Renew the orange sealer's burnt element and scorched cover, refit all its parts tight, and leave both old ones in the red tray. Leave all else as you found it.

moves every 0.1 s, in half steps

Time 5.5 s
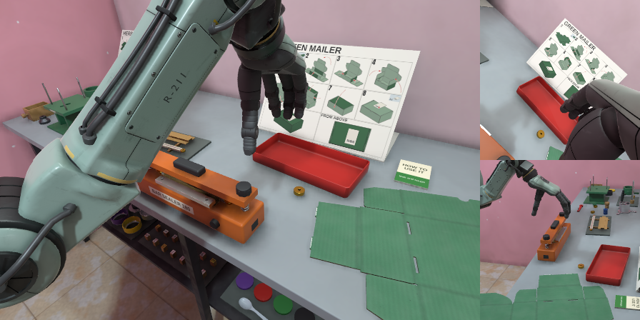C534 R508559357500600500545500589115t519487648i527625649m505626650r484626645e439553295

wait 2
Ri501500500m501500500r500488501
Ri502500500m502500500r500451492
Ri503500500m502500500r502430465
Rm502500500r503439437
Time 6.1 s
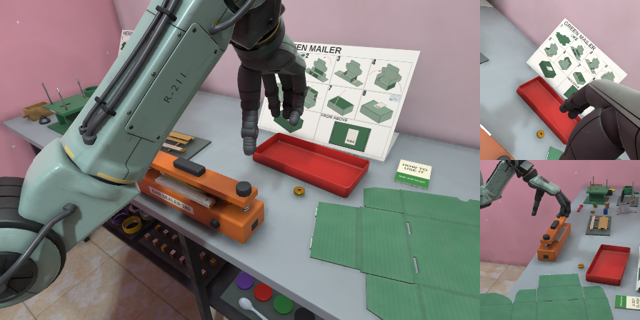C534 R508559357500600500545500589115t519487648i529625649m506626650r483594644e439553295

Rr504471444
hold
Rr500500491
Ri500499500
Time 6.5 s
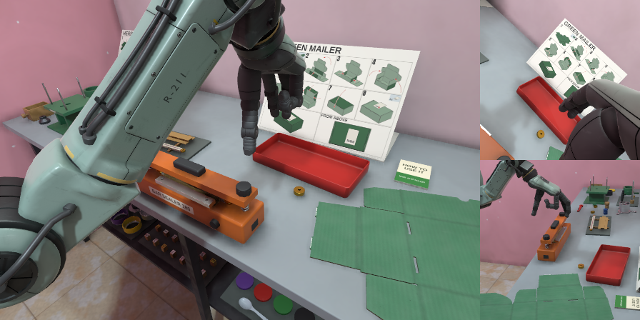C534 R508559357500600500545500589115t519487647i530625649m508626650r487549581e439553295

R498486504500504500500t500504501i500494501m500496500
R491464511500510500500t500507501i500491501m500493500
R489450515500514500500t500510501i500489500m500490500
R489448515500516500500t500510500i500489500m500489500
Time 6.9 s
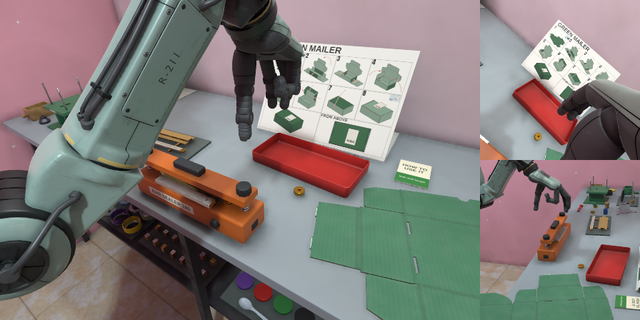C534 R506552359500600500551500586104t520494649i530615650m508619650r487549580e441552297

R493464509500512500500t500510500i500489500m500489500
R497484506t500511500i501490500m500489500
Rt500511500i500489500m500489500
Rt500512500i500489500m500489500
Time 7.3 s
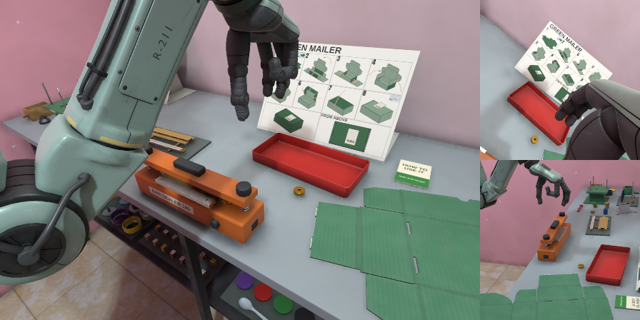C534 R506547360500600500556500583077t520507649i531602650m508605650r487549580e443551300

Rt500511500i500489500m500489500
Rt500510500i500489500m500489500
Rt500510500i500495500m500489500
Rt500509500i500495500m500495500
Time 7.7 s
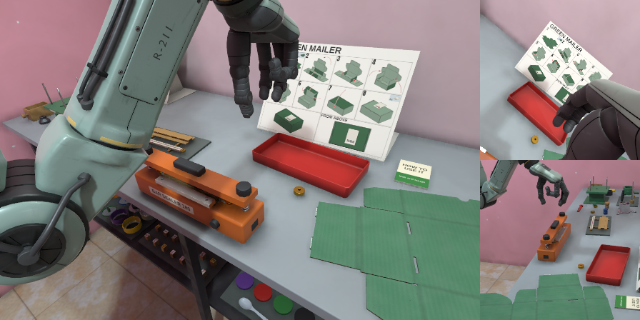C534 R506547360500600500556500583051t520520649i530589650m508591650r487549580e443551300

Rt500502500i500497500m500495500
Rt500503500i500497500m500497500
Rt500501500m500498500r500500499
Rt501513498i500493499m500494499r500500497
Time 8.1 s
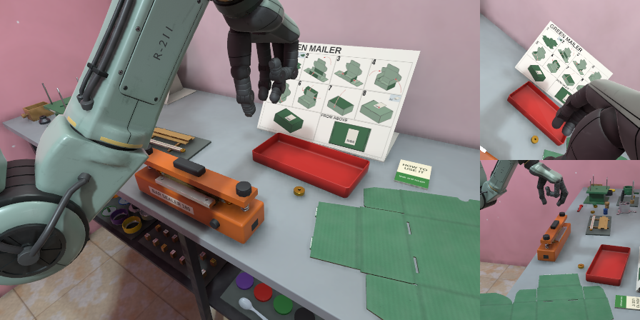C534 R506547360500600500556500583043t520524649i530586650m508587650r487549580e443551300

Rt500502500i500499500m500499500r500500499 B495500500
Rt500508499i500496499m500496499r500500499 B484500500
Rt499496501i500503501m500502501r500500501 B473500500
Ri500503500m500502500r500500501 B470500500
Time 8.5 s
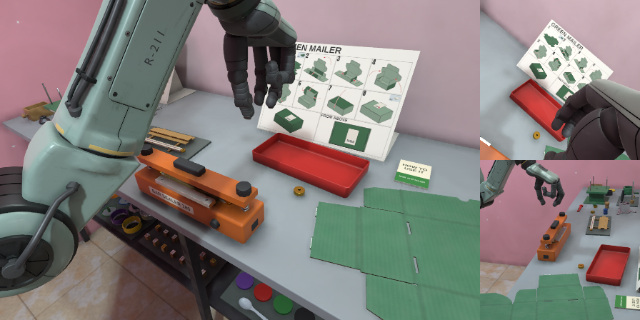C534 R503548356500600500556500583032t520531648i531582650m508583649r487549579e440551294

B476500500
Ri500501500
Rt500499500
hold
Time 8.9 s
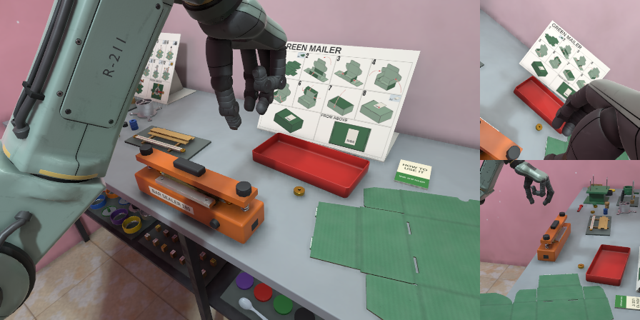C534 R499546348500600501556499583039t519527649i531586650m508586650r487549579e437552288

hold
hold
R495496491
hold
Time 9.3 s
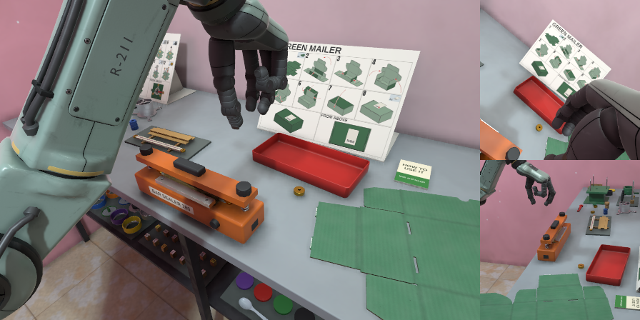C534 R500547349500600500556500583039t519527649i531585650m508586650r487549579e437552289

hold
hold
hold
hold
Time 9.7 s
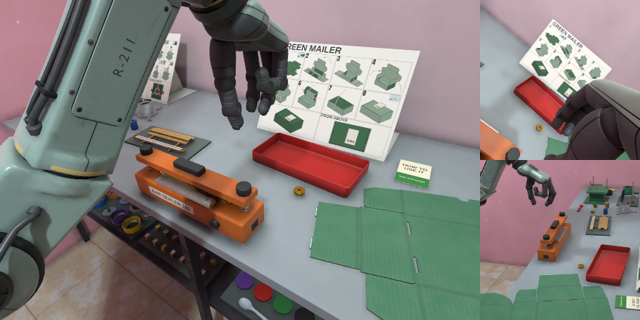C534 R500547350500600500556500583039t519527649i531585650m508586650r487549579e437552289

R498508498e500510500
R500524502e500524500
R502538502e500536500
R502548500e496542498
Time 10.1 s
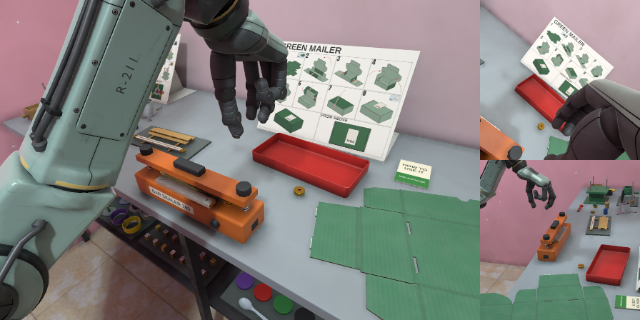C534 R500552350500600500556500583039t519527649i531585650m508586650r487549579e437556288

R500550498e494544495
R498546500e496542498
R500540500e500542500
R500540500e500542500
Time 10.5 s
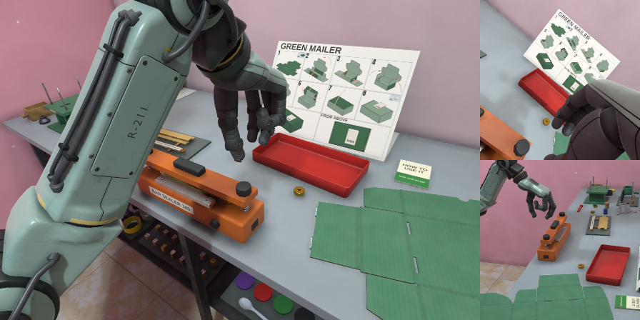C534 R500563349500600500556500583039t519527649i531585650m508586650r487549579e436566288

R500540500e500540500
R500538500e502540500
R500538500e502540502
R500534500e504540502
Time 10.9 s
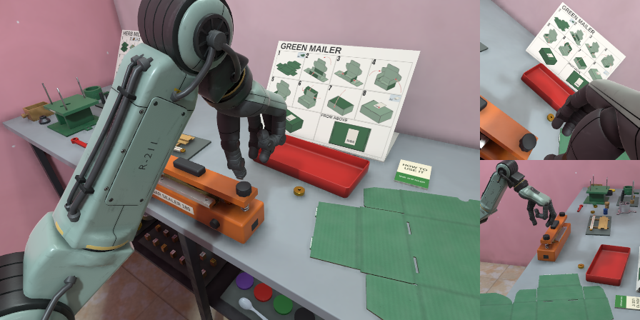C534 R500572349500600500556500583039t519527649i531585650m508586650r487549579e436575288

R500524500e508534505
hold
hold
hold
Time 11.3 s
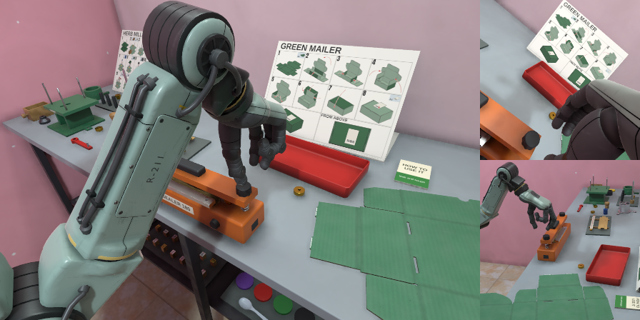C534 R500575349500600500556500583039t519527649i531585650m508586650r487549579e437579289

hold
hold
R493498511500510500500
R484496523500522500500
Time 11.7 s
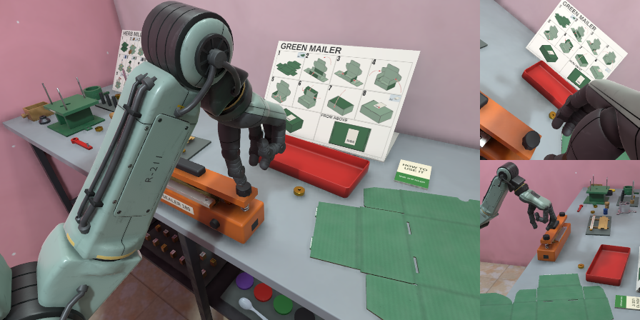C534 R499574350500600500558500581039t519527649i531585650m508586650r487549579e436579289

R480494526500526500500
R482496524500526500500
R488506517500516500500
R495514508500506500500
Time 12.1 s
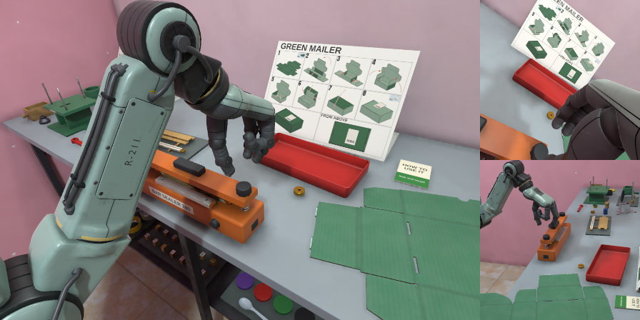C534 R496574355500600500571500570039t519527649i531585650m508586650r487549579e433579292

R498512502500502500500
hold
hold
hold
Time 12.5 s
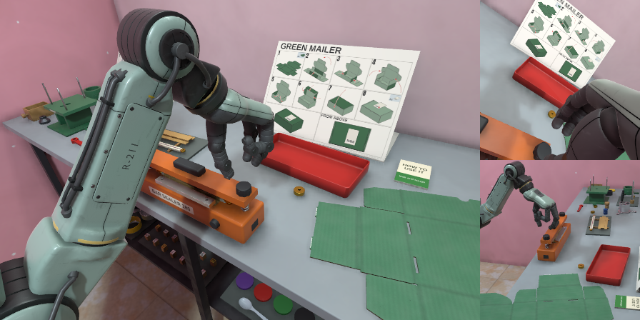C534 R495576355500600500572500569039t519527649i531585650m508586650r487549579e432580291

R502520500t500502500i500498500m500497500
R502538500t501505499m500499499
R500542500t500502500m500499500
R500536500t500502500i500499500
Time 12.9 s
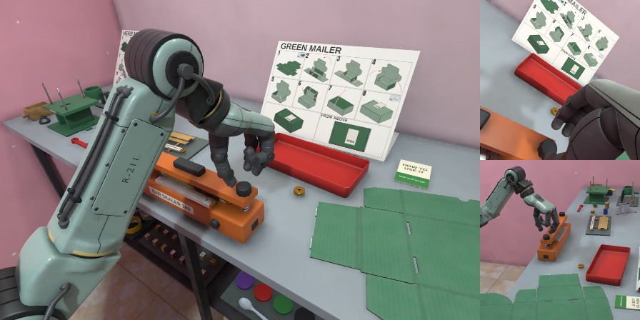C534 R496581355500600500572500570035t520530648i530584650m508584649r487549579e429581288

R500534500t500506499i500496499m500497500r500500498
R500528500t500499500i500499500m500499500r500500501
R500516500i500501500r500500501
R500506500
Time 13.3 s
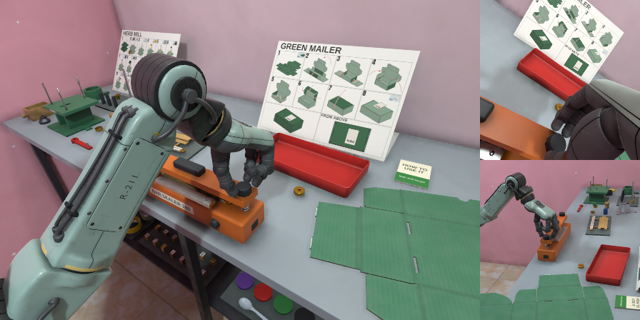C534 R496588355500600500572500570031t520532648i531581650m508583649r487549579e426582286

Ri500501500
Rt500501500i500498500m500499500
Rt500504500i500495500m500496500
hold
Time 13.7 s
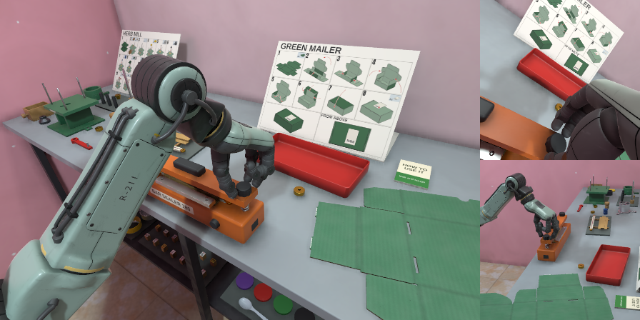C534 R496588355500600500572500570032t520531648i531581650m508582649r487549580e426582285

Rt500504500i500495500m500496500
Rt500504500m500496500
Rt500501500i500499500m500501500
Rt500506498i500498499m500499499r500500498
Rt501512496i499495498m500496498r500500496
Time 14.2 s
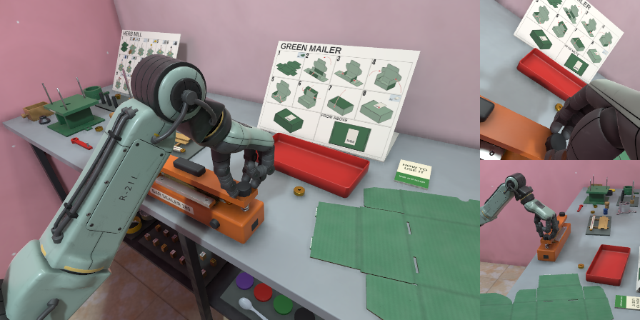C534 R496588355500600500572500570025t520533649i531577650m508579649r487549580e426582285

R500500500500496500500t501515496i499494498m500494498
R500500500500472500500t501512497i499496499m500495499r500500496
R502498500500444500500t501510498m500496499r500500497
R502498500500434500500t500507498i500497499m500497499r500500497
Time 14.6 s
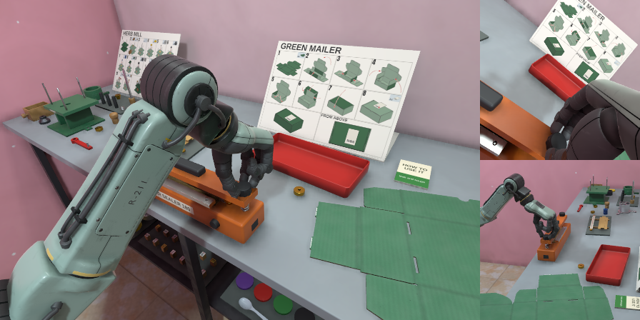C534 R495588355500600500561500579022t520536648i530576649m508578649r487549575e428582285

R502500502500432500500t500509498i500496499r500500497
R500500502500430500500t499512497m500497499r500501497
R500500502500430502500t499510497r500500498
R502500502500432502500t500503499i500499500m500499500r500500501
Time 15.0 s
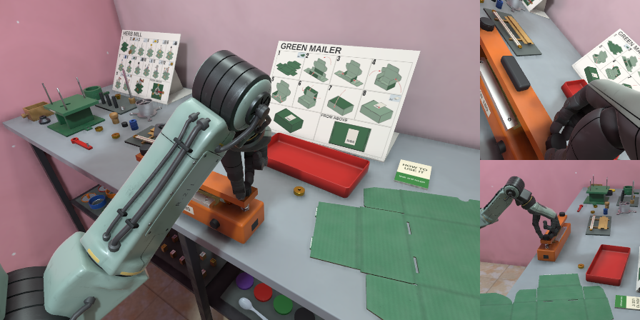C534 R495588355500600499506501600022t520535648i530575649m508577649r487549571e438579288

R502500502500442500500t501500500i500501500m500501500
R500500502500498500500t500499500r500500502
R500500502500558502500i500502500m500502500
R498500500500584500500m500502500
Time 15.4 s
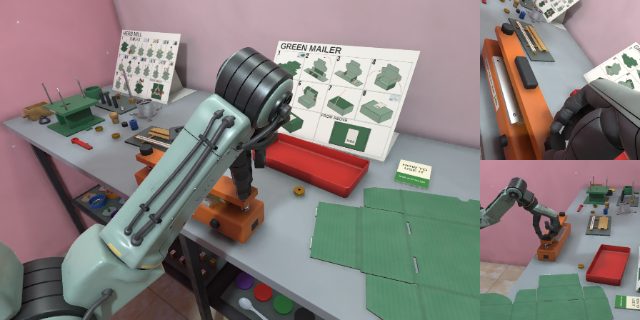C534 R496588355500600499495501600026t522532648i531576649m508578649r487549573e439578288

R498500500500588500500t500500499i500502500
R498500502500586500500
R500500502500582498500
R500500500500580498500
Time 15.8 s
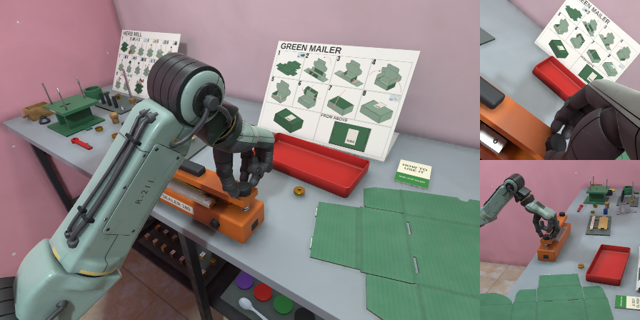C534 R496588356499600500563501578028t521532647i531578649m508579649r487549573e428582286

R498500500500580498500t499499501i500501501m500500501r500499506
R498500500500580498500t499498501i500502501m500502501
R500500500498582498500t499501500i500499500m501500500
R502500502498584500500t500508499i500495499m500496499r500501499
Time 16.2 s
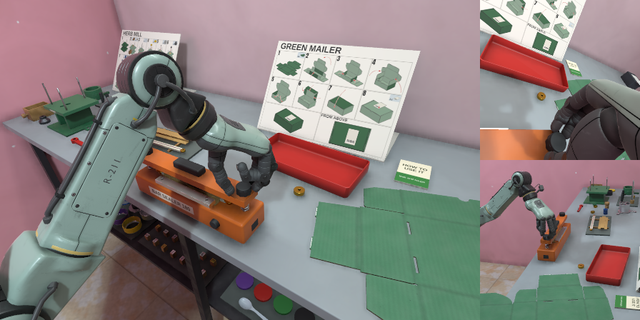C534 R496588355500600500596500528030t520531648i531579650m508581650r487548579e424582289

R500500502498574500500t500510499m500495499r500500496
R500500500498514500500t500498501i500500501m500500501r500500501
R500500500498448500500t500499500i499500500m500499500
R500500498500420500500t501506499i499497499m500497499r500501500
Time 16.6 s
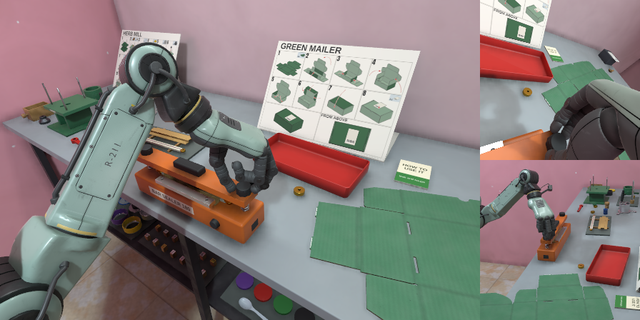C534 R496588356500600499600500509025t520534648i531577650m508579650r487548578e425581291

R498500498502418500500t501514497i499493498m500494498r500500496
R498500500502420500500t501514497m500494498
R500500502500420500500t500514496i499491498m500492498r500500497
R500500502500420500500r500500497
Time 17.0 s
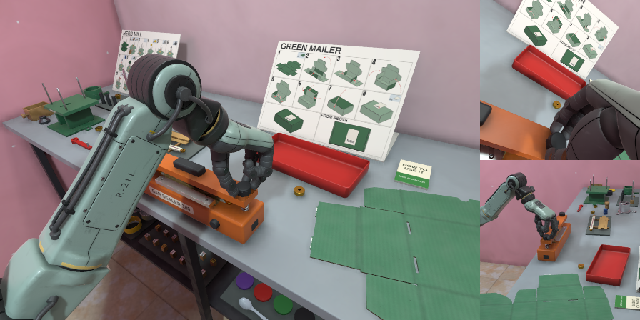C534 R496588355500600499571501571022t520536648i530575650m508577649r487548575e426582286

R500500500502420500500t500514496r500500497
R500500500502416500500t501515496r500501497
R500500502500414502500t501512497i499495498m500495498r500500498
R500500502500414502500t500504499i500498499m500499499r500500501
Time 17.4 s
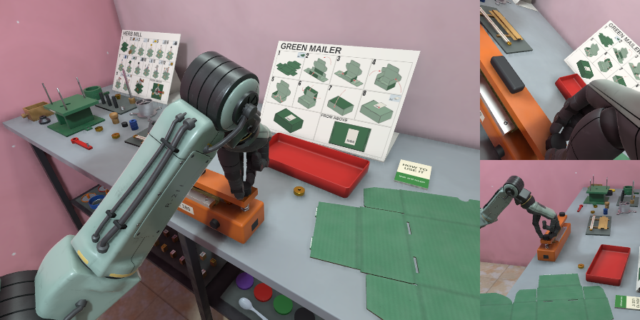C534 R496588355501600500523500597021t520535648i530574650m508576650r487549571e436580287

R500500502500418502500t499500500i500501500m500501500
R500500502500448502500t499500500
Rt499500499i500501500m500502500r500500501
R500500502500498500500t499500499i500502500
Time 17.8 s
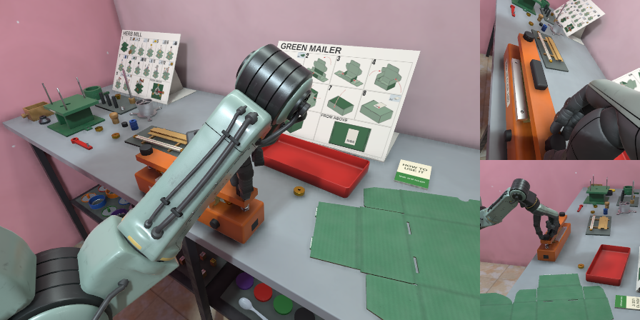C534 R496588355500600500475500597025t521532649i530575650m508577649r487549573e445576291

Rt499498499i500504500m500504500
Rt499497500i500504500m500504500
R500500500
hold
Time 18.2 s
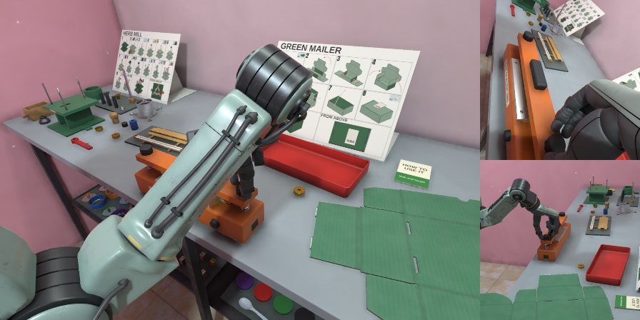C534 R496588356500600500476500597032t520529648i530580649m508582649r487549573e445576291

R500500500500510500500i500503500m500501500r500500502
R500500500500530500500r500500504
R487500507500532500500r500500505
R464500521500516500500r500500504
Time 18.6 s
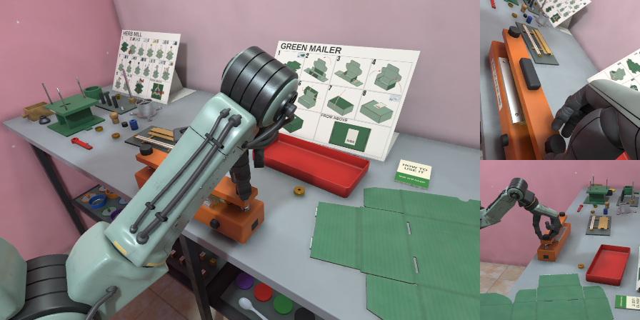C534 R495588356500600500491500600035t520529648i530582649m508583649r487548577e441578289

R486500525
R545502518t500502500
R569500490
R550500456t491508499
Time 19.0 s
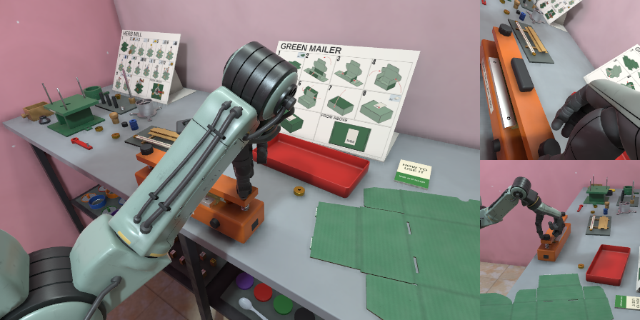C534 R499588358500600499493501600040t524523649i530583649m508583649r487548579e444576291

R497502447t494509499
R437500466t499502500r500500501
R423500503
R452502540t501498501i500492500
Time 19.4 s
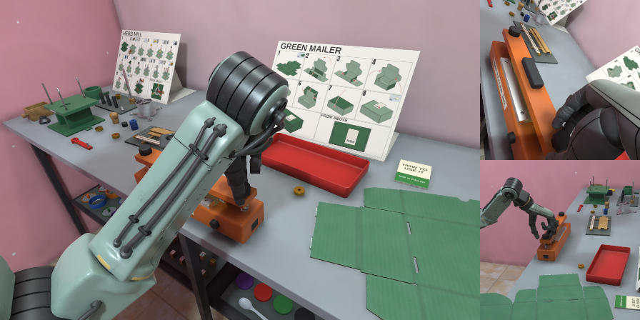C534 R492588353501600500493500600036t519531648i530584650m508587650r487548580e437579287

R509502551t501499500i500499500m500495499
R565500534m500499500
R573500495
R546498456t491506499
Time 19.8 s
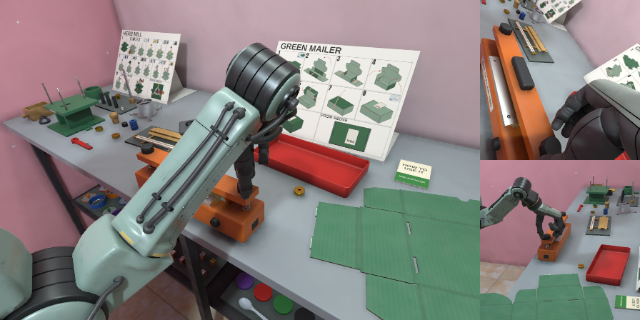C534 R498588359500600499493501600041t526523650i530583650m508583649r487548580e444576291

R493498447t495506499
R437500466t499501500
R425502503
R452502542i500492499
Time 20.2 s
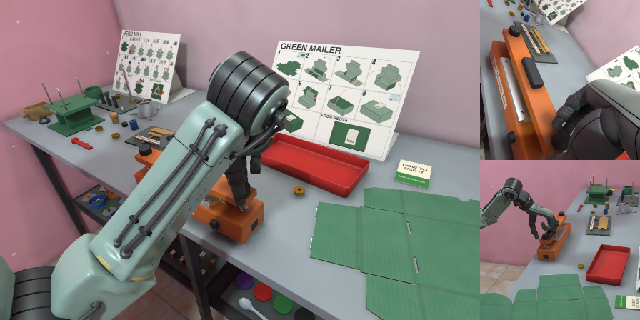C534 R492588353501600500493500600038t519529649i530584650m508588651r487548580e438579287

R507500551t501500500i500498500
R563500534i500500501
R573500495i500501500
R548500456t491507499
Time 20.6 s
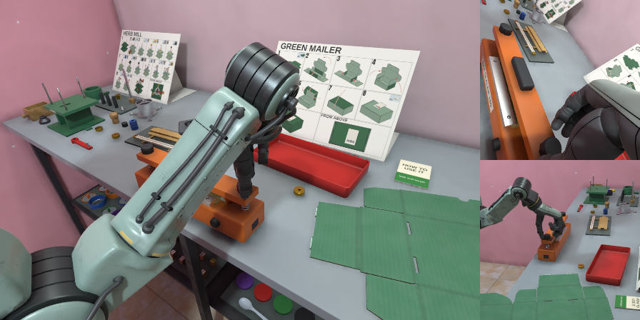C534 R499588358500600499493501600040t523524649i531583650m508583650r487548580e444576291

R493500447t495507499
R437500466t499502500
R423500503t501500500
R452500542t501499500i500493499
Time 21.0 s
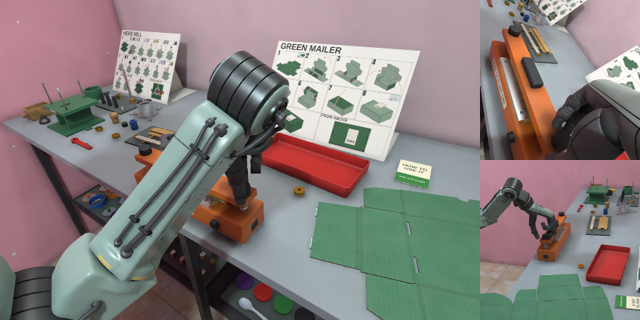C534 R492588353501600500493500600037t519530649i531584650m508587651r487548580e438579287

R507502551i500498500
R563502534i500500501
R573500495i500501500
R546498456t491506499
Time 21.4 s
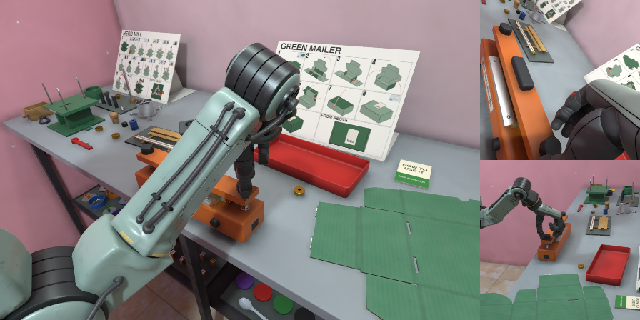C534 R498588359500600499493501600041t526523649i531583650m508583650r487548580e444576291

R493500447t495507499
R437500466t499502500
R423500503i500494499
R452500542t501499500i500492499
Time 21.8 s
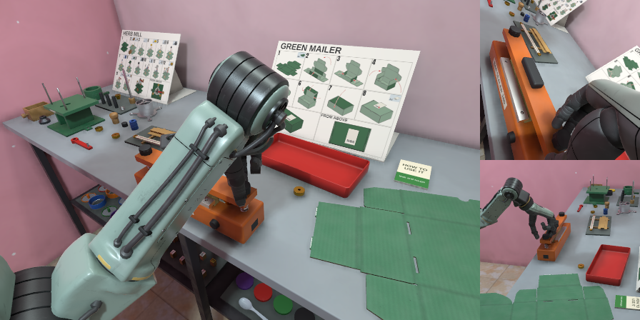C534 R492588353501600500493500600037t518530649i531584650m508587651r487548580e437579287

R507500551i500498500
R563500534
R573502495i500501500
R548500456t491506499i500501500
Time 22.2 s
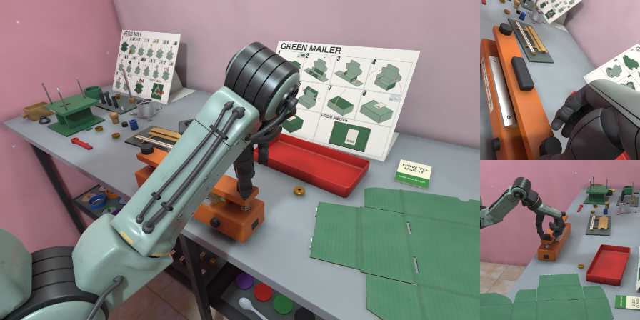C534 R499588358500600499493501600040t523524649i531582650m508583650r487548580e444576291

R493500447t495507499
R437498466t499502500
R436500496t501500500
R484502521i499493499
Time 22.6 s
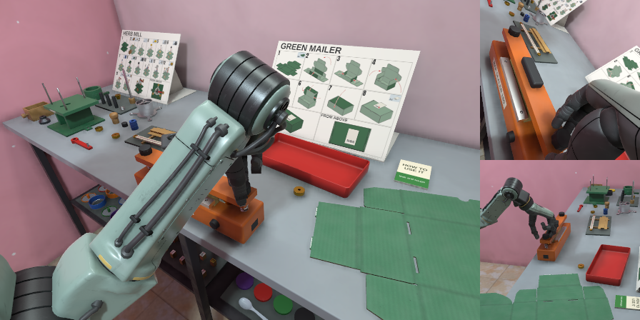C534 R494588352501600501493499600038t518530648i531586650m508588651r487548580e438579287

R520502526i500498500
R519500516m500497499
R506500505i500501500m500499500
hold
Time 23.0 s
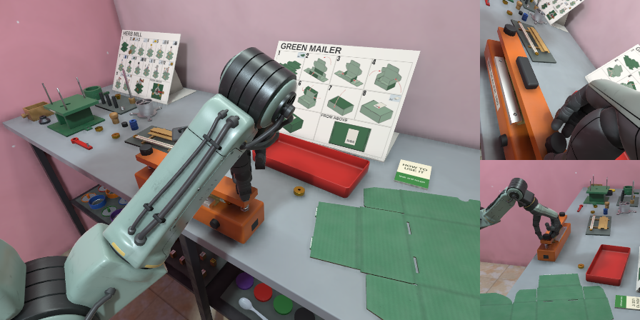C534 R496588355500600500493500600034t519529648i531582650m508582649r487548580e441578289

Rm500501500
hold
hold
R502502500
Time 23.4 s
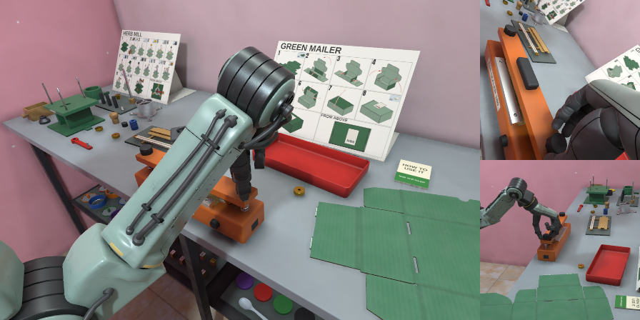C534 R496588355500600500493500600035t519529648i531583650m508583649r487548580e441578289

hold
hold
R477500514
R465500527
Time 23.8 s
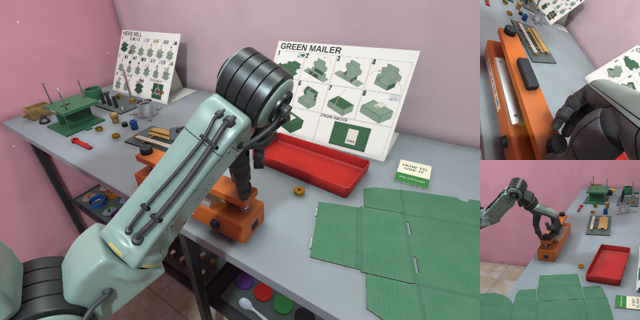C534 R494588357500600500493500600036t519528649i531583650m508583649r487548580e440578289

R510500523
R564500508t500503500
R563500474t496506499
R527500448t493511498
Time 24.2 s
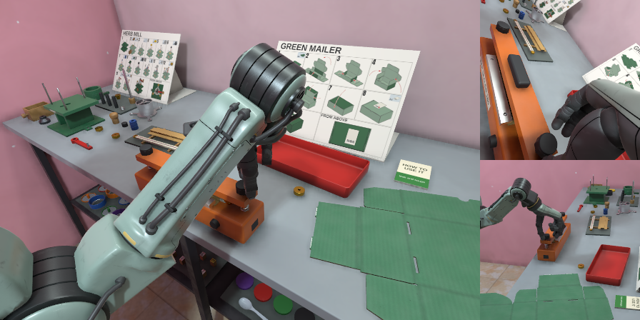C534 R499588358500600500493500600040t521524649i531583650m508583649r487548580e445576291

R466500455t499504499
R423498483t500500501
R436500522i500492499
R481502551t501499501m500493499
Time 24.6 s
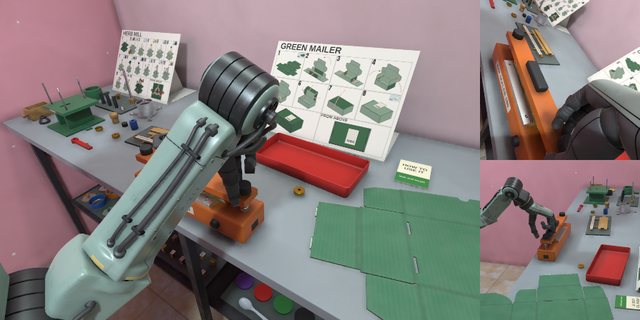C534 R490588354501600500493500600036t519530649i531584650m508585650r487548580e437579287

R542500546
R577502517m500499500
R561500473t495504499
R519500447t496510498
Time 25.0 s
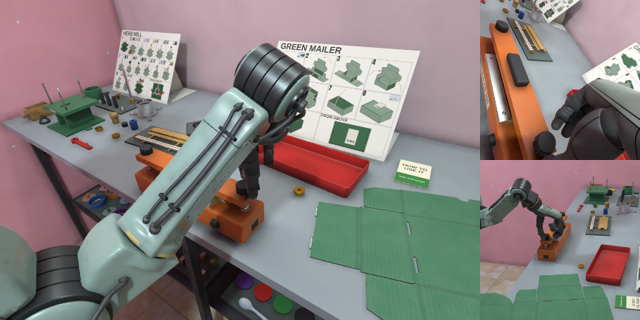C534 R501588357500600500493500600036t520527649i531583650m508583650r487548580e445576291

R462500454t499502499
R427498481i500499500
R461500509i499492499
R512500527t501501500i500498500m500497499
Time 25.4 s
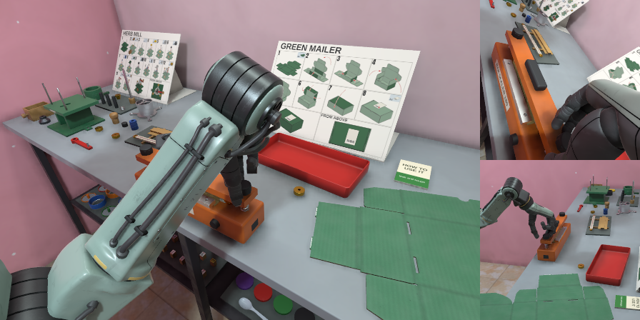C534 R492588352500600500493500600038t519530648i531584650m508588651r487548580e438579287

R526500522t500504500i500497500
R513500509t501500500i500499500m500499500
Rt501505499i499497499m500495499r500500498
Rt500501500i500498500m500497500r499500500
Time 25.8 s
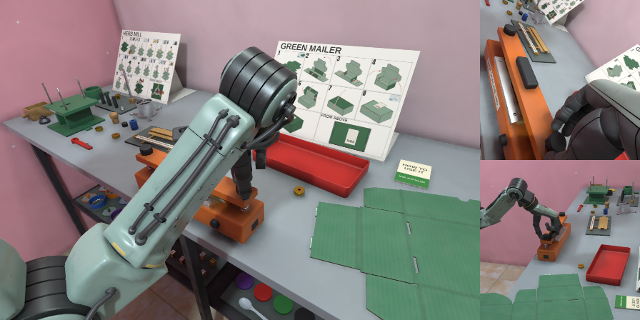C534 R496588355500600500493500600033t520531648i531581650m508585650r487548580e441578289

Rt500502500i500498500m500495500
Rt500502500m500499500r500500501
Rt501510498i499495499m500495498r500500497
Rt501515496i499493498m500494497
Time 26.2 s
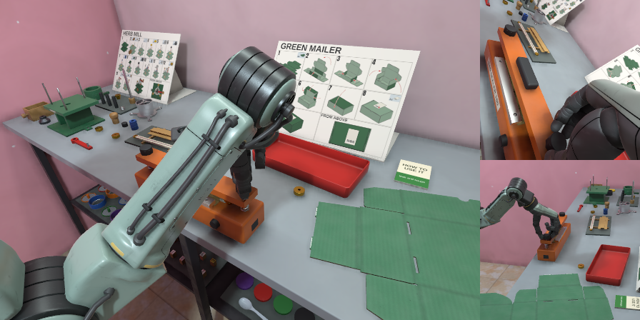C534 R496588355500600500493500600028t520533648i531579650m508580650r486548580e441578289

Rr500500496
Rt501514497i500494499m500495499r500500497
Rt501513497r500500497
R500500504500498500500r500500497
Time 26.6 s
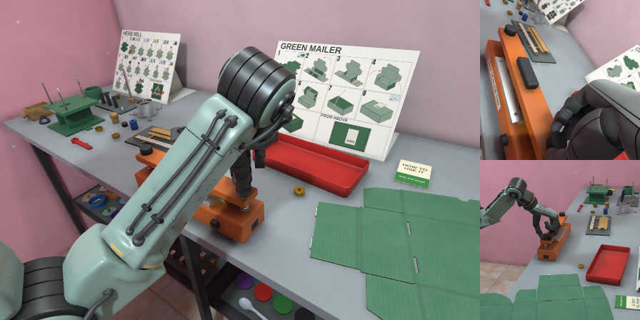C534 R496588355500600500493500600021t520536648i531576649m508577648r486548574e441578289

R500498504500484500500r500501497
R500496502500470500500r500501497
R500496502500464500500t502514496r500501497
R500496502500466500500t502515496i499493498m500494498r500501497
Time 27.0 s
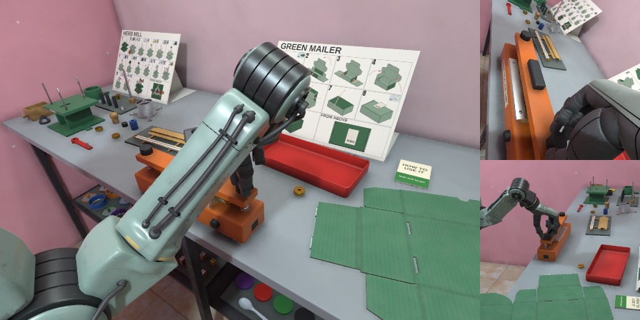C534 R496587355500600500475500597021t520536648i531576649m508577649r486550571e445576291

R500496502500478500500
hold
Rr500502498
hold
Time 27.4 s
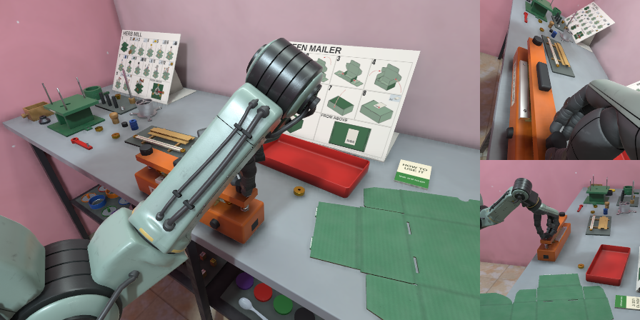C534 R496587355500600500465500594021t520536648i531575649m508577649r486551568e447574292

R500498502500502500500
R500494502500514500500
R498490502500526500500
R498486502502532500500
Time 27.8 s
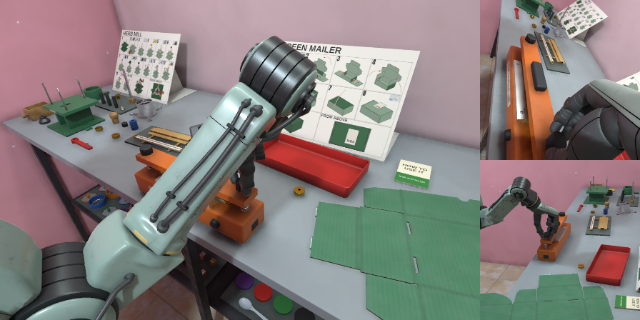C534 R496586355500600500475500597021t520536648i531575649m508577649r486552567e446575291

R500486500500532500500
R500488500500532500500
R500488500500532500500
R500486500500532500500
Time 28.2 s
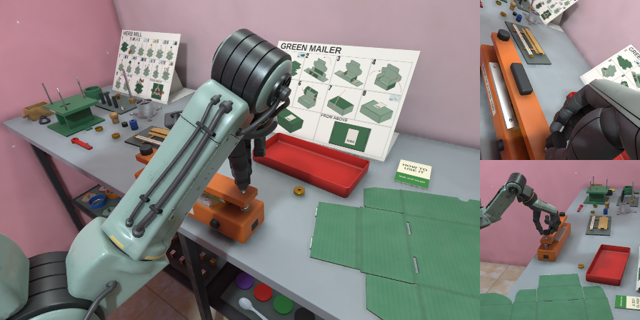C534 R496583356500600500500500600021t520537648i531575649m508577649r486552567e442577290

R500486500500530500500
R500492500500518500500
hold
Rt501513497i499495499m500495499
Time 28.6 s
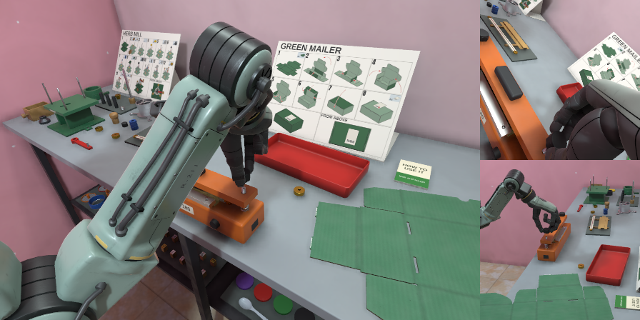C534 R496581356500600500514500599021t520537648i531575649m508577649r486552567e440578290

Rt501510498i499496499m500497499
Rm500496499
Ri499495498
R498500500
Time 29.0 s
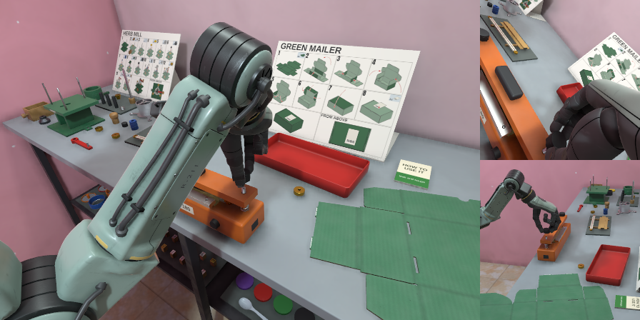C534 R496581356500600500514500599021t520537648i531576650m508577649r486552567e440578290

hold
hold
R499492506500502500500
R502486518500504500500
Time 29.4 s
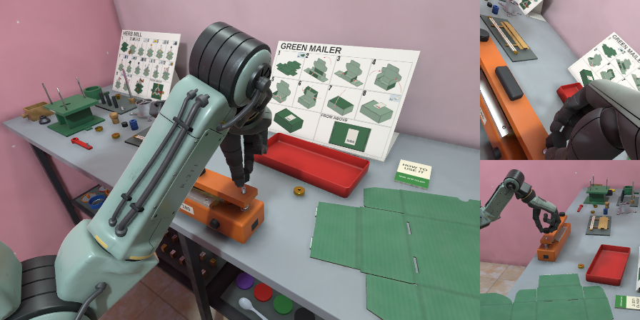C534 R496581356500600500514500599021t520536648i531576649m508577649r486552567e440578290

R506492545500510500500
R512502571500518500500
R514506592500522498500t502511497
R515508600500524498500t502512497i499494499m500494498
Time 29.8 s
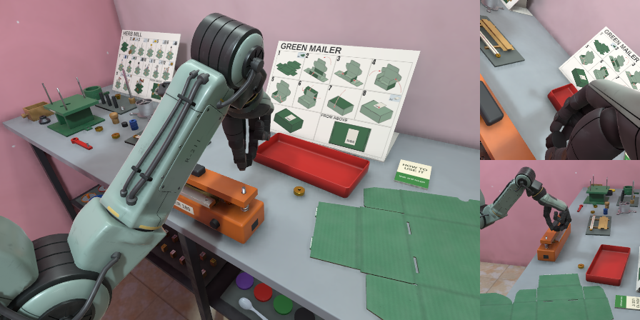C534 R497580367499600499524501597021t520536648i531576649m508577649r486552567e442575297

R514526592502524498500t502514496i499493498
R511550575502524498500i498492498m499493497
R507576555502526498500t501515496i498491498
R507594539502526498500
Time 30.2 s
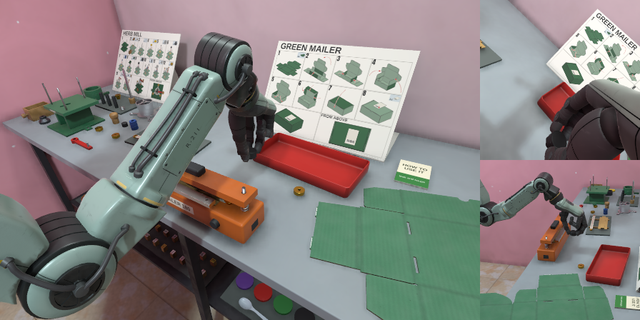C534 R500588386499600499541501591021t521537648i531576649m508577649r486552567e440574303

R505600531502524498500
R504590526502522498500
R502570518502516498500
R501548510502510498500
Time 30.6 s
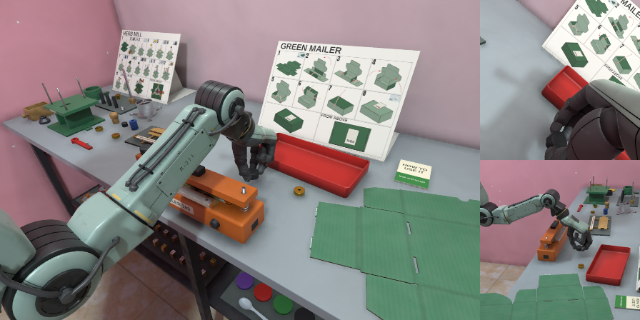C534 R501610393499600499557501582020t521537648i530576650m507577649r486552567e435576302

R500534504
R500526500500502498500t500512497i499494498m500495499
R500514498t500504499i500498499m500498499
Rt500499500i500501500m500501500
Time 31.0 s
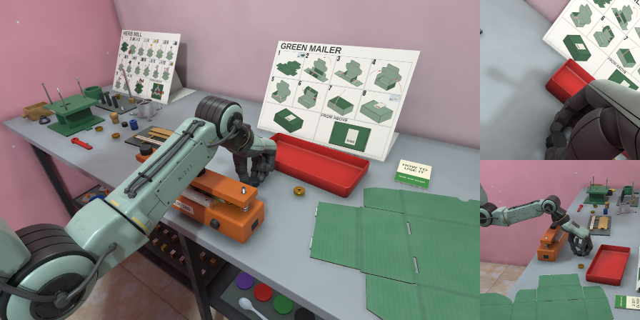C534 R501615393500600500559500581021t521536648i530576650m507577649r486552567e434576301

R500500500
Rt500499500i500501500m500501500
Ri500501500m500501500
Rt500497500i500503500m500503500
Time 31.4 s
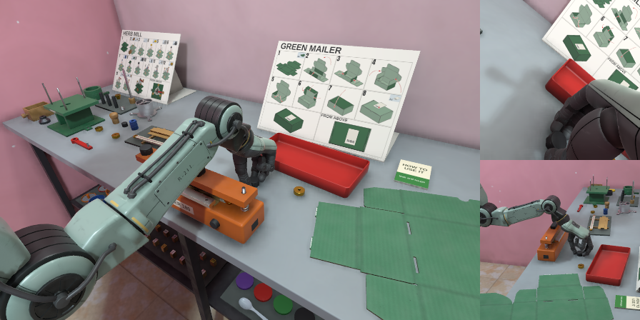C534 R501615393500600500559500581025t521535649i530578650m507579649r486552567e434576301

Rt500492500i500508500m500508500r500498504
Rt499487500i500510500m500510501r500497507
Ri500507500m501507501r500497508
Rt499496500r500498508
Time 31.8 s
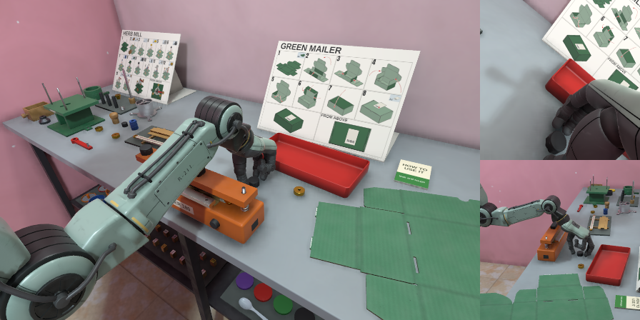C534 R501615393500600500559500581045t520524649i530587650m508588650r486549573e434576301

Rm501500500
Rr500500504
Rt500501500
hold
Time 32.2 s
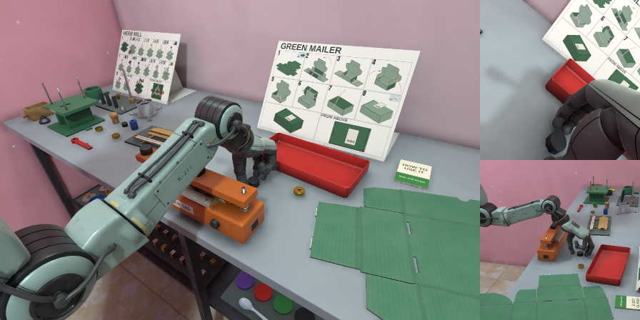C534 R501615393500600500559500581045t520524649i530588650m509588650r486548579e434576301

R500496500
R500494500
hold
R500498500
hold
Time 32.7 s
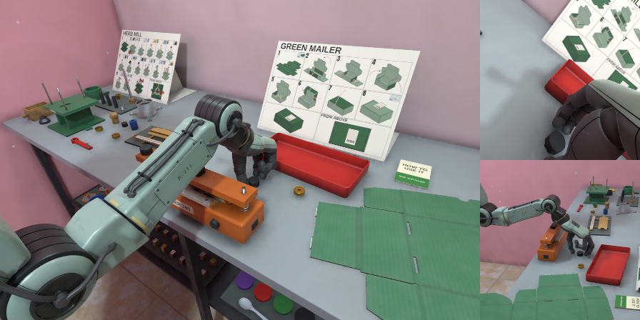C534 R501614393500600500559500581045t520524649i530588650m509588650r486549579e434576301

hold
R500478500
R498454500t500502500i500498500m500498500
R484436501500502500500i500499500m500499500
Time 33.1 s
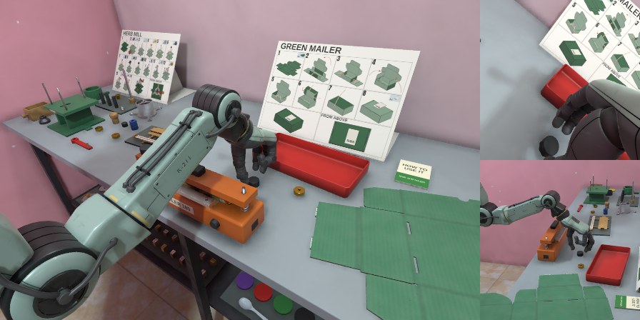C534 R501608393500600500559500581043t520525649i530587650m509587650r486549579e435576302

R466426503500504500500t500507499i500496499m499497499r500500498
R453416506500506500500t499500500i500499500m499500500r501500500
R443410505500506502500t500505499i500497499m500497499r500500499
R431416506498508502500t500498501i500501501m500500501r500500501
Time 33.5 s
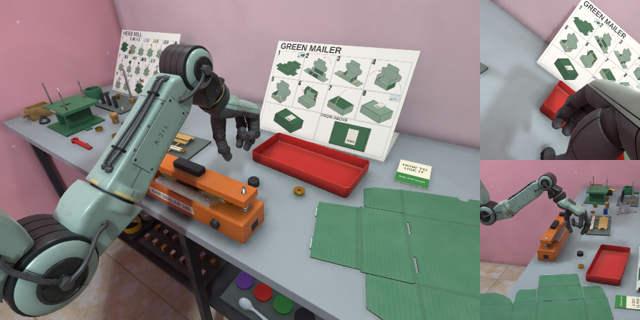C534 R490589394501600501563499578037t520529648i530584649m508585649r487549579e433575305

R419428507498508502500r500500501
R407448510500506500500
R397468511500506500500
R391486510498506502500
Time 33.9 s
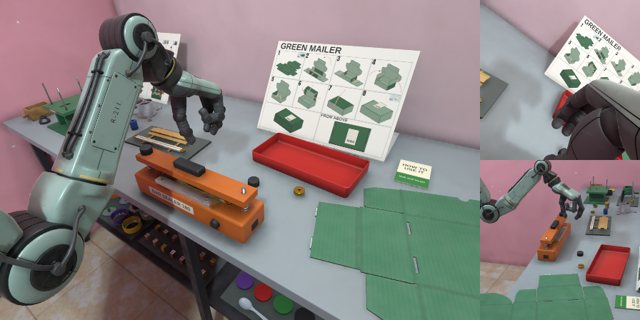C534 R469579396501600501567499574040t519526649i530586650m508586650r487548580e426576308

R391496508498508502500
R391498510498508502500
R393498510500506502500
R403496507500504502500
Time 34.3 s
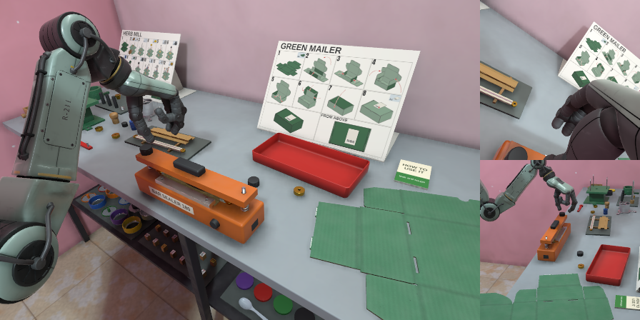C534 R445579398501600501571499571040t519526649i530586650m508586650r487548580e416577309

R421498505500504502500
R451508506
R478516504
R492512501
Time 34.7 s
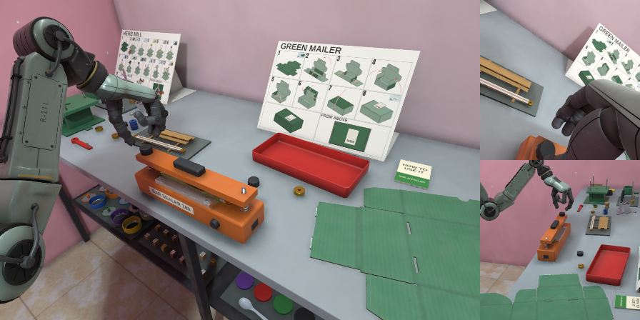C534 R436580399500600500572500570040t519526649i530586650m508586650r487548580e411577308

hold
hold
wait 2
R502500500
hold
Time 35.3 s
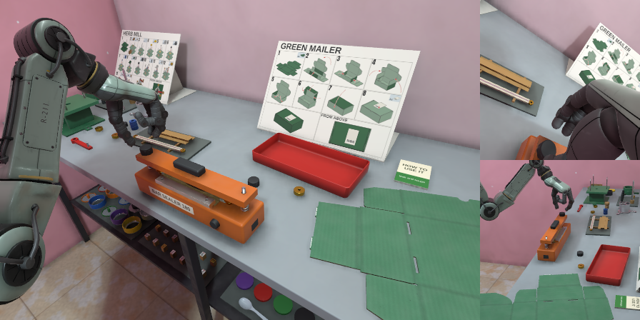C534 R436581399500600500572500570040t519526649i530586650m508586650r487548580e411578308

hold
hold
R500516498498502500500t500503499i500498499m500499499
R498532498t500507499i500496499m500497499r500500499
R498536498t500502500i500498500m500498500r499500500
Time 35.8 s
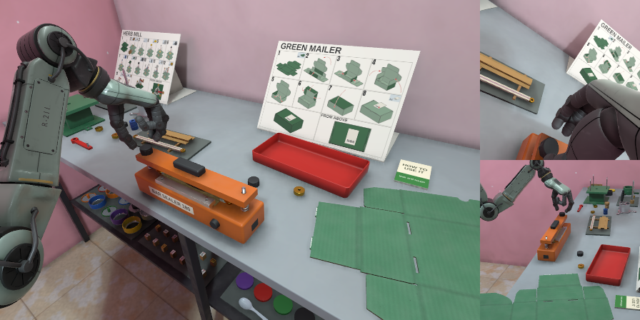C534 R436584399500600500572501569036t520529648i530584650m508585649r487549580e411578306

R500530498t500503500i500499500m500499500r500500499
R500516498t500498500m500499500r500500501
hold
R500500500
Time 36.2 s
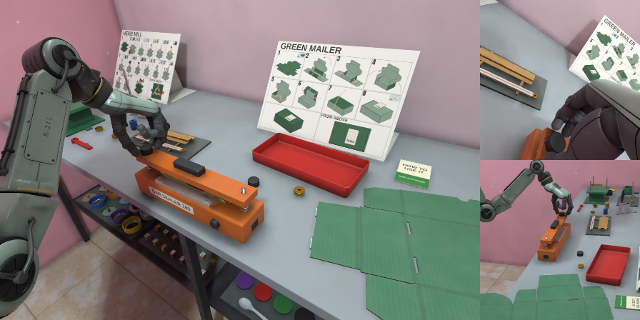C534 R436588398500600499572501569034t519530648i530583650m508583649r487548580e411579304

Rt500501500i500499500
Rt500504500i500496500m500496500
hold
Rt500504500i500496500m500496500
Rt500503500i500496500m500496500
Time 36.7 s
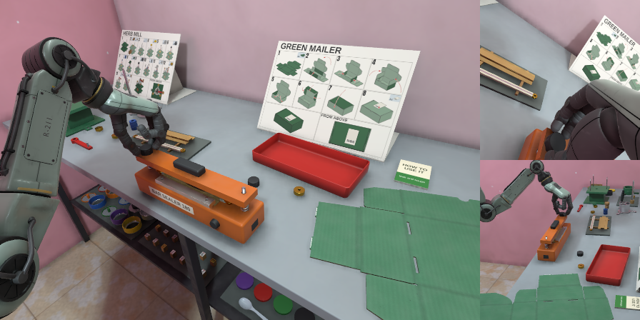C534 R436588398500600499572500569028t520533648i530579650m508580649r487548580e411579304

Rt500499500i500501500m500501500
Rt500504499i500499499m500499499r500500499
Rt501510498i499497499m500497499r500500496
R500500500500496498500t501516496i499492498m500492498
R500500500500468500500r500500496
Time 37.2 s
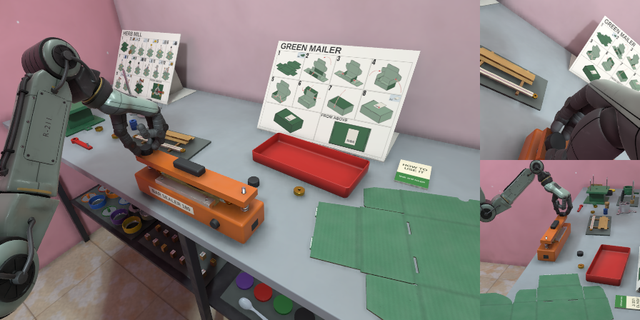C534 R436588398500600499571500570023t520535648i530577649m508577649r487549577e411579303

R502500502500440500500t501515496r500500497
R502500502500428500500i499493499r500500497
R500500500500424500500r500500497
R500500500500424502500r500501497
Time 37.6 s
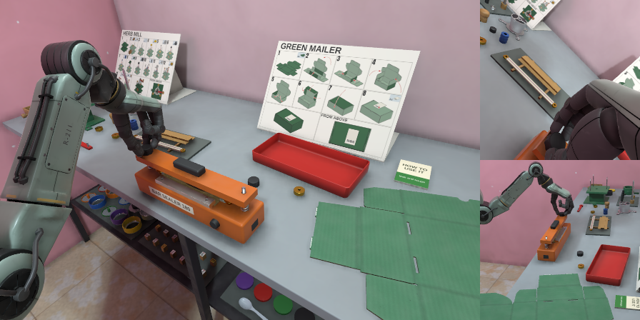C534 R436588398501600499528501596022t520535648i530576650m508576649r487549573e415580300

R500500502500426502500
R500500502500426502500r500501497
R500500502500426502500t500512497i500496498m500496498
R500500502500426502500t500504499i500499499m500499499r500499500
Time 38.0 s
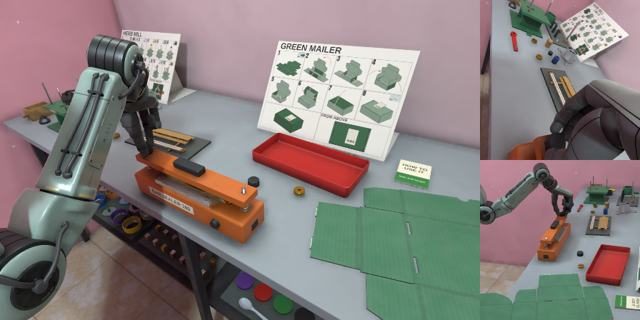C534 R436588398501600499472501596022t520535648i530576650m508576649r487550570e422578304

R500500502500436502500t500500499i500501500m500501500r500499502
R500500502500494502500t500499500
R500500502500556500500i500501501m500501501
R498500500500580500500t499500500i500501500m500502500
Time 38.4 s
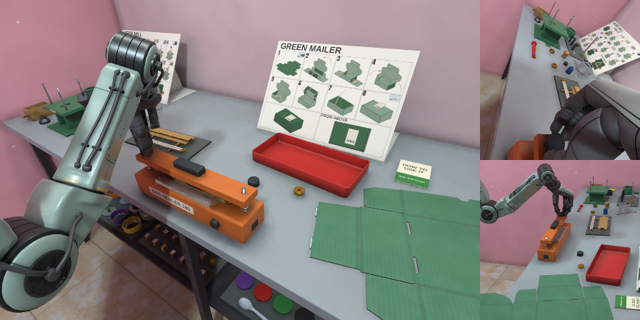C534 R436588399500600500466501594026t520532649i530577650m508577649r487549572e423577305

R498500498500584500500t500499500i500503500m500503500
R498502500500584500500
R500502500500582498500m500502500
R500500500500582498500t500503500i500499500m501500500r500500508
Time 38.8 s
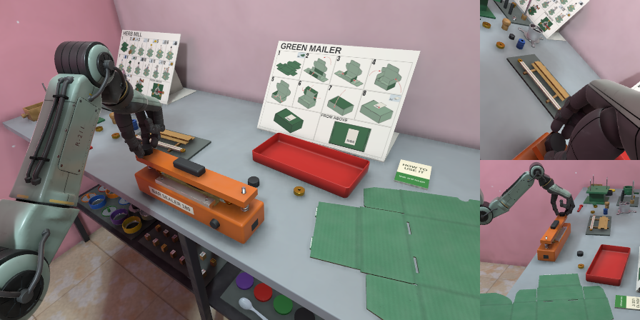C534 R436588398500600500528501596030t520531649i530580650m508580649r487549572e415580300

R498498500500582498500t500508498i500496499m500497499r500500506
R498500502500584498500t500503500i500497500m500498500r500500507
R500500502500586498500t500499500i500496500m500496501
R500500502500570498500t501501500i500501500m500501500r500500501
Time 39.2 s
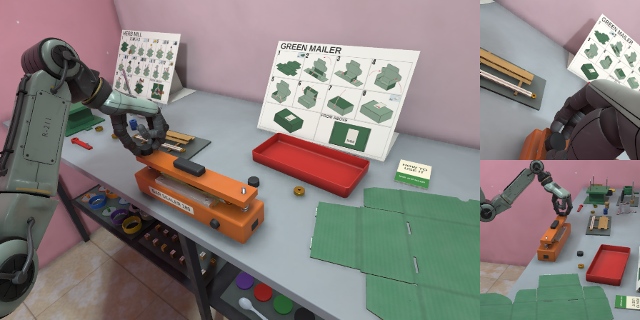C534 R436588398500600500579500561025t519533648i531577650m508578649r487549580e410579305

R500500500498508500500t502509498i500498499m500498499r500500498
R500500500498446500500t502516496i499496498m500496497r500500496
R502498498500420500500t501515496i499494498m500494498
R502498498500418500500t500515496m500494498r500500496
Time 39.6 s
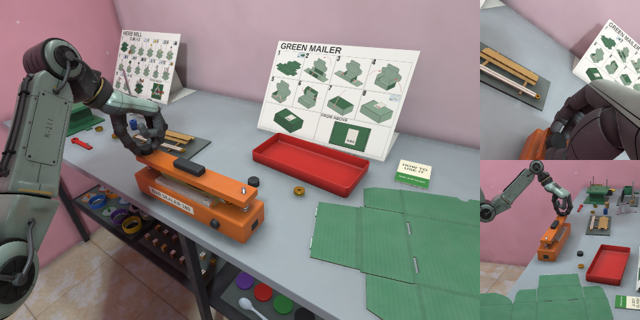C534 R436588398500600499563501578022t521536648i530576649m508578649r487549576e412580302

R502498500500418500500r500500497
R502498502502418500500t499514496r500500497
R502498500502416502500r500501497
R502498500500416502500r500501497
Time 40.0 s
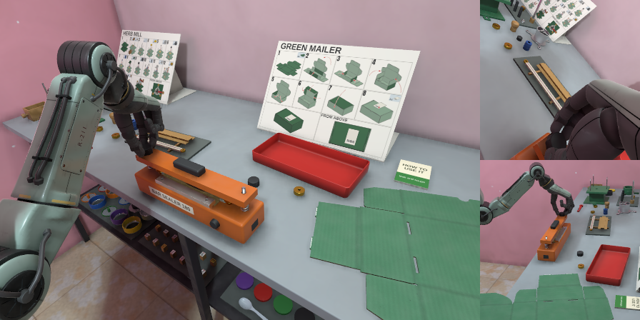C534 R436588398501600499514501599022t521536648i530576649m508577649r487549573e418580301

R502500502500416502500t499508498i500497499m500497499r500500499
R502498502500414502500t500501500i500499500m500499500r500499502
R502498502500424502500t500499500i500501500m500501500
R502498504502456502500
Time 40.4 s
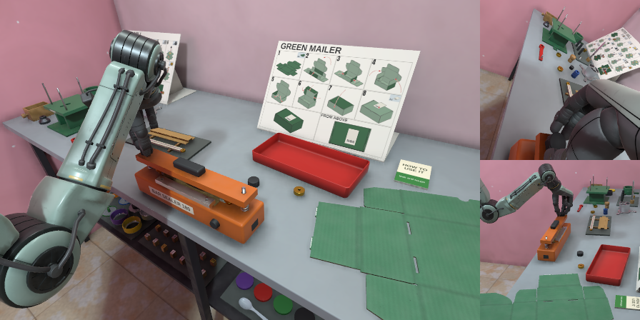C534 R436588398501600499447501585024t522534648i531576649m508578649r487549573e426576309

Rt499500500i500501500m500501500
R500500500500498500500t499500500i500502500m500502500
Rt499499499i500503500m500503500
hold
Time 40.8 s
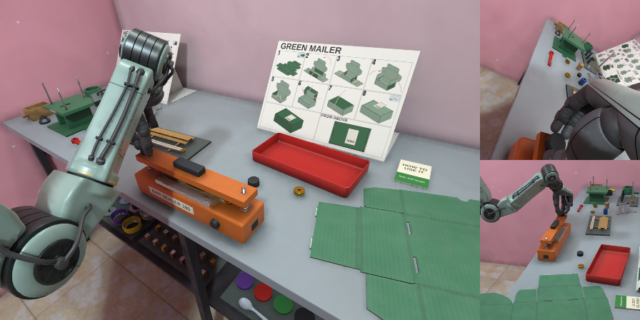C534 R436588398500600500442500581027t522532649i531578649m508579649r487548573e427575310

R500500502500508500500t499499499i500501500
R500500500500528500500
R492500499500540500500
R467500505500526500500
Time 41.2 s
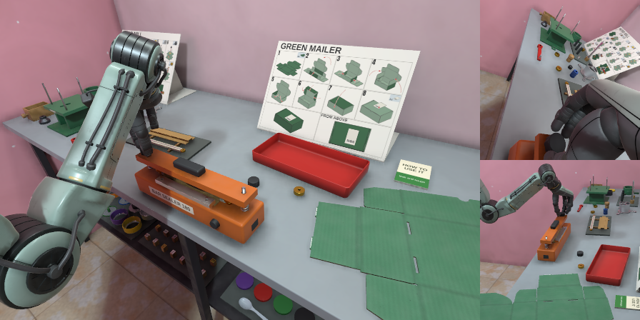C534 R435588398500600500457500590030t521531648i531579649m508581649r487548573e424577307

R466500515t500500501r500500501
R517500530
R562500526
R565502488t494507499
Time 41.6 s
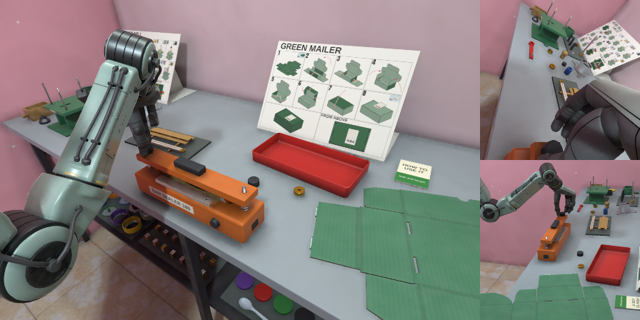C534 R435588402500600499460501592038t528523650i531579649m508581649r487548574e425575310

R532502455t492511498
R471500445t498503499i500501500m500501500r500500502
R429500463t500499500i500496500
R435502506i500490499r500500502
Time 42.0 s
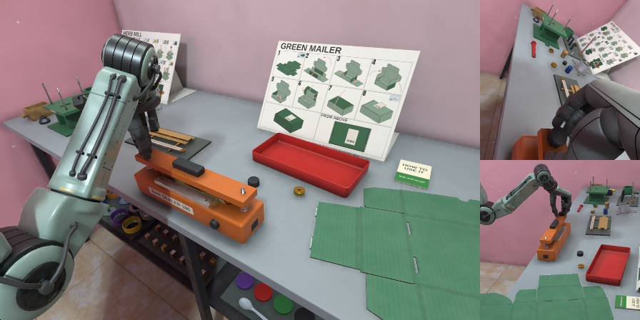C534 R434588395500600501461499592035t520532648i531584650m508587650r487548576e422578303

R472502544m501494499
R531500555t500499500i500500499m500498500r500500501
R569502534i500502500r500500502
R565500488t492504499
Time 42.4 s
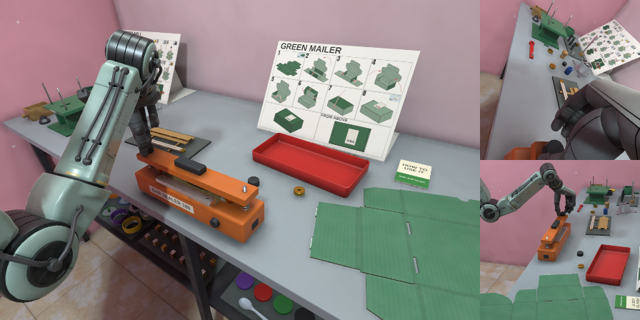C534 R437588402500600499460501592039t526523649i531581649m508582649r487548577e425575310

R530500453t492508499m500501500
R469500445t498502500r500500501
R431500466
R435500508i500490499
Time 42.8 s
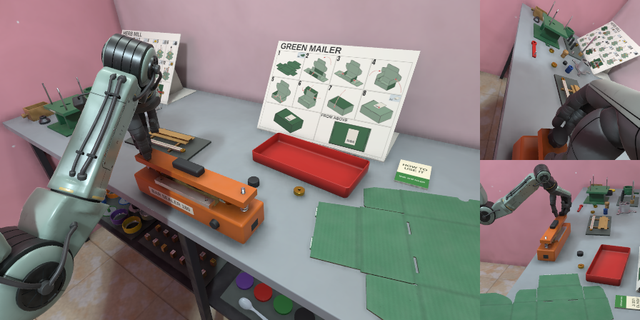C534 R437588395500600501461500592038t519530648i531588650m508587650r487548579e422578303

R470502543m500494499
R531500553i500499500
R569500532i500501500r500500501
R565500488
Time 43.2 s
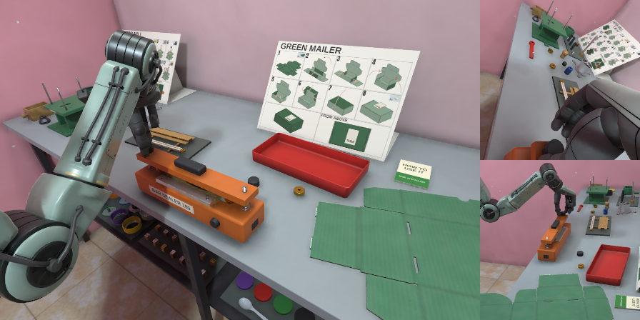C534 R437588402500600499460501592040t524523650i531582650m508583650r487548579e425575310

R530500453t494508499
R469500445t499502499m500501500
R431498466
R435500508t501499500i500490499
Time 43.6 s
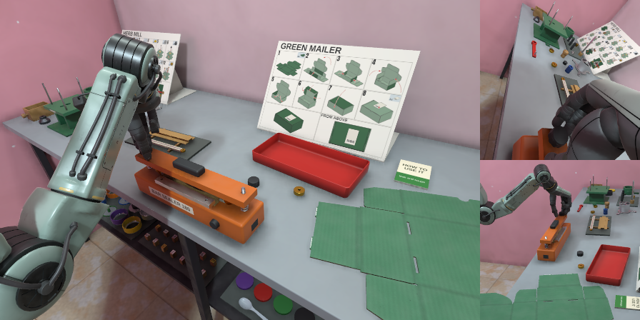C534 R437588395500600501461500592038t519530648i531588651m507587650r487548580e423578303

R470502543m501493499
R531500555i500499500
R569502532i500501500m500499500
R565498488t493505499
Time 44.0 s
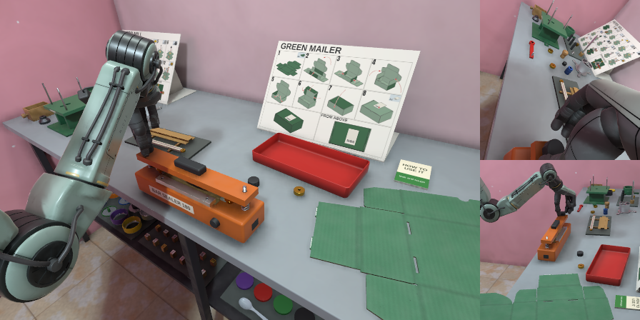C534 R437588402500600499460501592041t524523649i531582650m508583650r487548580e425575310

R528498452t493508499
R469500445t499502500
R431500466
R435500508i500490499
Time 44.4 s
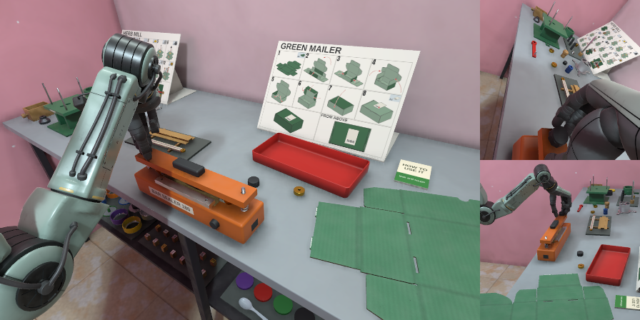C534 R435588395500600501460500592038t519529649i531585650m507589651r487548580e423578303

R470502543i500497500
R531500555
R567502532i500501500
R565498488
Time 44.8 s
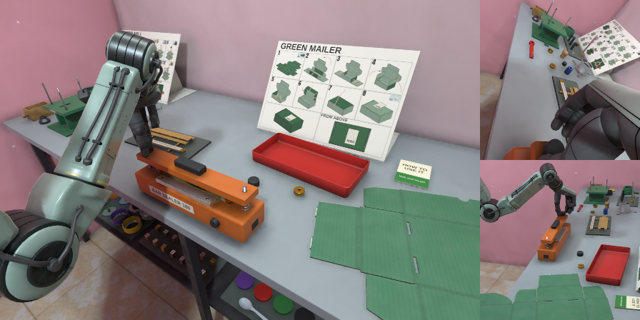C534 R435588402500600499460501592041t526523650i531582650m508583650r487548580e425575310

R528498452t494508499
R469500445t499502500
R439500464
R468500503i499491499
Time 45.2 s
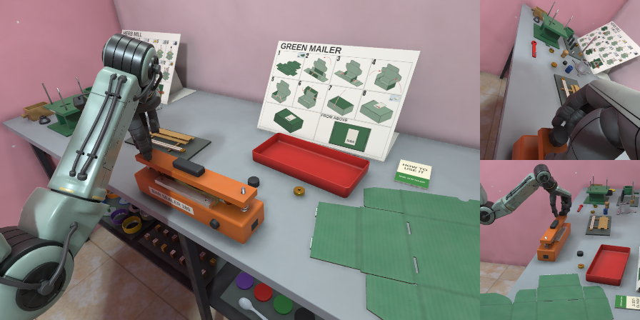C534 R435588394501600501460500592039t519530649i531585650m507589651r487548580e423578303

R503502528
R514500525i500499500m501495499
Rm500499500
Ri500501500
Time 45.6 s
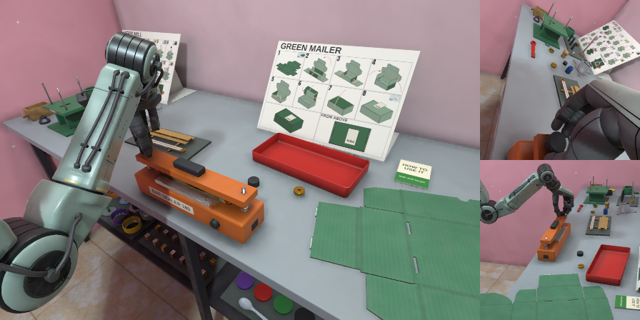C534 R436588399500600500460500592034t519529649i531582650m508582650r487548580e424577306

Ri500501500
hold
hold
R484502505
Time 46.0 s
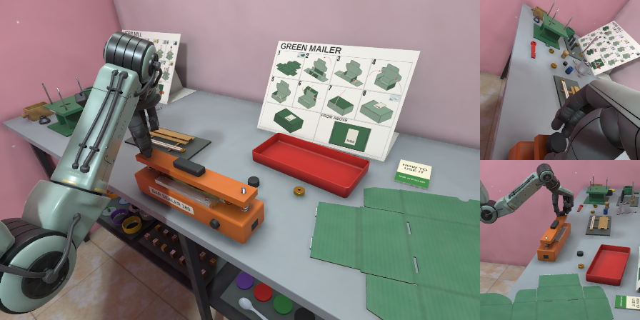C534 R436588398500600500460500592035t519529649i531583650m508583650r487548580e424577306

R457500510
R486500521
R545500532t501502499
R570498508
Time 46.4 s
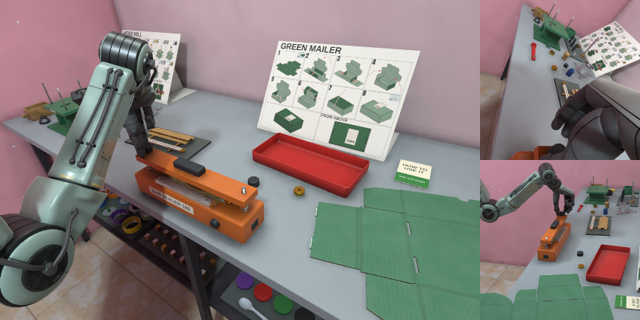C534 R435588402501600499460501592043t525521650i531583650m508583650r487548580e424576309

R557498469t494510498
R501502446
R442498449t499501500
R427500485i500492499
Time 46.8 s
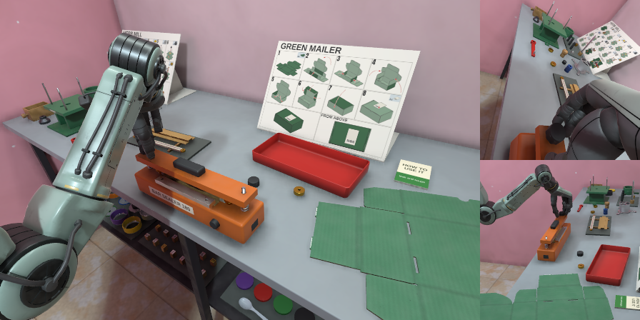C534 R439588395500600501460499592038t519530648i531591651m508584650r487548580e423578303

R449504531t501499501i500494499
R505502555i500499500m501496499
R558502551m500499500
R569500510
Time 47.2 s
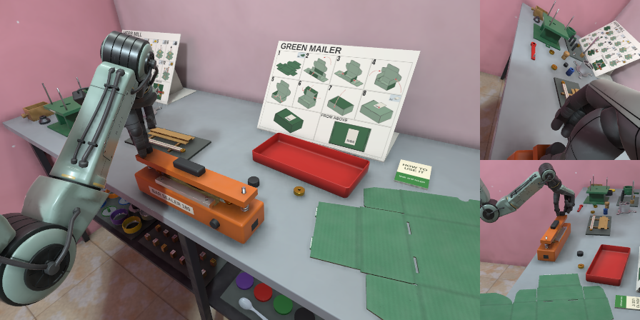C534 R436588402500600499460501592043t524520650i531583650m508583650r487548580e424576309

R549498466t495510498
R497500444
R444498451t500501500
R449500481
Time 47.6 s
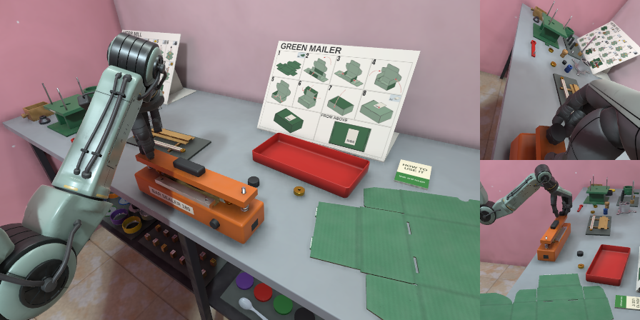C534 R436588395500600501460499592039t519530648i531587651m507589651r487548580e423578303

R490502521i499495499m501496498
R515500534t500503500i500496500m500497499
R512500519t500503499i500498499m500498499
Rt500508498i500496499m500496499r500500498
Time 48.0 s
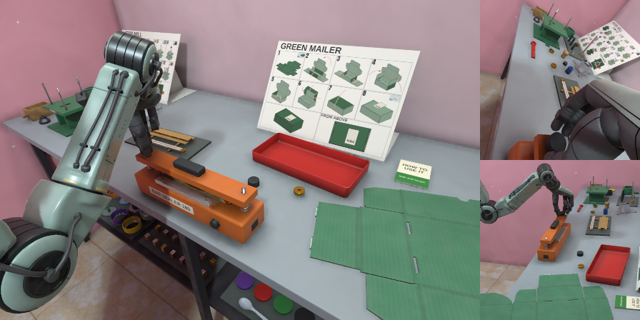C534 R436588398500600500460500592033t520531649i531581650m508585650r487548580e424577307

Rt500502500i500498500m500498500r500499500
Rt500498500m500496500r500500501
Rt500502500m500499500r500500501
Rt501511498i499496499m500495499r500500497
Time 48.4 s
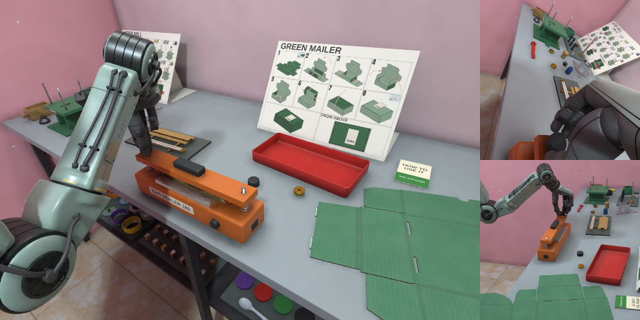C534 R436588398500600500460500592029t519532648i531579650m508581650r487548580e424577306

Rt501516496i499493498m500494498
Rt501513497i499495499r500500496
Rt502514496i500495498m500496498r500500496
R500498502500490500500
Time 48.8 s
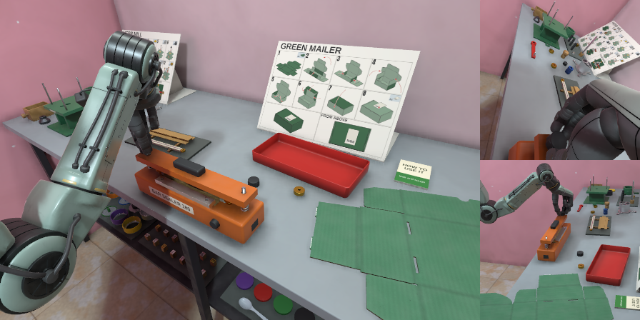C534 R436588398500600500460500592022t519536648i530577649m508577649r487548575e424577306

R500498502500474500500t502515496i499493498m500495498r500500497
R498496502500464500500m500495499r500501497
R498496502500464500500r500501497
R500496502500474502500r500501497
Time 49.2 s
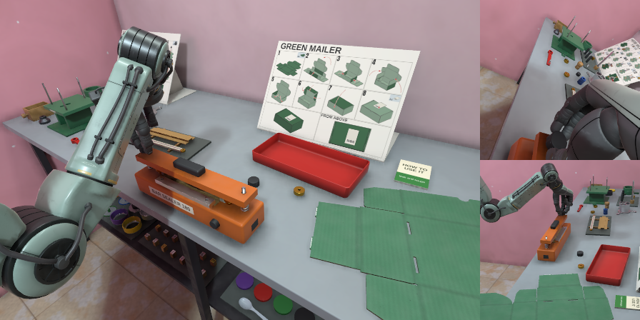C534 R436587398501600500443501582022t519536648i530576649m508577649r487549572e427575311

Rr500501497
hold
hold
R498480502r500502499
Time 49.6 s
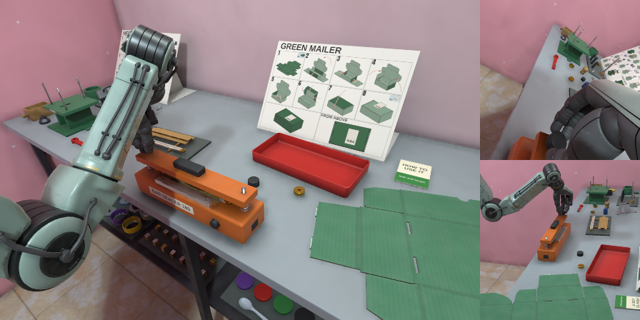C534 R436587398500600500436500577022t519536648i530576649m508577649r487550568e428574312

R498462502
R498470500
hold
hold
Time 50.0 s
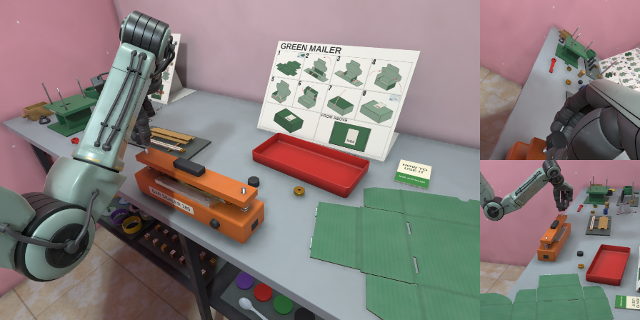C534 R436582398500600500436500577021t519537648i530577649m508577649r487552568e429573314

hold
hold
R494494503500504500500
R485488509500512500500
R474492516500524498500
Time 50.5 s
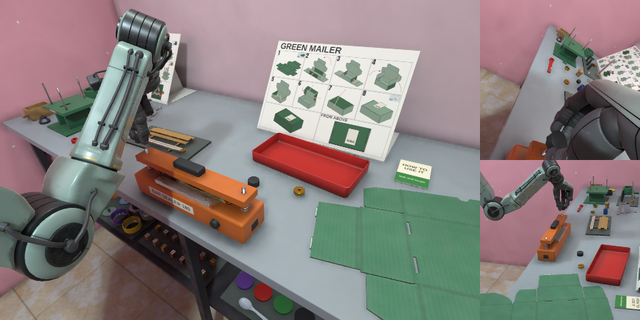C534 R434580399500600500440500580021t519537648i530577649m508577649r487552568e428573314

R464502523500534498500
R458504524500538500500
R460502524502538500500
R462508523502538500500
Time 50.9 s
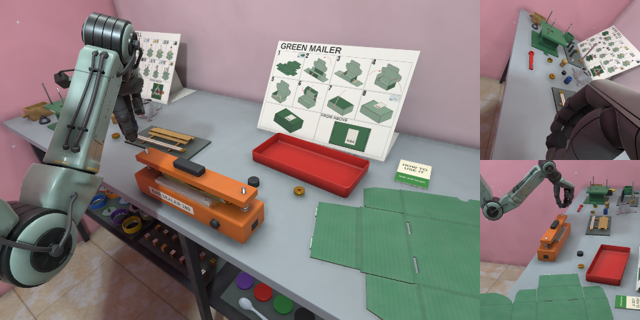C534 R426581404500600499464501593021t519537648i530577649m508577649r487552568e421575312

R466518521500538500500
R474530516500538500500
R483540510502538498500
R489544505502538498500
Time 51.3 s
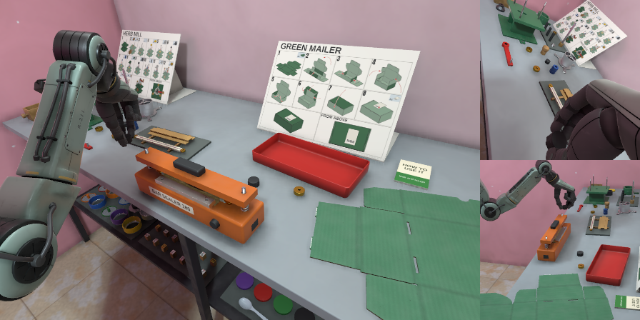C534 R420587408500600499493501600021t519537648i530577649m508577649r487552568e415577308

R492546503502538500500t503514496
R492548503500538500500
R492548503500538500500
R492546503502538498500
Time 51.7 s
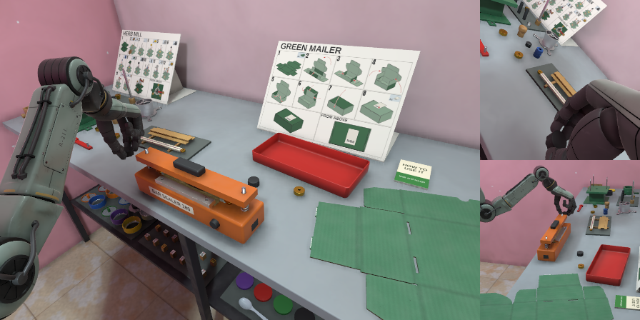C534 R418597409500600499522501598021t520537648i530577649m508577649r487552568e410579303

R494546503502538498500
R493546505500538500500
R491546505500536500500
R494542503500530498500
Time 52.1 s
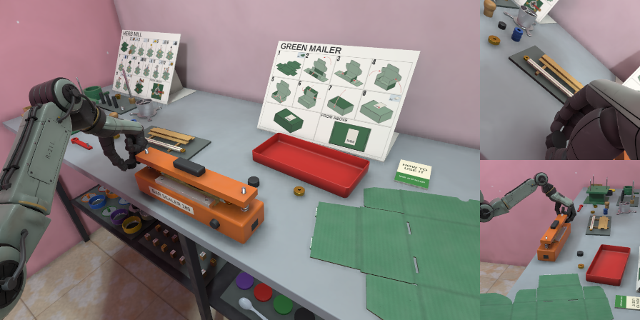C534 R417608410500600500549500587021t520537648i530577649m508577649r487552568e407580301

R496538502500524498500
R498532500500514500500
R500526500t501510498i500495499m500496499
R500514500t500504499i500498499m500499499
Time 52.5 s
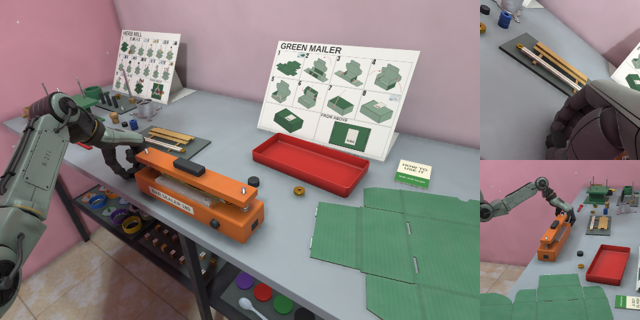C534 R416614410501600500559500581021t520537648i530577649m508577649r487552568e406580301

Rt500499500i500501500m500501500
hold
Rt500499500m500501500
Rt500499500i500501500m500501500
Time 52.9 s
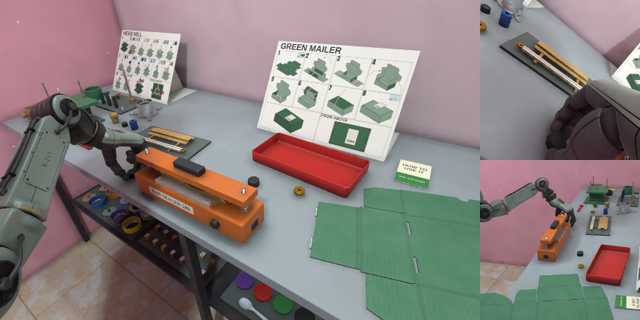C534 R416615410501600500559500581024t520535648i531578650m508579649r487552568e406580300

Rt500497500i500503500m500503500
Rt500491500i500508500m500507500r500499503
Rt500487500i500511500m500508500r500499506
Rt500487501i500511501m500506501r500499506
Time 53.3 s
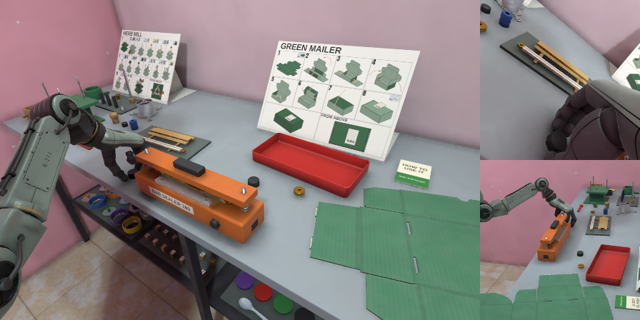C534 R416615410501600500559500581033t520531648i531583649m508584649r487551569e406580300

Rt500490501i500509501r500499507
Ri500506500r500499505
Rr500498505
Rt500501500i500501500
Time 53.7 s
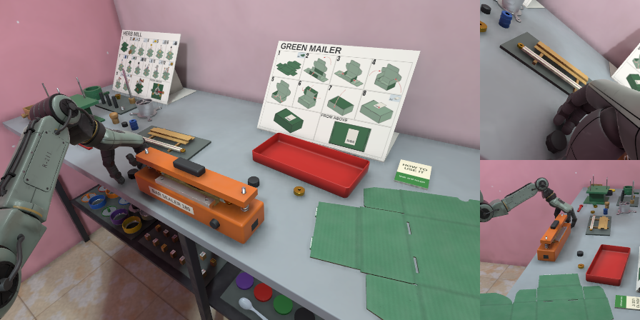C534 R416615410501600500559500581052t520520649i531594650m508588650r487549578e406580300

Rt500504500i500496500
R500498500
R500496500t500504500i500495500
Rt500504499i500499500m500498499
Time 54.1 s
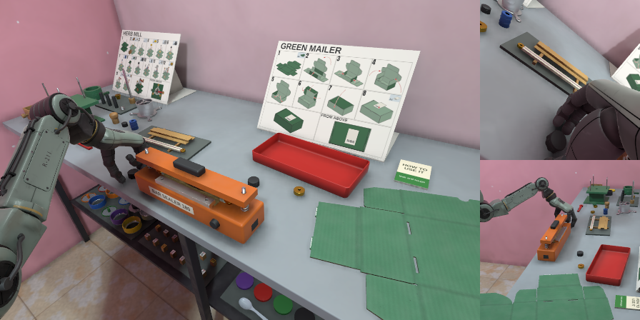C534 R416615410501600499559500581047t520523649i531590650m508588650r487548579e406580300

Rt500510498i500496499m500495498r500501497
Rt500501500i500499500m500501500r500500501
Rm500502501r500500501
R500496500
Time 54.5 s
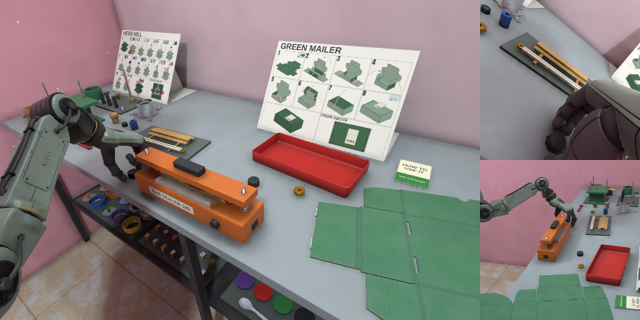C534 R416615410501600500559500581042t520527648i531588650m508587650r487548579e406580300

R500480500
R502460498t500501500i500499500m500498500
R513442491t500502500
R524430484t500508499i500497500m500496499r500500498
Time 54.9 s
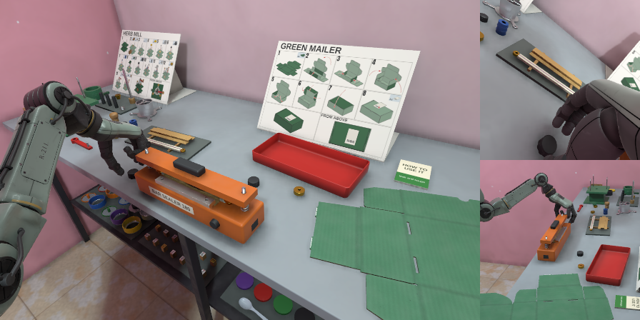C534 R417607409501600500559500581042t520526649i531587650m508586650r487548580e406580302

R534418477t500501500i500500501m500499500r500499500
R541412472t500498500i500499500m500501500r500500501
R549416466r500500501
R560428459m500501500
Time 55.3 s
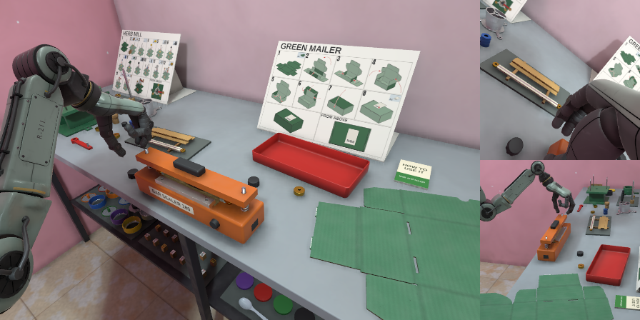C534 R426588403501600500559499581040t520527648i531586650m508586650r487548580e409579304

R571448452
R579466445500502500500
R584484441
R584496441
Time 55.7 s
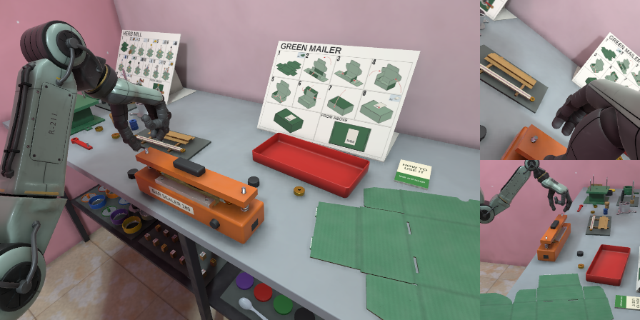C534 R440580393500600501559499581041t520526648i531586650m508586650r487548580e415580301

R586498442498500500500
R583498443
R573496450
R558498459
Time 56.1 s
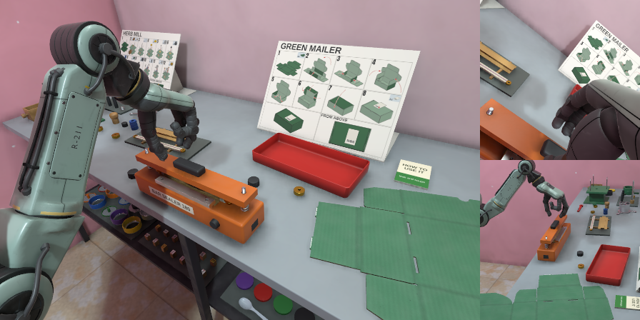C534 R459580381500600500559500581041t520526648i531586650m508586650r487548580e420581295

R534508475
R515516489
R504512496
hold
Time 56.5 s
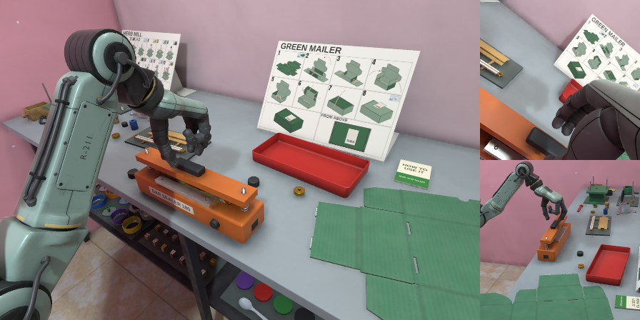C534 R465582376500600500559500581041t520526648i531586650m508586650r487548580e421582293

hold
R502516504
R501530506
R499534506
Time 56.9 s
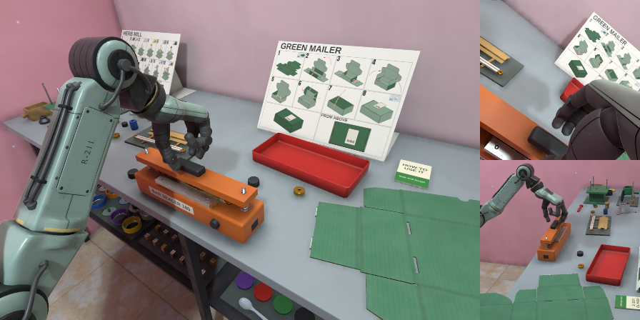C534 R465585377500600500559500581041t520526648i531586650m508586650r487548580e420582291

R500528502
R500516500
hold
hold
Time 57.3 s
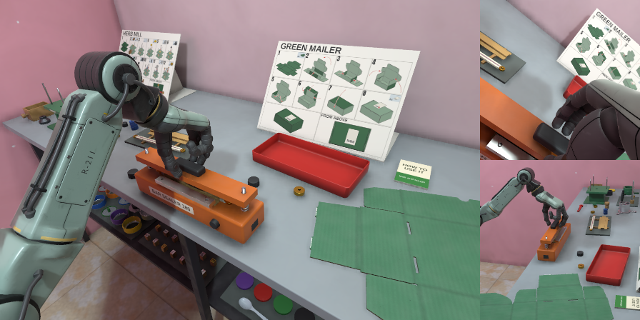C534 R465589377500600500559500581041t520526648i531586650m508586650r487548580e418583289

Rt500501500i500499500m500498500
Rt500505500i500496500m500495500
hold
Ri500496500m500495500
Rt500503500i500496500m500501500
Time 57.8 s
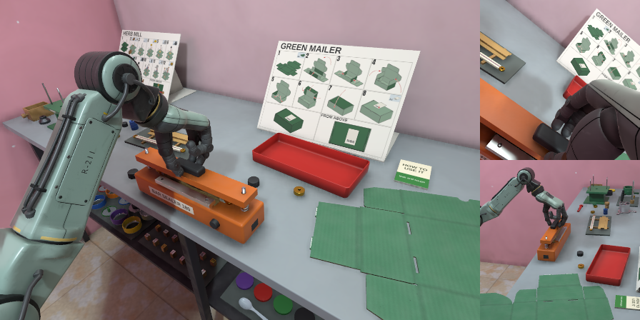C534 R465589377500600500559500581033t520530648i531582650m508583650r487548580e418583289

Rt500503500i500496500m500501500
Rt500503500i500496500
Rt500504500i500501500
Ri500501500
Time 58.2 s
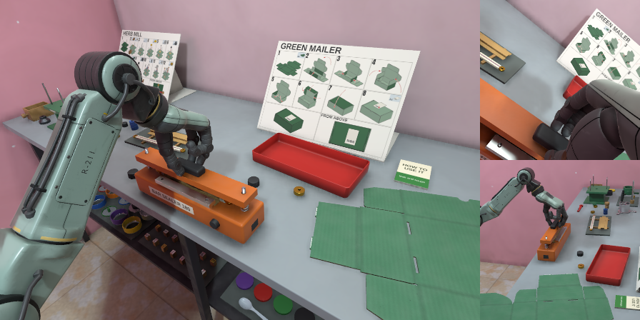C534 R465589377500600500559500581029t520534649i531580650m508584650r487548580e418583289

Rt499504500
Rt500505499i500496499m500496499
Rt501519494i499488497m499489496r500500497
Rt503531488i498482495m499483494r500500496
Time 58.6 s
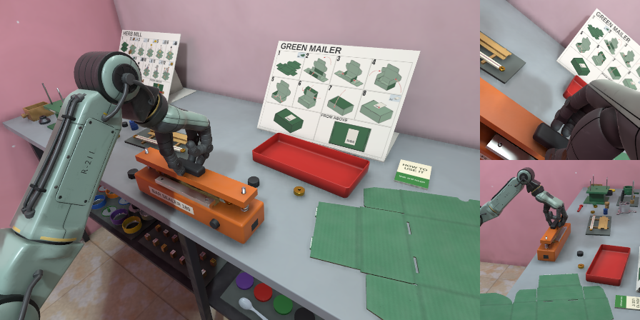C534 R465589377500600500559500581027t520536649i531580650m508584650r487548579e418583289

Rt504535486i497480494m499481493
R500496500r500500496
R500476500
R500454500t504533486m499481492r500500497
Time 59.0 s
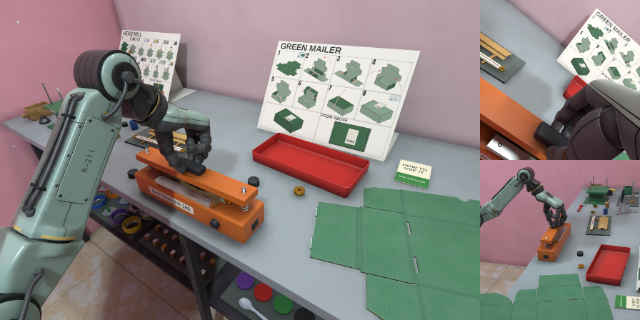C534 R465588377500600500559500581020t520539648i530578650m508579649r487548575e419582290

R502442500t504533486i498479493m499485494r500501497
R502444500
R500464500r500501497
R500486500
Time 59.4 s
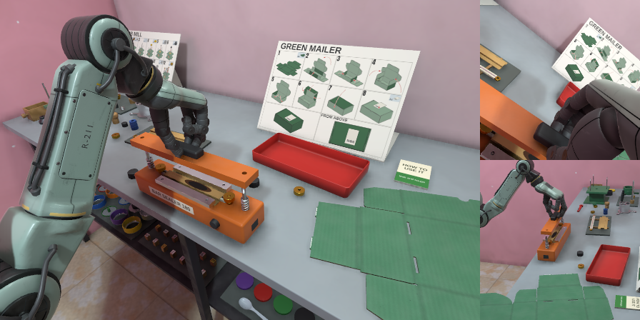C534 R466577377500600500559500581020t519539648i531577650m508578649r487549571e422581296

Rt505534485i498481493r500501497
hold
R498494500
R493488505r500502499
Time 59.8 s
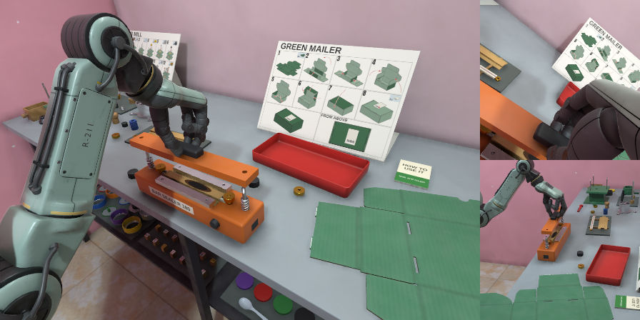C534 R465577377500600500559500581020t519539648i531577650m508578649r487550568e422580296

R487482513
R471488532500496500500
R451498552500494500500
R438502567500494500500
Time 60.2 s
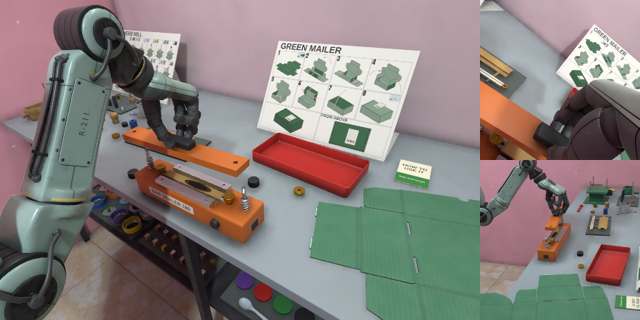C534 R459575384500600500557500582020t519539648i531577650m508579649r487552567e422579301

R429502574500492500500
R427500576502492500500
R427496576502492500500
R429496576502492500500
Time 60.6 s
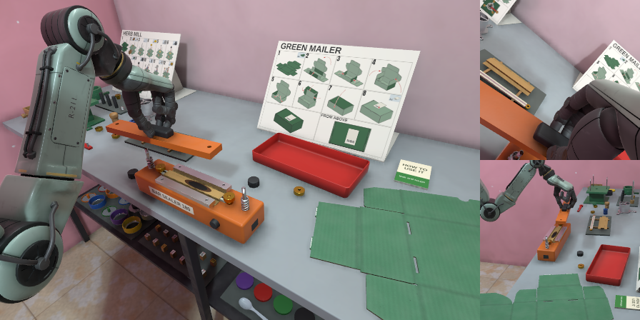C534 R445576398500600500553500585020t519539648i531577650m508578649r487552567e417576310

R429496578502492500500
R427496578502492500500
R429500574502492500500
R436516568502492502500
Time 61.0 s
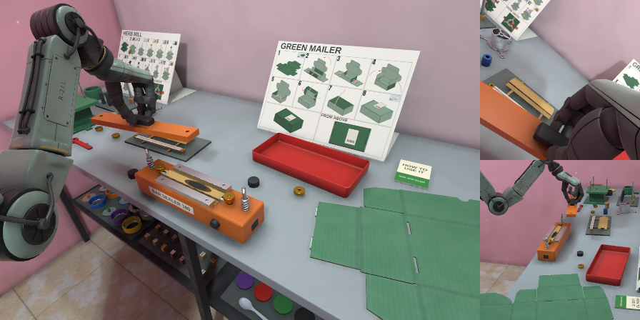C534 R427577418501600500547500588020t519539648i531577650m508578649r487552567e412571321

R444534559502492502500
R462562541502492500500
R480584522502492500500
R493594505502494500500t506534485i496480493m499486495
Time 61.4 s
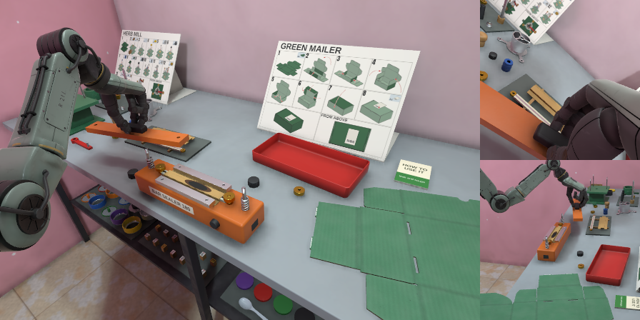C534 R418590427500600499542501591020t519539648i531577650m508578649r487552567e409571321

R500586500502494500500
R504566498
R504544496502498500500
R502528498
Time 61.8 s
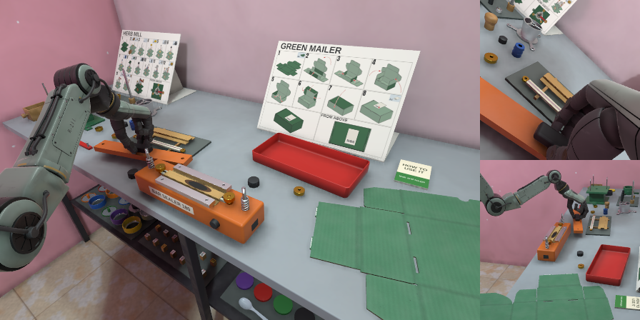C534 R418605428500600500539500592020t520539648i530578650m508578649r487552567e409574316

R502526498t504526490i499484495m500490496
Rt501509498i500495499m500496499
Rt500499500i500501500m500501500
hold
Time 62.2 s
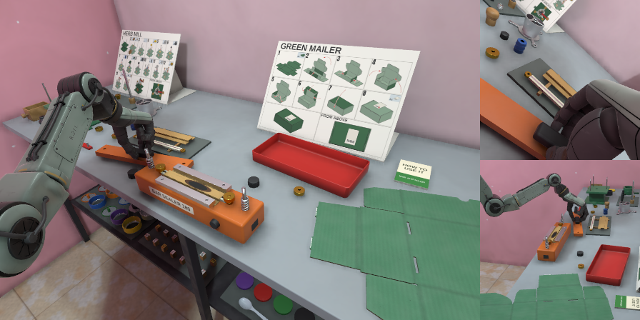C534 R418609428500600500539500592021t520538648i530578650m508578649r487552567e409574315

Ri499501500m500501500
Rt500500499i499501500m500501500
Rt500498500i500503500m500503500
Rt500492500i500507500m500507500r500498503
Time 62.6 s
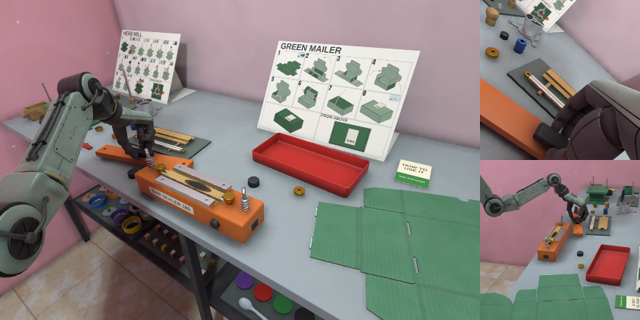C534 R418609428500600500539500592026t520535648i529580650m508581650r487552567e409574315

Rt500487500i501509500m500510500r500497507
Rt500488500r500497508
Rt500494500i501503499m500503500r500498508
hold
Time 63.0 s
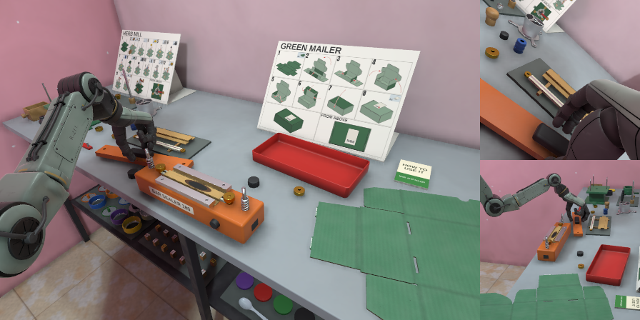C534 R418609428500600500539500592047t519523648i530589650m508590650r487549576e409574315

Rm500498500r500500504
Rm500499500
hold
R500496500
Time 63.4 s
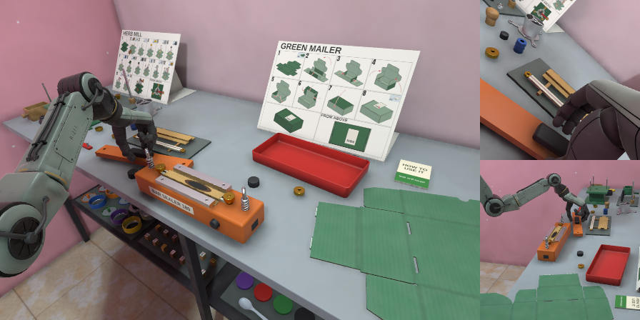C534 R418608428500600500539500592046t519523648i531589649m508589650r487549580e409574315

R500492500
R500480500
R500470500
R500466500
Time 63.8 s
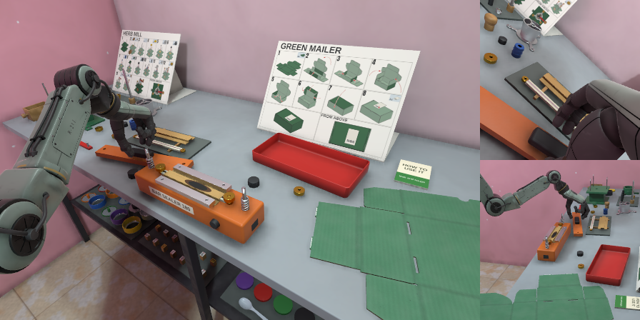C534 R418604428500600500539499592046t519523648i531589649m508589650r487549580e409574316

R500470498
R500480498
hold
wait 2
Rt500499501i500502501m500499500
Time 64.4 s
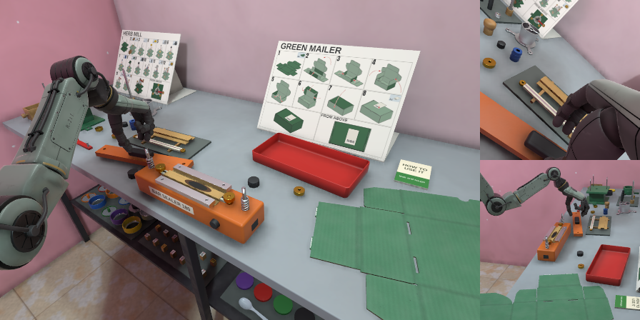C534 R418600427500600500539500592046t519523648i531589649m508589650r487549580e409573317

Rt500492502i498511503m499490496
Rt500479502i495524502m498474476
Rt500470500i492527500m499466453
Rt500472497i491524496m501476448
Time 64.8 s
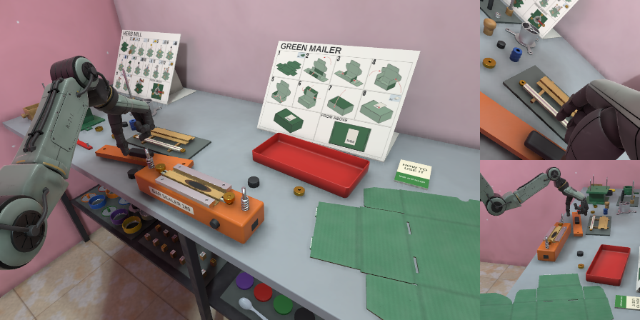C534 R418600427500600500539500592059t519510651i528606652m506569635r487549580e409573317

hold
Ri497506498m501498489
Rm500500496
hold
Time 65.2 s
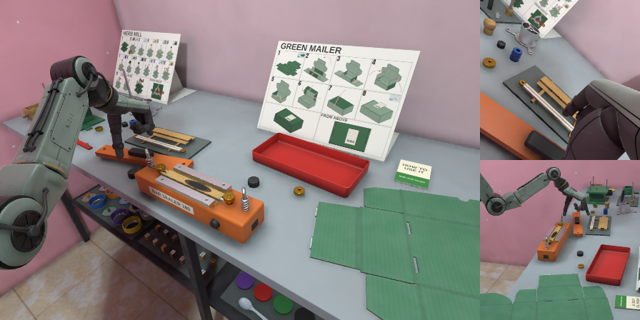C534 R418600427500600500539500592081t519487647i520622649m508552592r487549580e409573317

hold
hold
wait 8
R500482500
R500466498
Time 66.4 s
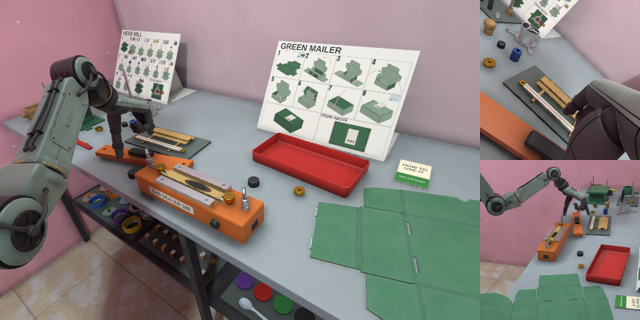C534 R418599427500600500539500592082t519487647i520624649m507553590r487549580e409573317

R507468491502500500500
R516482477502502498500t500507502i499498501
R528494454506506497500t500510501i499494501
R540500435509510495500t500513501i499491501
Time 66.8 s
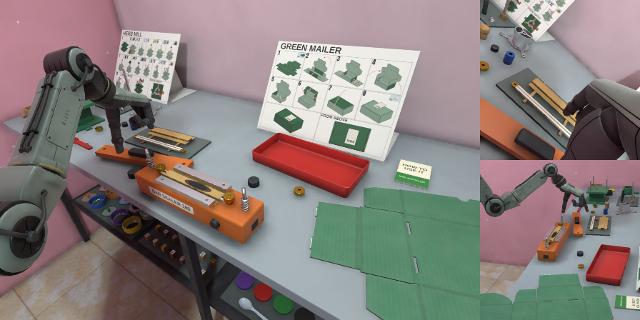C534 R422594422502600503541496591075t519492649i519621649m507553590r487549580e410575313

R549504420511512495500t500512500i500490500
R552504414511512493500t500511500i500490500
R554506415511512493500t500510500i500490500
R554506415511512493500t500510496i500490499
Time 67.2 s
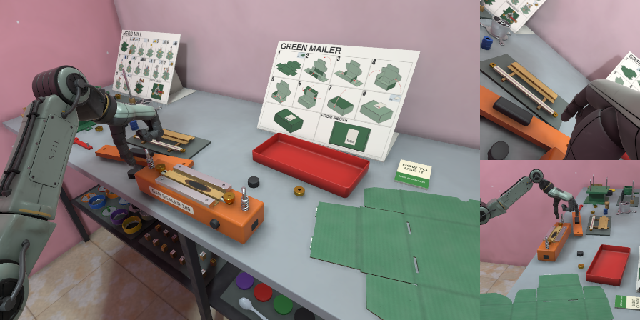C534 R432595407506599510547488587057t519505649i519610650m507553590r487549580e411582294

R552506412511512493500t501511488i501489493
R552506416511514493500t502510484i501489488
R547504428511512493500t501506487i502490484
R535506443507508495500t501506490i502491487
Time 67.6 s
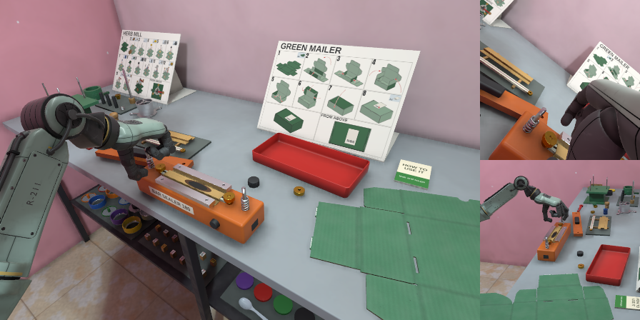C534 R445596387513597520555477580034t521520634i521593638m507553590r487549580e409585273

R521512466502504496500t501507495i502491493
R509518485502502498500t501508497i502491497
R502514496t501509499i501494499
R500506500t500507500i500495500
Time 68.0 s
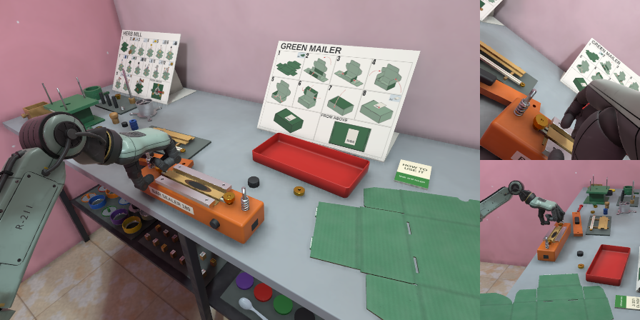C534 R448598382515597521556474578020t522529629i523582630m507553590r487549580e407585267

Rt500500501i500499500
Rt500499499i501493498m500500498r500500499
Rt500497500i500499500m501500500r500499500
R500502500t500502499r500500501
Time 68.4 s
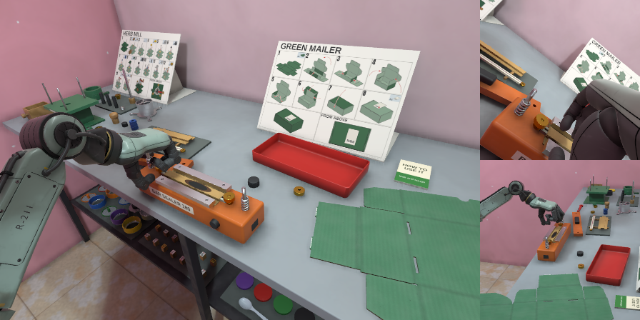C534 R448599382515597521556474578016t522530629i524577629m508552589r487548579e407585267

R500512500498502500500t500504499i500498500m500500501r500500499
R500524498t501512496i502490496m500500497r500500497
R500526498500502498500t500501500i500501500m499500500r500500501
R500522498t500499501m500500501r500500501
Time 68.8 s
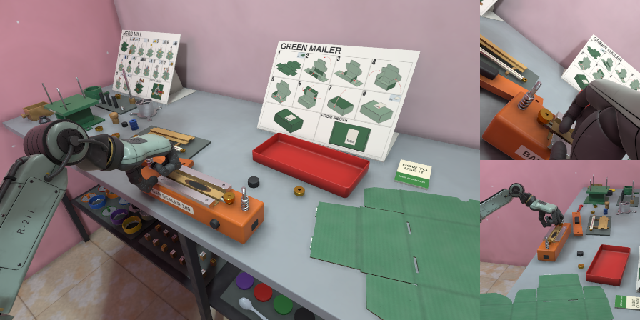C534 R448603382516597520557474578006t523538626i524573628m508552588r487548578e407585265

R500514500500500500500r500500502
Rt499494504
Rt499497504i500496500
Rt500499504
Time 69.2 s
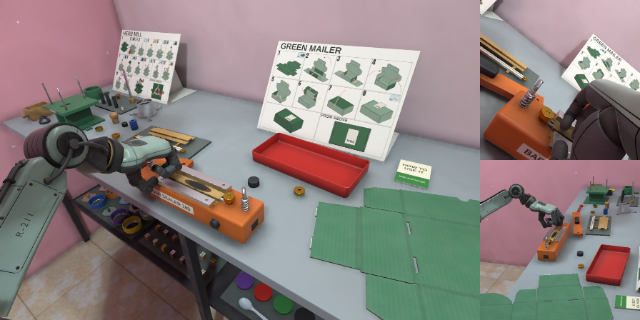C534 R448603382516597521557474578008t522539625i523579630m508552590r487548580e407585265

Ri501495500
Rt500500503i501495500
Rt500500503i501495500
Ri500495500
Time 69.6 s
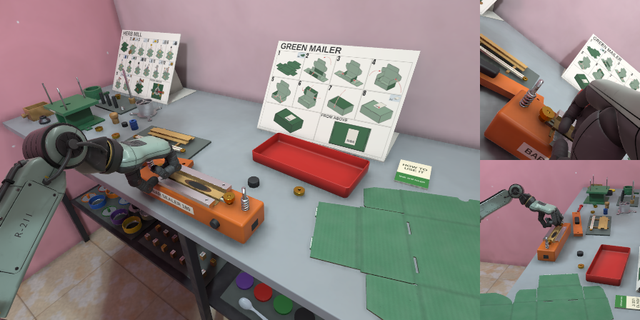C534 R447603382516597521557474578003t522541625i524572631m508552590r487548580e407585265

Rt500500503i499500500
hold
Rt500501503i500501500
hold
Rt500501503
Rt500501503
hold
Rt500501503
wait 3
Rt500500501i501496498m500500499
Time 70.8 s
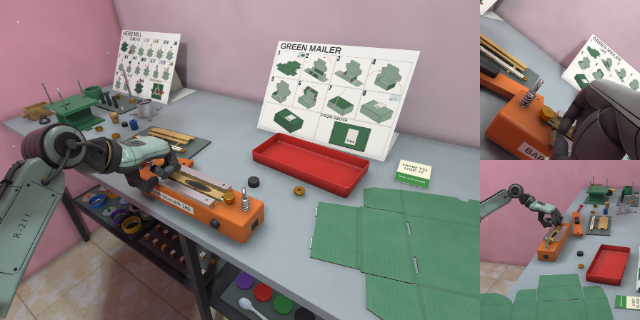C534 R447603381516597521557474578001t522542626i524573631m508552590r487548580e407585265

Rt501510497i502486493m500500497r500501497
Rt503519491i505479487m500499496r500500496
Rt503522490i504480487m500500496
Rt503520491i503485491m500500496r500500497
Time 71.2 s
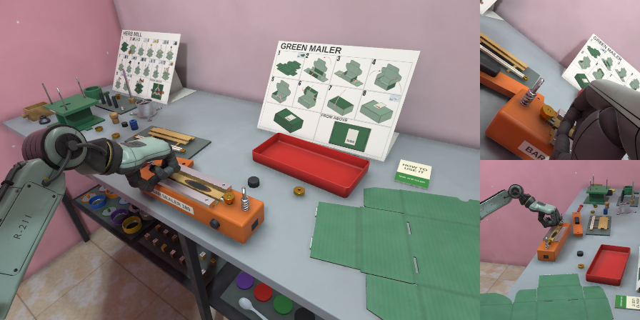C534 R447603381516597521557474578000t523546624i526561625m508552586r487548576e407585264

Ri503486492m500500496r500500497
Rt503520490i503485491m500500496r500500497
Rt503521489i503484490m500500496r500500497
Rt504521489m500500496r500501497
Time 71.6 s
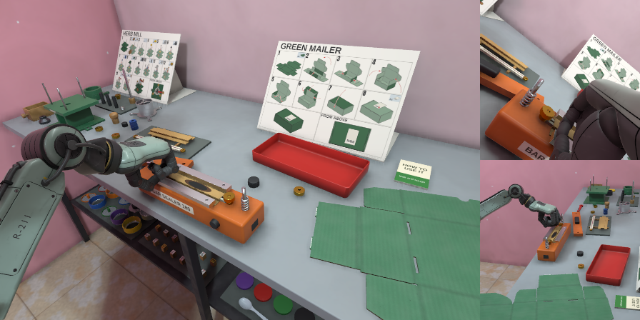C534 R447603381516597521557474578000t522547625i526561627m508552580r487549572e407585264

Rm500500496r500501497
R505510507t504521488i504484489r500501497
Rt503517491i503488492m500500497r500501497
Rt502513493i502491494m500501497r500501497
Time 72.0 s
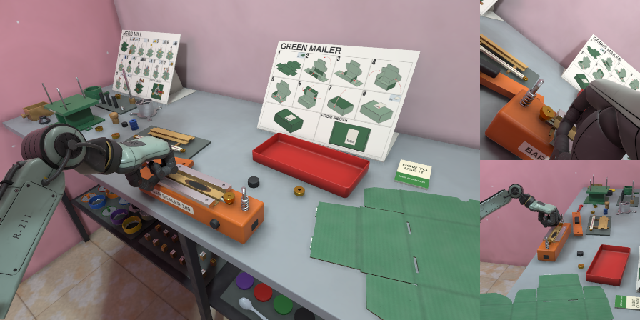C534 R447603381516597521557474578000t522547625i526561627m508552576r487550568e407585265

R505506507t502509496i502495497m500501497r500501497
R505498507t502510495i502495496m500501497r500501497
R505494507t503518489i503487490m500502499r500502499
Ri502488491r500502499
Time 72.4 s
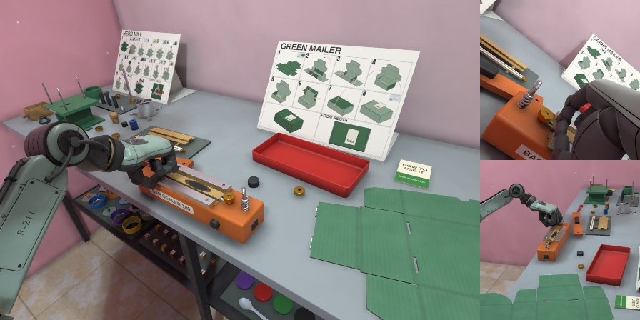C534 R448602382515597520557475578000t522549625i527561627m508554573r487552566e407585266

R500496500t502512492i501491494m500502498r499502499
Rt500494503i499506504m500498516r500496514
Rt500496503i500505504
R500504500i500506504
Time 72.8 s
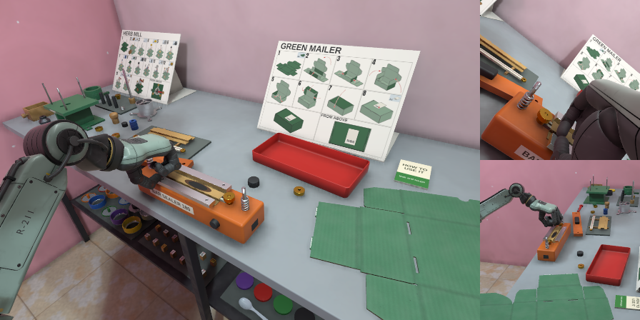C534 R448602382516597520557474578000t521545627i525566630m508552587r487548578e407585266

R500508500t500500502
R500510500t501493501i499509500
R500508500t501489502i498510500
Rt501483504i498511500
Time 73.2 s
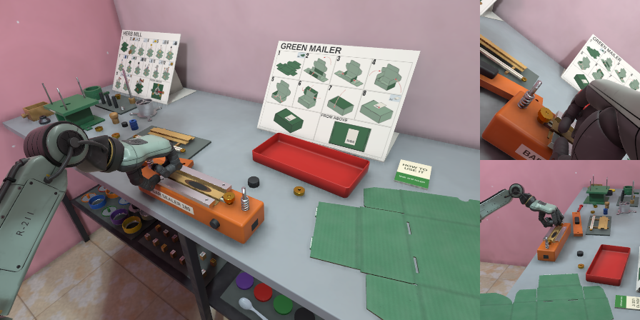C534 R448602382515597521557474578003t522542626i524575631m508553589r487548579e407585265

Rt501482503i499508500
Rt501485503i499504500
Rt501488503
Rt500501500
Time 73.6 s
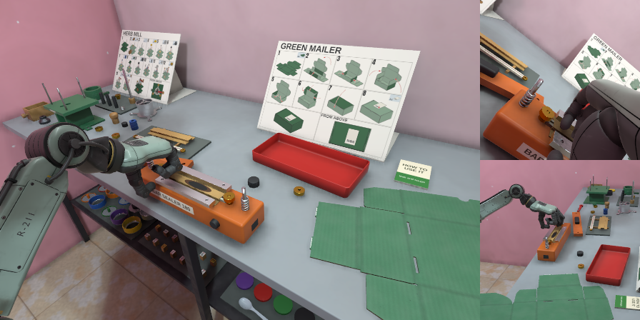C534 R448603382515597520557475578023t523525630i523581631m508553589r487548579e407585265

R500498500t499506499i500499500
R500488500t499507499
R500472500
R500470500t500503500i500499500
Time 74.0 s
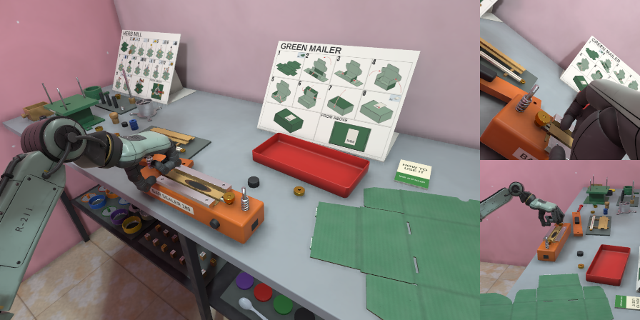C534 R448599382516597521557474578015t522532629i523580631m508553589r487548579e407585266

R500484500
hold
hold
hold
R498514502
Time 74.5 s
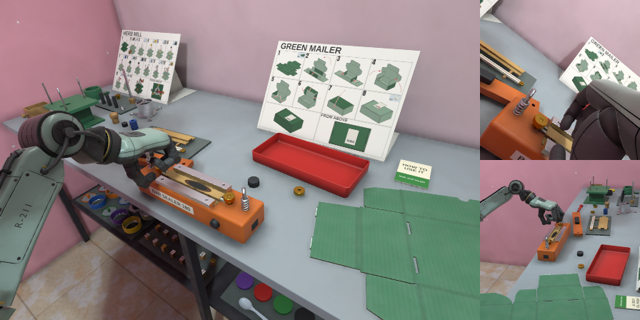C534 R448598382516597520557474578013t522534629i523579631m508553589r487548579e407585267

R496526502
R498530500500498500500
R500524500
R500514500
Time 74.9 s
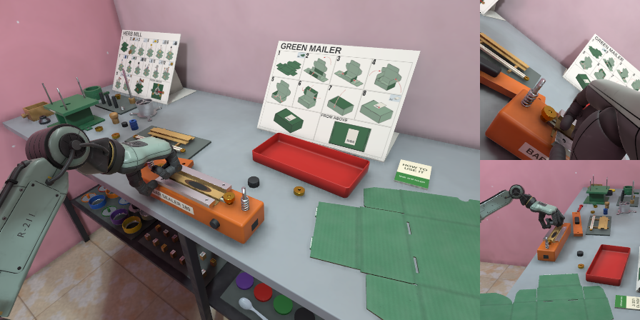C534 R447604382515597520557475578013t522534629i523579631m508553589r487548579e407585265

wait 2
Ri500498500
Rt500503500i500495500
hold
Rt500504500i501495500
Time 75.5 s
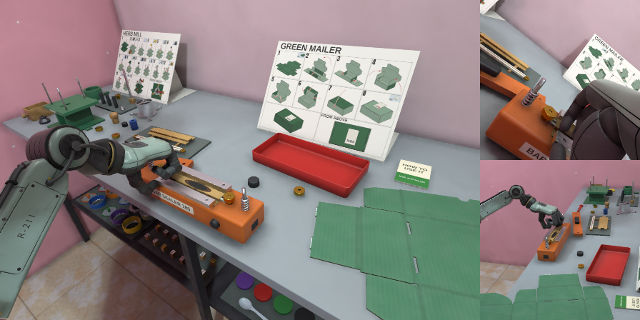C534 R447604382515597521557474578009t522536629i524576631m508553589r487548579e407585265

Ri501495500
Rt500498500i501495500
Ri500499500
Rt501504497i501496497m500500498r500500499
Rt500503498i500498498m500500497r500500498
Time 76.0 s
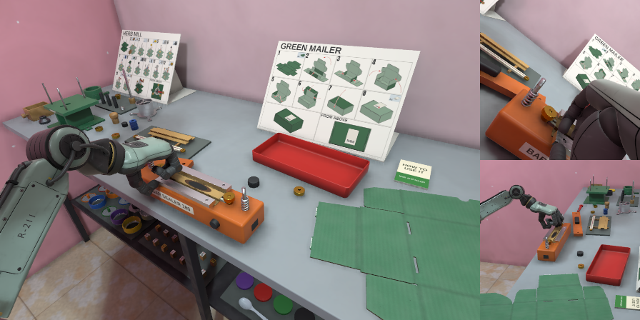C534 R447604382515597521557474578008t522536628i524572630m508553589r487548579e407585265

Rt500504499i500497499r500500497
Ri500496499
Rt501504499i501495499m500500499r500501498
R500500500t501505498i501494498m500500498
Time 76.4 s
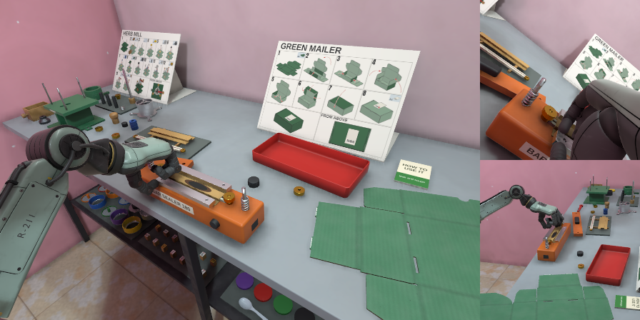C534 R447604382515597520557474578007t522537629i524572630m508553586r487549576e407585265

R500492500t501506498
R500486500t500507497i501493497r500500499
R500488500t500508497i501492497m500500499
R500490500t501509497i502491496r500500499
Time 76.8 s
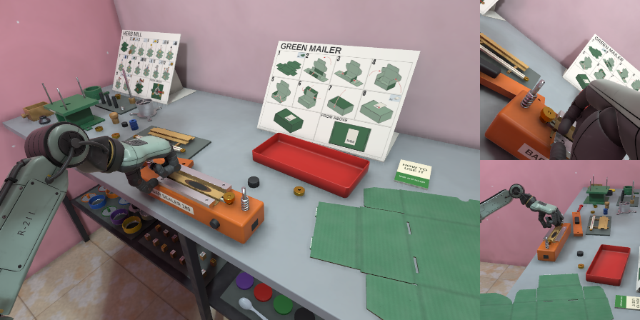C534 R447603382515597520557475578006t522537629i524571631m508553584r487549575e407585265

Rt501510496i502491495r500500499
Rt501511496i502490495m500500499
hold
R500508502t501512495i502489494m500500499r500500499
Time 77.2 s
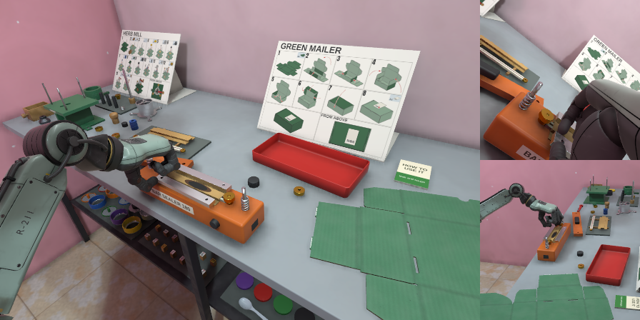C534 R447602382515597521557474578006t523537629i524571632m508553584r487549574e407585266

R500512500t500509496i501491495
R500508500t500503499i500497499
Rt500499500i500500499m500500501r500500501
Ri500501500
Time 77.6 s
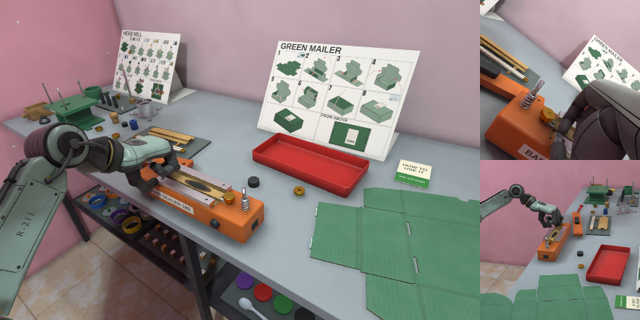C534 R447603382515597521557474578006t522537629i524572631m508553583r487549574e407585265

Rt500498500
Rt500498500i500502500
Rt500496500i500504500
Rt500496500i499508500m500500501r500500501
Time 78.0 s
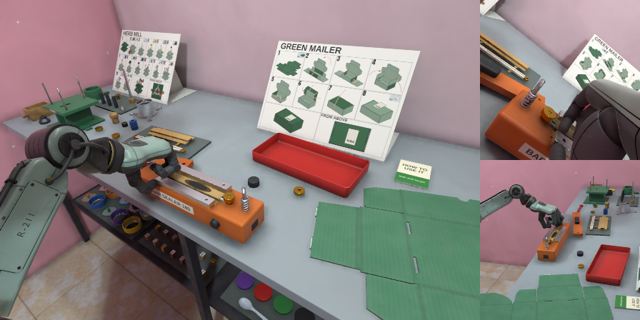C534 R447604382515597520557474578011t522534629i524575631m508553584r487549575e407585265

Rt500498500i499506500m500500503r500499503
R500500500t500501500i500503499m500500504r500499504
Ri500499499m499500504
Rr500500502
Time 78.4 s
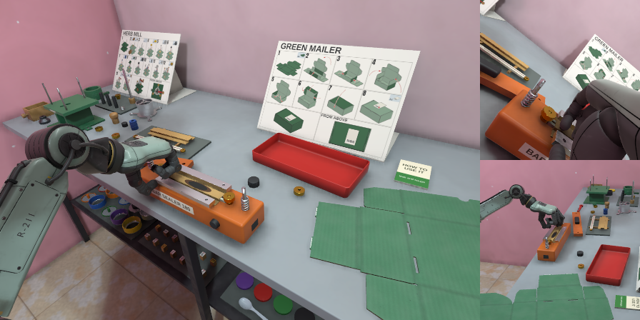C534 R447604382515597520557474578013t522534629i524579630m508553588r487548578e407585265

R502498498
R515498489m500500501r500500501
R530498479
R545498468
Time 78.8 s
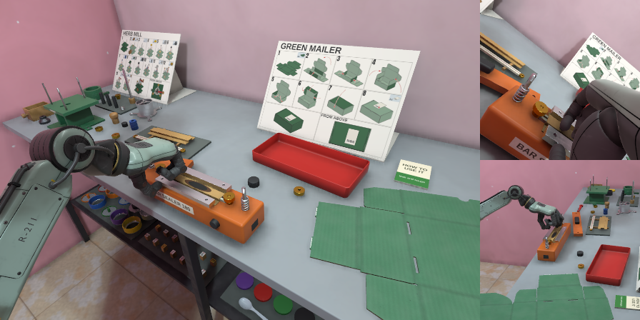C534 R452603379515597521557474578012t522534629i523578630m508553589r487548579e406585264

R550498462
R539502471
R524506484
R511506493
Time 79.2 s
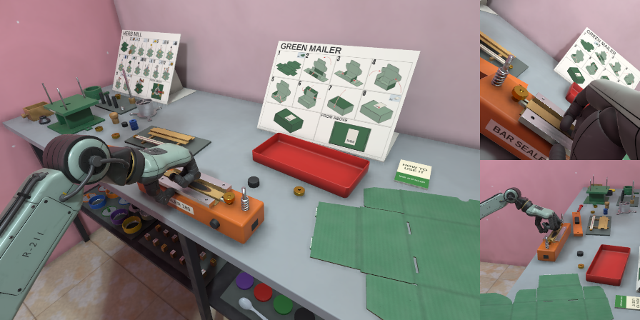C534 R459604374515597521557475578012t522534629i523578630m508553589r487548580e404585261

hold
hold
Rt500501500i500498500
Rt500505500i501495500
hold
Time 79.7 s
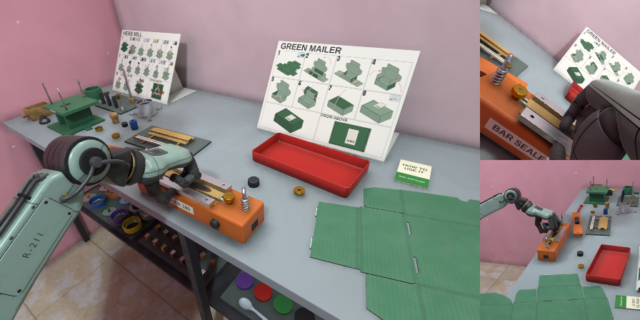C534 R459604373515597520557474578008t522537629i524575630m508553589r487548580e404585261

Ri501495500
Rt500497500i500495500
Rt500501498i500497498
Rt501510494i502490494m500500497r500501497
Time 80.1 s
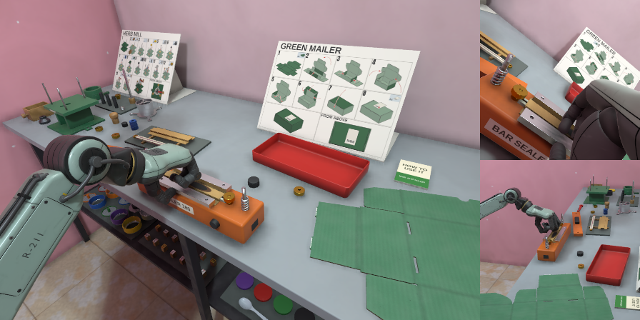C534 R459604374515597520557474578007t522537629i524572630m508553589r487548579e404585261

Rt502519490i503484490m500500496r500500496
Rt502520490i503483490
Rt503521490i504481490m500500496r500500497
Rt502520490m500500496r500500497
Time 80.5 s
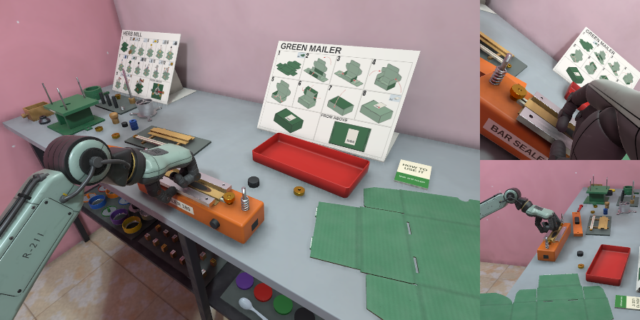C534 R460604374515597521557474578004t523539628i527571629m508553584r487549575e404585261

R496502500500500500500r500500497
R498500498m500500496r500501497
R500494498t505521489m500500496r500501497
R500486498
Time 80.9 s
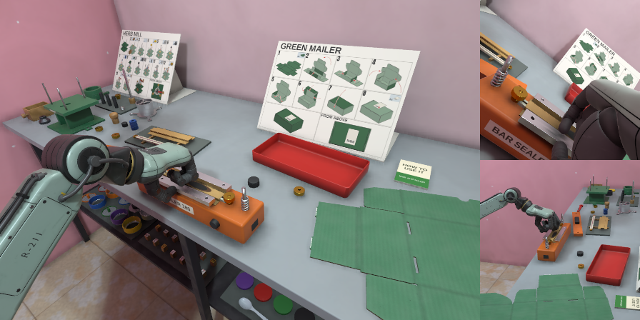C534 R459603374516596521557474578004t521539629i524571630m508553580r487549571e404585261

R500480498m500500497r500501497
R500480498
R500486500t503518490i504480487m500501498r500501498
Rt502517491m500501498r500501498
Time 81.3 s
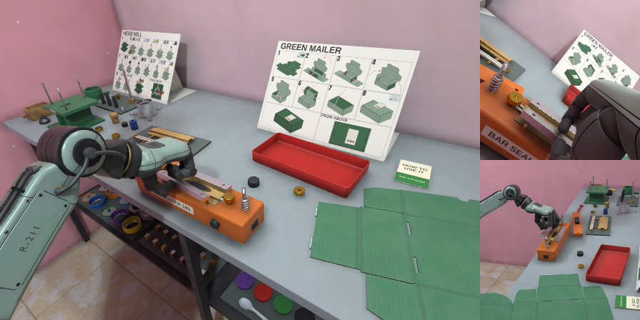C534 R459600373516597521557474578002t523541627i524572632m508553577r487550569e405585262

hold
hold
R500482500t501513494i502482488r500501500
R500466500t500509496i501485490
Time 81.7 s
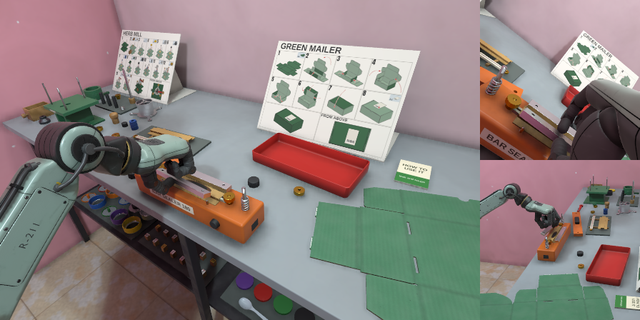C534 R459598373516597521557474578002t524542627i525572632m508554576r486551567e405585263

R500474500t500507497i502487491
Rt499506498i502489493
Rt499505498i502490493
Rt499504499
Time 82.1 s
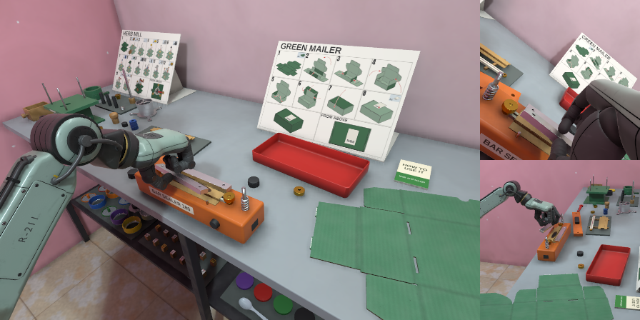C534 R459595374516597521557474578003t524541627i524572632m508554576r486552567e406585264

R502496498t499503499i502491494
R509486495
R519472488500498500500i501492495
R543460474500498502500i501493495
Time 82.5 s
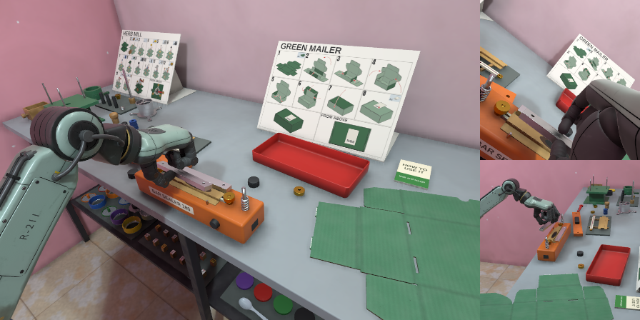C534 R462591371515597521556474579004t523539628i524571631m508554575r486552567e406585265

R562456461498496502500t499504499
R575460453496494502500
R581470449
R583482445498496500500t500504499
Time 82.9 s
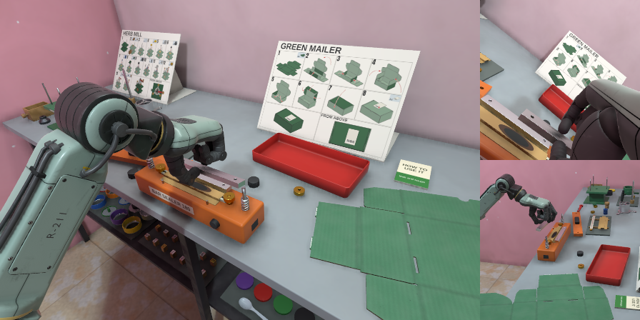C534 R479583361513597520554476581005t523539628i524571630m508554575r486552567e410585272

R585492444498494500500
R589496444496494502500
R592498442496496502500
R594502442496496502500
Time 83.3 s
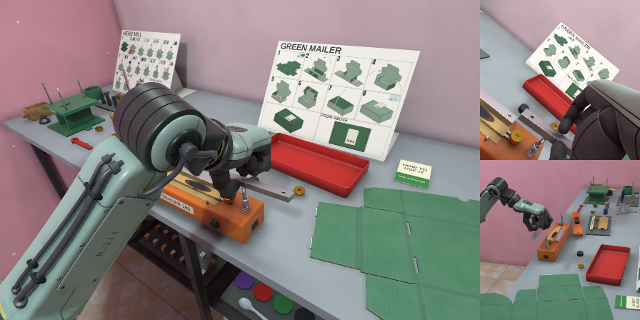C534 R499583348511598519550478584005t523538629i524571630m508554575r486552567e419584276

R594504442496496500500
R585518446496496500500
R573542452496496502500
R551570467498496502500
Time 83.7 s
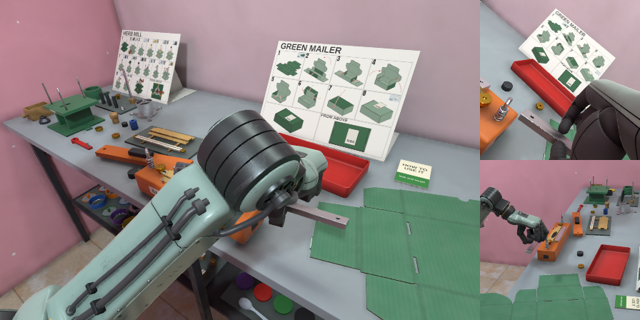C534 R516590337509598517547481586005t523538629i524571630m508554575r486552567e430582277

R530592481498496500500
R513602493496496500500
R500602500496494500500
R498582502
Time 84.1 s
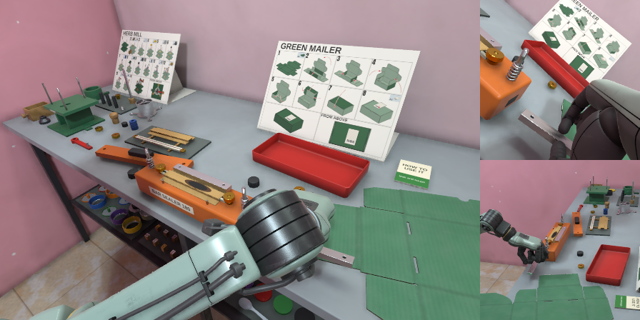C534 R519611335507599516543483588005t523538629i524571630m508554575r486552567e427583275

R498556500
R496538500
R496528502i501494497
R500516502t500502499i501497498
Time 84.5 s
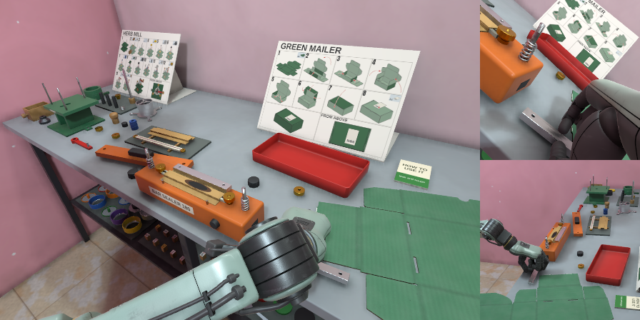C534 R519619335507598516544483588005t523538629i524571630m508554575r486552567e425584274

R500506500t500499500i500501500
hold
hold
Rt500499500i500502501
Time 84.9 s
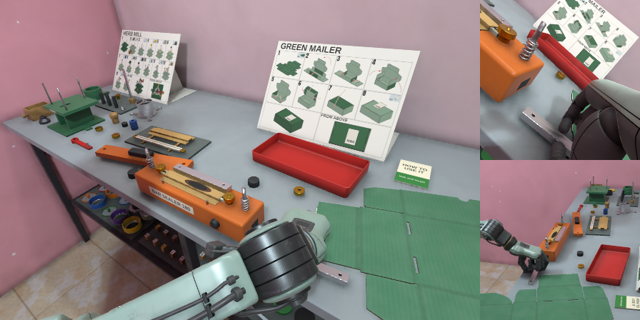C534 R519620335508598516544482588007t523537629i524572630m508554575r486552567e424584274

Rt500498500i500503501
Rt500494500i499508501m500499502r500499502
Rt499491501i498510500m500499507r500498506
Rt499490502i499507500m500499510
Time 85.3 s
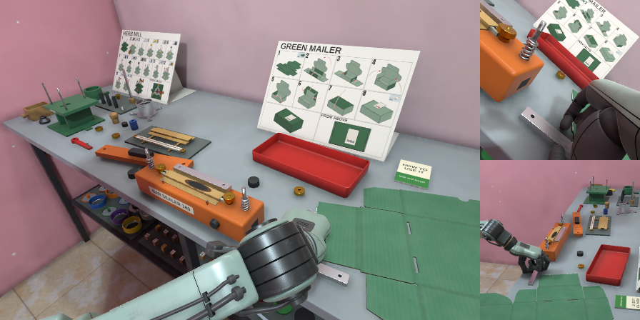C534 R519620335508598516544483588014t523533628i523579631m508553578r487551570e424584274

Rt499493501m500499509r500499506
Rm500500507r500499506
Ri500499500r500499506
R500502500500498500500r500499504
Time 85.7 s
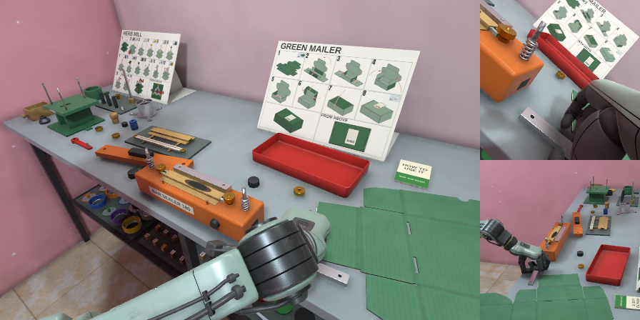C534 R519619335508599515544483588020t522528628i523582631m508552588r487549578e425584274

Rt500498500m500500501
R500500500t500499500m500500501
R500496500
Rt500501500
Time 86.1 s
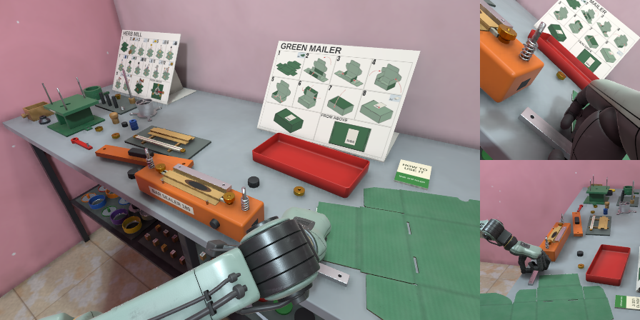C534 R519619335507599515543483589021t522527628i523581631m508552589r487549579e425584274

R500496500t500503501
Rt500504500
hold
hold
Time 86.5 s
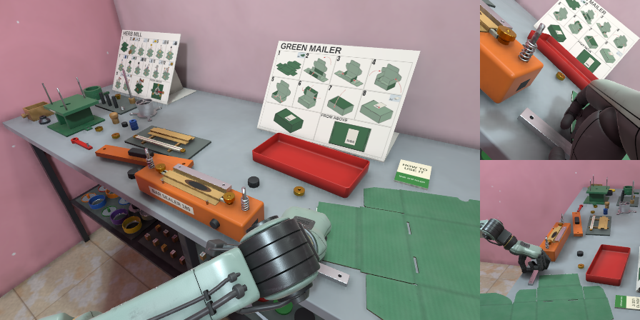C534 R519619335508599515543483589017t522531628i523581631m508552589r487549579e425584274

R500486500
R498466500t500499500i500499500
R491452509498502502500t500503500i500498500
R480444520496502504500t500501500i500498499
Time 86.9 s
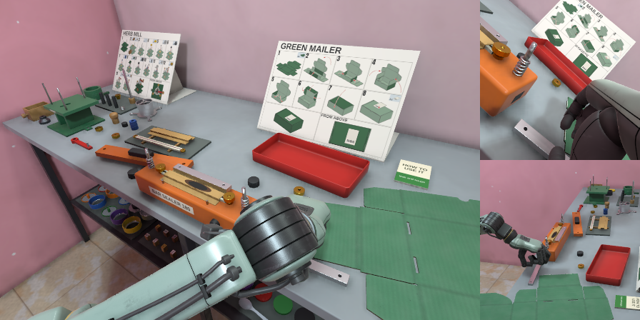C534 R518611336507599514544484589016t522532628i523580631m508552589r487549579e426583275

R469434531494504503500t500499500i500499500
R458426542493506505500t500501500
R449424550491504505500i500498500m500500499
R445428553491504505500t500499500i500499500m500500501
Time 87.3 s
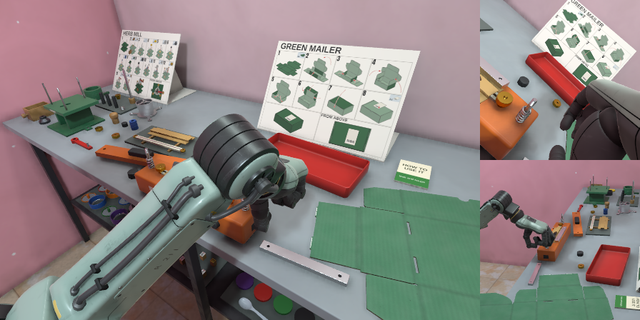C534 R508595346505600508547490588014t522533629i523579630m508552589r487549579e427583278

R440440559493506505500t500501500i500501500
R434456564493506505500i500501500m500500501
R429470570491504507500
R427484572491504507500
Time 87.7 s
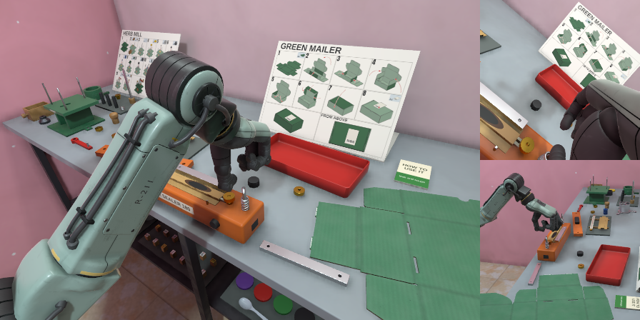C534 R493586360501600502552498586014t522533629i523580630m508552590r487549579e429582286

R425494574491504505500
R425498574493504505500
R423504571493506505500
R423512571493506505500
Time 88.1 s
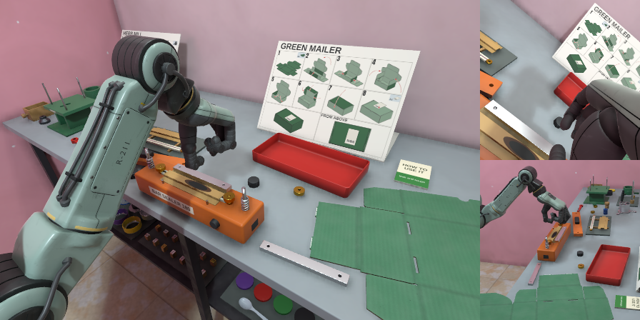C534 R476586375497600496555505583014t522533629i523580630m508552590r487549579e426581294

R427522572491504505500
R430532568491504505500
R436536562493504505500
R445534553495504506500
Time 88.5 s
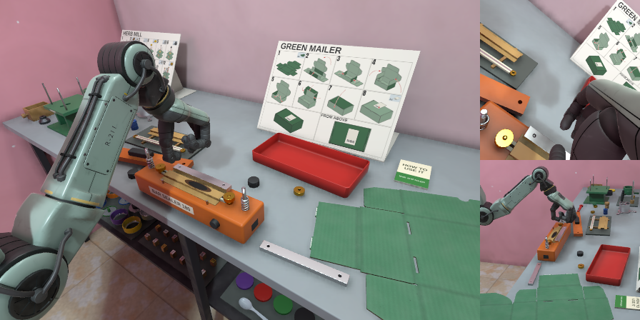C534 R462592388494599490558512581014t522533629i523580630m508552590r487549579e422579301

R461532537498504504500
R480528518500502502500
R493518505
R500508500
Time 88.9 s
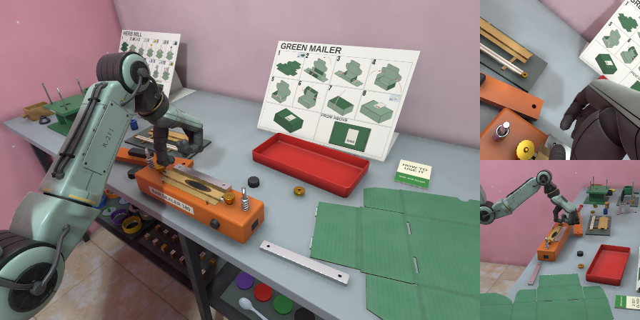C534 R456598394492599488559514580014t522533629i523580630m508552590r487549579e421579303

R500502500
hold
hold
R500508500
R498520498
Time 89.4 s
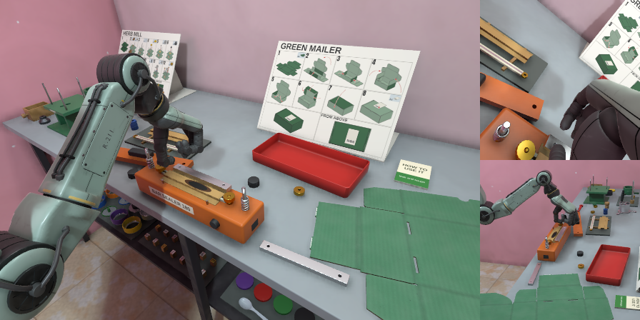C534 R456599394492599489559514580014t522533629i523580630m508552590r487549579e420579302

R498526498
R498526498
R500518500
hold
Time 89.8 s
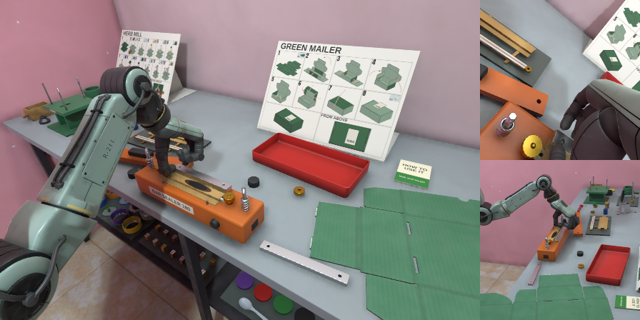C534 R456604393491599489559514580014t522533628i523580630m508552590r487549579e419580300

hold
Rt500502500i500498500
Rt500505500i500495500
hold
Ri501495500
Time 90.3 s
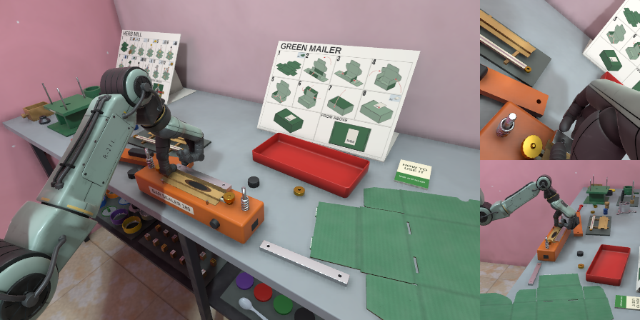C534 R456604393491599489559514580008t522536629i524576631m508552590r487549579e419580300

Rt500497500i501495500
Ri501495500
Ri500495500
Ri500498500
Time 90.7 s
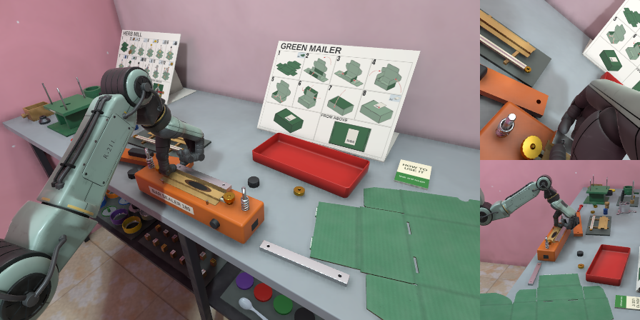C534 R456604393492599489559514580008t522534628i524571631m508552590r487549579e419580300

Rt501507498i501494497m500500498r500500499
Rt502517493i503486491m500500496r500500497
Rt503525488i505478485r500500496
Rt503524488i505477484m500500496
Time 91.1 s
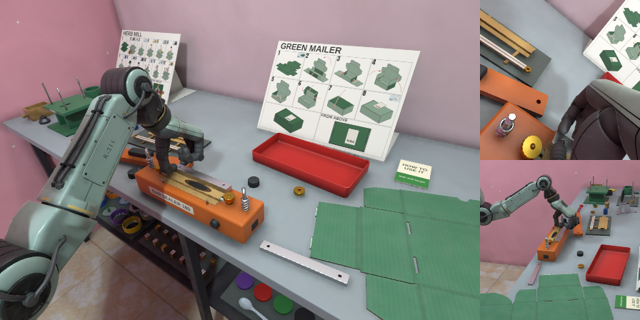C534 R456604393491599489559514580006t522537628i524571631m508552587r487549577e419580300

Rt503526487i506475483m500500496r500500497
Ri506474483m500500496r500500497
Ri506474482m500500496r500500497
Rm500500496r500501497
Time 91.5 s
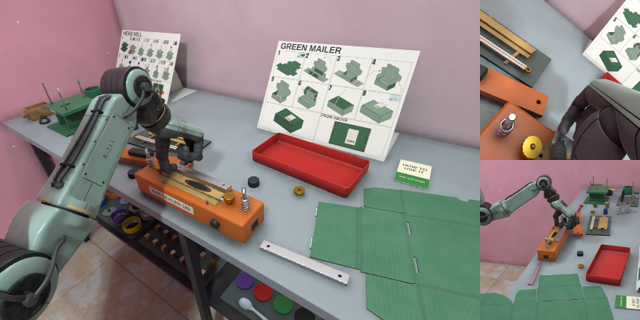C534 R456604393492599489558514580005t522537629i524571632m508552582r487549573e419580300

R500500500m500500496r500501497
R500492500
R500486500m500501497r500501497
R500486500
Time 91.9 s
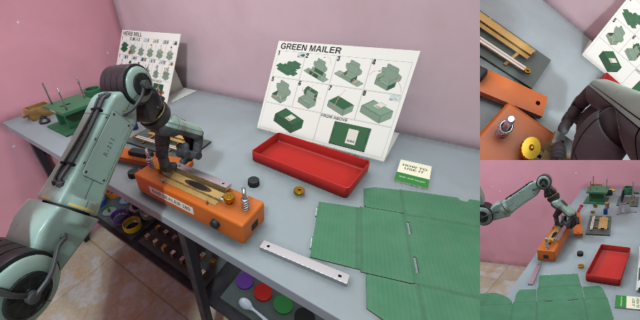C534 R456602394491599489558514580005t522537629i524571632m508553577r487550569e420580301

hold
Rt503525485m500501499r500501499
hold
Rt503524486i506475482
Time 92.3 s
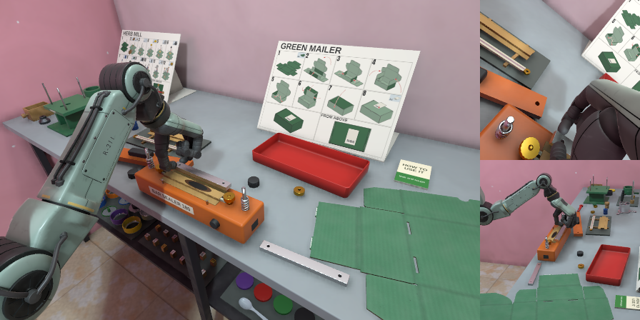C534 R456602393491599489558514580006t522538629i524571632m508554576r487551568e420579301

R500504498t503523487i506476483
R500510498t502515492i504483490
Rt501504498i501496498
Rt499500500i499500500
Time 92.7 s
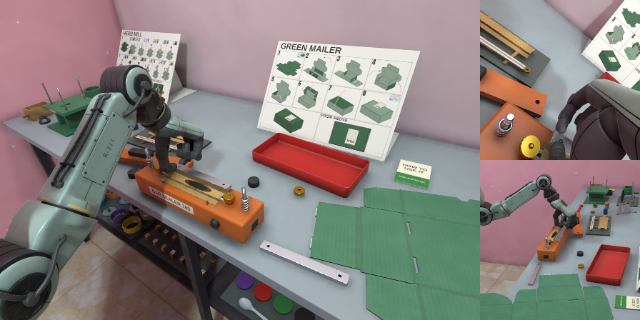C534 R456603393491599489559514580006t523537629i527571632m508554576r487551568e420580300

Rt498499500i496501500
Rt499498500i498502500
Rt500498500
Rt500495500i499505500
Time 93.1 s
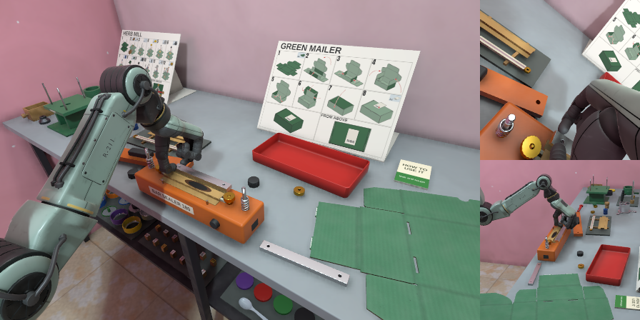C534 R456604393491599489559514580009t522536629i524573632m508554576r487551568e420580300

Ri499507499m500499505r500498504
Rt500498500m500498509r500497507
Rt500501500i500502499m500498509r500497508
Rt500502500i500500499m500500507r500499507
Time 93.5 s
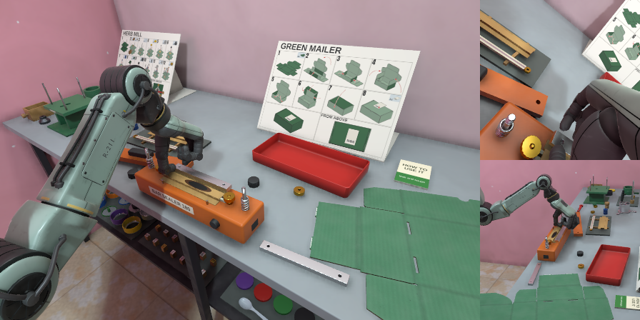C534 R456604393492599489559514580013t522533629i523579631m508552585r487548575e420580300

Rm500500505r500500505
R504498498
R515498489m500500502r500500502
R530498479
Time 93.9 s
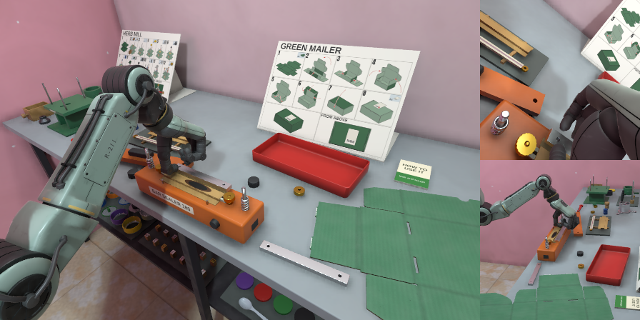C534 R457603392492599489559514580012t522534629i523578631m508552589r487548579e420580300

R543498468m500500501
R545500466
R530504477
R515506487
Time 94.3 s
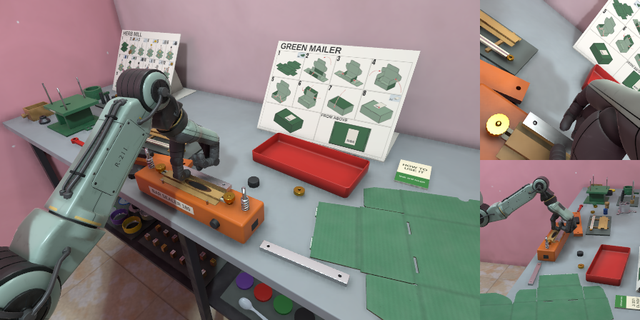C534 R466604386491599489559514580012t522534629i523578631m508552589r487548580e422580297

R506504497
hold
hold
Rt500502500i500497500
Rt500505500i500495500
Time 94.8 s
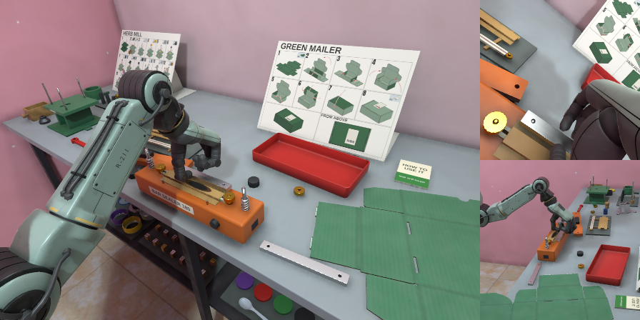C534 R467604386491599489559514580010t522535629i523577631m508552589r487548580e422580296

hold
Rt500501500i500495500
Rt500498500i500495500
Ri501495500
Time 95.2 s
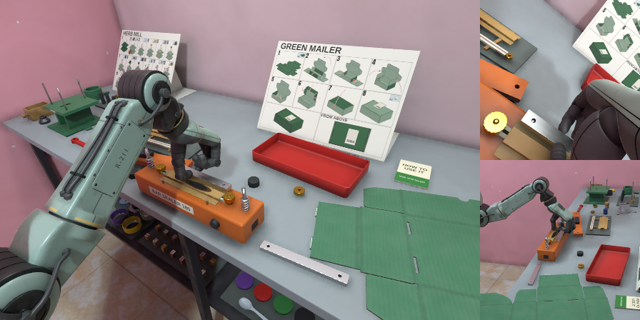C534 R467604386492599489559514580007t522536629i524572631m508552589r487548580e422580296

Rt501504498i501496498m500500499r500500499
Rt502514494i502490494m500500497r500500497
Rt503522489i504483489m500500496r500500496
Ri504482488m500500496
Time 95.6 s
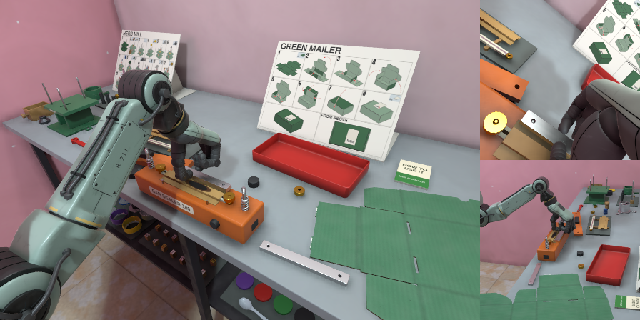C534 R467604386492599489559514580005t522537628i524571631m508552586r487548576e422580297

Rt503523489i505479488m500500496r500500496
Rm500500496
Ri505479487m500500496r500500497
Rm500500496r500501497
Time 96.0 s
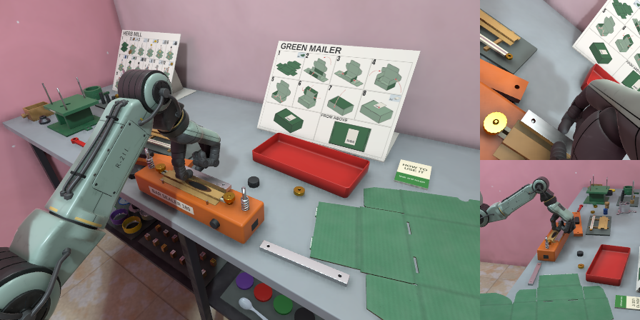C534 R467604386492599489558514580005t522538629i524571632m508552582r487548573e422580297

R500498498
R500492498m500500496r500501497
R500484500
R500480500m500501498r500501497
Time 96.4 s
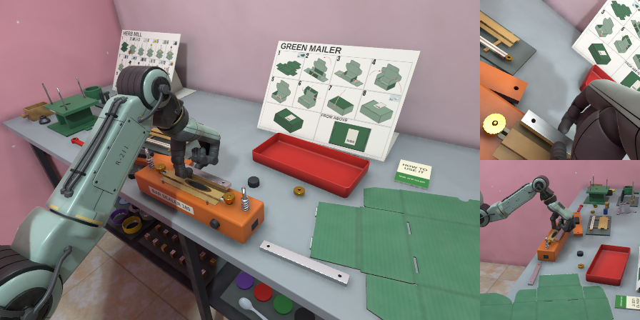C534 R467602386491599489559514580005t522538629i524571632m508552577r487549569e422580297

R500482500
R500488500m500502499r500502499
hold
hold
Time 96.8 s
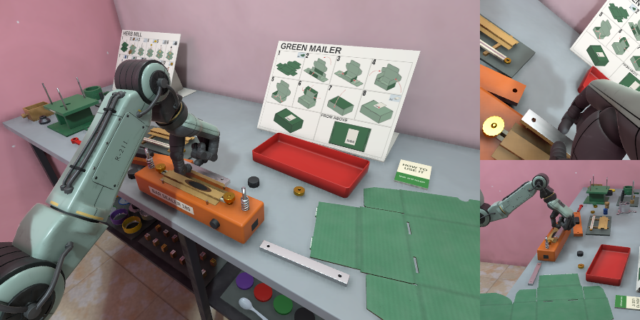C534 R467600386492599489559514580006t522538629i524571632m508554576r487551568e423580298

R500482500
R500466500t502518491i504482488r500500499
R500474500t501514493i503485490
R500490500t501512494i503487492
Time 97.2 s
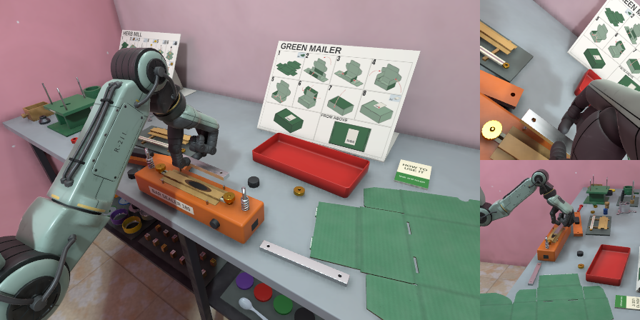C534 R467595385492599489559514580006t523538629i524571632m508554576r487551567e424579300

Rt501511495i503488493
Rt500509496i502489494
Rt500508496i501490494
R502494504t500507497
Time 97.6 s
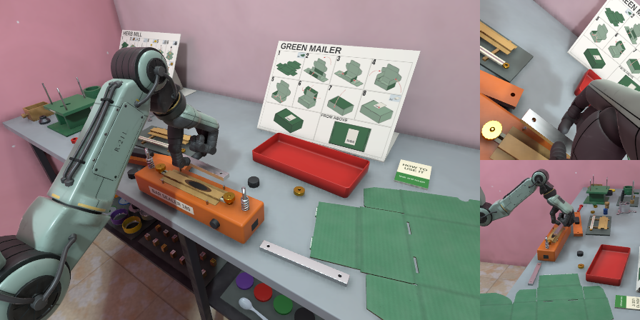C534 R467595386491599489559514580006t522538629i524571632m508554576r487551567e424579300

R503492512500498498500i502491495
R509506531i502492495
R516526548t500507497
R522542566502498498500
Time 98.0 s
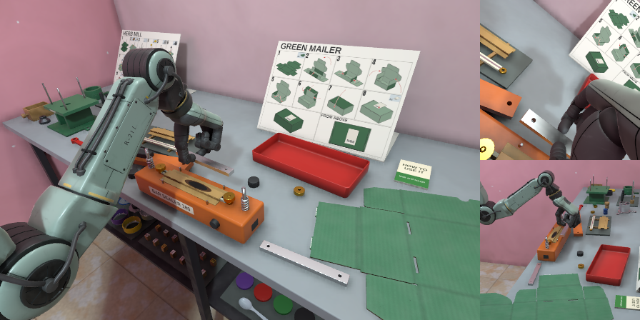C534 R469597392492599489558514580006t522537629i524571631m508554576r487551567e426577304

R525550577504498496500
R527552581504498496500
R527552583504498496500
R525550579504498496500
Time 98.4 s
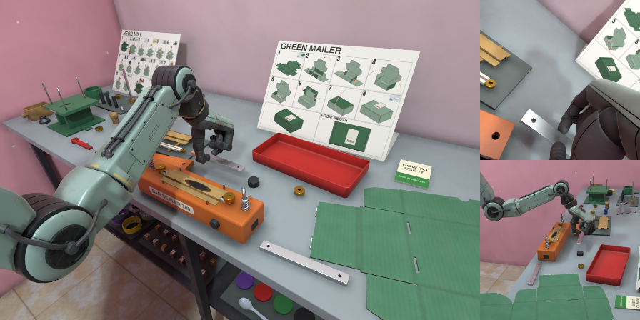C534 R475610411494599490556512582006t522537629i525571631m508554576r487551567e429573314

R522544568506498499500
R516534548506498499500
R510526527
R503524510
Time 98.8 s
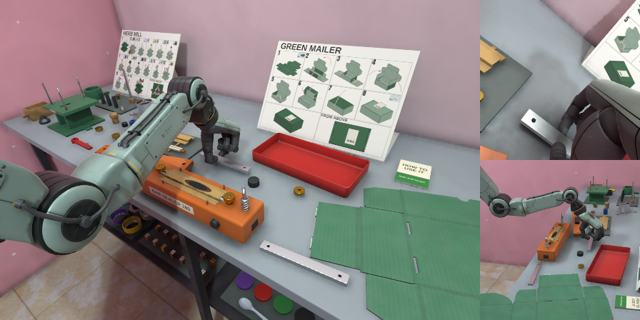C534 R478617421495600492555510583006t522537629i525571631m508554576r487551567e432568320

R502522504t500505498i500494497
Rt500502499i500498499
Rt500499500i500501500
R500502498
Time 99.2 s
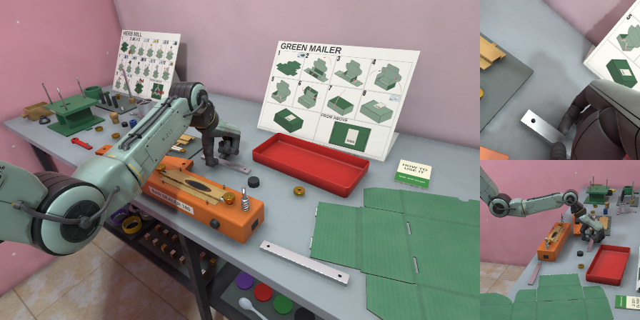C534 R478619421495600492556509583007t522537629i524572631m508554576r487551567e432568320

Rt500499500i500501500
Rt500498500i500501500
Rt500496500i500503499
Rt500492501i499509499m500499504r500499504
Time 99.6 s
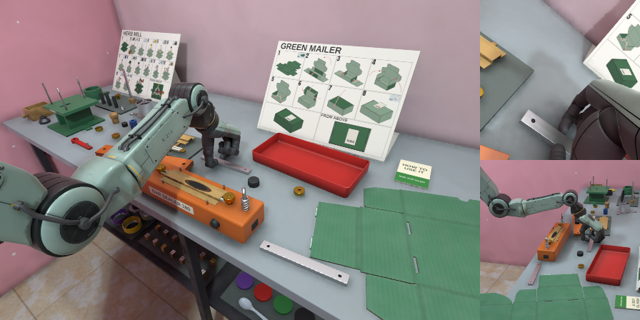C534 R478620421495600492556509583011t522534629i524574631m508554576r487551567e432568320

Rt500494500m500498508r500499506
Rt500497500m500498509r500499507
Rt500501499m500499508r500499507
Rm500500506r500499506
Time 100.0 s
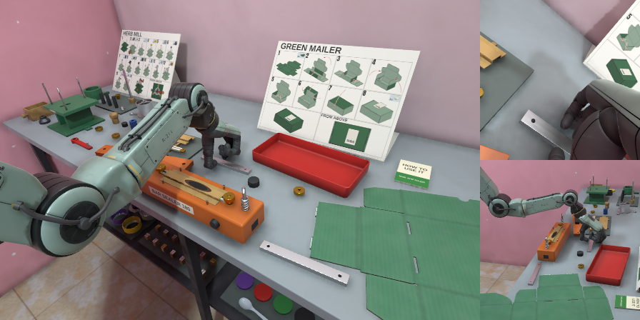C534 R478620421495600492556509583018t522530629i523581630m508552586r487550576e432569320

R500498500r500498505
R500496500r500499503
R500494500m500500501
hold
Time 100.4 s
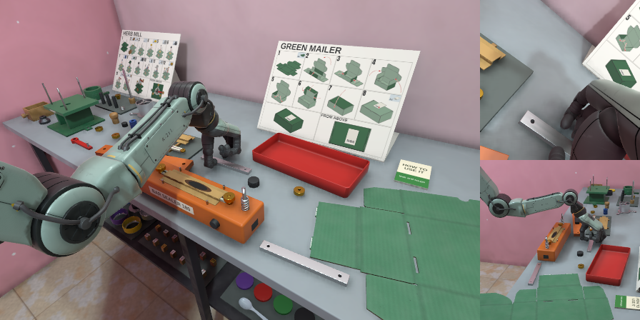C534 R478619421495600492556509583017t522531628i523582630m508552589r487548580e432568320

R500498500
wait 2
R500480500
R498462498t500501500i500498500
R493460485i500499500
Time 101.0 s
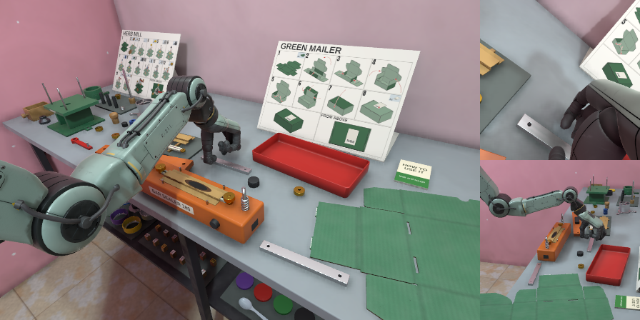C534 R478615421495600493556509583017t522531628i523581630m508552589r487548580e432568320

R487470467502500498500t500503499i500497499m500500499r500500498
R479472442504502496500t500502500i500499500m500500501r499500500
R473468423504502496500i500498500m500501500r500500499
R468466411504502496500i500500501m500500501r500500501
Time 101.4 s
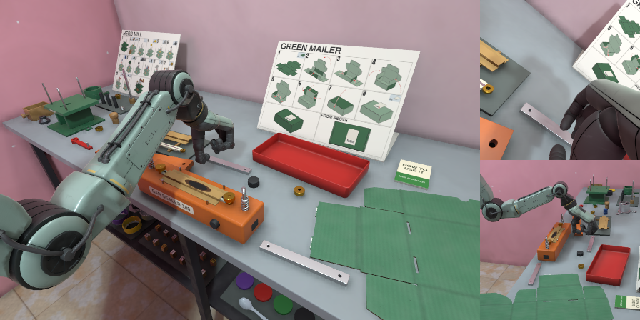C534 R475608412497600495557505582014t522533628i523579630m508552589r486548579e427575310

R464464406504502496500t500501500i500498500m500500499
R465464404504502496500i500501500m499500500
R466464407504502496500
R471470421504502498500t500499500i500501500m500500501
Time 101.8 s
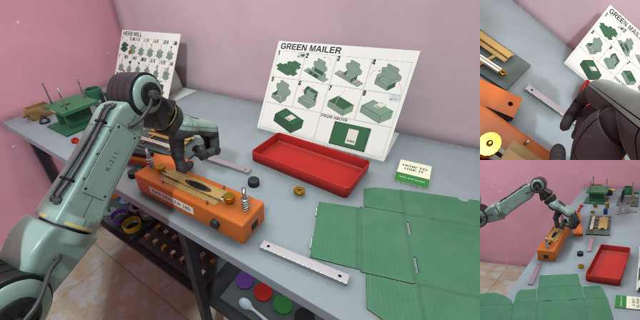C534 R467599389501600501558498581013t522534628i523579630m507552589r486548580e419582292

R478478436502502498500
R486496461
R494512481
R499512494500500500500
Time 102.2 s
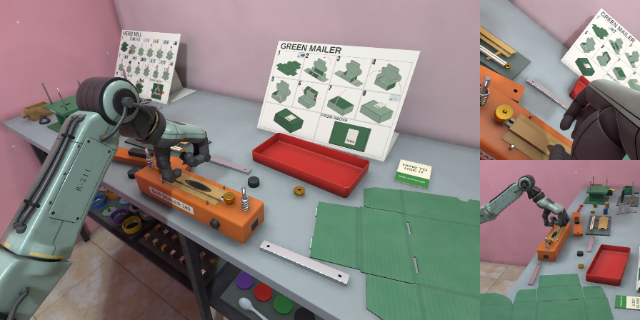C534 R463597380502600503559496581014t522533628i523579630m508552590r486548580e415584284

hold
hold
hold
R502516500
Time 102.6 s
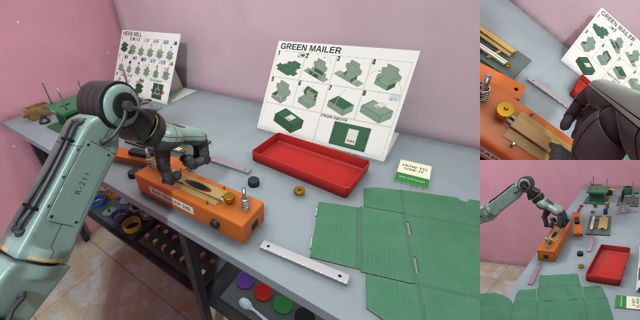C534 R463598379502600503559496581014t522533628i523579630m508552590r486548580e415584283

R502530500498500502500
R502532500
R502528500
R500516500
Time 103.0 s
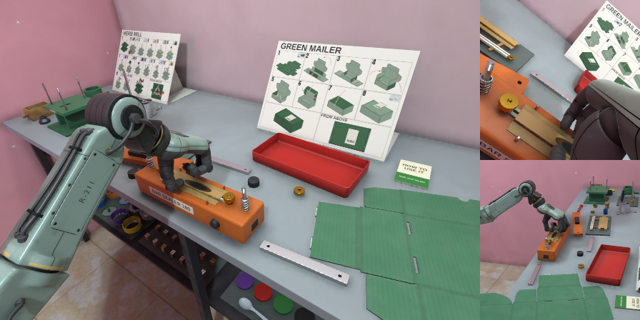C534 R464604379502600502559497581014t522533628i523579630m508552590r486548580e414584281

hold
hold
Rt500501500i500498500
Rt500504500i500495500
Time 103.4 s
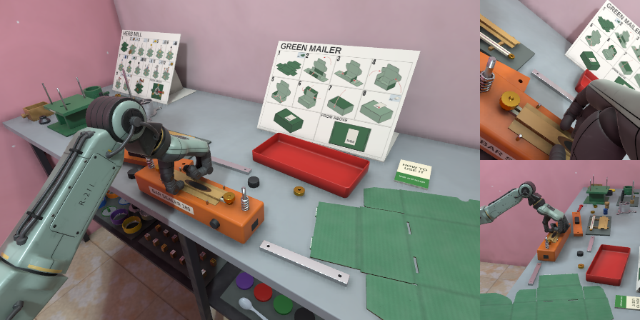C534 R463605379502600502559497581013t522533628i523579630m508552590r486548580e414584281

hold
Rt500504500i501495500
Rt500498500i501495500
Ri501495500
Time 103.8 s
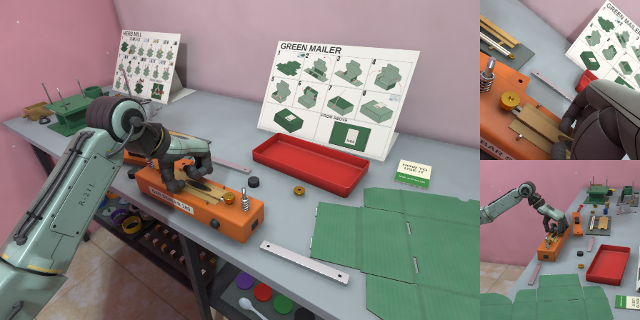C534 R463605379502600502559497581008t522536628i524573631m508552590r486548580e414584281

Rt500499500i500500499
Rt501504499i500500499m500500498r500500498
Rt500506498i500497498m500499496r500500496
hold
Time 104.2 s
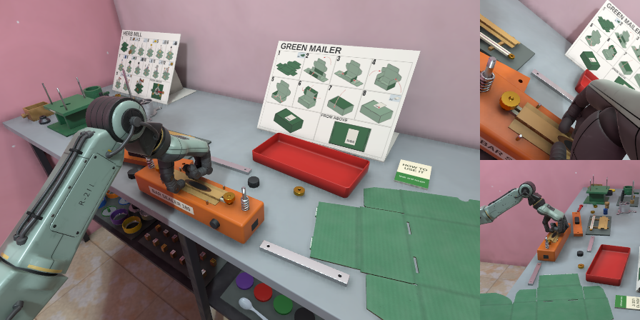C534 R463605379502600502559497581006t523537628i524572630m508552587r486549577e414584281

Rt500505499i501494498m500500496r500500496
Rm500500496r500500497
Rm500500496r500500497
Rm500500496r500501497
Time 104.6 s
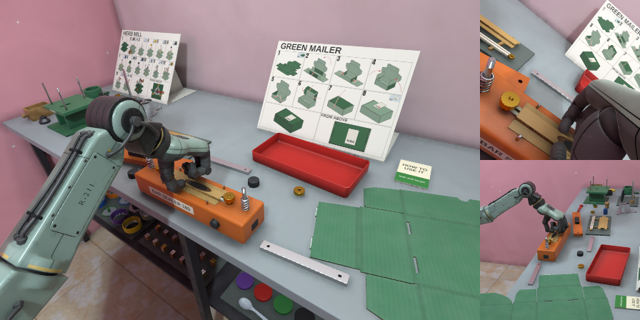C534 R463605379502600502559497581006t522537628i524572630m508552583r486549573e414584281

R500500500m500500496r500501497
R500488500
R500476500m500500497r500501497
R500470500t500506498i501494498m500501497
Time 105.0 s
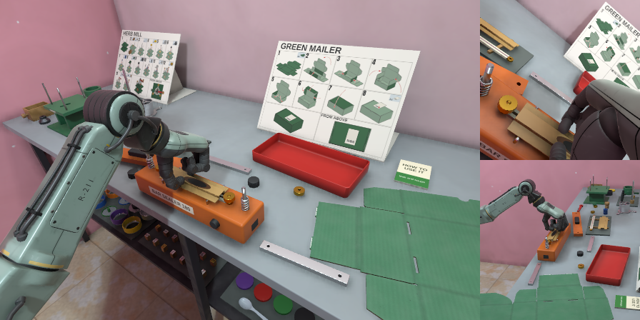C534 R463602379502600502559497581006t522537629i524572630m508552579r486550570e414584282

R500470500
R500482500m500501498r500501498
hold
hold
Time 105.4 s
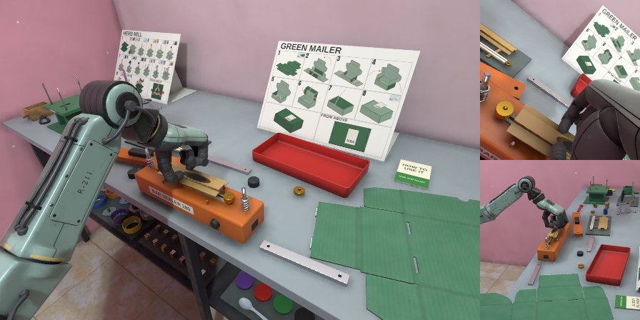C534 R463599379502600502559497581006t522537629i524571631m508553576r486551567e415584284

R508490503
R521484508500502500500
R544492520
R567502532500504500500
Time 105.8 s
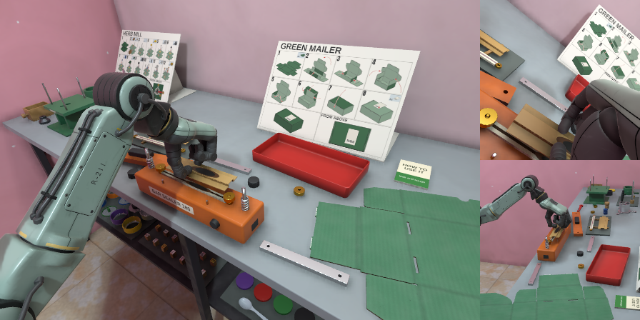C534 R470597382502600502560498580006t522537629i524571631m508553576r486551567e418583288

R587508538
R597510541500504498500
R602508543502506498500
R602508543502506498500
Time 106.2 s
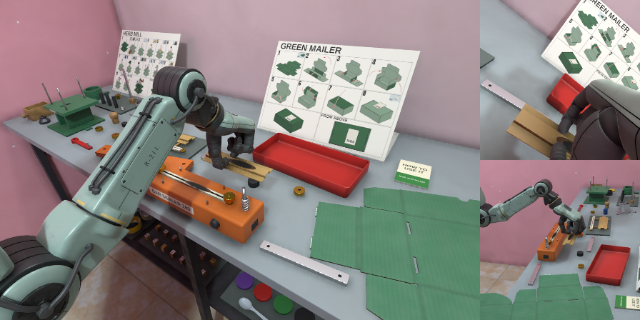C534 R492599392501600502563498578006t522537629i524571631m508553576r486551567e428579299

R600508543502506498500
R600508545
R602508545502504498500
R600508543502506498500
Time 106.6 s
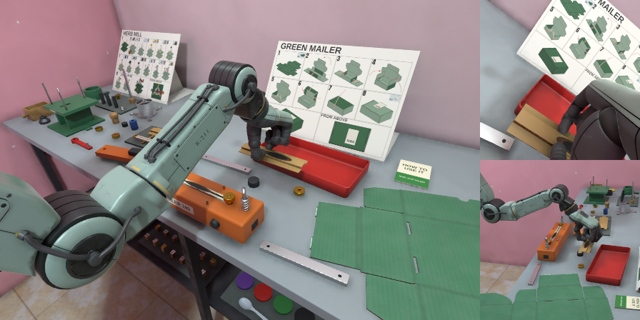C534 R514601401501600502565498576006t522537629i524571631m508553576r486551567e442570310

R597508541502506498500
R593508541502504496500
R585506538500504496500
R577506533500504498500
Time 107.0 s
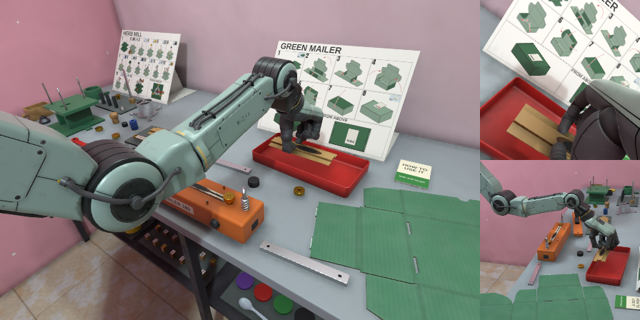C534 R534603410502600501568498574006t522537629i524571631m508553576r486551567e456558320

R556508525502504498500
R531514515
R514514505
hold
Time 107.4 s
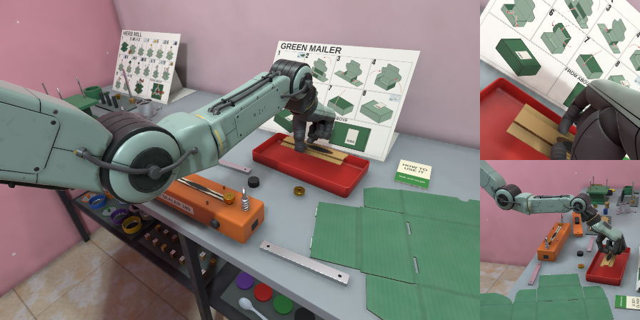C534 R540605413502600502569497573006t522537629i524571631m508553576r486551567e462550325

R500500500
hold
hold
R498512502500500498500
R496528502t502507497i501494497m500501500r500501500
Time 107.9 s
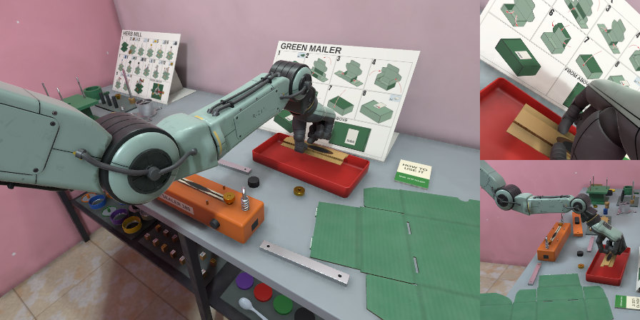C534 R540606413503600503569496573006t522537629i524571631m508553576r486551567e461550324

R496544502
R498552502
R500544500
R500532500t501506497i501495497
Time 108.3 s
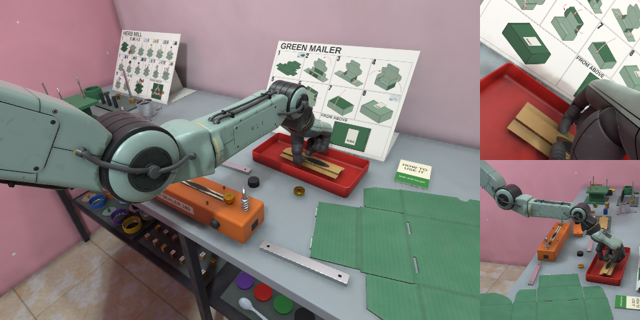C534 R540616413503600502568496573007t523537629i524571631m508554576r486552567e462550325

R500516500t500503499i500498499
Rt500499500i500499500
Ri500501500
Rt500498500
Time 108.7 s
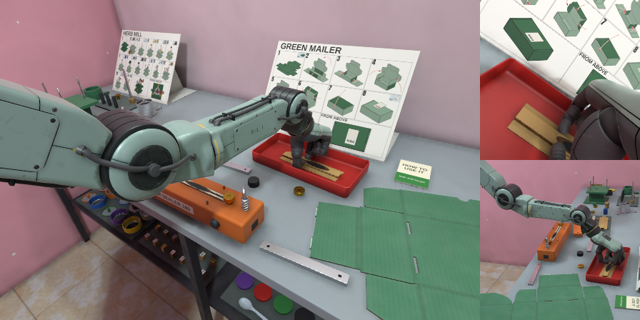C534 R540618413503600503569496573007t523536629i524571631m508554576r486552567e462550325

Ri500502500
Rt500497500i500503500
Rt500496500i499504500
Rt500498500i499505500m500499505r500498504
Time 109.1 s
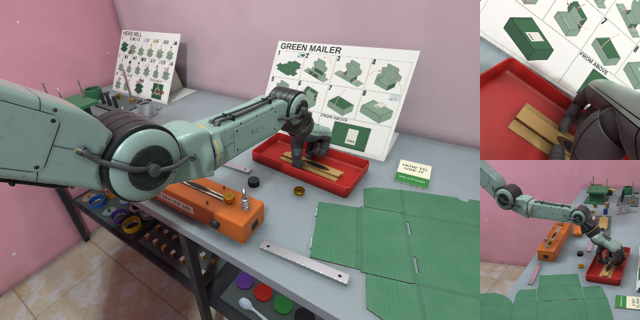C534 R540619413503600503569496573012t523533629i524575631m508554576r486552567e462550325

Rt499501500m500499507r500497508
Rm500500507r500497509
Rm500500507r500498508
Rt500501500m500500506
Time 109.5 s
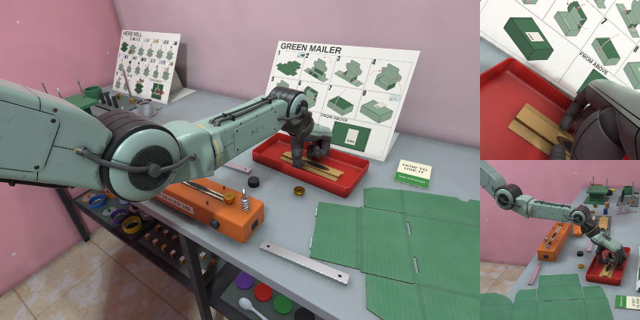C534 R540619413503600503569496573013t522534629i523578631m508553585r486548577e462550325

R500484500m500499505r500500503
R500466500
R500456500m500500502
R498456500
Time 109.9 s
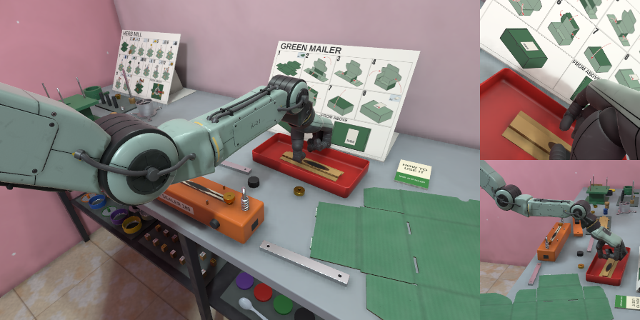C534 R540611413503600503569496573012t522535629i523578631m508552589r486548579e461551325

R498460500
R500464500
R500464500
R500466500
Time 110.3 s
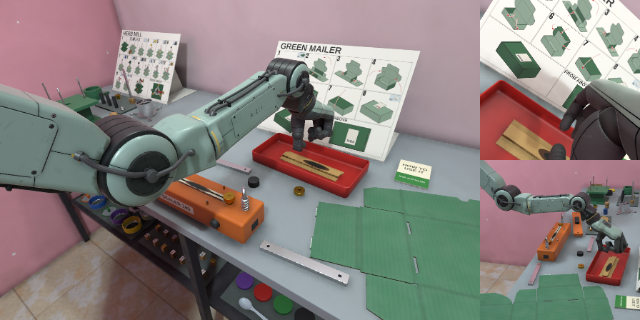C534 R540603413503600503569496573012t522535629i523578631m508553590r486548579e461551324

R500478500
hold
hold
R500500500
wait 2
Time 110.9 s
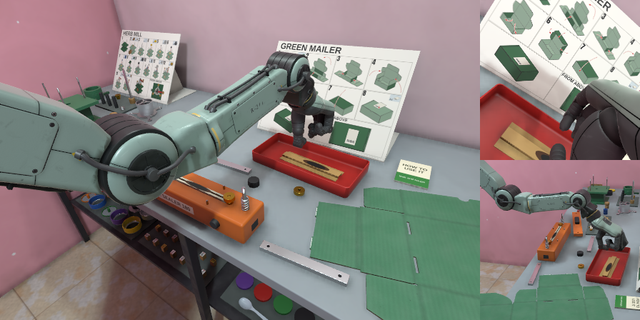C534 R540601413503600503569496573012t522535629i523578631m508553590r486548579e461551325

Rt501495507i499507509m499500508
Rt500481517i501523518m498506529
Rt501465519i505538517m498535552
Rt498461512i507536509m502565551
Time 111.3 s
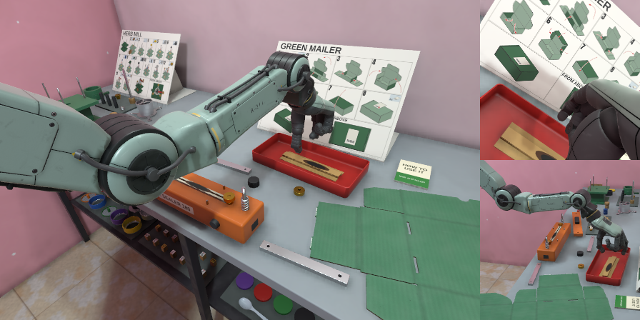C534 R540601413503600503569496573061t523509648i528612650m508566632r486548579e461551325

Rt498471503i503521501m503561532
Rt497485498i503508499m500539507
Rm500518499
Ri501500500
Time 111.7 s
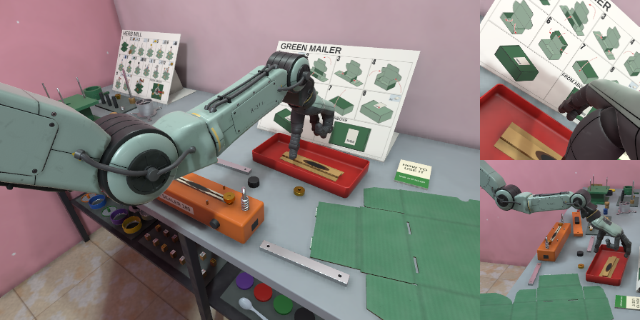C534 R540601413503600503569496573115t520488648i531622650m508622650r486548579e461551325

hold
hold
hold
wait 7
R500480500
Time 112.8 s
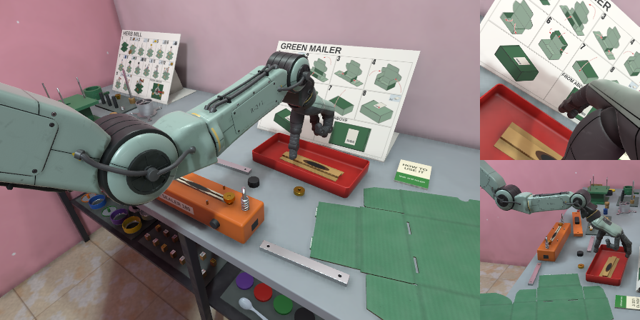C534 R540601413503600502569496573115t520487647i531624650m508625650r486548579e461551325

R496464500t500507501i500499500m500498500
R482466496t500510501i500495500m500494500
R463480493t500513501i500492500m500491500
R435488488t500512501i500493499m500489501
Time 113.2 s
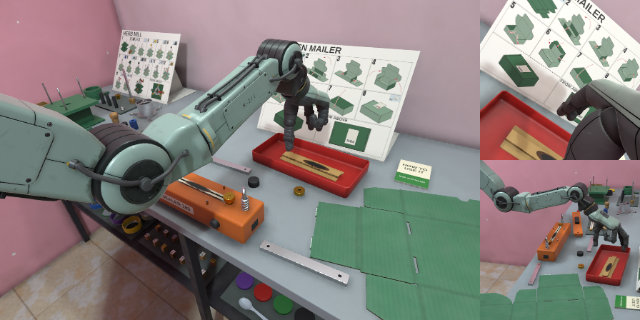C534 R536595412503600503569496573102t520497648i530616652m508620650r486548579e459553323

R411492482498502502500t500511500m500489500
R398494479t500511500i500495499m500489500
R394494478t500511500i500493500m500489500
R392496476498500502500t500511500i500490500m500489500
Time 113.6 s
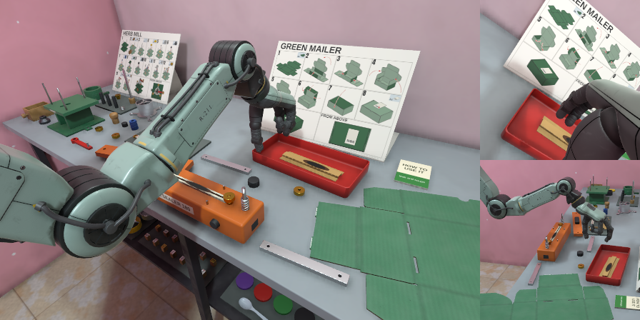C534 R512593407503600503569496572075t520512649i530607650m508604650r486548579e445565317

R392494478498502504500t500511500i500489500m500489500
R392494478t500509500i500490500m500489500
R392494478t500508500i501490500m500489500
R392494478498502504500t500508500i500490500m500489500
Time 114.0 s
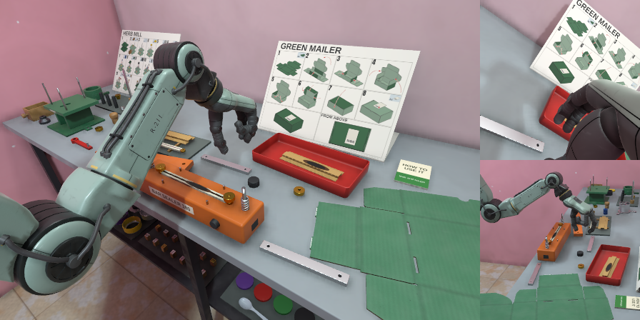C534 R491591403502600502570497571053t520522649i530596650m508592650r486548579e432573310

R394494478t500508500i500489500m500495500
R394496478t500502500i500494500m500495500
R392494478496500502500t500502500i500494500m500496500
R392494478496502504500i500498499m500497499
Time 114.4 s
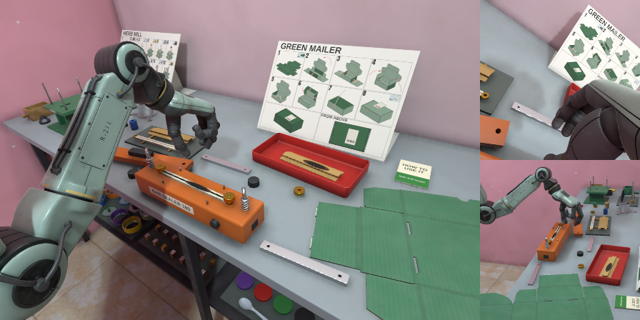C534 R467590398502600501571498570038t520528649i531586650m508584650r486548579e421578304

R394494478t500506499i500496499m500497499r500500498
R405494481t500502500i500498500m500499500r500500501
R423498485t500502499i500498500m500499500r501500500
R453508490498500502500t500498500i500501500m500501500r500500501
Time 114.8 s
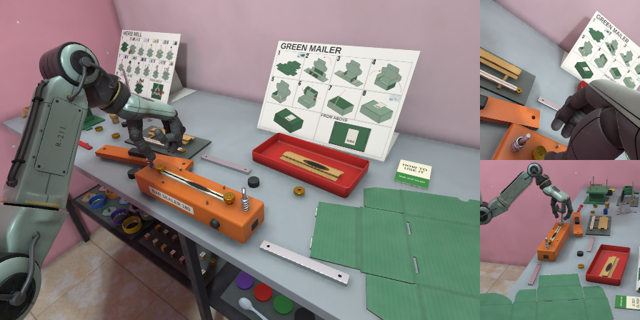C534 R445589393501600501572499570032t520531648i530582650m508582649r487548579e414581299

R478516496i500501500m500501500
R492514499i500501500
hold
hold
hold
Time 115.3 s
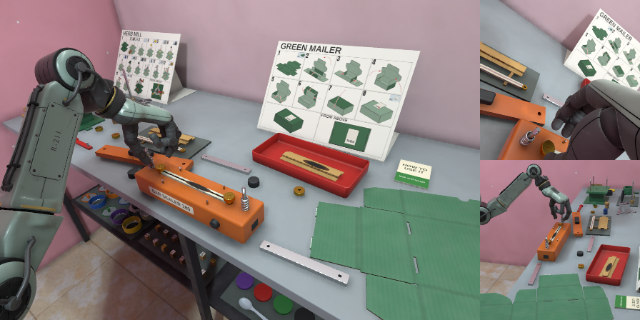C534 R444591393500600500572500570034t520530648i531583650m508583649r486548579e413581297

R502516500t500502500i500498500m500498500
R502532500t500505500
R500536500t500500501i500500501m500500501
R500530500t500502500i500499500m500499500
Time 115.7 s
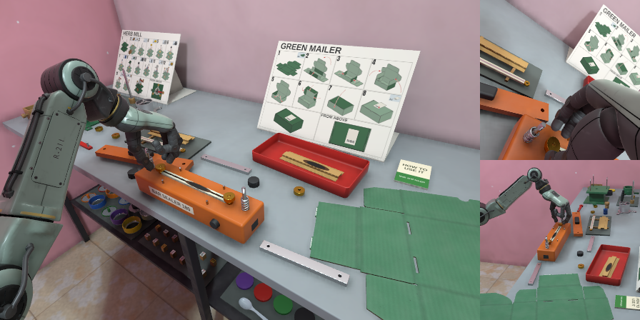C534 R444596393500600500572500570030t520533648i531581650m508581650r486548579e412582295

R500518500t500499500
Rm500499500
hold
Rt500501500i500499500m500499500
Rt500504500i500496500m500495500
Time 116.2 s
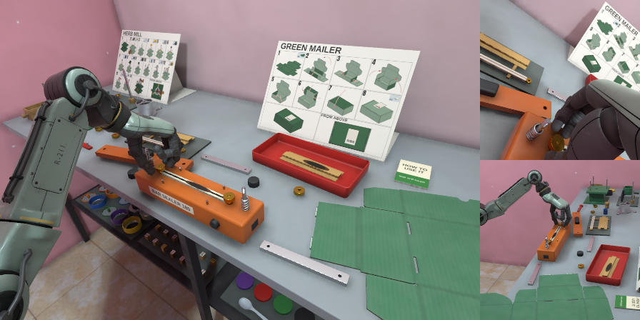C534 R444599393500600500572500570029t520532648i530580650m508580650r486548579e412582294

hold
Rt500504500i500496500m500495500
Rt500504500i500496500m500495500
Ri500496500
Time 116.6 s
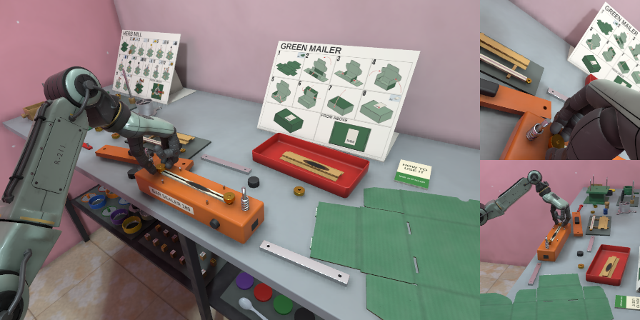C534 R444599393500600500572500570020t520536649i531576650m508575650r486548579e412582294

Rt499500500i500501500m500499500
Rt500509498i500497499m500496498r500500499
Rt501518494i499493497m499491495r500500496
Rt502524491i498489496m499488494
R500500500500496500500i499492497r500500496
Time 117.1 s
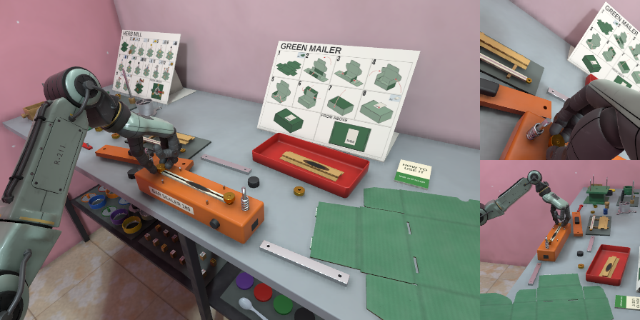C534 R444599393500600500572500570015t520539648i530572649m508574649r486548576e412582294

R500498500500470500500t501516495i499495499m500490497r500500497
R502498500500442502500t501513496i500496499m500492497r500500497
R502498502500430502500t500505499i499498500m500497499r500501500
R500500502502428500500t499501500i500499500m500499500r500500502
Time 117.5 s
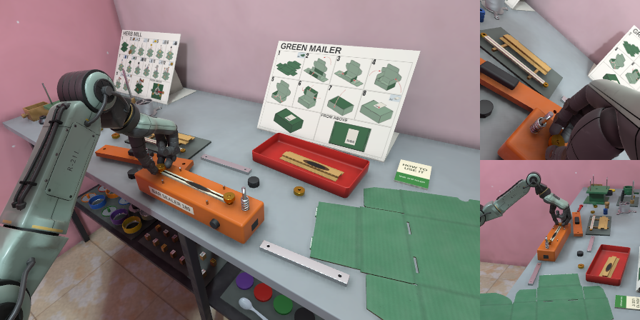C534 R444599392500600499542501591015t521538648i530572649m508573650r487549573e414583291

R500498502502464500500m500500499
R500500500500522500500t499501499i500500499m500501499
R500500500500558500500i500501499
R498500500500566500500t500503499i500500499
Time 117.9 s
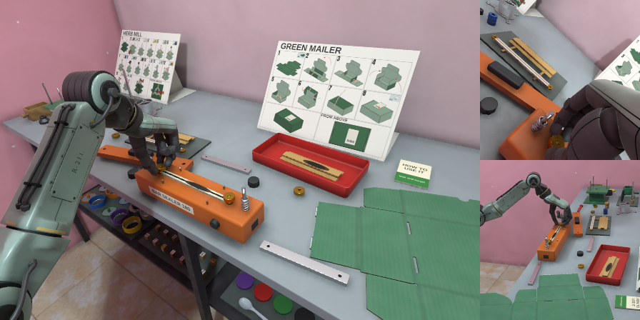C534 R444599393500600500547500589018t520536648i530572648m508575649r487549575e414583291

R500500500500570500500t500502499i500501500m500500501
R500500500500572500500t500499501i500505502m500502501r500500503
R500500502498574500500t500506499i500502501m500498500
R500500502498576500500t501514496i499496499m500494497r500501500
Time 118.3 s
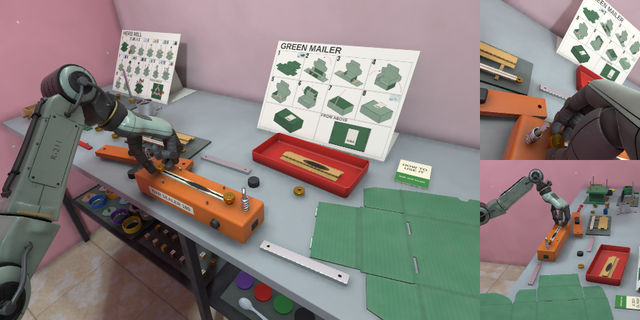C534 R444599392499600500586501552020t519537648i530576650m508576650r487548578e411581297

R500500502498538498500t502523493i499490497m500490496r500500496
R500500502498472498500t503523492i499491497m500490495
R502500498500434500500i499492498m500489496r500500497
R502498498502424500500t503522493m499488496r500501497
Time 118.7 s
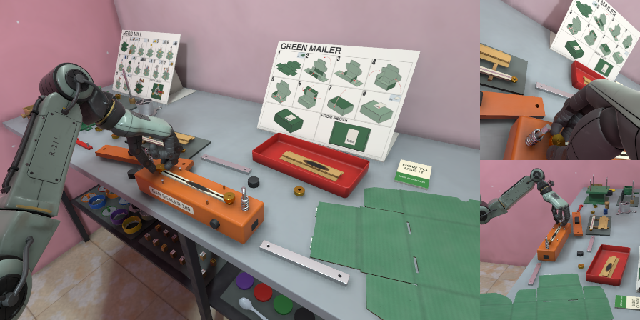C534 R443599393500600500582500557015t520540648i530573649m508575649r487549574e411581296

R502500500500426500500r500501497
R502500502500428500500t501521493m499490496r500501497
R502500502502430500500t500510497i499496499m501496498r500500499
R502500502502432500500t499500500i500501500m501501500r500499502
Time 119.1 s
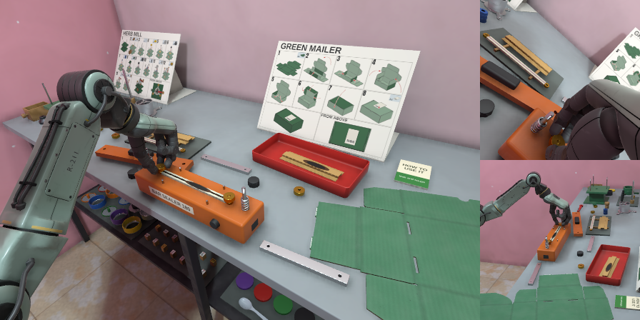C534 R444599392500600500541500591015t521539648i530572649m507573649r486550570e414583291

R502500502502450500500
R502500502502476502500t500500499i500501500m500502500
Rt499501499i500501500
R500500500500498500500t499500499i500502500m500503500
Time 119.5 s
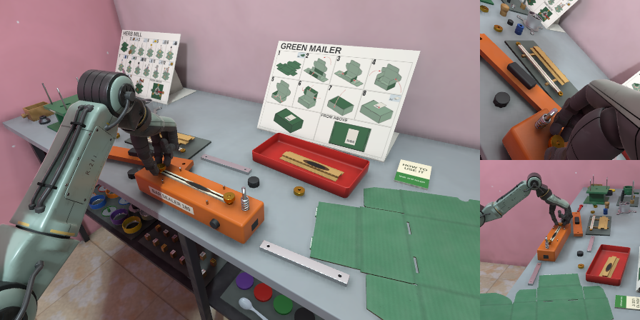C534 R444599393500600500520500598019t521536648i530574649m508575649r487549573e416582291

Rt499498500i500504500m500504500
hold
Rt499500500i500501500m500500499
R500500502500518500500m500499500
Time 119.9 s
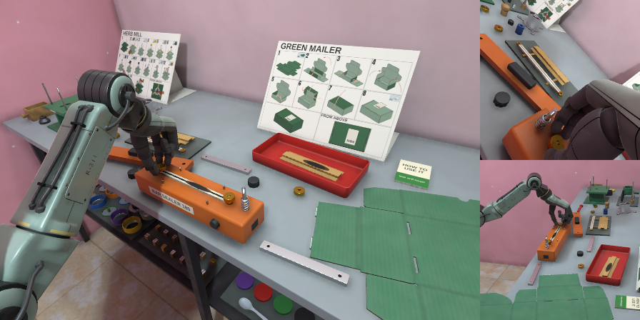C534 R444599393500600500520500598025t521535648i530577649m508579649r487549573e416582291

R500500500500544500500
R498500500500562500500t500502500
R498500500500568500500t499499501i500503501m500501501r500500503
R500500500498568500500t499499500r500500507
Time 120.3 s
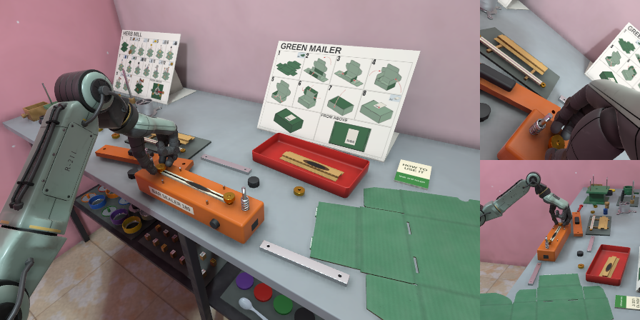C534 R444599393499600500558500582023t520535648i530577649m508578650r487549573e413583292

R500502500498570500500t500506499i500498500m500497499r500500505
R500500502498574498500t500502500i500499500m500498500r500500504
R500500502498578498500t500504500i500495500m500495500
R500498502500538500500t500498500i500496500
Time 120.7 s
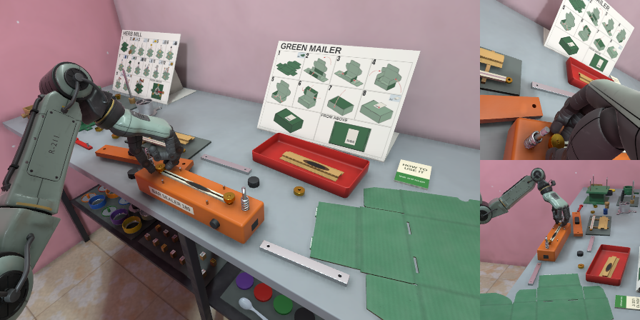C534 R444599393500600500589500545021t519536648i530577650m508576650r487549579e411580300

R500500500498472500500t500498500m500496500
R500500498498432500500t501508498i500498499m500496498r500500499
R500500498500424500500t502519495i499495498m500493497r500500496
R500500500502426500500t502526492i499491497m499490495
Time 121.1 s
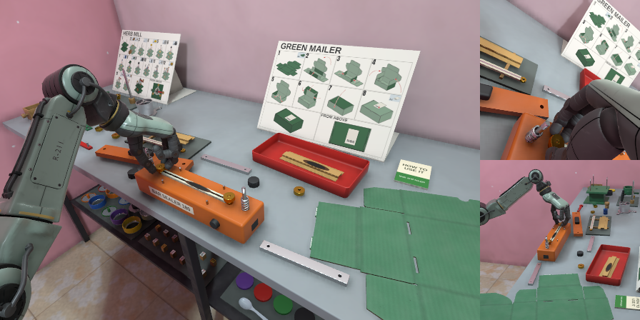C534 R444599392500600499573501568017t521538648i530574649m508573649r487549578e412582294

R500500500502428500500t501522493i499491497r500500497
R500498502502430500500t500510497i499496499m500496498r500500501
R502498502502432500500t499499500i500501500m501500500r500500503
R502498504502468500500t499498500
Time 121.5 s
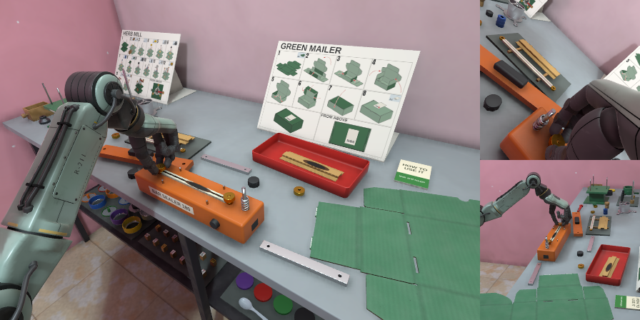C534 R444599392500600500529500596016t522538648i530573649m507573649r487549577e415583291

R500500504500522502500i500502500m501501500r500500501
R498500502500556502500t499500500m500502500
R498500500500566500500i500501500m500501500
R500500500500570498500i500501500m500501500
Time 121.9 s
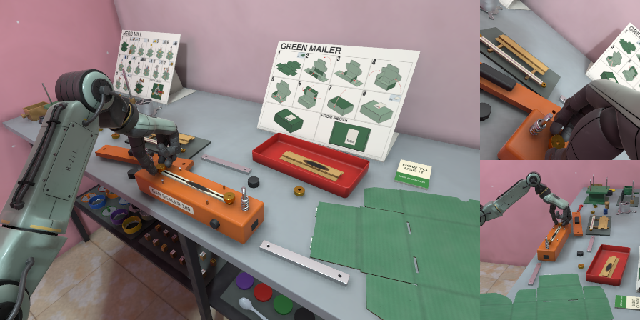C534 R444599393499600500552500586020t520535649i530574649m508575649r487549578e413582292

R500500500500572498500t500501500i500502501m500501501r500500502
R500500500498576500500t499504500i500499501
R500500502498578500500i500497500r500500501
R500500502498536500500t500510498i500496499m500495498r500500499
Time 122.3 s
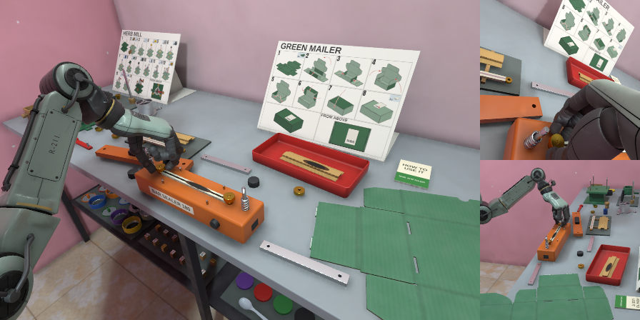C534 R444599393500600500592500538020t519537649i531574650m508577651r487548580e411580300

R498500500498472500500t503519494i499493497m499490495r500500496
R502500498500434500500t504525491i498491497m499488495
R502498498502426500500r500500496
R502498500502428500500t500523492i499491497m500489496r500500497
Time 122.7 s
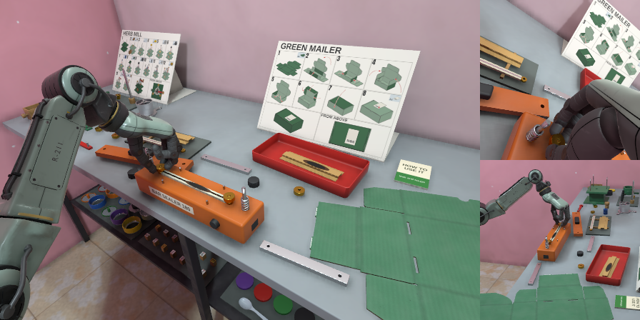C534 R443599392500600500573501568014t522541648i530573649m507574649r487549576e412582294

R502498502500430500500t499521492m500490496r500500497
R502498502500430500500t499510497i499495499m500495499r500500499
R502498502502432500500t500501500i499500500m500499500r500500502
R502498502502468500500t500501500i499501500m500501500
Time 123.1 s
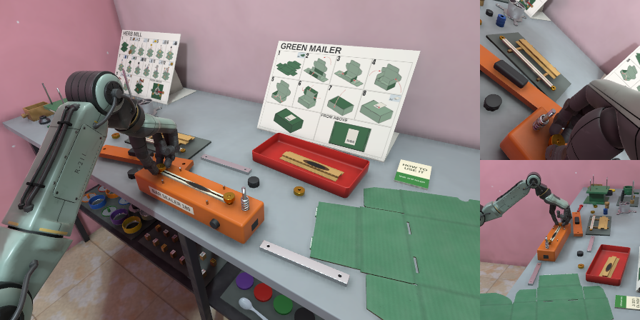C534 R444599392500600499529501596015t522539648i530572649m507574650r487549574e415583291

R500500504502522500500t500501500i500501500
R500500502500556500500t500501499i500501500m500502499
R500500502500566500500t500503499i500499500m500499500
R500500502500570500500t501502499i500502500m500501500
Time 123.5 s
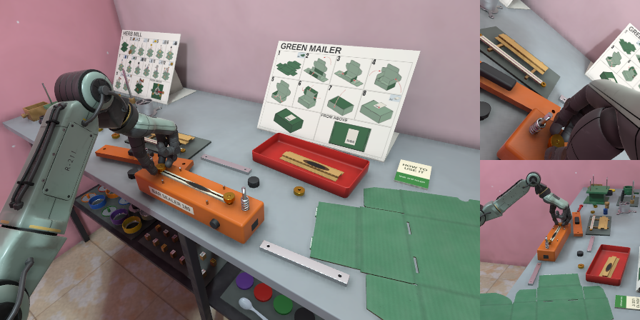C534 R444599392500600500552500586019t521537649i530574649m507575649r487549576e413582292

R500500502500574500500t499501500m501502501r500500503
R500500502500576500500m501499501r500500504
R500500502498578500500t499500500i501502501m501497501
R500500502498538500500t500510497i500497499m500496498r500501500
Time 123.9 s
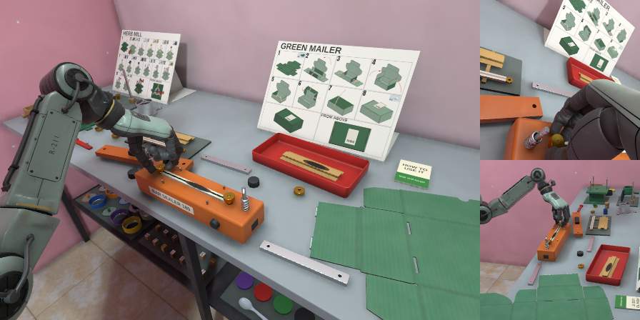C534 R444599393499600500589500545020t520536649i530575649m508576650r487548579e411580300

R498500500498472500500t501519494i499492498m499491495r500500496
R500500496500434500500t502525491i498488496m499489494
R502496496502426500500t501523492i499492497r500500497
R502498498502426500500i499492497m500489495r500500497
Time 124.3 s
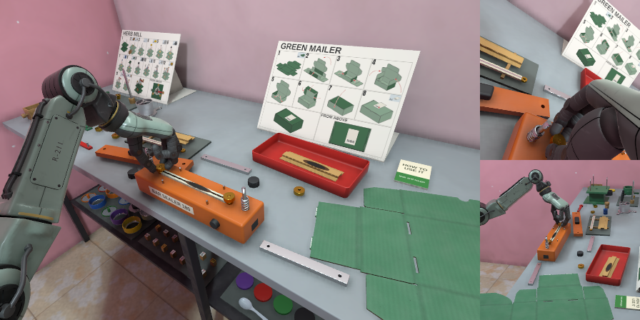C534 R443599393499600499573501568014t523541648i530572649m508575649r487549575e412582294

R502498500502428500500t499520493m500490496r500500497
R502496500502432500500t499510497i499496499m500495498r500500499
R504498502502434500500t500500499i500501500m499500500r500500502
R504498502502450500500t500499500m500501500
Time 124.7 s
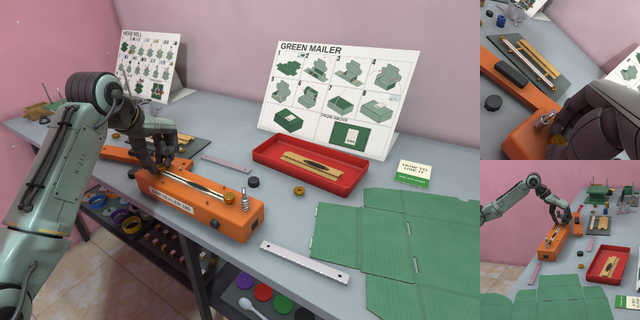C534 R443599392500600499535501594014t523540648i530572649m508575649r487549573e415583291

R502496502502476500500i500501500
Rt499501500i500501500m500502500
Rt499500499i500502500m500502500
Rt498498499i500503500m500504500
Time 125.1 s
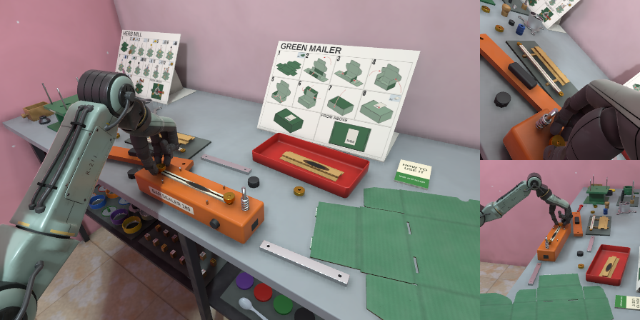C534 R443599393500600500519500598019t524537648i530574649m508577649r487549575e416582291

R502500500
Rt498500500i500501500m500501500
R500500500500516500500t499502500i500499500m500499500
R500500500498538500500i500499500
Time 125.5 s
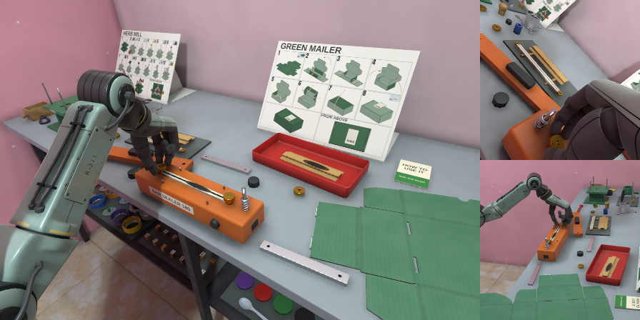C534 R444599393499600500524500597023t522535648i530576649m508579649r487549575e416582291

R498500500498552500500t499503500
R500500502500556500500
R497500516500542498500
R489500537500518498500t501502499
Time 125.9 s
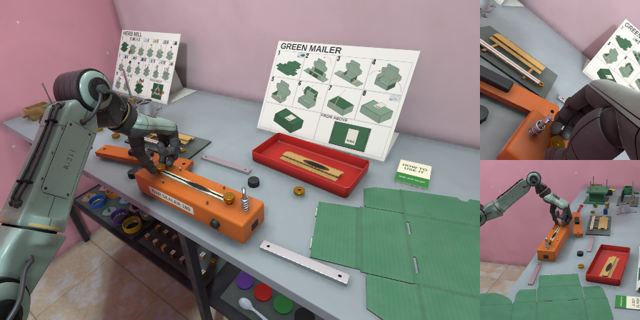C534 R443599394500600500558500582022t521535648i530575649m508578649r487549575e413582293

R510500525500504500500t502504499
R548502484
R541500451t499505499
R501500440t491507499
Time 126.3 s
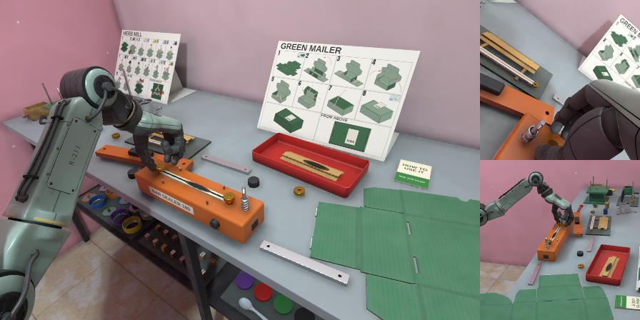C534 R446598394499600500559501580026t535532649i530575649m508578649r487549575e414582292

R469500465t489510498
R447502507t496503499
R458506540t499498500i499489498
R491504559i498487498
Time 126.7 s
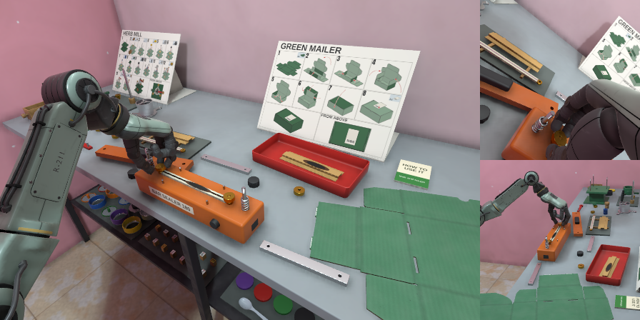C534 R442598391500600501560499580022t522541647i531580650m507583651r487549575e412583291

R529500535i499496499m500494498
R562498486t499497501i500502501m500499500r500500501
R543500450t497497501i501504501r500500502
R500500438t490500501i501504501
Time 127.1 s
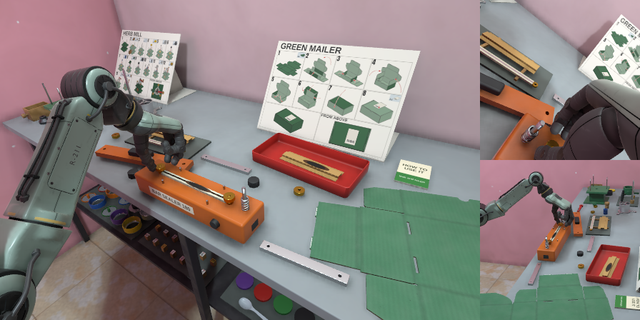C534 R447599393499600500559501581028t530530649i530575649m508578649r487549576e414582292

R467500465t488506499
R447502507t496502499r500500501
R458504540t498501499i499490498
R491504559t501500500i499489498
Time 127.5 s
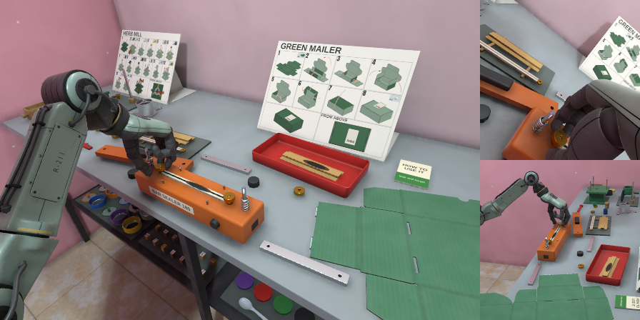C534 R442598391500600501560499580029t519535648i531582650m507584651r487549578e412583291

R531502535i500497499
R562498486t501499500i500501500
R543498452t498500500i500503501r500500501
R499500440
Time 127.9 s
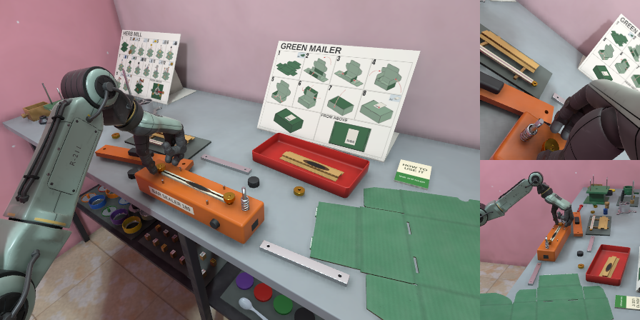C534 R448599392499600500559501581030t525529649i531577649m508579650r487549578e414582292

R461500468t492507499
R445502509t498501500m500501500
R460504543t501500500i499491498
R493502560t502499500i499490498
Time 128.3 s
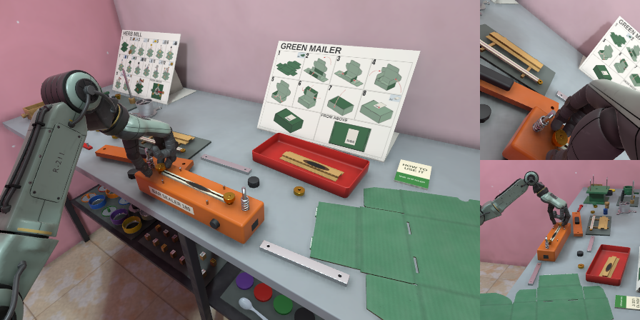C534 R441599392500600500560500580029t519534649i531580650m507584651r486549579e412583291

R531500535i500497499m501494498
R562500486i500501500m501498500
R543498452
R499500442t490506499
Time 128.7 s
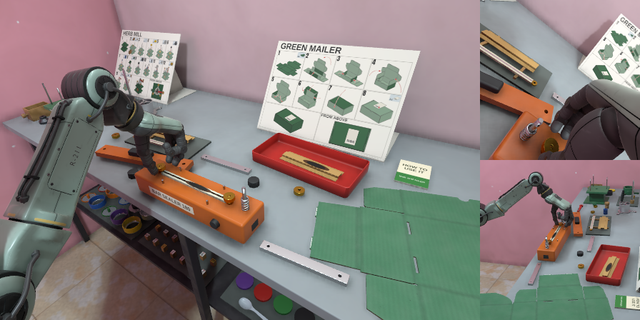C534 R447599394499600499559501581034t527526650i530578649m508579650r486549579e414582292

R461500468t494506499
R445502509t499502500r500500501
R460504543t501500500i500491499
R493502560i500490499m500497499
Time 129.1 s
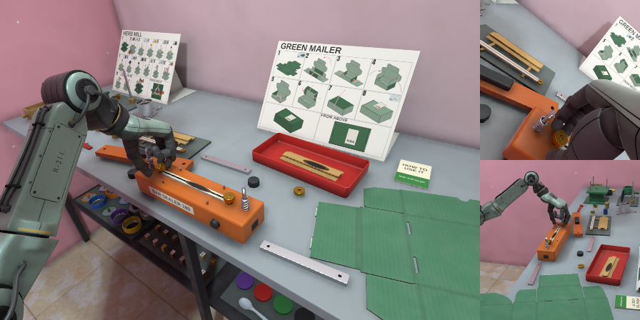C534 R441599392500600500560500580029t519534649i531580650m508584651r486549580e412583291

R531500535i500497500m500494498
R562500486i500501500m500499499
R543500452
R497500442t490507499m500501500
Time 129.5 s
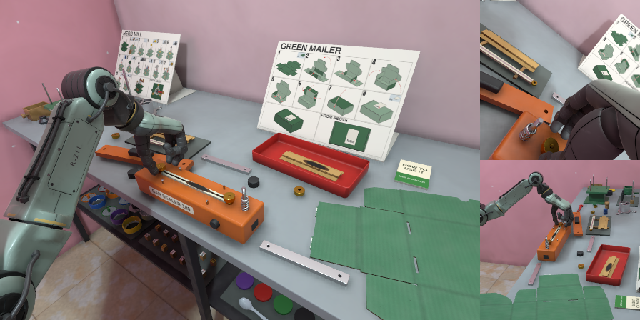C534 R448599392499600500559501581031t523528649i531578650m508579649r486549580e414582292

R459500470t495506499
R445500509t499502500
R466502525t501500500i499491498
R504502522i499491498
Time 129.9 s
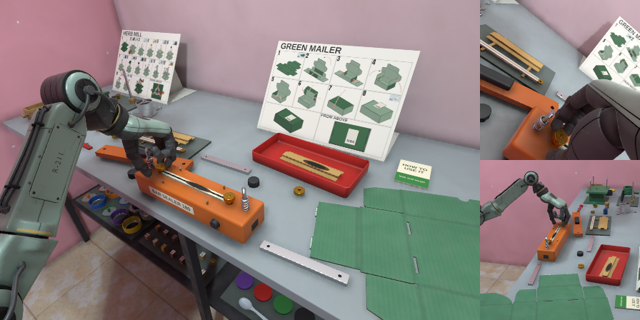C534 R441598391500600500560500580030t519534649i531580650m508586651r486549580e412583290

R521502512i500497500m500492499
Ri500500501
Ri500502501m500499500
Rm500501500
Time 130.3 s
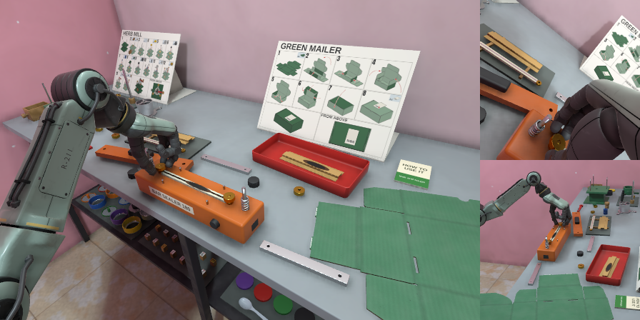C534 R444599393499600500559500581026t519534649i531578650m508578650r486549580e413582292

hold
R497500516
R491500537
R510500523
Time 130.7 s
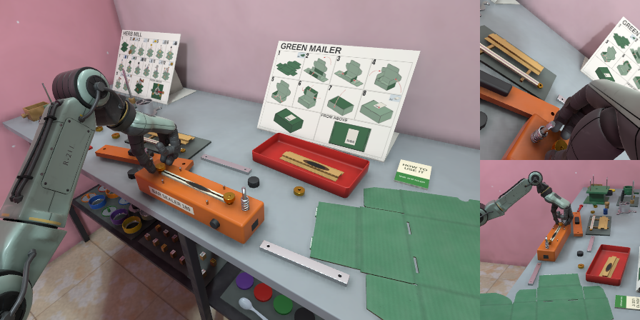C534 R443599396499600500559500581028t519532649i531579650m508579650r486549580e413582295

R548500482
R541498451
R499500440t491507499
R461502466t495507499
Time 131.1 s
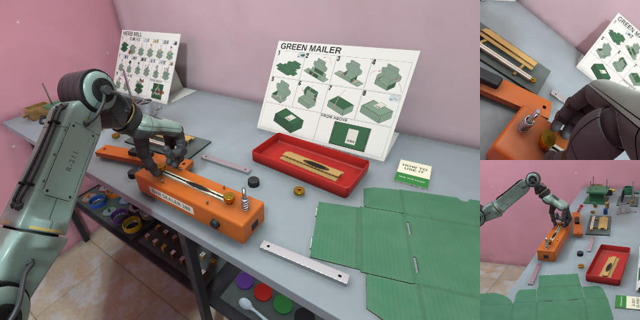C534 R447598389499600500559500581029t520532649i531580651m508579650r486549580e413583289

R445502509t499502500
R460502543t501500500i500491498
R495502560t501499500i499490498
R531500535i500498499m501494498
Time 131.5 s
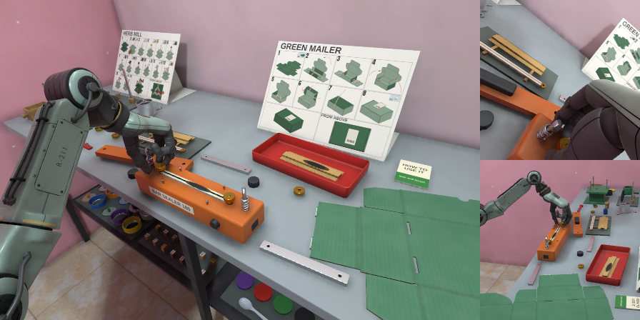C534 R441599396500600500559500581027t519534649i531578650m508581650r486549580e413582294

R562498486
R543498450i500502500
R499500440t491506499
R461502468t495506499m500500501
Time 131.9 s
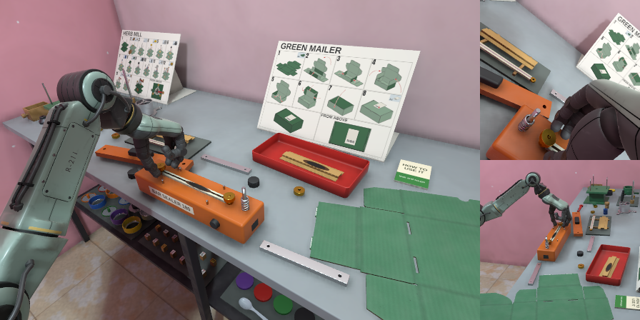C534 R447598389499600500559500581029t520532649i531580650m509579649r486549580e413583289

R445502511t499502499
R460504543t501500500i500491499
R493502560i499490499m500497499
R533500533i500497500m500494498
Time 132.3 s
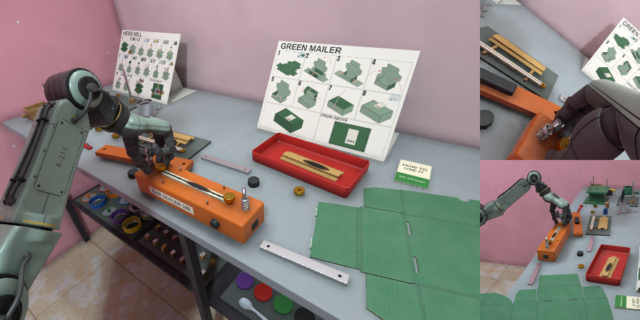C534 R440599394500600500559500580028t519534648i531579650m508581651r486549580e413582294

R564498486i500501500m500499499
R543498452i500502500
R497500444t494508498
R457502470t498505499
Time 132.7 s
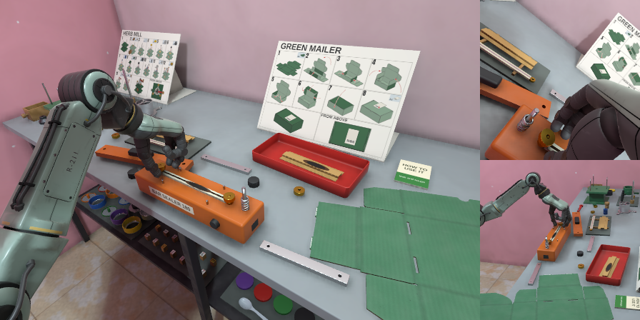C534 R447598389499600500559500581028t520532649i531579650m508579650r486549580e413583289

R443502511t499501500
R462504541i500491498
R495502560i499491498
R533500535i500498500m500493499
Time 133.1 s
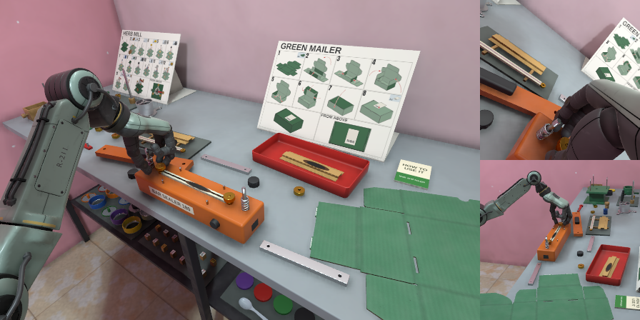C534 R441599396500600500559500581027t519533649i531578649m508580650r486549580e413582294

R562498486m500498500
R543498452i500501501m499500500
R497500444t495509498m500501500
R459502470
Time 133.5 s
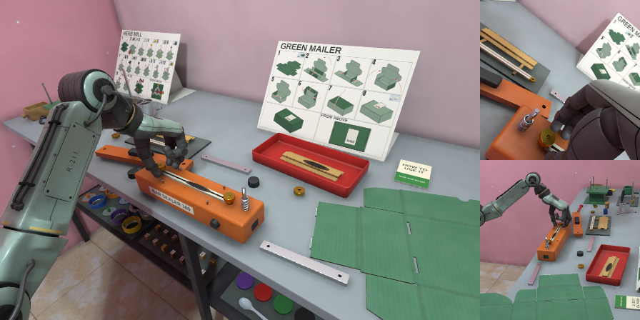C534 R448598390499600500559500581029t519531649i531579650m508579650r486549580e413583289

R443500509t500501500
R464502525i499492498
R504502522i499491498m500498499
R523500510t500501500i500497499m500496498
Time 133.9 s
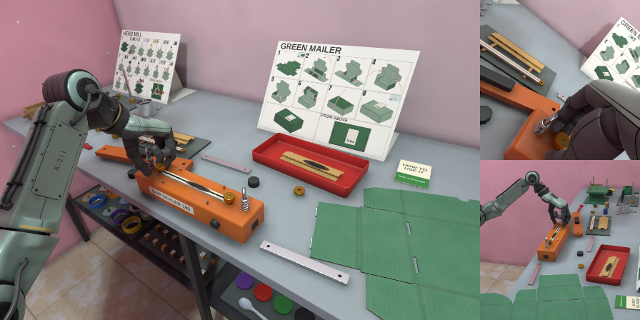C534 R442599392500600500559500581028t519533649i531579650m508582651r486549580e412583291

Rt501506499i500497500m500497499r500500499
R504500500t501513497i499494499m500495498r500500496
R500500502t500501500i500500501m500499500r500499500
Ri500501500
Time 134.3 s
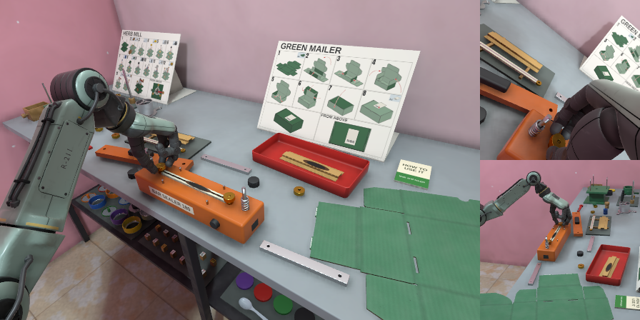C534 R444598392499600500559500581018t520539648i530574649m508578649r486549577e413582292

Rt500496501m500502501
Ri500496500m500497500
Rt500499500m500496500
Rm500495500
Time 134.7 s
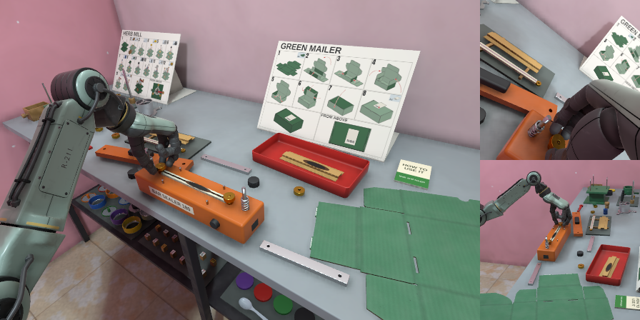C534 R444598393500600500559500581021t520535649i531573650m508577650r487548580e413582292

Ri500499500m500496500
Rt500504499i500498499m500499499
Rt501511497i499495498m500497498r500501497
Rt501514496i499494498m500496498r500500496
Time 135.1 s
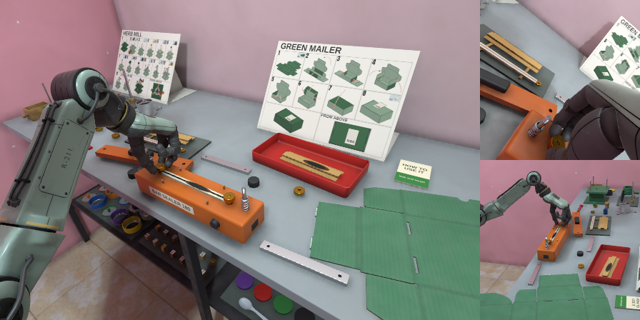C534 R444598393500600500559500581017t520537648i530571649m508575649r486548579e413582292

Rt501512497m500495498
R500498500500490500500i499494498r500500497
R500496500500476500500t501511497r500500497
R500496500500466500500t501512497i499493498m499494498r500500497
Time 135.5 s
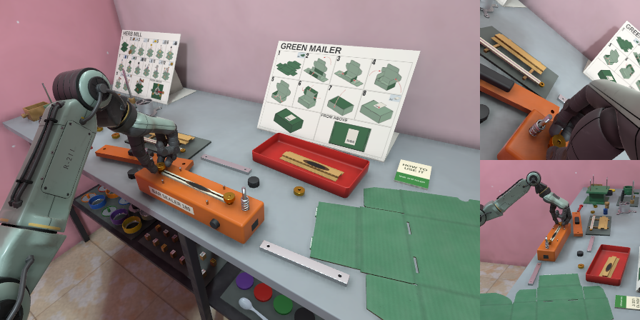C534 R444598393500600500552500586015t520539648i530571649m508575649r486548574e414582292

R500496500500464500500t501514496m499493498r500501497
R500498500502474500500t501516495i499492497r500501497
R502498500502488500500m500493497r500501497
Rt502517495i499491497m500492497r500501497
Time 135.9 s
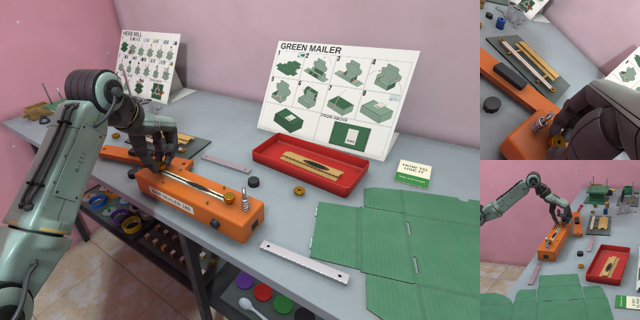C534 R444598393500600500534500594014t519539648i531570649m507574649r486549571e415583291

hold
R500500500
R500492500i498492498r500502499
R500478500
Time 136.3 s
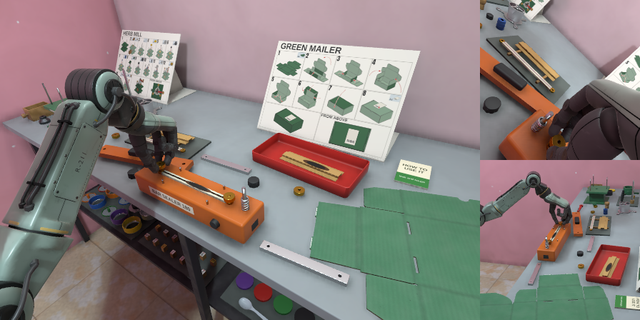C534 R444597393500600500534500594014t520539648i531570649m508574649r486550568e415582291

R500470500
R500470500
R500478500498500500500
hold
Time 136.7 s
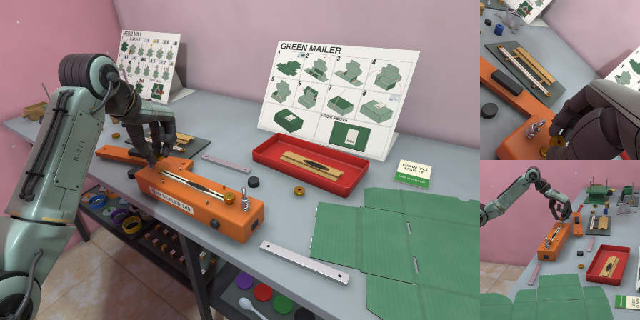C534 R444591393500600500534500594014t520539648i531570650m508574649r486552568e416582295

hold
R500498502
R504492504
R509490511500502500500
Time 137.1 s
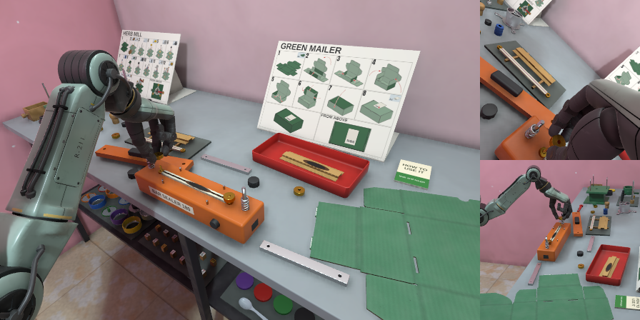C534 R444591393500600500534500594014t520539648i531570650m508574649r486552568e416581296

R522502528500504500500
R534518545500508500500
R545528562500510500500
R554532571500512500500
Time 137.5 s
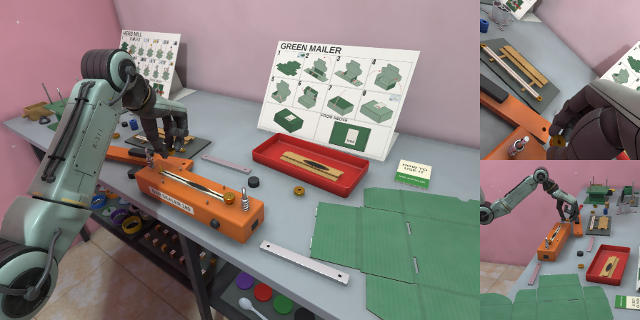C534 R449592400500600499538501592014t520539648i531570650m508574649r486552568e419579303

R557534576502512500500
R557536576502512498500
R557536576502514498500
R557534578502514498500
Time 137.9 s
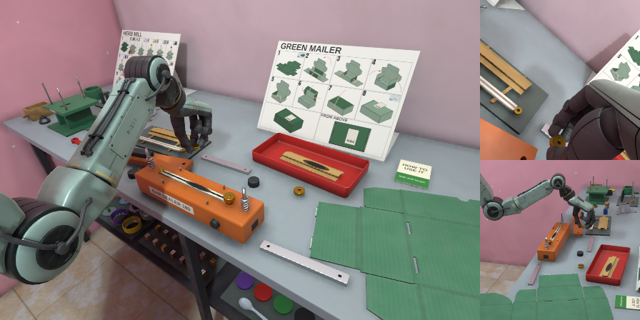C534 R462600417499600499547501589014t520539648i531570650m508574649r486552568e425573315

R555534575502512498500
R554532573502512498500
R552530567502512498500
R547526560504510498500
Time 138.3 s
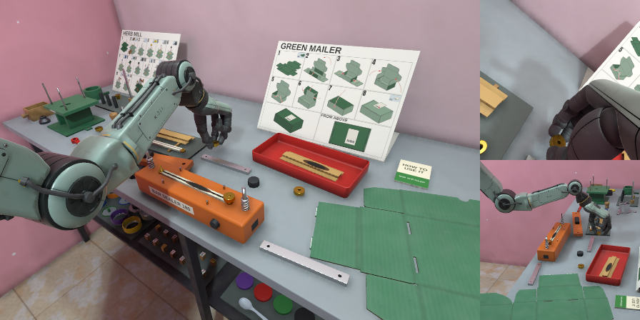C534 R475608435499600498555502583014t520539648i531570650m508574649r486552568e431563329

R534524545504508498500
R522522528
R509522513502502498500
R502522504t501514496i498492497m500494497
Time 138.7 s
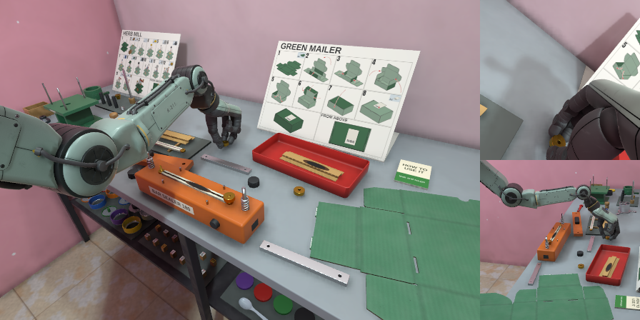C534 R481614442499600499559501581014t520539648i531570650m508574649r486552568e435557335

R500514500t500506499i499497499m500497499
R500504500t500499500i500501500m500501500
hold
Ri500501500m500501500
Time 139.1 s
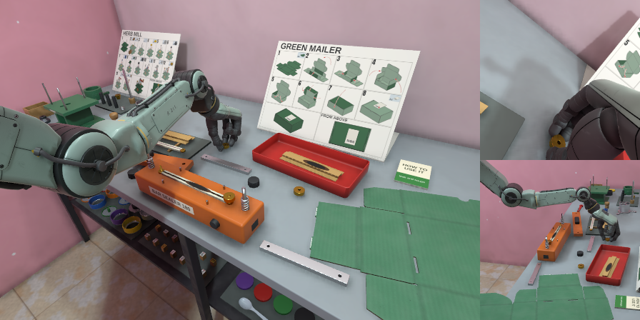C534 R481615442500600500559500581017t519537648i531571650m508576650r486552568e434557335

Rt500499500i500501500m500501500
Rt500498500i500503500m500502500
Rt500493500i500508500m500506500r500499502
Rt501488500i500516500m500509500r500498506
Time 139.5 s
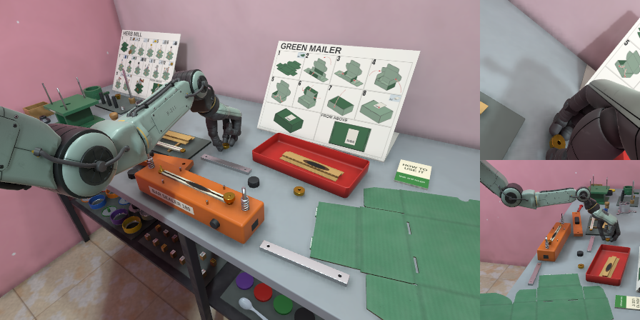C534 R481615442500600500559500581022t519535648i531574650m508578650r486552568e434557335

Rt501487500i500516499r500499506
Rt501489500i500513499m500503500r500499507
Rt500493500r500499506
Rt500501501i500499501r500498505
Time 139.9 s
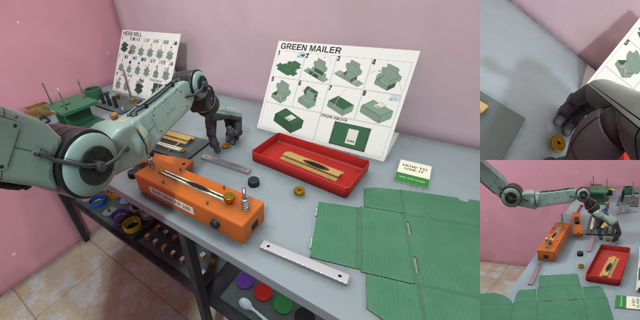C534 R481615442500600500559500581047t520522648i531591649m508585650r487550577e434557335

Rt499505501i500498501
Ri500497501
Ri500496500
Rt500507499m500497500
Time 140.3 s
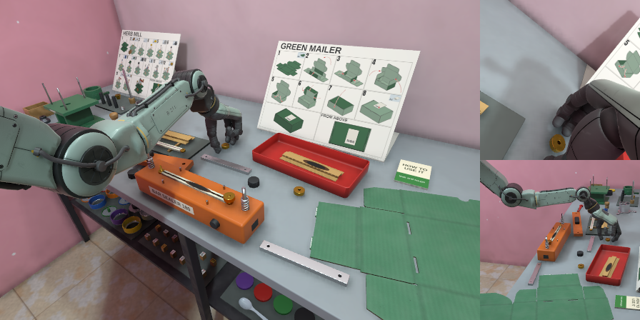C534 R480615442500600500559500581042t519525649i531588650m508585650r486548579e434557335

Rt501514497i500494499m500494498r500500497
Rt500501500i500499500m500501500r500500501
Rr500500501
hold
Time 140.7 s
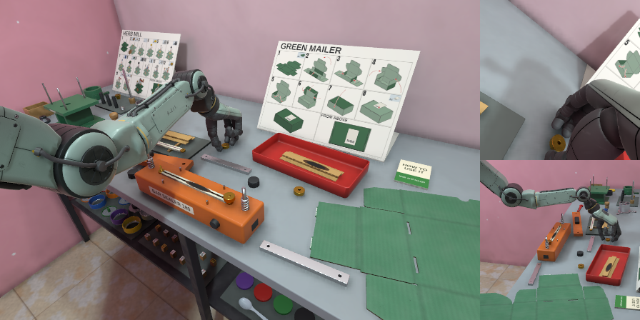C534 R481615442500600500559500581034t520531648i531584650m508584649r487548579e434557335

R500498500t500495501
R500496500t500496500
R500496500
Rt500500499
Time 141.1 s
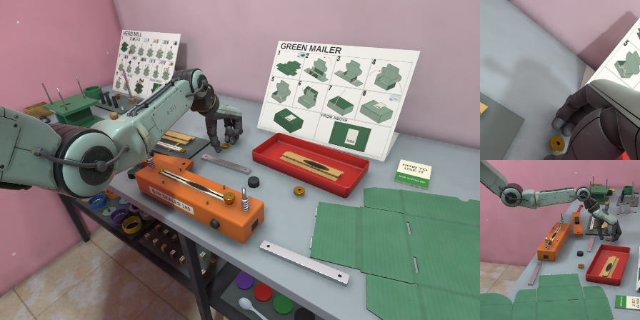C534 R481615442500600500559500581040t519526649i531585650m508585650r486548580e434557335

Rt500501500
hold
R500498500
R500484500
R500466498t500501500
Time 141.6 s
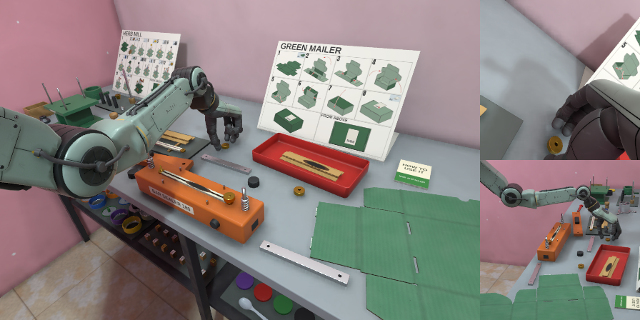C534 R481612442500600500559500581039t519527649i531585650m508585650r486548580e434557335

R499464486
R501472468498502500500t500507499i500497500m500497500r500500499
R505480442498504500500t500502500i500498500m500498500r500501500
R507478420498506498500t500504500r500500499
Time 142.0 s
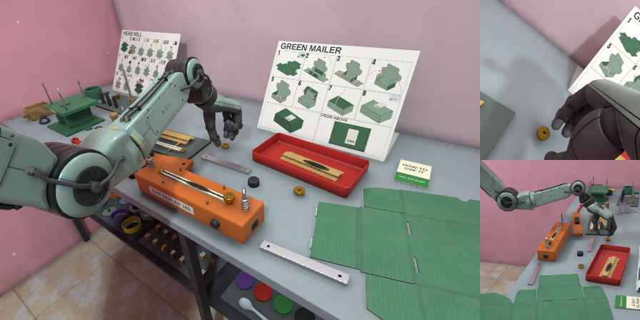C534 R481606433501600500560500580033t520531648i531583650m508583650r486549579e433562330

R507478404498506498500t500498500i500499500r500500501
R507476398498506498500t500499500
R510476394496506498500
R510476394494506497500
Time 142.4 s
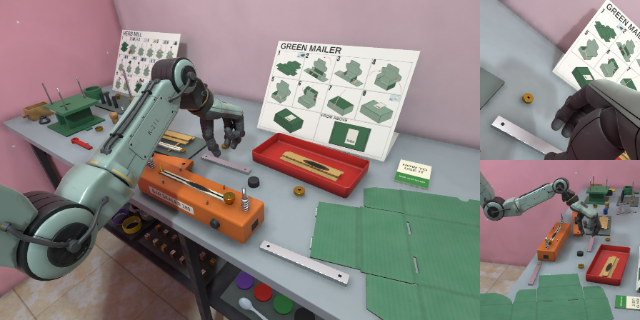C534 R483601413503600500564498577034t519530648i531582650m508583650r486548580e430572314

R509476396496508498500
R510476394496508498500
R508476394496506498500
R508476394494506497500
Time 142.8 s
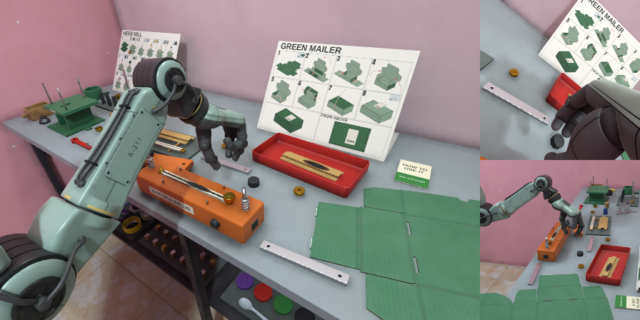C534 R484595390505600498567498574034t519530648i531582650m508583650r486548580e426579300

R510476394494508497500
R509476396496508498500
R508480408496506500500
R507482422496504500500
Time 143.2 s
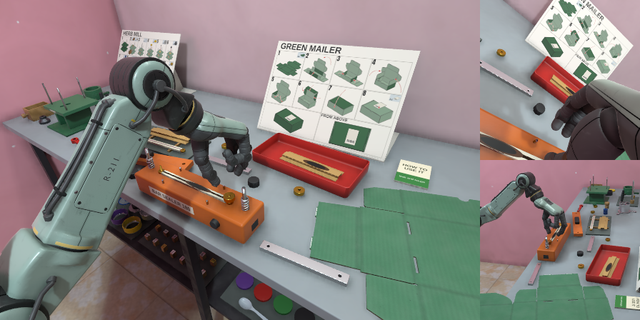C534 R486590366506600496571498570034t519530648i531582650m508583650r486548580e422582289

R505496448
R504512474498502500500
R503512490
R500506496
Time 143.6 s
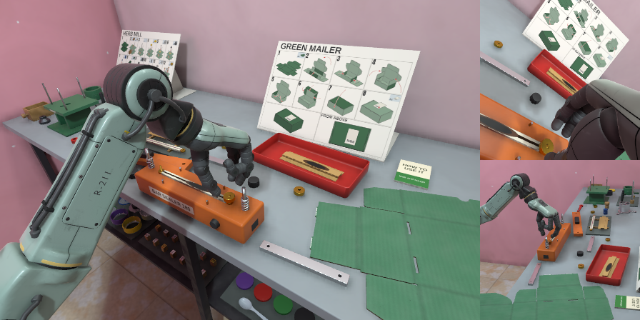C534 R487591361507600495572498569034t519530648i531582650m508583650r486548580e420583284

hold
hold
R502516502498500500500
R504532504498500498500
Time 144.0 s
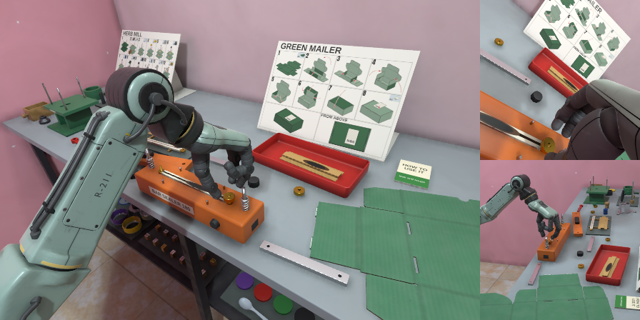C534 R487593361507600494572499569034t519530648i531582650m508583650r486548580e420583284

R504536504t501507499i500497499m500497499r500500498
R502530502t500501500i500499500m500499500r500500499
R500516500t500503500i500499500m500499500
Rt501511498i499495499m500495499r500500498
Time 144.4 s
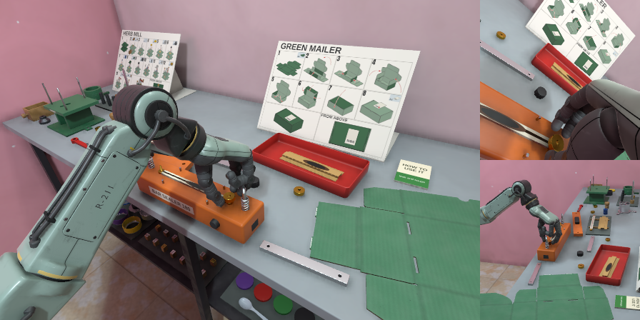C534 R488599361508600494572499569029t520533648i531581650m508582649r487548579e418584282

R500500500t500499500i500501500m501500500r500500501
Rt500506499i500497500m500497500r500500499
Rt501512497i500495499m500495499r500500497
Rt502522493i499489497m499490496
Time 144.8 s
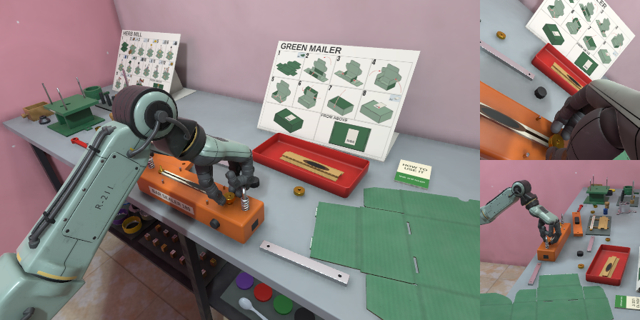C534 R488599361508600494572498569021t520538648i530577649m508578649r487548578e418584282

Rr500500496
Rt502520493i499492498m500492497r500500497
Rt501519494r500500497
R504498502500496500500r500501497
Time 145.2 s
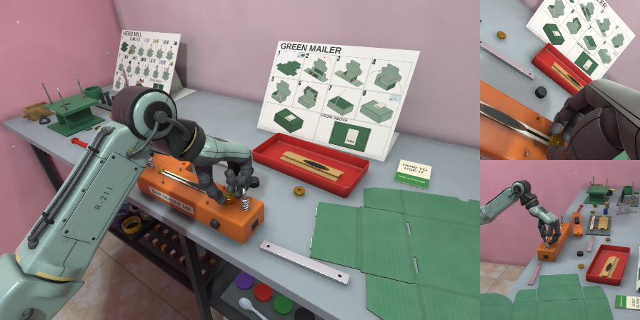C534 R487599361508600494572499569015t520540647i530573648m508575648r487549573e418584282

R502498502498470502500t501520493r500501497
R502500502496444504500i499494498r500501497
R502500502496434504500r500501497
R502498502496432504500
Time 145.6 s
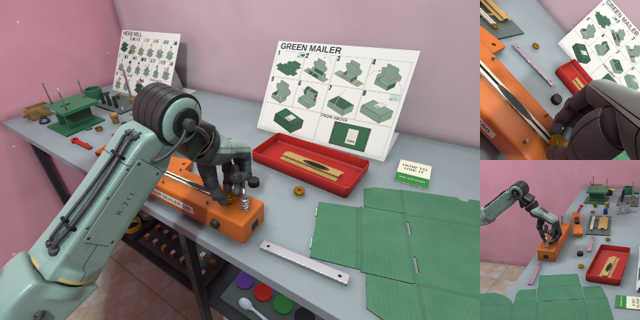C534 R487599361508600494539503592015t520540647i530573648m508575648r486550569e421583283

R502500502496430504500
R502500504495430506500t501515495i499495499m500494498r500501499
R502500504495430506500t500505499i500498500m500498500r500501500
R500500502496442504500t498500499i501498499m500501500r500500501
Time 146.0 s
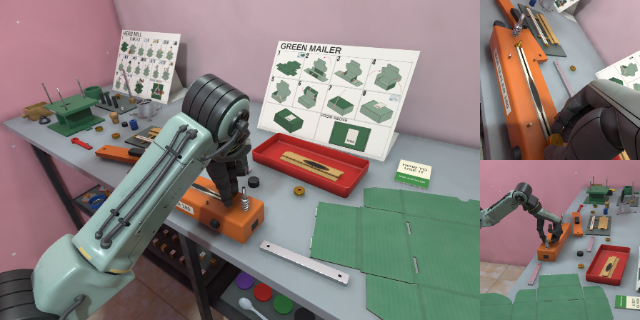C534 R488599361508600495495506600017t523538648i529576650m508573648r486551568e431581288

R498500502498496502500t497500500i501498499m500503501r500499501
R494502501502554500500m500503500
R492500499506578497500t499502499i500499499m500502500
R496498500507578495500
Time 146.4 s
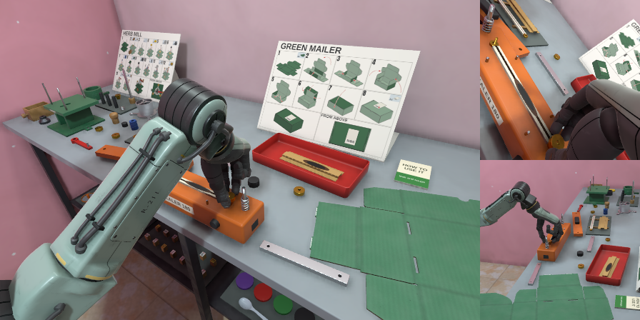C534 R488599361507600494519504598020t520536648i530574649m508576648r486550569e426582285

R500500502507576495500t500502500i501503501m500503502r500498511
R502500502507574495500t500508499i500500501m500499501r500499509
R500500500505572494500t501515497i500496500m500495499r500500503
R498498500505572494500t502522493i499491497m499491496r500500497
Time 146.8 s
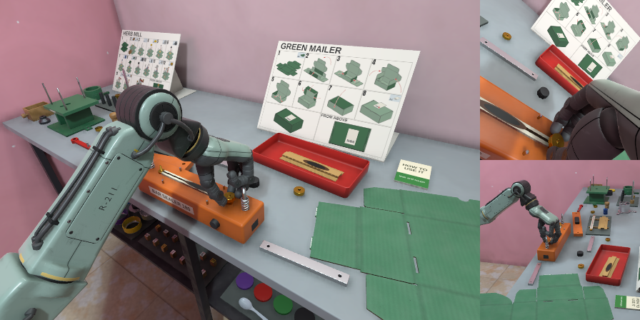C534 R487599361507600494573499568016t519539648i530575649m508575648r486549576e418584282

R500498502505558494500t502518494i499493498m500494497r500500497
R502498504500506498500t503520493i498491497m500493497r500500497
R502498504496454502500t503521492i498491497m500492497r500501497
R502498502496432504500r500501497
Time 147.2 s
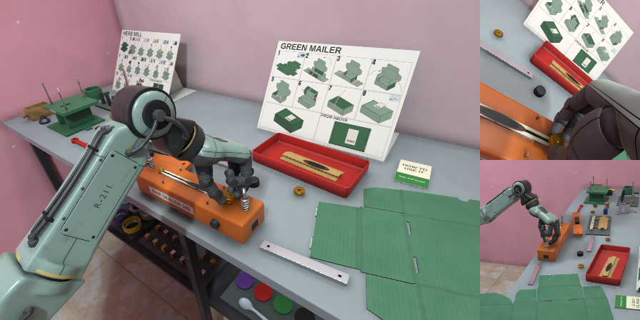C534 R487599361507600494569500572014t519541648i530574649m508574648r486549572e418584282

R502498502496428504500r500501497
R502498504496426504500m500493498r500501497
R502498504495424506500
R500498504495420506500t501513496i500495499m500496499
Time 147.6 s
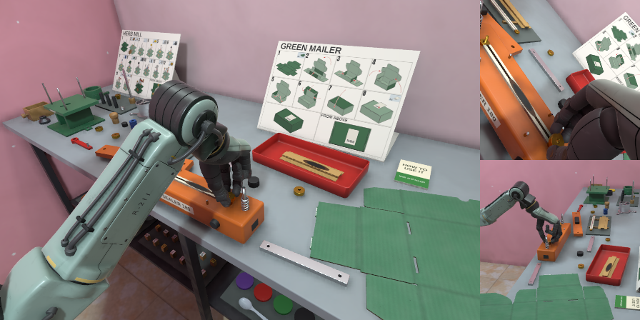C534 R488599361508600494520504598014t520540648i530573648m508573648r486551568e424583284

R500500504493416505500t500502500i500499500m500500499r500499502
R500500504493422505500t499500500i500501500m500501500
R496498502495454506500m500503500
R494498499500484504500t499502499
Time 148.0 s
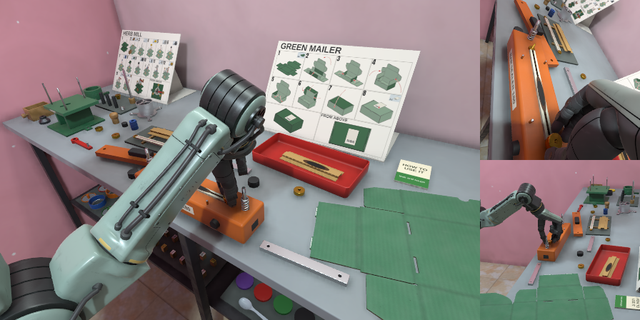C534 R489599361508600494478507597021t521536649i529578650m508573648r486549570e435579290

R494498499500496502500t499502499i501498499m500503500
R494500497t499501499i501499499m500503501
Rm500502500
Rt499501498
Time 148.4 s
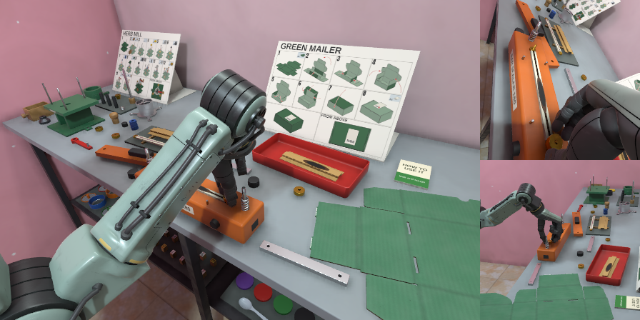C534 R488599361508600495477507597024t520535648i530580649m508577648r486549571e435579290

R496500500500510500500t499503499i501495499m500498500
R496500500502542498500t499504499i501494498
R496500498504572496500
R496500500506580497500t501505499i500496499
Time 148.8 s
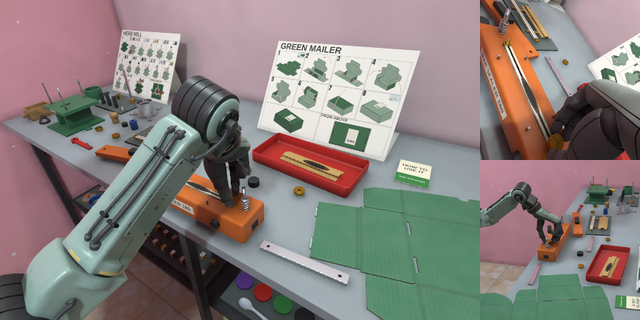C534 R488599361507600494515505599020t518536647i531575648m508575648r486549571e429581287

R496500502507578495500t501498501i500503502m500503502r500499506
R498500502507576495500t502497501i500502502m500502502r500499509
R500500502505574494500t502503500i500503501m500500501
R500500500505572494500t502515496i499495498m500493497r500500501
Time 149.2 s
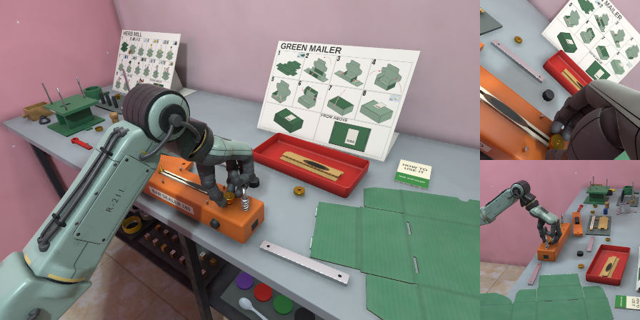C534 R488599361507600494566500575022t520536648i531577649m508576650r487548579e419584282

R500498500505570494500t502524493i499491497m500488495r500500496
R500498500505548494500t502518495i499493498m500492497r500500496
R500498502500494498500t503521493i499492498m500491497r500500497
R500498502496448504500r500500497
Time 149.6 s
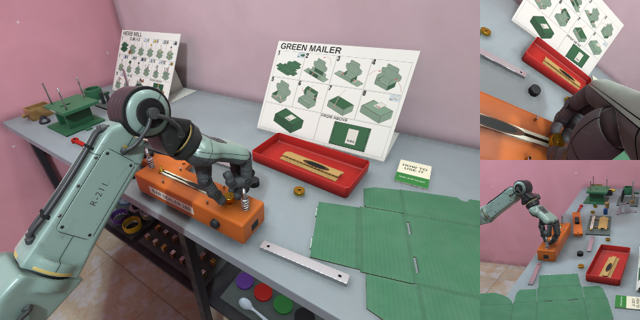C534 R487599361507600494576498564015t520540647i530574648m508573649r487548574e417584282

R502498502496430504500t502521493i499492498m499490496r500500497
R502498504496426504500r500501497
R500498504496426504500t500521493r500501497
R500498504495424506500m500492497r500501497
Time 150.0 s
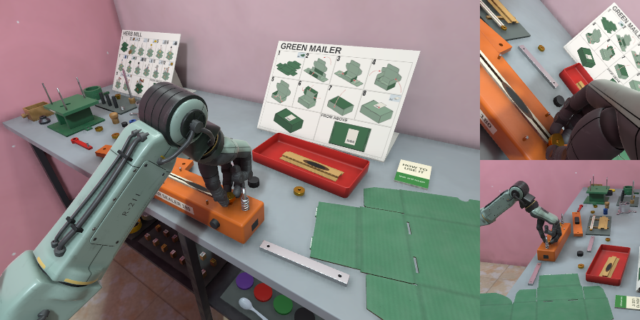C534 R488599361508600494532503595014t521540648i530573648m507572648r486549570e422583283

R500498504493418505500t500510497i499497499m500497499r500500499
R500500504493414505500t500500499i500501500m501500500r500499502
R498500502496444504500t499500500m500501500
R496500502502514502500i501498499m500502500
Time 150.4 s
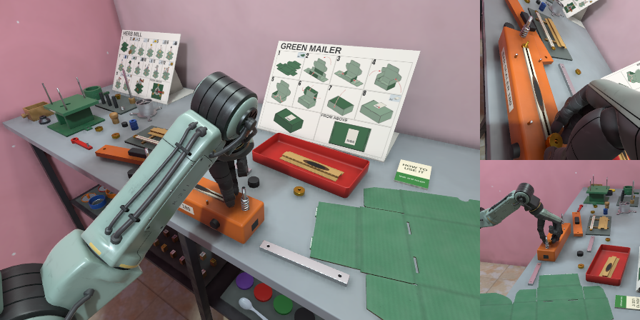C534 R488599361508600494489507599019t522536648i530577649m507571648r487549572e433580289

R494498499504564498500t499502499i501498499m500502500
R496498500507578495500t500502499i500501500m500503500
R498498502507578495500t501503499i500499500m500501500
R500500502507576495500t501504499m500499500
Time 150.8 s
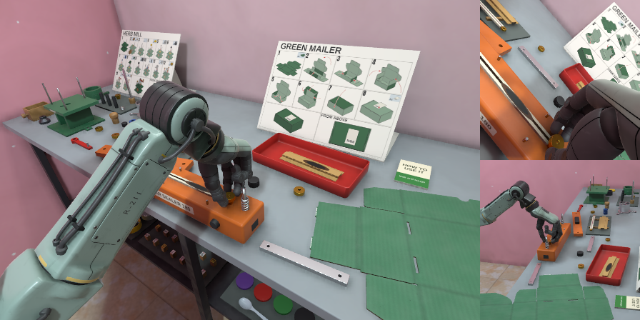C534 R488599361507600494538503592020t521536648i531576649m507575649r487549572e422583283

R500500502507574495500t499498501i500501501m501502501r500500508
R498500500505572494500i500499501
R498500500505570494500i500499501
R500500500i500497500
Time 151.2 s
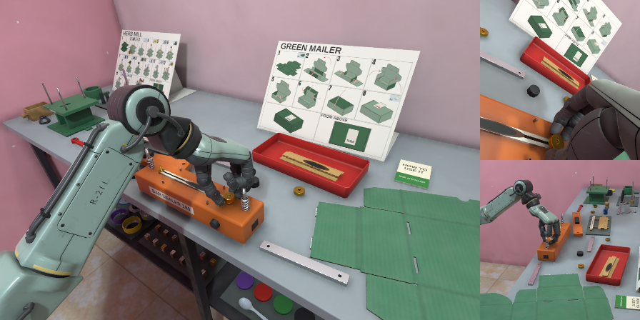C534 R488599361507600494581497558022t520534649i531575650m508576649r487548579e417584282

R500500500498482500500t500507499i500499500m500498500r500500499
R502500500496442504500t501516496i499495498m499493498r500500497
R500500498495428506500t502524493i498491497m499489496r500500496
R502498500496426504500t502524492i498490497m499489496r500500496
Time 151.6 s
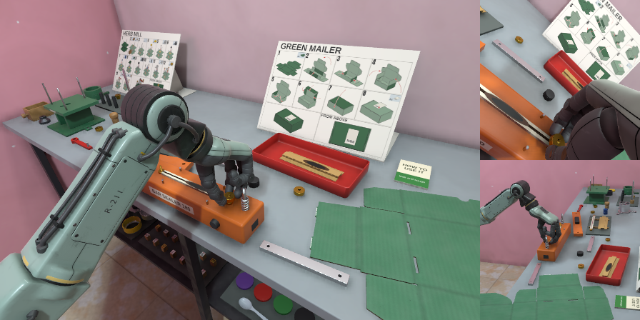C534 R487599361507600494554501584014t522540648i530572649m507574649r487549576e419584282

R502498502496424504500t500522492i499490497r500500497
R502498502495424506500t499519493i499491497m500491496r500500497
R502498502493420505500t500508498i500497499m500497499r500501500
R500498502493414505500t499501500i500499500m500501500r500500502
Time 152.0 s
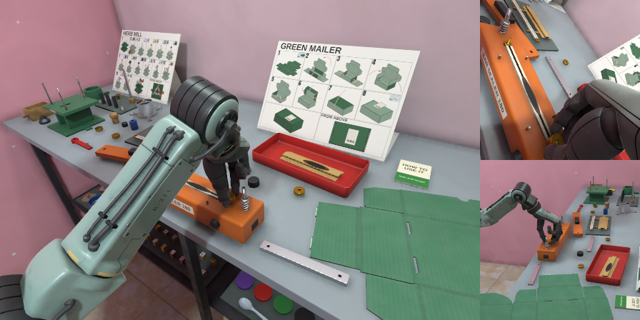C534 R488599361508600494506505600015t524539648i530574650m507572648r487549574e428582286

R498498502498456504500t498501500i500498500
R496500500502528500500t497501500i500497499m500503501
R494500499504572496500t498502499
R496498500506580497500t499501499i500500499m500503500
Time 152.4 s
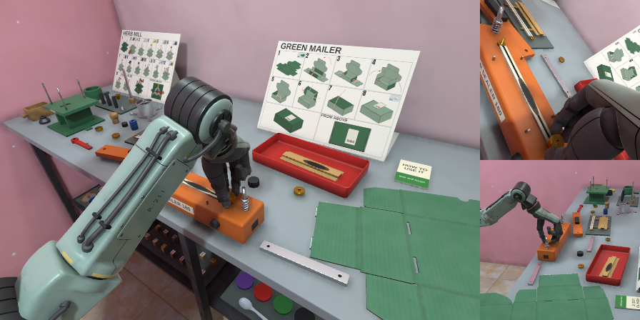C534 R488599361507600494513505599019t521536649i530574650m507574649r487549576e427582286

R500500502507578495500t501503499i500500499m500501500
R502500502507576495500
R500500500507574495500t498500500i501501501m501500501r500500504
R500498500505572494500i501499501m501497501
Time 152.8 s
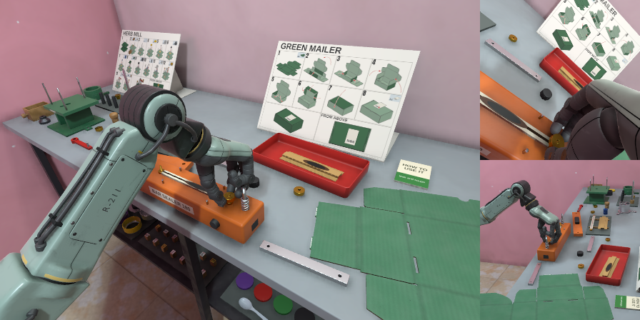C534 R488599361507600494569500572020t520537649i530575650m508575650r487548578e419584282

R500498500505570494500t498499500
R500500502502530496500t500507499m500497499
R500500500498472500500t502517496i499495498m499494497r500500497
R500500498496438504500t503523493i498492497m499492495
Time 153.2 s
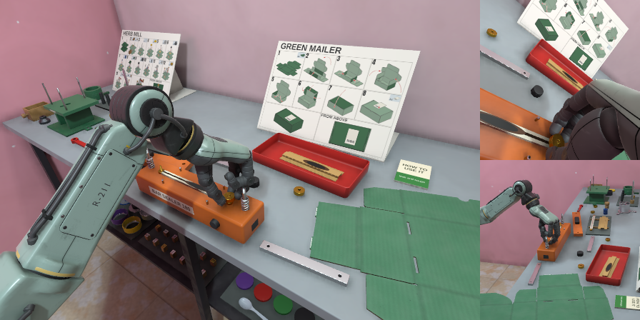C534 R487599361507600494577498564016t520538649i531573650m508573650r487549579e417584282

R502498500496428504500t502518494i499494497m500493496r500500496
R502498502496426504500t500520493i498492497m500491496r500500496
R502498504496426504500t499522492i498491497m500491496
R502498504495424506500t499517494i499493498m500493497
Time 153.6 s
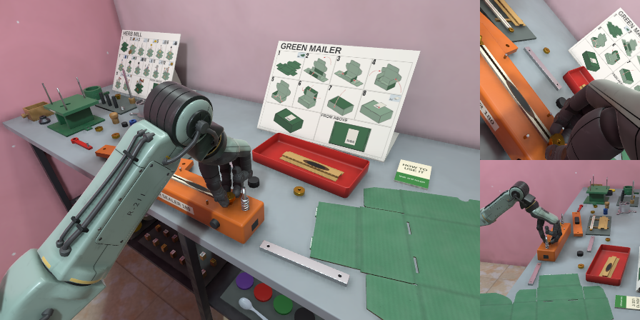C534 R488599361508600494533503594014t522540648i530572649m507572649r487549574e423583283

R502498502493418505500t500506498i500498499m500498499r500500501
R500498504493416505500t500500499i501500500m500501500r500500502
R498498504495440506500t499500499i501499499m500502500
Rt498501500m500503501
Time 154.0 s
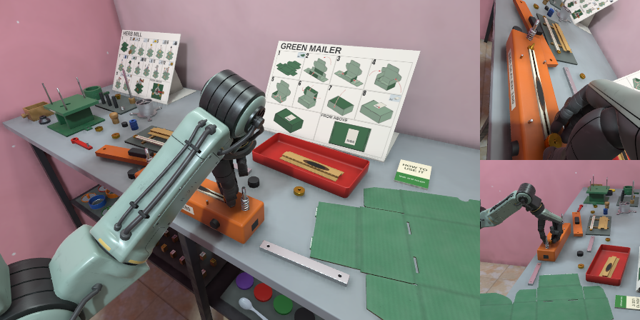C534 R489599362508600495479507597021t523536648i530578650m507573648r487549575e435579290

R492498497500494502500t499502500i501498499m500503501
Rt499501499i501499499m500504500
Rt499500499i501499499m500504500
hold
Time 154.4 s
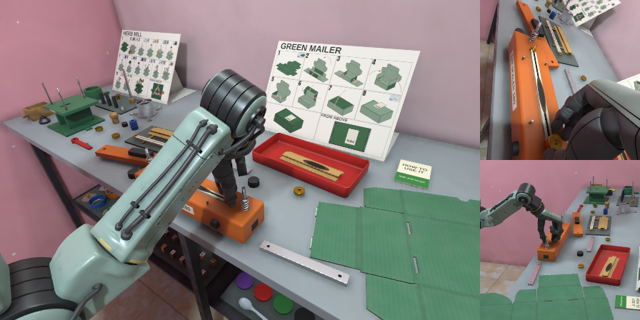C534 R488598362508600495476507597026t522534648i531581650m507577649r487549576e435579290

hold
Ri500496499
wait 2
Ri501495498
R496502498500516500500t498501500i500499500m501500500r500500504
R496502498502548498500t498507498i500497499m500497499r500500502
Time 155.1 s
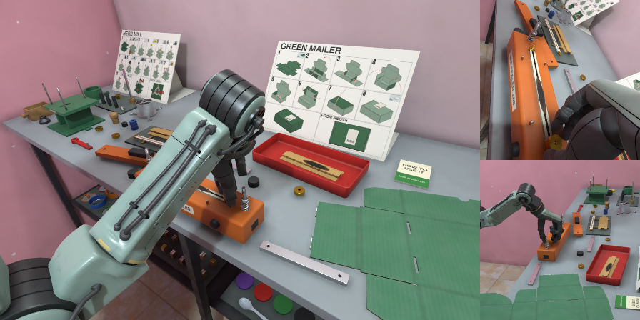C534 R488599362508600495481506598026t521534648i531580649m508578649r487549576e434580289

R496500498504570496500t499514496i499494499m500494498r500501498
R498498500504576496500t501517496i499493499m500493498r500500496
R498498502506576497500t502514496i499495499
R500498504507574495500t501494502i501504502m500506502r500499505
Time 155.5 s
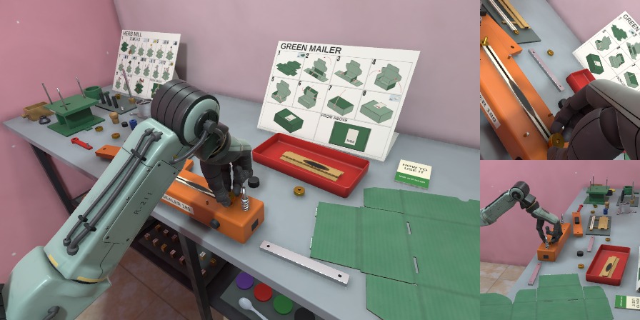C534 R488599361507600494528504596017t519539647i530575649m508574648r487549575e423583284

R497498514505560494500t501492502i501505502m500507503
R489500537502532496500t501492502i501505502m500508503
R501500534t501495501i500501500m500502501
R539500491t501500500m500499499
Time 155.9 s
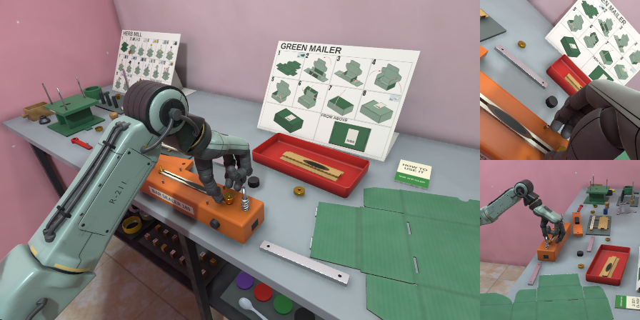C534 R486599366507600494559501581031t520531649i531580651m508581651r487548580e421583285

R542498456t499503499
R503498444t494508499
R463500465t495509498
R446502501t499503499
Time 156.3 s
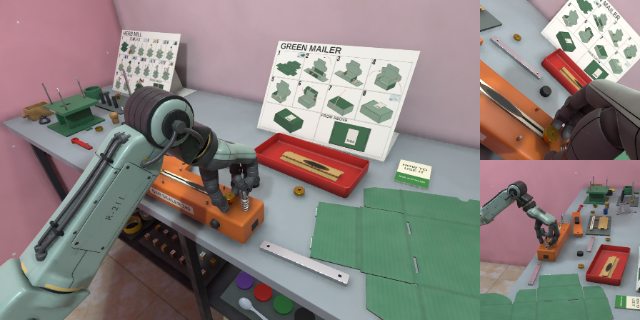C534 R490599358507600495559500581030t519532649i531582650m508579650r487548580e418584280

R457502534t500501500i500493499
R489504555t501499500i499492498
R526502541i500498499m501492498
R559498495i500502500
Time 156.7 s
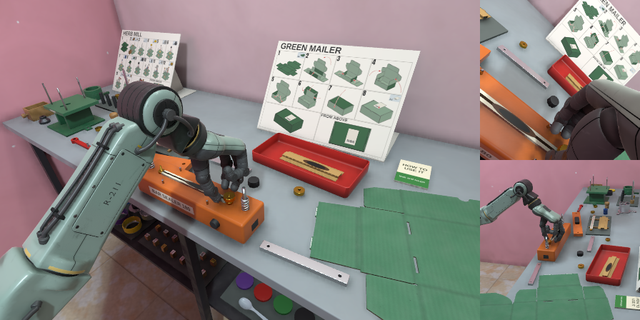C534 R486599366508600494559500581025t519533648i530576649m508580650r487548580e420583284

R550500458m500499500
R505500444i500501501
R463500465t494508499m500501500
R446500501t499502500
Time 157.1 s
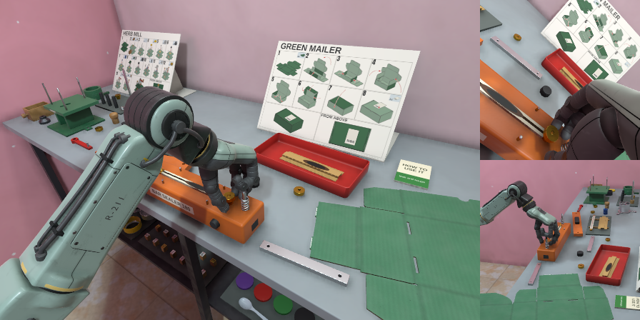C534 R488598357507600495559500581030t519533648i531586651m508579650r487548580e418584280

R457502534
R487504557i499491498
R526502541i500498499m500492498
R559500495m500497500
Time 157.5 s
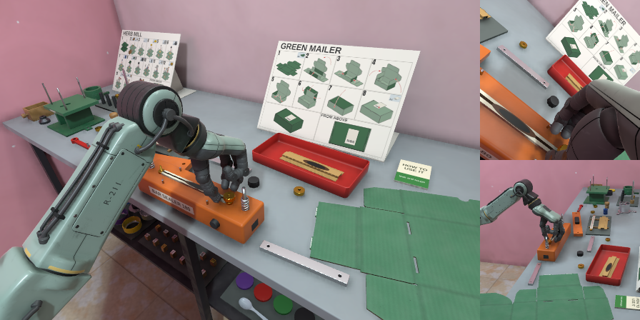C534 R486599366508600494559501581025t519533649i530576649m508579650r487548580e420583284

R550500458i501503501m500499500
R505500444m500501500
R463500465t494508498m500501500
R444500503t499502500
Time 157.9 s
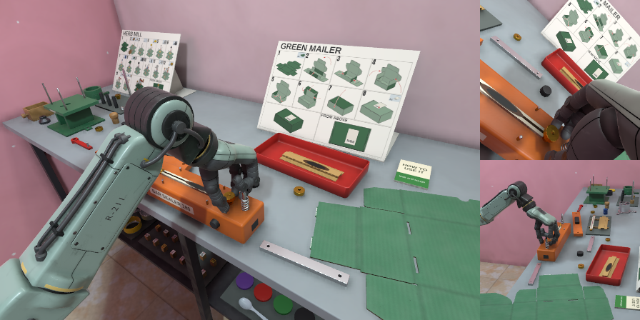C534 R488599357507600495559500581030t519533649i532586651m508579650r487548580e418584280

R457502536
R489504555i498492498
R526502541i499498499m500492498
R559498495
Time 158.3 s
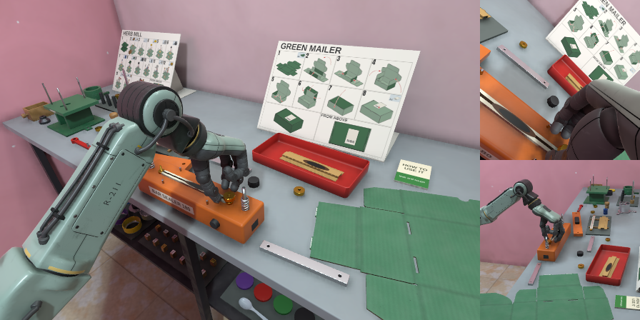C534 R486599366508600494559501581026t519533649i530576649m508579650r487548580e420583284

R550500458i501503501m500499500
R505500444
R463500465t495508498m500501500
R444500503t499502499
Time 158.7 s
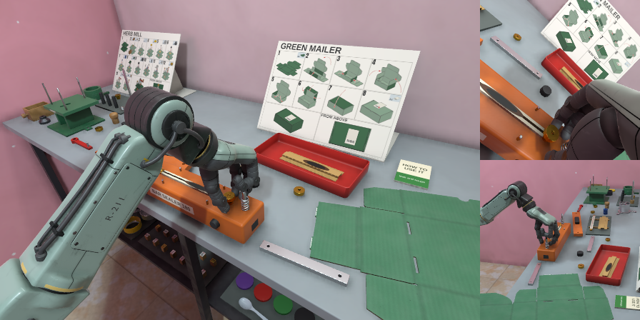C534 R488599357507600495559500581030t519533649i532586651m508578650r487548580e418584280

R455502536i499493499
R489504557t501499500i499491498
R528502541i499498499m501492498
R559498495i500502500
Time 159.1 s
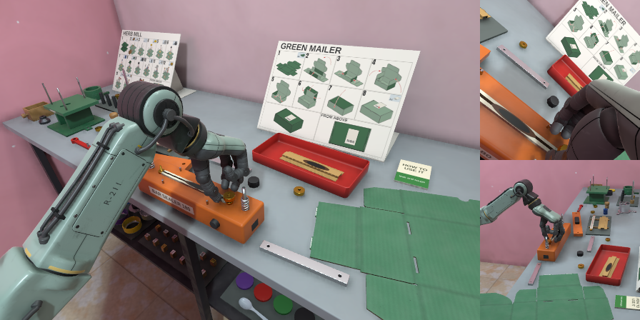C534 R485599365508600494559500581024t519534648i530574649m508580650r487548580e420583284

R548500458m500499500
R505500444m500501500
R463500465t494508499
R444500503t498502500
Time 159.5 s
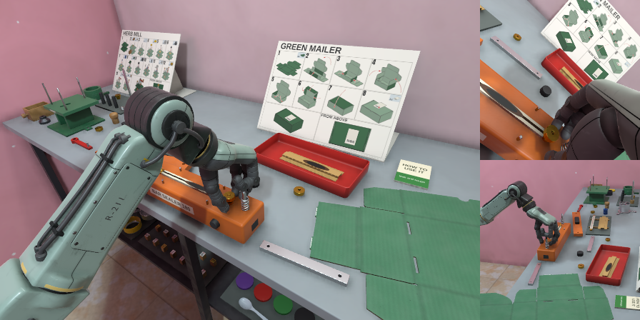C534 R488598357507600495559500581030t519533649i531586651m508579650r487548580e418584280

R460502524t500501500i500493499
R500504520t501499500i499491499
R525502508i500498500m500491498
R520500502m500493498
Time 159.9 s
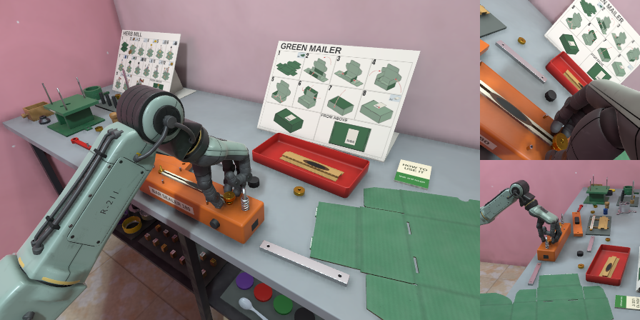C534 R487599361507600494559500581027t519533649i530578650m508580650r487548580e419584282

R506500501i500501500m500498500
Ri500501500m500501500
Rm500502501
hold
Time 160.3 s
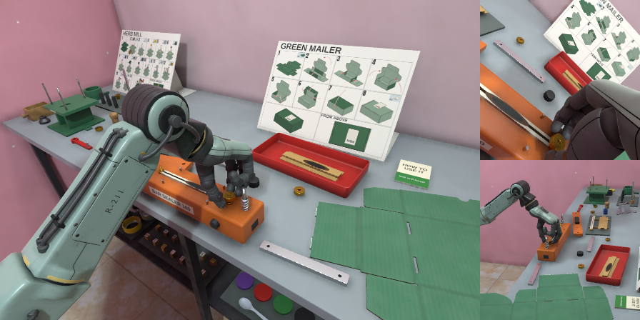C534 R487599361507600494559500581027t519533649i531579650m508579650r487548580e419584282

R500500502
R494500524
R490500541
R517500516
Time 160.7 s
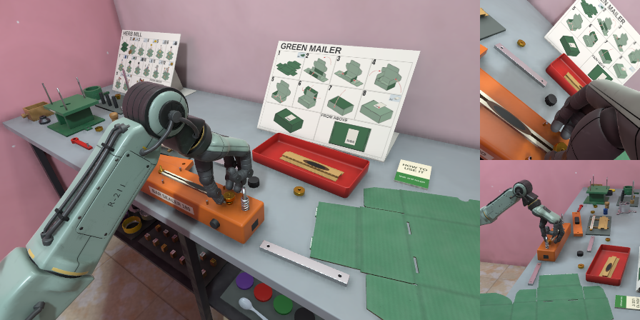C534 R486599366507600494559501581028t520532649i531579650m508579650r487548580e420583284

R549500472
R527500446t497503500
R485500446t492508499
R452500480t496505499
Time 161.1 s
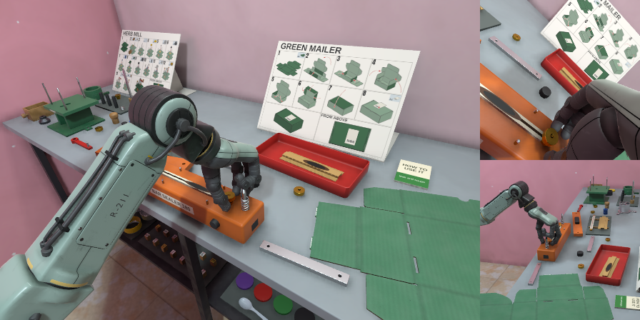C534 R489599358507600495559500581029t520532649i531582650m508579650r487548580e419584281

R444500519t499501500
R472502548i499491499
R509504555m501492497
R547500518i500499500m500495498
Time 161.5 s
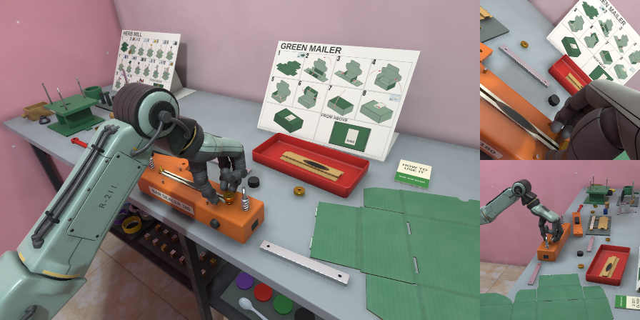C534 R485599365508600494559500581025t519533649i530574649m508580650r487548580e419583284

R563502474i501506501m500499500
R529500448i501502500
R483498448t492508498
R451502482
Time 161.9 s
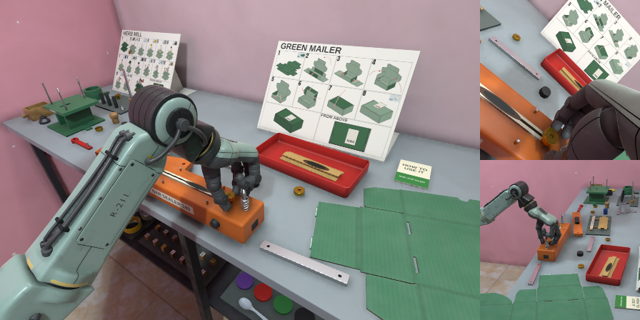C534 R489599358507600495559500581029t519532649i531583651m508579650r487548580e419584280

R446502521t500501500
R472502548i499491499
R509504555i499496499m500492498
R547500518i500499500
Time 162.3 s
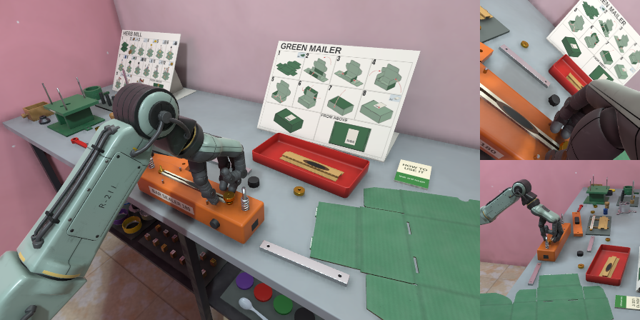C534 R484599365508600494559500581024t519533649i530572648m508580650r487548580e419583284

R565500472i501507502
R529502448t498501499
R480500452t495509498
R449500483t499503499
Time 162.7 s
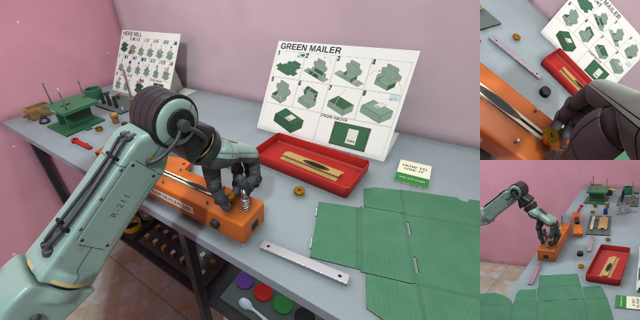C534 R491599359507600494559501581028t520532649i531579650m508579650r487548580e419584280

R446500517
R482502524i498491498
R519502514m501494498
R528498505t500502500i500497499m500496498r500500499
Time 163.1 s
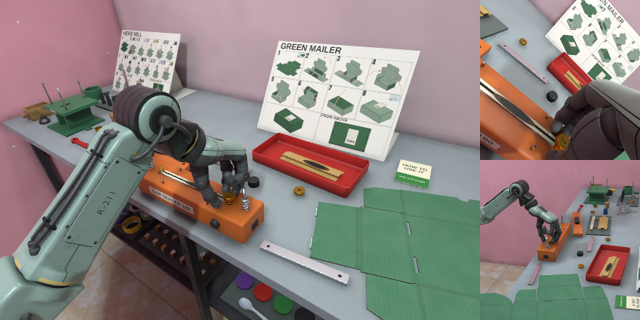C534 R486599361508600494559500581027t519534648i530578650m508581650r487548580e418584281

R514498501t501508498i500496499m500497498r500500498
Rt502514497i500493499m500494498r500500496
Rt502517495i499492498m500492497
Rr500500496
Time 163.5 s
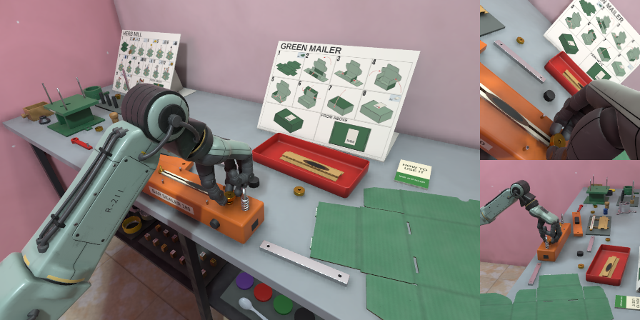C534 R487599361507600494559501581016t520540647i530573649m508577648r487548577e419584282

Rt501515495i499494498m500495498r500500497
Rt501514496r500500497
R502498502500498500500r500501497
R502498502500486500500r500501497
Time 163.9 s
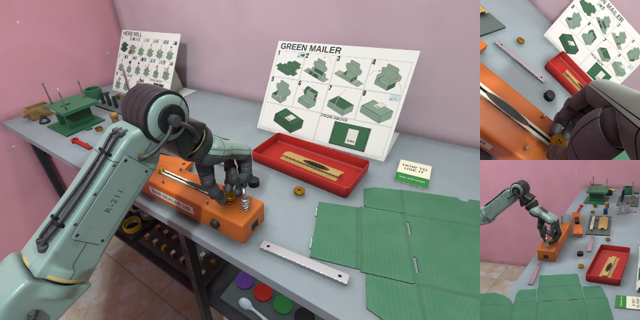C534 R487599361507600494559501581015t520540647i530572649m508576648r487548573e419584282

R502496502500472500500t501515496i499494499m499494499r500501497
R502496502498464502500r500501497
R502494502498464502500
R502496502498478502500
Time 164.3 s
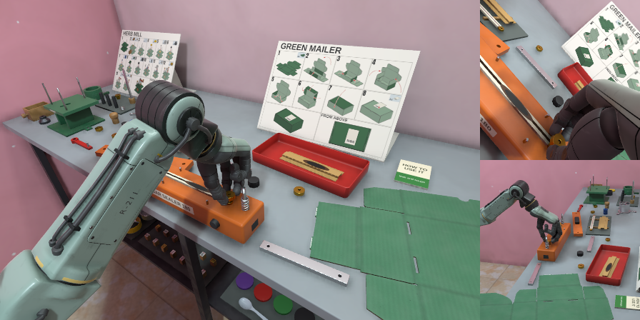C534 R487598361508600494538502593015t520540648i530572649m507576649r487550569e422583283

R502498502500492500500t501515495i499493498r500501498
hold
hold
R502486504
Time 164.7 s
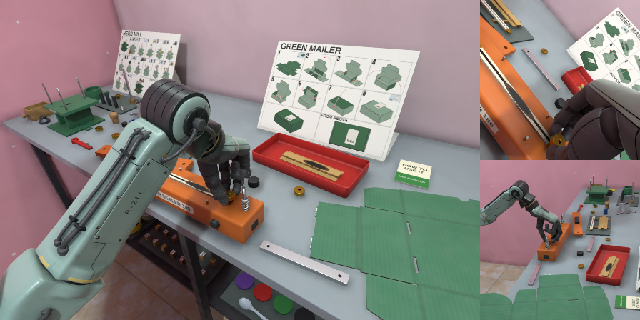C534 R487598361508600494534503594015t520540648i530572649m507576649r486551567e423583283

R502472504
R502466502500500500500
R502470502t501517495i499492498m500492498r500501500
R500482500
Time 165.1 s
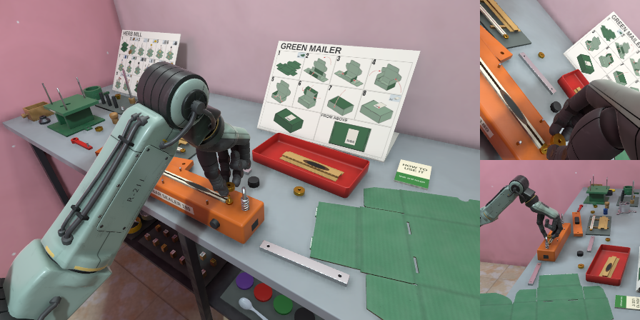C534 R487593361508600494534503594015t520541648i530572650m507576649r486551567e426582286

hold
hold
hold
R500480500500502500500
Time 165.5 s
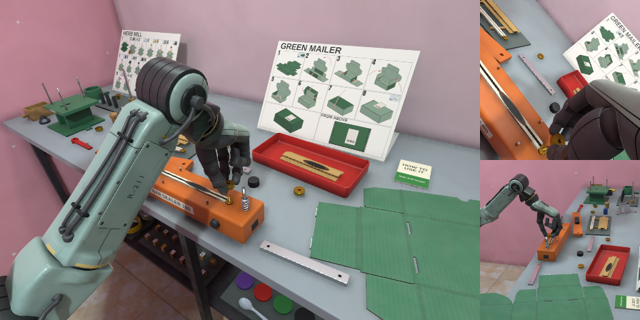C534 R487591361507600494535503594014t520541648i531572650m508576650r486552567e426582286

R504462500500504502500
R516464497502504502500
R535476495502506502500
R561488490502510502500
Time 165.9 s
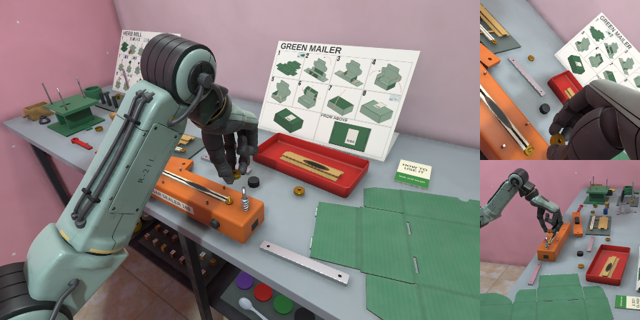C534 R493584360506600495539502592014t520541648i531572650m508576650r486552567e431580290

R585500488504514502500
R592520486504516504500
R588540486504516502500
R569564488504514502500t501515495i498491497m500491496
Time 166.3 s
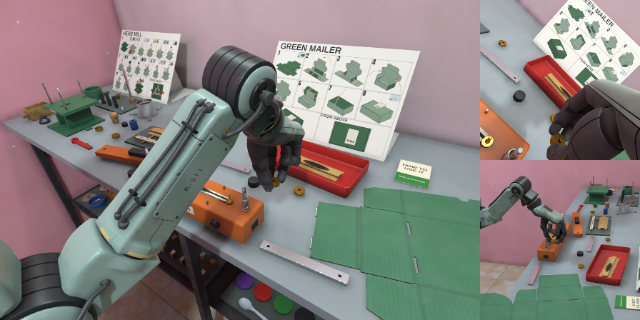C534 R510588358503600497548501588014t520541648i531572650m508576650r486552567e439578291

R549584490504514502500
R535592493504516500500
R525588494502514500500
R514568497502510500500
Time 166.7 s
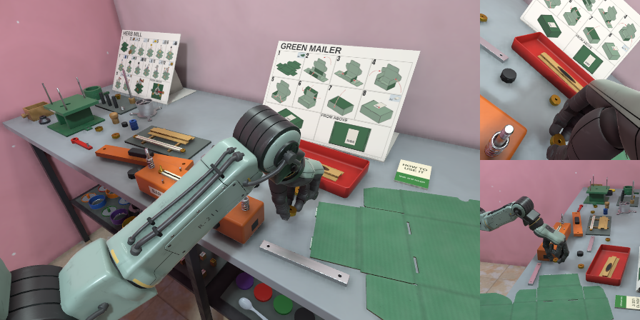C534 R519609356499600499557501582014t520541648i530572650m508576650r486552567e437579287

R508546499
R502532498
R500524500t501512496i499494497m500494497
R498514500t500504499i500498499m500498499
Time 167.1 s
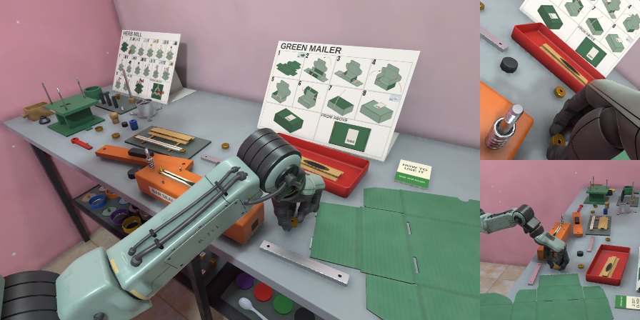C534 R520615356500600500558500581015t520540648i530572649m508576649r486552567e435580286

Rt500499500i500501500m500501500
R500502500500502500500
R500502500t500499500i500501500m500501500
Rt500499500i500501500m500501500
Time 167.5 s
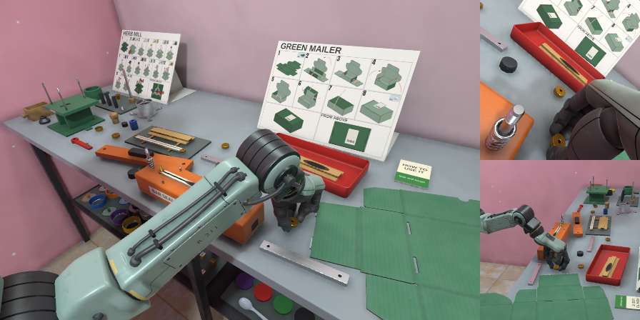C534 R520615356500600500559500581018t520539648i530574650m508578650r486552567e435580286

Rt500497500i500503500m500503500
Rt500491500i500509500m500507500r500498503
Rt500487500i500514500m500509500r500497507
Rt500486500i500514500m500506500r500497508
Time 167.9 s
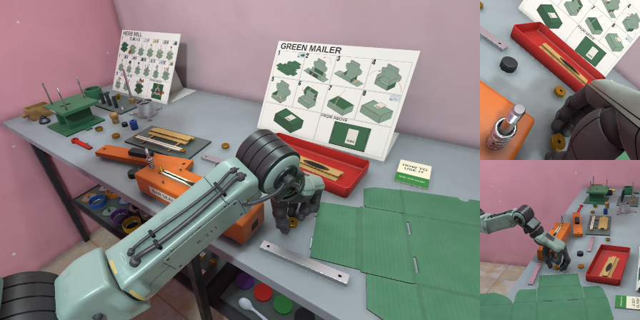C534 R520615356500600500559500581031t520532648i530581649m508584650r487550570e435580286

Rt500489500i500510500m500503500r500498508
Rt500495500i500506500m500502500r500500506
Rt500502501i500499501m500499501r500500504
Rt500508500i500498500m500498500r500500501
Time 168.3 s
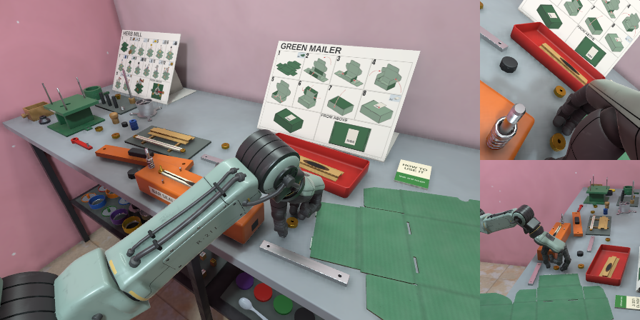C534 R520615356500600500559500581045t519524648i530589650m508587650r487548579e435580286

Rt501516498i500494499m500494498r500500497
Rt502521495i499491498m500491497
Ri499492499m500492498r500500496
Rt499491502i501501501m500504502r500500503
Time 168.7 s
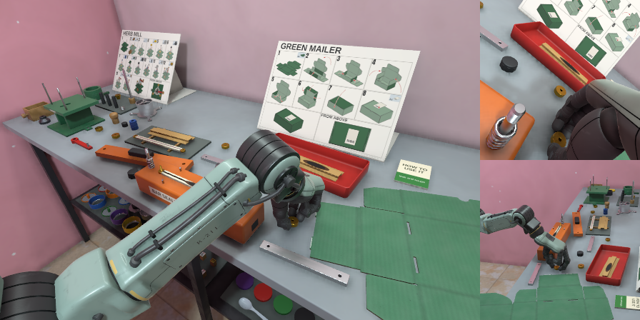C534 R520616356500600500559500581019t521542645i530581648m508579648r487548576e435580286

R500498500t498483504i501504502
R500496500t498482504i501506502m500507502
R500492500t499494501i501504501m500502500
R500480500i500501500
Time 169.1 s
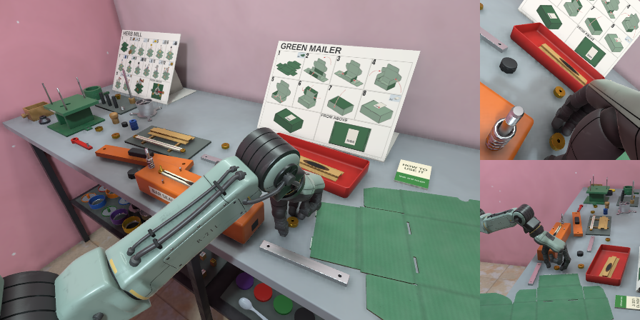C534 R520614356500600500559500581042t519525649i531586650m508586650r487548580e435580286

R500468500t500502500i500499500
R500466500
R500468500
R500480500
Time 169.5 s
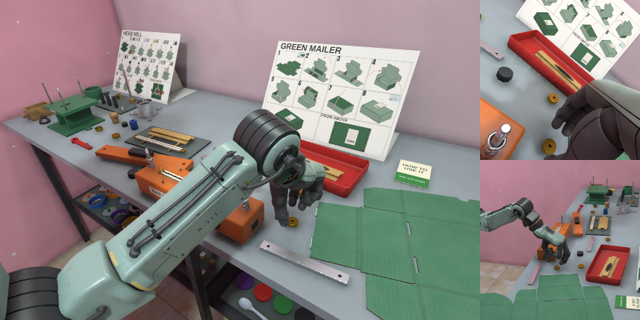C534 R520608356500600500559500581040t519527649i531585650m508585649r487548580e437579287

hold
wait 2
Rt500496500i499506501m500495498
Rt500484502i496519502m499480485
Rt500473501i494527501m499469463
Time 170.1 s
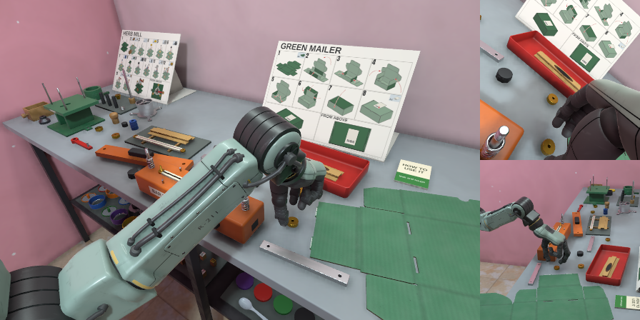C534 R520607356500600500559500581041t519525649i530588651m508582648r487548580e437579287

Rt501470499i492532497m500473452
Rt501478498i493521497m501488462
Rt501485497i495512497m501498477
Rt500492498m501500490
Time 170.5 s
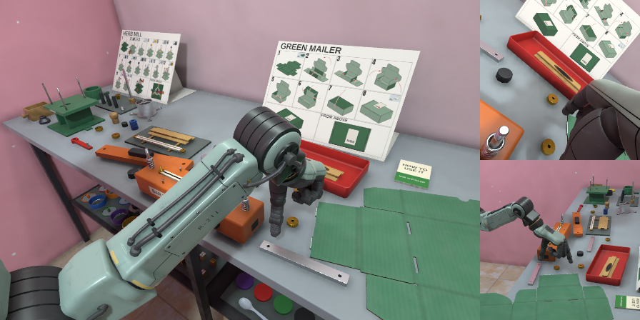C534 R520607356500600500559500581078t520491649i521624649m508552595r487548580e437579287

Rm500500494
R500498500
R500480500
R498462502t500506501i500498500
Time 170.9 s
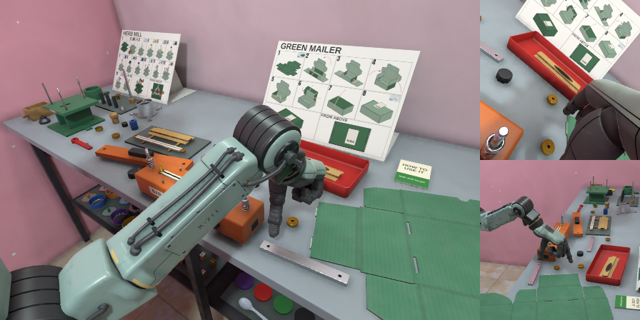C534 R520605356500600500559500581082t520487648i520625649m508552589r487548580e438579287

R483456509t500509501i500495501
R462458517t500512501i500492501
R437456526t500511500i500491501
R417456535t500511500i500490500
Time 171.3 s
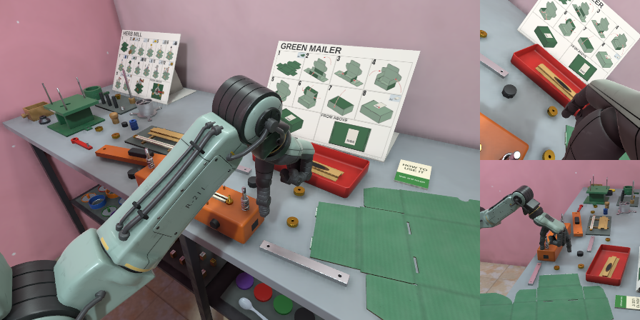C534 R512596360500600500559500581066t520500649i520616650m508552589r487548580e436579289

R404468539t499511500i499490500
R402482541t500510497i499490500
R399492545t503505499i500489495
R399500545500498502500t501497500i501489489
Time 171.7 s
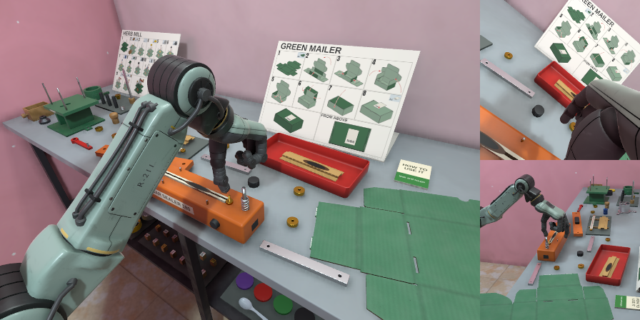C534 R493591367501600500559500581049t519511647i519605650m508552589r487548580e427581290

R398508543i502490485
R402514541i502491485
R412520536i502491491
R427524531i502490496
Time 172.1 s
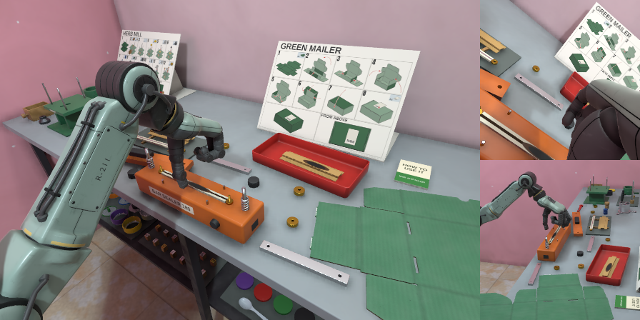C534 R469593378500600500559500581046t520506648i522588631m508552589r487548580e419583288

R452528520i501490499
R477526510i501495500
R494516503i500495500
Rt500510498i500498499
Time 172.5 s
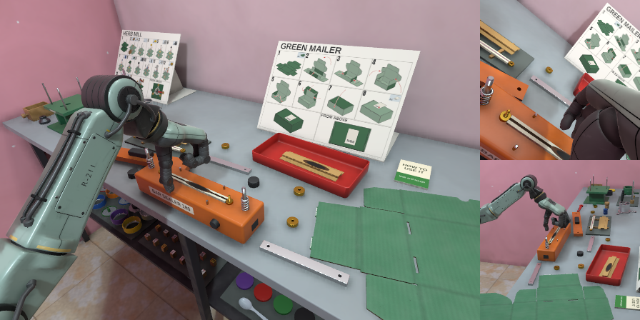C534 R462598380500600499559500581041t520506648i523580630m508552589r487548580e416583286

R500500500502500500500t500507497i500499500
Rt500508492i500499500
Rt501507487
Rt502509484
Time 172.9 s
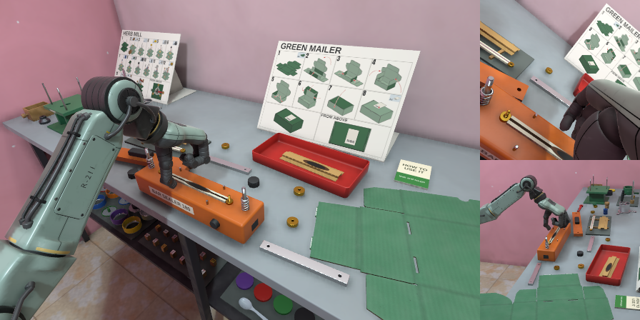C534 R462598380500600500559500581030t520517641i523578630m508552589r487548580e416583286

Rt502510488
Rt501510494
Rt501509498
Rt500507499
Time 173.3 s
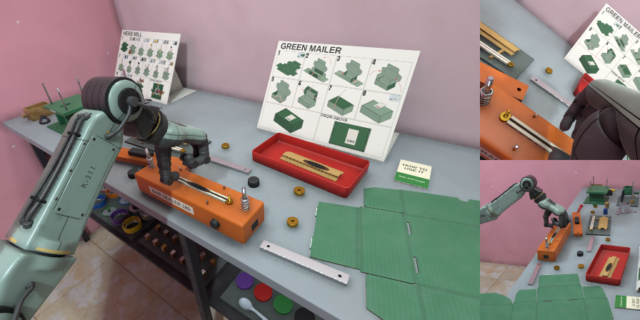C534 R462598380500600500559500581017t522529629i523578630m508552589r487548580e416583286

hold
Rt500503500
Rt500503500
Rt500501499i500496499m500500499r500500499
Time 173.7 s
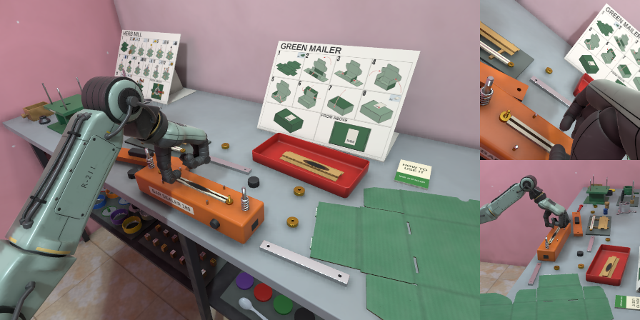C534 R462598380500600500559500581013t522534629i523578630m508552589r487548580e416583286

Rt500499500i500499500m500500501r500500501
R500508498t501500500i500499500m500500501r500500501
R500524498t500501501i500502501m500500501r500500501
R500532498i500501500
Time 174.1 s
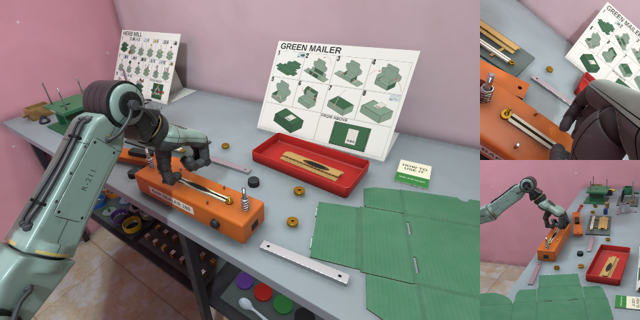C534 R462600380500600500559500581011t523534628i523577630m508552590r487548580e415584285

R500530500
R498522500
hold
R500500500
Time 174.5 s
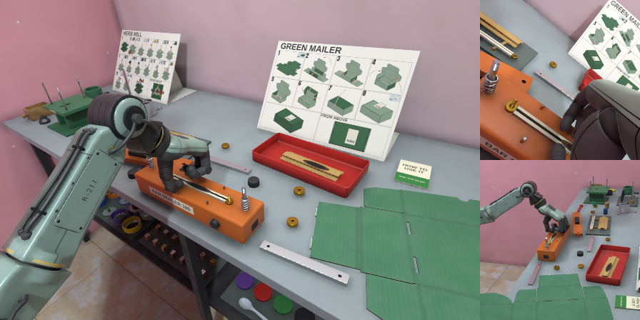C534 R462605380500600500559500581010t522535629i524577630m508552590r487548580e414584283

hold
Rt500503500i500497501
Rt500505500i500495501
Ri500495500
R500500500498500500500i501495500
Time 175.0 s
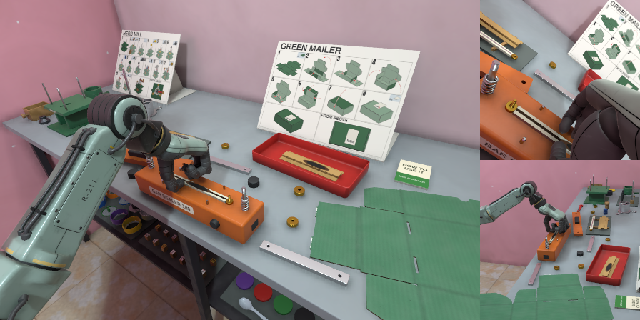C534 R462605380500600500559500581005t522539629i524573631m508552590r487548580e414584283

Ri501495500
R500500500t500501500i501495500
Rt500497500i500495500
Rt500500499i500499499
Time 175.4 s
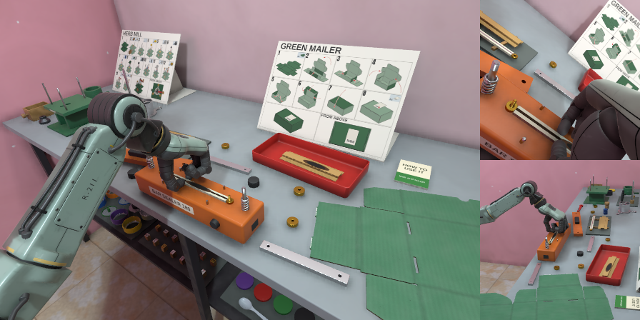C534 R462605380500600500559500581002t522540629i525569631m508552590r487548580e414584283

Rt500503498i500498498m500500498r500500498
Ri500498498m500500496r500500496
Rt500504499i500497499
Ri501496499m500500496r500500496
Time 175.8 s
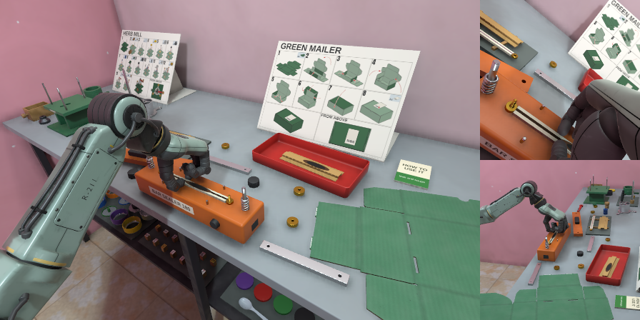C534 R462605380500600500559500581001t522540628i524568630m508552586r487549577e414584283

Rt501505498i501495498m500500496r500500497
Rt501506498m500500496r500500497
R500496500t501507498i501494497m500500496r500500497
R500488500
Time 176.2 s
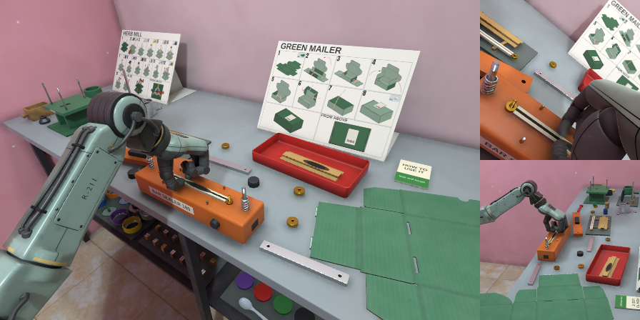C534 R462605380500600500559500581001t522540629i525568631m508552581r487549573e414584283

R500480500m500500496r500501497
R500478500
R500478500m500501497r500501497
R500480500
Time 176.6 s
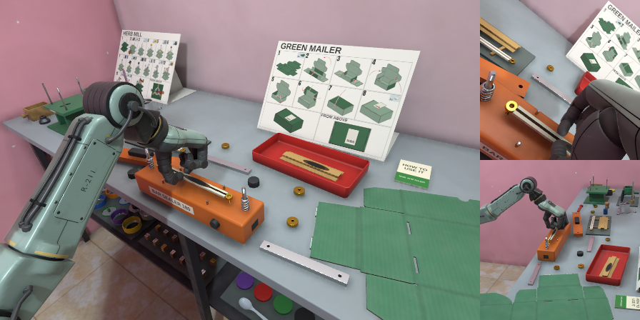C534 R462601380500600500559500581001t522540629i525568631m508553578r487550570e415584285

R500486502m500501498r500501498
R500492500
hold
R500500500r500501499
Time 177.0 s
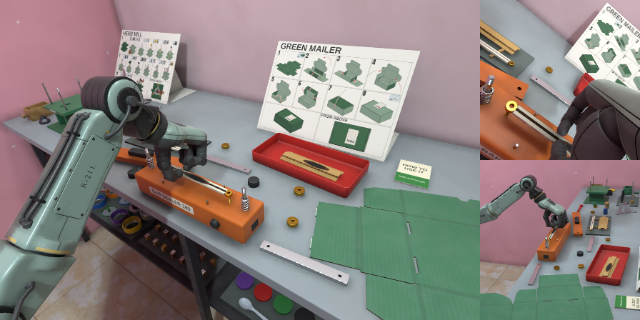C534 R462599380500600500559500581001t522540629i525568631m508554576r487551568e416583286

hold
hold
R508492503
R519484508500502500500
R544492520
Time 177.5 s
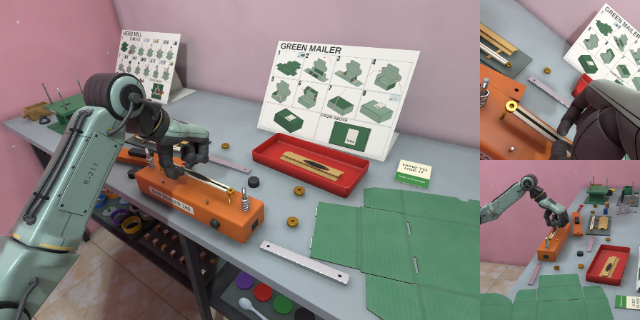C534 R464597381500600500559500581001t522540629i525568631m508554576r486551567e417583288

R570502530500502500500
R587508538500504500500
R597508543500504498500
R600508543502504498500
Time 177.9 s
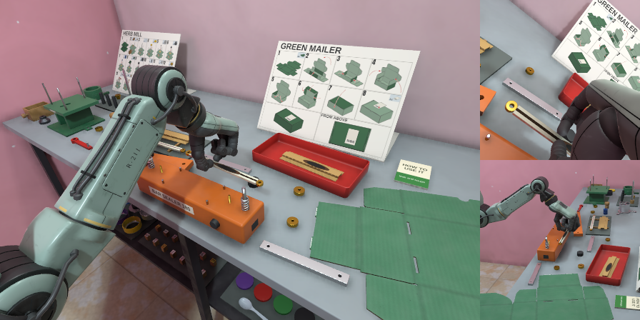C534 R482598389500600499561501579001t522540629i525568631m508554576r486551567e426579298

R600508543502504498500
R600508543502504498500
R600508543500504498500
R600508543500504498500
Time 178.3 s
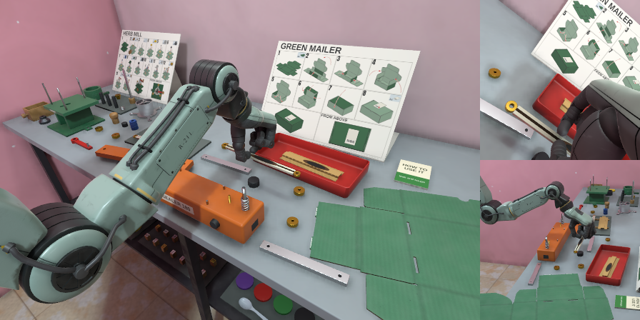C534 R504600399499600499563501578001t522540629i525568631m508554576r486551567e439572309

R600508543502504498500
R595508541502504498500
R589508540502504498500
R583506536502504496500
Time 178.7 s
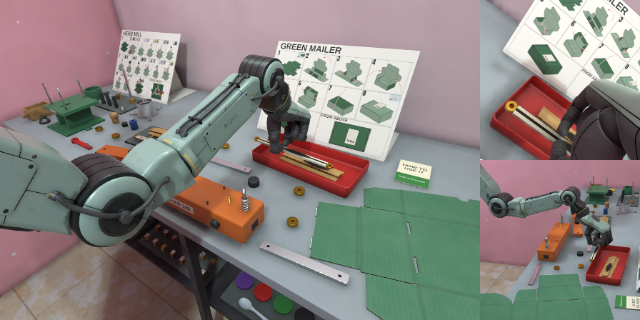C534 R525603408499600499565501576001t522540629i525568631m508554576r486551567e453560319

R573506533
R558508525502502498500
R535514517502502498500
R515514509
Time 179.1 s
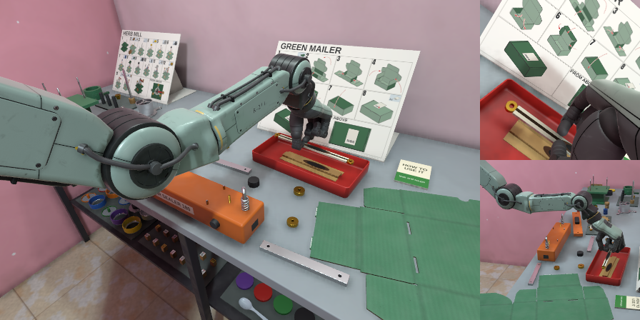C534 R538605413499600500566501575001t522540629i525568631m508554576r486551567e462549326

R504506502
R500500500
hold
Rt501507496i501494498
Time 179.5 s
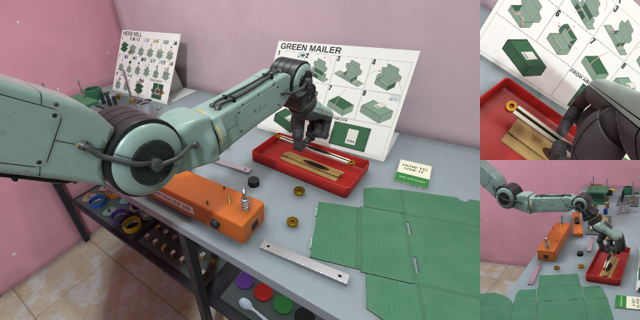C534 R539606414500600500566500575001t522540629i525568631m508554576r486551567e463548326

R500508500
R498522502
R498536502
R498542502
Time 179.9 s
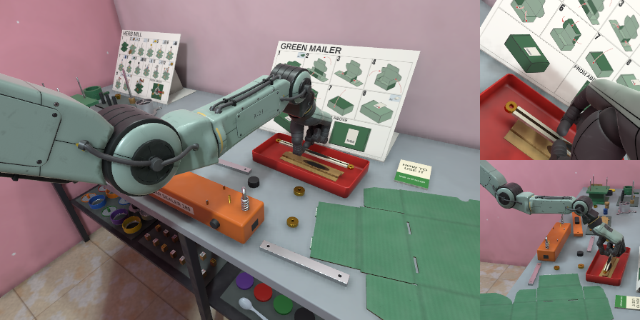C534 R539609414500600500566500575001t522540629i525568632m508554576r486551567e463548326

R500538500
R500530500
R500518500t500503498i500497498
Rt500500501i500499500
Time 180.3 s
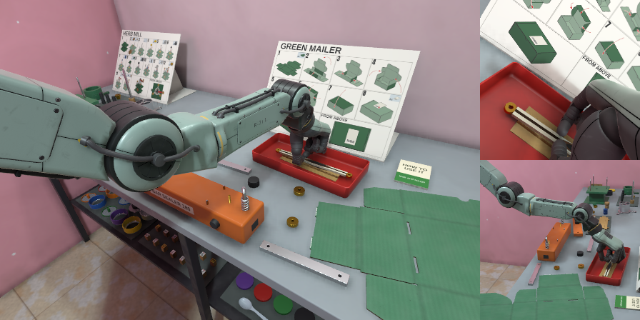C534 R539617414500600500566500575001t522540629i525568632m508554576r486551567e463547327

Rt500499500i500501500
hold
Rt500498500i500502500
Rt500498500i500502500
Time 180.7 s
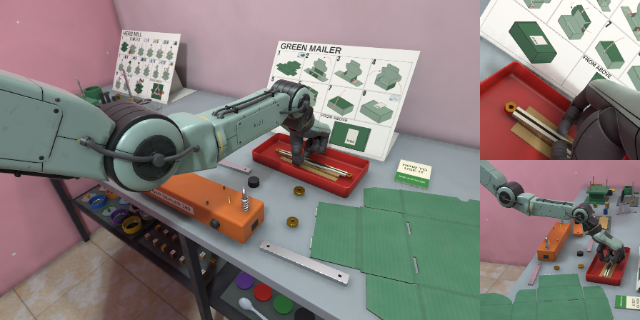C534 R539617414500600500566500575003t522539629i525569631m508554576r486551567e463547327

Rt500495500i499506500m500500501r500500501
Rt500495500i499510500m500499506r500498506
Rt500497500i498510499m500500507r500499506
Rt500501500i499504499m500500507r500499506
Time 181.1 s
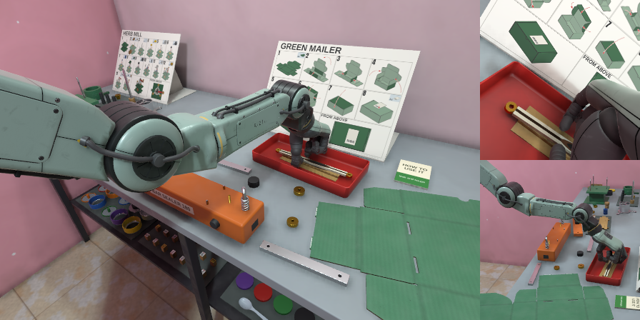C534 R539617414500600500566500575012t522534629i524578631m508553581r487550572e463547327

R500498500i500499500m500500507r500499506
Ri500497500m500499506r500499506
R500488500m500499505r500499504
R500470500m500500502
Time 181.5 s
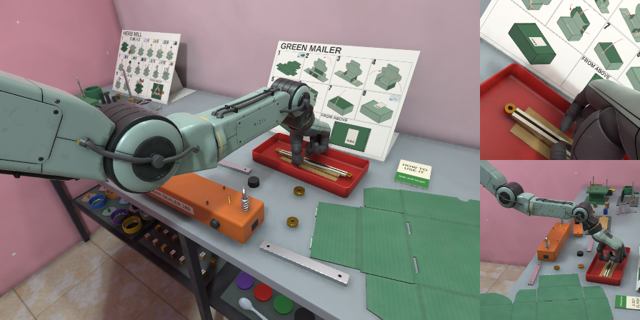C534 R539615414500600500566500575009t522536629i523577631m508552589r487549579e463548327

R500458500m500500501r500500501
R498456500r500500501
R498456500
R500456500
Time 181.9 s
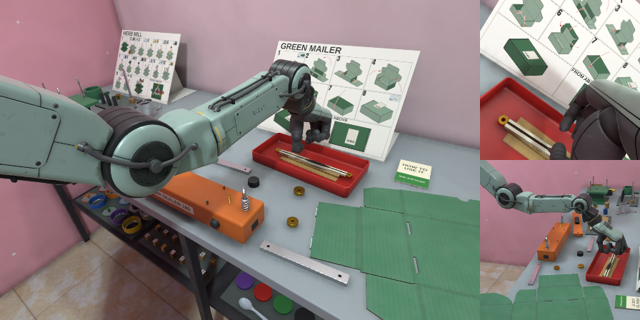C534 R538607414501600500566499575009t522536629i523577631m508552589r487549580e462549326

R500466500
R500482500
R500496500
hold
hold
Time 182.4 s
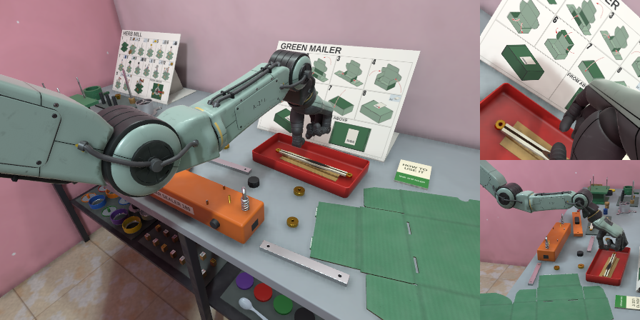C534 R538602414500600500566500575009t522536629i523577631m508552589r487549580e462549326

Rt500499501i500501502m500500501
Rt501492509i499511512m499501512
Rt501478519i501528519m498517541
Rt502460518i505541515m499544555
Rt498463510i507534506m501569545
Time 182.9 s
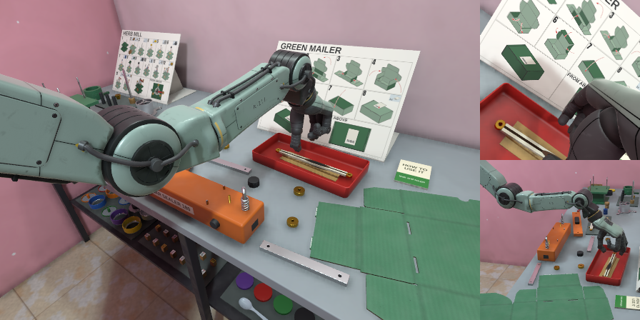C534 R538602414500600500566500575052t523515647i524605650m506566629r487549580e462549326

Rt497474501i507517500m502551521
Rt496488498i504507499m502530503
Rt498494499m501513500
hold
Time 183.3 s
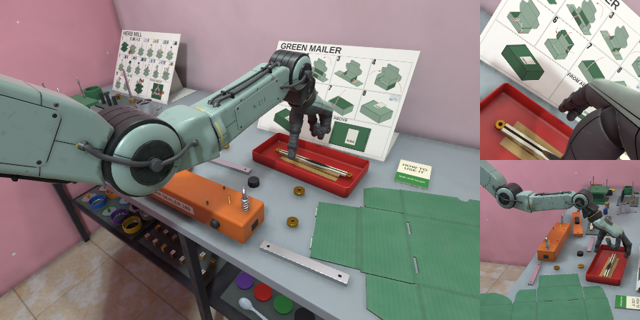C534 R539602414500600500566500575115t519488648i531625649m508621650r487549580e462549326

hold
hold
R500480500
R498464500t500506501i500498500m500498499
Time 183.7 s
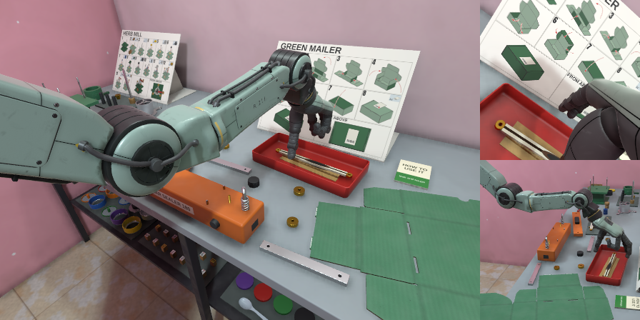C534 R539601414500600500566500575115t519487647i531625649m508626650r487549580e462549326

R484470505500498500500t500509501i500495501m500495500
R465486511t500512501i500492501m500492500
R442498521500498500500t500511500i500491500m500490500
R421504527498496500500t500511500i500490500m500489500
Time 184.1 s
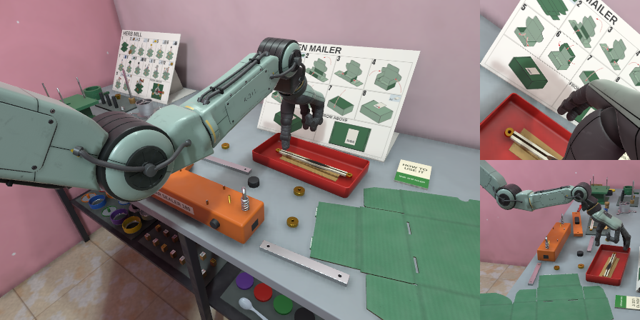C534 R531596416500600501565499576098t520500649i531616650m508618650r487549580e458551326

R405508529498496500500t500511500i500490500m500489500
R401506531500496500500t500511500i500490500m500489500
R399506531500496502500t500511500i500489500m500489500
R399508533500494502500t500511500i500489500m500489500
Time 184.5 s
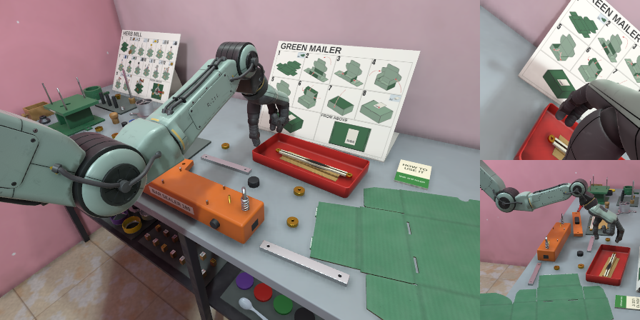C534 R510598423501600500563499578072t520513649i531603650m508604650r487549580e447558327

R397508533t500510500i500489500m500489500
R397508533500496500500t500509500i500489500m500489500
R399508533500494500500t500508500i500489500m500489500
R399508531t500508500i500489500m500489500
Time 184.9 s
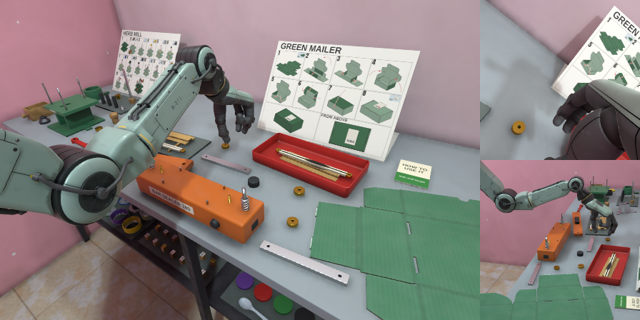C534 R487600430501600500560499580046t520524649i531590650m508590650r487549580e436562328

R399506531500496502500t500509500i500489500m500489500
R399506533500494502500t500504500i500494500m500495500
R399506533t500503500i500496500m500495500
R399508531500496500500t500500499m500499500
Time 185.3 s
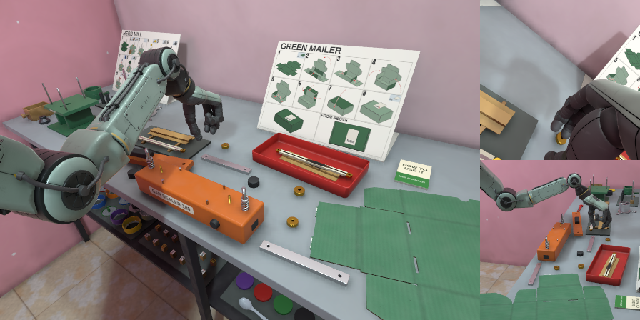C534 R464601437500600500558500582030t520531649i531580650m508580650r487549580e426563330

R397508531500494500500t500504499i500496499m500497499r500500498
R399508533t500502500i500499500m500499500r500499500
R401506533500496502500t500502500i500498500m500498500r500500499
R401506531500494502500t500505499i500498499m500497499r500500498
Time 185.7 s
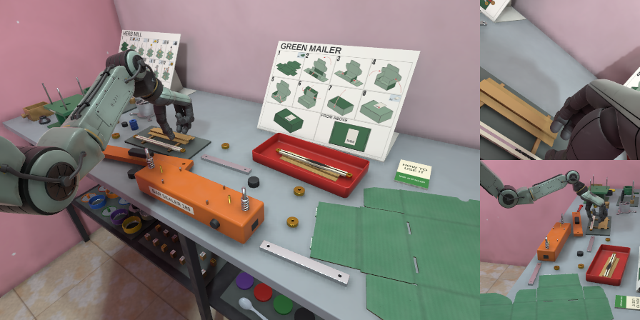C534 R442603444500600500555500584025t520534648i531578650m508578650r487548579e417562333

R411506528t500499500i500501500m500499500r500500501
R428506524500498500500t500499500m500501500r500500501
R455512514500498500500t500498501
R479518506
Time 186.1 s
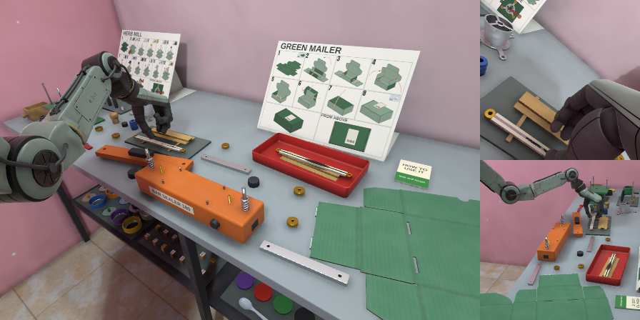C534 R427604449501600500553500585024t520534648i531578650m508577650r487548579e410560336

hold
R500504500
hold
hold
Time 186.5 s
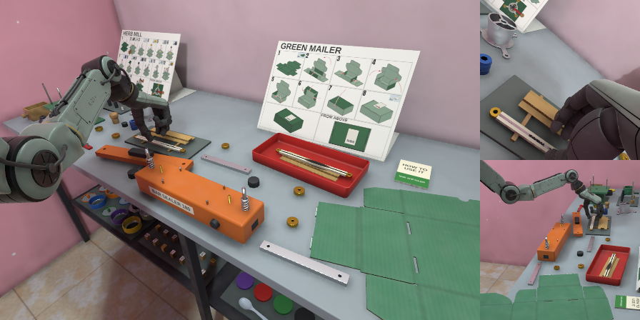C534 R425606450500600500553500585025t520534649i531578650m508578650r487548579e410560336

R500514496
R501528494
R501532494
R500526498
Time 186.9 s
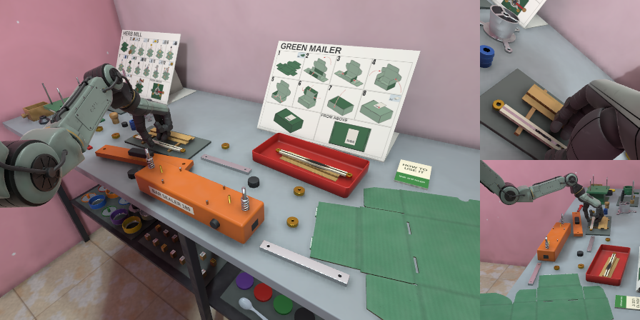C534 R425611449500600500553500585025t520534649i531578650m508578650r487548579e410561335

R500516498
hold
hold
Rt500502500i500498500m500499500
Rt500505500i500495500m500495500
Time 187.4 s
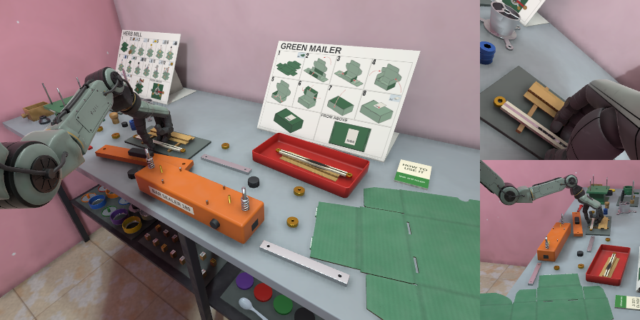C534 R425613449500600500553500585024t520535649i531578650m508578650r487548579e410562335

Rt500505500i500494500
Rt500505500i500494500m500495500
Rt500504500i500494500m500495500
Rt500504500i500494500m500495500
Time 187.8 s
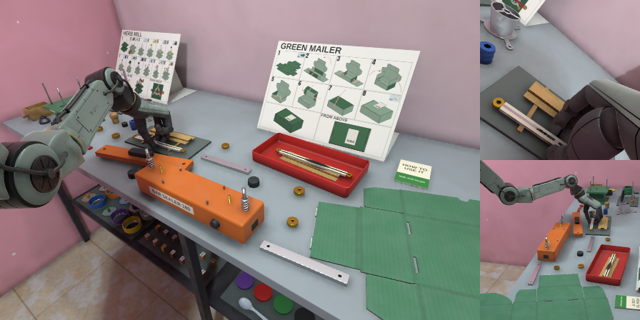C534 R425613449500600500553500585013t520540649i531571650m508572650r487548579e410562335

Rt499500500i500499500m500495500
Rt500504499i499498499m500500499
R500500500t501508497i499497498m500499498r500500498
Rt501512496i499495498m500498498r500500496
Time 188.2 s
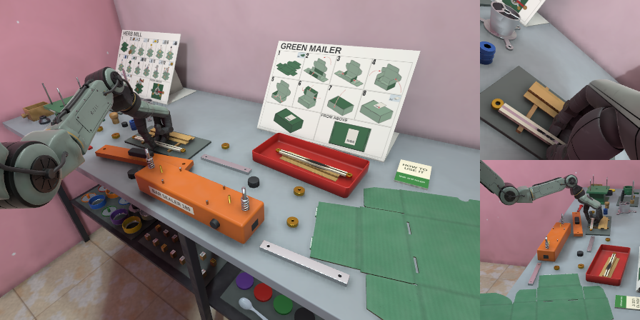C534 R425613449500600500553500585011t520541649i531570650m508571649r487548578e410562335

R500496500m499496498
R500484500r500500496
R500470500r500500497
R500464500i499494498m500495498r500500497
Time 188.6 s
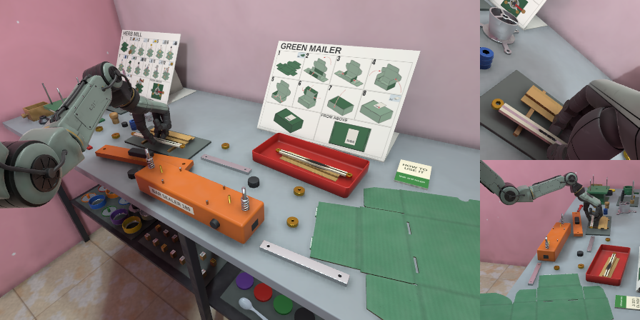C534 R425609449500600500553500585010t519542648i531570650m508571649r487549574e410561335

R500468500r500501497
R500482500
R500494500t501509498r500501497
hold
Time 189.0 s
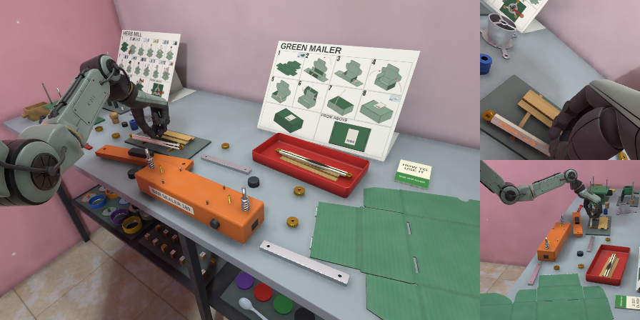C534 R425605449500600500553500585000t520549646i530565648m508567648r487550570e410561335

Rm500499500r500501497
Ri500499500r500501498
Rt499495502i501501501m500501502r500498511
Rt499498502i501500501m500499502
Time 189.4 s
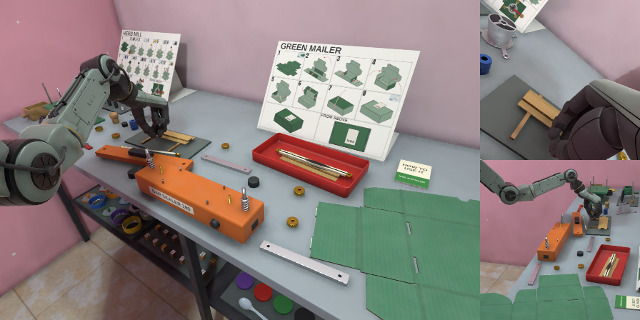C534 R425605449500600500553500585000t520549647i530565649m508567648r487550570e410561336

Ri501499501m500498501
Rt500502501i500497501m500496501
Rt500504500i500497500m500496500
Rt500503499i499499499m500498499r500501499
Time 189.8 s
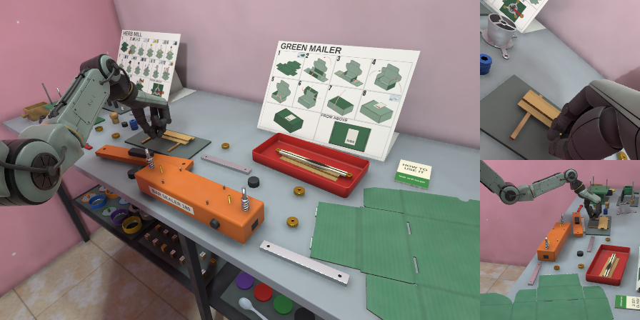C534 R425605449500600500553500585000t520549649i531563650m508564650r487548580e410561336

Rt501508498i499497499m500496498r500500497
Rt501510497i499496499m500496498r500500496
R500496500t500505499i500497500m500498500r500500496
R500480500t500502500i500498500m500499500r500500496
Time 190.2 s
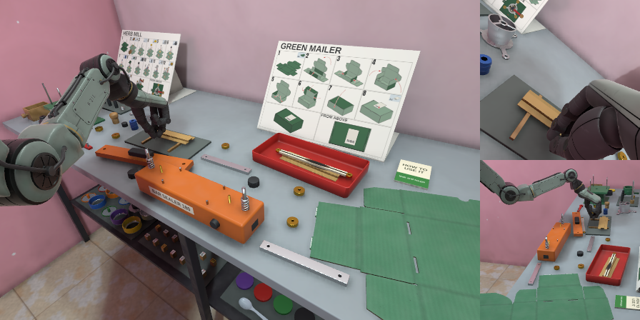C534 R425605448500600500553500585000t520551648i531563650m508563650r487548576e410561336

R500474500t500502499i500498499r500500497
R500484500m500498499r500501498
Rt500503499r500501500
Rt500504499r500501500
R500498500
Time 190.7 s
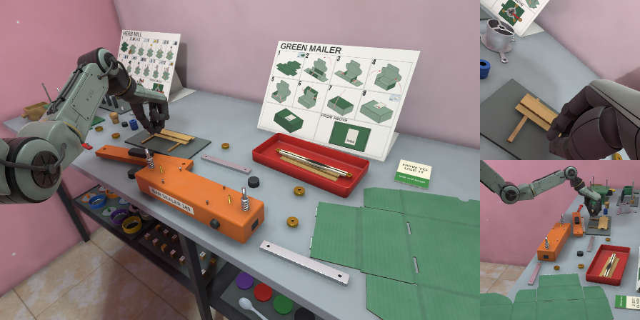C534 R425602449500600500553500585000t520550648i531562650m508562650r487549574e410560336

R500496500
R498492496t500502500i499499500m500499500
R495488484500496500500t500493501i501507501m500507501r500500502
R487488465500492500500t500482500i501515501m500517500r500499505
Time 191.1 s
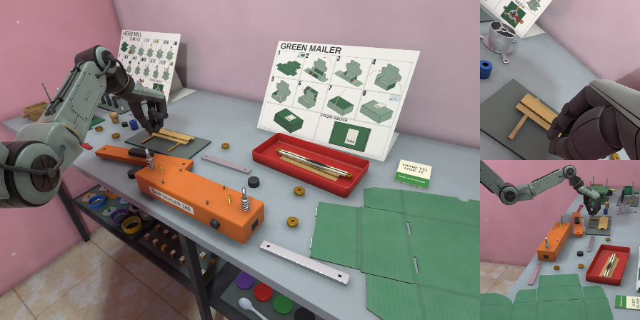C534 R424600446500600500551500586000t520548649i531566650m508566650r487549574e410561335

R480494438500486500500t500476500i500520500m500518499r500499506
R475500421500482500500i499518500m500517500
R477502424500484502500m500510500
R481506442498488502500t500497500
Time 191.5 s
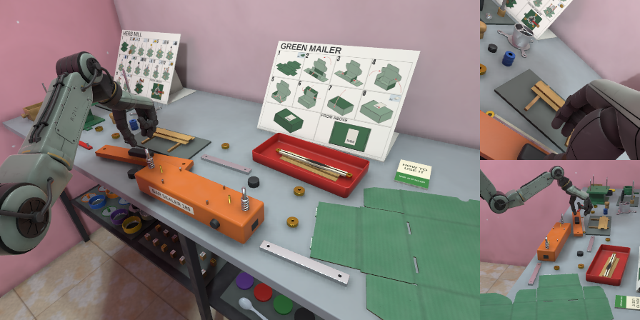C534 R420599432500600501542499591039t520527649i531585650m508584650r487548580e409571321

R489514467498492500500
R495518486
R498512496
hold
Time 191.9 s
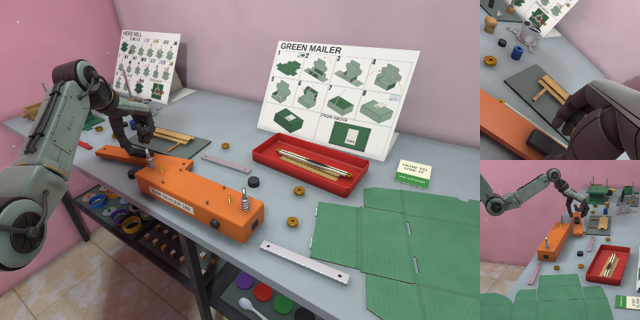C534 R418602427500600500539500592041t520526649i531586650m508586650r487548580e409574317

hold
R502514500
R502528500
R500532498500500502500
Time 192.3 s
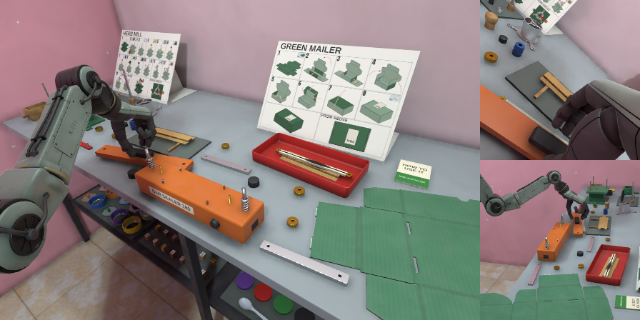C534 R418606428500600500539500592041t520526649i531586650m508586650r487548580e409574316

R500528498
R500516500
hold
hold
Rt500504499i500496499m500498500
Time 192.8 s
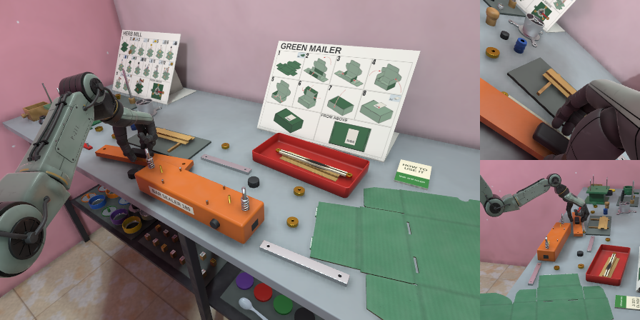C534 R418609428499600500539500592041t520526649i531586650m508586650r487548580e409574315

Rt500507499i500493499m500495500
Rt500506500
Ri500496500m500495500
Rt500502500i500496500m500495500
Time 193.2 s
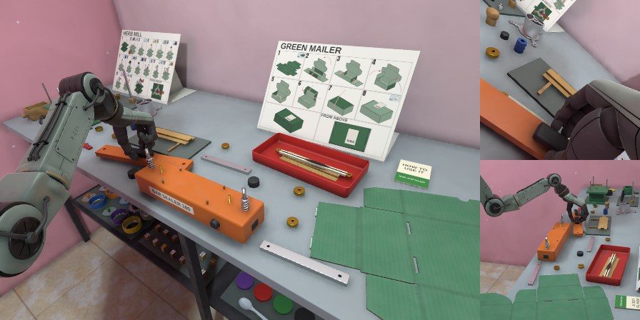C534 R418609428499600500539500592029t520532649i531579650m508581650r487548580e409574315

Rt500504500m500495500
Ri500496500m500495500
Rt500504500i500501500m499500500
Rt500505499i499498500m500497499
Rt501519494i499491497m499490496r500500497
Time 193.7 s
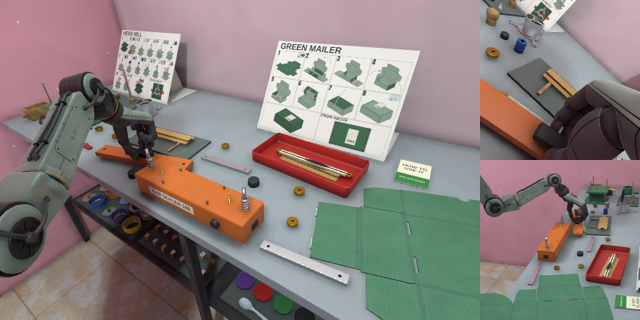C534 R418609428499600500539500592023t520536649i530578650m508578650r487548580e409574315

Rt503531488i498483495m499483493r500500496
Rt504534486i498482494m499482492
R500496500t504535486i497482494m499482492r500500497
R500482500m499482492r500500497
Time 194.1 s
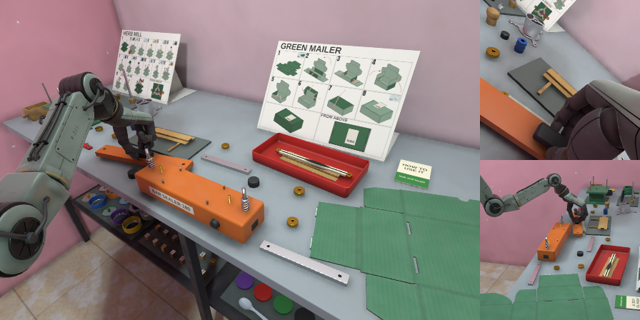C534 R418609427499600500539501592020t520537648i530576650m508576650r487548575e409574315

R502464500r500500497
R502454502i498481494r500501497
R500456500r500501497
R500472498
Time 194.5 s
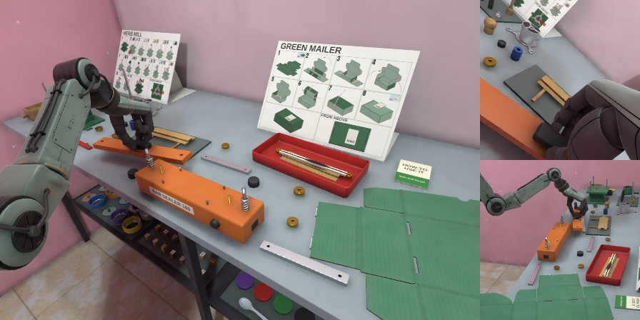C534 R419601427499600500539500592020t520537648i530576650m507576650r487549572e409573317

R500488500r500501497
hold
hold
R500472500i498482493r500501498
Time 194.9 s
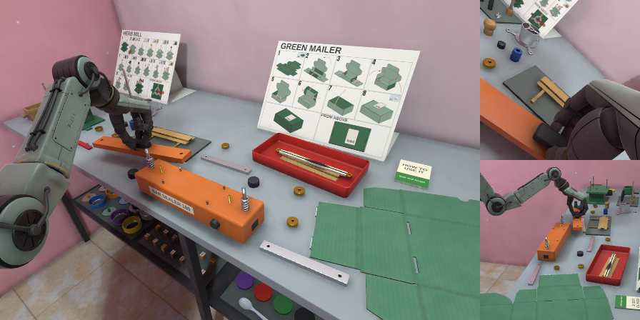C534 R419600427499600500539501592020t520537648i530576650m507576650r487550569e409573317

R500448498
R509440495500502500500
R523448486
R549464470500502500500
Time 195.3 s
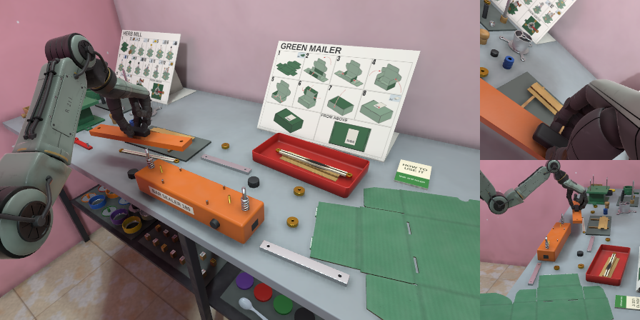C534 R422588426499600500539500592020t520537648i531576650m508576650r487551567e410572320

R572484456500504500500
R589496448
R593496444498504498500
R596496442498504498500
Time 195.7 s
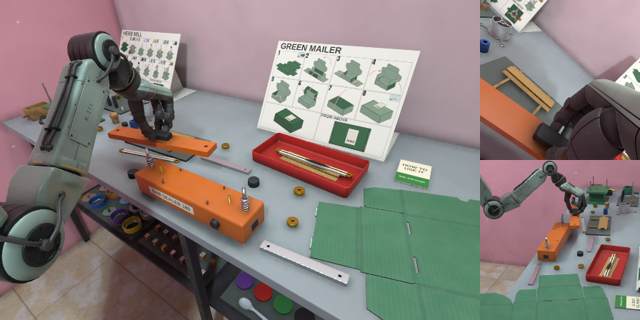C534 R439588416500600500542500591020t520537648i531576650m508576650r487551567e417575314

R596498442500504500500
R593496444500504500500
R595496444500504500500
R595496444500504498500
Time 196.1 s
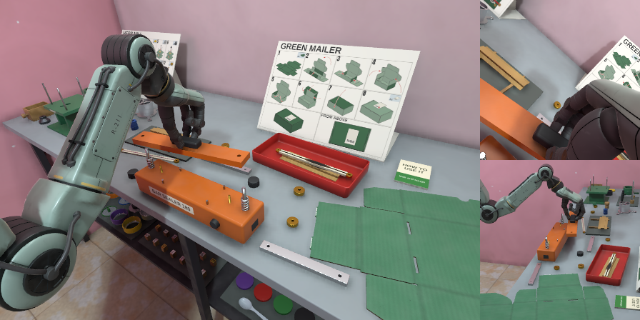C534 R463588402499600500545500589020t520537648i531576650m508576650r487551567e424577307

R596498442498504498500
R593496444498504500500
R595496444500504500500
R596496442500506498500
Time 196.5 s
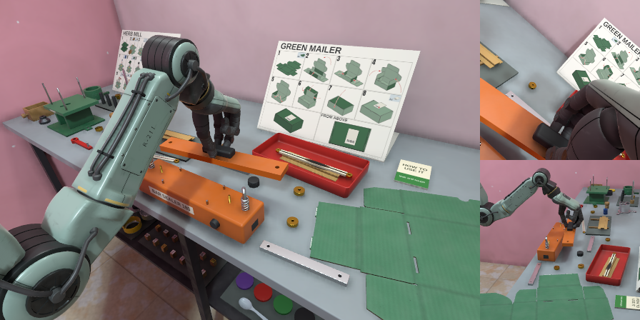C534 R484588389499600500547500588020t520537648i531576650m508576650r487551567e431577302

R594496442
R593496444498504498500
R595496444498504500500
R595496444500504500500
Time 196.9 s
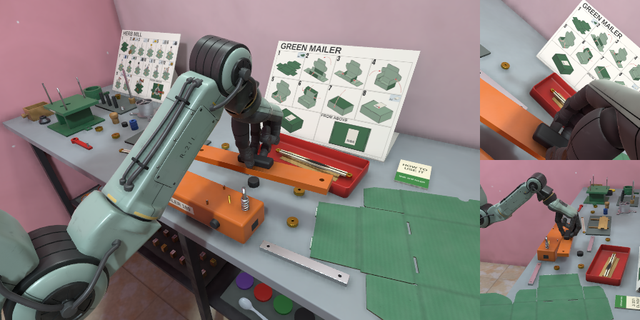C534 R505587377499600500550500587020t520537648i531576650m508576650r487551567e439576299

R593498444500504498500
R594502442500504498500
R593504444500504498500
R593508444500506498500
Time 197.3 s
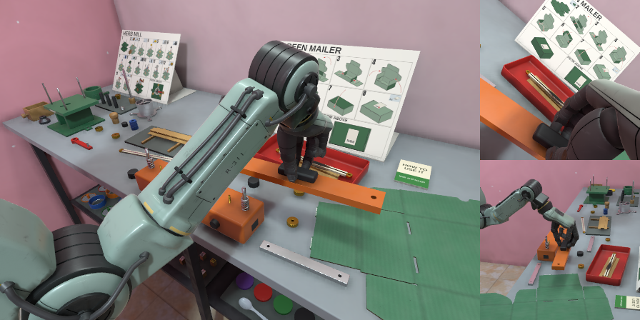C534 R526589364500600500552500585020t520537648i531576650m508576650r487551567e449573296

R593514444
R591520446498504500500
R591524446498504498500
R589528446500504498500
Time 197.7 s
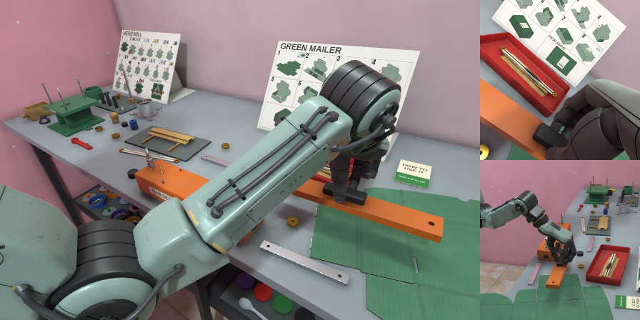C534 R547595352500600500555501584020t520537648i531576650m508576650r487551567e459568293

R587534448500504498500
R585534449500504498500
R579530453500504498500
R557524467500504498500
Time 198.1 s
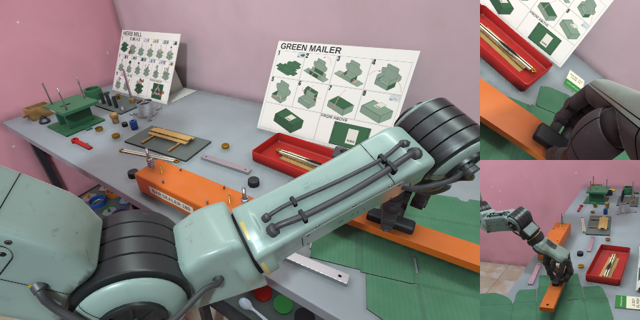C534 R565602341499600500557501582020t520537648i531576650m508576650r487551567e470562289

R534520481t503535485r500501500
R515520491
R502520498t502527490i498486495m500487494
R498512502t501509498i499495499m500495499r500499500
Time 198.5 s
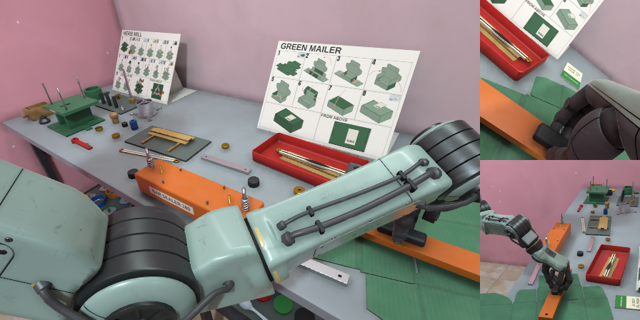C534 R568608339500600500558500582020t519537648i531576650m508576650r486552567e473560288

Rt500499500i500501500m499500500r500499500
Rm499500500
Rt500500499i500501500m500501500
Rt501500500i500501500
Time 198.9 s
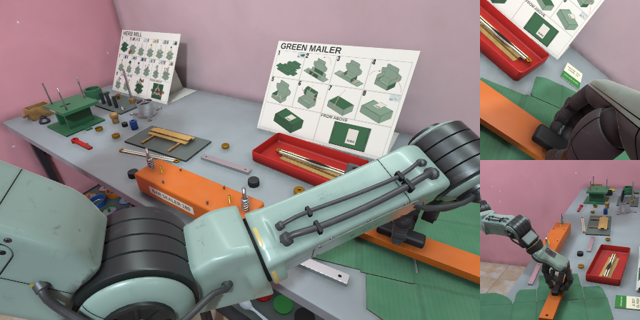C534 R568607340500600500558500582024t519534649i531577650m507578650r487551567e473560288

Rt501498500i500503500m500503499
Rt500493500i500507500m500507499r500499504
Rt500490500i500510500m500510499r500498507
Rr500498509
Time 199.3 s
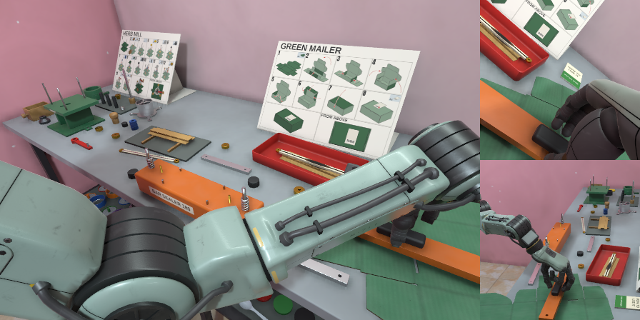C534 R568607340500600500558500582040t519527649i531586650m508586649r487549572e472560288

Rr500499507
Rr500499505
Rm501501501r500500503
Rr500500502
hold
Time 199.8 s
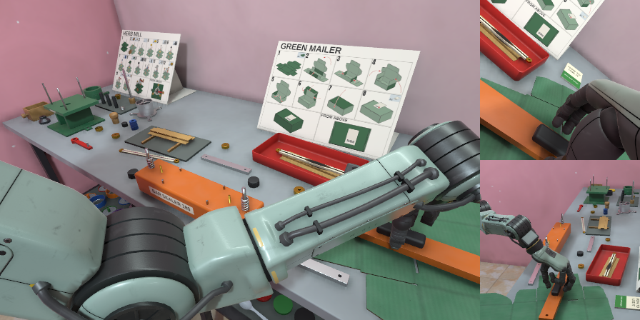C534 R568607340500600500558500582046t520524649i531588650m508589650r487549579e472560288

R500496500
R500492500
R500480500
R498470500
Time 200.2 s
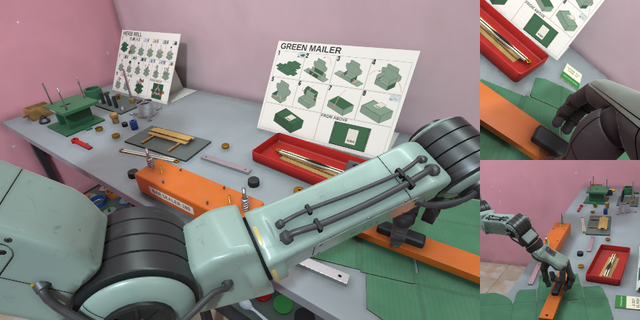C534 R568605340500600500558500582046t520524649i531588650m509589650r487549579e473560288

R500464500
R500468500
R500480500
hold
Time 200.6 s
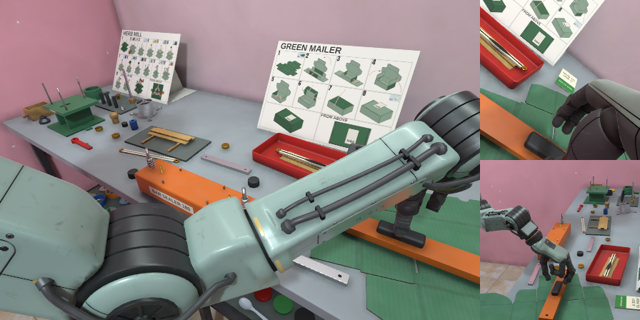C534 R568599340500600500558500582046t520524649i531588650m509589650r487549579e473559289

hold
hold
Rt500496501i499506501m499495497
Rt500485502i496518502m498479485
Rt500473501i493526501m498465461
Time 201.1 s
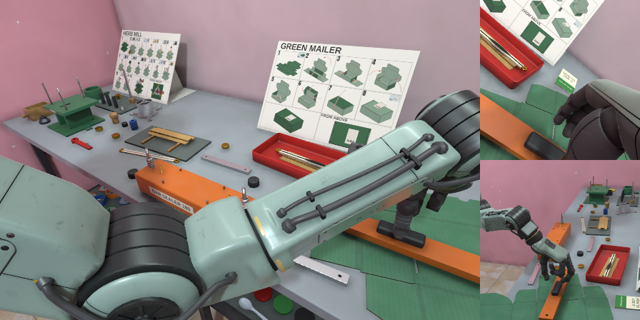C534 R568599340500600500558500582054t519515650i529600652m507575641r487549579e474559289

Rt500470498i491526498m500471451
Rt500477497i493520496m501485458
Ri495511497m501497477
hold
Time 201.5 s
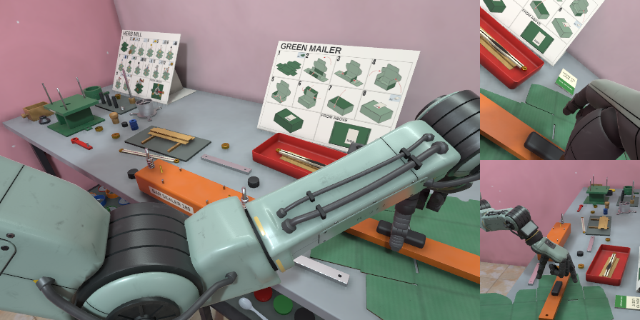C534 R568599340500600500558500582082t519488648i520624649m508552593r487549579e474559289

Ri499501500m500500497
R500498500
R500482500
R498466502t500506501i500498500
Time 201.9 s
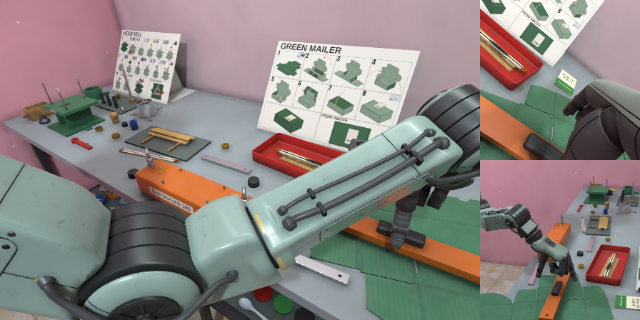C534 R568597340500600500558500582082t519487647i519624649m508552590r487549579e474559289

R487468509t500509501i500495501
R470482519t500509501i500494501
R449494535500498500500t500506500
R427502548502496500500t500505500
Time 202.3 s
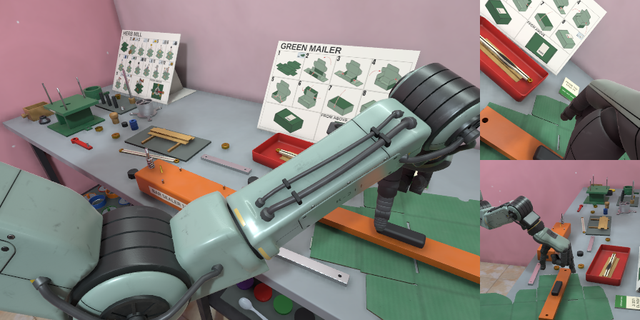C534 R562593344500600500557500582067t520497649i520612652m508552590r487549579e470561290

R415504556t500505500i500504498
R410504558500496500500t500506500i500505498
R410502558500496500500t500506500i500505498
R412502560502496500500t500505500i500510498
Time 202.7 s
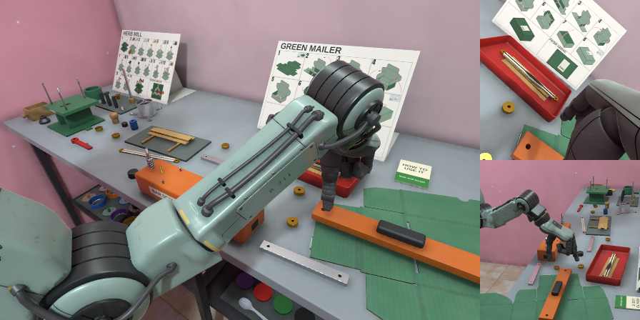C534 R540593358501600501555498583059t520504649i520612652m508552590r487549579e457569293

R412502560502496500500t500505500
R410502558502496500500t500505500
R410502558502496500500t500505500
R410502558500496502500t500504497
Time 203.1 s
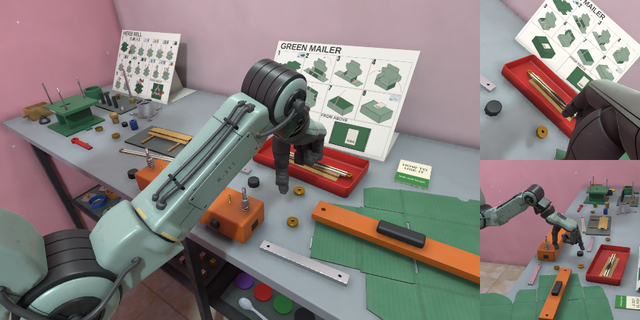C534 R523594370502600502553497585058t520509649i520619650m508552590r487549579e446574296

R410502560500496502500t500504496
R412500560502496500500t500503495
R412500558502494500500t500502496
R410500558t500501498
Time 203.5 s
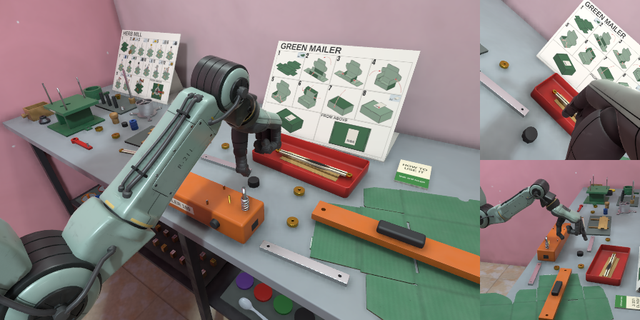C534 R500594384502600502550497587053t520514643i520619650m508552590r487549579e437577298

R410502558502496500500t500501498
R410500560502496500500t500504493
R410500560502496500500t501506489
R410500558502496500500t501506490
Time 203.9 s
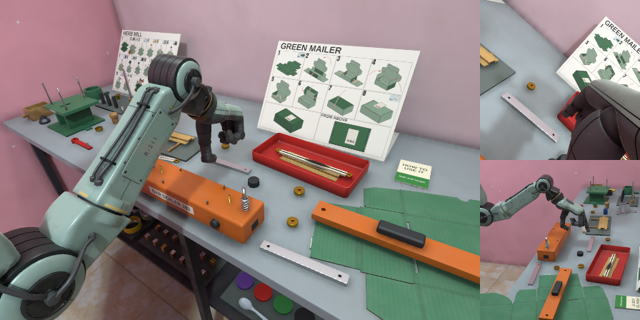C534 R480594397502600503547496588047t521519634i520619650m508552590r487549579e429578302

R412502558502496500500t502507492
R412506558502496500500t501508496
R410510558502496500500t501507498
R412514558502496500500t500505499
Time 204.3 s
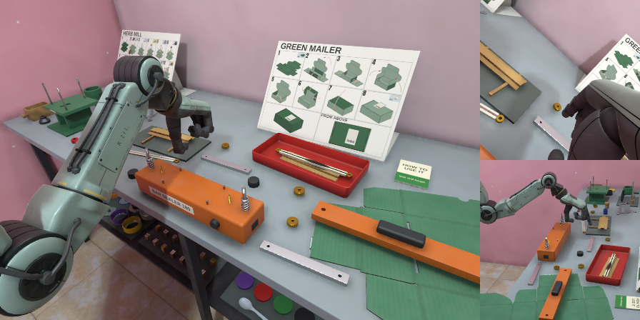C534 R461596410503600504545495589039t522528629i520619650m508552590r487549579e423577306

R414520558502496500500t500504500
R415524556502496500500t500505500
R415528556502494500500t500505500
R415532554t500504500
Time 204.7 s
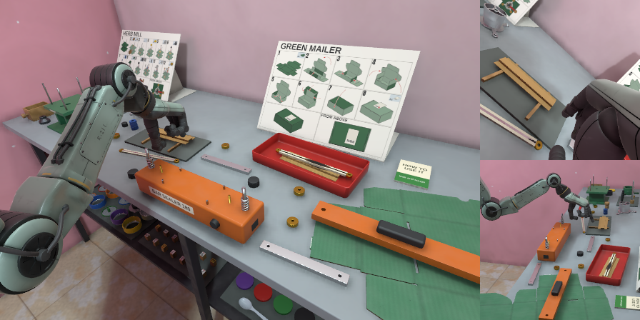C534 R442602423503600505542494591034t522533629i520619650m508552590r487549579e417576311

R417536555502496500500t500503500
R419538553502496500500t500503500
R427534548504496500500
R438530541
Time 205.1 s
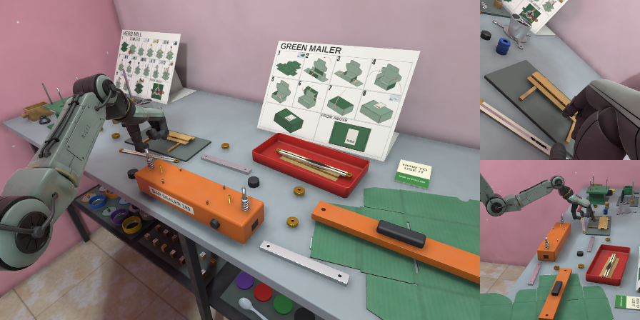C534 R425610434503600506540493592030t522536629i520619650m508552590r487549579e411573317

R461528527502498500500t500501500
R481524514t500501500
R496516504t500501500
Rt500501500
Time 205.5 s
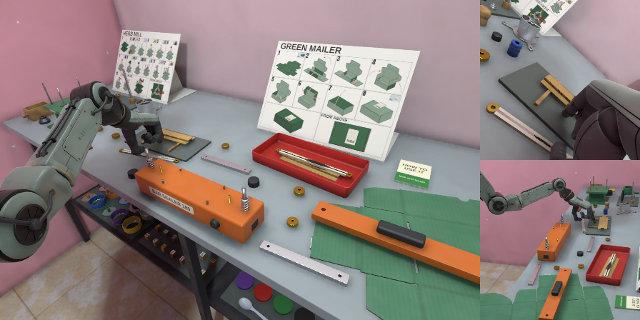C534 R420614437503600506539493592029t522538629i520619650m508552590r487549579e409572319

Rt500502500
R500500498
Rt500502500
hold
Rt500505500
Rt500501500i500501500
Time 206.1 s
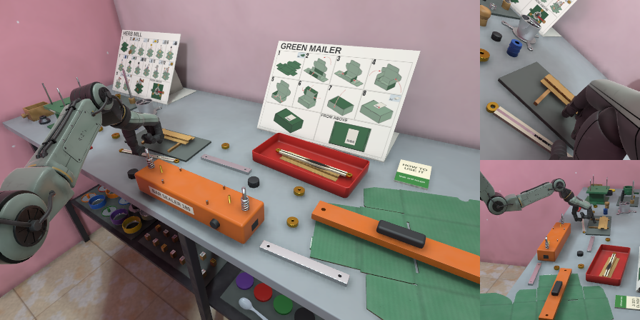C534 R421614437503600507539493592026t522541629i520619650m508552590r487549579e409572319

Rt501506497i500491502m500500498r500500499
Rt500502500i499500500m501500500r500500501
Rt500503500i500498499
Rm500500501r500500501
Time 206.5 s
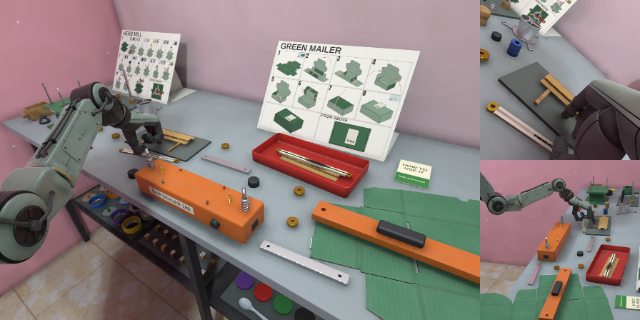C534 R421614437503600507539493592021t522545628i519617651m508552589r487549580e409572319

Ri500498499
Ri500496500
Rt500494500i500494500
Rt500493500i500494500
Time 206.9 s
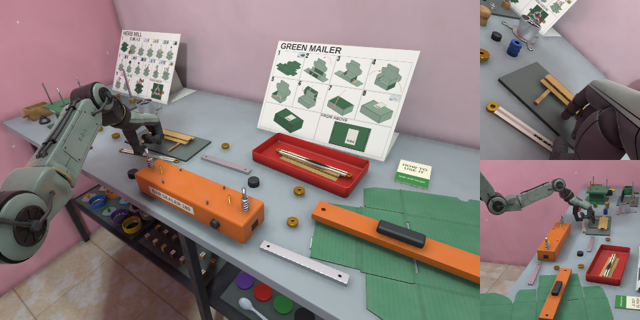C534 R421614437503600507539493592018t522545629i520613650m508552590r487549580e409572319

Ri500495500
Rt500496500i500495500
Rt500493500i500494500
Rt500493500i500495500
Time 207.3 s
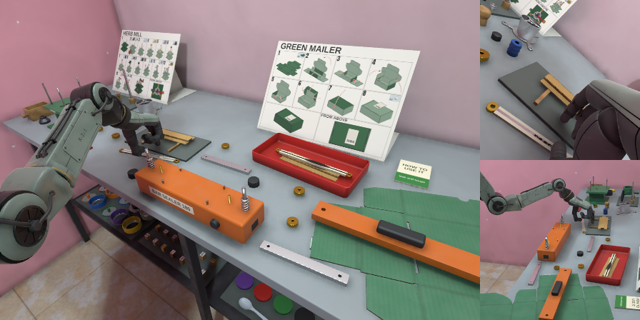C534 R421614437503600507539493592022t522537628i520605650m508552590r487549580e409572319

Ri500495497
Rt500497500i500495494
Ri500495491
Ri500496492
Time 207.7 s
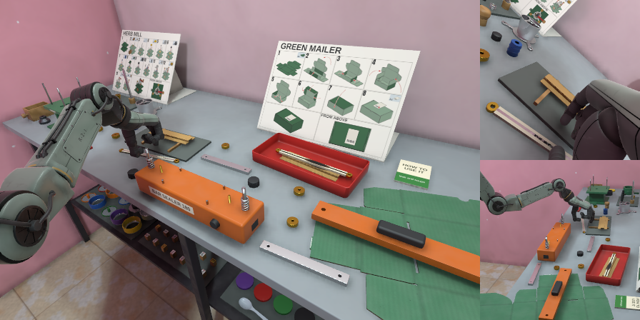C534 R421614437503600507539493592024t522532628i520598646m508552590r487549580e409572319

Ri501496492
Ri501495492
Rt500499500i502495492
R500510500t500497500i501496494
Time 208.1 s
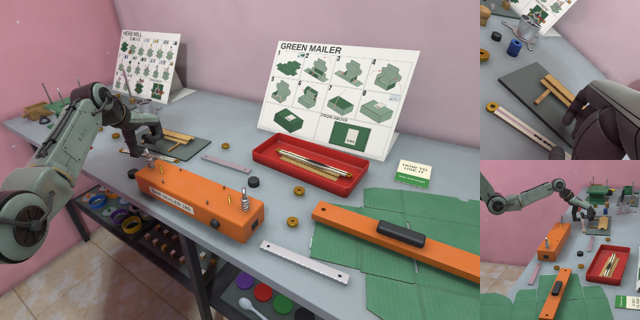C534 R421614437503600507539493592022t522531629i521592635m508552590r487549580e409572319

R500522498t500496500i501496497
R500528498498500500500i501496499
R500524500t500498500i501495500
R496516496498500502500i500495500
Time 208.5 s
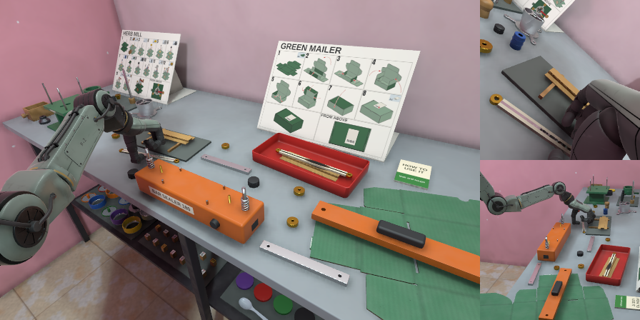C534 R421619437503600506539494592023t522527629i523586630m508552590r487549580e409573318

R495508488i500496500
R493508483i500496501
R491506483i500496501
R493502483498500502500i500496501
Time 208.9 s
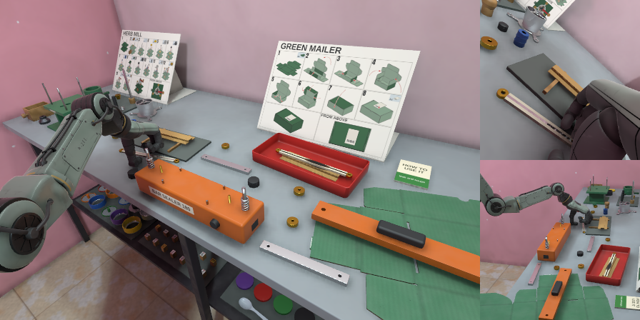C534 R419620434502600505539494592021t522527629i523581630m508552590r487549580e409574316

R493500483496500502500i500498500
R495494486t500505499i500496498m500500498r500500498
R497484492498500500500m500500497r500500497
R492478499496500502500t500505499i500496498m500500497r500500496
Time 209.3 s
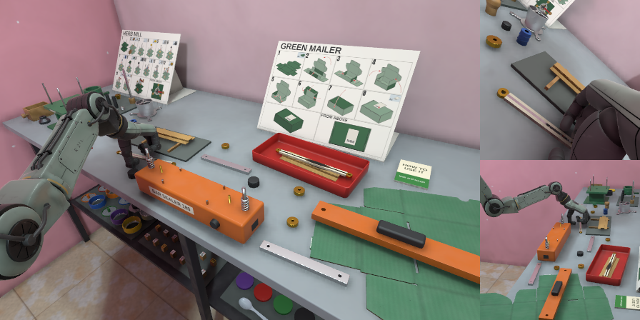C534 R418619431502600503539496592015t522530628i524577629m508552588r487549578e409575314

R485476509t500499501i500501501m500500501r500500501
R479478512496500502500t500502501m500500503
R475484514496500502500t500500501i500501501
R481490510t500506498i500495498m500500499r500500499
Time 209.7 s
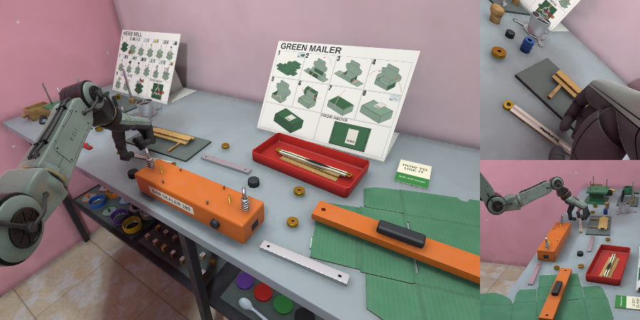C534 R415615432500600500539499592014t522532629i524577630m508552589r487549579e407573319

Rt500501500i500500501m500501500r500500501
Rt500503500i500499500
Ri500503501m500500501
R500500500t500500501i500499500
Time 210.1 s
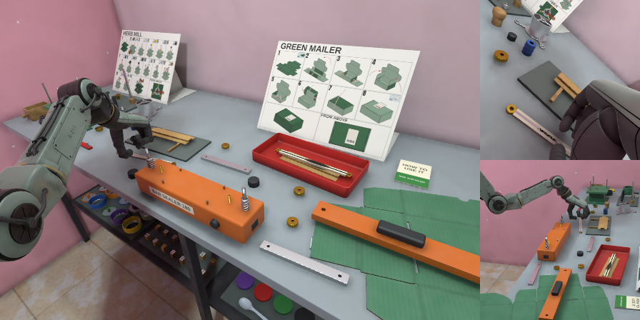C534 R413614433500600500539500592010t522535628i524576630m508553589r487549580e407572319

R502510504502502500500t500501500i500500501
R505524511506506499500t500502499i500497499m500500499r500500499
R505530511506506499500t500502500i500499500m500500501r500500499
R501530506m500500501
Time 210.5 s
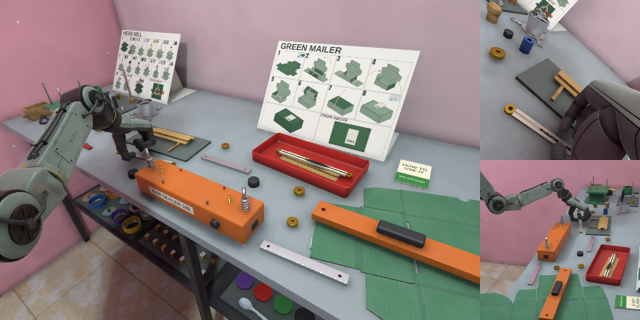C534 R414618435501600503542497591008t523537628i524575630m508552589r487549579e407572319

R500520502i500501501m500500501
Rr500500501
hold
Rt500501500i500497500
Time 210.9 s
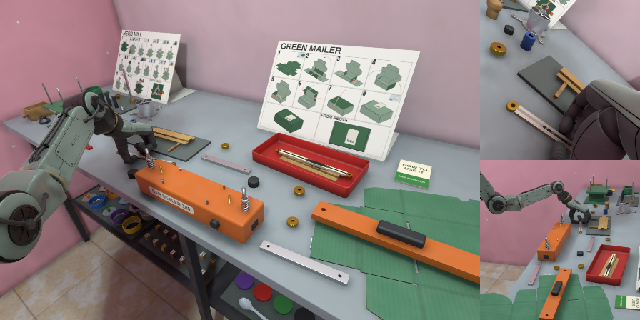C534 R414620436501600503542497591008t523537629i524576631m508552590r487549580e407572319

Rt500504500i501495500
Ri501495500
Rt500504500i501495500
Ri500495500
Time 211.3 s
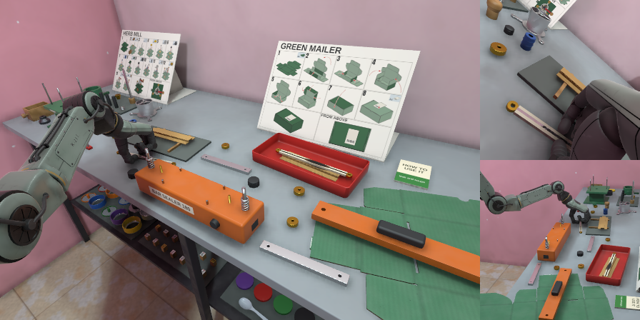C534 R414620436501600503542497591002t523541629i525571631m508552590r487549580e407572319

Rt500498499i500499499
Rt500500498i500498498m500500499r500500499
Rt500502498i500498498m500500496r500500496
Rt500504499i500497499
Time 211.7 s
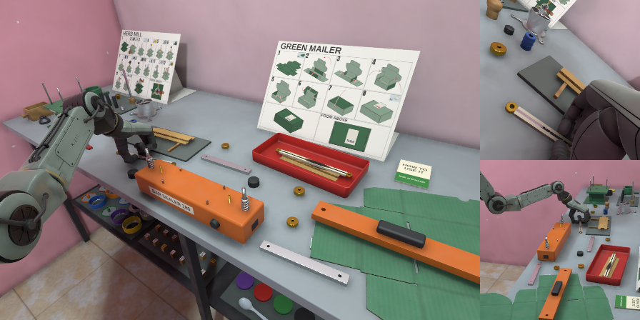C534 R414620436501600503542497591002t523540628i525569630m508552589r487549580e407572319

Rm500500496r500500496
Rt500504499i500497499m500500496r500500497
Rt501505498i501496498m500500496r500500497
R502498500i501495498m500500496r500500497
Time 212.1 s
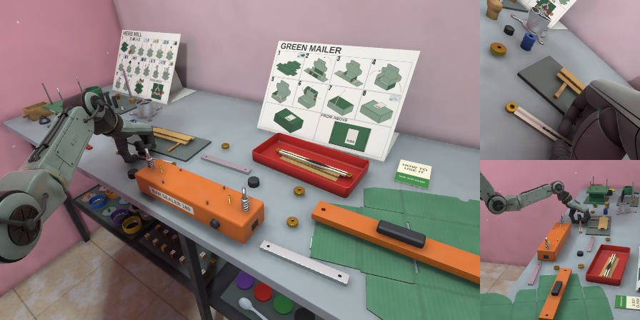C534 R414620436501600503542497591001t522541628i524569630m508552583r487549574e407572319

R502490500t501506498i501494498m500500496r500501497
R500480500
R500474500i501494497m500500497r500501497
R500476500
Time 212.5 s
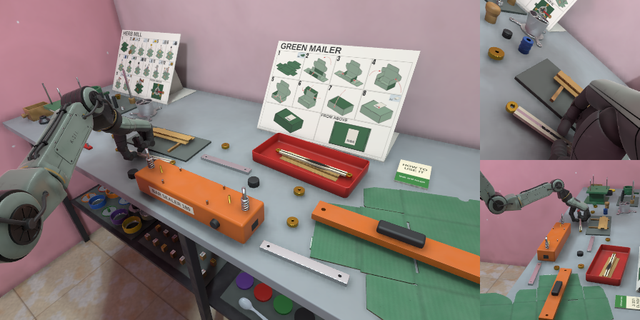C534 R414617435501600503542497591001t523541629i524568631m508552579r487550571e407572319

R500478500m500501497r500501497
R500480500
R500488500
hold
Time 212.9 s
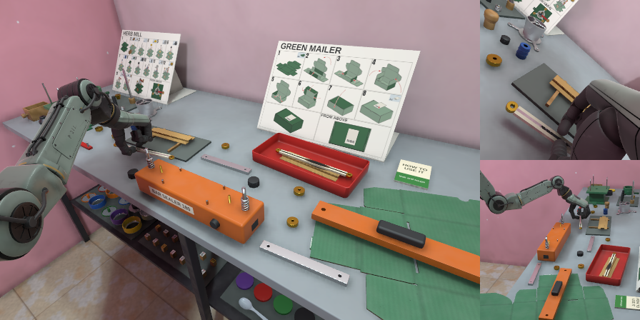C534 R414613436501600503542497591001t523541629i524568631m508553576r487551568e407572320

hold
R505480494m500501499r500501499
R511460487500502498500
R523440472498504498500
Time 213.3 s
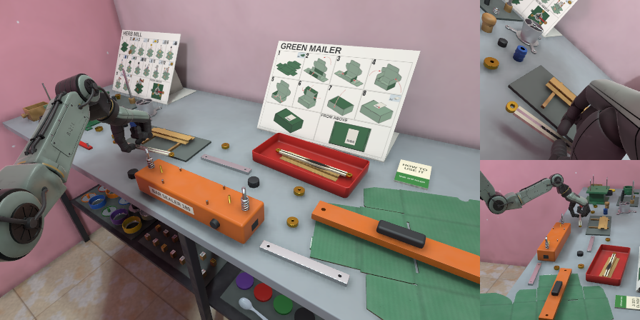C534 R415609434501600504543496590002t523541629i524568631m508554575r486551567e407572319

R536428459498506500500
R545424450498508500500
R549428442498506500500
R556442435498506500500
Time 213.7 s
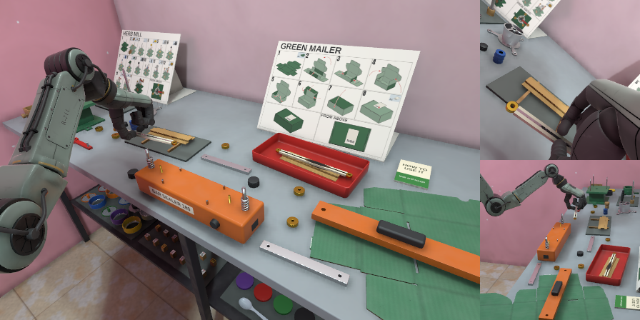C534 R424593424502600503547496588002t523541629i524568631m508554575r486552567e410574316

R563460427498508498500
R569476424498508498500
R572490420498506500500
R572498420496506500500
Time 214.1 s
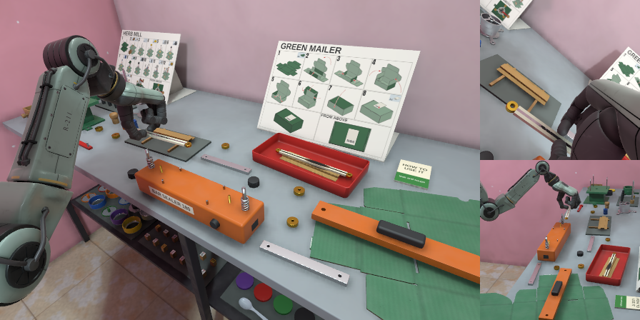C534 R438587407502600503551496586002t523541629i524568631m508554575r486552567e414578306

R570500420496508498500
R570500420498508498500
R570502420498506498500
R563504427498506498500
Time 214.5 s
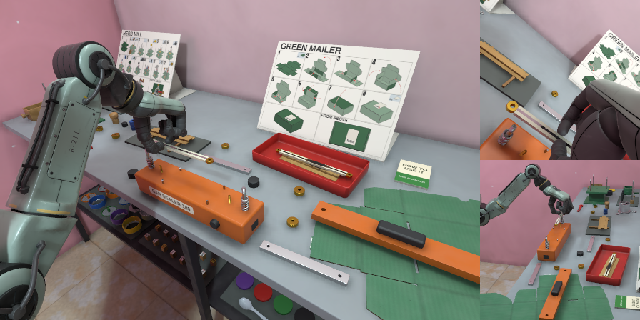C534 R454587390504600502556496583002t523541629i524568631m508554575r486552567e417581295

R552510440498506500500
R534530463498506500500
R518550482
R507552495498502498500
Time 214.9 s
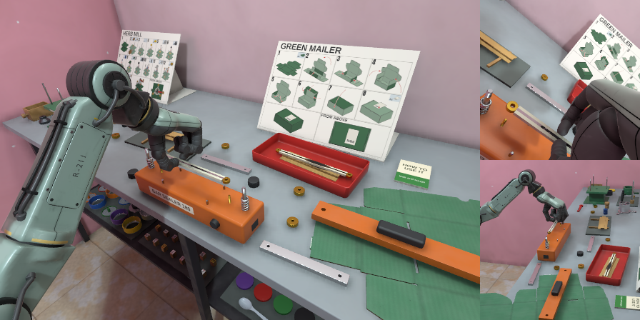C534 R461591381503600502559497581002t523541629i524568631m508554575r486552567e416583287

R500542498
R500524500500502498500
R500508500
hold
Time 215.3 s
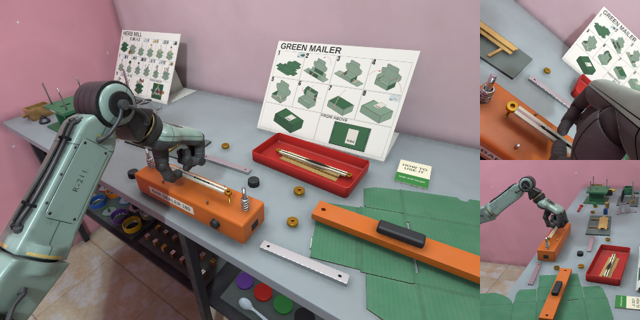C534 R462599380504600501560497580002t523541629i524568631m508554575r486552567e414584284

hold
R500504500498500502500
R500508500498498504500
R502510500
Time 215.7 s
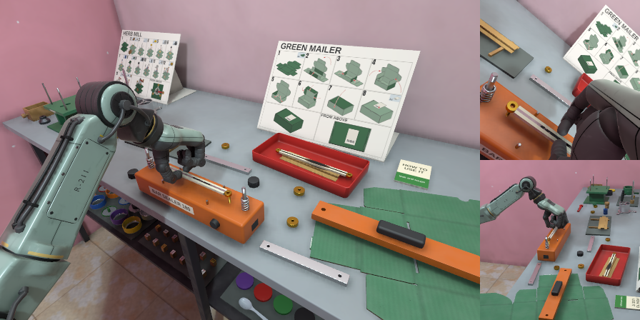C534 R462600380503600500559498581002t523541629i524568631m508554575r486552567e415584284

R502510500
R500506500
hold
hold
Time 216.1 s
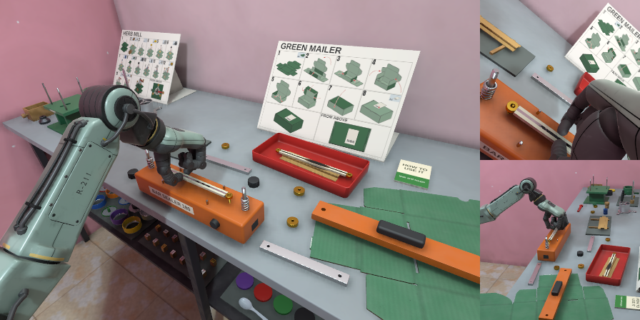C534 R462601380503600500559498581002t523541629i524568631m508554575r486552567e414584284

R500512500
R500524500t500505498i501496498
R500518500t500502499i500498499
Rt500499500i500501500
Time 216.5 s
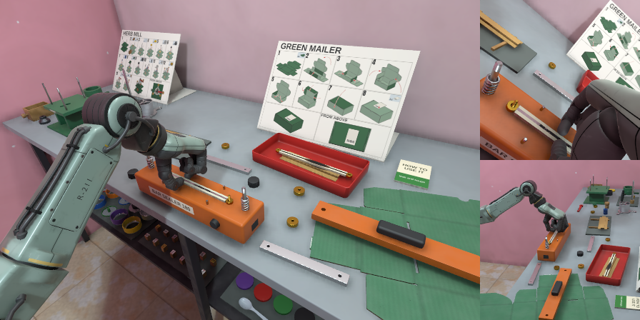C534 R462605380503600500559499581002t523541629i525568631m508554575r486552567e414584282

hold
Rt500498500i500502500
Rt500497500i499505500m500499504r500499504
Rt500494500i499508500m500498508r500499506
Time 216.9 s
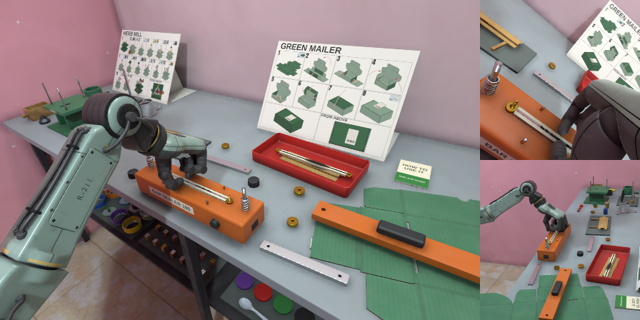C534 R462605380503600500559498581005t522539629i524571631m508554576r487551568e414584282

Rm500499510r500499506
Rt500498500m500499509r500499507
Rm500500506r500499506
Rm500500504r500498505
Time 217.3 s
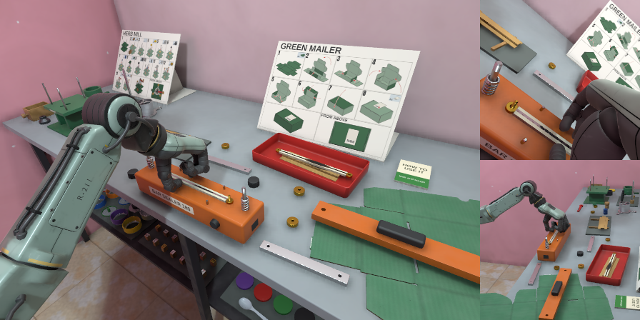C534 R462605380503600500559498581011t522535629i523577631m508552587r487550577e414584282

Rr500499503
R500496500
R500482500
R500468500
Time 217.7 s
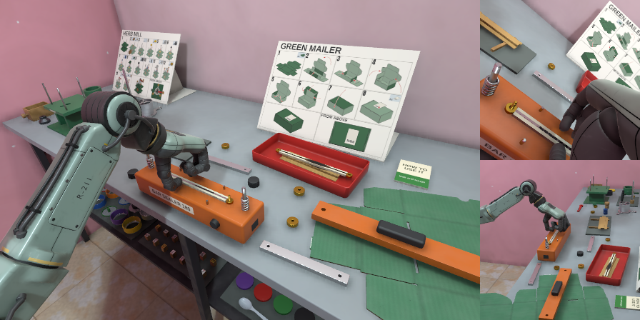C534 R462604380503600500559498581011t522535629i523577631m508552589r487549579e414584283

R500460500
R500458500
R500474500
hold
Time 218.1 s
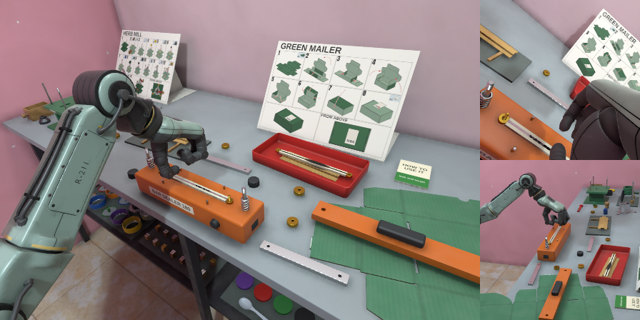C534 R462595380503600500559498581011t522535629i523577631m508552589r487549579e416583286

hold
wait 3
Rt500497505i499505506m500500505
Rt500484515i499519516m499504524
Rt500469520i502536519m498529550
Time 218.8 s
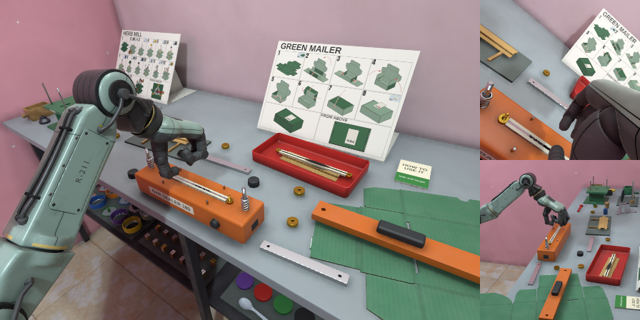C534 R462595380503600500559498581018t522531635i522584639m508552597r487549579e416583286

Rt501461514i506538511m499557552
Rt499469505i507527502m500567535
Rt497483499i506512498m502541511
Rt497492498m502523501
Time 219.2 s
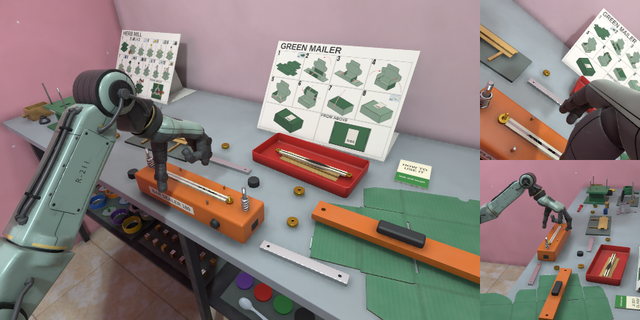C534 R462595380503600500559498581111t521491649i529624650m507617650r487549579e416583286

hold
hold
Ri500501500
hold
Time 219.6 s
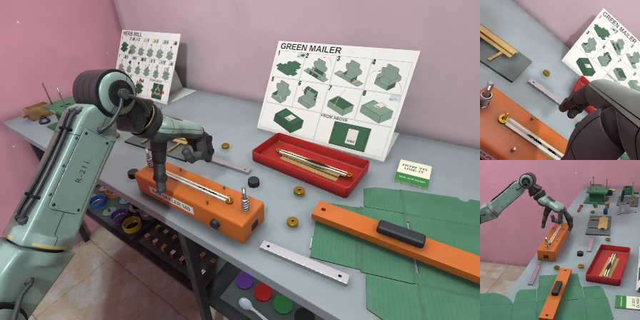C534 R462595380503600500559498581115t520487647i531626649m508626650r487549579e416583286

hold
hold
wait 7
R500480500
R502460498t500507501i500496501m500498500
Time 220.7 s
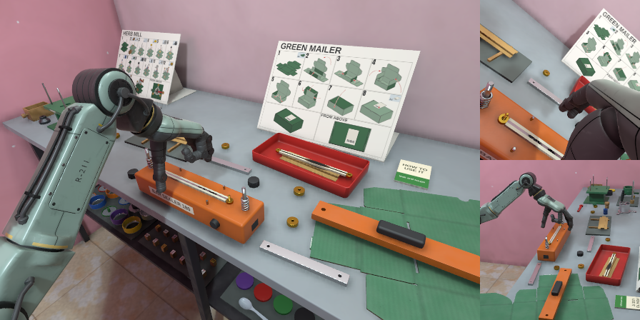C534 R462594380503600500559498581115t520487647i531626649m508626650r487549579e416583287

R517456493t500510501i500492501m500495500
R537458485t500512501i500490501m500492500
R560456475498500502500t500511500i500490500m500490500
R581456469t500511500i500490500m500489500
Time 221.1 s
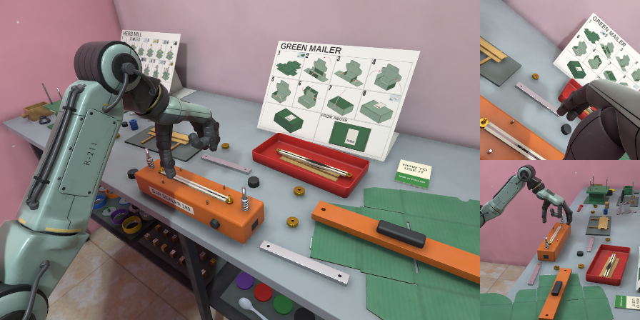C534 R470584377503600500559499581097t520500649i530614650m508618650r487549579e421582293

R594466464t499511500i500490500m500489500
R598482461500500502500t500511500i500489500m500489500
R598494459t500511500i500489500m500489500
R598506459t500512500i500490500m500489500
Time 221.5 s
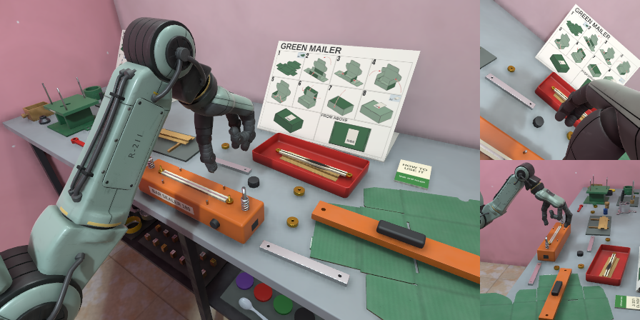C534 R491579369501600500559500581070t520513649i530601650m508604650r487549579e432579295

R594526460t500510500i500490500m500489500
R590544464500502500500t500509500i500490500m500489500
R575566471t500508500i500489500m500489500
R562580476t500507500i500494500m500489500
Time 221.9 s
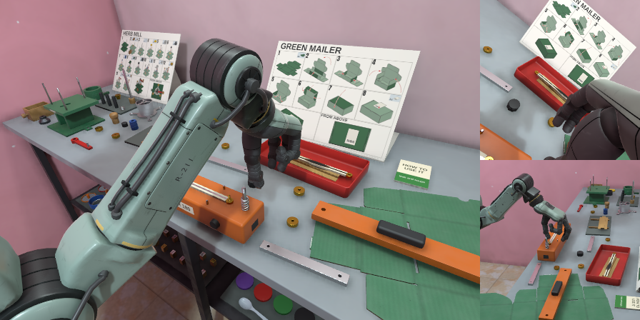C534 R510588361500600500559500581045t520525649i530588650m508590650r487549579e438578292

R552586479500500500500t500502500i500494500m500495500
R544582482t500502500m500496500
R527568486i500497499
R513548493t500506499i500496499m500496499r500500497
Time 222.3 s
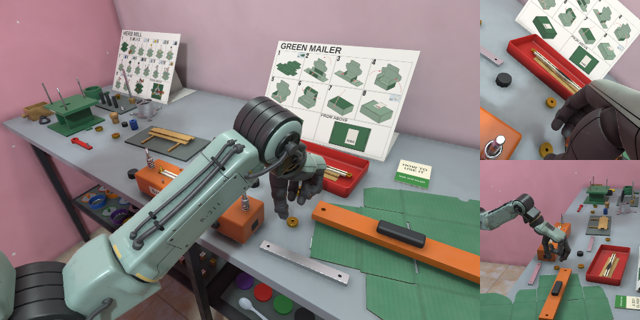C534 R520605357499600500559501581035t520529649i530582650m508583650r487549579e438579288

R502524498t500501500i501500500m500499500r500500501
Ri500501500r500500501
hold
Ri500501500
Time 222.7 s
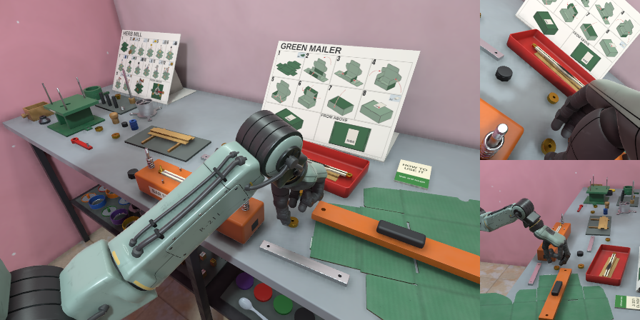C534 R520608356500600500559500581033t519530649i531582650m508582650r487549580e437579287

R500504500
R500516502
R502528504
R502532502
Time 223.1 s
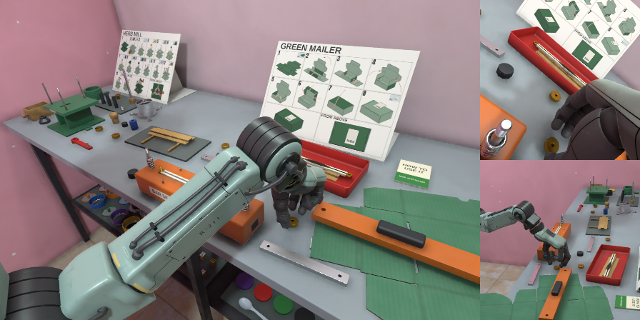C534 R520611357500600500559500581033t519530649i531583650m508582650r487549580e437579287

R500528500
R500516500
hold
hold
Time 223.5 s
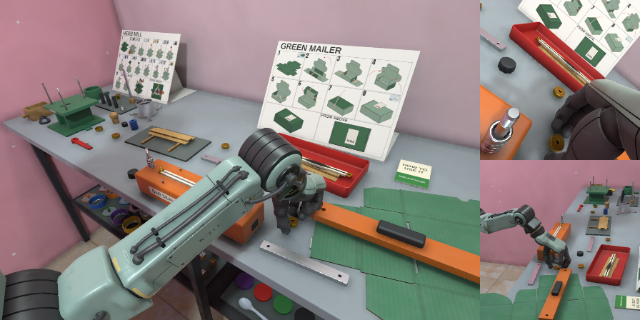C534 R521615357500600500559500581034t519530649i531583650m508582650r487549580e436580287

Rt500502500i500499500m500498500
Rt500505500i500496500m500495500
hold
Rt500505500i500495500m500495500
Rt500505500i500495500m500495500
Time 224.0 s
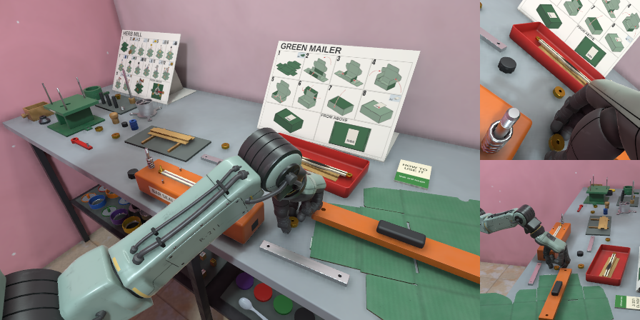C534 R521615357500600500559501581027t519532649i531578650m508577650r487549580e436580287

Rt500505500i500495500m500495500
Rt500506500i500495500m500495500
Rt500507500i500495500m500495500
Rt500502499i500495500m500500499
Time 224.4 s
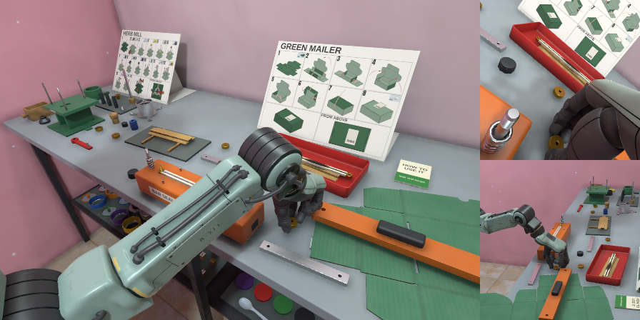C534 R521615357500600499559501581019t519534649i531573650m508573650r487549580e436580287

Ri500495500m500500499
Rt500507499i500499500m500497499
Rt501514497i499498498m500493498r500500498
Rt502520495i499496498m499491497r500500496
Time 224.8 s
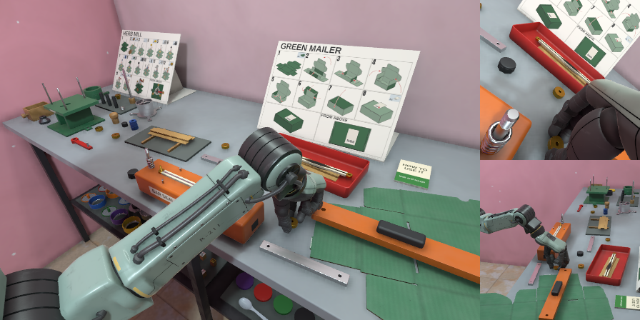C534 R521615357500600500559500581018t519534649i531570650m508572650r487549580e436580287

Rt502520494i498494497m499491496
R500502500i499493498r500500496
R500488500t501518495m500490496r500500497
R500474500r500500497
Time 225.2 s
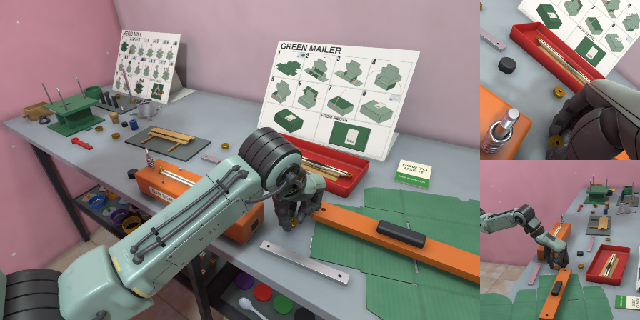C534 R521615357500600499559501581015t520537649i531570650m508572650r487549575e436580287

R500464502r500501497
R500466500
R500480500r500501497
hold
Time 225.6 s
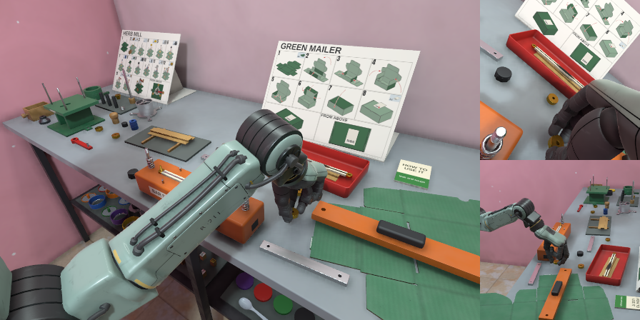C534 R521608357500600500559500581015t520537649i531570650m508572650r487550572e437579288

Rr500501497
hold
R500496500
R496480500500496500500r500501499
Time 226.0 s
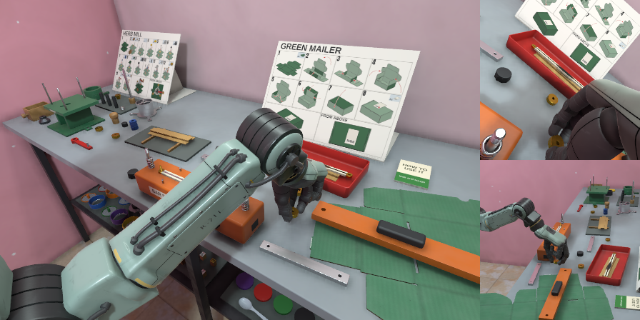C534 R521607357500600500559500581015t520537649i531570650m508572650r487551568e438579288

R490458501500490500500
R480430502500480500500
R467412505500472500500
R451412508500468500500
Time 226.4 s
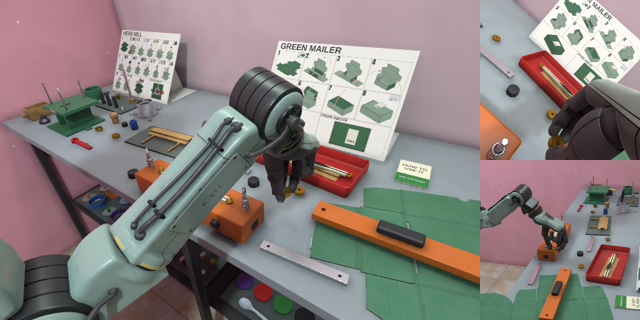C534 R516594357501600500547500588015t520537649i531570650m508572650r487552568e441577289

R435424510500466502500
R419448511498466502500
R409474512498468502500
R411496512500472502500
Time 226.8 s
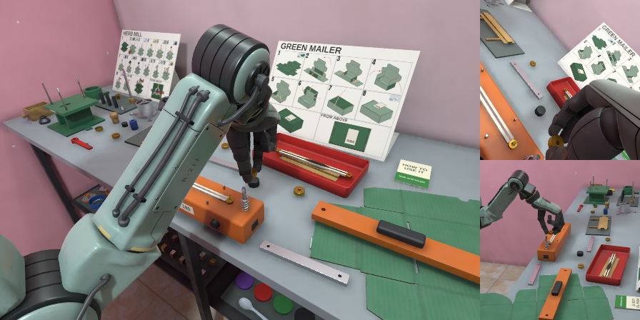C534 R497582360501600500522500598015t520537649i531570650m508572650r487552568e440577291

R423510511500474502500
R449532507500476502500
R473550506500478502500
R490554501500484502500
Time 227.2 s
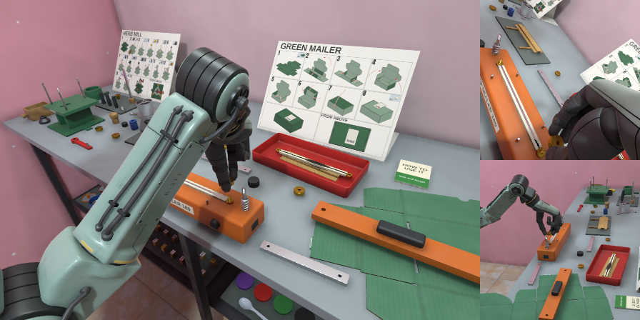C534 R488590361501600499505500600015t520537649i531570650m508572650r487552568e434580289

R498542500500490502500
R500524500
hold
hold
hold
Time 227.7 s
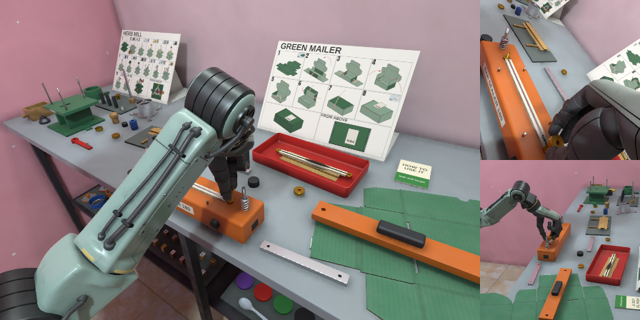C534 R488594361500600499502501600015t520537649i531570650m508572650r487552568e432580287

R500506500502500500500
R500514498
hold
R500508498
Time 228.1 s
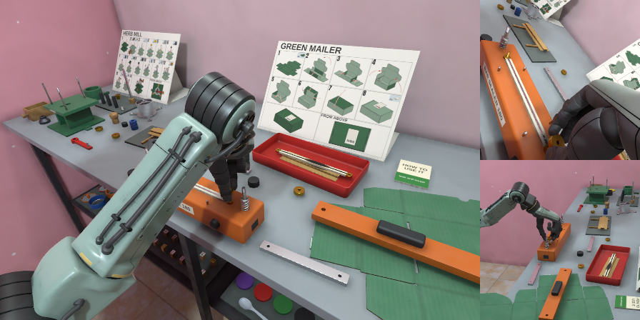C534 R488595361500600501502499600015t520537649i531570650m508572650r487552568e432581287

hold
hold
R500500498
R500492498
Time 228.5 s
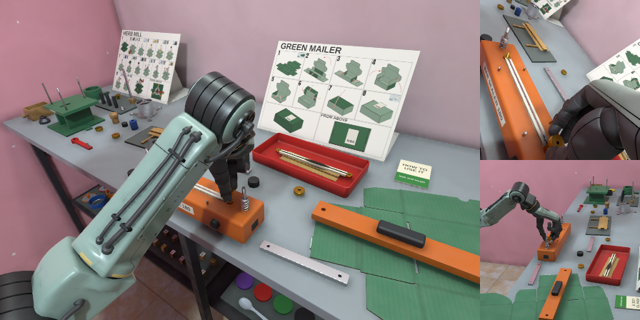C534 R488595361500600501502499600015t520537649i531570650m508572650r487552568e432581287

R500488500
R500490502
R500498500
R500504500
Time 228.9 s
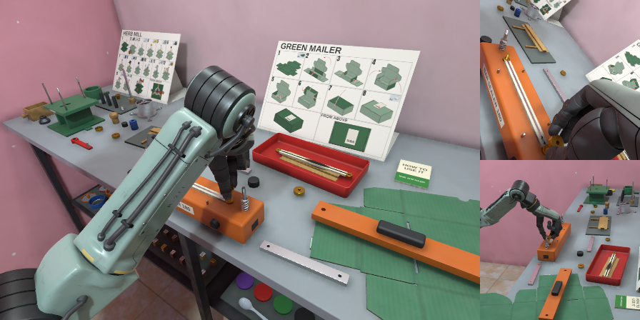C534 R488594361500600500502500600015t520537649i531570650m508572650r487552568e433580287

R500504500
R500502500
hold
hold
R500504502
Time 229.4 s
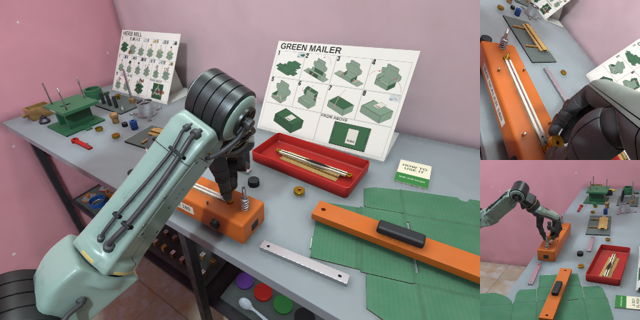C534 R488594361500600500502500600015t520537649i531570650m508572650r487552568e432581287

R502510504
R502512502
R500514500
R500514500
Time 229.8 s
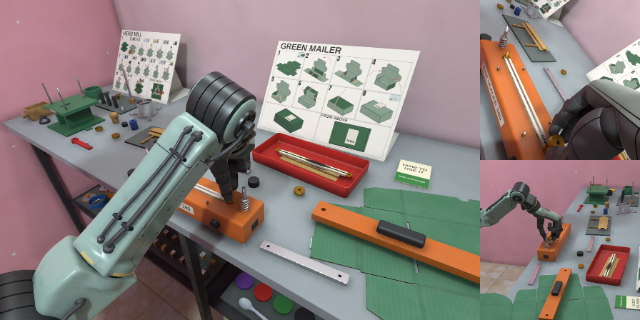C534 R488595362500600501502499600015t520537649i531570650m508572650r487552568e432581287

hold
hold
R500502498
R500494498
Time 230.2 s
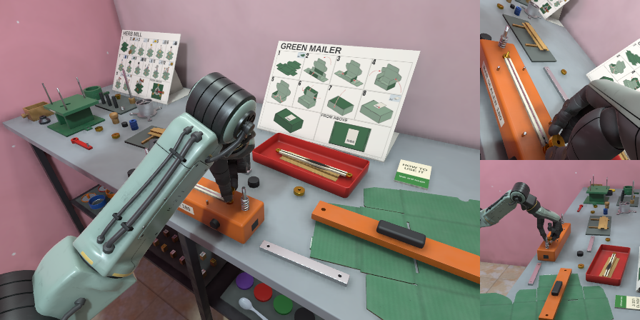C534 R488595362500600501502499600015t520537649i531570650m508572650r487552568e432581287

R500492500t501517496m499489496
R500492500
R500498500
R500504500
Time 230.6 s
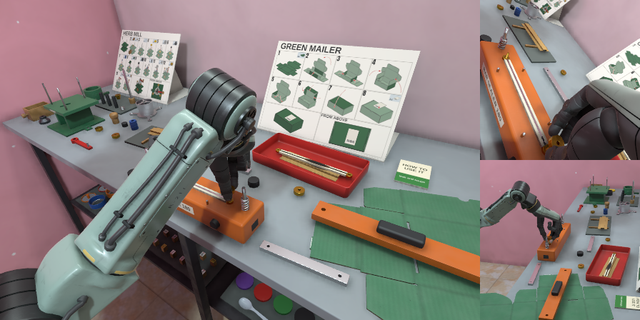C534 R488594362500600500502500600015t520537650i531570650m508572651r487552568e432580287

hold
hold
R500500500
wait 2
R500506502
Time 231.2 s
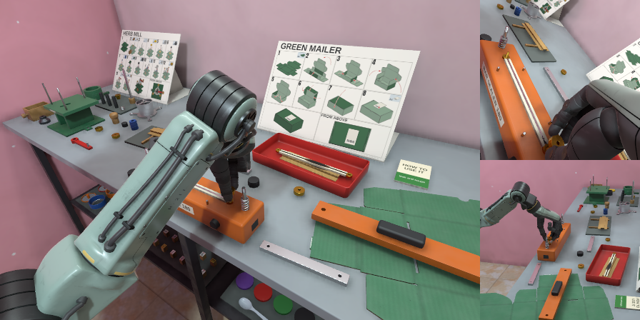C534 R488595362500600500502500600015t520537650i531570650m508572651r487552568e432581287

R502512502
R502516502498500500500
R500520502
R500520502
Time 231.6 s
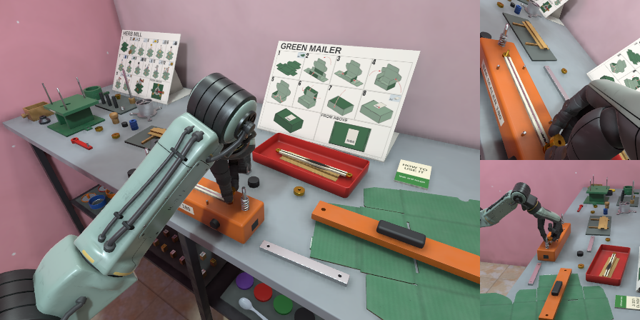C534 R488596362500600500502500600015t520537650i531569649m508572650r487552568e432581287

Rt499518494m500490495
Rt500514495i499497499m500496498
Rm500499500
R501498506t500510497m500500501
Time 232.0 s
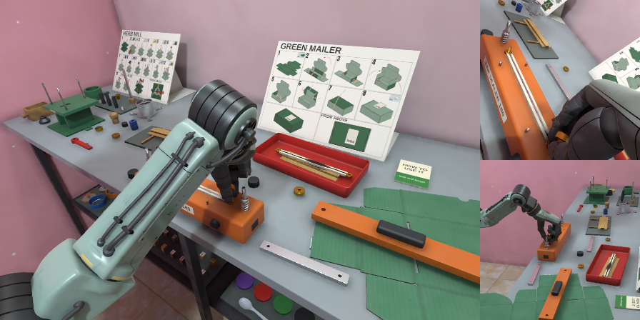C534 R488598361500600499502501600000t520545647i530564648m508562646r487552568e431581287

R501492506t500508498i500500501m500501502
R502484504t500507498i500501501m500502501
R502480504t500506499i500502501
R500480504t500505499i500499500
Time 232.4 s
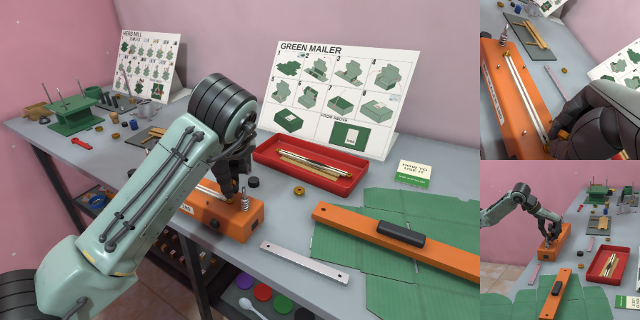C534 R488596362500600500502500600000t520549647i530565649m508564648r487552568e432580287

Rt500501500i501500500
R500496500t500497501i501500500m500501501r500500501
Rr500499503
hold
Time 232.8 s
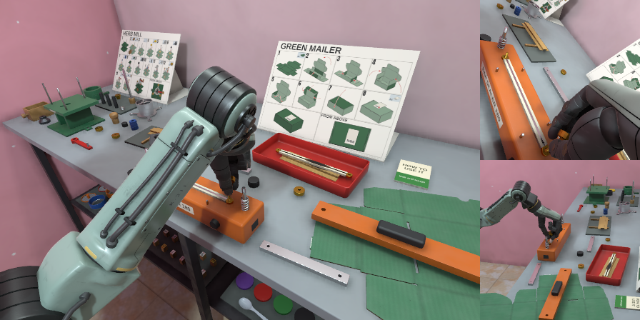C534 R488594362500600499502500600000t520548647i531565649m508565649r487551569e433580288

R500496500r500499503
R504482498r500499502
R510464499r500499502
R518456498500502500500
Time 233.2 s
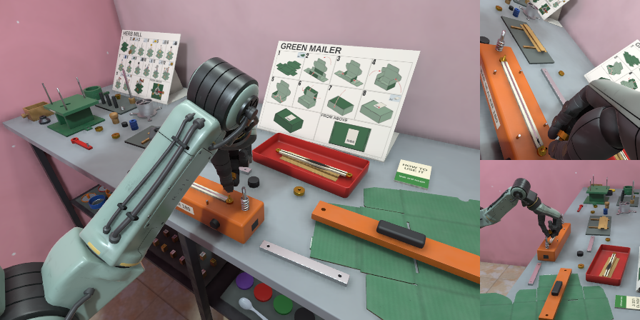C534 R489590362500600500502500600000t520547648i531565649m508565649r487550572e435579289

R528458497500504500500
R537464495500506500500
R543470494500506500500
R547480494500504500500
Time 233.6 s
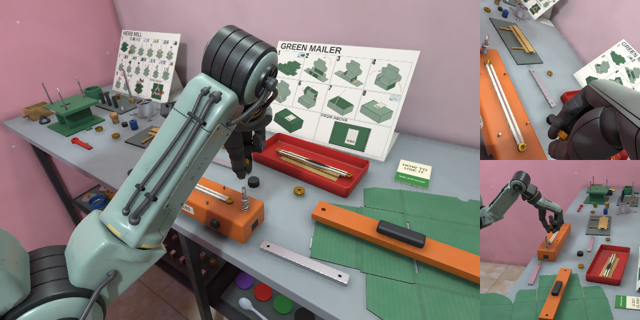C534 R497582361500600500506500600000t520547648i531565649m508565649r487550573e443576292

R549492494500504500500t500501500
R549504494500506500500
R547514494500506500500
R541528496500504500500m500499500
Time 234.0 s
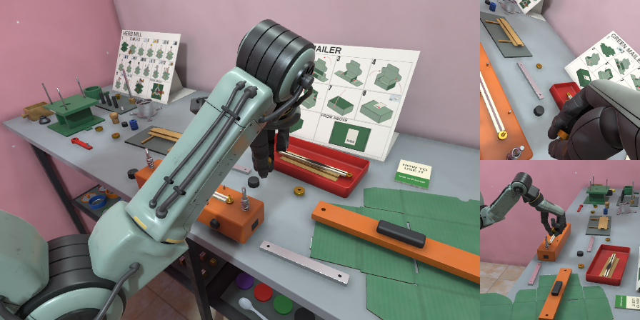C534 R508583360500600500510500600000t520547648i531565649m508565649r487550573e449574293

R530540497500504498500
R520546498500506498500t500502499i500499500r500500499
R514550497500506498500m500498499r500501498
R512552497500506498500t500503499
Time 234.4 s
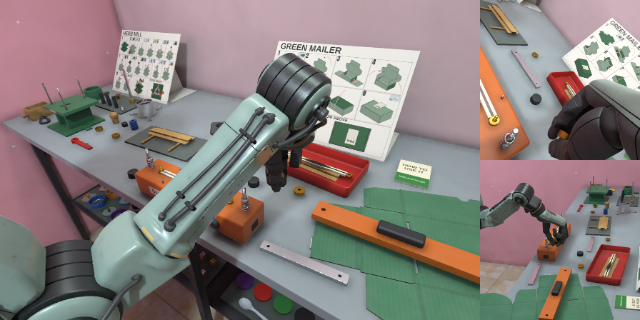C534 R513591359500600500513500599000t520548647i531565649m508565649r487550572e447575291

R512550499i499499500r500501498
R512550499500504500500
R512550499500506500500
R510548499502506498500r500500499
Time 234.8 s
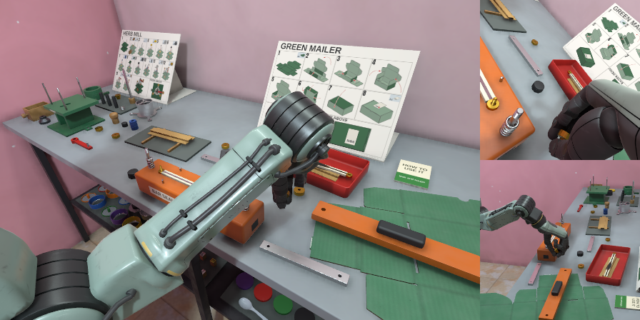C534 R516604359499600499517501599000t520549647i530565649m508563648r487551570e445576290

R510544499502504498500
R506536499
R502526500
R500522500t500501500
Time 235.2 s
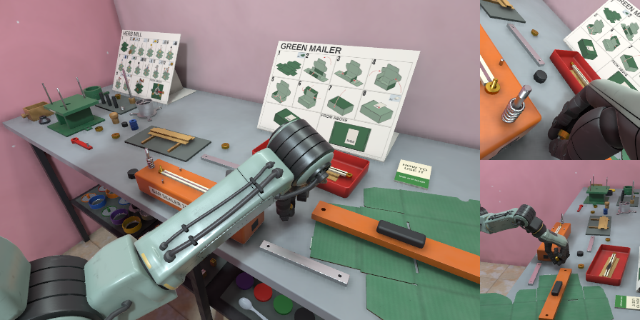C534 R517612359500600500519500598000t520549647i530565649m508563648r487551569e443577289

R500518500t500499501m500501501r500500501
R500512500r500499502
Rr500499503
R500498500m500499500
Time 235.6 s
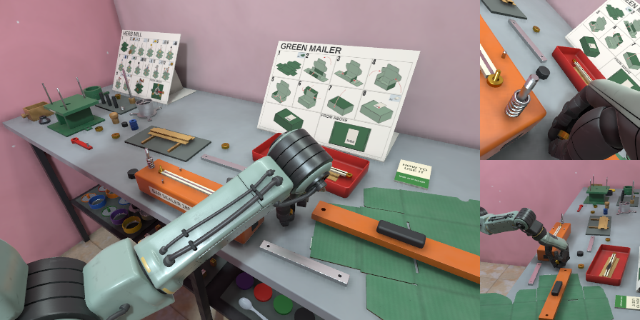C534 R517615359500600500519500598000t520548648i530565649m508564649r487550571e443577288

hold
Rt500501499r500500501
hold
Ri501500500r500500501
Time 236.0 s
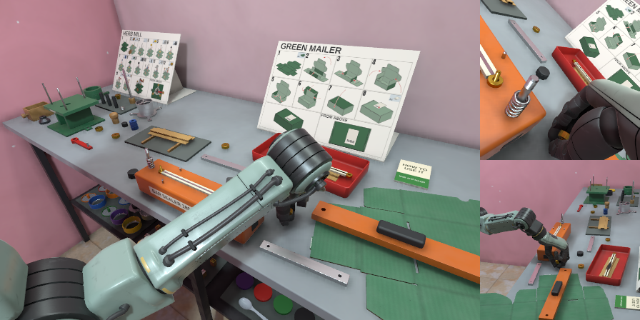C534 R517615359500600500519500598000t520548648i530565649m508563649r487550573e443577288

Rt500497500i501503500m500504500r500499503
Rt500493501i501506500m500508500r500499506
Rt500492502i500507501m500508501r500499506
Rt500494501
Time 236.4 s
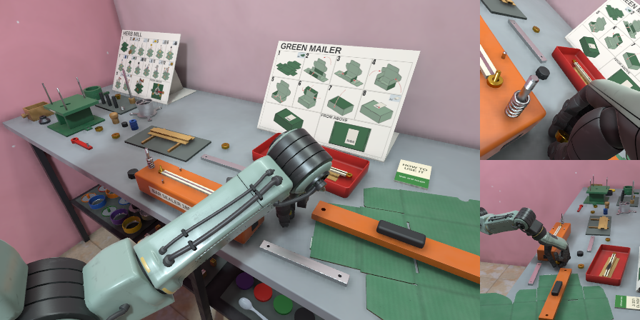C534 R517615359500600500519500598005t520544648i531568649m508569649r487549577e443577288

hold
Rt500497500i500503500m500503500
Ri500502500
hold
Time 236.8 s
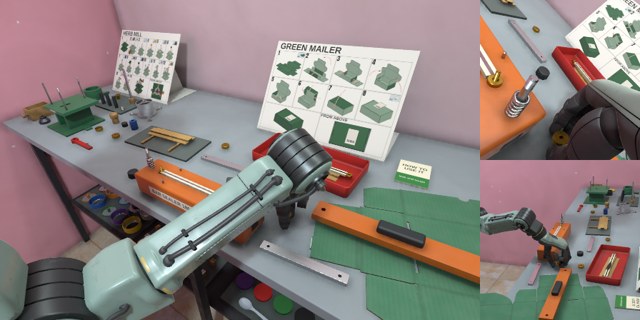C534 R517615359500600500519500598015t520539649i531573650m508573650r487548580e443577288

hold
Rt500499500i500501500m500501500
hold
Ri500501500
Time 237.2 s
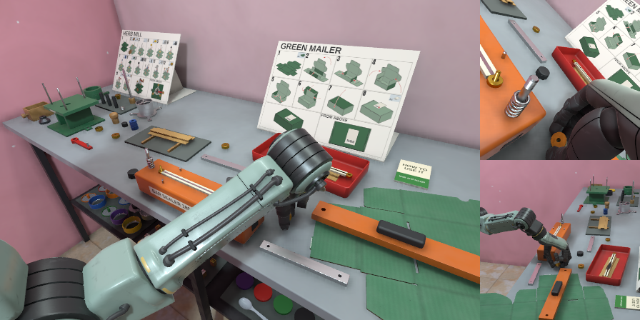C534 R517615359500600500519500598018t520537649i531574650m508575650r487548580e443577288

hold
hold
Rt500497500i500503500m500502500
Ri500504500m500503500
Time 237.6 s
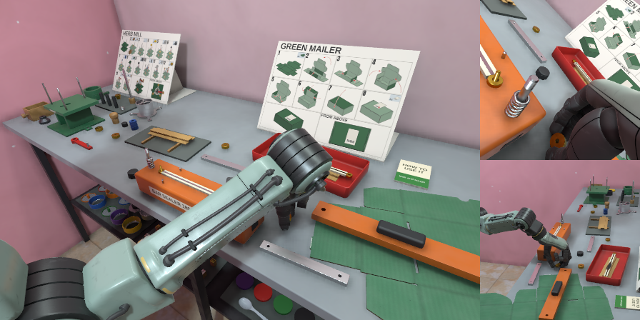C534 R517615359500600500519500598020t519536649i531576650m508576650r487548580e443577288

Rt500497500
hold
hold
hold
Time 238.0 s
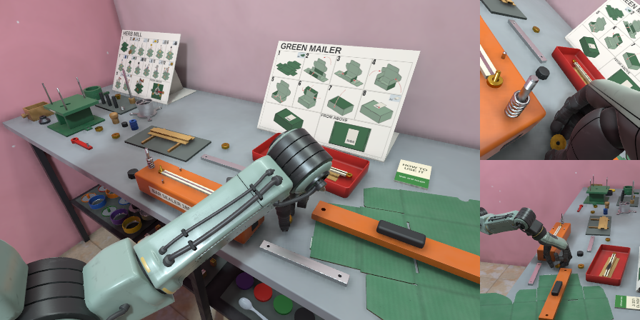C534 R517615359500600500519500598026t519534649i531579650m508579650r487548580e443577288

Rt500498500i500502500m500502500
Rt500495500i500505500m500505500
hold
hold
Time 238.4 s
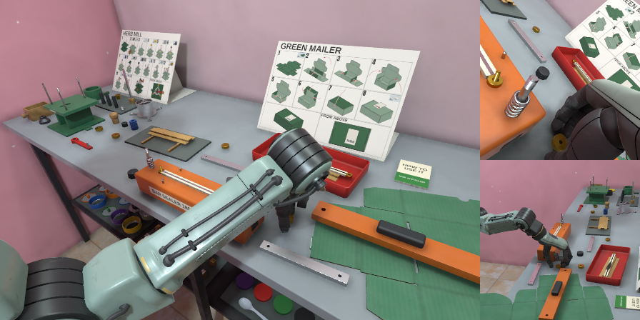C534 R517615359500600500519500598034t519530649i531583650m508583650r487548580e443577288

hold
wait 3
R506500503498502500500t500501500i500499500m500499500
R510502505t500504500i500497500m500497500
Rt500507500i500494500m500494500
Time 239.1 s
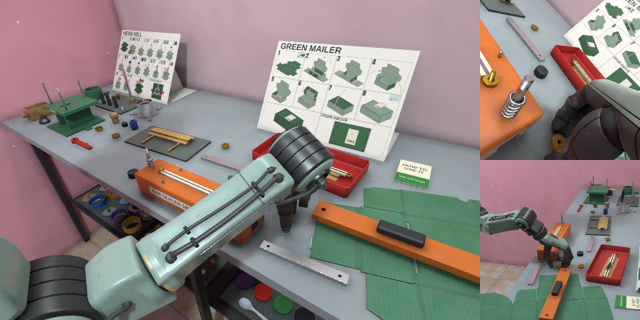C534 R518615359500600500520500598034t519530649i531583650m508583650r487548580e444577289

R502502500i500494500m500494500
Rt500506500i500494500m500494500
Rt500505500i500494500m500494500
Rt500505500i500494500m500494500
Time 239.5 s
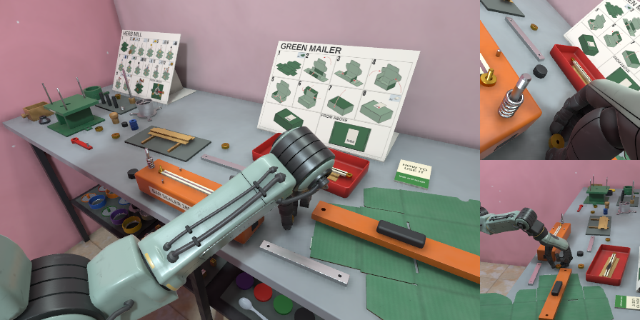C534 R519615359500600499520500598021t519536649i531576650m508576650r487548580e444577289

Rt500505500i500494500m500497500
Rt500501499i500493499m500500499
Rt500506498i499497499m500496498
Rt501512496i499496498m500493497r500500497
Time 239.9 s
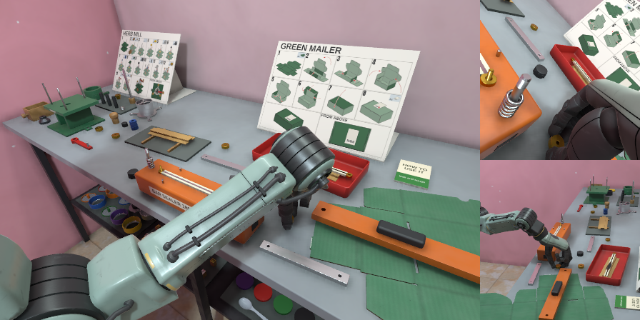C534 R519615359500600499520500598017t519537649i531571651m508574651r487548580e444577289

R500498500t502514496r500500496
R500486500
R500470502t501512497i499495498r500500497
R500464502m500493497r500500497
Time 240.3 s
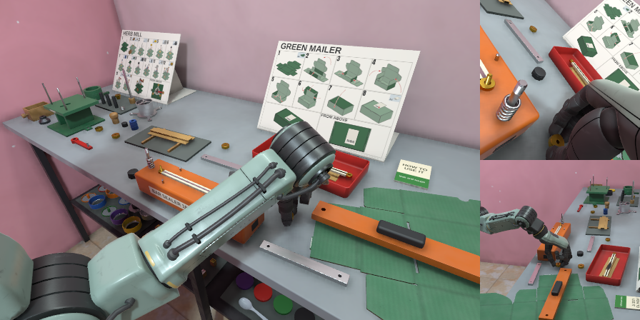C534 R519612359500600500520500598015t520539648i531572650m508573650r487549575e444576289

R500468500
R500480500t500513496r500501497
Rr500501497
R500500500i499494498r500501497
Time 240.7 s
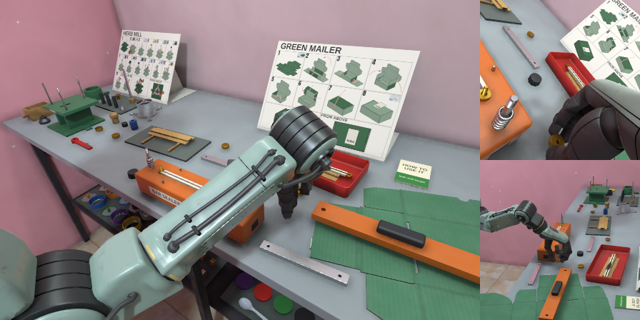C534 R519608359500600500520500598015t520539649i531572650m508573650r487549572e445576290

Rm499492497r500501497
R500496500t501514496r500501497
R496480500
R492458501500498500500r500502498
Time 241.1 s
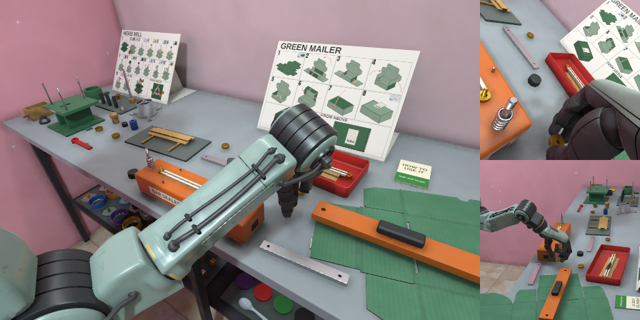C534 R518606359500600500520500598014t520539648i531571650m508573650r487551568e446576290

R482432500500494502500t501515496i498493498
R470414501500490502500m500492497
R456412502500490500500t501516496m500491497
R442422503500490500500
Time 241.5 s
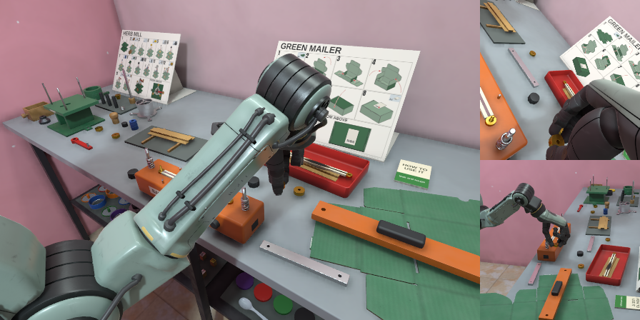C534 R512589360500600500514500599014t520539649i531572650m508573650r487552567e448574292

R425448503500490502500
R413474504500490502500
R415494504500492502500
R425510503500492502500
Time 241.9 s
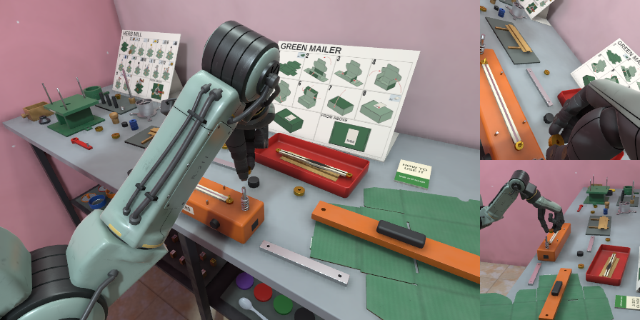C534 R497582360501600500508500600014t520539649i531572650m508573651r487552567e441577292

R452534502500492502500
R476550502500494502500
R492552501500496502500
R498542500
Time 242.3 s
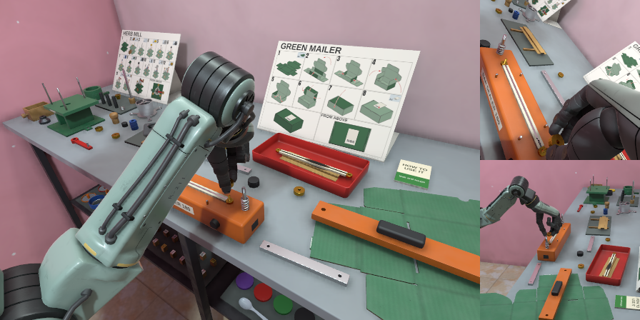C534 R488591361500600500502500600014t520539649i531572650m508573651r487552567e434580288

R500524498
hold
hold
Rt500515495m500491496
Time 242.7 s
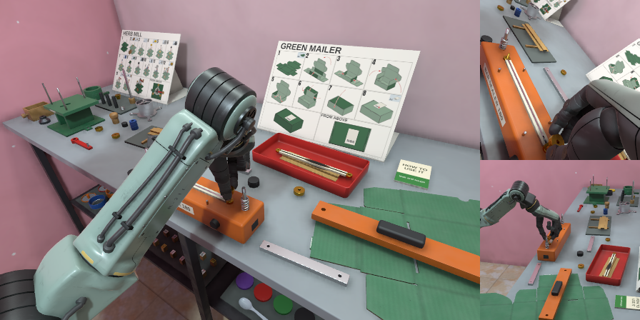C534 R488594361500600500502500600014t520539649i531572650m508573651r487552567e432581287

hold
R496502500503500492500
R494502497505498486500
R494502495
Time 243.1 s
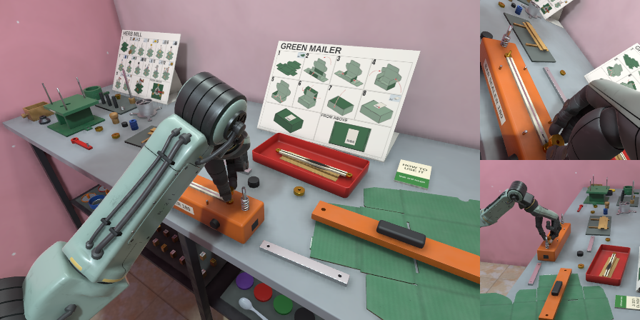C534 R487594360506600502501498600014t520539649i531572650m508573650r487552567e430581285

R498502500
R502504502
R502504502
R502504502
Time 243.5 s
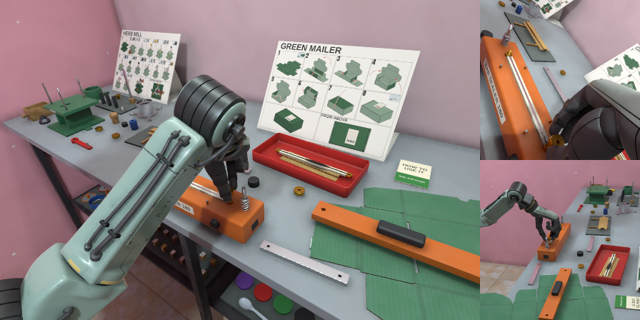C534 R487595361506600502501498600014t520539649i531572650m508573650r487552567e429582285

hold
R500502500500500498500
R500504500
R500504500
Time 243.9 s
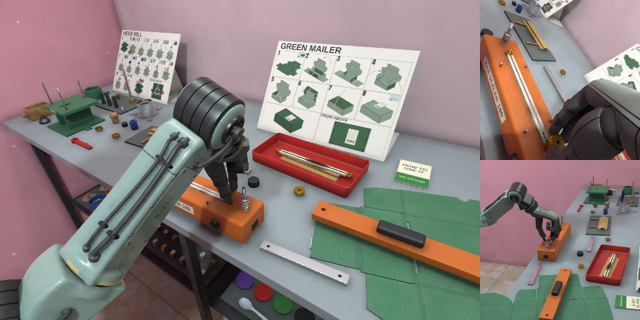C534 R488596361506600502501497600014t520539649i531571650m508573650r487552567e429582285

hold
R500502500
hold
R500500500
hold
R500500500
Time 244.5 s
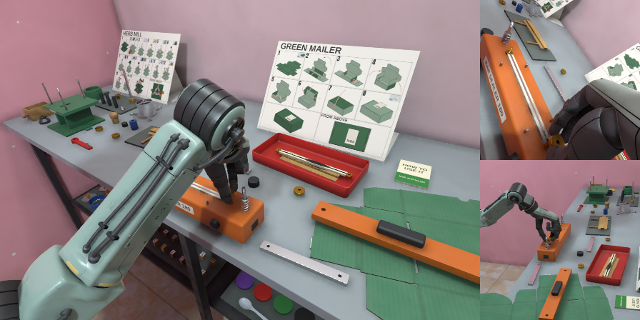C534 R488596361506600502501497600014t520539649i531571650m508573650r487552567e428582285

R500508500
R500514500500504500500
R500510500500516500500
R500504500500528500500
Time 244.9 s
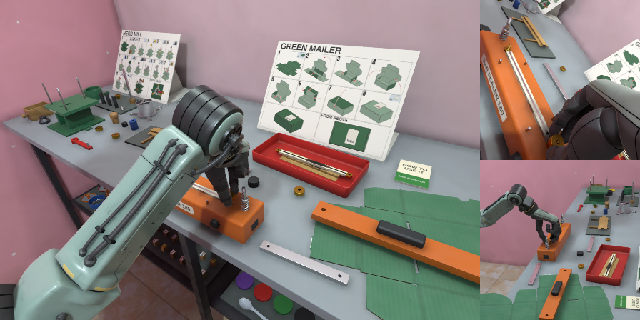C534 R488598361506600502504498600014t519539649i531571650m508573650r487552567e427582284

R500500500500536500500
R500500500500538500500
R500500500500536498500
R500500500500536498500
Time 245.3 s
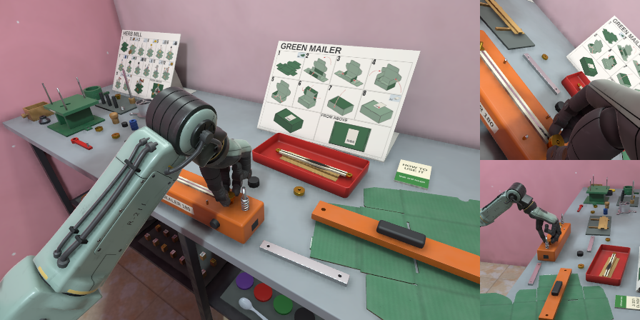C534 R487598361507600500534498594014t519539649i531571650m508573650r487552567e422583281

R500500500500536500500
R500500500500534500500
R500500500500520498500
hold
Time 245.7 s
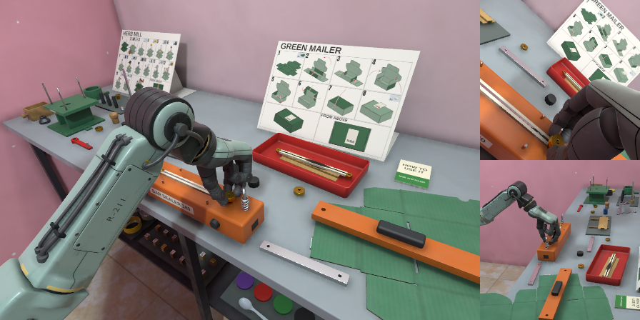C534 R487598361507600499554497584014t519539649i531571650m508573650r487552567e419584280

R500500500500500500500
hold
R500500498500502500500t501512497i499495498m500493497
R500500498500506500500t500504499i500498499m500498499
R504500500500510500500t500499500i500501500m500501500
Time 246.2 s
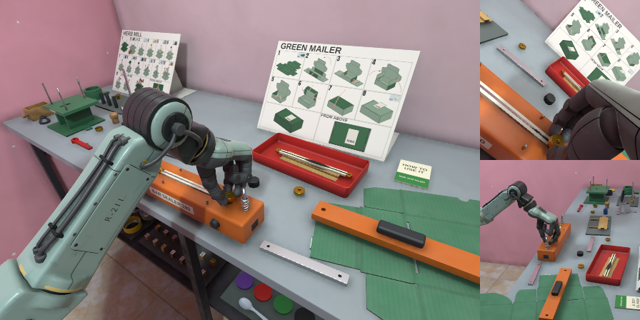C534 R487598361507600499556497583015t519539649i531572650m508574651r487552567e418584280

R524500502496508500500
R537500507492504499500t500499500
R503500528494500499500i500501500m500501500
R456500540t500502499i500503500m500503500
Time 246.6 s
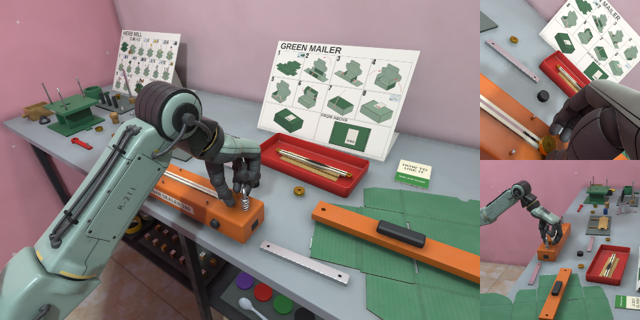C534 R491598363507600495559501581024t514530650i531573650m508574651r487552567e422583284

R439500509t505502499i500506500m500506500r500498504
R457498466t508507498r500498506
R501500450t502501499m500503499r500499506
R540502457m500496498r500499507
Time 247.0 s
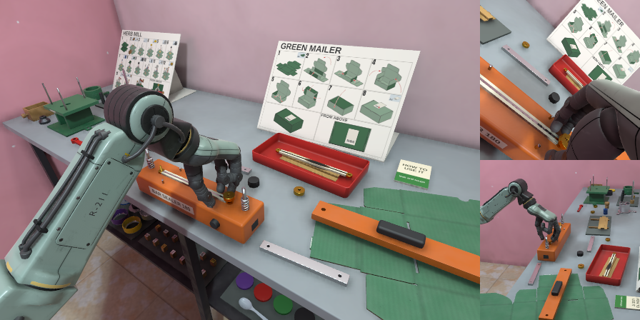C534 R482598361508600495558499581030t520533648i531578650m509587652r487550571e416584279

R557504489m498488497r500499506
R550502525t499500501m499489497r500498505
R502500548i498495499m500498500r500499503
R451500550
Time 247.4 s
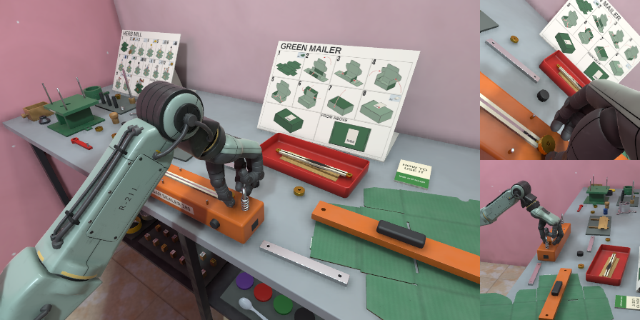C534 R491598362507600494559501581030t514529649i531579650m508577649r487549579e422583284

R439498509t506505500m500502501
R459500464t507508499i501500500
R501502448t502502499
R540502457
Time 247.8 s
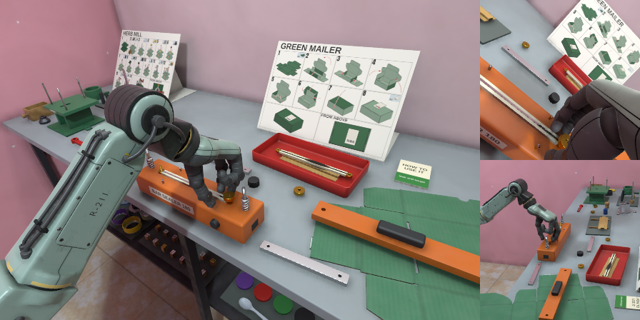C534 R482598361508600495558499581030t520534649i531579650m509587652r487549579e416584279

R557504489t499499500i500501500m499488497
R550504525i498496499m500490496
R502500548i498495499m500498499
R451498548i499499500m500501500
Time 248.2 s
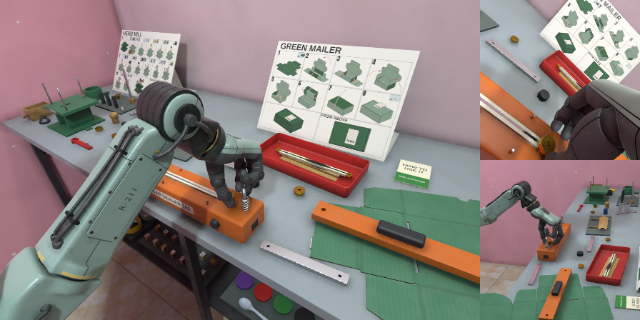C534 R491598363506600494559501581031t516528649i531579650m508577649r487549579e422583284

R441498509m500502501
R459498464t505508499
R501500446t501502500
R540502455
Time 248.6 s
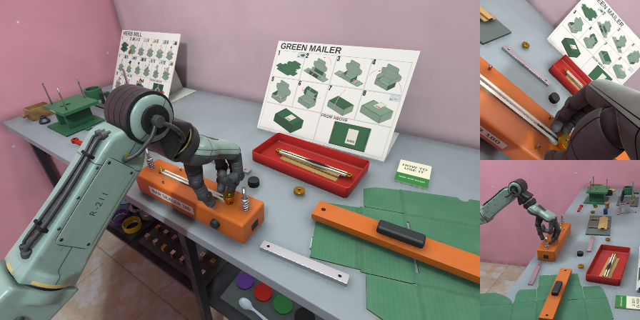C534 R483598360508600496558499581032t520533649i530579650m510590652r487549579e416584279

R557504489m498488497
R550504525i499495499m499489497
R502500548i499494499m500498500
R451498550i500499500
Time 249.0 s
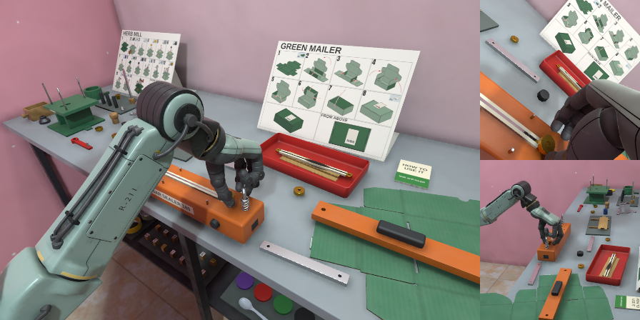C534 R491598362506600494559501581030t515529649i531579650m508577649r487549579e422583284

R441498509m500502501
R459500464t505508499
R501500448t501502499m500501500
R540502455
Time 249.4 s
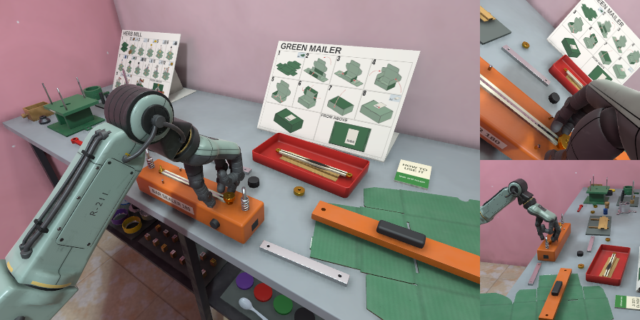C534 R483598360508600496558499581031t520534649i531579650m509589652r487549579e417584279

R557504489m499488497
R550504525m500490497
R502500548i499494498m500498499
R451498548i500499499m500501500
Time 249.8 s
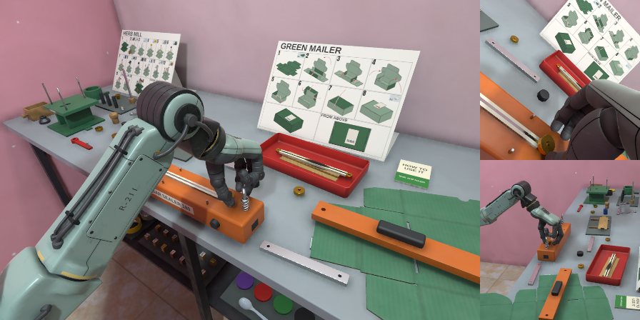C534 R492598361507600495559500581028t518532648i531580650m508577649r487549579e422583284

R439498509t505505500
R459500464t505508500i500501501
R503500448t501502500
R536500455
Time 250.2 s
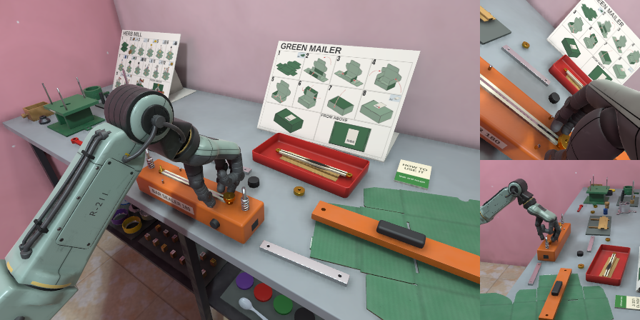C534 R483598360508600496558499581031t520534649i531579650m509589652r487549579e417584279

R531504489m499488497
R512504519m499489497
R500502522i498493498m500494498
Rm500497499
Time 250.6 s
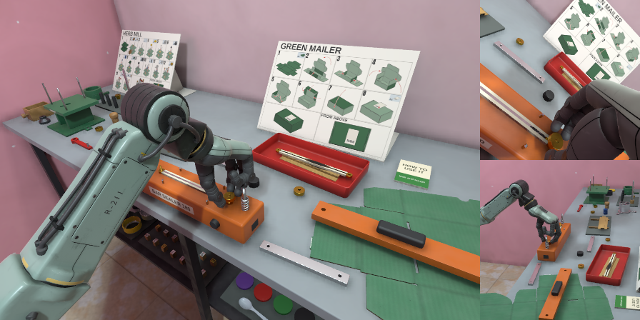C534 R487598361507600495559500581025t520534648i531579650m508577649r487549579e419584282

Ri500499500m500501501
Ri501501500
R504500500m500502501
R526500502i500501500
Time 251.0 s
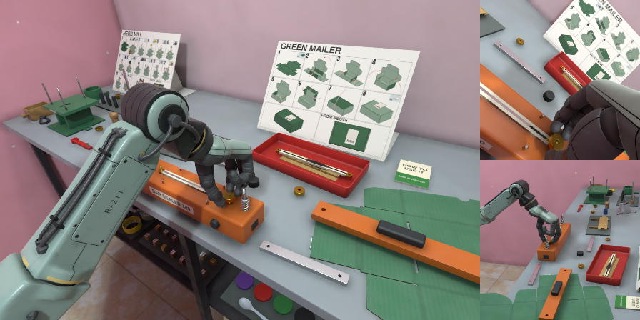C534 R487598361507600495559500581025t520534649i531578649m508578650r487549579e419584282

R540500506m500502500
R502500524m500501500
R452500538
R439498509
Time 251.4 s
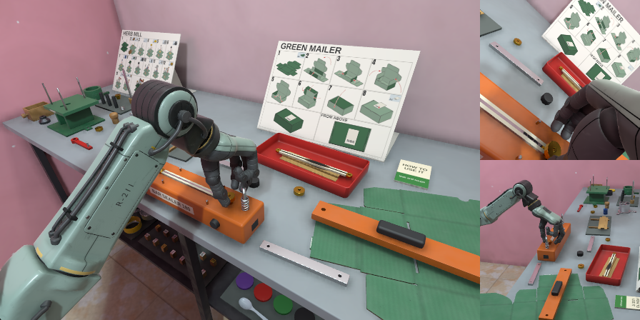C534 R488598365506600495559501581034t516526649i531579650m508579650r487549579e421583284

R457498466t505509499
R501500448t501503500
R540502455t500501500
R557504489t499499500m499489497
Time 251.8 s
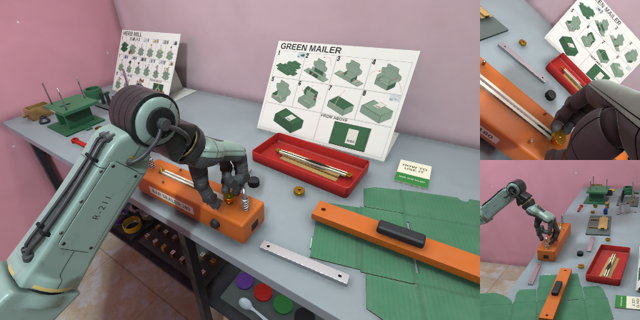C534 R486597358507600496558499582031t520534649i532584651m508586651r487549579e417584279

R550504525m499490497
R500500548i499494499m500498499
R451500548i500499500m500501501
R439500509t505504500
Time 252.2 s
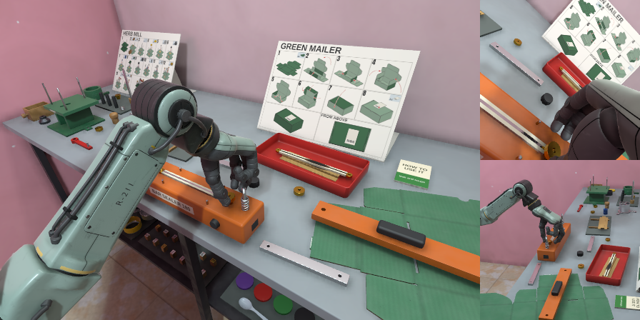C534 R488598365506600494559501581033t514526649i531578650m508578649r487549579e421583284

R459500464t507508499
R501500448t502503500
R540502457t500501500
R555504489t499499500m499488497
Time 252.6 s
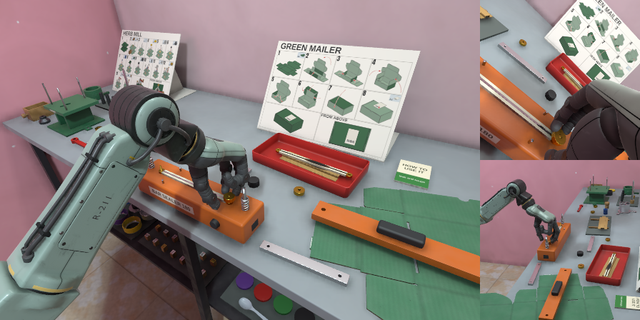C534 R485598359508600496558499581032t520534649i531580650m509589652r487549579e417584279

R550504525t499499500m499490497
R504500549i498494499m500498499
R451500548i500499500m500501500
R439498507t505505500
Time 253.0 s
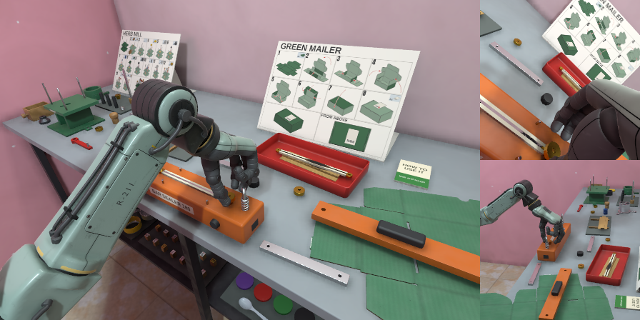C534 R488598365506600494559501581034t514525649i530578650m508578649r487549579e421583284

R459498464t507509499
R501500448t502503500
R538502457t500501500
R557508489m499489498
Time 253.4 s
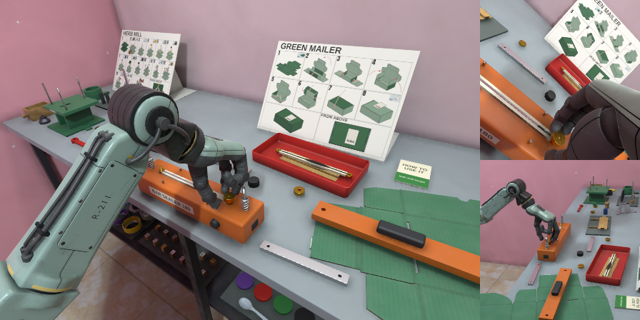C534 R486597358508600496558499582030t520534649i532581650m509584651r487549579e417584279

R552510525t499499500m499492498
R504508547m500499500
R453500548
R439498507t506504500
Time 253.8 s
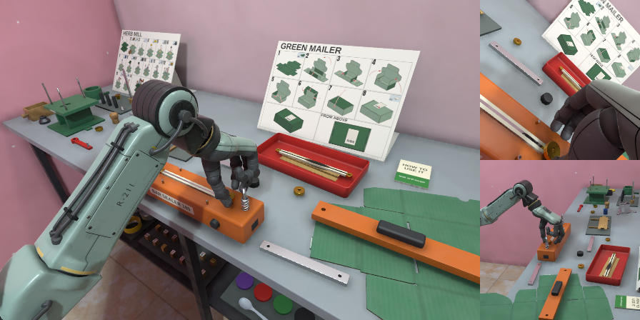C534 R488598364506600494559501581034t512526649i531579650m508578650r487549579e421583284

R457498466t509509499m500501500
R501500450t502503500
R540502455
R557504489m499489497
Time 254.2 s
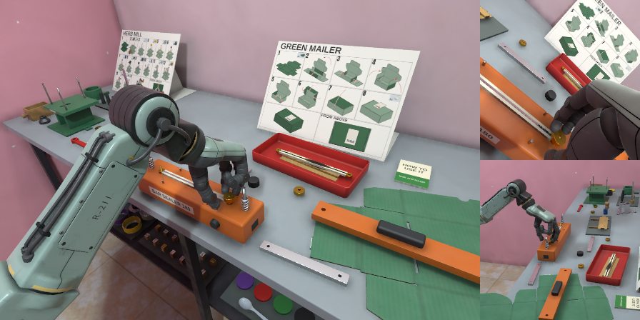C534 R486597358507600496558499582032t520533649i532583651m509586651r487549579e417584279

R550504525i498496499m499490497
R502500548i498495499m500498500
R451500548i499499500m500501501
R439498509
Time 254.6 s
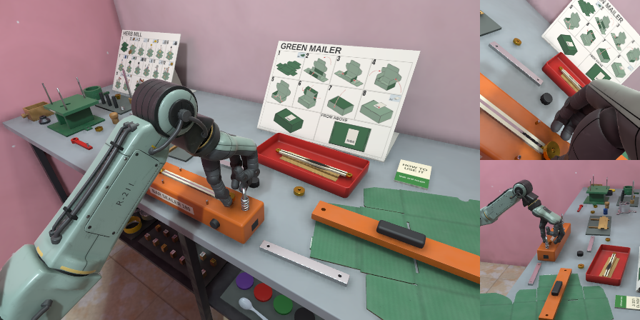C534 R488598364506600494559501581033t513526649i530579650m508578650r487549579e421583284

R457500466t509508499
R501502448t502502499
R536502455
R533506487t499499500i501500500m499489497
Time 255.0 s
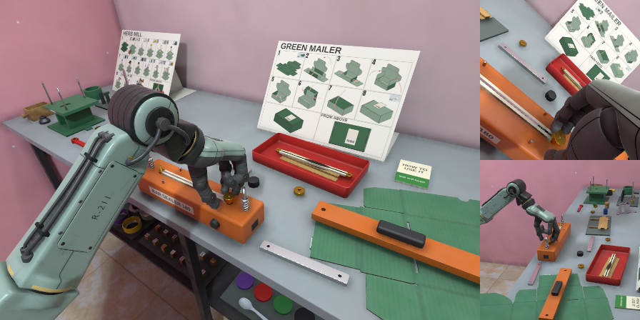C534 R486597358508600496558499582032t521534648i531582651m509587652r487549579e417584279

R514506517i499497499m499489496
R502504520i499494499m500497499
Ri499497499
R500500502i500499500m500502501
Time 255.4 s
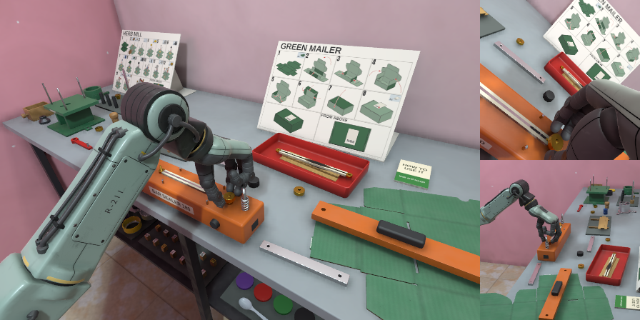C534 R487598361507600495559500581026t520533649i531578650m508578649r487549579e419584282

Ri500501500
R500500500500496500500
R500500500498476502500
R502500500496454502500
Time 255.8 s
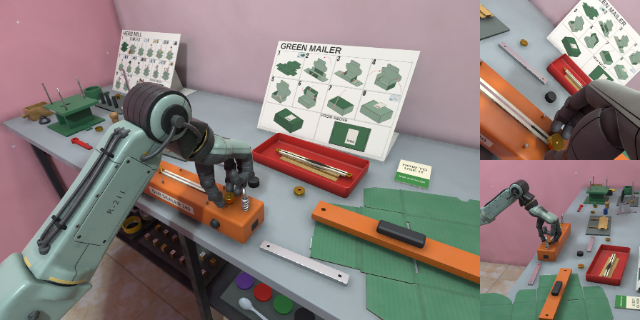C534 R487598361507600495556501583027t520533649i531579650m508579650r487549579e420584282

R502500500498446502500
R500500500498444504500t499502500i500499500m500499500
R500500500496444504500t500504500
R500500500496444504500t500510498i499496499m500496499r500500498
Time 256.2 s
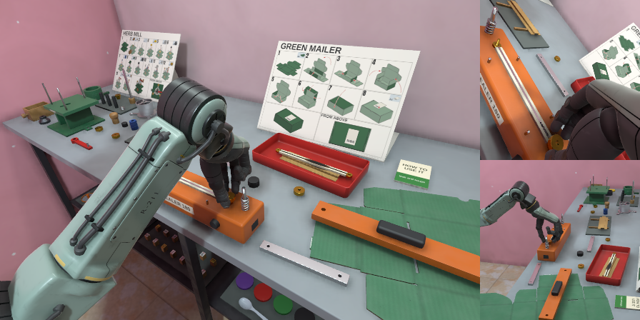C534 R487598361508600495512504599025t519534649i531578650m508578650r487549579e427582285

R500500500496444504500t500502500i500498500m500498500r500500501
R502498500496454504500t500499500i500496500m500496500r500500501
R502498500500504502500m500501501
R500500500504560498500t500499500i500499500
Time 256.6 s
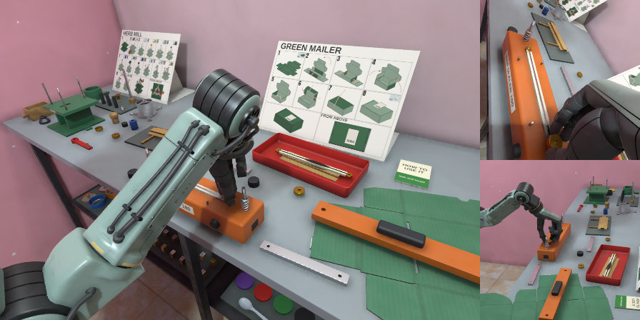C534 R488598361507600495488506599020t520536648i531575650m508575650r487549580e433580289

R496500500507582495500t501510498i499497499m500497499r500500498
R496498500507582495500t502519495i499493498m500491497r500500496
R500500500507580495500t502525492i498489497m499488495
R502502500505576494500t502520493i499490497m499488495r500500496
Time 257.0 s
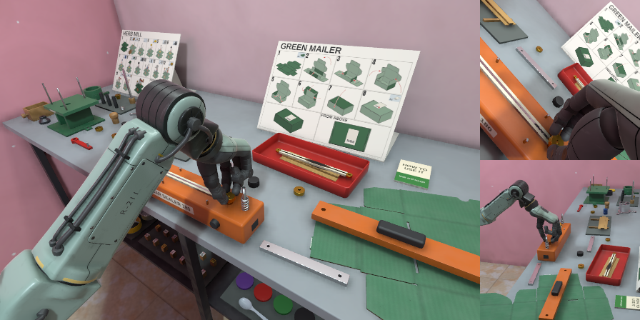C534 R487598361507600495547501588013t519541648i530572649m508576650r487549577e421583283

R502502500505572494500t502511496i499496498m500493497r500500499
R502504498504572496500t502499500i500502500m501501500r500500502
R500508498504554496500t501493502m501503501
R500508500498500498500m500503501
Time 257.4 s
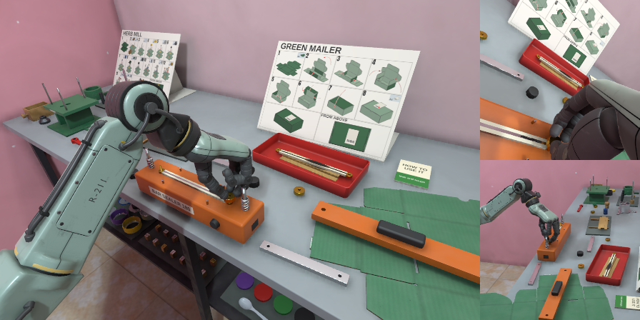C534 R487597361507600496583496555006t519547645i530570648m508574649r487549577e417584283

R500508498494452501500t501493502i500504501m500502501
R500508498493432505500t501492502m500502500
R500510498493428505500t500491502m500501500
R500510498496426504500t500490503i500501500m500501500
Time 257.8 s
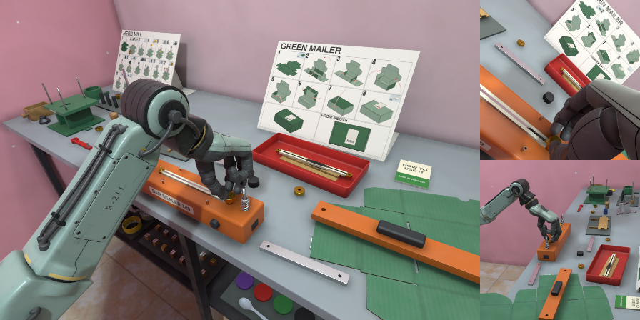C534 R487597361507600494552501585011t521546645i530574649m508577650r487549578e421583283

R500508496496424504500t499489503
R502506498495420506500t499493502i501500501m500497500r500500502
R502500500493414505500t499498501i501498501m500495500
R502498500496440504500
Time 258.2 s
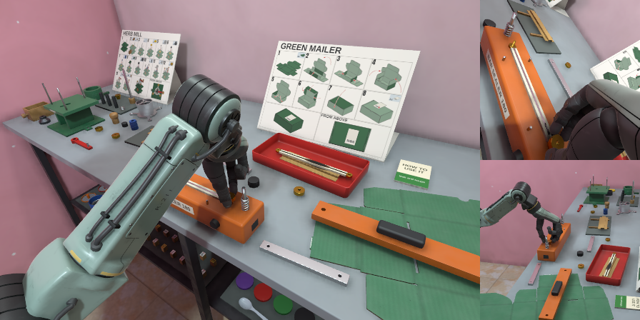C534 R487598361508600495494506600021t520535649i531574650m508575650r487549579e431581288

R502498500502508500500t500509498i499499499m500498499r500500499
R498500498504564498500t502518495i499496498m499495497r500500497
R496498498506582497500t503525491i498491496m499491495r500500496
R498498500507582495500t504522492r500500496
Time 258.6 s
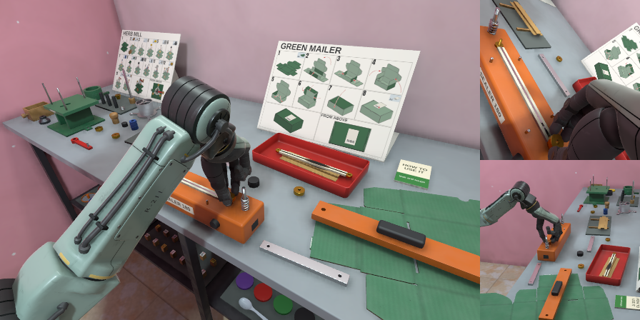C534 R487598360506600494523504597015t516540647i531573649m508575650r487549577e425582285

R500500502507578495500t506521493i498489496m499487494r500500497
R502500502507576495500t507518495i498490497m500488495r500500497
R500500500505574494500t504509498i499496499m500495498r500500499
R500500500505572494500t501500500i500501500m500503501r500500502
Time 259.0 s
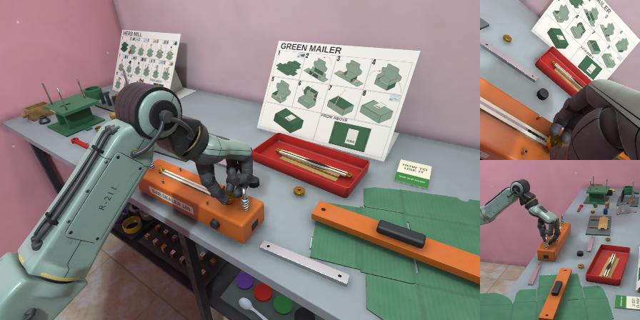C534 R487597361507600495573499569010t516543647i531572649m508572648r487549573e418584282

R500504500502538498500m500503501
R500506500498482500500i500502500m500503501
R500506498496442504500t501497501i500502501m500502501
R502504498496428504500t501497500i500503500m500503500
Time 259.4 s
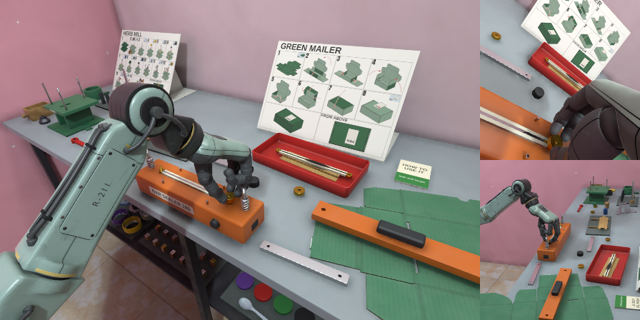C534 R487598361507600495570499571015t516541647i531574649m508575649r487549576e418584282

R502504500496426504500i500501500m500502500
R500502500494426503500
R502500500496424504500t503496501i500502501r500500504
R502500500495420506500i500499501m500496500
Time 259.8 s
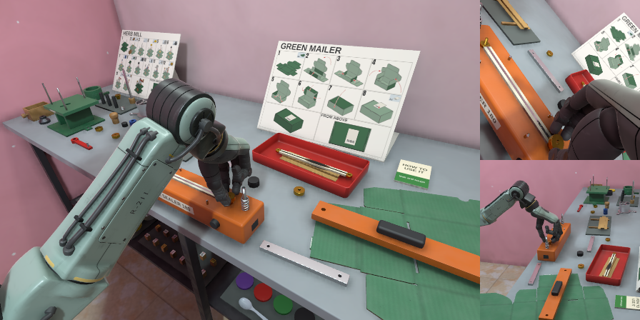C534 R487598361508600494528503596019t516538647i531575649m508577649r487549576e425583284

R502500500493414505500i500497501
R502498500498458504500i500496500m500496500
R500500500502530500500t501503500i500500499m500500499
R496500498504574496500t502512497i499497498m500497498r500500497
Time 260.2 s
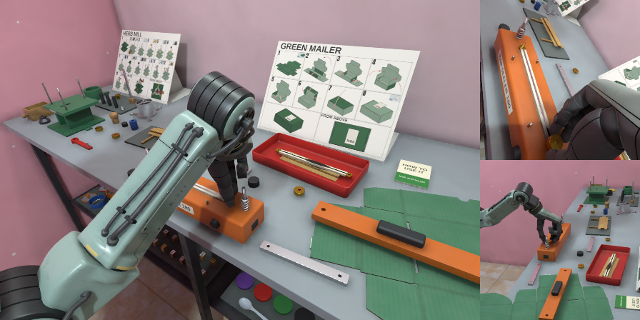C534 R488598361507600494497506600019t519535648i531573650m508574649r487549580e431581287

R496498498507582495500t502521494i499494497m500493496r500500496
R500498500507580495500t502522493i498490497m500490496
R502500502507576495500m500488495r500500497
R504500500507574495500t503513496i499493498m499491496
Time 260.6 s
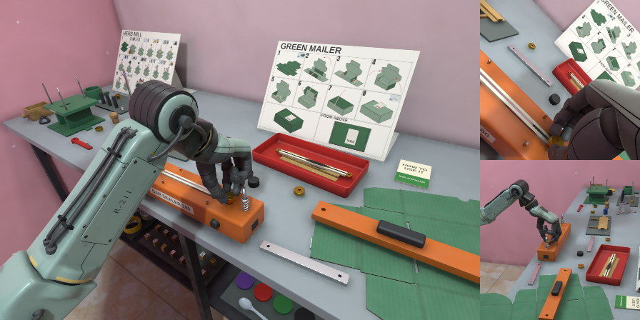C534 R487598361506600495548502587013t519542647i530572649m508575649r487549576e420584282

R502504498505572494500t501502499i500500499m500498499r500501500
R500508498504570496500t499494502i501505501m500503501r500500502
R500508498502548498500t500492502i501506501
Rm500504501
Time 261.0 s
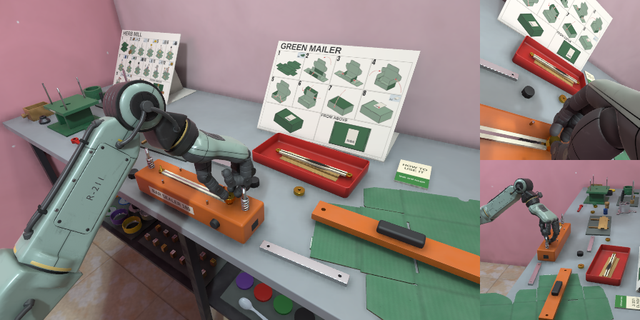C534 R487597361507600496587496550008t518547645i530572648m508575649r487549576e417584283

Rt501491502i500503501m500503500
Rt500489502i500503500m500503500
Rt500488502
R498508500498498500500t500489503i500501500m499500500
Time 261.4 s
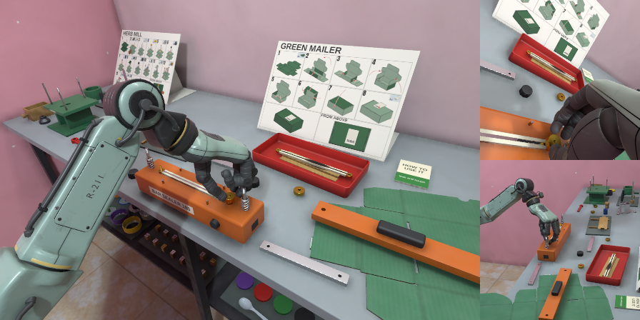C534 R487598361507600495587497548019t518539646i531576648m508579649r487549577e417584283

R500504500498476500500i500499500m500499500
R500500500496446504500t500501500i500499500
R500498498496432504500t501502500i500501500m501500500r500500501
R500498500496428504500i500501501m500501500
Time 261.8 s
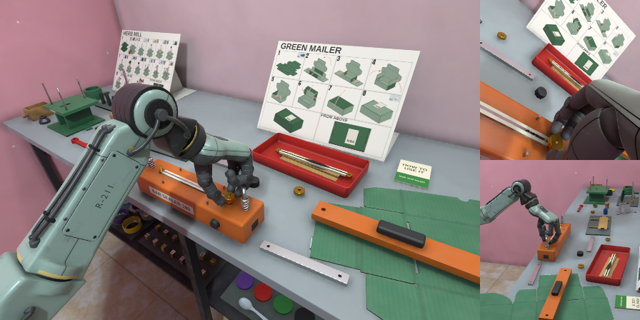C534 R487598361507600494567499574022t518536647i531576649m508578649r487549577e418584282

R500500500496428504500t501500501m500499500r500500503
R502500500495426506500t501502500m500498500r500500502
R502498500495424506500t501499501i500500501m500499501r500500502
R502498500495418506500t500502501i500497501m500497501
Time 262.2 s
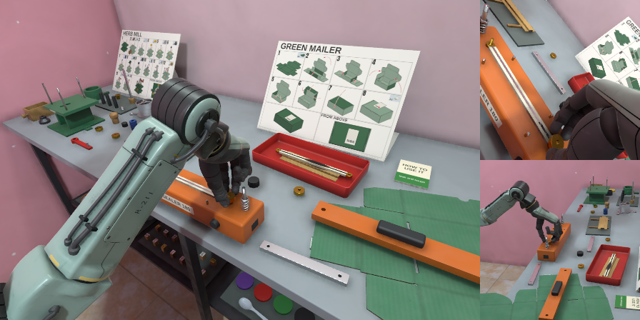C534 R487598361507600495516504599021t519536648i531577650m508577650r487549579e426582285

R502500500495422506500t500503500i500495500m500496500
R500500500498480502500t500501500i500498500m500499500
R500500500502548498500t501509497i499495498m500495498r500500498
R498500500506580497500t502519494i498492497m499492496r500500496
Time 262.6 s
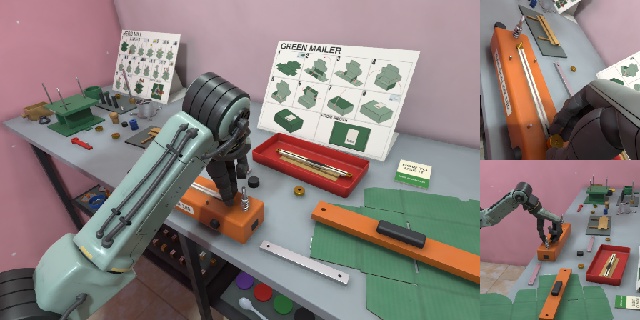C534 R488598361507600495494506600018t519537649i531573650m508575650r487549580e430581287

R498498500506582497500t503525491i498489496m499488495
R500498500507580495500r500500496
R502500500505576494500t507522493m500487495r500500497
R502500500505574494500t505513496i499494498m500492497r500500499
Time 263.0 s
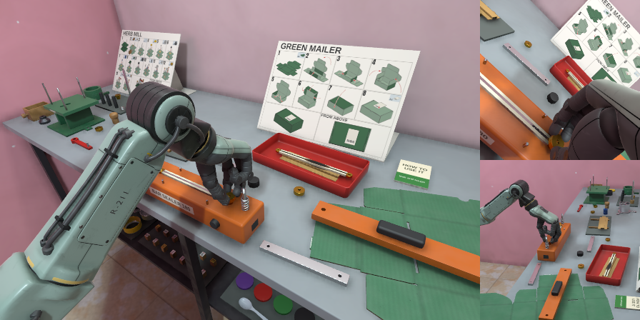C534 R487598361506600494558501582013t514541647i531572649m508575650r487549574e419584282

R502500500507572495500t502502500i499499500m500498500r500500501
R500500498504558496500t502500500m499499500r500500502
R500504500500506500500i499500500m499501500
R500506500496454502500t501499500i500500499m500502500
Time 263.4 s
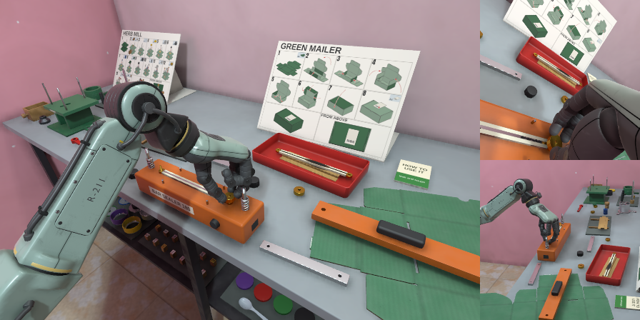C534 R487597361507600495583497555014t515541647i531573650m508574650r487549575e417584282

R500504498494432503500t501499500i500501500
R500504498493426505500
R500504500495424506500t500499500i500501500m500502500
R500500500496424504500
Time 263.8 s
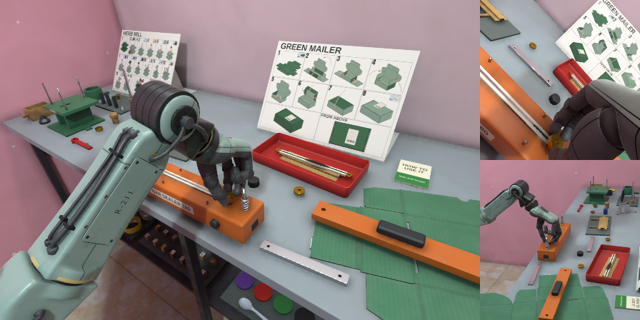C534 R487598361507600494541502591018t516538648i531575650m508576650r487549576e422583283

R500500500495420506500t504498501m500497500r500500504
R502498500495414506500i500501500m500495500
R502498500496434504500t503504500i500499500m500498499r500500503
R500500500500500502500t502514496i499494498m500495497r500500498
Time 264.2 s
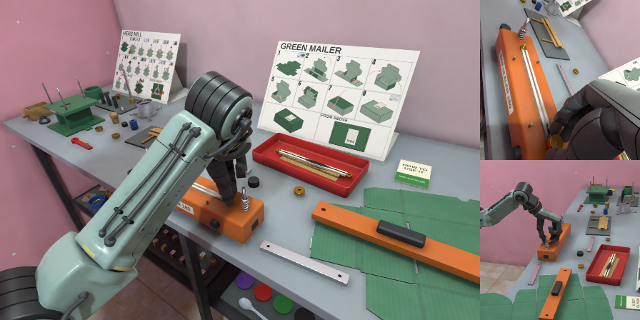C534 R488598361508600495490506599020t519536648i531575650m508575650r487549579e433580289

R498498500504560498500t502523492i498489497m500491495r500500496
R496498500506580497500t502524492
R498498500507580495500i499491497m499489495r500500497
R500500500507578495500t505519494i499491497m499488495r500500497
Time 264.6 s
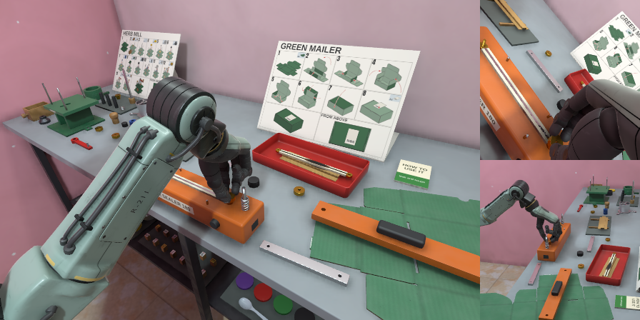C534 R487598361507600494530503595010t517544646i530571649m508575649r487549576e423583284

R500506500506576497500t504513495m499490496r500500497
R500506500504572496500t504510497i499496499m500493497
R500508498505572494500t505499500i500504501m500499499r500500503
R500508498502546496500t504490503i500508502m501503501r500500506
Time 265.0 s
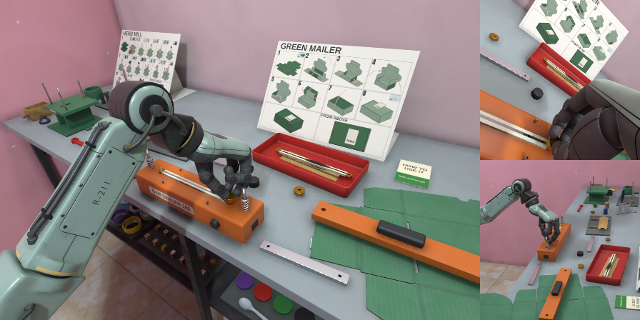C534 R487597361507600495580497560003t516548645i530567647m508573649r487549573e418584282

R500508498498488500500t504485503i501512502m500506501r500500507
R500508500494444503500t503482504i500511502
R500510498493430505500t503481504i500506501
R500504500496428504500t501492502i500499501m500499501
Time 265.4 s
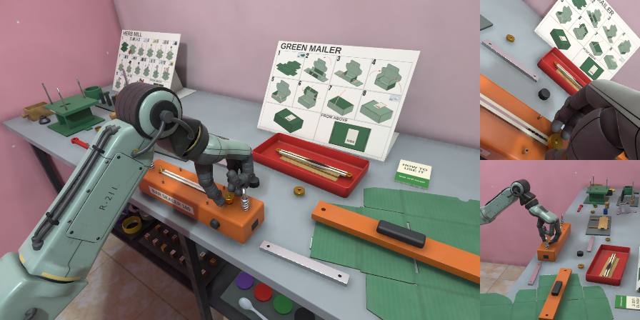C534 R487598361507600494561500579028t520532649i531580650m508579650r487549580e419584282

R500500500496426504500t500502500i500497500m500498500
R502498500495424506500t499506499i500499500m500499500
R502500500495420506500t499509499i500497499m500497499
R502500500495414506500i500494500m500495500
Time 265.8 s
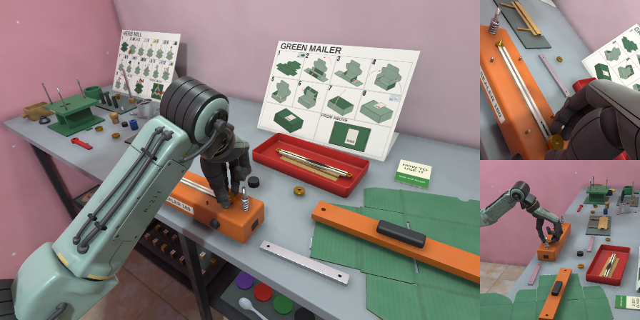C534 R487598361507600495507505600024t520535649i531578650m508577650r487549580e428582286

R500498500498452504500i500498500
R498500498500524500500t500502499m500500499
R494500497504570498500t500511497i499492497m500498498r500500497
R494498497506582497500t502520494i499490497m500494497r500500496
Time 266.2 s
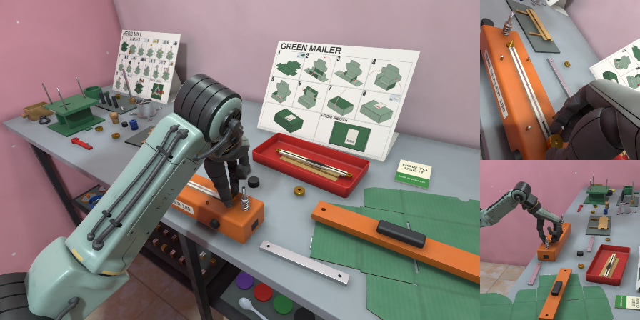C534 R488598361507600495511505599019t520538648i531576650m508575649r487549580e428582286

R498498500507582495500t502522492i498489496m499489495
R500500502507578495500t503519493m499488495r500500496
R502500502507574495500t504516495i499492498m499489496
R502506500504574496500t502501500i500499500m501498499r500501500
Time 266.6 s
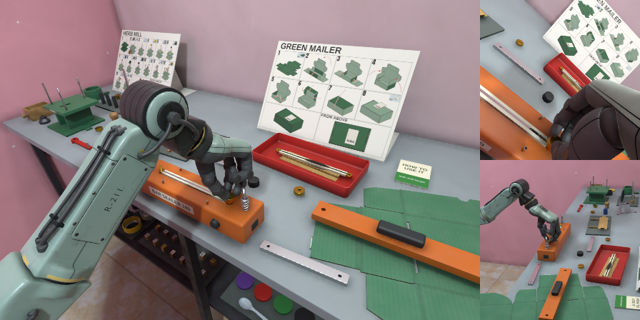C534 R487597361507600495564499577004t517547645i530569647m507572648r487549574e419584282

R500508498504572496500t501494502i501504502m501503501r500500502
R498508498502552496500t502493502i501506502m501504501
Ri500506501
R500508500500506500500t502492502i500504500m500503500r500500501
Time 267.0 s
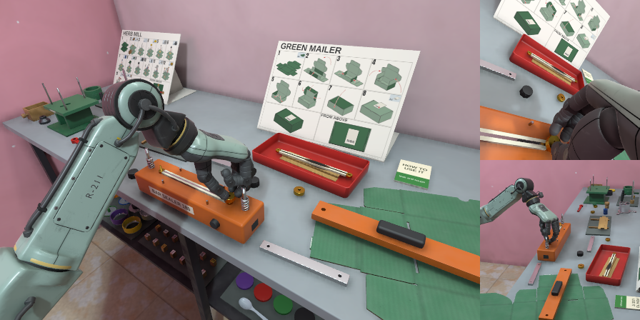C534 R487597361508600495587496549008t516547645i531572649m508575649r487549576e417584283

Rt502489502i500504500m500504500
Rt502487503i500504500
Rt502485503
R498506500500498500500i500499500m500499500
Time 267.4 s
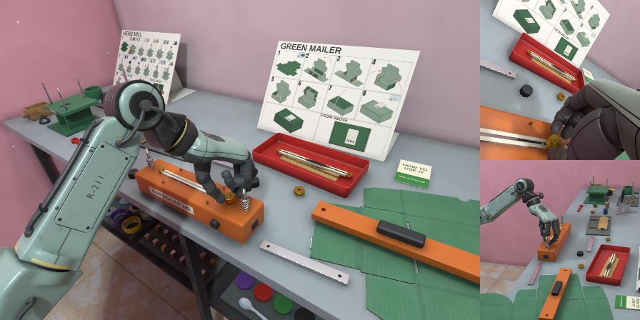C534 R488598361507600495587496548021t518538647i531577649m508579649r487549577e417584283

R498500500498478502500t501498500i500500501m500499500r500500501
R500500498496450504500t500501500r500500502
R502500498496434504500i500502500m500501500
R502498500498430504500i500501500
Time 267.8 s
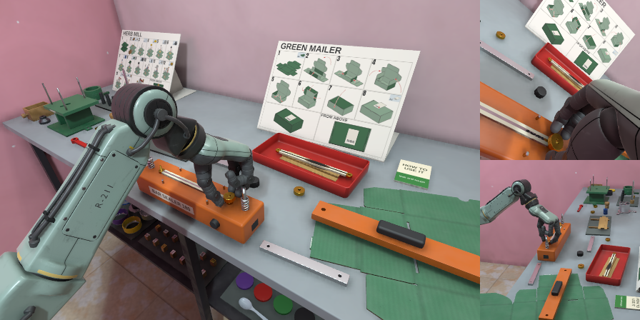C534 R487598361507600494568500574026t519533648i531578650m508578649r487549578e418584282

R500498500496428504500t501501500i500499500m500499500r500499501
R500500500496426504500i500500501m500499500
R500500500495424506500t501507499i500497499m500497499r500500498
R502500500493420505500t500501501i500498500m500499501r500500501
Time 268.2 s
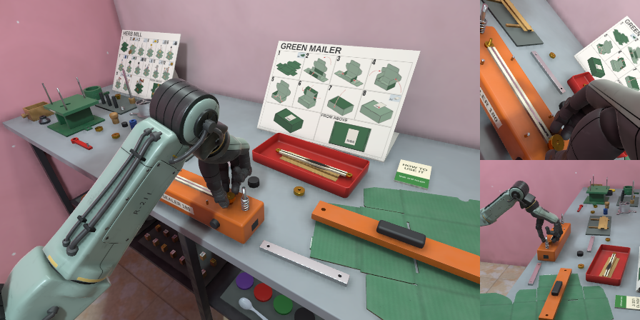C534 R487598361507600495517504598024t520535648i531577650m508578649r487548579e426582285

R502500500493420505500t500503501i500495500m500496501r500500501
R500500500498474502500t500502501i500497501
R500498500504544498500t500501500i500499500m500499500
R498500500506578497500t501511497i499497499m500496498r500500498
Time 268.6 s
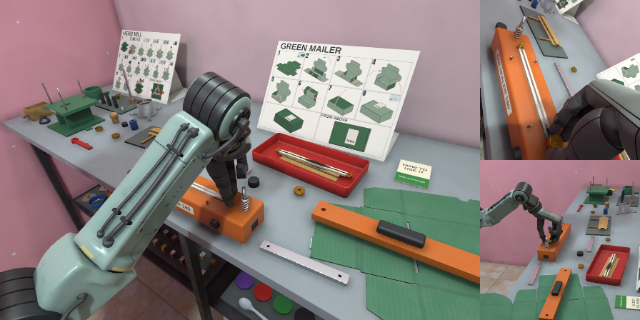C534 R488598361508600495493506600019t519536649i531573650m508575650r487548580e430581287

R498500498506582497500t502520494i499493497m499492496r500500496
R500500500506580497500t502523491i498490496m499489494
R500500502505576494500t503520492m499488494r500500496
R502500500505574494500t504514496i499493498m500491497r500500499
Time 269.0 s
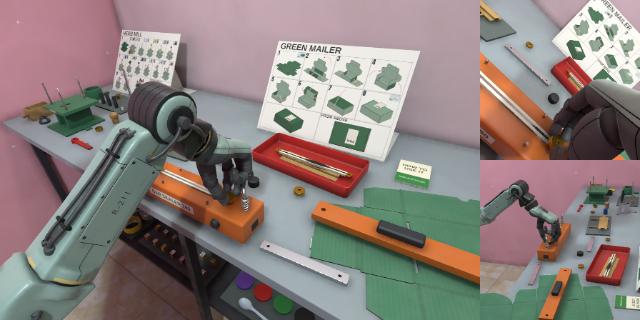C534 R487598361506600495556501583013t515541647i531571649m508575649r487548576e420584282

R504500500505574494500t504503500i500499500m500498500r500500501
R504500498504562496500t504498501i500503501m500501501r500500502
R500506498500512500500t503497501m500503501r500500502
R500506500496458502500t502496501i500503501m500504501
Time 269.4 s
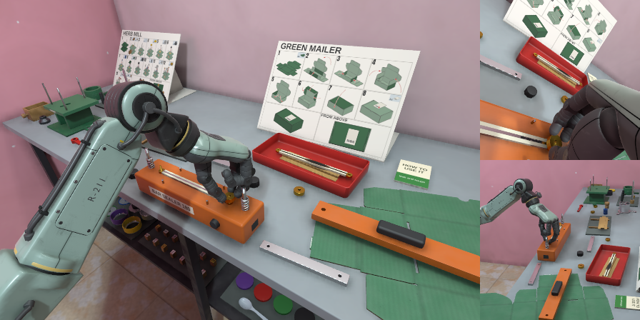C534 R487598361507600495582497558016t517540648i531573650m508575650r487548577e417584282

R500504498496434504500i500502500m500503500
R500502498496428504500t500501500i500500499m500501500
R502500500496426504500t499500500i500500499
R502500500496424504500m500499500
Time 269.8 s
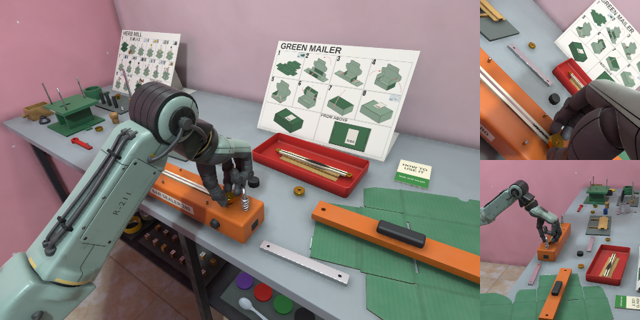C534 R487598361507600495542502591020t518538648i531575649m508578650r487548577e422583283

R500500500493422505500t501499500i500502501m500497500r500500502
R500500500493416505500m500495500
R502498500496430504500t502504499i499500500m500498499
R502498500500494502500t502514496i499494498m500495497r500501498
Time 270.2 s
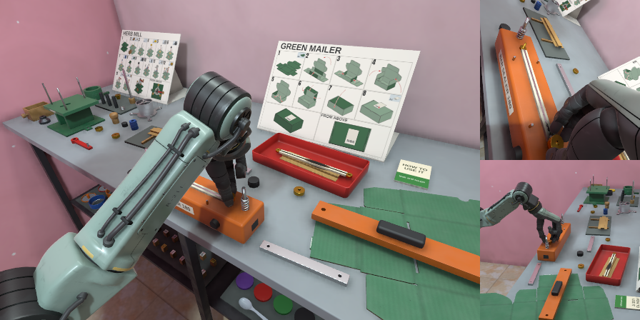C534 R487598361508600495486506599020t519537648i531577650m508575650r487548579e433580289

R500500500504556498500t502524493i498490497m500492496r500500496
R496500500506580497500t502525492i499490497m499491496
R498498502507582495500m499490496r500500497
R500502502507578495500t505520493i499491497m499488495r500500497
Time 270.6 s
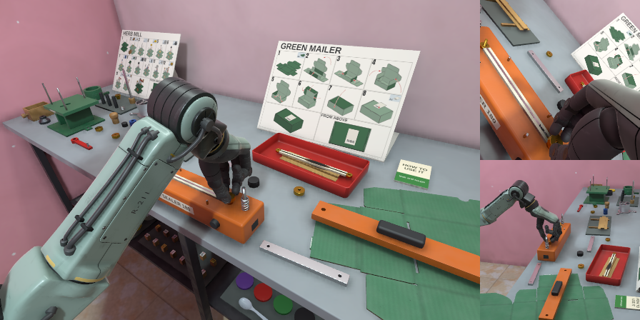C534 R487597361507600495535502594004t518549646i530571648m507573648r487548575e423583284

R500508502506574497500t503513495i499494498m500492497r500500497
R500508500504574496500t504510496i499497499m500494497
R500508500504574496500t505500500i500503501m500499499r500500502
R500508498502562496500t505487503i500510503m501506501r500500506
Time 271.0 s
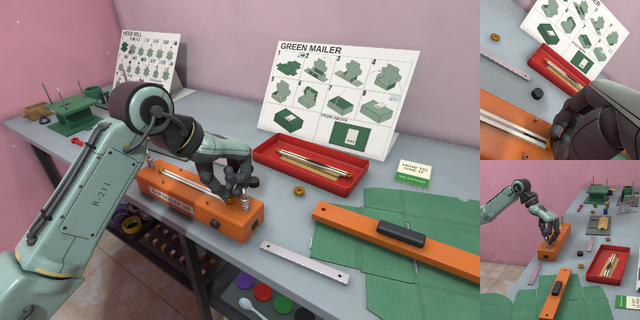C534 R487597361507600495579497561003t515549645i530568647m508573649r487548573e418584282

R500508498500534498500t504483503i501512502m501508501r500500507
Rt504480504i501512502
Rt503482503i500505501
Rt501494501
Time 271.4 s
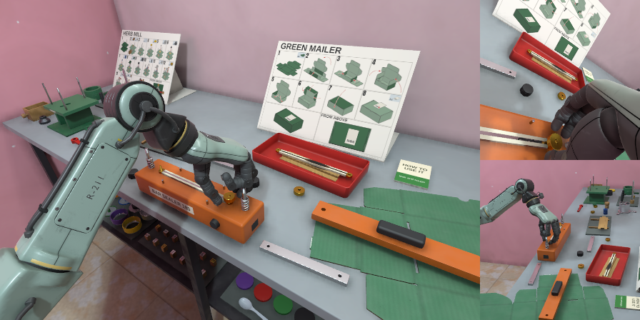C534 R487598361507600495587497548030t520532649i531581650m508581650r487548579e417584283

Rt500501500i500499500
R500500500500498500500t499505499i500498499m500499500
R500500500498476502500t499506499i500497499
R500500500496446504500t500510498i500495499m499497499r500500498
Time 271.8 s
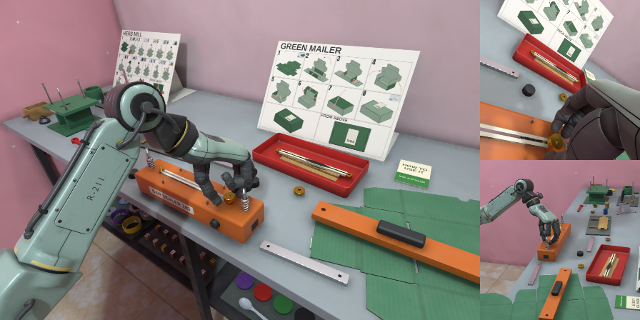C534 R487598361507600494584497555029t520532648i531580650m509580650r487548580e417584283

R502500500496432504500t500502500i500500501m500499500r499500500
R502500500498430504500t501509498i500496499m500495499r500500498
R500500500496428504500t500498501i500500501m500499501r500500501
R500498500496426504500t500501500i500498500m500499500
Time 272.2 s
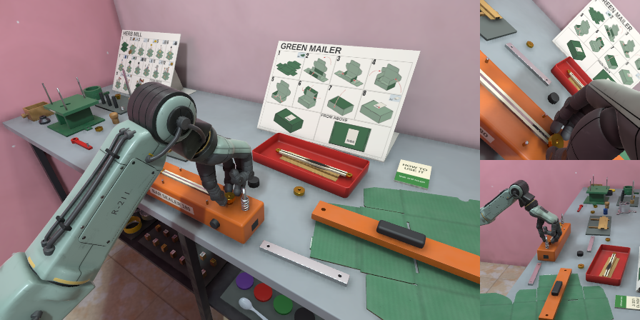C534 R487598361507600494550501586020t520538648i531577649m508577649r486548578e421583283

R502498500495424506500t500508498i499495499m500497499r500500499
R502500500493418505500t501520494i499489497m499490497r500500496
R502500500495422506500t502522492i499488496m499489496
R502500502500480502500i499491497r500500496
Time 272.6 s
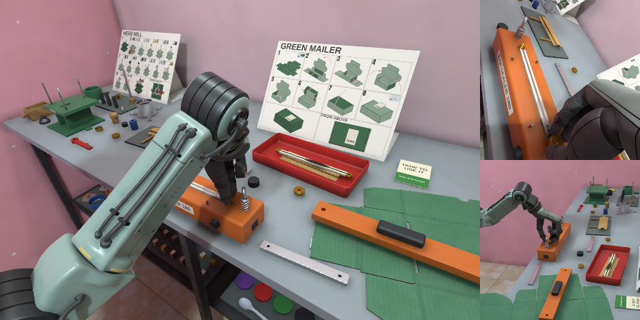C534 R487598361508600495493506600014t522541647i530572649m508574649r487548576e433580288

R500500502502548498500t499520493i498491497m500491496r500500497
R498506500504580498500t499513496i498493498m500494498r500500497
R500506500506584497500r500501497
R502506498506582497500t504514495i499495498m500492497r500501497
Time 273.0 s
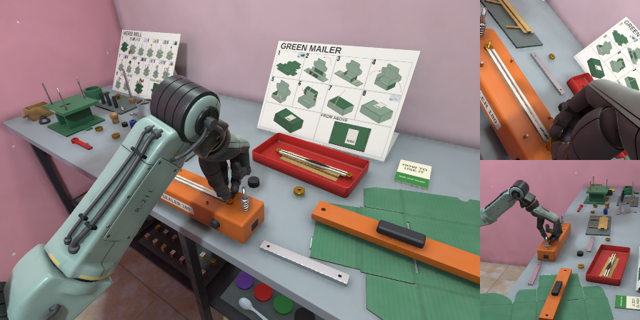C534 R487597361507600495524503597004t517547645i529567647m508573648r487548573e424583284

R502506498504578496500
R502506498505574494500t505511496i499497499m500493497r500500498
R502506498505574494500t505502499i500502500m500497498r500499502
R504506496504562496500t506493502i500506502m500499500r500499507
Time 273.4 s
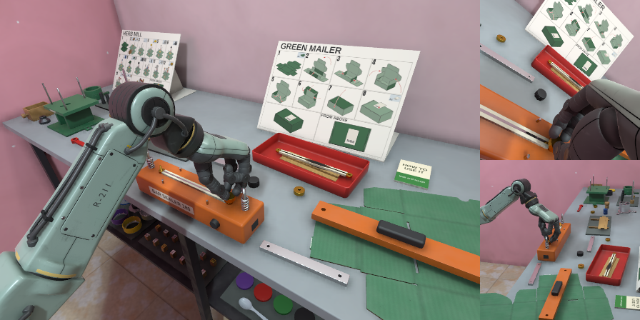C534 R487597361507600495577498564003t515549645i530567647m508574649r487549570e418584282

R504508496500508500500t505485504i501512503m500505501r500499510
R502508498496456502500t503483504i501512503m500506502r500500507
R500510498494434503500t502481504
R498510498494428503500t501485503i500501500m500500501
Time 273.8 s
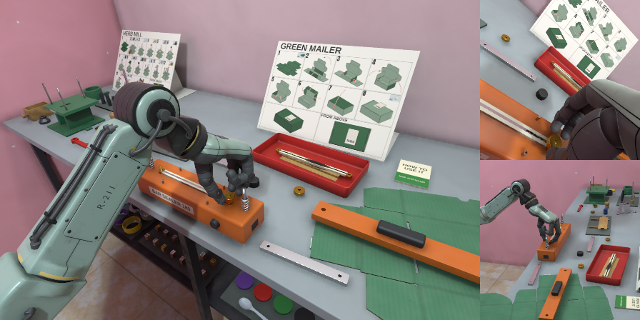C534 R487598361507600495564500577027t520534648i531580650m508579650r487548579e419584282

R500500500496428504500t500498501i500498500m500498500
R502498500495426506500t500505500
R502500500493422505500t499508500i500497500m500497500
R502500500493418505500t499508499i500494499m500494499
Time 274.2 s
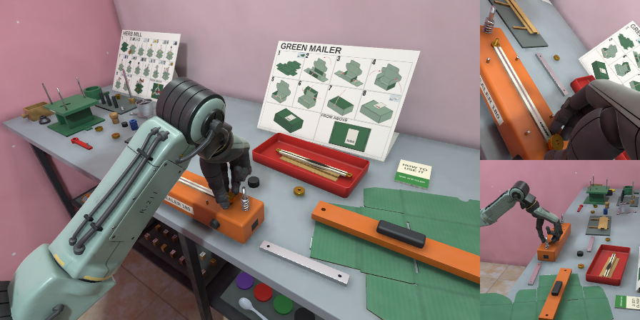C534 R487598361508600494511505599025t520534649i531577650m508577650r487548579e427582286

R500498500496436504500t500503499i500498499m500499499
R500500498500502502500t501507498i499496499m500497499r500500499
R500500500504562498500t500507498m500498499r500500497
R496498500506582497500t500508498i499497500m500496499
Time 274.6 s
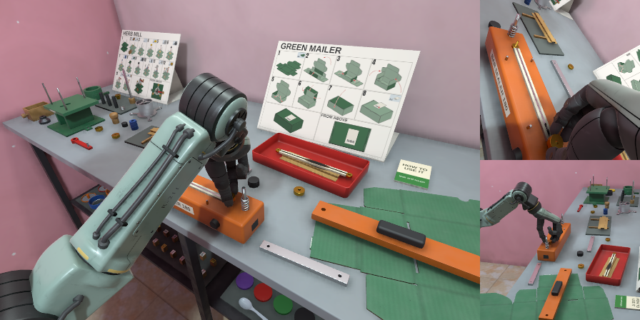C534 R488598361507600494498506600018t520537648i530574649m508575650r487548579e429581286

R498498500507582495500t501508498i500496499m500495498r500500497
R500500500507578495500t502508498i500496499m500492497r500501497
R500502500507576495500t502508498i500496499
R500502500505574494500t502504499i499499500m500497499r500500499
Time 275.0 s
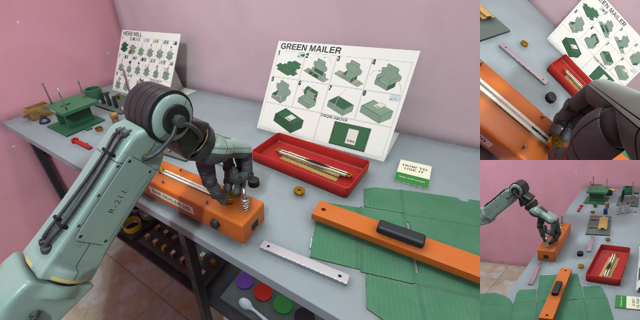C534 R487598361506600495555501584015t517540648i531572649m508574650r487549575e419584282

R500502500505574494500t502500500i499501500m500501500r500499502
R500504500504560496500t502499500m500502501
R500504498502530498500i500501500m500502500
Rt501499500i500501500m500502500
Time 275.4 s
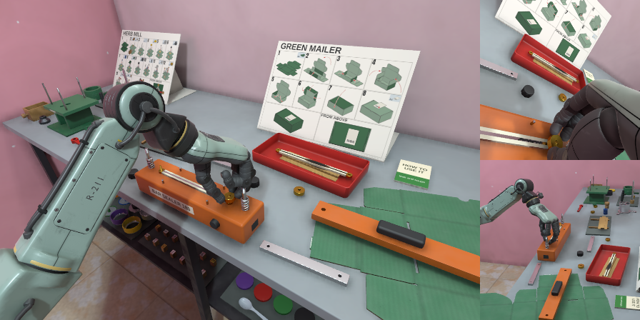C534 R487598361507600496587496549018t518538648i530574650m509576650r487548576e417584283

Rt501498500i500502500m500502500
R500500500t500495500i500505500m500504500
Rt500496500
Rt500498500
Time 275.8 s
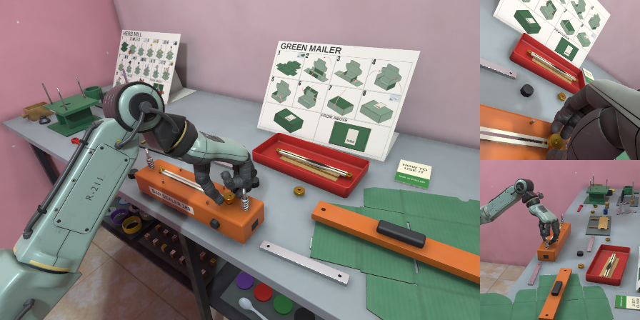C534 R487598361507600495587496549024t518535648i530577650m509579650r487548576e417584283

R500492500t501499500i500502500r500500502
R500474500t501498501
R499466506t501496501i500503500m500502500r500500503
R498478520500498500500
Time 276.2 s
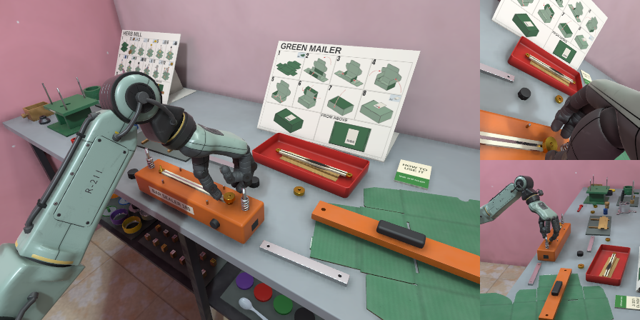C534 R487594361507600495587496549029t519533648i530580650m509581650r487548578e418583285

R498494542500494502500
R496508568500490502500
R494514590502486502500
R491516600502484502500
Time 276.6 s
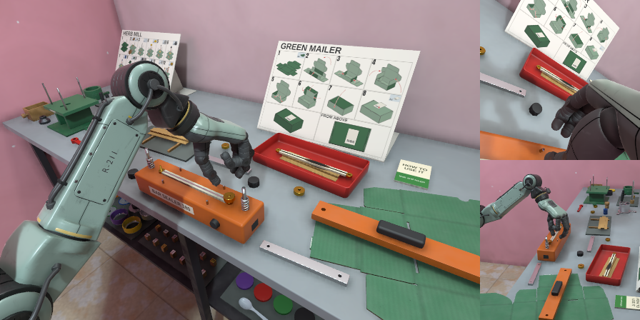C534 R486594375506600496583497555033t519530649i530582650m509582650r487548579e422581293

R491516604502484504500
R492516606502484504500
R492518606504484502500
R492518606504484502500
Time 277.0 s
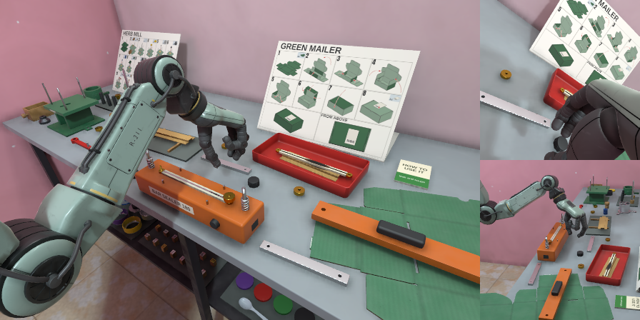C534 R485598395504600496577499563033t519530649i530582650m509582650r487548579e427576307

R490518606504482502500
R492516606504482502500
R493518604504484502500
R493516604506484503500
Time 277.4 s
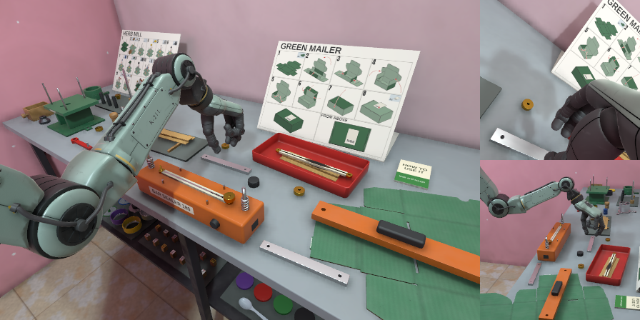C534 R482602421502600497567501574033t519530649i530582650m509582650r487548579e431568321

R493516598506484503500
R494514588504486502500
R494514566504490502500
R497518536504494500500
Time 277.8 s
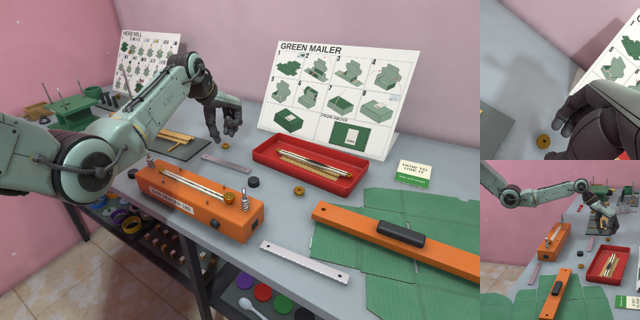C534 R481606440500600499560501580033t519530649i530582650m509582650r487548579e434557334

R499520514
hold
hold
hold
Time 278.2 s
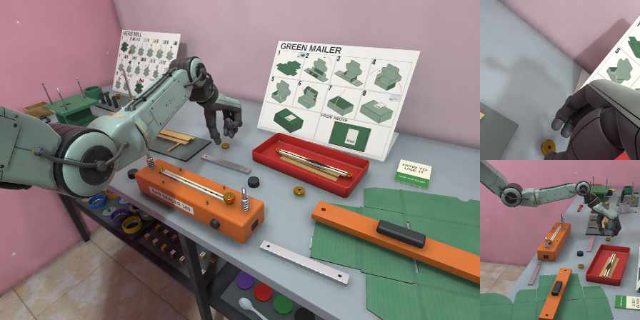C534 R481608442500600500559500581033t519530649i530582650m509582650r487548579e435557335

hold
R502516500
R502532500
R502536500
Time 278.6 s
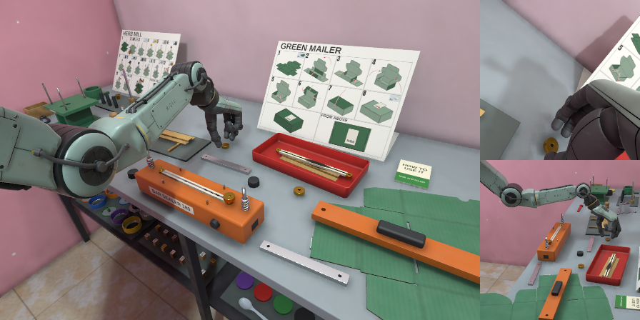C534 R481612442500600500559500581033t519530649i530582650m509582650r487548579e435557335

R500528500
R500516500
hold
hold
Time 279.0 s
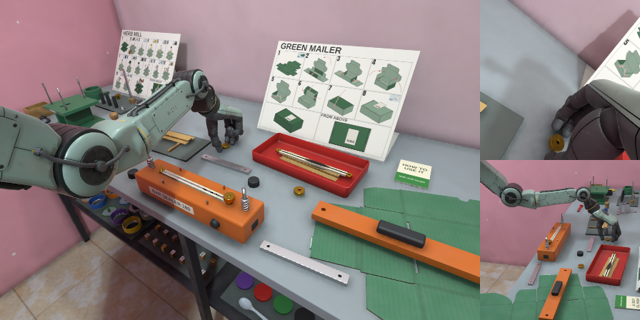C534 R481615442500600500559500581033t519530649i530582650m509582650r487548579e435557335

Rt500502500i500499500m500498500
Rt500506500i500496500m500495500
hold
Rt500506500i500496500m500495500
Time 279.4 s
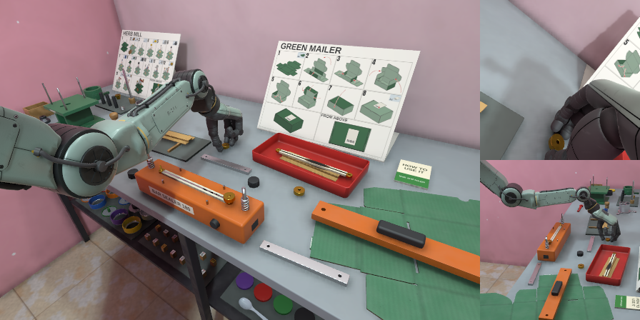C534 R481615442500600500559500581027t519533649i530579650m509579650r487548579e435557335

Rt500505500i500496500m500495500
Rt500505500i500496500m500495500
Rt500506500i500496500m500494500
Rt500502499i500496500m499499499
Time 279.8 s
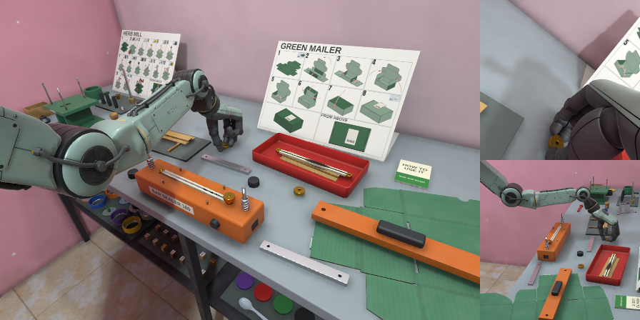C534 R481615442500600500559500581019t519536650i530574650m509574651r487548579e435557335

Ri500496500
Ri500496500
Ri500495500
Ri501500500
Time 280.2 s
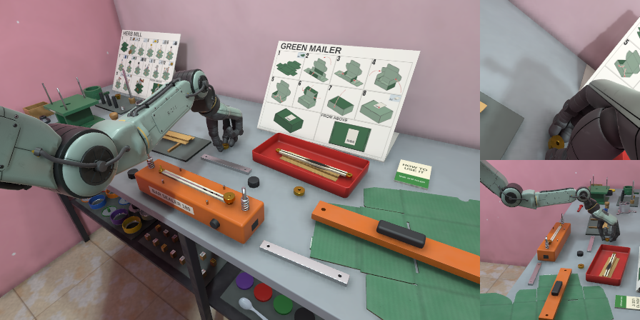C534 R481615442500600500559500581018t519535649i531571650m508574649r487548579e435557335

Rt501508498i500498499m500498499r500500499
Rt501514496i499496498m500495498r500500496
R500500500t502517496i498493498m500494498
R500488500i498493498m500493498r500500496
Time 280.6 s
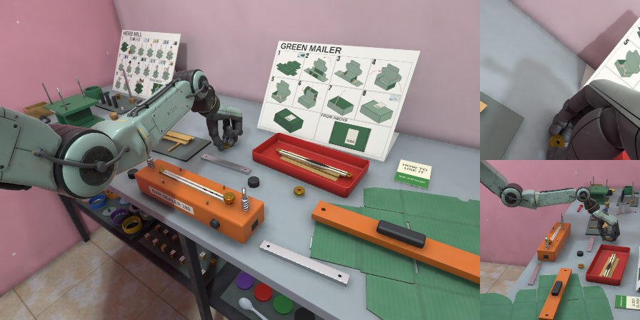C534 R481615442500600500559500581015t519539648i531571650m508574649r487548576e435557335

R500472500t502514496r500500497
R500464500t501513496i499492497r500500497
R500468500m500493497r500501497
R500480500r500501497
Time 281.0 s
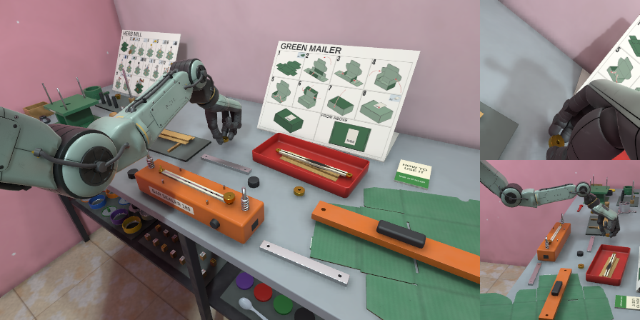C534 R481608442500600500559500581015t519538648i531570650m508574650r487549572e435557335

hold
Rt502514496i498494498r500501497
hold
R500498500
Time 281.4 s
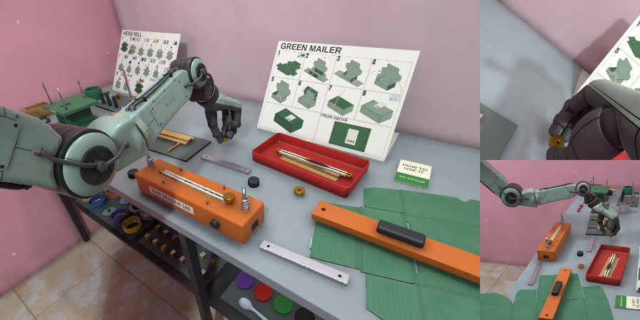C534 R481608442500600500559500581015t519538648i530571650m508574650r486550569e435557335

R496490496r500501498
R489480487
R473478467
R459482446
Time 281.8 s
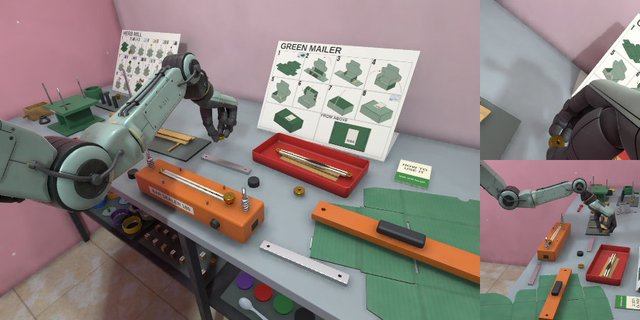C534 R477604437500600500559500581015t519538648i530571650m508574650r486551567e433560332

R450482431
R445480425
R441478422
R439478422
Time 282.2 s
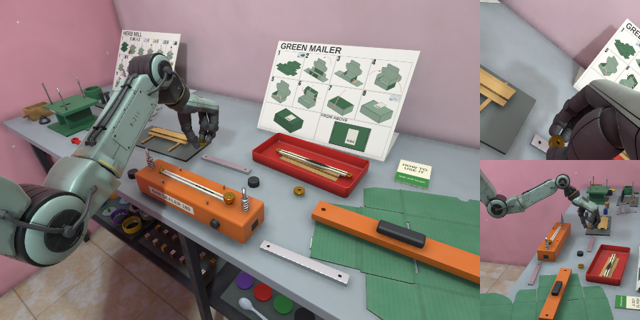C534 R464599421500600501559499581015t519538648i530571650m508574650r486551567e425571318

R441480422
R441480422
R441480420
R443480422
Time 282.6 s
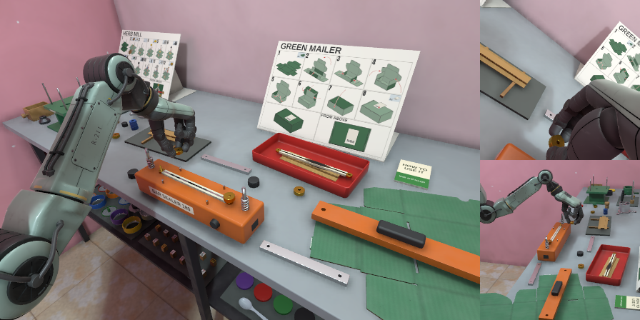C534 R452595403500600501559499581015t519538648i530571650m508574650r486551567e418578304

R450482433
R459486446
R473500467
R487510485
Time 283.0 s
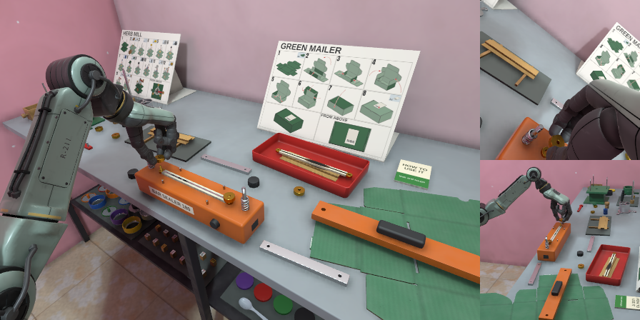C534 R444593393500600501559499581015t519538648i530571650m508574650r486551567e414582295

R496508496498502500500
R500504498
R500502500498500500500
R500500500
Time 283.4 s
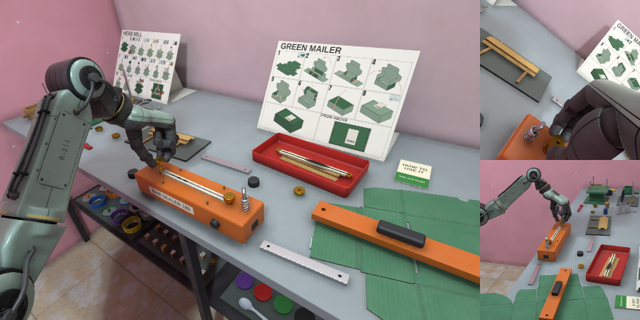C534 R444594393501600500559500581015t519538648i530571650m508574650r486551567e413582295

hold
R498502498502498500500
R496506496
R498506496t503513497m499492497r500501500
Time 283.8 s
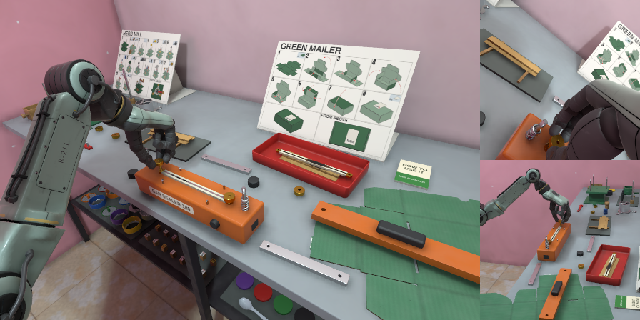C534 R443595393500600500559499581015t519538648i530571650m508574650r486551567e413582293

R500504498
R502504500
R504504500
R504504500
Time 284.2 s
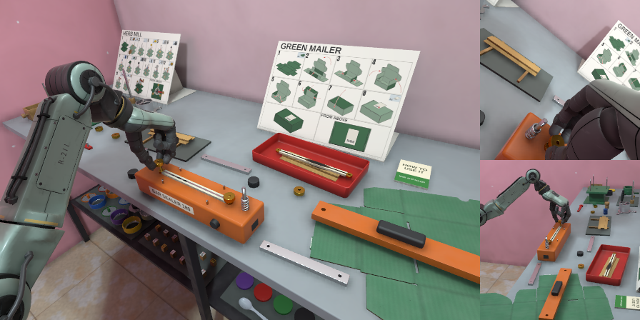C534 R444595392500600501559499581015t521538649i530571650m507572649r486552567e413582293

R502506502
R502504502t501514496m500494498
R500502500
hold
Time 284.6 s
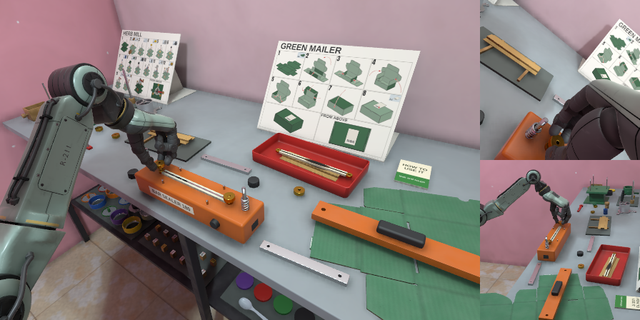C534 R444596393500600500559499581015t520538649i530571650m507573649r486552567e413582293

R500502500
R500502500
hold
hold
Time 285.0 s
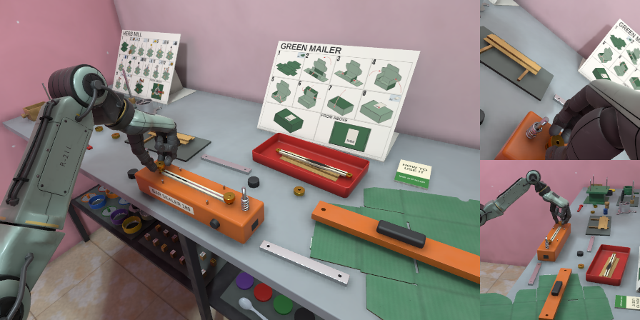C534 R444597393500600500559499581015t520538649i530571650m507573650r486552567e413582292

R500508500t500514496m500494497
R500516500500502500500
R500512500500516500500
R500504500502530500500
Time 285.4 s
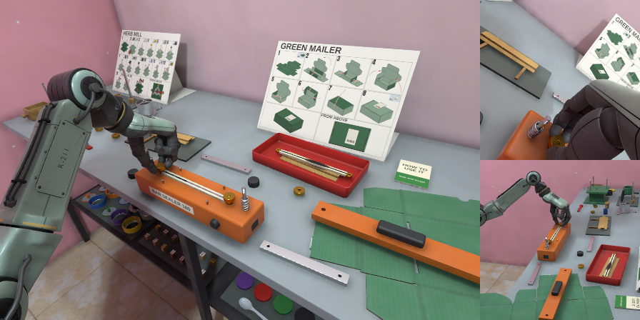C534 R444598393500600501565499576015t519538649i530570650m507573649r486552567e413582292

R500504500500536500500
R500504500500536500500
R500504500500538500500
R500504500498538500500
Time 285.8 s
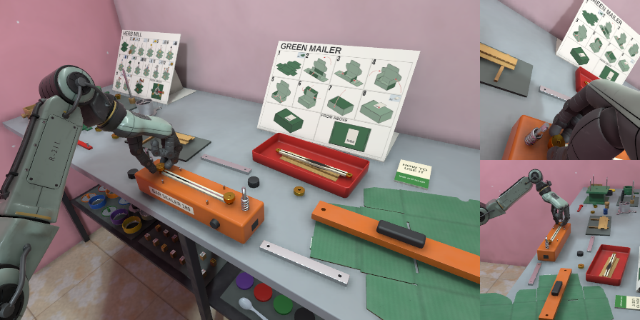C534 R444598393501600501581499558014t518538649i530570650m507573649r486552567e411582295

R500504500498536500500
R500504500498534500500
R500502500500522500500
hold
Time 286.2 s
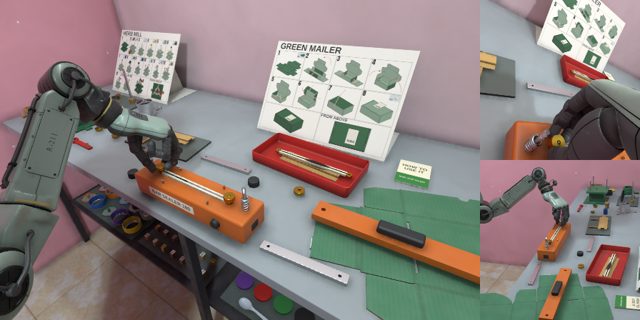C534 R444598393501600501592499538014t518539648i530570650m507573649r486552567e410580300

hold
R500504498498470500500t503510497i499495498m500494497
R500504498498438500500t501503499i500498499m500498499
R500504498500428500500t499500500i500501500m500501500
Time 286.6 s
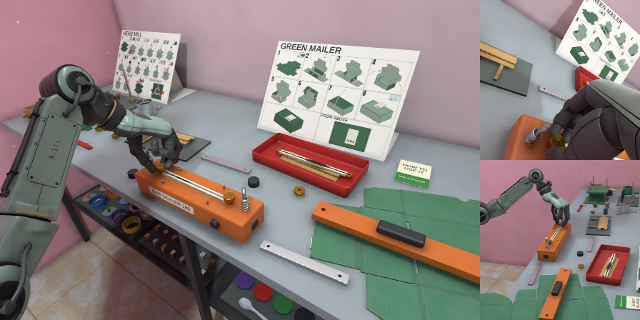C534 R444598393501600500582499558015t519538648i530571649m507573649r486552567e411582296

R504504498500432500500t499499500
R526502498500456502500i500501500m500501500
R540500504500484502500t499500500m500501500
R504500524t499500499i500503500m500504500
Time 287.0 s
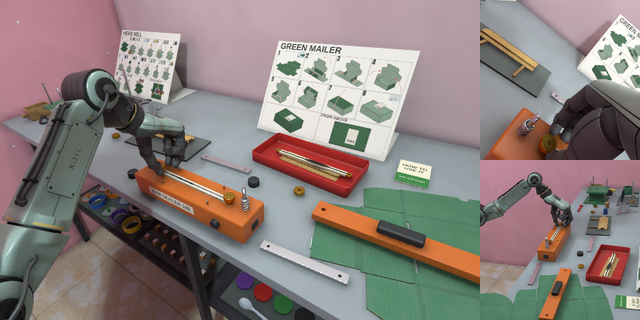C534 R448599393500600500558500581021t517533649i531572650m507575649r486552567e414582293

R456500538t500499499i500504500
R441498507500500500500t505501499m500502500
R459498464t508507499
R503500446i500503500r500499503
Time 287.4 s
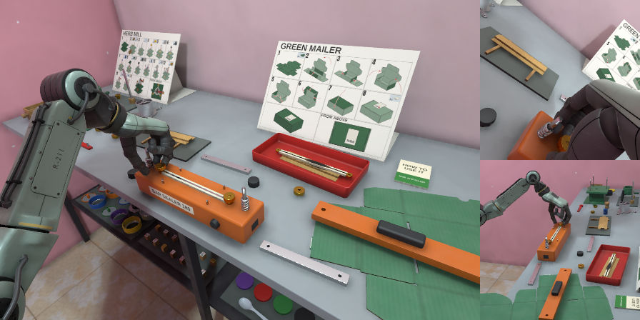C534 R440598392501600500558499581030t518532648i531576650m508587651r486552567e412583291

R540502453t501501500r500498504
R553504491m500488497
R548504526i497492499
R499500552i498493499m500499500
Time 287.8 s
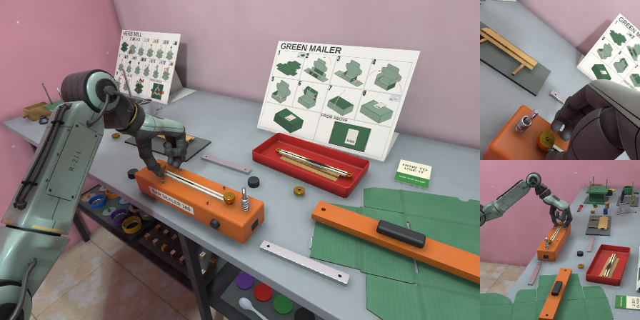C534 R449599393500600500558500581026t518532648i530579650m508577649r486550571e414582292

R451500550i500499500m500502501r500499504
R441498507t505503501r500499505
R461498462t508509500
R503500446r500500503
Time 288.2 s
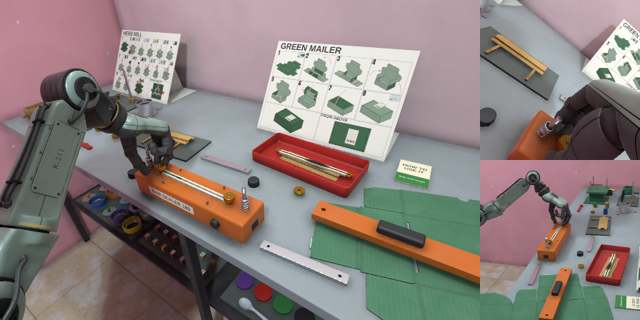C534 R440598393500600500558500581030t519532649i530578650m508584651r487549576e412583291

R538502455t501501500
R553504491m500489497
R548504526t499499500m500493498
R499500550i499494499m500499500
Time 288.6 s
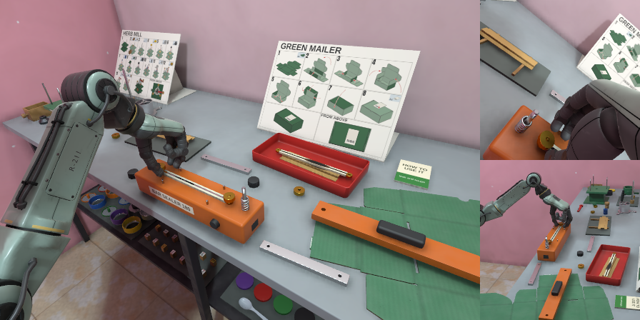C534 R449599393500600500558501581027t519533649i531579650m508577649r487549577e414582292

R451500550i500499500m500501500r500500501
R441500507t505503500
R461498462t508509499i500501500
R503500446t502503499r500500501
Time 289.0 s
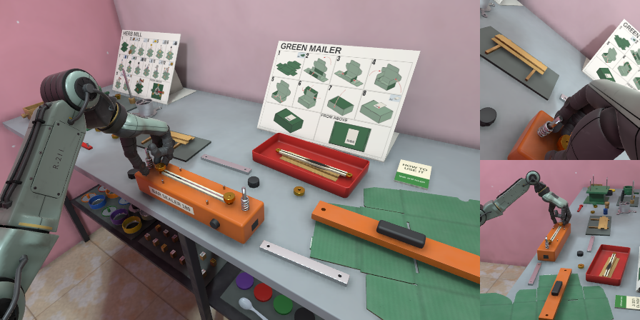C534 R439598392501600500558499581031t520533649i531578650m509588652r487549578e412583291

R540502455t500501500
R553502491m499489497
R548504526i498493499m500493498
R499500552i499494499m500499500
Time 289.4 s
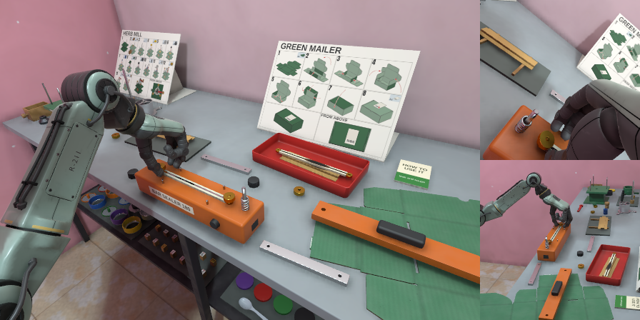C534 R449599391500600500558500581027t519533649i531580650m508578649r486549579e414582292

R451500550i500499500
R441498507m500502501r500499501
R461498462t508509499
R503500446t502503499
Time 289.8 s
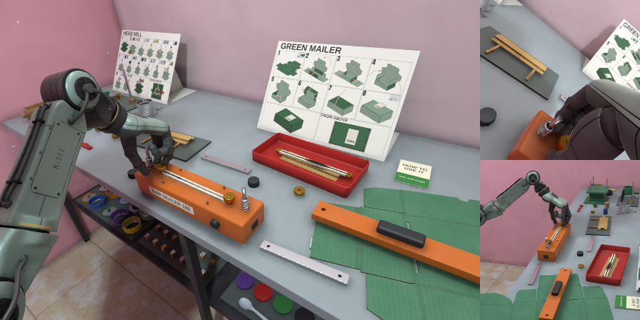C534 R440599393500600500558500581029t519533649i531579650m509584651r487548580e412583291

R538502455
R553504493t500499500m499489497
R548504526m499493497
R499500550i498494498m500498499
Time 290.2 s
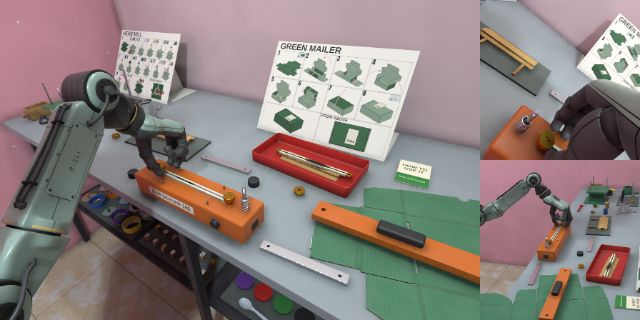C534 R449599393500600500558501581027t519532648i531579650m508578649r487548580e414582292

R451500550i500499499m500501500
R441498507
R463498463t506509500i500501501m500501501
R503500446t501503500
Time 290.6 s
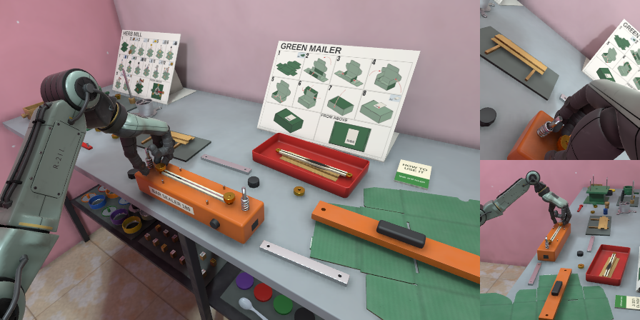C534 R440598392501600500558499581031t520533649i531579650m509587652r487548580e412583291

R534502455t500501500
R527502492m499489497
R506504523m500492497
R496502526i499492498m500499499
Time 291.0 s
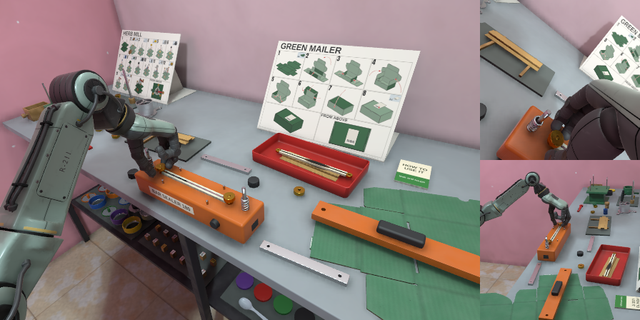C534 R444599392500600500558500581026t520534649i531580650m508577649r487548580e413583291

Rm500501500
Ri500499500m500502501
Ri500501501
R506500501
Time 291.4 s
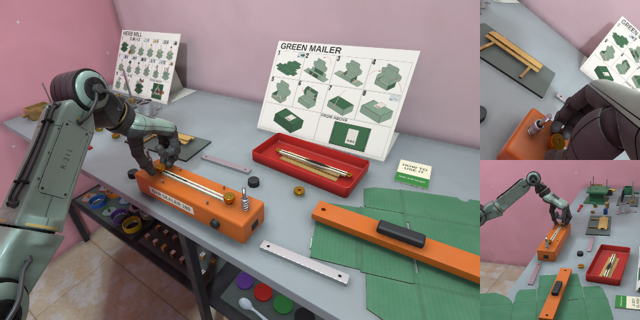C534 R444599392500600500559500581026t520533649i531578650m508579650r487548580e413582292

R526502500i500501500
R540500504
R502498524
R454498538
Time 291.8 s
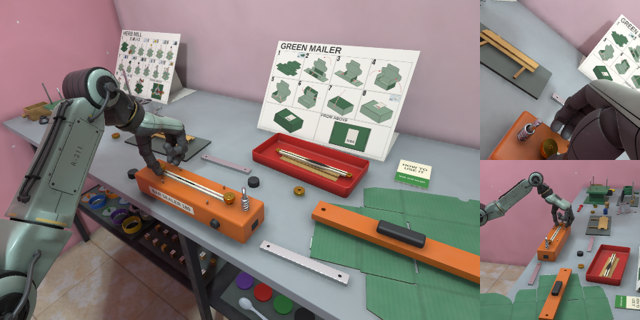C534 R446599395500600499558501581034t514526649i531579650m508579650r487548580e414582294

R443500507
R461500464t506509499
R501500446t502503500
R538500453t500501500
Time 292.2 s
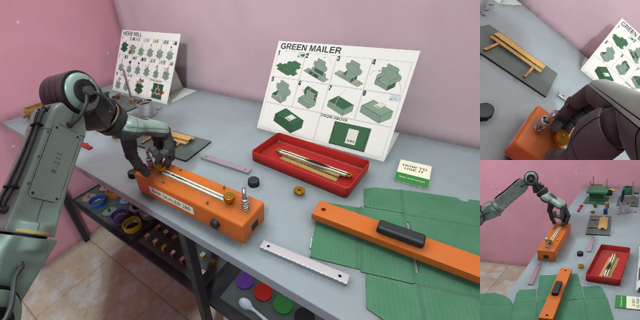C534 R441598391501600500558499581031t520534649i531579650m509589652r487548580e412583289

R553502491t499499500m499489497
R548504528i498492499m500493498
R499502552i499494499m500499500
R451500548i500499499
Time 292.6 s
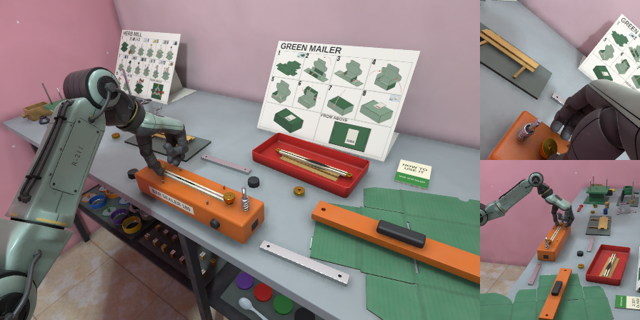C534 R446599395500600499558501581033t512526649i531578650m508578650r487548580e414582294

R441498507
R461498462t508509499i500501500m500501500
R503500446t502503500
R538502455
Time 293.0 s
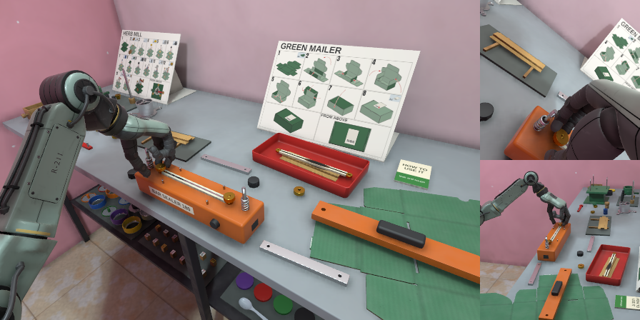C534 R442598390500600501558499581032t520533649i532583651m509587652r487548580e412583289

R553504493m499489497
R546504526t499500500i498492499m500494498
R497500550i499494499m500499500
R451500550i500499500
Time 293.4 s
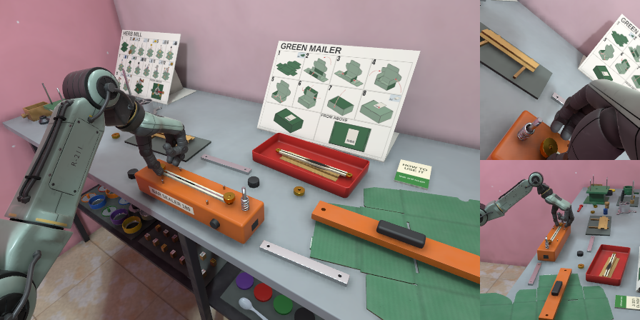C534 R446599395500600499558501581032t512527649i531578650m508578649r487548580e414582294

R441498507t505503500
R461498462t508509499i500501500m500501500
R503500446t502503499
R540502455t500501500
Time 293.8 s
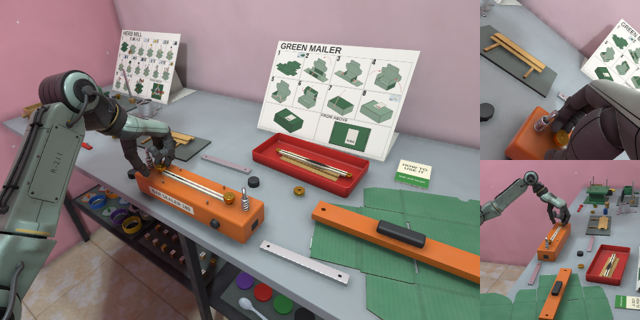C534 R441598391501600500558499581031t521534649i531579650m509589652r487548580e412583289

R555504491t499499500m499488497
R548504526i498493499
R497502550i499494499m500499500
R451500550i500499500
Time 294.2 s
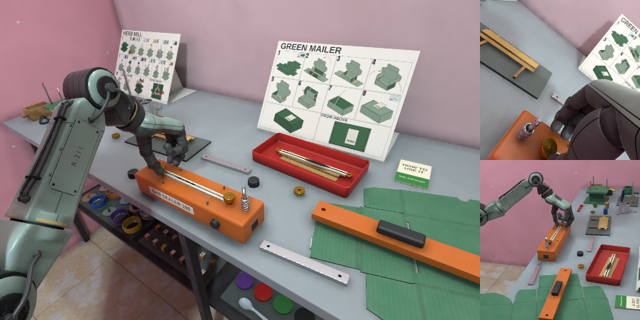C534 R448599394500600499559501581029t515530649i531579650m508578649r487548580e414582294

R441498507t505503500
R461498464t509509499
R503500446t502503500
R538500455
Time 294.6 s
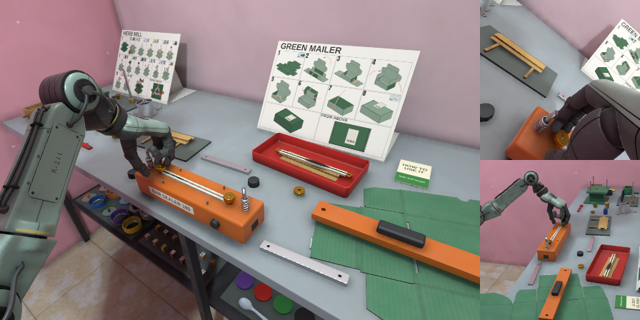C534 R442598390500600501558499582032t520533648i532581650m509588652r487548580e412583289

R555504491m498488497
R552504525m499491497
R502500548i498495499m500498500
R451500548i500499500m500501501
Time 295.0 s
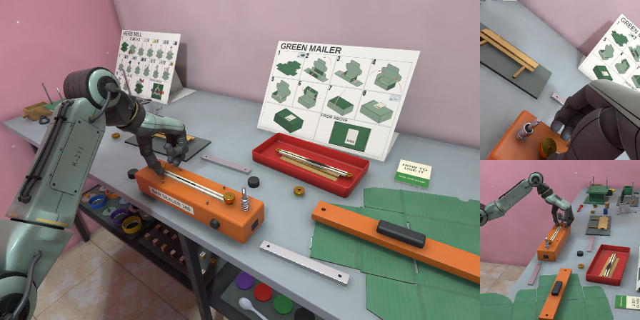C534 R447599395500600499559501581031t511528649i530579650m508577649r487548580e414582294

R439498509m500502501
R459498466t510509499
R503500446t503503500
R534500455t500501500
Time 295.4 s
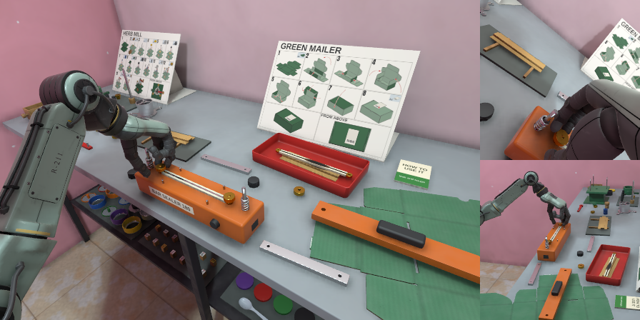C534 R441598391501600500558499581031t521534649i531579650m509589652r487548580e412583289

R527502492t499499500m499489497
R508504523m500492497
R498502524i497492498m500498499
Rm500501500
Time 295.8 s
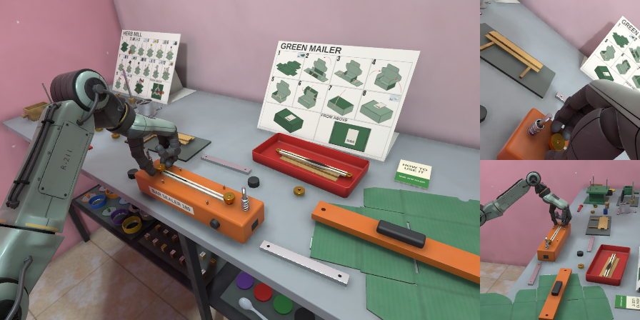C534 R444599392500600500558500581026t520533649i530578650m508577649r487548580e413583292

Ri499500500
Ri500501500
R500500500500498500500
R500500502500488500500i501501500
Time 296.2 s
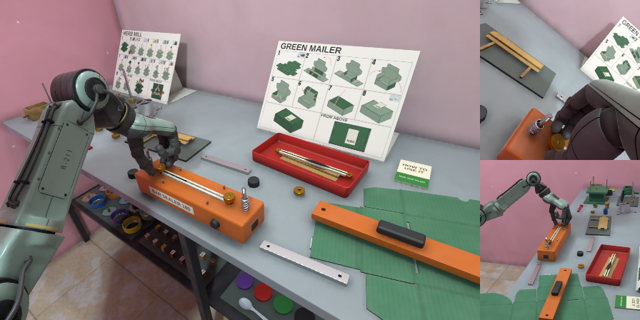C534 R444599392500600499557500582027t520533649i530579650m508579649r487548580e413583292

R500500500500478500500
R500500500500472500500
R502500500500472500500t500502500i500499500m500499500
R502500500500472500500
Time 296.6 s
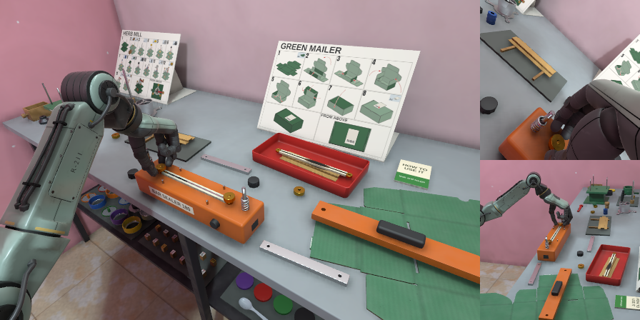C534 R444599392500600499539500592026t520534649i531579650m508579649r487548580e414583291

R500500500502472502500t500509498i499496499m500497499r500501498
R500500500502472502500t500502500i500498500m500498500r500501500
R500500498500478500500i500496500m500496500
R500498500500512500500t499497501m500497501r500500501
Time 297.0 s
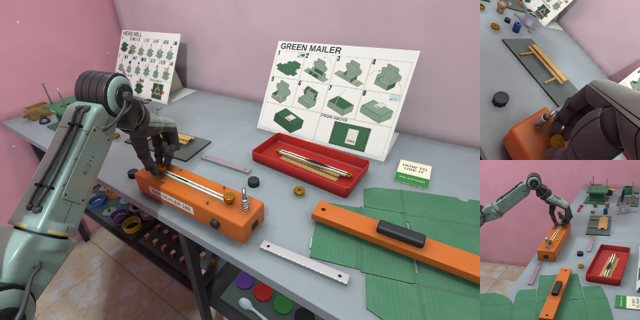C534 R444599392500600500524500597020t520536649i531575650m508575649r486549579e416582291

R500500502500548500500i500496500m500496500
R500500500500564500500t500508498m500498499r500500499
R498500498500570500500t502519495i499494498m500494497r500500496
R498500500498572500500t503526491i498491496m500490495
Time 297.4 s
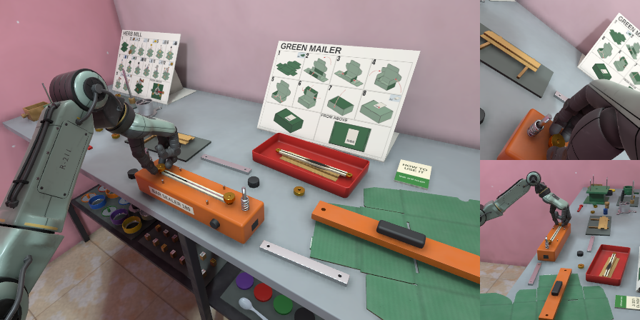C534 R444599392499600500561500579016t519539648i531572649m508574649r486549578e413582292

R500500502498572498500t502517495i499493498m500492497r500500498
R502500500500576498500t502504499i500498500m500497499r500500502
R502498500500568500500t503497501i500501501m499500500r500500503
R502500498498514500500i500503501m499499500
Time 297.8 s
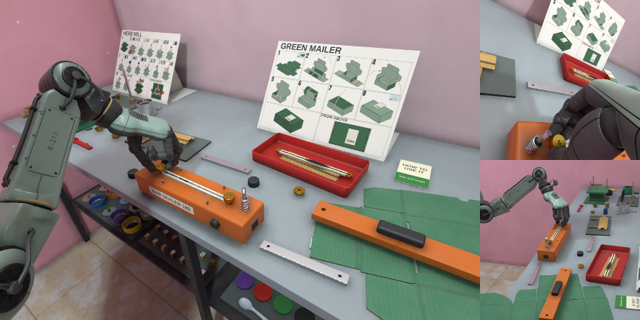C534 R443599393500600501593500536018t518538648i531572650m508577650r487549578e411580301

R502502496498454500500t502498500m499498499
R503500494498428500500t501498500i500502500m500501500
R500500496500424500500t500500499m500501500
R500500500502426500500
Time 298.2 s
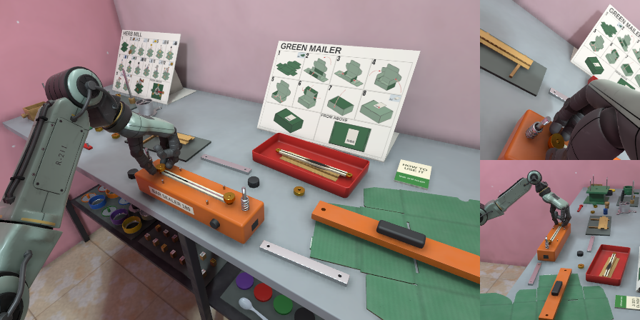C534 R444599392500600499564501577021t519536648i531575650m508577650r486549579e412582293

R500500502502430500500t500501500m500498500r500499501
R500498500500432500500t500503501m500495500
R500498498500440502500t500499501m501500500
R500500500502488502500t501508498i499496499m500497498r500500498
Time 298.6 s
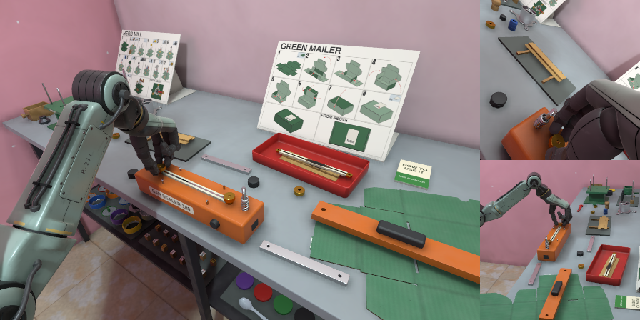C534 R444599392500600499525501597020t520536649i531575650m508575650r487548580e416582291

R500500500502540500500t501517494i498491497m500493496r500500496
R498500500500564500500t502524491i498488496m499490495
R500498502500568500500t502521493i499490497r500500496
R502498500500570498500t504521493i499490497m499487495r500500497
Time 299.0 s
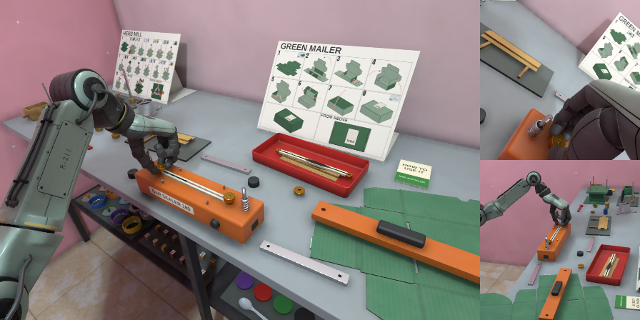C534 R443599392499600500566501575013t517540647i531571649m508575649r487548575e413582292

R502498500500572498500t504515495i499493498m500490497
R502498500498576500500t503505499i499498500m500498500r500500501
R502498500498568500500t503500500i499501500m500501500r500500502
R502500498500514500500t503500500
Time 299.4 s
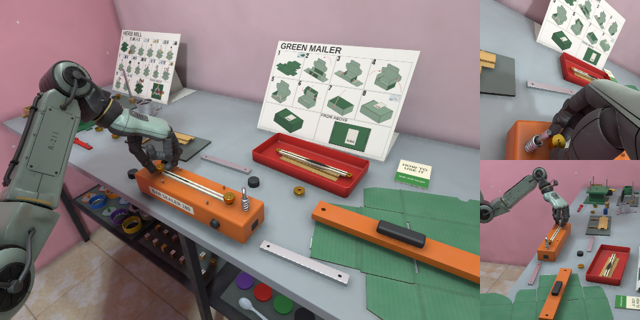C534 R443599393500600500593500536017t516538648i531571649m508576650r487548575e411580301

R502500496500454500500t503500500i499501500m500500499
R502498496500428500500i499501500m500501500
R500500498500424500500m500501500
R500500500500426500500
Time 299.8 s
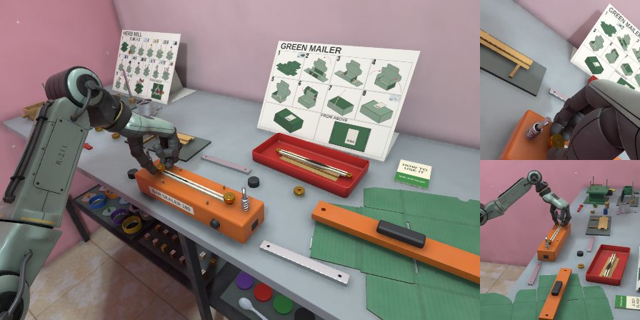C534 R444599392500600499564501577019t518538648i530574650m508577649r487548576e412582294

R500500500502428500500t502498501i500501500m500500501r500500504
R500498500502430500500m500496501
R502498498502440500500
R500500500502488502500t501505499i500498500m500499499
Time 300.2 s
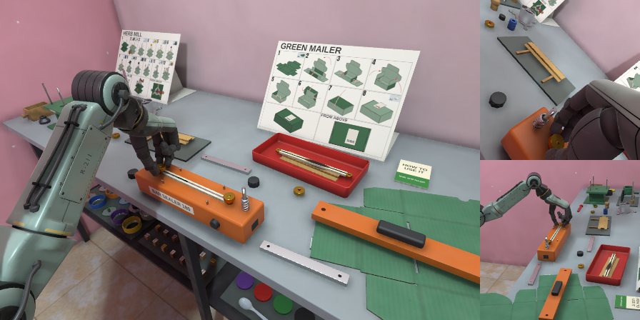C534 R444599392500600499526501597020t519535649i530575650m508574650r486548579e415582291

R500500500502540502500t501515496i500493498m500496497r500501498
R498500500500562500500t502524493i499489497m500492496r500500496
R498500502500568498500t503525492i498489497m500490496
R500498502500570498500i498489496m500488495r500500497
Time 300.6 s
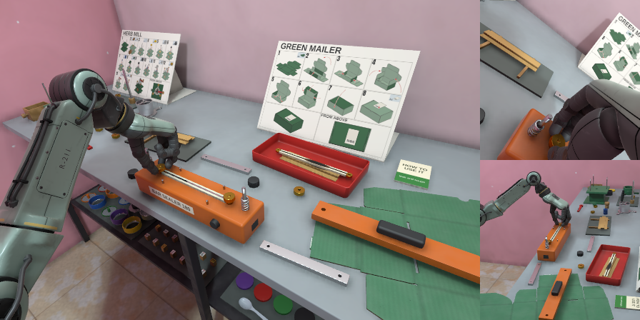C534 R443599392500600500567500575014t517540648i531571649m508575649r487548576e413582292

R500498500500572500500t504517494i499493497m499490496
R502500500500576500500t502505499i500498499m500497499r500501500
R502498500500574500500t502499500i500502500m499500500r500500502
R502498498498546500500t503499501i500503501m500499500
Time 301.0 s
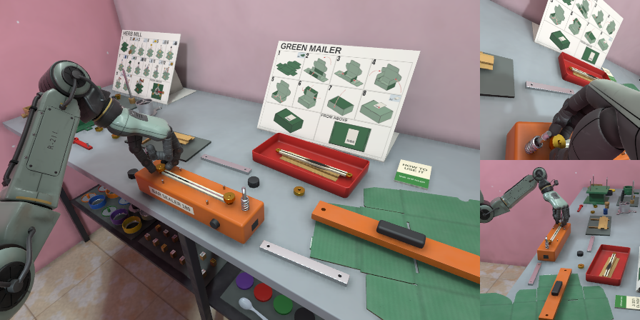C534 R443599393500600501595500531017t515538648i531572649m508577650r486549576e410580301

R502500496498516500500t503499500i500503501m499498499
Ri500502500m500501499
Rt501498500i500503500m500503500
Rt501496500i499505500m500504500
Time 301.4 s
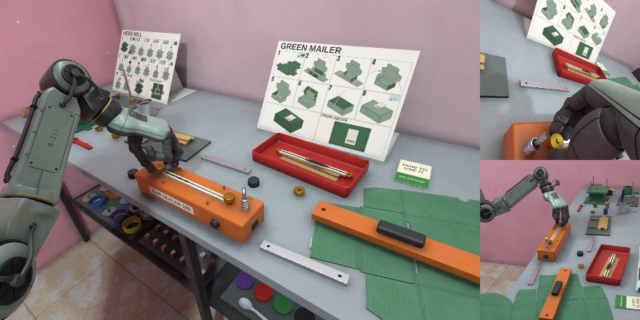C534 R444599392500600500596500528021t517536648i531575649m508577649r486549577e410579303

hold
R498502500i500503500r500500501
Rt501499500r500500502
Rt501499500i500501500
hold
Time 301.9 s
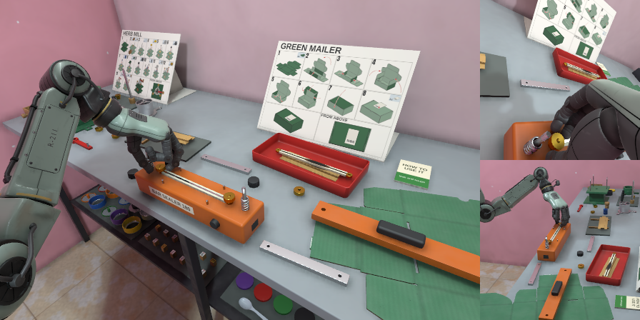C534 R444599392500600500596500528028t518533648i531579649m508580649r486549578e410580303

Rr500500501
hold
R500500500500482500500t501500500i500501500
R500500502500450500500t501506499i500498500m500498500r500500499
R502500500500430500500t502515497i499494499m500494498r500500497
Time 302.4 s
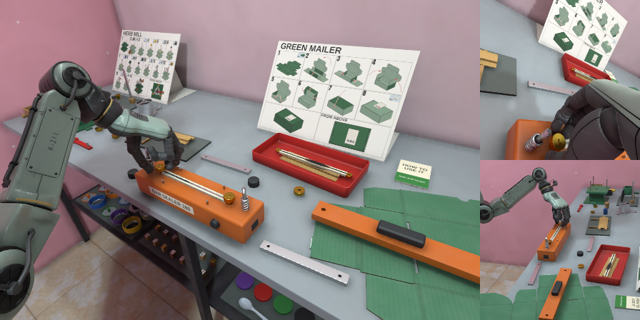C534 R443599393500600500590500544028t519533648i531580650m508580649r486549579e411581299

R502500498500426500500t502523493i499489497m500490496r500500496
R500500498500426500500t501516495i499492498m500492497
R502498500502430500500t501518494i499494498m500491497r500500497
R502498502502432502500t499517494r500500497
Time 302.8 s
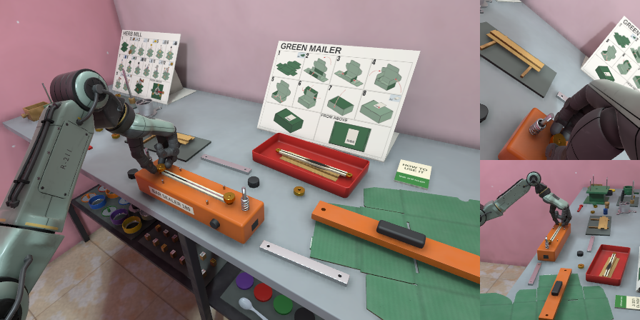C534 R443599392500600499558501581015t523541647i530573648m508576648r487549575e413583292

R502498500502432502500t498518494i499494498m499490497r500500497
R504498500502462500500r500501497
R504498502502518500500t495517494i500494499r500501497
R502498502500556500500i500495499r500501497
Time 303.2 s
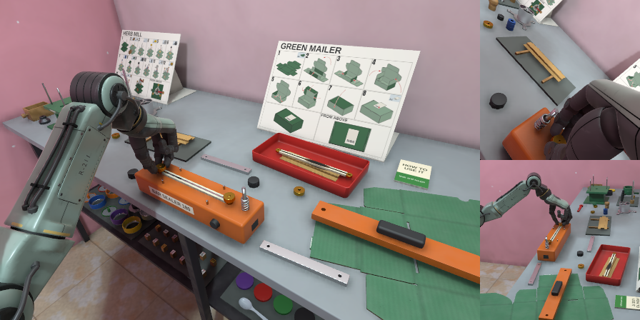C534 R443599392500600500533500594011t525542647i530571648m507574648r486549571e415583291

R502500500500568500500t494518494r500501497
R504500500500572500500
R506500499500574500500i499497499m500488495r500501498
R506500499498576500500t501510497i500499500m500493498r500501500
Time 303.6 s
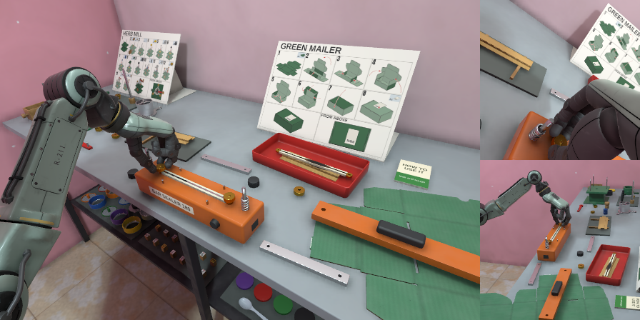C534 R443599393499600500571500571013t518541647i530569648m508577649r486550568e412582294

R506500499498580500500t503501500i500501500m500499500r500499501
R504500498498546498500t504501500
R502500498498482498500t504501500r500499501
R502500496500440500500t501500499i500501500m500501499
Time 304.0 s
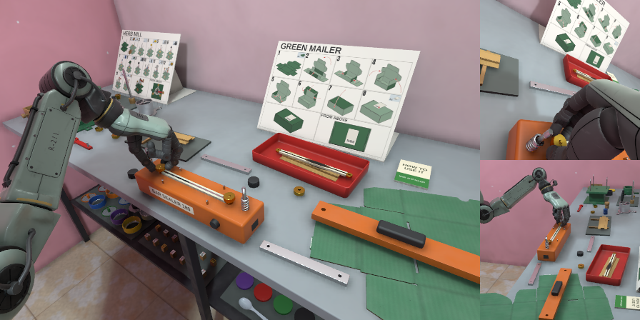C534 R443599393500600499589500545016t521539648i530571648m508577649r486550569e411581299

R503500494500428500500i500502500
R502500496500428500500t499502499i500499500m499500500
R502500500502430500500t499503499
R502500500502432500500t498496501i500505502m501499501r500499511
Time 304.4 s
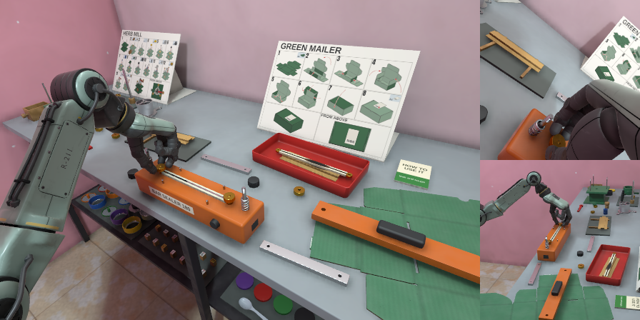C534 R443599393500600499558501581018t521539647i531573648m507578649r486550569e413583292

R502500498500432500500m501496500
R502500498500464502500m501496500
R502500500502518502500i500501500m500499500
R500502500500554500500t500509499i499494499m500498499r500500499
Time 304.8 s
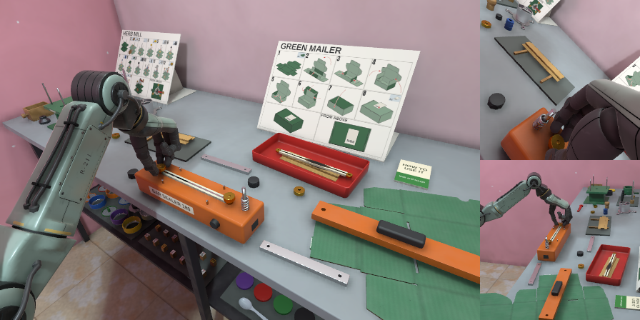C534 R444599393500600500533500594023t520535648i531578650m508575650r486549580e415583291

R498500500500566500500t501518495i499490497m500494497r500500496
R498500500500570500500t502525492i499487496m499490495
R500500500500572498500t503521493i499491497m499488495r500500496
R502500502498576498500t502510497i499497499m500494498r500500499
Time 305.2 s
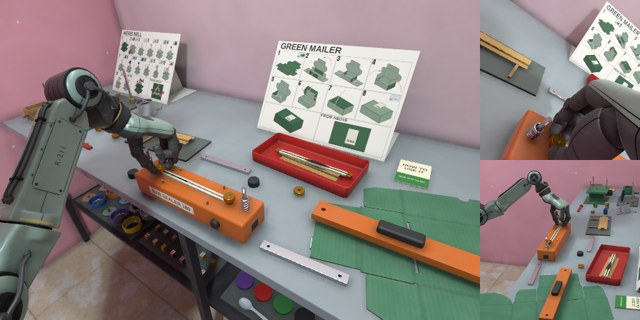C534 R443599392500600500576500565013t517541647i531571649m507575649r487549576e412582294

R502498502498578500500t502498501i499502501m501501501r500500502
Rr500500503
R500500498500480500500t504498500i499502500m500501500
R500502496500436500500t502499500i500501500m500501500
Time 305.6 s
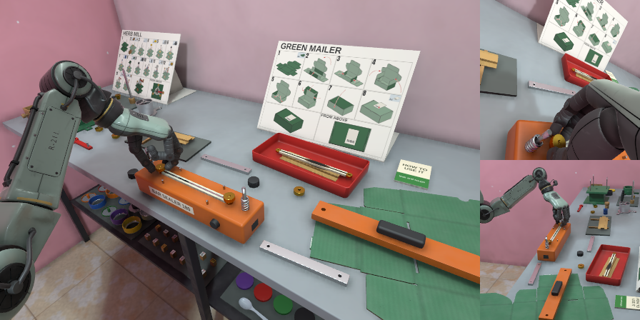C534 R443599393500600500590500544019t519537648i530574649m508576650r487549578e411581299

R500500498500424500500i500502500m500502500
R500500500500426500500t500501500i500499500m500501500
R500500502502428500500m500499500
R500500502502430500500t500502500i501498500m500496500r500500502
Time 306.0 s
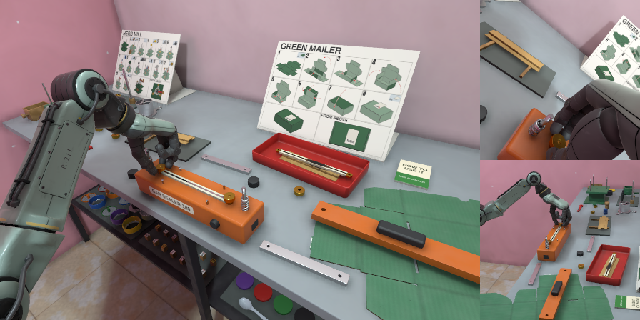C534 R443599393500600499553501585020t519537648i530574649m508577650r487549578e413583292

R500498500502432500500t500499500i501497500m500495500
Rt500501500i500501500m500500499
R502500500502516502500t500511497i499497499m500497498r500500498
R500500500500554500500t502521494i498494498m499494497r500500496
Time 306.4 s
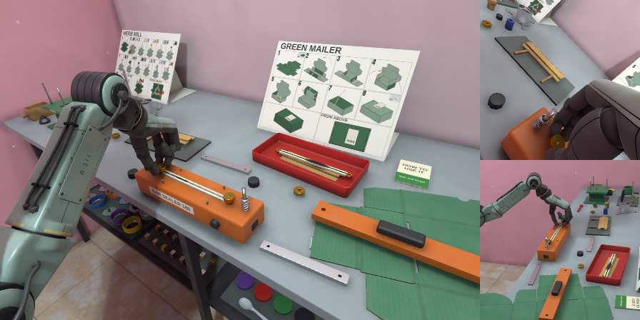C534 R444599393500600500528500596019t520536649i531573649m508575649r486549580e415583291

R498498500500566500500t502523493i499491497m499492497
R500498502500570500500t503523493i499491497m499490496r500500496
R502500502500572500500t503520493i499491497m500488495r500500497
R502500500500576498500t502510497i499497499m500493498r500500499
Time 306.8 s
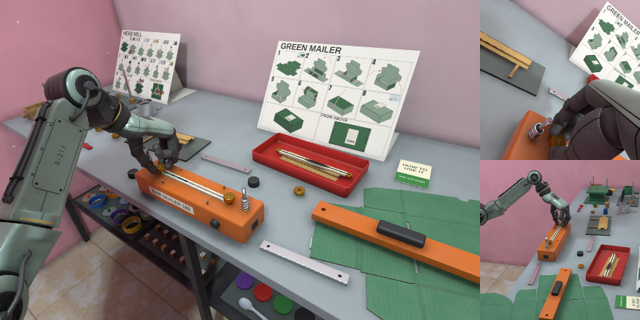C534 R443599393499600500576501565013t517541648i531570649m508576649r487549574e412582294

R502498500498578498500t502500500i499502500m500500501r500500502
R502498500498562500500t504499500m499500500
R502500498498530500500i500502500m499499499
Rt502500499i500502500m499499498
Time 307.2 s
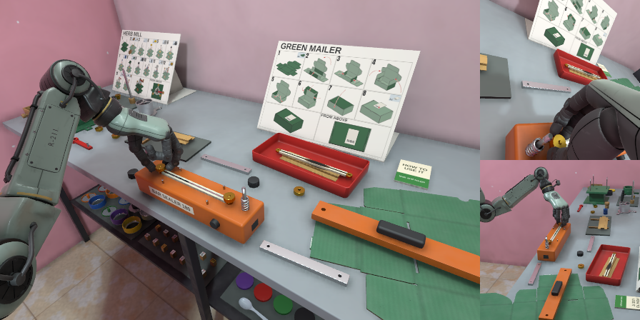C534 R443599393500600501596500529019t518538648i530573649m508580651r487549576e410579303

hold
Rt500498500i500504500m499500498
hold
R498500498500482502500t499499500i500501500m500497498
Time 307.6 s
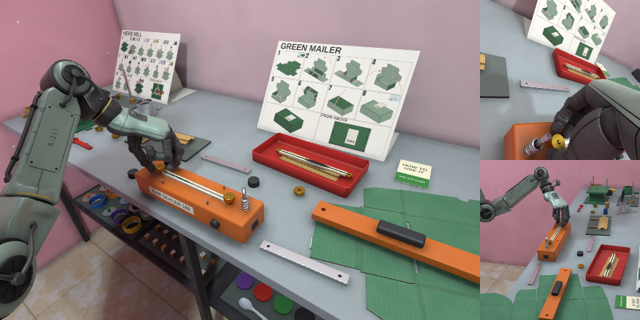C534 R444599393500600500596500528024t519536648i530576649m507581649r486549576e410579303

R498500498500448502500
R500500498500428500500t500499501i500501501m501498501r500500502
R502500500500426500500t500498501i500502501m500500501r500500503
R500500500502426500500t501500501i500501501m500499501
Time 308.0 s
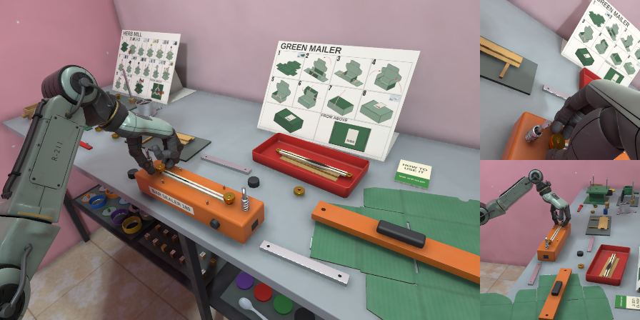C534 R444599393500600499574501567025t519535648i530578650m508579650r486549578e412582295

R500500500502428500500t501502500
R500500500502432500500t501509498i500496499m500496499r500500499
R500500500502432502500t500502500i500498500m500498500r500500501
R502500500500464502500t500499500i500496500m500496500
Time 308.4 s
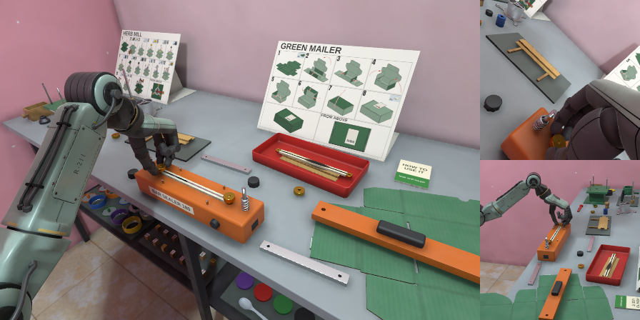C534 R443599392500600499529501596019t520538648i530575649m508576649r486549579e415583291

R502498500500518500500m500501501
R500500500500554500500t500506498i500498499m500498499r500500499
R498500500500566500500t501517495i499495498m500495497r500500496
R498500500500570500500t502525492i499491496m500490495
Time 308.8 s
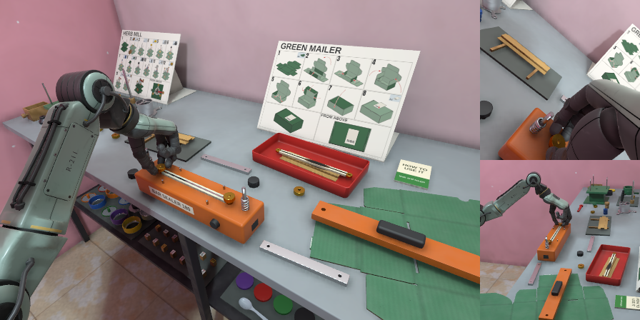C534 R443599392499600499556501583016t520539648i530573649m508576649r486549578e413583292

R500500502500572498500t502522493m499489495r500500496
R502500502500574498500t502510497i499496499m499494498r500500499
R502498500500576500500t502498500i500502501m500500501r500500502
Rr500500503
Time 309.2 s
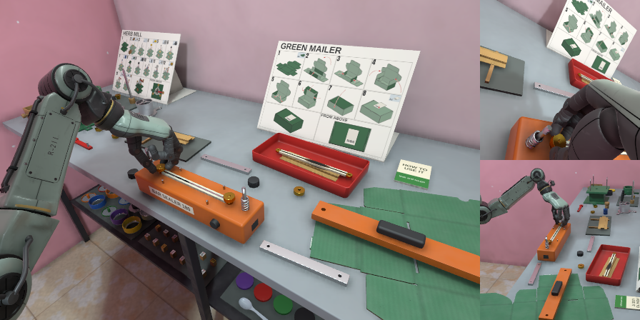C534 R443599393500600501591500541016t515540647i531572649m508577650r486549576e411580300

R502500498498480500500i500502500m500500499
R502502498498436500500t502499500i499502500m500500499
R500500498500426500500m500502500
R500500500502426500500t500502500i500499500m500499500
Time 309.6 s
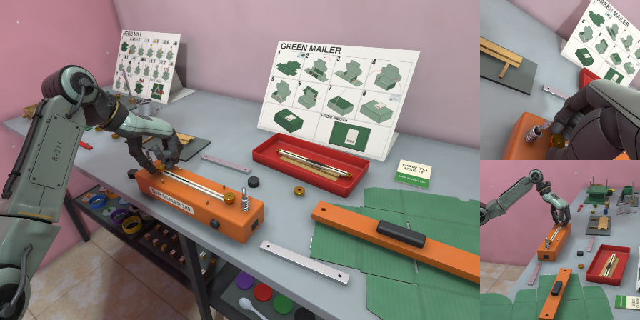C534 R444599392500600499574500567020t520537648i530575649m508577649r486549578e412582294

R500500500502428500500i500498500
R500498500502430500500t500500501i501500501m500498501r500499502
R500498500500432502500t499497501i500498501m500496501
Rt499498500i500501500m500499500
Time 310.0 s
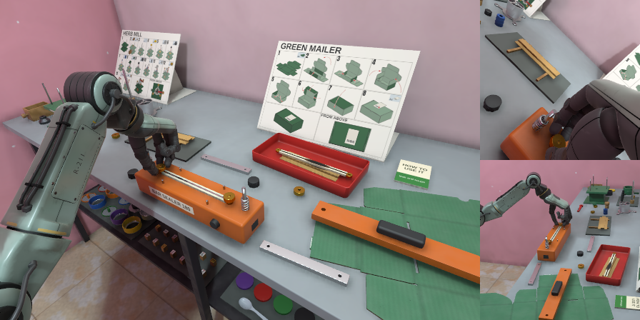C534 R443599392500600499536500593019t520537648i531574650m508576650r487548579e415583291

R502500502502516500500t500508498i499497499m500497498r500500499
R500500500502554500500t502519494i499493497m500494496r500500496
R498498500500566500500t503525492i498490497m500491496
R498500502500570500500r500500496
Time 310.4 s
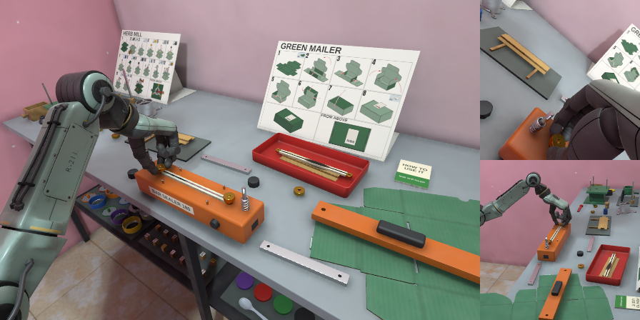C534 R444599392500600500550501586016t519539648i530573649m508575649r486548577e413583292

R500500502500572498500i498490497m499488495r500500497
R502498500500574498500t502510497i500496498m499493497r500500499
R502500498500578500500t502500500i501502500m500499500r500500502
R502498498498544500500i500502500
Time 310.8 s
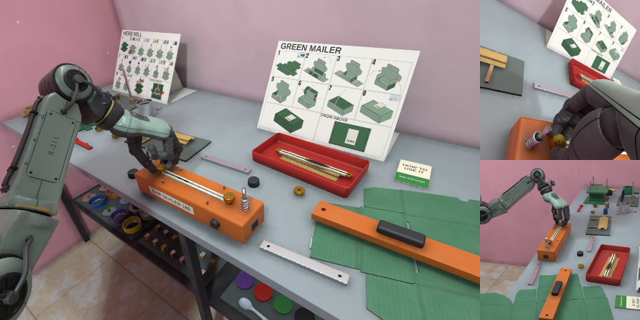C534 R443599393500600501592500540016t515539647i531571648m509578650r487548575e411580300

R502500498498480500500t504500500m500499499
R502502496498436500500t502500500i499502501
R500500496500424500500i500502500m500501499
R500500500502424502500t500502499i500501500m500499500
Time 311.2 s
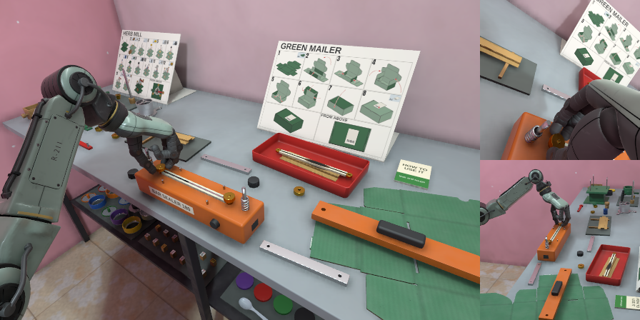C534 R444599392500600499574500567019t519537648i530574650m509577649r487548577e412582294

R500500502502428502500i500499499
R500498500502430500500t500498501i500502501m499501501r500500503
R500498500502430500500t501507499i500498500m499498499r500500501
R502498500502462500500t501517495i499494498m499494497r500501498
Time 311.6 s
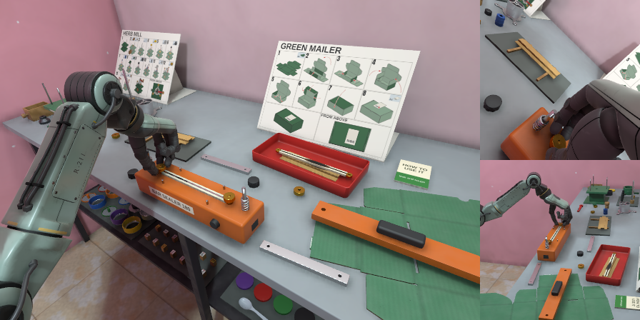C534 R443599392500600499530501595020t520537648i530575650m508577649r486548578e415583291

R502498500502516500500t502524492i499489496m499490496r500500496
R500498502502552500500
R502498502502566500500m500491497r500500497
R504498502500570500500i498493498r500501497
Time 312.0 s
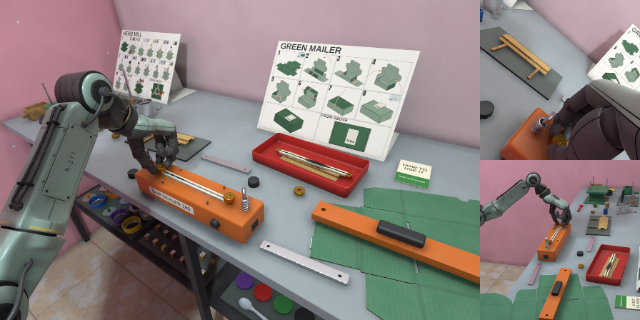C534 R443599392500600500550501587013t520541647i531570648m507576649r487548575e413583291

R504498500500572498500m500489496r500501497
R504498498500576498500t502510497i499497499m499494498r500500499
R504500498500578500500t502500500i501500500m499499500r500499502
R502498500498562500500i500500499
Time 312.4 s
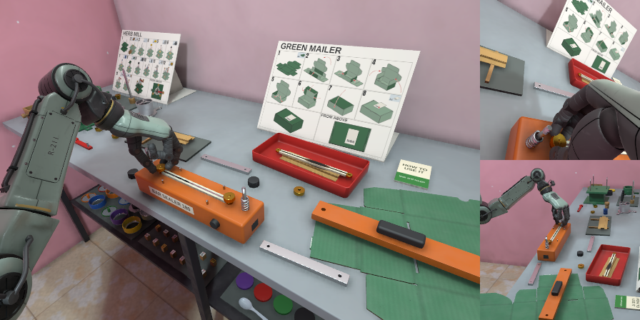C534 R443599393500600501591500541016t515540647i531570648m508578650r487549572e411580300

R502500498498530500500t504500500i500501500m499499499
R503502494498508500500i500502500m499498499
Rt501500499i500502500m499499498
R500500498t500499500i500503500m500501500
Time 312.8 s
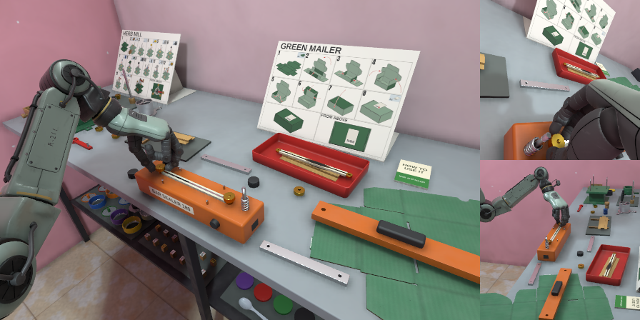C534 R444599393500600500596500527019t520538648i531574648m507578649r486548574e410579303

Rm500501500
R500502500500480500500t500501499i499499499m500499500
R500500500500448502500t500502499i500498500
R500498498500428502500
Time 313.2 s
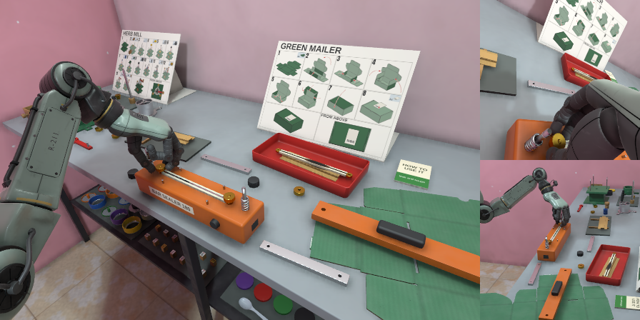C534 R443599393500600499590501544020t520537647i531574648m507578649r486548574e411581299

R500500498502426500500
R500500500502428500500t500495502i500506502m501499501r500500506
R500500500502430500500t500504500i499501501m501498500r500500504
R502500500502430500500t501514497i498495499m500493498r500501500
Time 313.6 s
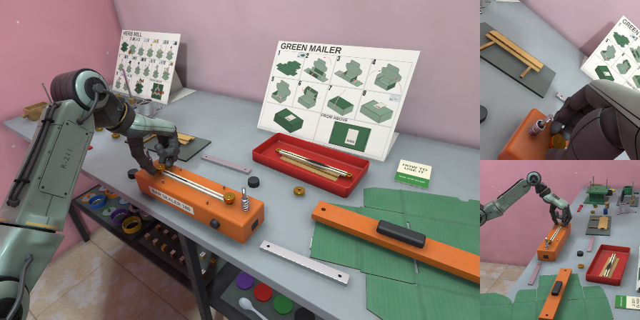C534 R443599393500600499553501585022t520536648i531577650m508577649r487548578e413583292

R502498500502432500500t502525492i498487496m499489496r500500496
R502498500
R502498502502518502500t500520493i499493498r500500497
R502498502500556500500t498520493r500501497
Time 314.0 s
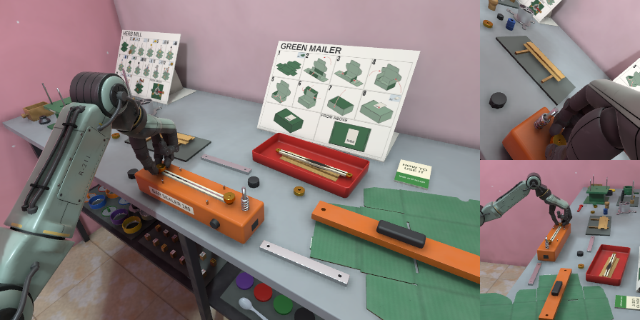C534 R443599392500600500528500596013t523541647i530571648m507574649r487548574e415583291

R502498502500568500500t498521493i499493498m500490496r500501497
R504498500500570500500m500489496r500501497
R506498501500572500500t502521493m500487495r500501497
R506498499500576498500t503511497i499498499m500492497r500500499
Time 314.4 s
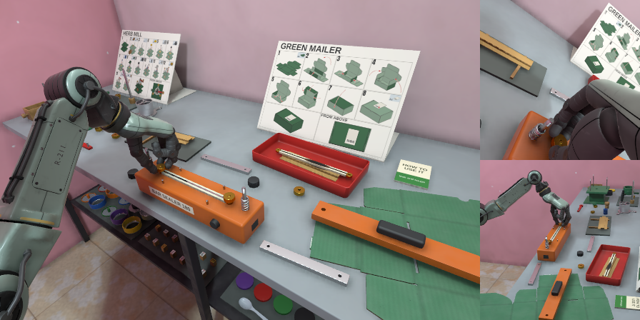C534 R443599393499600500575501566013t516541647i530569648m508577650r486550570e412582294

R504500496498580498500t503500500i500501500m499499499r500499502
Rt503501500
R502500498498482500500t504501500i499500500
R503500494500438500500t502501499i500501500m500498499
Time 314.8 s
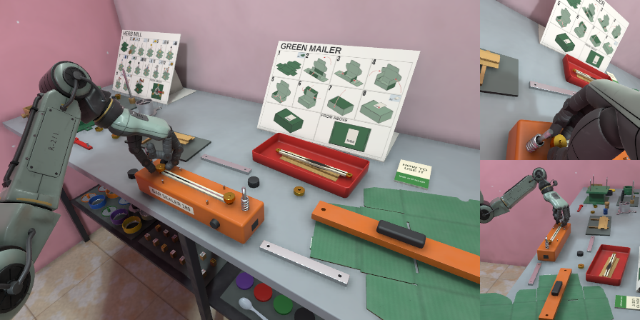C534 R443599393500600500592500540017t517538648i531570648m507578650r486549572e411581299

R503498494500426500500t501501499m500501500
R502500498500428500500t500502499m500501500
R502502500500430500500i499499499
R500500500502432500500t500497501i500504501m501498501r500500508
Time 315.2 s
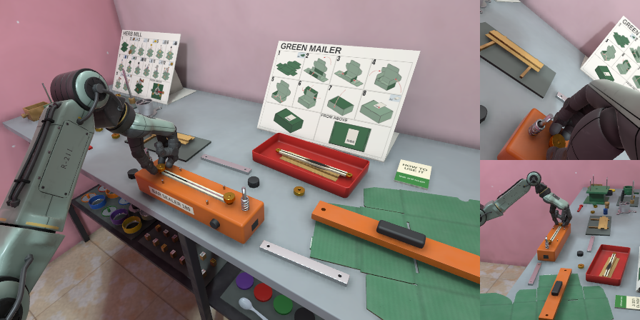C534 R443599393500600499553501585018t520538648i531573648m507578649r486549572e413582292

R502500500502432502500m501497501
Ri500504502m501496501
R502500500502516500500t500503499i500501500m500499499
R498500500500556500500t501513497i499495499m500495498r500500498
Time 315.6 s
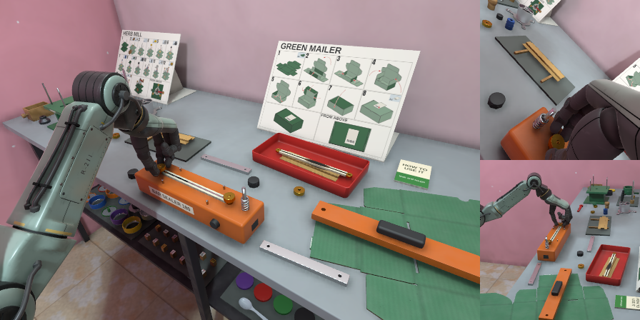C534 R444599392500600500533501594021t519535648i531577650m508575650r486549580e415583291

R496498500500568500500t502522494i499490497m499492496r500500496
R498498502500570500500t503523492i499489496m499490495
R502500502500572500500t502522493i499491497m499487494r500500496
R502498502500574498500t502510497i499496499m500493497r500500499
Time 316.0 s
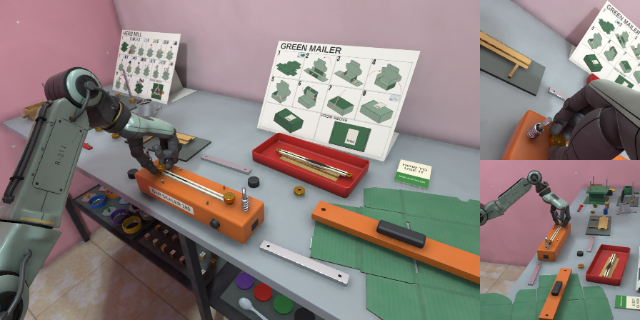C534 R443599392499600500576501565013t517541647i531571648m508575649r486549576e412582294

R500498502500578498500t502499500i499502501m501501501r500500502
R502498500498544500500t504499500
R502500498498480500500t504499500i500503500m499499499
R502500496498436500500t502500500i500503500m499499499
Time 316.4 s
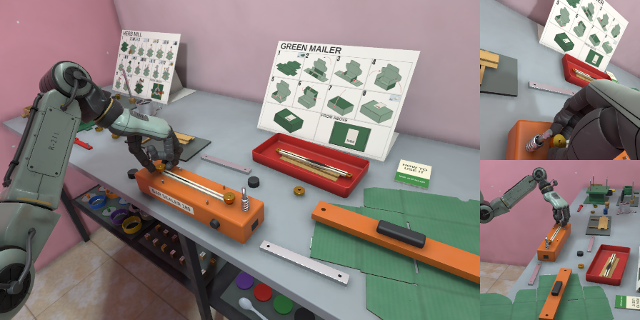C534 R443599393500600500592500539019t518538648i530573649m509578650r486549577e411581299

R500498496500424500500t501500500m500501500
R500500500502426500500t500502500i500500501m500500501
R500500502502428500500i500499500
R500500500502430500500t500498501i500500501m500496500r500500502
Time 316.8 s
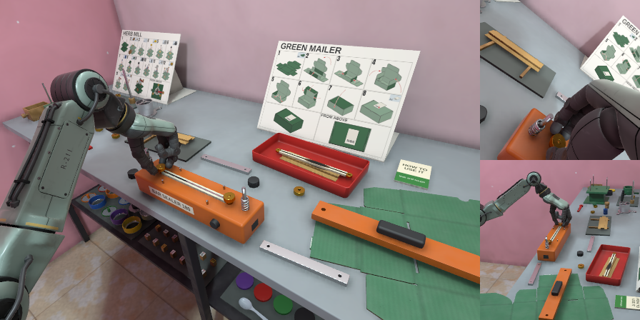C534 R443599393500600499553501585020t520538648i530575650m508578651r486549577e413583292

R500498500502432502500i500497500m500494499
Rt500505499i500499500m500497498r500500501
R502500500502516500500t501515496i499494498m500494497r500500497
R500500500500554500500t502523493i499492497m499492496
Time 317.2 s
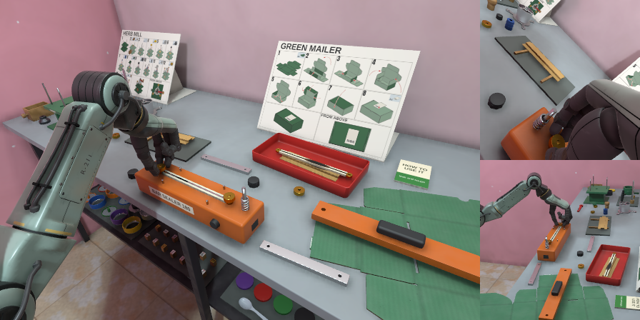C534 R444599393500600499528501596018t520536649i530573650m508574650r486549579e415583291

R498498502500568500500t501518494i499494498m499493497r500500496
R500498502500570498500t503519494i499493498m499491497r500500497
R502498500500570498500t503520493i499493497m500488495r500500497
R502498500500574500500t502510497i499497499m500494498r500500499
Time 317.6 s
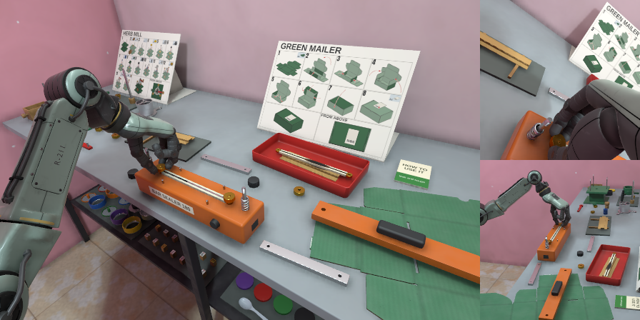C534 R443599393500600500576500565014t517540648i530571649m508575650r486549574e412582294

R500500500500578500500t501500500i500501500m500500499r500500502
R500498500498562500500t503499500m499500499
R502500498498530500500t504499500i500502500m499499499
R503500494498508500500t502499500i500502500
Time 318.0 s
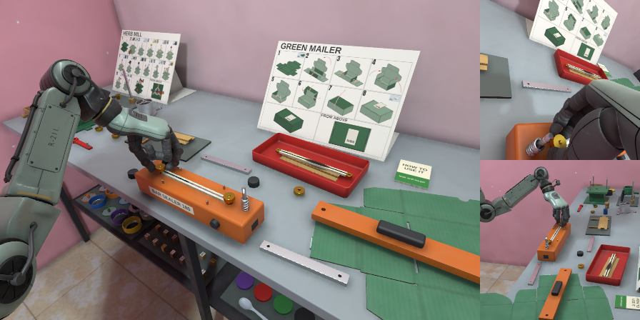C534 R443599393500600500596500528019t518538648i531572649m508580650r486549576e410579303

Ri500502500m500498499
Rt500497500i500505500m499500499
Rt499497500i500504500m499500498
R498502498498480500500t499499500i500501500m499497498
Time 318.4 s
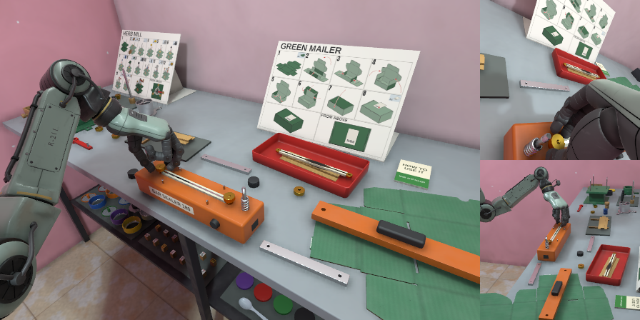C534 R444599393500600500596500527024t519536648i531576649m508582651r486549576e410579303

R498502498500448502500
R500500500500428502500t501500500i500500501m500498500r500500502
R502498500500424500500t501499500i500502501r500500503
R502500500502426500500t501500501i500501501m501499501r500500504
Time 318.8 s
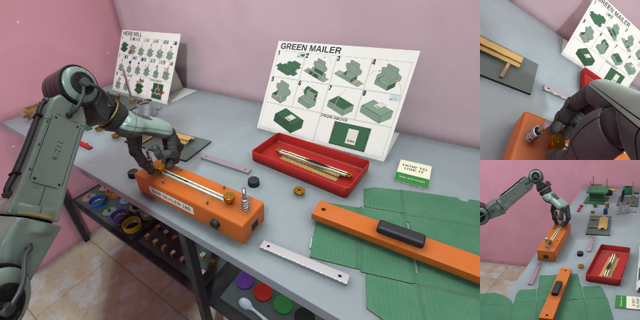C534 R444599393500600499573501568024t519534648i531577650m508579649r486549577e412582295

R500500500502430500500t500503500m501500500r500500502
R500500500502432500500t501510498i499496499m500497499r500500498
R500498500502432502500t500502500i500498500m500498500r500500501
Rt500499500i500496500m500497501r500500501
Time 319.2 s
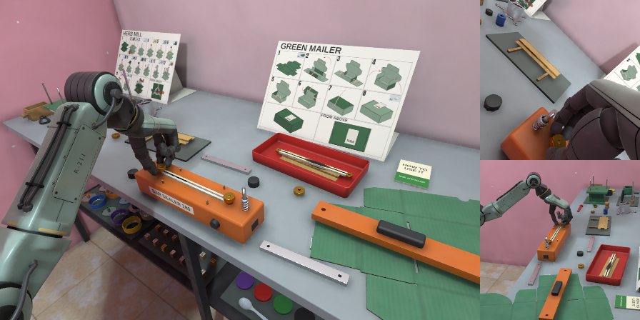C534 R443599392500600499529501596019t520538648i530575649m508577649r486549578e415583291

R502498500502518500500m500497501
R500500500500556500500t499500500i500499500m500499500
R498500500500566500500t500510498i500497499m500497498r500500498
R500500500500570500500t501520494i499493497m499493496r500500496
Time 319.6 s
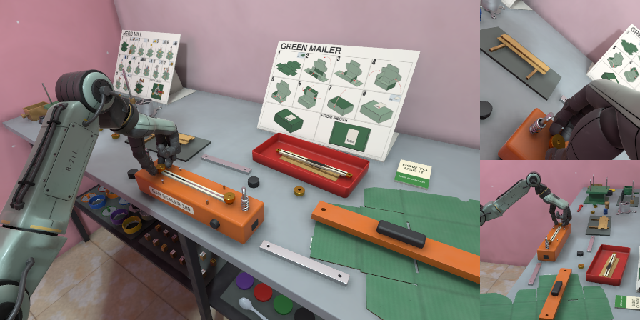C534 R444599393500600500550501586020t520536648i530574650m508576650r486549580e413583292

R500500500500572500500t502524492i498490496m499489495
R500500502500574498500t502510497i499496499m500494498r500500499
R500500502498576498500t502497501i500502501m501501501r500500503
R502500500498542500500t504496501i500503501
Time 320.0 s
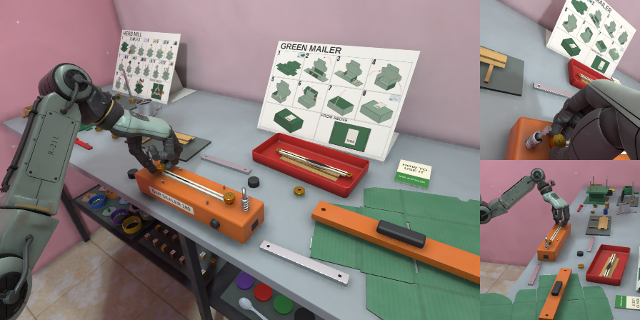C534 R443599393500600500588500547015t516540647i530571649m509577650r486549577e411580300

R502500498498480500500i500503501m499500500
R502500496500436502500t501498500i500503500
R500498496502424502500t500498500i500503500m500501500
R500500498502426500500t499500500i500501500m500499500
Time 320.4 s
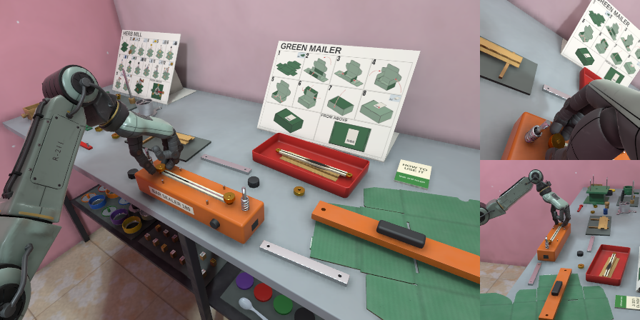C534 R444599392500600499578501562021t520536648i530575650m508578650r486549579e412582294

R500500502502428500500t500501500m500499500
R500498502502430500500t500503500i500497500m500496499
R500498500502432500500t500504500i500496500m500494499
Rt500505499i500499500m500497499
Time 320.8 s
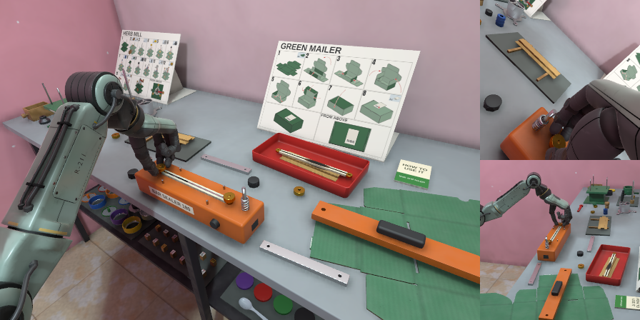C534 R443599392500600499530501596019t520537649i531574650m508575650r486549579e415583291

R500498502502518500500t501513496i499496498m500495497r500500497
R500500502500556500500t502523492i499491496m499491495
R498498502500566500500t502524492m499490496r500500496
R500498502500570500500i499491497m499489496r500500497
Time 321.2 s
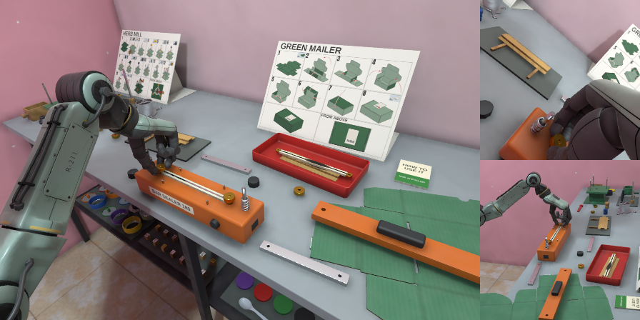C534 R443599393500600499556501583014t519540648i531571648m508575649r486549576e413583292

R502498500500572500500t503521493m499487495r500500497
R502498498500574498500t502511497i499497499m500493497r500500499
R502498500500578498500t502500500i500501500m500499499r500500502
R502498500498544500500
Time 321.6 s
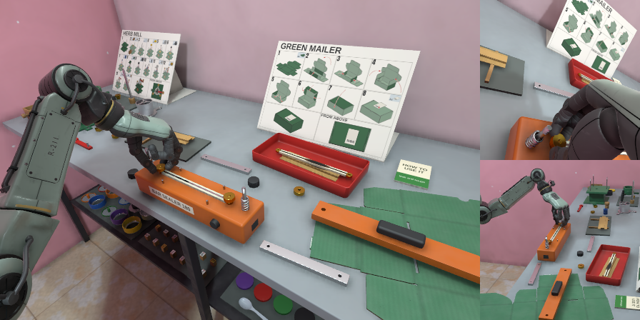C534 R443599393500600500588500547014t515540648i531570648m508577650r486549574e411580300

R502500498498480500500t504500500i500501500m499498499
R502500496498436500500i500502500m499498499
R500498496500424500500t501501499m500500499
R500500498502426502500t500502499
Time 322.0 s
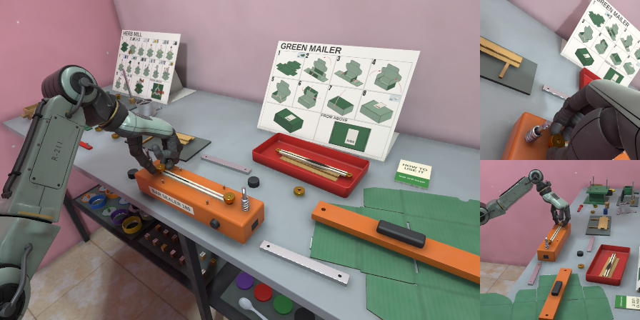C534 R444599392500600499578500562018t519538648i531573648m508577649r486549576e412582294

R500500500502428502500
R500498502502430500500t500502500i499502501m500499500r500500503
R500498500502430500500t501511498i499498500m500495499r500500501
R502498500502462500500t501521494i498493498m500491497r500501497
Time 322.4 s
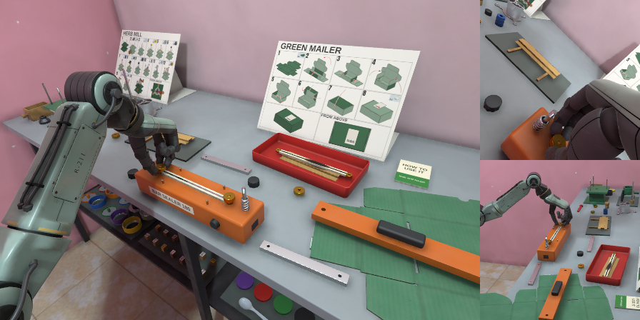C534 R443599392500600499530501595018t521538648i530574649m508576649r486549578e415583291

R502500502502516500500t501522492i499491497m500490496r500500496
R502500502502554500500t499522492m499490496
R502498502500566500500i499493498r500500497
R502498502500568500500m499489496r500501497
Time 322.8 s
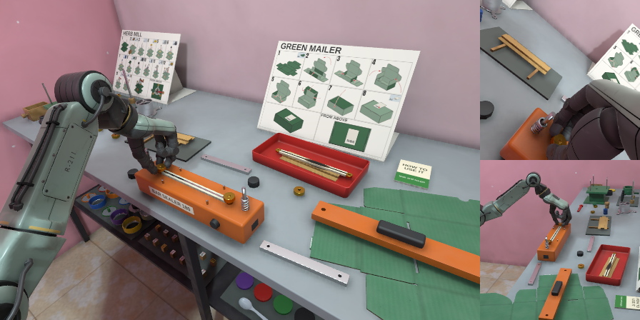C534 R443599393499600499556501583013t520541647i530571648m508576649r486549574e413583292

R504498500500572498500m500487496r500501497
R506498499500576498500t502511497i499498499m500493498r500500499
R504500498500578500500t503500500i500501500m500499499r500499502
R502498500500562500500t503500500
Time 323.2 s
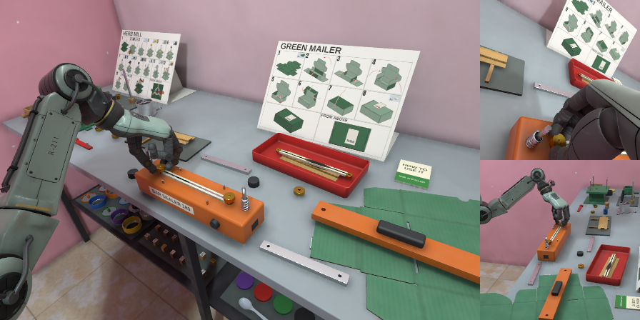C534 R443599393500600500588500547015t516540648i530571648m508577650r486550571e411580300

R502500498498530500500t504500500i500501500m499499499
R502500496498508500500i500501500m499499499
Rt501500499i500502500
Rt500499499i500503500m499500499
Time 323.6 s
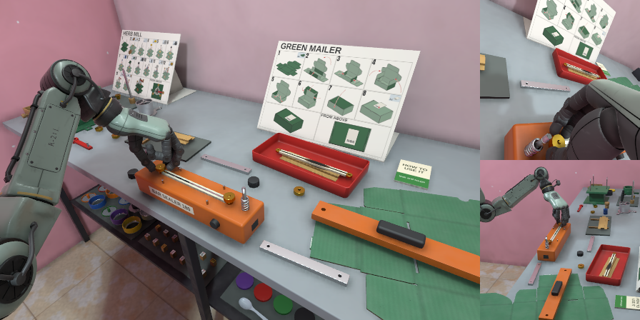C534 R444599393500600500596500527020t520538648i531573648m508581650r486549573e410579303

Rm499500498
R500500500498480500500t499501499i500500499m500499499
R500500500500448500500i500499500m500498500
R500500498500430500500t499496502i500504502m501499502r500499506
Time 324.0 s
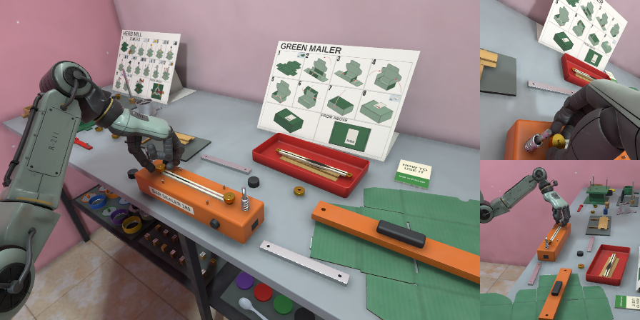C534 R444599393500600499592500538021t520537647i531575648m508580648r486549573e411581299

R500500498500426500500t500503500i500502501m500501500r500500505
R500500500502426502500t501514497i499496499m500496498r500500501
R500500500502428502500t503525492i498489497m500490496r500500496
R500498500502430500500t501516495i499493498m500493498r500500496
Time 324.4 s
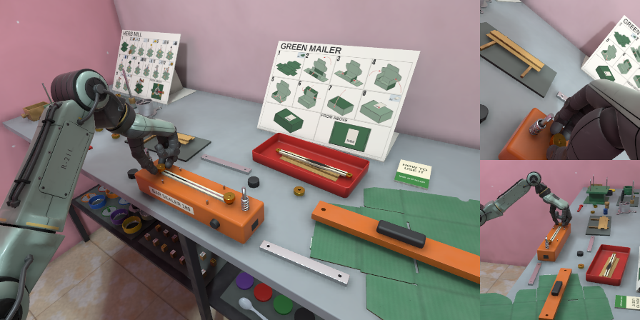C534 R443599392500600499553501585015t521541647i530573648m508576648r486549576e413583292

R502498502502432500500t501519493i499493498m500493498r500500497
R504498502502464500500i499493498r500501497
R504498502502518500500t498519493m500492497r500501497
R502498504502554500500t496519493r500501497
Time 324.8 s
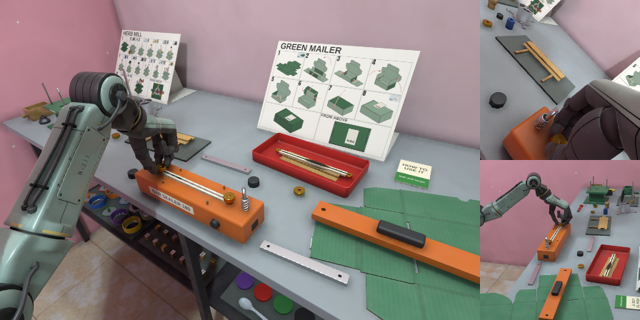C534 R443599392500600499529501596013t524542647i530572648m508575648r486549572e415583291

R502498504500566500500i499493498m500492497r500501497
R504498502500570500500t499520493i499494499m500491497r500501497
R506498501500574500500
R506498499500576498500t502510497i499498499m499494498r500501500
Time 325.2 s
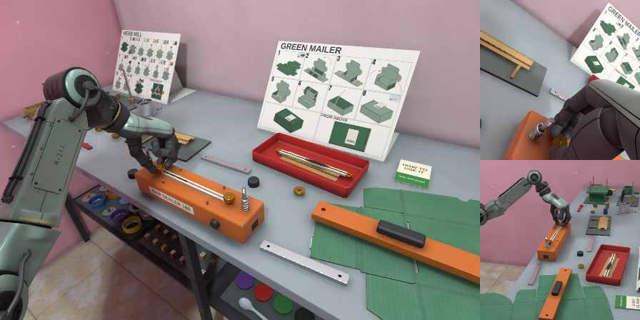C534 R443599393499600500571501571013t517542647i530569648m509578649r486550568e412582295

R506500499498580498500t503500500i500501500m499499500r500499502
R504498498500546500500t504501500m499498499
R504500498500482500500m500500499r500499501
R504500496498438500500t502502499i500500499
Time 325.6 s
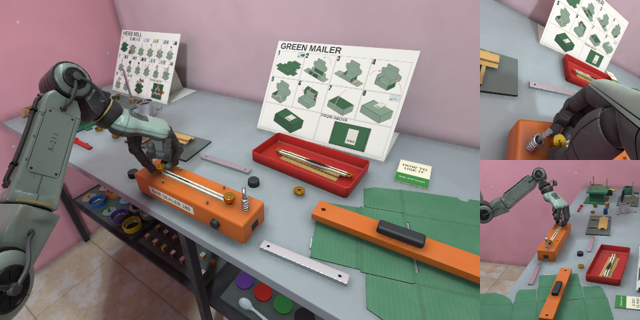C534 R443599393500600500592500539017t518539648i531571649m508578649r486550570e411581299

R502498496500426500500t501502499m500501500
R502500498502426500500t500504499i499499499
R502500500502428500500m500499500
R500500500500430500500t500497501i500505502m500499501r500499510
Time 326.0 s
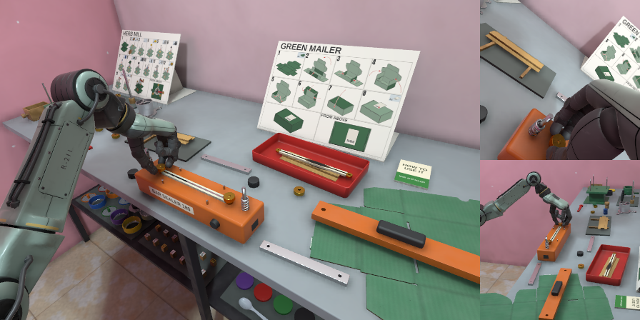C534 R443599392500600499558501581018t520539648i530573648m508578649r486550570e413583291

R502500500500432500500t499496501m500498501
R504500500502464500500m500497501
R502500500502518502500m500496500
R498500500500554502500t500504499i500498499m500499499
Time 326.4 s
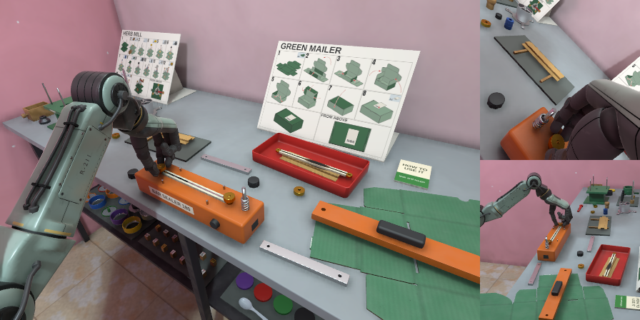C534 R444599392500600499529500596023t520535649i531578650m508575650r486549580e415583291

R496500500500566500500t501514497i499493498m500496498r500500497
R498500500500570498500t502523493i499488497m500492496r500500496
R500500500500572498500t502523492i499489497m499489495
R502498502500574500500t501510497i499497499m500494498r501500500
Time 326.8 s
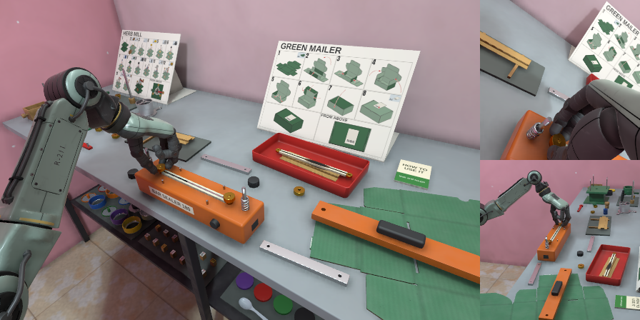C534 R443599392500600500576500565014t518541647i531572649m508576649r486549576e412582294

R502498502500578500500t502498500i500503500m500500501r500500503
R502500500498544500500m500499500
R500500498498478500500t504499500m499498499
R500500496498436500500i500502500m499498498
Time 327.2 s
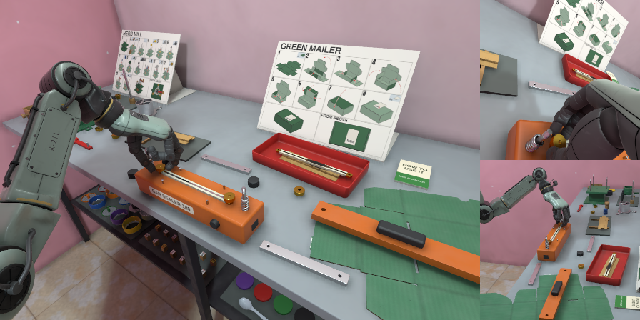C534 R443599393500600500592500539019t519538648i531574649m508578650r487549579e411581299

R500498496500426500500t500499500i500502500m500500499
R500500500502426500500t500501500i500499500m500499500
R500500502502428500500t500499501i500503501m500501501
R500498502502430500500t500507499i499499500m500497499r500500499
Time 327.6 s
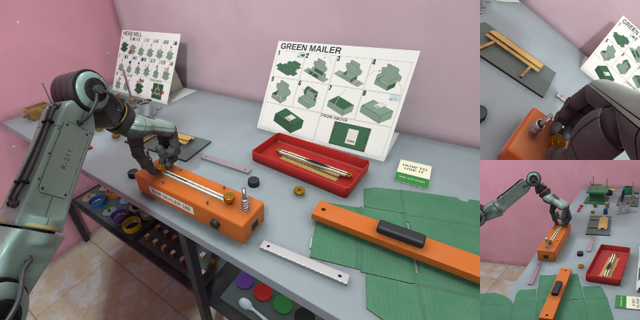C534 R443599392500600499559501581020t520537648i531575649m508577649r486549579e413583291

R500498500502432502500t501516495i499495498m500493497r500500496
Rt502523492i499490497m500489496
R502500502502516500500i499492498r500500496
R502498504500554500500t499521493m499490496r500500497
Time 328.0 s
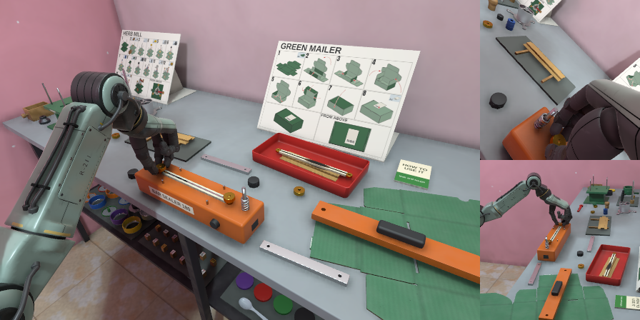C534 R443599392499600499528501596014t523540647i530572648m508575649r487549576e415583291

R502498502500568500500m499489496r500500497
R504500500500572498500i499495499m499488495r500501497
R504500500500574498500t501520493m500487495r500501497
R506500499500576500500t502511497i500498499m500493497r500500499
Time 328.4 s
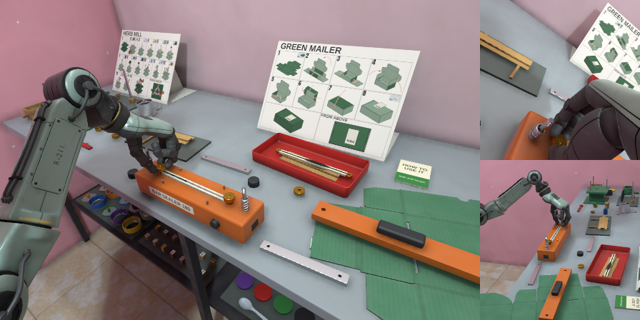C534 R443599393500600500571500571013t518541647i530570648m508577650r486549572e412582294

R504500498498578500500t503500500i500500499m499499500r500499502
R502498498498562498500i500501500
R502500498498532498500t504500500m499499499
Ri499501500m500498498
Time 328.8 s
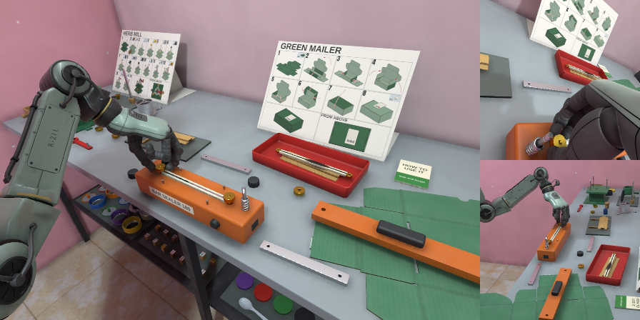C534 R443599393500600500596500529018t520539648i530572648m508580651r487549573e410579303

Rt500500499i500501500m500499499
Rt500499499i500503499m499500498
Rt500499499i500503499
R500500498500482500500t500501499i499501499m499497498
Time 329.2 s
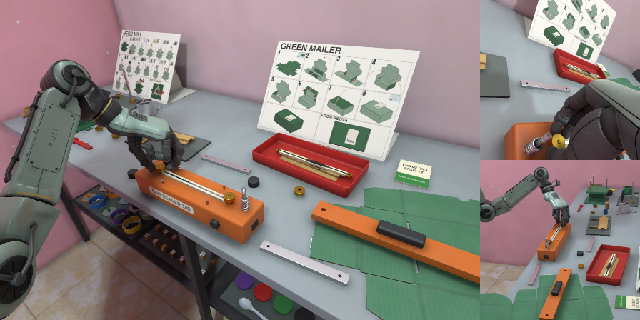C534 R444599393500600500596500528022t521537647i530575648m508582649r487549573e410579303

R500500498500450502500t499496501i500506502m500501500r500500507
R500498498500430502500t499501500i500505502m501500500r500500506
R500498498502426500500t500510498i500500501m501497499r500500502
R500500500502426500500t501520494i499492498m500491497r500500496
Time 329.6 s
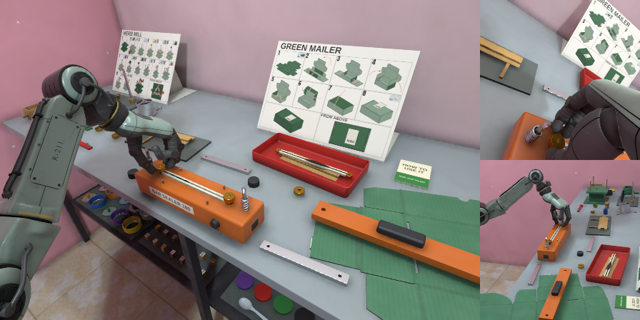C534 R444599392500600499574501568023t520538647i530579649m508580649r487548579e412582294

R500500500502430500500t499495502i501502501m500501502r500500501
R502498502502432500500i501501501m500504502
R502500502502432500500t499500501m500501501r500500503
R502500502t501515496i499493499m500493498r500501498
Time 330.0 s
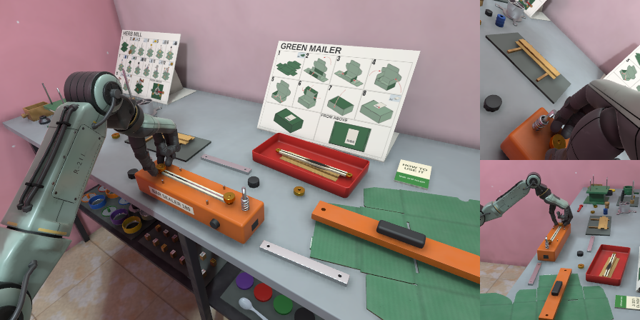C534 R443599392500600499530500596025t520535649i531578650m508580650r487548579e415583291

R502498500500518502500t502525492i498489497m499488496r500500496
R500498500500556500500t502524491i499490497m500490496
R500498504502568498500t502524492i499491497m500491497r500500497
R502498504500570500500t504523492r500500497
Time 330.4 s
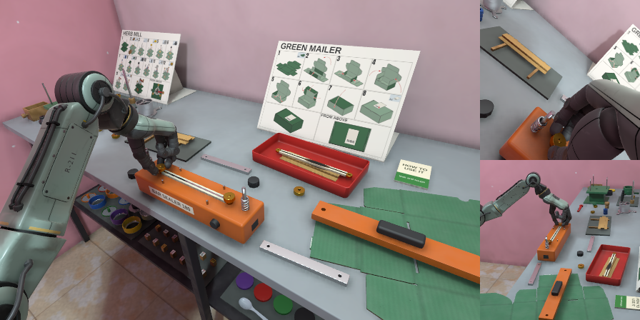C534 R443599392500600500555500583015t518540648i531573649m508576648r487549575e413583291

R502498502500572500500r500500497
R504498500500576498500t502511497i499497499m499494498r500500499
R504498500500580500500t500499500i500501500m500499499r500500502
R502498500500546500500t501500500m500499499
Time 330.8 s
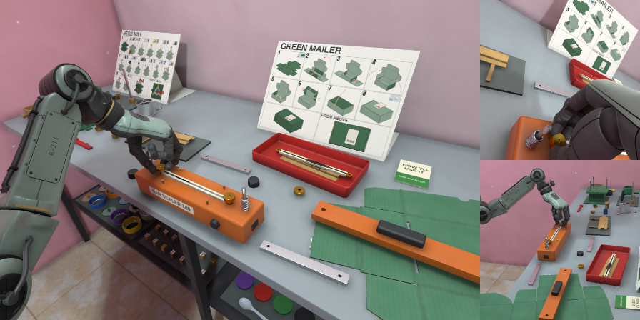C534 R443599393499600500591500541016t515540648i530572648m509578650r487549573e411581300

R502500498498482498500t503500500i500501500m500498499
R502500496498438500500t503501500i500502500m499498499
R502498498500426500500t502500499m500500499
R500498500502426500500t500502499i500499500m500499499
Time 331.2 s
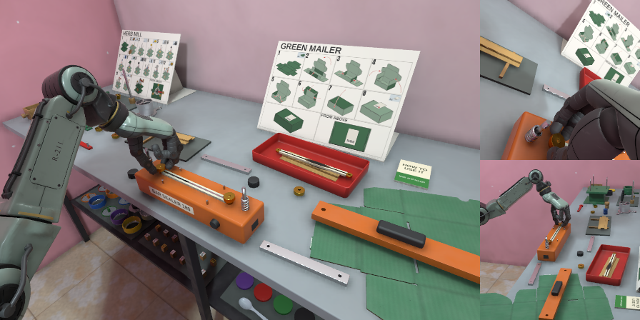C534 R444599392500600499574501568019t519538648i531574648m508577649r487549575e412582294

R500500502502430500500t500503499i500499500m500499500
R500500502502432500500t501497501i500501502m500499502r500500505
R500498500502432500500i500499502m500498502
Ri500498501m500497501
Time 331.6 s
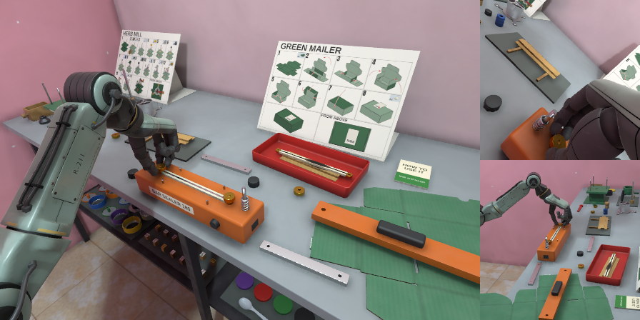C534 R443599392501600500530500595021t520536648i531575650m509576650r487548579e415583291

R502500500500516502500t500504499i500499499m500498499
R500500500500556502500t501515496i499494497m499494497r500500497
R498500500500568500500t502521494i498492497m499492496
R498498500500570498500t503521494i498490497m499490496r500500496
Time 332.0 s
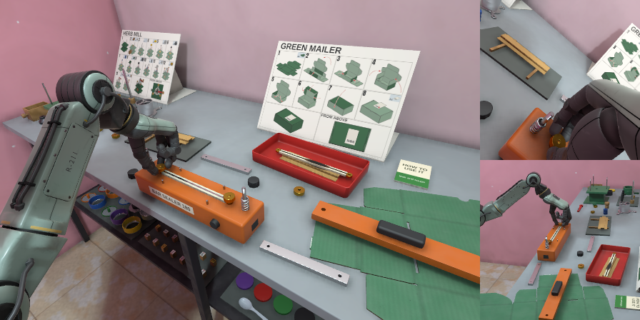C534 R443599392499600500556501583015t519539648i531572649m508575649r487549577e413583291

R502498500500570498500t503521493i498490497m499488495r500500497
R502498500500574500500t502510497i499496498m500493497r500500499
R502498500498578500500t501499500i500502500m500499500r500500502
R502500498498544500500i500501500
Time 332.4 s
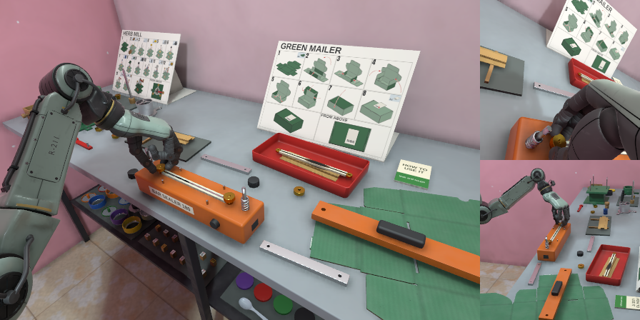C534 R443599393500600500592500540016t516539648i530571649m509578650r487549576e411580300

R500500498498480500500i500502500m499498499
R500500496500436500500t502501500m499498499
R500498496500424500500t501500500i500502500m500500499
R500500498500426500500m500500499
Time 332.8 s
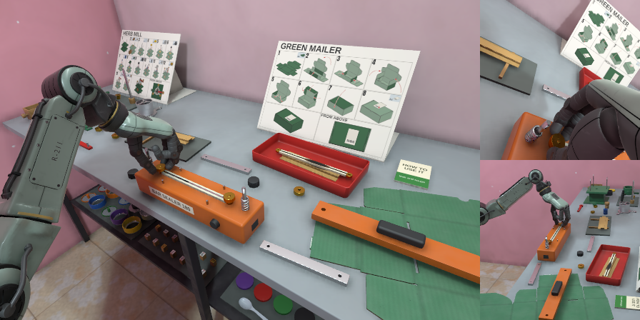C534 R444599392500600499579501562018t519538648i531574649m508577650r487549577e412582295

R500500502502428500500t500501499i500499500
R500500502502430502500t500498501i500503501m500497501r500500502
R500498500502430502500m500497501
R502498500502462500500t500498501m500496501
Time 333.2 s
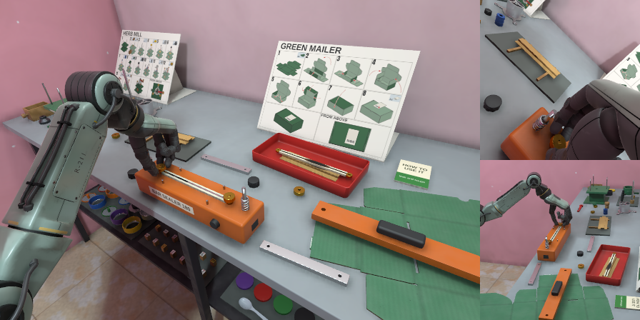C534 R443599392500600499530501595021t519536649i531576650m508575650r486549579e415582291

R502498500502516500500t501508498i500496499m500498498
R498500500502554500500t502517495i499491498m500495497r500500496
R496500500500566500500t502521494i499489497m500493496
R498498502500570500500t504521493i499491497m500490496
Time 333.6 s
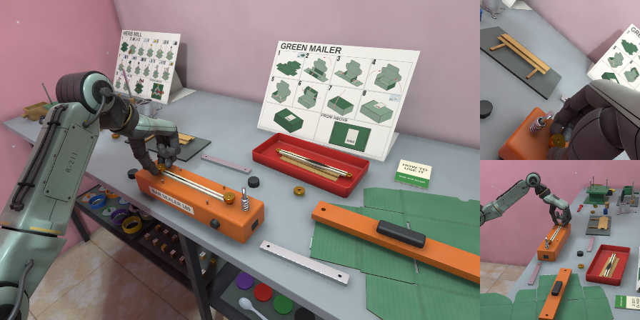C534 R444599392500600500550500586017t518538648i530573649m508574649r486549577e413583291

R500498502500572500500t505521493i498490497m499487495r500500497
R500498500500574498500t502510497i499496499m499493498r500500499
R500498500498578498500t500499500i500502501m500499500r500500501
R500498500498562500500t501498500i500503500m500500499
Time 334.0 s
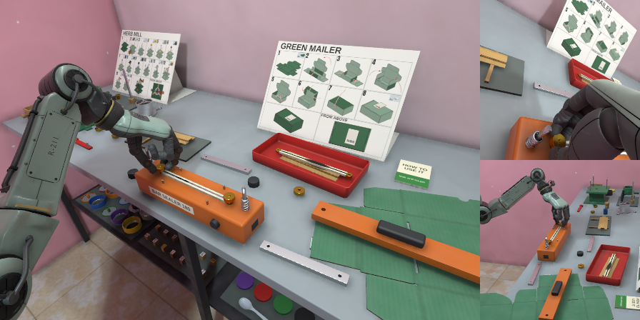C534 R443599393500600500588500547015t516540647i531571649m508577650r487549574e411580300

R502500498498530500500t502498500i500503500m500499498
Rt501499500i500503500m499498498
Rt501499500m499498499
Rt500497500i500504500m499500499
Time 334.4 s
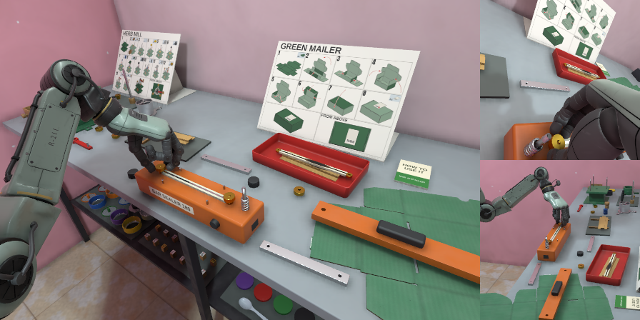C534 R444599393500600500596500528023t517536648i531575649m509581650r487549576e410579303

R498502498500482502500t500499500i500502500m499497498
R498502498500448502500i500501500
R500500498500428500500t500501500
R500498498500424500500m500499500r500500501
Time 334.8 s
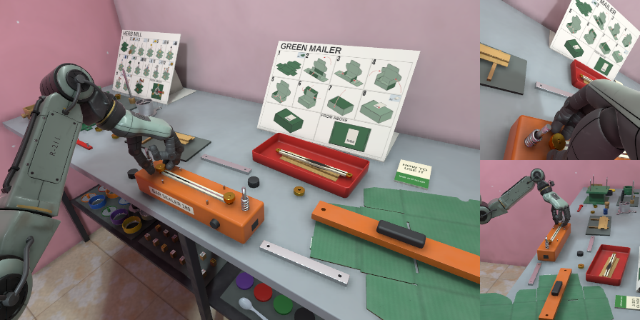C534 R444599393500600499583500556023t517535648i531577649m508578649r487549576e411581297

R500498500502426500500t502500501i500500501m500499501r500500504
R500500502502428500500t502504499r500500503
R500500500502430500500t502500501i500501501m500501501r500500503
R500498500502432502500t501503500i500497500m500498500
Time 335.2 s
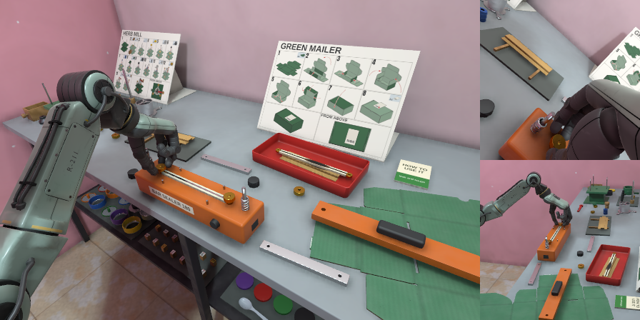C534 R443599393500600499547501588022t519536648i531577650m508577650r486549579e414583291

Rt500498501i500495500m500495500
R502500500502516500500
R500500500500554500500t500503499i500499499m500500499
R498500500500568500500t501512497i499497498m500498498r500500497
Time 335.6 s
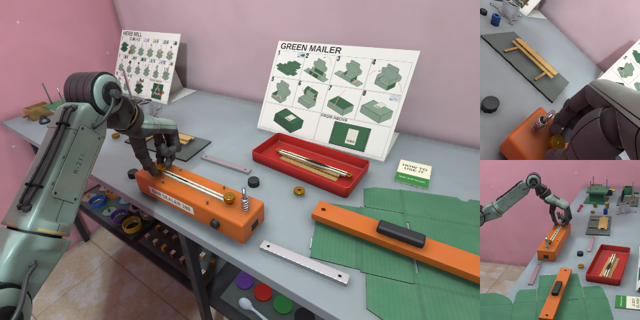C534 R444599393500600500539500592020t519535649i531573650m508574650r486549580e414583291

R500500500500570500500t502521494i499493497m500493496r500500496
R500500500500570500500t502524492i498489497m500489496
R500500500500574498500t502511497i499496499m500494498r501500500
R500500500498578498500t502498500i500502500m499500500r500500503
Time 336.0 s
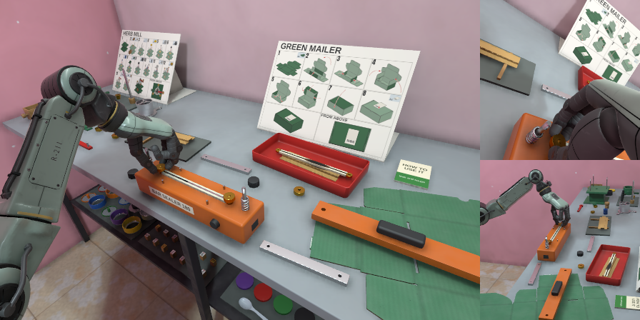C534 R443599393499600500580500560014t517540648i531571649m508576649r487549576e411581297

R502498500498544500500
R502500498498480500500t503498500m499498499
R502500496498436500500t501499500i500502500m500498499
R500498496500424500500t500499500
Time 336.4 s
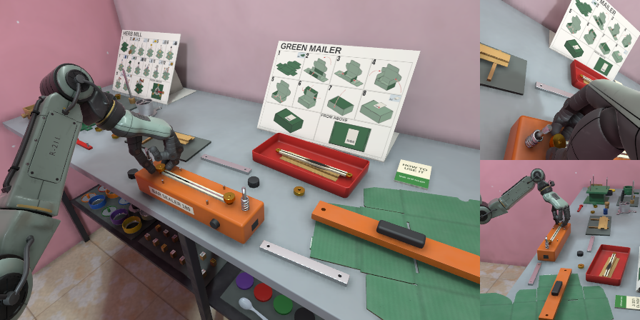C534 R444599393500600499583500556019t520537648i531573649m508577649r487549579e411581297

R500498498502426502500
R500500502502428502500t500500501i500499500
R500500502502430500500t500501501i500500501m500501500
R500498500502432500500t500500501i500498501
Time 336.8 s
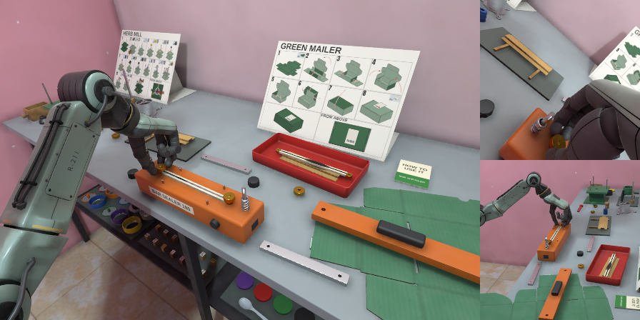C534 R443599393500600499542501591021t520536649i531574649m508577649r487549579e414583291

Rt500502499i500502500m500499500
R502500500502516500500t501510497i499498499m500495499r500500498
R500500500500554500500t502519494i499494498m500491497r500500496
R498498502500568500500t502525492i498490497m499490496
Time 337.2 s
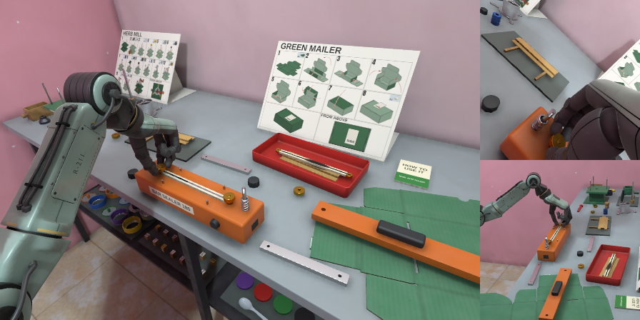C534 R444599392500600499544501590017t519538648i530574649m508575649r487549577e414583291

R500498502502570500500r500500497
R502498502500572498500i499491497m499488495r500500497
R504498500498574498500t502511497i500496499m500493498r500500499
R502498500500578500500t502499500i500501500m501499500r500500501
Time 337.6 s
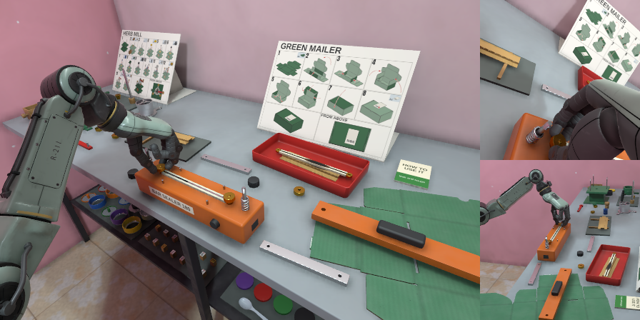C534 R443599393500600500584500554014t516541648i531571649m508576649r487549574e411581297

R502500500500544500500r500500502
R502502498498480500500i500502500m499498499
R500502496498436500500t502501499i500502500m499499499
R500498496500424500500t500500499i500502500m500501499
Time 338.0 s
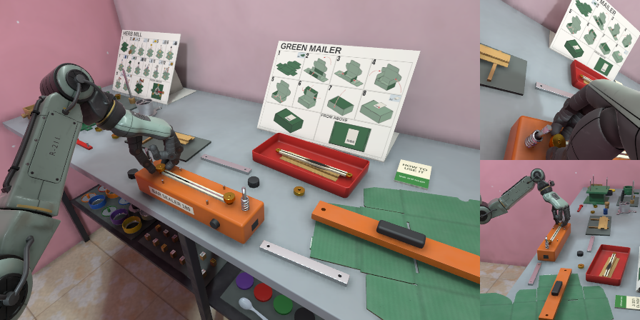C534 R443599393500600499587500550018t519537648i531573649m508577650r487549576e411581297

R500498498502426500500t500501500m500500499
R500500502502428500500t500501500
R500500502502430500500t500497501i500503501m500498501r500500504
R500498500502432502500m500497501
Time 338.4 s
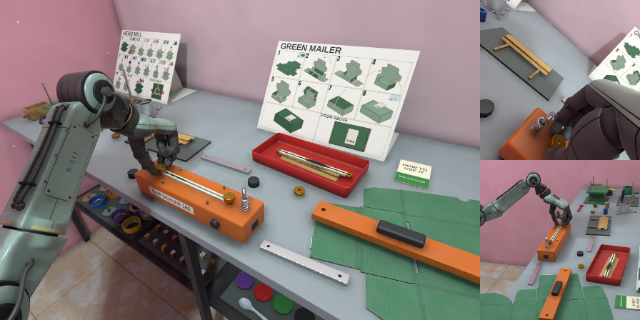C534 R443599393500600499548500588020t520537648i530574649m508577649r487549576e414583291

Rm500497501
R502500502500516500500t500503500i500499500m500499500
R500500500500554500500t501514497i499494499m500495498r500500498
R496498500500566500500t502522493i499490497m500492496r500500496
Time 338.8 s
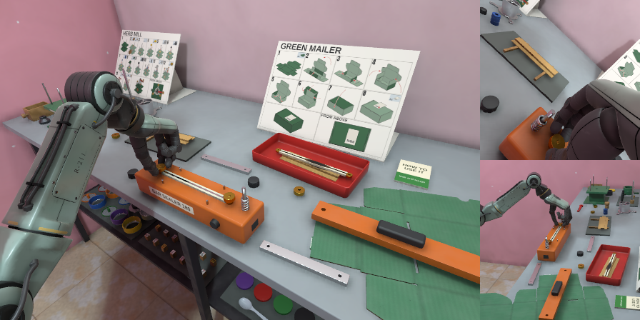C534 R444599393500600499539501592021t519536649i530577650m508574650r487549579e414583291

R498498502500570498500t503525491i499489496m499490495
R500500502500572498500t503522492i499491497m499488494r500500497
R502498502500574500500t502510497i499497499m499493497r500500499
R502498502500578500500t501499501i499502501m501500501r500500502
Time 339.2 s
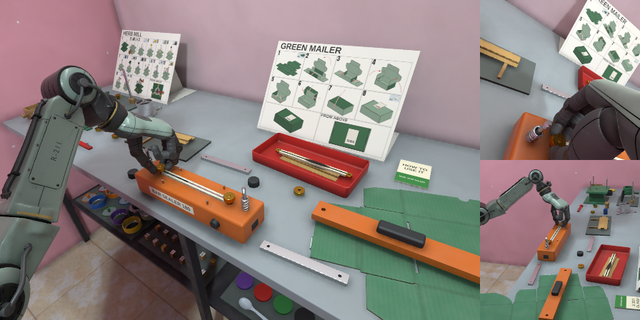C534 R443599392500600500580501560014t517541647i531572648m508575649r487549575e411581297

R500498500500562498500t503498501
R500498498498530498500i500503501m500499500
R500500496t502500500i500502500
Rt501499499i500502500m499499498
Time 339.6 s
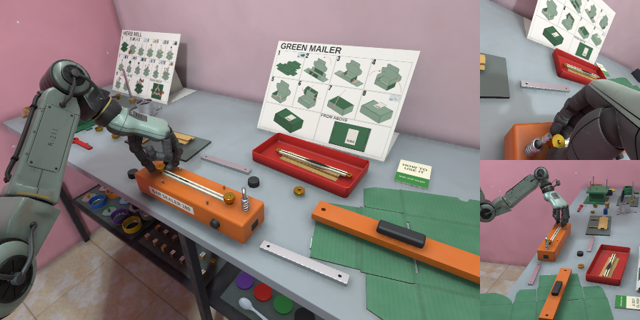C534 R444599393501600500596499528021t518537649i530574649m509580652r487549577e410579303

Rt500497499i500504500m499500498
Rt500497499
Ri500502500m499499498
R500500500500482502500t500501500i500499500m499497498
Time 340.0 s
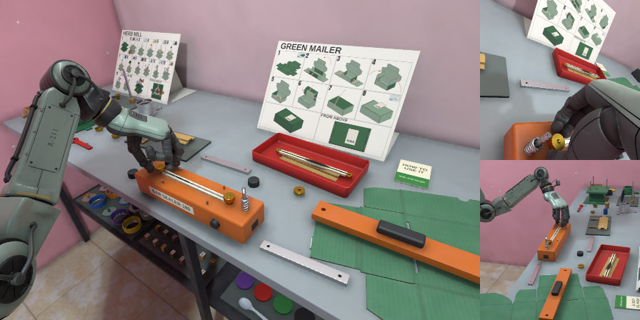C534 R444599393500600500596500528027t519534648i530578649m509582650r487549577e410579303

R500500500500450502500i500498500m499496499
R500500498500428500500
R500500498502424500500t500500501i500501500m500500501r500500501
R500498500502426500500t501500501i501500501m500499501r500500502
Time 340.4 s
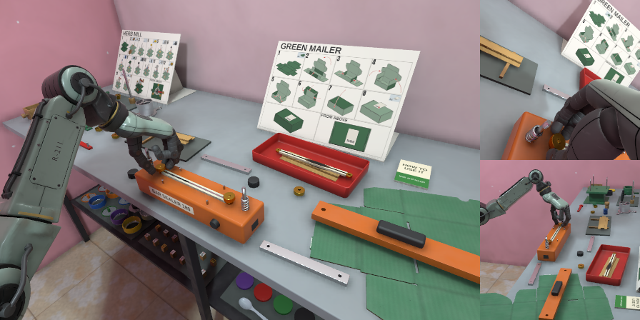C534 R443599393500600499574501568023t519535648i530577649m508578649r487549578e412582294

R500498500502430500500t501501500i501500500m500499500
R500500500502432500500t501508498i500495499m500495498r500500499
R500500500500432502500t500502500i500498500m500498500r500500501
Rt500498501i500497501m500496501
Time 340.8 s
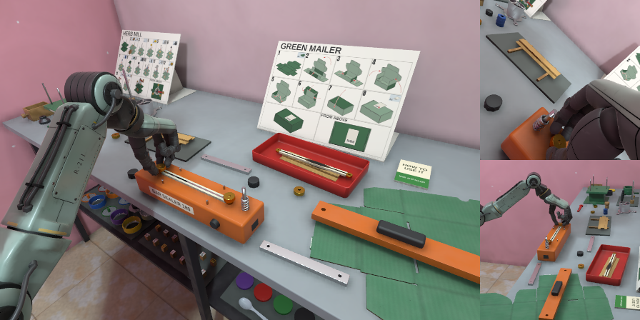C534 R443599392500600499529501596019t520538648i531574649m508576649r487549578e415583291

R502498500502518500500t499499500i500502500m500501500
R500500500502556500500t501510497i499497498m500497498r500500498
R498500500500568500500t502519494i499493497m500494496r500500496
R500500502500570500500t502523492i499490497m500491496
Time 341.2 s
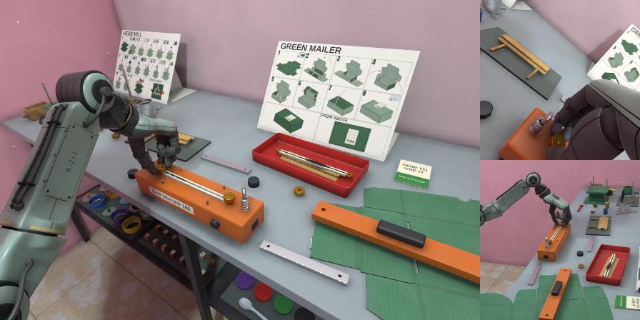C534 R443599392499600500556501583016t520539647i530573649m508576649r487549578e413583292

R502500502500572498500m499490496r500500496
R502500500498574498500t502510497i499497499m499494498r500500499
R502500500498578500500t502499500i500503500m500499500r500500502
R502498500500542500500m501500500
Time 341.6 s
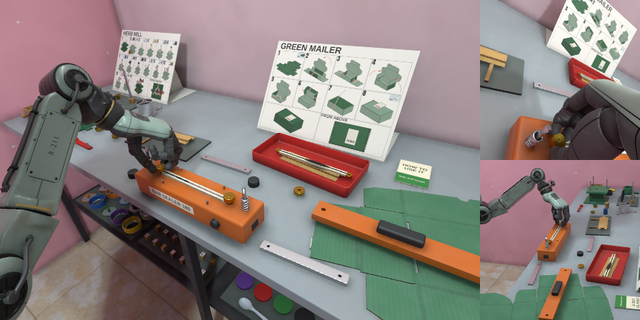C534 R443599393499600500592501540015t516540647i531572648m508575649r487549575e411580300

R500498500500478500500m500501500
R500500498498436500500t502500500i499501500m500501500
R500500498500426500500t501500500
R500500500502428500500t500498501i500504501r500500502
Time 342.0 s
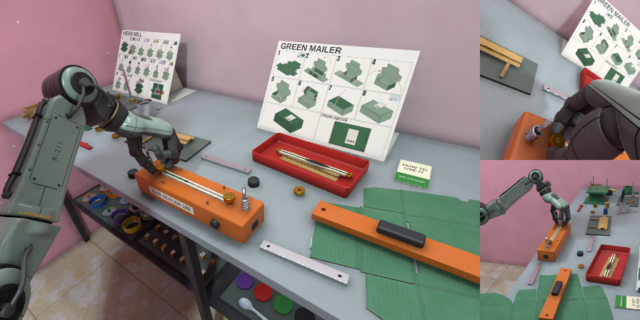C534 R444599392500600499578501562019t520538647i530575648m508577649r487549577e412582294

R500500502502430500500t500504500i500501501m500498500r500500501
R500500502502430500500t501513497i500496499m500494498r500500497
R500500500500432500500t502522493i499490497m500490496
R502498500t502522492
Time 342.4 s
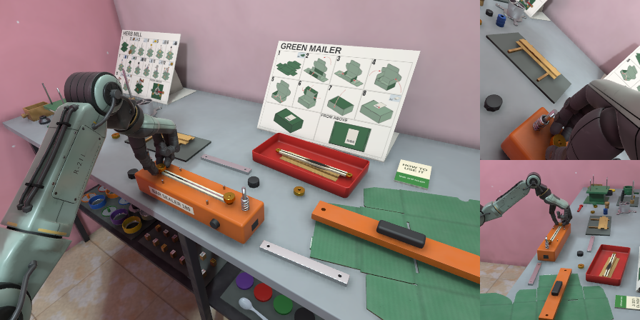C534 R443599392500600499535501594017t521539648i530574649m508575649r487549577e415583291

R502498502502518502500t500520493m500491496r500500497
R502498502502556502500t498521493i499494499m499490496r500500497
R502498502500568500500t497520493r500501497
R502498502500570498500m499488496r500501497
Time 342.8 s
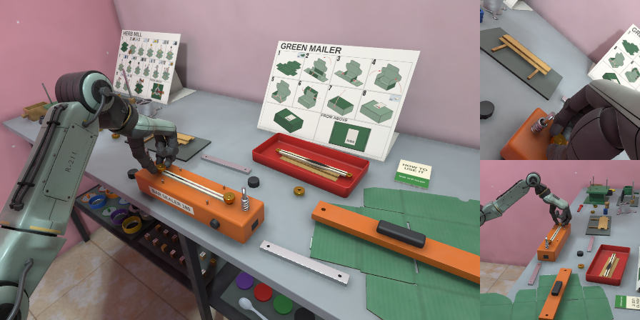C534 R443599393499600500555501583012t520542647i530570648m508576649r487549572e413583292

R504500500500572498500t501520493i499495498m500486495r500501497
R506500499500576500500t502510497i500498499m500492497r500500499
R506500497498580500500t503500500i500501500m500499499r500499502
Rm499499499
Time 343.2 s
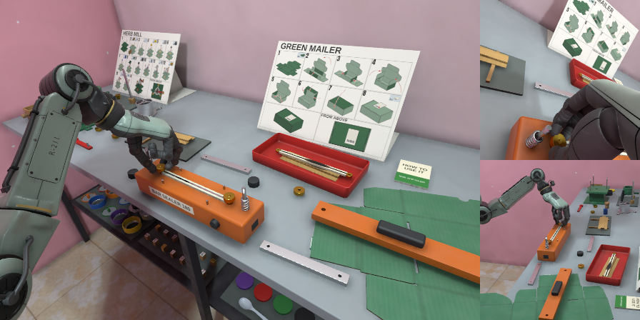C534 R443599393499600500591501541016t516540648i531571648m509578650r487550571e411580300

R502500498498482498500t504501500i499500500m499499499
R502500496500438500500i500501500
R502498496500426500500t501501499i500501500m500501500
R502500498500428500500t500503499m500500499
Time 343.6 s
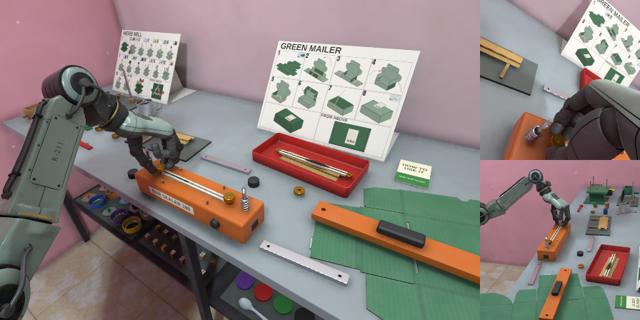C534 R444599392500600499574501568018t520538648i531573649m508577649r487549572e412582294

R500500500500430500500t500503499m500499500
R500500500502430500500t499497501i500504501m500498501r500499507
R500500500502430502500m501497501
R502500500502462502500m501496501r500500506
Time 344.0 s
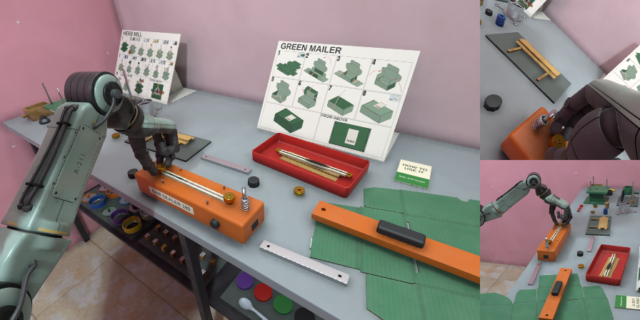C534 R443599392500600499536501593020t521537648i531575649m508577650r487548576e415583291

R502500500502518500500t500504499i500499500m500499499
R498500500500556500500t501514497i499494499m499495498r500501498
R496498500500566500500t502520494i499491498m499493496r500500496
R498498502500570500500t502520494i499492498m500491496
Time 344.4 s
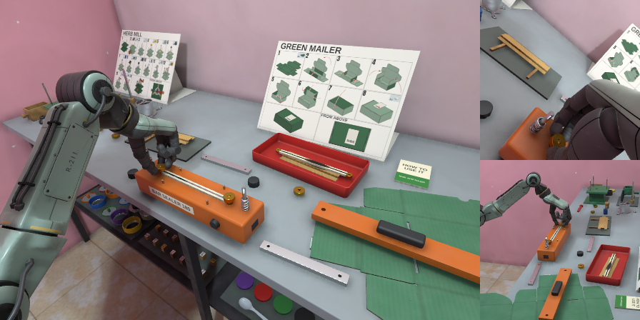C534 R443599392499600500556501583016t519539648i530574649m508575650r487549577e413583291

R502498502500572498500t502520493i499492497m500489495r500500497
R502498500500574498500t502509498i499497499m500494498r500500499
R500498500500578500500t502499500i500502500m499499500r500500502
R500498500498562500500m499500500
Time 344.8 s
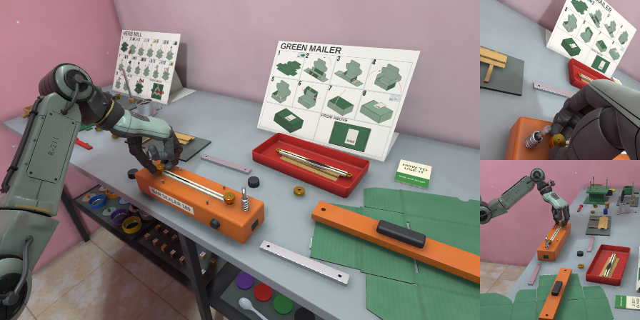C534 R443599393499600501592500540017t516539648i530572649m509578651r487549575e411580300

R500500498498530500500t503499500i500503500m499499499
Rt501500500
R500500496498500500500t500499500i500503501m499498499
Rt500497500i500504501m499499499
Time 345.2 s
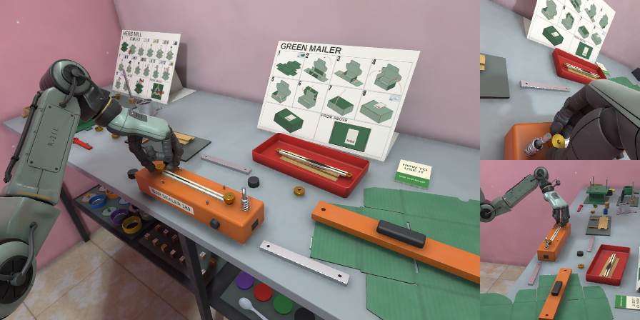C534 R444599393500600500596500527022t520537648i530575649m509581651r487548577e410579303

Rt500497500i500503500m499499498
hold
R498500498500480502500t500501500i500499500m499496498
R498500498500448502500
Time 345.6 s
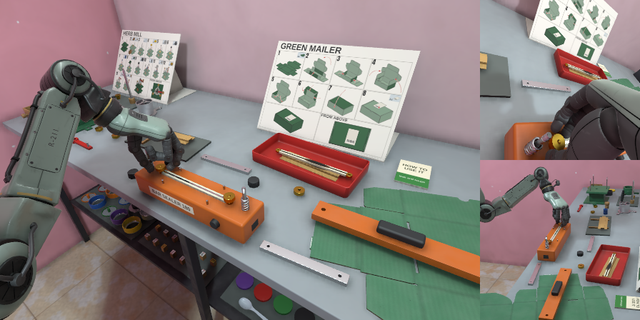C534 R444599393500600500596500529027t519534648i530578649m508582650r487548577e410580302

R500500498500428500500m500495499
R502500498500426500500t500499500m501499500r500500501
R502500500502428500500t500500501m501499501r500500502
R500500500502428500500t500504499i500499500m501500500
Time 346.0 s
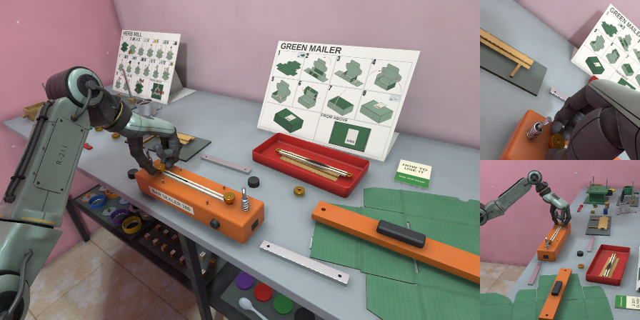C534 R444599393500600499564501577023t519535648i530577649m508577649r487548578e413582293

R500500500502430500500t501511497i500496499m500496499r500500498
R500498500502432500500t500501500i500501500m500499500r500500501
R502498500502464500500t500498501i500498501m500497501
R502498502502518502500t499497501i500498501m500502501
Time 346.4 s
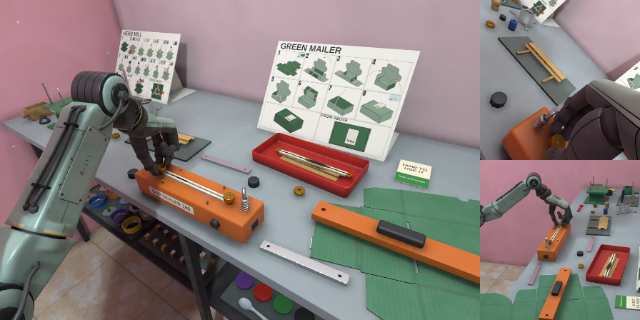C534 R444599392501600500526500597021t520536649i531576650m508576650r487548579e415583291

R500500502500556502500
R498500500500568500500t500508498i500498499m500497499r500500499
R498500500500570498500t501519495i499494498m499490497r500500496
R500500500500570500500t502526491i498490496m499486495
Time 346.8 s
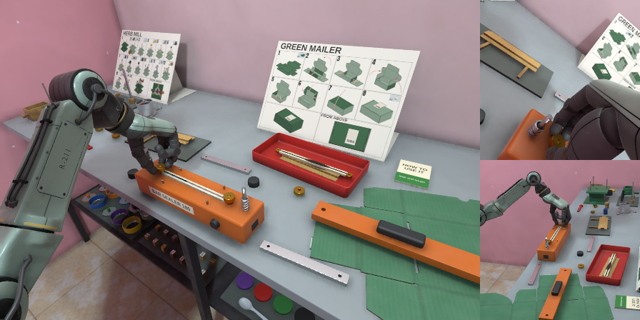C534 R443599393500600500567500575016t519539648i531573649m508576650r487548579e412582293

R500500500498574500500t503521493i499492497m499489495r500500498
R500500500498578500500t502509497i499499499m500495497r500500501
R502500500498544498500t503498500i500505500m500500499r500500503
R502500498498480500500t504493501i500509501m500501499r500500503
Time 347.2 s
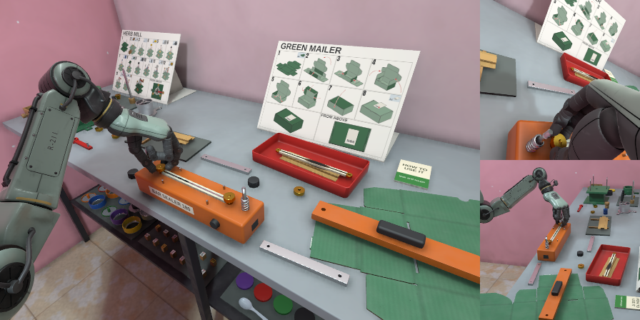C534 R443599393500600500593500537016t515540647i530571648m509579650r487548577e410580301

R502500496500436502500t505492502i501509502
R502498496500424500500t503493501i500505501m500502500
R500498500500426500500t501501500i500501500m499500500
R498500502502430500500t500508498i500497499m500497499r500500499
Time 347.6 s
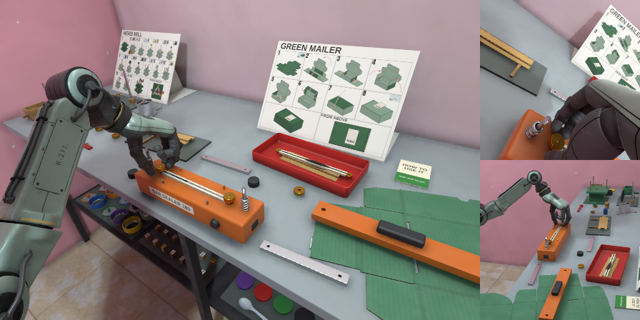C534 R444599392500600499569501573029t520532649i531580650m508579649r487548579e413582293

R500500502502432500500t499503500i500499500m500499500r500500501
R500498498502432502500t499504500i500496500m500497500
R502498498502462502500t499497501m500497501r500500501
R502500500502518500500t500498500i500496500m500496500
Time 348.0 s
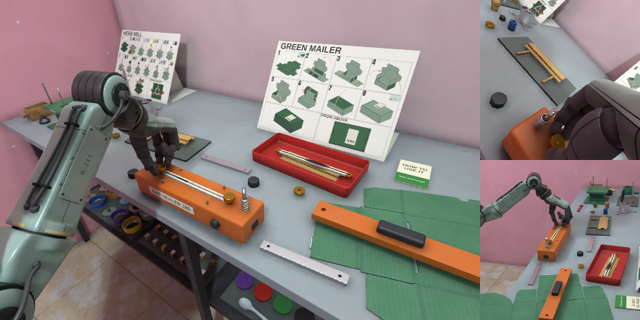C534 R444599392500600500526500596021t520536649i531577650m508577649r487548580e415583291

R500502502500556500500i500496500m500496500
R496500502500566500500t501510498m500497499r500500498
R498500500500570500500t502520495i499494498m500494497r500500496
R500500498500572500500t502526492i498491497m499490495
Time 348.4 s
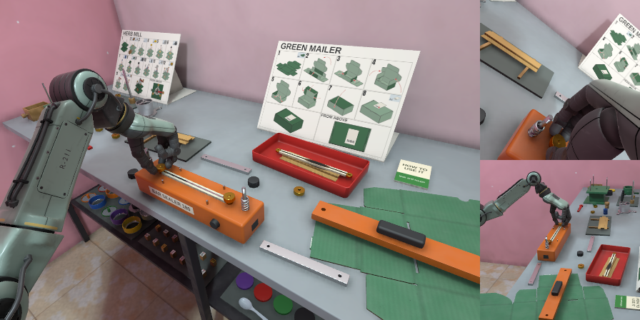C534 R443599393500600500561500579017t520538648i531573650m508575650r487548579e412582293

R500500500498574500500t502520493i499494497m499490495
R500500502498578500500t502508497i499500499m499496497r500500501
R502498500498544498500t503497500i500505500m500500499r500500503
R502498496498480498500t504493502i500508502m500501500
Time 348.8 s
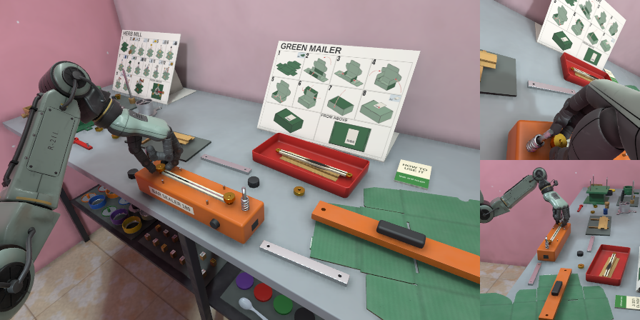C534 R443599393500600500593500537016t515540647i530571648m508579650r487548577e410580301

R502498496500436500500t504493502i501508502r500500502
R502498498500424502500t502494501
R500500500500426502500t501500500i500499500m500498500
R500500502502430500500t500502500m500498500
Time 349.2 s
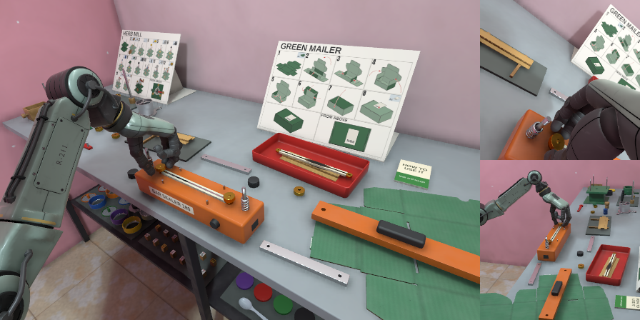C534 R444599392500600499564501577028t520532649i531580650m508579650r487548580e413582293

R500500500502432500500t499506500i500495500m500496500
R500498498502432500500t499506500i500495500m500495500
Rt500504499i500498499m500498499
R500500502502516502500t500510497i499496499m499495498r500500498
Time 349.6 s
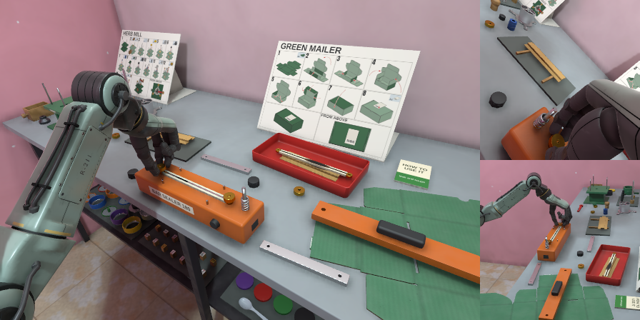C534 R444599392500600500526500597018t520537649i531574650m508575650r487548580e415583291

R498500502500556502500t502519493i499493497m499492496r500500496
R498498502500568500500t502522492i499491497m499491496
R500498502500570498500t504523492i499491497m500490496r500500496
R500498502500572498500t506522492m500489495r500500497
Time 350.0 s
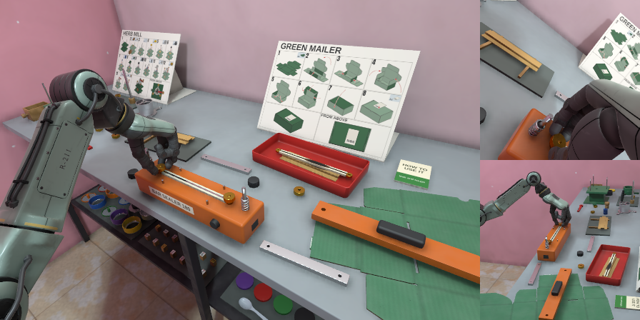C534 R443599392499600500566501575015t517540648i531572649m508576650r487548575e412582293

R502498500500576500500t503511497i499497499m500494498r500500499
R502498500500578500500t499499500i500502500m499499499r500500502
R502498500498562498500t500498501m499499500
R500500498498530500500t501498500i500502500m499498499
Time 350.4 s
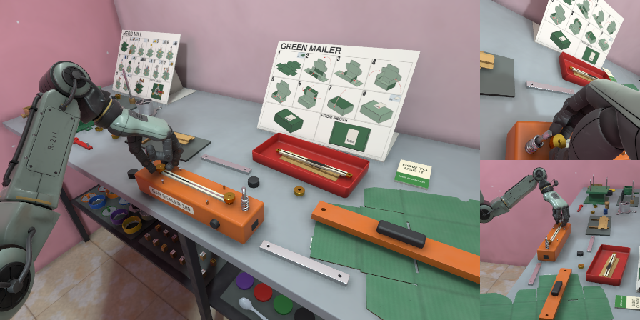C534 R444599393500600500595500531019t515538648i531572649m508580651r487548576e410580302

Ri500502501m499497499
R500500496498500500500t501500499i500502500m499498498
Rt501497500i500505500m499500498
R498500498t501497500i500504500m499499498
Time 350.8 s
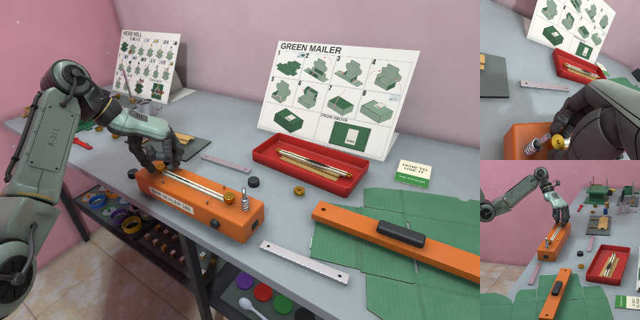C534 R444599393500600500596500528024t517536648i531575649m508582650r487548576e410579303

Ri500502500m499498498
R498500498500482502500t500501500i500499500m499495498
R498500500500450502500t501501500i500499500m500498500r500500501
R500500500500428500500t501500501i500501501m501499501r500500502
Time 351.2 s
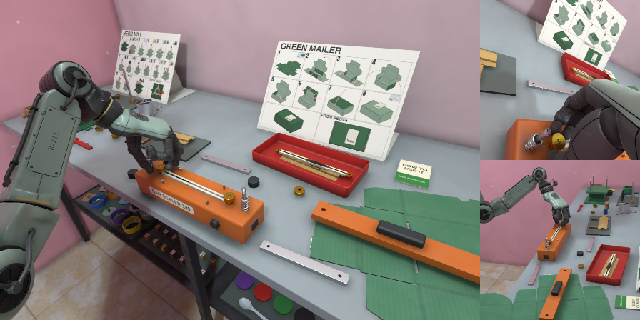C534 R443599393500600499590501544024t517535648i531577649m507578648r487548576e411581299

R502500500502424500500t502499501m501501501r500500503
R502500500502426500500t502501501i500500501m501499501r500500503
R500498500502430500500t502504499i500499500m500499500r500500501
R500498500502432500500t501510498i499495499m500495499r500500498
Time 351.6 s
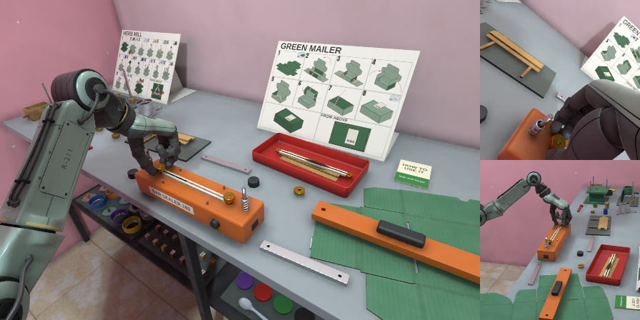C534 R443599393500600499553501585024t519535649i531578650m508578650r487548579e413583292

R500500500502432500500t500503500i500497500m500498500r500500501
Rt500498500i500496500m500496500r500500501
R502500500500518502500t499502499i500501500m500499500
R500500500500556502500t500513496i499496498m500495498r500500497
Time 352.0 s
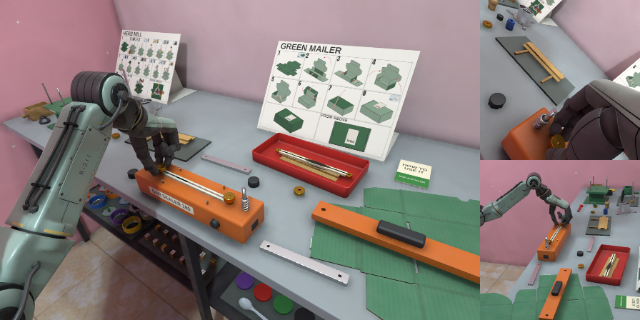C534 R444599392500600499533501594019t520536648i531574650m508575650r487548580e415583291

R498500500500568500500t502520494i499494497m500494497
R500500500500570498500t503520494i499492498m500493497r500500496
R502498502500572498500t504520494i499492498m499490496r500500496
R502498502500574500500t502509497i499497499m499494498r500500499
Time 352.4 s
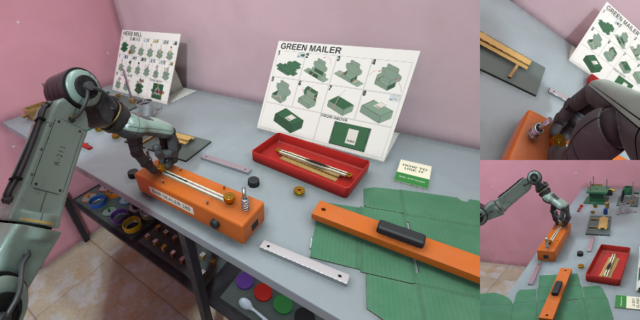C534 R443599392500600500571500570015t519540647i531572649m509576650r487548576e412582294

R502500500498578500500t500499500i500502500m500499500r500500502
R502498500498544500500i500502500
R500500498498480500500t502500500i500502500m500498499
R500500496500436500500t502500500m500498499
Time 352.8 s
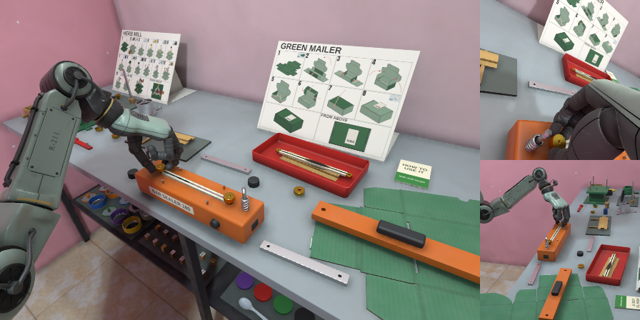C534 R443599393500600499590501544018t517538648i531573649m509577650r487548577e411581299

R500498498500424500500t501500500i500502500m500500499
R500498500500426500500t500501500i500499500m500499500
R500500502502428500500
R500500502502430500500t501498501i500500501m499496500r500500503
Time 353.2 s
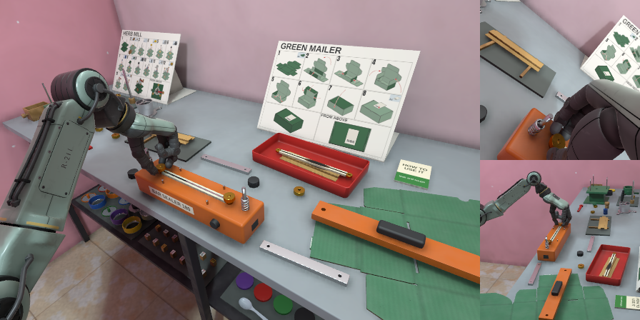C534 R444599392500600499559501581019t518537648i531574649m509577650r487548577e413582292

R500498500502432500500i500499501m500495500
Rt501503499i500502500m500498499r500500502
R500500500502518502500t501514496i499497498m500495497r500500498
R498500500500556502500t502522493i499493497m499492495r500500496
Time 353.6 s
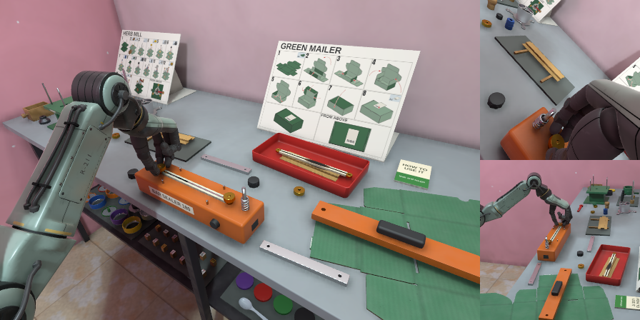C534 R444599392500600499533501594018t519537648i530574649m508574649r487548579e415583291

R496498502500566500500t502517495i499494498m499493497
R498498502500570498500t504518495i499493499m499491497r500500496
R500498502500572498500t507520494i499493498m499489496r500500497
R500498502500576500500t504510498i499497499m500494498r500500499
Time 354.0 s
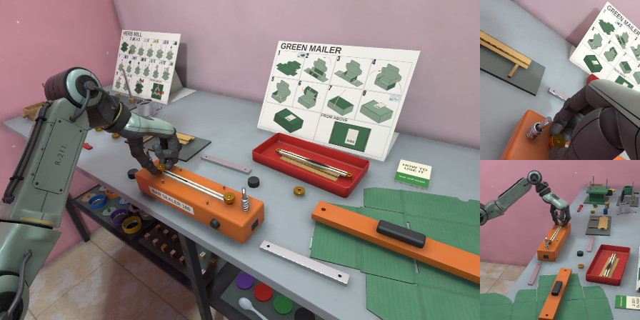C534 R444599392500600499571501570015t516539647i531572649m508575650r487549575e412582294

R500500502500580500500t499499500i500501500m501500500r500500502
R500500500500544498500t499499500i500501500m500498499
R500500498498478498500i500501500m499497499
R502500496498436500500t501500500i500501500m499498499
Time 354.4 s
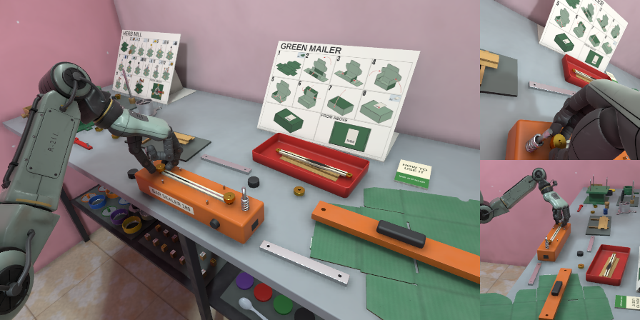C534 R443599393500600500589500545018t515538648i531573648m508577650r487548576e411581299

R502498496500426502500t500499500i500502500
R500498500500426500500t500501500i500501500m500499499
R498500502502428500500t500501499i500499500
R500500502502432500500t504508499i499500501m500496499r500500502
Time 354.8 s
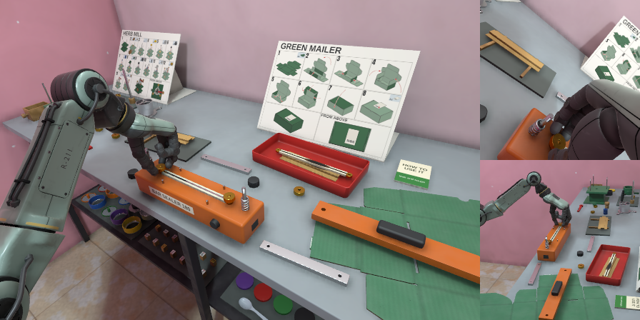C534 R443599393500600499553501585019t516537648i531574649m508576649r487549576e413583292

R502498500502432500500t505517495i499495499m500493497r500500499
R502498500502462502500t505525492i499492497m500489496r500500497
R500498502502518502500t502523492i499492497
R500498504500556500500r500500497
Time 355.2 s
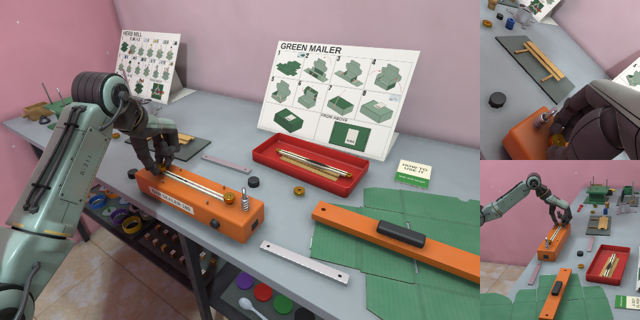C534 R444599392499600499533501594014t519540648i531572648m508574649r487549574e415583291

R500498504500566498500r500501497
R500498502500570498500t504523492r500501497
R502498502500574500500m499488495r500501497
R504498500500576500500t504511497i499497499m499493497r500500499
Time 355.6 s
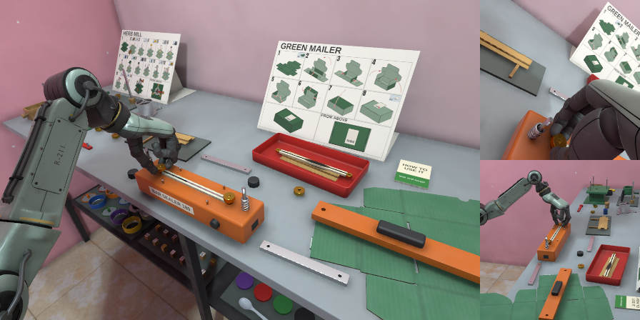C534 R443599393499600500576501565014t516541647i530571648m509577650r486550571e412582295

R502498498500578498500t500499500i500501500m500499500r500499502
R502498500500562498500
R502500498498530500500t501498500i500501500m500499499
R500500496i500501500m499499499
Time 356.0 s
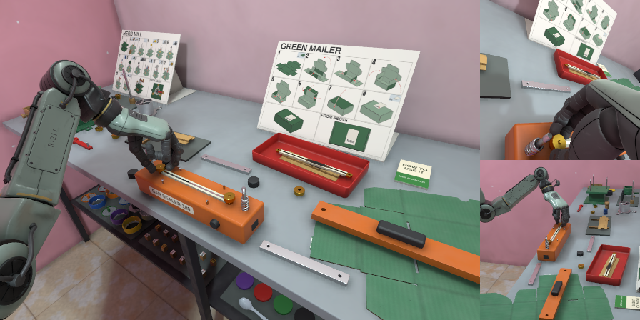C534 R444599393500600500596500528019t514538648i530573648m509579651r487549572e410579303

Rt502499500i500502500
Rt501497500i500504500m499500499
Rt501497500i500504500m499500498
R498500500500482500500t501500500i500501500m499498498
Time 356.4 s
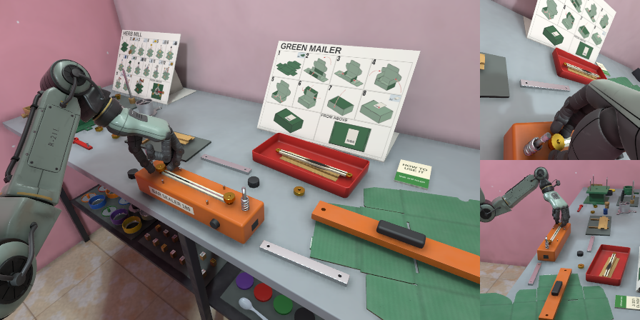C534 R444599393500600500596500528024t515536648i531576648m509581651r487549572e410579303

R498500500500450500500t500501500i500498500m499496498
R500500498500428500500t500501500i500497500
R502500498500424500500t502499501i500500501m500499501r500500503
R500498500500426500500t504500501i500503501m500499501r500500507
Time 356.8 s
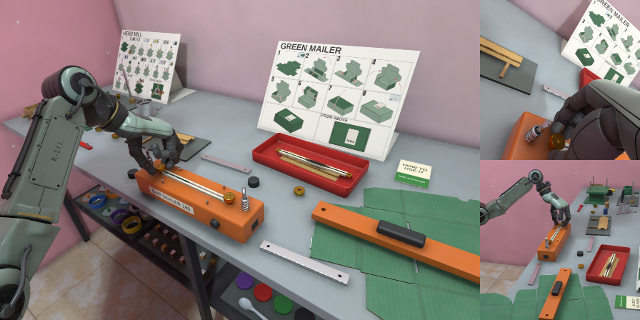C534 R444599392500600499574500568022t516535648i531575649m508578649r487549573e412582294

R500498500502430502500t504501500m500501501
R500500500502432502500t503509498i500498500m500497499r500500502
R500500500502432500500t501502500i500498500m500498500r500500501
Rt500498501i500497501m500496501r500500501
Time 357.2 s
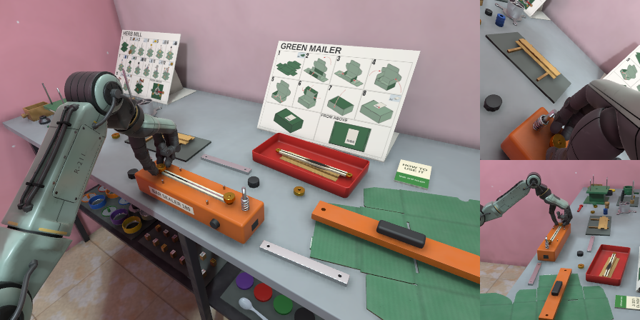C534 R443599392500600499530501595019t520538648i531576649m508577649r487548578e415583291

R502498502502516500500i500497501m500501501
R500500502500556500500t500501500i500501500m501500500
R498500500500568500500t501510498i499497499m500497498r500500498
R498500500500570500500t502521494i499492497m500490496r500500496
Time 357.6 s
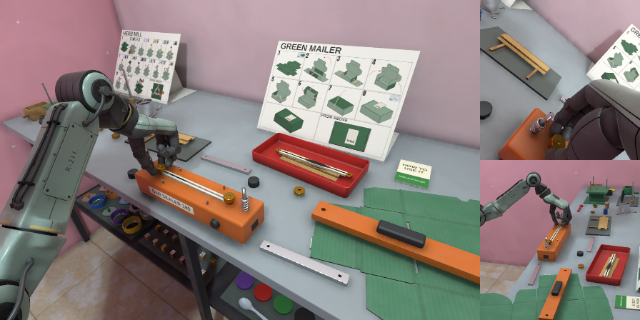C534 R443599392500600500556500583019t520537648i530574650m508576650r487549579e413583292

R500500500500570500500t502525491i498488496m499487495
R502500500500574500500t501511497i499496499m500493498r500500499
R502500500498578500500t501497501i500503501m499500500r500500503
R500498500498544498500m500501500
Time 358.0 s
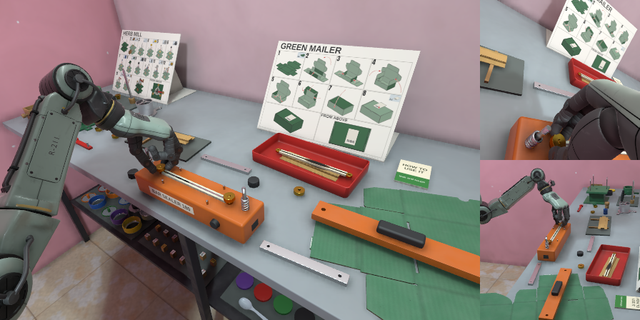C534 R443599393499600500592501540017t516539648i530572649m509578651r487548577e411580300

R500500498498480498500i500503500
R502500496500436500500t502498500i500502500m500499499
R502498498500424502500i500502500
R500498500500426500500t500499500i500501500
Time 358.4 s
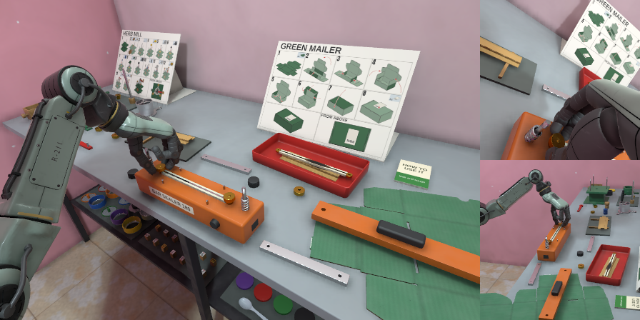C534 R444599392500600499574501567021t520536649i530575650m508578650r486549579e412582295

R498500502502428500500m500499500
R500500502502430502500t499504500i500497500m500496500
R500498500502432502500t499505500i500496500m500495500
Rt500503499i500501500m500499500
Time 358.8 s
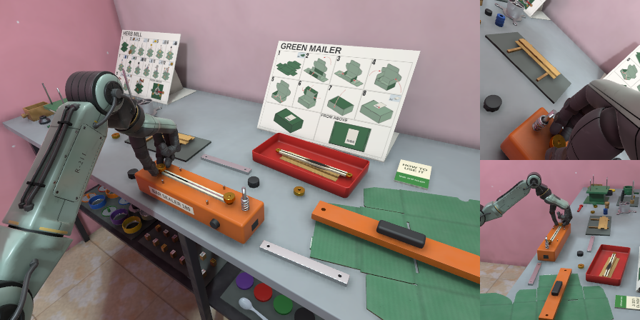C534 R443599393500600499530501595019t520537649i530574650m508575650r486549579e415582291

R502498500502516500500t500511497i500498499m500496498r500500498
R500500500500554500500t502519493i499494497m499493496r500500496
R498500502500566500500i499493498
R500498502500570498500t503520494i499493498m499492497r500500497
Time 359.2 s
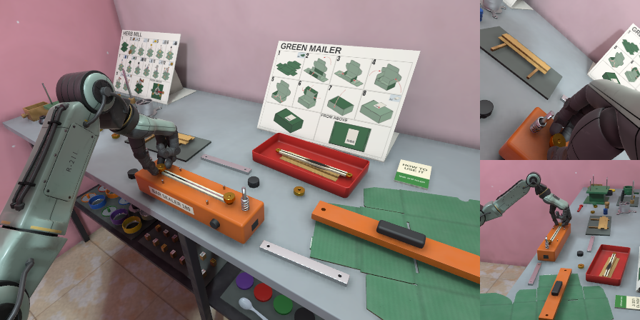C534 R443599392499600499555501583016t518539648i530573649m508575649r487549576e413583291

R502498502500572498500t505521493i499492498m500490496r500500497
R502498500500576500500t501510497i499497499m500494498r500500499
R502498500500578500500t499499500i500502500m500499500r500500501
R500498500498562498500t500498500m500500499r500500502
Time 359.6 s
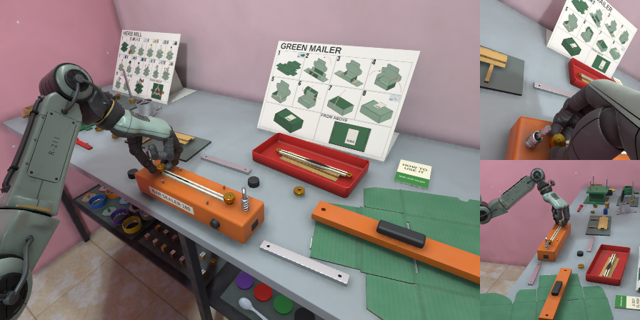C534 R443599393499600501591500540017t516539648i531572649m509578650r487549574e411580300

R500500498498530498500i500502500m499499499
Rt502499500i500502500
Ri500502500m499498499
Rt502497500i500504500m499499498
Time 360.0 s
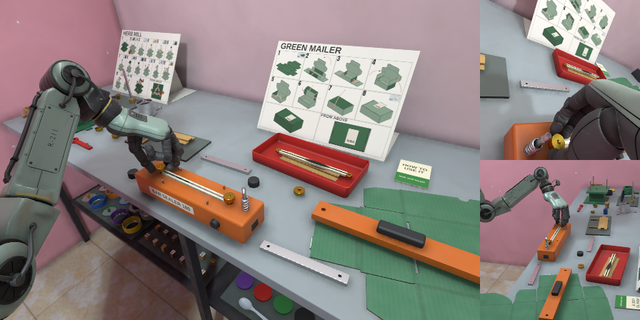C534 R444599393501600500596499528023t517536648i531575649m508581651r487549575e410580303

hold
R498500500498482502500t501500500i499500500m499496498
R498500500500450502500t500501500i500498500m499495498
R500500498500428500500m500495499
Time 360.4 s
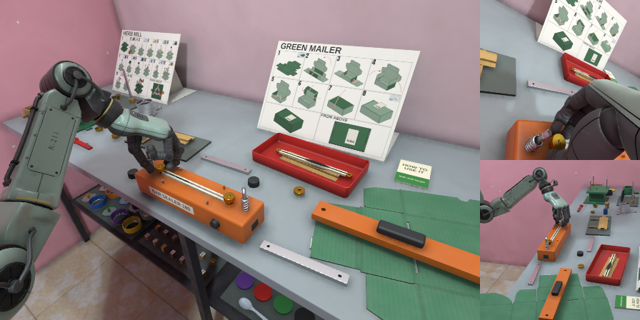C534 R443599393500600499590500544023t518535648i530576649m507579649r487549576e411581299

R500500498500424500500t500499500i500500501m500499500r500500502
R500498500502426502500t501500500i500501501m501500501r500500504
R500500500502428502500t501502500i500502501m501501501
R500500500502430500500t502509498i500498499m500498499r500500499
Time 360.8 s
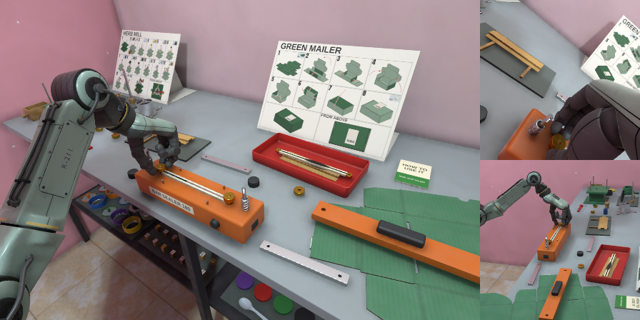C534 R443599393500600499553501585023t519535648i530577650m508578649r487549579e413582292

R500498500502432500500t502517496i499493498m500493498r500500496
R502498500502464500500
R502498502502518500500t502522493i499492498m500491497r500500497
R500498502500554500500t500521493r500500497
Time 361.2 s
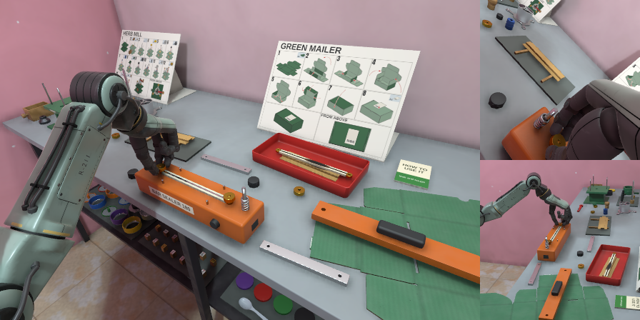C534 R443599392500600499529501596016t521539648i530572648m508575649r487549575e415583291

R500500502500566500500t501523492i499493498m499490496r500500497
R502500502500572500500i499493498m499489496r500501497
R504498500500574500500m499487495r500501497
R506498499500576498500t501510497i499498499m500493498r500500499
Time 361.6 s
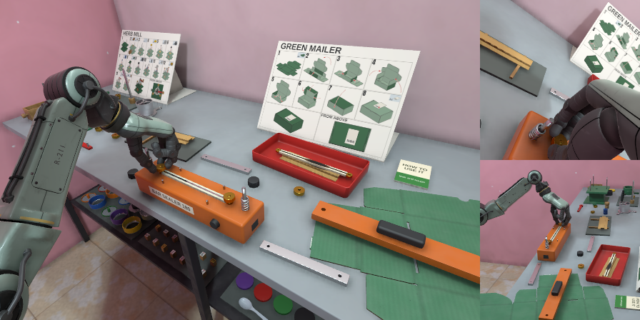C534 R443599393499600500576501566013t518542647i530569648m508577650r487549571e412582295

R506500497500580498500t502500500i500501500m500499499r500499502
R504500496500546500500m500499499
R502500498498480500500t503501500i499500500
R502500496498438500500t502501499i500501500m500499499
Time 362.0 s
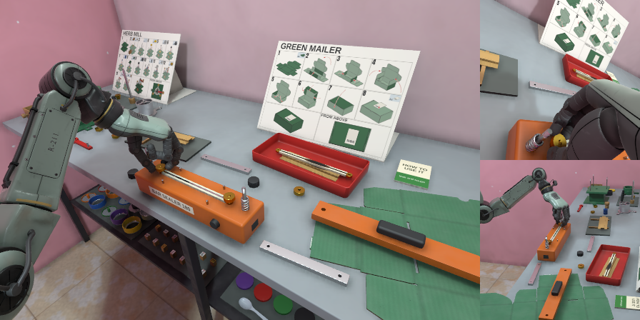C534 R443599393500600500592500539017t518539648i531571648m509578649r487548573e411581299

R502498496500426500500
R502500498500426500500t500503499i500499500
R500500500500428500500m500499500
R500500500502430500500t499497501i500504501m499498501r500500507
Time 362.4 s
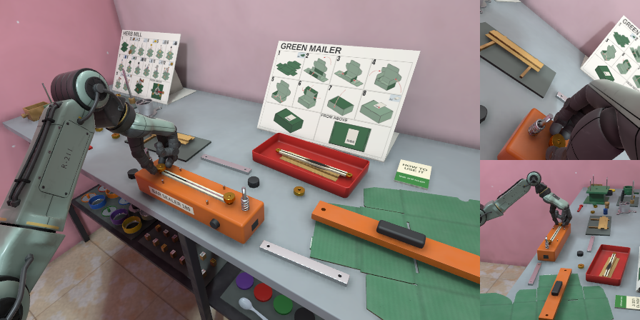C534 R443599393500600499553501585018t521538648i530573649m509578649r487548573e413582292

R502500500502432500500m499497501
R502500500502464500500m500496501
R502500500502518502500t499503499i500499500m500499499
R498500500500554502500t501513497i499494499m500496498r500500498
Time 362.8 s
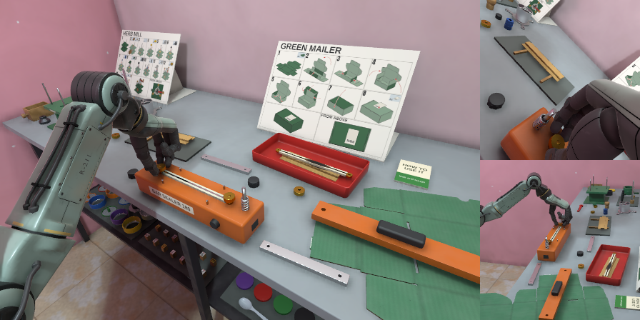C534 R444599393500600500534500594021t520536648i531577650m508574650r487548580e415583291

R496500500500566500500t502521494i499490497m499493496r500500496
R498498502500570498500t503524493i499490497m499490496
R502498502500572498500t503521493r500500496
R502500500500574500500t501510497i499497499m500494498r500500499
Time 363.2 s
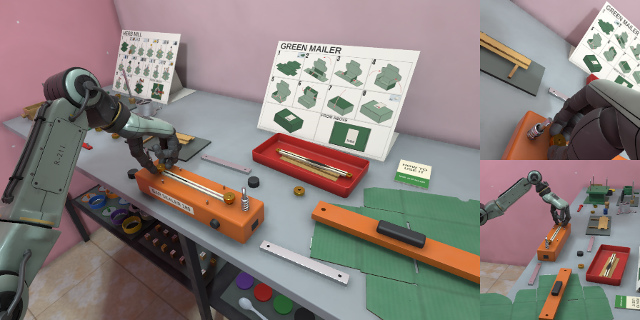C534 R443599393500600500576500565014t518540648i531571649m507576649r487548576e412582294

R502500500500578500500t501499500i500502501m500499500r500500502
R502498500498562498500t502498500i500503500m500500499
R500500498498530500500t503498500i500503500
Ri500503500m500498498
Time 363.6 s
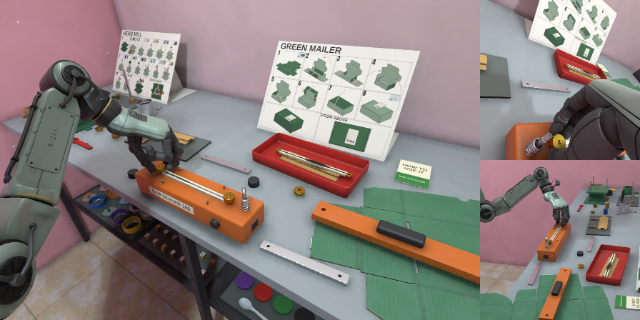C534 R444599393500600501596500529021t517537648i531573649m508580651r487548577e410580303

R500500496498500500500t501499500
Rt501498500i500503501m499499499
Rt500498500m499498499
R498500500500480502500t500500499i500501500m499496498
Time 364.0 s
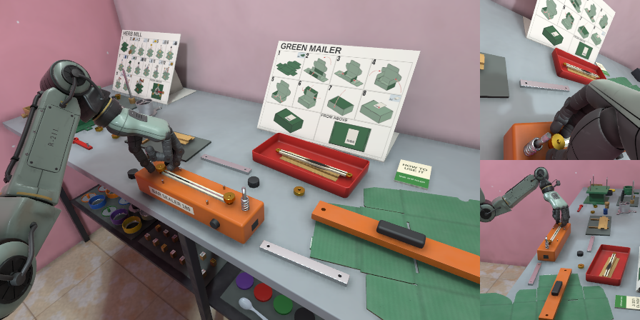C534 R444599393500600500596500527025t519535648i531577649m509582650r487548577e410579303

R498500498500448502500t500501500i500499500m499495498
R500498498500428500500m499495499
R500498498500424500500i499500500m500499500r500500501
R500500500502426500500t500499501i500501500m501500501r500500502
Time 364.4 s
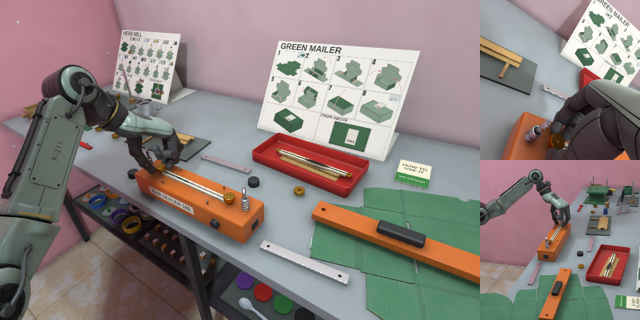C534 R444599392500600499574501568022t519536648i530576650m507577649r487548578e412582295

R500500502502428500500t501503500i500498500
R500498500502430500500t501510498i500495499m500497499r500500498
R500498500502432502500t502519494i499490497m499492497r500500496
R502500500502464502500i499492498
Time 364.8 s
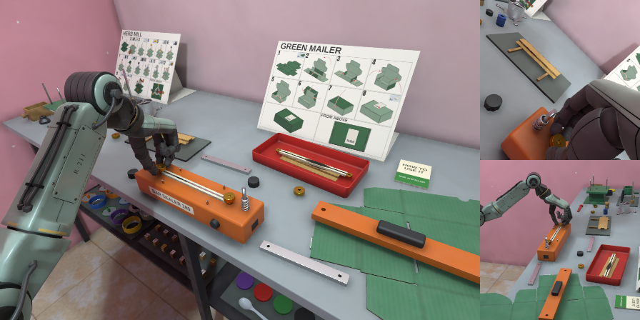C534 R443599392500600499535501594018t520538648i530574649m508576649r487549578e415583291

R502498502502518500500t501521493i499492498m500491497r500500497
R500498502500554500500r500500497
R500498502500566500500t500521493i499492498m500490497r500500497
R502498502500570500500t502522493m500488496r500501497
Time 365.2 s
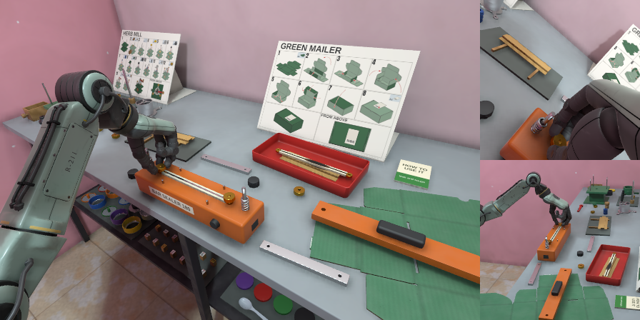C534 R443599393499600500555501583013t520541647i530570648m508576649r487549573e413583292

R504500500500572498500t502518494i499494498r500501497
R504500498500576498500t501509497i499498499m499493497r500500499
R504500496498580500500t502500500i500502500m499499499r500499502
R504500496498544500500i500501500m499498499
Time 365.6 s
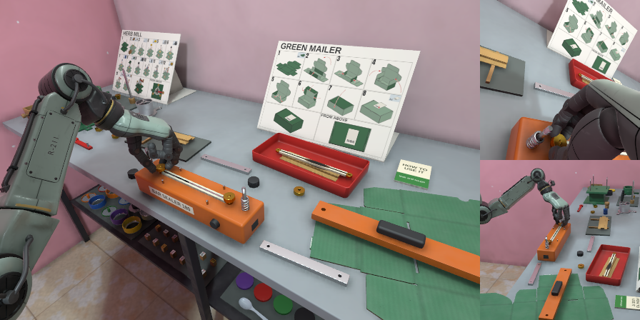C534 R443599393500600500588500547014t517540647i531569648m509578650r487549571e411580300

R502500496498480500500t503501500m500498499
R502500496498438500500t502502499i500501500m500498499
R502500496500426500500t501501500m500500499
R500500498502426500500t500501499i499500500
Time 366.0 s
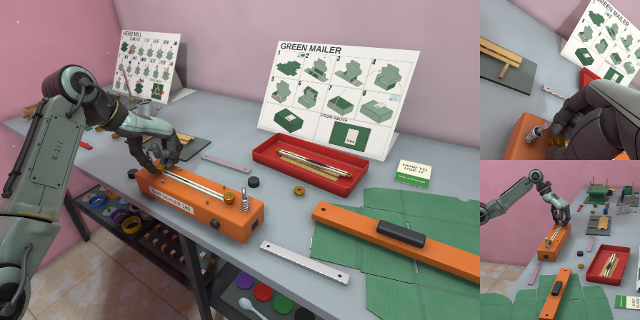C534 R444599392500600499574501567017t520538648i531572649m508577649r487548573e412582295

R500500500502428500500t500502499m500501500
R500500500500430500500t499498501i500503501m500498501r500500507
R500498500500430500500t499497501m500497501
R502498500502460500500m500496501
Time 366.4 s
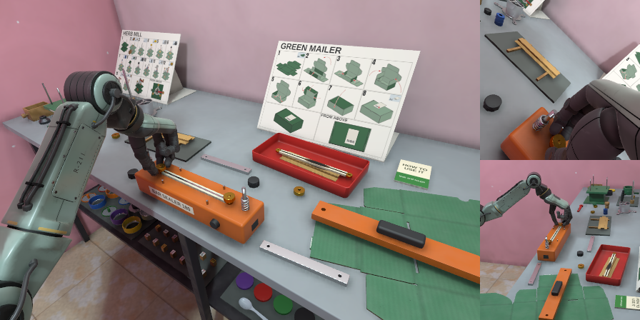C534 R443599392500600499530501595021t520536649i531575650m508576650r487548578e415582291

R502500500502516500500t500504499i500499499m500499499
R498500500502554500500t501514496i499493498m500495497r500500497
R496498500502566500500t501521494i499490497m499493496
R498498502500570500500t502521494i498490498m499491497r500500496
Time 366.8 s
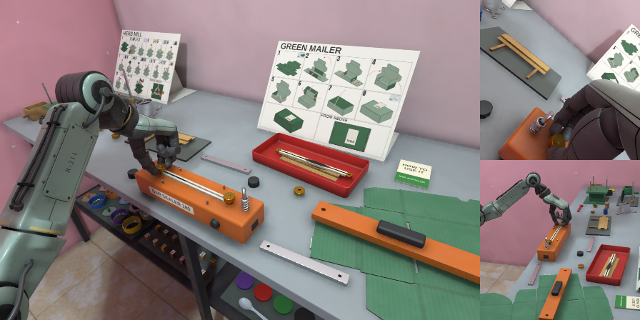C534 R444599392500600500550500587017t519538648i531573649m508575649r487548578e413583291

R500498502500572500500t504522493i498490497m499489496r500500496
R502498500500574500500t502510497i499496499m500494498r500500499
R502500498498578500500t500499500i501502500m500499499r500500502
R500498500498562500500t501498500i500503500m500500499
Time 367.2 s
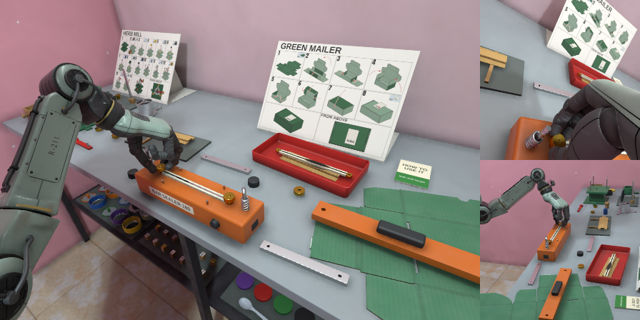C534 R443599393499600500592500540016t516539648i531571649m509578650r487548575e411580300

R500500498498530498500t502498500i500503500
Rt502499500i500503500m500498499
Rt501499500
Rt501497500i500503500m499499498
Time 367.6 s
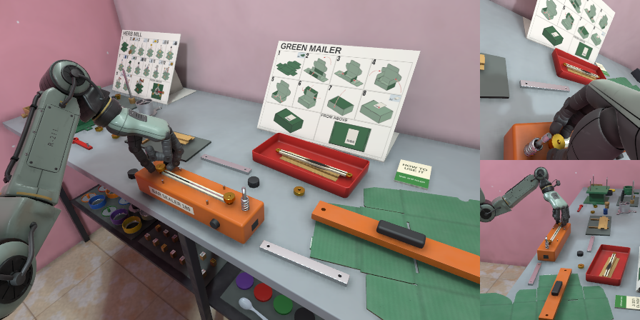C534 R444599393501600500596499527022t518536648i531574649m509581650r487548577e410579303

hold
R498500500500480502500t501500500i500501500m499496498
R498500500500448502500t500501500i500501500
R500500498500428500500t500500501i500501501m500499501r500500501
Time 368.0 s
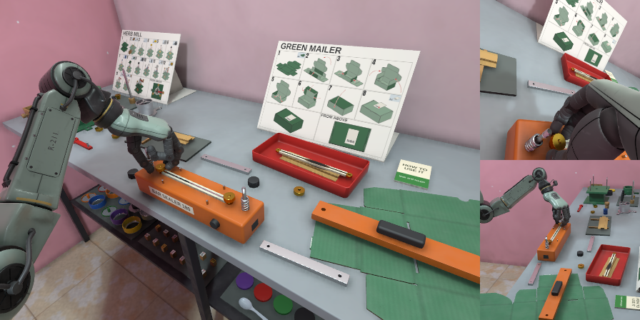C534 R443599393500600500592500538024t519534648i531577649m508578649r487548577e411581299

R502500498500424500500t500499500m500501501r500500502
R502500500502426500500t501500501i500500501m500499501r500500502
R500500502502430502500t501506499i499498500m500498500r500500501
R500498500502432502500t501501500i500498500m500499500r500500501
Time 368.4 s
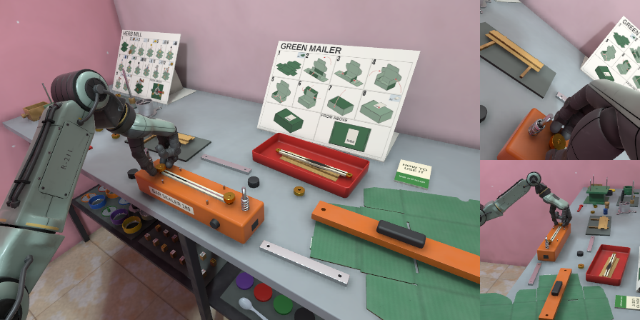C534 R444599393500600499558501581024t519534649i531578650m508578650r486548579e413582292

R500498500502432500500t500503500i500495500m500497500
R500500500502462500500t500501500i500499500m500499500
R500500500502518500500t501509498i499496499m500496499r500500498
R500500500500556500500t502518495i499494497m500493497r500500496
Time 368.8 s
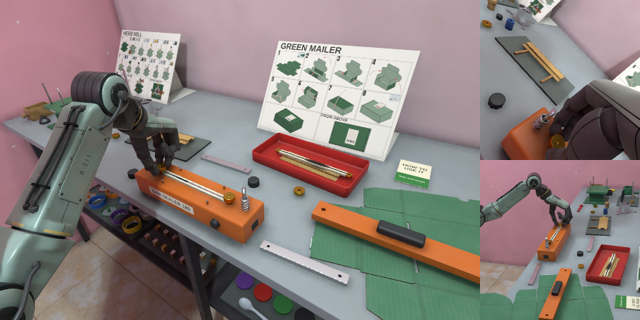C534 R444599392500600500533500594019t519537649i530574650m508575649r486548579e415583291

R498500502500566500500t502518494i499493497
R500498502500570500500t503519493i499492497m499492496r500500496
R502498502500572500500t505521493m499490496r500500497
R502498500500576500500t501509498i499497499m499494498r500500499
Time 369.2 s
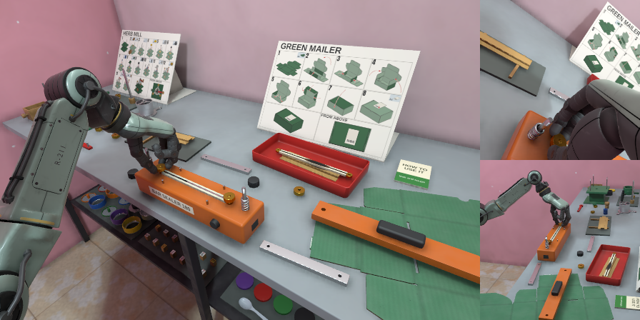C534 R443599393499600500576501565014t519541647i530571648m508576649r487548574e412582294

R502498498500578498500t499498501i500501501m500499500r500500502
R502498500498562498500i500502501
R500500498498530500500t501498500i500502500m500499499
Ri500502500
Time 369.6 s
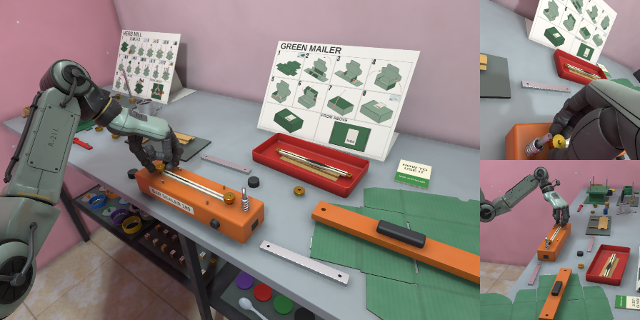C534 R444599393500600500596500528020t516537648i531573649m509580651r487548576e410579303

Rt501499500i500502500m500498499
Rt501497500i500504500m500500499
Rt501497500i500504500m499500498
Rm499499498
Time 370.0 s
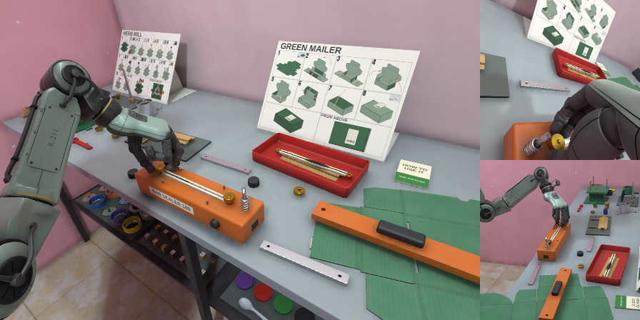C534 R444599393500600500596500528025t517535648i531576649m509581650r487548576e410579303

R500500500500482500500t500501500i500499500m499497498
R500500500500450500500m499495499
R500498498500428500500t500501500
R500498498500424500500t501499500i500501500m500499501r500500502
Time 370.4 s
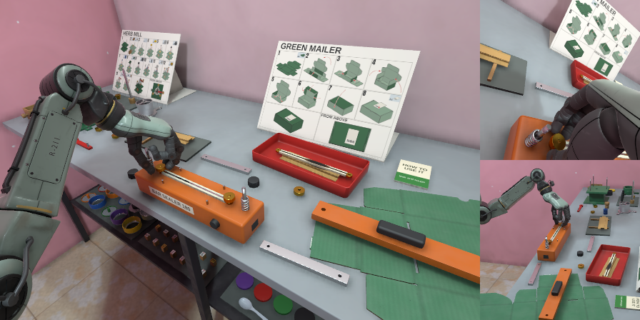C534 R443599393500600499582500557023t518535648i531576649m508578649r487548576e411581296

R500500500500428500500t502500500i500501501r500500504
R500500500502430502500t502502500r500500503
R500500500502432502500t502509498i500497499m500498499r500500499
R502500500502432500500t500500501i500499500m500499500r500500501
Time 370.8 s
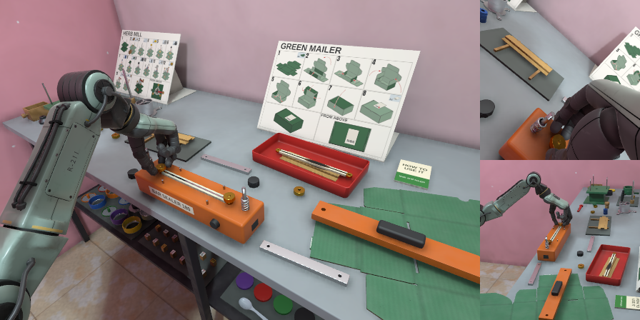C534 R443599393500600499542501591022t520536648i531577650m508578649r486548579e414583291

R502500500i500496500m500496500r500500501
R502498500502518500500t499497501m500502501
R500500500500556500500t500505499i500499500m500499500
R498500500500568500500t501516496i499495498m500495498r500500497
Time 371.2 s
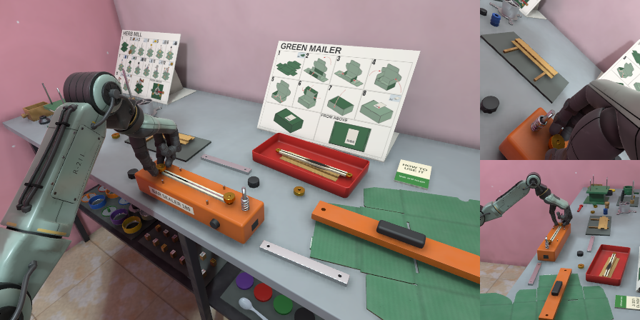C534 R444599393500600500544500590021t519535649i531574650m508577650r486548580e414583291

R498500500500570500500t502524492i499491497m499489496r500500496
R500500502500572500500t503525491i498489496m499489495
R502500502498574500500t502511497i499495499m500494498r501500500
R502498500498578500500t501498501i500502501m501500500r500500503
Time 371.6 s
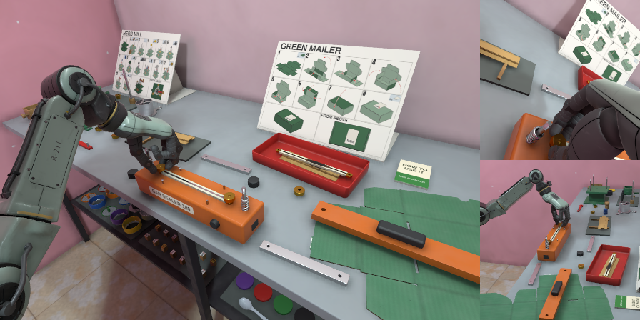C534 R443599393499600500585501553014t517541648i531571649m508576649r487548576e411581297

R502498500500562498500t502497501i500503501
R500500498498530498500t503497500i500503500m499499499
R500500496i500503500m499499499
Rt501499500i500503500
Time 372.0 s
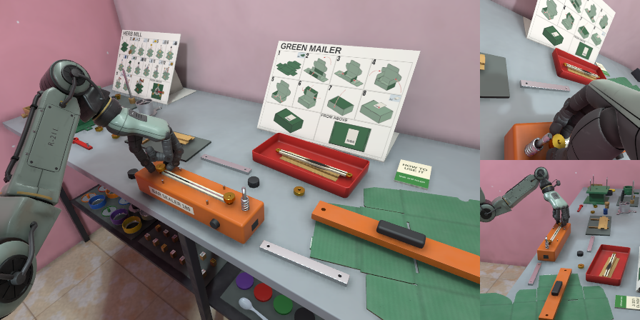C534 R444599393500600500596500527022t519536648i531574649m509581651r487548579e410579303

Rt501496500i500504500m499500498
Rt500496500
Rt500497500
R498500500500480502500t500501500m500498500
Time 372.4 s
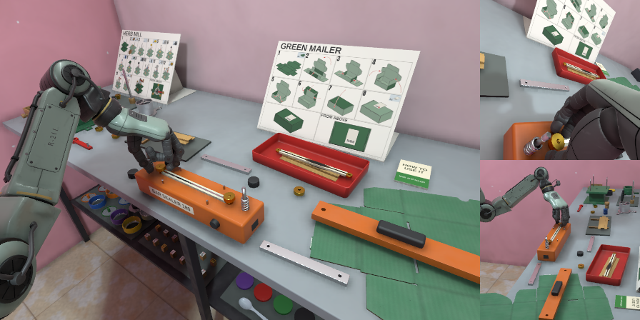C534 R444599392500600499596500527028t519533648i531578649m508581649r487548579e410579303

R500500500500448502500t500501500m500498501
R502500500502430500500
R500500498502426500500
R500498498502426500500t500502500i500499500m500498500
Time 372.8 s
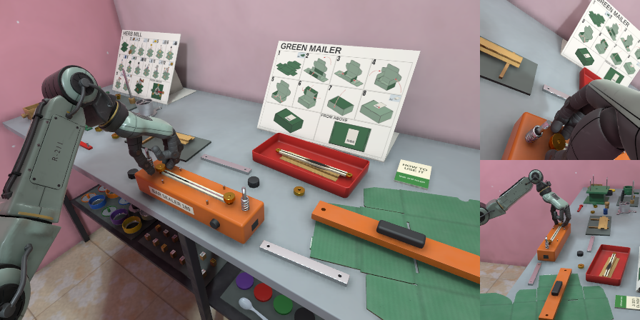C534 R444599393500600499578501562026t519534648i531578650m508579650r487548579e412582294

R500498500502428500500t500505499m500498499
R500500502502432500500t500500501i500500501m500499500
R500500500500434500500t500502500i500497500m500497500
Rt500498500i500496500m500496500
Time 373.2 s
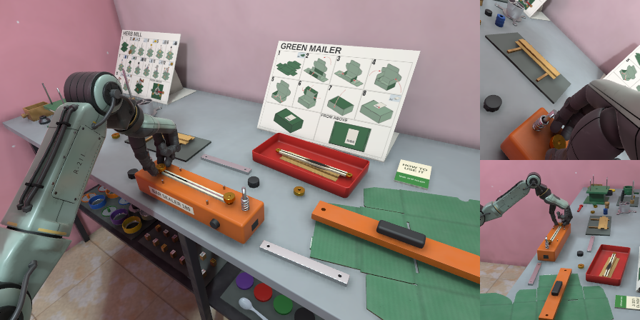C534 R443599392501600499530501595023t519535649i531578650m508577650r487548579e415583291

R502500500502516502500t500499500i500495500m500496500
R500500500502554502500t500505499i500498500m500499500
R498500500500568500500t501513497i499496498m500497498r500500497
R498500500500570500500t502520494i499493497m500493496r500500496
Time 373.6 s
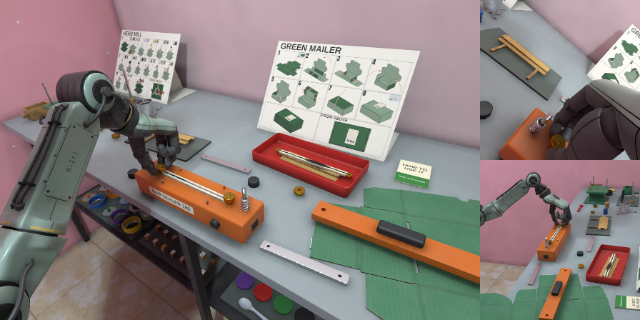C534 R444599393499600500550500587019t519536648i531573650m508575650r487548579e413583291

R500500500500572500500t503522493i498491497m499489495
R502498500498576498500t501509497i499496499m499494498r501500500
R502498500498578498500t501498501i500502501m500499500r500500503
Rt502497501i500503501m501500500
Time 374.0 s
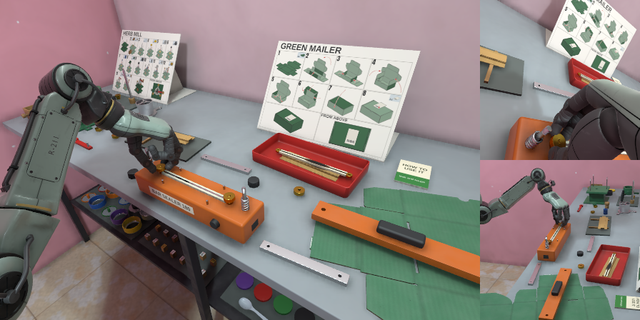C534 R443599393500600500592500540017t517539648i530572649m508578650r487548577e411580300

R500500498498478500500t503497501
R500500496498436500500i500503500m499499499
R500498498500424500500t500498500m499501500
R500500500502426502500t500501500i500500499m499499500
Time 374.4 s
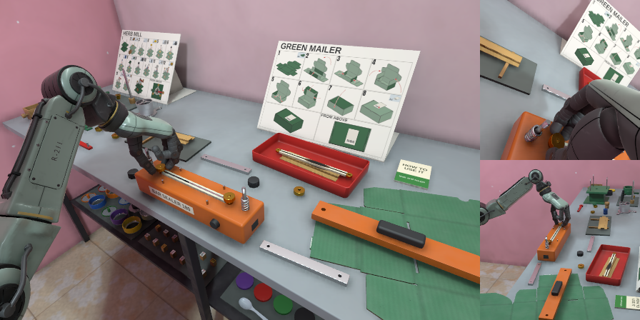C534 R444599392500600499579500562021t519536648i530575650m508577650r487549579e412582294

R500500502502428502500i500499500m500499500
R500498502502430500500t500503500i500498500m500497500r500500501
R500498500502432500500t500499500i500498501m500495500
Rt500505499i500501500m500498499
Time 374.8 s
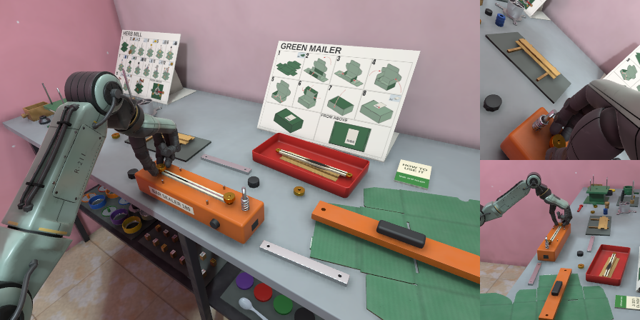C534 R443599392500600499530501595019t520537649i530574650m508575650r487548579e415583291

R500498500502516500500t501514496i499496498m500495497r500500497
R498500502500556500500t502522493i499493497m500492496
R498498502500568500500t502518494i499494498m500493497r500500496
R500498502502570500500t504519494i499493498m500492497r500500497
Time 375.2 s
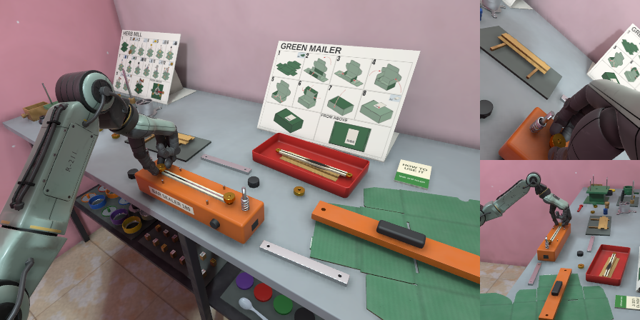C534 R443599392500600499550501586016t517539648i530573649m508575649r487549577e413583292

R502498502502572500500t507521493i499492498m499489496r500500497
R502498502500574500500t504511497i499497499m499494498r500500499
R500498500498578498500t500499500i500501500m500499500r500500502
R500498500498544498500t499499500i500502500
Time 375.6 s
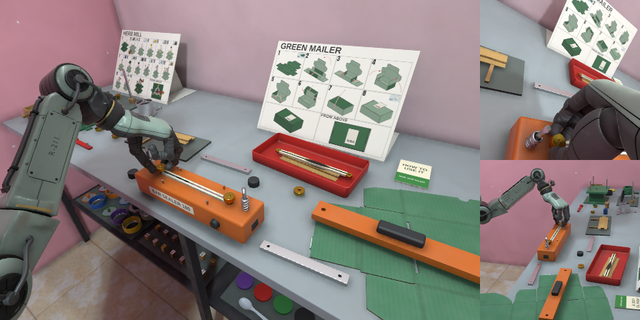C534 R443599393500600501591500541016t516539648i530572649m509578651r487549575e411580300

R500500498498480500500i500502500m500498499
R500500496498436500500t501500500i500502500m499498499
R500498498500426500500t500499500i500502500m500500499
R500500500502426500500t500501500i500501500m500499499
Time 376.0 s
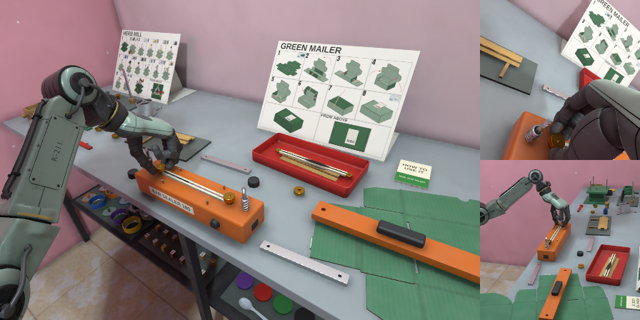C534 R444599392500600499574500567019t516538648i531575649m508577650r487549576e412582294

R500500502502428502500t500501500i500499500
R500498502502430502500t503499500i500500501m500501500r500500503
R502498500502432500500i500499501
Ri500498501r500500503
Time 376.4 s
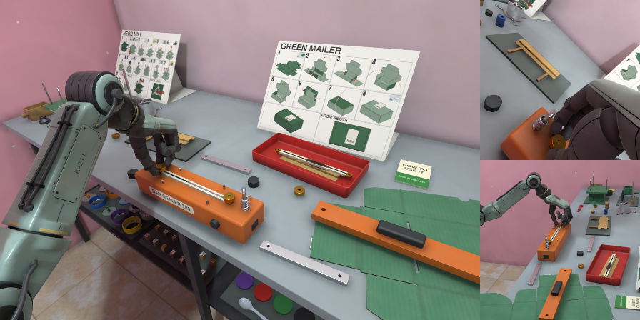C534 R444599392500600499530501596021t518536648i531575650m508577649r487548579e415583291

R500500502500518500500t501504500i499500500m500498500r500500501
R498500502500556500500t502514497i499496498m499494498r500500498
R498498500500566500500t503523493i499492496m499490496r500500496
R498498500500570500500t504524492i499491497m499490496
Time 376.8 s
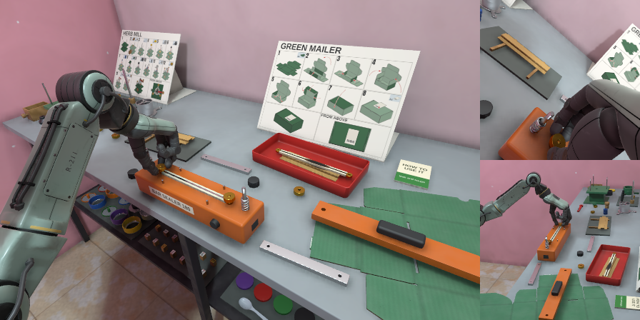C534 R443599392500600499556501583016t518539648i530574649m508575649r487549578e413583292

R500498502500572498500i499490497m500490496r500500496
R502498502500574498500t503511497i499495499m500494498r500500499
R502498500500578500500t500499500i500502500m500499499r500500502
R500498500500562500500t500498501
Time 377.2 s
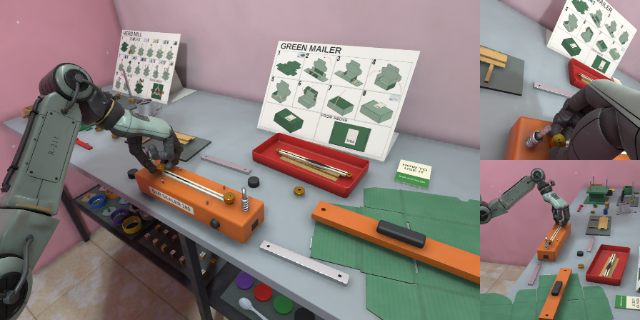C534 R443599393499600500592500540015t516540648i531572649m508577649r487549575e411580300

R500500500498530500500t502498500i500503500m499500499
Rt501499500i500502500m500501500
Rt501499499i500502500
Rt501497500i499504500m500503500
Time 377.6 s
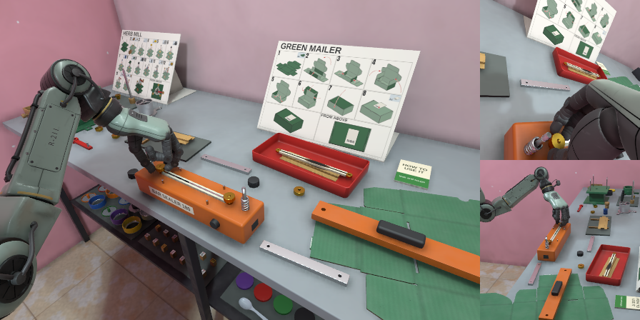C534 R444599393500600500596500527020t517537648i531575649m508577649r487549577e410579303

R500500500500482500500t501499500i499502500m500501500
R500500500500448500500t500499500i500500501m500499500
R502500498500428500500t501499501i500500501m500500501r500500501
R502500498502426500500t501498501r500500502
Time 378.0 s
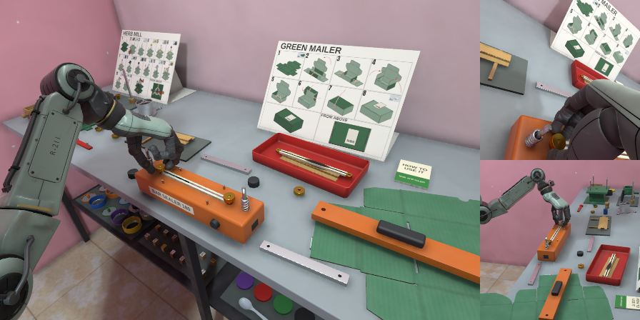C534 R443599393500600499582501557023t518536648i530577650m508578649r487549577e411581297

R500500500502428500500t502500501i500499500m500499501r500500502
R500500500502430500500t502505499i500498500m500499500r500500501
R500498500502430500500t501501500i501499500r500500501
R500498500502432502500t500504500i500497500m500497500
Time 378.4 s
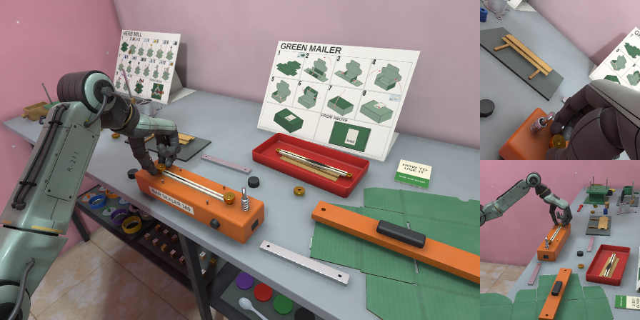C534 R443599393500600499541501591022t520536648i530576650m508577649r487549579e414583291

Rt500499500i500496500m500496500
R502500500500518500500m500496500
R500500500500556500500t500507498m500498499r500500499
R498500500500568500500t501516496i499496498m500496498r500500496
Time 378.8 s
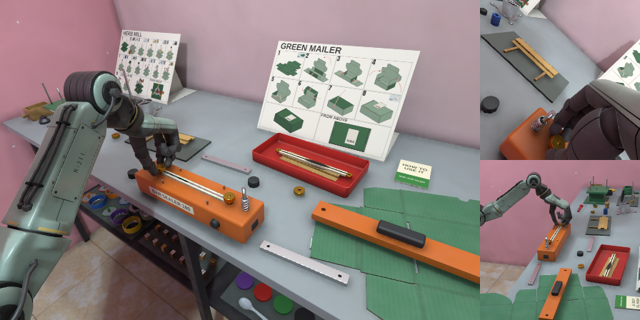C534 R444599393500600500544501590019t520536648i531573650m508574650r487549580e414583291

R498500500500570500500t502524493i499492497m500492496
R500500500500572498500t503523492i498491496m499489495r500500496
R502500500500574498500t502510497i499496499m499494498r500501500
R502500498498578500500t501498501i500501501m500499500r500500503
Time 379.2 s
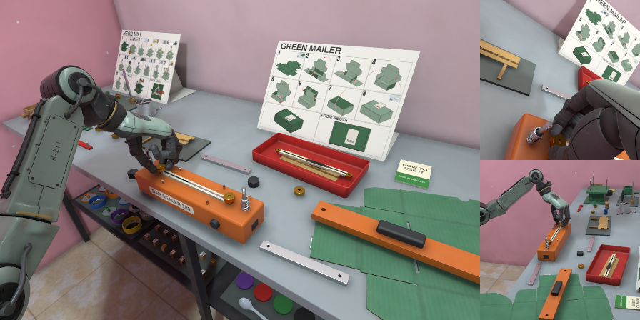C534 R443599393500600500585500553014t517541648i530571649m508576650r487549575e411581297

R502498498498544500500t502497501i500502501r500500503
R502500498498478500500i500502500m500498499
R500500496500436500500t501499500i500502500
R500498498500424500500t500499499i500502500m499500499
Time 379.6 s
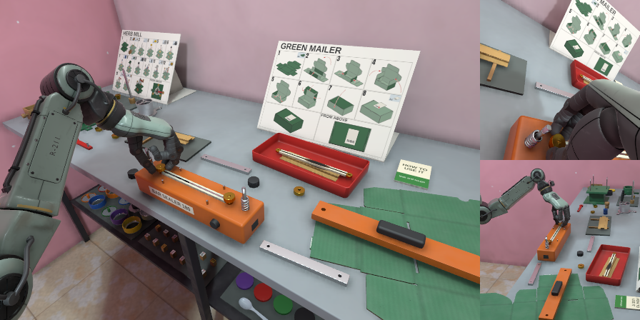C534 R444599393500600499583500556019t519537649i530574649m508577650r487549578e411581297

R500500500500426500500
R500500502502428502500t500500499
R500500502502430502500t501503500i500497500m500496500r500500502
R500498500502430500500t501498501i500496500
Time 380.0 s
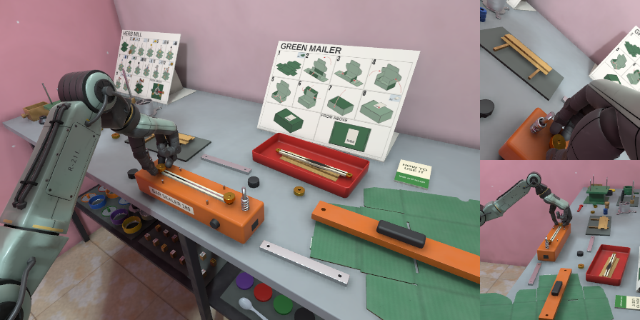C534 R443599393500600499542501591020t519536648i530574650m508576649r487549579e414583291

R500498498502462500500t500498501i500498501
R500498500502516500500t500505499i500499499m500499499r500500499
R498500500502554500500t501515496i499495498m500495497r500500496
R498500500500566500500t502523493i498491496m500492496
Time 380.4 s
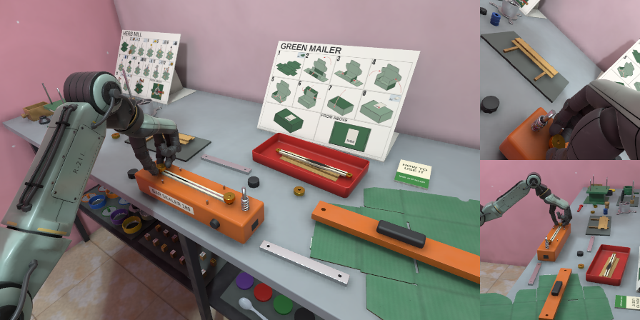C534 R444599392500600500545500589017t519537648i531572649m508574649r487549579e414583291

R500498500500570500500t504522493i498491497m500490496r500500496
R502498502500572500500t505519494i498490497r500500497
R502498500500574498500t501508498i499496499m500494498r500500499
R502498496498578498500t498499500i500502500m499499499r500500502
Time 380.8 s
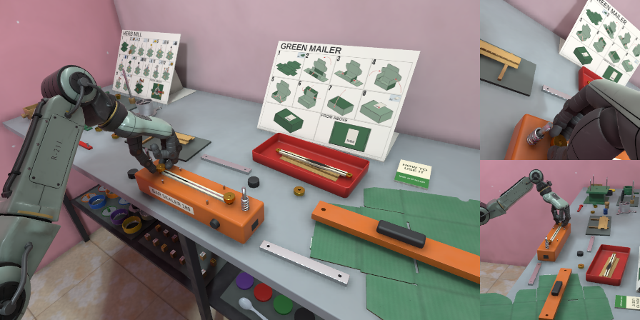C534 R443599393500600500584500554014t518540648i530569649m509577650r487549574e411581297

R502498496498544500500m499499499
R500500498498480500500t500499500i500502500
R500500496498436500500t501499500i500502500m500498499
R500498496500424502500t501499500m500500499
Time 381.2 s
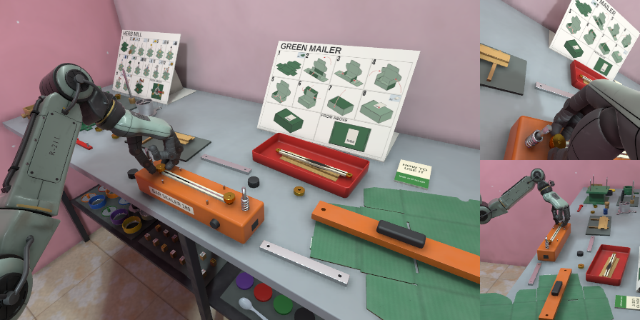C534 R443599393500600499583500556019t517537648i530573649m508577649r487549577e411581297

R500500498502426502500m500499500
R500500502502428500500i500499500
R500500502502430500500t502502501i500502501m500498501r500500503
R500498500502430500500t502499501m500496501
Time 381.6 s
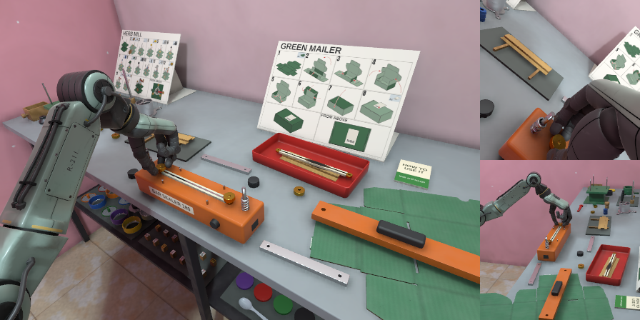C534 R443599393500600499548501588020t518536648i530574649m508576649r487549577e414583291

R502498498502462500500t502504499i500499500m500499499r500500502
R502498500502516502500t502514496i499494498m500495497r500500498
R498500502500554502500t502521493i499490497m500492496r500500496
R496500502500566500500t502517495i499493498m500494498
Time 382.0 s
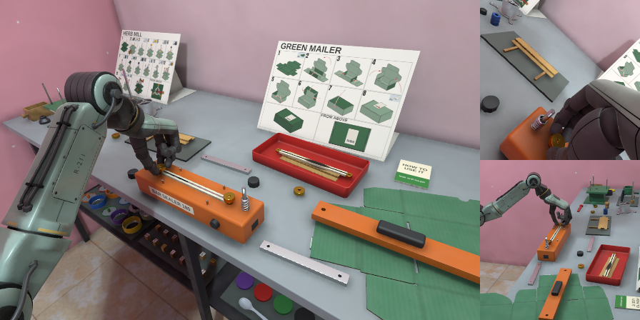C534 R444599392499600499539501592016t519538648i530574649m508574649r487549578e414583291

R498498502500570498500t504518494i499493497m500493497r500500497
R500498502500572498500t507520493i499492497m499491496r500500497
R500498502500576500500t504510497i499496499m499495498r500500499
R500498502500578500500t501500500i500501501m500499500r500500501
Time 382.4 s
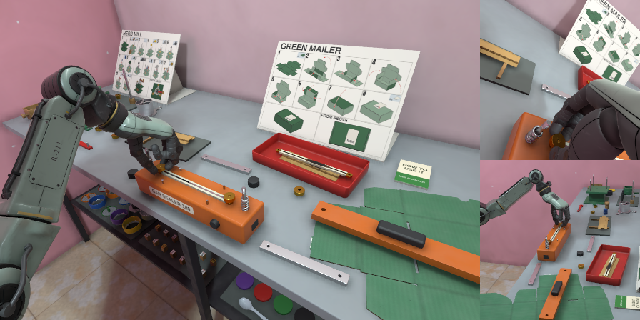C534 R443599393499600500584501554015t516540647i531572649m508576649r487549574e411581297

R500498500498562498500t499498501m500499500r500500502
R500500498498530498500i500502500m500498499
R500500496t501499500i500502500m499497498
Rt501499500i500502500m499498499
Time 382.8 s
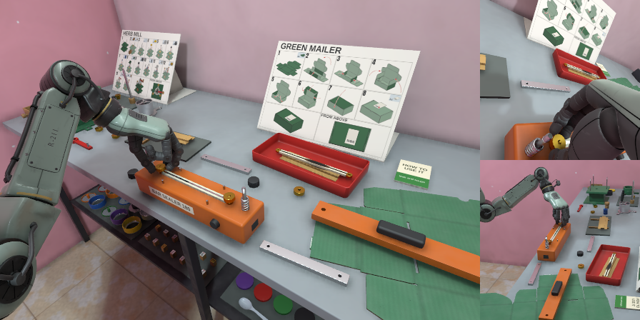C534 R444599393500600500596499528021t515537648i531574649m509580651r487549576e410579303

Rt501497499i500505500m499499498
Rt501497500
Rt500498500i500503500
R500500498500482502500t500501500i500499500m499495498
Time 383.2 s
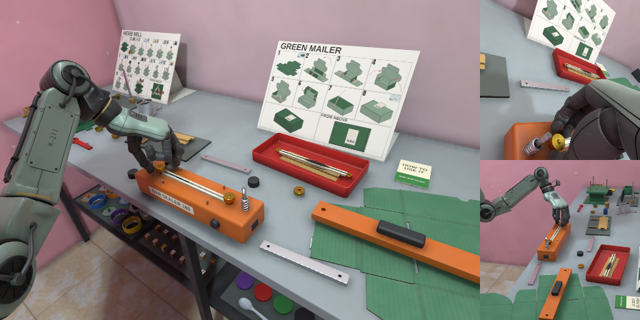C534 R444599393501600500596500528027t516534648i531578649m508582650r487549576e410579303

R500500498500450502500
R500500498500428500500t500501500i500499500r500500501
R500498500500424500500t502499501i500501501m501501501r500500502
R500498500502426500500t504500501i500500501m501500502r500500504
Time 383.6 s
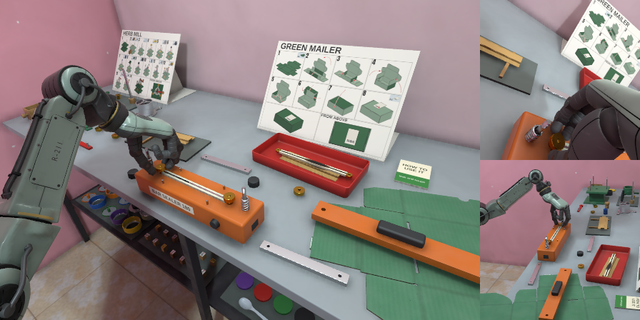C534 R444599392500600499574501568023t516535648i531577649m508577648r487549577e412582295

R500500500502428500500t504504500i500499500m500500501r500500502
R500500500502430500500t503512497i499494498m500495498r500500498
R500498500502432502500t500501500i500498500m500499500r500500501
R502498500502464502500t500498501i500497501m500496501
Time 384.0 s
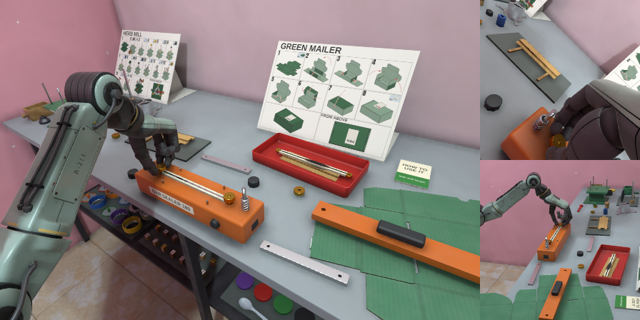C534 R443599392500600499529501596018t520538648i530574649m508576649r487549577e415583291

R502498502502518500500t499497501m500502501
R498500502500554500500t500508498i500498499m500498499r500500499
R496500500500566500500t501518494i499495497m500495496r500500496
R500500500500570500500t503525491i499491496m499490495
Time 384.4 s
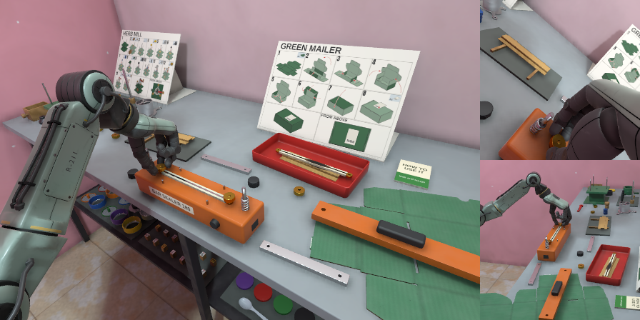C534 R443599393499600500550501587018t519537648i530573650m508576649r487549579e413583291

R502500502500572498500m499489496r500500496
R502498500498576498500t501510497i499496499m500494498r500500499
R502498498498578500500t500498501i500502501m500499500r500500502
Rt501497501i500503501m500500499
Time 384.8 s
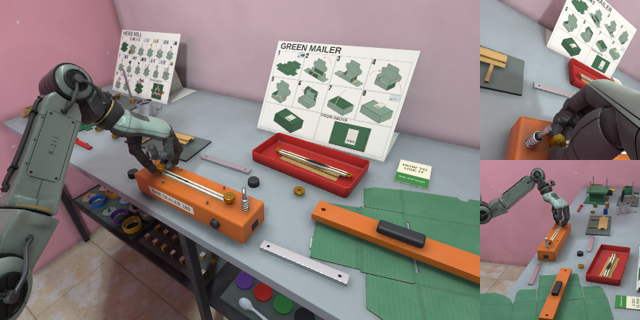C534 R443599393500600500592500540016t517540647i531571649m509578650r487549575e411580300

R502500498498480500500i500503500m499499499
R500502496498436500500t502499500i500503500m500499499
R500498498500424500500t501499500i500503500m500501500
R500498500502426500500t500501499i499500500m500499500
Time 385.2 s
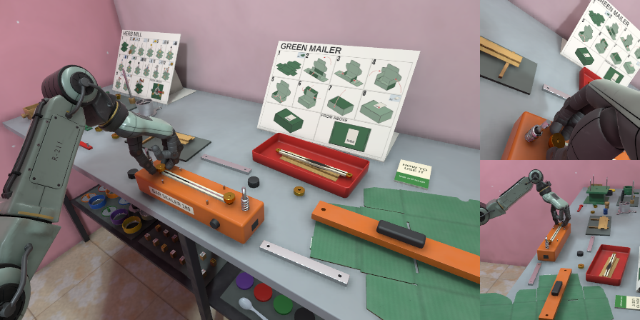C534 R444599392500600499574501567020t519537648i531575649m508578649r487549577e412582295

R500500502502428500500t500501500i500499500m500499500
R500500500502430500500t500499501i500499501m500498501r500500502
R500498500502432502500t500498501i501498501m500497501
Rm500496500
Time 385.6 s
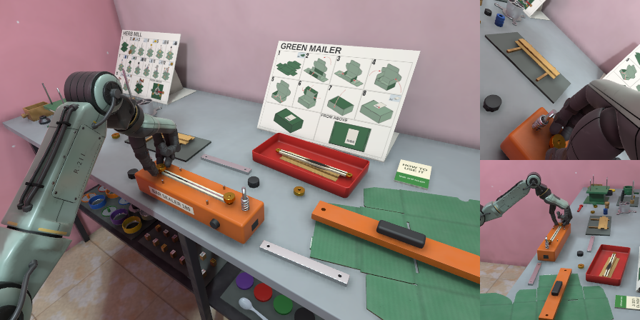C534 R443599392500600499530501595021t519536649i531574650m508576650r487549579e415583291

R502500500502516500500t500505499i500499499m500499499
R500500500500554500500t501515496i499495498m500496497r500500497
R496500500500566500500t502520494i498493497m499494497
R498498502500570498500t503520493i498491497m499492497r500500496
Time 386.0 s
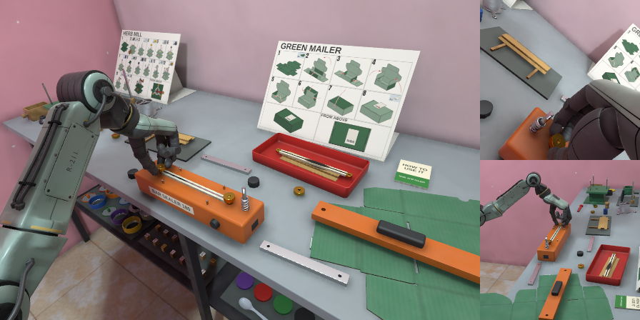C534 R443599392499600499555501583016t517539648i531573649m508575649r487549577e413583291

R500498502500572498500t506521493i498490497m499490496r500500497
R502498502500576500500t504510498i499495499m500494498r500500499
R502500500500578500500t499499500i500502500m500499499r500500502
R500498498t499498500m500500499
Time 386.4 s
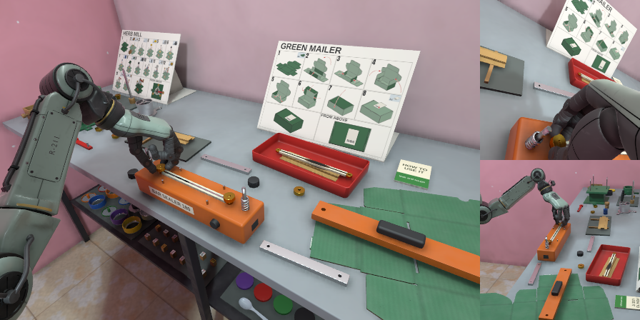C534 R443599393499600501592500540016t516539648i530571649m508578650r487549575e411580300

R500500498498480500500i500503500m500499499
R500500496498436500500t501499500i500502500m500498499
R500498496500424500500t501499500i500502500m500500499
R500498500500424500500t501500500i500501500m500499500
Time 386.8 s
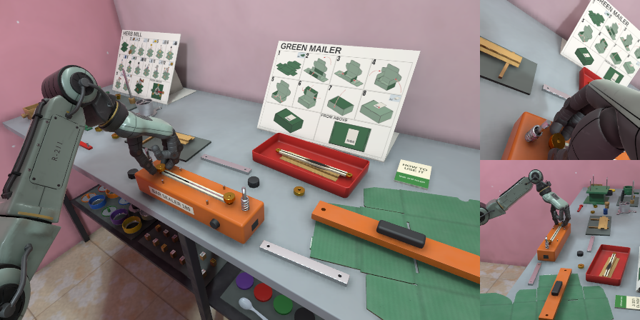C534 R444599392500600499579501562019t517537648i531574649m508577649r487549577e412582294

R500500502502428500500
R500500502502430500500t502499501i500503501m500498501r500500503
R500498500502430500500t502499501m500497501
R502498500502462502500m500496501
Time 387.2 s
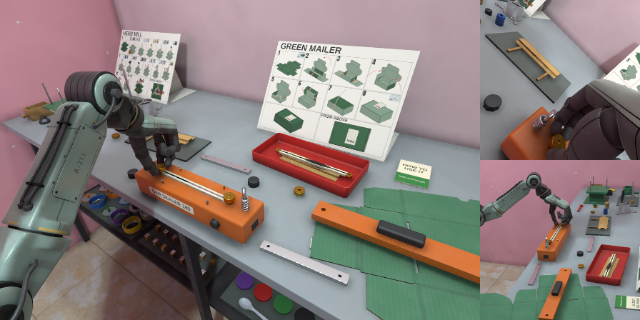C534 R443599392501600499530501596022t518536649i531577650m508576650r487549579e415582291

R500498500502518502500t501505499i500498500m500499500
R498500500502554500500t502514496i499493498m500496497r500500497
R496500500500566498500t502520494i499491497m499494496
R498498502500570500500t503520494i499492497m499492496r500500496
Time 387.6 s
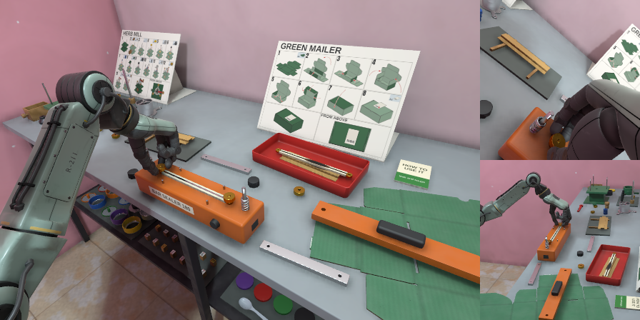C534 R444599392500600499556501583016t517539648i530574649m508575649r487549578e413583291

R500498504500572500500t505520493i499492497m499489495r500500497
R502498502500574498500t504510497i499496499m500494498r500500499
R500498502500578498500t501499500i500501501m501500500r500500502
R500498500500562500500i500503501
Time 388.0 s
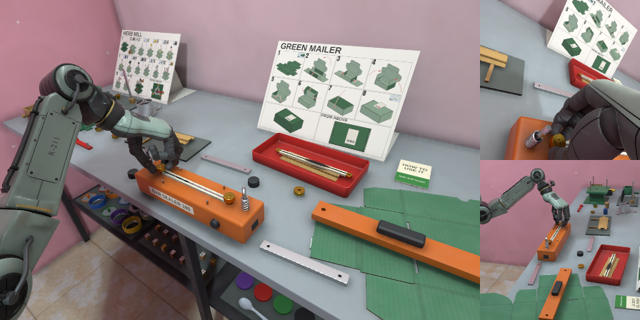C534 R443599393500600500591500541017t516539648i530572649m509578650r487549576e411580300

R500498498498530500500t501499500m499499499
R500500496498508500500t501499500i500503500m499498499
Rt501499500m499498499
Rt501497500i500503500m499499498
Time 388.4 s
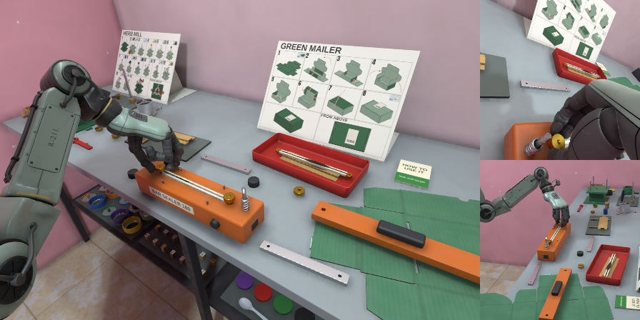C534 R444599393500600500596500528022t517537648i530575649m509581651r487549578e410579303

Ri500502500m499498498
R500500500498482500500t501500500i500499500m499496498
R500500498498448500500t500501500i500499500m499494498
R498498498500428500500
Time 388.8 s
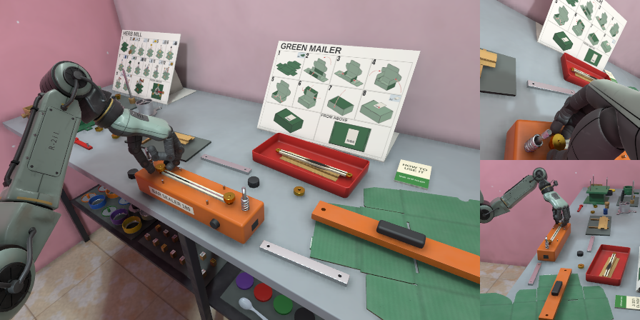C534 R444599393500600499590500544023t518535648i530576649m508578649r487549578e411581299

R500498498502424502500t501499500i500501500m500499500r500500501
R500500500502426502500t502498501i500503501m501503501r500500502
R500500500502430500500t502504499i500499500m501500500r500500501
R500500500502432500500t502511497i499496499m500496499r500500497
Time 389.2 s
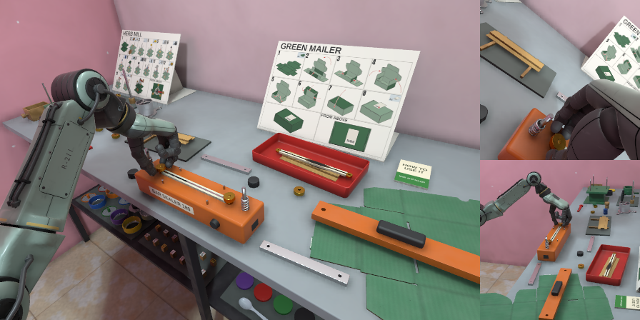C534 R443599392500600499558501581025t519534648i530578650m508578649r487549579e413583292

R500498500502432500500t501500500i500500501m500500501r500500501
R502498500502464500500t500497501i500498501m500498501
R502500502502518500500i501498501m500502501
R500502502500554500500t500503500i500498499m500498500
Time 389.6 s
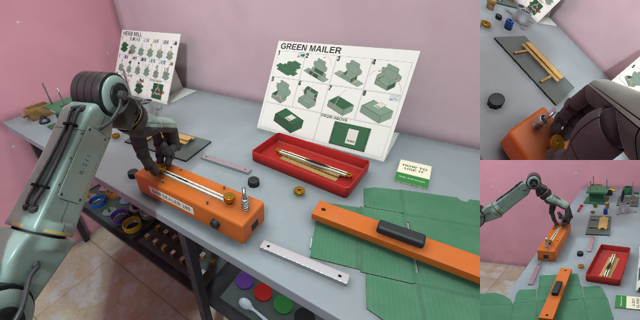C534 R444599393500600500533500594022t520535648i530575650m508576650r487549580e415583291

R498500500500566500500t501514497i499494498m500494498r500500497
R498498500500570500500t500501500i500498500m500499500r500499500
R500498500500572500500i500501500
R500500500498576500500t500498500r500500501
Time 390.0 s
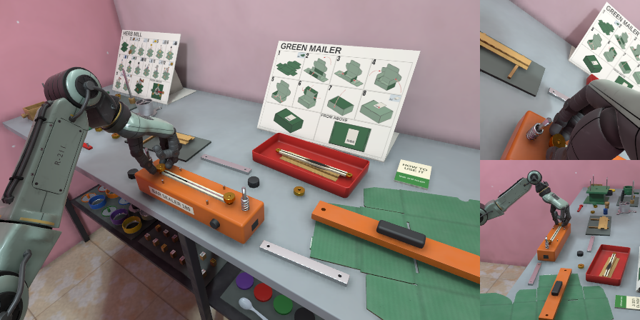C534 R444599393500600500576500565019t520537648i531573650m508577650r487548579e412582294

R500500500498578500500t500501500i500500499m500499500
R498498500500542498500t500501500
R498500500498478498500t500499500i499500500m500498499
R500500498498436500500i500501501m500498499
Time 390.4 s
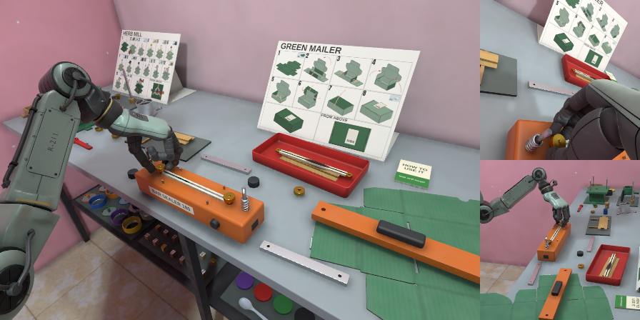C534 R443599393500600499590500544020t520537648i530574649m508578650r487549579e411581299

R502498498500424502500t500498500i500502500m500500499
R500500500502426502500t500501500i501500500m500499499
R500500502502428500500i500499500
R500500500502430500500t500502500i500497500m500497500r500500501
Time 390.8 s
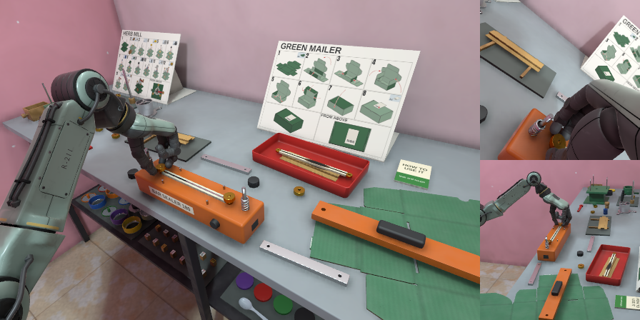C534 R443599393500600499553501585020t520536648i531575649m508577649r487549579e413582292

R500498498502432500500t500499500i500496500m500496500
R502498498502464500500i500501500m500501500
R500500500500518502500t500509498i499498499m500497499r500500498
R498500502500554500500t501518495i499494498m499494497r500500496
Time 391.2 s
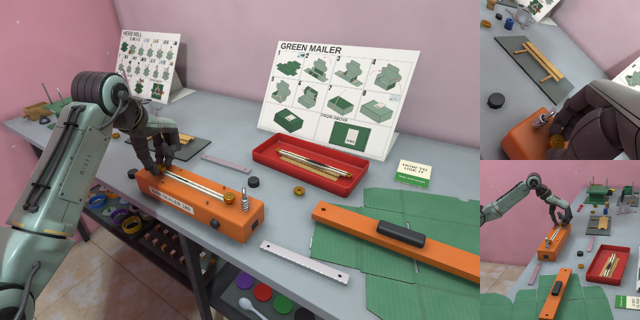C534 R444599392500600499534501594019t519536648i530573649m508576649r486549580e415583291

R498500502500566500500t502519495i499492498m499493497
R500498500500570500500t504519494i499492498m499492497r500500496
R502498502500572498500t506521493i498491497m500490496r500500497
R502500500500576498500t503510497i499496498m500494498r500500499
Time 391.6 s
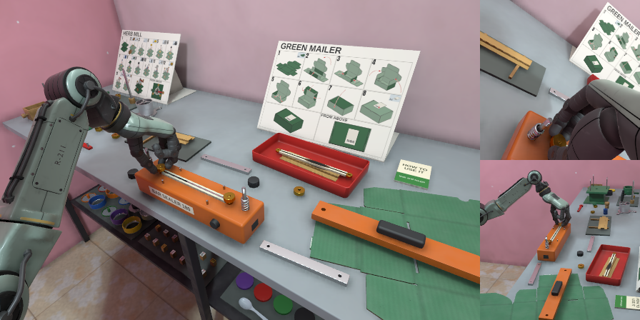C534 R443599393499600500571501570014t518540648i531571649m508576649r487549575e412582295

R502500498498580500500t498499500i500502500m500499500r500500502
R502498496498544500500t499498500
R502500498498478500500m499498499
R502500496500436500500t500499500i500502500m499498498
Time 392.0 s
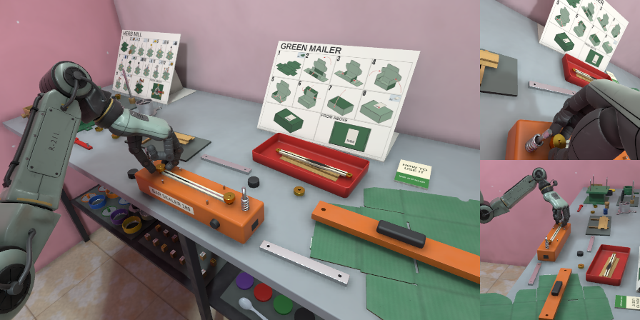C534 R443599393499600499590501544018t516538648i531572649m508577650r487549576e411581299

R500498496500426500500t500499500m500500499
R500498500500426500500
R500500502502428500500i500499500
R500500500502430500500t503499501i500502501m500498501r500500503
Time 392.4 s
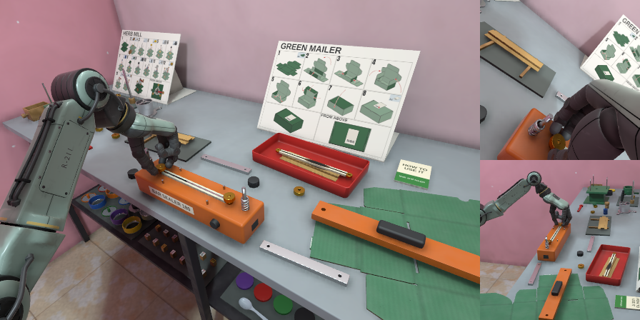C534 R444599393500600499554501584020t516536648i531574649m508577649r487549576e413582292

R500498500502430500500t503499501m500497501
R500498500502462500500m500496501
R500498500502516500500t501505499i500498499m500499499
R498500500500554500500t502514496i499493498m500495497r500500498
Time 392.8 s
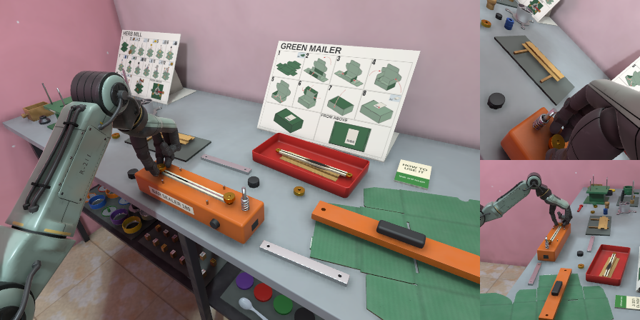C534 R444599393500600499533500594020t519536649i531576650m508575650r486549579e415583291

R498500500500566500500t503523492i498489496m500492495r500500496
R500498502500570500500t503523492i498489497m499490495
R500498502500572500500t505522493m499488495r500500497
R502498502500576498500t503511497i499495499m499494498r500500499
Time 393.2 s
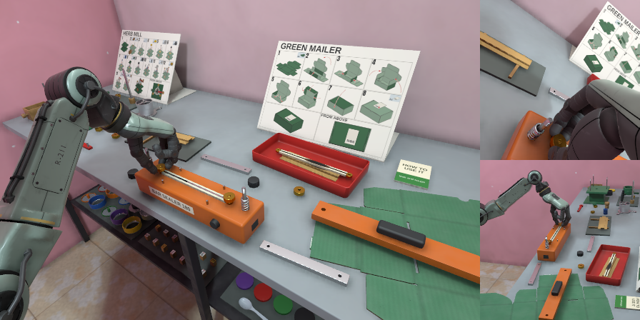C534 R443599393499600500576501565014t518540647i530571649m508576649r487549575e412582295

R502498498498578498500t500499500i500502500m500499500r500500502
R502498496500562500500t500498500i500504500m500499500
R502500498500530500500t501498500m500498499
R500500496t501499500i500502500m500498498
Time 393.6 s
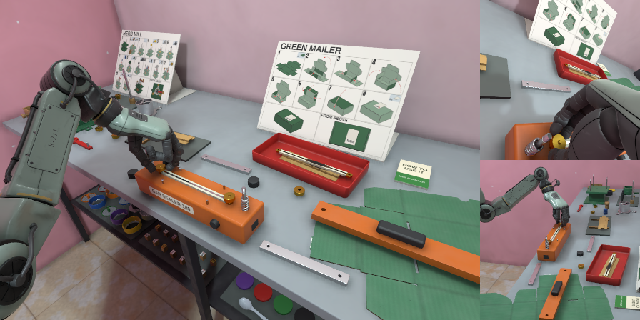C534 R444599393500600501596500528021t516537648i530573649m509580651r486549577e410579303

R498500496498500500500t501499500i500502500
Rt501498500i500504500m499499498
R498500500498480500500t501499500i500502500m499496498
R498500500498448502500t501500500
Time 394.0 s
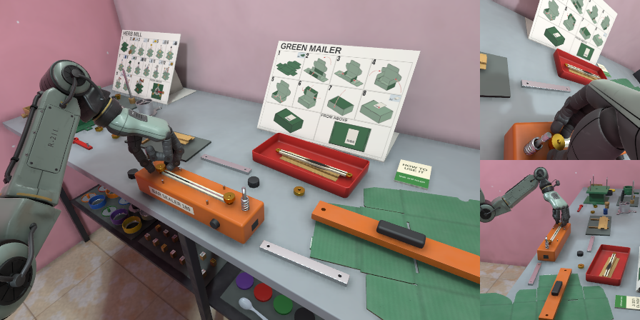C534 R444599393500600500594500533024t518535648i530577649m508580649r486549577e410580302

R500500498500428502500t500501500
R500500498502424500500t500500501i500500501m500500501r500500501
R500500500502426500500t502500501m500500501r500500503
R500500500502430500500t502501500i500502500r500500502
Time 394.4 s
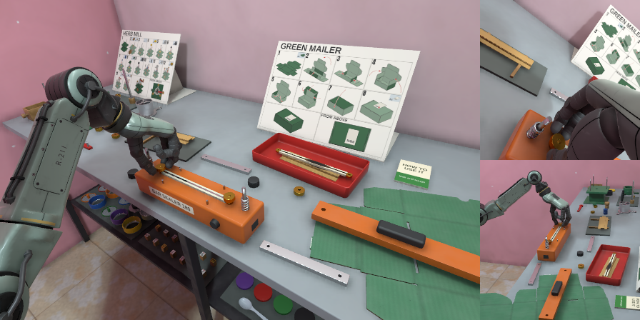C534 R444599392500600499564501577023t518535648i530577650m508578649r486549578e413582293

R500498500502432500500t502509498i500497499m500496499r500500499
R500498500502432502500t500501500i500500501m500499500r500500501
Rt500498501i500498501m500496501r500500501
R502500502502516500500i500498501m500501501
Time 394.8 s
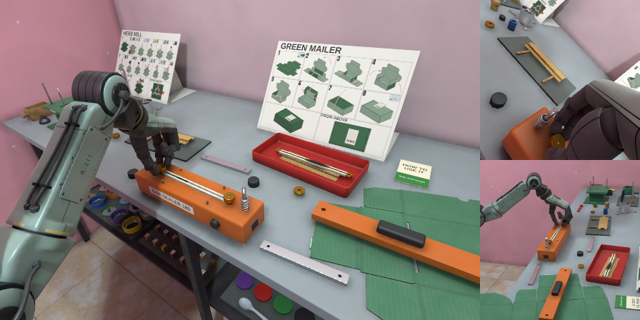C534 R444599392500600500526501597021t520536648i530577650m508576650r486549580e415582291

R500500502500556500500t500503499i500498499m500499499
R498500500500568500500t501513497i500494499m500495498r500500497
R498500500500570500500t502520494i499492497m499491496r500500496
R500500500500572500500t502524492i499489497m499488496
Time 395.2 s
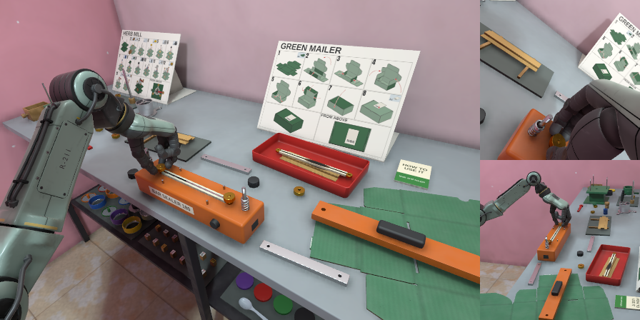C534 R443599392499600500561501579017t520538648i531573650m508575650r486549578e413582293

R502500500498574498500t501510497i499496499m500494498r501500500
R500500500498576498500t501498501i500502501m501500500r500500503
R500498500m500499499
R500500498498480500500t503498500i500503500m499498499
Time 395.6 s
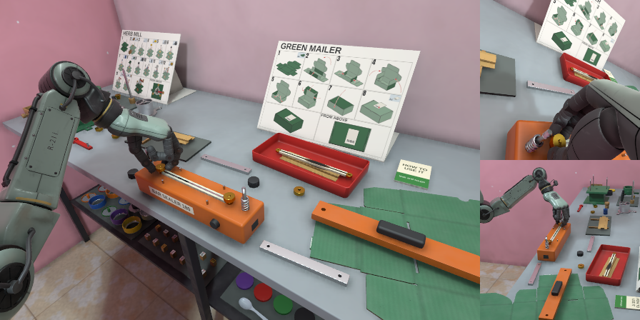C534 R443599393500600500593500536019t518538649i531573650m509578651r487549579e410580301

R502500496500436500500t501499500i500502500m499498499
R500498498502424500500t500498500i500502500m500500499
R500498500500426500500t500499500i500501500m500499499
R500500502500428502500
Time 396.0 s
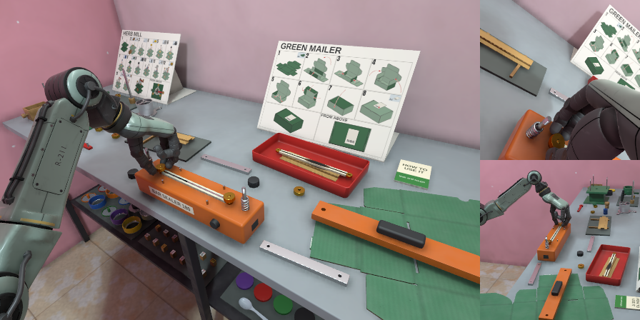C534 R444599392500600499569500572021t519536649i531575650m508577649r487549579e413582293

R500500502502430502500t500504500i500497500m500497500
R500498500502432500500i500496500m500497501
R500498498502464500500t500501500i500500501m500500501
R500498500502518500500t500508498i499498499m500498499r500500499
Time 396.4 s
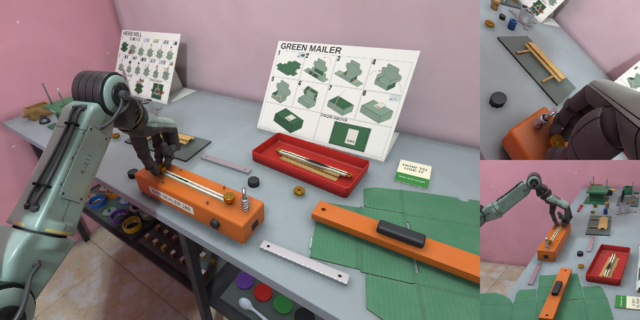C534 R444599392500600499526501596018t520537649i531573650m508575650r487549579e415582291

R498500502500554500500t501517494i499494497m499493496r500500496
R498500502500566500500t502518494i499493497
R500498502502570500500t504519493i499492497m500492496r500500496
R502498502500572500500t506521493i498492497m500490496r500500497
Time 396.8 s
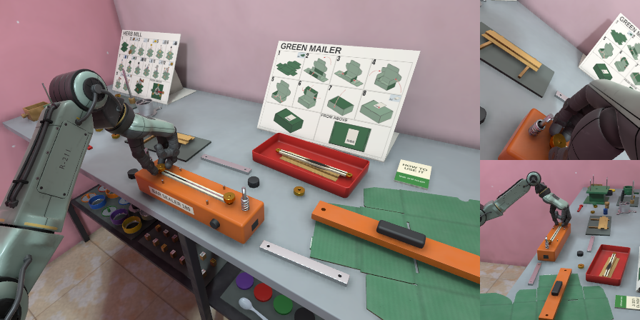C534 R443599392499600500566500575015t516539648i531572649m508576649r487549575e412582292

R502498500500576500500t504510497i499496499m500494498r500500499
R502498498498580498500t498499501i500501501m499499500r500500502
R502498498498544498500t499498500i500503500m499499499
R500500498498478500500t500498500i500502500m499498499
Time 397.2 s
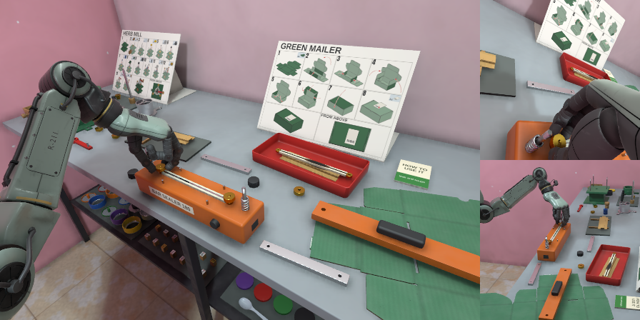C534 R443599393500600500593500536017t516539648i531572649m508579651r487549575e410580301

R500500496498436500500t500499500i500502500m499499499
R500498496500424500500t500498500i500502500
R500500500502426500500t500501500i501500500m500499500
R500500502502428500500t500501500i500499500
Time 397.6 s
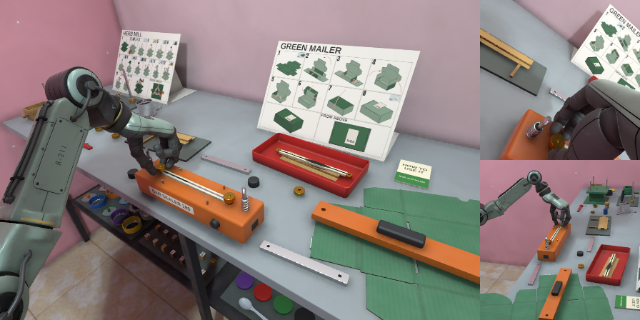C534 R444599392500600499564501577021t516536648i531575649m507577649r487549576e413582293

R500498502502430500500t503503501i500503501m501497500r500500504
R500498500502432502500t503499501m501496501
Rt503503500i499500500m501500500r500500502
R502500500502516500500t502512497i499494499m500496498r500500498
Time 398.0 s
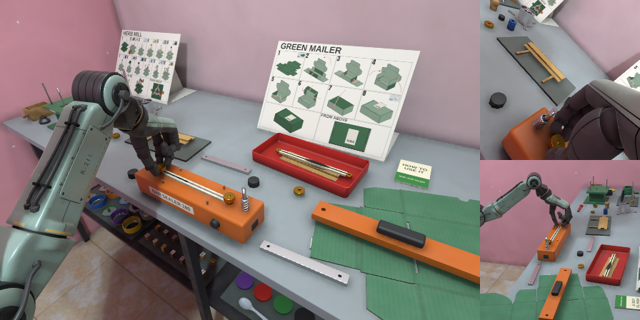C534 R444599392500600499526501596021t519536649i531577650m508575650r487549580e415582291

R500500500500554500500t502521493i499489497m499492496r500500496
R496498502500566500500t503524491i499489496m499490495
R498498504500570498500t504524491i498488496m499489495r500500497
R500498502500572498500t507523492i498489497m500488495r500500497
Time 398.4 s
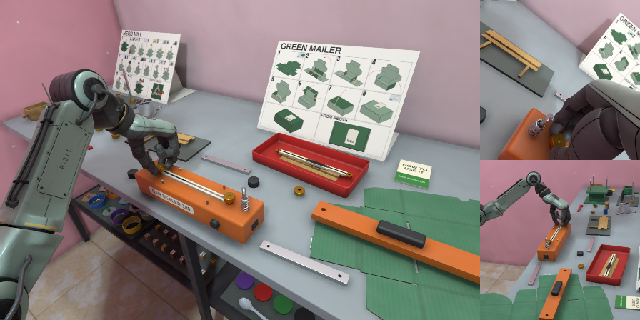C534 R443599392499600499561501579015t515540648i531572649m508575649r487549576e412582293

R502498502500576500500t505512497i499495499m500494498r500500499
R500498502500578500500t502500500i500501500m500499500r500500502
R500498500498562498500t502500500i500502500m499500500r500500502
R500500498498530498500t501499500i500503500
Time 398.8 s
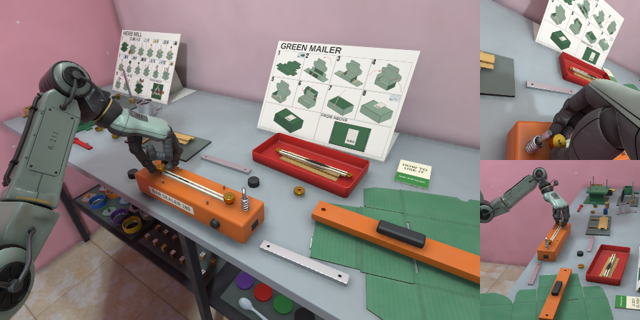C534 R443599393500600501594500535017t514539648i531571649m509579651r487549575e410580302

R500500496i500503500m499498498
Rt502499500
Rt501496500i500505500m499500498
Rt501496500m499499498
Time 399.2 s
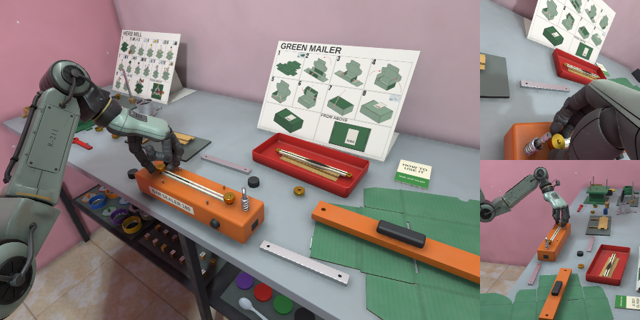C534 R444599393500600500596499528023t516536648i531576649m508582650r487549576e410579303

Ri500502500m499498498
R500500498500482502500t500501500i500499500m499495498
R500500498500450502500
R500498500500428500500t501500501i500500501m500498501r500500502
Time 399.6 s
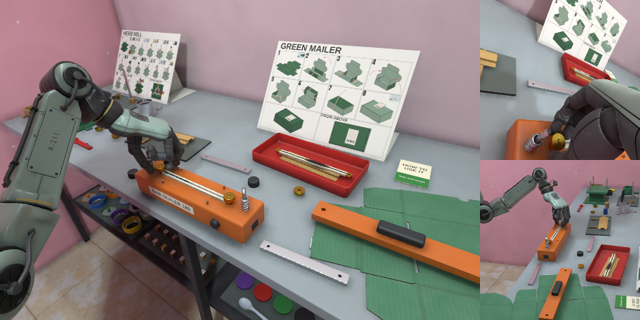C534 R444599393500600500593500538025t516534648i531577649m507579648r487549576e411581299

R500498500500424500500t503499501i500501501m501501502r500500503
R500500500502426500500t504500501i500500501m501501502r500500504
R500500500502430500500t503503499m501500500r500500502
R500500500502432500500t502510498i499496499m500496499r500500499
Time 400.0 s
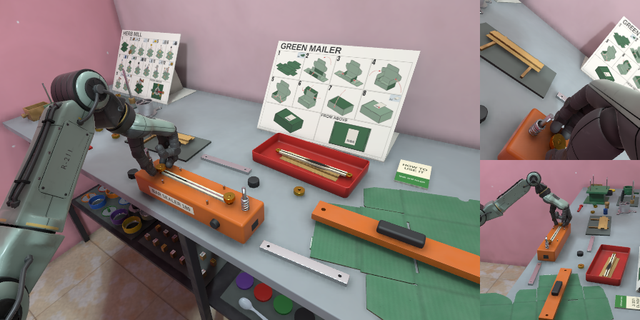C534 R443599393500600499553501585024t519535649i531577650m508579650r487549580e413583292

R500500500502432502500t500504500i500497500m500497500r500499500
R502498500502464502500t500498500i500496500m500496500
R502498500500518500500t500502500i500499500m500499500r500500501
R500500500500554500500t501513496i499496498m500495498r500501498
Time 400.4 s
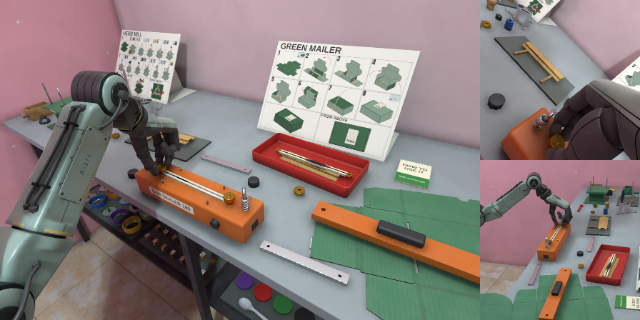C534 R444599393500600500529500596020t520536649i531574650m508576650r487548579e415583291

R498500500500566500500t502523493i499492497m499492496r500500496
R500500502500570500500t503524492i499491497m499490496r500500496
R502500502500572498500i498489497m499488495r500500496
R502500500500576498500t503511497i499496499m500494498r500501500
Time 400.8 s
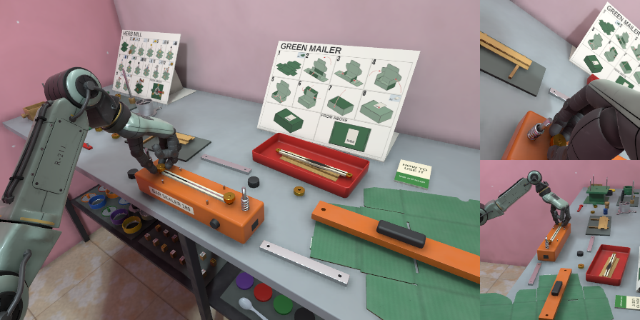C534 R443599393499600500576500565014t519541648i531570649m508576649r487548575e412582294

R502500498498578500500t499499500i500503500m500499500r500500502
R502498498498544500500m500499500
R502500498498480500500t501499500m500498499
R500500496498436500500t502500500i500502501m500498499
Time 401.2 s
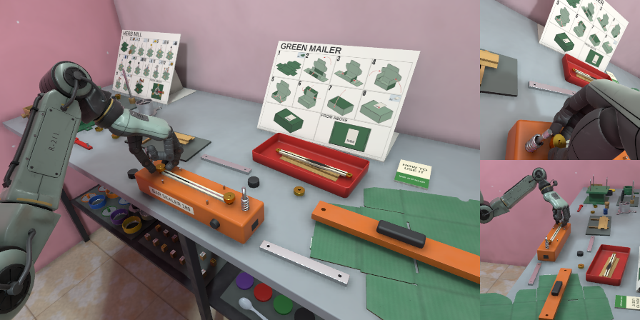C534 R443599393500600500590501544018t517538648i531573649m508577650r487548577e411581299

R500498498500426500500t501499500m500500499
R500498500502426500500t501500500m500500499
R500500502502428500500
R500500502502430500500t501499500i500498500m500497500r500500503
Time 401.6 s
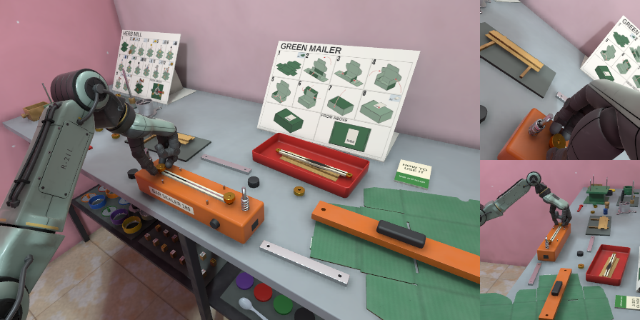C534 R443599392500600499559501581020t519537648i531575650m508577649r487548577e413583292

R500498500502432500500i500496501
Ri500498500m500497500
R502500500502516502500t500504499m500499499
R500500500500556500500t501513497i499496498m500496498r500500497
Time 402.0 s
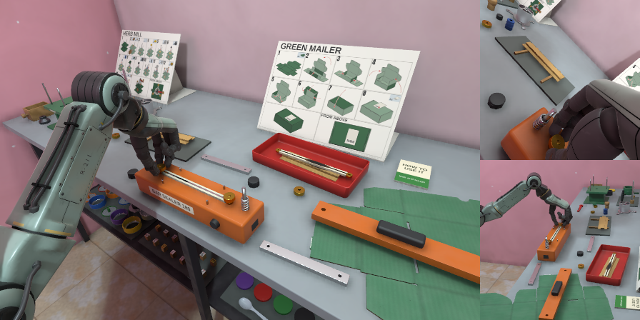C534 R444599393500600500533500594018t519536648i531572650m508575649r487548580e415583291

R498498500500568500500t502519495i499493497m500494497
R498498502500570500500t503520494i498491497m500492497r500500496
R500500502500572498500t506520493i498490496m499490496r500500496
R502498500500574498500t504510497i499496498m499495498r500500499
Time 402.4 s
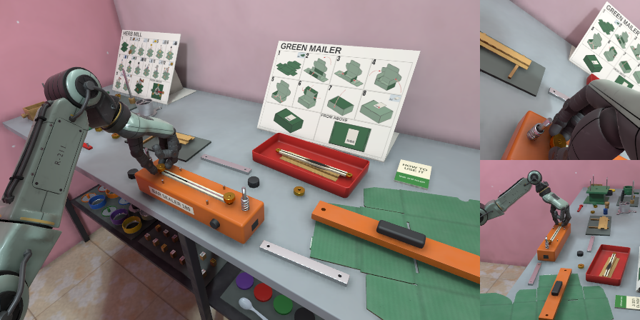C534 R443599393500600500576500565014t518540647i531570649m508576649r487548575e412582294

R502498498498578500500t499499500i500502501m500499500r500500502
R502498498498562500500t499498500m500499500
R500500498498530500500t500498500i500503501m500498499
R500500496i500502500m499498498
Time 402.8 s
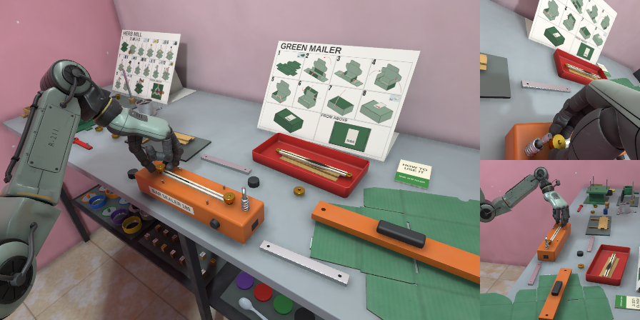C534 R444599393500600500596500529020t516537648i531572650m509579651r487548577e410579303

Rt501499500i500502500m499498498
Rt501497500i500505500m499500498
Rt500496500i500504500
Rt500497500i500502500
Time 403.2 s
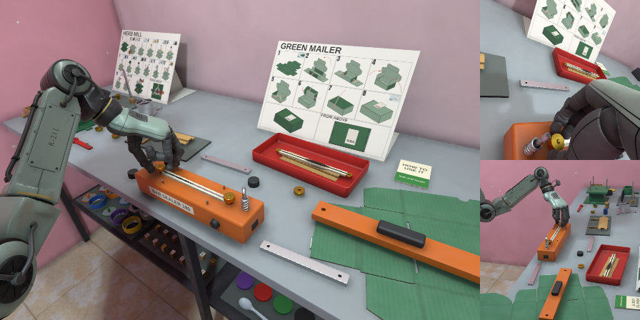C534 R444599392500600500596500527025t517534648i531577650m508580649r487548577e410579303

R496490500t501499501i500503500m500500501r500500501
R494472499t502499501m500500501r500500502
R486462497
R474468494t502499500
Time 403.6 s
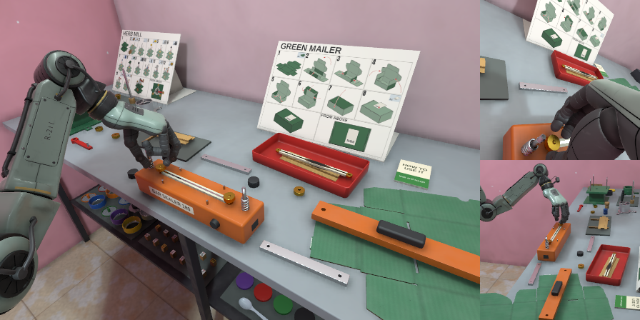C534 R442594392500600500596500528029t518532649i531580650m508580650r487548579e410579305

R474482494i500501500m500501500
hold
R498498500
hold
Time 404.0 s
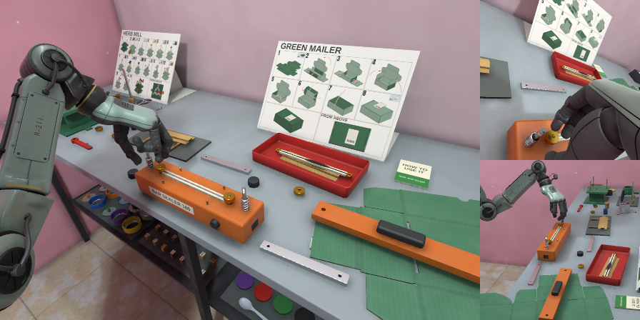C534 R439591391500600500596500528030t519532648i531581650m508581650r487548579e409579305

hold
hold
hold
Rt500495501i499507502m500495498
Rt500482503i497521503m499481484
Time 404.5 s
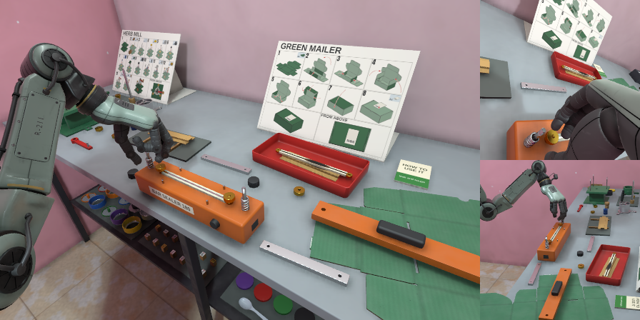C534 R439591391500600500596500528033t519529649i530585651m508578648r487548579e409579305

Rt500467502i494532502m499472463
Rt501465499i491535497m500478448
Rt500472496i493524495m501491459
Ri495512496m501500479
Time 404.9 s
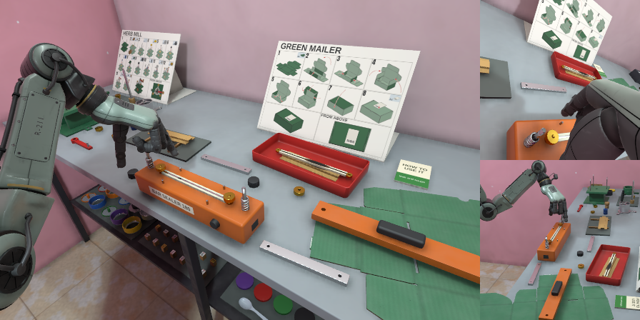C534 R439591391500600500596500528073t520494649i522620650m507552597r487548579e409579305

Rt500493498m500501492
Rm500500497
hold
hold
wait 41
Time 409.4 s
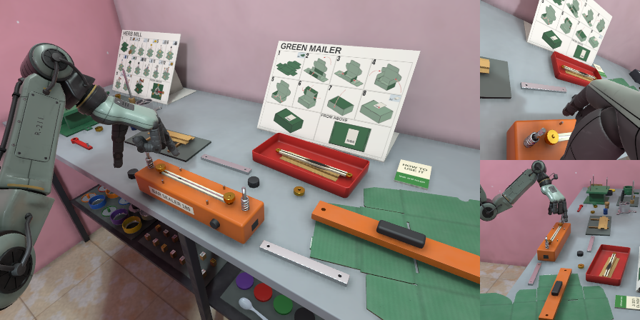C534 R439591391500600500596500528082t520487647i520623649m508553590r487548579e409579305

R498500522500494500500t500506501i499498500
R494500548500486500500t500509501i499494501
R491500576502478498500t500512501i500492500
R489504593502474498500t500511500i500493499
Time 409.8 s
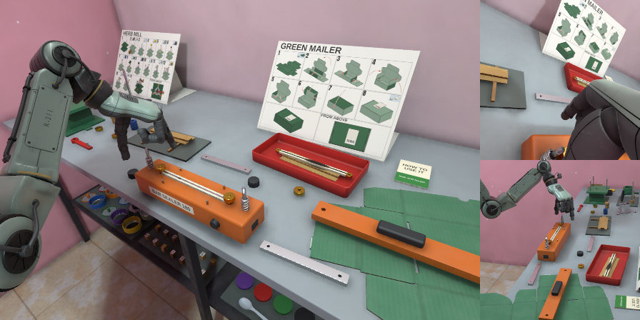C534 R437592404500600500592500539066t520498649i520613651m508553590r487548579e409576311

R489508603502472498500t500511500
R488512605502470500500t500511500i500494499
R489518603502468500500t500510497i500493500
R489522603504468498500t500511491i500490496
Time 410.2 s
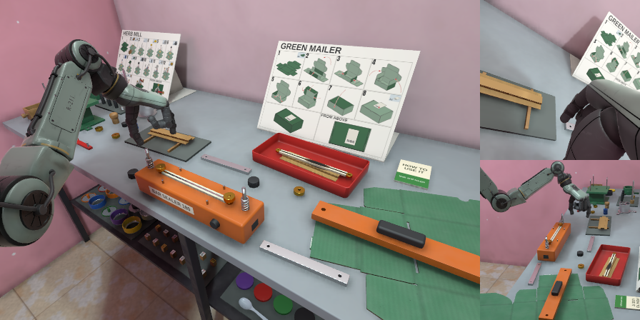C534 R435595427501600499580500559048t520511647i520605650m508553590r487549579e410570324

R489528603504470498500t501511484i500489490
R487530601504470500500t502509483i501490485
R487530597504470500500t502506488i502491484
R490530591504472498500t501507495i502491490
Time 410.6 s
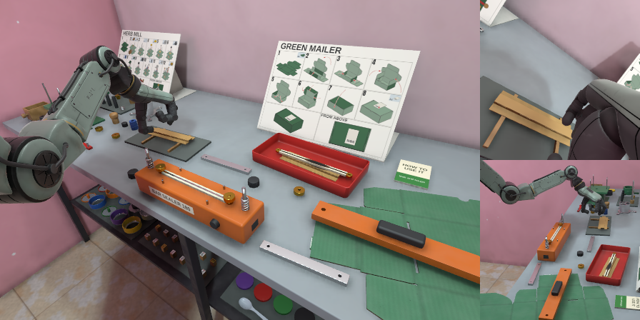C534 R432602449502600500565499576029t522523629i521590632m508553590r487549579e411560336

R491528581506476499500t500507499i502491496
R491524572506478501500i501491500
R495522556504482500500t500506500i500495500
R499524534t500499500i500499499
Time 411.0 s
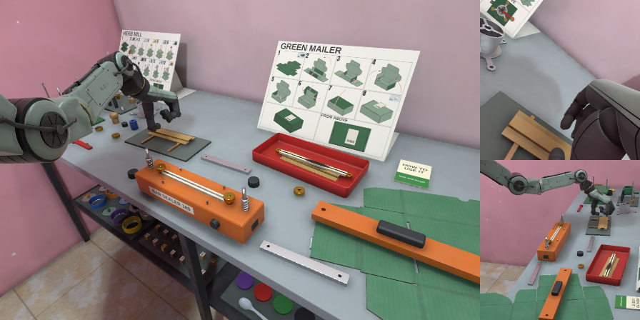C534 R431606462502600502554498584018t522529629i523581631m508553590r487549579e412549347

R499522516502496500500t501502498i501493497m500500498r500500499
Rt500498500i500498500m501500500r500500501
Rt500503500m500500501
Rt500503500i500499500m500500501r500500501
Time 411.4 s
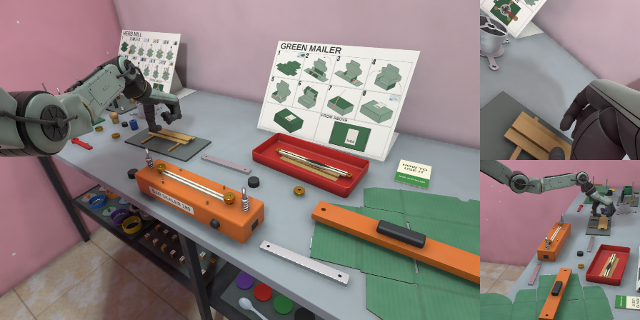C534 R430609464502600502553497585016t522530629i523578630m508553589r487548580e413547349

Rt501509497i502492497m500500497r500500497
R502508500t500501500i500501500m499500500r500500499
R502522498502502500500t500500501m500500501r500500501
R502530496r500500502
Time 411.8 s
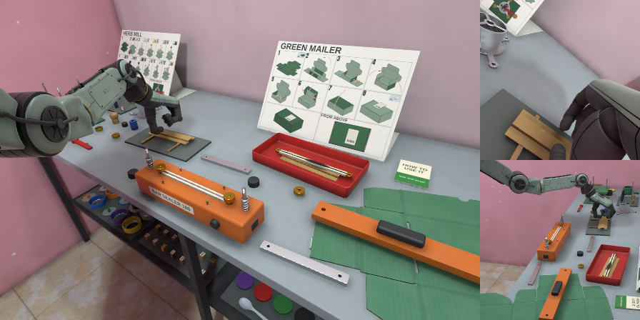C534 R431611464501600503553497585012t522534628i524578630m507552589r487548579e413548349

R502530498
R502522500
R500510500
hold
Rt500499500
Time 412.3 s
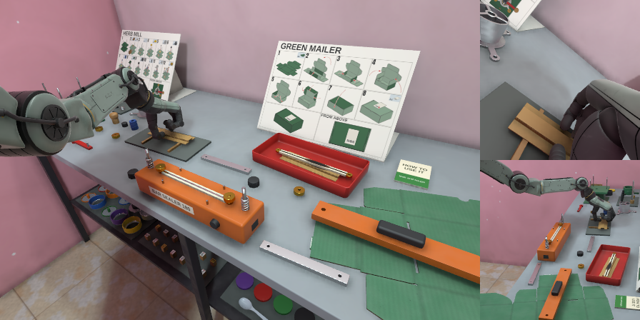C534 R431616464502600503553496585013t522534629i523579630m508553590r487548580e413547349

Rt500503500i500497500
R500502500t500505500i500495500
hold
Ri501495500
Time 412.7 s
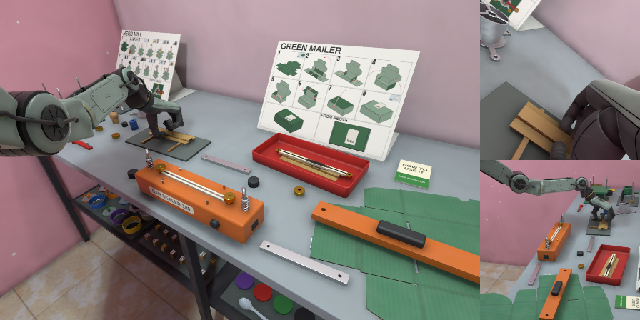C534 R431616464501600503553496585007t522538629i524576630m508552590r487548580e413547349

Ri500501500
Rt500497500i500499500
Rt500499499i500498499m500500498r500500498
Rt501501498i501495498m500499496r500500496
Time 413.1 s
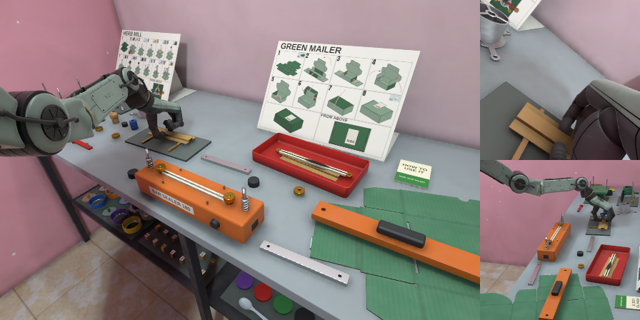C534 R431616464501600503553497585007t522537628i524574630m508552589r487549579e413547349

Rt501503498i501495498
Rt501505498i501495498m500500496r500500496
Rt500505499m500500496r500500497
Rm500500496r500500497
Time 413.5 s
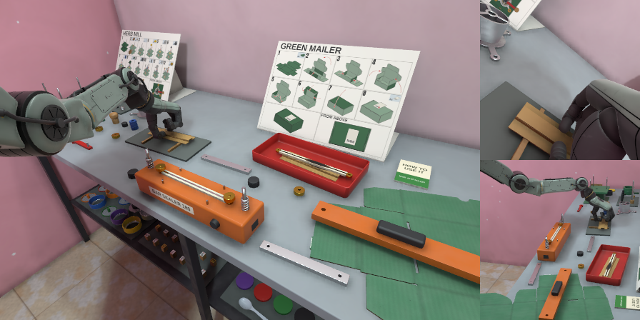C534 R431616464502600503553496585006t523538628i524573630m508552583r487549574e413547349

R500492500i501495499m500500496r500501497
R500478500m500500496r500501497
R500468500t500505498m500500496r500501497
R500466500t500506498i500494497m500500497r500501497
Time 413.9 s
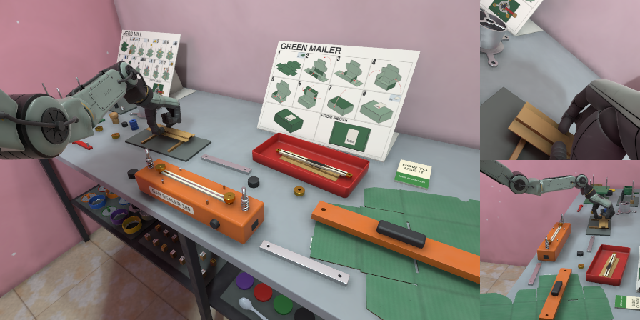C534 R431612464501600503553496585006t522538628i525573631m508552579r487550571e413548348

R500474500
R500486500t501506498i501494497m500501498r500501498
hold
hold
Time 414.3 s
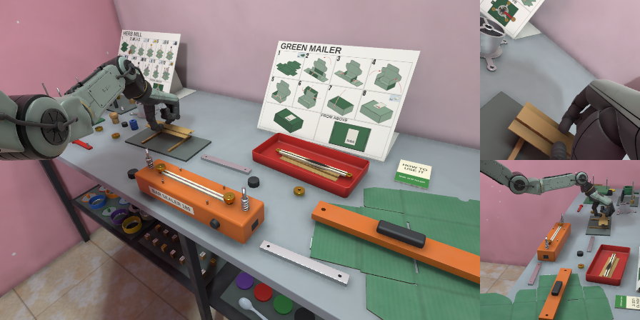C534 R431609464502600503553496585006t522538629i524573631m508553576r486551568e413548348

R505484492
R508470481
R513462463
R519462447498502500500
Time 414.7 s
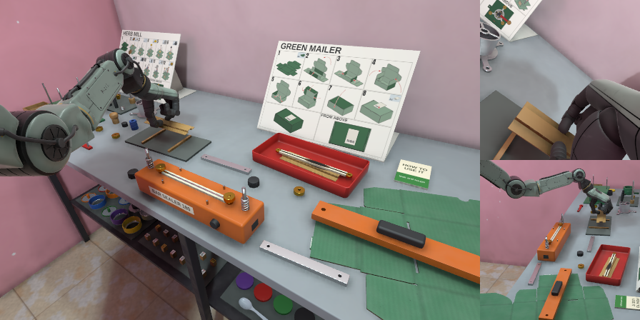C534 R433602458502600504553496584006t522538629i524573631m508553576r486551568e413553344

R524460438496504498500
R529458428
R534460419496502500500
R536470409496504500500
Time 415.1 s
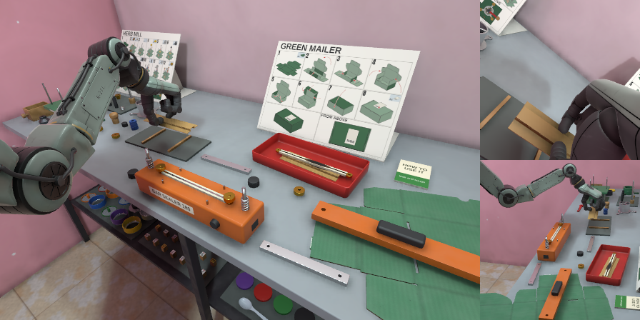C534 R439593441503600502555497583006t522538629i524573631m508553576r486551568e415563333

R537480403496504500500
R537492399494504499500
R539498399494504499500
R539502401
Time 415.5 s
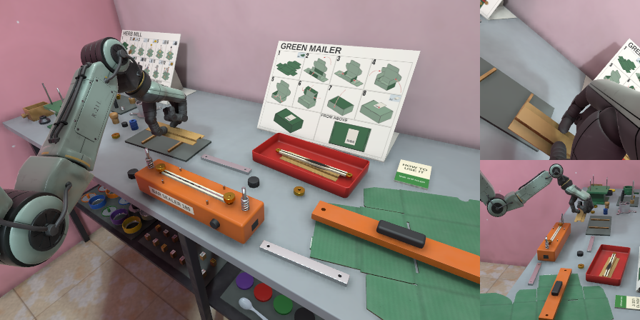C534 R447592422503600501558498582006t522538629i524573631m508553576r486551568e417572318

R539502401494504499500
R539504399
R539510401494504499500
R539516401
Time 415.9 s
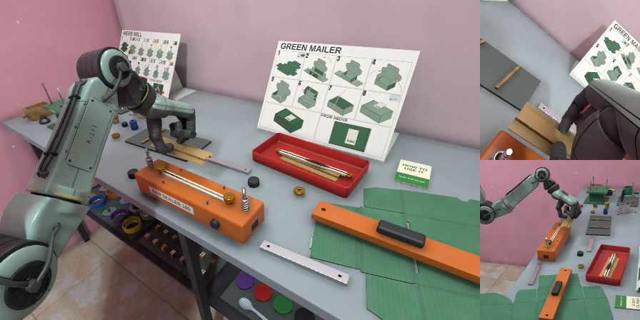C534 R456593397503600498560500580006t522538629i524573631m508553576r486551568e418579303

R539518405496504500500
R534520413496504500500
R526520430
R518522457496502500500
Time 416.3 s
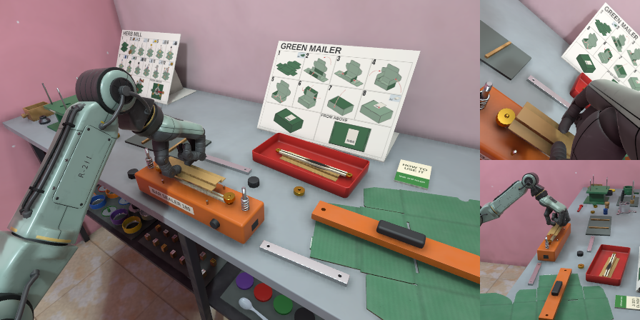C534 R462596381503600497561501579006t522538629i524573631m508553576r486551568e416583289

R508518481
R503510494
hold
hold
R500500500
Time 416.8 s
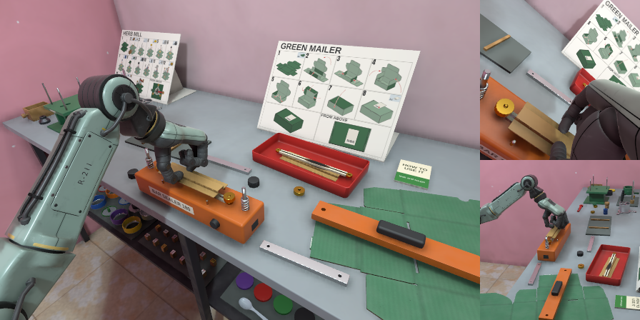C534 R463599379503600495562502579006t522538629i524573631m508553576r486551568e416583287

hold
R500502502498498498500
R498508502495492493500
R496512502493492491500
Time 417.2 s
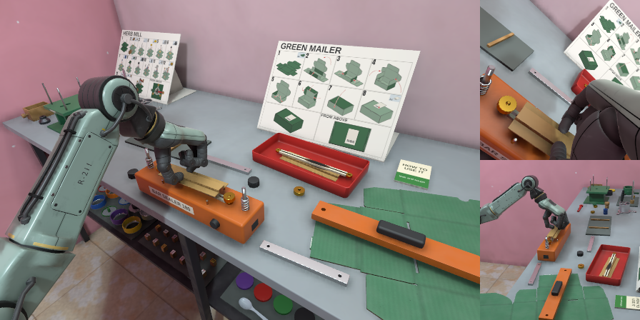C534 R463600379507600493559502581006t522538629i524573631m508553576r486551568e415583287

R498510502
R500506502498502498500
R502504500500504500500
R502504500500504500500
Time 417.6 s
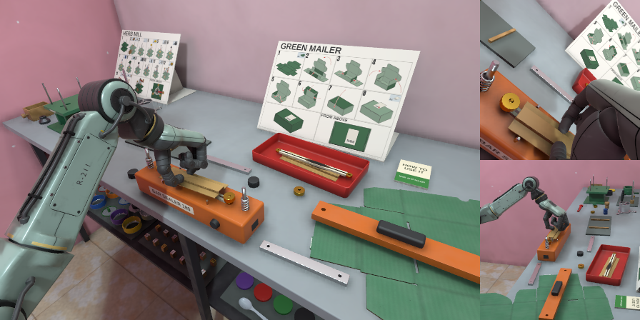C534 R463602379508599491560502580006t522538629i524573631m508553576r486551568e415583287

R502506500500504500500
R500504502500504500500
R500504500500504500500
R500504500500504500500
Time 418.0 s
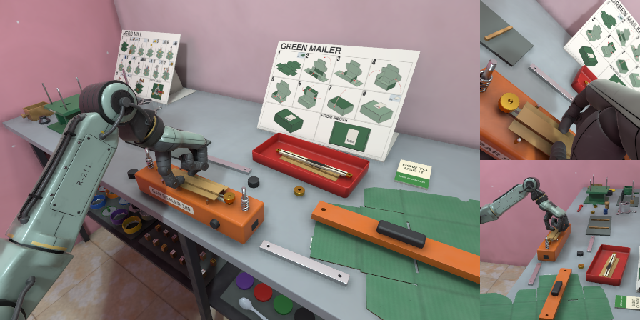C534 R464603379508599491562502578006t522538629i524573631m508553576r486551568e415583287

R500506500
R500506500502498502500
R500506500504498504500
R500504498503498506500
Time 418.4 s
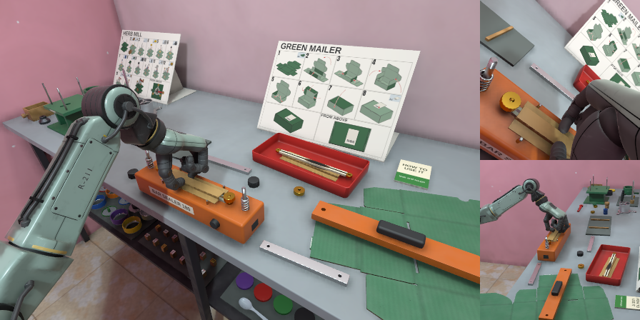C534 R463604379506600493562502579006t522538629i524573631m508553576r486551568e415584286

R502504498503500506500
R502504500504500504500t500504499i500496499m500501500
R500502500t500501500i500499500m500501500
Rt500499500i500501500m500499500
Rm500499500
Rt500498500i500502500
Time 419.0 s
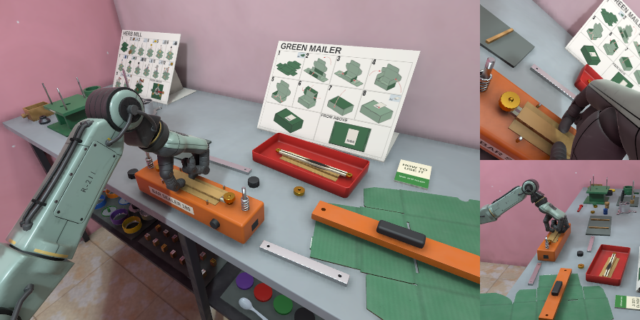C534 R463605379503600494562503579007t522537628i524573630m508553576r486551568e415584285

Rt500498500i500502500
Rt500495500i499505500
Rt500496500i499506500
Rt500498500
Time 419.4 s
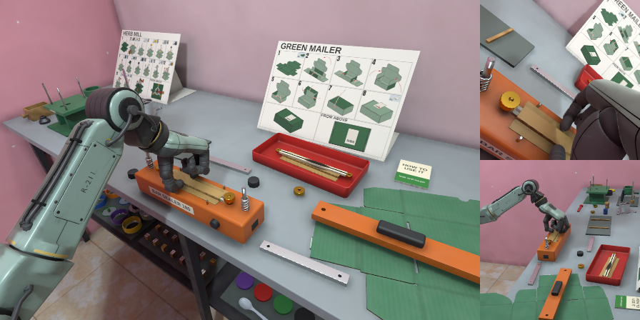C534 R463605379503600494562503579013t522533628i524577630m508553576r486551568e415584285

Ri500504500
hold
hold
R500492500i500500501
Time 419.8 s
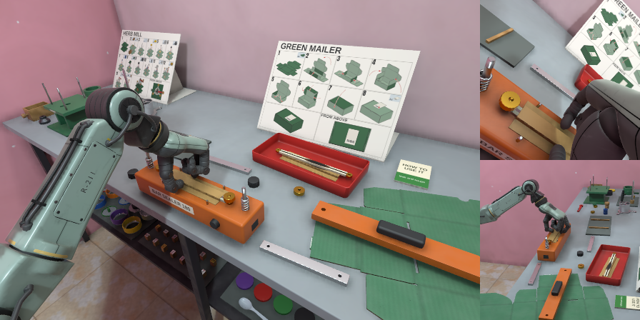C534 R463605379503600494562503579015t522533628i524581630m508553576r486551568e415584285

R500478500
R500470500m500500504r500499504
R500482500i500499500m500500507r500499506
Rm500498509r500499506
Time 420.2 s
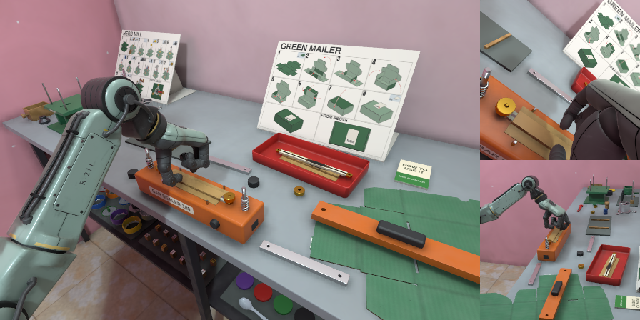C534 R463600379503600495562502579014t522533628i524580631m508552581r487550573e416583287

Rm500500507r500499507
R500500500m500500506r500499506
R500492500m500501504
R500476500
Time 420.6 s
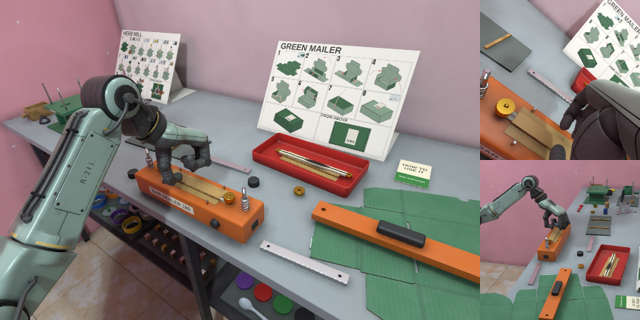C534 R463599379503600494562503579014t522533628i524580631m508552589r487549579e416583287

R502468504
R507478515m500500501
R513498533502498502500
R521516556
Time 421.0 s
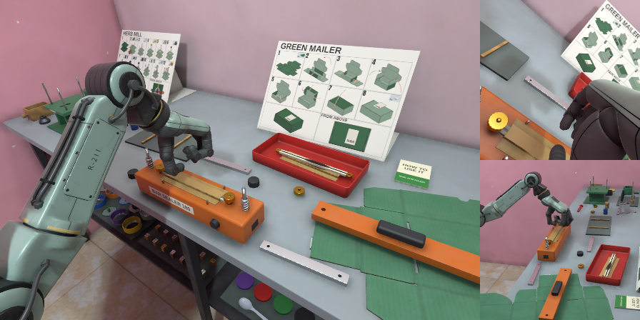C534 R465596383502600495561503579014t522533628i524580631m508552589r487549579e418582292

R529528577504496500500
R532534587504496500500
R534534591504496502500
R536534594506494503500
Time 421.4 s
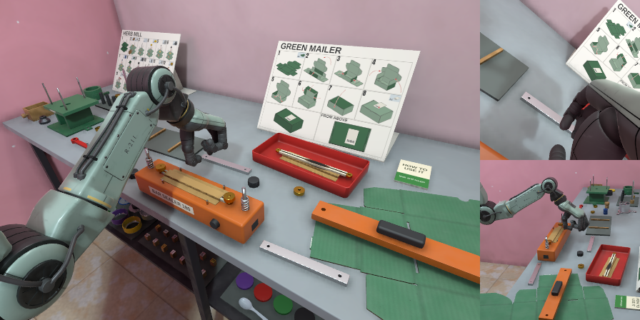C534 R472604404500600496558503581014t522533628i524580631m508552590r487549579e424578304

R536534590506496501500
R531532579506496501500
R522528562
R513526537
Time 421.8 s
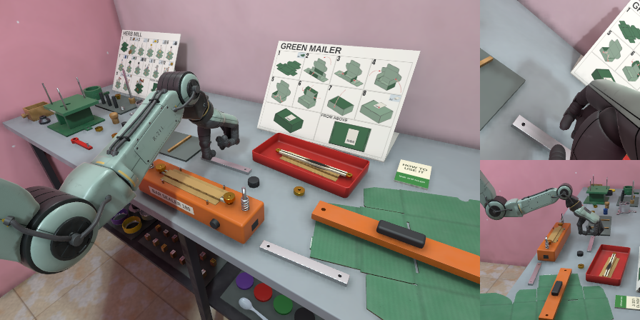C534 R478610418499600498556502583014t522533628i524580631m508552590r487549579e430571316

R505522516504500498500
hold
hold
R500500500
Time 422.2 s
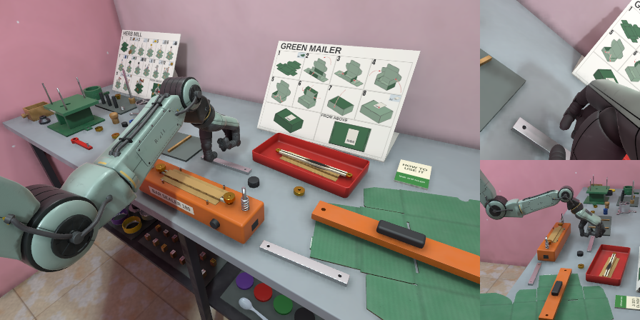C534 R479612420500600500556500583014t522533628i524580631m508552590r487549579e430571316

hold
R500506500
R500520500
R498532500
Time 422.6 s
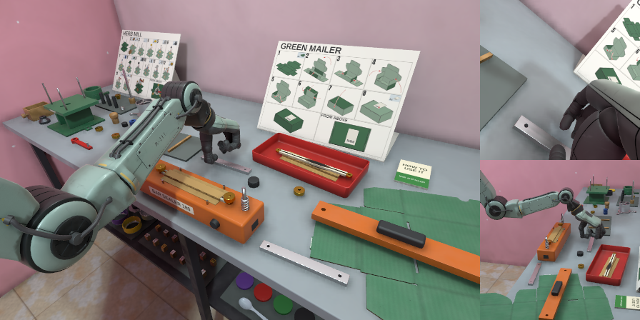C534 R479616421500600500556500583014t522533628i524580631m508552590r487549579e430571316

R498532500
R500524500
R500512500
hold
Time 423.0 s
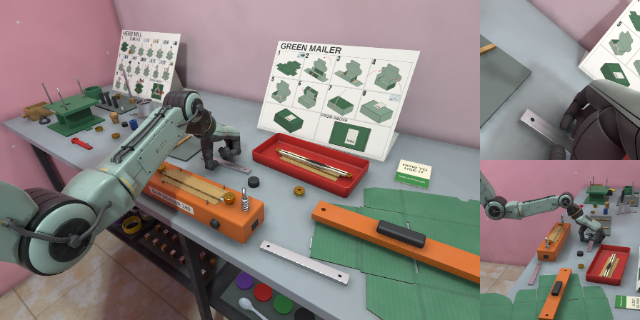C534 R479620421500600500556500583014t522533628i524580631m508552590r487549579e429572315

R500500500
Rt500502500i500497500
Rt500505500i500495500
Ri500495500
Ri500495500
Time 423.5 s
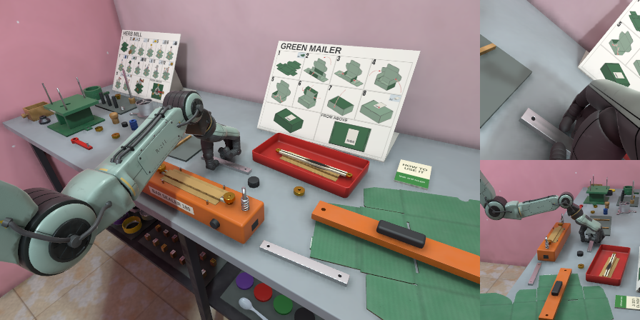C534 R479620421500600500556500583008t522537629i524576631m508552590r487549579e429572315

Rt500497500i501495500
Ri500498500
Rt500500499i500499498m500500499
Rt500504499i500497498m500500497r500500497
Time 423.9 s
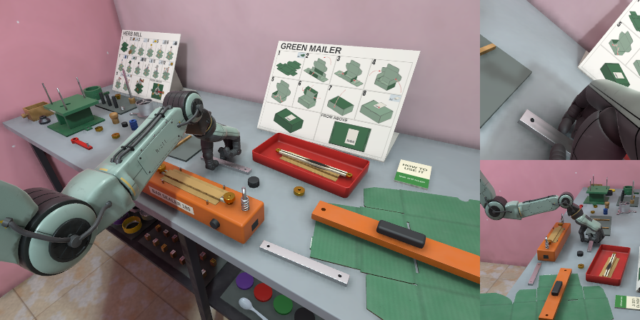C534 R479620421500600500556500583008t522535628i524572630m508552589r487549579e429572315

Rt501507498i501495497m500499496
Rm500500496r500500496
Ri501495498m500500496r500500497
Rm500500496r500500497
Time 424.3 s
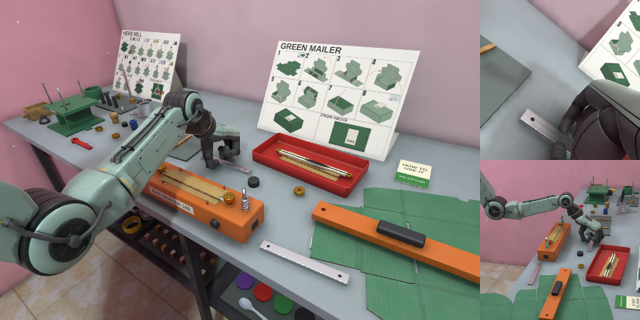C534 R479620421500600500556500583006t523537628i524572630m508552584r487549575e429572315

Rt500505498m500500496r500500497
Ri501494498m500500496r500501497
R500494500m500500496r500501497
R500480500
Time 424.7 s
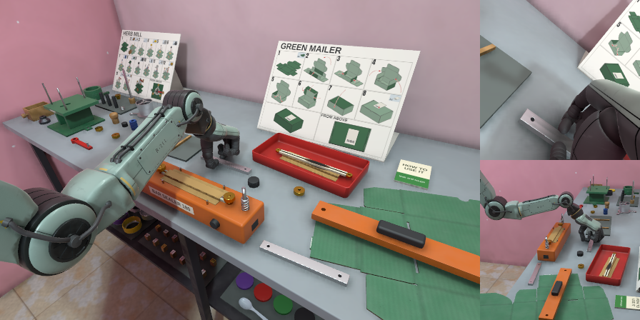C534 R479619421500600500556500583005t522537628i524571630m508552580r487550571e429572315

R500468500m500501497r500501497
R500464500
R500472500
R500484500m500501499r500501498
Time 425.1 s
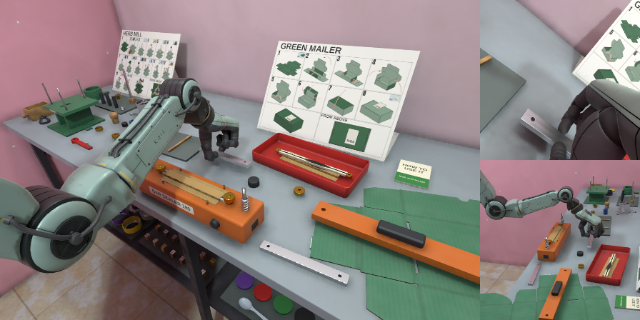C534 R479613421500600500556500583006t522537628i524571631m508553577r487551569e430571316

R500496500
hold
hold
R499488494
R495478484
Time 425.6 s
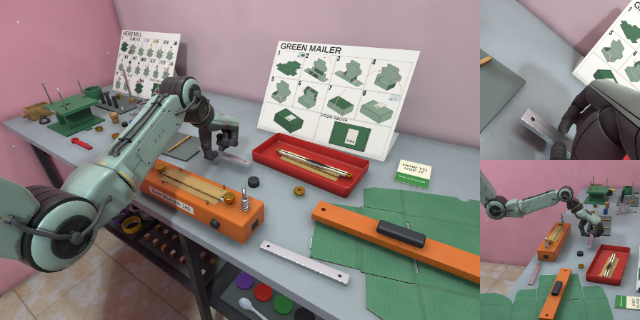C534 R479611420500600500556500583006t522537628i524571631m508554576r486551567e430571316

R487474463
R481476442
R475476425498502498500
R472472415
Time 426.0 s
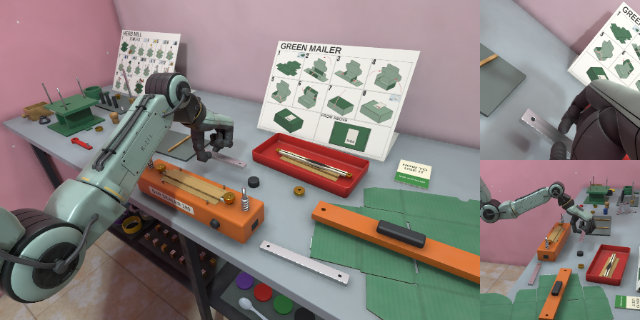C534 R475606408501600500557499582006t522537628i524571631m508554576r486551567e426576307

R470470413498502500500
R472472415498502500500
R477476426496502500500
R481484442496502500500
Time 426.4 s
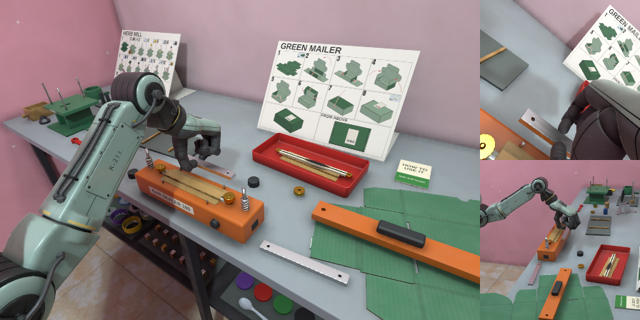C534 R469600390502600500558499582006t522537628i524571631m508554576r486551567e420581294

R489498465
R496508482
R499508494
hold
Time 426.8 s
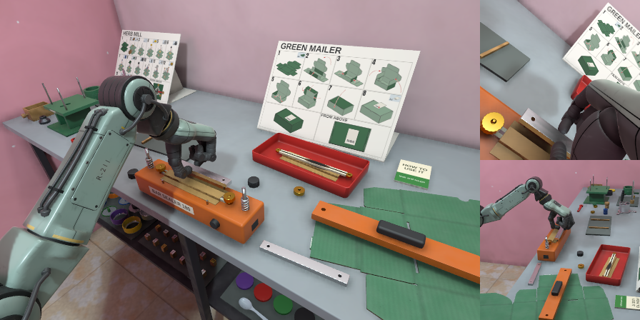C534 R467600385502600499558499581006t522537628i524571631m508554576r486551567e418582290

R500500500
hold
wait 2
R500506500498500500500
R498512502496500500500
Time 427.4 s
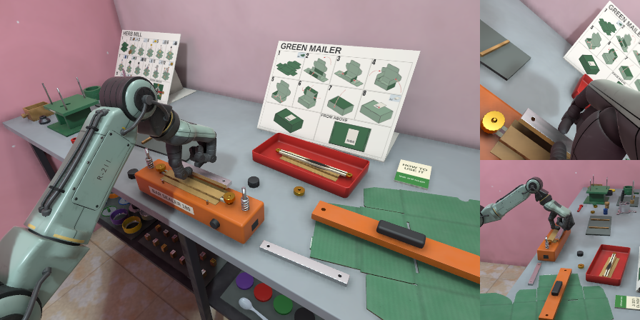C534 R467601385502600498558500581006t522537628i524571631m508554576r486551567e418582290

R498514502
R500512500
R500508500
hold
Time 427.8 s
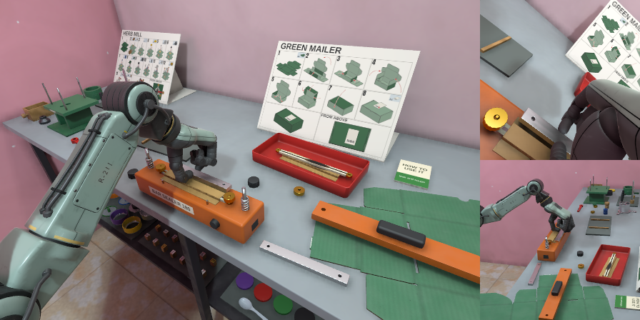C534 R467603385502600497558501581006t522537628i524571631m508554576r486551567e418582290

R498500500
hold
hold
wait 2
R498498498
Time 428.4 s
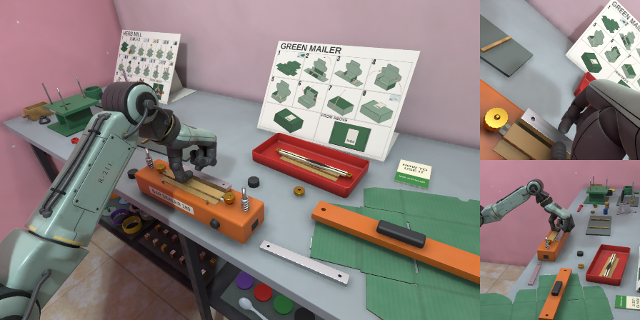C534 R467603385502600497558501581006t522537628i524571631m508554576r486551567e418583290

hold
hold
Rt501504499i501495497
Rt500501500i500498499
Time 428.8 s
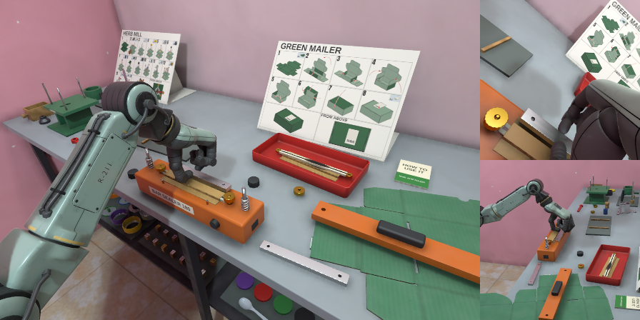C534 R467603385502600497558501581006t522538628i524572631m508554576r486551567e418583290

R498496500t500499500i500501500
R500494500
R502488498502500500500t500498500i500501500
R507484495t500502501i500498500m500499514r500497513
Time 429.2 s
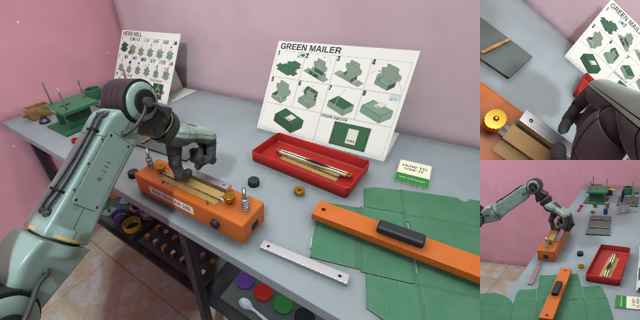C534 R467601385502600498558501581008t522536628i524573631m508554576r487551567e418582290

R511488491502502502500t500504501i500495500
R515494489502502502500
R515498489504500502500t500504500
R513498489t500504500
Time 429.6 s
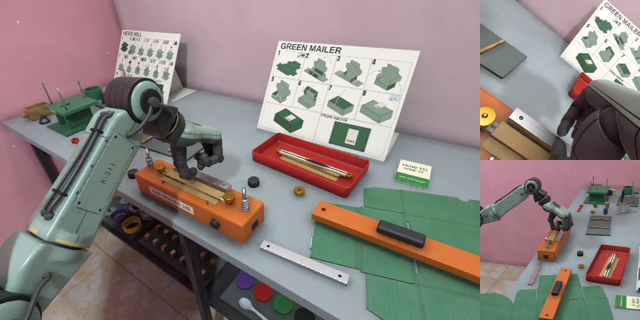C534 R470600383500600500559500581000t522541629i524568631m508553590r487548580e419583289

R509500493t500504500
R502504498t500500499
R500506500t500503498i501496498m500500498r500500499
R500508500t500501500i500499500m499500500r500500499
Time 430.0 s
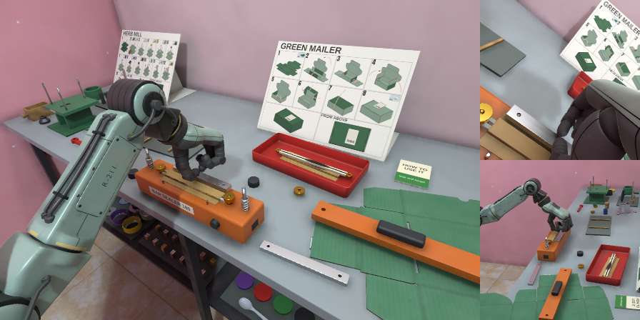C534 R471601382500600500559500581000t522544628i525566630m508553589r487548580e419583289

R500522500t500502499i500498499m500500499
R500536500t500501501i500502501m500500501r500500501
R500544498r500500501
R500558498t500501500i500500501
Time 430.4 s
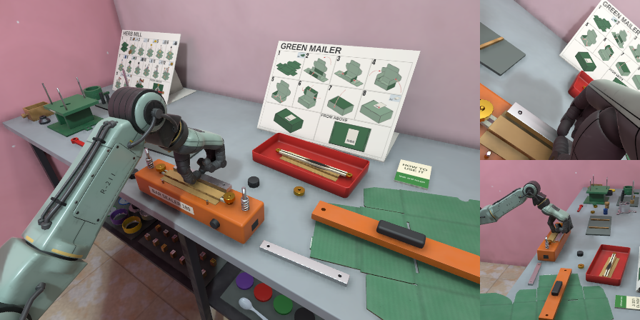C534 R471603382501600502559498581000t523545627i525566628m508553589r487548580e418583287

R498558500t501506499i501495499m500500497r500500497
R498554500t501511497i501490497m500499496
R498540500t502513497i502488497r500500496
R496522498m500500496r500500496
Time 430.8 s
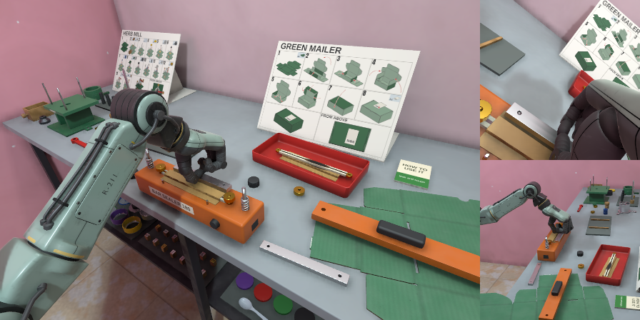C534 R472604383501600502559498581000t523548624i527563625m508552586r487549576e418583287

R494496495i501491499m500500496
R496474498t501508498r500500497
R498462500t501503499i499497499m500499500r500500501
R498462498t501494501i499508502m500499504r500500504
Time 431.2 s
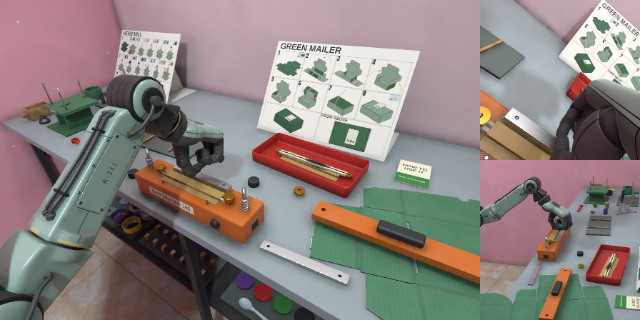C534 R471598382500600500559500581000t522548627i526562628m508552583r487548574e419583289

R500480498t500487503i498515502m500499505r500500506
R500494500t500486503i498515502m500500503r500500505
Rt499491501m500500503
Rm500501503
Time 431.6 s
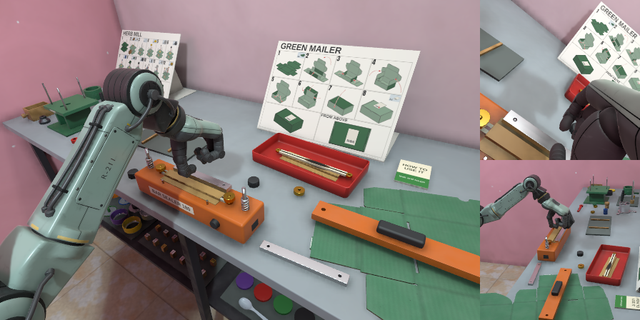C534 R471597382500600500559500581010t522535629i524578630m508551588r487548580e420582290

R500496500
R500480500
R504466498t500499500i499501500
R513468489
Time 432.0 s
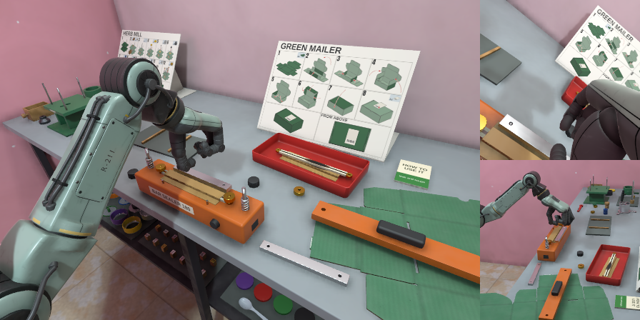C534 R471592382501600500559499581012t522535628i523578630m508552590r487548580e421582292

R524480474500498500500
R544486454502498498500
R564490436504498498500
R573494426504498498500
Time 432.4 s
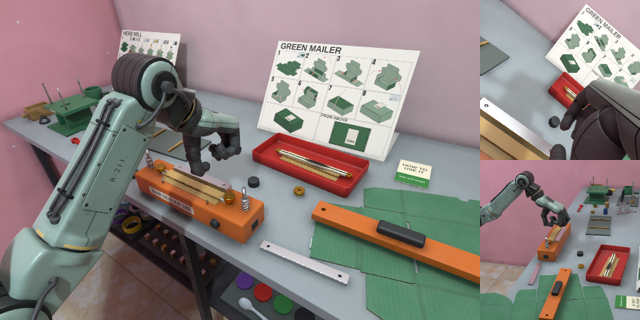C534 R483589371501600503557497582013t522534628i523579630m508552590r487548580e423582289

R575498425502498498500
R577500425502496496500
R575504425502496496500
R573514424502498498500
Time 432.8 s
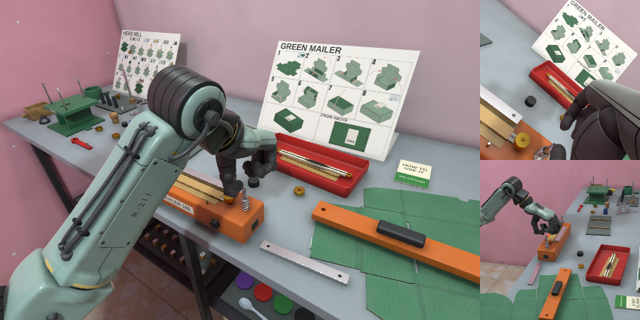C534 R499589354503600505555494583013t522534628i523579630m508552590r487548580e427582283

R571528428502498498500
R566548434502498496500
R558566441502498496500
R549574450502498496500
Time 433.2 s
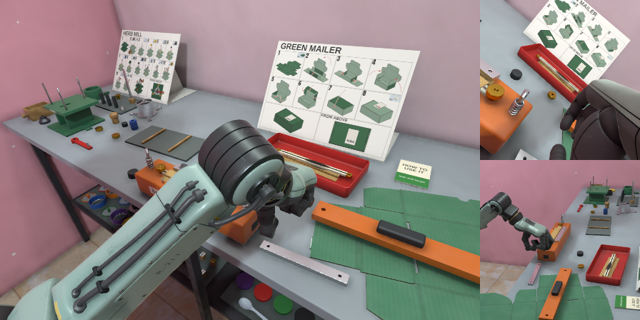C534 R513601340504600508553491584013t522534628i523579630m508552590r487548580e427583278

R540572459502498496500
R526558474
R513542487
R505522494
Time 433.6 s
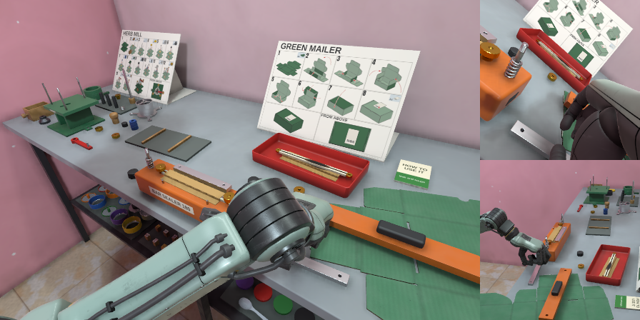C534 R519612335505599509552490585013t522534628i523579630m508552590r487548580e426583276

hold
R498500500
hold
R500502500
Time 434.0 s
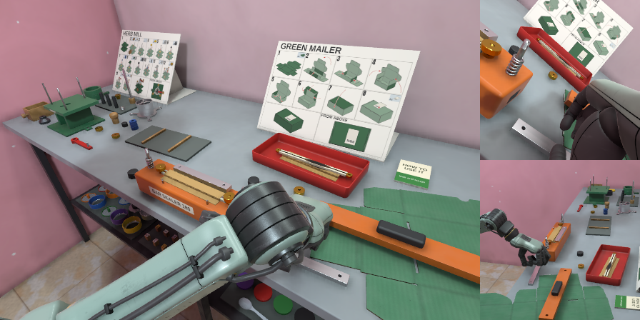C534 R519613335506599509552490585013t522534628i523579630m508552590r487548580e426583275

R498514500500498500500
R498530500
R498534500
R498526502
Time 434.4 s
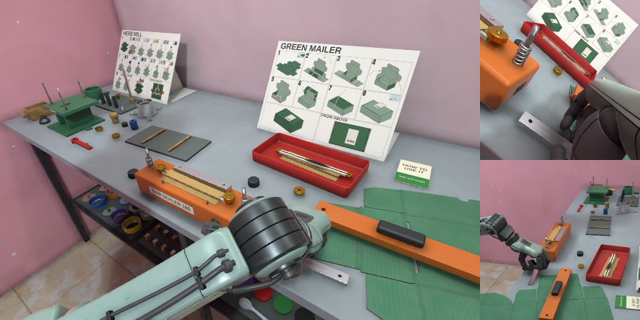C534 R518618335505599509552490585013t522534628i523579630m508552590r487548580e424584275

R498514502
R500506500
hold
Rt500501500i500498500
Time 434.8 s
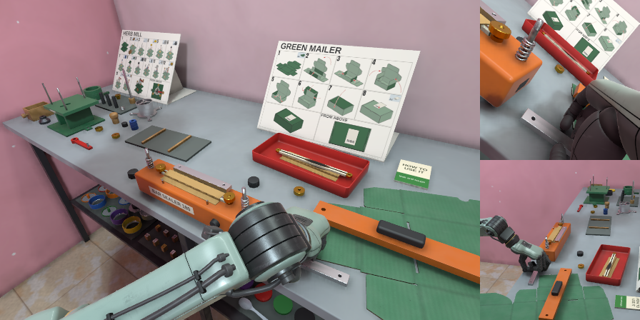C534 R518620335506599509552490585013t522534628i523579630m508552590r487548580e424584275

Rt500505500i500495500
hold
Ri500495500
Ri500495500
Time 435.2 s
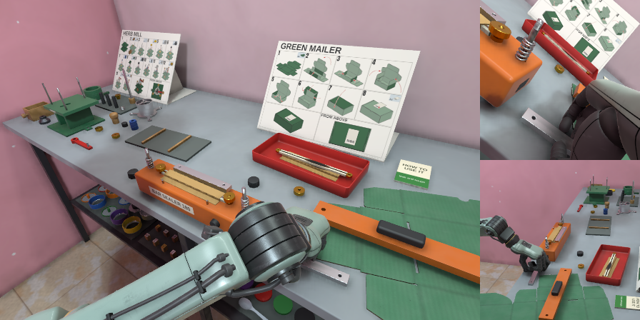C534 R518620335506599509552490585006t522538629i524574631m508552590r487548580e424584275

Rt500497500i500499500
Rt501499499i501498499m500500499r500500499
R500500500t501502498i501497498m500500496r500500496
Rt501504498i501496497
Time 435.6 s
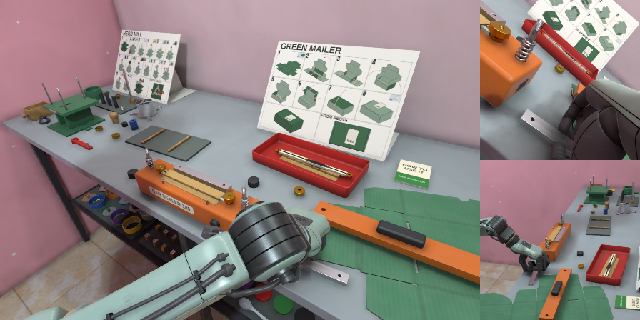C534 R518620335506599509552490585006t522537628i524572630m508552587r487548578e424584275

Rm500500496r500500496
Rt500505498i500495498m500500496r500500497
Rt500505499m500500496r500500497
R500496500m500500496r500500497
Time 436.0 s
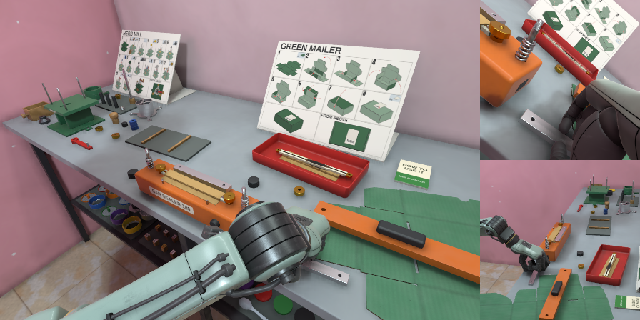C534 R518620335506599509552490585005t522538628i524572630m508552582r487549574e424584275

R500484500m500500496r500501497
R500470500t501506498i501494498m500500496r500501497
R500466500m500500496r500501497
R500468500
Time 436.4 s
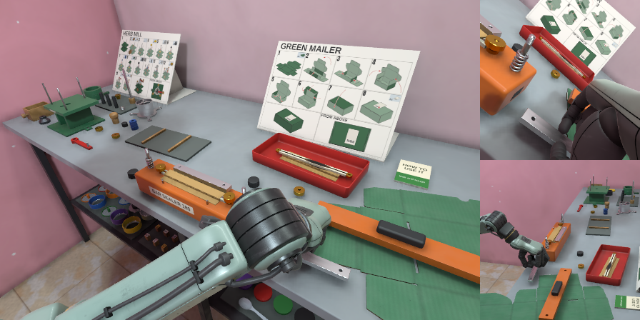C534 R518614335506599509552490585005t522538629i524572630m508552578r487550570e425584275

R500480500m500501498r500501498
hold
hold
Rm500501499r500501499
hold
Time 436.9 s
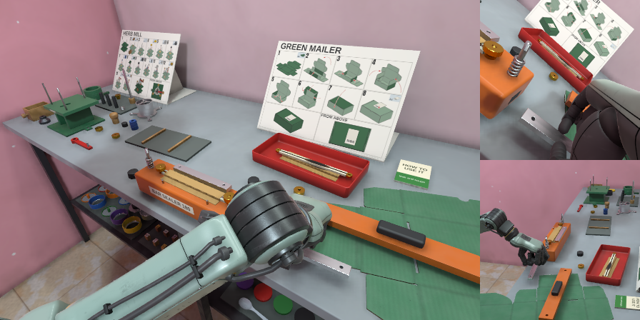C534 R518612335506599509552490585006t522538629i524572631m508553576r487551568e425583275

R498488502
R491468507
R479444514500502500500
R464424523
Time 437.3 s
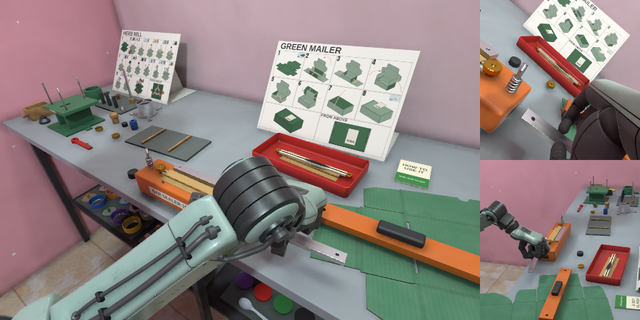C534 R515603337506599509552489584006t522538629i524572631m508554575r486551568e426583276

R451414532498502500500
R444414537
R436424544498502500500
R425440549498504500500
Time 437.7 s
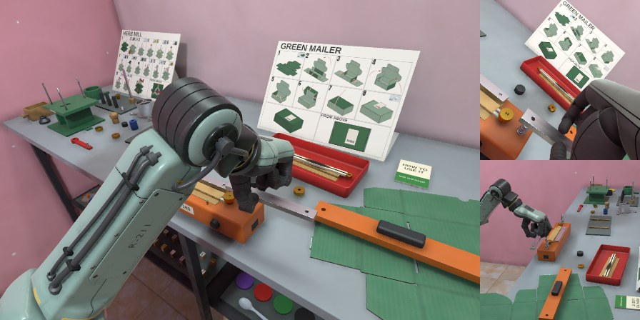C534 R502586346507599507554490584006t522538629i524572631m508554575r486551568e426583279

R417460555
R415478556498502502500
R412494558498502502500
R410506560500502500500
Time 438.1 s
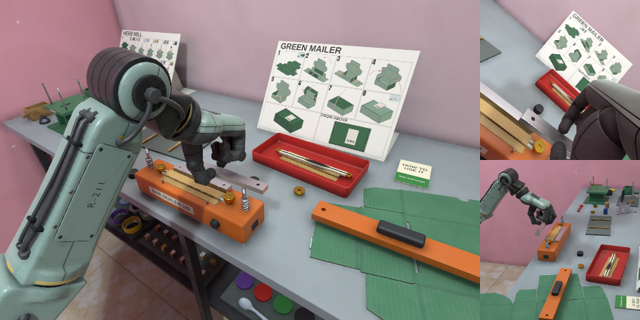C534 R485582356507600505556491583006t522538629i524572631m508554575r486551568e421584281

R412520558500502500500
R417538555498502500500
R423552549498502500500
R432562544500502500500
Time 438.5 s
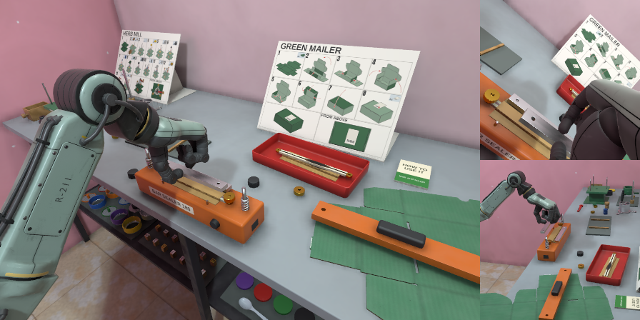C534 R465591370508600504558492581006t522538629i524572631m508554575r486551568e413585279

R449558533
R470546519
R487528511
R496512504
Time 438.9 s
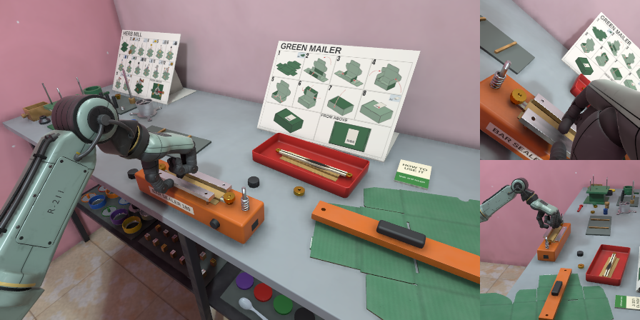C534 R459600374508600504558492581006t522538629i524572631m508554575r486551568e410585275

hold
hold
R500500498500502500500
R500500500
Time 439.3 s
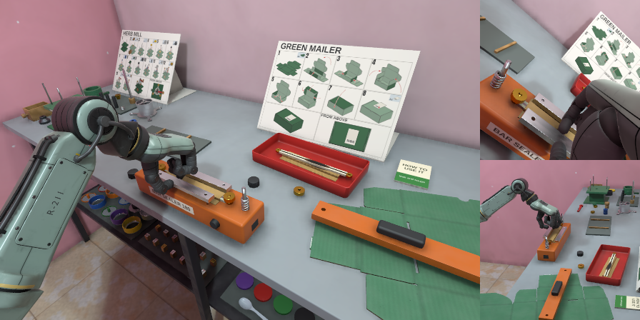C534 R459600374508600504559492581006t522538629i524572631m508554575r486551568e410585274

hold
R500502500
R500508498498500502500
R500514498
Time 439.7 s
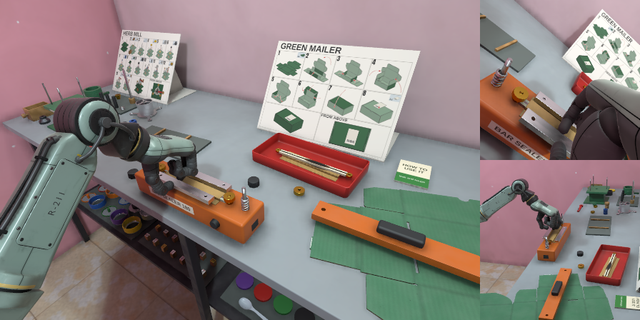C534 R459601374507600503559493581006t522538629i524572631m508554575r486551568e410585274

R500514500498500502500
R500512500
hold
hold
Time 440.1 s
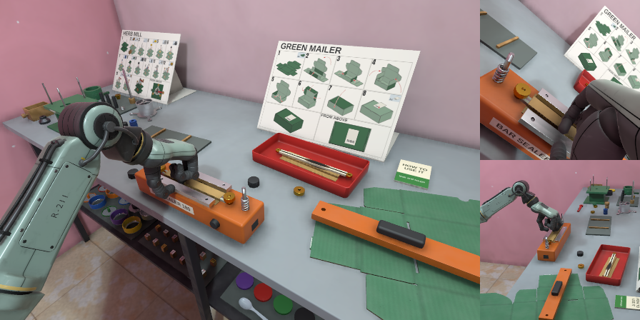C534 R459604374507600502559494581006t522538629i524572630m508554575r486551568e410585274

hold
R500498500t500503499i500497499
Rt500499500i500499500
R500496500i500501500
R500494500t500499500
R502488498500500502500t500499500i500502500
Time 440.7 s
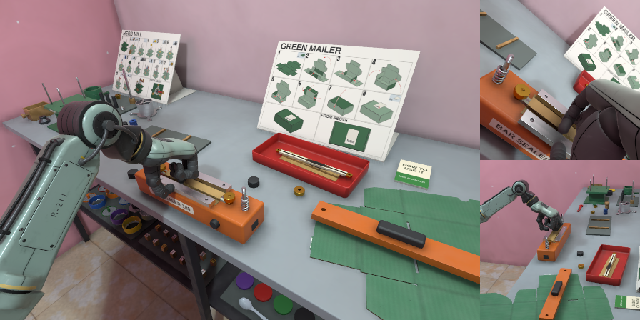C534 R459603374507600502559494581007t522537629i524572631m508554575r486551568e410585274

R506484497497500506500t500502500i500498500m500499514r500497512
R511488493497500506500t500505500i500495500
R515494489497500506500
R515496489497500506500t500505500
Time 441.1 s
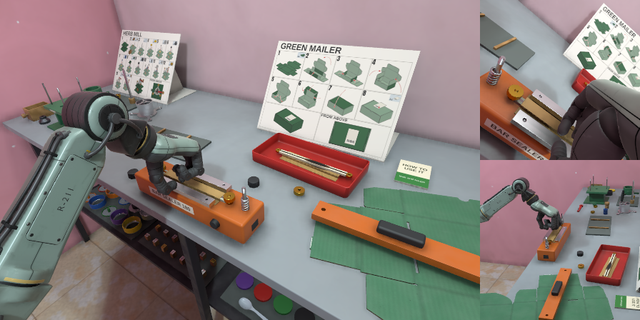C534 R460600372503600501559497581003t522539629i524570631m508552588r487548578e411585277

R515498489497500506500t500504500i500499500
R509502493
R502504498t500500499i500498499
R500506500t500504497i501494497m500500498r500500498
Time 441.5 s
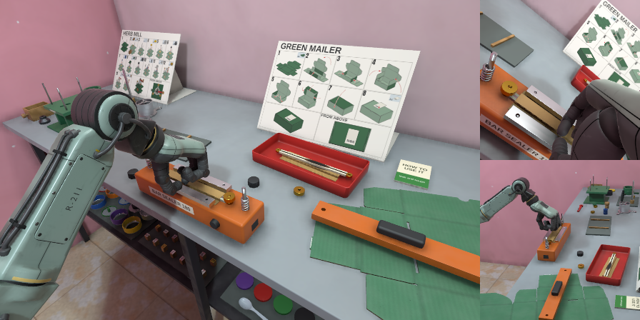C534 R463600371500600500559500581000t522544629i524568631m508553589r487548579e412585278

R500508500t500499500i500499500m500500501r500500501
R500522500t501504499i501497499m500500499r500500499
R500536500t500500502i499503502m499500501r500500501
R498544498
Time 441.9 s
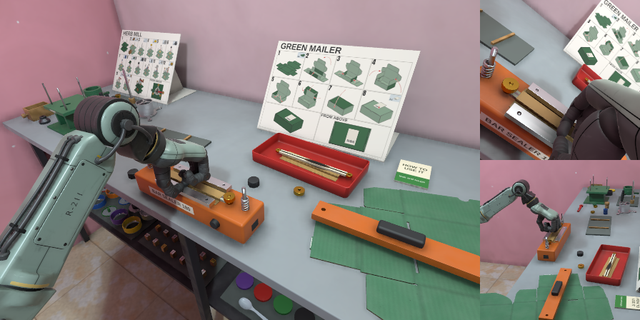C534 R463603371500600500559500581000t523545627i525564628m508553589r487548579e412585276

R496556498t500499501
R498558500t500502500i500498501m500500499r500500499
R498554500t501507499i501493499m500500496r500500496
R496540498t502512498i502490498
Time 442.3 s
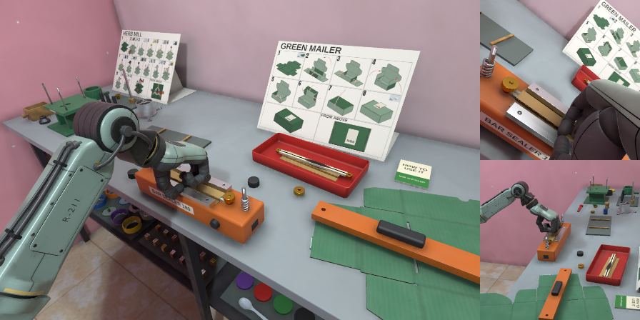C534 R463604371501600503559497581000t522546624i526564626m508553588r487548578e411585275

R496522498m500500496r500500496
R494498497m500500496r500500497
R494474497r500500497
R496462500t501502498i499497498m500499500r500500499
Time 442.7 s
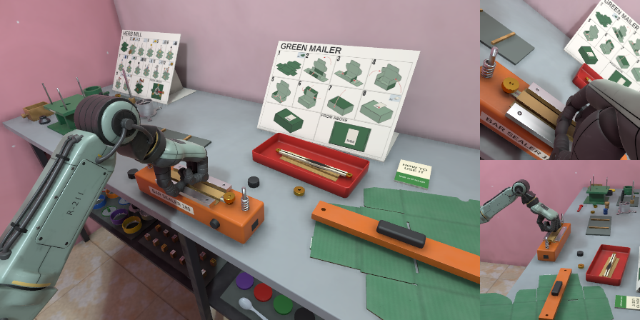C534 R463602371500600500559500581000t523549626i528562628m508553583r487548573e412585277

R500462500t500493502i497507501m500499504r500500504
R500480500t500486502i497515502m500500507r500500507
R502494500i497515503
hold
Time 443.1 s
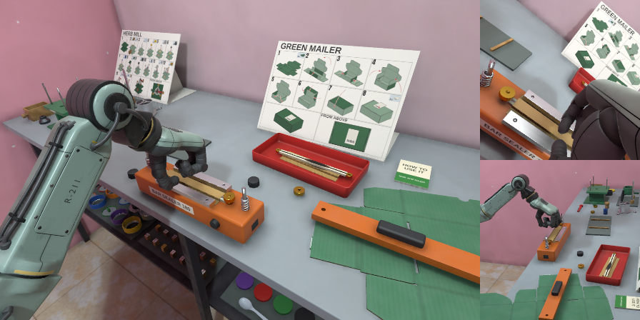C534 R462597371500600500559500581003t523540628i525572629m508552588r487548578e413584279

R500500500m500500501
R500496500
R500480500
R500466500
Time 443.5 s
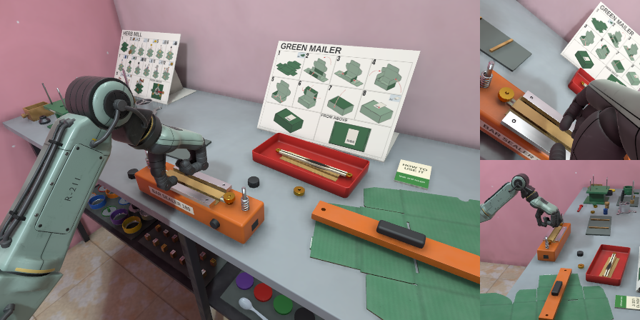C534 R462596371500600500559500581011t523535628i524578631m508553590r487548580e414584280

R500476500
hold
hold
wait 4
R502500500
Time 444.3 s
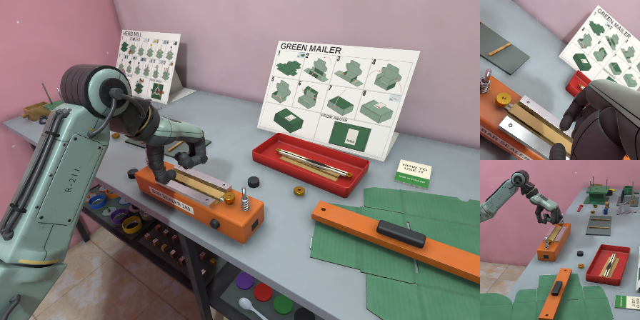C534 R463592371500600500559500581011t523535629i524578631m508553590r487548580e415584282

hold
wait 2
Rt500499502i499502503m500500501
Rt500491510i499511512m500501511
Rt500477519i499527519m498515539
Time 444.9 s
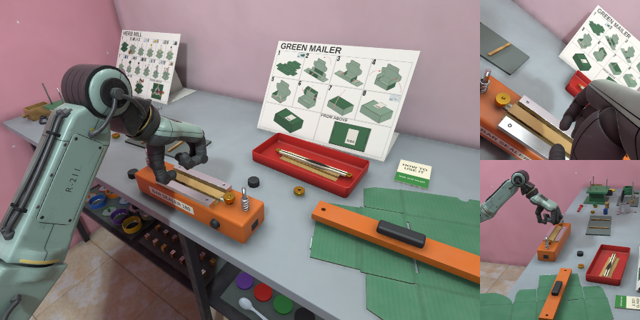C534 R463592371500600500559500581013t523534630i523580633m508552590r487548580e415584282

Rt499465518i503539515m499551556
Rt500465510i505534506m501567546
Rt498474501i507518500m502552521
Rt498486498i506506499m502530503
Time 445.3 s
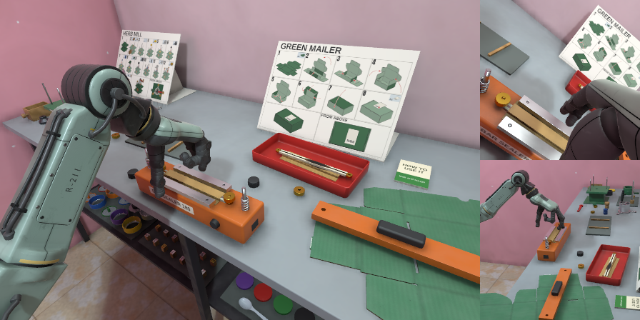C534 R463592371500600500559500581100t522496650i526622650m507607650r487548580e415584282

hold
Rm500507500
R500490500
R500470500
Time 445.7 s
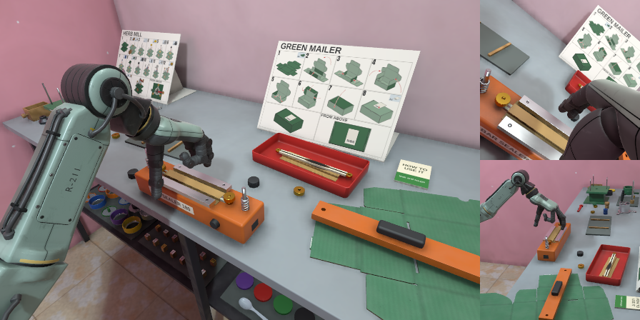C534 R463591371500600500559500581115t520487647i531624650m508625650r487548580e415584283

R508466499t499508501i500497500m500496499
R525480492t499511501i500494500m500493499
R547496486t499513501i500491500m500490500
R574506479t500511500i500492499m500490500
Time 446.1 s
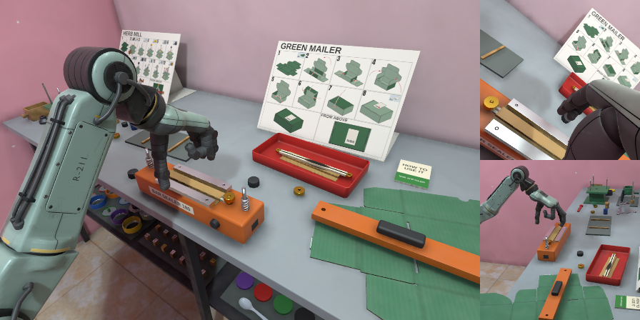C534 R468586369500600500559500581101t519497649i531616651m508619649r487548580e419583286

R593510472t500511500i500492499m500489500
R601512469t500511500i500491500m500489500
R603514467t500511500i500490500m500489500
R603512467t500511500i500489500m500489500
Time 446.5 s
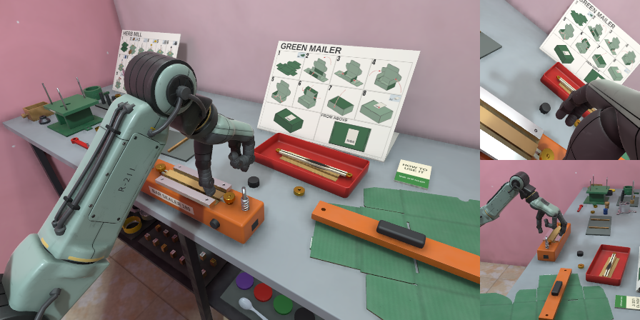C534 R490589363499600500559501581075t519511649i530605650m508605650r487548580e426582287

R603512469t500510500i500489500m500489500
R605512469500498498500t500509500i500489500m500489500
R605512467t500508500i500489500m500489500
R603512467t500499500i500499500m500499500
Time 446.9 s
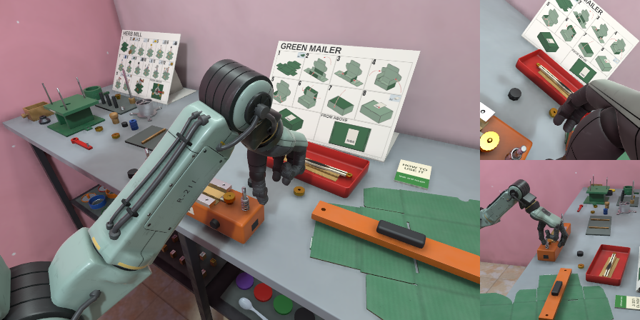C534 R513592356499600500558501582050t519522649i530591650m508591650r487548580e438579289

R603512469t501508498i500495499m500496499r500500498
R603514469t500499500i500498500m500498500r500499500
R603514469t500503500i500495500m500496500r500500501
R603512469t500501500i500499500m500500501r500500501
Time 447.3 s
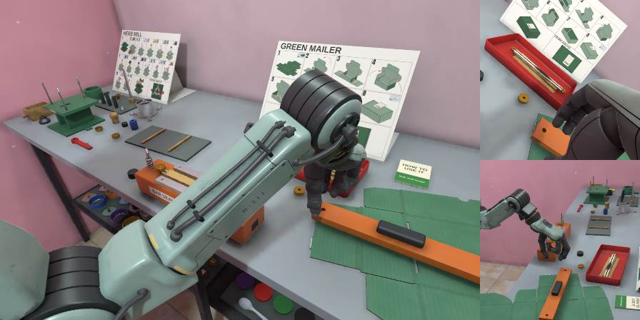C534 R533594349499600500558501582044t520525648i530588650m508588649r487548579e452573289

R603512469500500498500t501513498i500495499m500495499r500501498
R605512469t500501500i500499500m500498500r500500499
R597512473t500505499i500496499m500496499r500500499
R585510476t499494502i500502501m500501501r500500501
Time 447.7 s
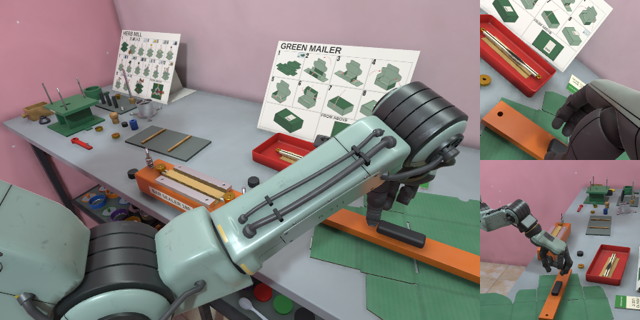C534 R557597342499600500557501582035t520531648i530585649m508585649r487548579e468564289

R562512484t500496501r500500501
R533516491
R510516497
R502508502
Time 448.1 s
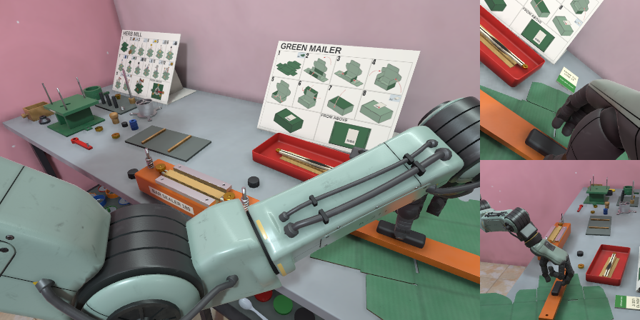C534 R568601339499600500558500582041t520526649i530586650m508586650r487548580e474559288

hold
hold
hold
R498516500500498500500
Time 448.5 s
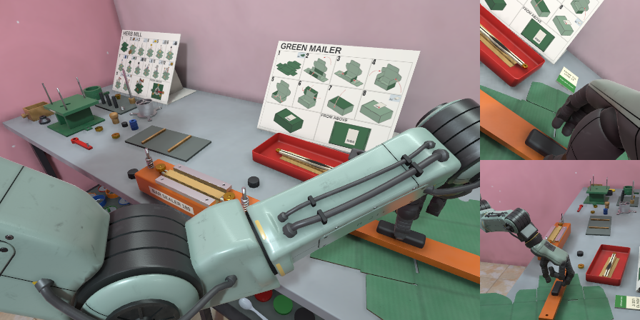C534 R568601339500600500558500582041t520526649i530586650m508586650r487548580e473559288

R498530502
R500534502
R500528500
R498516500
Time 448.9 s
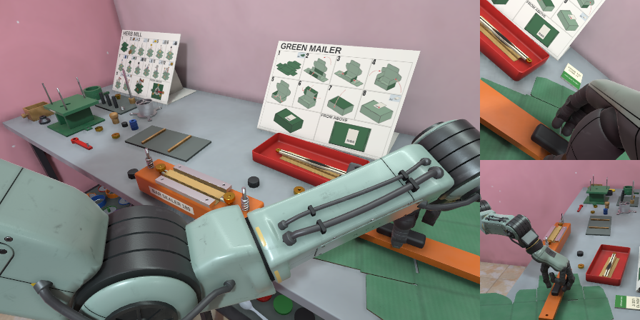C534 R568607339500600500557500582041t520526649i530586650m508586650r487548580e473560288

hold
hold
Rt500503500i500497500m500498500
Rt500506500i500494500m500495500
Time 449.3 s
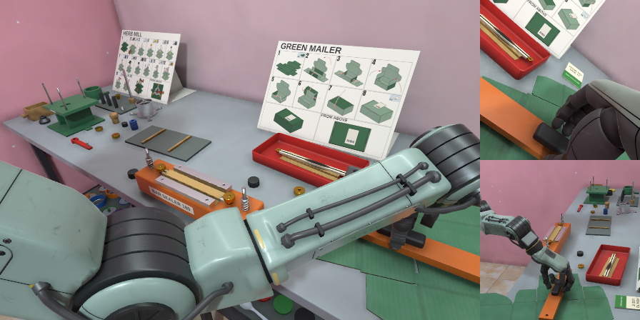C534 R568608339500600500557500582039t520527649i530585650m508585650r487548580e473560288

Ri500494500
Rt500505500i500494500m500499500
Rt500504500i500494500
Rt500504500i500498500
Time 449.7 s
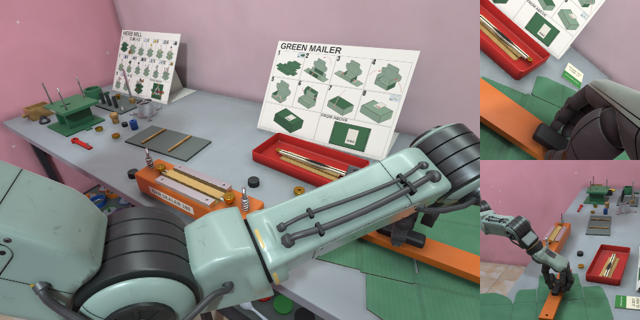C534 R568608339500600500557500582029t520534649i531580651m508583650r487548580e473560288

Rt499504500i500499499
Rt499504500
Rt500506498i500493498m500496498
Ri500493499m500496499r500500498
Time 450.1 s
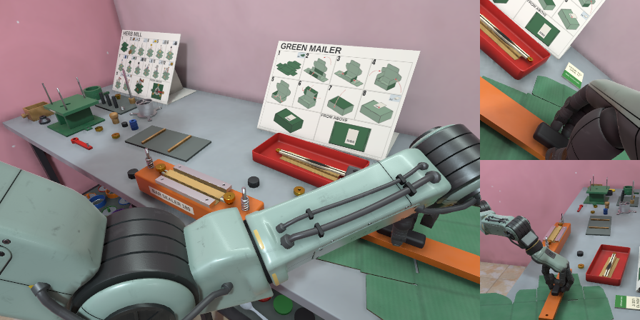C534 R568608339500600500557500582024t519537649i531578650m508581649r487548580e473560288

R502498500t501506498i499493499m500496499r500500497
R500482500t501507498i499493499m500497500r500500497
R500466500t501509498r500501497
R500456500t501510497i499493498m500497499
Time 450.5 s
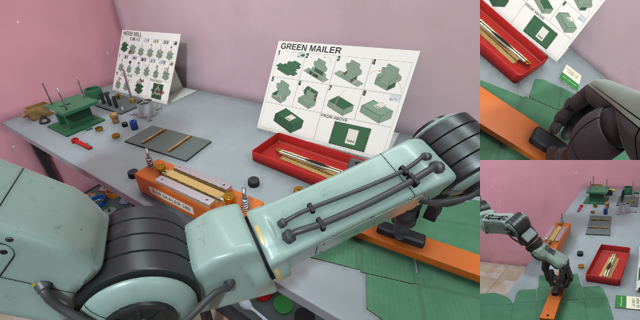C534 R568603339500600500557500582015t520541647i530573649m508578649r487549576e473560288

R500460500t500507498i499494498r500501498
R500478500t500504499i500497499m500498499r500500499
R500494500500500500500t499491503i501503502m500502502r500499505
Rt499495503i501501502m500499502
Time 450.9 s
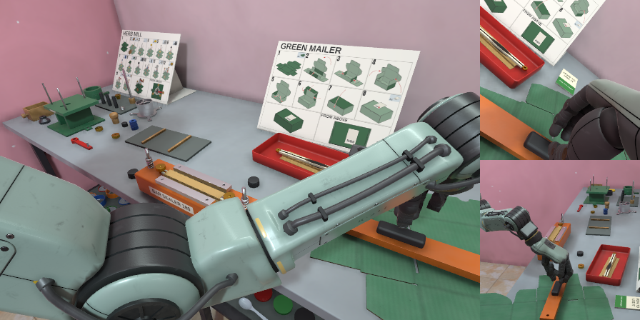C534 R568599339500600500557500582009t520545646i530570649m508576648r487549575e474559288

Rt499497502i500499501m500498501
Rt500503501i500495500m500495500
Rt500505500i500495500m500495500
Rt500504500i500495500m500495500
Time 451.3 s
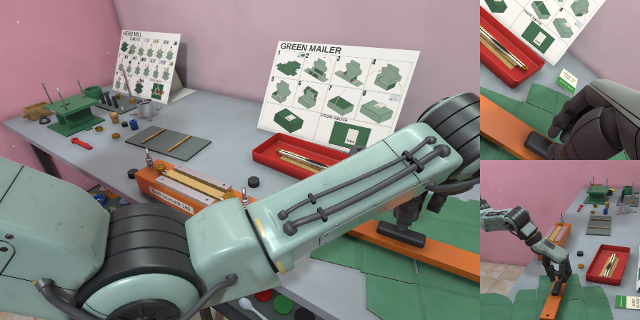C534 R568599339500600500557500582007t520544649i531567650m508572650r487548580e474559288

Rt500505500i500495500m500495500
Rt500504500i500495500m500495500
R500500500t500497500i500505500m500501500
R500506500500496500500t500492500i500511500m500506500
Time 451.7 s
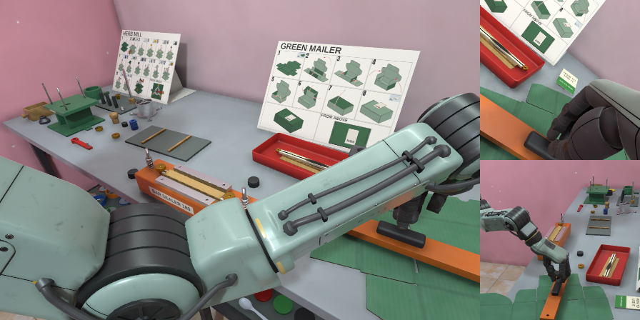C534 R568599339500600500557500582003t520545649i531565650m508569650r487548580e474559288

R500510500t500488500i500516501m500510500
R500508498500498500500t500488500i500513500m500511500
Rt500488500i500511500m500511500
Rt500490500i500508499m500509500
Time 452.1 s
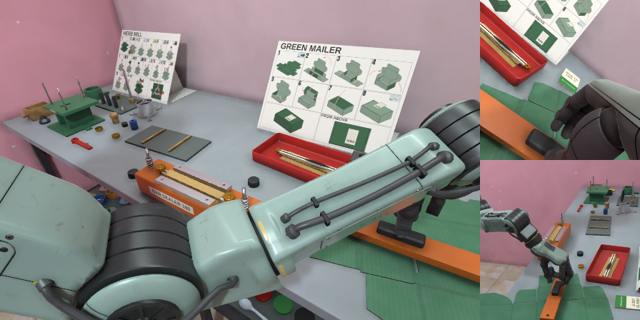C534 R568601339500600500555500583029t520533649i531580650m508580650r487548580e474559288

hold
hold
Ri500501500
R500502502
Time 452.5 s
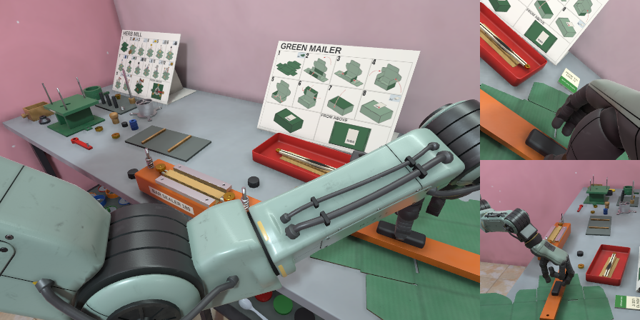C534 R568601339500600500555500583040t519526649i531586650m508586650r487548580e474559288

R500516502
R500528500
R498532500
R500526500
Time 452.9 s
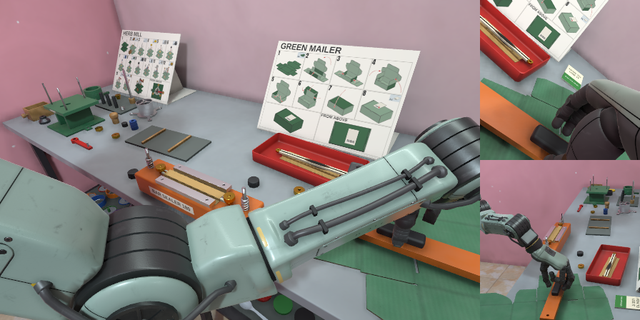C534 R568606339500600500555500583040t519526649i531586650m508586650r487548580e473559288

R500516500
hold
hold
Rt500503500i500498500m500498500
Rt500505500i500495500m500495500
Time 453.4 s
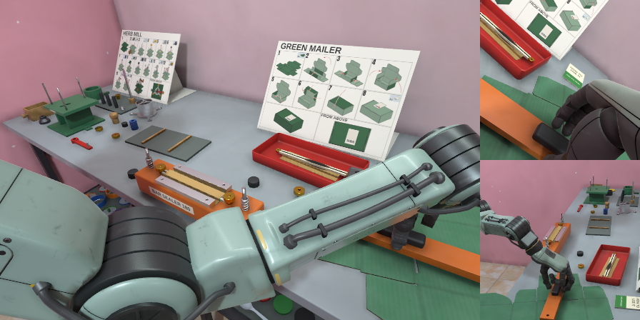C534 R568608339500600500555500583038t520528649i531585650m508585650r487548580e473559288

Rt500505500
Rt500505500i500495500m500495500
Rt500504500i500495500m500495500
Rt500504500i500495500m500495500
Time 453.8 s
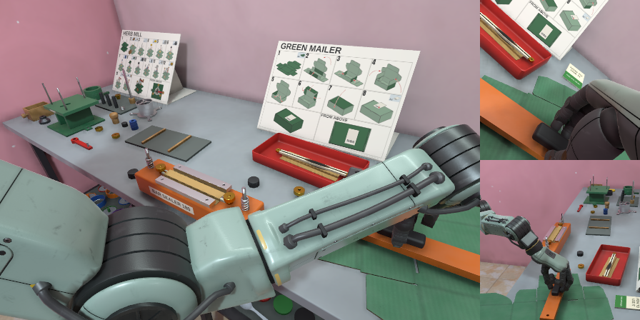C534 R568608339500600500555500583027t520533649i531579650m508579650r487548580e473559288

Rt500504500i500495500m500495500
Rt500504500i500501500m501500500
Rt500507498i499496499m500496498r500500499
Rt502521493i498489496m500490495r500500497
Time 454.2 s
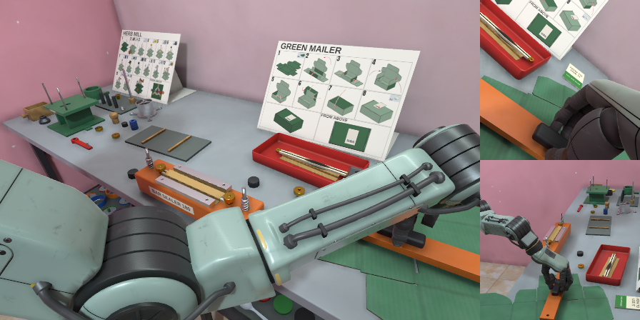C534 R568608339500600500555500583022t520536649i531577650m508577650r487548579e473559288

Rt503533487i498482494m499483492r500500496
Rt504534486i498481493m499482492
R498494500t504534486r500500497
R498478500m499482493r500500497
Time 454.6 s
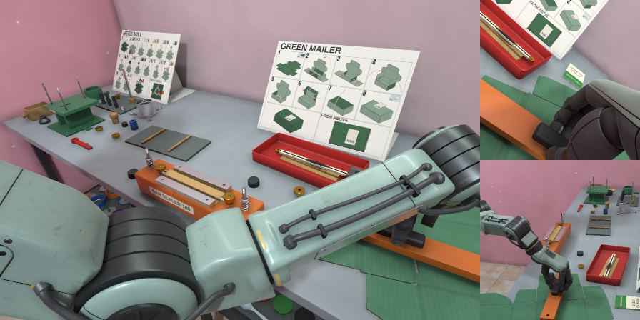C534 R568608339500600500555500583020t520538648i531576650m508577649r487549575e473560288

R500462500r500500497
R502454500r500501497
R500456500m498482492r500501497
R500472500500498500500
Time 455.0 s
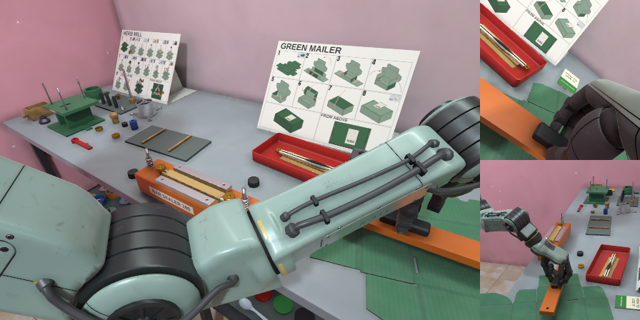C534 R568600339500600500555500583020t520538648i531576650m509577650r487549572e474559288

Rr500501497
R500496500500500500500
hold
R496492502r500501498
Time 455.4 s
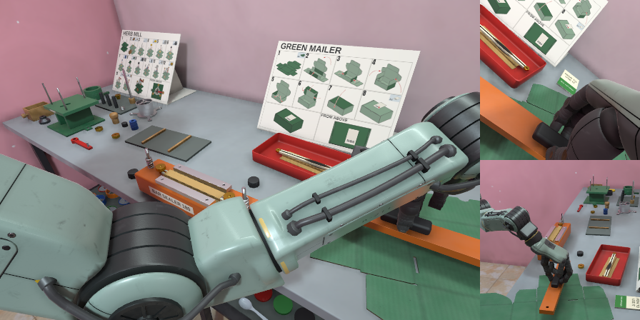C534 R568599339500600500555500584020t520538648i531576650m508576650r487550569e474558288

R490480503
R479466506
R459452514
R438444522500502500500
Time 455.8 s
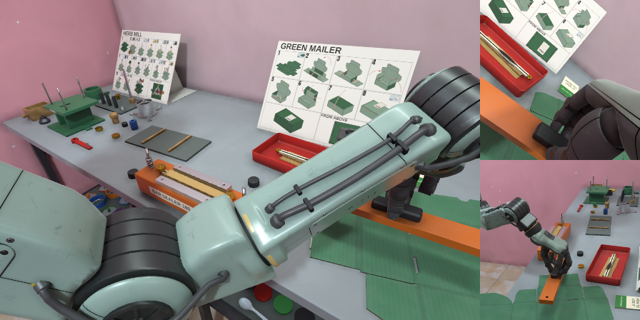C534 R563593341500600500555500584020t520538648i531576650m508576650r486551567e472560289

R425440527
R419440531
R415446532
R411456534500502502500
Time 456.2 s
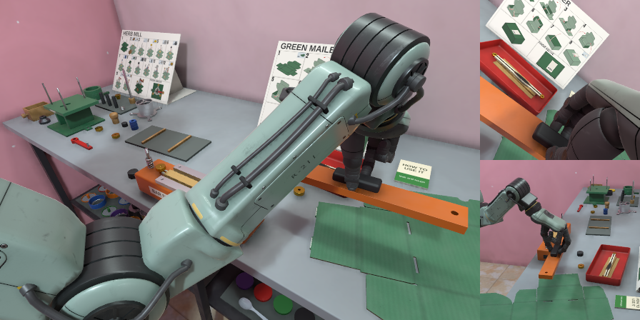C534 R544579348501600500556499583020t520537648i531576650m508576650r486551567e463566292

R407468534
R404478535
R402488537
R400496537500502502500
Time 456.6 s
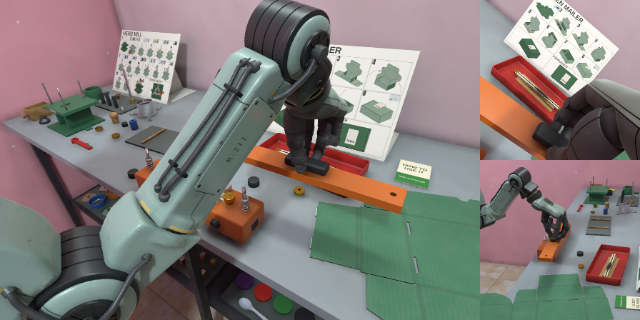C534 R523576356501600500557499582020t520538648i531576650m508576650r486551567e452572294

R400498537
R400498535
R402498535
R402500535500502502500
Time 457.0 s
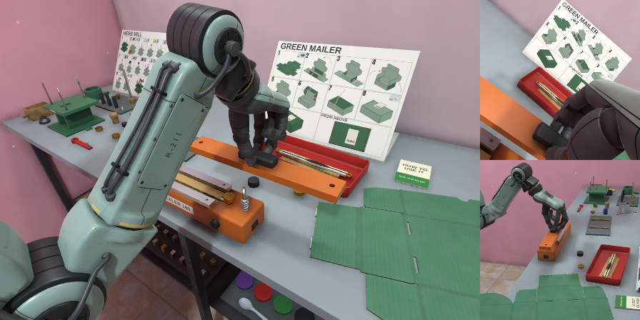C534 R501576364501600500558499582020t520538648i531576650m508576650r486551567e440576295

R402500537
R402500537
R402502535
R407504534500502500500
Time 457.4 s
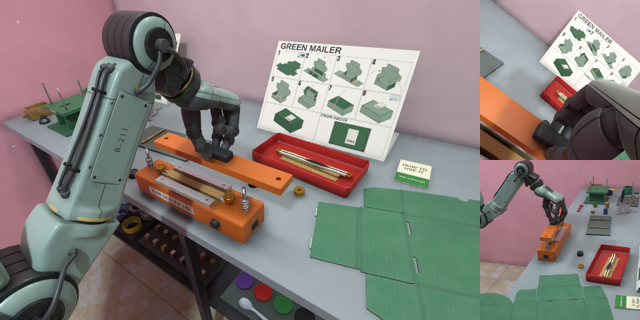C534 R482577371501600500558499581020t520538648i531576650m508576650r486551567e429579296

R417504531
R429504526
R456510516
R479512508
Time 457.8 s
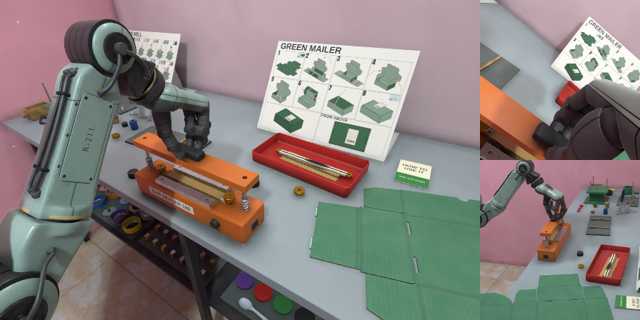C534 R466579377501600500559499581020t520538648i531576650m508576650r486551567e422581295

R494508501500500502500
hold
hold
R500496500
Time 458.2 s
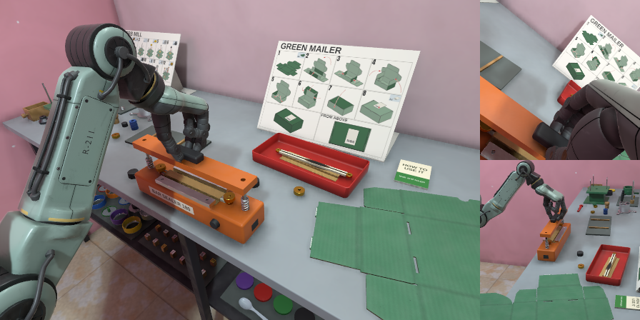C534 R466580377500600500559500580020t520538648i531576650m508576650r486551567e421581294

hold
R498502500498498498500
R498508500
R498512500
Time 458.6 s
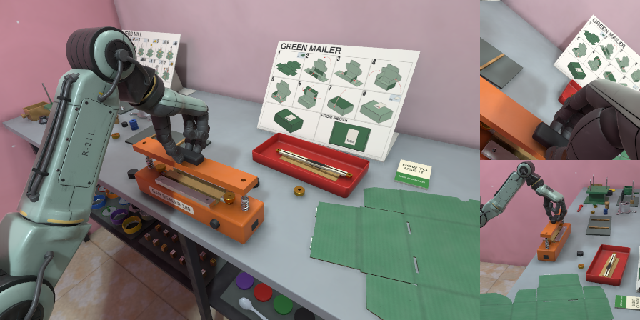C534 R466582377501600499559500581020t520538648i531576650m508576650r486551567e421581294

R498510500
hold
R500498500
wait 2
R500508498
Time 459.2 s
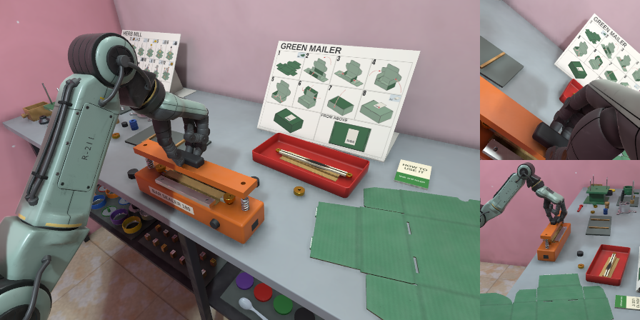C534 R466583377501600499559500581020t520537648i531576650m508576650r486551567e420582293

R500518498
R498522500
R500522500t503526491i497486496m500486494
R500512500t501509498i499495499m500495498
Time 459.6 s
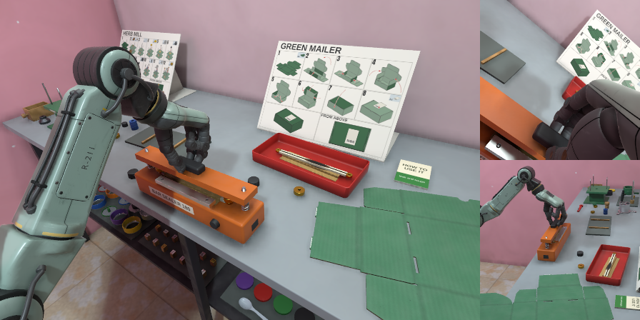C534 R466588377501600499559500581020t520537648i531576650m508576650r486551567e419582290

Rt500499500i501500500m499500500
Ri501501500m499501500
Rm500501500
Rt500500499i500501500m500501500
Rt500498500i500503500m500503500
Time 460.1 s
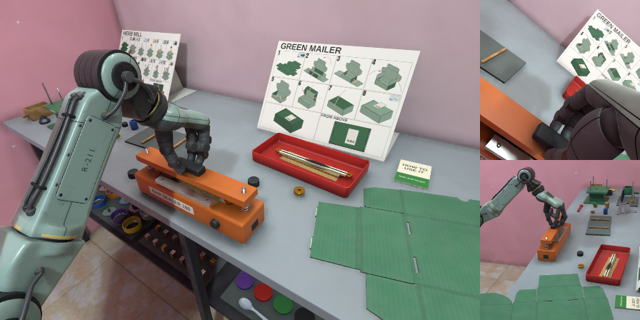C534 R466588377501600499559500581025t520535648i532578650m508578650r486551567e419582290

Rt500493500i499507500m500507500r500499504
Rt500491500i499509499m500508499r500498507
Rt500493500i499506500m500505500r500498509
Ri500502500r500499507
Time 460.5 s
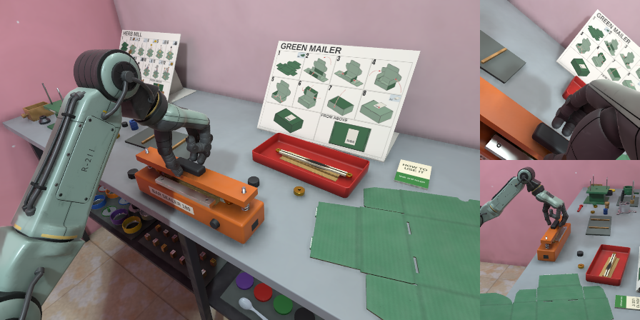C534 R466588377501600499559500581041t520527648i531586649m508586650r487549574e419582290

Rr500499505
hold
Rr500500502
R500496500
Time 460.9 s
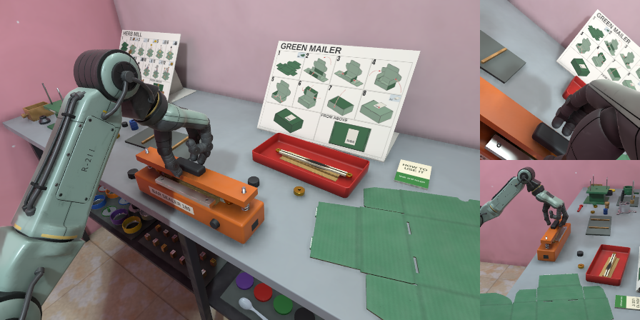C534 R466588377501600499559500581042t520526648i531586650m508586650r487548579e419582290

R500480500r500500501
R500468500
R500476500
hold
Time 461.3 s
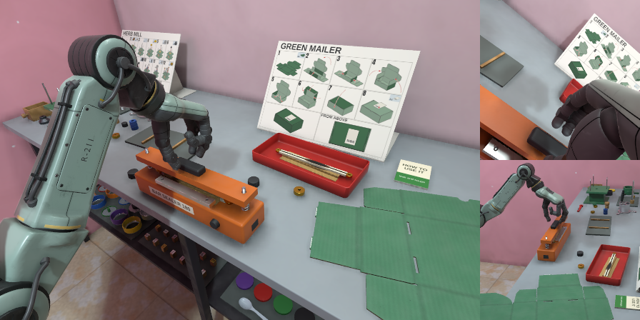C534 R466584377501600499559500581042t520526648i531586650m508586650r487548580e420582292

hold
hold
R500480500
R498464502t500501500i500499500
R489470509t500503500m500498499
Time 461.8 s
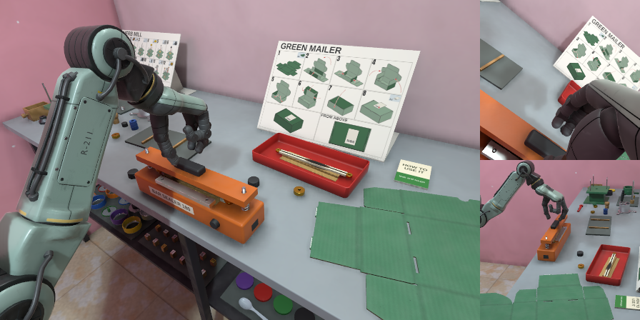C534 R466581377501600499559500581042t520526648i531586650m508586650r487548580e421581295

R474486518t500501500m500500499
R451496534
R429502548m501501500
R419506555
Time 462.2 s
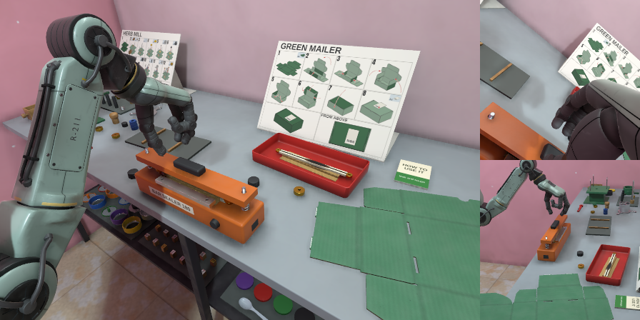C534 R455578384501600499559500581040t520527648i531585650m508586649r487548580e419580299

R414504558
R414506558
R414510558
R419528555
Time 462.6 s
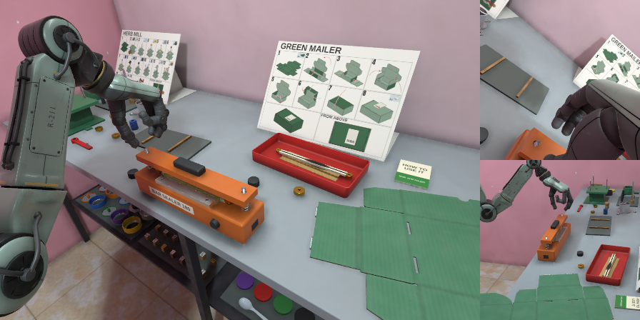C534 R436580397502600499559500581040t520527648i531585650m509586649r487548580e413578306

R425546551502500502500
R436566542
R449580535
R459586528
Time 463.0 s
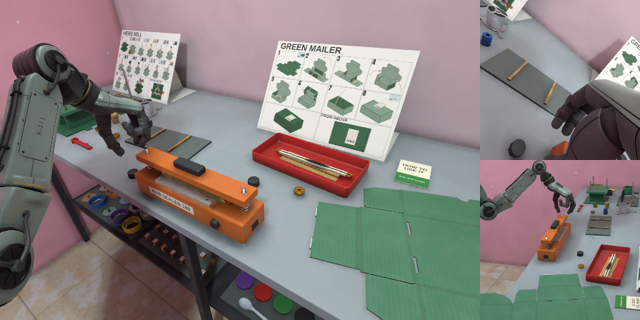C534 R422593407501600499559500581040t520527648i531585650m509586649r487548580e408578306

R464580523
R476564516
R491544507
R498524502
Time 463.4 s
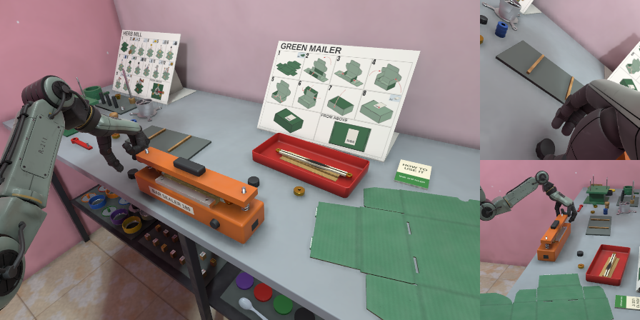C534 R416607411501600499559500581040t520527648i531585650m509586649r487548580e406579304

hold
hold
hold
R500514500502500502500
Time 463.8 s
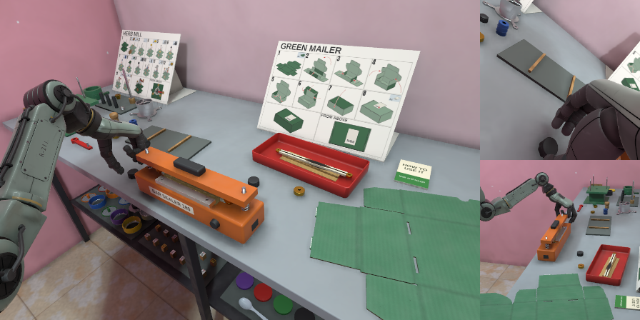C534 R416609411501600500559500581040t520527648i531585650m509586649r487548580e406579303

R500528500
R502530498
R500526498
R500516500
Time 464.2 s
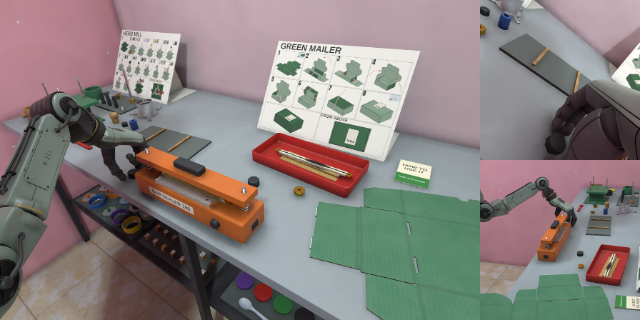C534 R416615411500600500559500581040t520527648i531585650m509586649r487548580e406580301

hold
hold
Rt500501500i500499500m500499500
Rt500504500i500495500m500496500
hold
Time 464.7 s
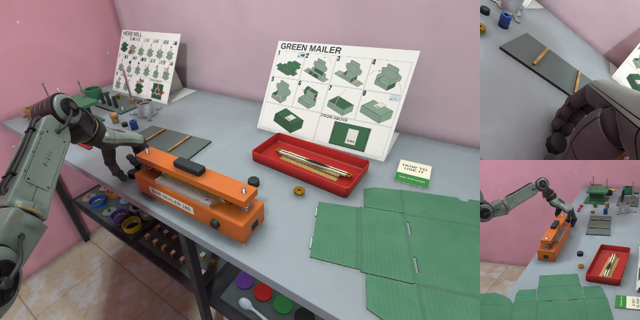C534 R416615411500600500559500581037t520528648i531584650m509585649r487548580e406580301

Rt500504500i500495500m500496500
Rt500503500i500495500m500496500
Rt499503500i500495500m500496500
Rt499503500i500495500m500496500
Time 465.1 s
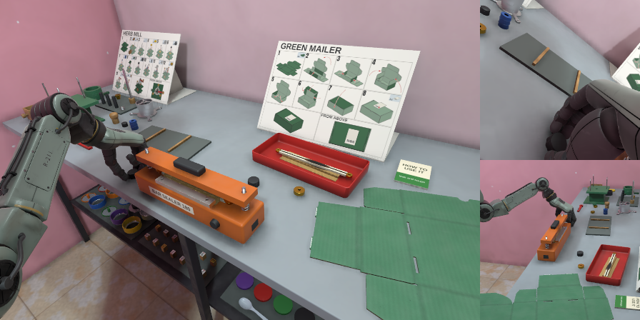C534 R416615411500600500559500581026t520533648i531576650m509579649r487548580e406580301

Rt500503500i500495500m500496500
Rt500499500i500495500m500496500
Rt500503500i499499500m499499500
Rt501509498i499498499m499498499r500500498
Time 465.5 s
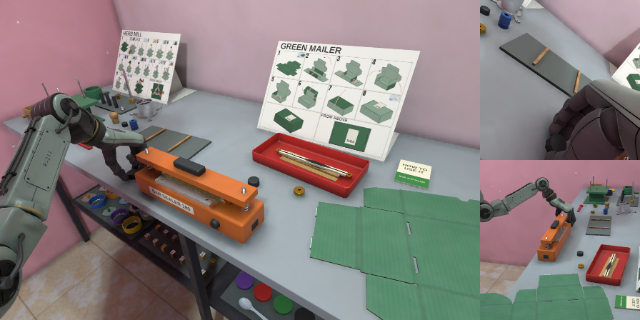C534 R416615411500600500559500581024t519532649i531574650m508577650r487548580e406580301

Rt502516496i499496498m499496498r500500496
R500498500t502516496i499494498m500494498
R500484500t501515496i499492497m500492497r500500496
R500470500i499492498r500500497
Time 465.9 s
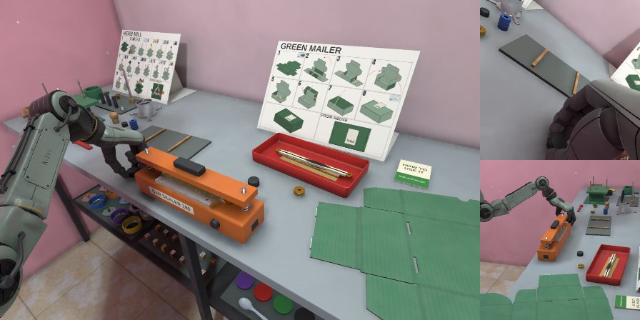C534 R416614411500600500559500581021t520536648i531574650m508577650r487548576e406580301

R500466500r500500497
R500470500r500501497
R500482500
Rr500501497
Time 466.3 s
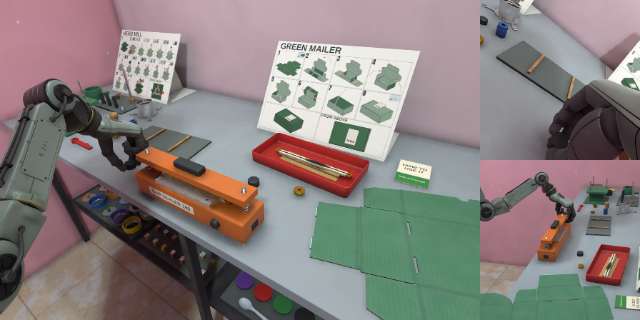C534 R416608411500600500559500581019t520536648i531572650m508577649r487549572e406580303

R500498500
Rt500513497r500501497
R500496500
R502480498
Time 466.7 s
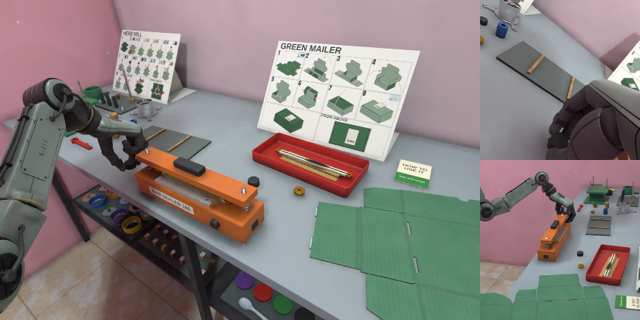C534 R416607411500600500559500581019t519536648i531572650m508577649r487550568e406579303

R506458497500498500500r500502499
R513432493500496500500
R519416488500496500500
R524418484500496500500
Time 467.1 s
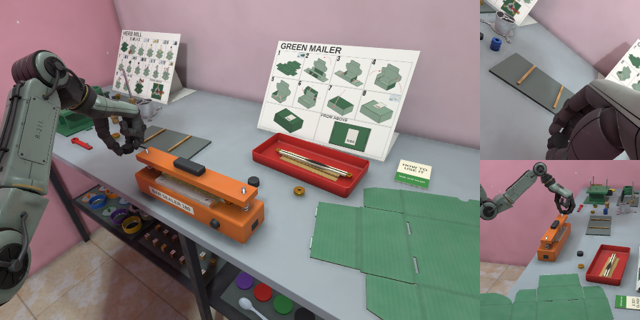C534 R419591409500600501557499582019t519536648i531572650m508577649r487552568e407578306

R528428482498496500500
R538454477498496500500
R547478472
R555492467500496500500
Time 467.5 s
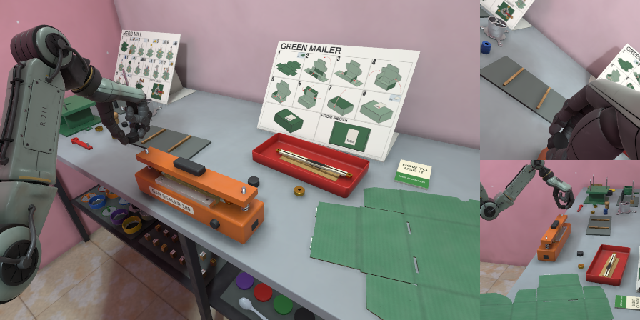C534 R428583403500600501554500584019t519536648i531572650m508577649r487552568e410578308

R553496465
R536504475
R519510490
R506510497
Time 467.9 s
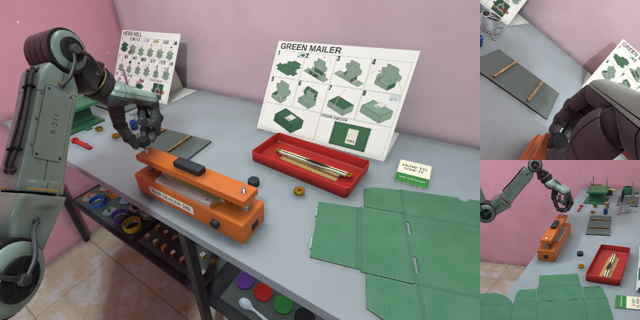C534 R435584399500600501553500585019t519536648i531572650m508577649r487552568e413579304

hold
hold
hold
R496500500496500496500
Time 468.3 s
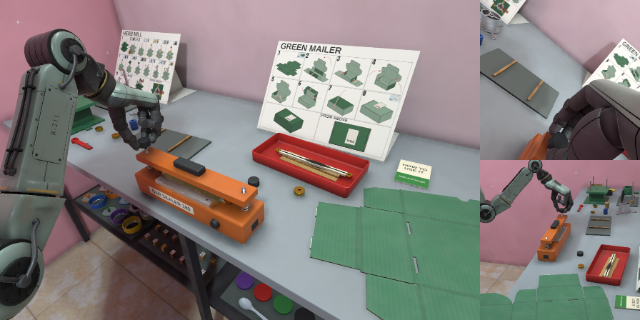C534 R435584399500600500554500584019t519536648i531572650m508577649r487552568e413579303

R492502499495500493500
R494504499
R498504500
R502504500
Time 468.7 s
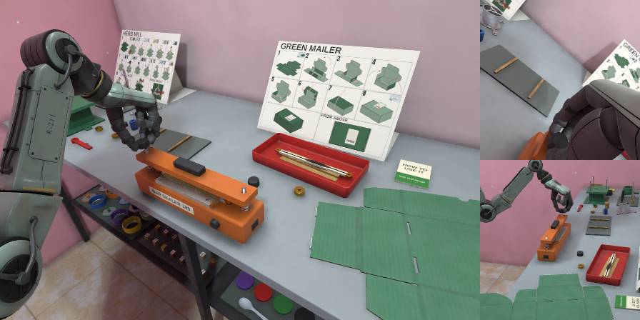C534 R434584399503600498554500584019t519536648i531572650m508577649r487552568e412579304

hold
R502502500
R502504500
hold
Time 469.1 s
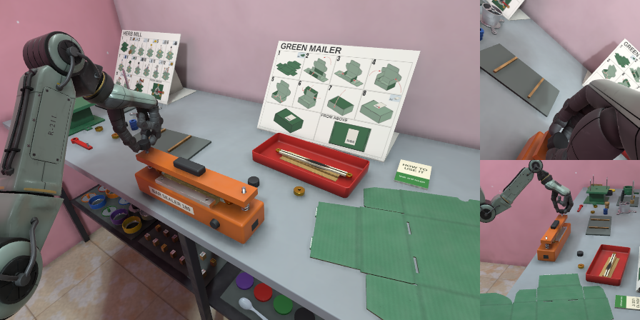C534 R435585399503600498554500584019t519536648i531572650m508577649r487552568e412579303

R500502500
R500502500
hold
hold
R500500500
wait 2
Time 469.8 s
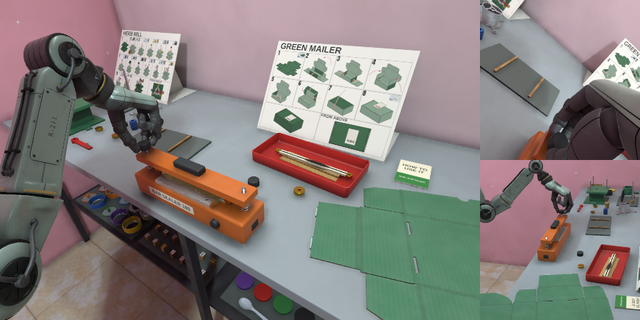C534 R435586399503600498554500584019t519536648i531572650m508577649r487552568e412579303

R500506500
R500510500500502500500
R500508500500514500500
R500508500500528500500
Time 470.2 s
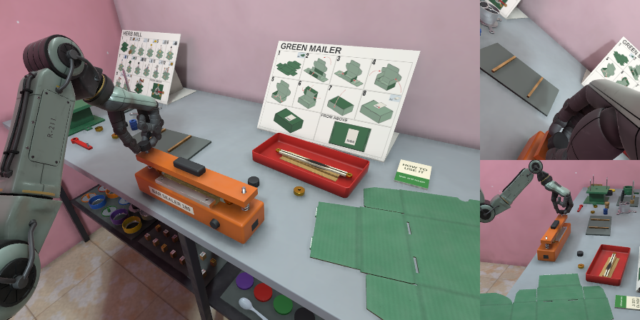C534 R435586399503600499557500582019t519536648i531572650m508576649r487552568e412579303

R500508500500536500500
R500508500498538500500
R500508500498538500500
R500508500498538500500
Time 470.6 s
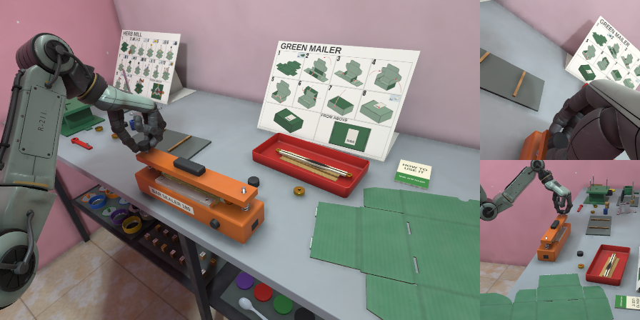C534 R435586399502600498577499563019t519536648i531572650m508576649r487552568e410578307

R500508500498538500500
R500508500498534500500
R500508498498520500500
R500508498498508500500
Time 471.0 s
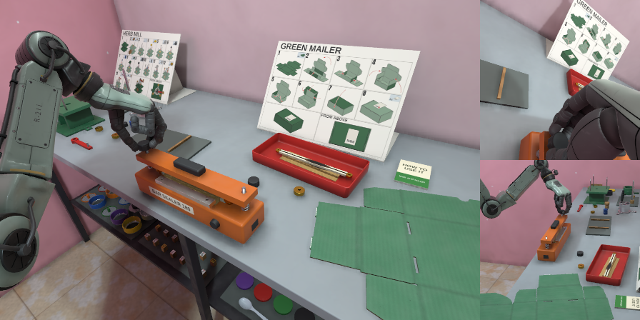C534 R435586399502600498590499544019t519536648i531572650m508576649r487552568e408576311

hold
hold
R500498498
R500492498498498502500
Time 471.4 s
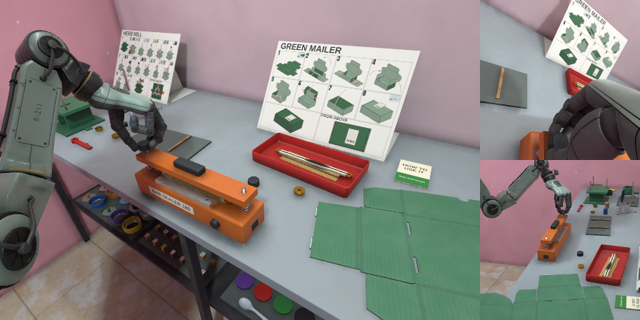C534 R435586399502600497590499543019t519536648i531572650m508576649r487552568e408576312

R500492498500484500500
R500494498500470500500
R500496498500464500500
R500498498500464500500
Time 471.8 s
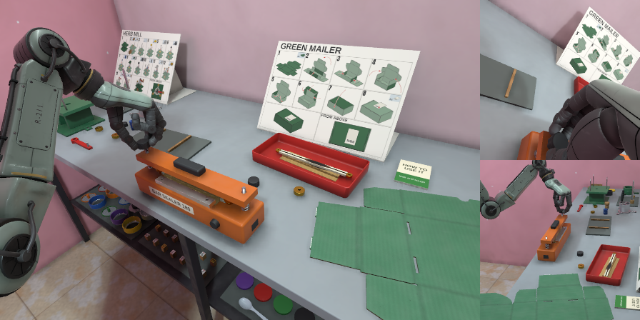C534 R435585399503600497580500560019t519536648i531572650m508576649r487552568e409577309

R500500498500464500500
R498500500502464502500
R500500498502464502500
R500498498500466500500
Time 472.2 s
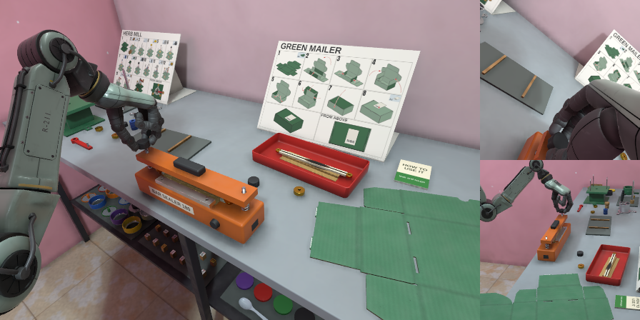C534 R434585399503600498563500577019t519536648i531572650m508576649r487552568e411579304

R500500498500480500500
hold
hold
hold
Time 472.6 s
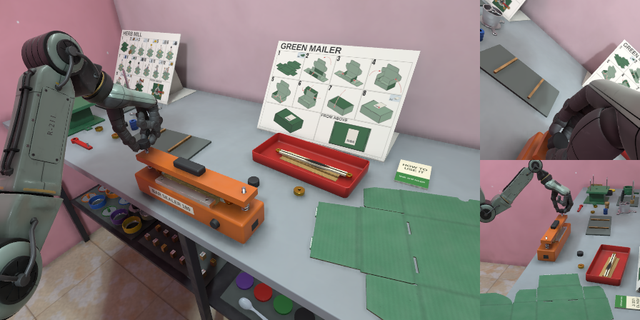C534 R435585399503600499553500585019t519536648i531572650m508576649r487552568e412579303

hold
R500502502
hold
R500502500
R502502500
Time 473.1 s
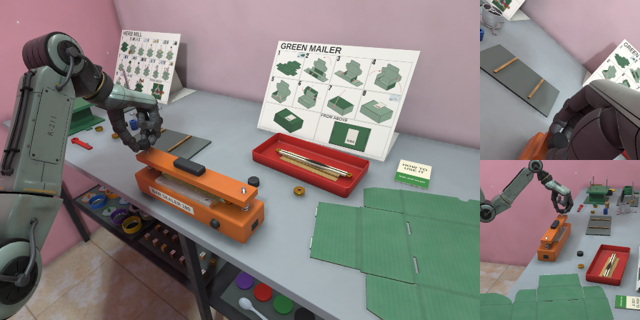C534 R435585399503600498553500585019t519536648i531572650m508576649r487552568e412579303

R504504500
hold
R502504500
hold
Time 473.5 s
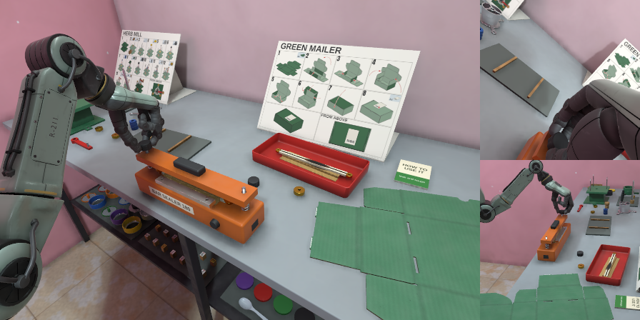C534 R435586399503600498553500585019t519536648i531572650m508576649r487552568e412579303

R500502500
R500502500
R498502500
R498502500
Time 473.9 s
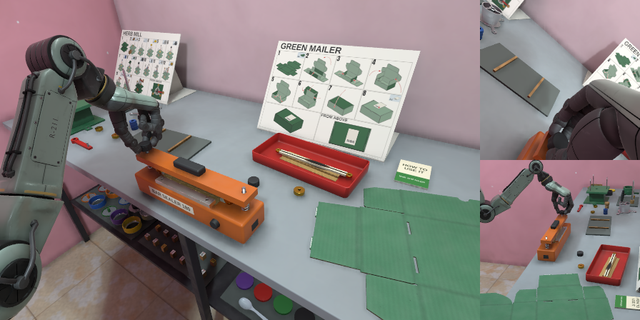C534 R435587399503600498553500585019t519536648i531572650m508576649r487552568e412579303

hold
R500500500
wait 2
R500506500
R500510500500504500500
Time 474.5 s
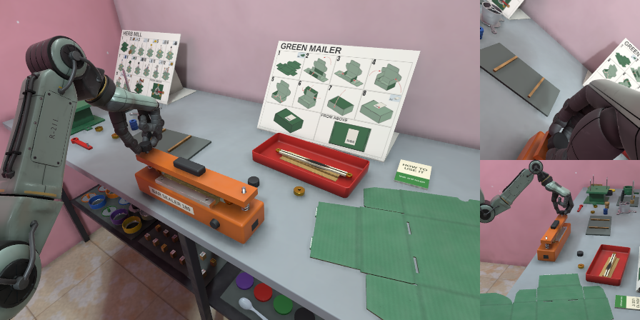C534 R435587399503600498553500585019t519536648i531572650m508576649r487552568e412580302

R500508500500516500500
R500502502500530500500
R500500502500536500500
R500500502500536500500
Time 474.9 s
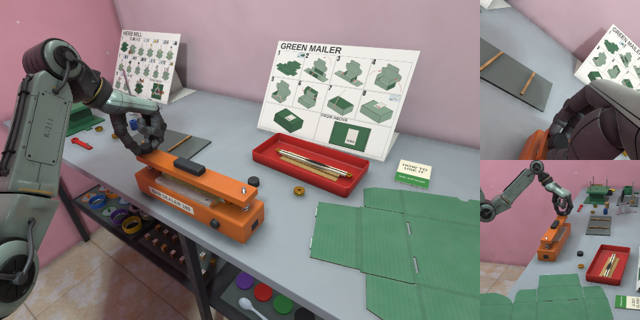C534 R435588399502600498566500575019t518535648i531571649m508576649r487552568e411579304

R500500502500536500500
R500500502500536500500t503514496
R500500500500538500500
R498500500498534500500
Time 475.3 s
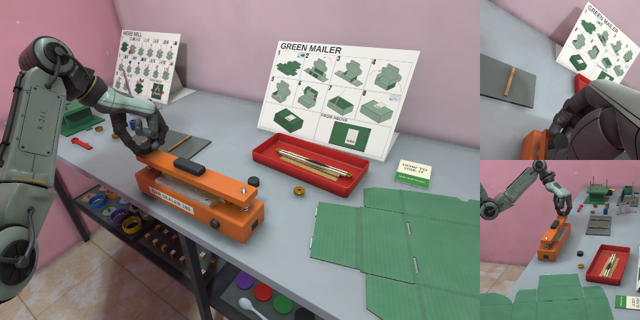C534 R435588399502600498586499551019t518536648i531571649m508577649r487552568e409577308

R498500502498522500500
hold
hold
R498500500500484500500t502510497i499496499m500494498
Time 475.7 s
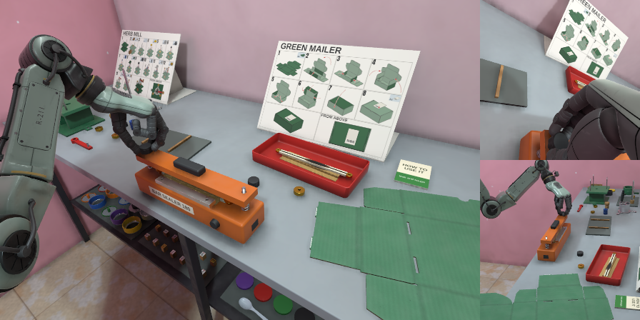C534 R435588399502600498590499543019t518536648i531571649m508577649r487552568e408576311

R502500498500470502500t501504499i500499499m500498499
R525498488502478502500t499500500i500501500m500501500
R542496484504492504500t499500500
R516496518504500502500t497502499i500501500m500502500
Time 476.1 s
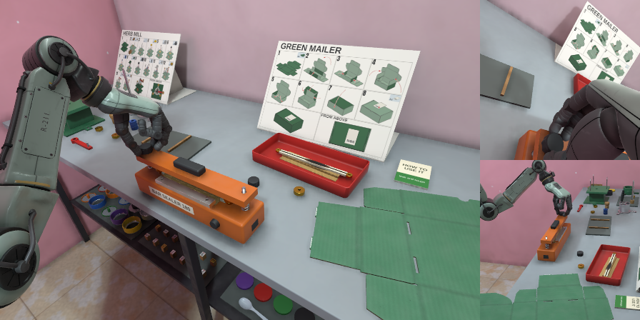C534 R439588398501600499583500556026t518530649i531573650m508577649r487552568e411578306

R475498552t499504499i500501500m500502500
R447500533t504504499i500503500m500504500
R445502487t505505499i500508501m500506501r500498503
R485502442i500508501m500504501r500497507
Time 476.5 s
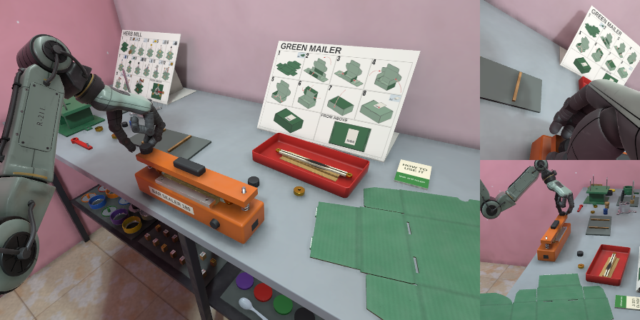C534 R431588402501600500583500555029t518531648i531576650m508584650r487552568e408577309

R533498427t501498500i500507500r500497508
R560502459m499490498r500498508
R557502511m500493498
R513500557i498496499m500499499r500500503
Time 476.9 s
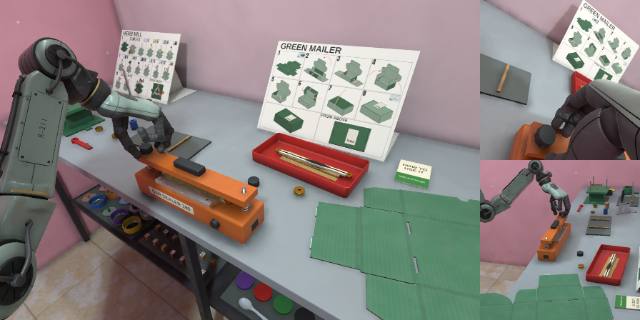C534 R440588395500600500583500555035t519530648i531584650m508583650r487548578e411579304

R467500571i499499500r500500502
R443498535t506504500m500501500
R445498485t507508500
R485500440t502502500
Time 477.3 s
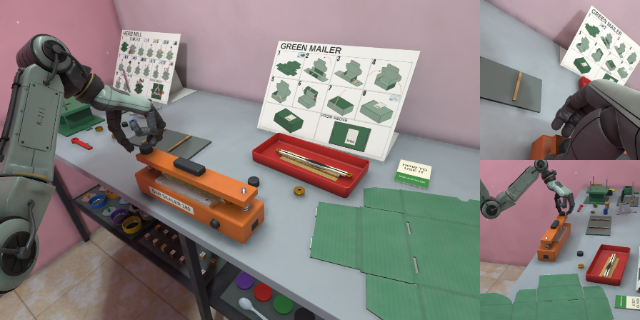C534 R431588402501600500583500555036t520529648i530583650m508584650r487548580e408577309

R533498429
R558502463m498490498
R557502513i499494499m499493499
R515500556t499500500m500499500
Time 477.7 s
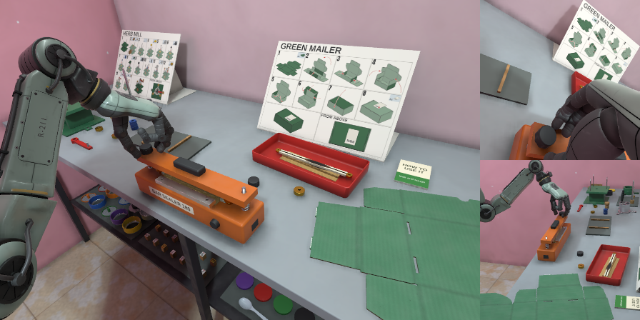C534 R440588396500600500583500555034t520530648i530584650m508583650r487548580e411579304

R468502569
R441500535t505505500
R445498485t506508500
R485500440t502502500
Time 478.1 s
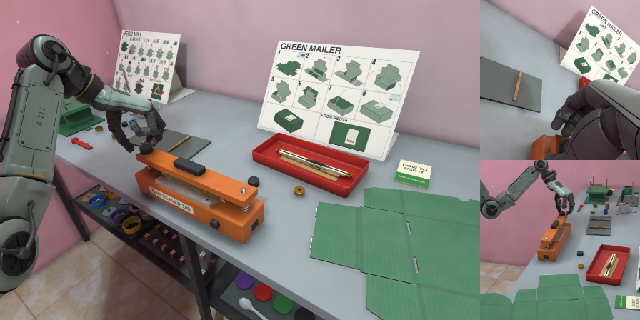C534 R431588402501600500583500555035t519529649i531583650m508584650r487548580e408577309

R533498429
R560500461t499499500m498490498
R555502511m499494498
R513500555m500499500
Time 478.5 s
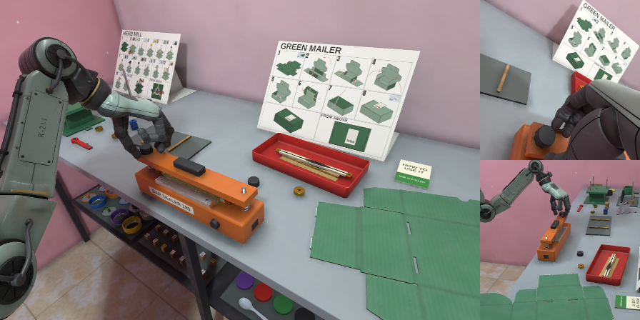C534 R440588395500600500583500555035t520529649i531583650m508582650r487548580e411579304

R468500569
R443498535t505504500
R445500485t506508499
R485500442t502503500
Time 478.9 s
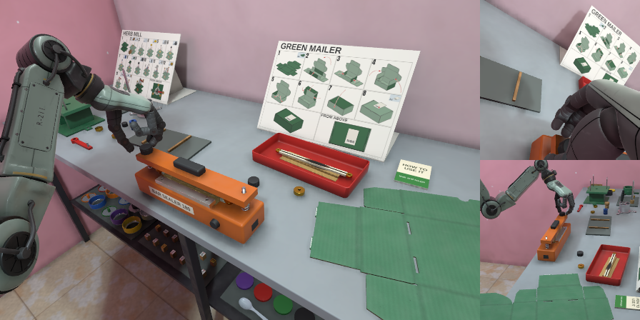C534 R432588403500600500583500555036t519528649i531583650m508583650r487548580e408577309

R533498429t500501500
R558502461m498490497
R557502511m499494498
R515500556m500499500
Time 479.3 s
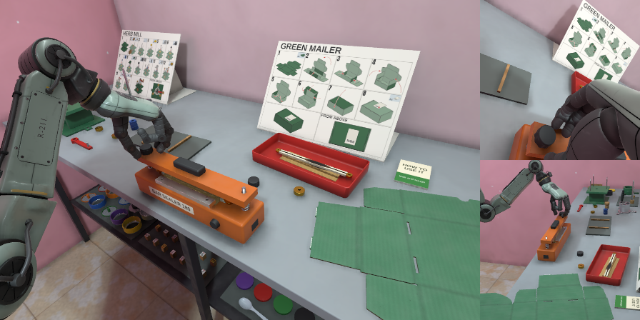C534 R440588395500600500583500555034t520530649i531583650m508582649r487548580e411579304

R468500569
R441500535m500501500
R445500485t506508499
R485500442t502502500
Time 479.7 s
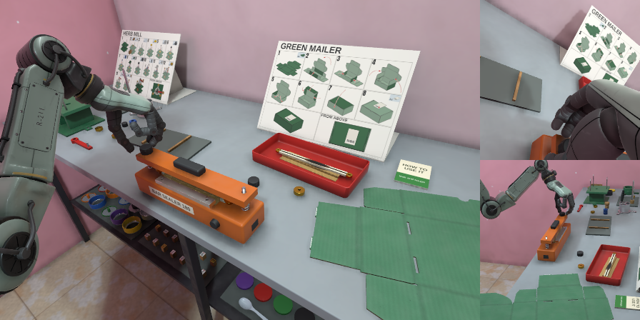C534 R431588402501600500583500555036t519529649i531583650m508585650r487548580e408577309

R528498430t501500500m500498500
R535500471t499499500m499489498
R518502522m500492498
R503500532i498492499m500499500
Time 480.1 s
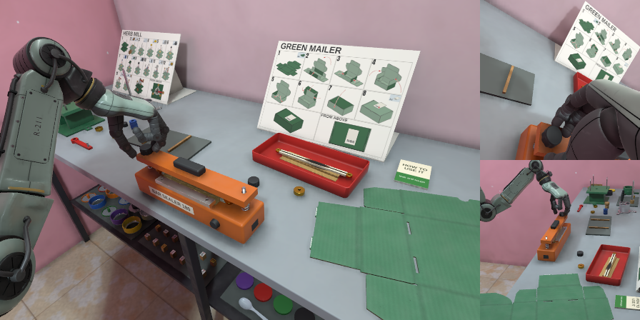C534 R436588397500600500583500555035t520529649i531585650m508582650r487548580e409579305

R499500516m500501500
Ri500499500
Ri500501500
hold
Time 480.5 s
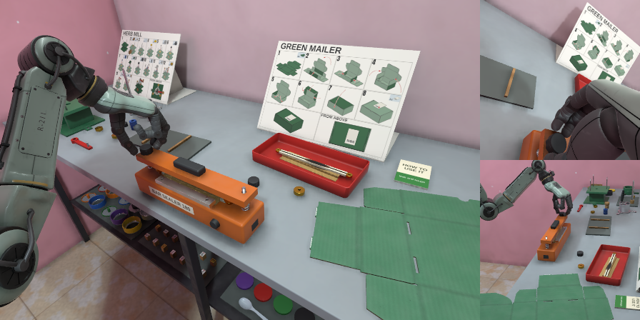C534 R436588399500600500583500555034t519529649i531582650m508583650r487548580e409578307

hold
R525502492
R541500488
R512498521
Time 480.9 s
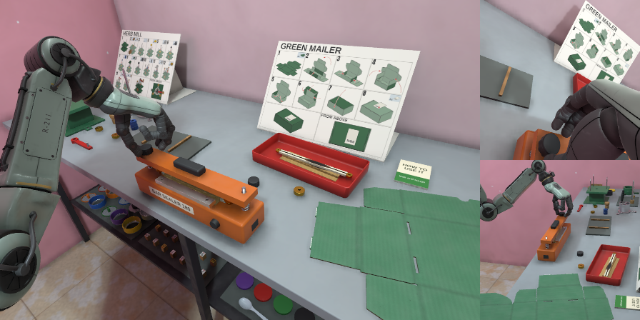C534 R440588397500600500583500555038t519526649i530583650m508583650r487548580e411578306

R469498553t500503500
R443500533t504507499
R443500489t506510499
R483500442t502503500
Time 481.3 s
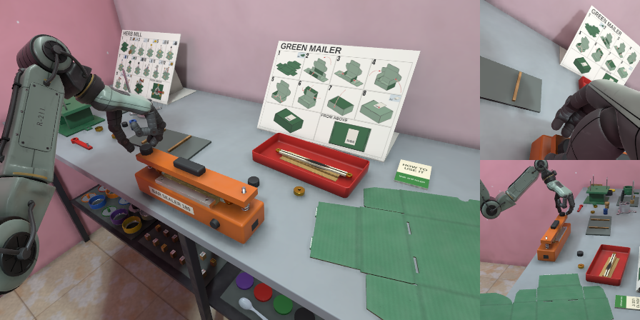C534 R432588403501600500583500555035t519529649i530583650m508583650r487548580e408577309

R533496429t500500501
R560502461t499498500m498489498
R555504513t499499500
R513500557i499496500m500499500
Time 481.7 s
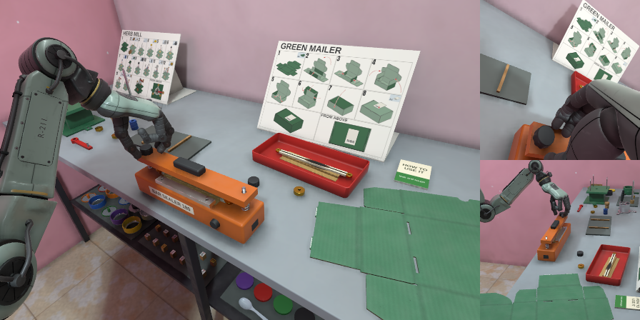C534 R439588394500600501583500555035t520530649i531585650m508583650r487548580e411579304

R468500569i500499500
R443500535t506504500
R445500485t507508499
R485500442t502502500
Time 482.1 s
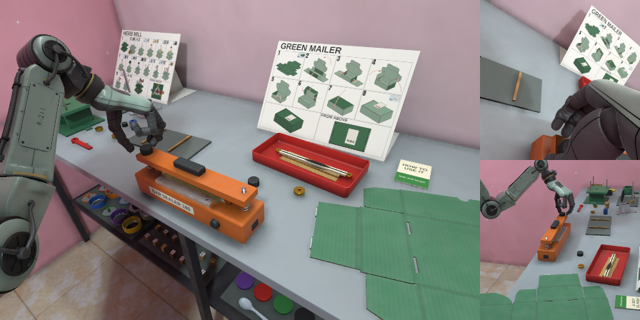C534 R431588402501600500583500555036t520529649i531583650m508584650r487548580e408577309

R533498429t500501500
R558502461t499500500m498489497
R555504509m499492498
R515500556i499495499m500499500
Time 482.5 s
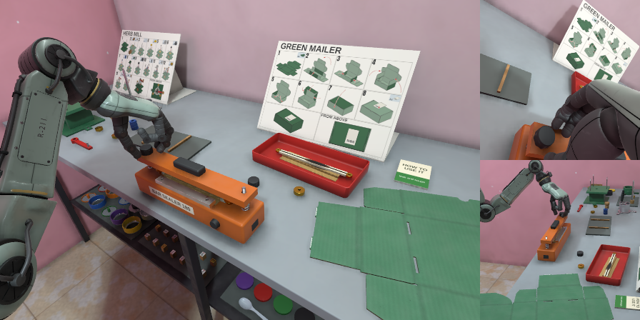C534 R439588394500600500583500555035t520530649i531584650m508583650r487548580e411579304

R467500571i500499500
R440498537
R443500485t508509500i500501500m500501500
R485500440t502502500
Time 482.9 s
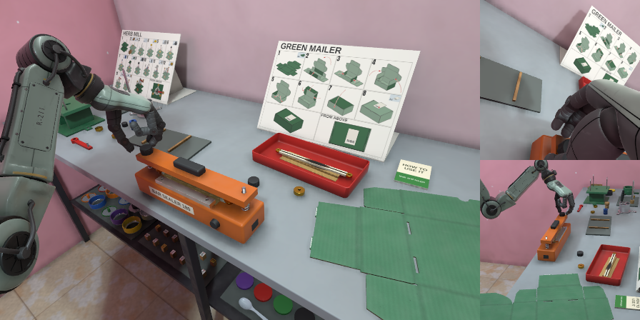C534 R430588402501600500583500555036t520529649i531583650m508585650r487548580e408577309

R530498430
R535502471t499499500m498489498
R518502522m499491498
R503502530i498492499m500498500
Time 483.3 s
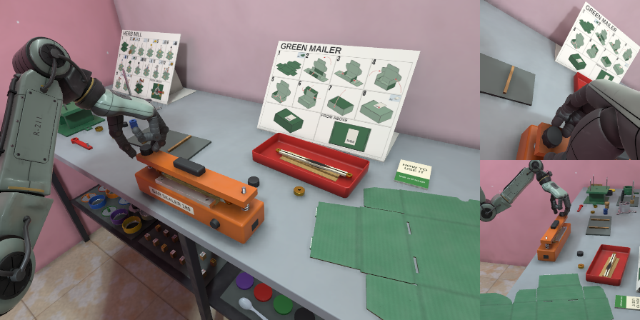C534 R436588397500600500583500555035t520529649i531585650m508582650r487548580e409579305

Rm500501500
Ri500499500
R502498498
Ri500501500
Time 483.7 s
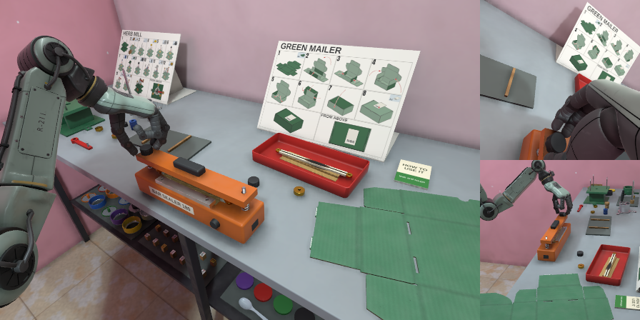C534 R435588398500600500583500555034t520529649i530582650m508583650r487548580e409578307

hold
R500500502500482500500t500502500m500499500
R500500500500452500500t500509499i500496500m500496499r500500498
R502500498500430500500t500501500i500501500m500499500r500501500
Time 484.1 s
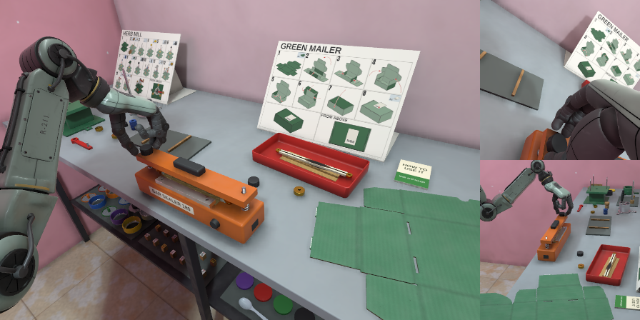C534 R435588399501600500573500568032t520531649i530582650m508582650r487548579e411579304

R502498498500424502500t500507498i500497499m500496499r500500499
R502498500500424502500t501511497i500495499m500494498r500500496
R500500500502424500500t501519495i499490498m500491497r500500496
R502500500502424500500
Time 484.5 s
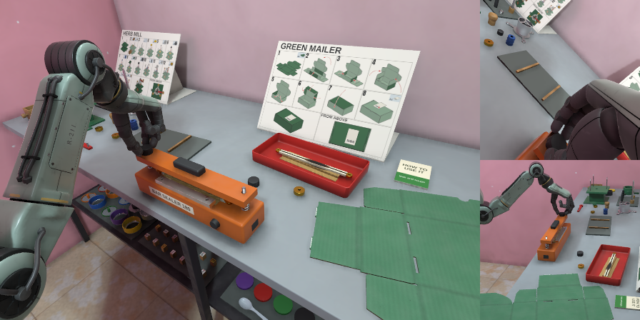C534 R435588398500600499530501595024t521535648i530578649m508578648r487548577e416580300

R502498502502422502500t499518495m500493498r500500497
R502498504502458502500t497516495r500500497
R502500504500522500500r500500497
R500500504500566500500t496517494r500501497
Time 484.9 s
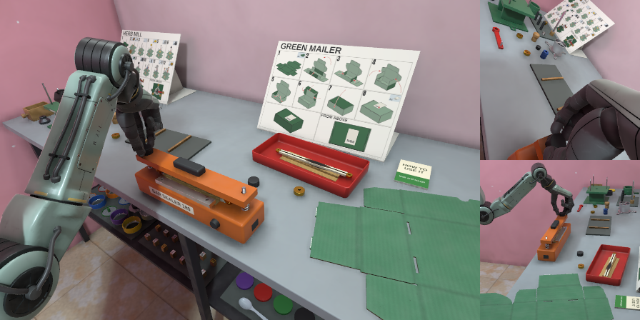C534 R435588398500600499499501600021t523536648i530575648m508577649r487549572e418579301

R502500504502582500500r500501497
R504500504502584500500
R504500502500584500500t501517495r500501497
R504500502498584498500t501510497i500499499m499495498r500501499
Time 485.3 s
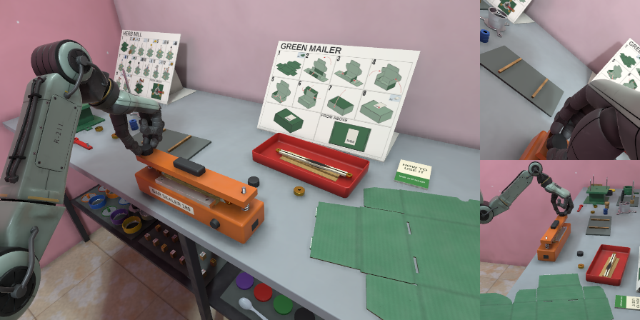C534 R435588399499600500557500582021t518537647i530574648m509579649r487550569e412580301

R504500500498586498500t501502500i500499500m500498500r500500501
R504500500500566498500t502499500i500501500m500499500
R502498500500502498500m501500500
R502500498500442500500t502500500i499501500m500501500
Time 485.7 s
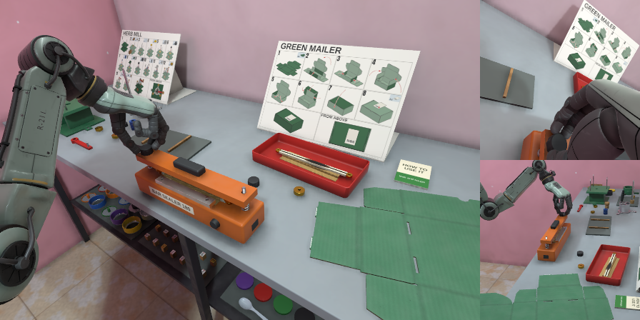C534 R435588399500600500585500552024t517534648i530575648m509579650r487550570e410578306

R502500498500420500500t501500500i500501500
R500500498500418500500t500501500i500504501m499499500r500499510
R500500500500418500500t500510498i500499500m499495498r500499507
R500500502500416500500t501518496i499495499m499491497r500500502
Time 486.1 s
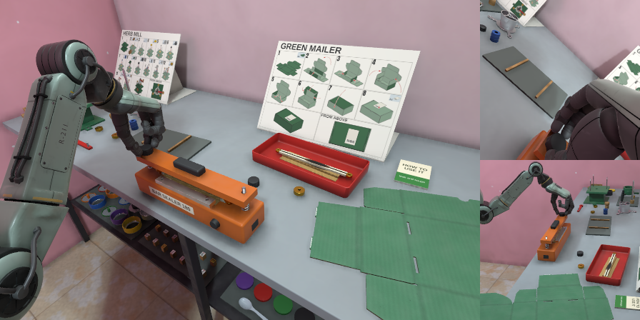C534 R435588398501600499535501594025t520534648i530578649m508579649r487549577e414580300

R502498502502416502500t502520494i499492498m500491497
R502498502502426502500r500500497
R502498504502480502500t497518494m500492497r500500497
R500498504502544500500t494518495i500494499r500501497
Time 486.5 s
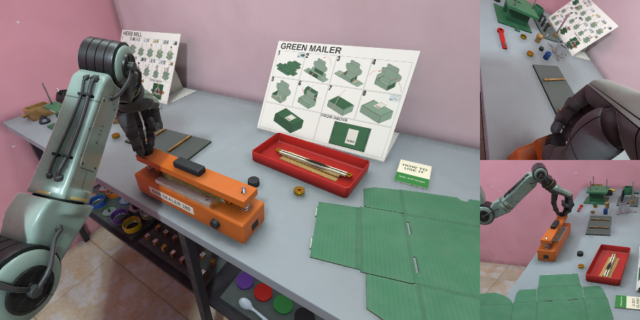C534 R436588398500600500493500600020t526537648i530575648m508576648r487549573e419579302

R500498502500574500500t492518495m500493498r500501497
R502498504500582500500t495518494i500496499r500501497
R504500504500584500500
R504500502500582498500t502517495i499498499r500501498
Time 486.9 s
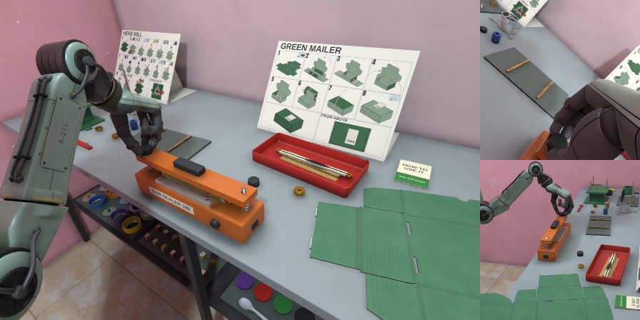C534 R435588399499600500549501587021t516536648i531573648m508579650r487550570e413580301

R504500500500584498500t503508498i500499500m500495498r500500499
R504500500500586498500t503500501i500501501m499500500r500500501
R504498498500542498500t504499500i500501500
R502498500500472500500t504499500i499501500m500501500
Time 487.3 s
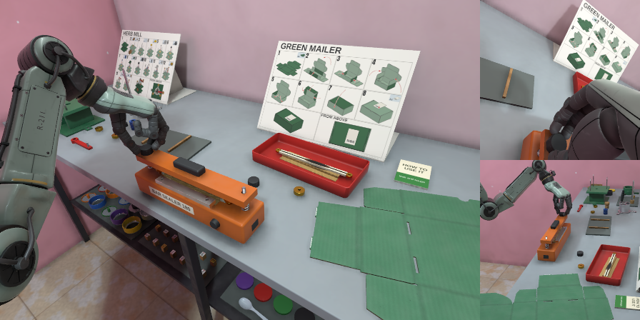C534 R435588399500600500585500552024t516534648i531574649m508579650r487551570e409578307

R502500498498430500500
R500500498500418500500t501499500i500502500m500503500
R500500500500418500500t500502500i500499500m500499500
R500500500500418500500t500503500
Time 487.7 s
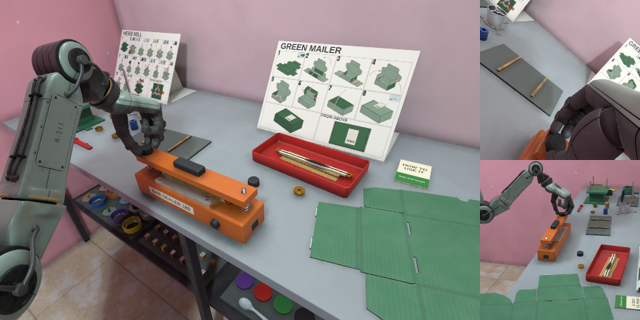C534 R436588399500600499544501590027t519533648i531576649m508581650r487551570e414580301

R500500500502416500500t501500500i500503501m500496500r500498510
R502498500502418502500m500495500
R502498500502444502500t500506499i500500501m500498499r500499507
R500500502502506502500t501515497i499494499m500495498r500500499
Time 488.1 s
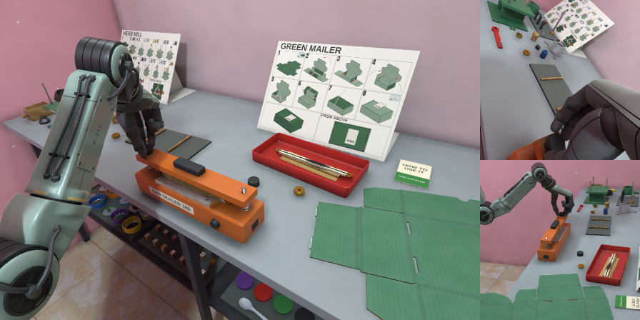C534 R436588398500600500491500600026t520532649i531579650m508577650r487549579e419579302

R498500502500558500500t502521494i499490497m500494496r500500496
R498498502500578500500t502521494m500493497
R498498502500584500500t504521494m499491497r500500497
R500498502500584500500t507520494m499490496r500500497
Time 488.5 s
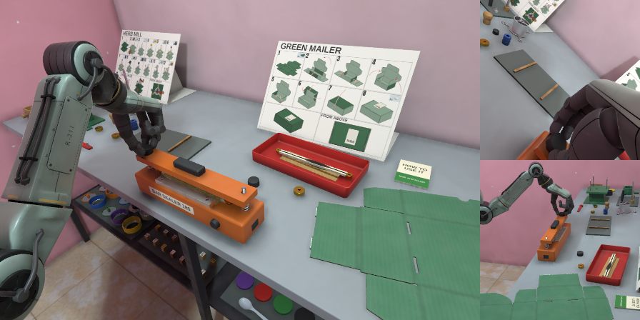C534 R435588398500600499534501594021t515536648i531574649m509578649r487549576e414580300

R502498502500584498500t507513497i499496499m499492497
R500498502500586498500t503504499i499499500m500498499r500500501
R500498502500582498500t501499500i499500500m501501500
R500498502500552498500t502499500i500501500
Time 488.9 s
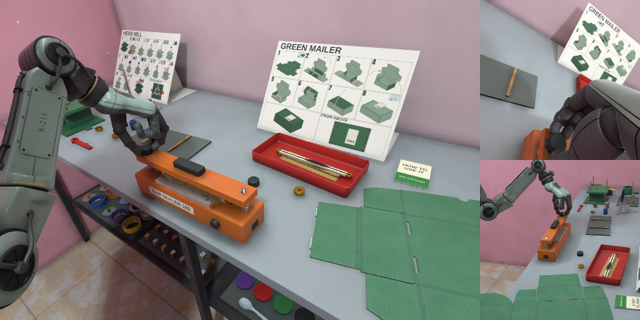C534 R435588399500600500587500550023t513535648i531575649m508579649r487549575e409578308

Rt502499500m500501500r500500501
Rt502499500i500501500
Rt501497500i500503500m500503500
Rt501496500i500504500
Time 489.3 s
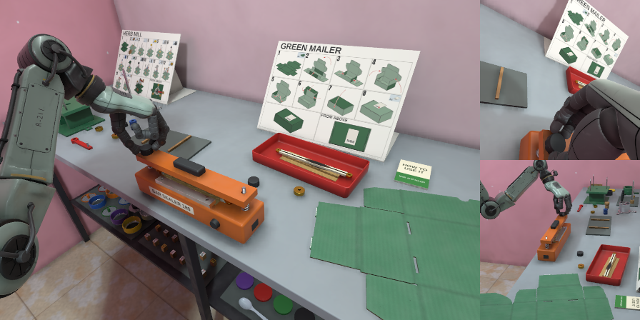C534 R436588399500600500590500543027t515533648i531577649m509580650r487549575e409577309

Rt500497500m500502500
R500500500500494500500t502500500m500499500r500500502
R500500498500464500500t503501500r500500503
R500500498500430500500t504500501i500501501m500499500r500500503
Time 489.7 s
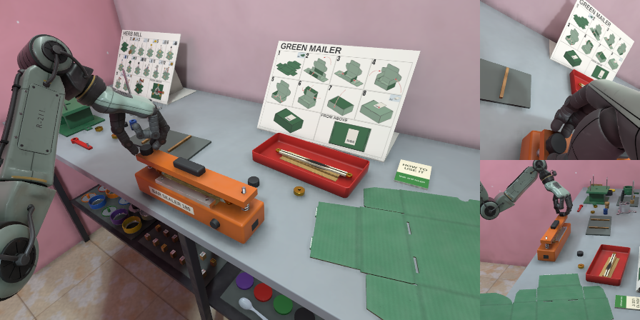C534 R435588399500600500585500553031t516531648i531580649m509581650r487549577e409578307

R500500498500418500500r500500502
R502500500500418502500t502499501r500500502
R500500500500418502500t501503500i500498500m499498500
R500500500502418500500t501505499i499497499r499500500
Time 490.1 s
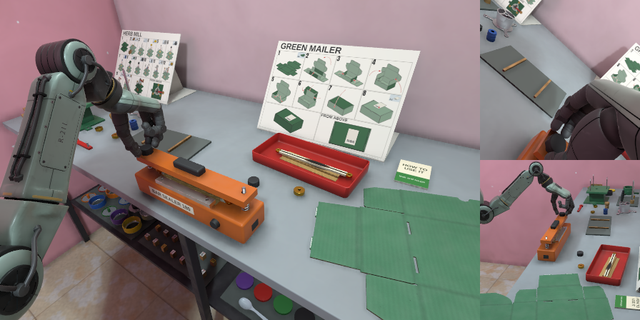C534 R435588399500600499538501593031t519531649i531581650m509581650r487549580e414580301

R500500500502418500500t500501500i500498500m499500500r500499500
R502498500502420502500i500496500m500497500r500499500
R502498500502466502500t500502500i500499500m500499500r501500500
R502500500500532502500t500510498i499497499m500496499r500501498
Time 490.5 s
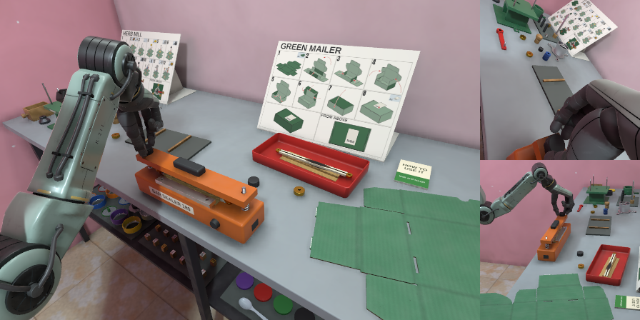C534 R436588399500600500490500599028t520531649i531577650m508579650r487548580e419579302

R498500500500572500500t501518495i499494497m500494497r500500496
R498498502500582498500t502521494i499492498m500492497r500500496
R498500502500582498500i499493498r500500496
R500498502502582500500t506519495i499493499m499490497r500500497
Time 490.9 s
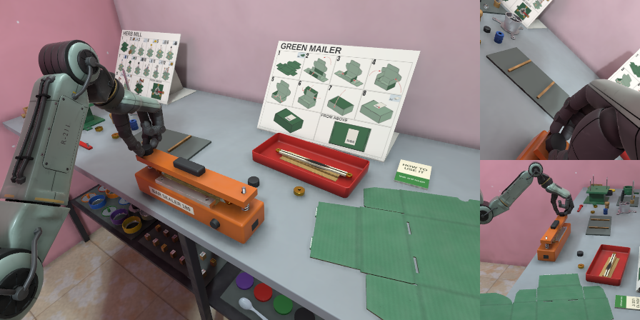C534 R435588398500600499547501588021t514536647i531574649m508578649r487548575e413580301

R502498502500584500500t505509498i499497499m500495498r500500499
R502500502500586498500t503499500i500501500m500499500r500500502
R500500500500572498500m500500499
R498500502500538498500t503499500i500501500m500501500
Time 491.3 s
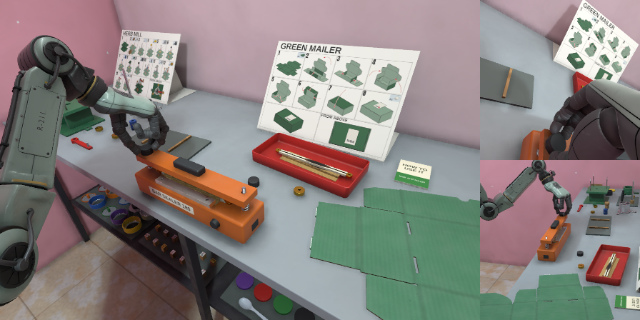C534 R436588399500600501588500547024t514534648i531576649m508579649r487548576e409578308

R500500500t502499500i500501499m500501499
Rt501499500i500502500m500501500
Rt501498500i500504500m500503500
Rm500502500
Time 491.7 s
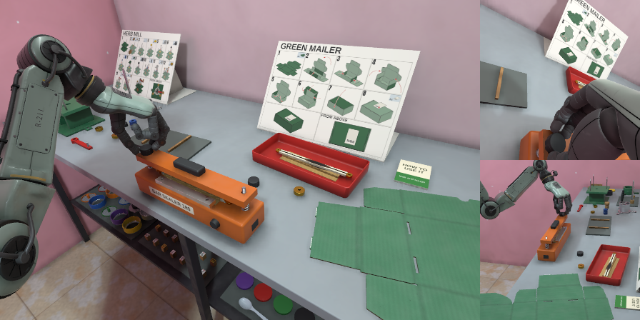C534 R436588399501600501590499543027t516533648i531578649m508580649r487548576e409577309

R500498500t501498500r500500501
R500482500t502498501i500502501r500500502
R502466500t503497501i500503501m500502501r500500503
R514470499498498502500t502496501i500505501m500504501
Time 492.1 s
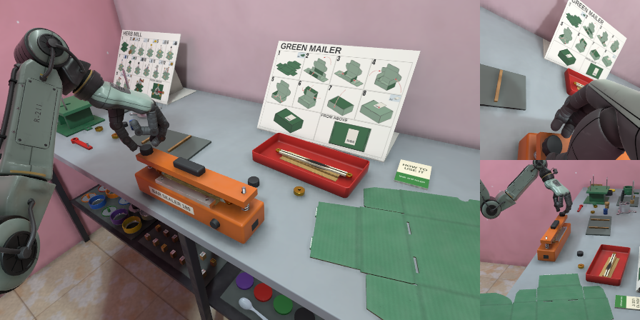C534 R436585399501600501590499543032t517531648i531581649m508582649r487548577e409576311

R530484497498494502500t502497500
R559496495500488500500r500500501
R585504494500484500500
R601504493500482500500
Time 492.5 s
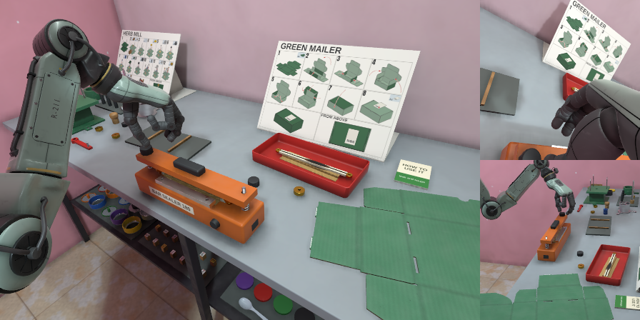C534 R448582398500600499586501550039t519527648i531585650m508585650r487548580e414576311

R607502492502480498500
R607502492502480498500
R607504492500480500500
R605514492500480500500
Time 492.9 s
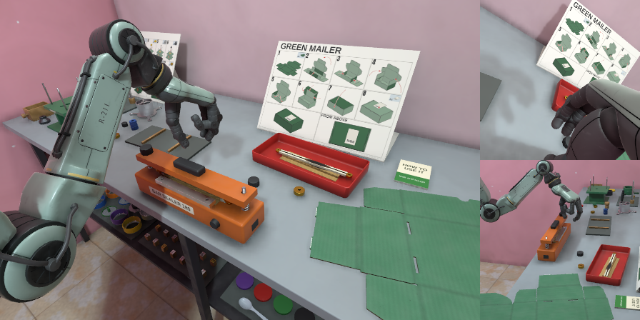C534 R471583396499600499578501563039t519527648i531585650m508586650r487548580e424576309

R603528491502480498500
R591550492502480498500
R579566493502480498500
R567576494502480498500
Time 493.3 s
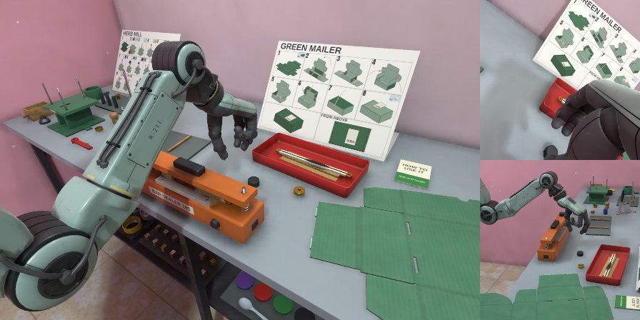C534 R490591395499600499568501573039t519527648i531585650m508586650r487548580e433575306

R557578495500482498500
R538564497500488498500
R518546500
R504526500502498500500
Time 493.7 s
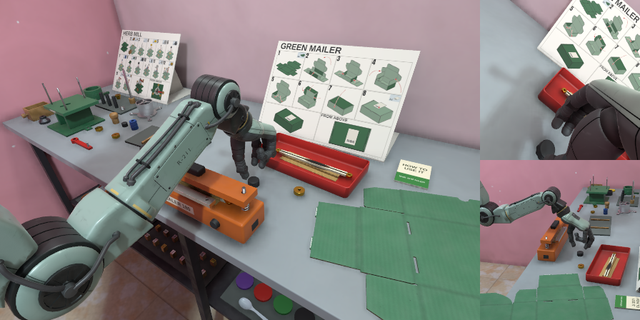C534 R501607394500600499559500581039t519527648i531585650m508586650r487548580e435575303

R500510500
hold
hold
R498514500
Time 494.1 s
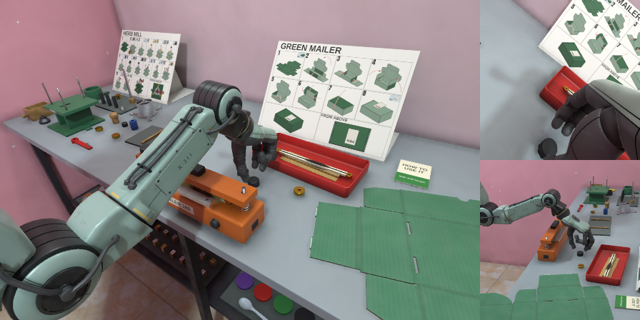C534 R501608394500600500559500581039t519527648i531585650m508586650r487548580e435576303

R496530500498500498500
R498534500
R498526500
R500514500
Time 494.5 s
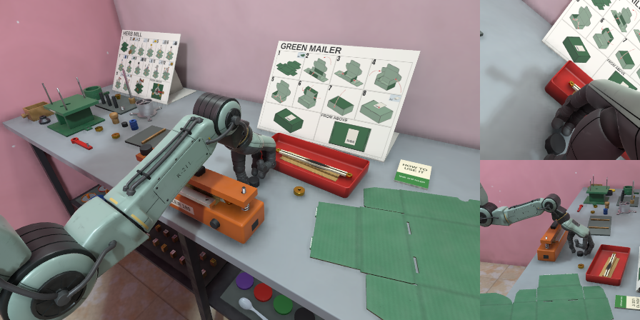C534 R501614394501600499559500581039t519527648i531585650m508586650r487548580e434576302

hold
hold
Rt500501500i500498500m500498500
Rt500504500i500495500m500495500
Ri500495500m500495500
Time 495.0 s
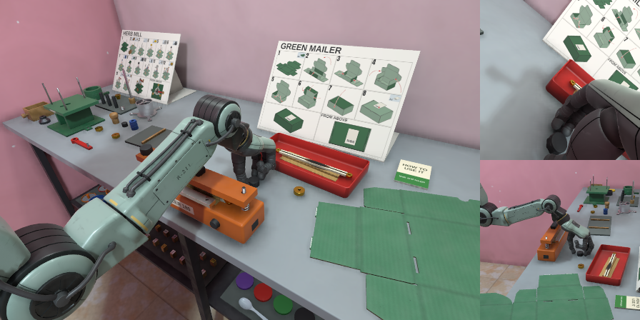C534 R501615394501600499559500581038t519528648i531584650m508585650r487548580e434576302

Rt500504500i500494500m500495500
Rt500503500i500494500m500495500
Rt500503500i500494500m500495500
Rt500503501i500494500m500495500
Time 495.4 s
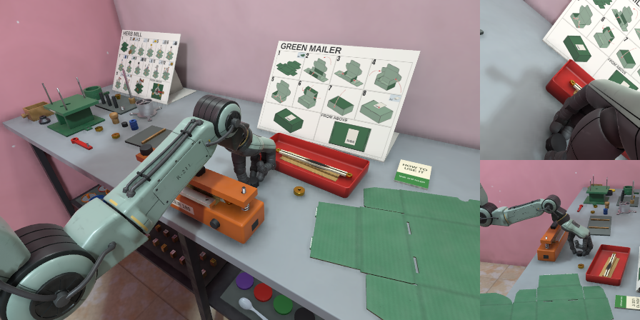C534 R501615394501600499559500581025t520532648i531576650m508578650r487548580e434576302

Rt500499500i500494500m500499500
Ri500494500
Rt500506499i499498499m500497499r500500499
Rt501514497i499497498m500494498r500500497
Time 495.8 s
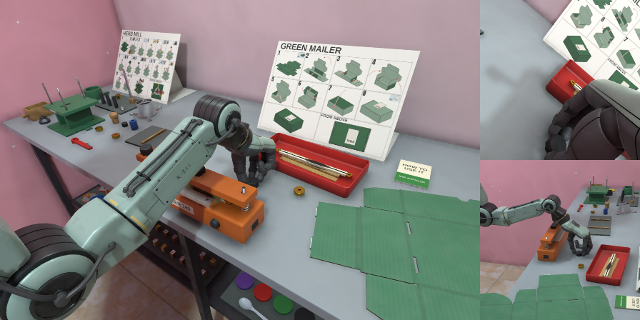C534 R501615394501600499559500581024t519531649i531571651m508576650r487548580e434576302

Rt501512497i499498498m500495498r500500496
R500498500t501511497i499496498
R500486500m499494498r500500497
R500472500i499495499r500500497
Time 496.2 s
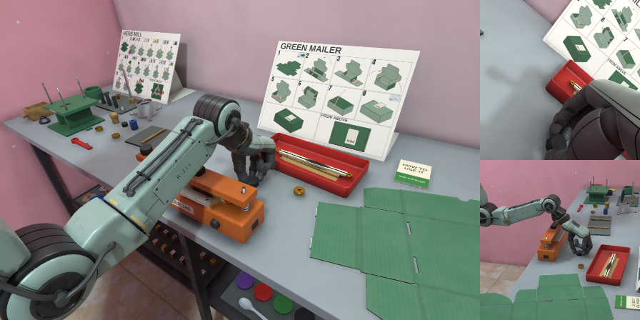C534 R501614394501600499559500581021t520534648i531572649m508576650r487548575e434576302

R500464500r500500497
R500468500r500501497
R500482500r500501497
R500494500
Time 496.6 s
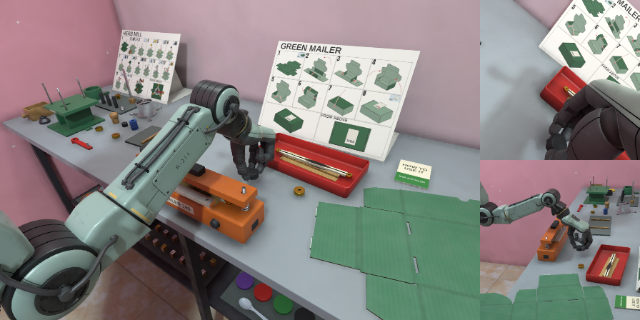C534 R501607394501600500559500581021t520534648i531572650m508576650r487549572e435576303

Rr500501497
hold
R500496500
R500480496r500501498
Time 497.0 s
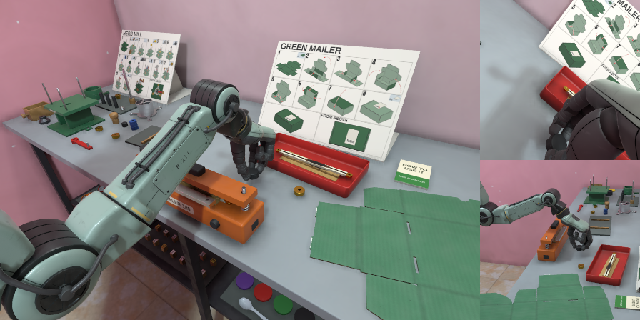C534 R501607394501600499559500581021t520534648i531572650m508576650r487550569e435576303

R499462490
R496440478
R495422467
R494418455t500511498r500501500
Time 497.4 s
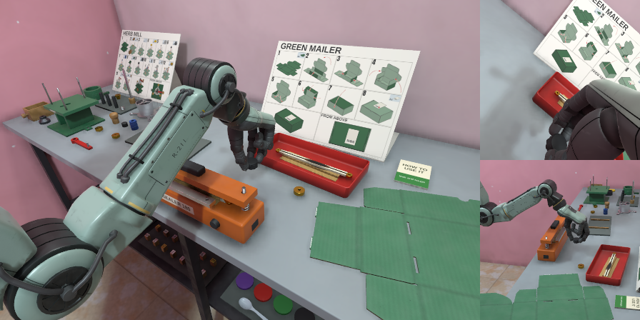C534 R500595389501600500559500581021t520534648i531572650m508576650r487551567e436575303

R493426447500500502500t500513497i499495498m500493497
R490450435t500514497i499494498m500492497
R487472422t501515496
R488488413
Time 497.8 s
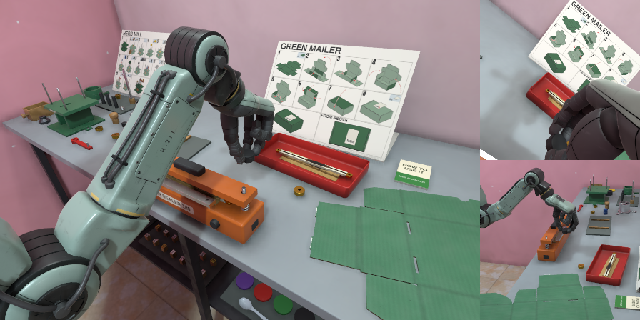C534 R498583375501600501559499581021t520534648i531572650m508575650r487552567e436577298

R488496411
R487498421
R490498435
R494504457
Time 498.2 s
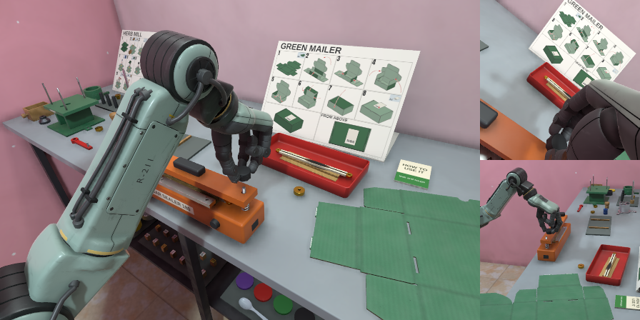C534 R496582358501600501559499581021t520534648i531572650m508575650r487552567e431581289

R496512480
R499510494
hold
hold
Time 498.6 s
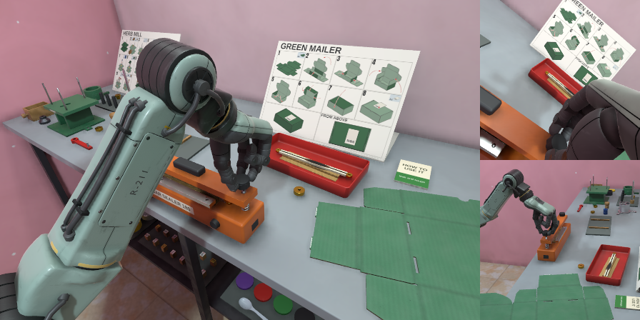C534 R495584355500600500559500581021t520534648i531572650m508575650r487552567e430581287

hold
R500504500498502498500
R498506502
R498506502498500498500
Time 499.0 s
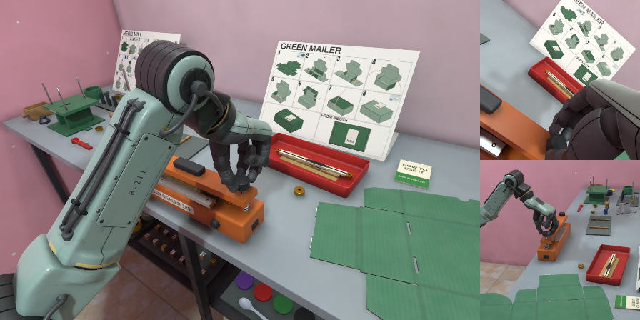C534 R495584355501600499560500580021t520534648i531572650m508575650r487552567e429581287

R502504500
R502502500
R502502502
R502504502
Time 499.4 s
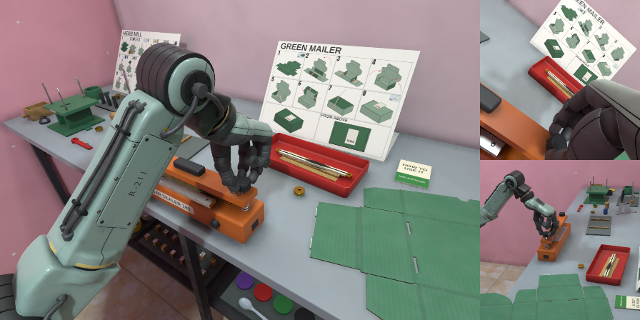C534 R495585355502600499560500580021t520534648i531572650m508575650r487552567e429581287

hold
R502502500
R500502500
R500504500
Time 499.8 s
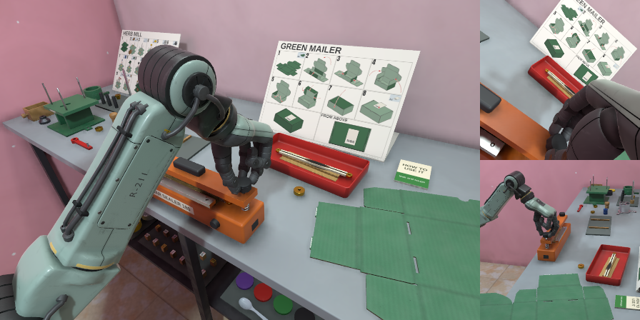C534 R496586356502600499559500580021t520534648i531572650m508575650r487552567e429582286

hold
hold
hold
R498506500
R498512500500502500500
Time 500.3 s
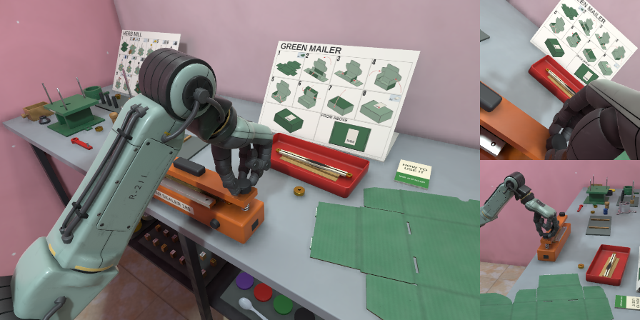C534 R496587356502600499560500580021t520534648i531572650m508575650r487552567e428582286

R500508500500516500500
R500502500500530500500t500514496
R500500498500536500500
R500500498500536500500
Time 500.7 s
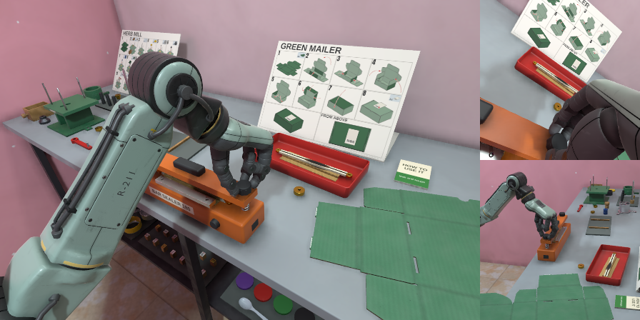C534 R496588356501600498576500565020t519535648i531572650m508576650r487552567e426582286

R500500498500536500500
R500500498500536500500
R500500498500536500500
R500500498500534500500
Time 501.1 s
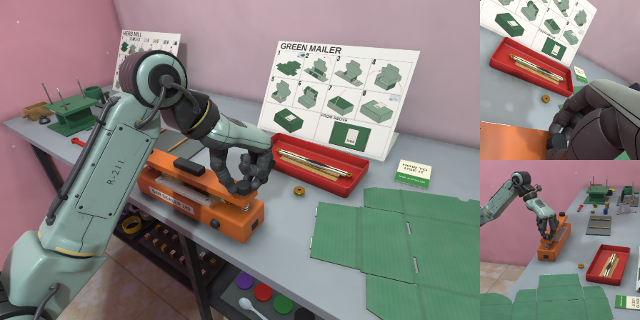C534 R496588356501600499591500542020t519535648i531573650m508576650r487552567e424582288

R500500498500522500500
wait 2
Rt500510498i499495498m500493497
Rt500503499i500498499m500497499
Rt500499500i500501500m500501500
hold
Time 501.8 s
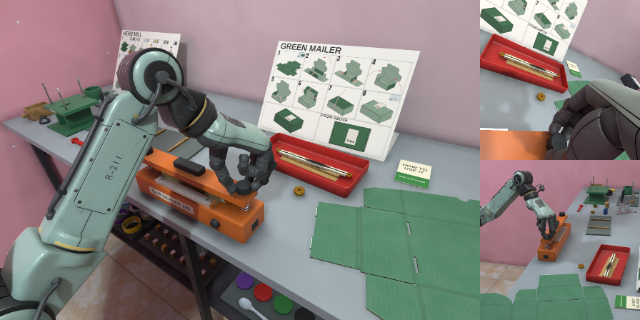C534 R496588356501600499593500536024t520533648i532574650m508578650r487552567e424582289

Rt500499500i500501500m500501500
Rm500501500
Rt500497500i500503500m500503500
Rt500494500i499508500m500506500r500498503
R500500500t500495500i499510499m500505499r500497507
Rt500498501i499506500m500502500r500497508
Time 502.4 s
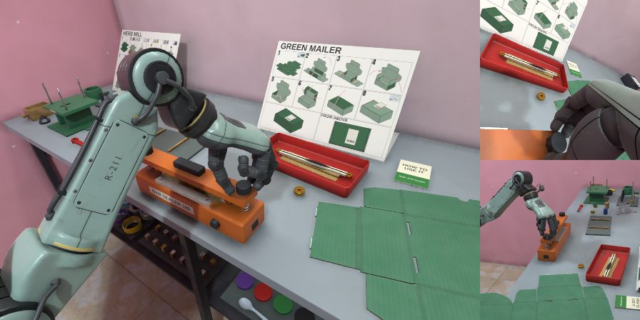C534 R496588355500600499593500536035t519528648i531582650m508583650r487550570e424582289

R504500498i500502500r500498508
R522502484502496500500t500501500r500500506
R536502479504492500500i500499500r500500504
R512500519
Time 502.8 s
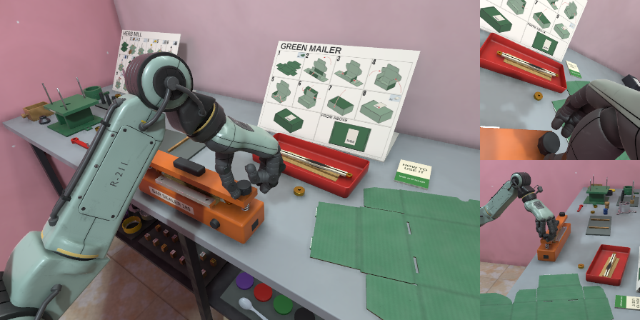C534 R500588353500600500592500539037t519528649i531584650m508583650r487549579e426582288

R477498558t500502500
R448498543500500500500t504505500
R440500499t505508500
R475500447t501502500
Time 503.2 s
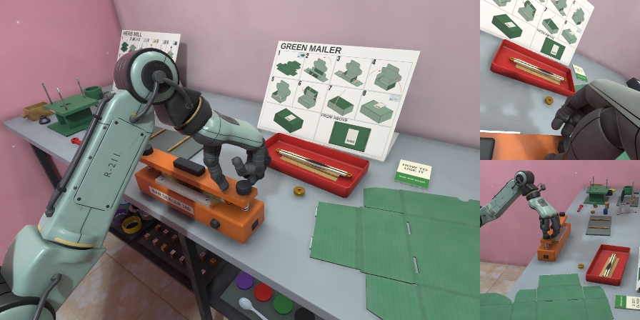C534 R491588359500600500592500540036t519529649i531583650m508585651r487548579e423582288

R519498423m500498499
R551504452m498489497
R556504503i498494499m499493498
R523500552i499495500m500499500
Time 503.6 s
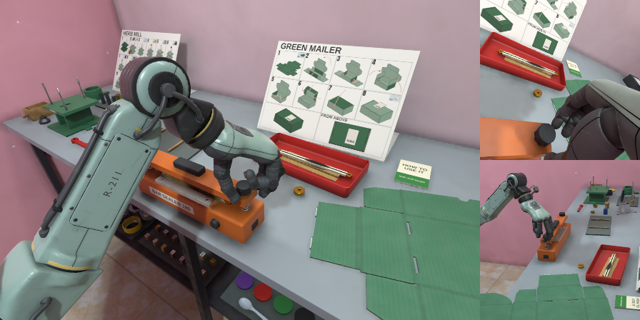C534 R499588351500600501592500540034t520530649i531584650m508582650r487548579e425582286

R479500574i500499500
R448498543
R442498495t506507499m500501500
R475500445t501502500
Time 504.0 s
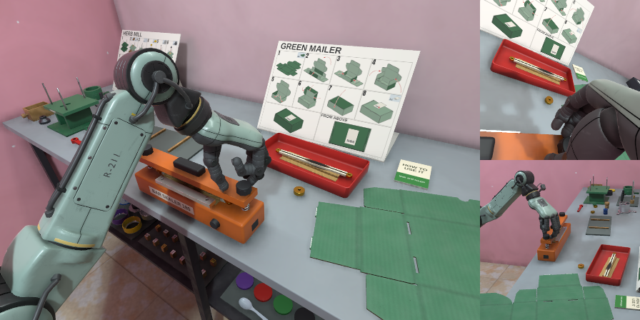C534 R491588359500600500592500540036t519529649i531583650m509586651r487548579e423582288

R519500425
R550502454t499499500m498489497
R558502501i498494499m499493498
R524500550i499495499m500499500
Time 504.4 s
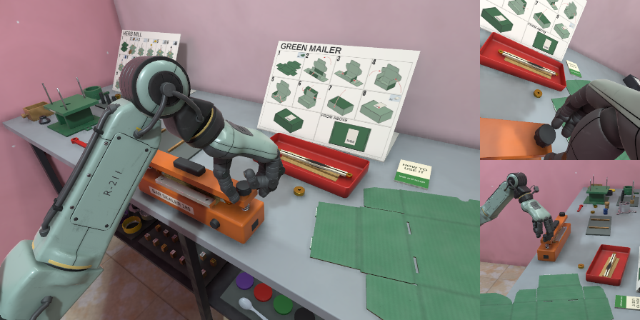C534 R500588351500600501592500540035t519529649i531584650m508582649r487548579e425582286

R479500574i500499500
R448498543t504503500
R442498495t506508499
R475500445t502502500
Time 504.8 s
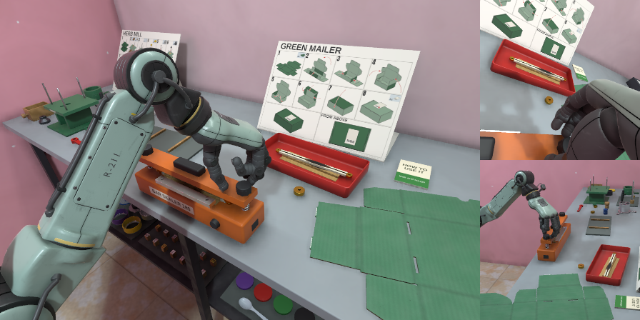C534 R491588359500600500592500540037t519529649i531583650m508586651r487548579e423582288

R519500425
R551502452t499500500m499489497
R558502501m499493498
R523500552i498495499m500499500
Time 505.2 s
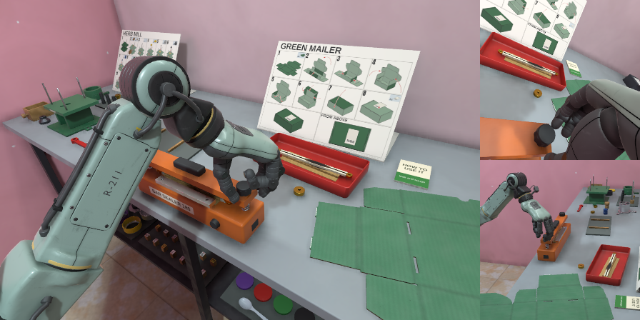C534 R500588351500600501592500540034t519529648i531584650m508582649r487548579e425582286

R479500574
R448500543t505503500i499500500
R442500495t507507500i500501500m500501500
R477500446t502502500
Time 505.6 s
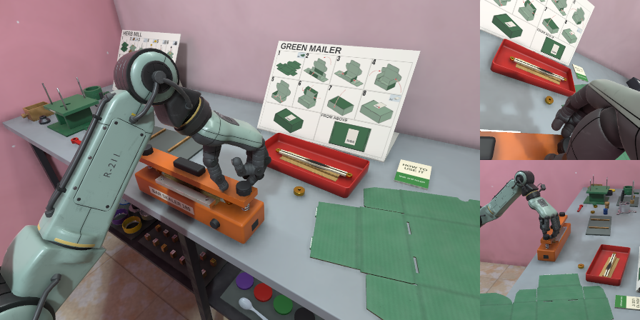C534 R491588359500600500592500540037t519529649i530583650m508586651r487548579e423582288

R519500423i501500500
R549502452t499500500m499489498
R556500503m500493498
R523498552i499494499m500499500
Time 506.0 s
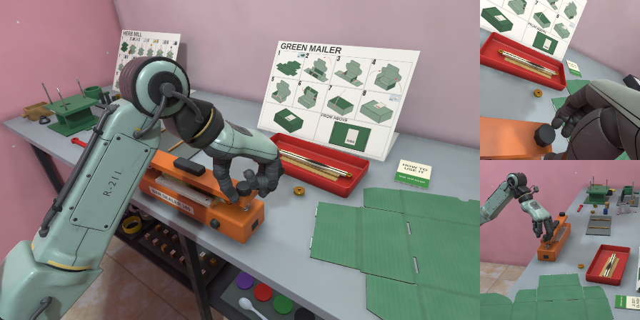C534 R499588351500600501592500540034t520529649i531584650m508582650r487548579e425582286

R481500575i500499500
R448500543
R442500495t506507499i500501500m500501500
R477500446t501502500
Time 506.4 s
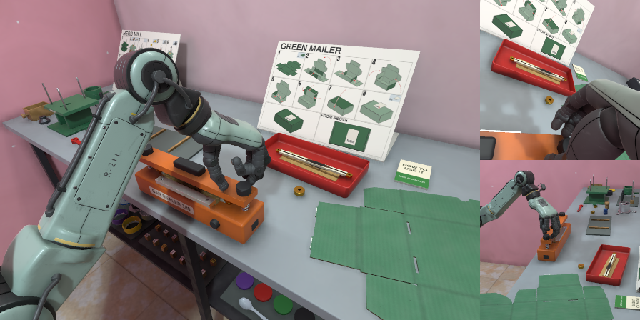C534 R491588359500600500592500540036t519529649i531583650m509586651r487548579e423582288

R515500425
R525502466m498489497
R520502520i498494499m499492498
R509500529i498490499m500498500
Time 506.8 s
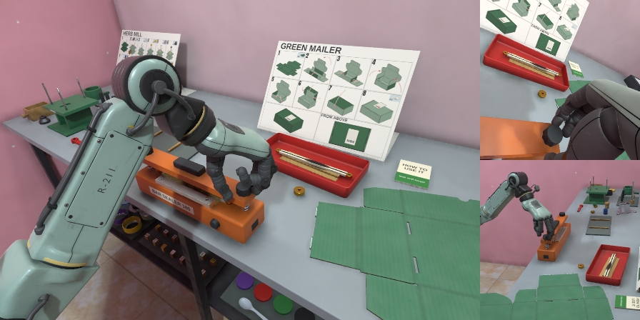C534 R495588353500600500592500540035t520529649i531586650m508582649r487548579e423583286

Rm500501501
Ri500499500
Ri500501500
R502500500
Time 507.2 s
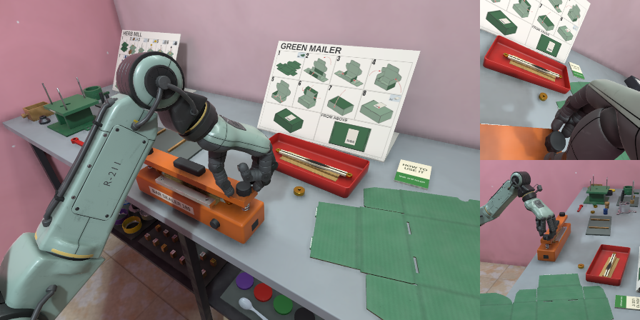C534 R495588355500600500592500540034t520530649i531582650m508583650r487548579e424582287

hold
R512500495
R534500479
R528500499
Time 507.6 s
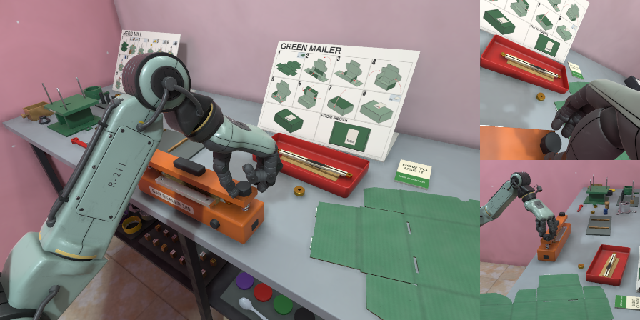C534 R499588353500600500592500540035t520529649i531583650m508583650r487548579e425582287

R494500546
R461500557
R440500523t507507499
R455500470t503505499
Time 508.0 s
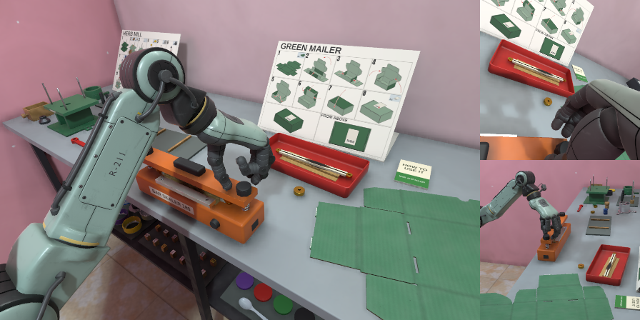C534 R493588360500600500592500540035t519529649i531583650m508583650r487548579e424582289

R499498428t501501500
R536500433m499492498
R558502477m499489497
R543502530t499499500i498492499m500497499
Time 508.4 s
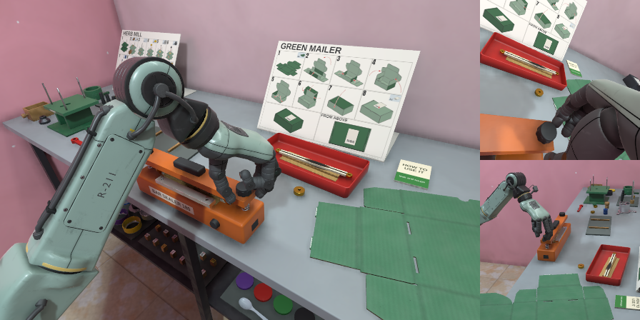C534 R496588350500600501592500540037t520530649i531587651m508584650r487548579e424583285

R502500570i500498500m501500500
R462500563m500501500
R438500520t509507500
R455500468t504505500
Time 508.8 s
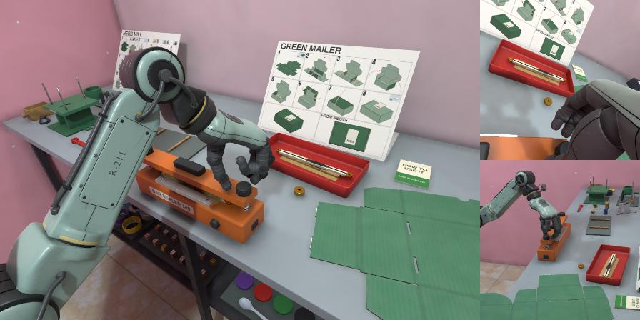C534 R493588360500600500592500540036t519528649i531583650m508583650r487548579e424582289

R501500428t501502500
R526502440
R526502496t499500500m499489498
R518500528m500497500
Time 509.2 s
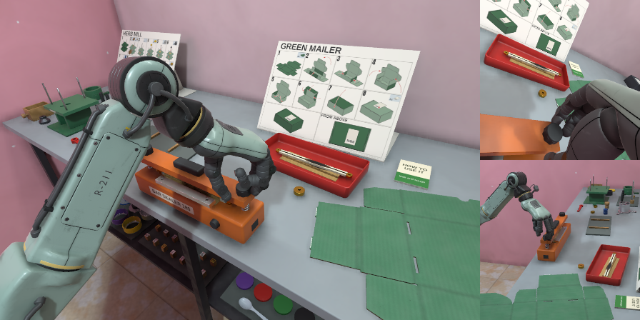C534 R495588352500600501592500540037t520530649i532588651m508583650r487548579e423583286

R506498521i498493498
Ri499498499m500501500
Ri499500500m500501500
Ri500502501
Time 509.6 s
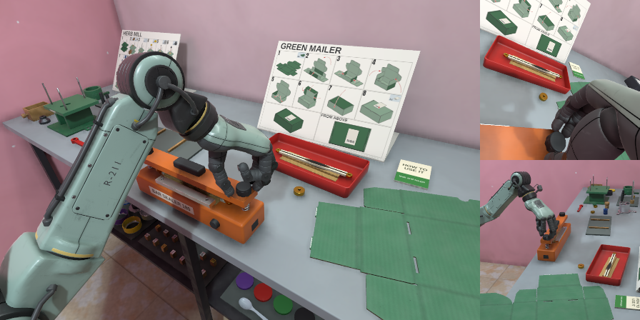C534 R495588355500600500592500540033t519529649i530581649m508582650r487548579e424582287

hold
R500500502500494500500t500501500i501499500m500499500
R500500500500468500500
R500500498500438500500
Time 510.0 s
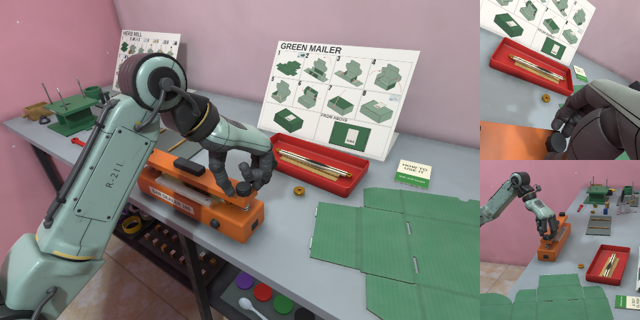C534 R495588355500600500590500545034t519530649i531583650m508582650r487548579e424582287

R500500498500424500500i500499500
R502500500502422500500t500502500i500498500m500499500
R502500500502424500500i500499500
R500500500500424500500t501508498i499496499m500496499r500500498
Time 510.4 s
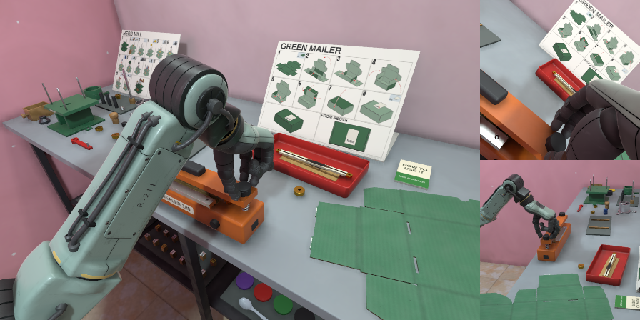C534 R496588355500600500552500585031t519531649i531581650m508581650r487548579e430581285

R500500500500422500500t500502500i500497500m500498500r500500501
R500498498500434502500i500496500m500496500r500500501
R502498500500496502500t499504499i500499500m500499500r500500501
R502500500500558502500t500512497i499496499m500496498r500500497
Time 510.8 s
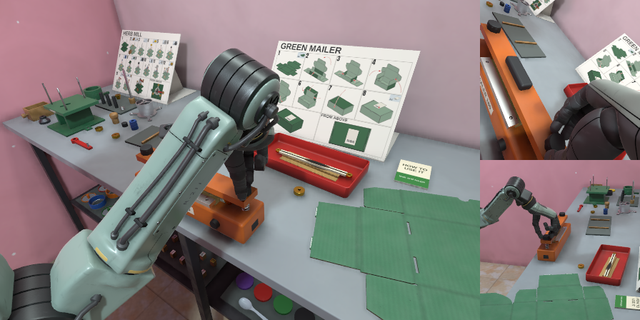C534 R496588355500600500507500600026t520533649i531577650m508578650r487548580e437579287

R498500500500582500500t501520494i499493498m500493497
R496498502500584498500t503519494r500500496
R500500502500584498500t505519495i499491498m499490497r500500496
R502500500500584500500t506515496i499494498m499491497r500500498
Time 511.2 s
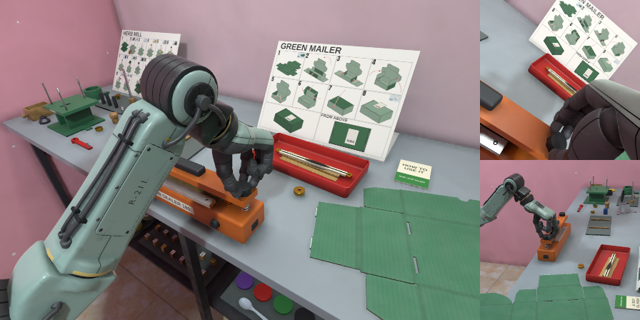C534 R495588355499600500567501574021t515537647i531575649m508579649r487548575e426582285

R502498500500584500500t503505499i499498499m500497499r500500501
R502500500500578498500t501500500i499500500m500499500r500500503
R500500500500526498500i499500500m501500500r500500502
R500500500498462498500t502500500i500501500m500501500
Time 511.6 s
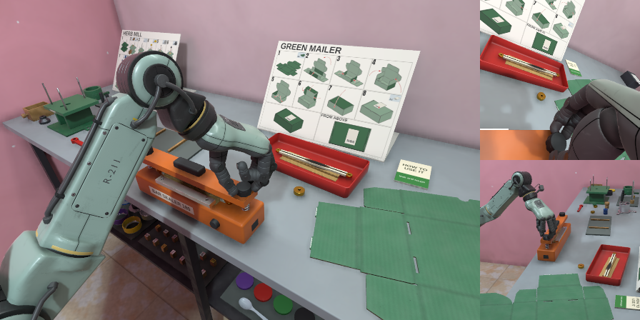C534 R495588355500600501593500537023t514535648i531576650m508579650r487548577e424582288

R500500498498428500500t502500500i500501500
R500500498500420500500t501502500i500499500
R500500500502418500500m500499500
R500500500502418500500t503499501i499500500m500500501r500500503
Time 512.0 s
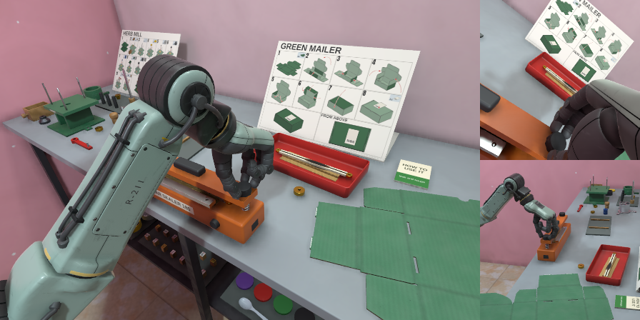C534 R496588355500600500564500577025t516535648i531578650m508580650r487548577e428582285

R500500500500414500500i500501500
R502500500500410502500t503508498i499497499m500497498r500500501
R502498500500456502500t502516496i499492498m500493497r500500497
R502498500502532502500t502522493i499489497m499490496
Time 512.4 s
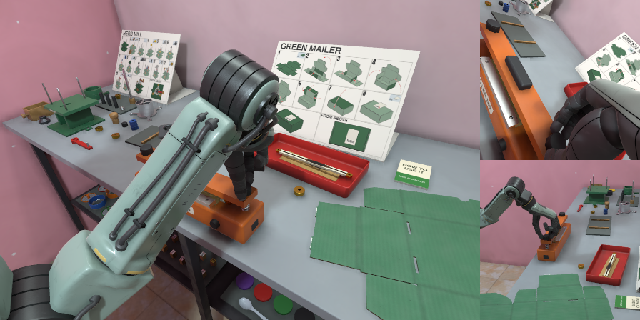C534 R496588355500600500509500600023t521535648i530576649m508578649r487548578e437579287

R498498502500576500500r500500496
R498498502500586498500r500500497
R502498500500584498500t504513497i499496499m500494498r500500497
R504498500500582500500t507514496m500492497r500500497
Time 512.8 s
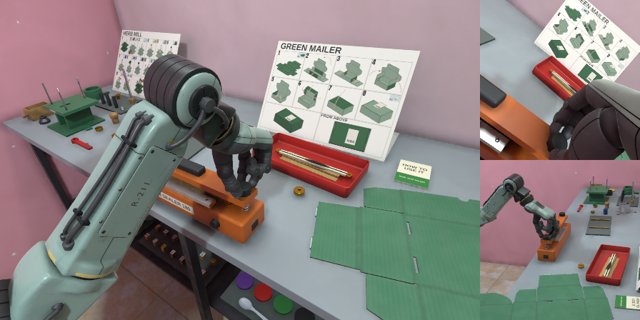C534 R495588355499600500563500578020t514537647i532573649m508579649r487548574e427582285

R504500498500582500500t505507499i499498500m500496499r500500499
R502500498500582500500t500501500i500499500m499500500r500500502
R500500500498550498500t500500499i500499499m500501500r500500502
R500500500498486498500t501500500
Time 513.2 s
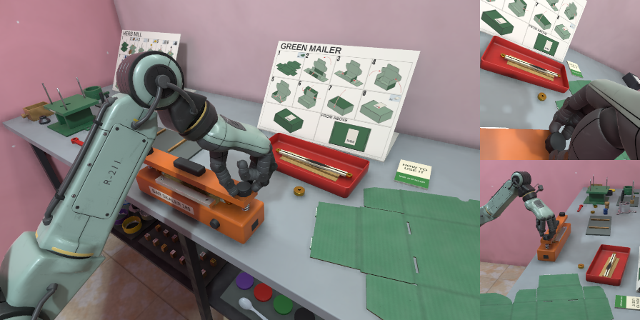C534 R496588355500600501594500535023t514535648i532575650m507579650r487548574e424582288

R500500498498438500500t501500500i499500499m500501500
R500500498500420500500t501500500m500502500
R500500500502416500500t500501500i499498500m499500500
R500500500502416500500t500502500i499497500m500499500
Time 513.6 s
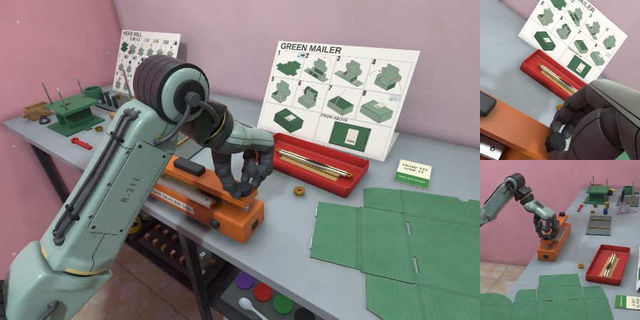C534 R496588355500600500563500578025t515534648i531577649m508581649r487548574e427582285

R500500500500416500500t504499501i499502501r500500506
R500500500500412502500m501496501
R502498498502430502500t503505499i499499500m501499500r500500504
R502498498502498500500t502514496i499493498m500496498r500501498
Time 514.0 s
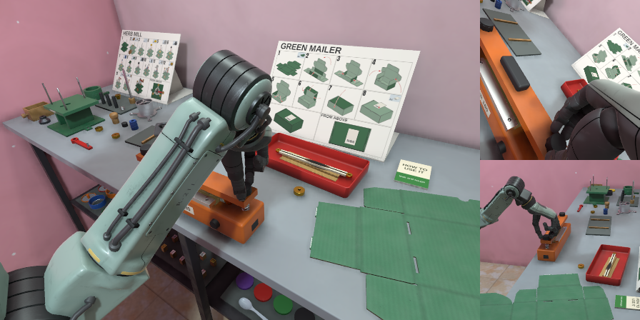C534 R496588355500600499513500599026t519533649i531578650m508578650r487548579e437579288

R500500500500562500500t502521494i499489497m500493496r500500496
R496498500500584500500t502521494m499492497
R498498502500584500500r500500497
R502498500500582500500i498491497m499490496r500500497
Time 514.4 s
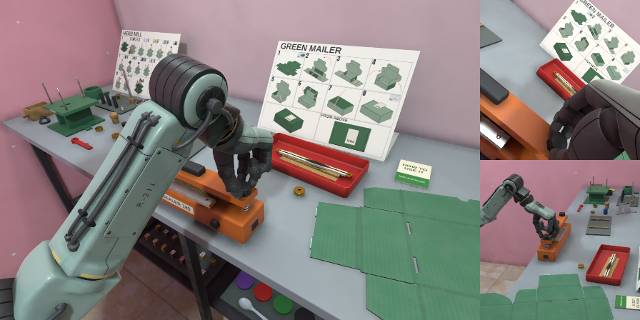C534 R495588355499600500559501581020t515537648i531574649m508579650r487548576e428582285

R504498500500580498500t506511498i499496499m500493498r500500498
R504500498500582498500t503503500i499500500m500498500r500500501
R502500498500576498500t501500500i500501500m500501500r500500502
R502500498498546500500t502500500i500501500
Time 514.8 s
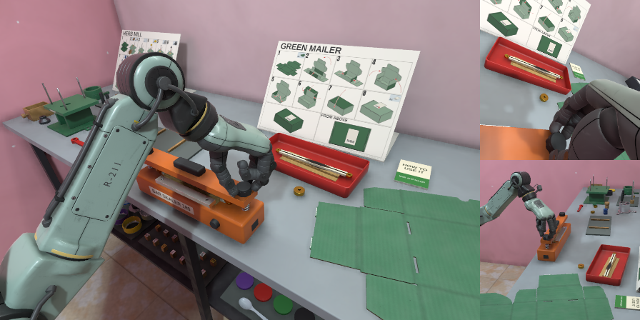C534 R495588355500600501594500534023t514536648i531576650m508580650r487549575e424582288

R502500498498516500500t502499500i500501500m500501500
Rm500501500
Rt501497500i499503500m500504500
Ri499504500m500503500
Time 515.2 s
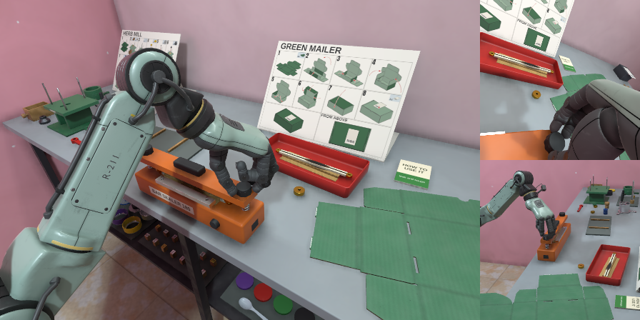C534 R496588355500600500596500527027t515534648i532578650m508581650r487549576e424582289

Rm500501500
Rt501498500r500500501
R500500500500494500500t502500500m500498500r500500502
R500500500500466500500t503499500r500500503
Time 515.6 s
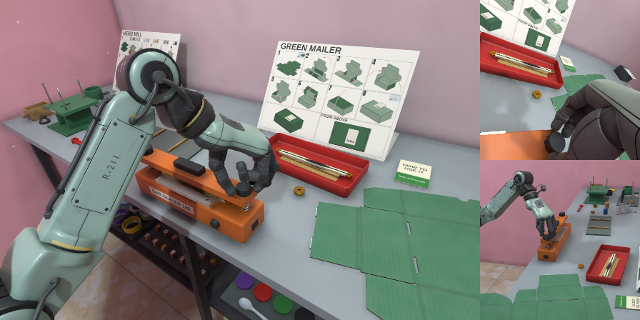C534 R496588355500600500596500529031t516532648i531581650m508582650r487549576e424582289

R498500500500436500500r500500503
R500500500500422500500t502499500
R500500500500420500500t501500500i500499500m500499500
R502500500502418500500t501501500
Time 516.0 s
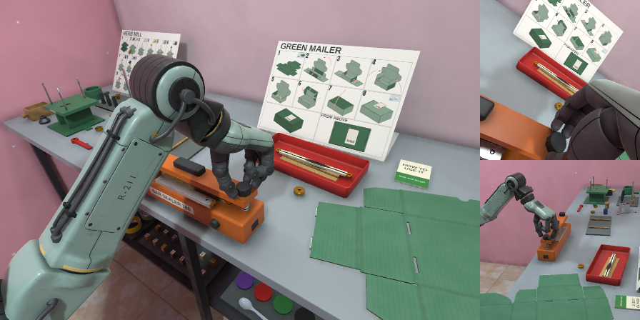C534 R495588355500600499573500569031t519531648i531581650m508581650r487548579e426582285

R502500500502418502500t501499500
R500498498502414502500t501503500i500497500m500496500
R500498500502416500500t500503500i500496500m500495500
R502498500500472500500i500496500
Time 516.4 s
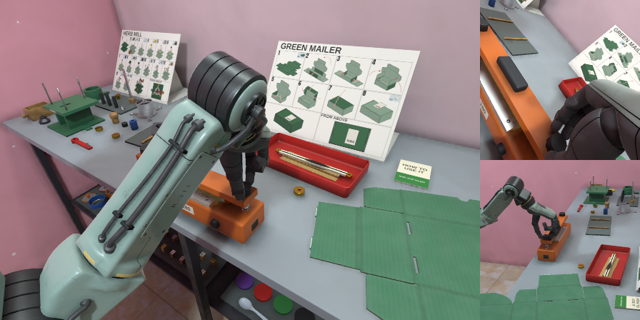C534 R495588355500600500510500600026t520533648i531578650m508578650r487549579e437579287

R500500500500544502500t500500501m500501500
R498500500500580500500t500506499i500498499m500498499r500500499
R498498500500584500500t502514496i499495498m500493497r500500497
R500498500500582500500t502520494i498491497m500489496r500500496
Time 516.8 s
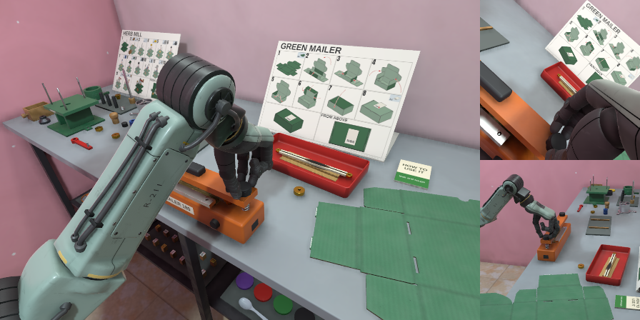C534 R495588355499600500546500589024t519534648i531576649m508578650r487549579e429582285

R502500500500584498500t502516495i499493498
R502498498500582498500t502506499i500498500m500495499r500500501
R500498498498580498500t503499500i500502500m499500500r500500503
R500500498498560500500t504498501m499501500
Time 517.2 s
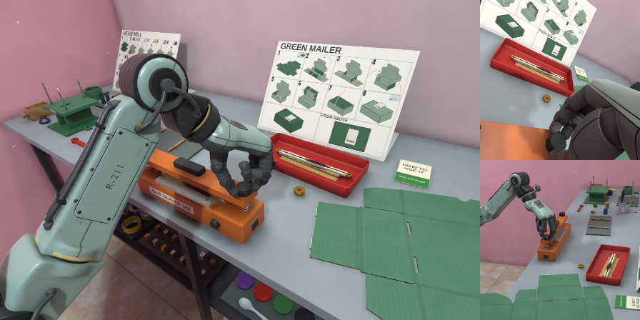C534 R495588355499600501589500546022t515536648i532575649m509579650r487548577e424582288

R500500498500526500500i499501500
R500500498500506500500t501498500i500501500m500501499
Rt501498500i500502500m500502500
Rt501496500i500503500m500504500
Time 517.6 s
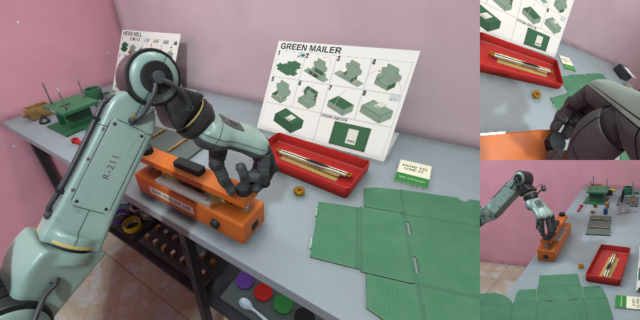C534 R496588355500600501596500527026t518534648i531578650m508580650r487549579e424582289

Rt500497500i500503500
R500490500
R500474500m501500500
R500456500t500496500i500504500m500503499r500500501
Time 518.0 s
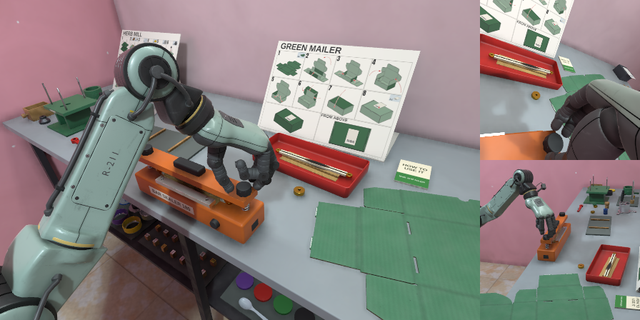C534 R496585355500600501596500527033t519530648i531581649m508583650r487549579e425582290

R500444500t501493501i500508501m500506500
R500446500t501490501i500511501m500509500
R502458500t501489500i500511500m500510500
R500474500t500488500i500511500m500511500
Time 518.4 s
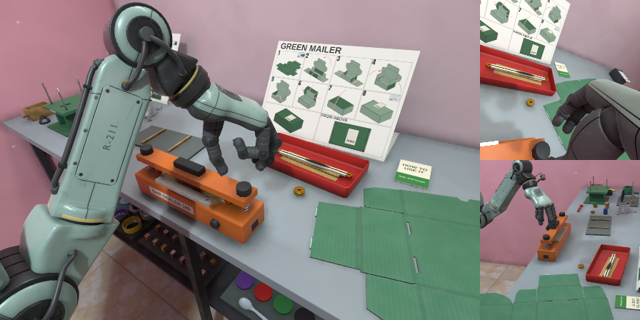C534 R496574355500600501596500527052t520521649i531592650m508592650r487549579e430579296

R500488500t500490500i500509500m500510500
Rt500493500
Rm500503500
hold
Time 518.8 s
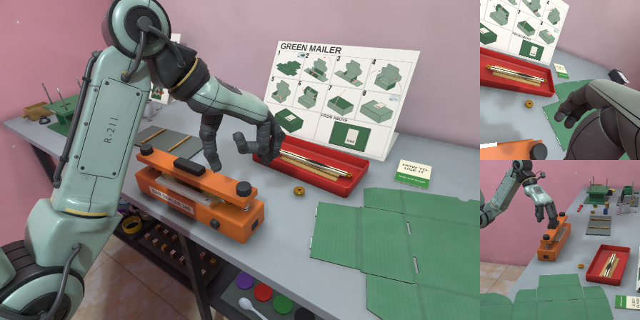C534 R496573355500600500596500527071t520511649i531601650m508602650r487549579e431579297

hold
hold
hold
hold
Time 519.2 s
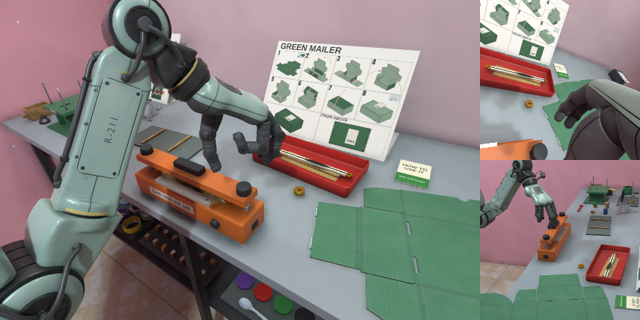C534 R496573355500600500596500527072t520511649i531601650m508602650r487549579e431579297

hold
hold
hold
hold
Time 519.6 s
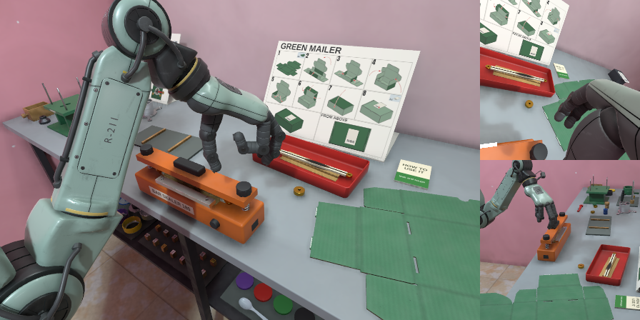C534 R496573355500600500596500527072t520511649i531601650m508602650r487549579e431579297

done
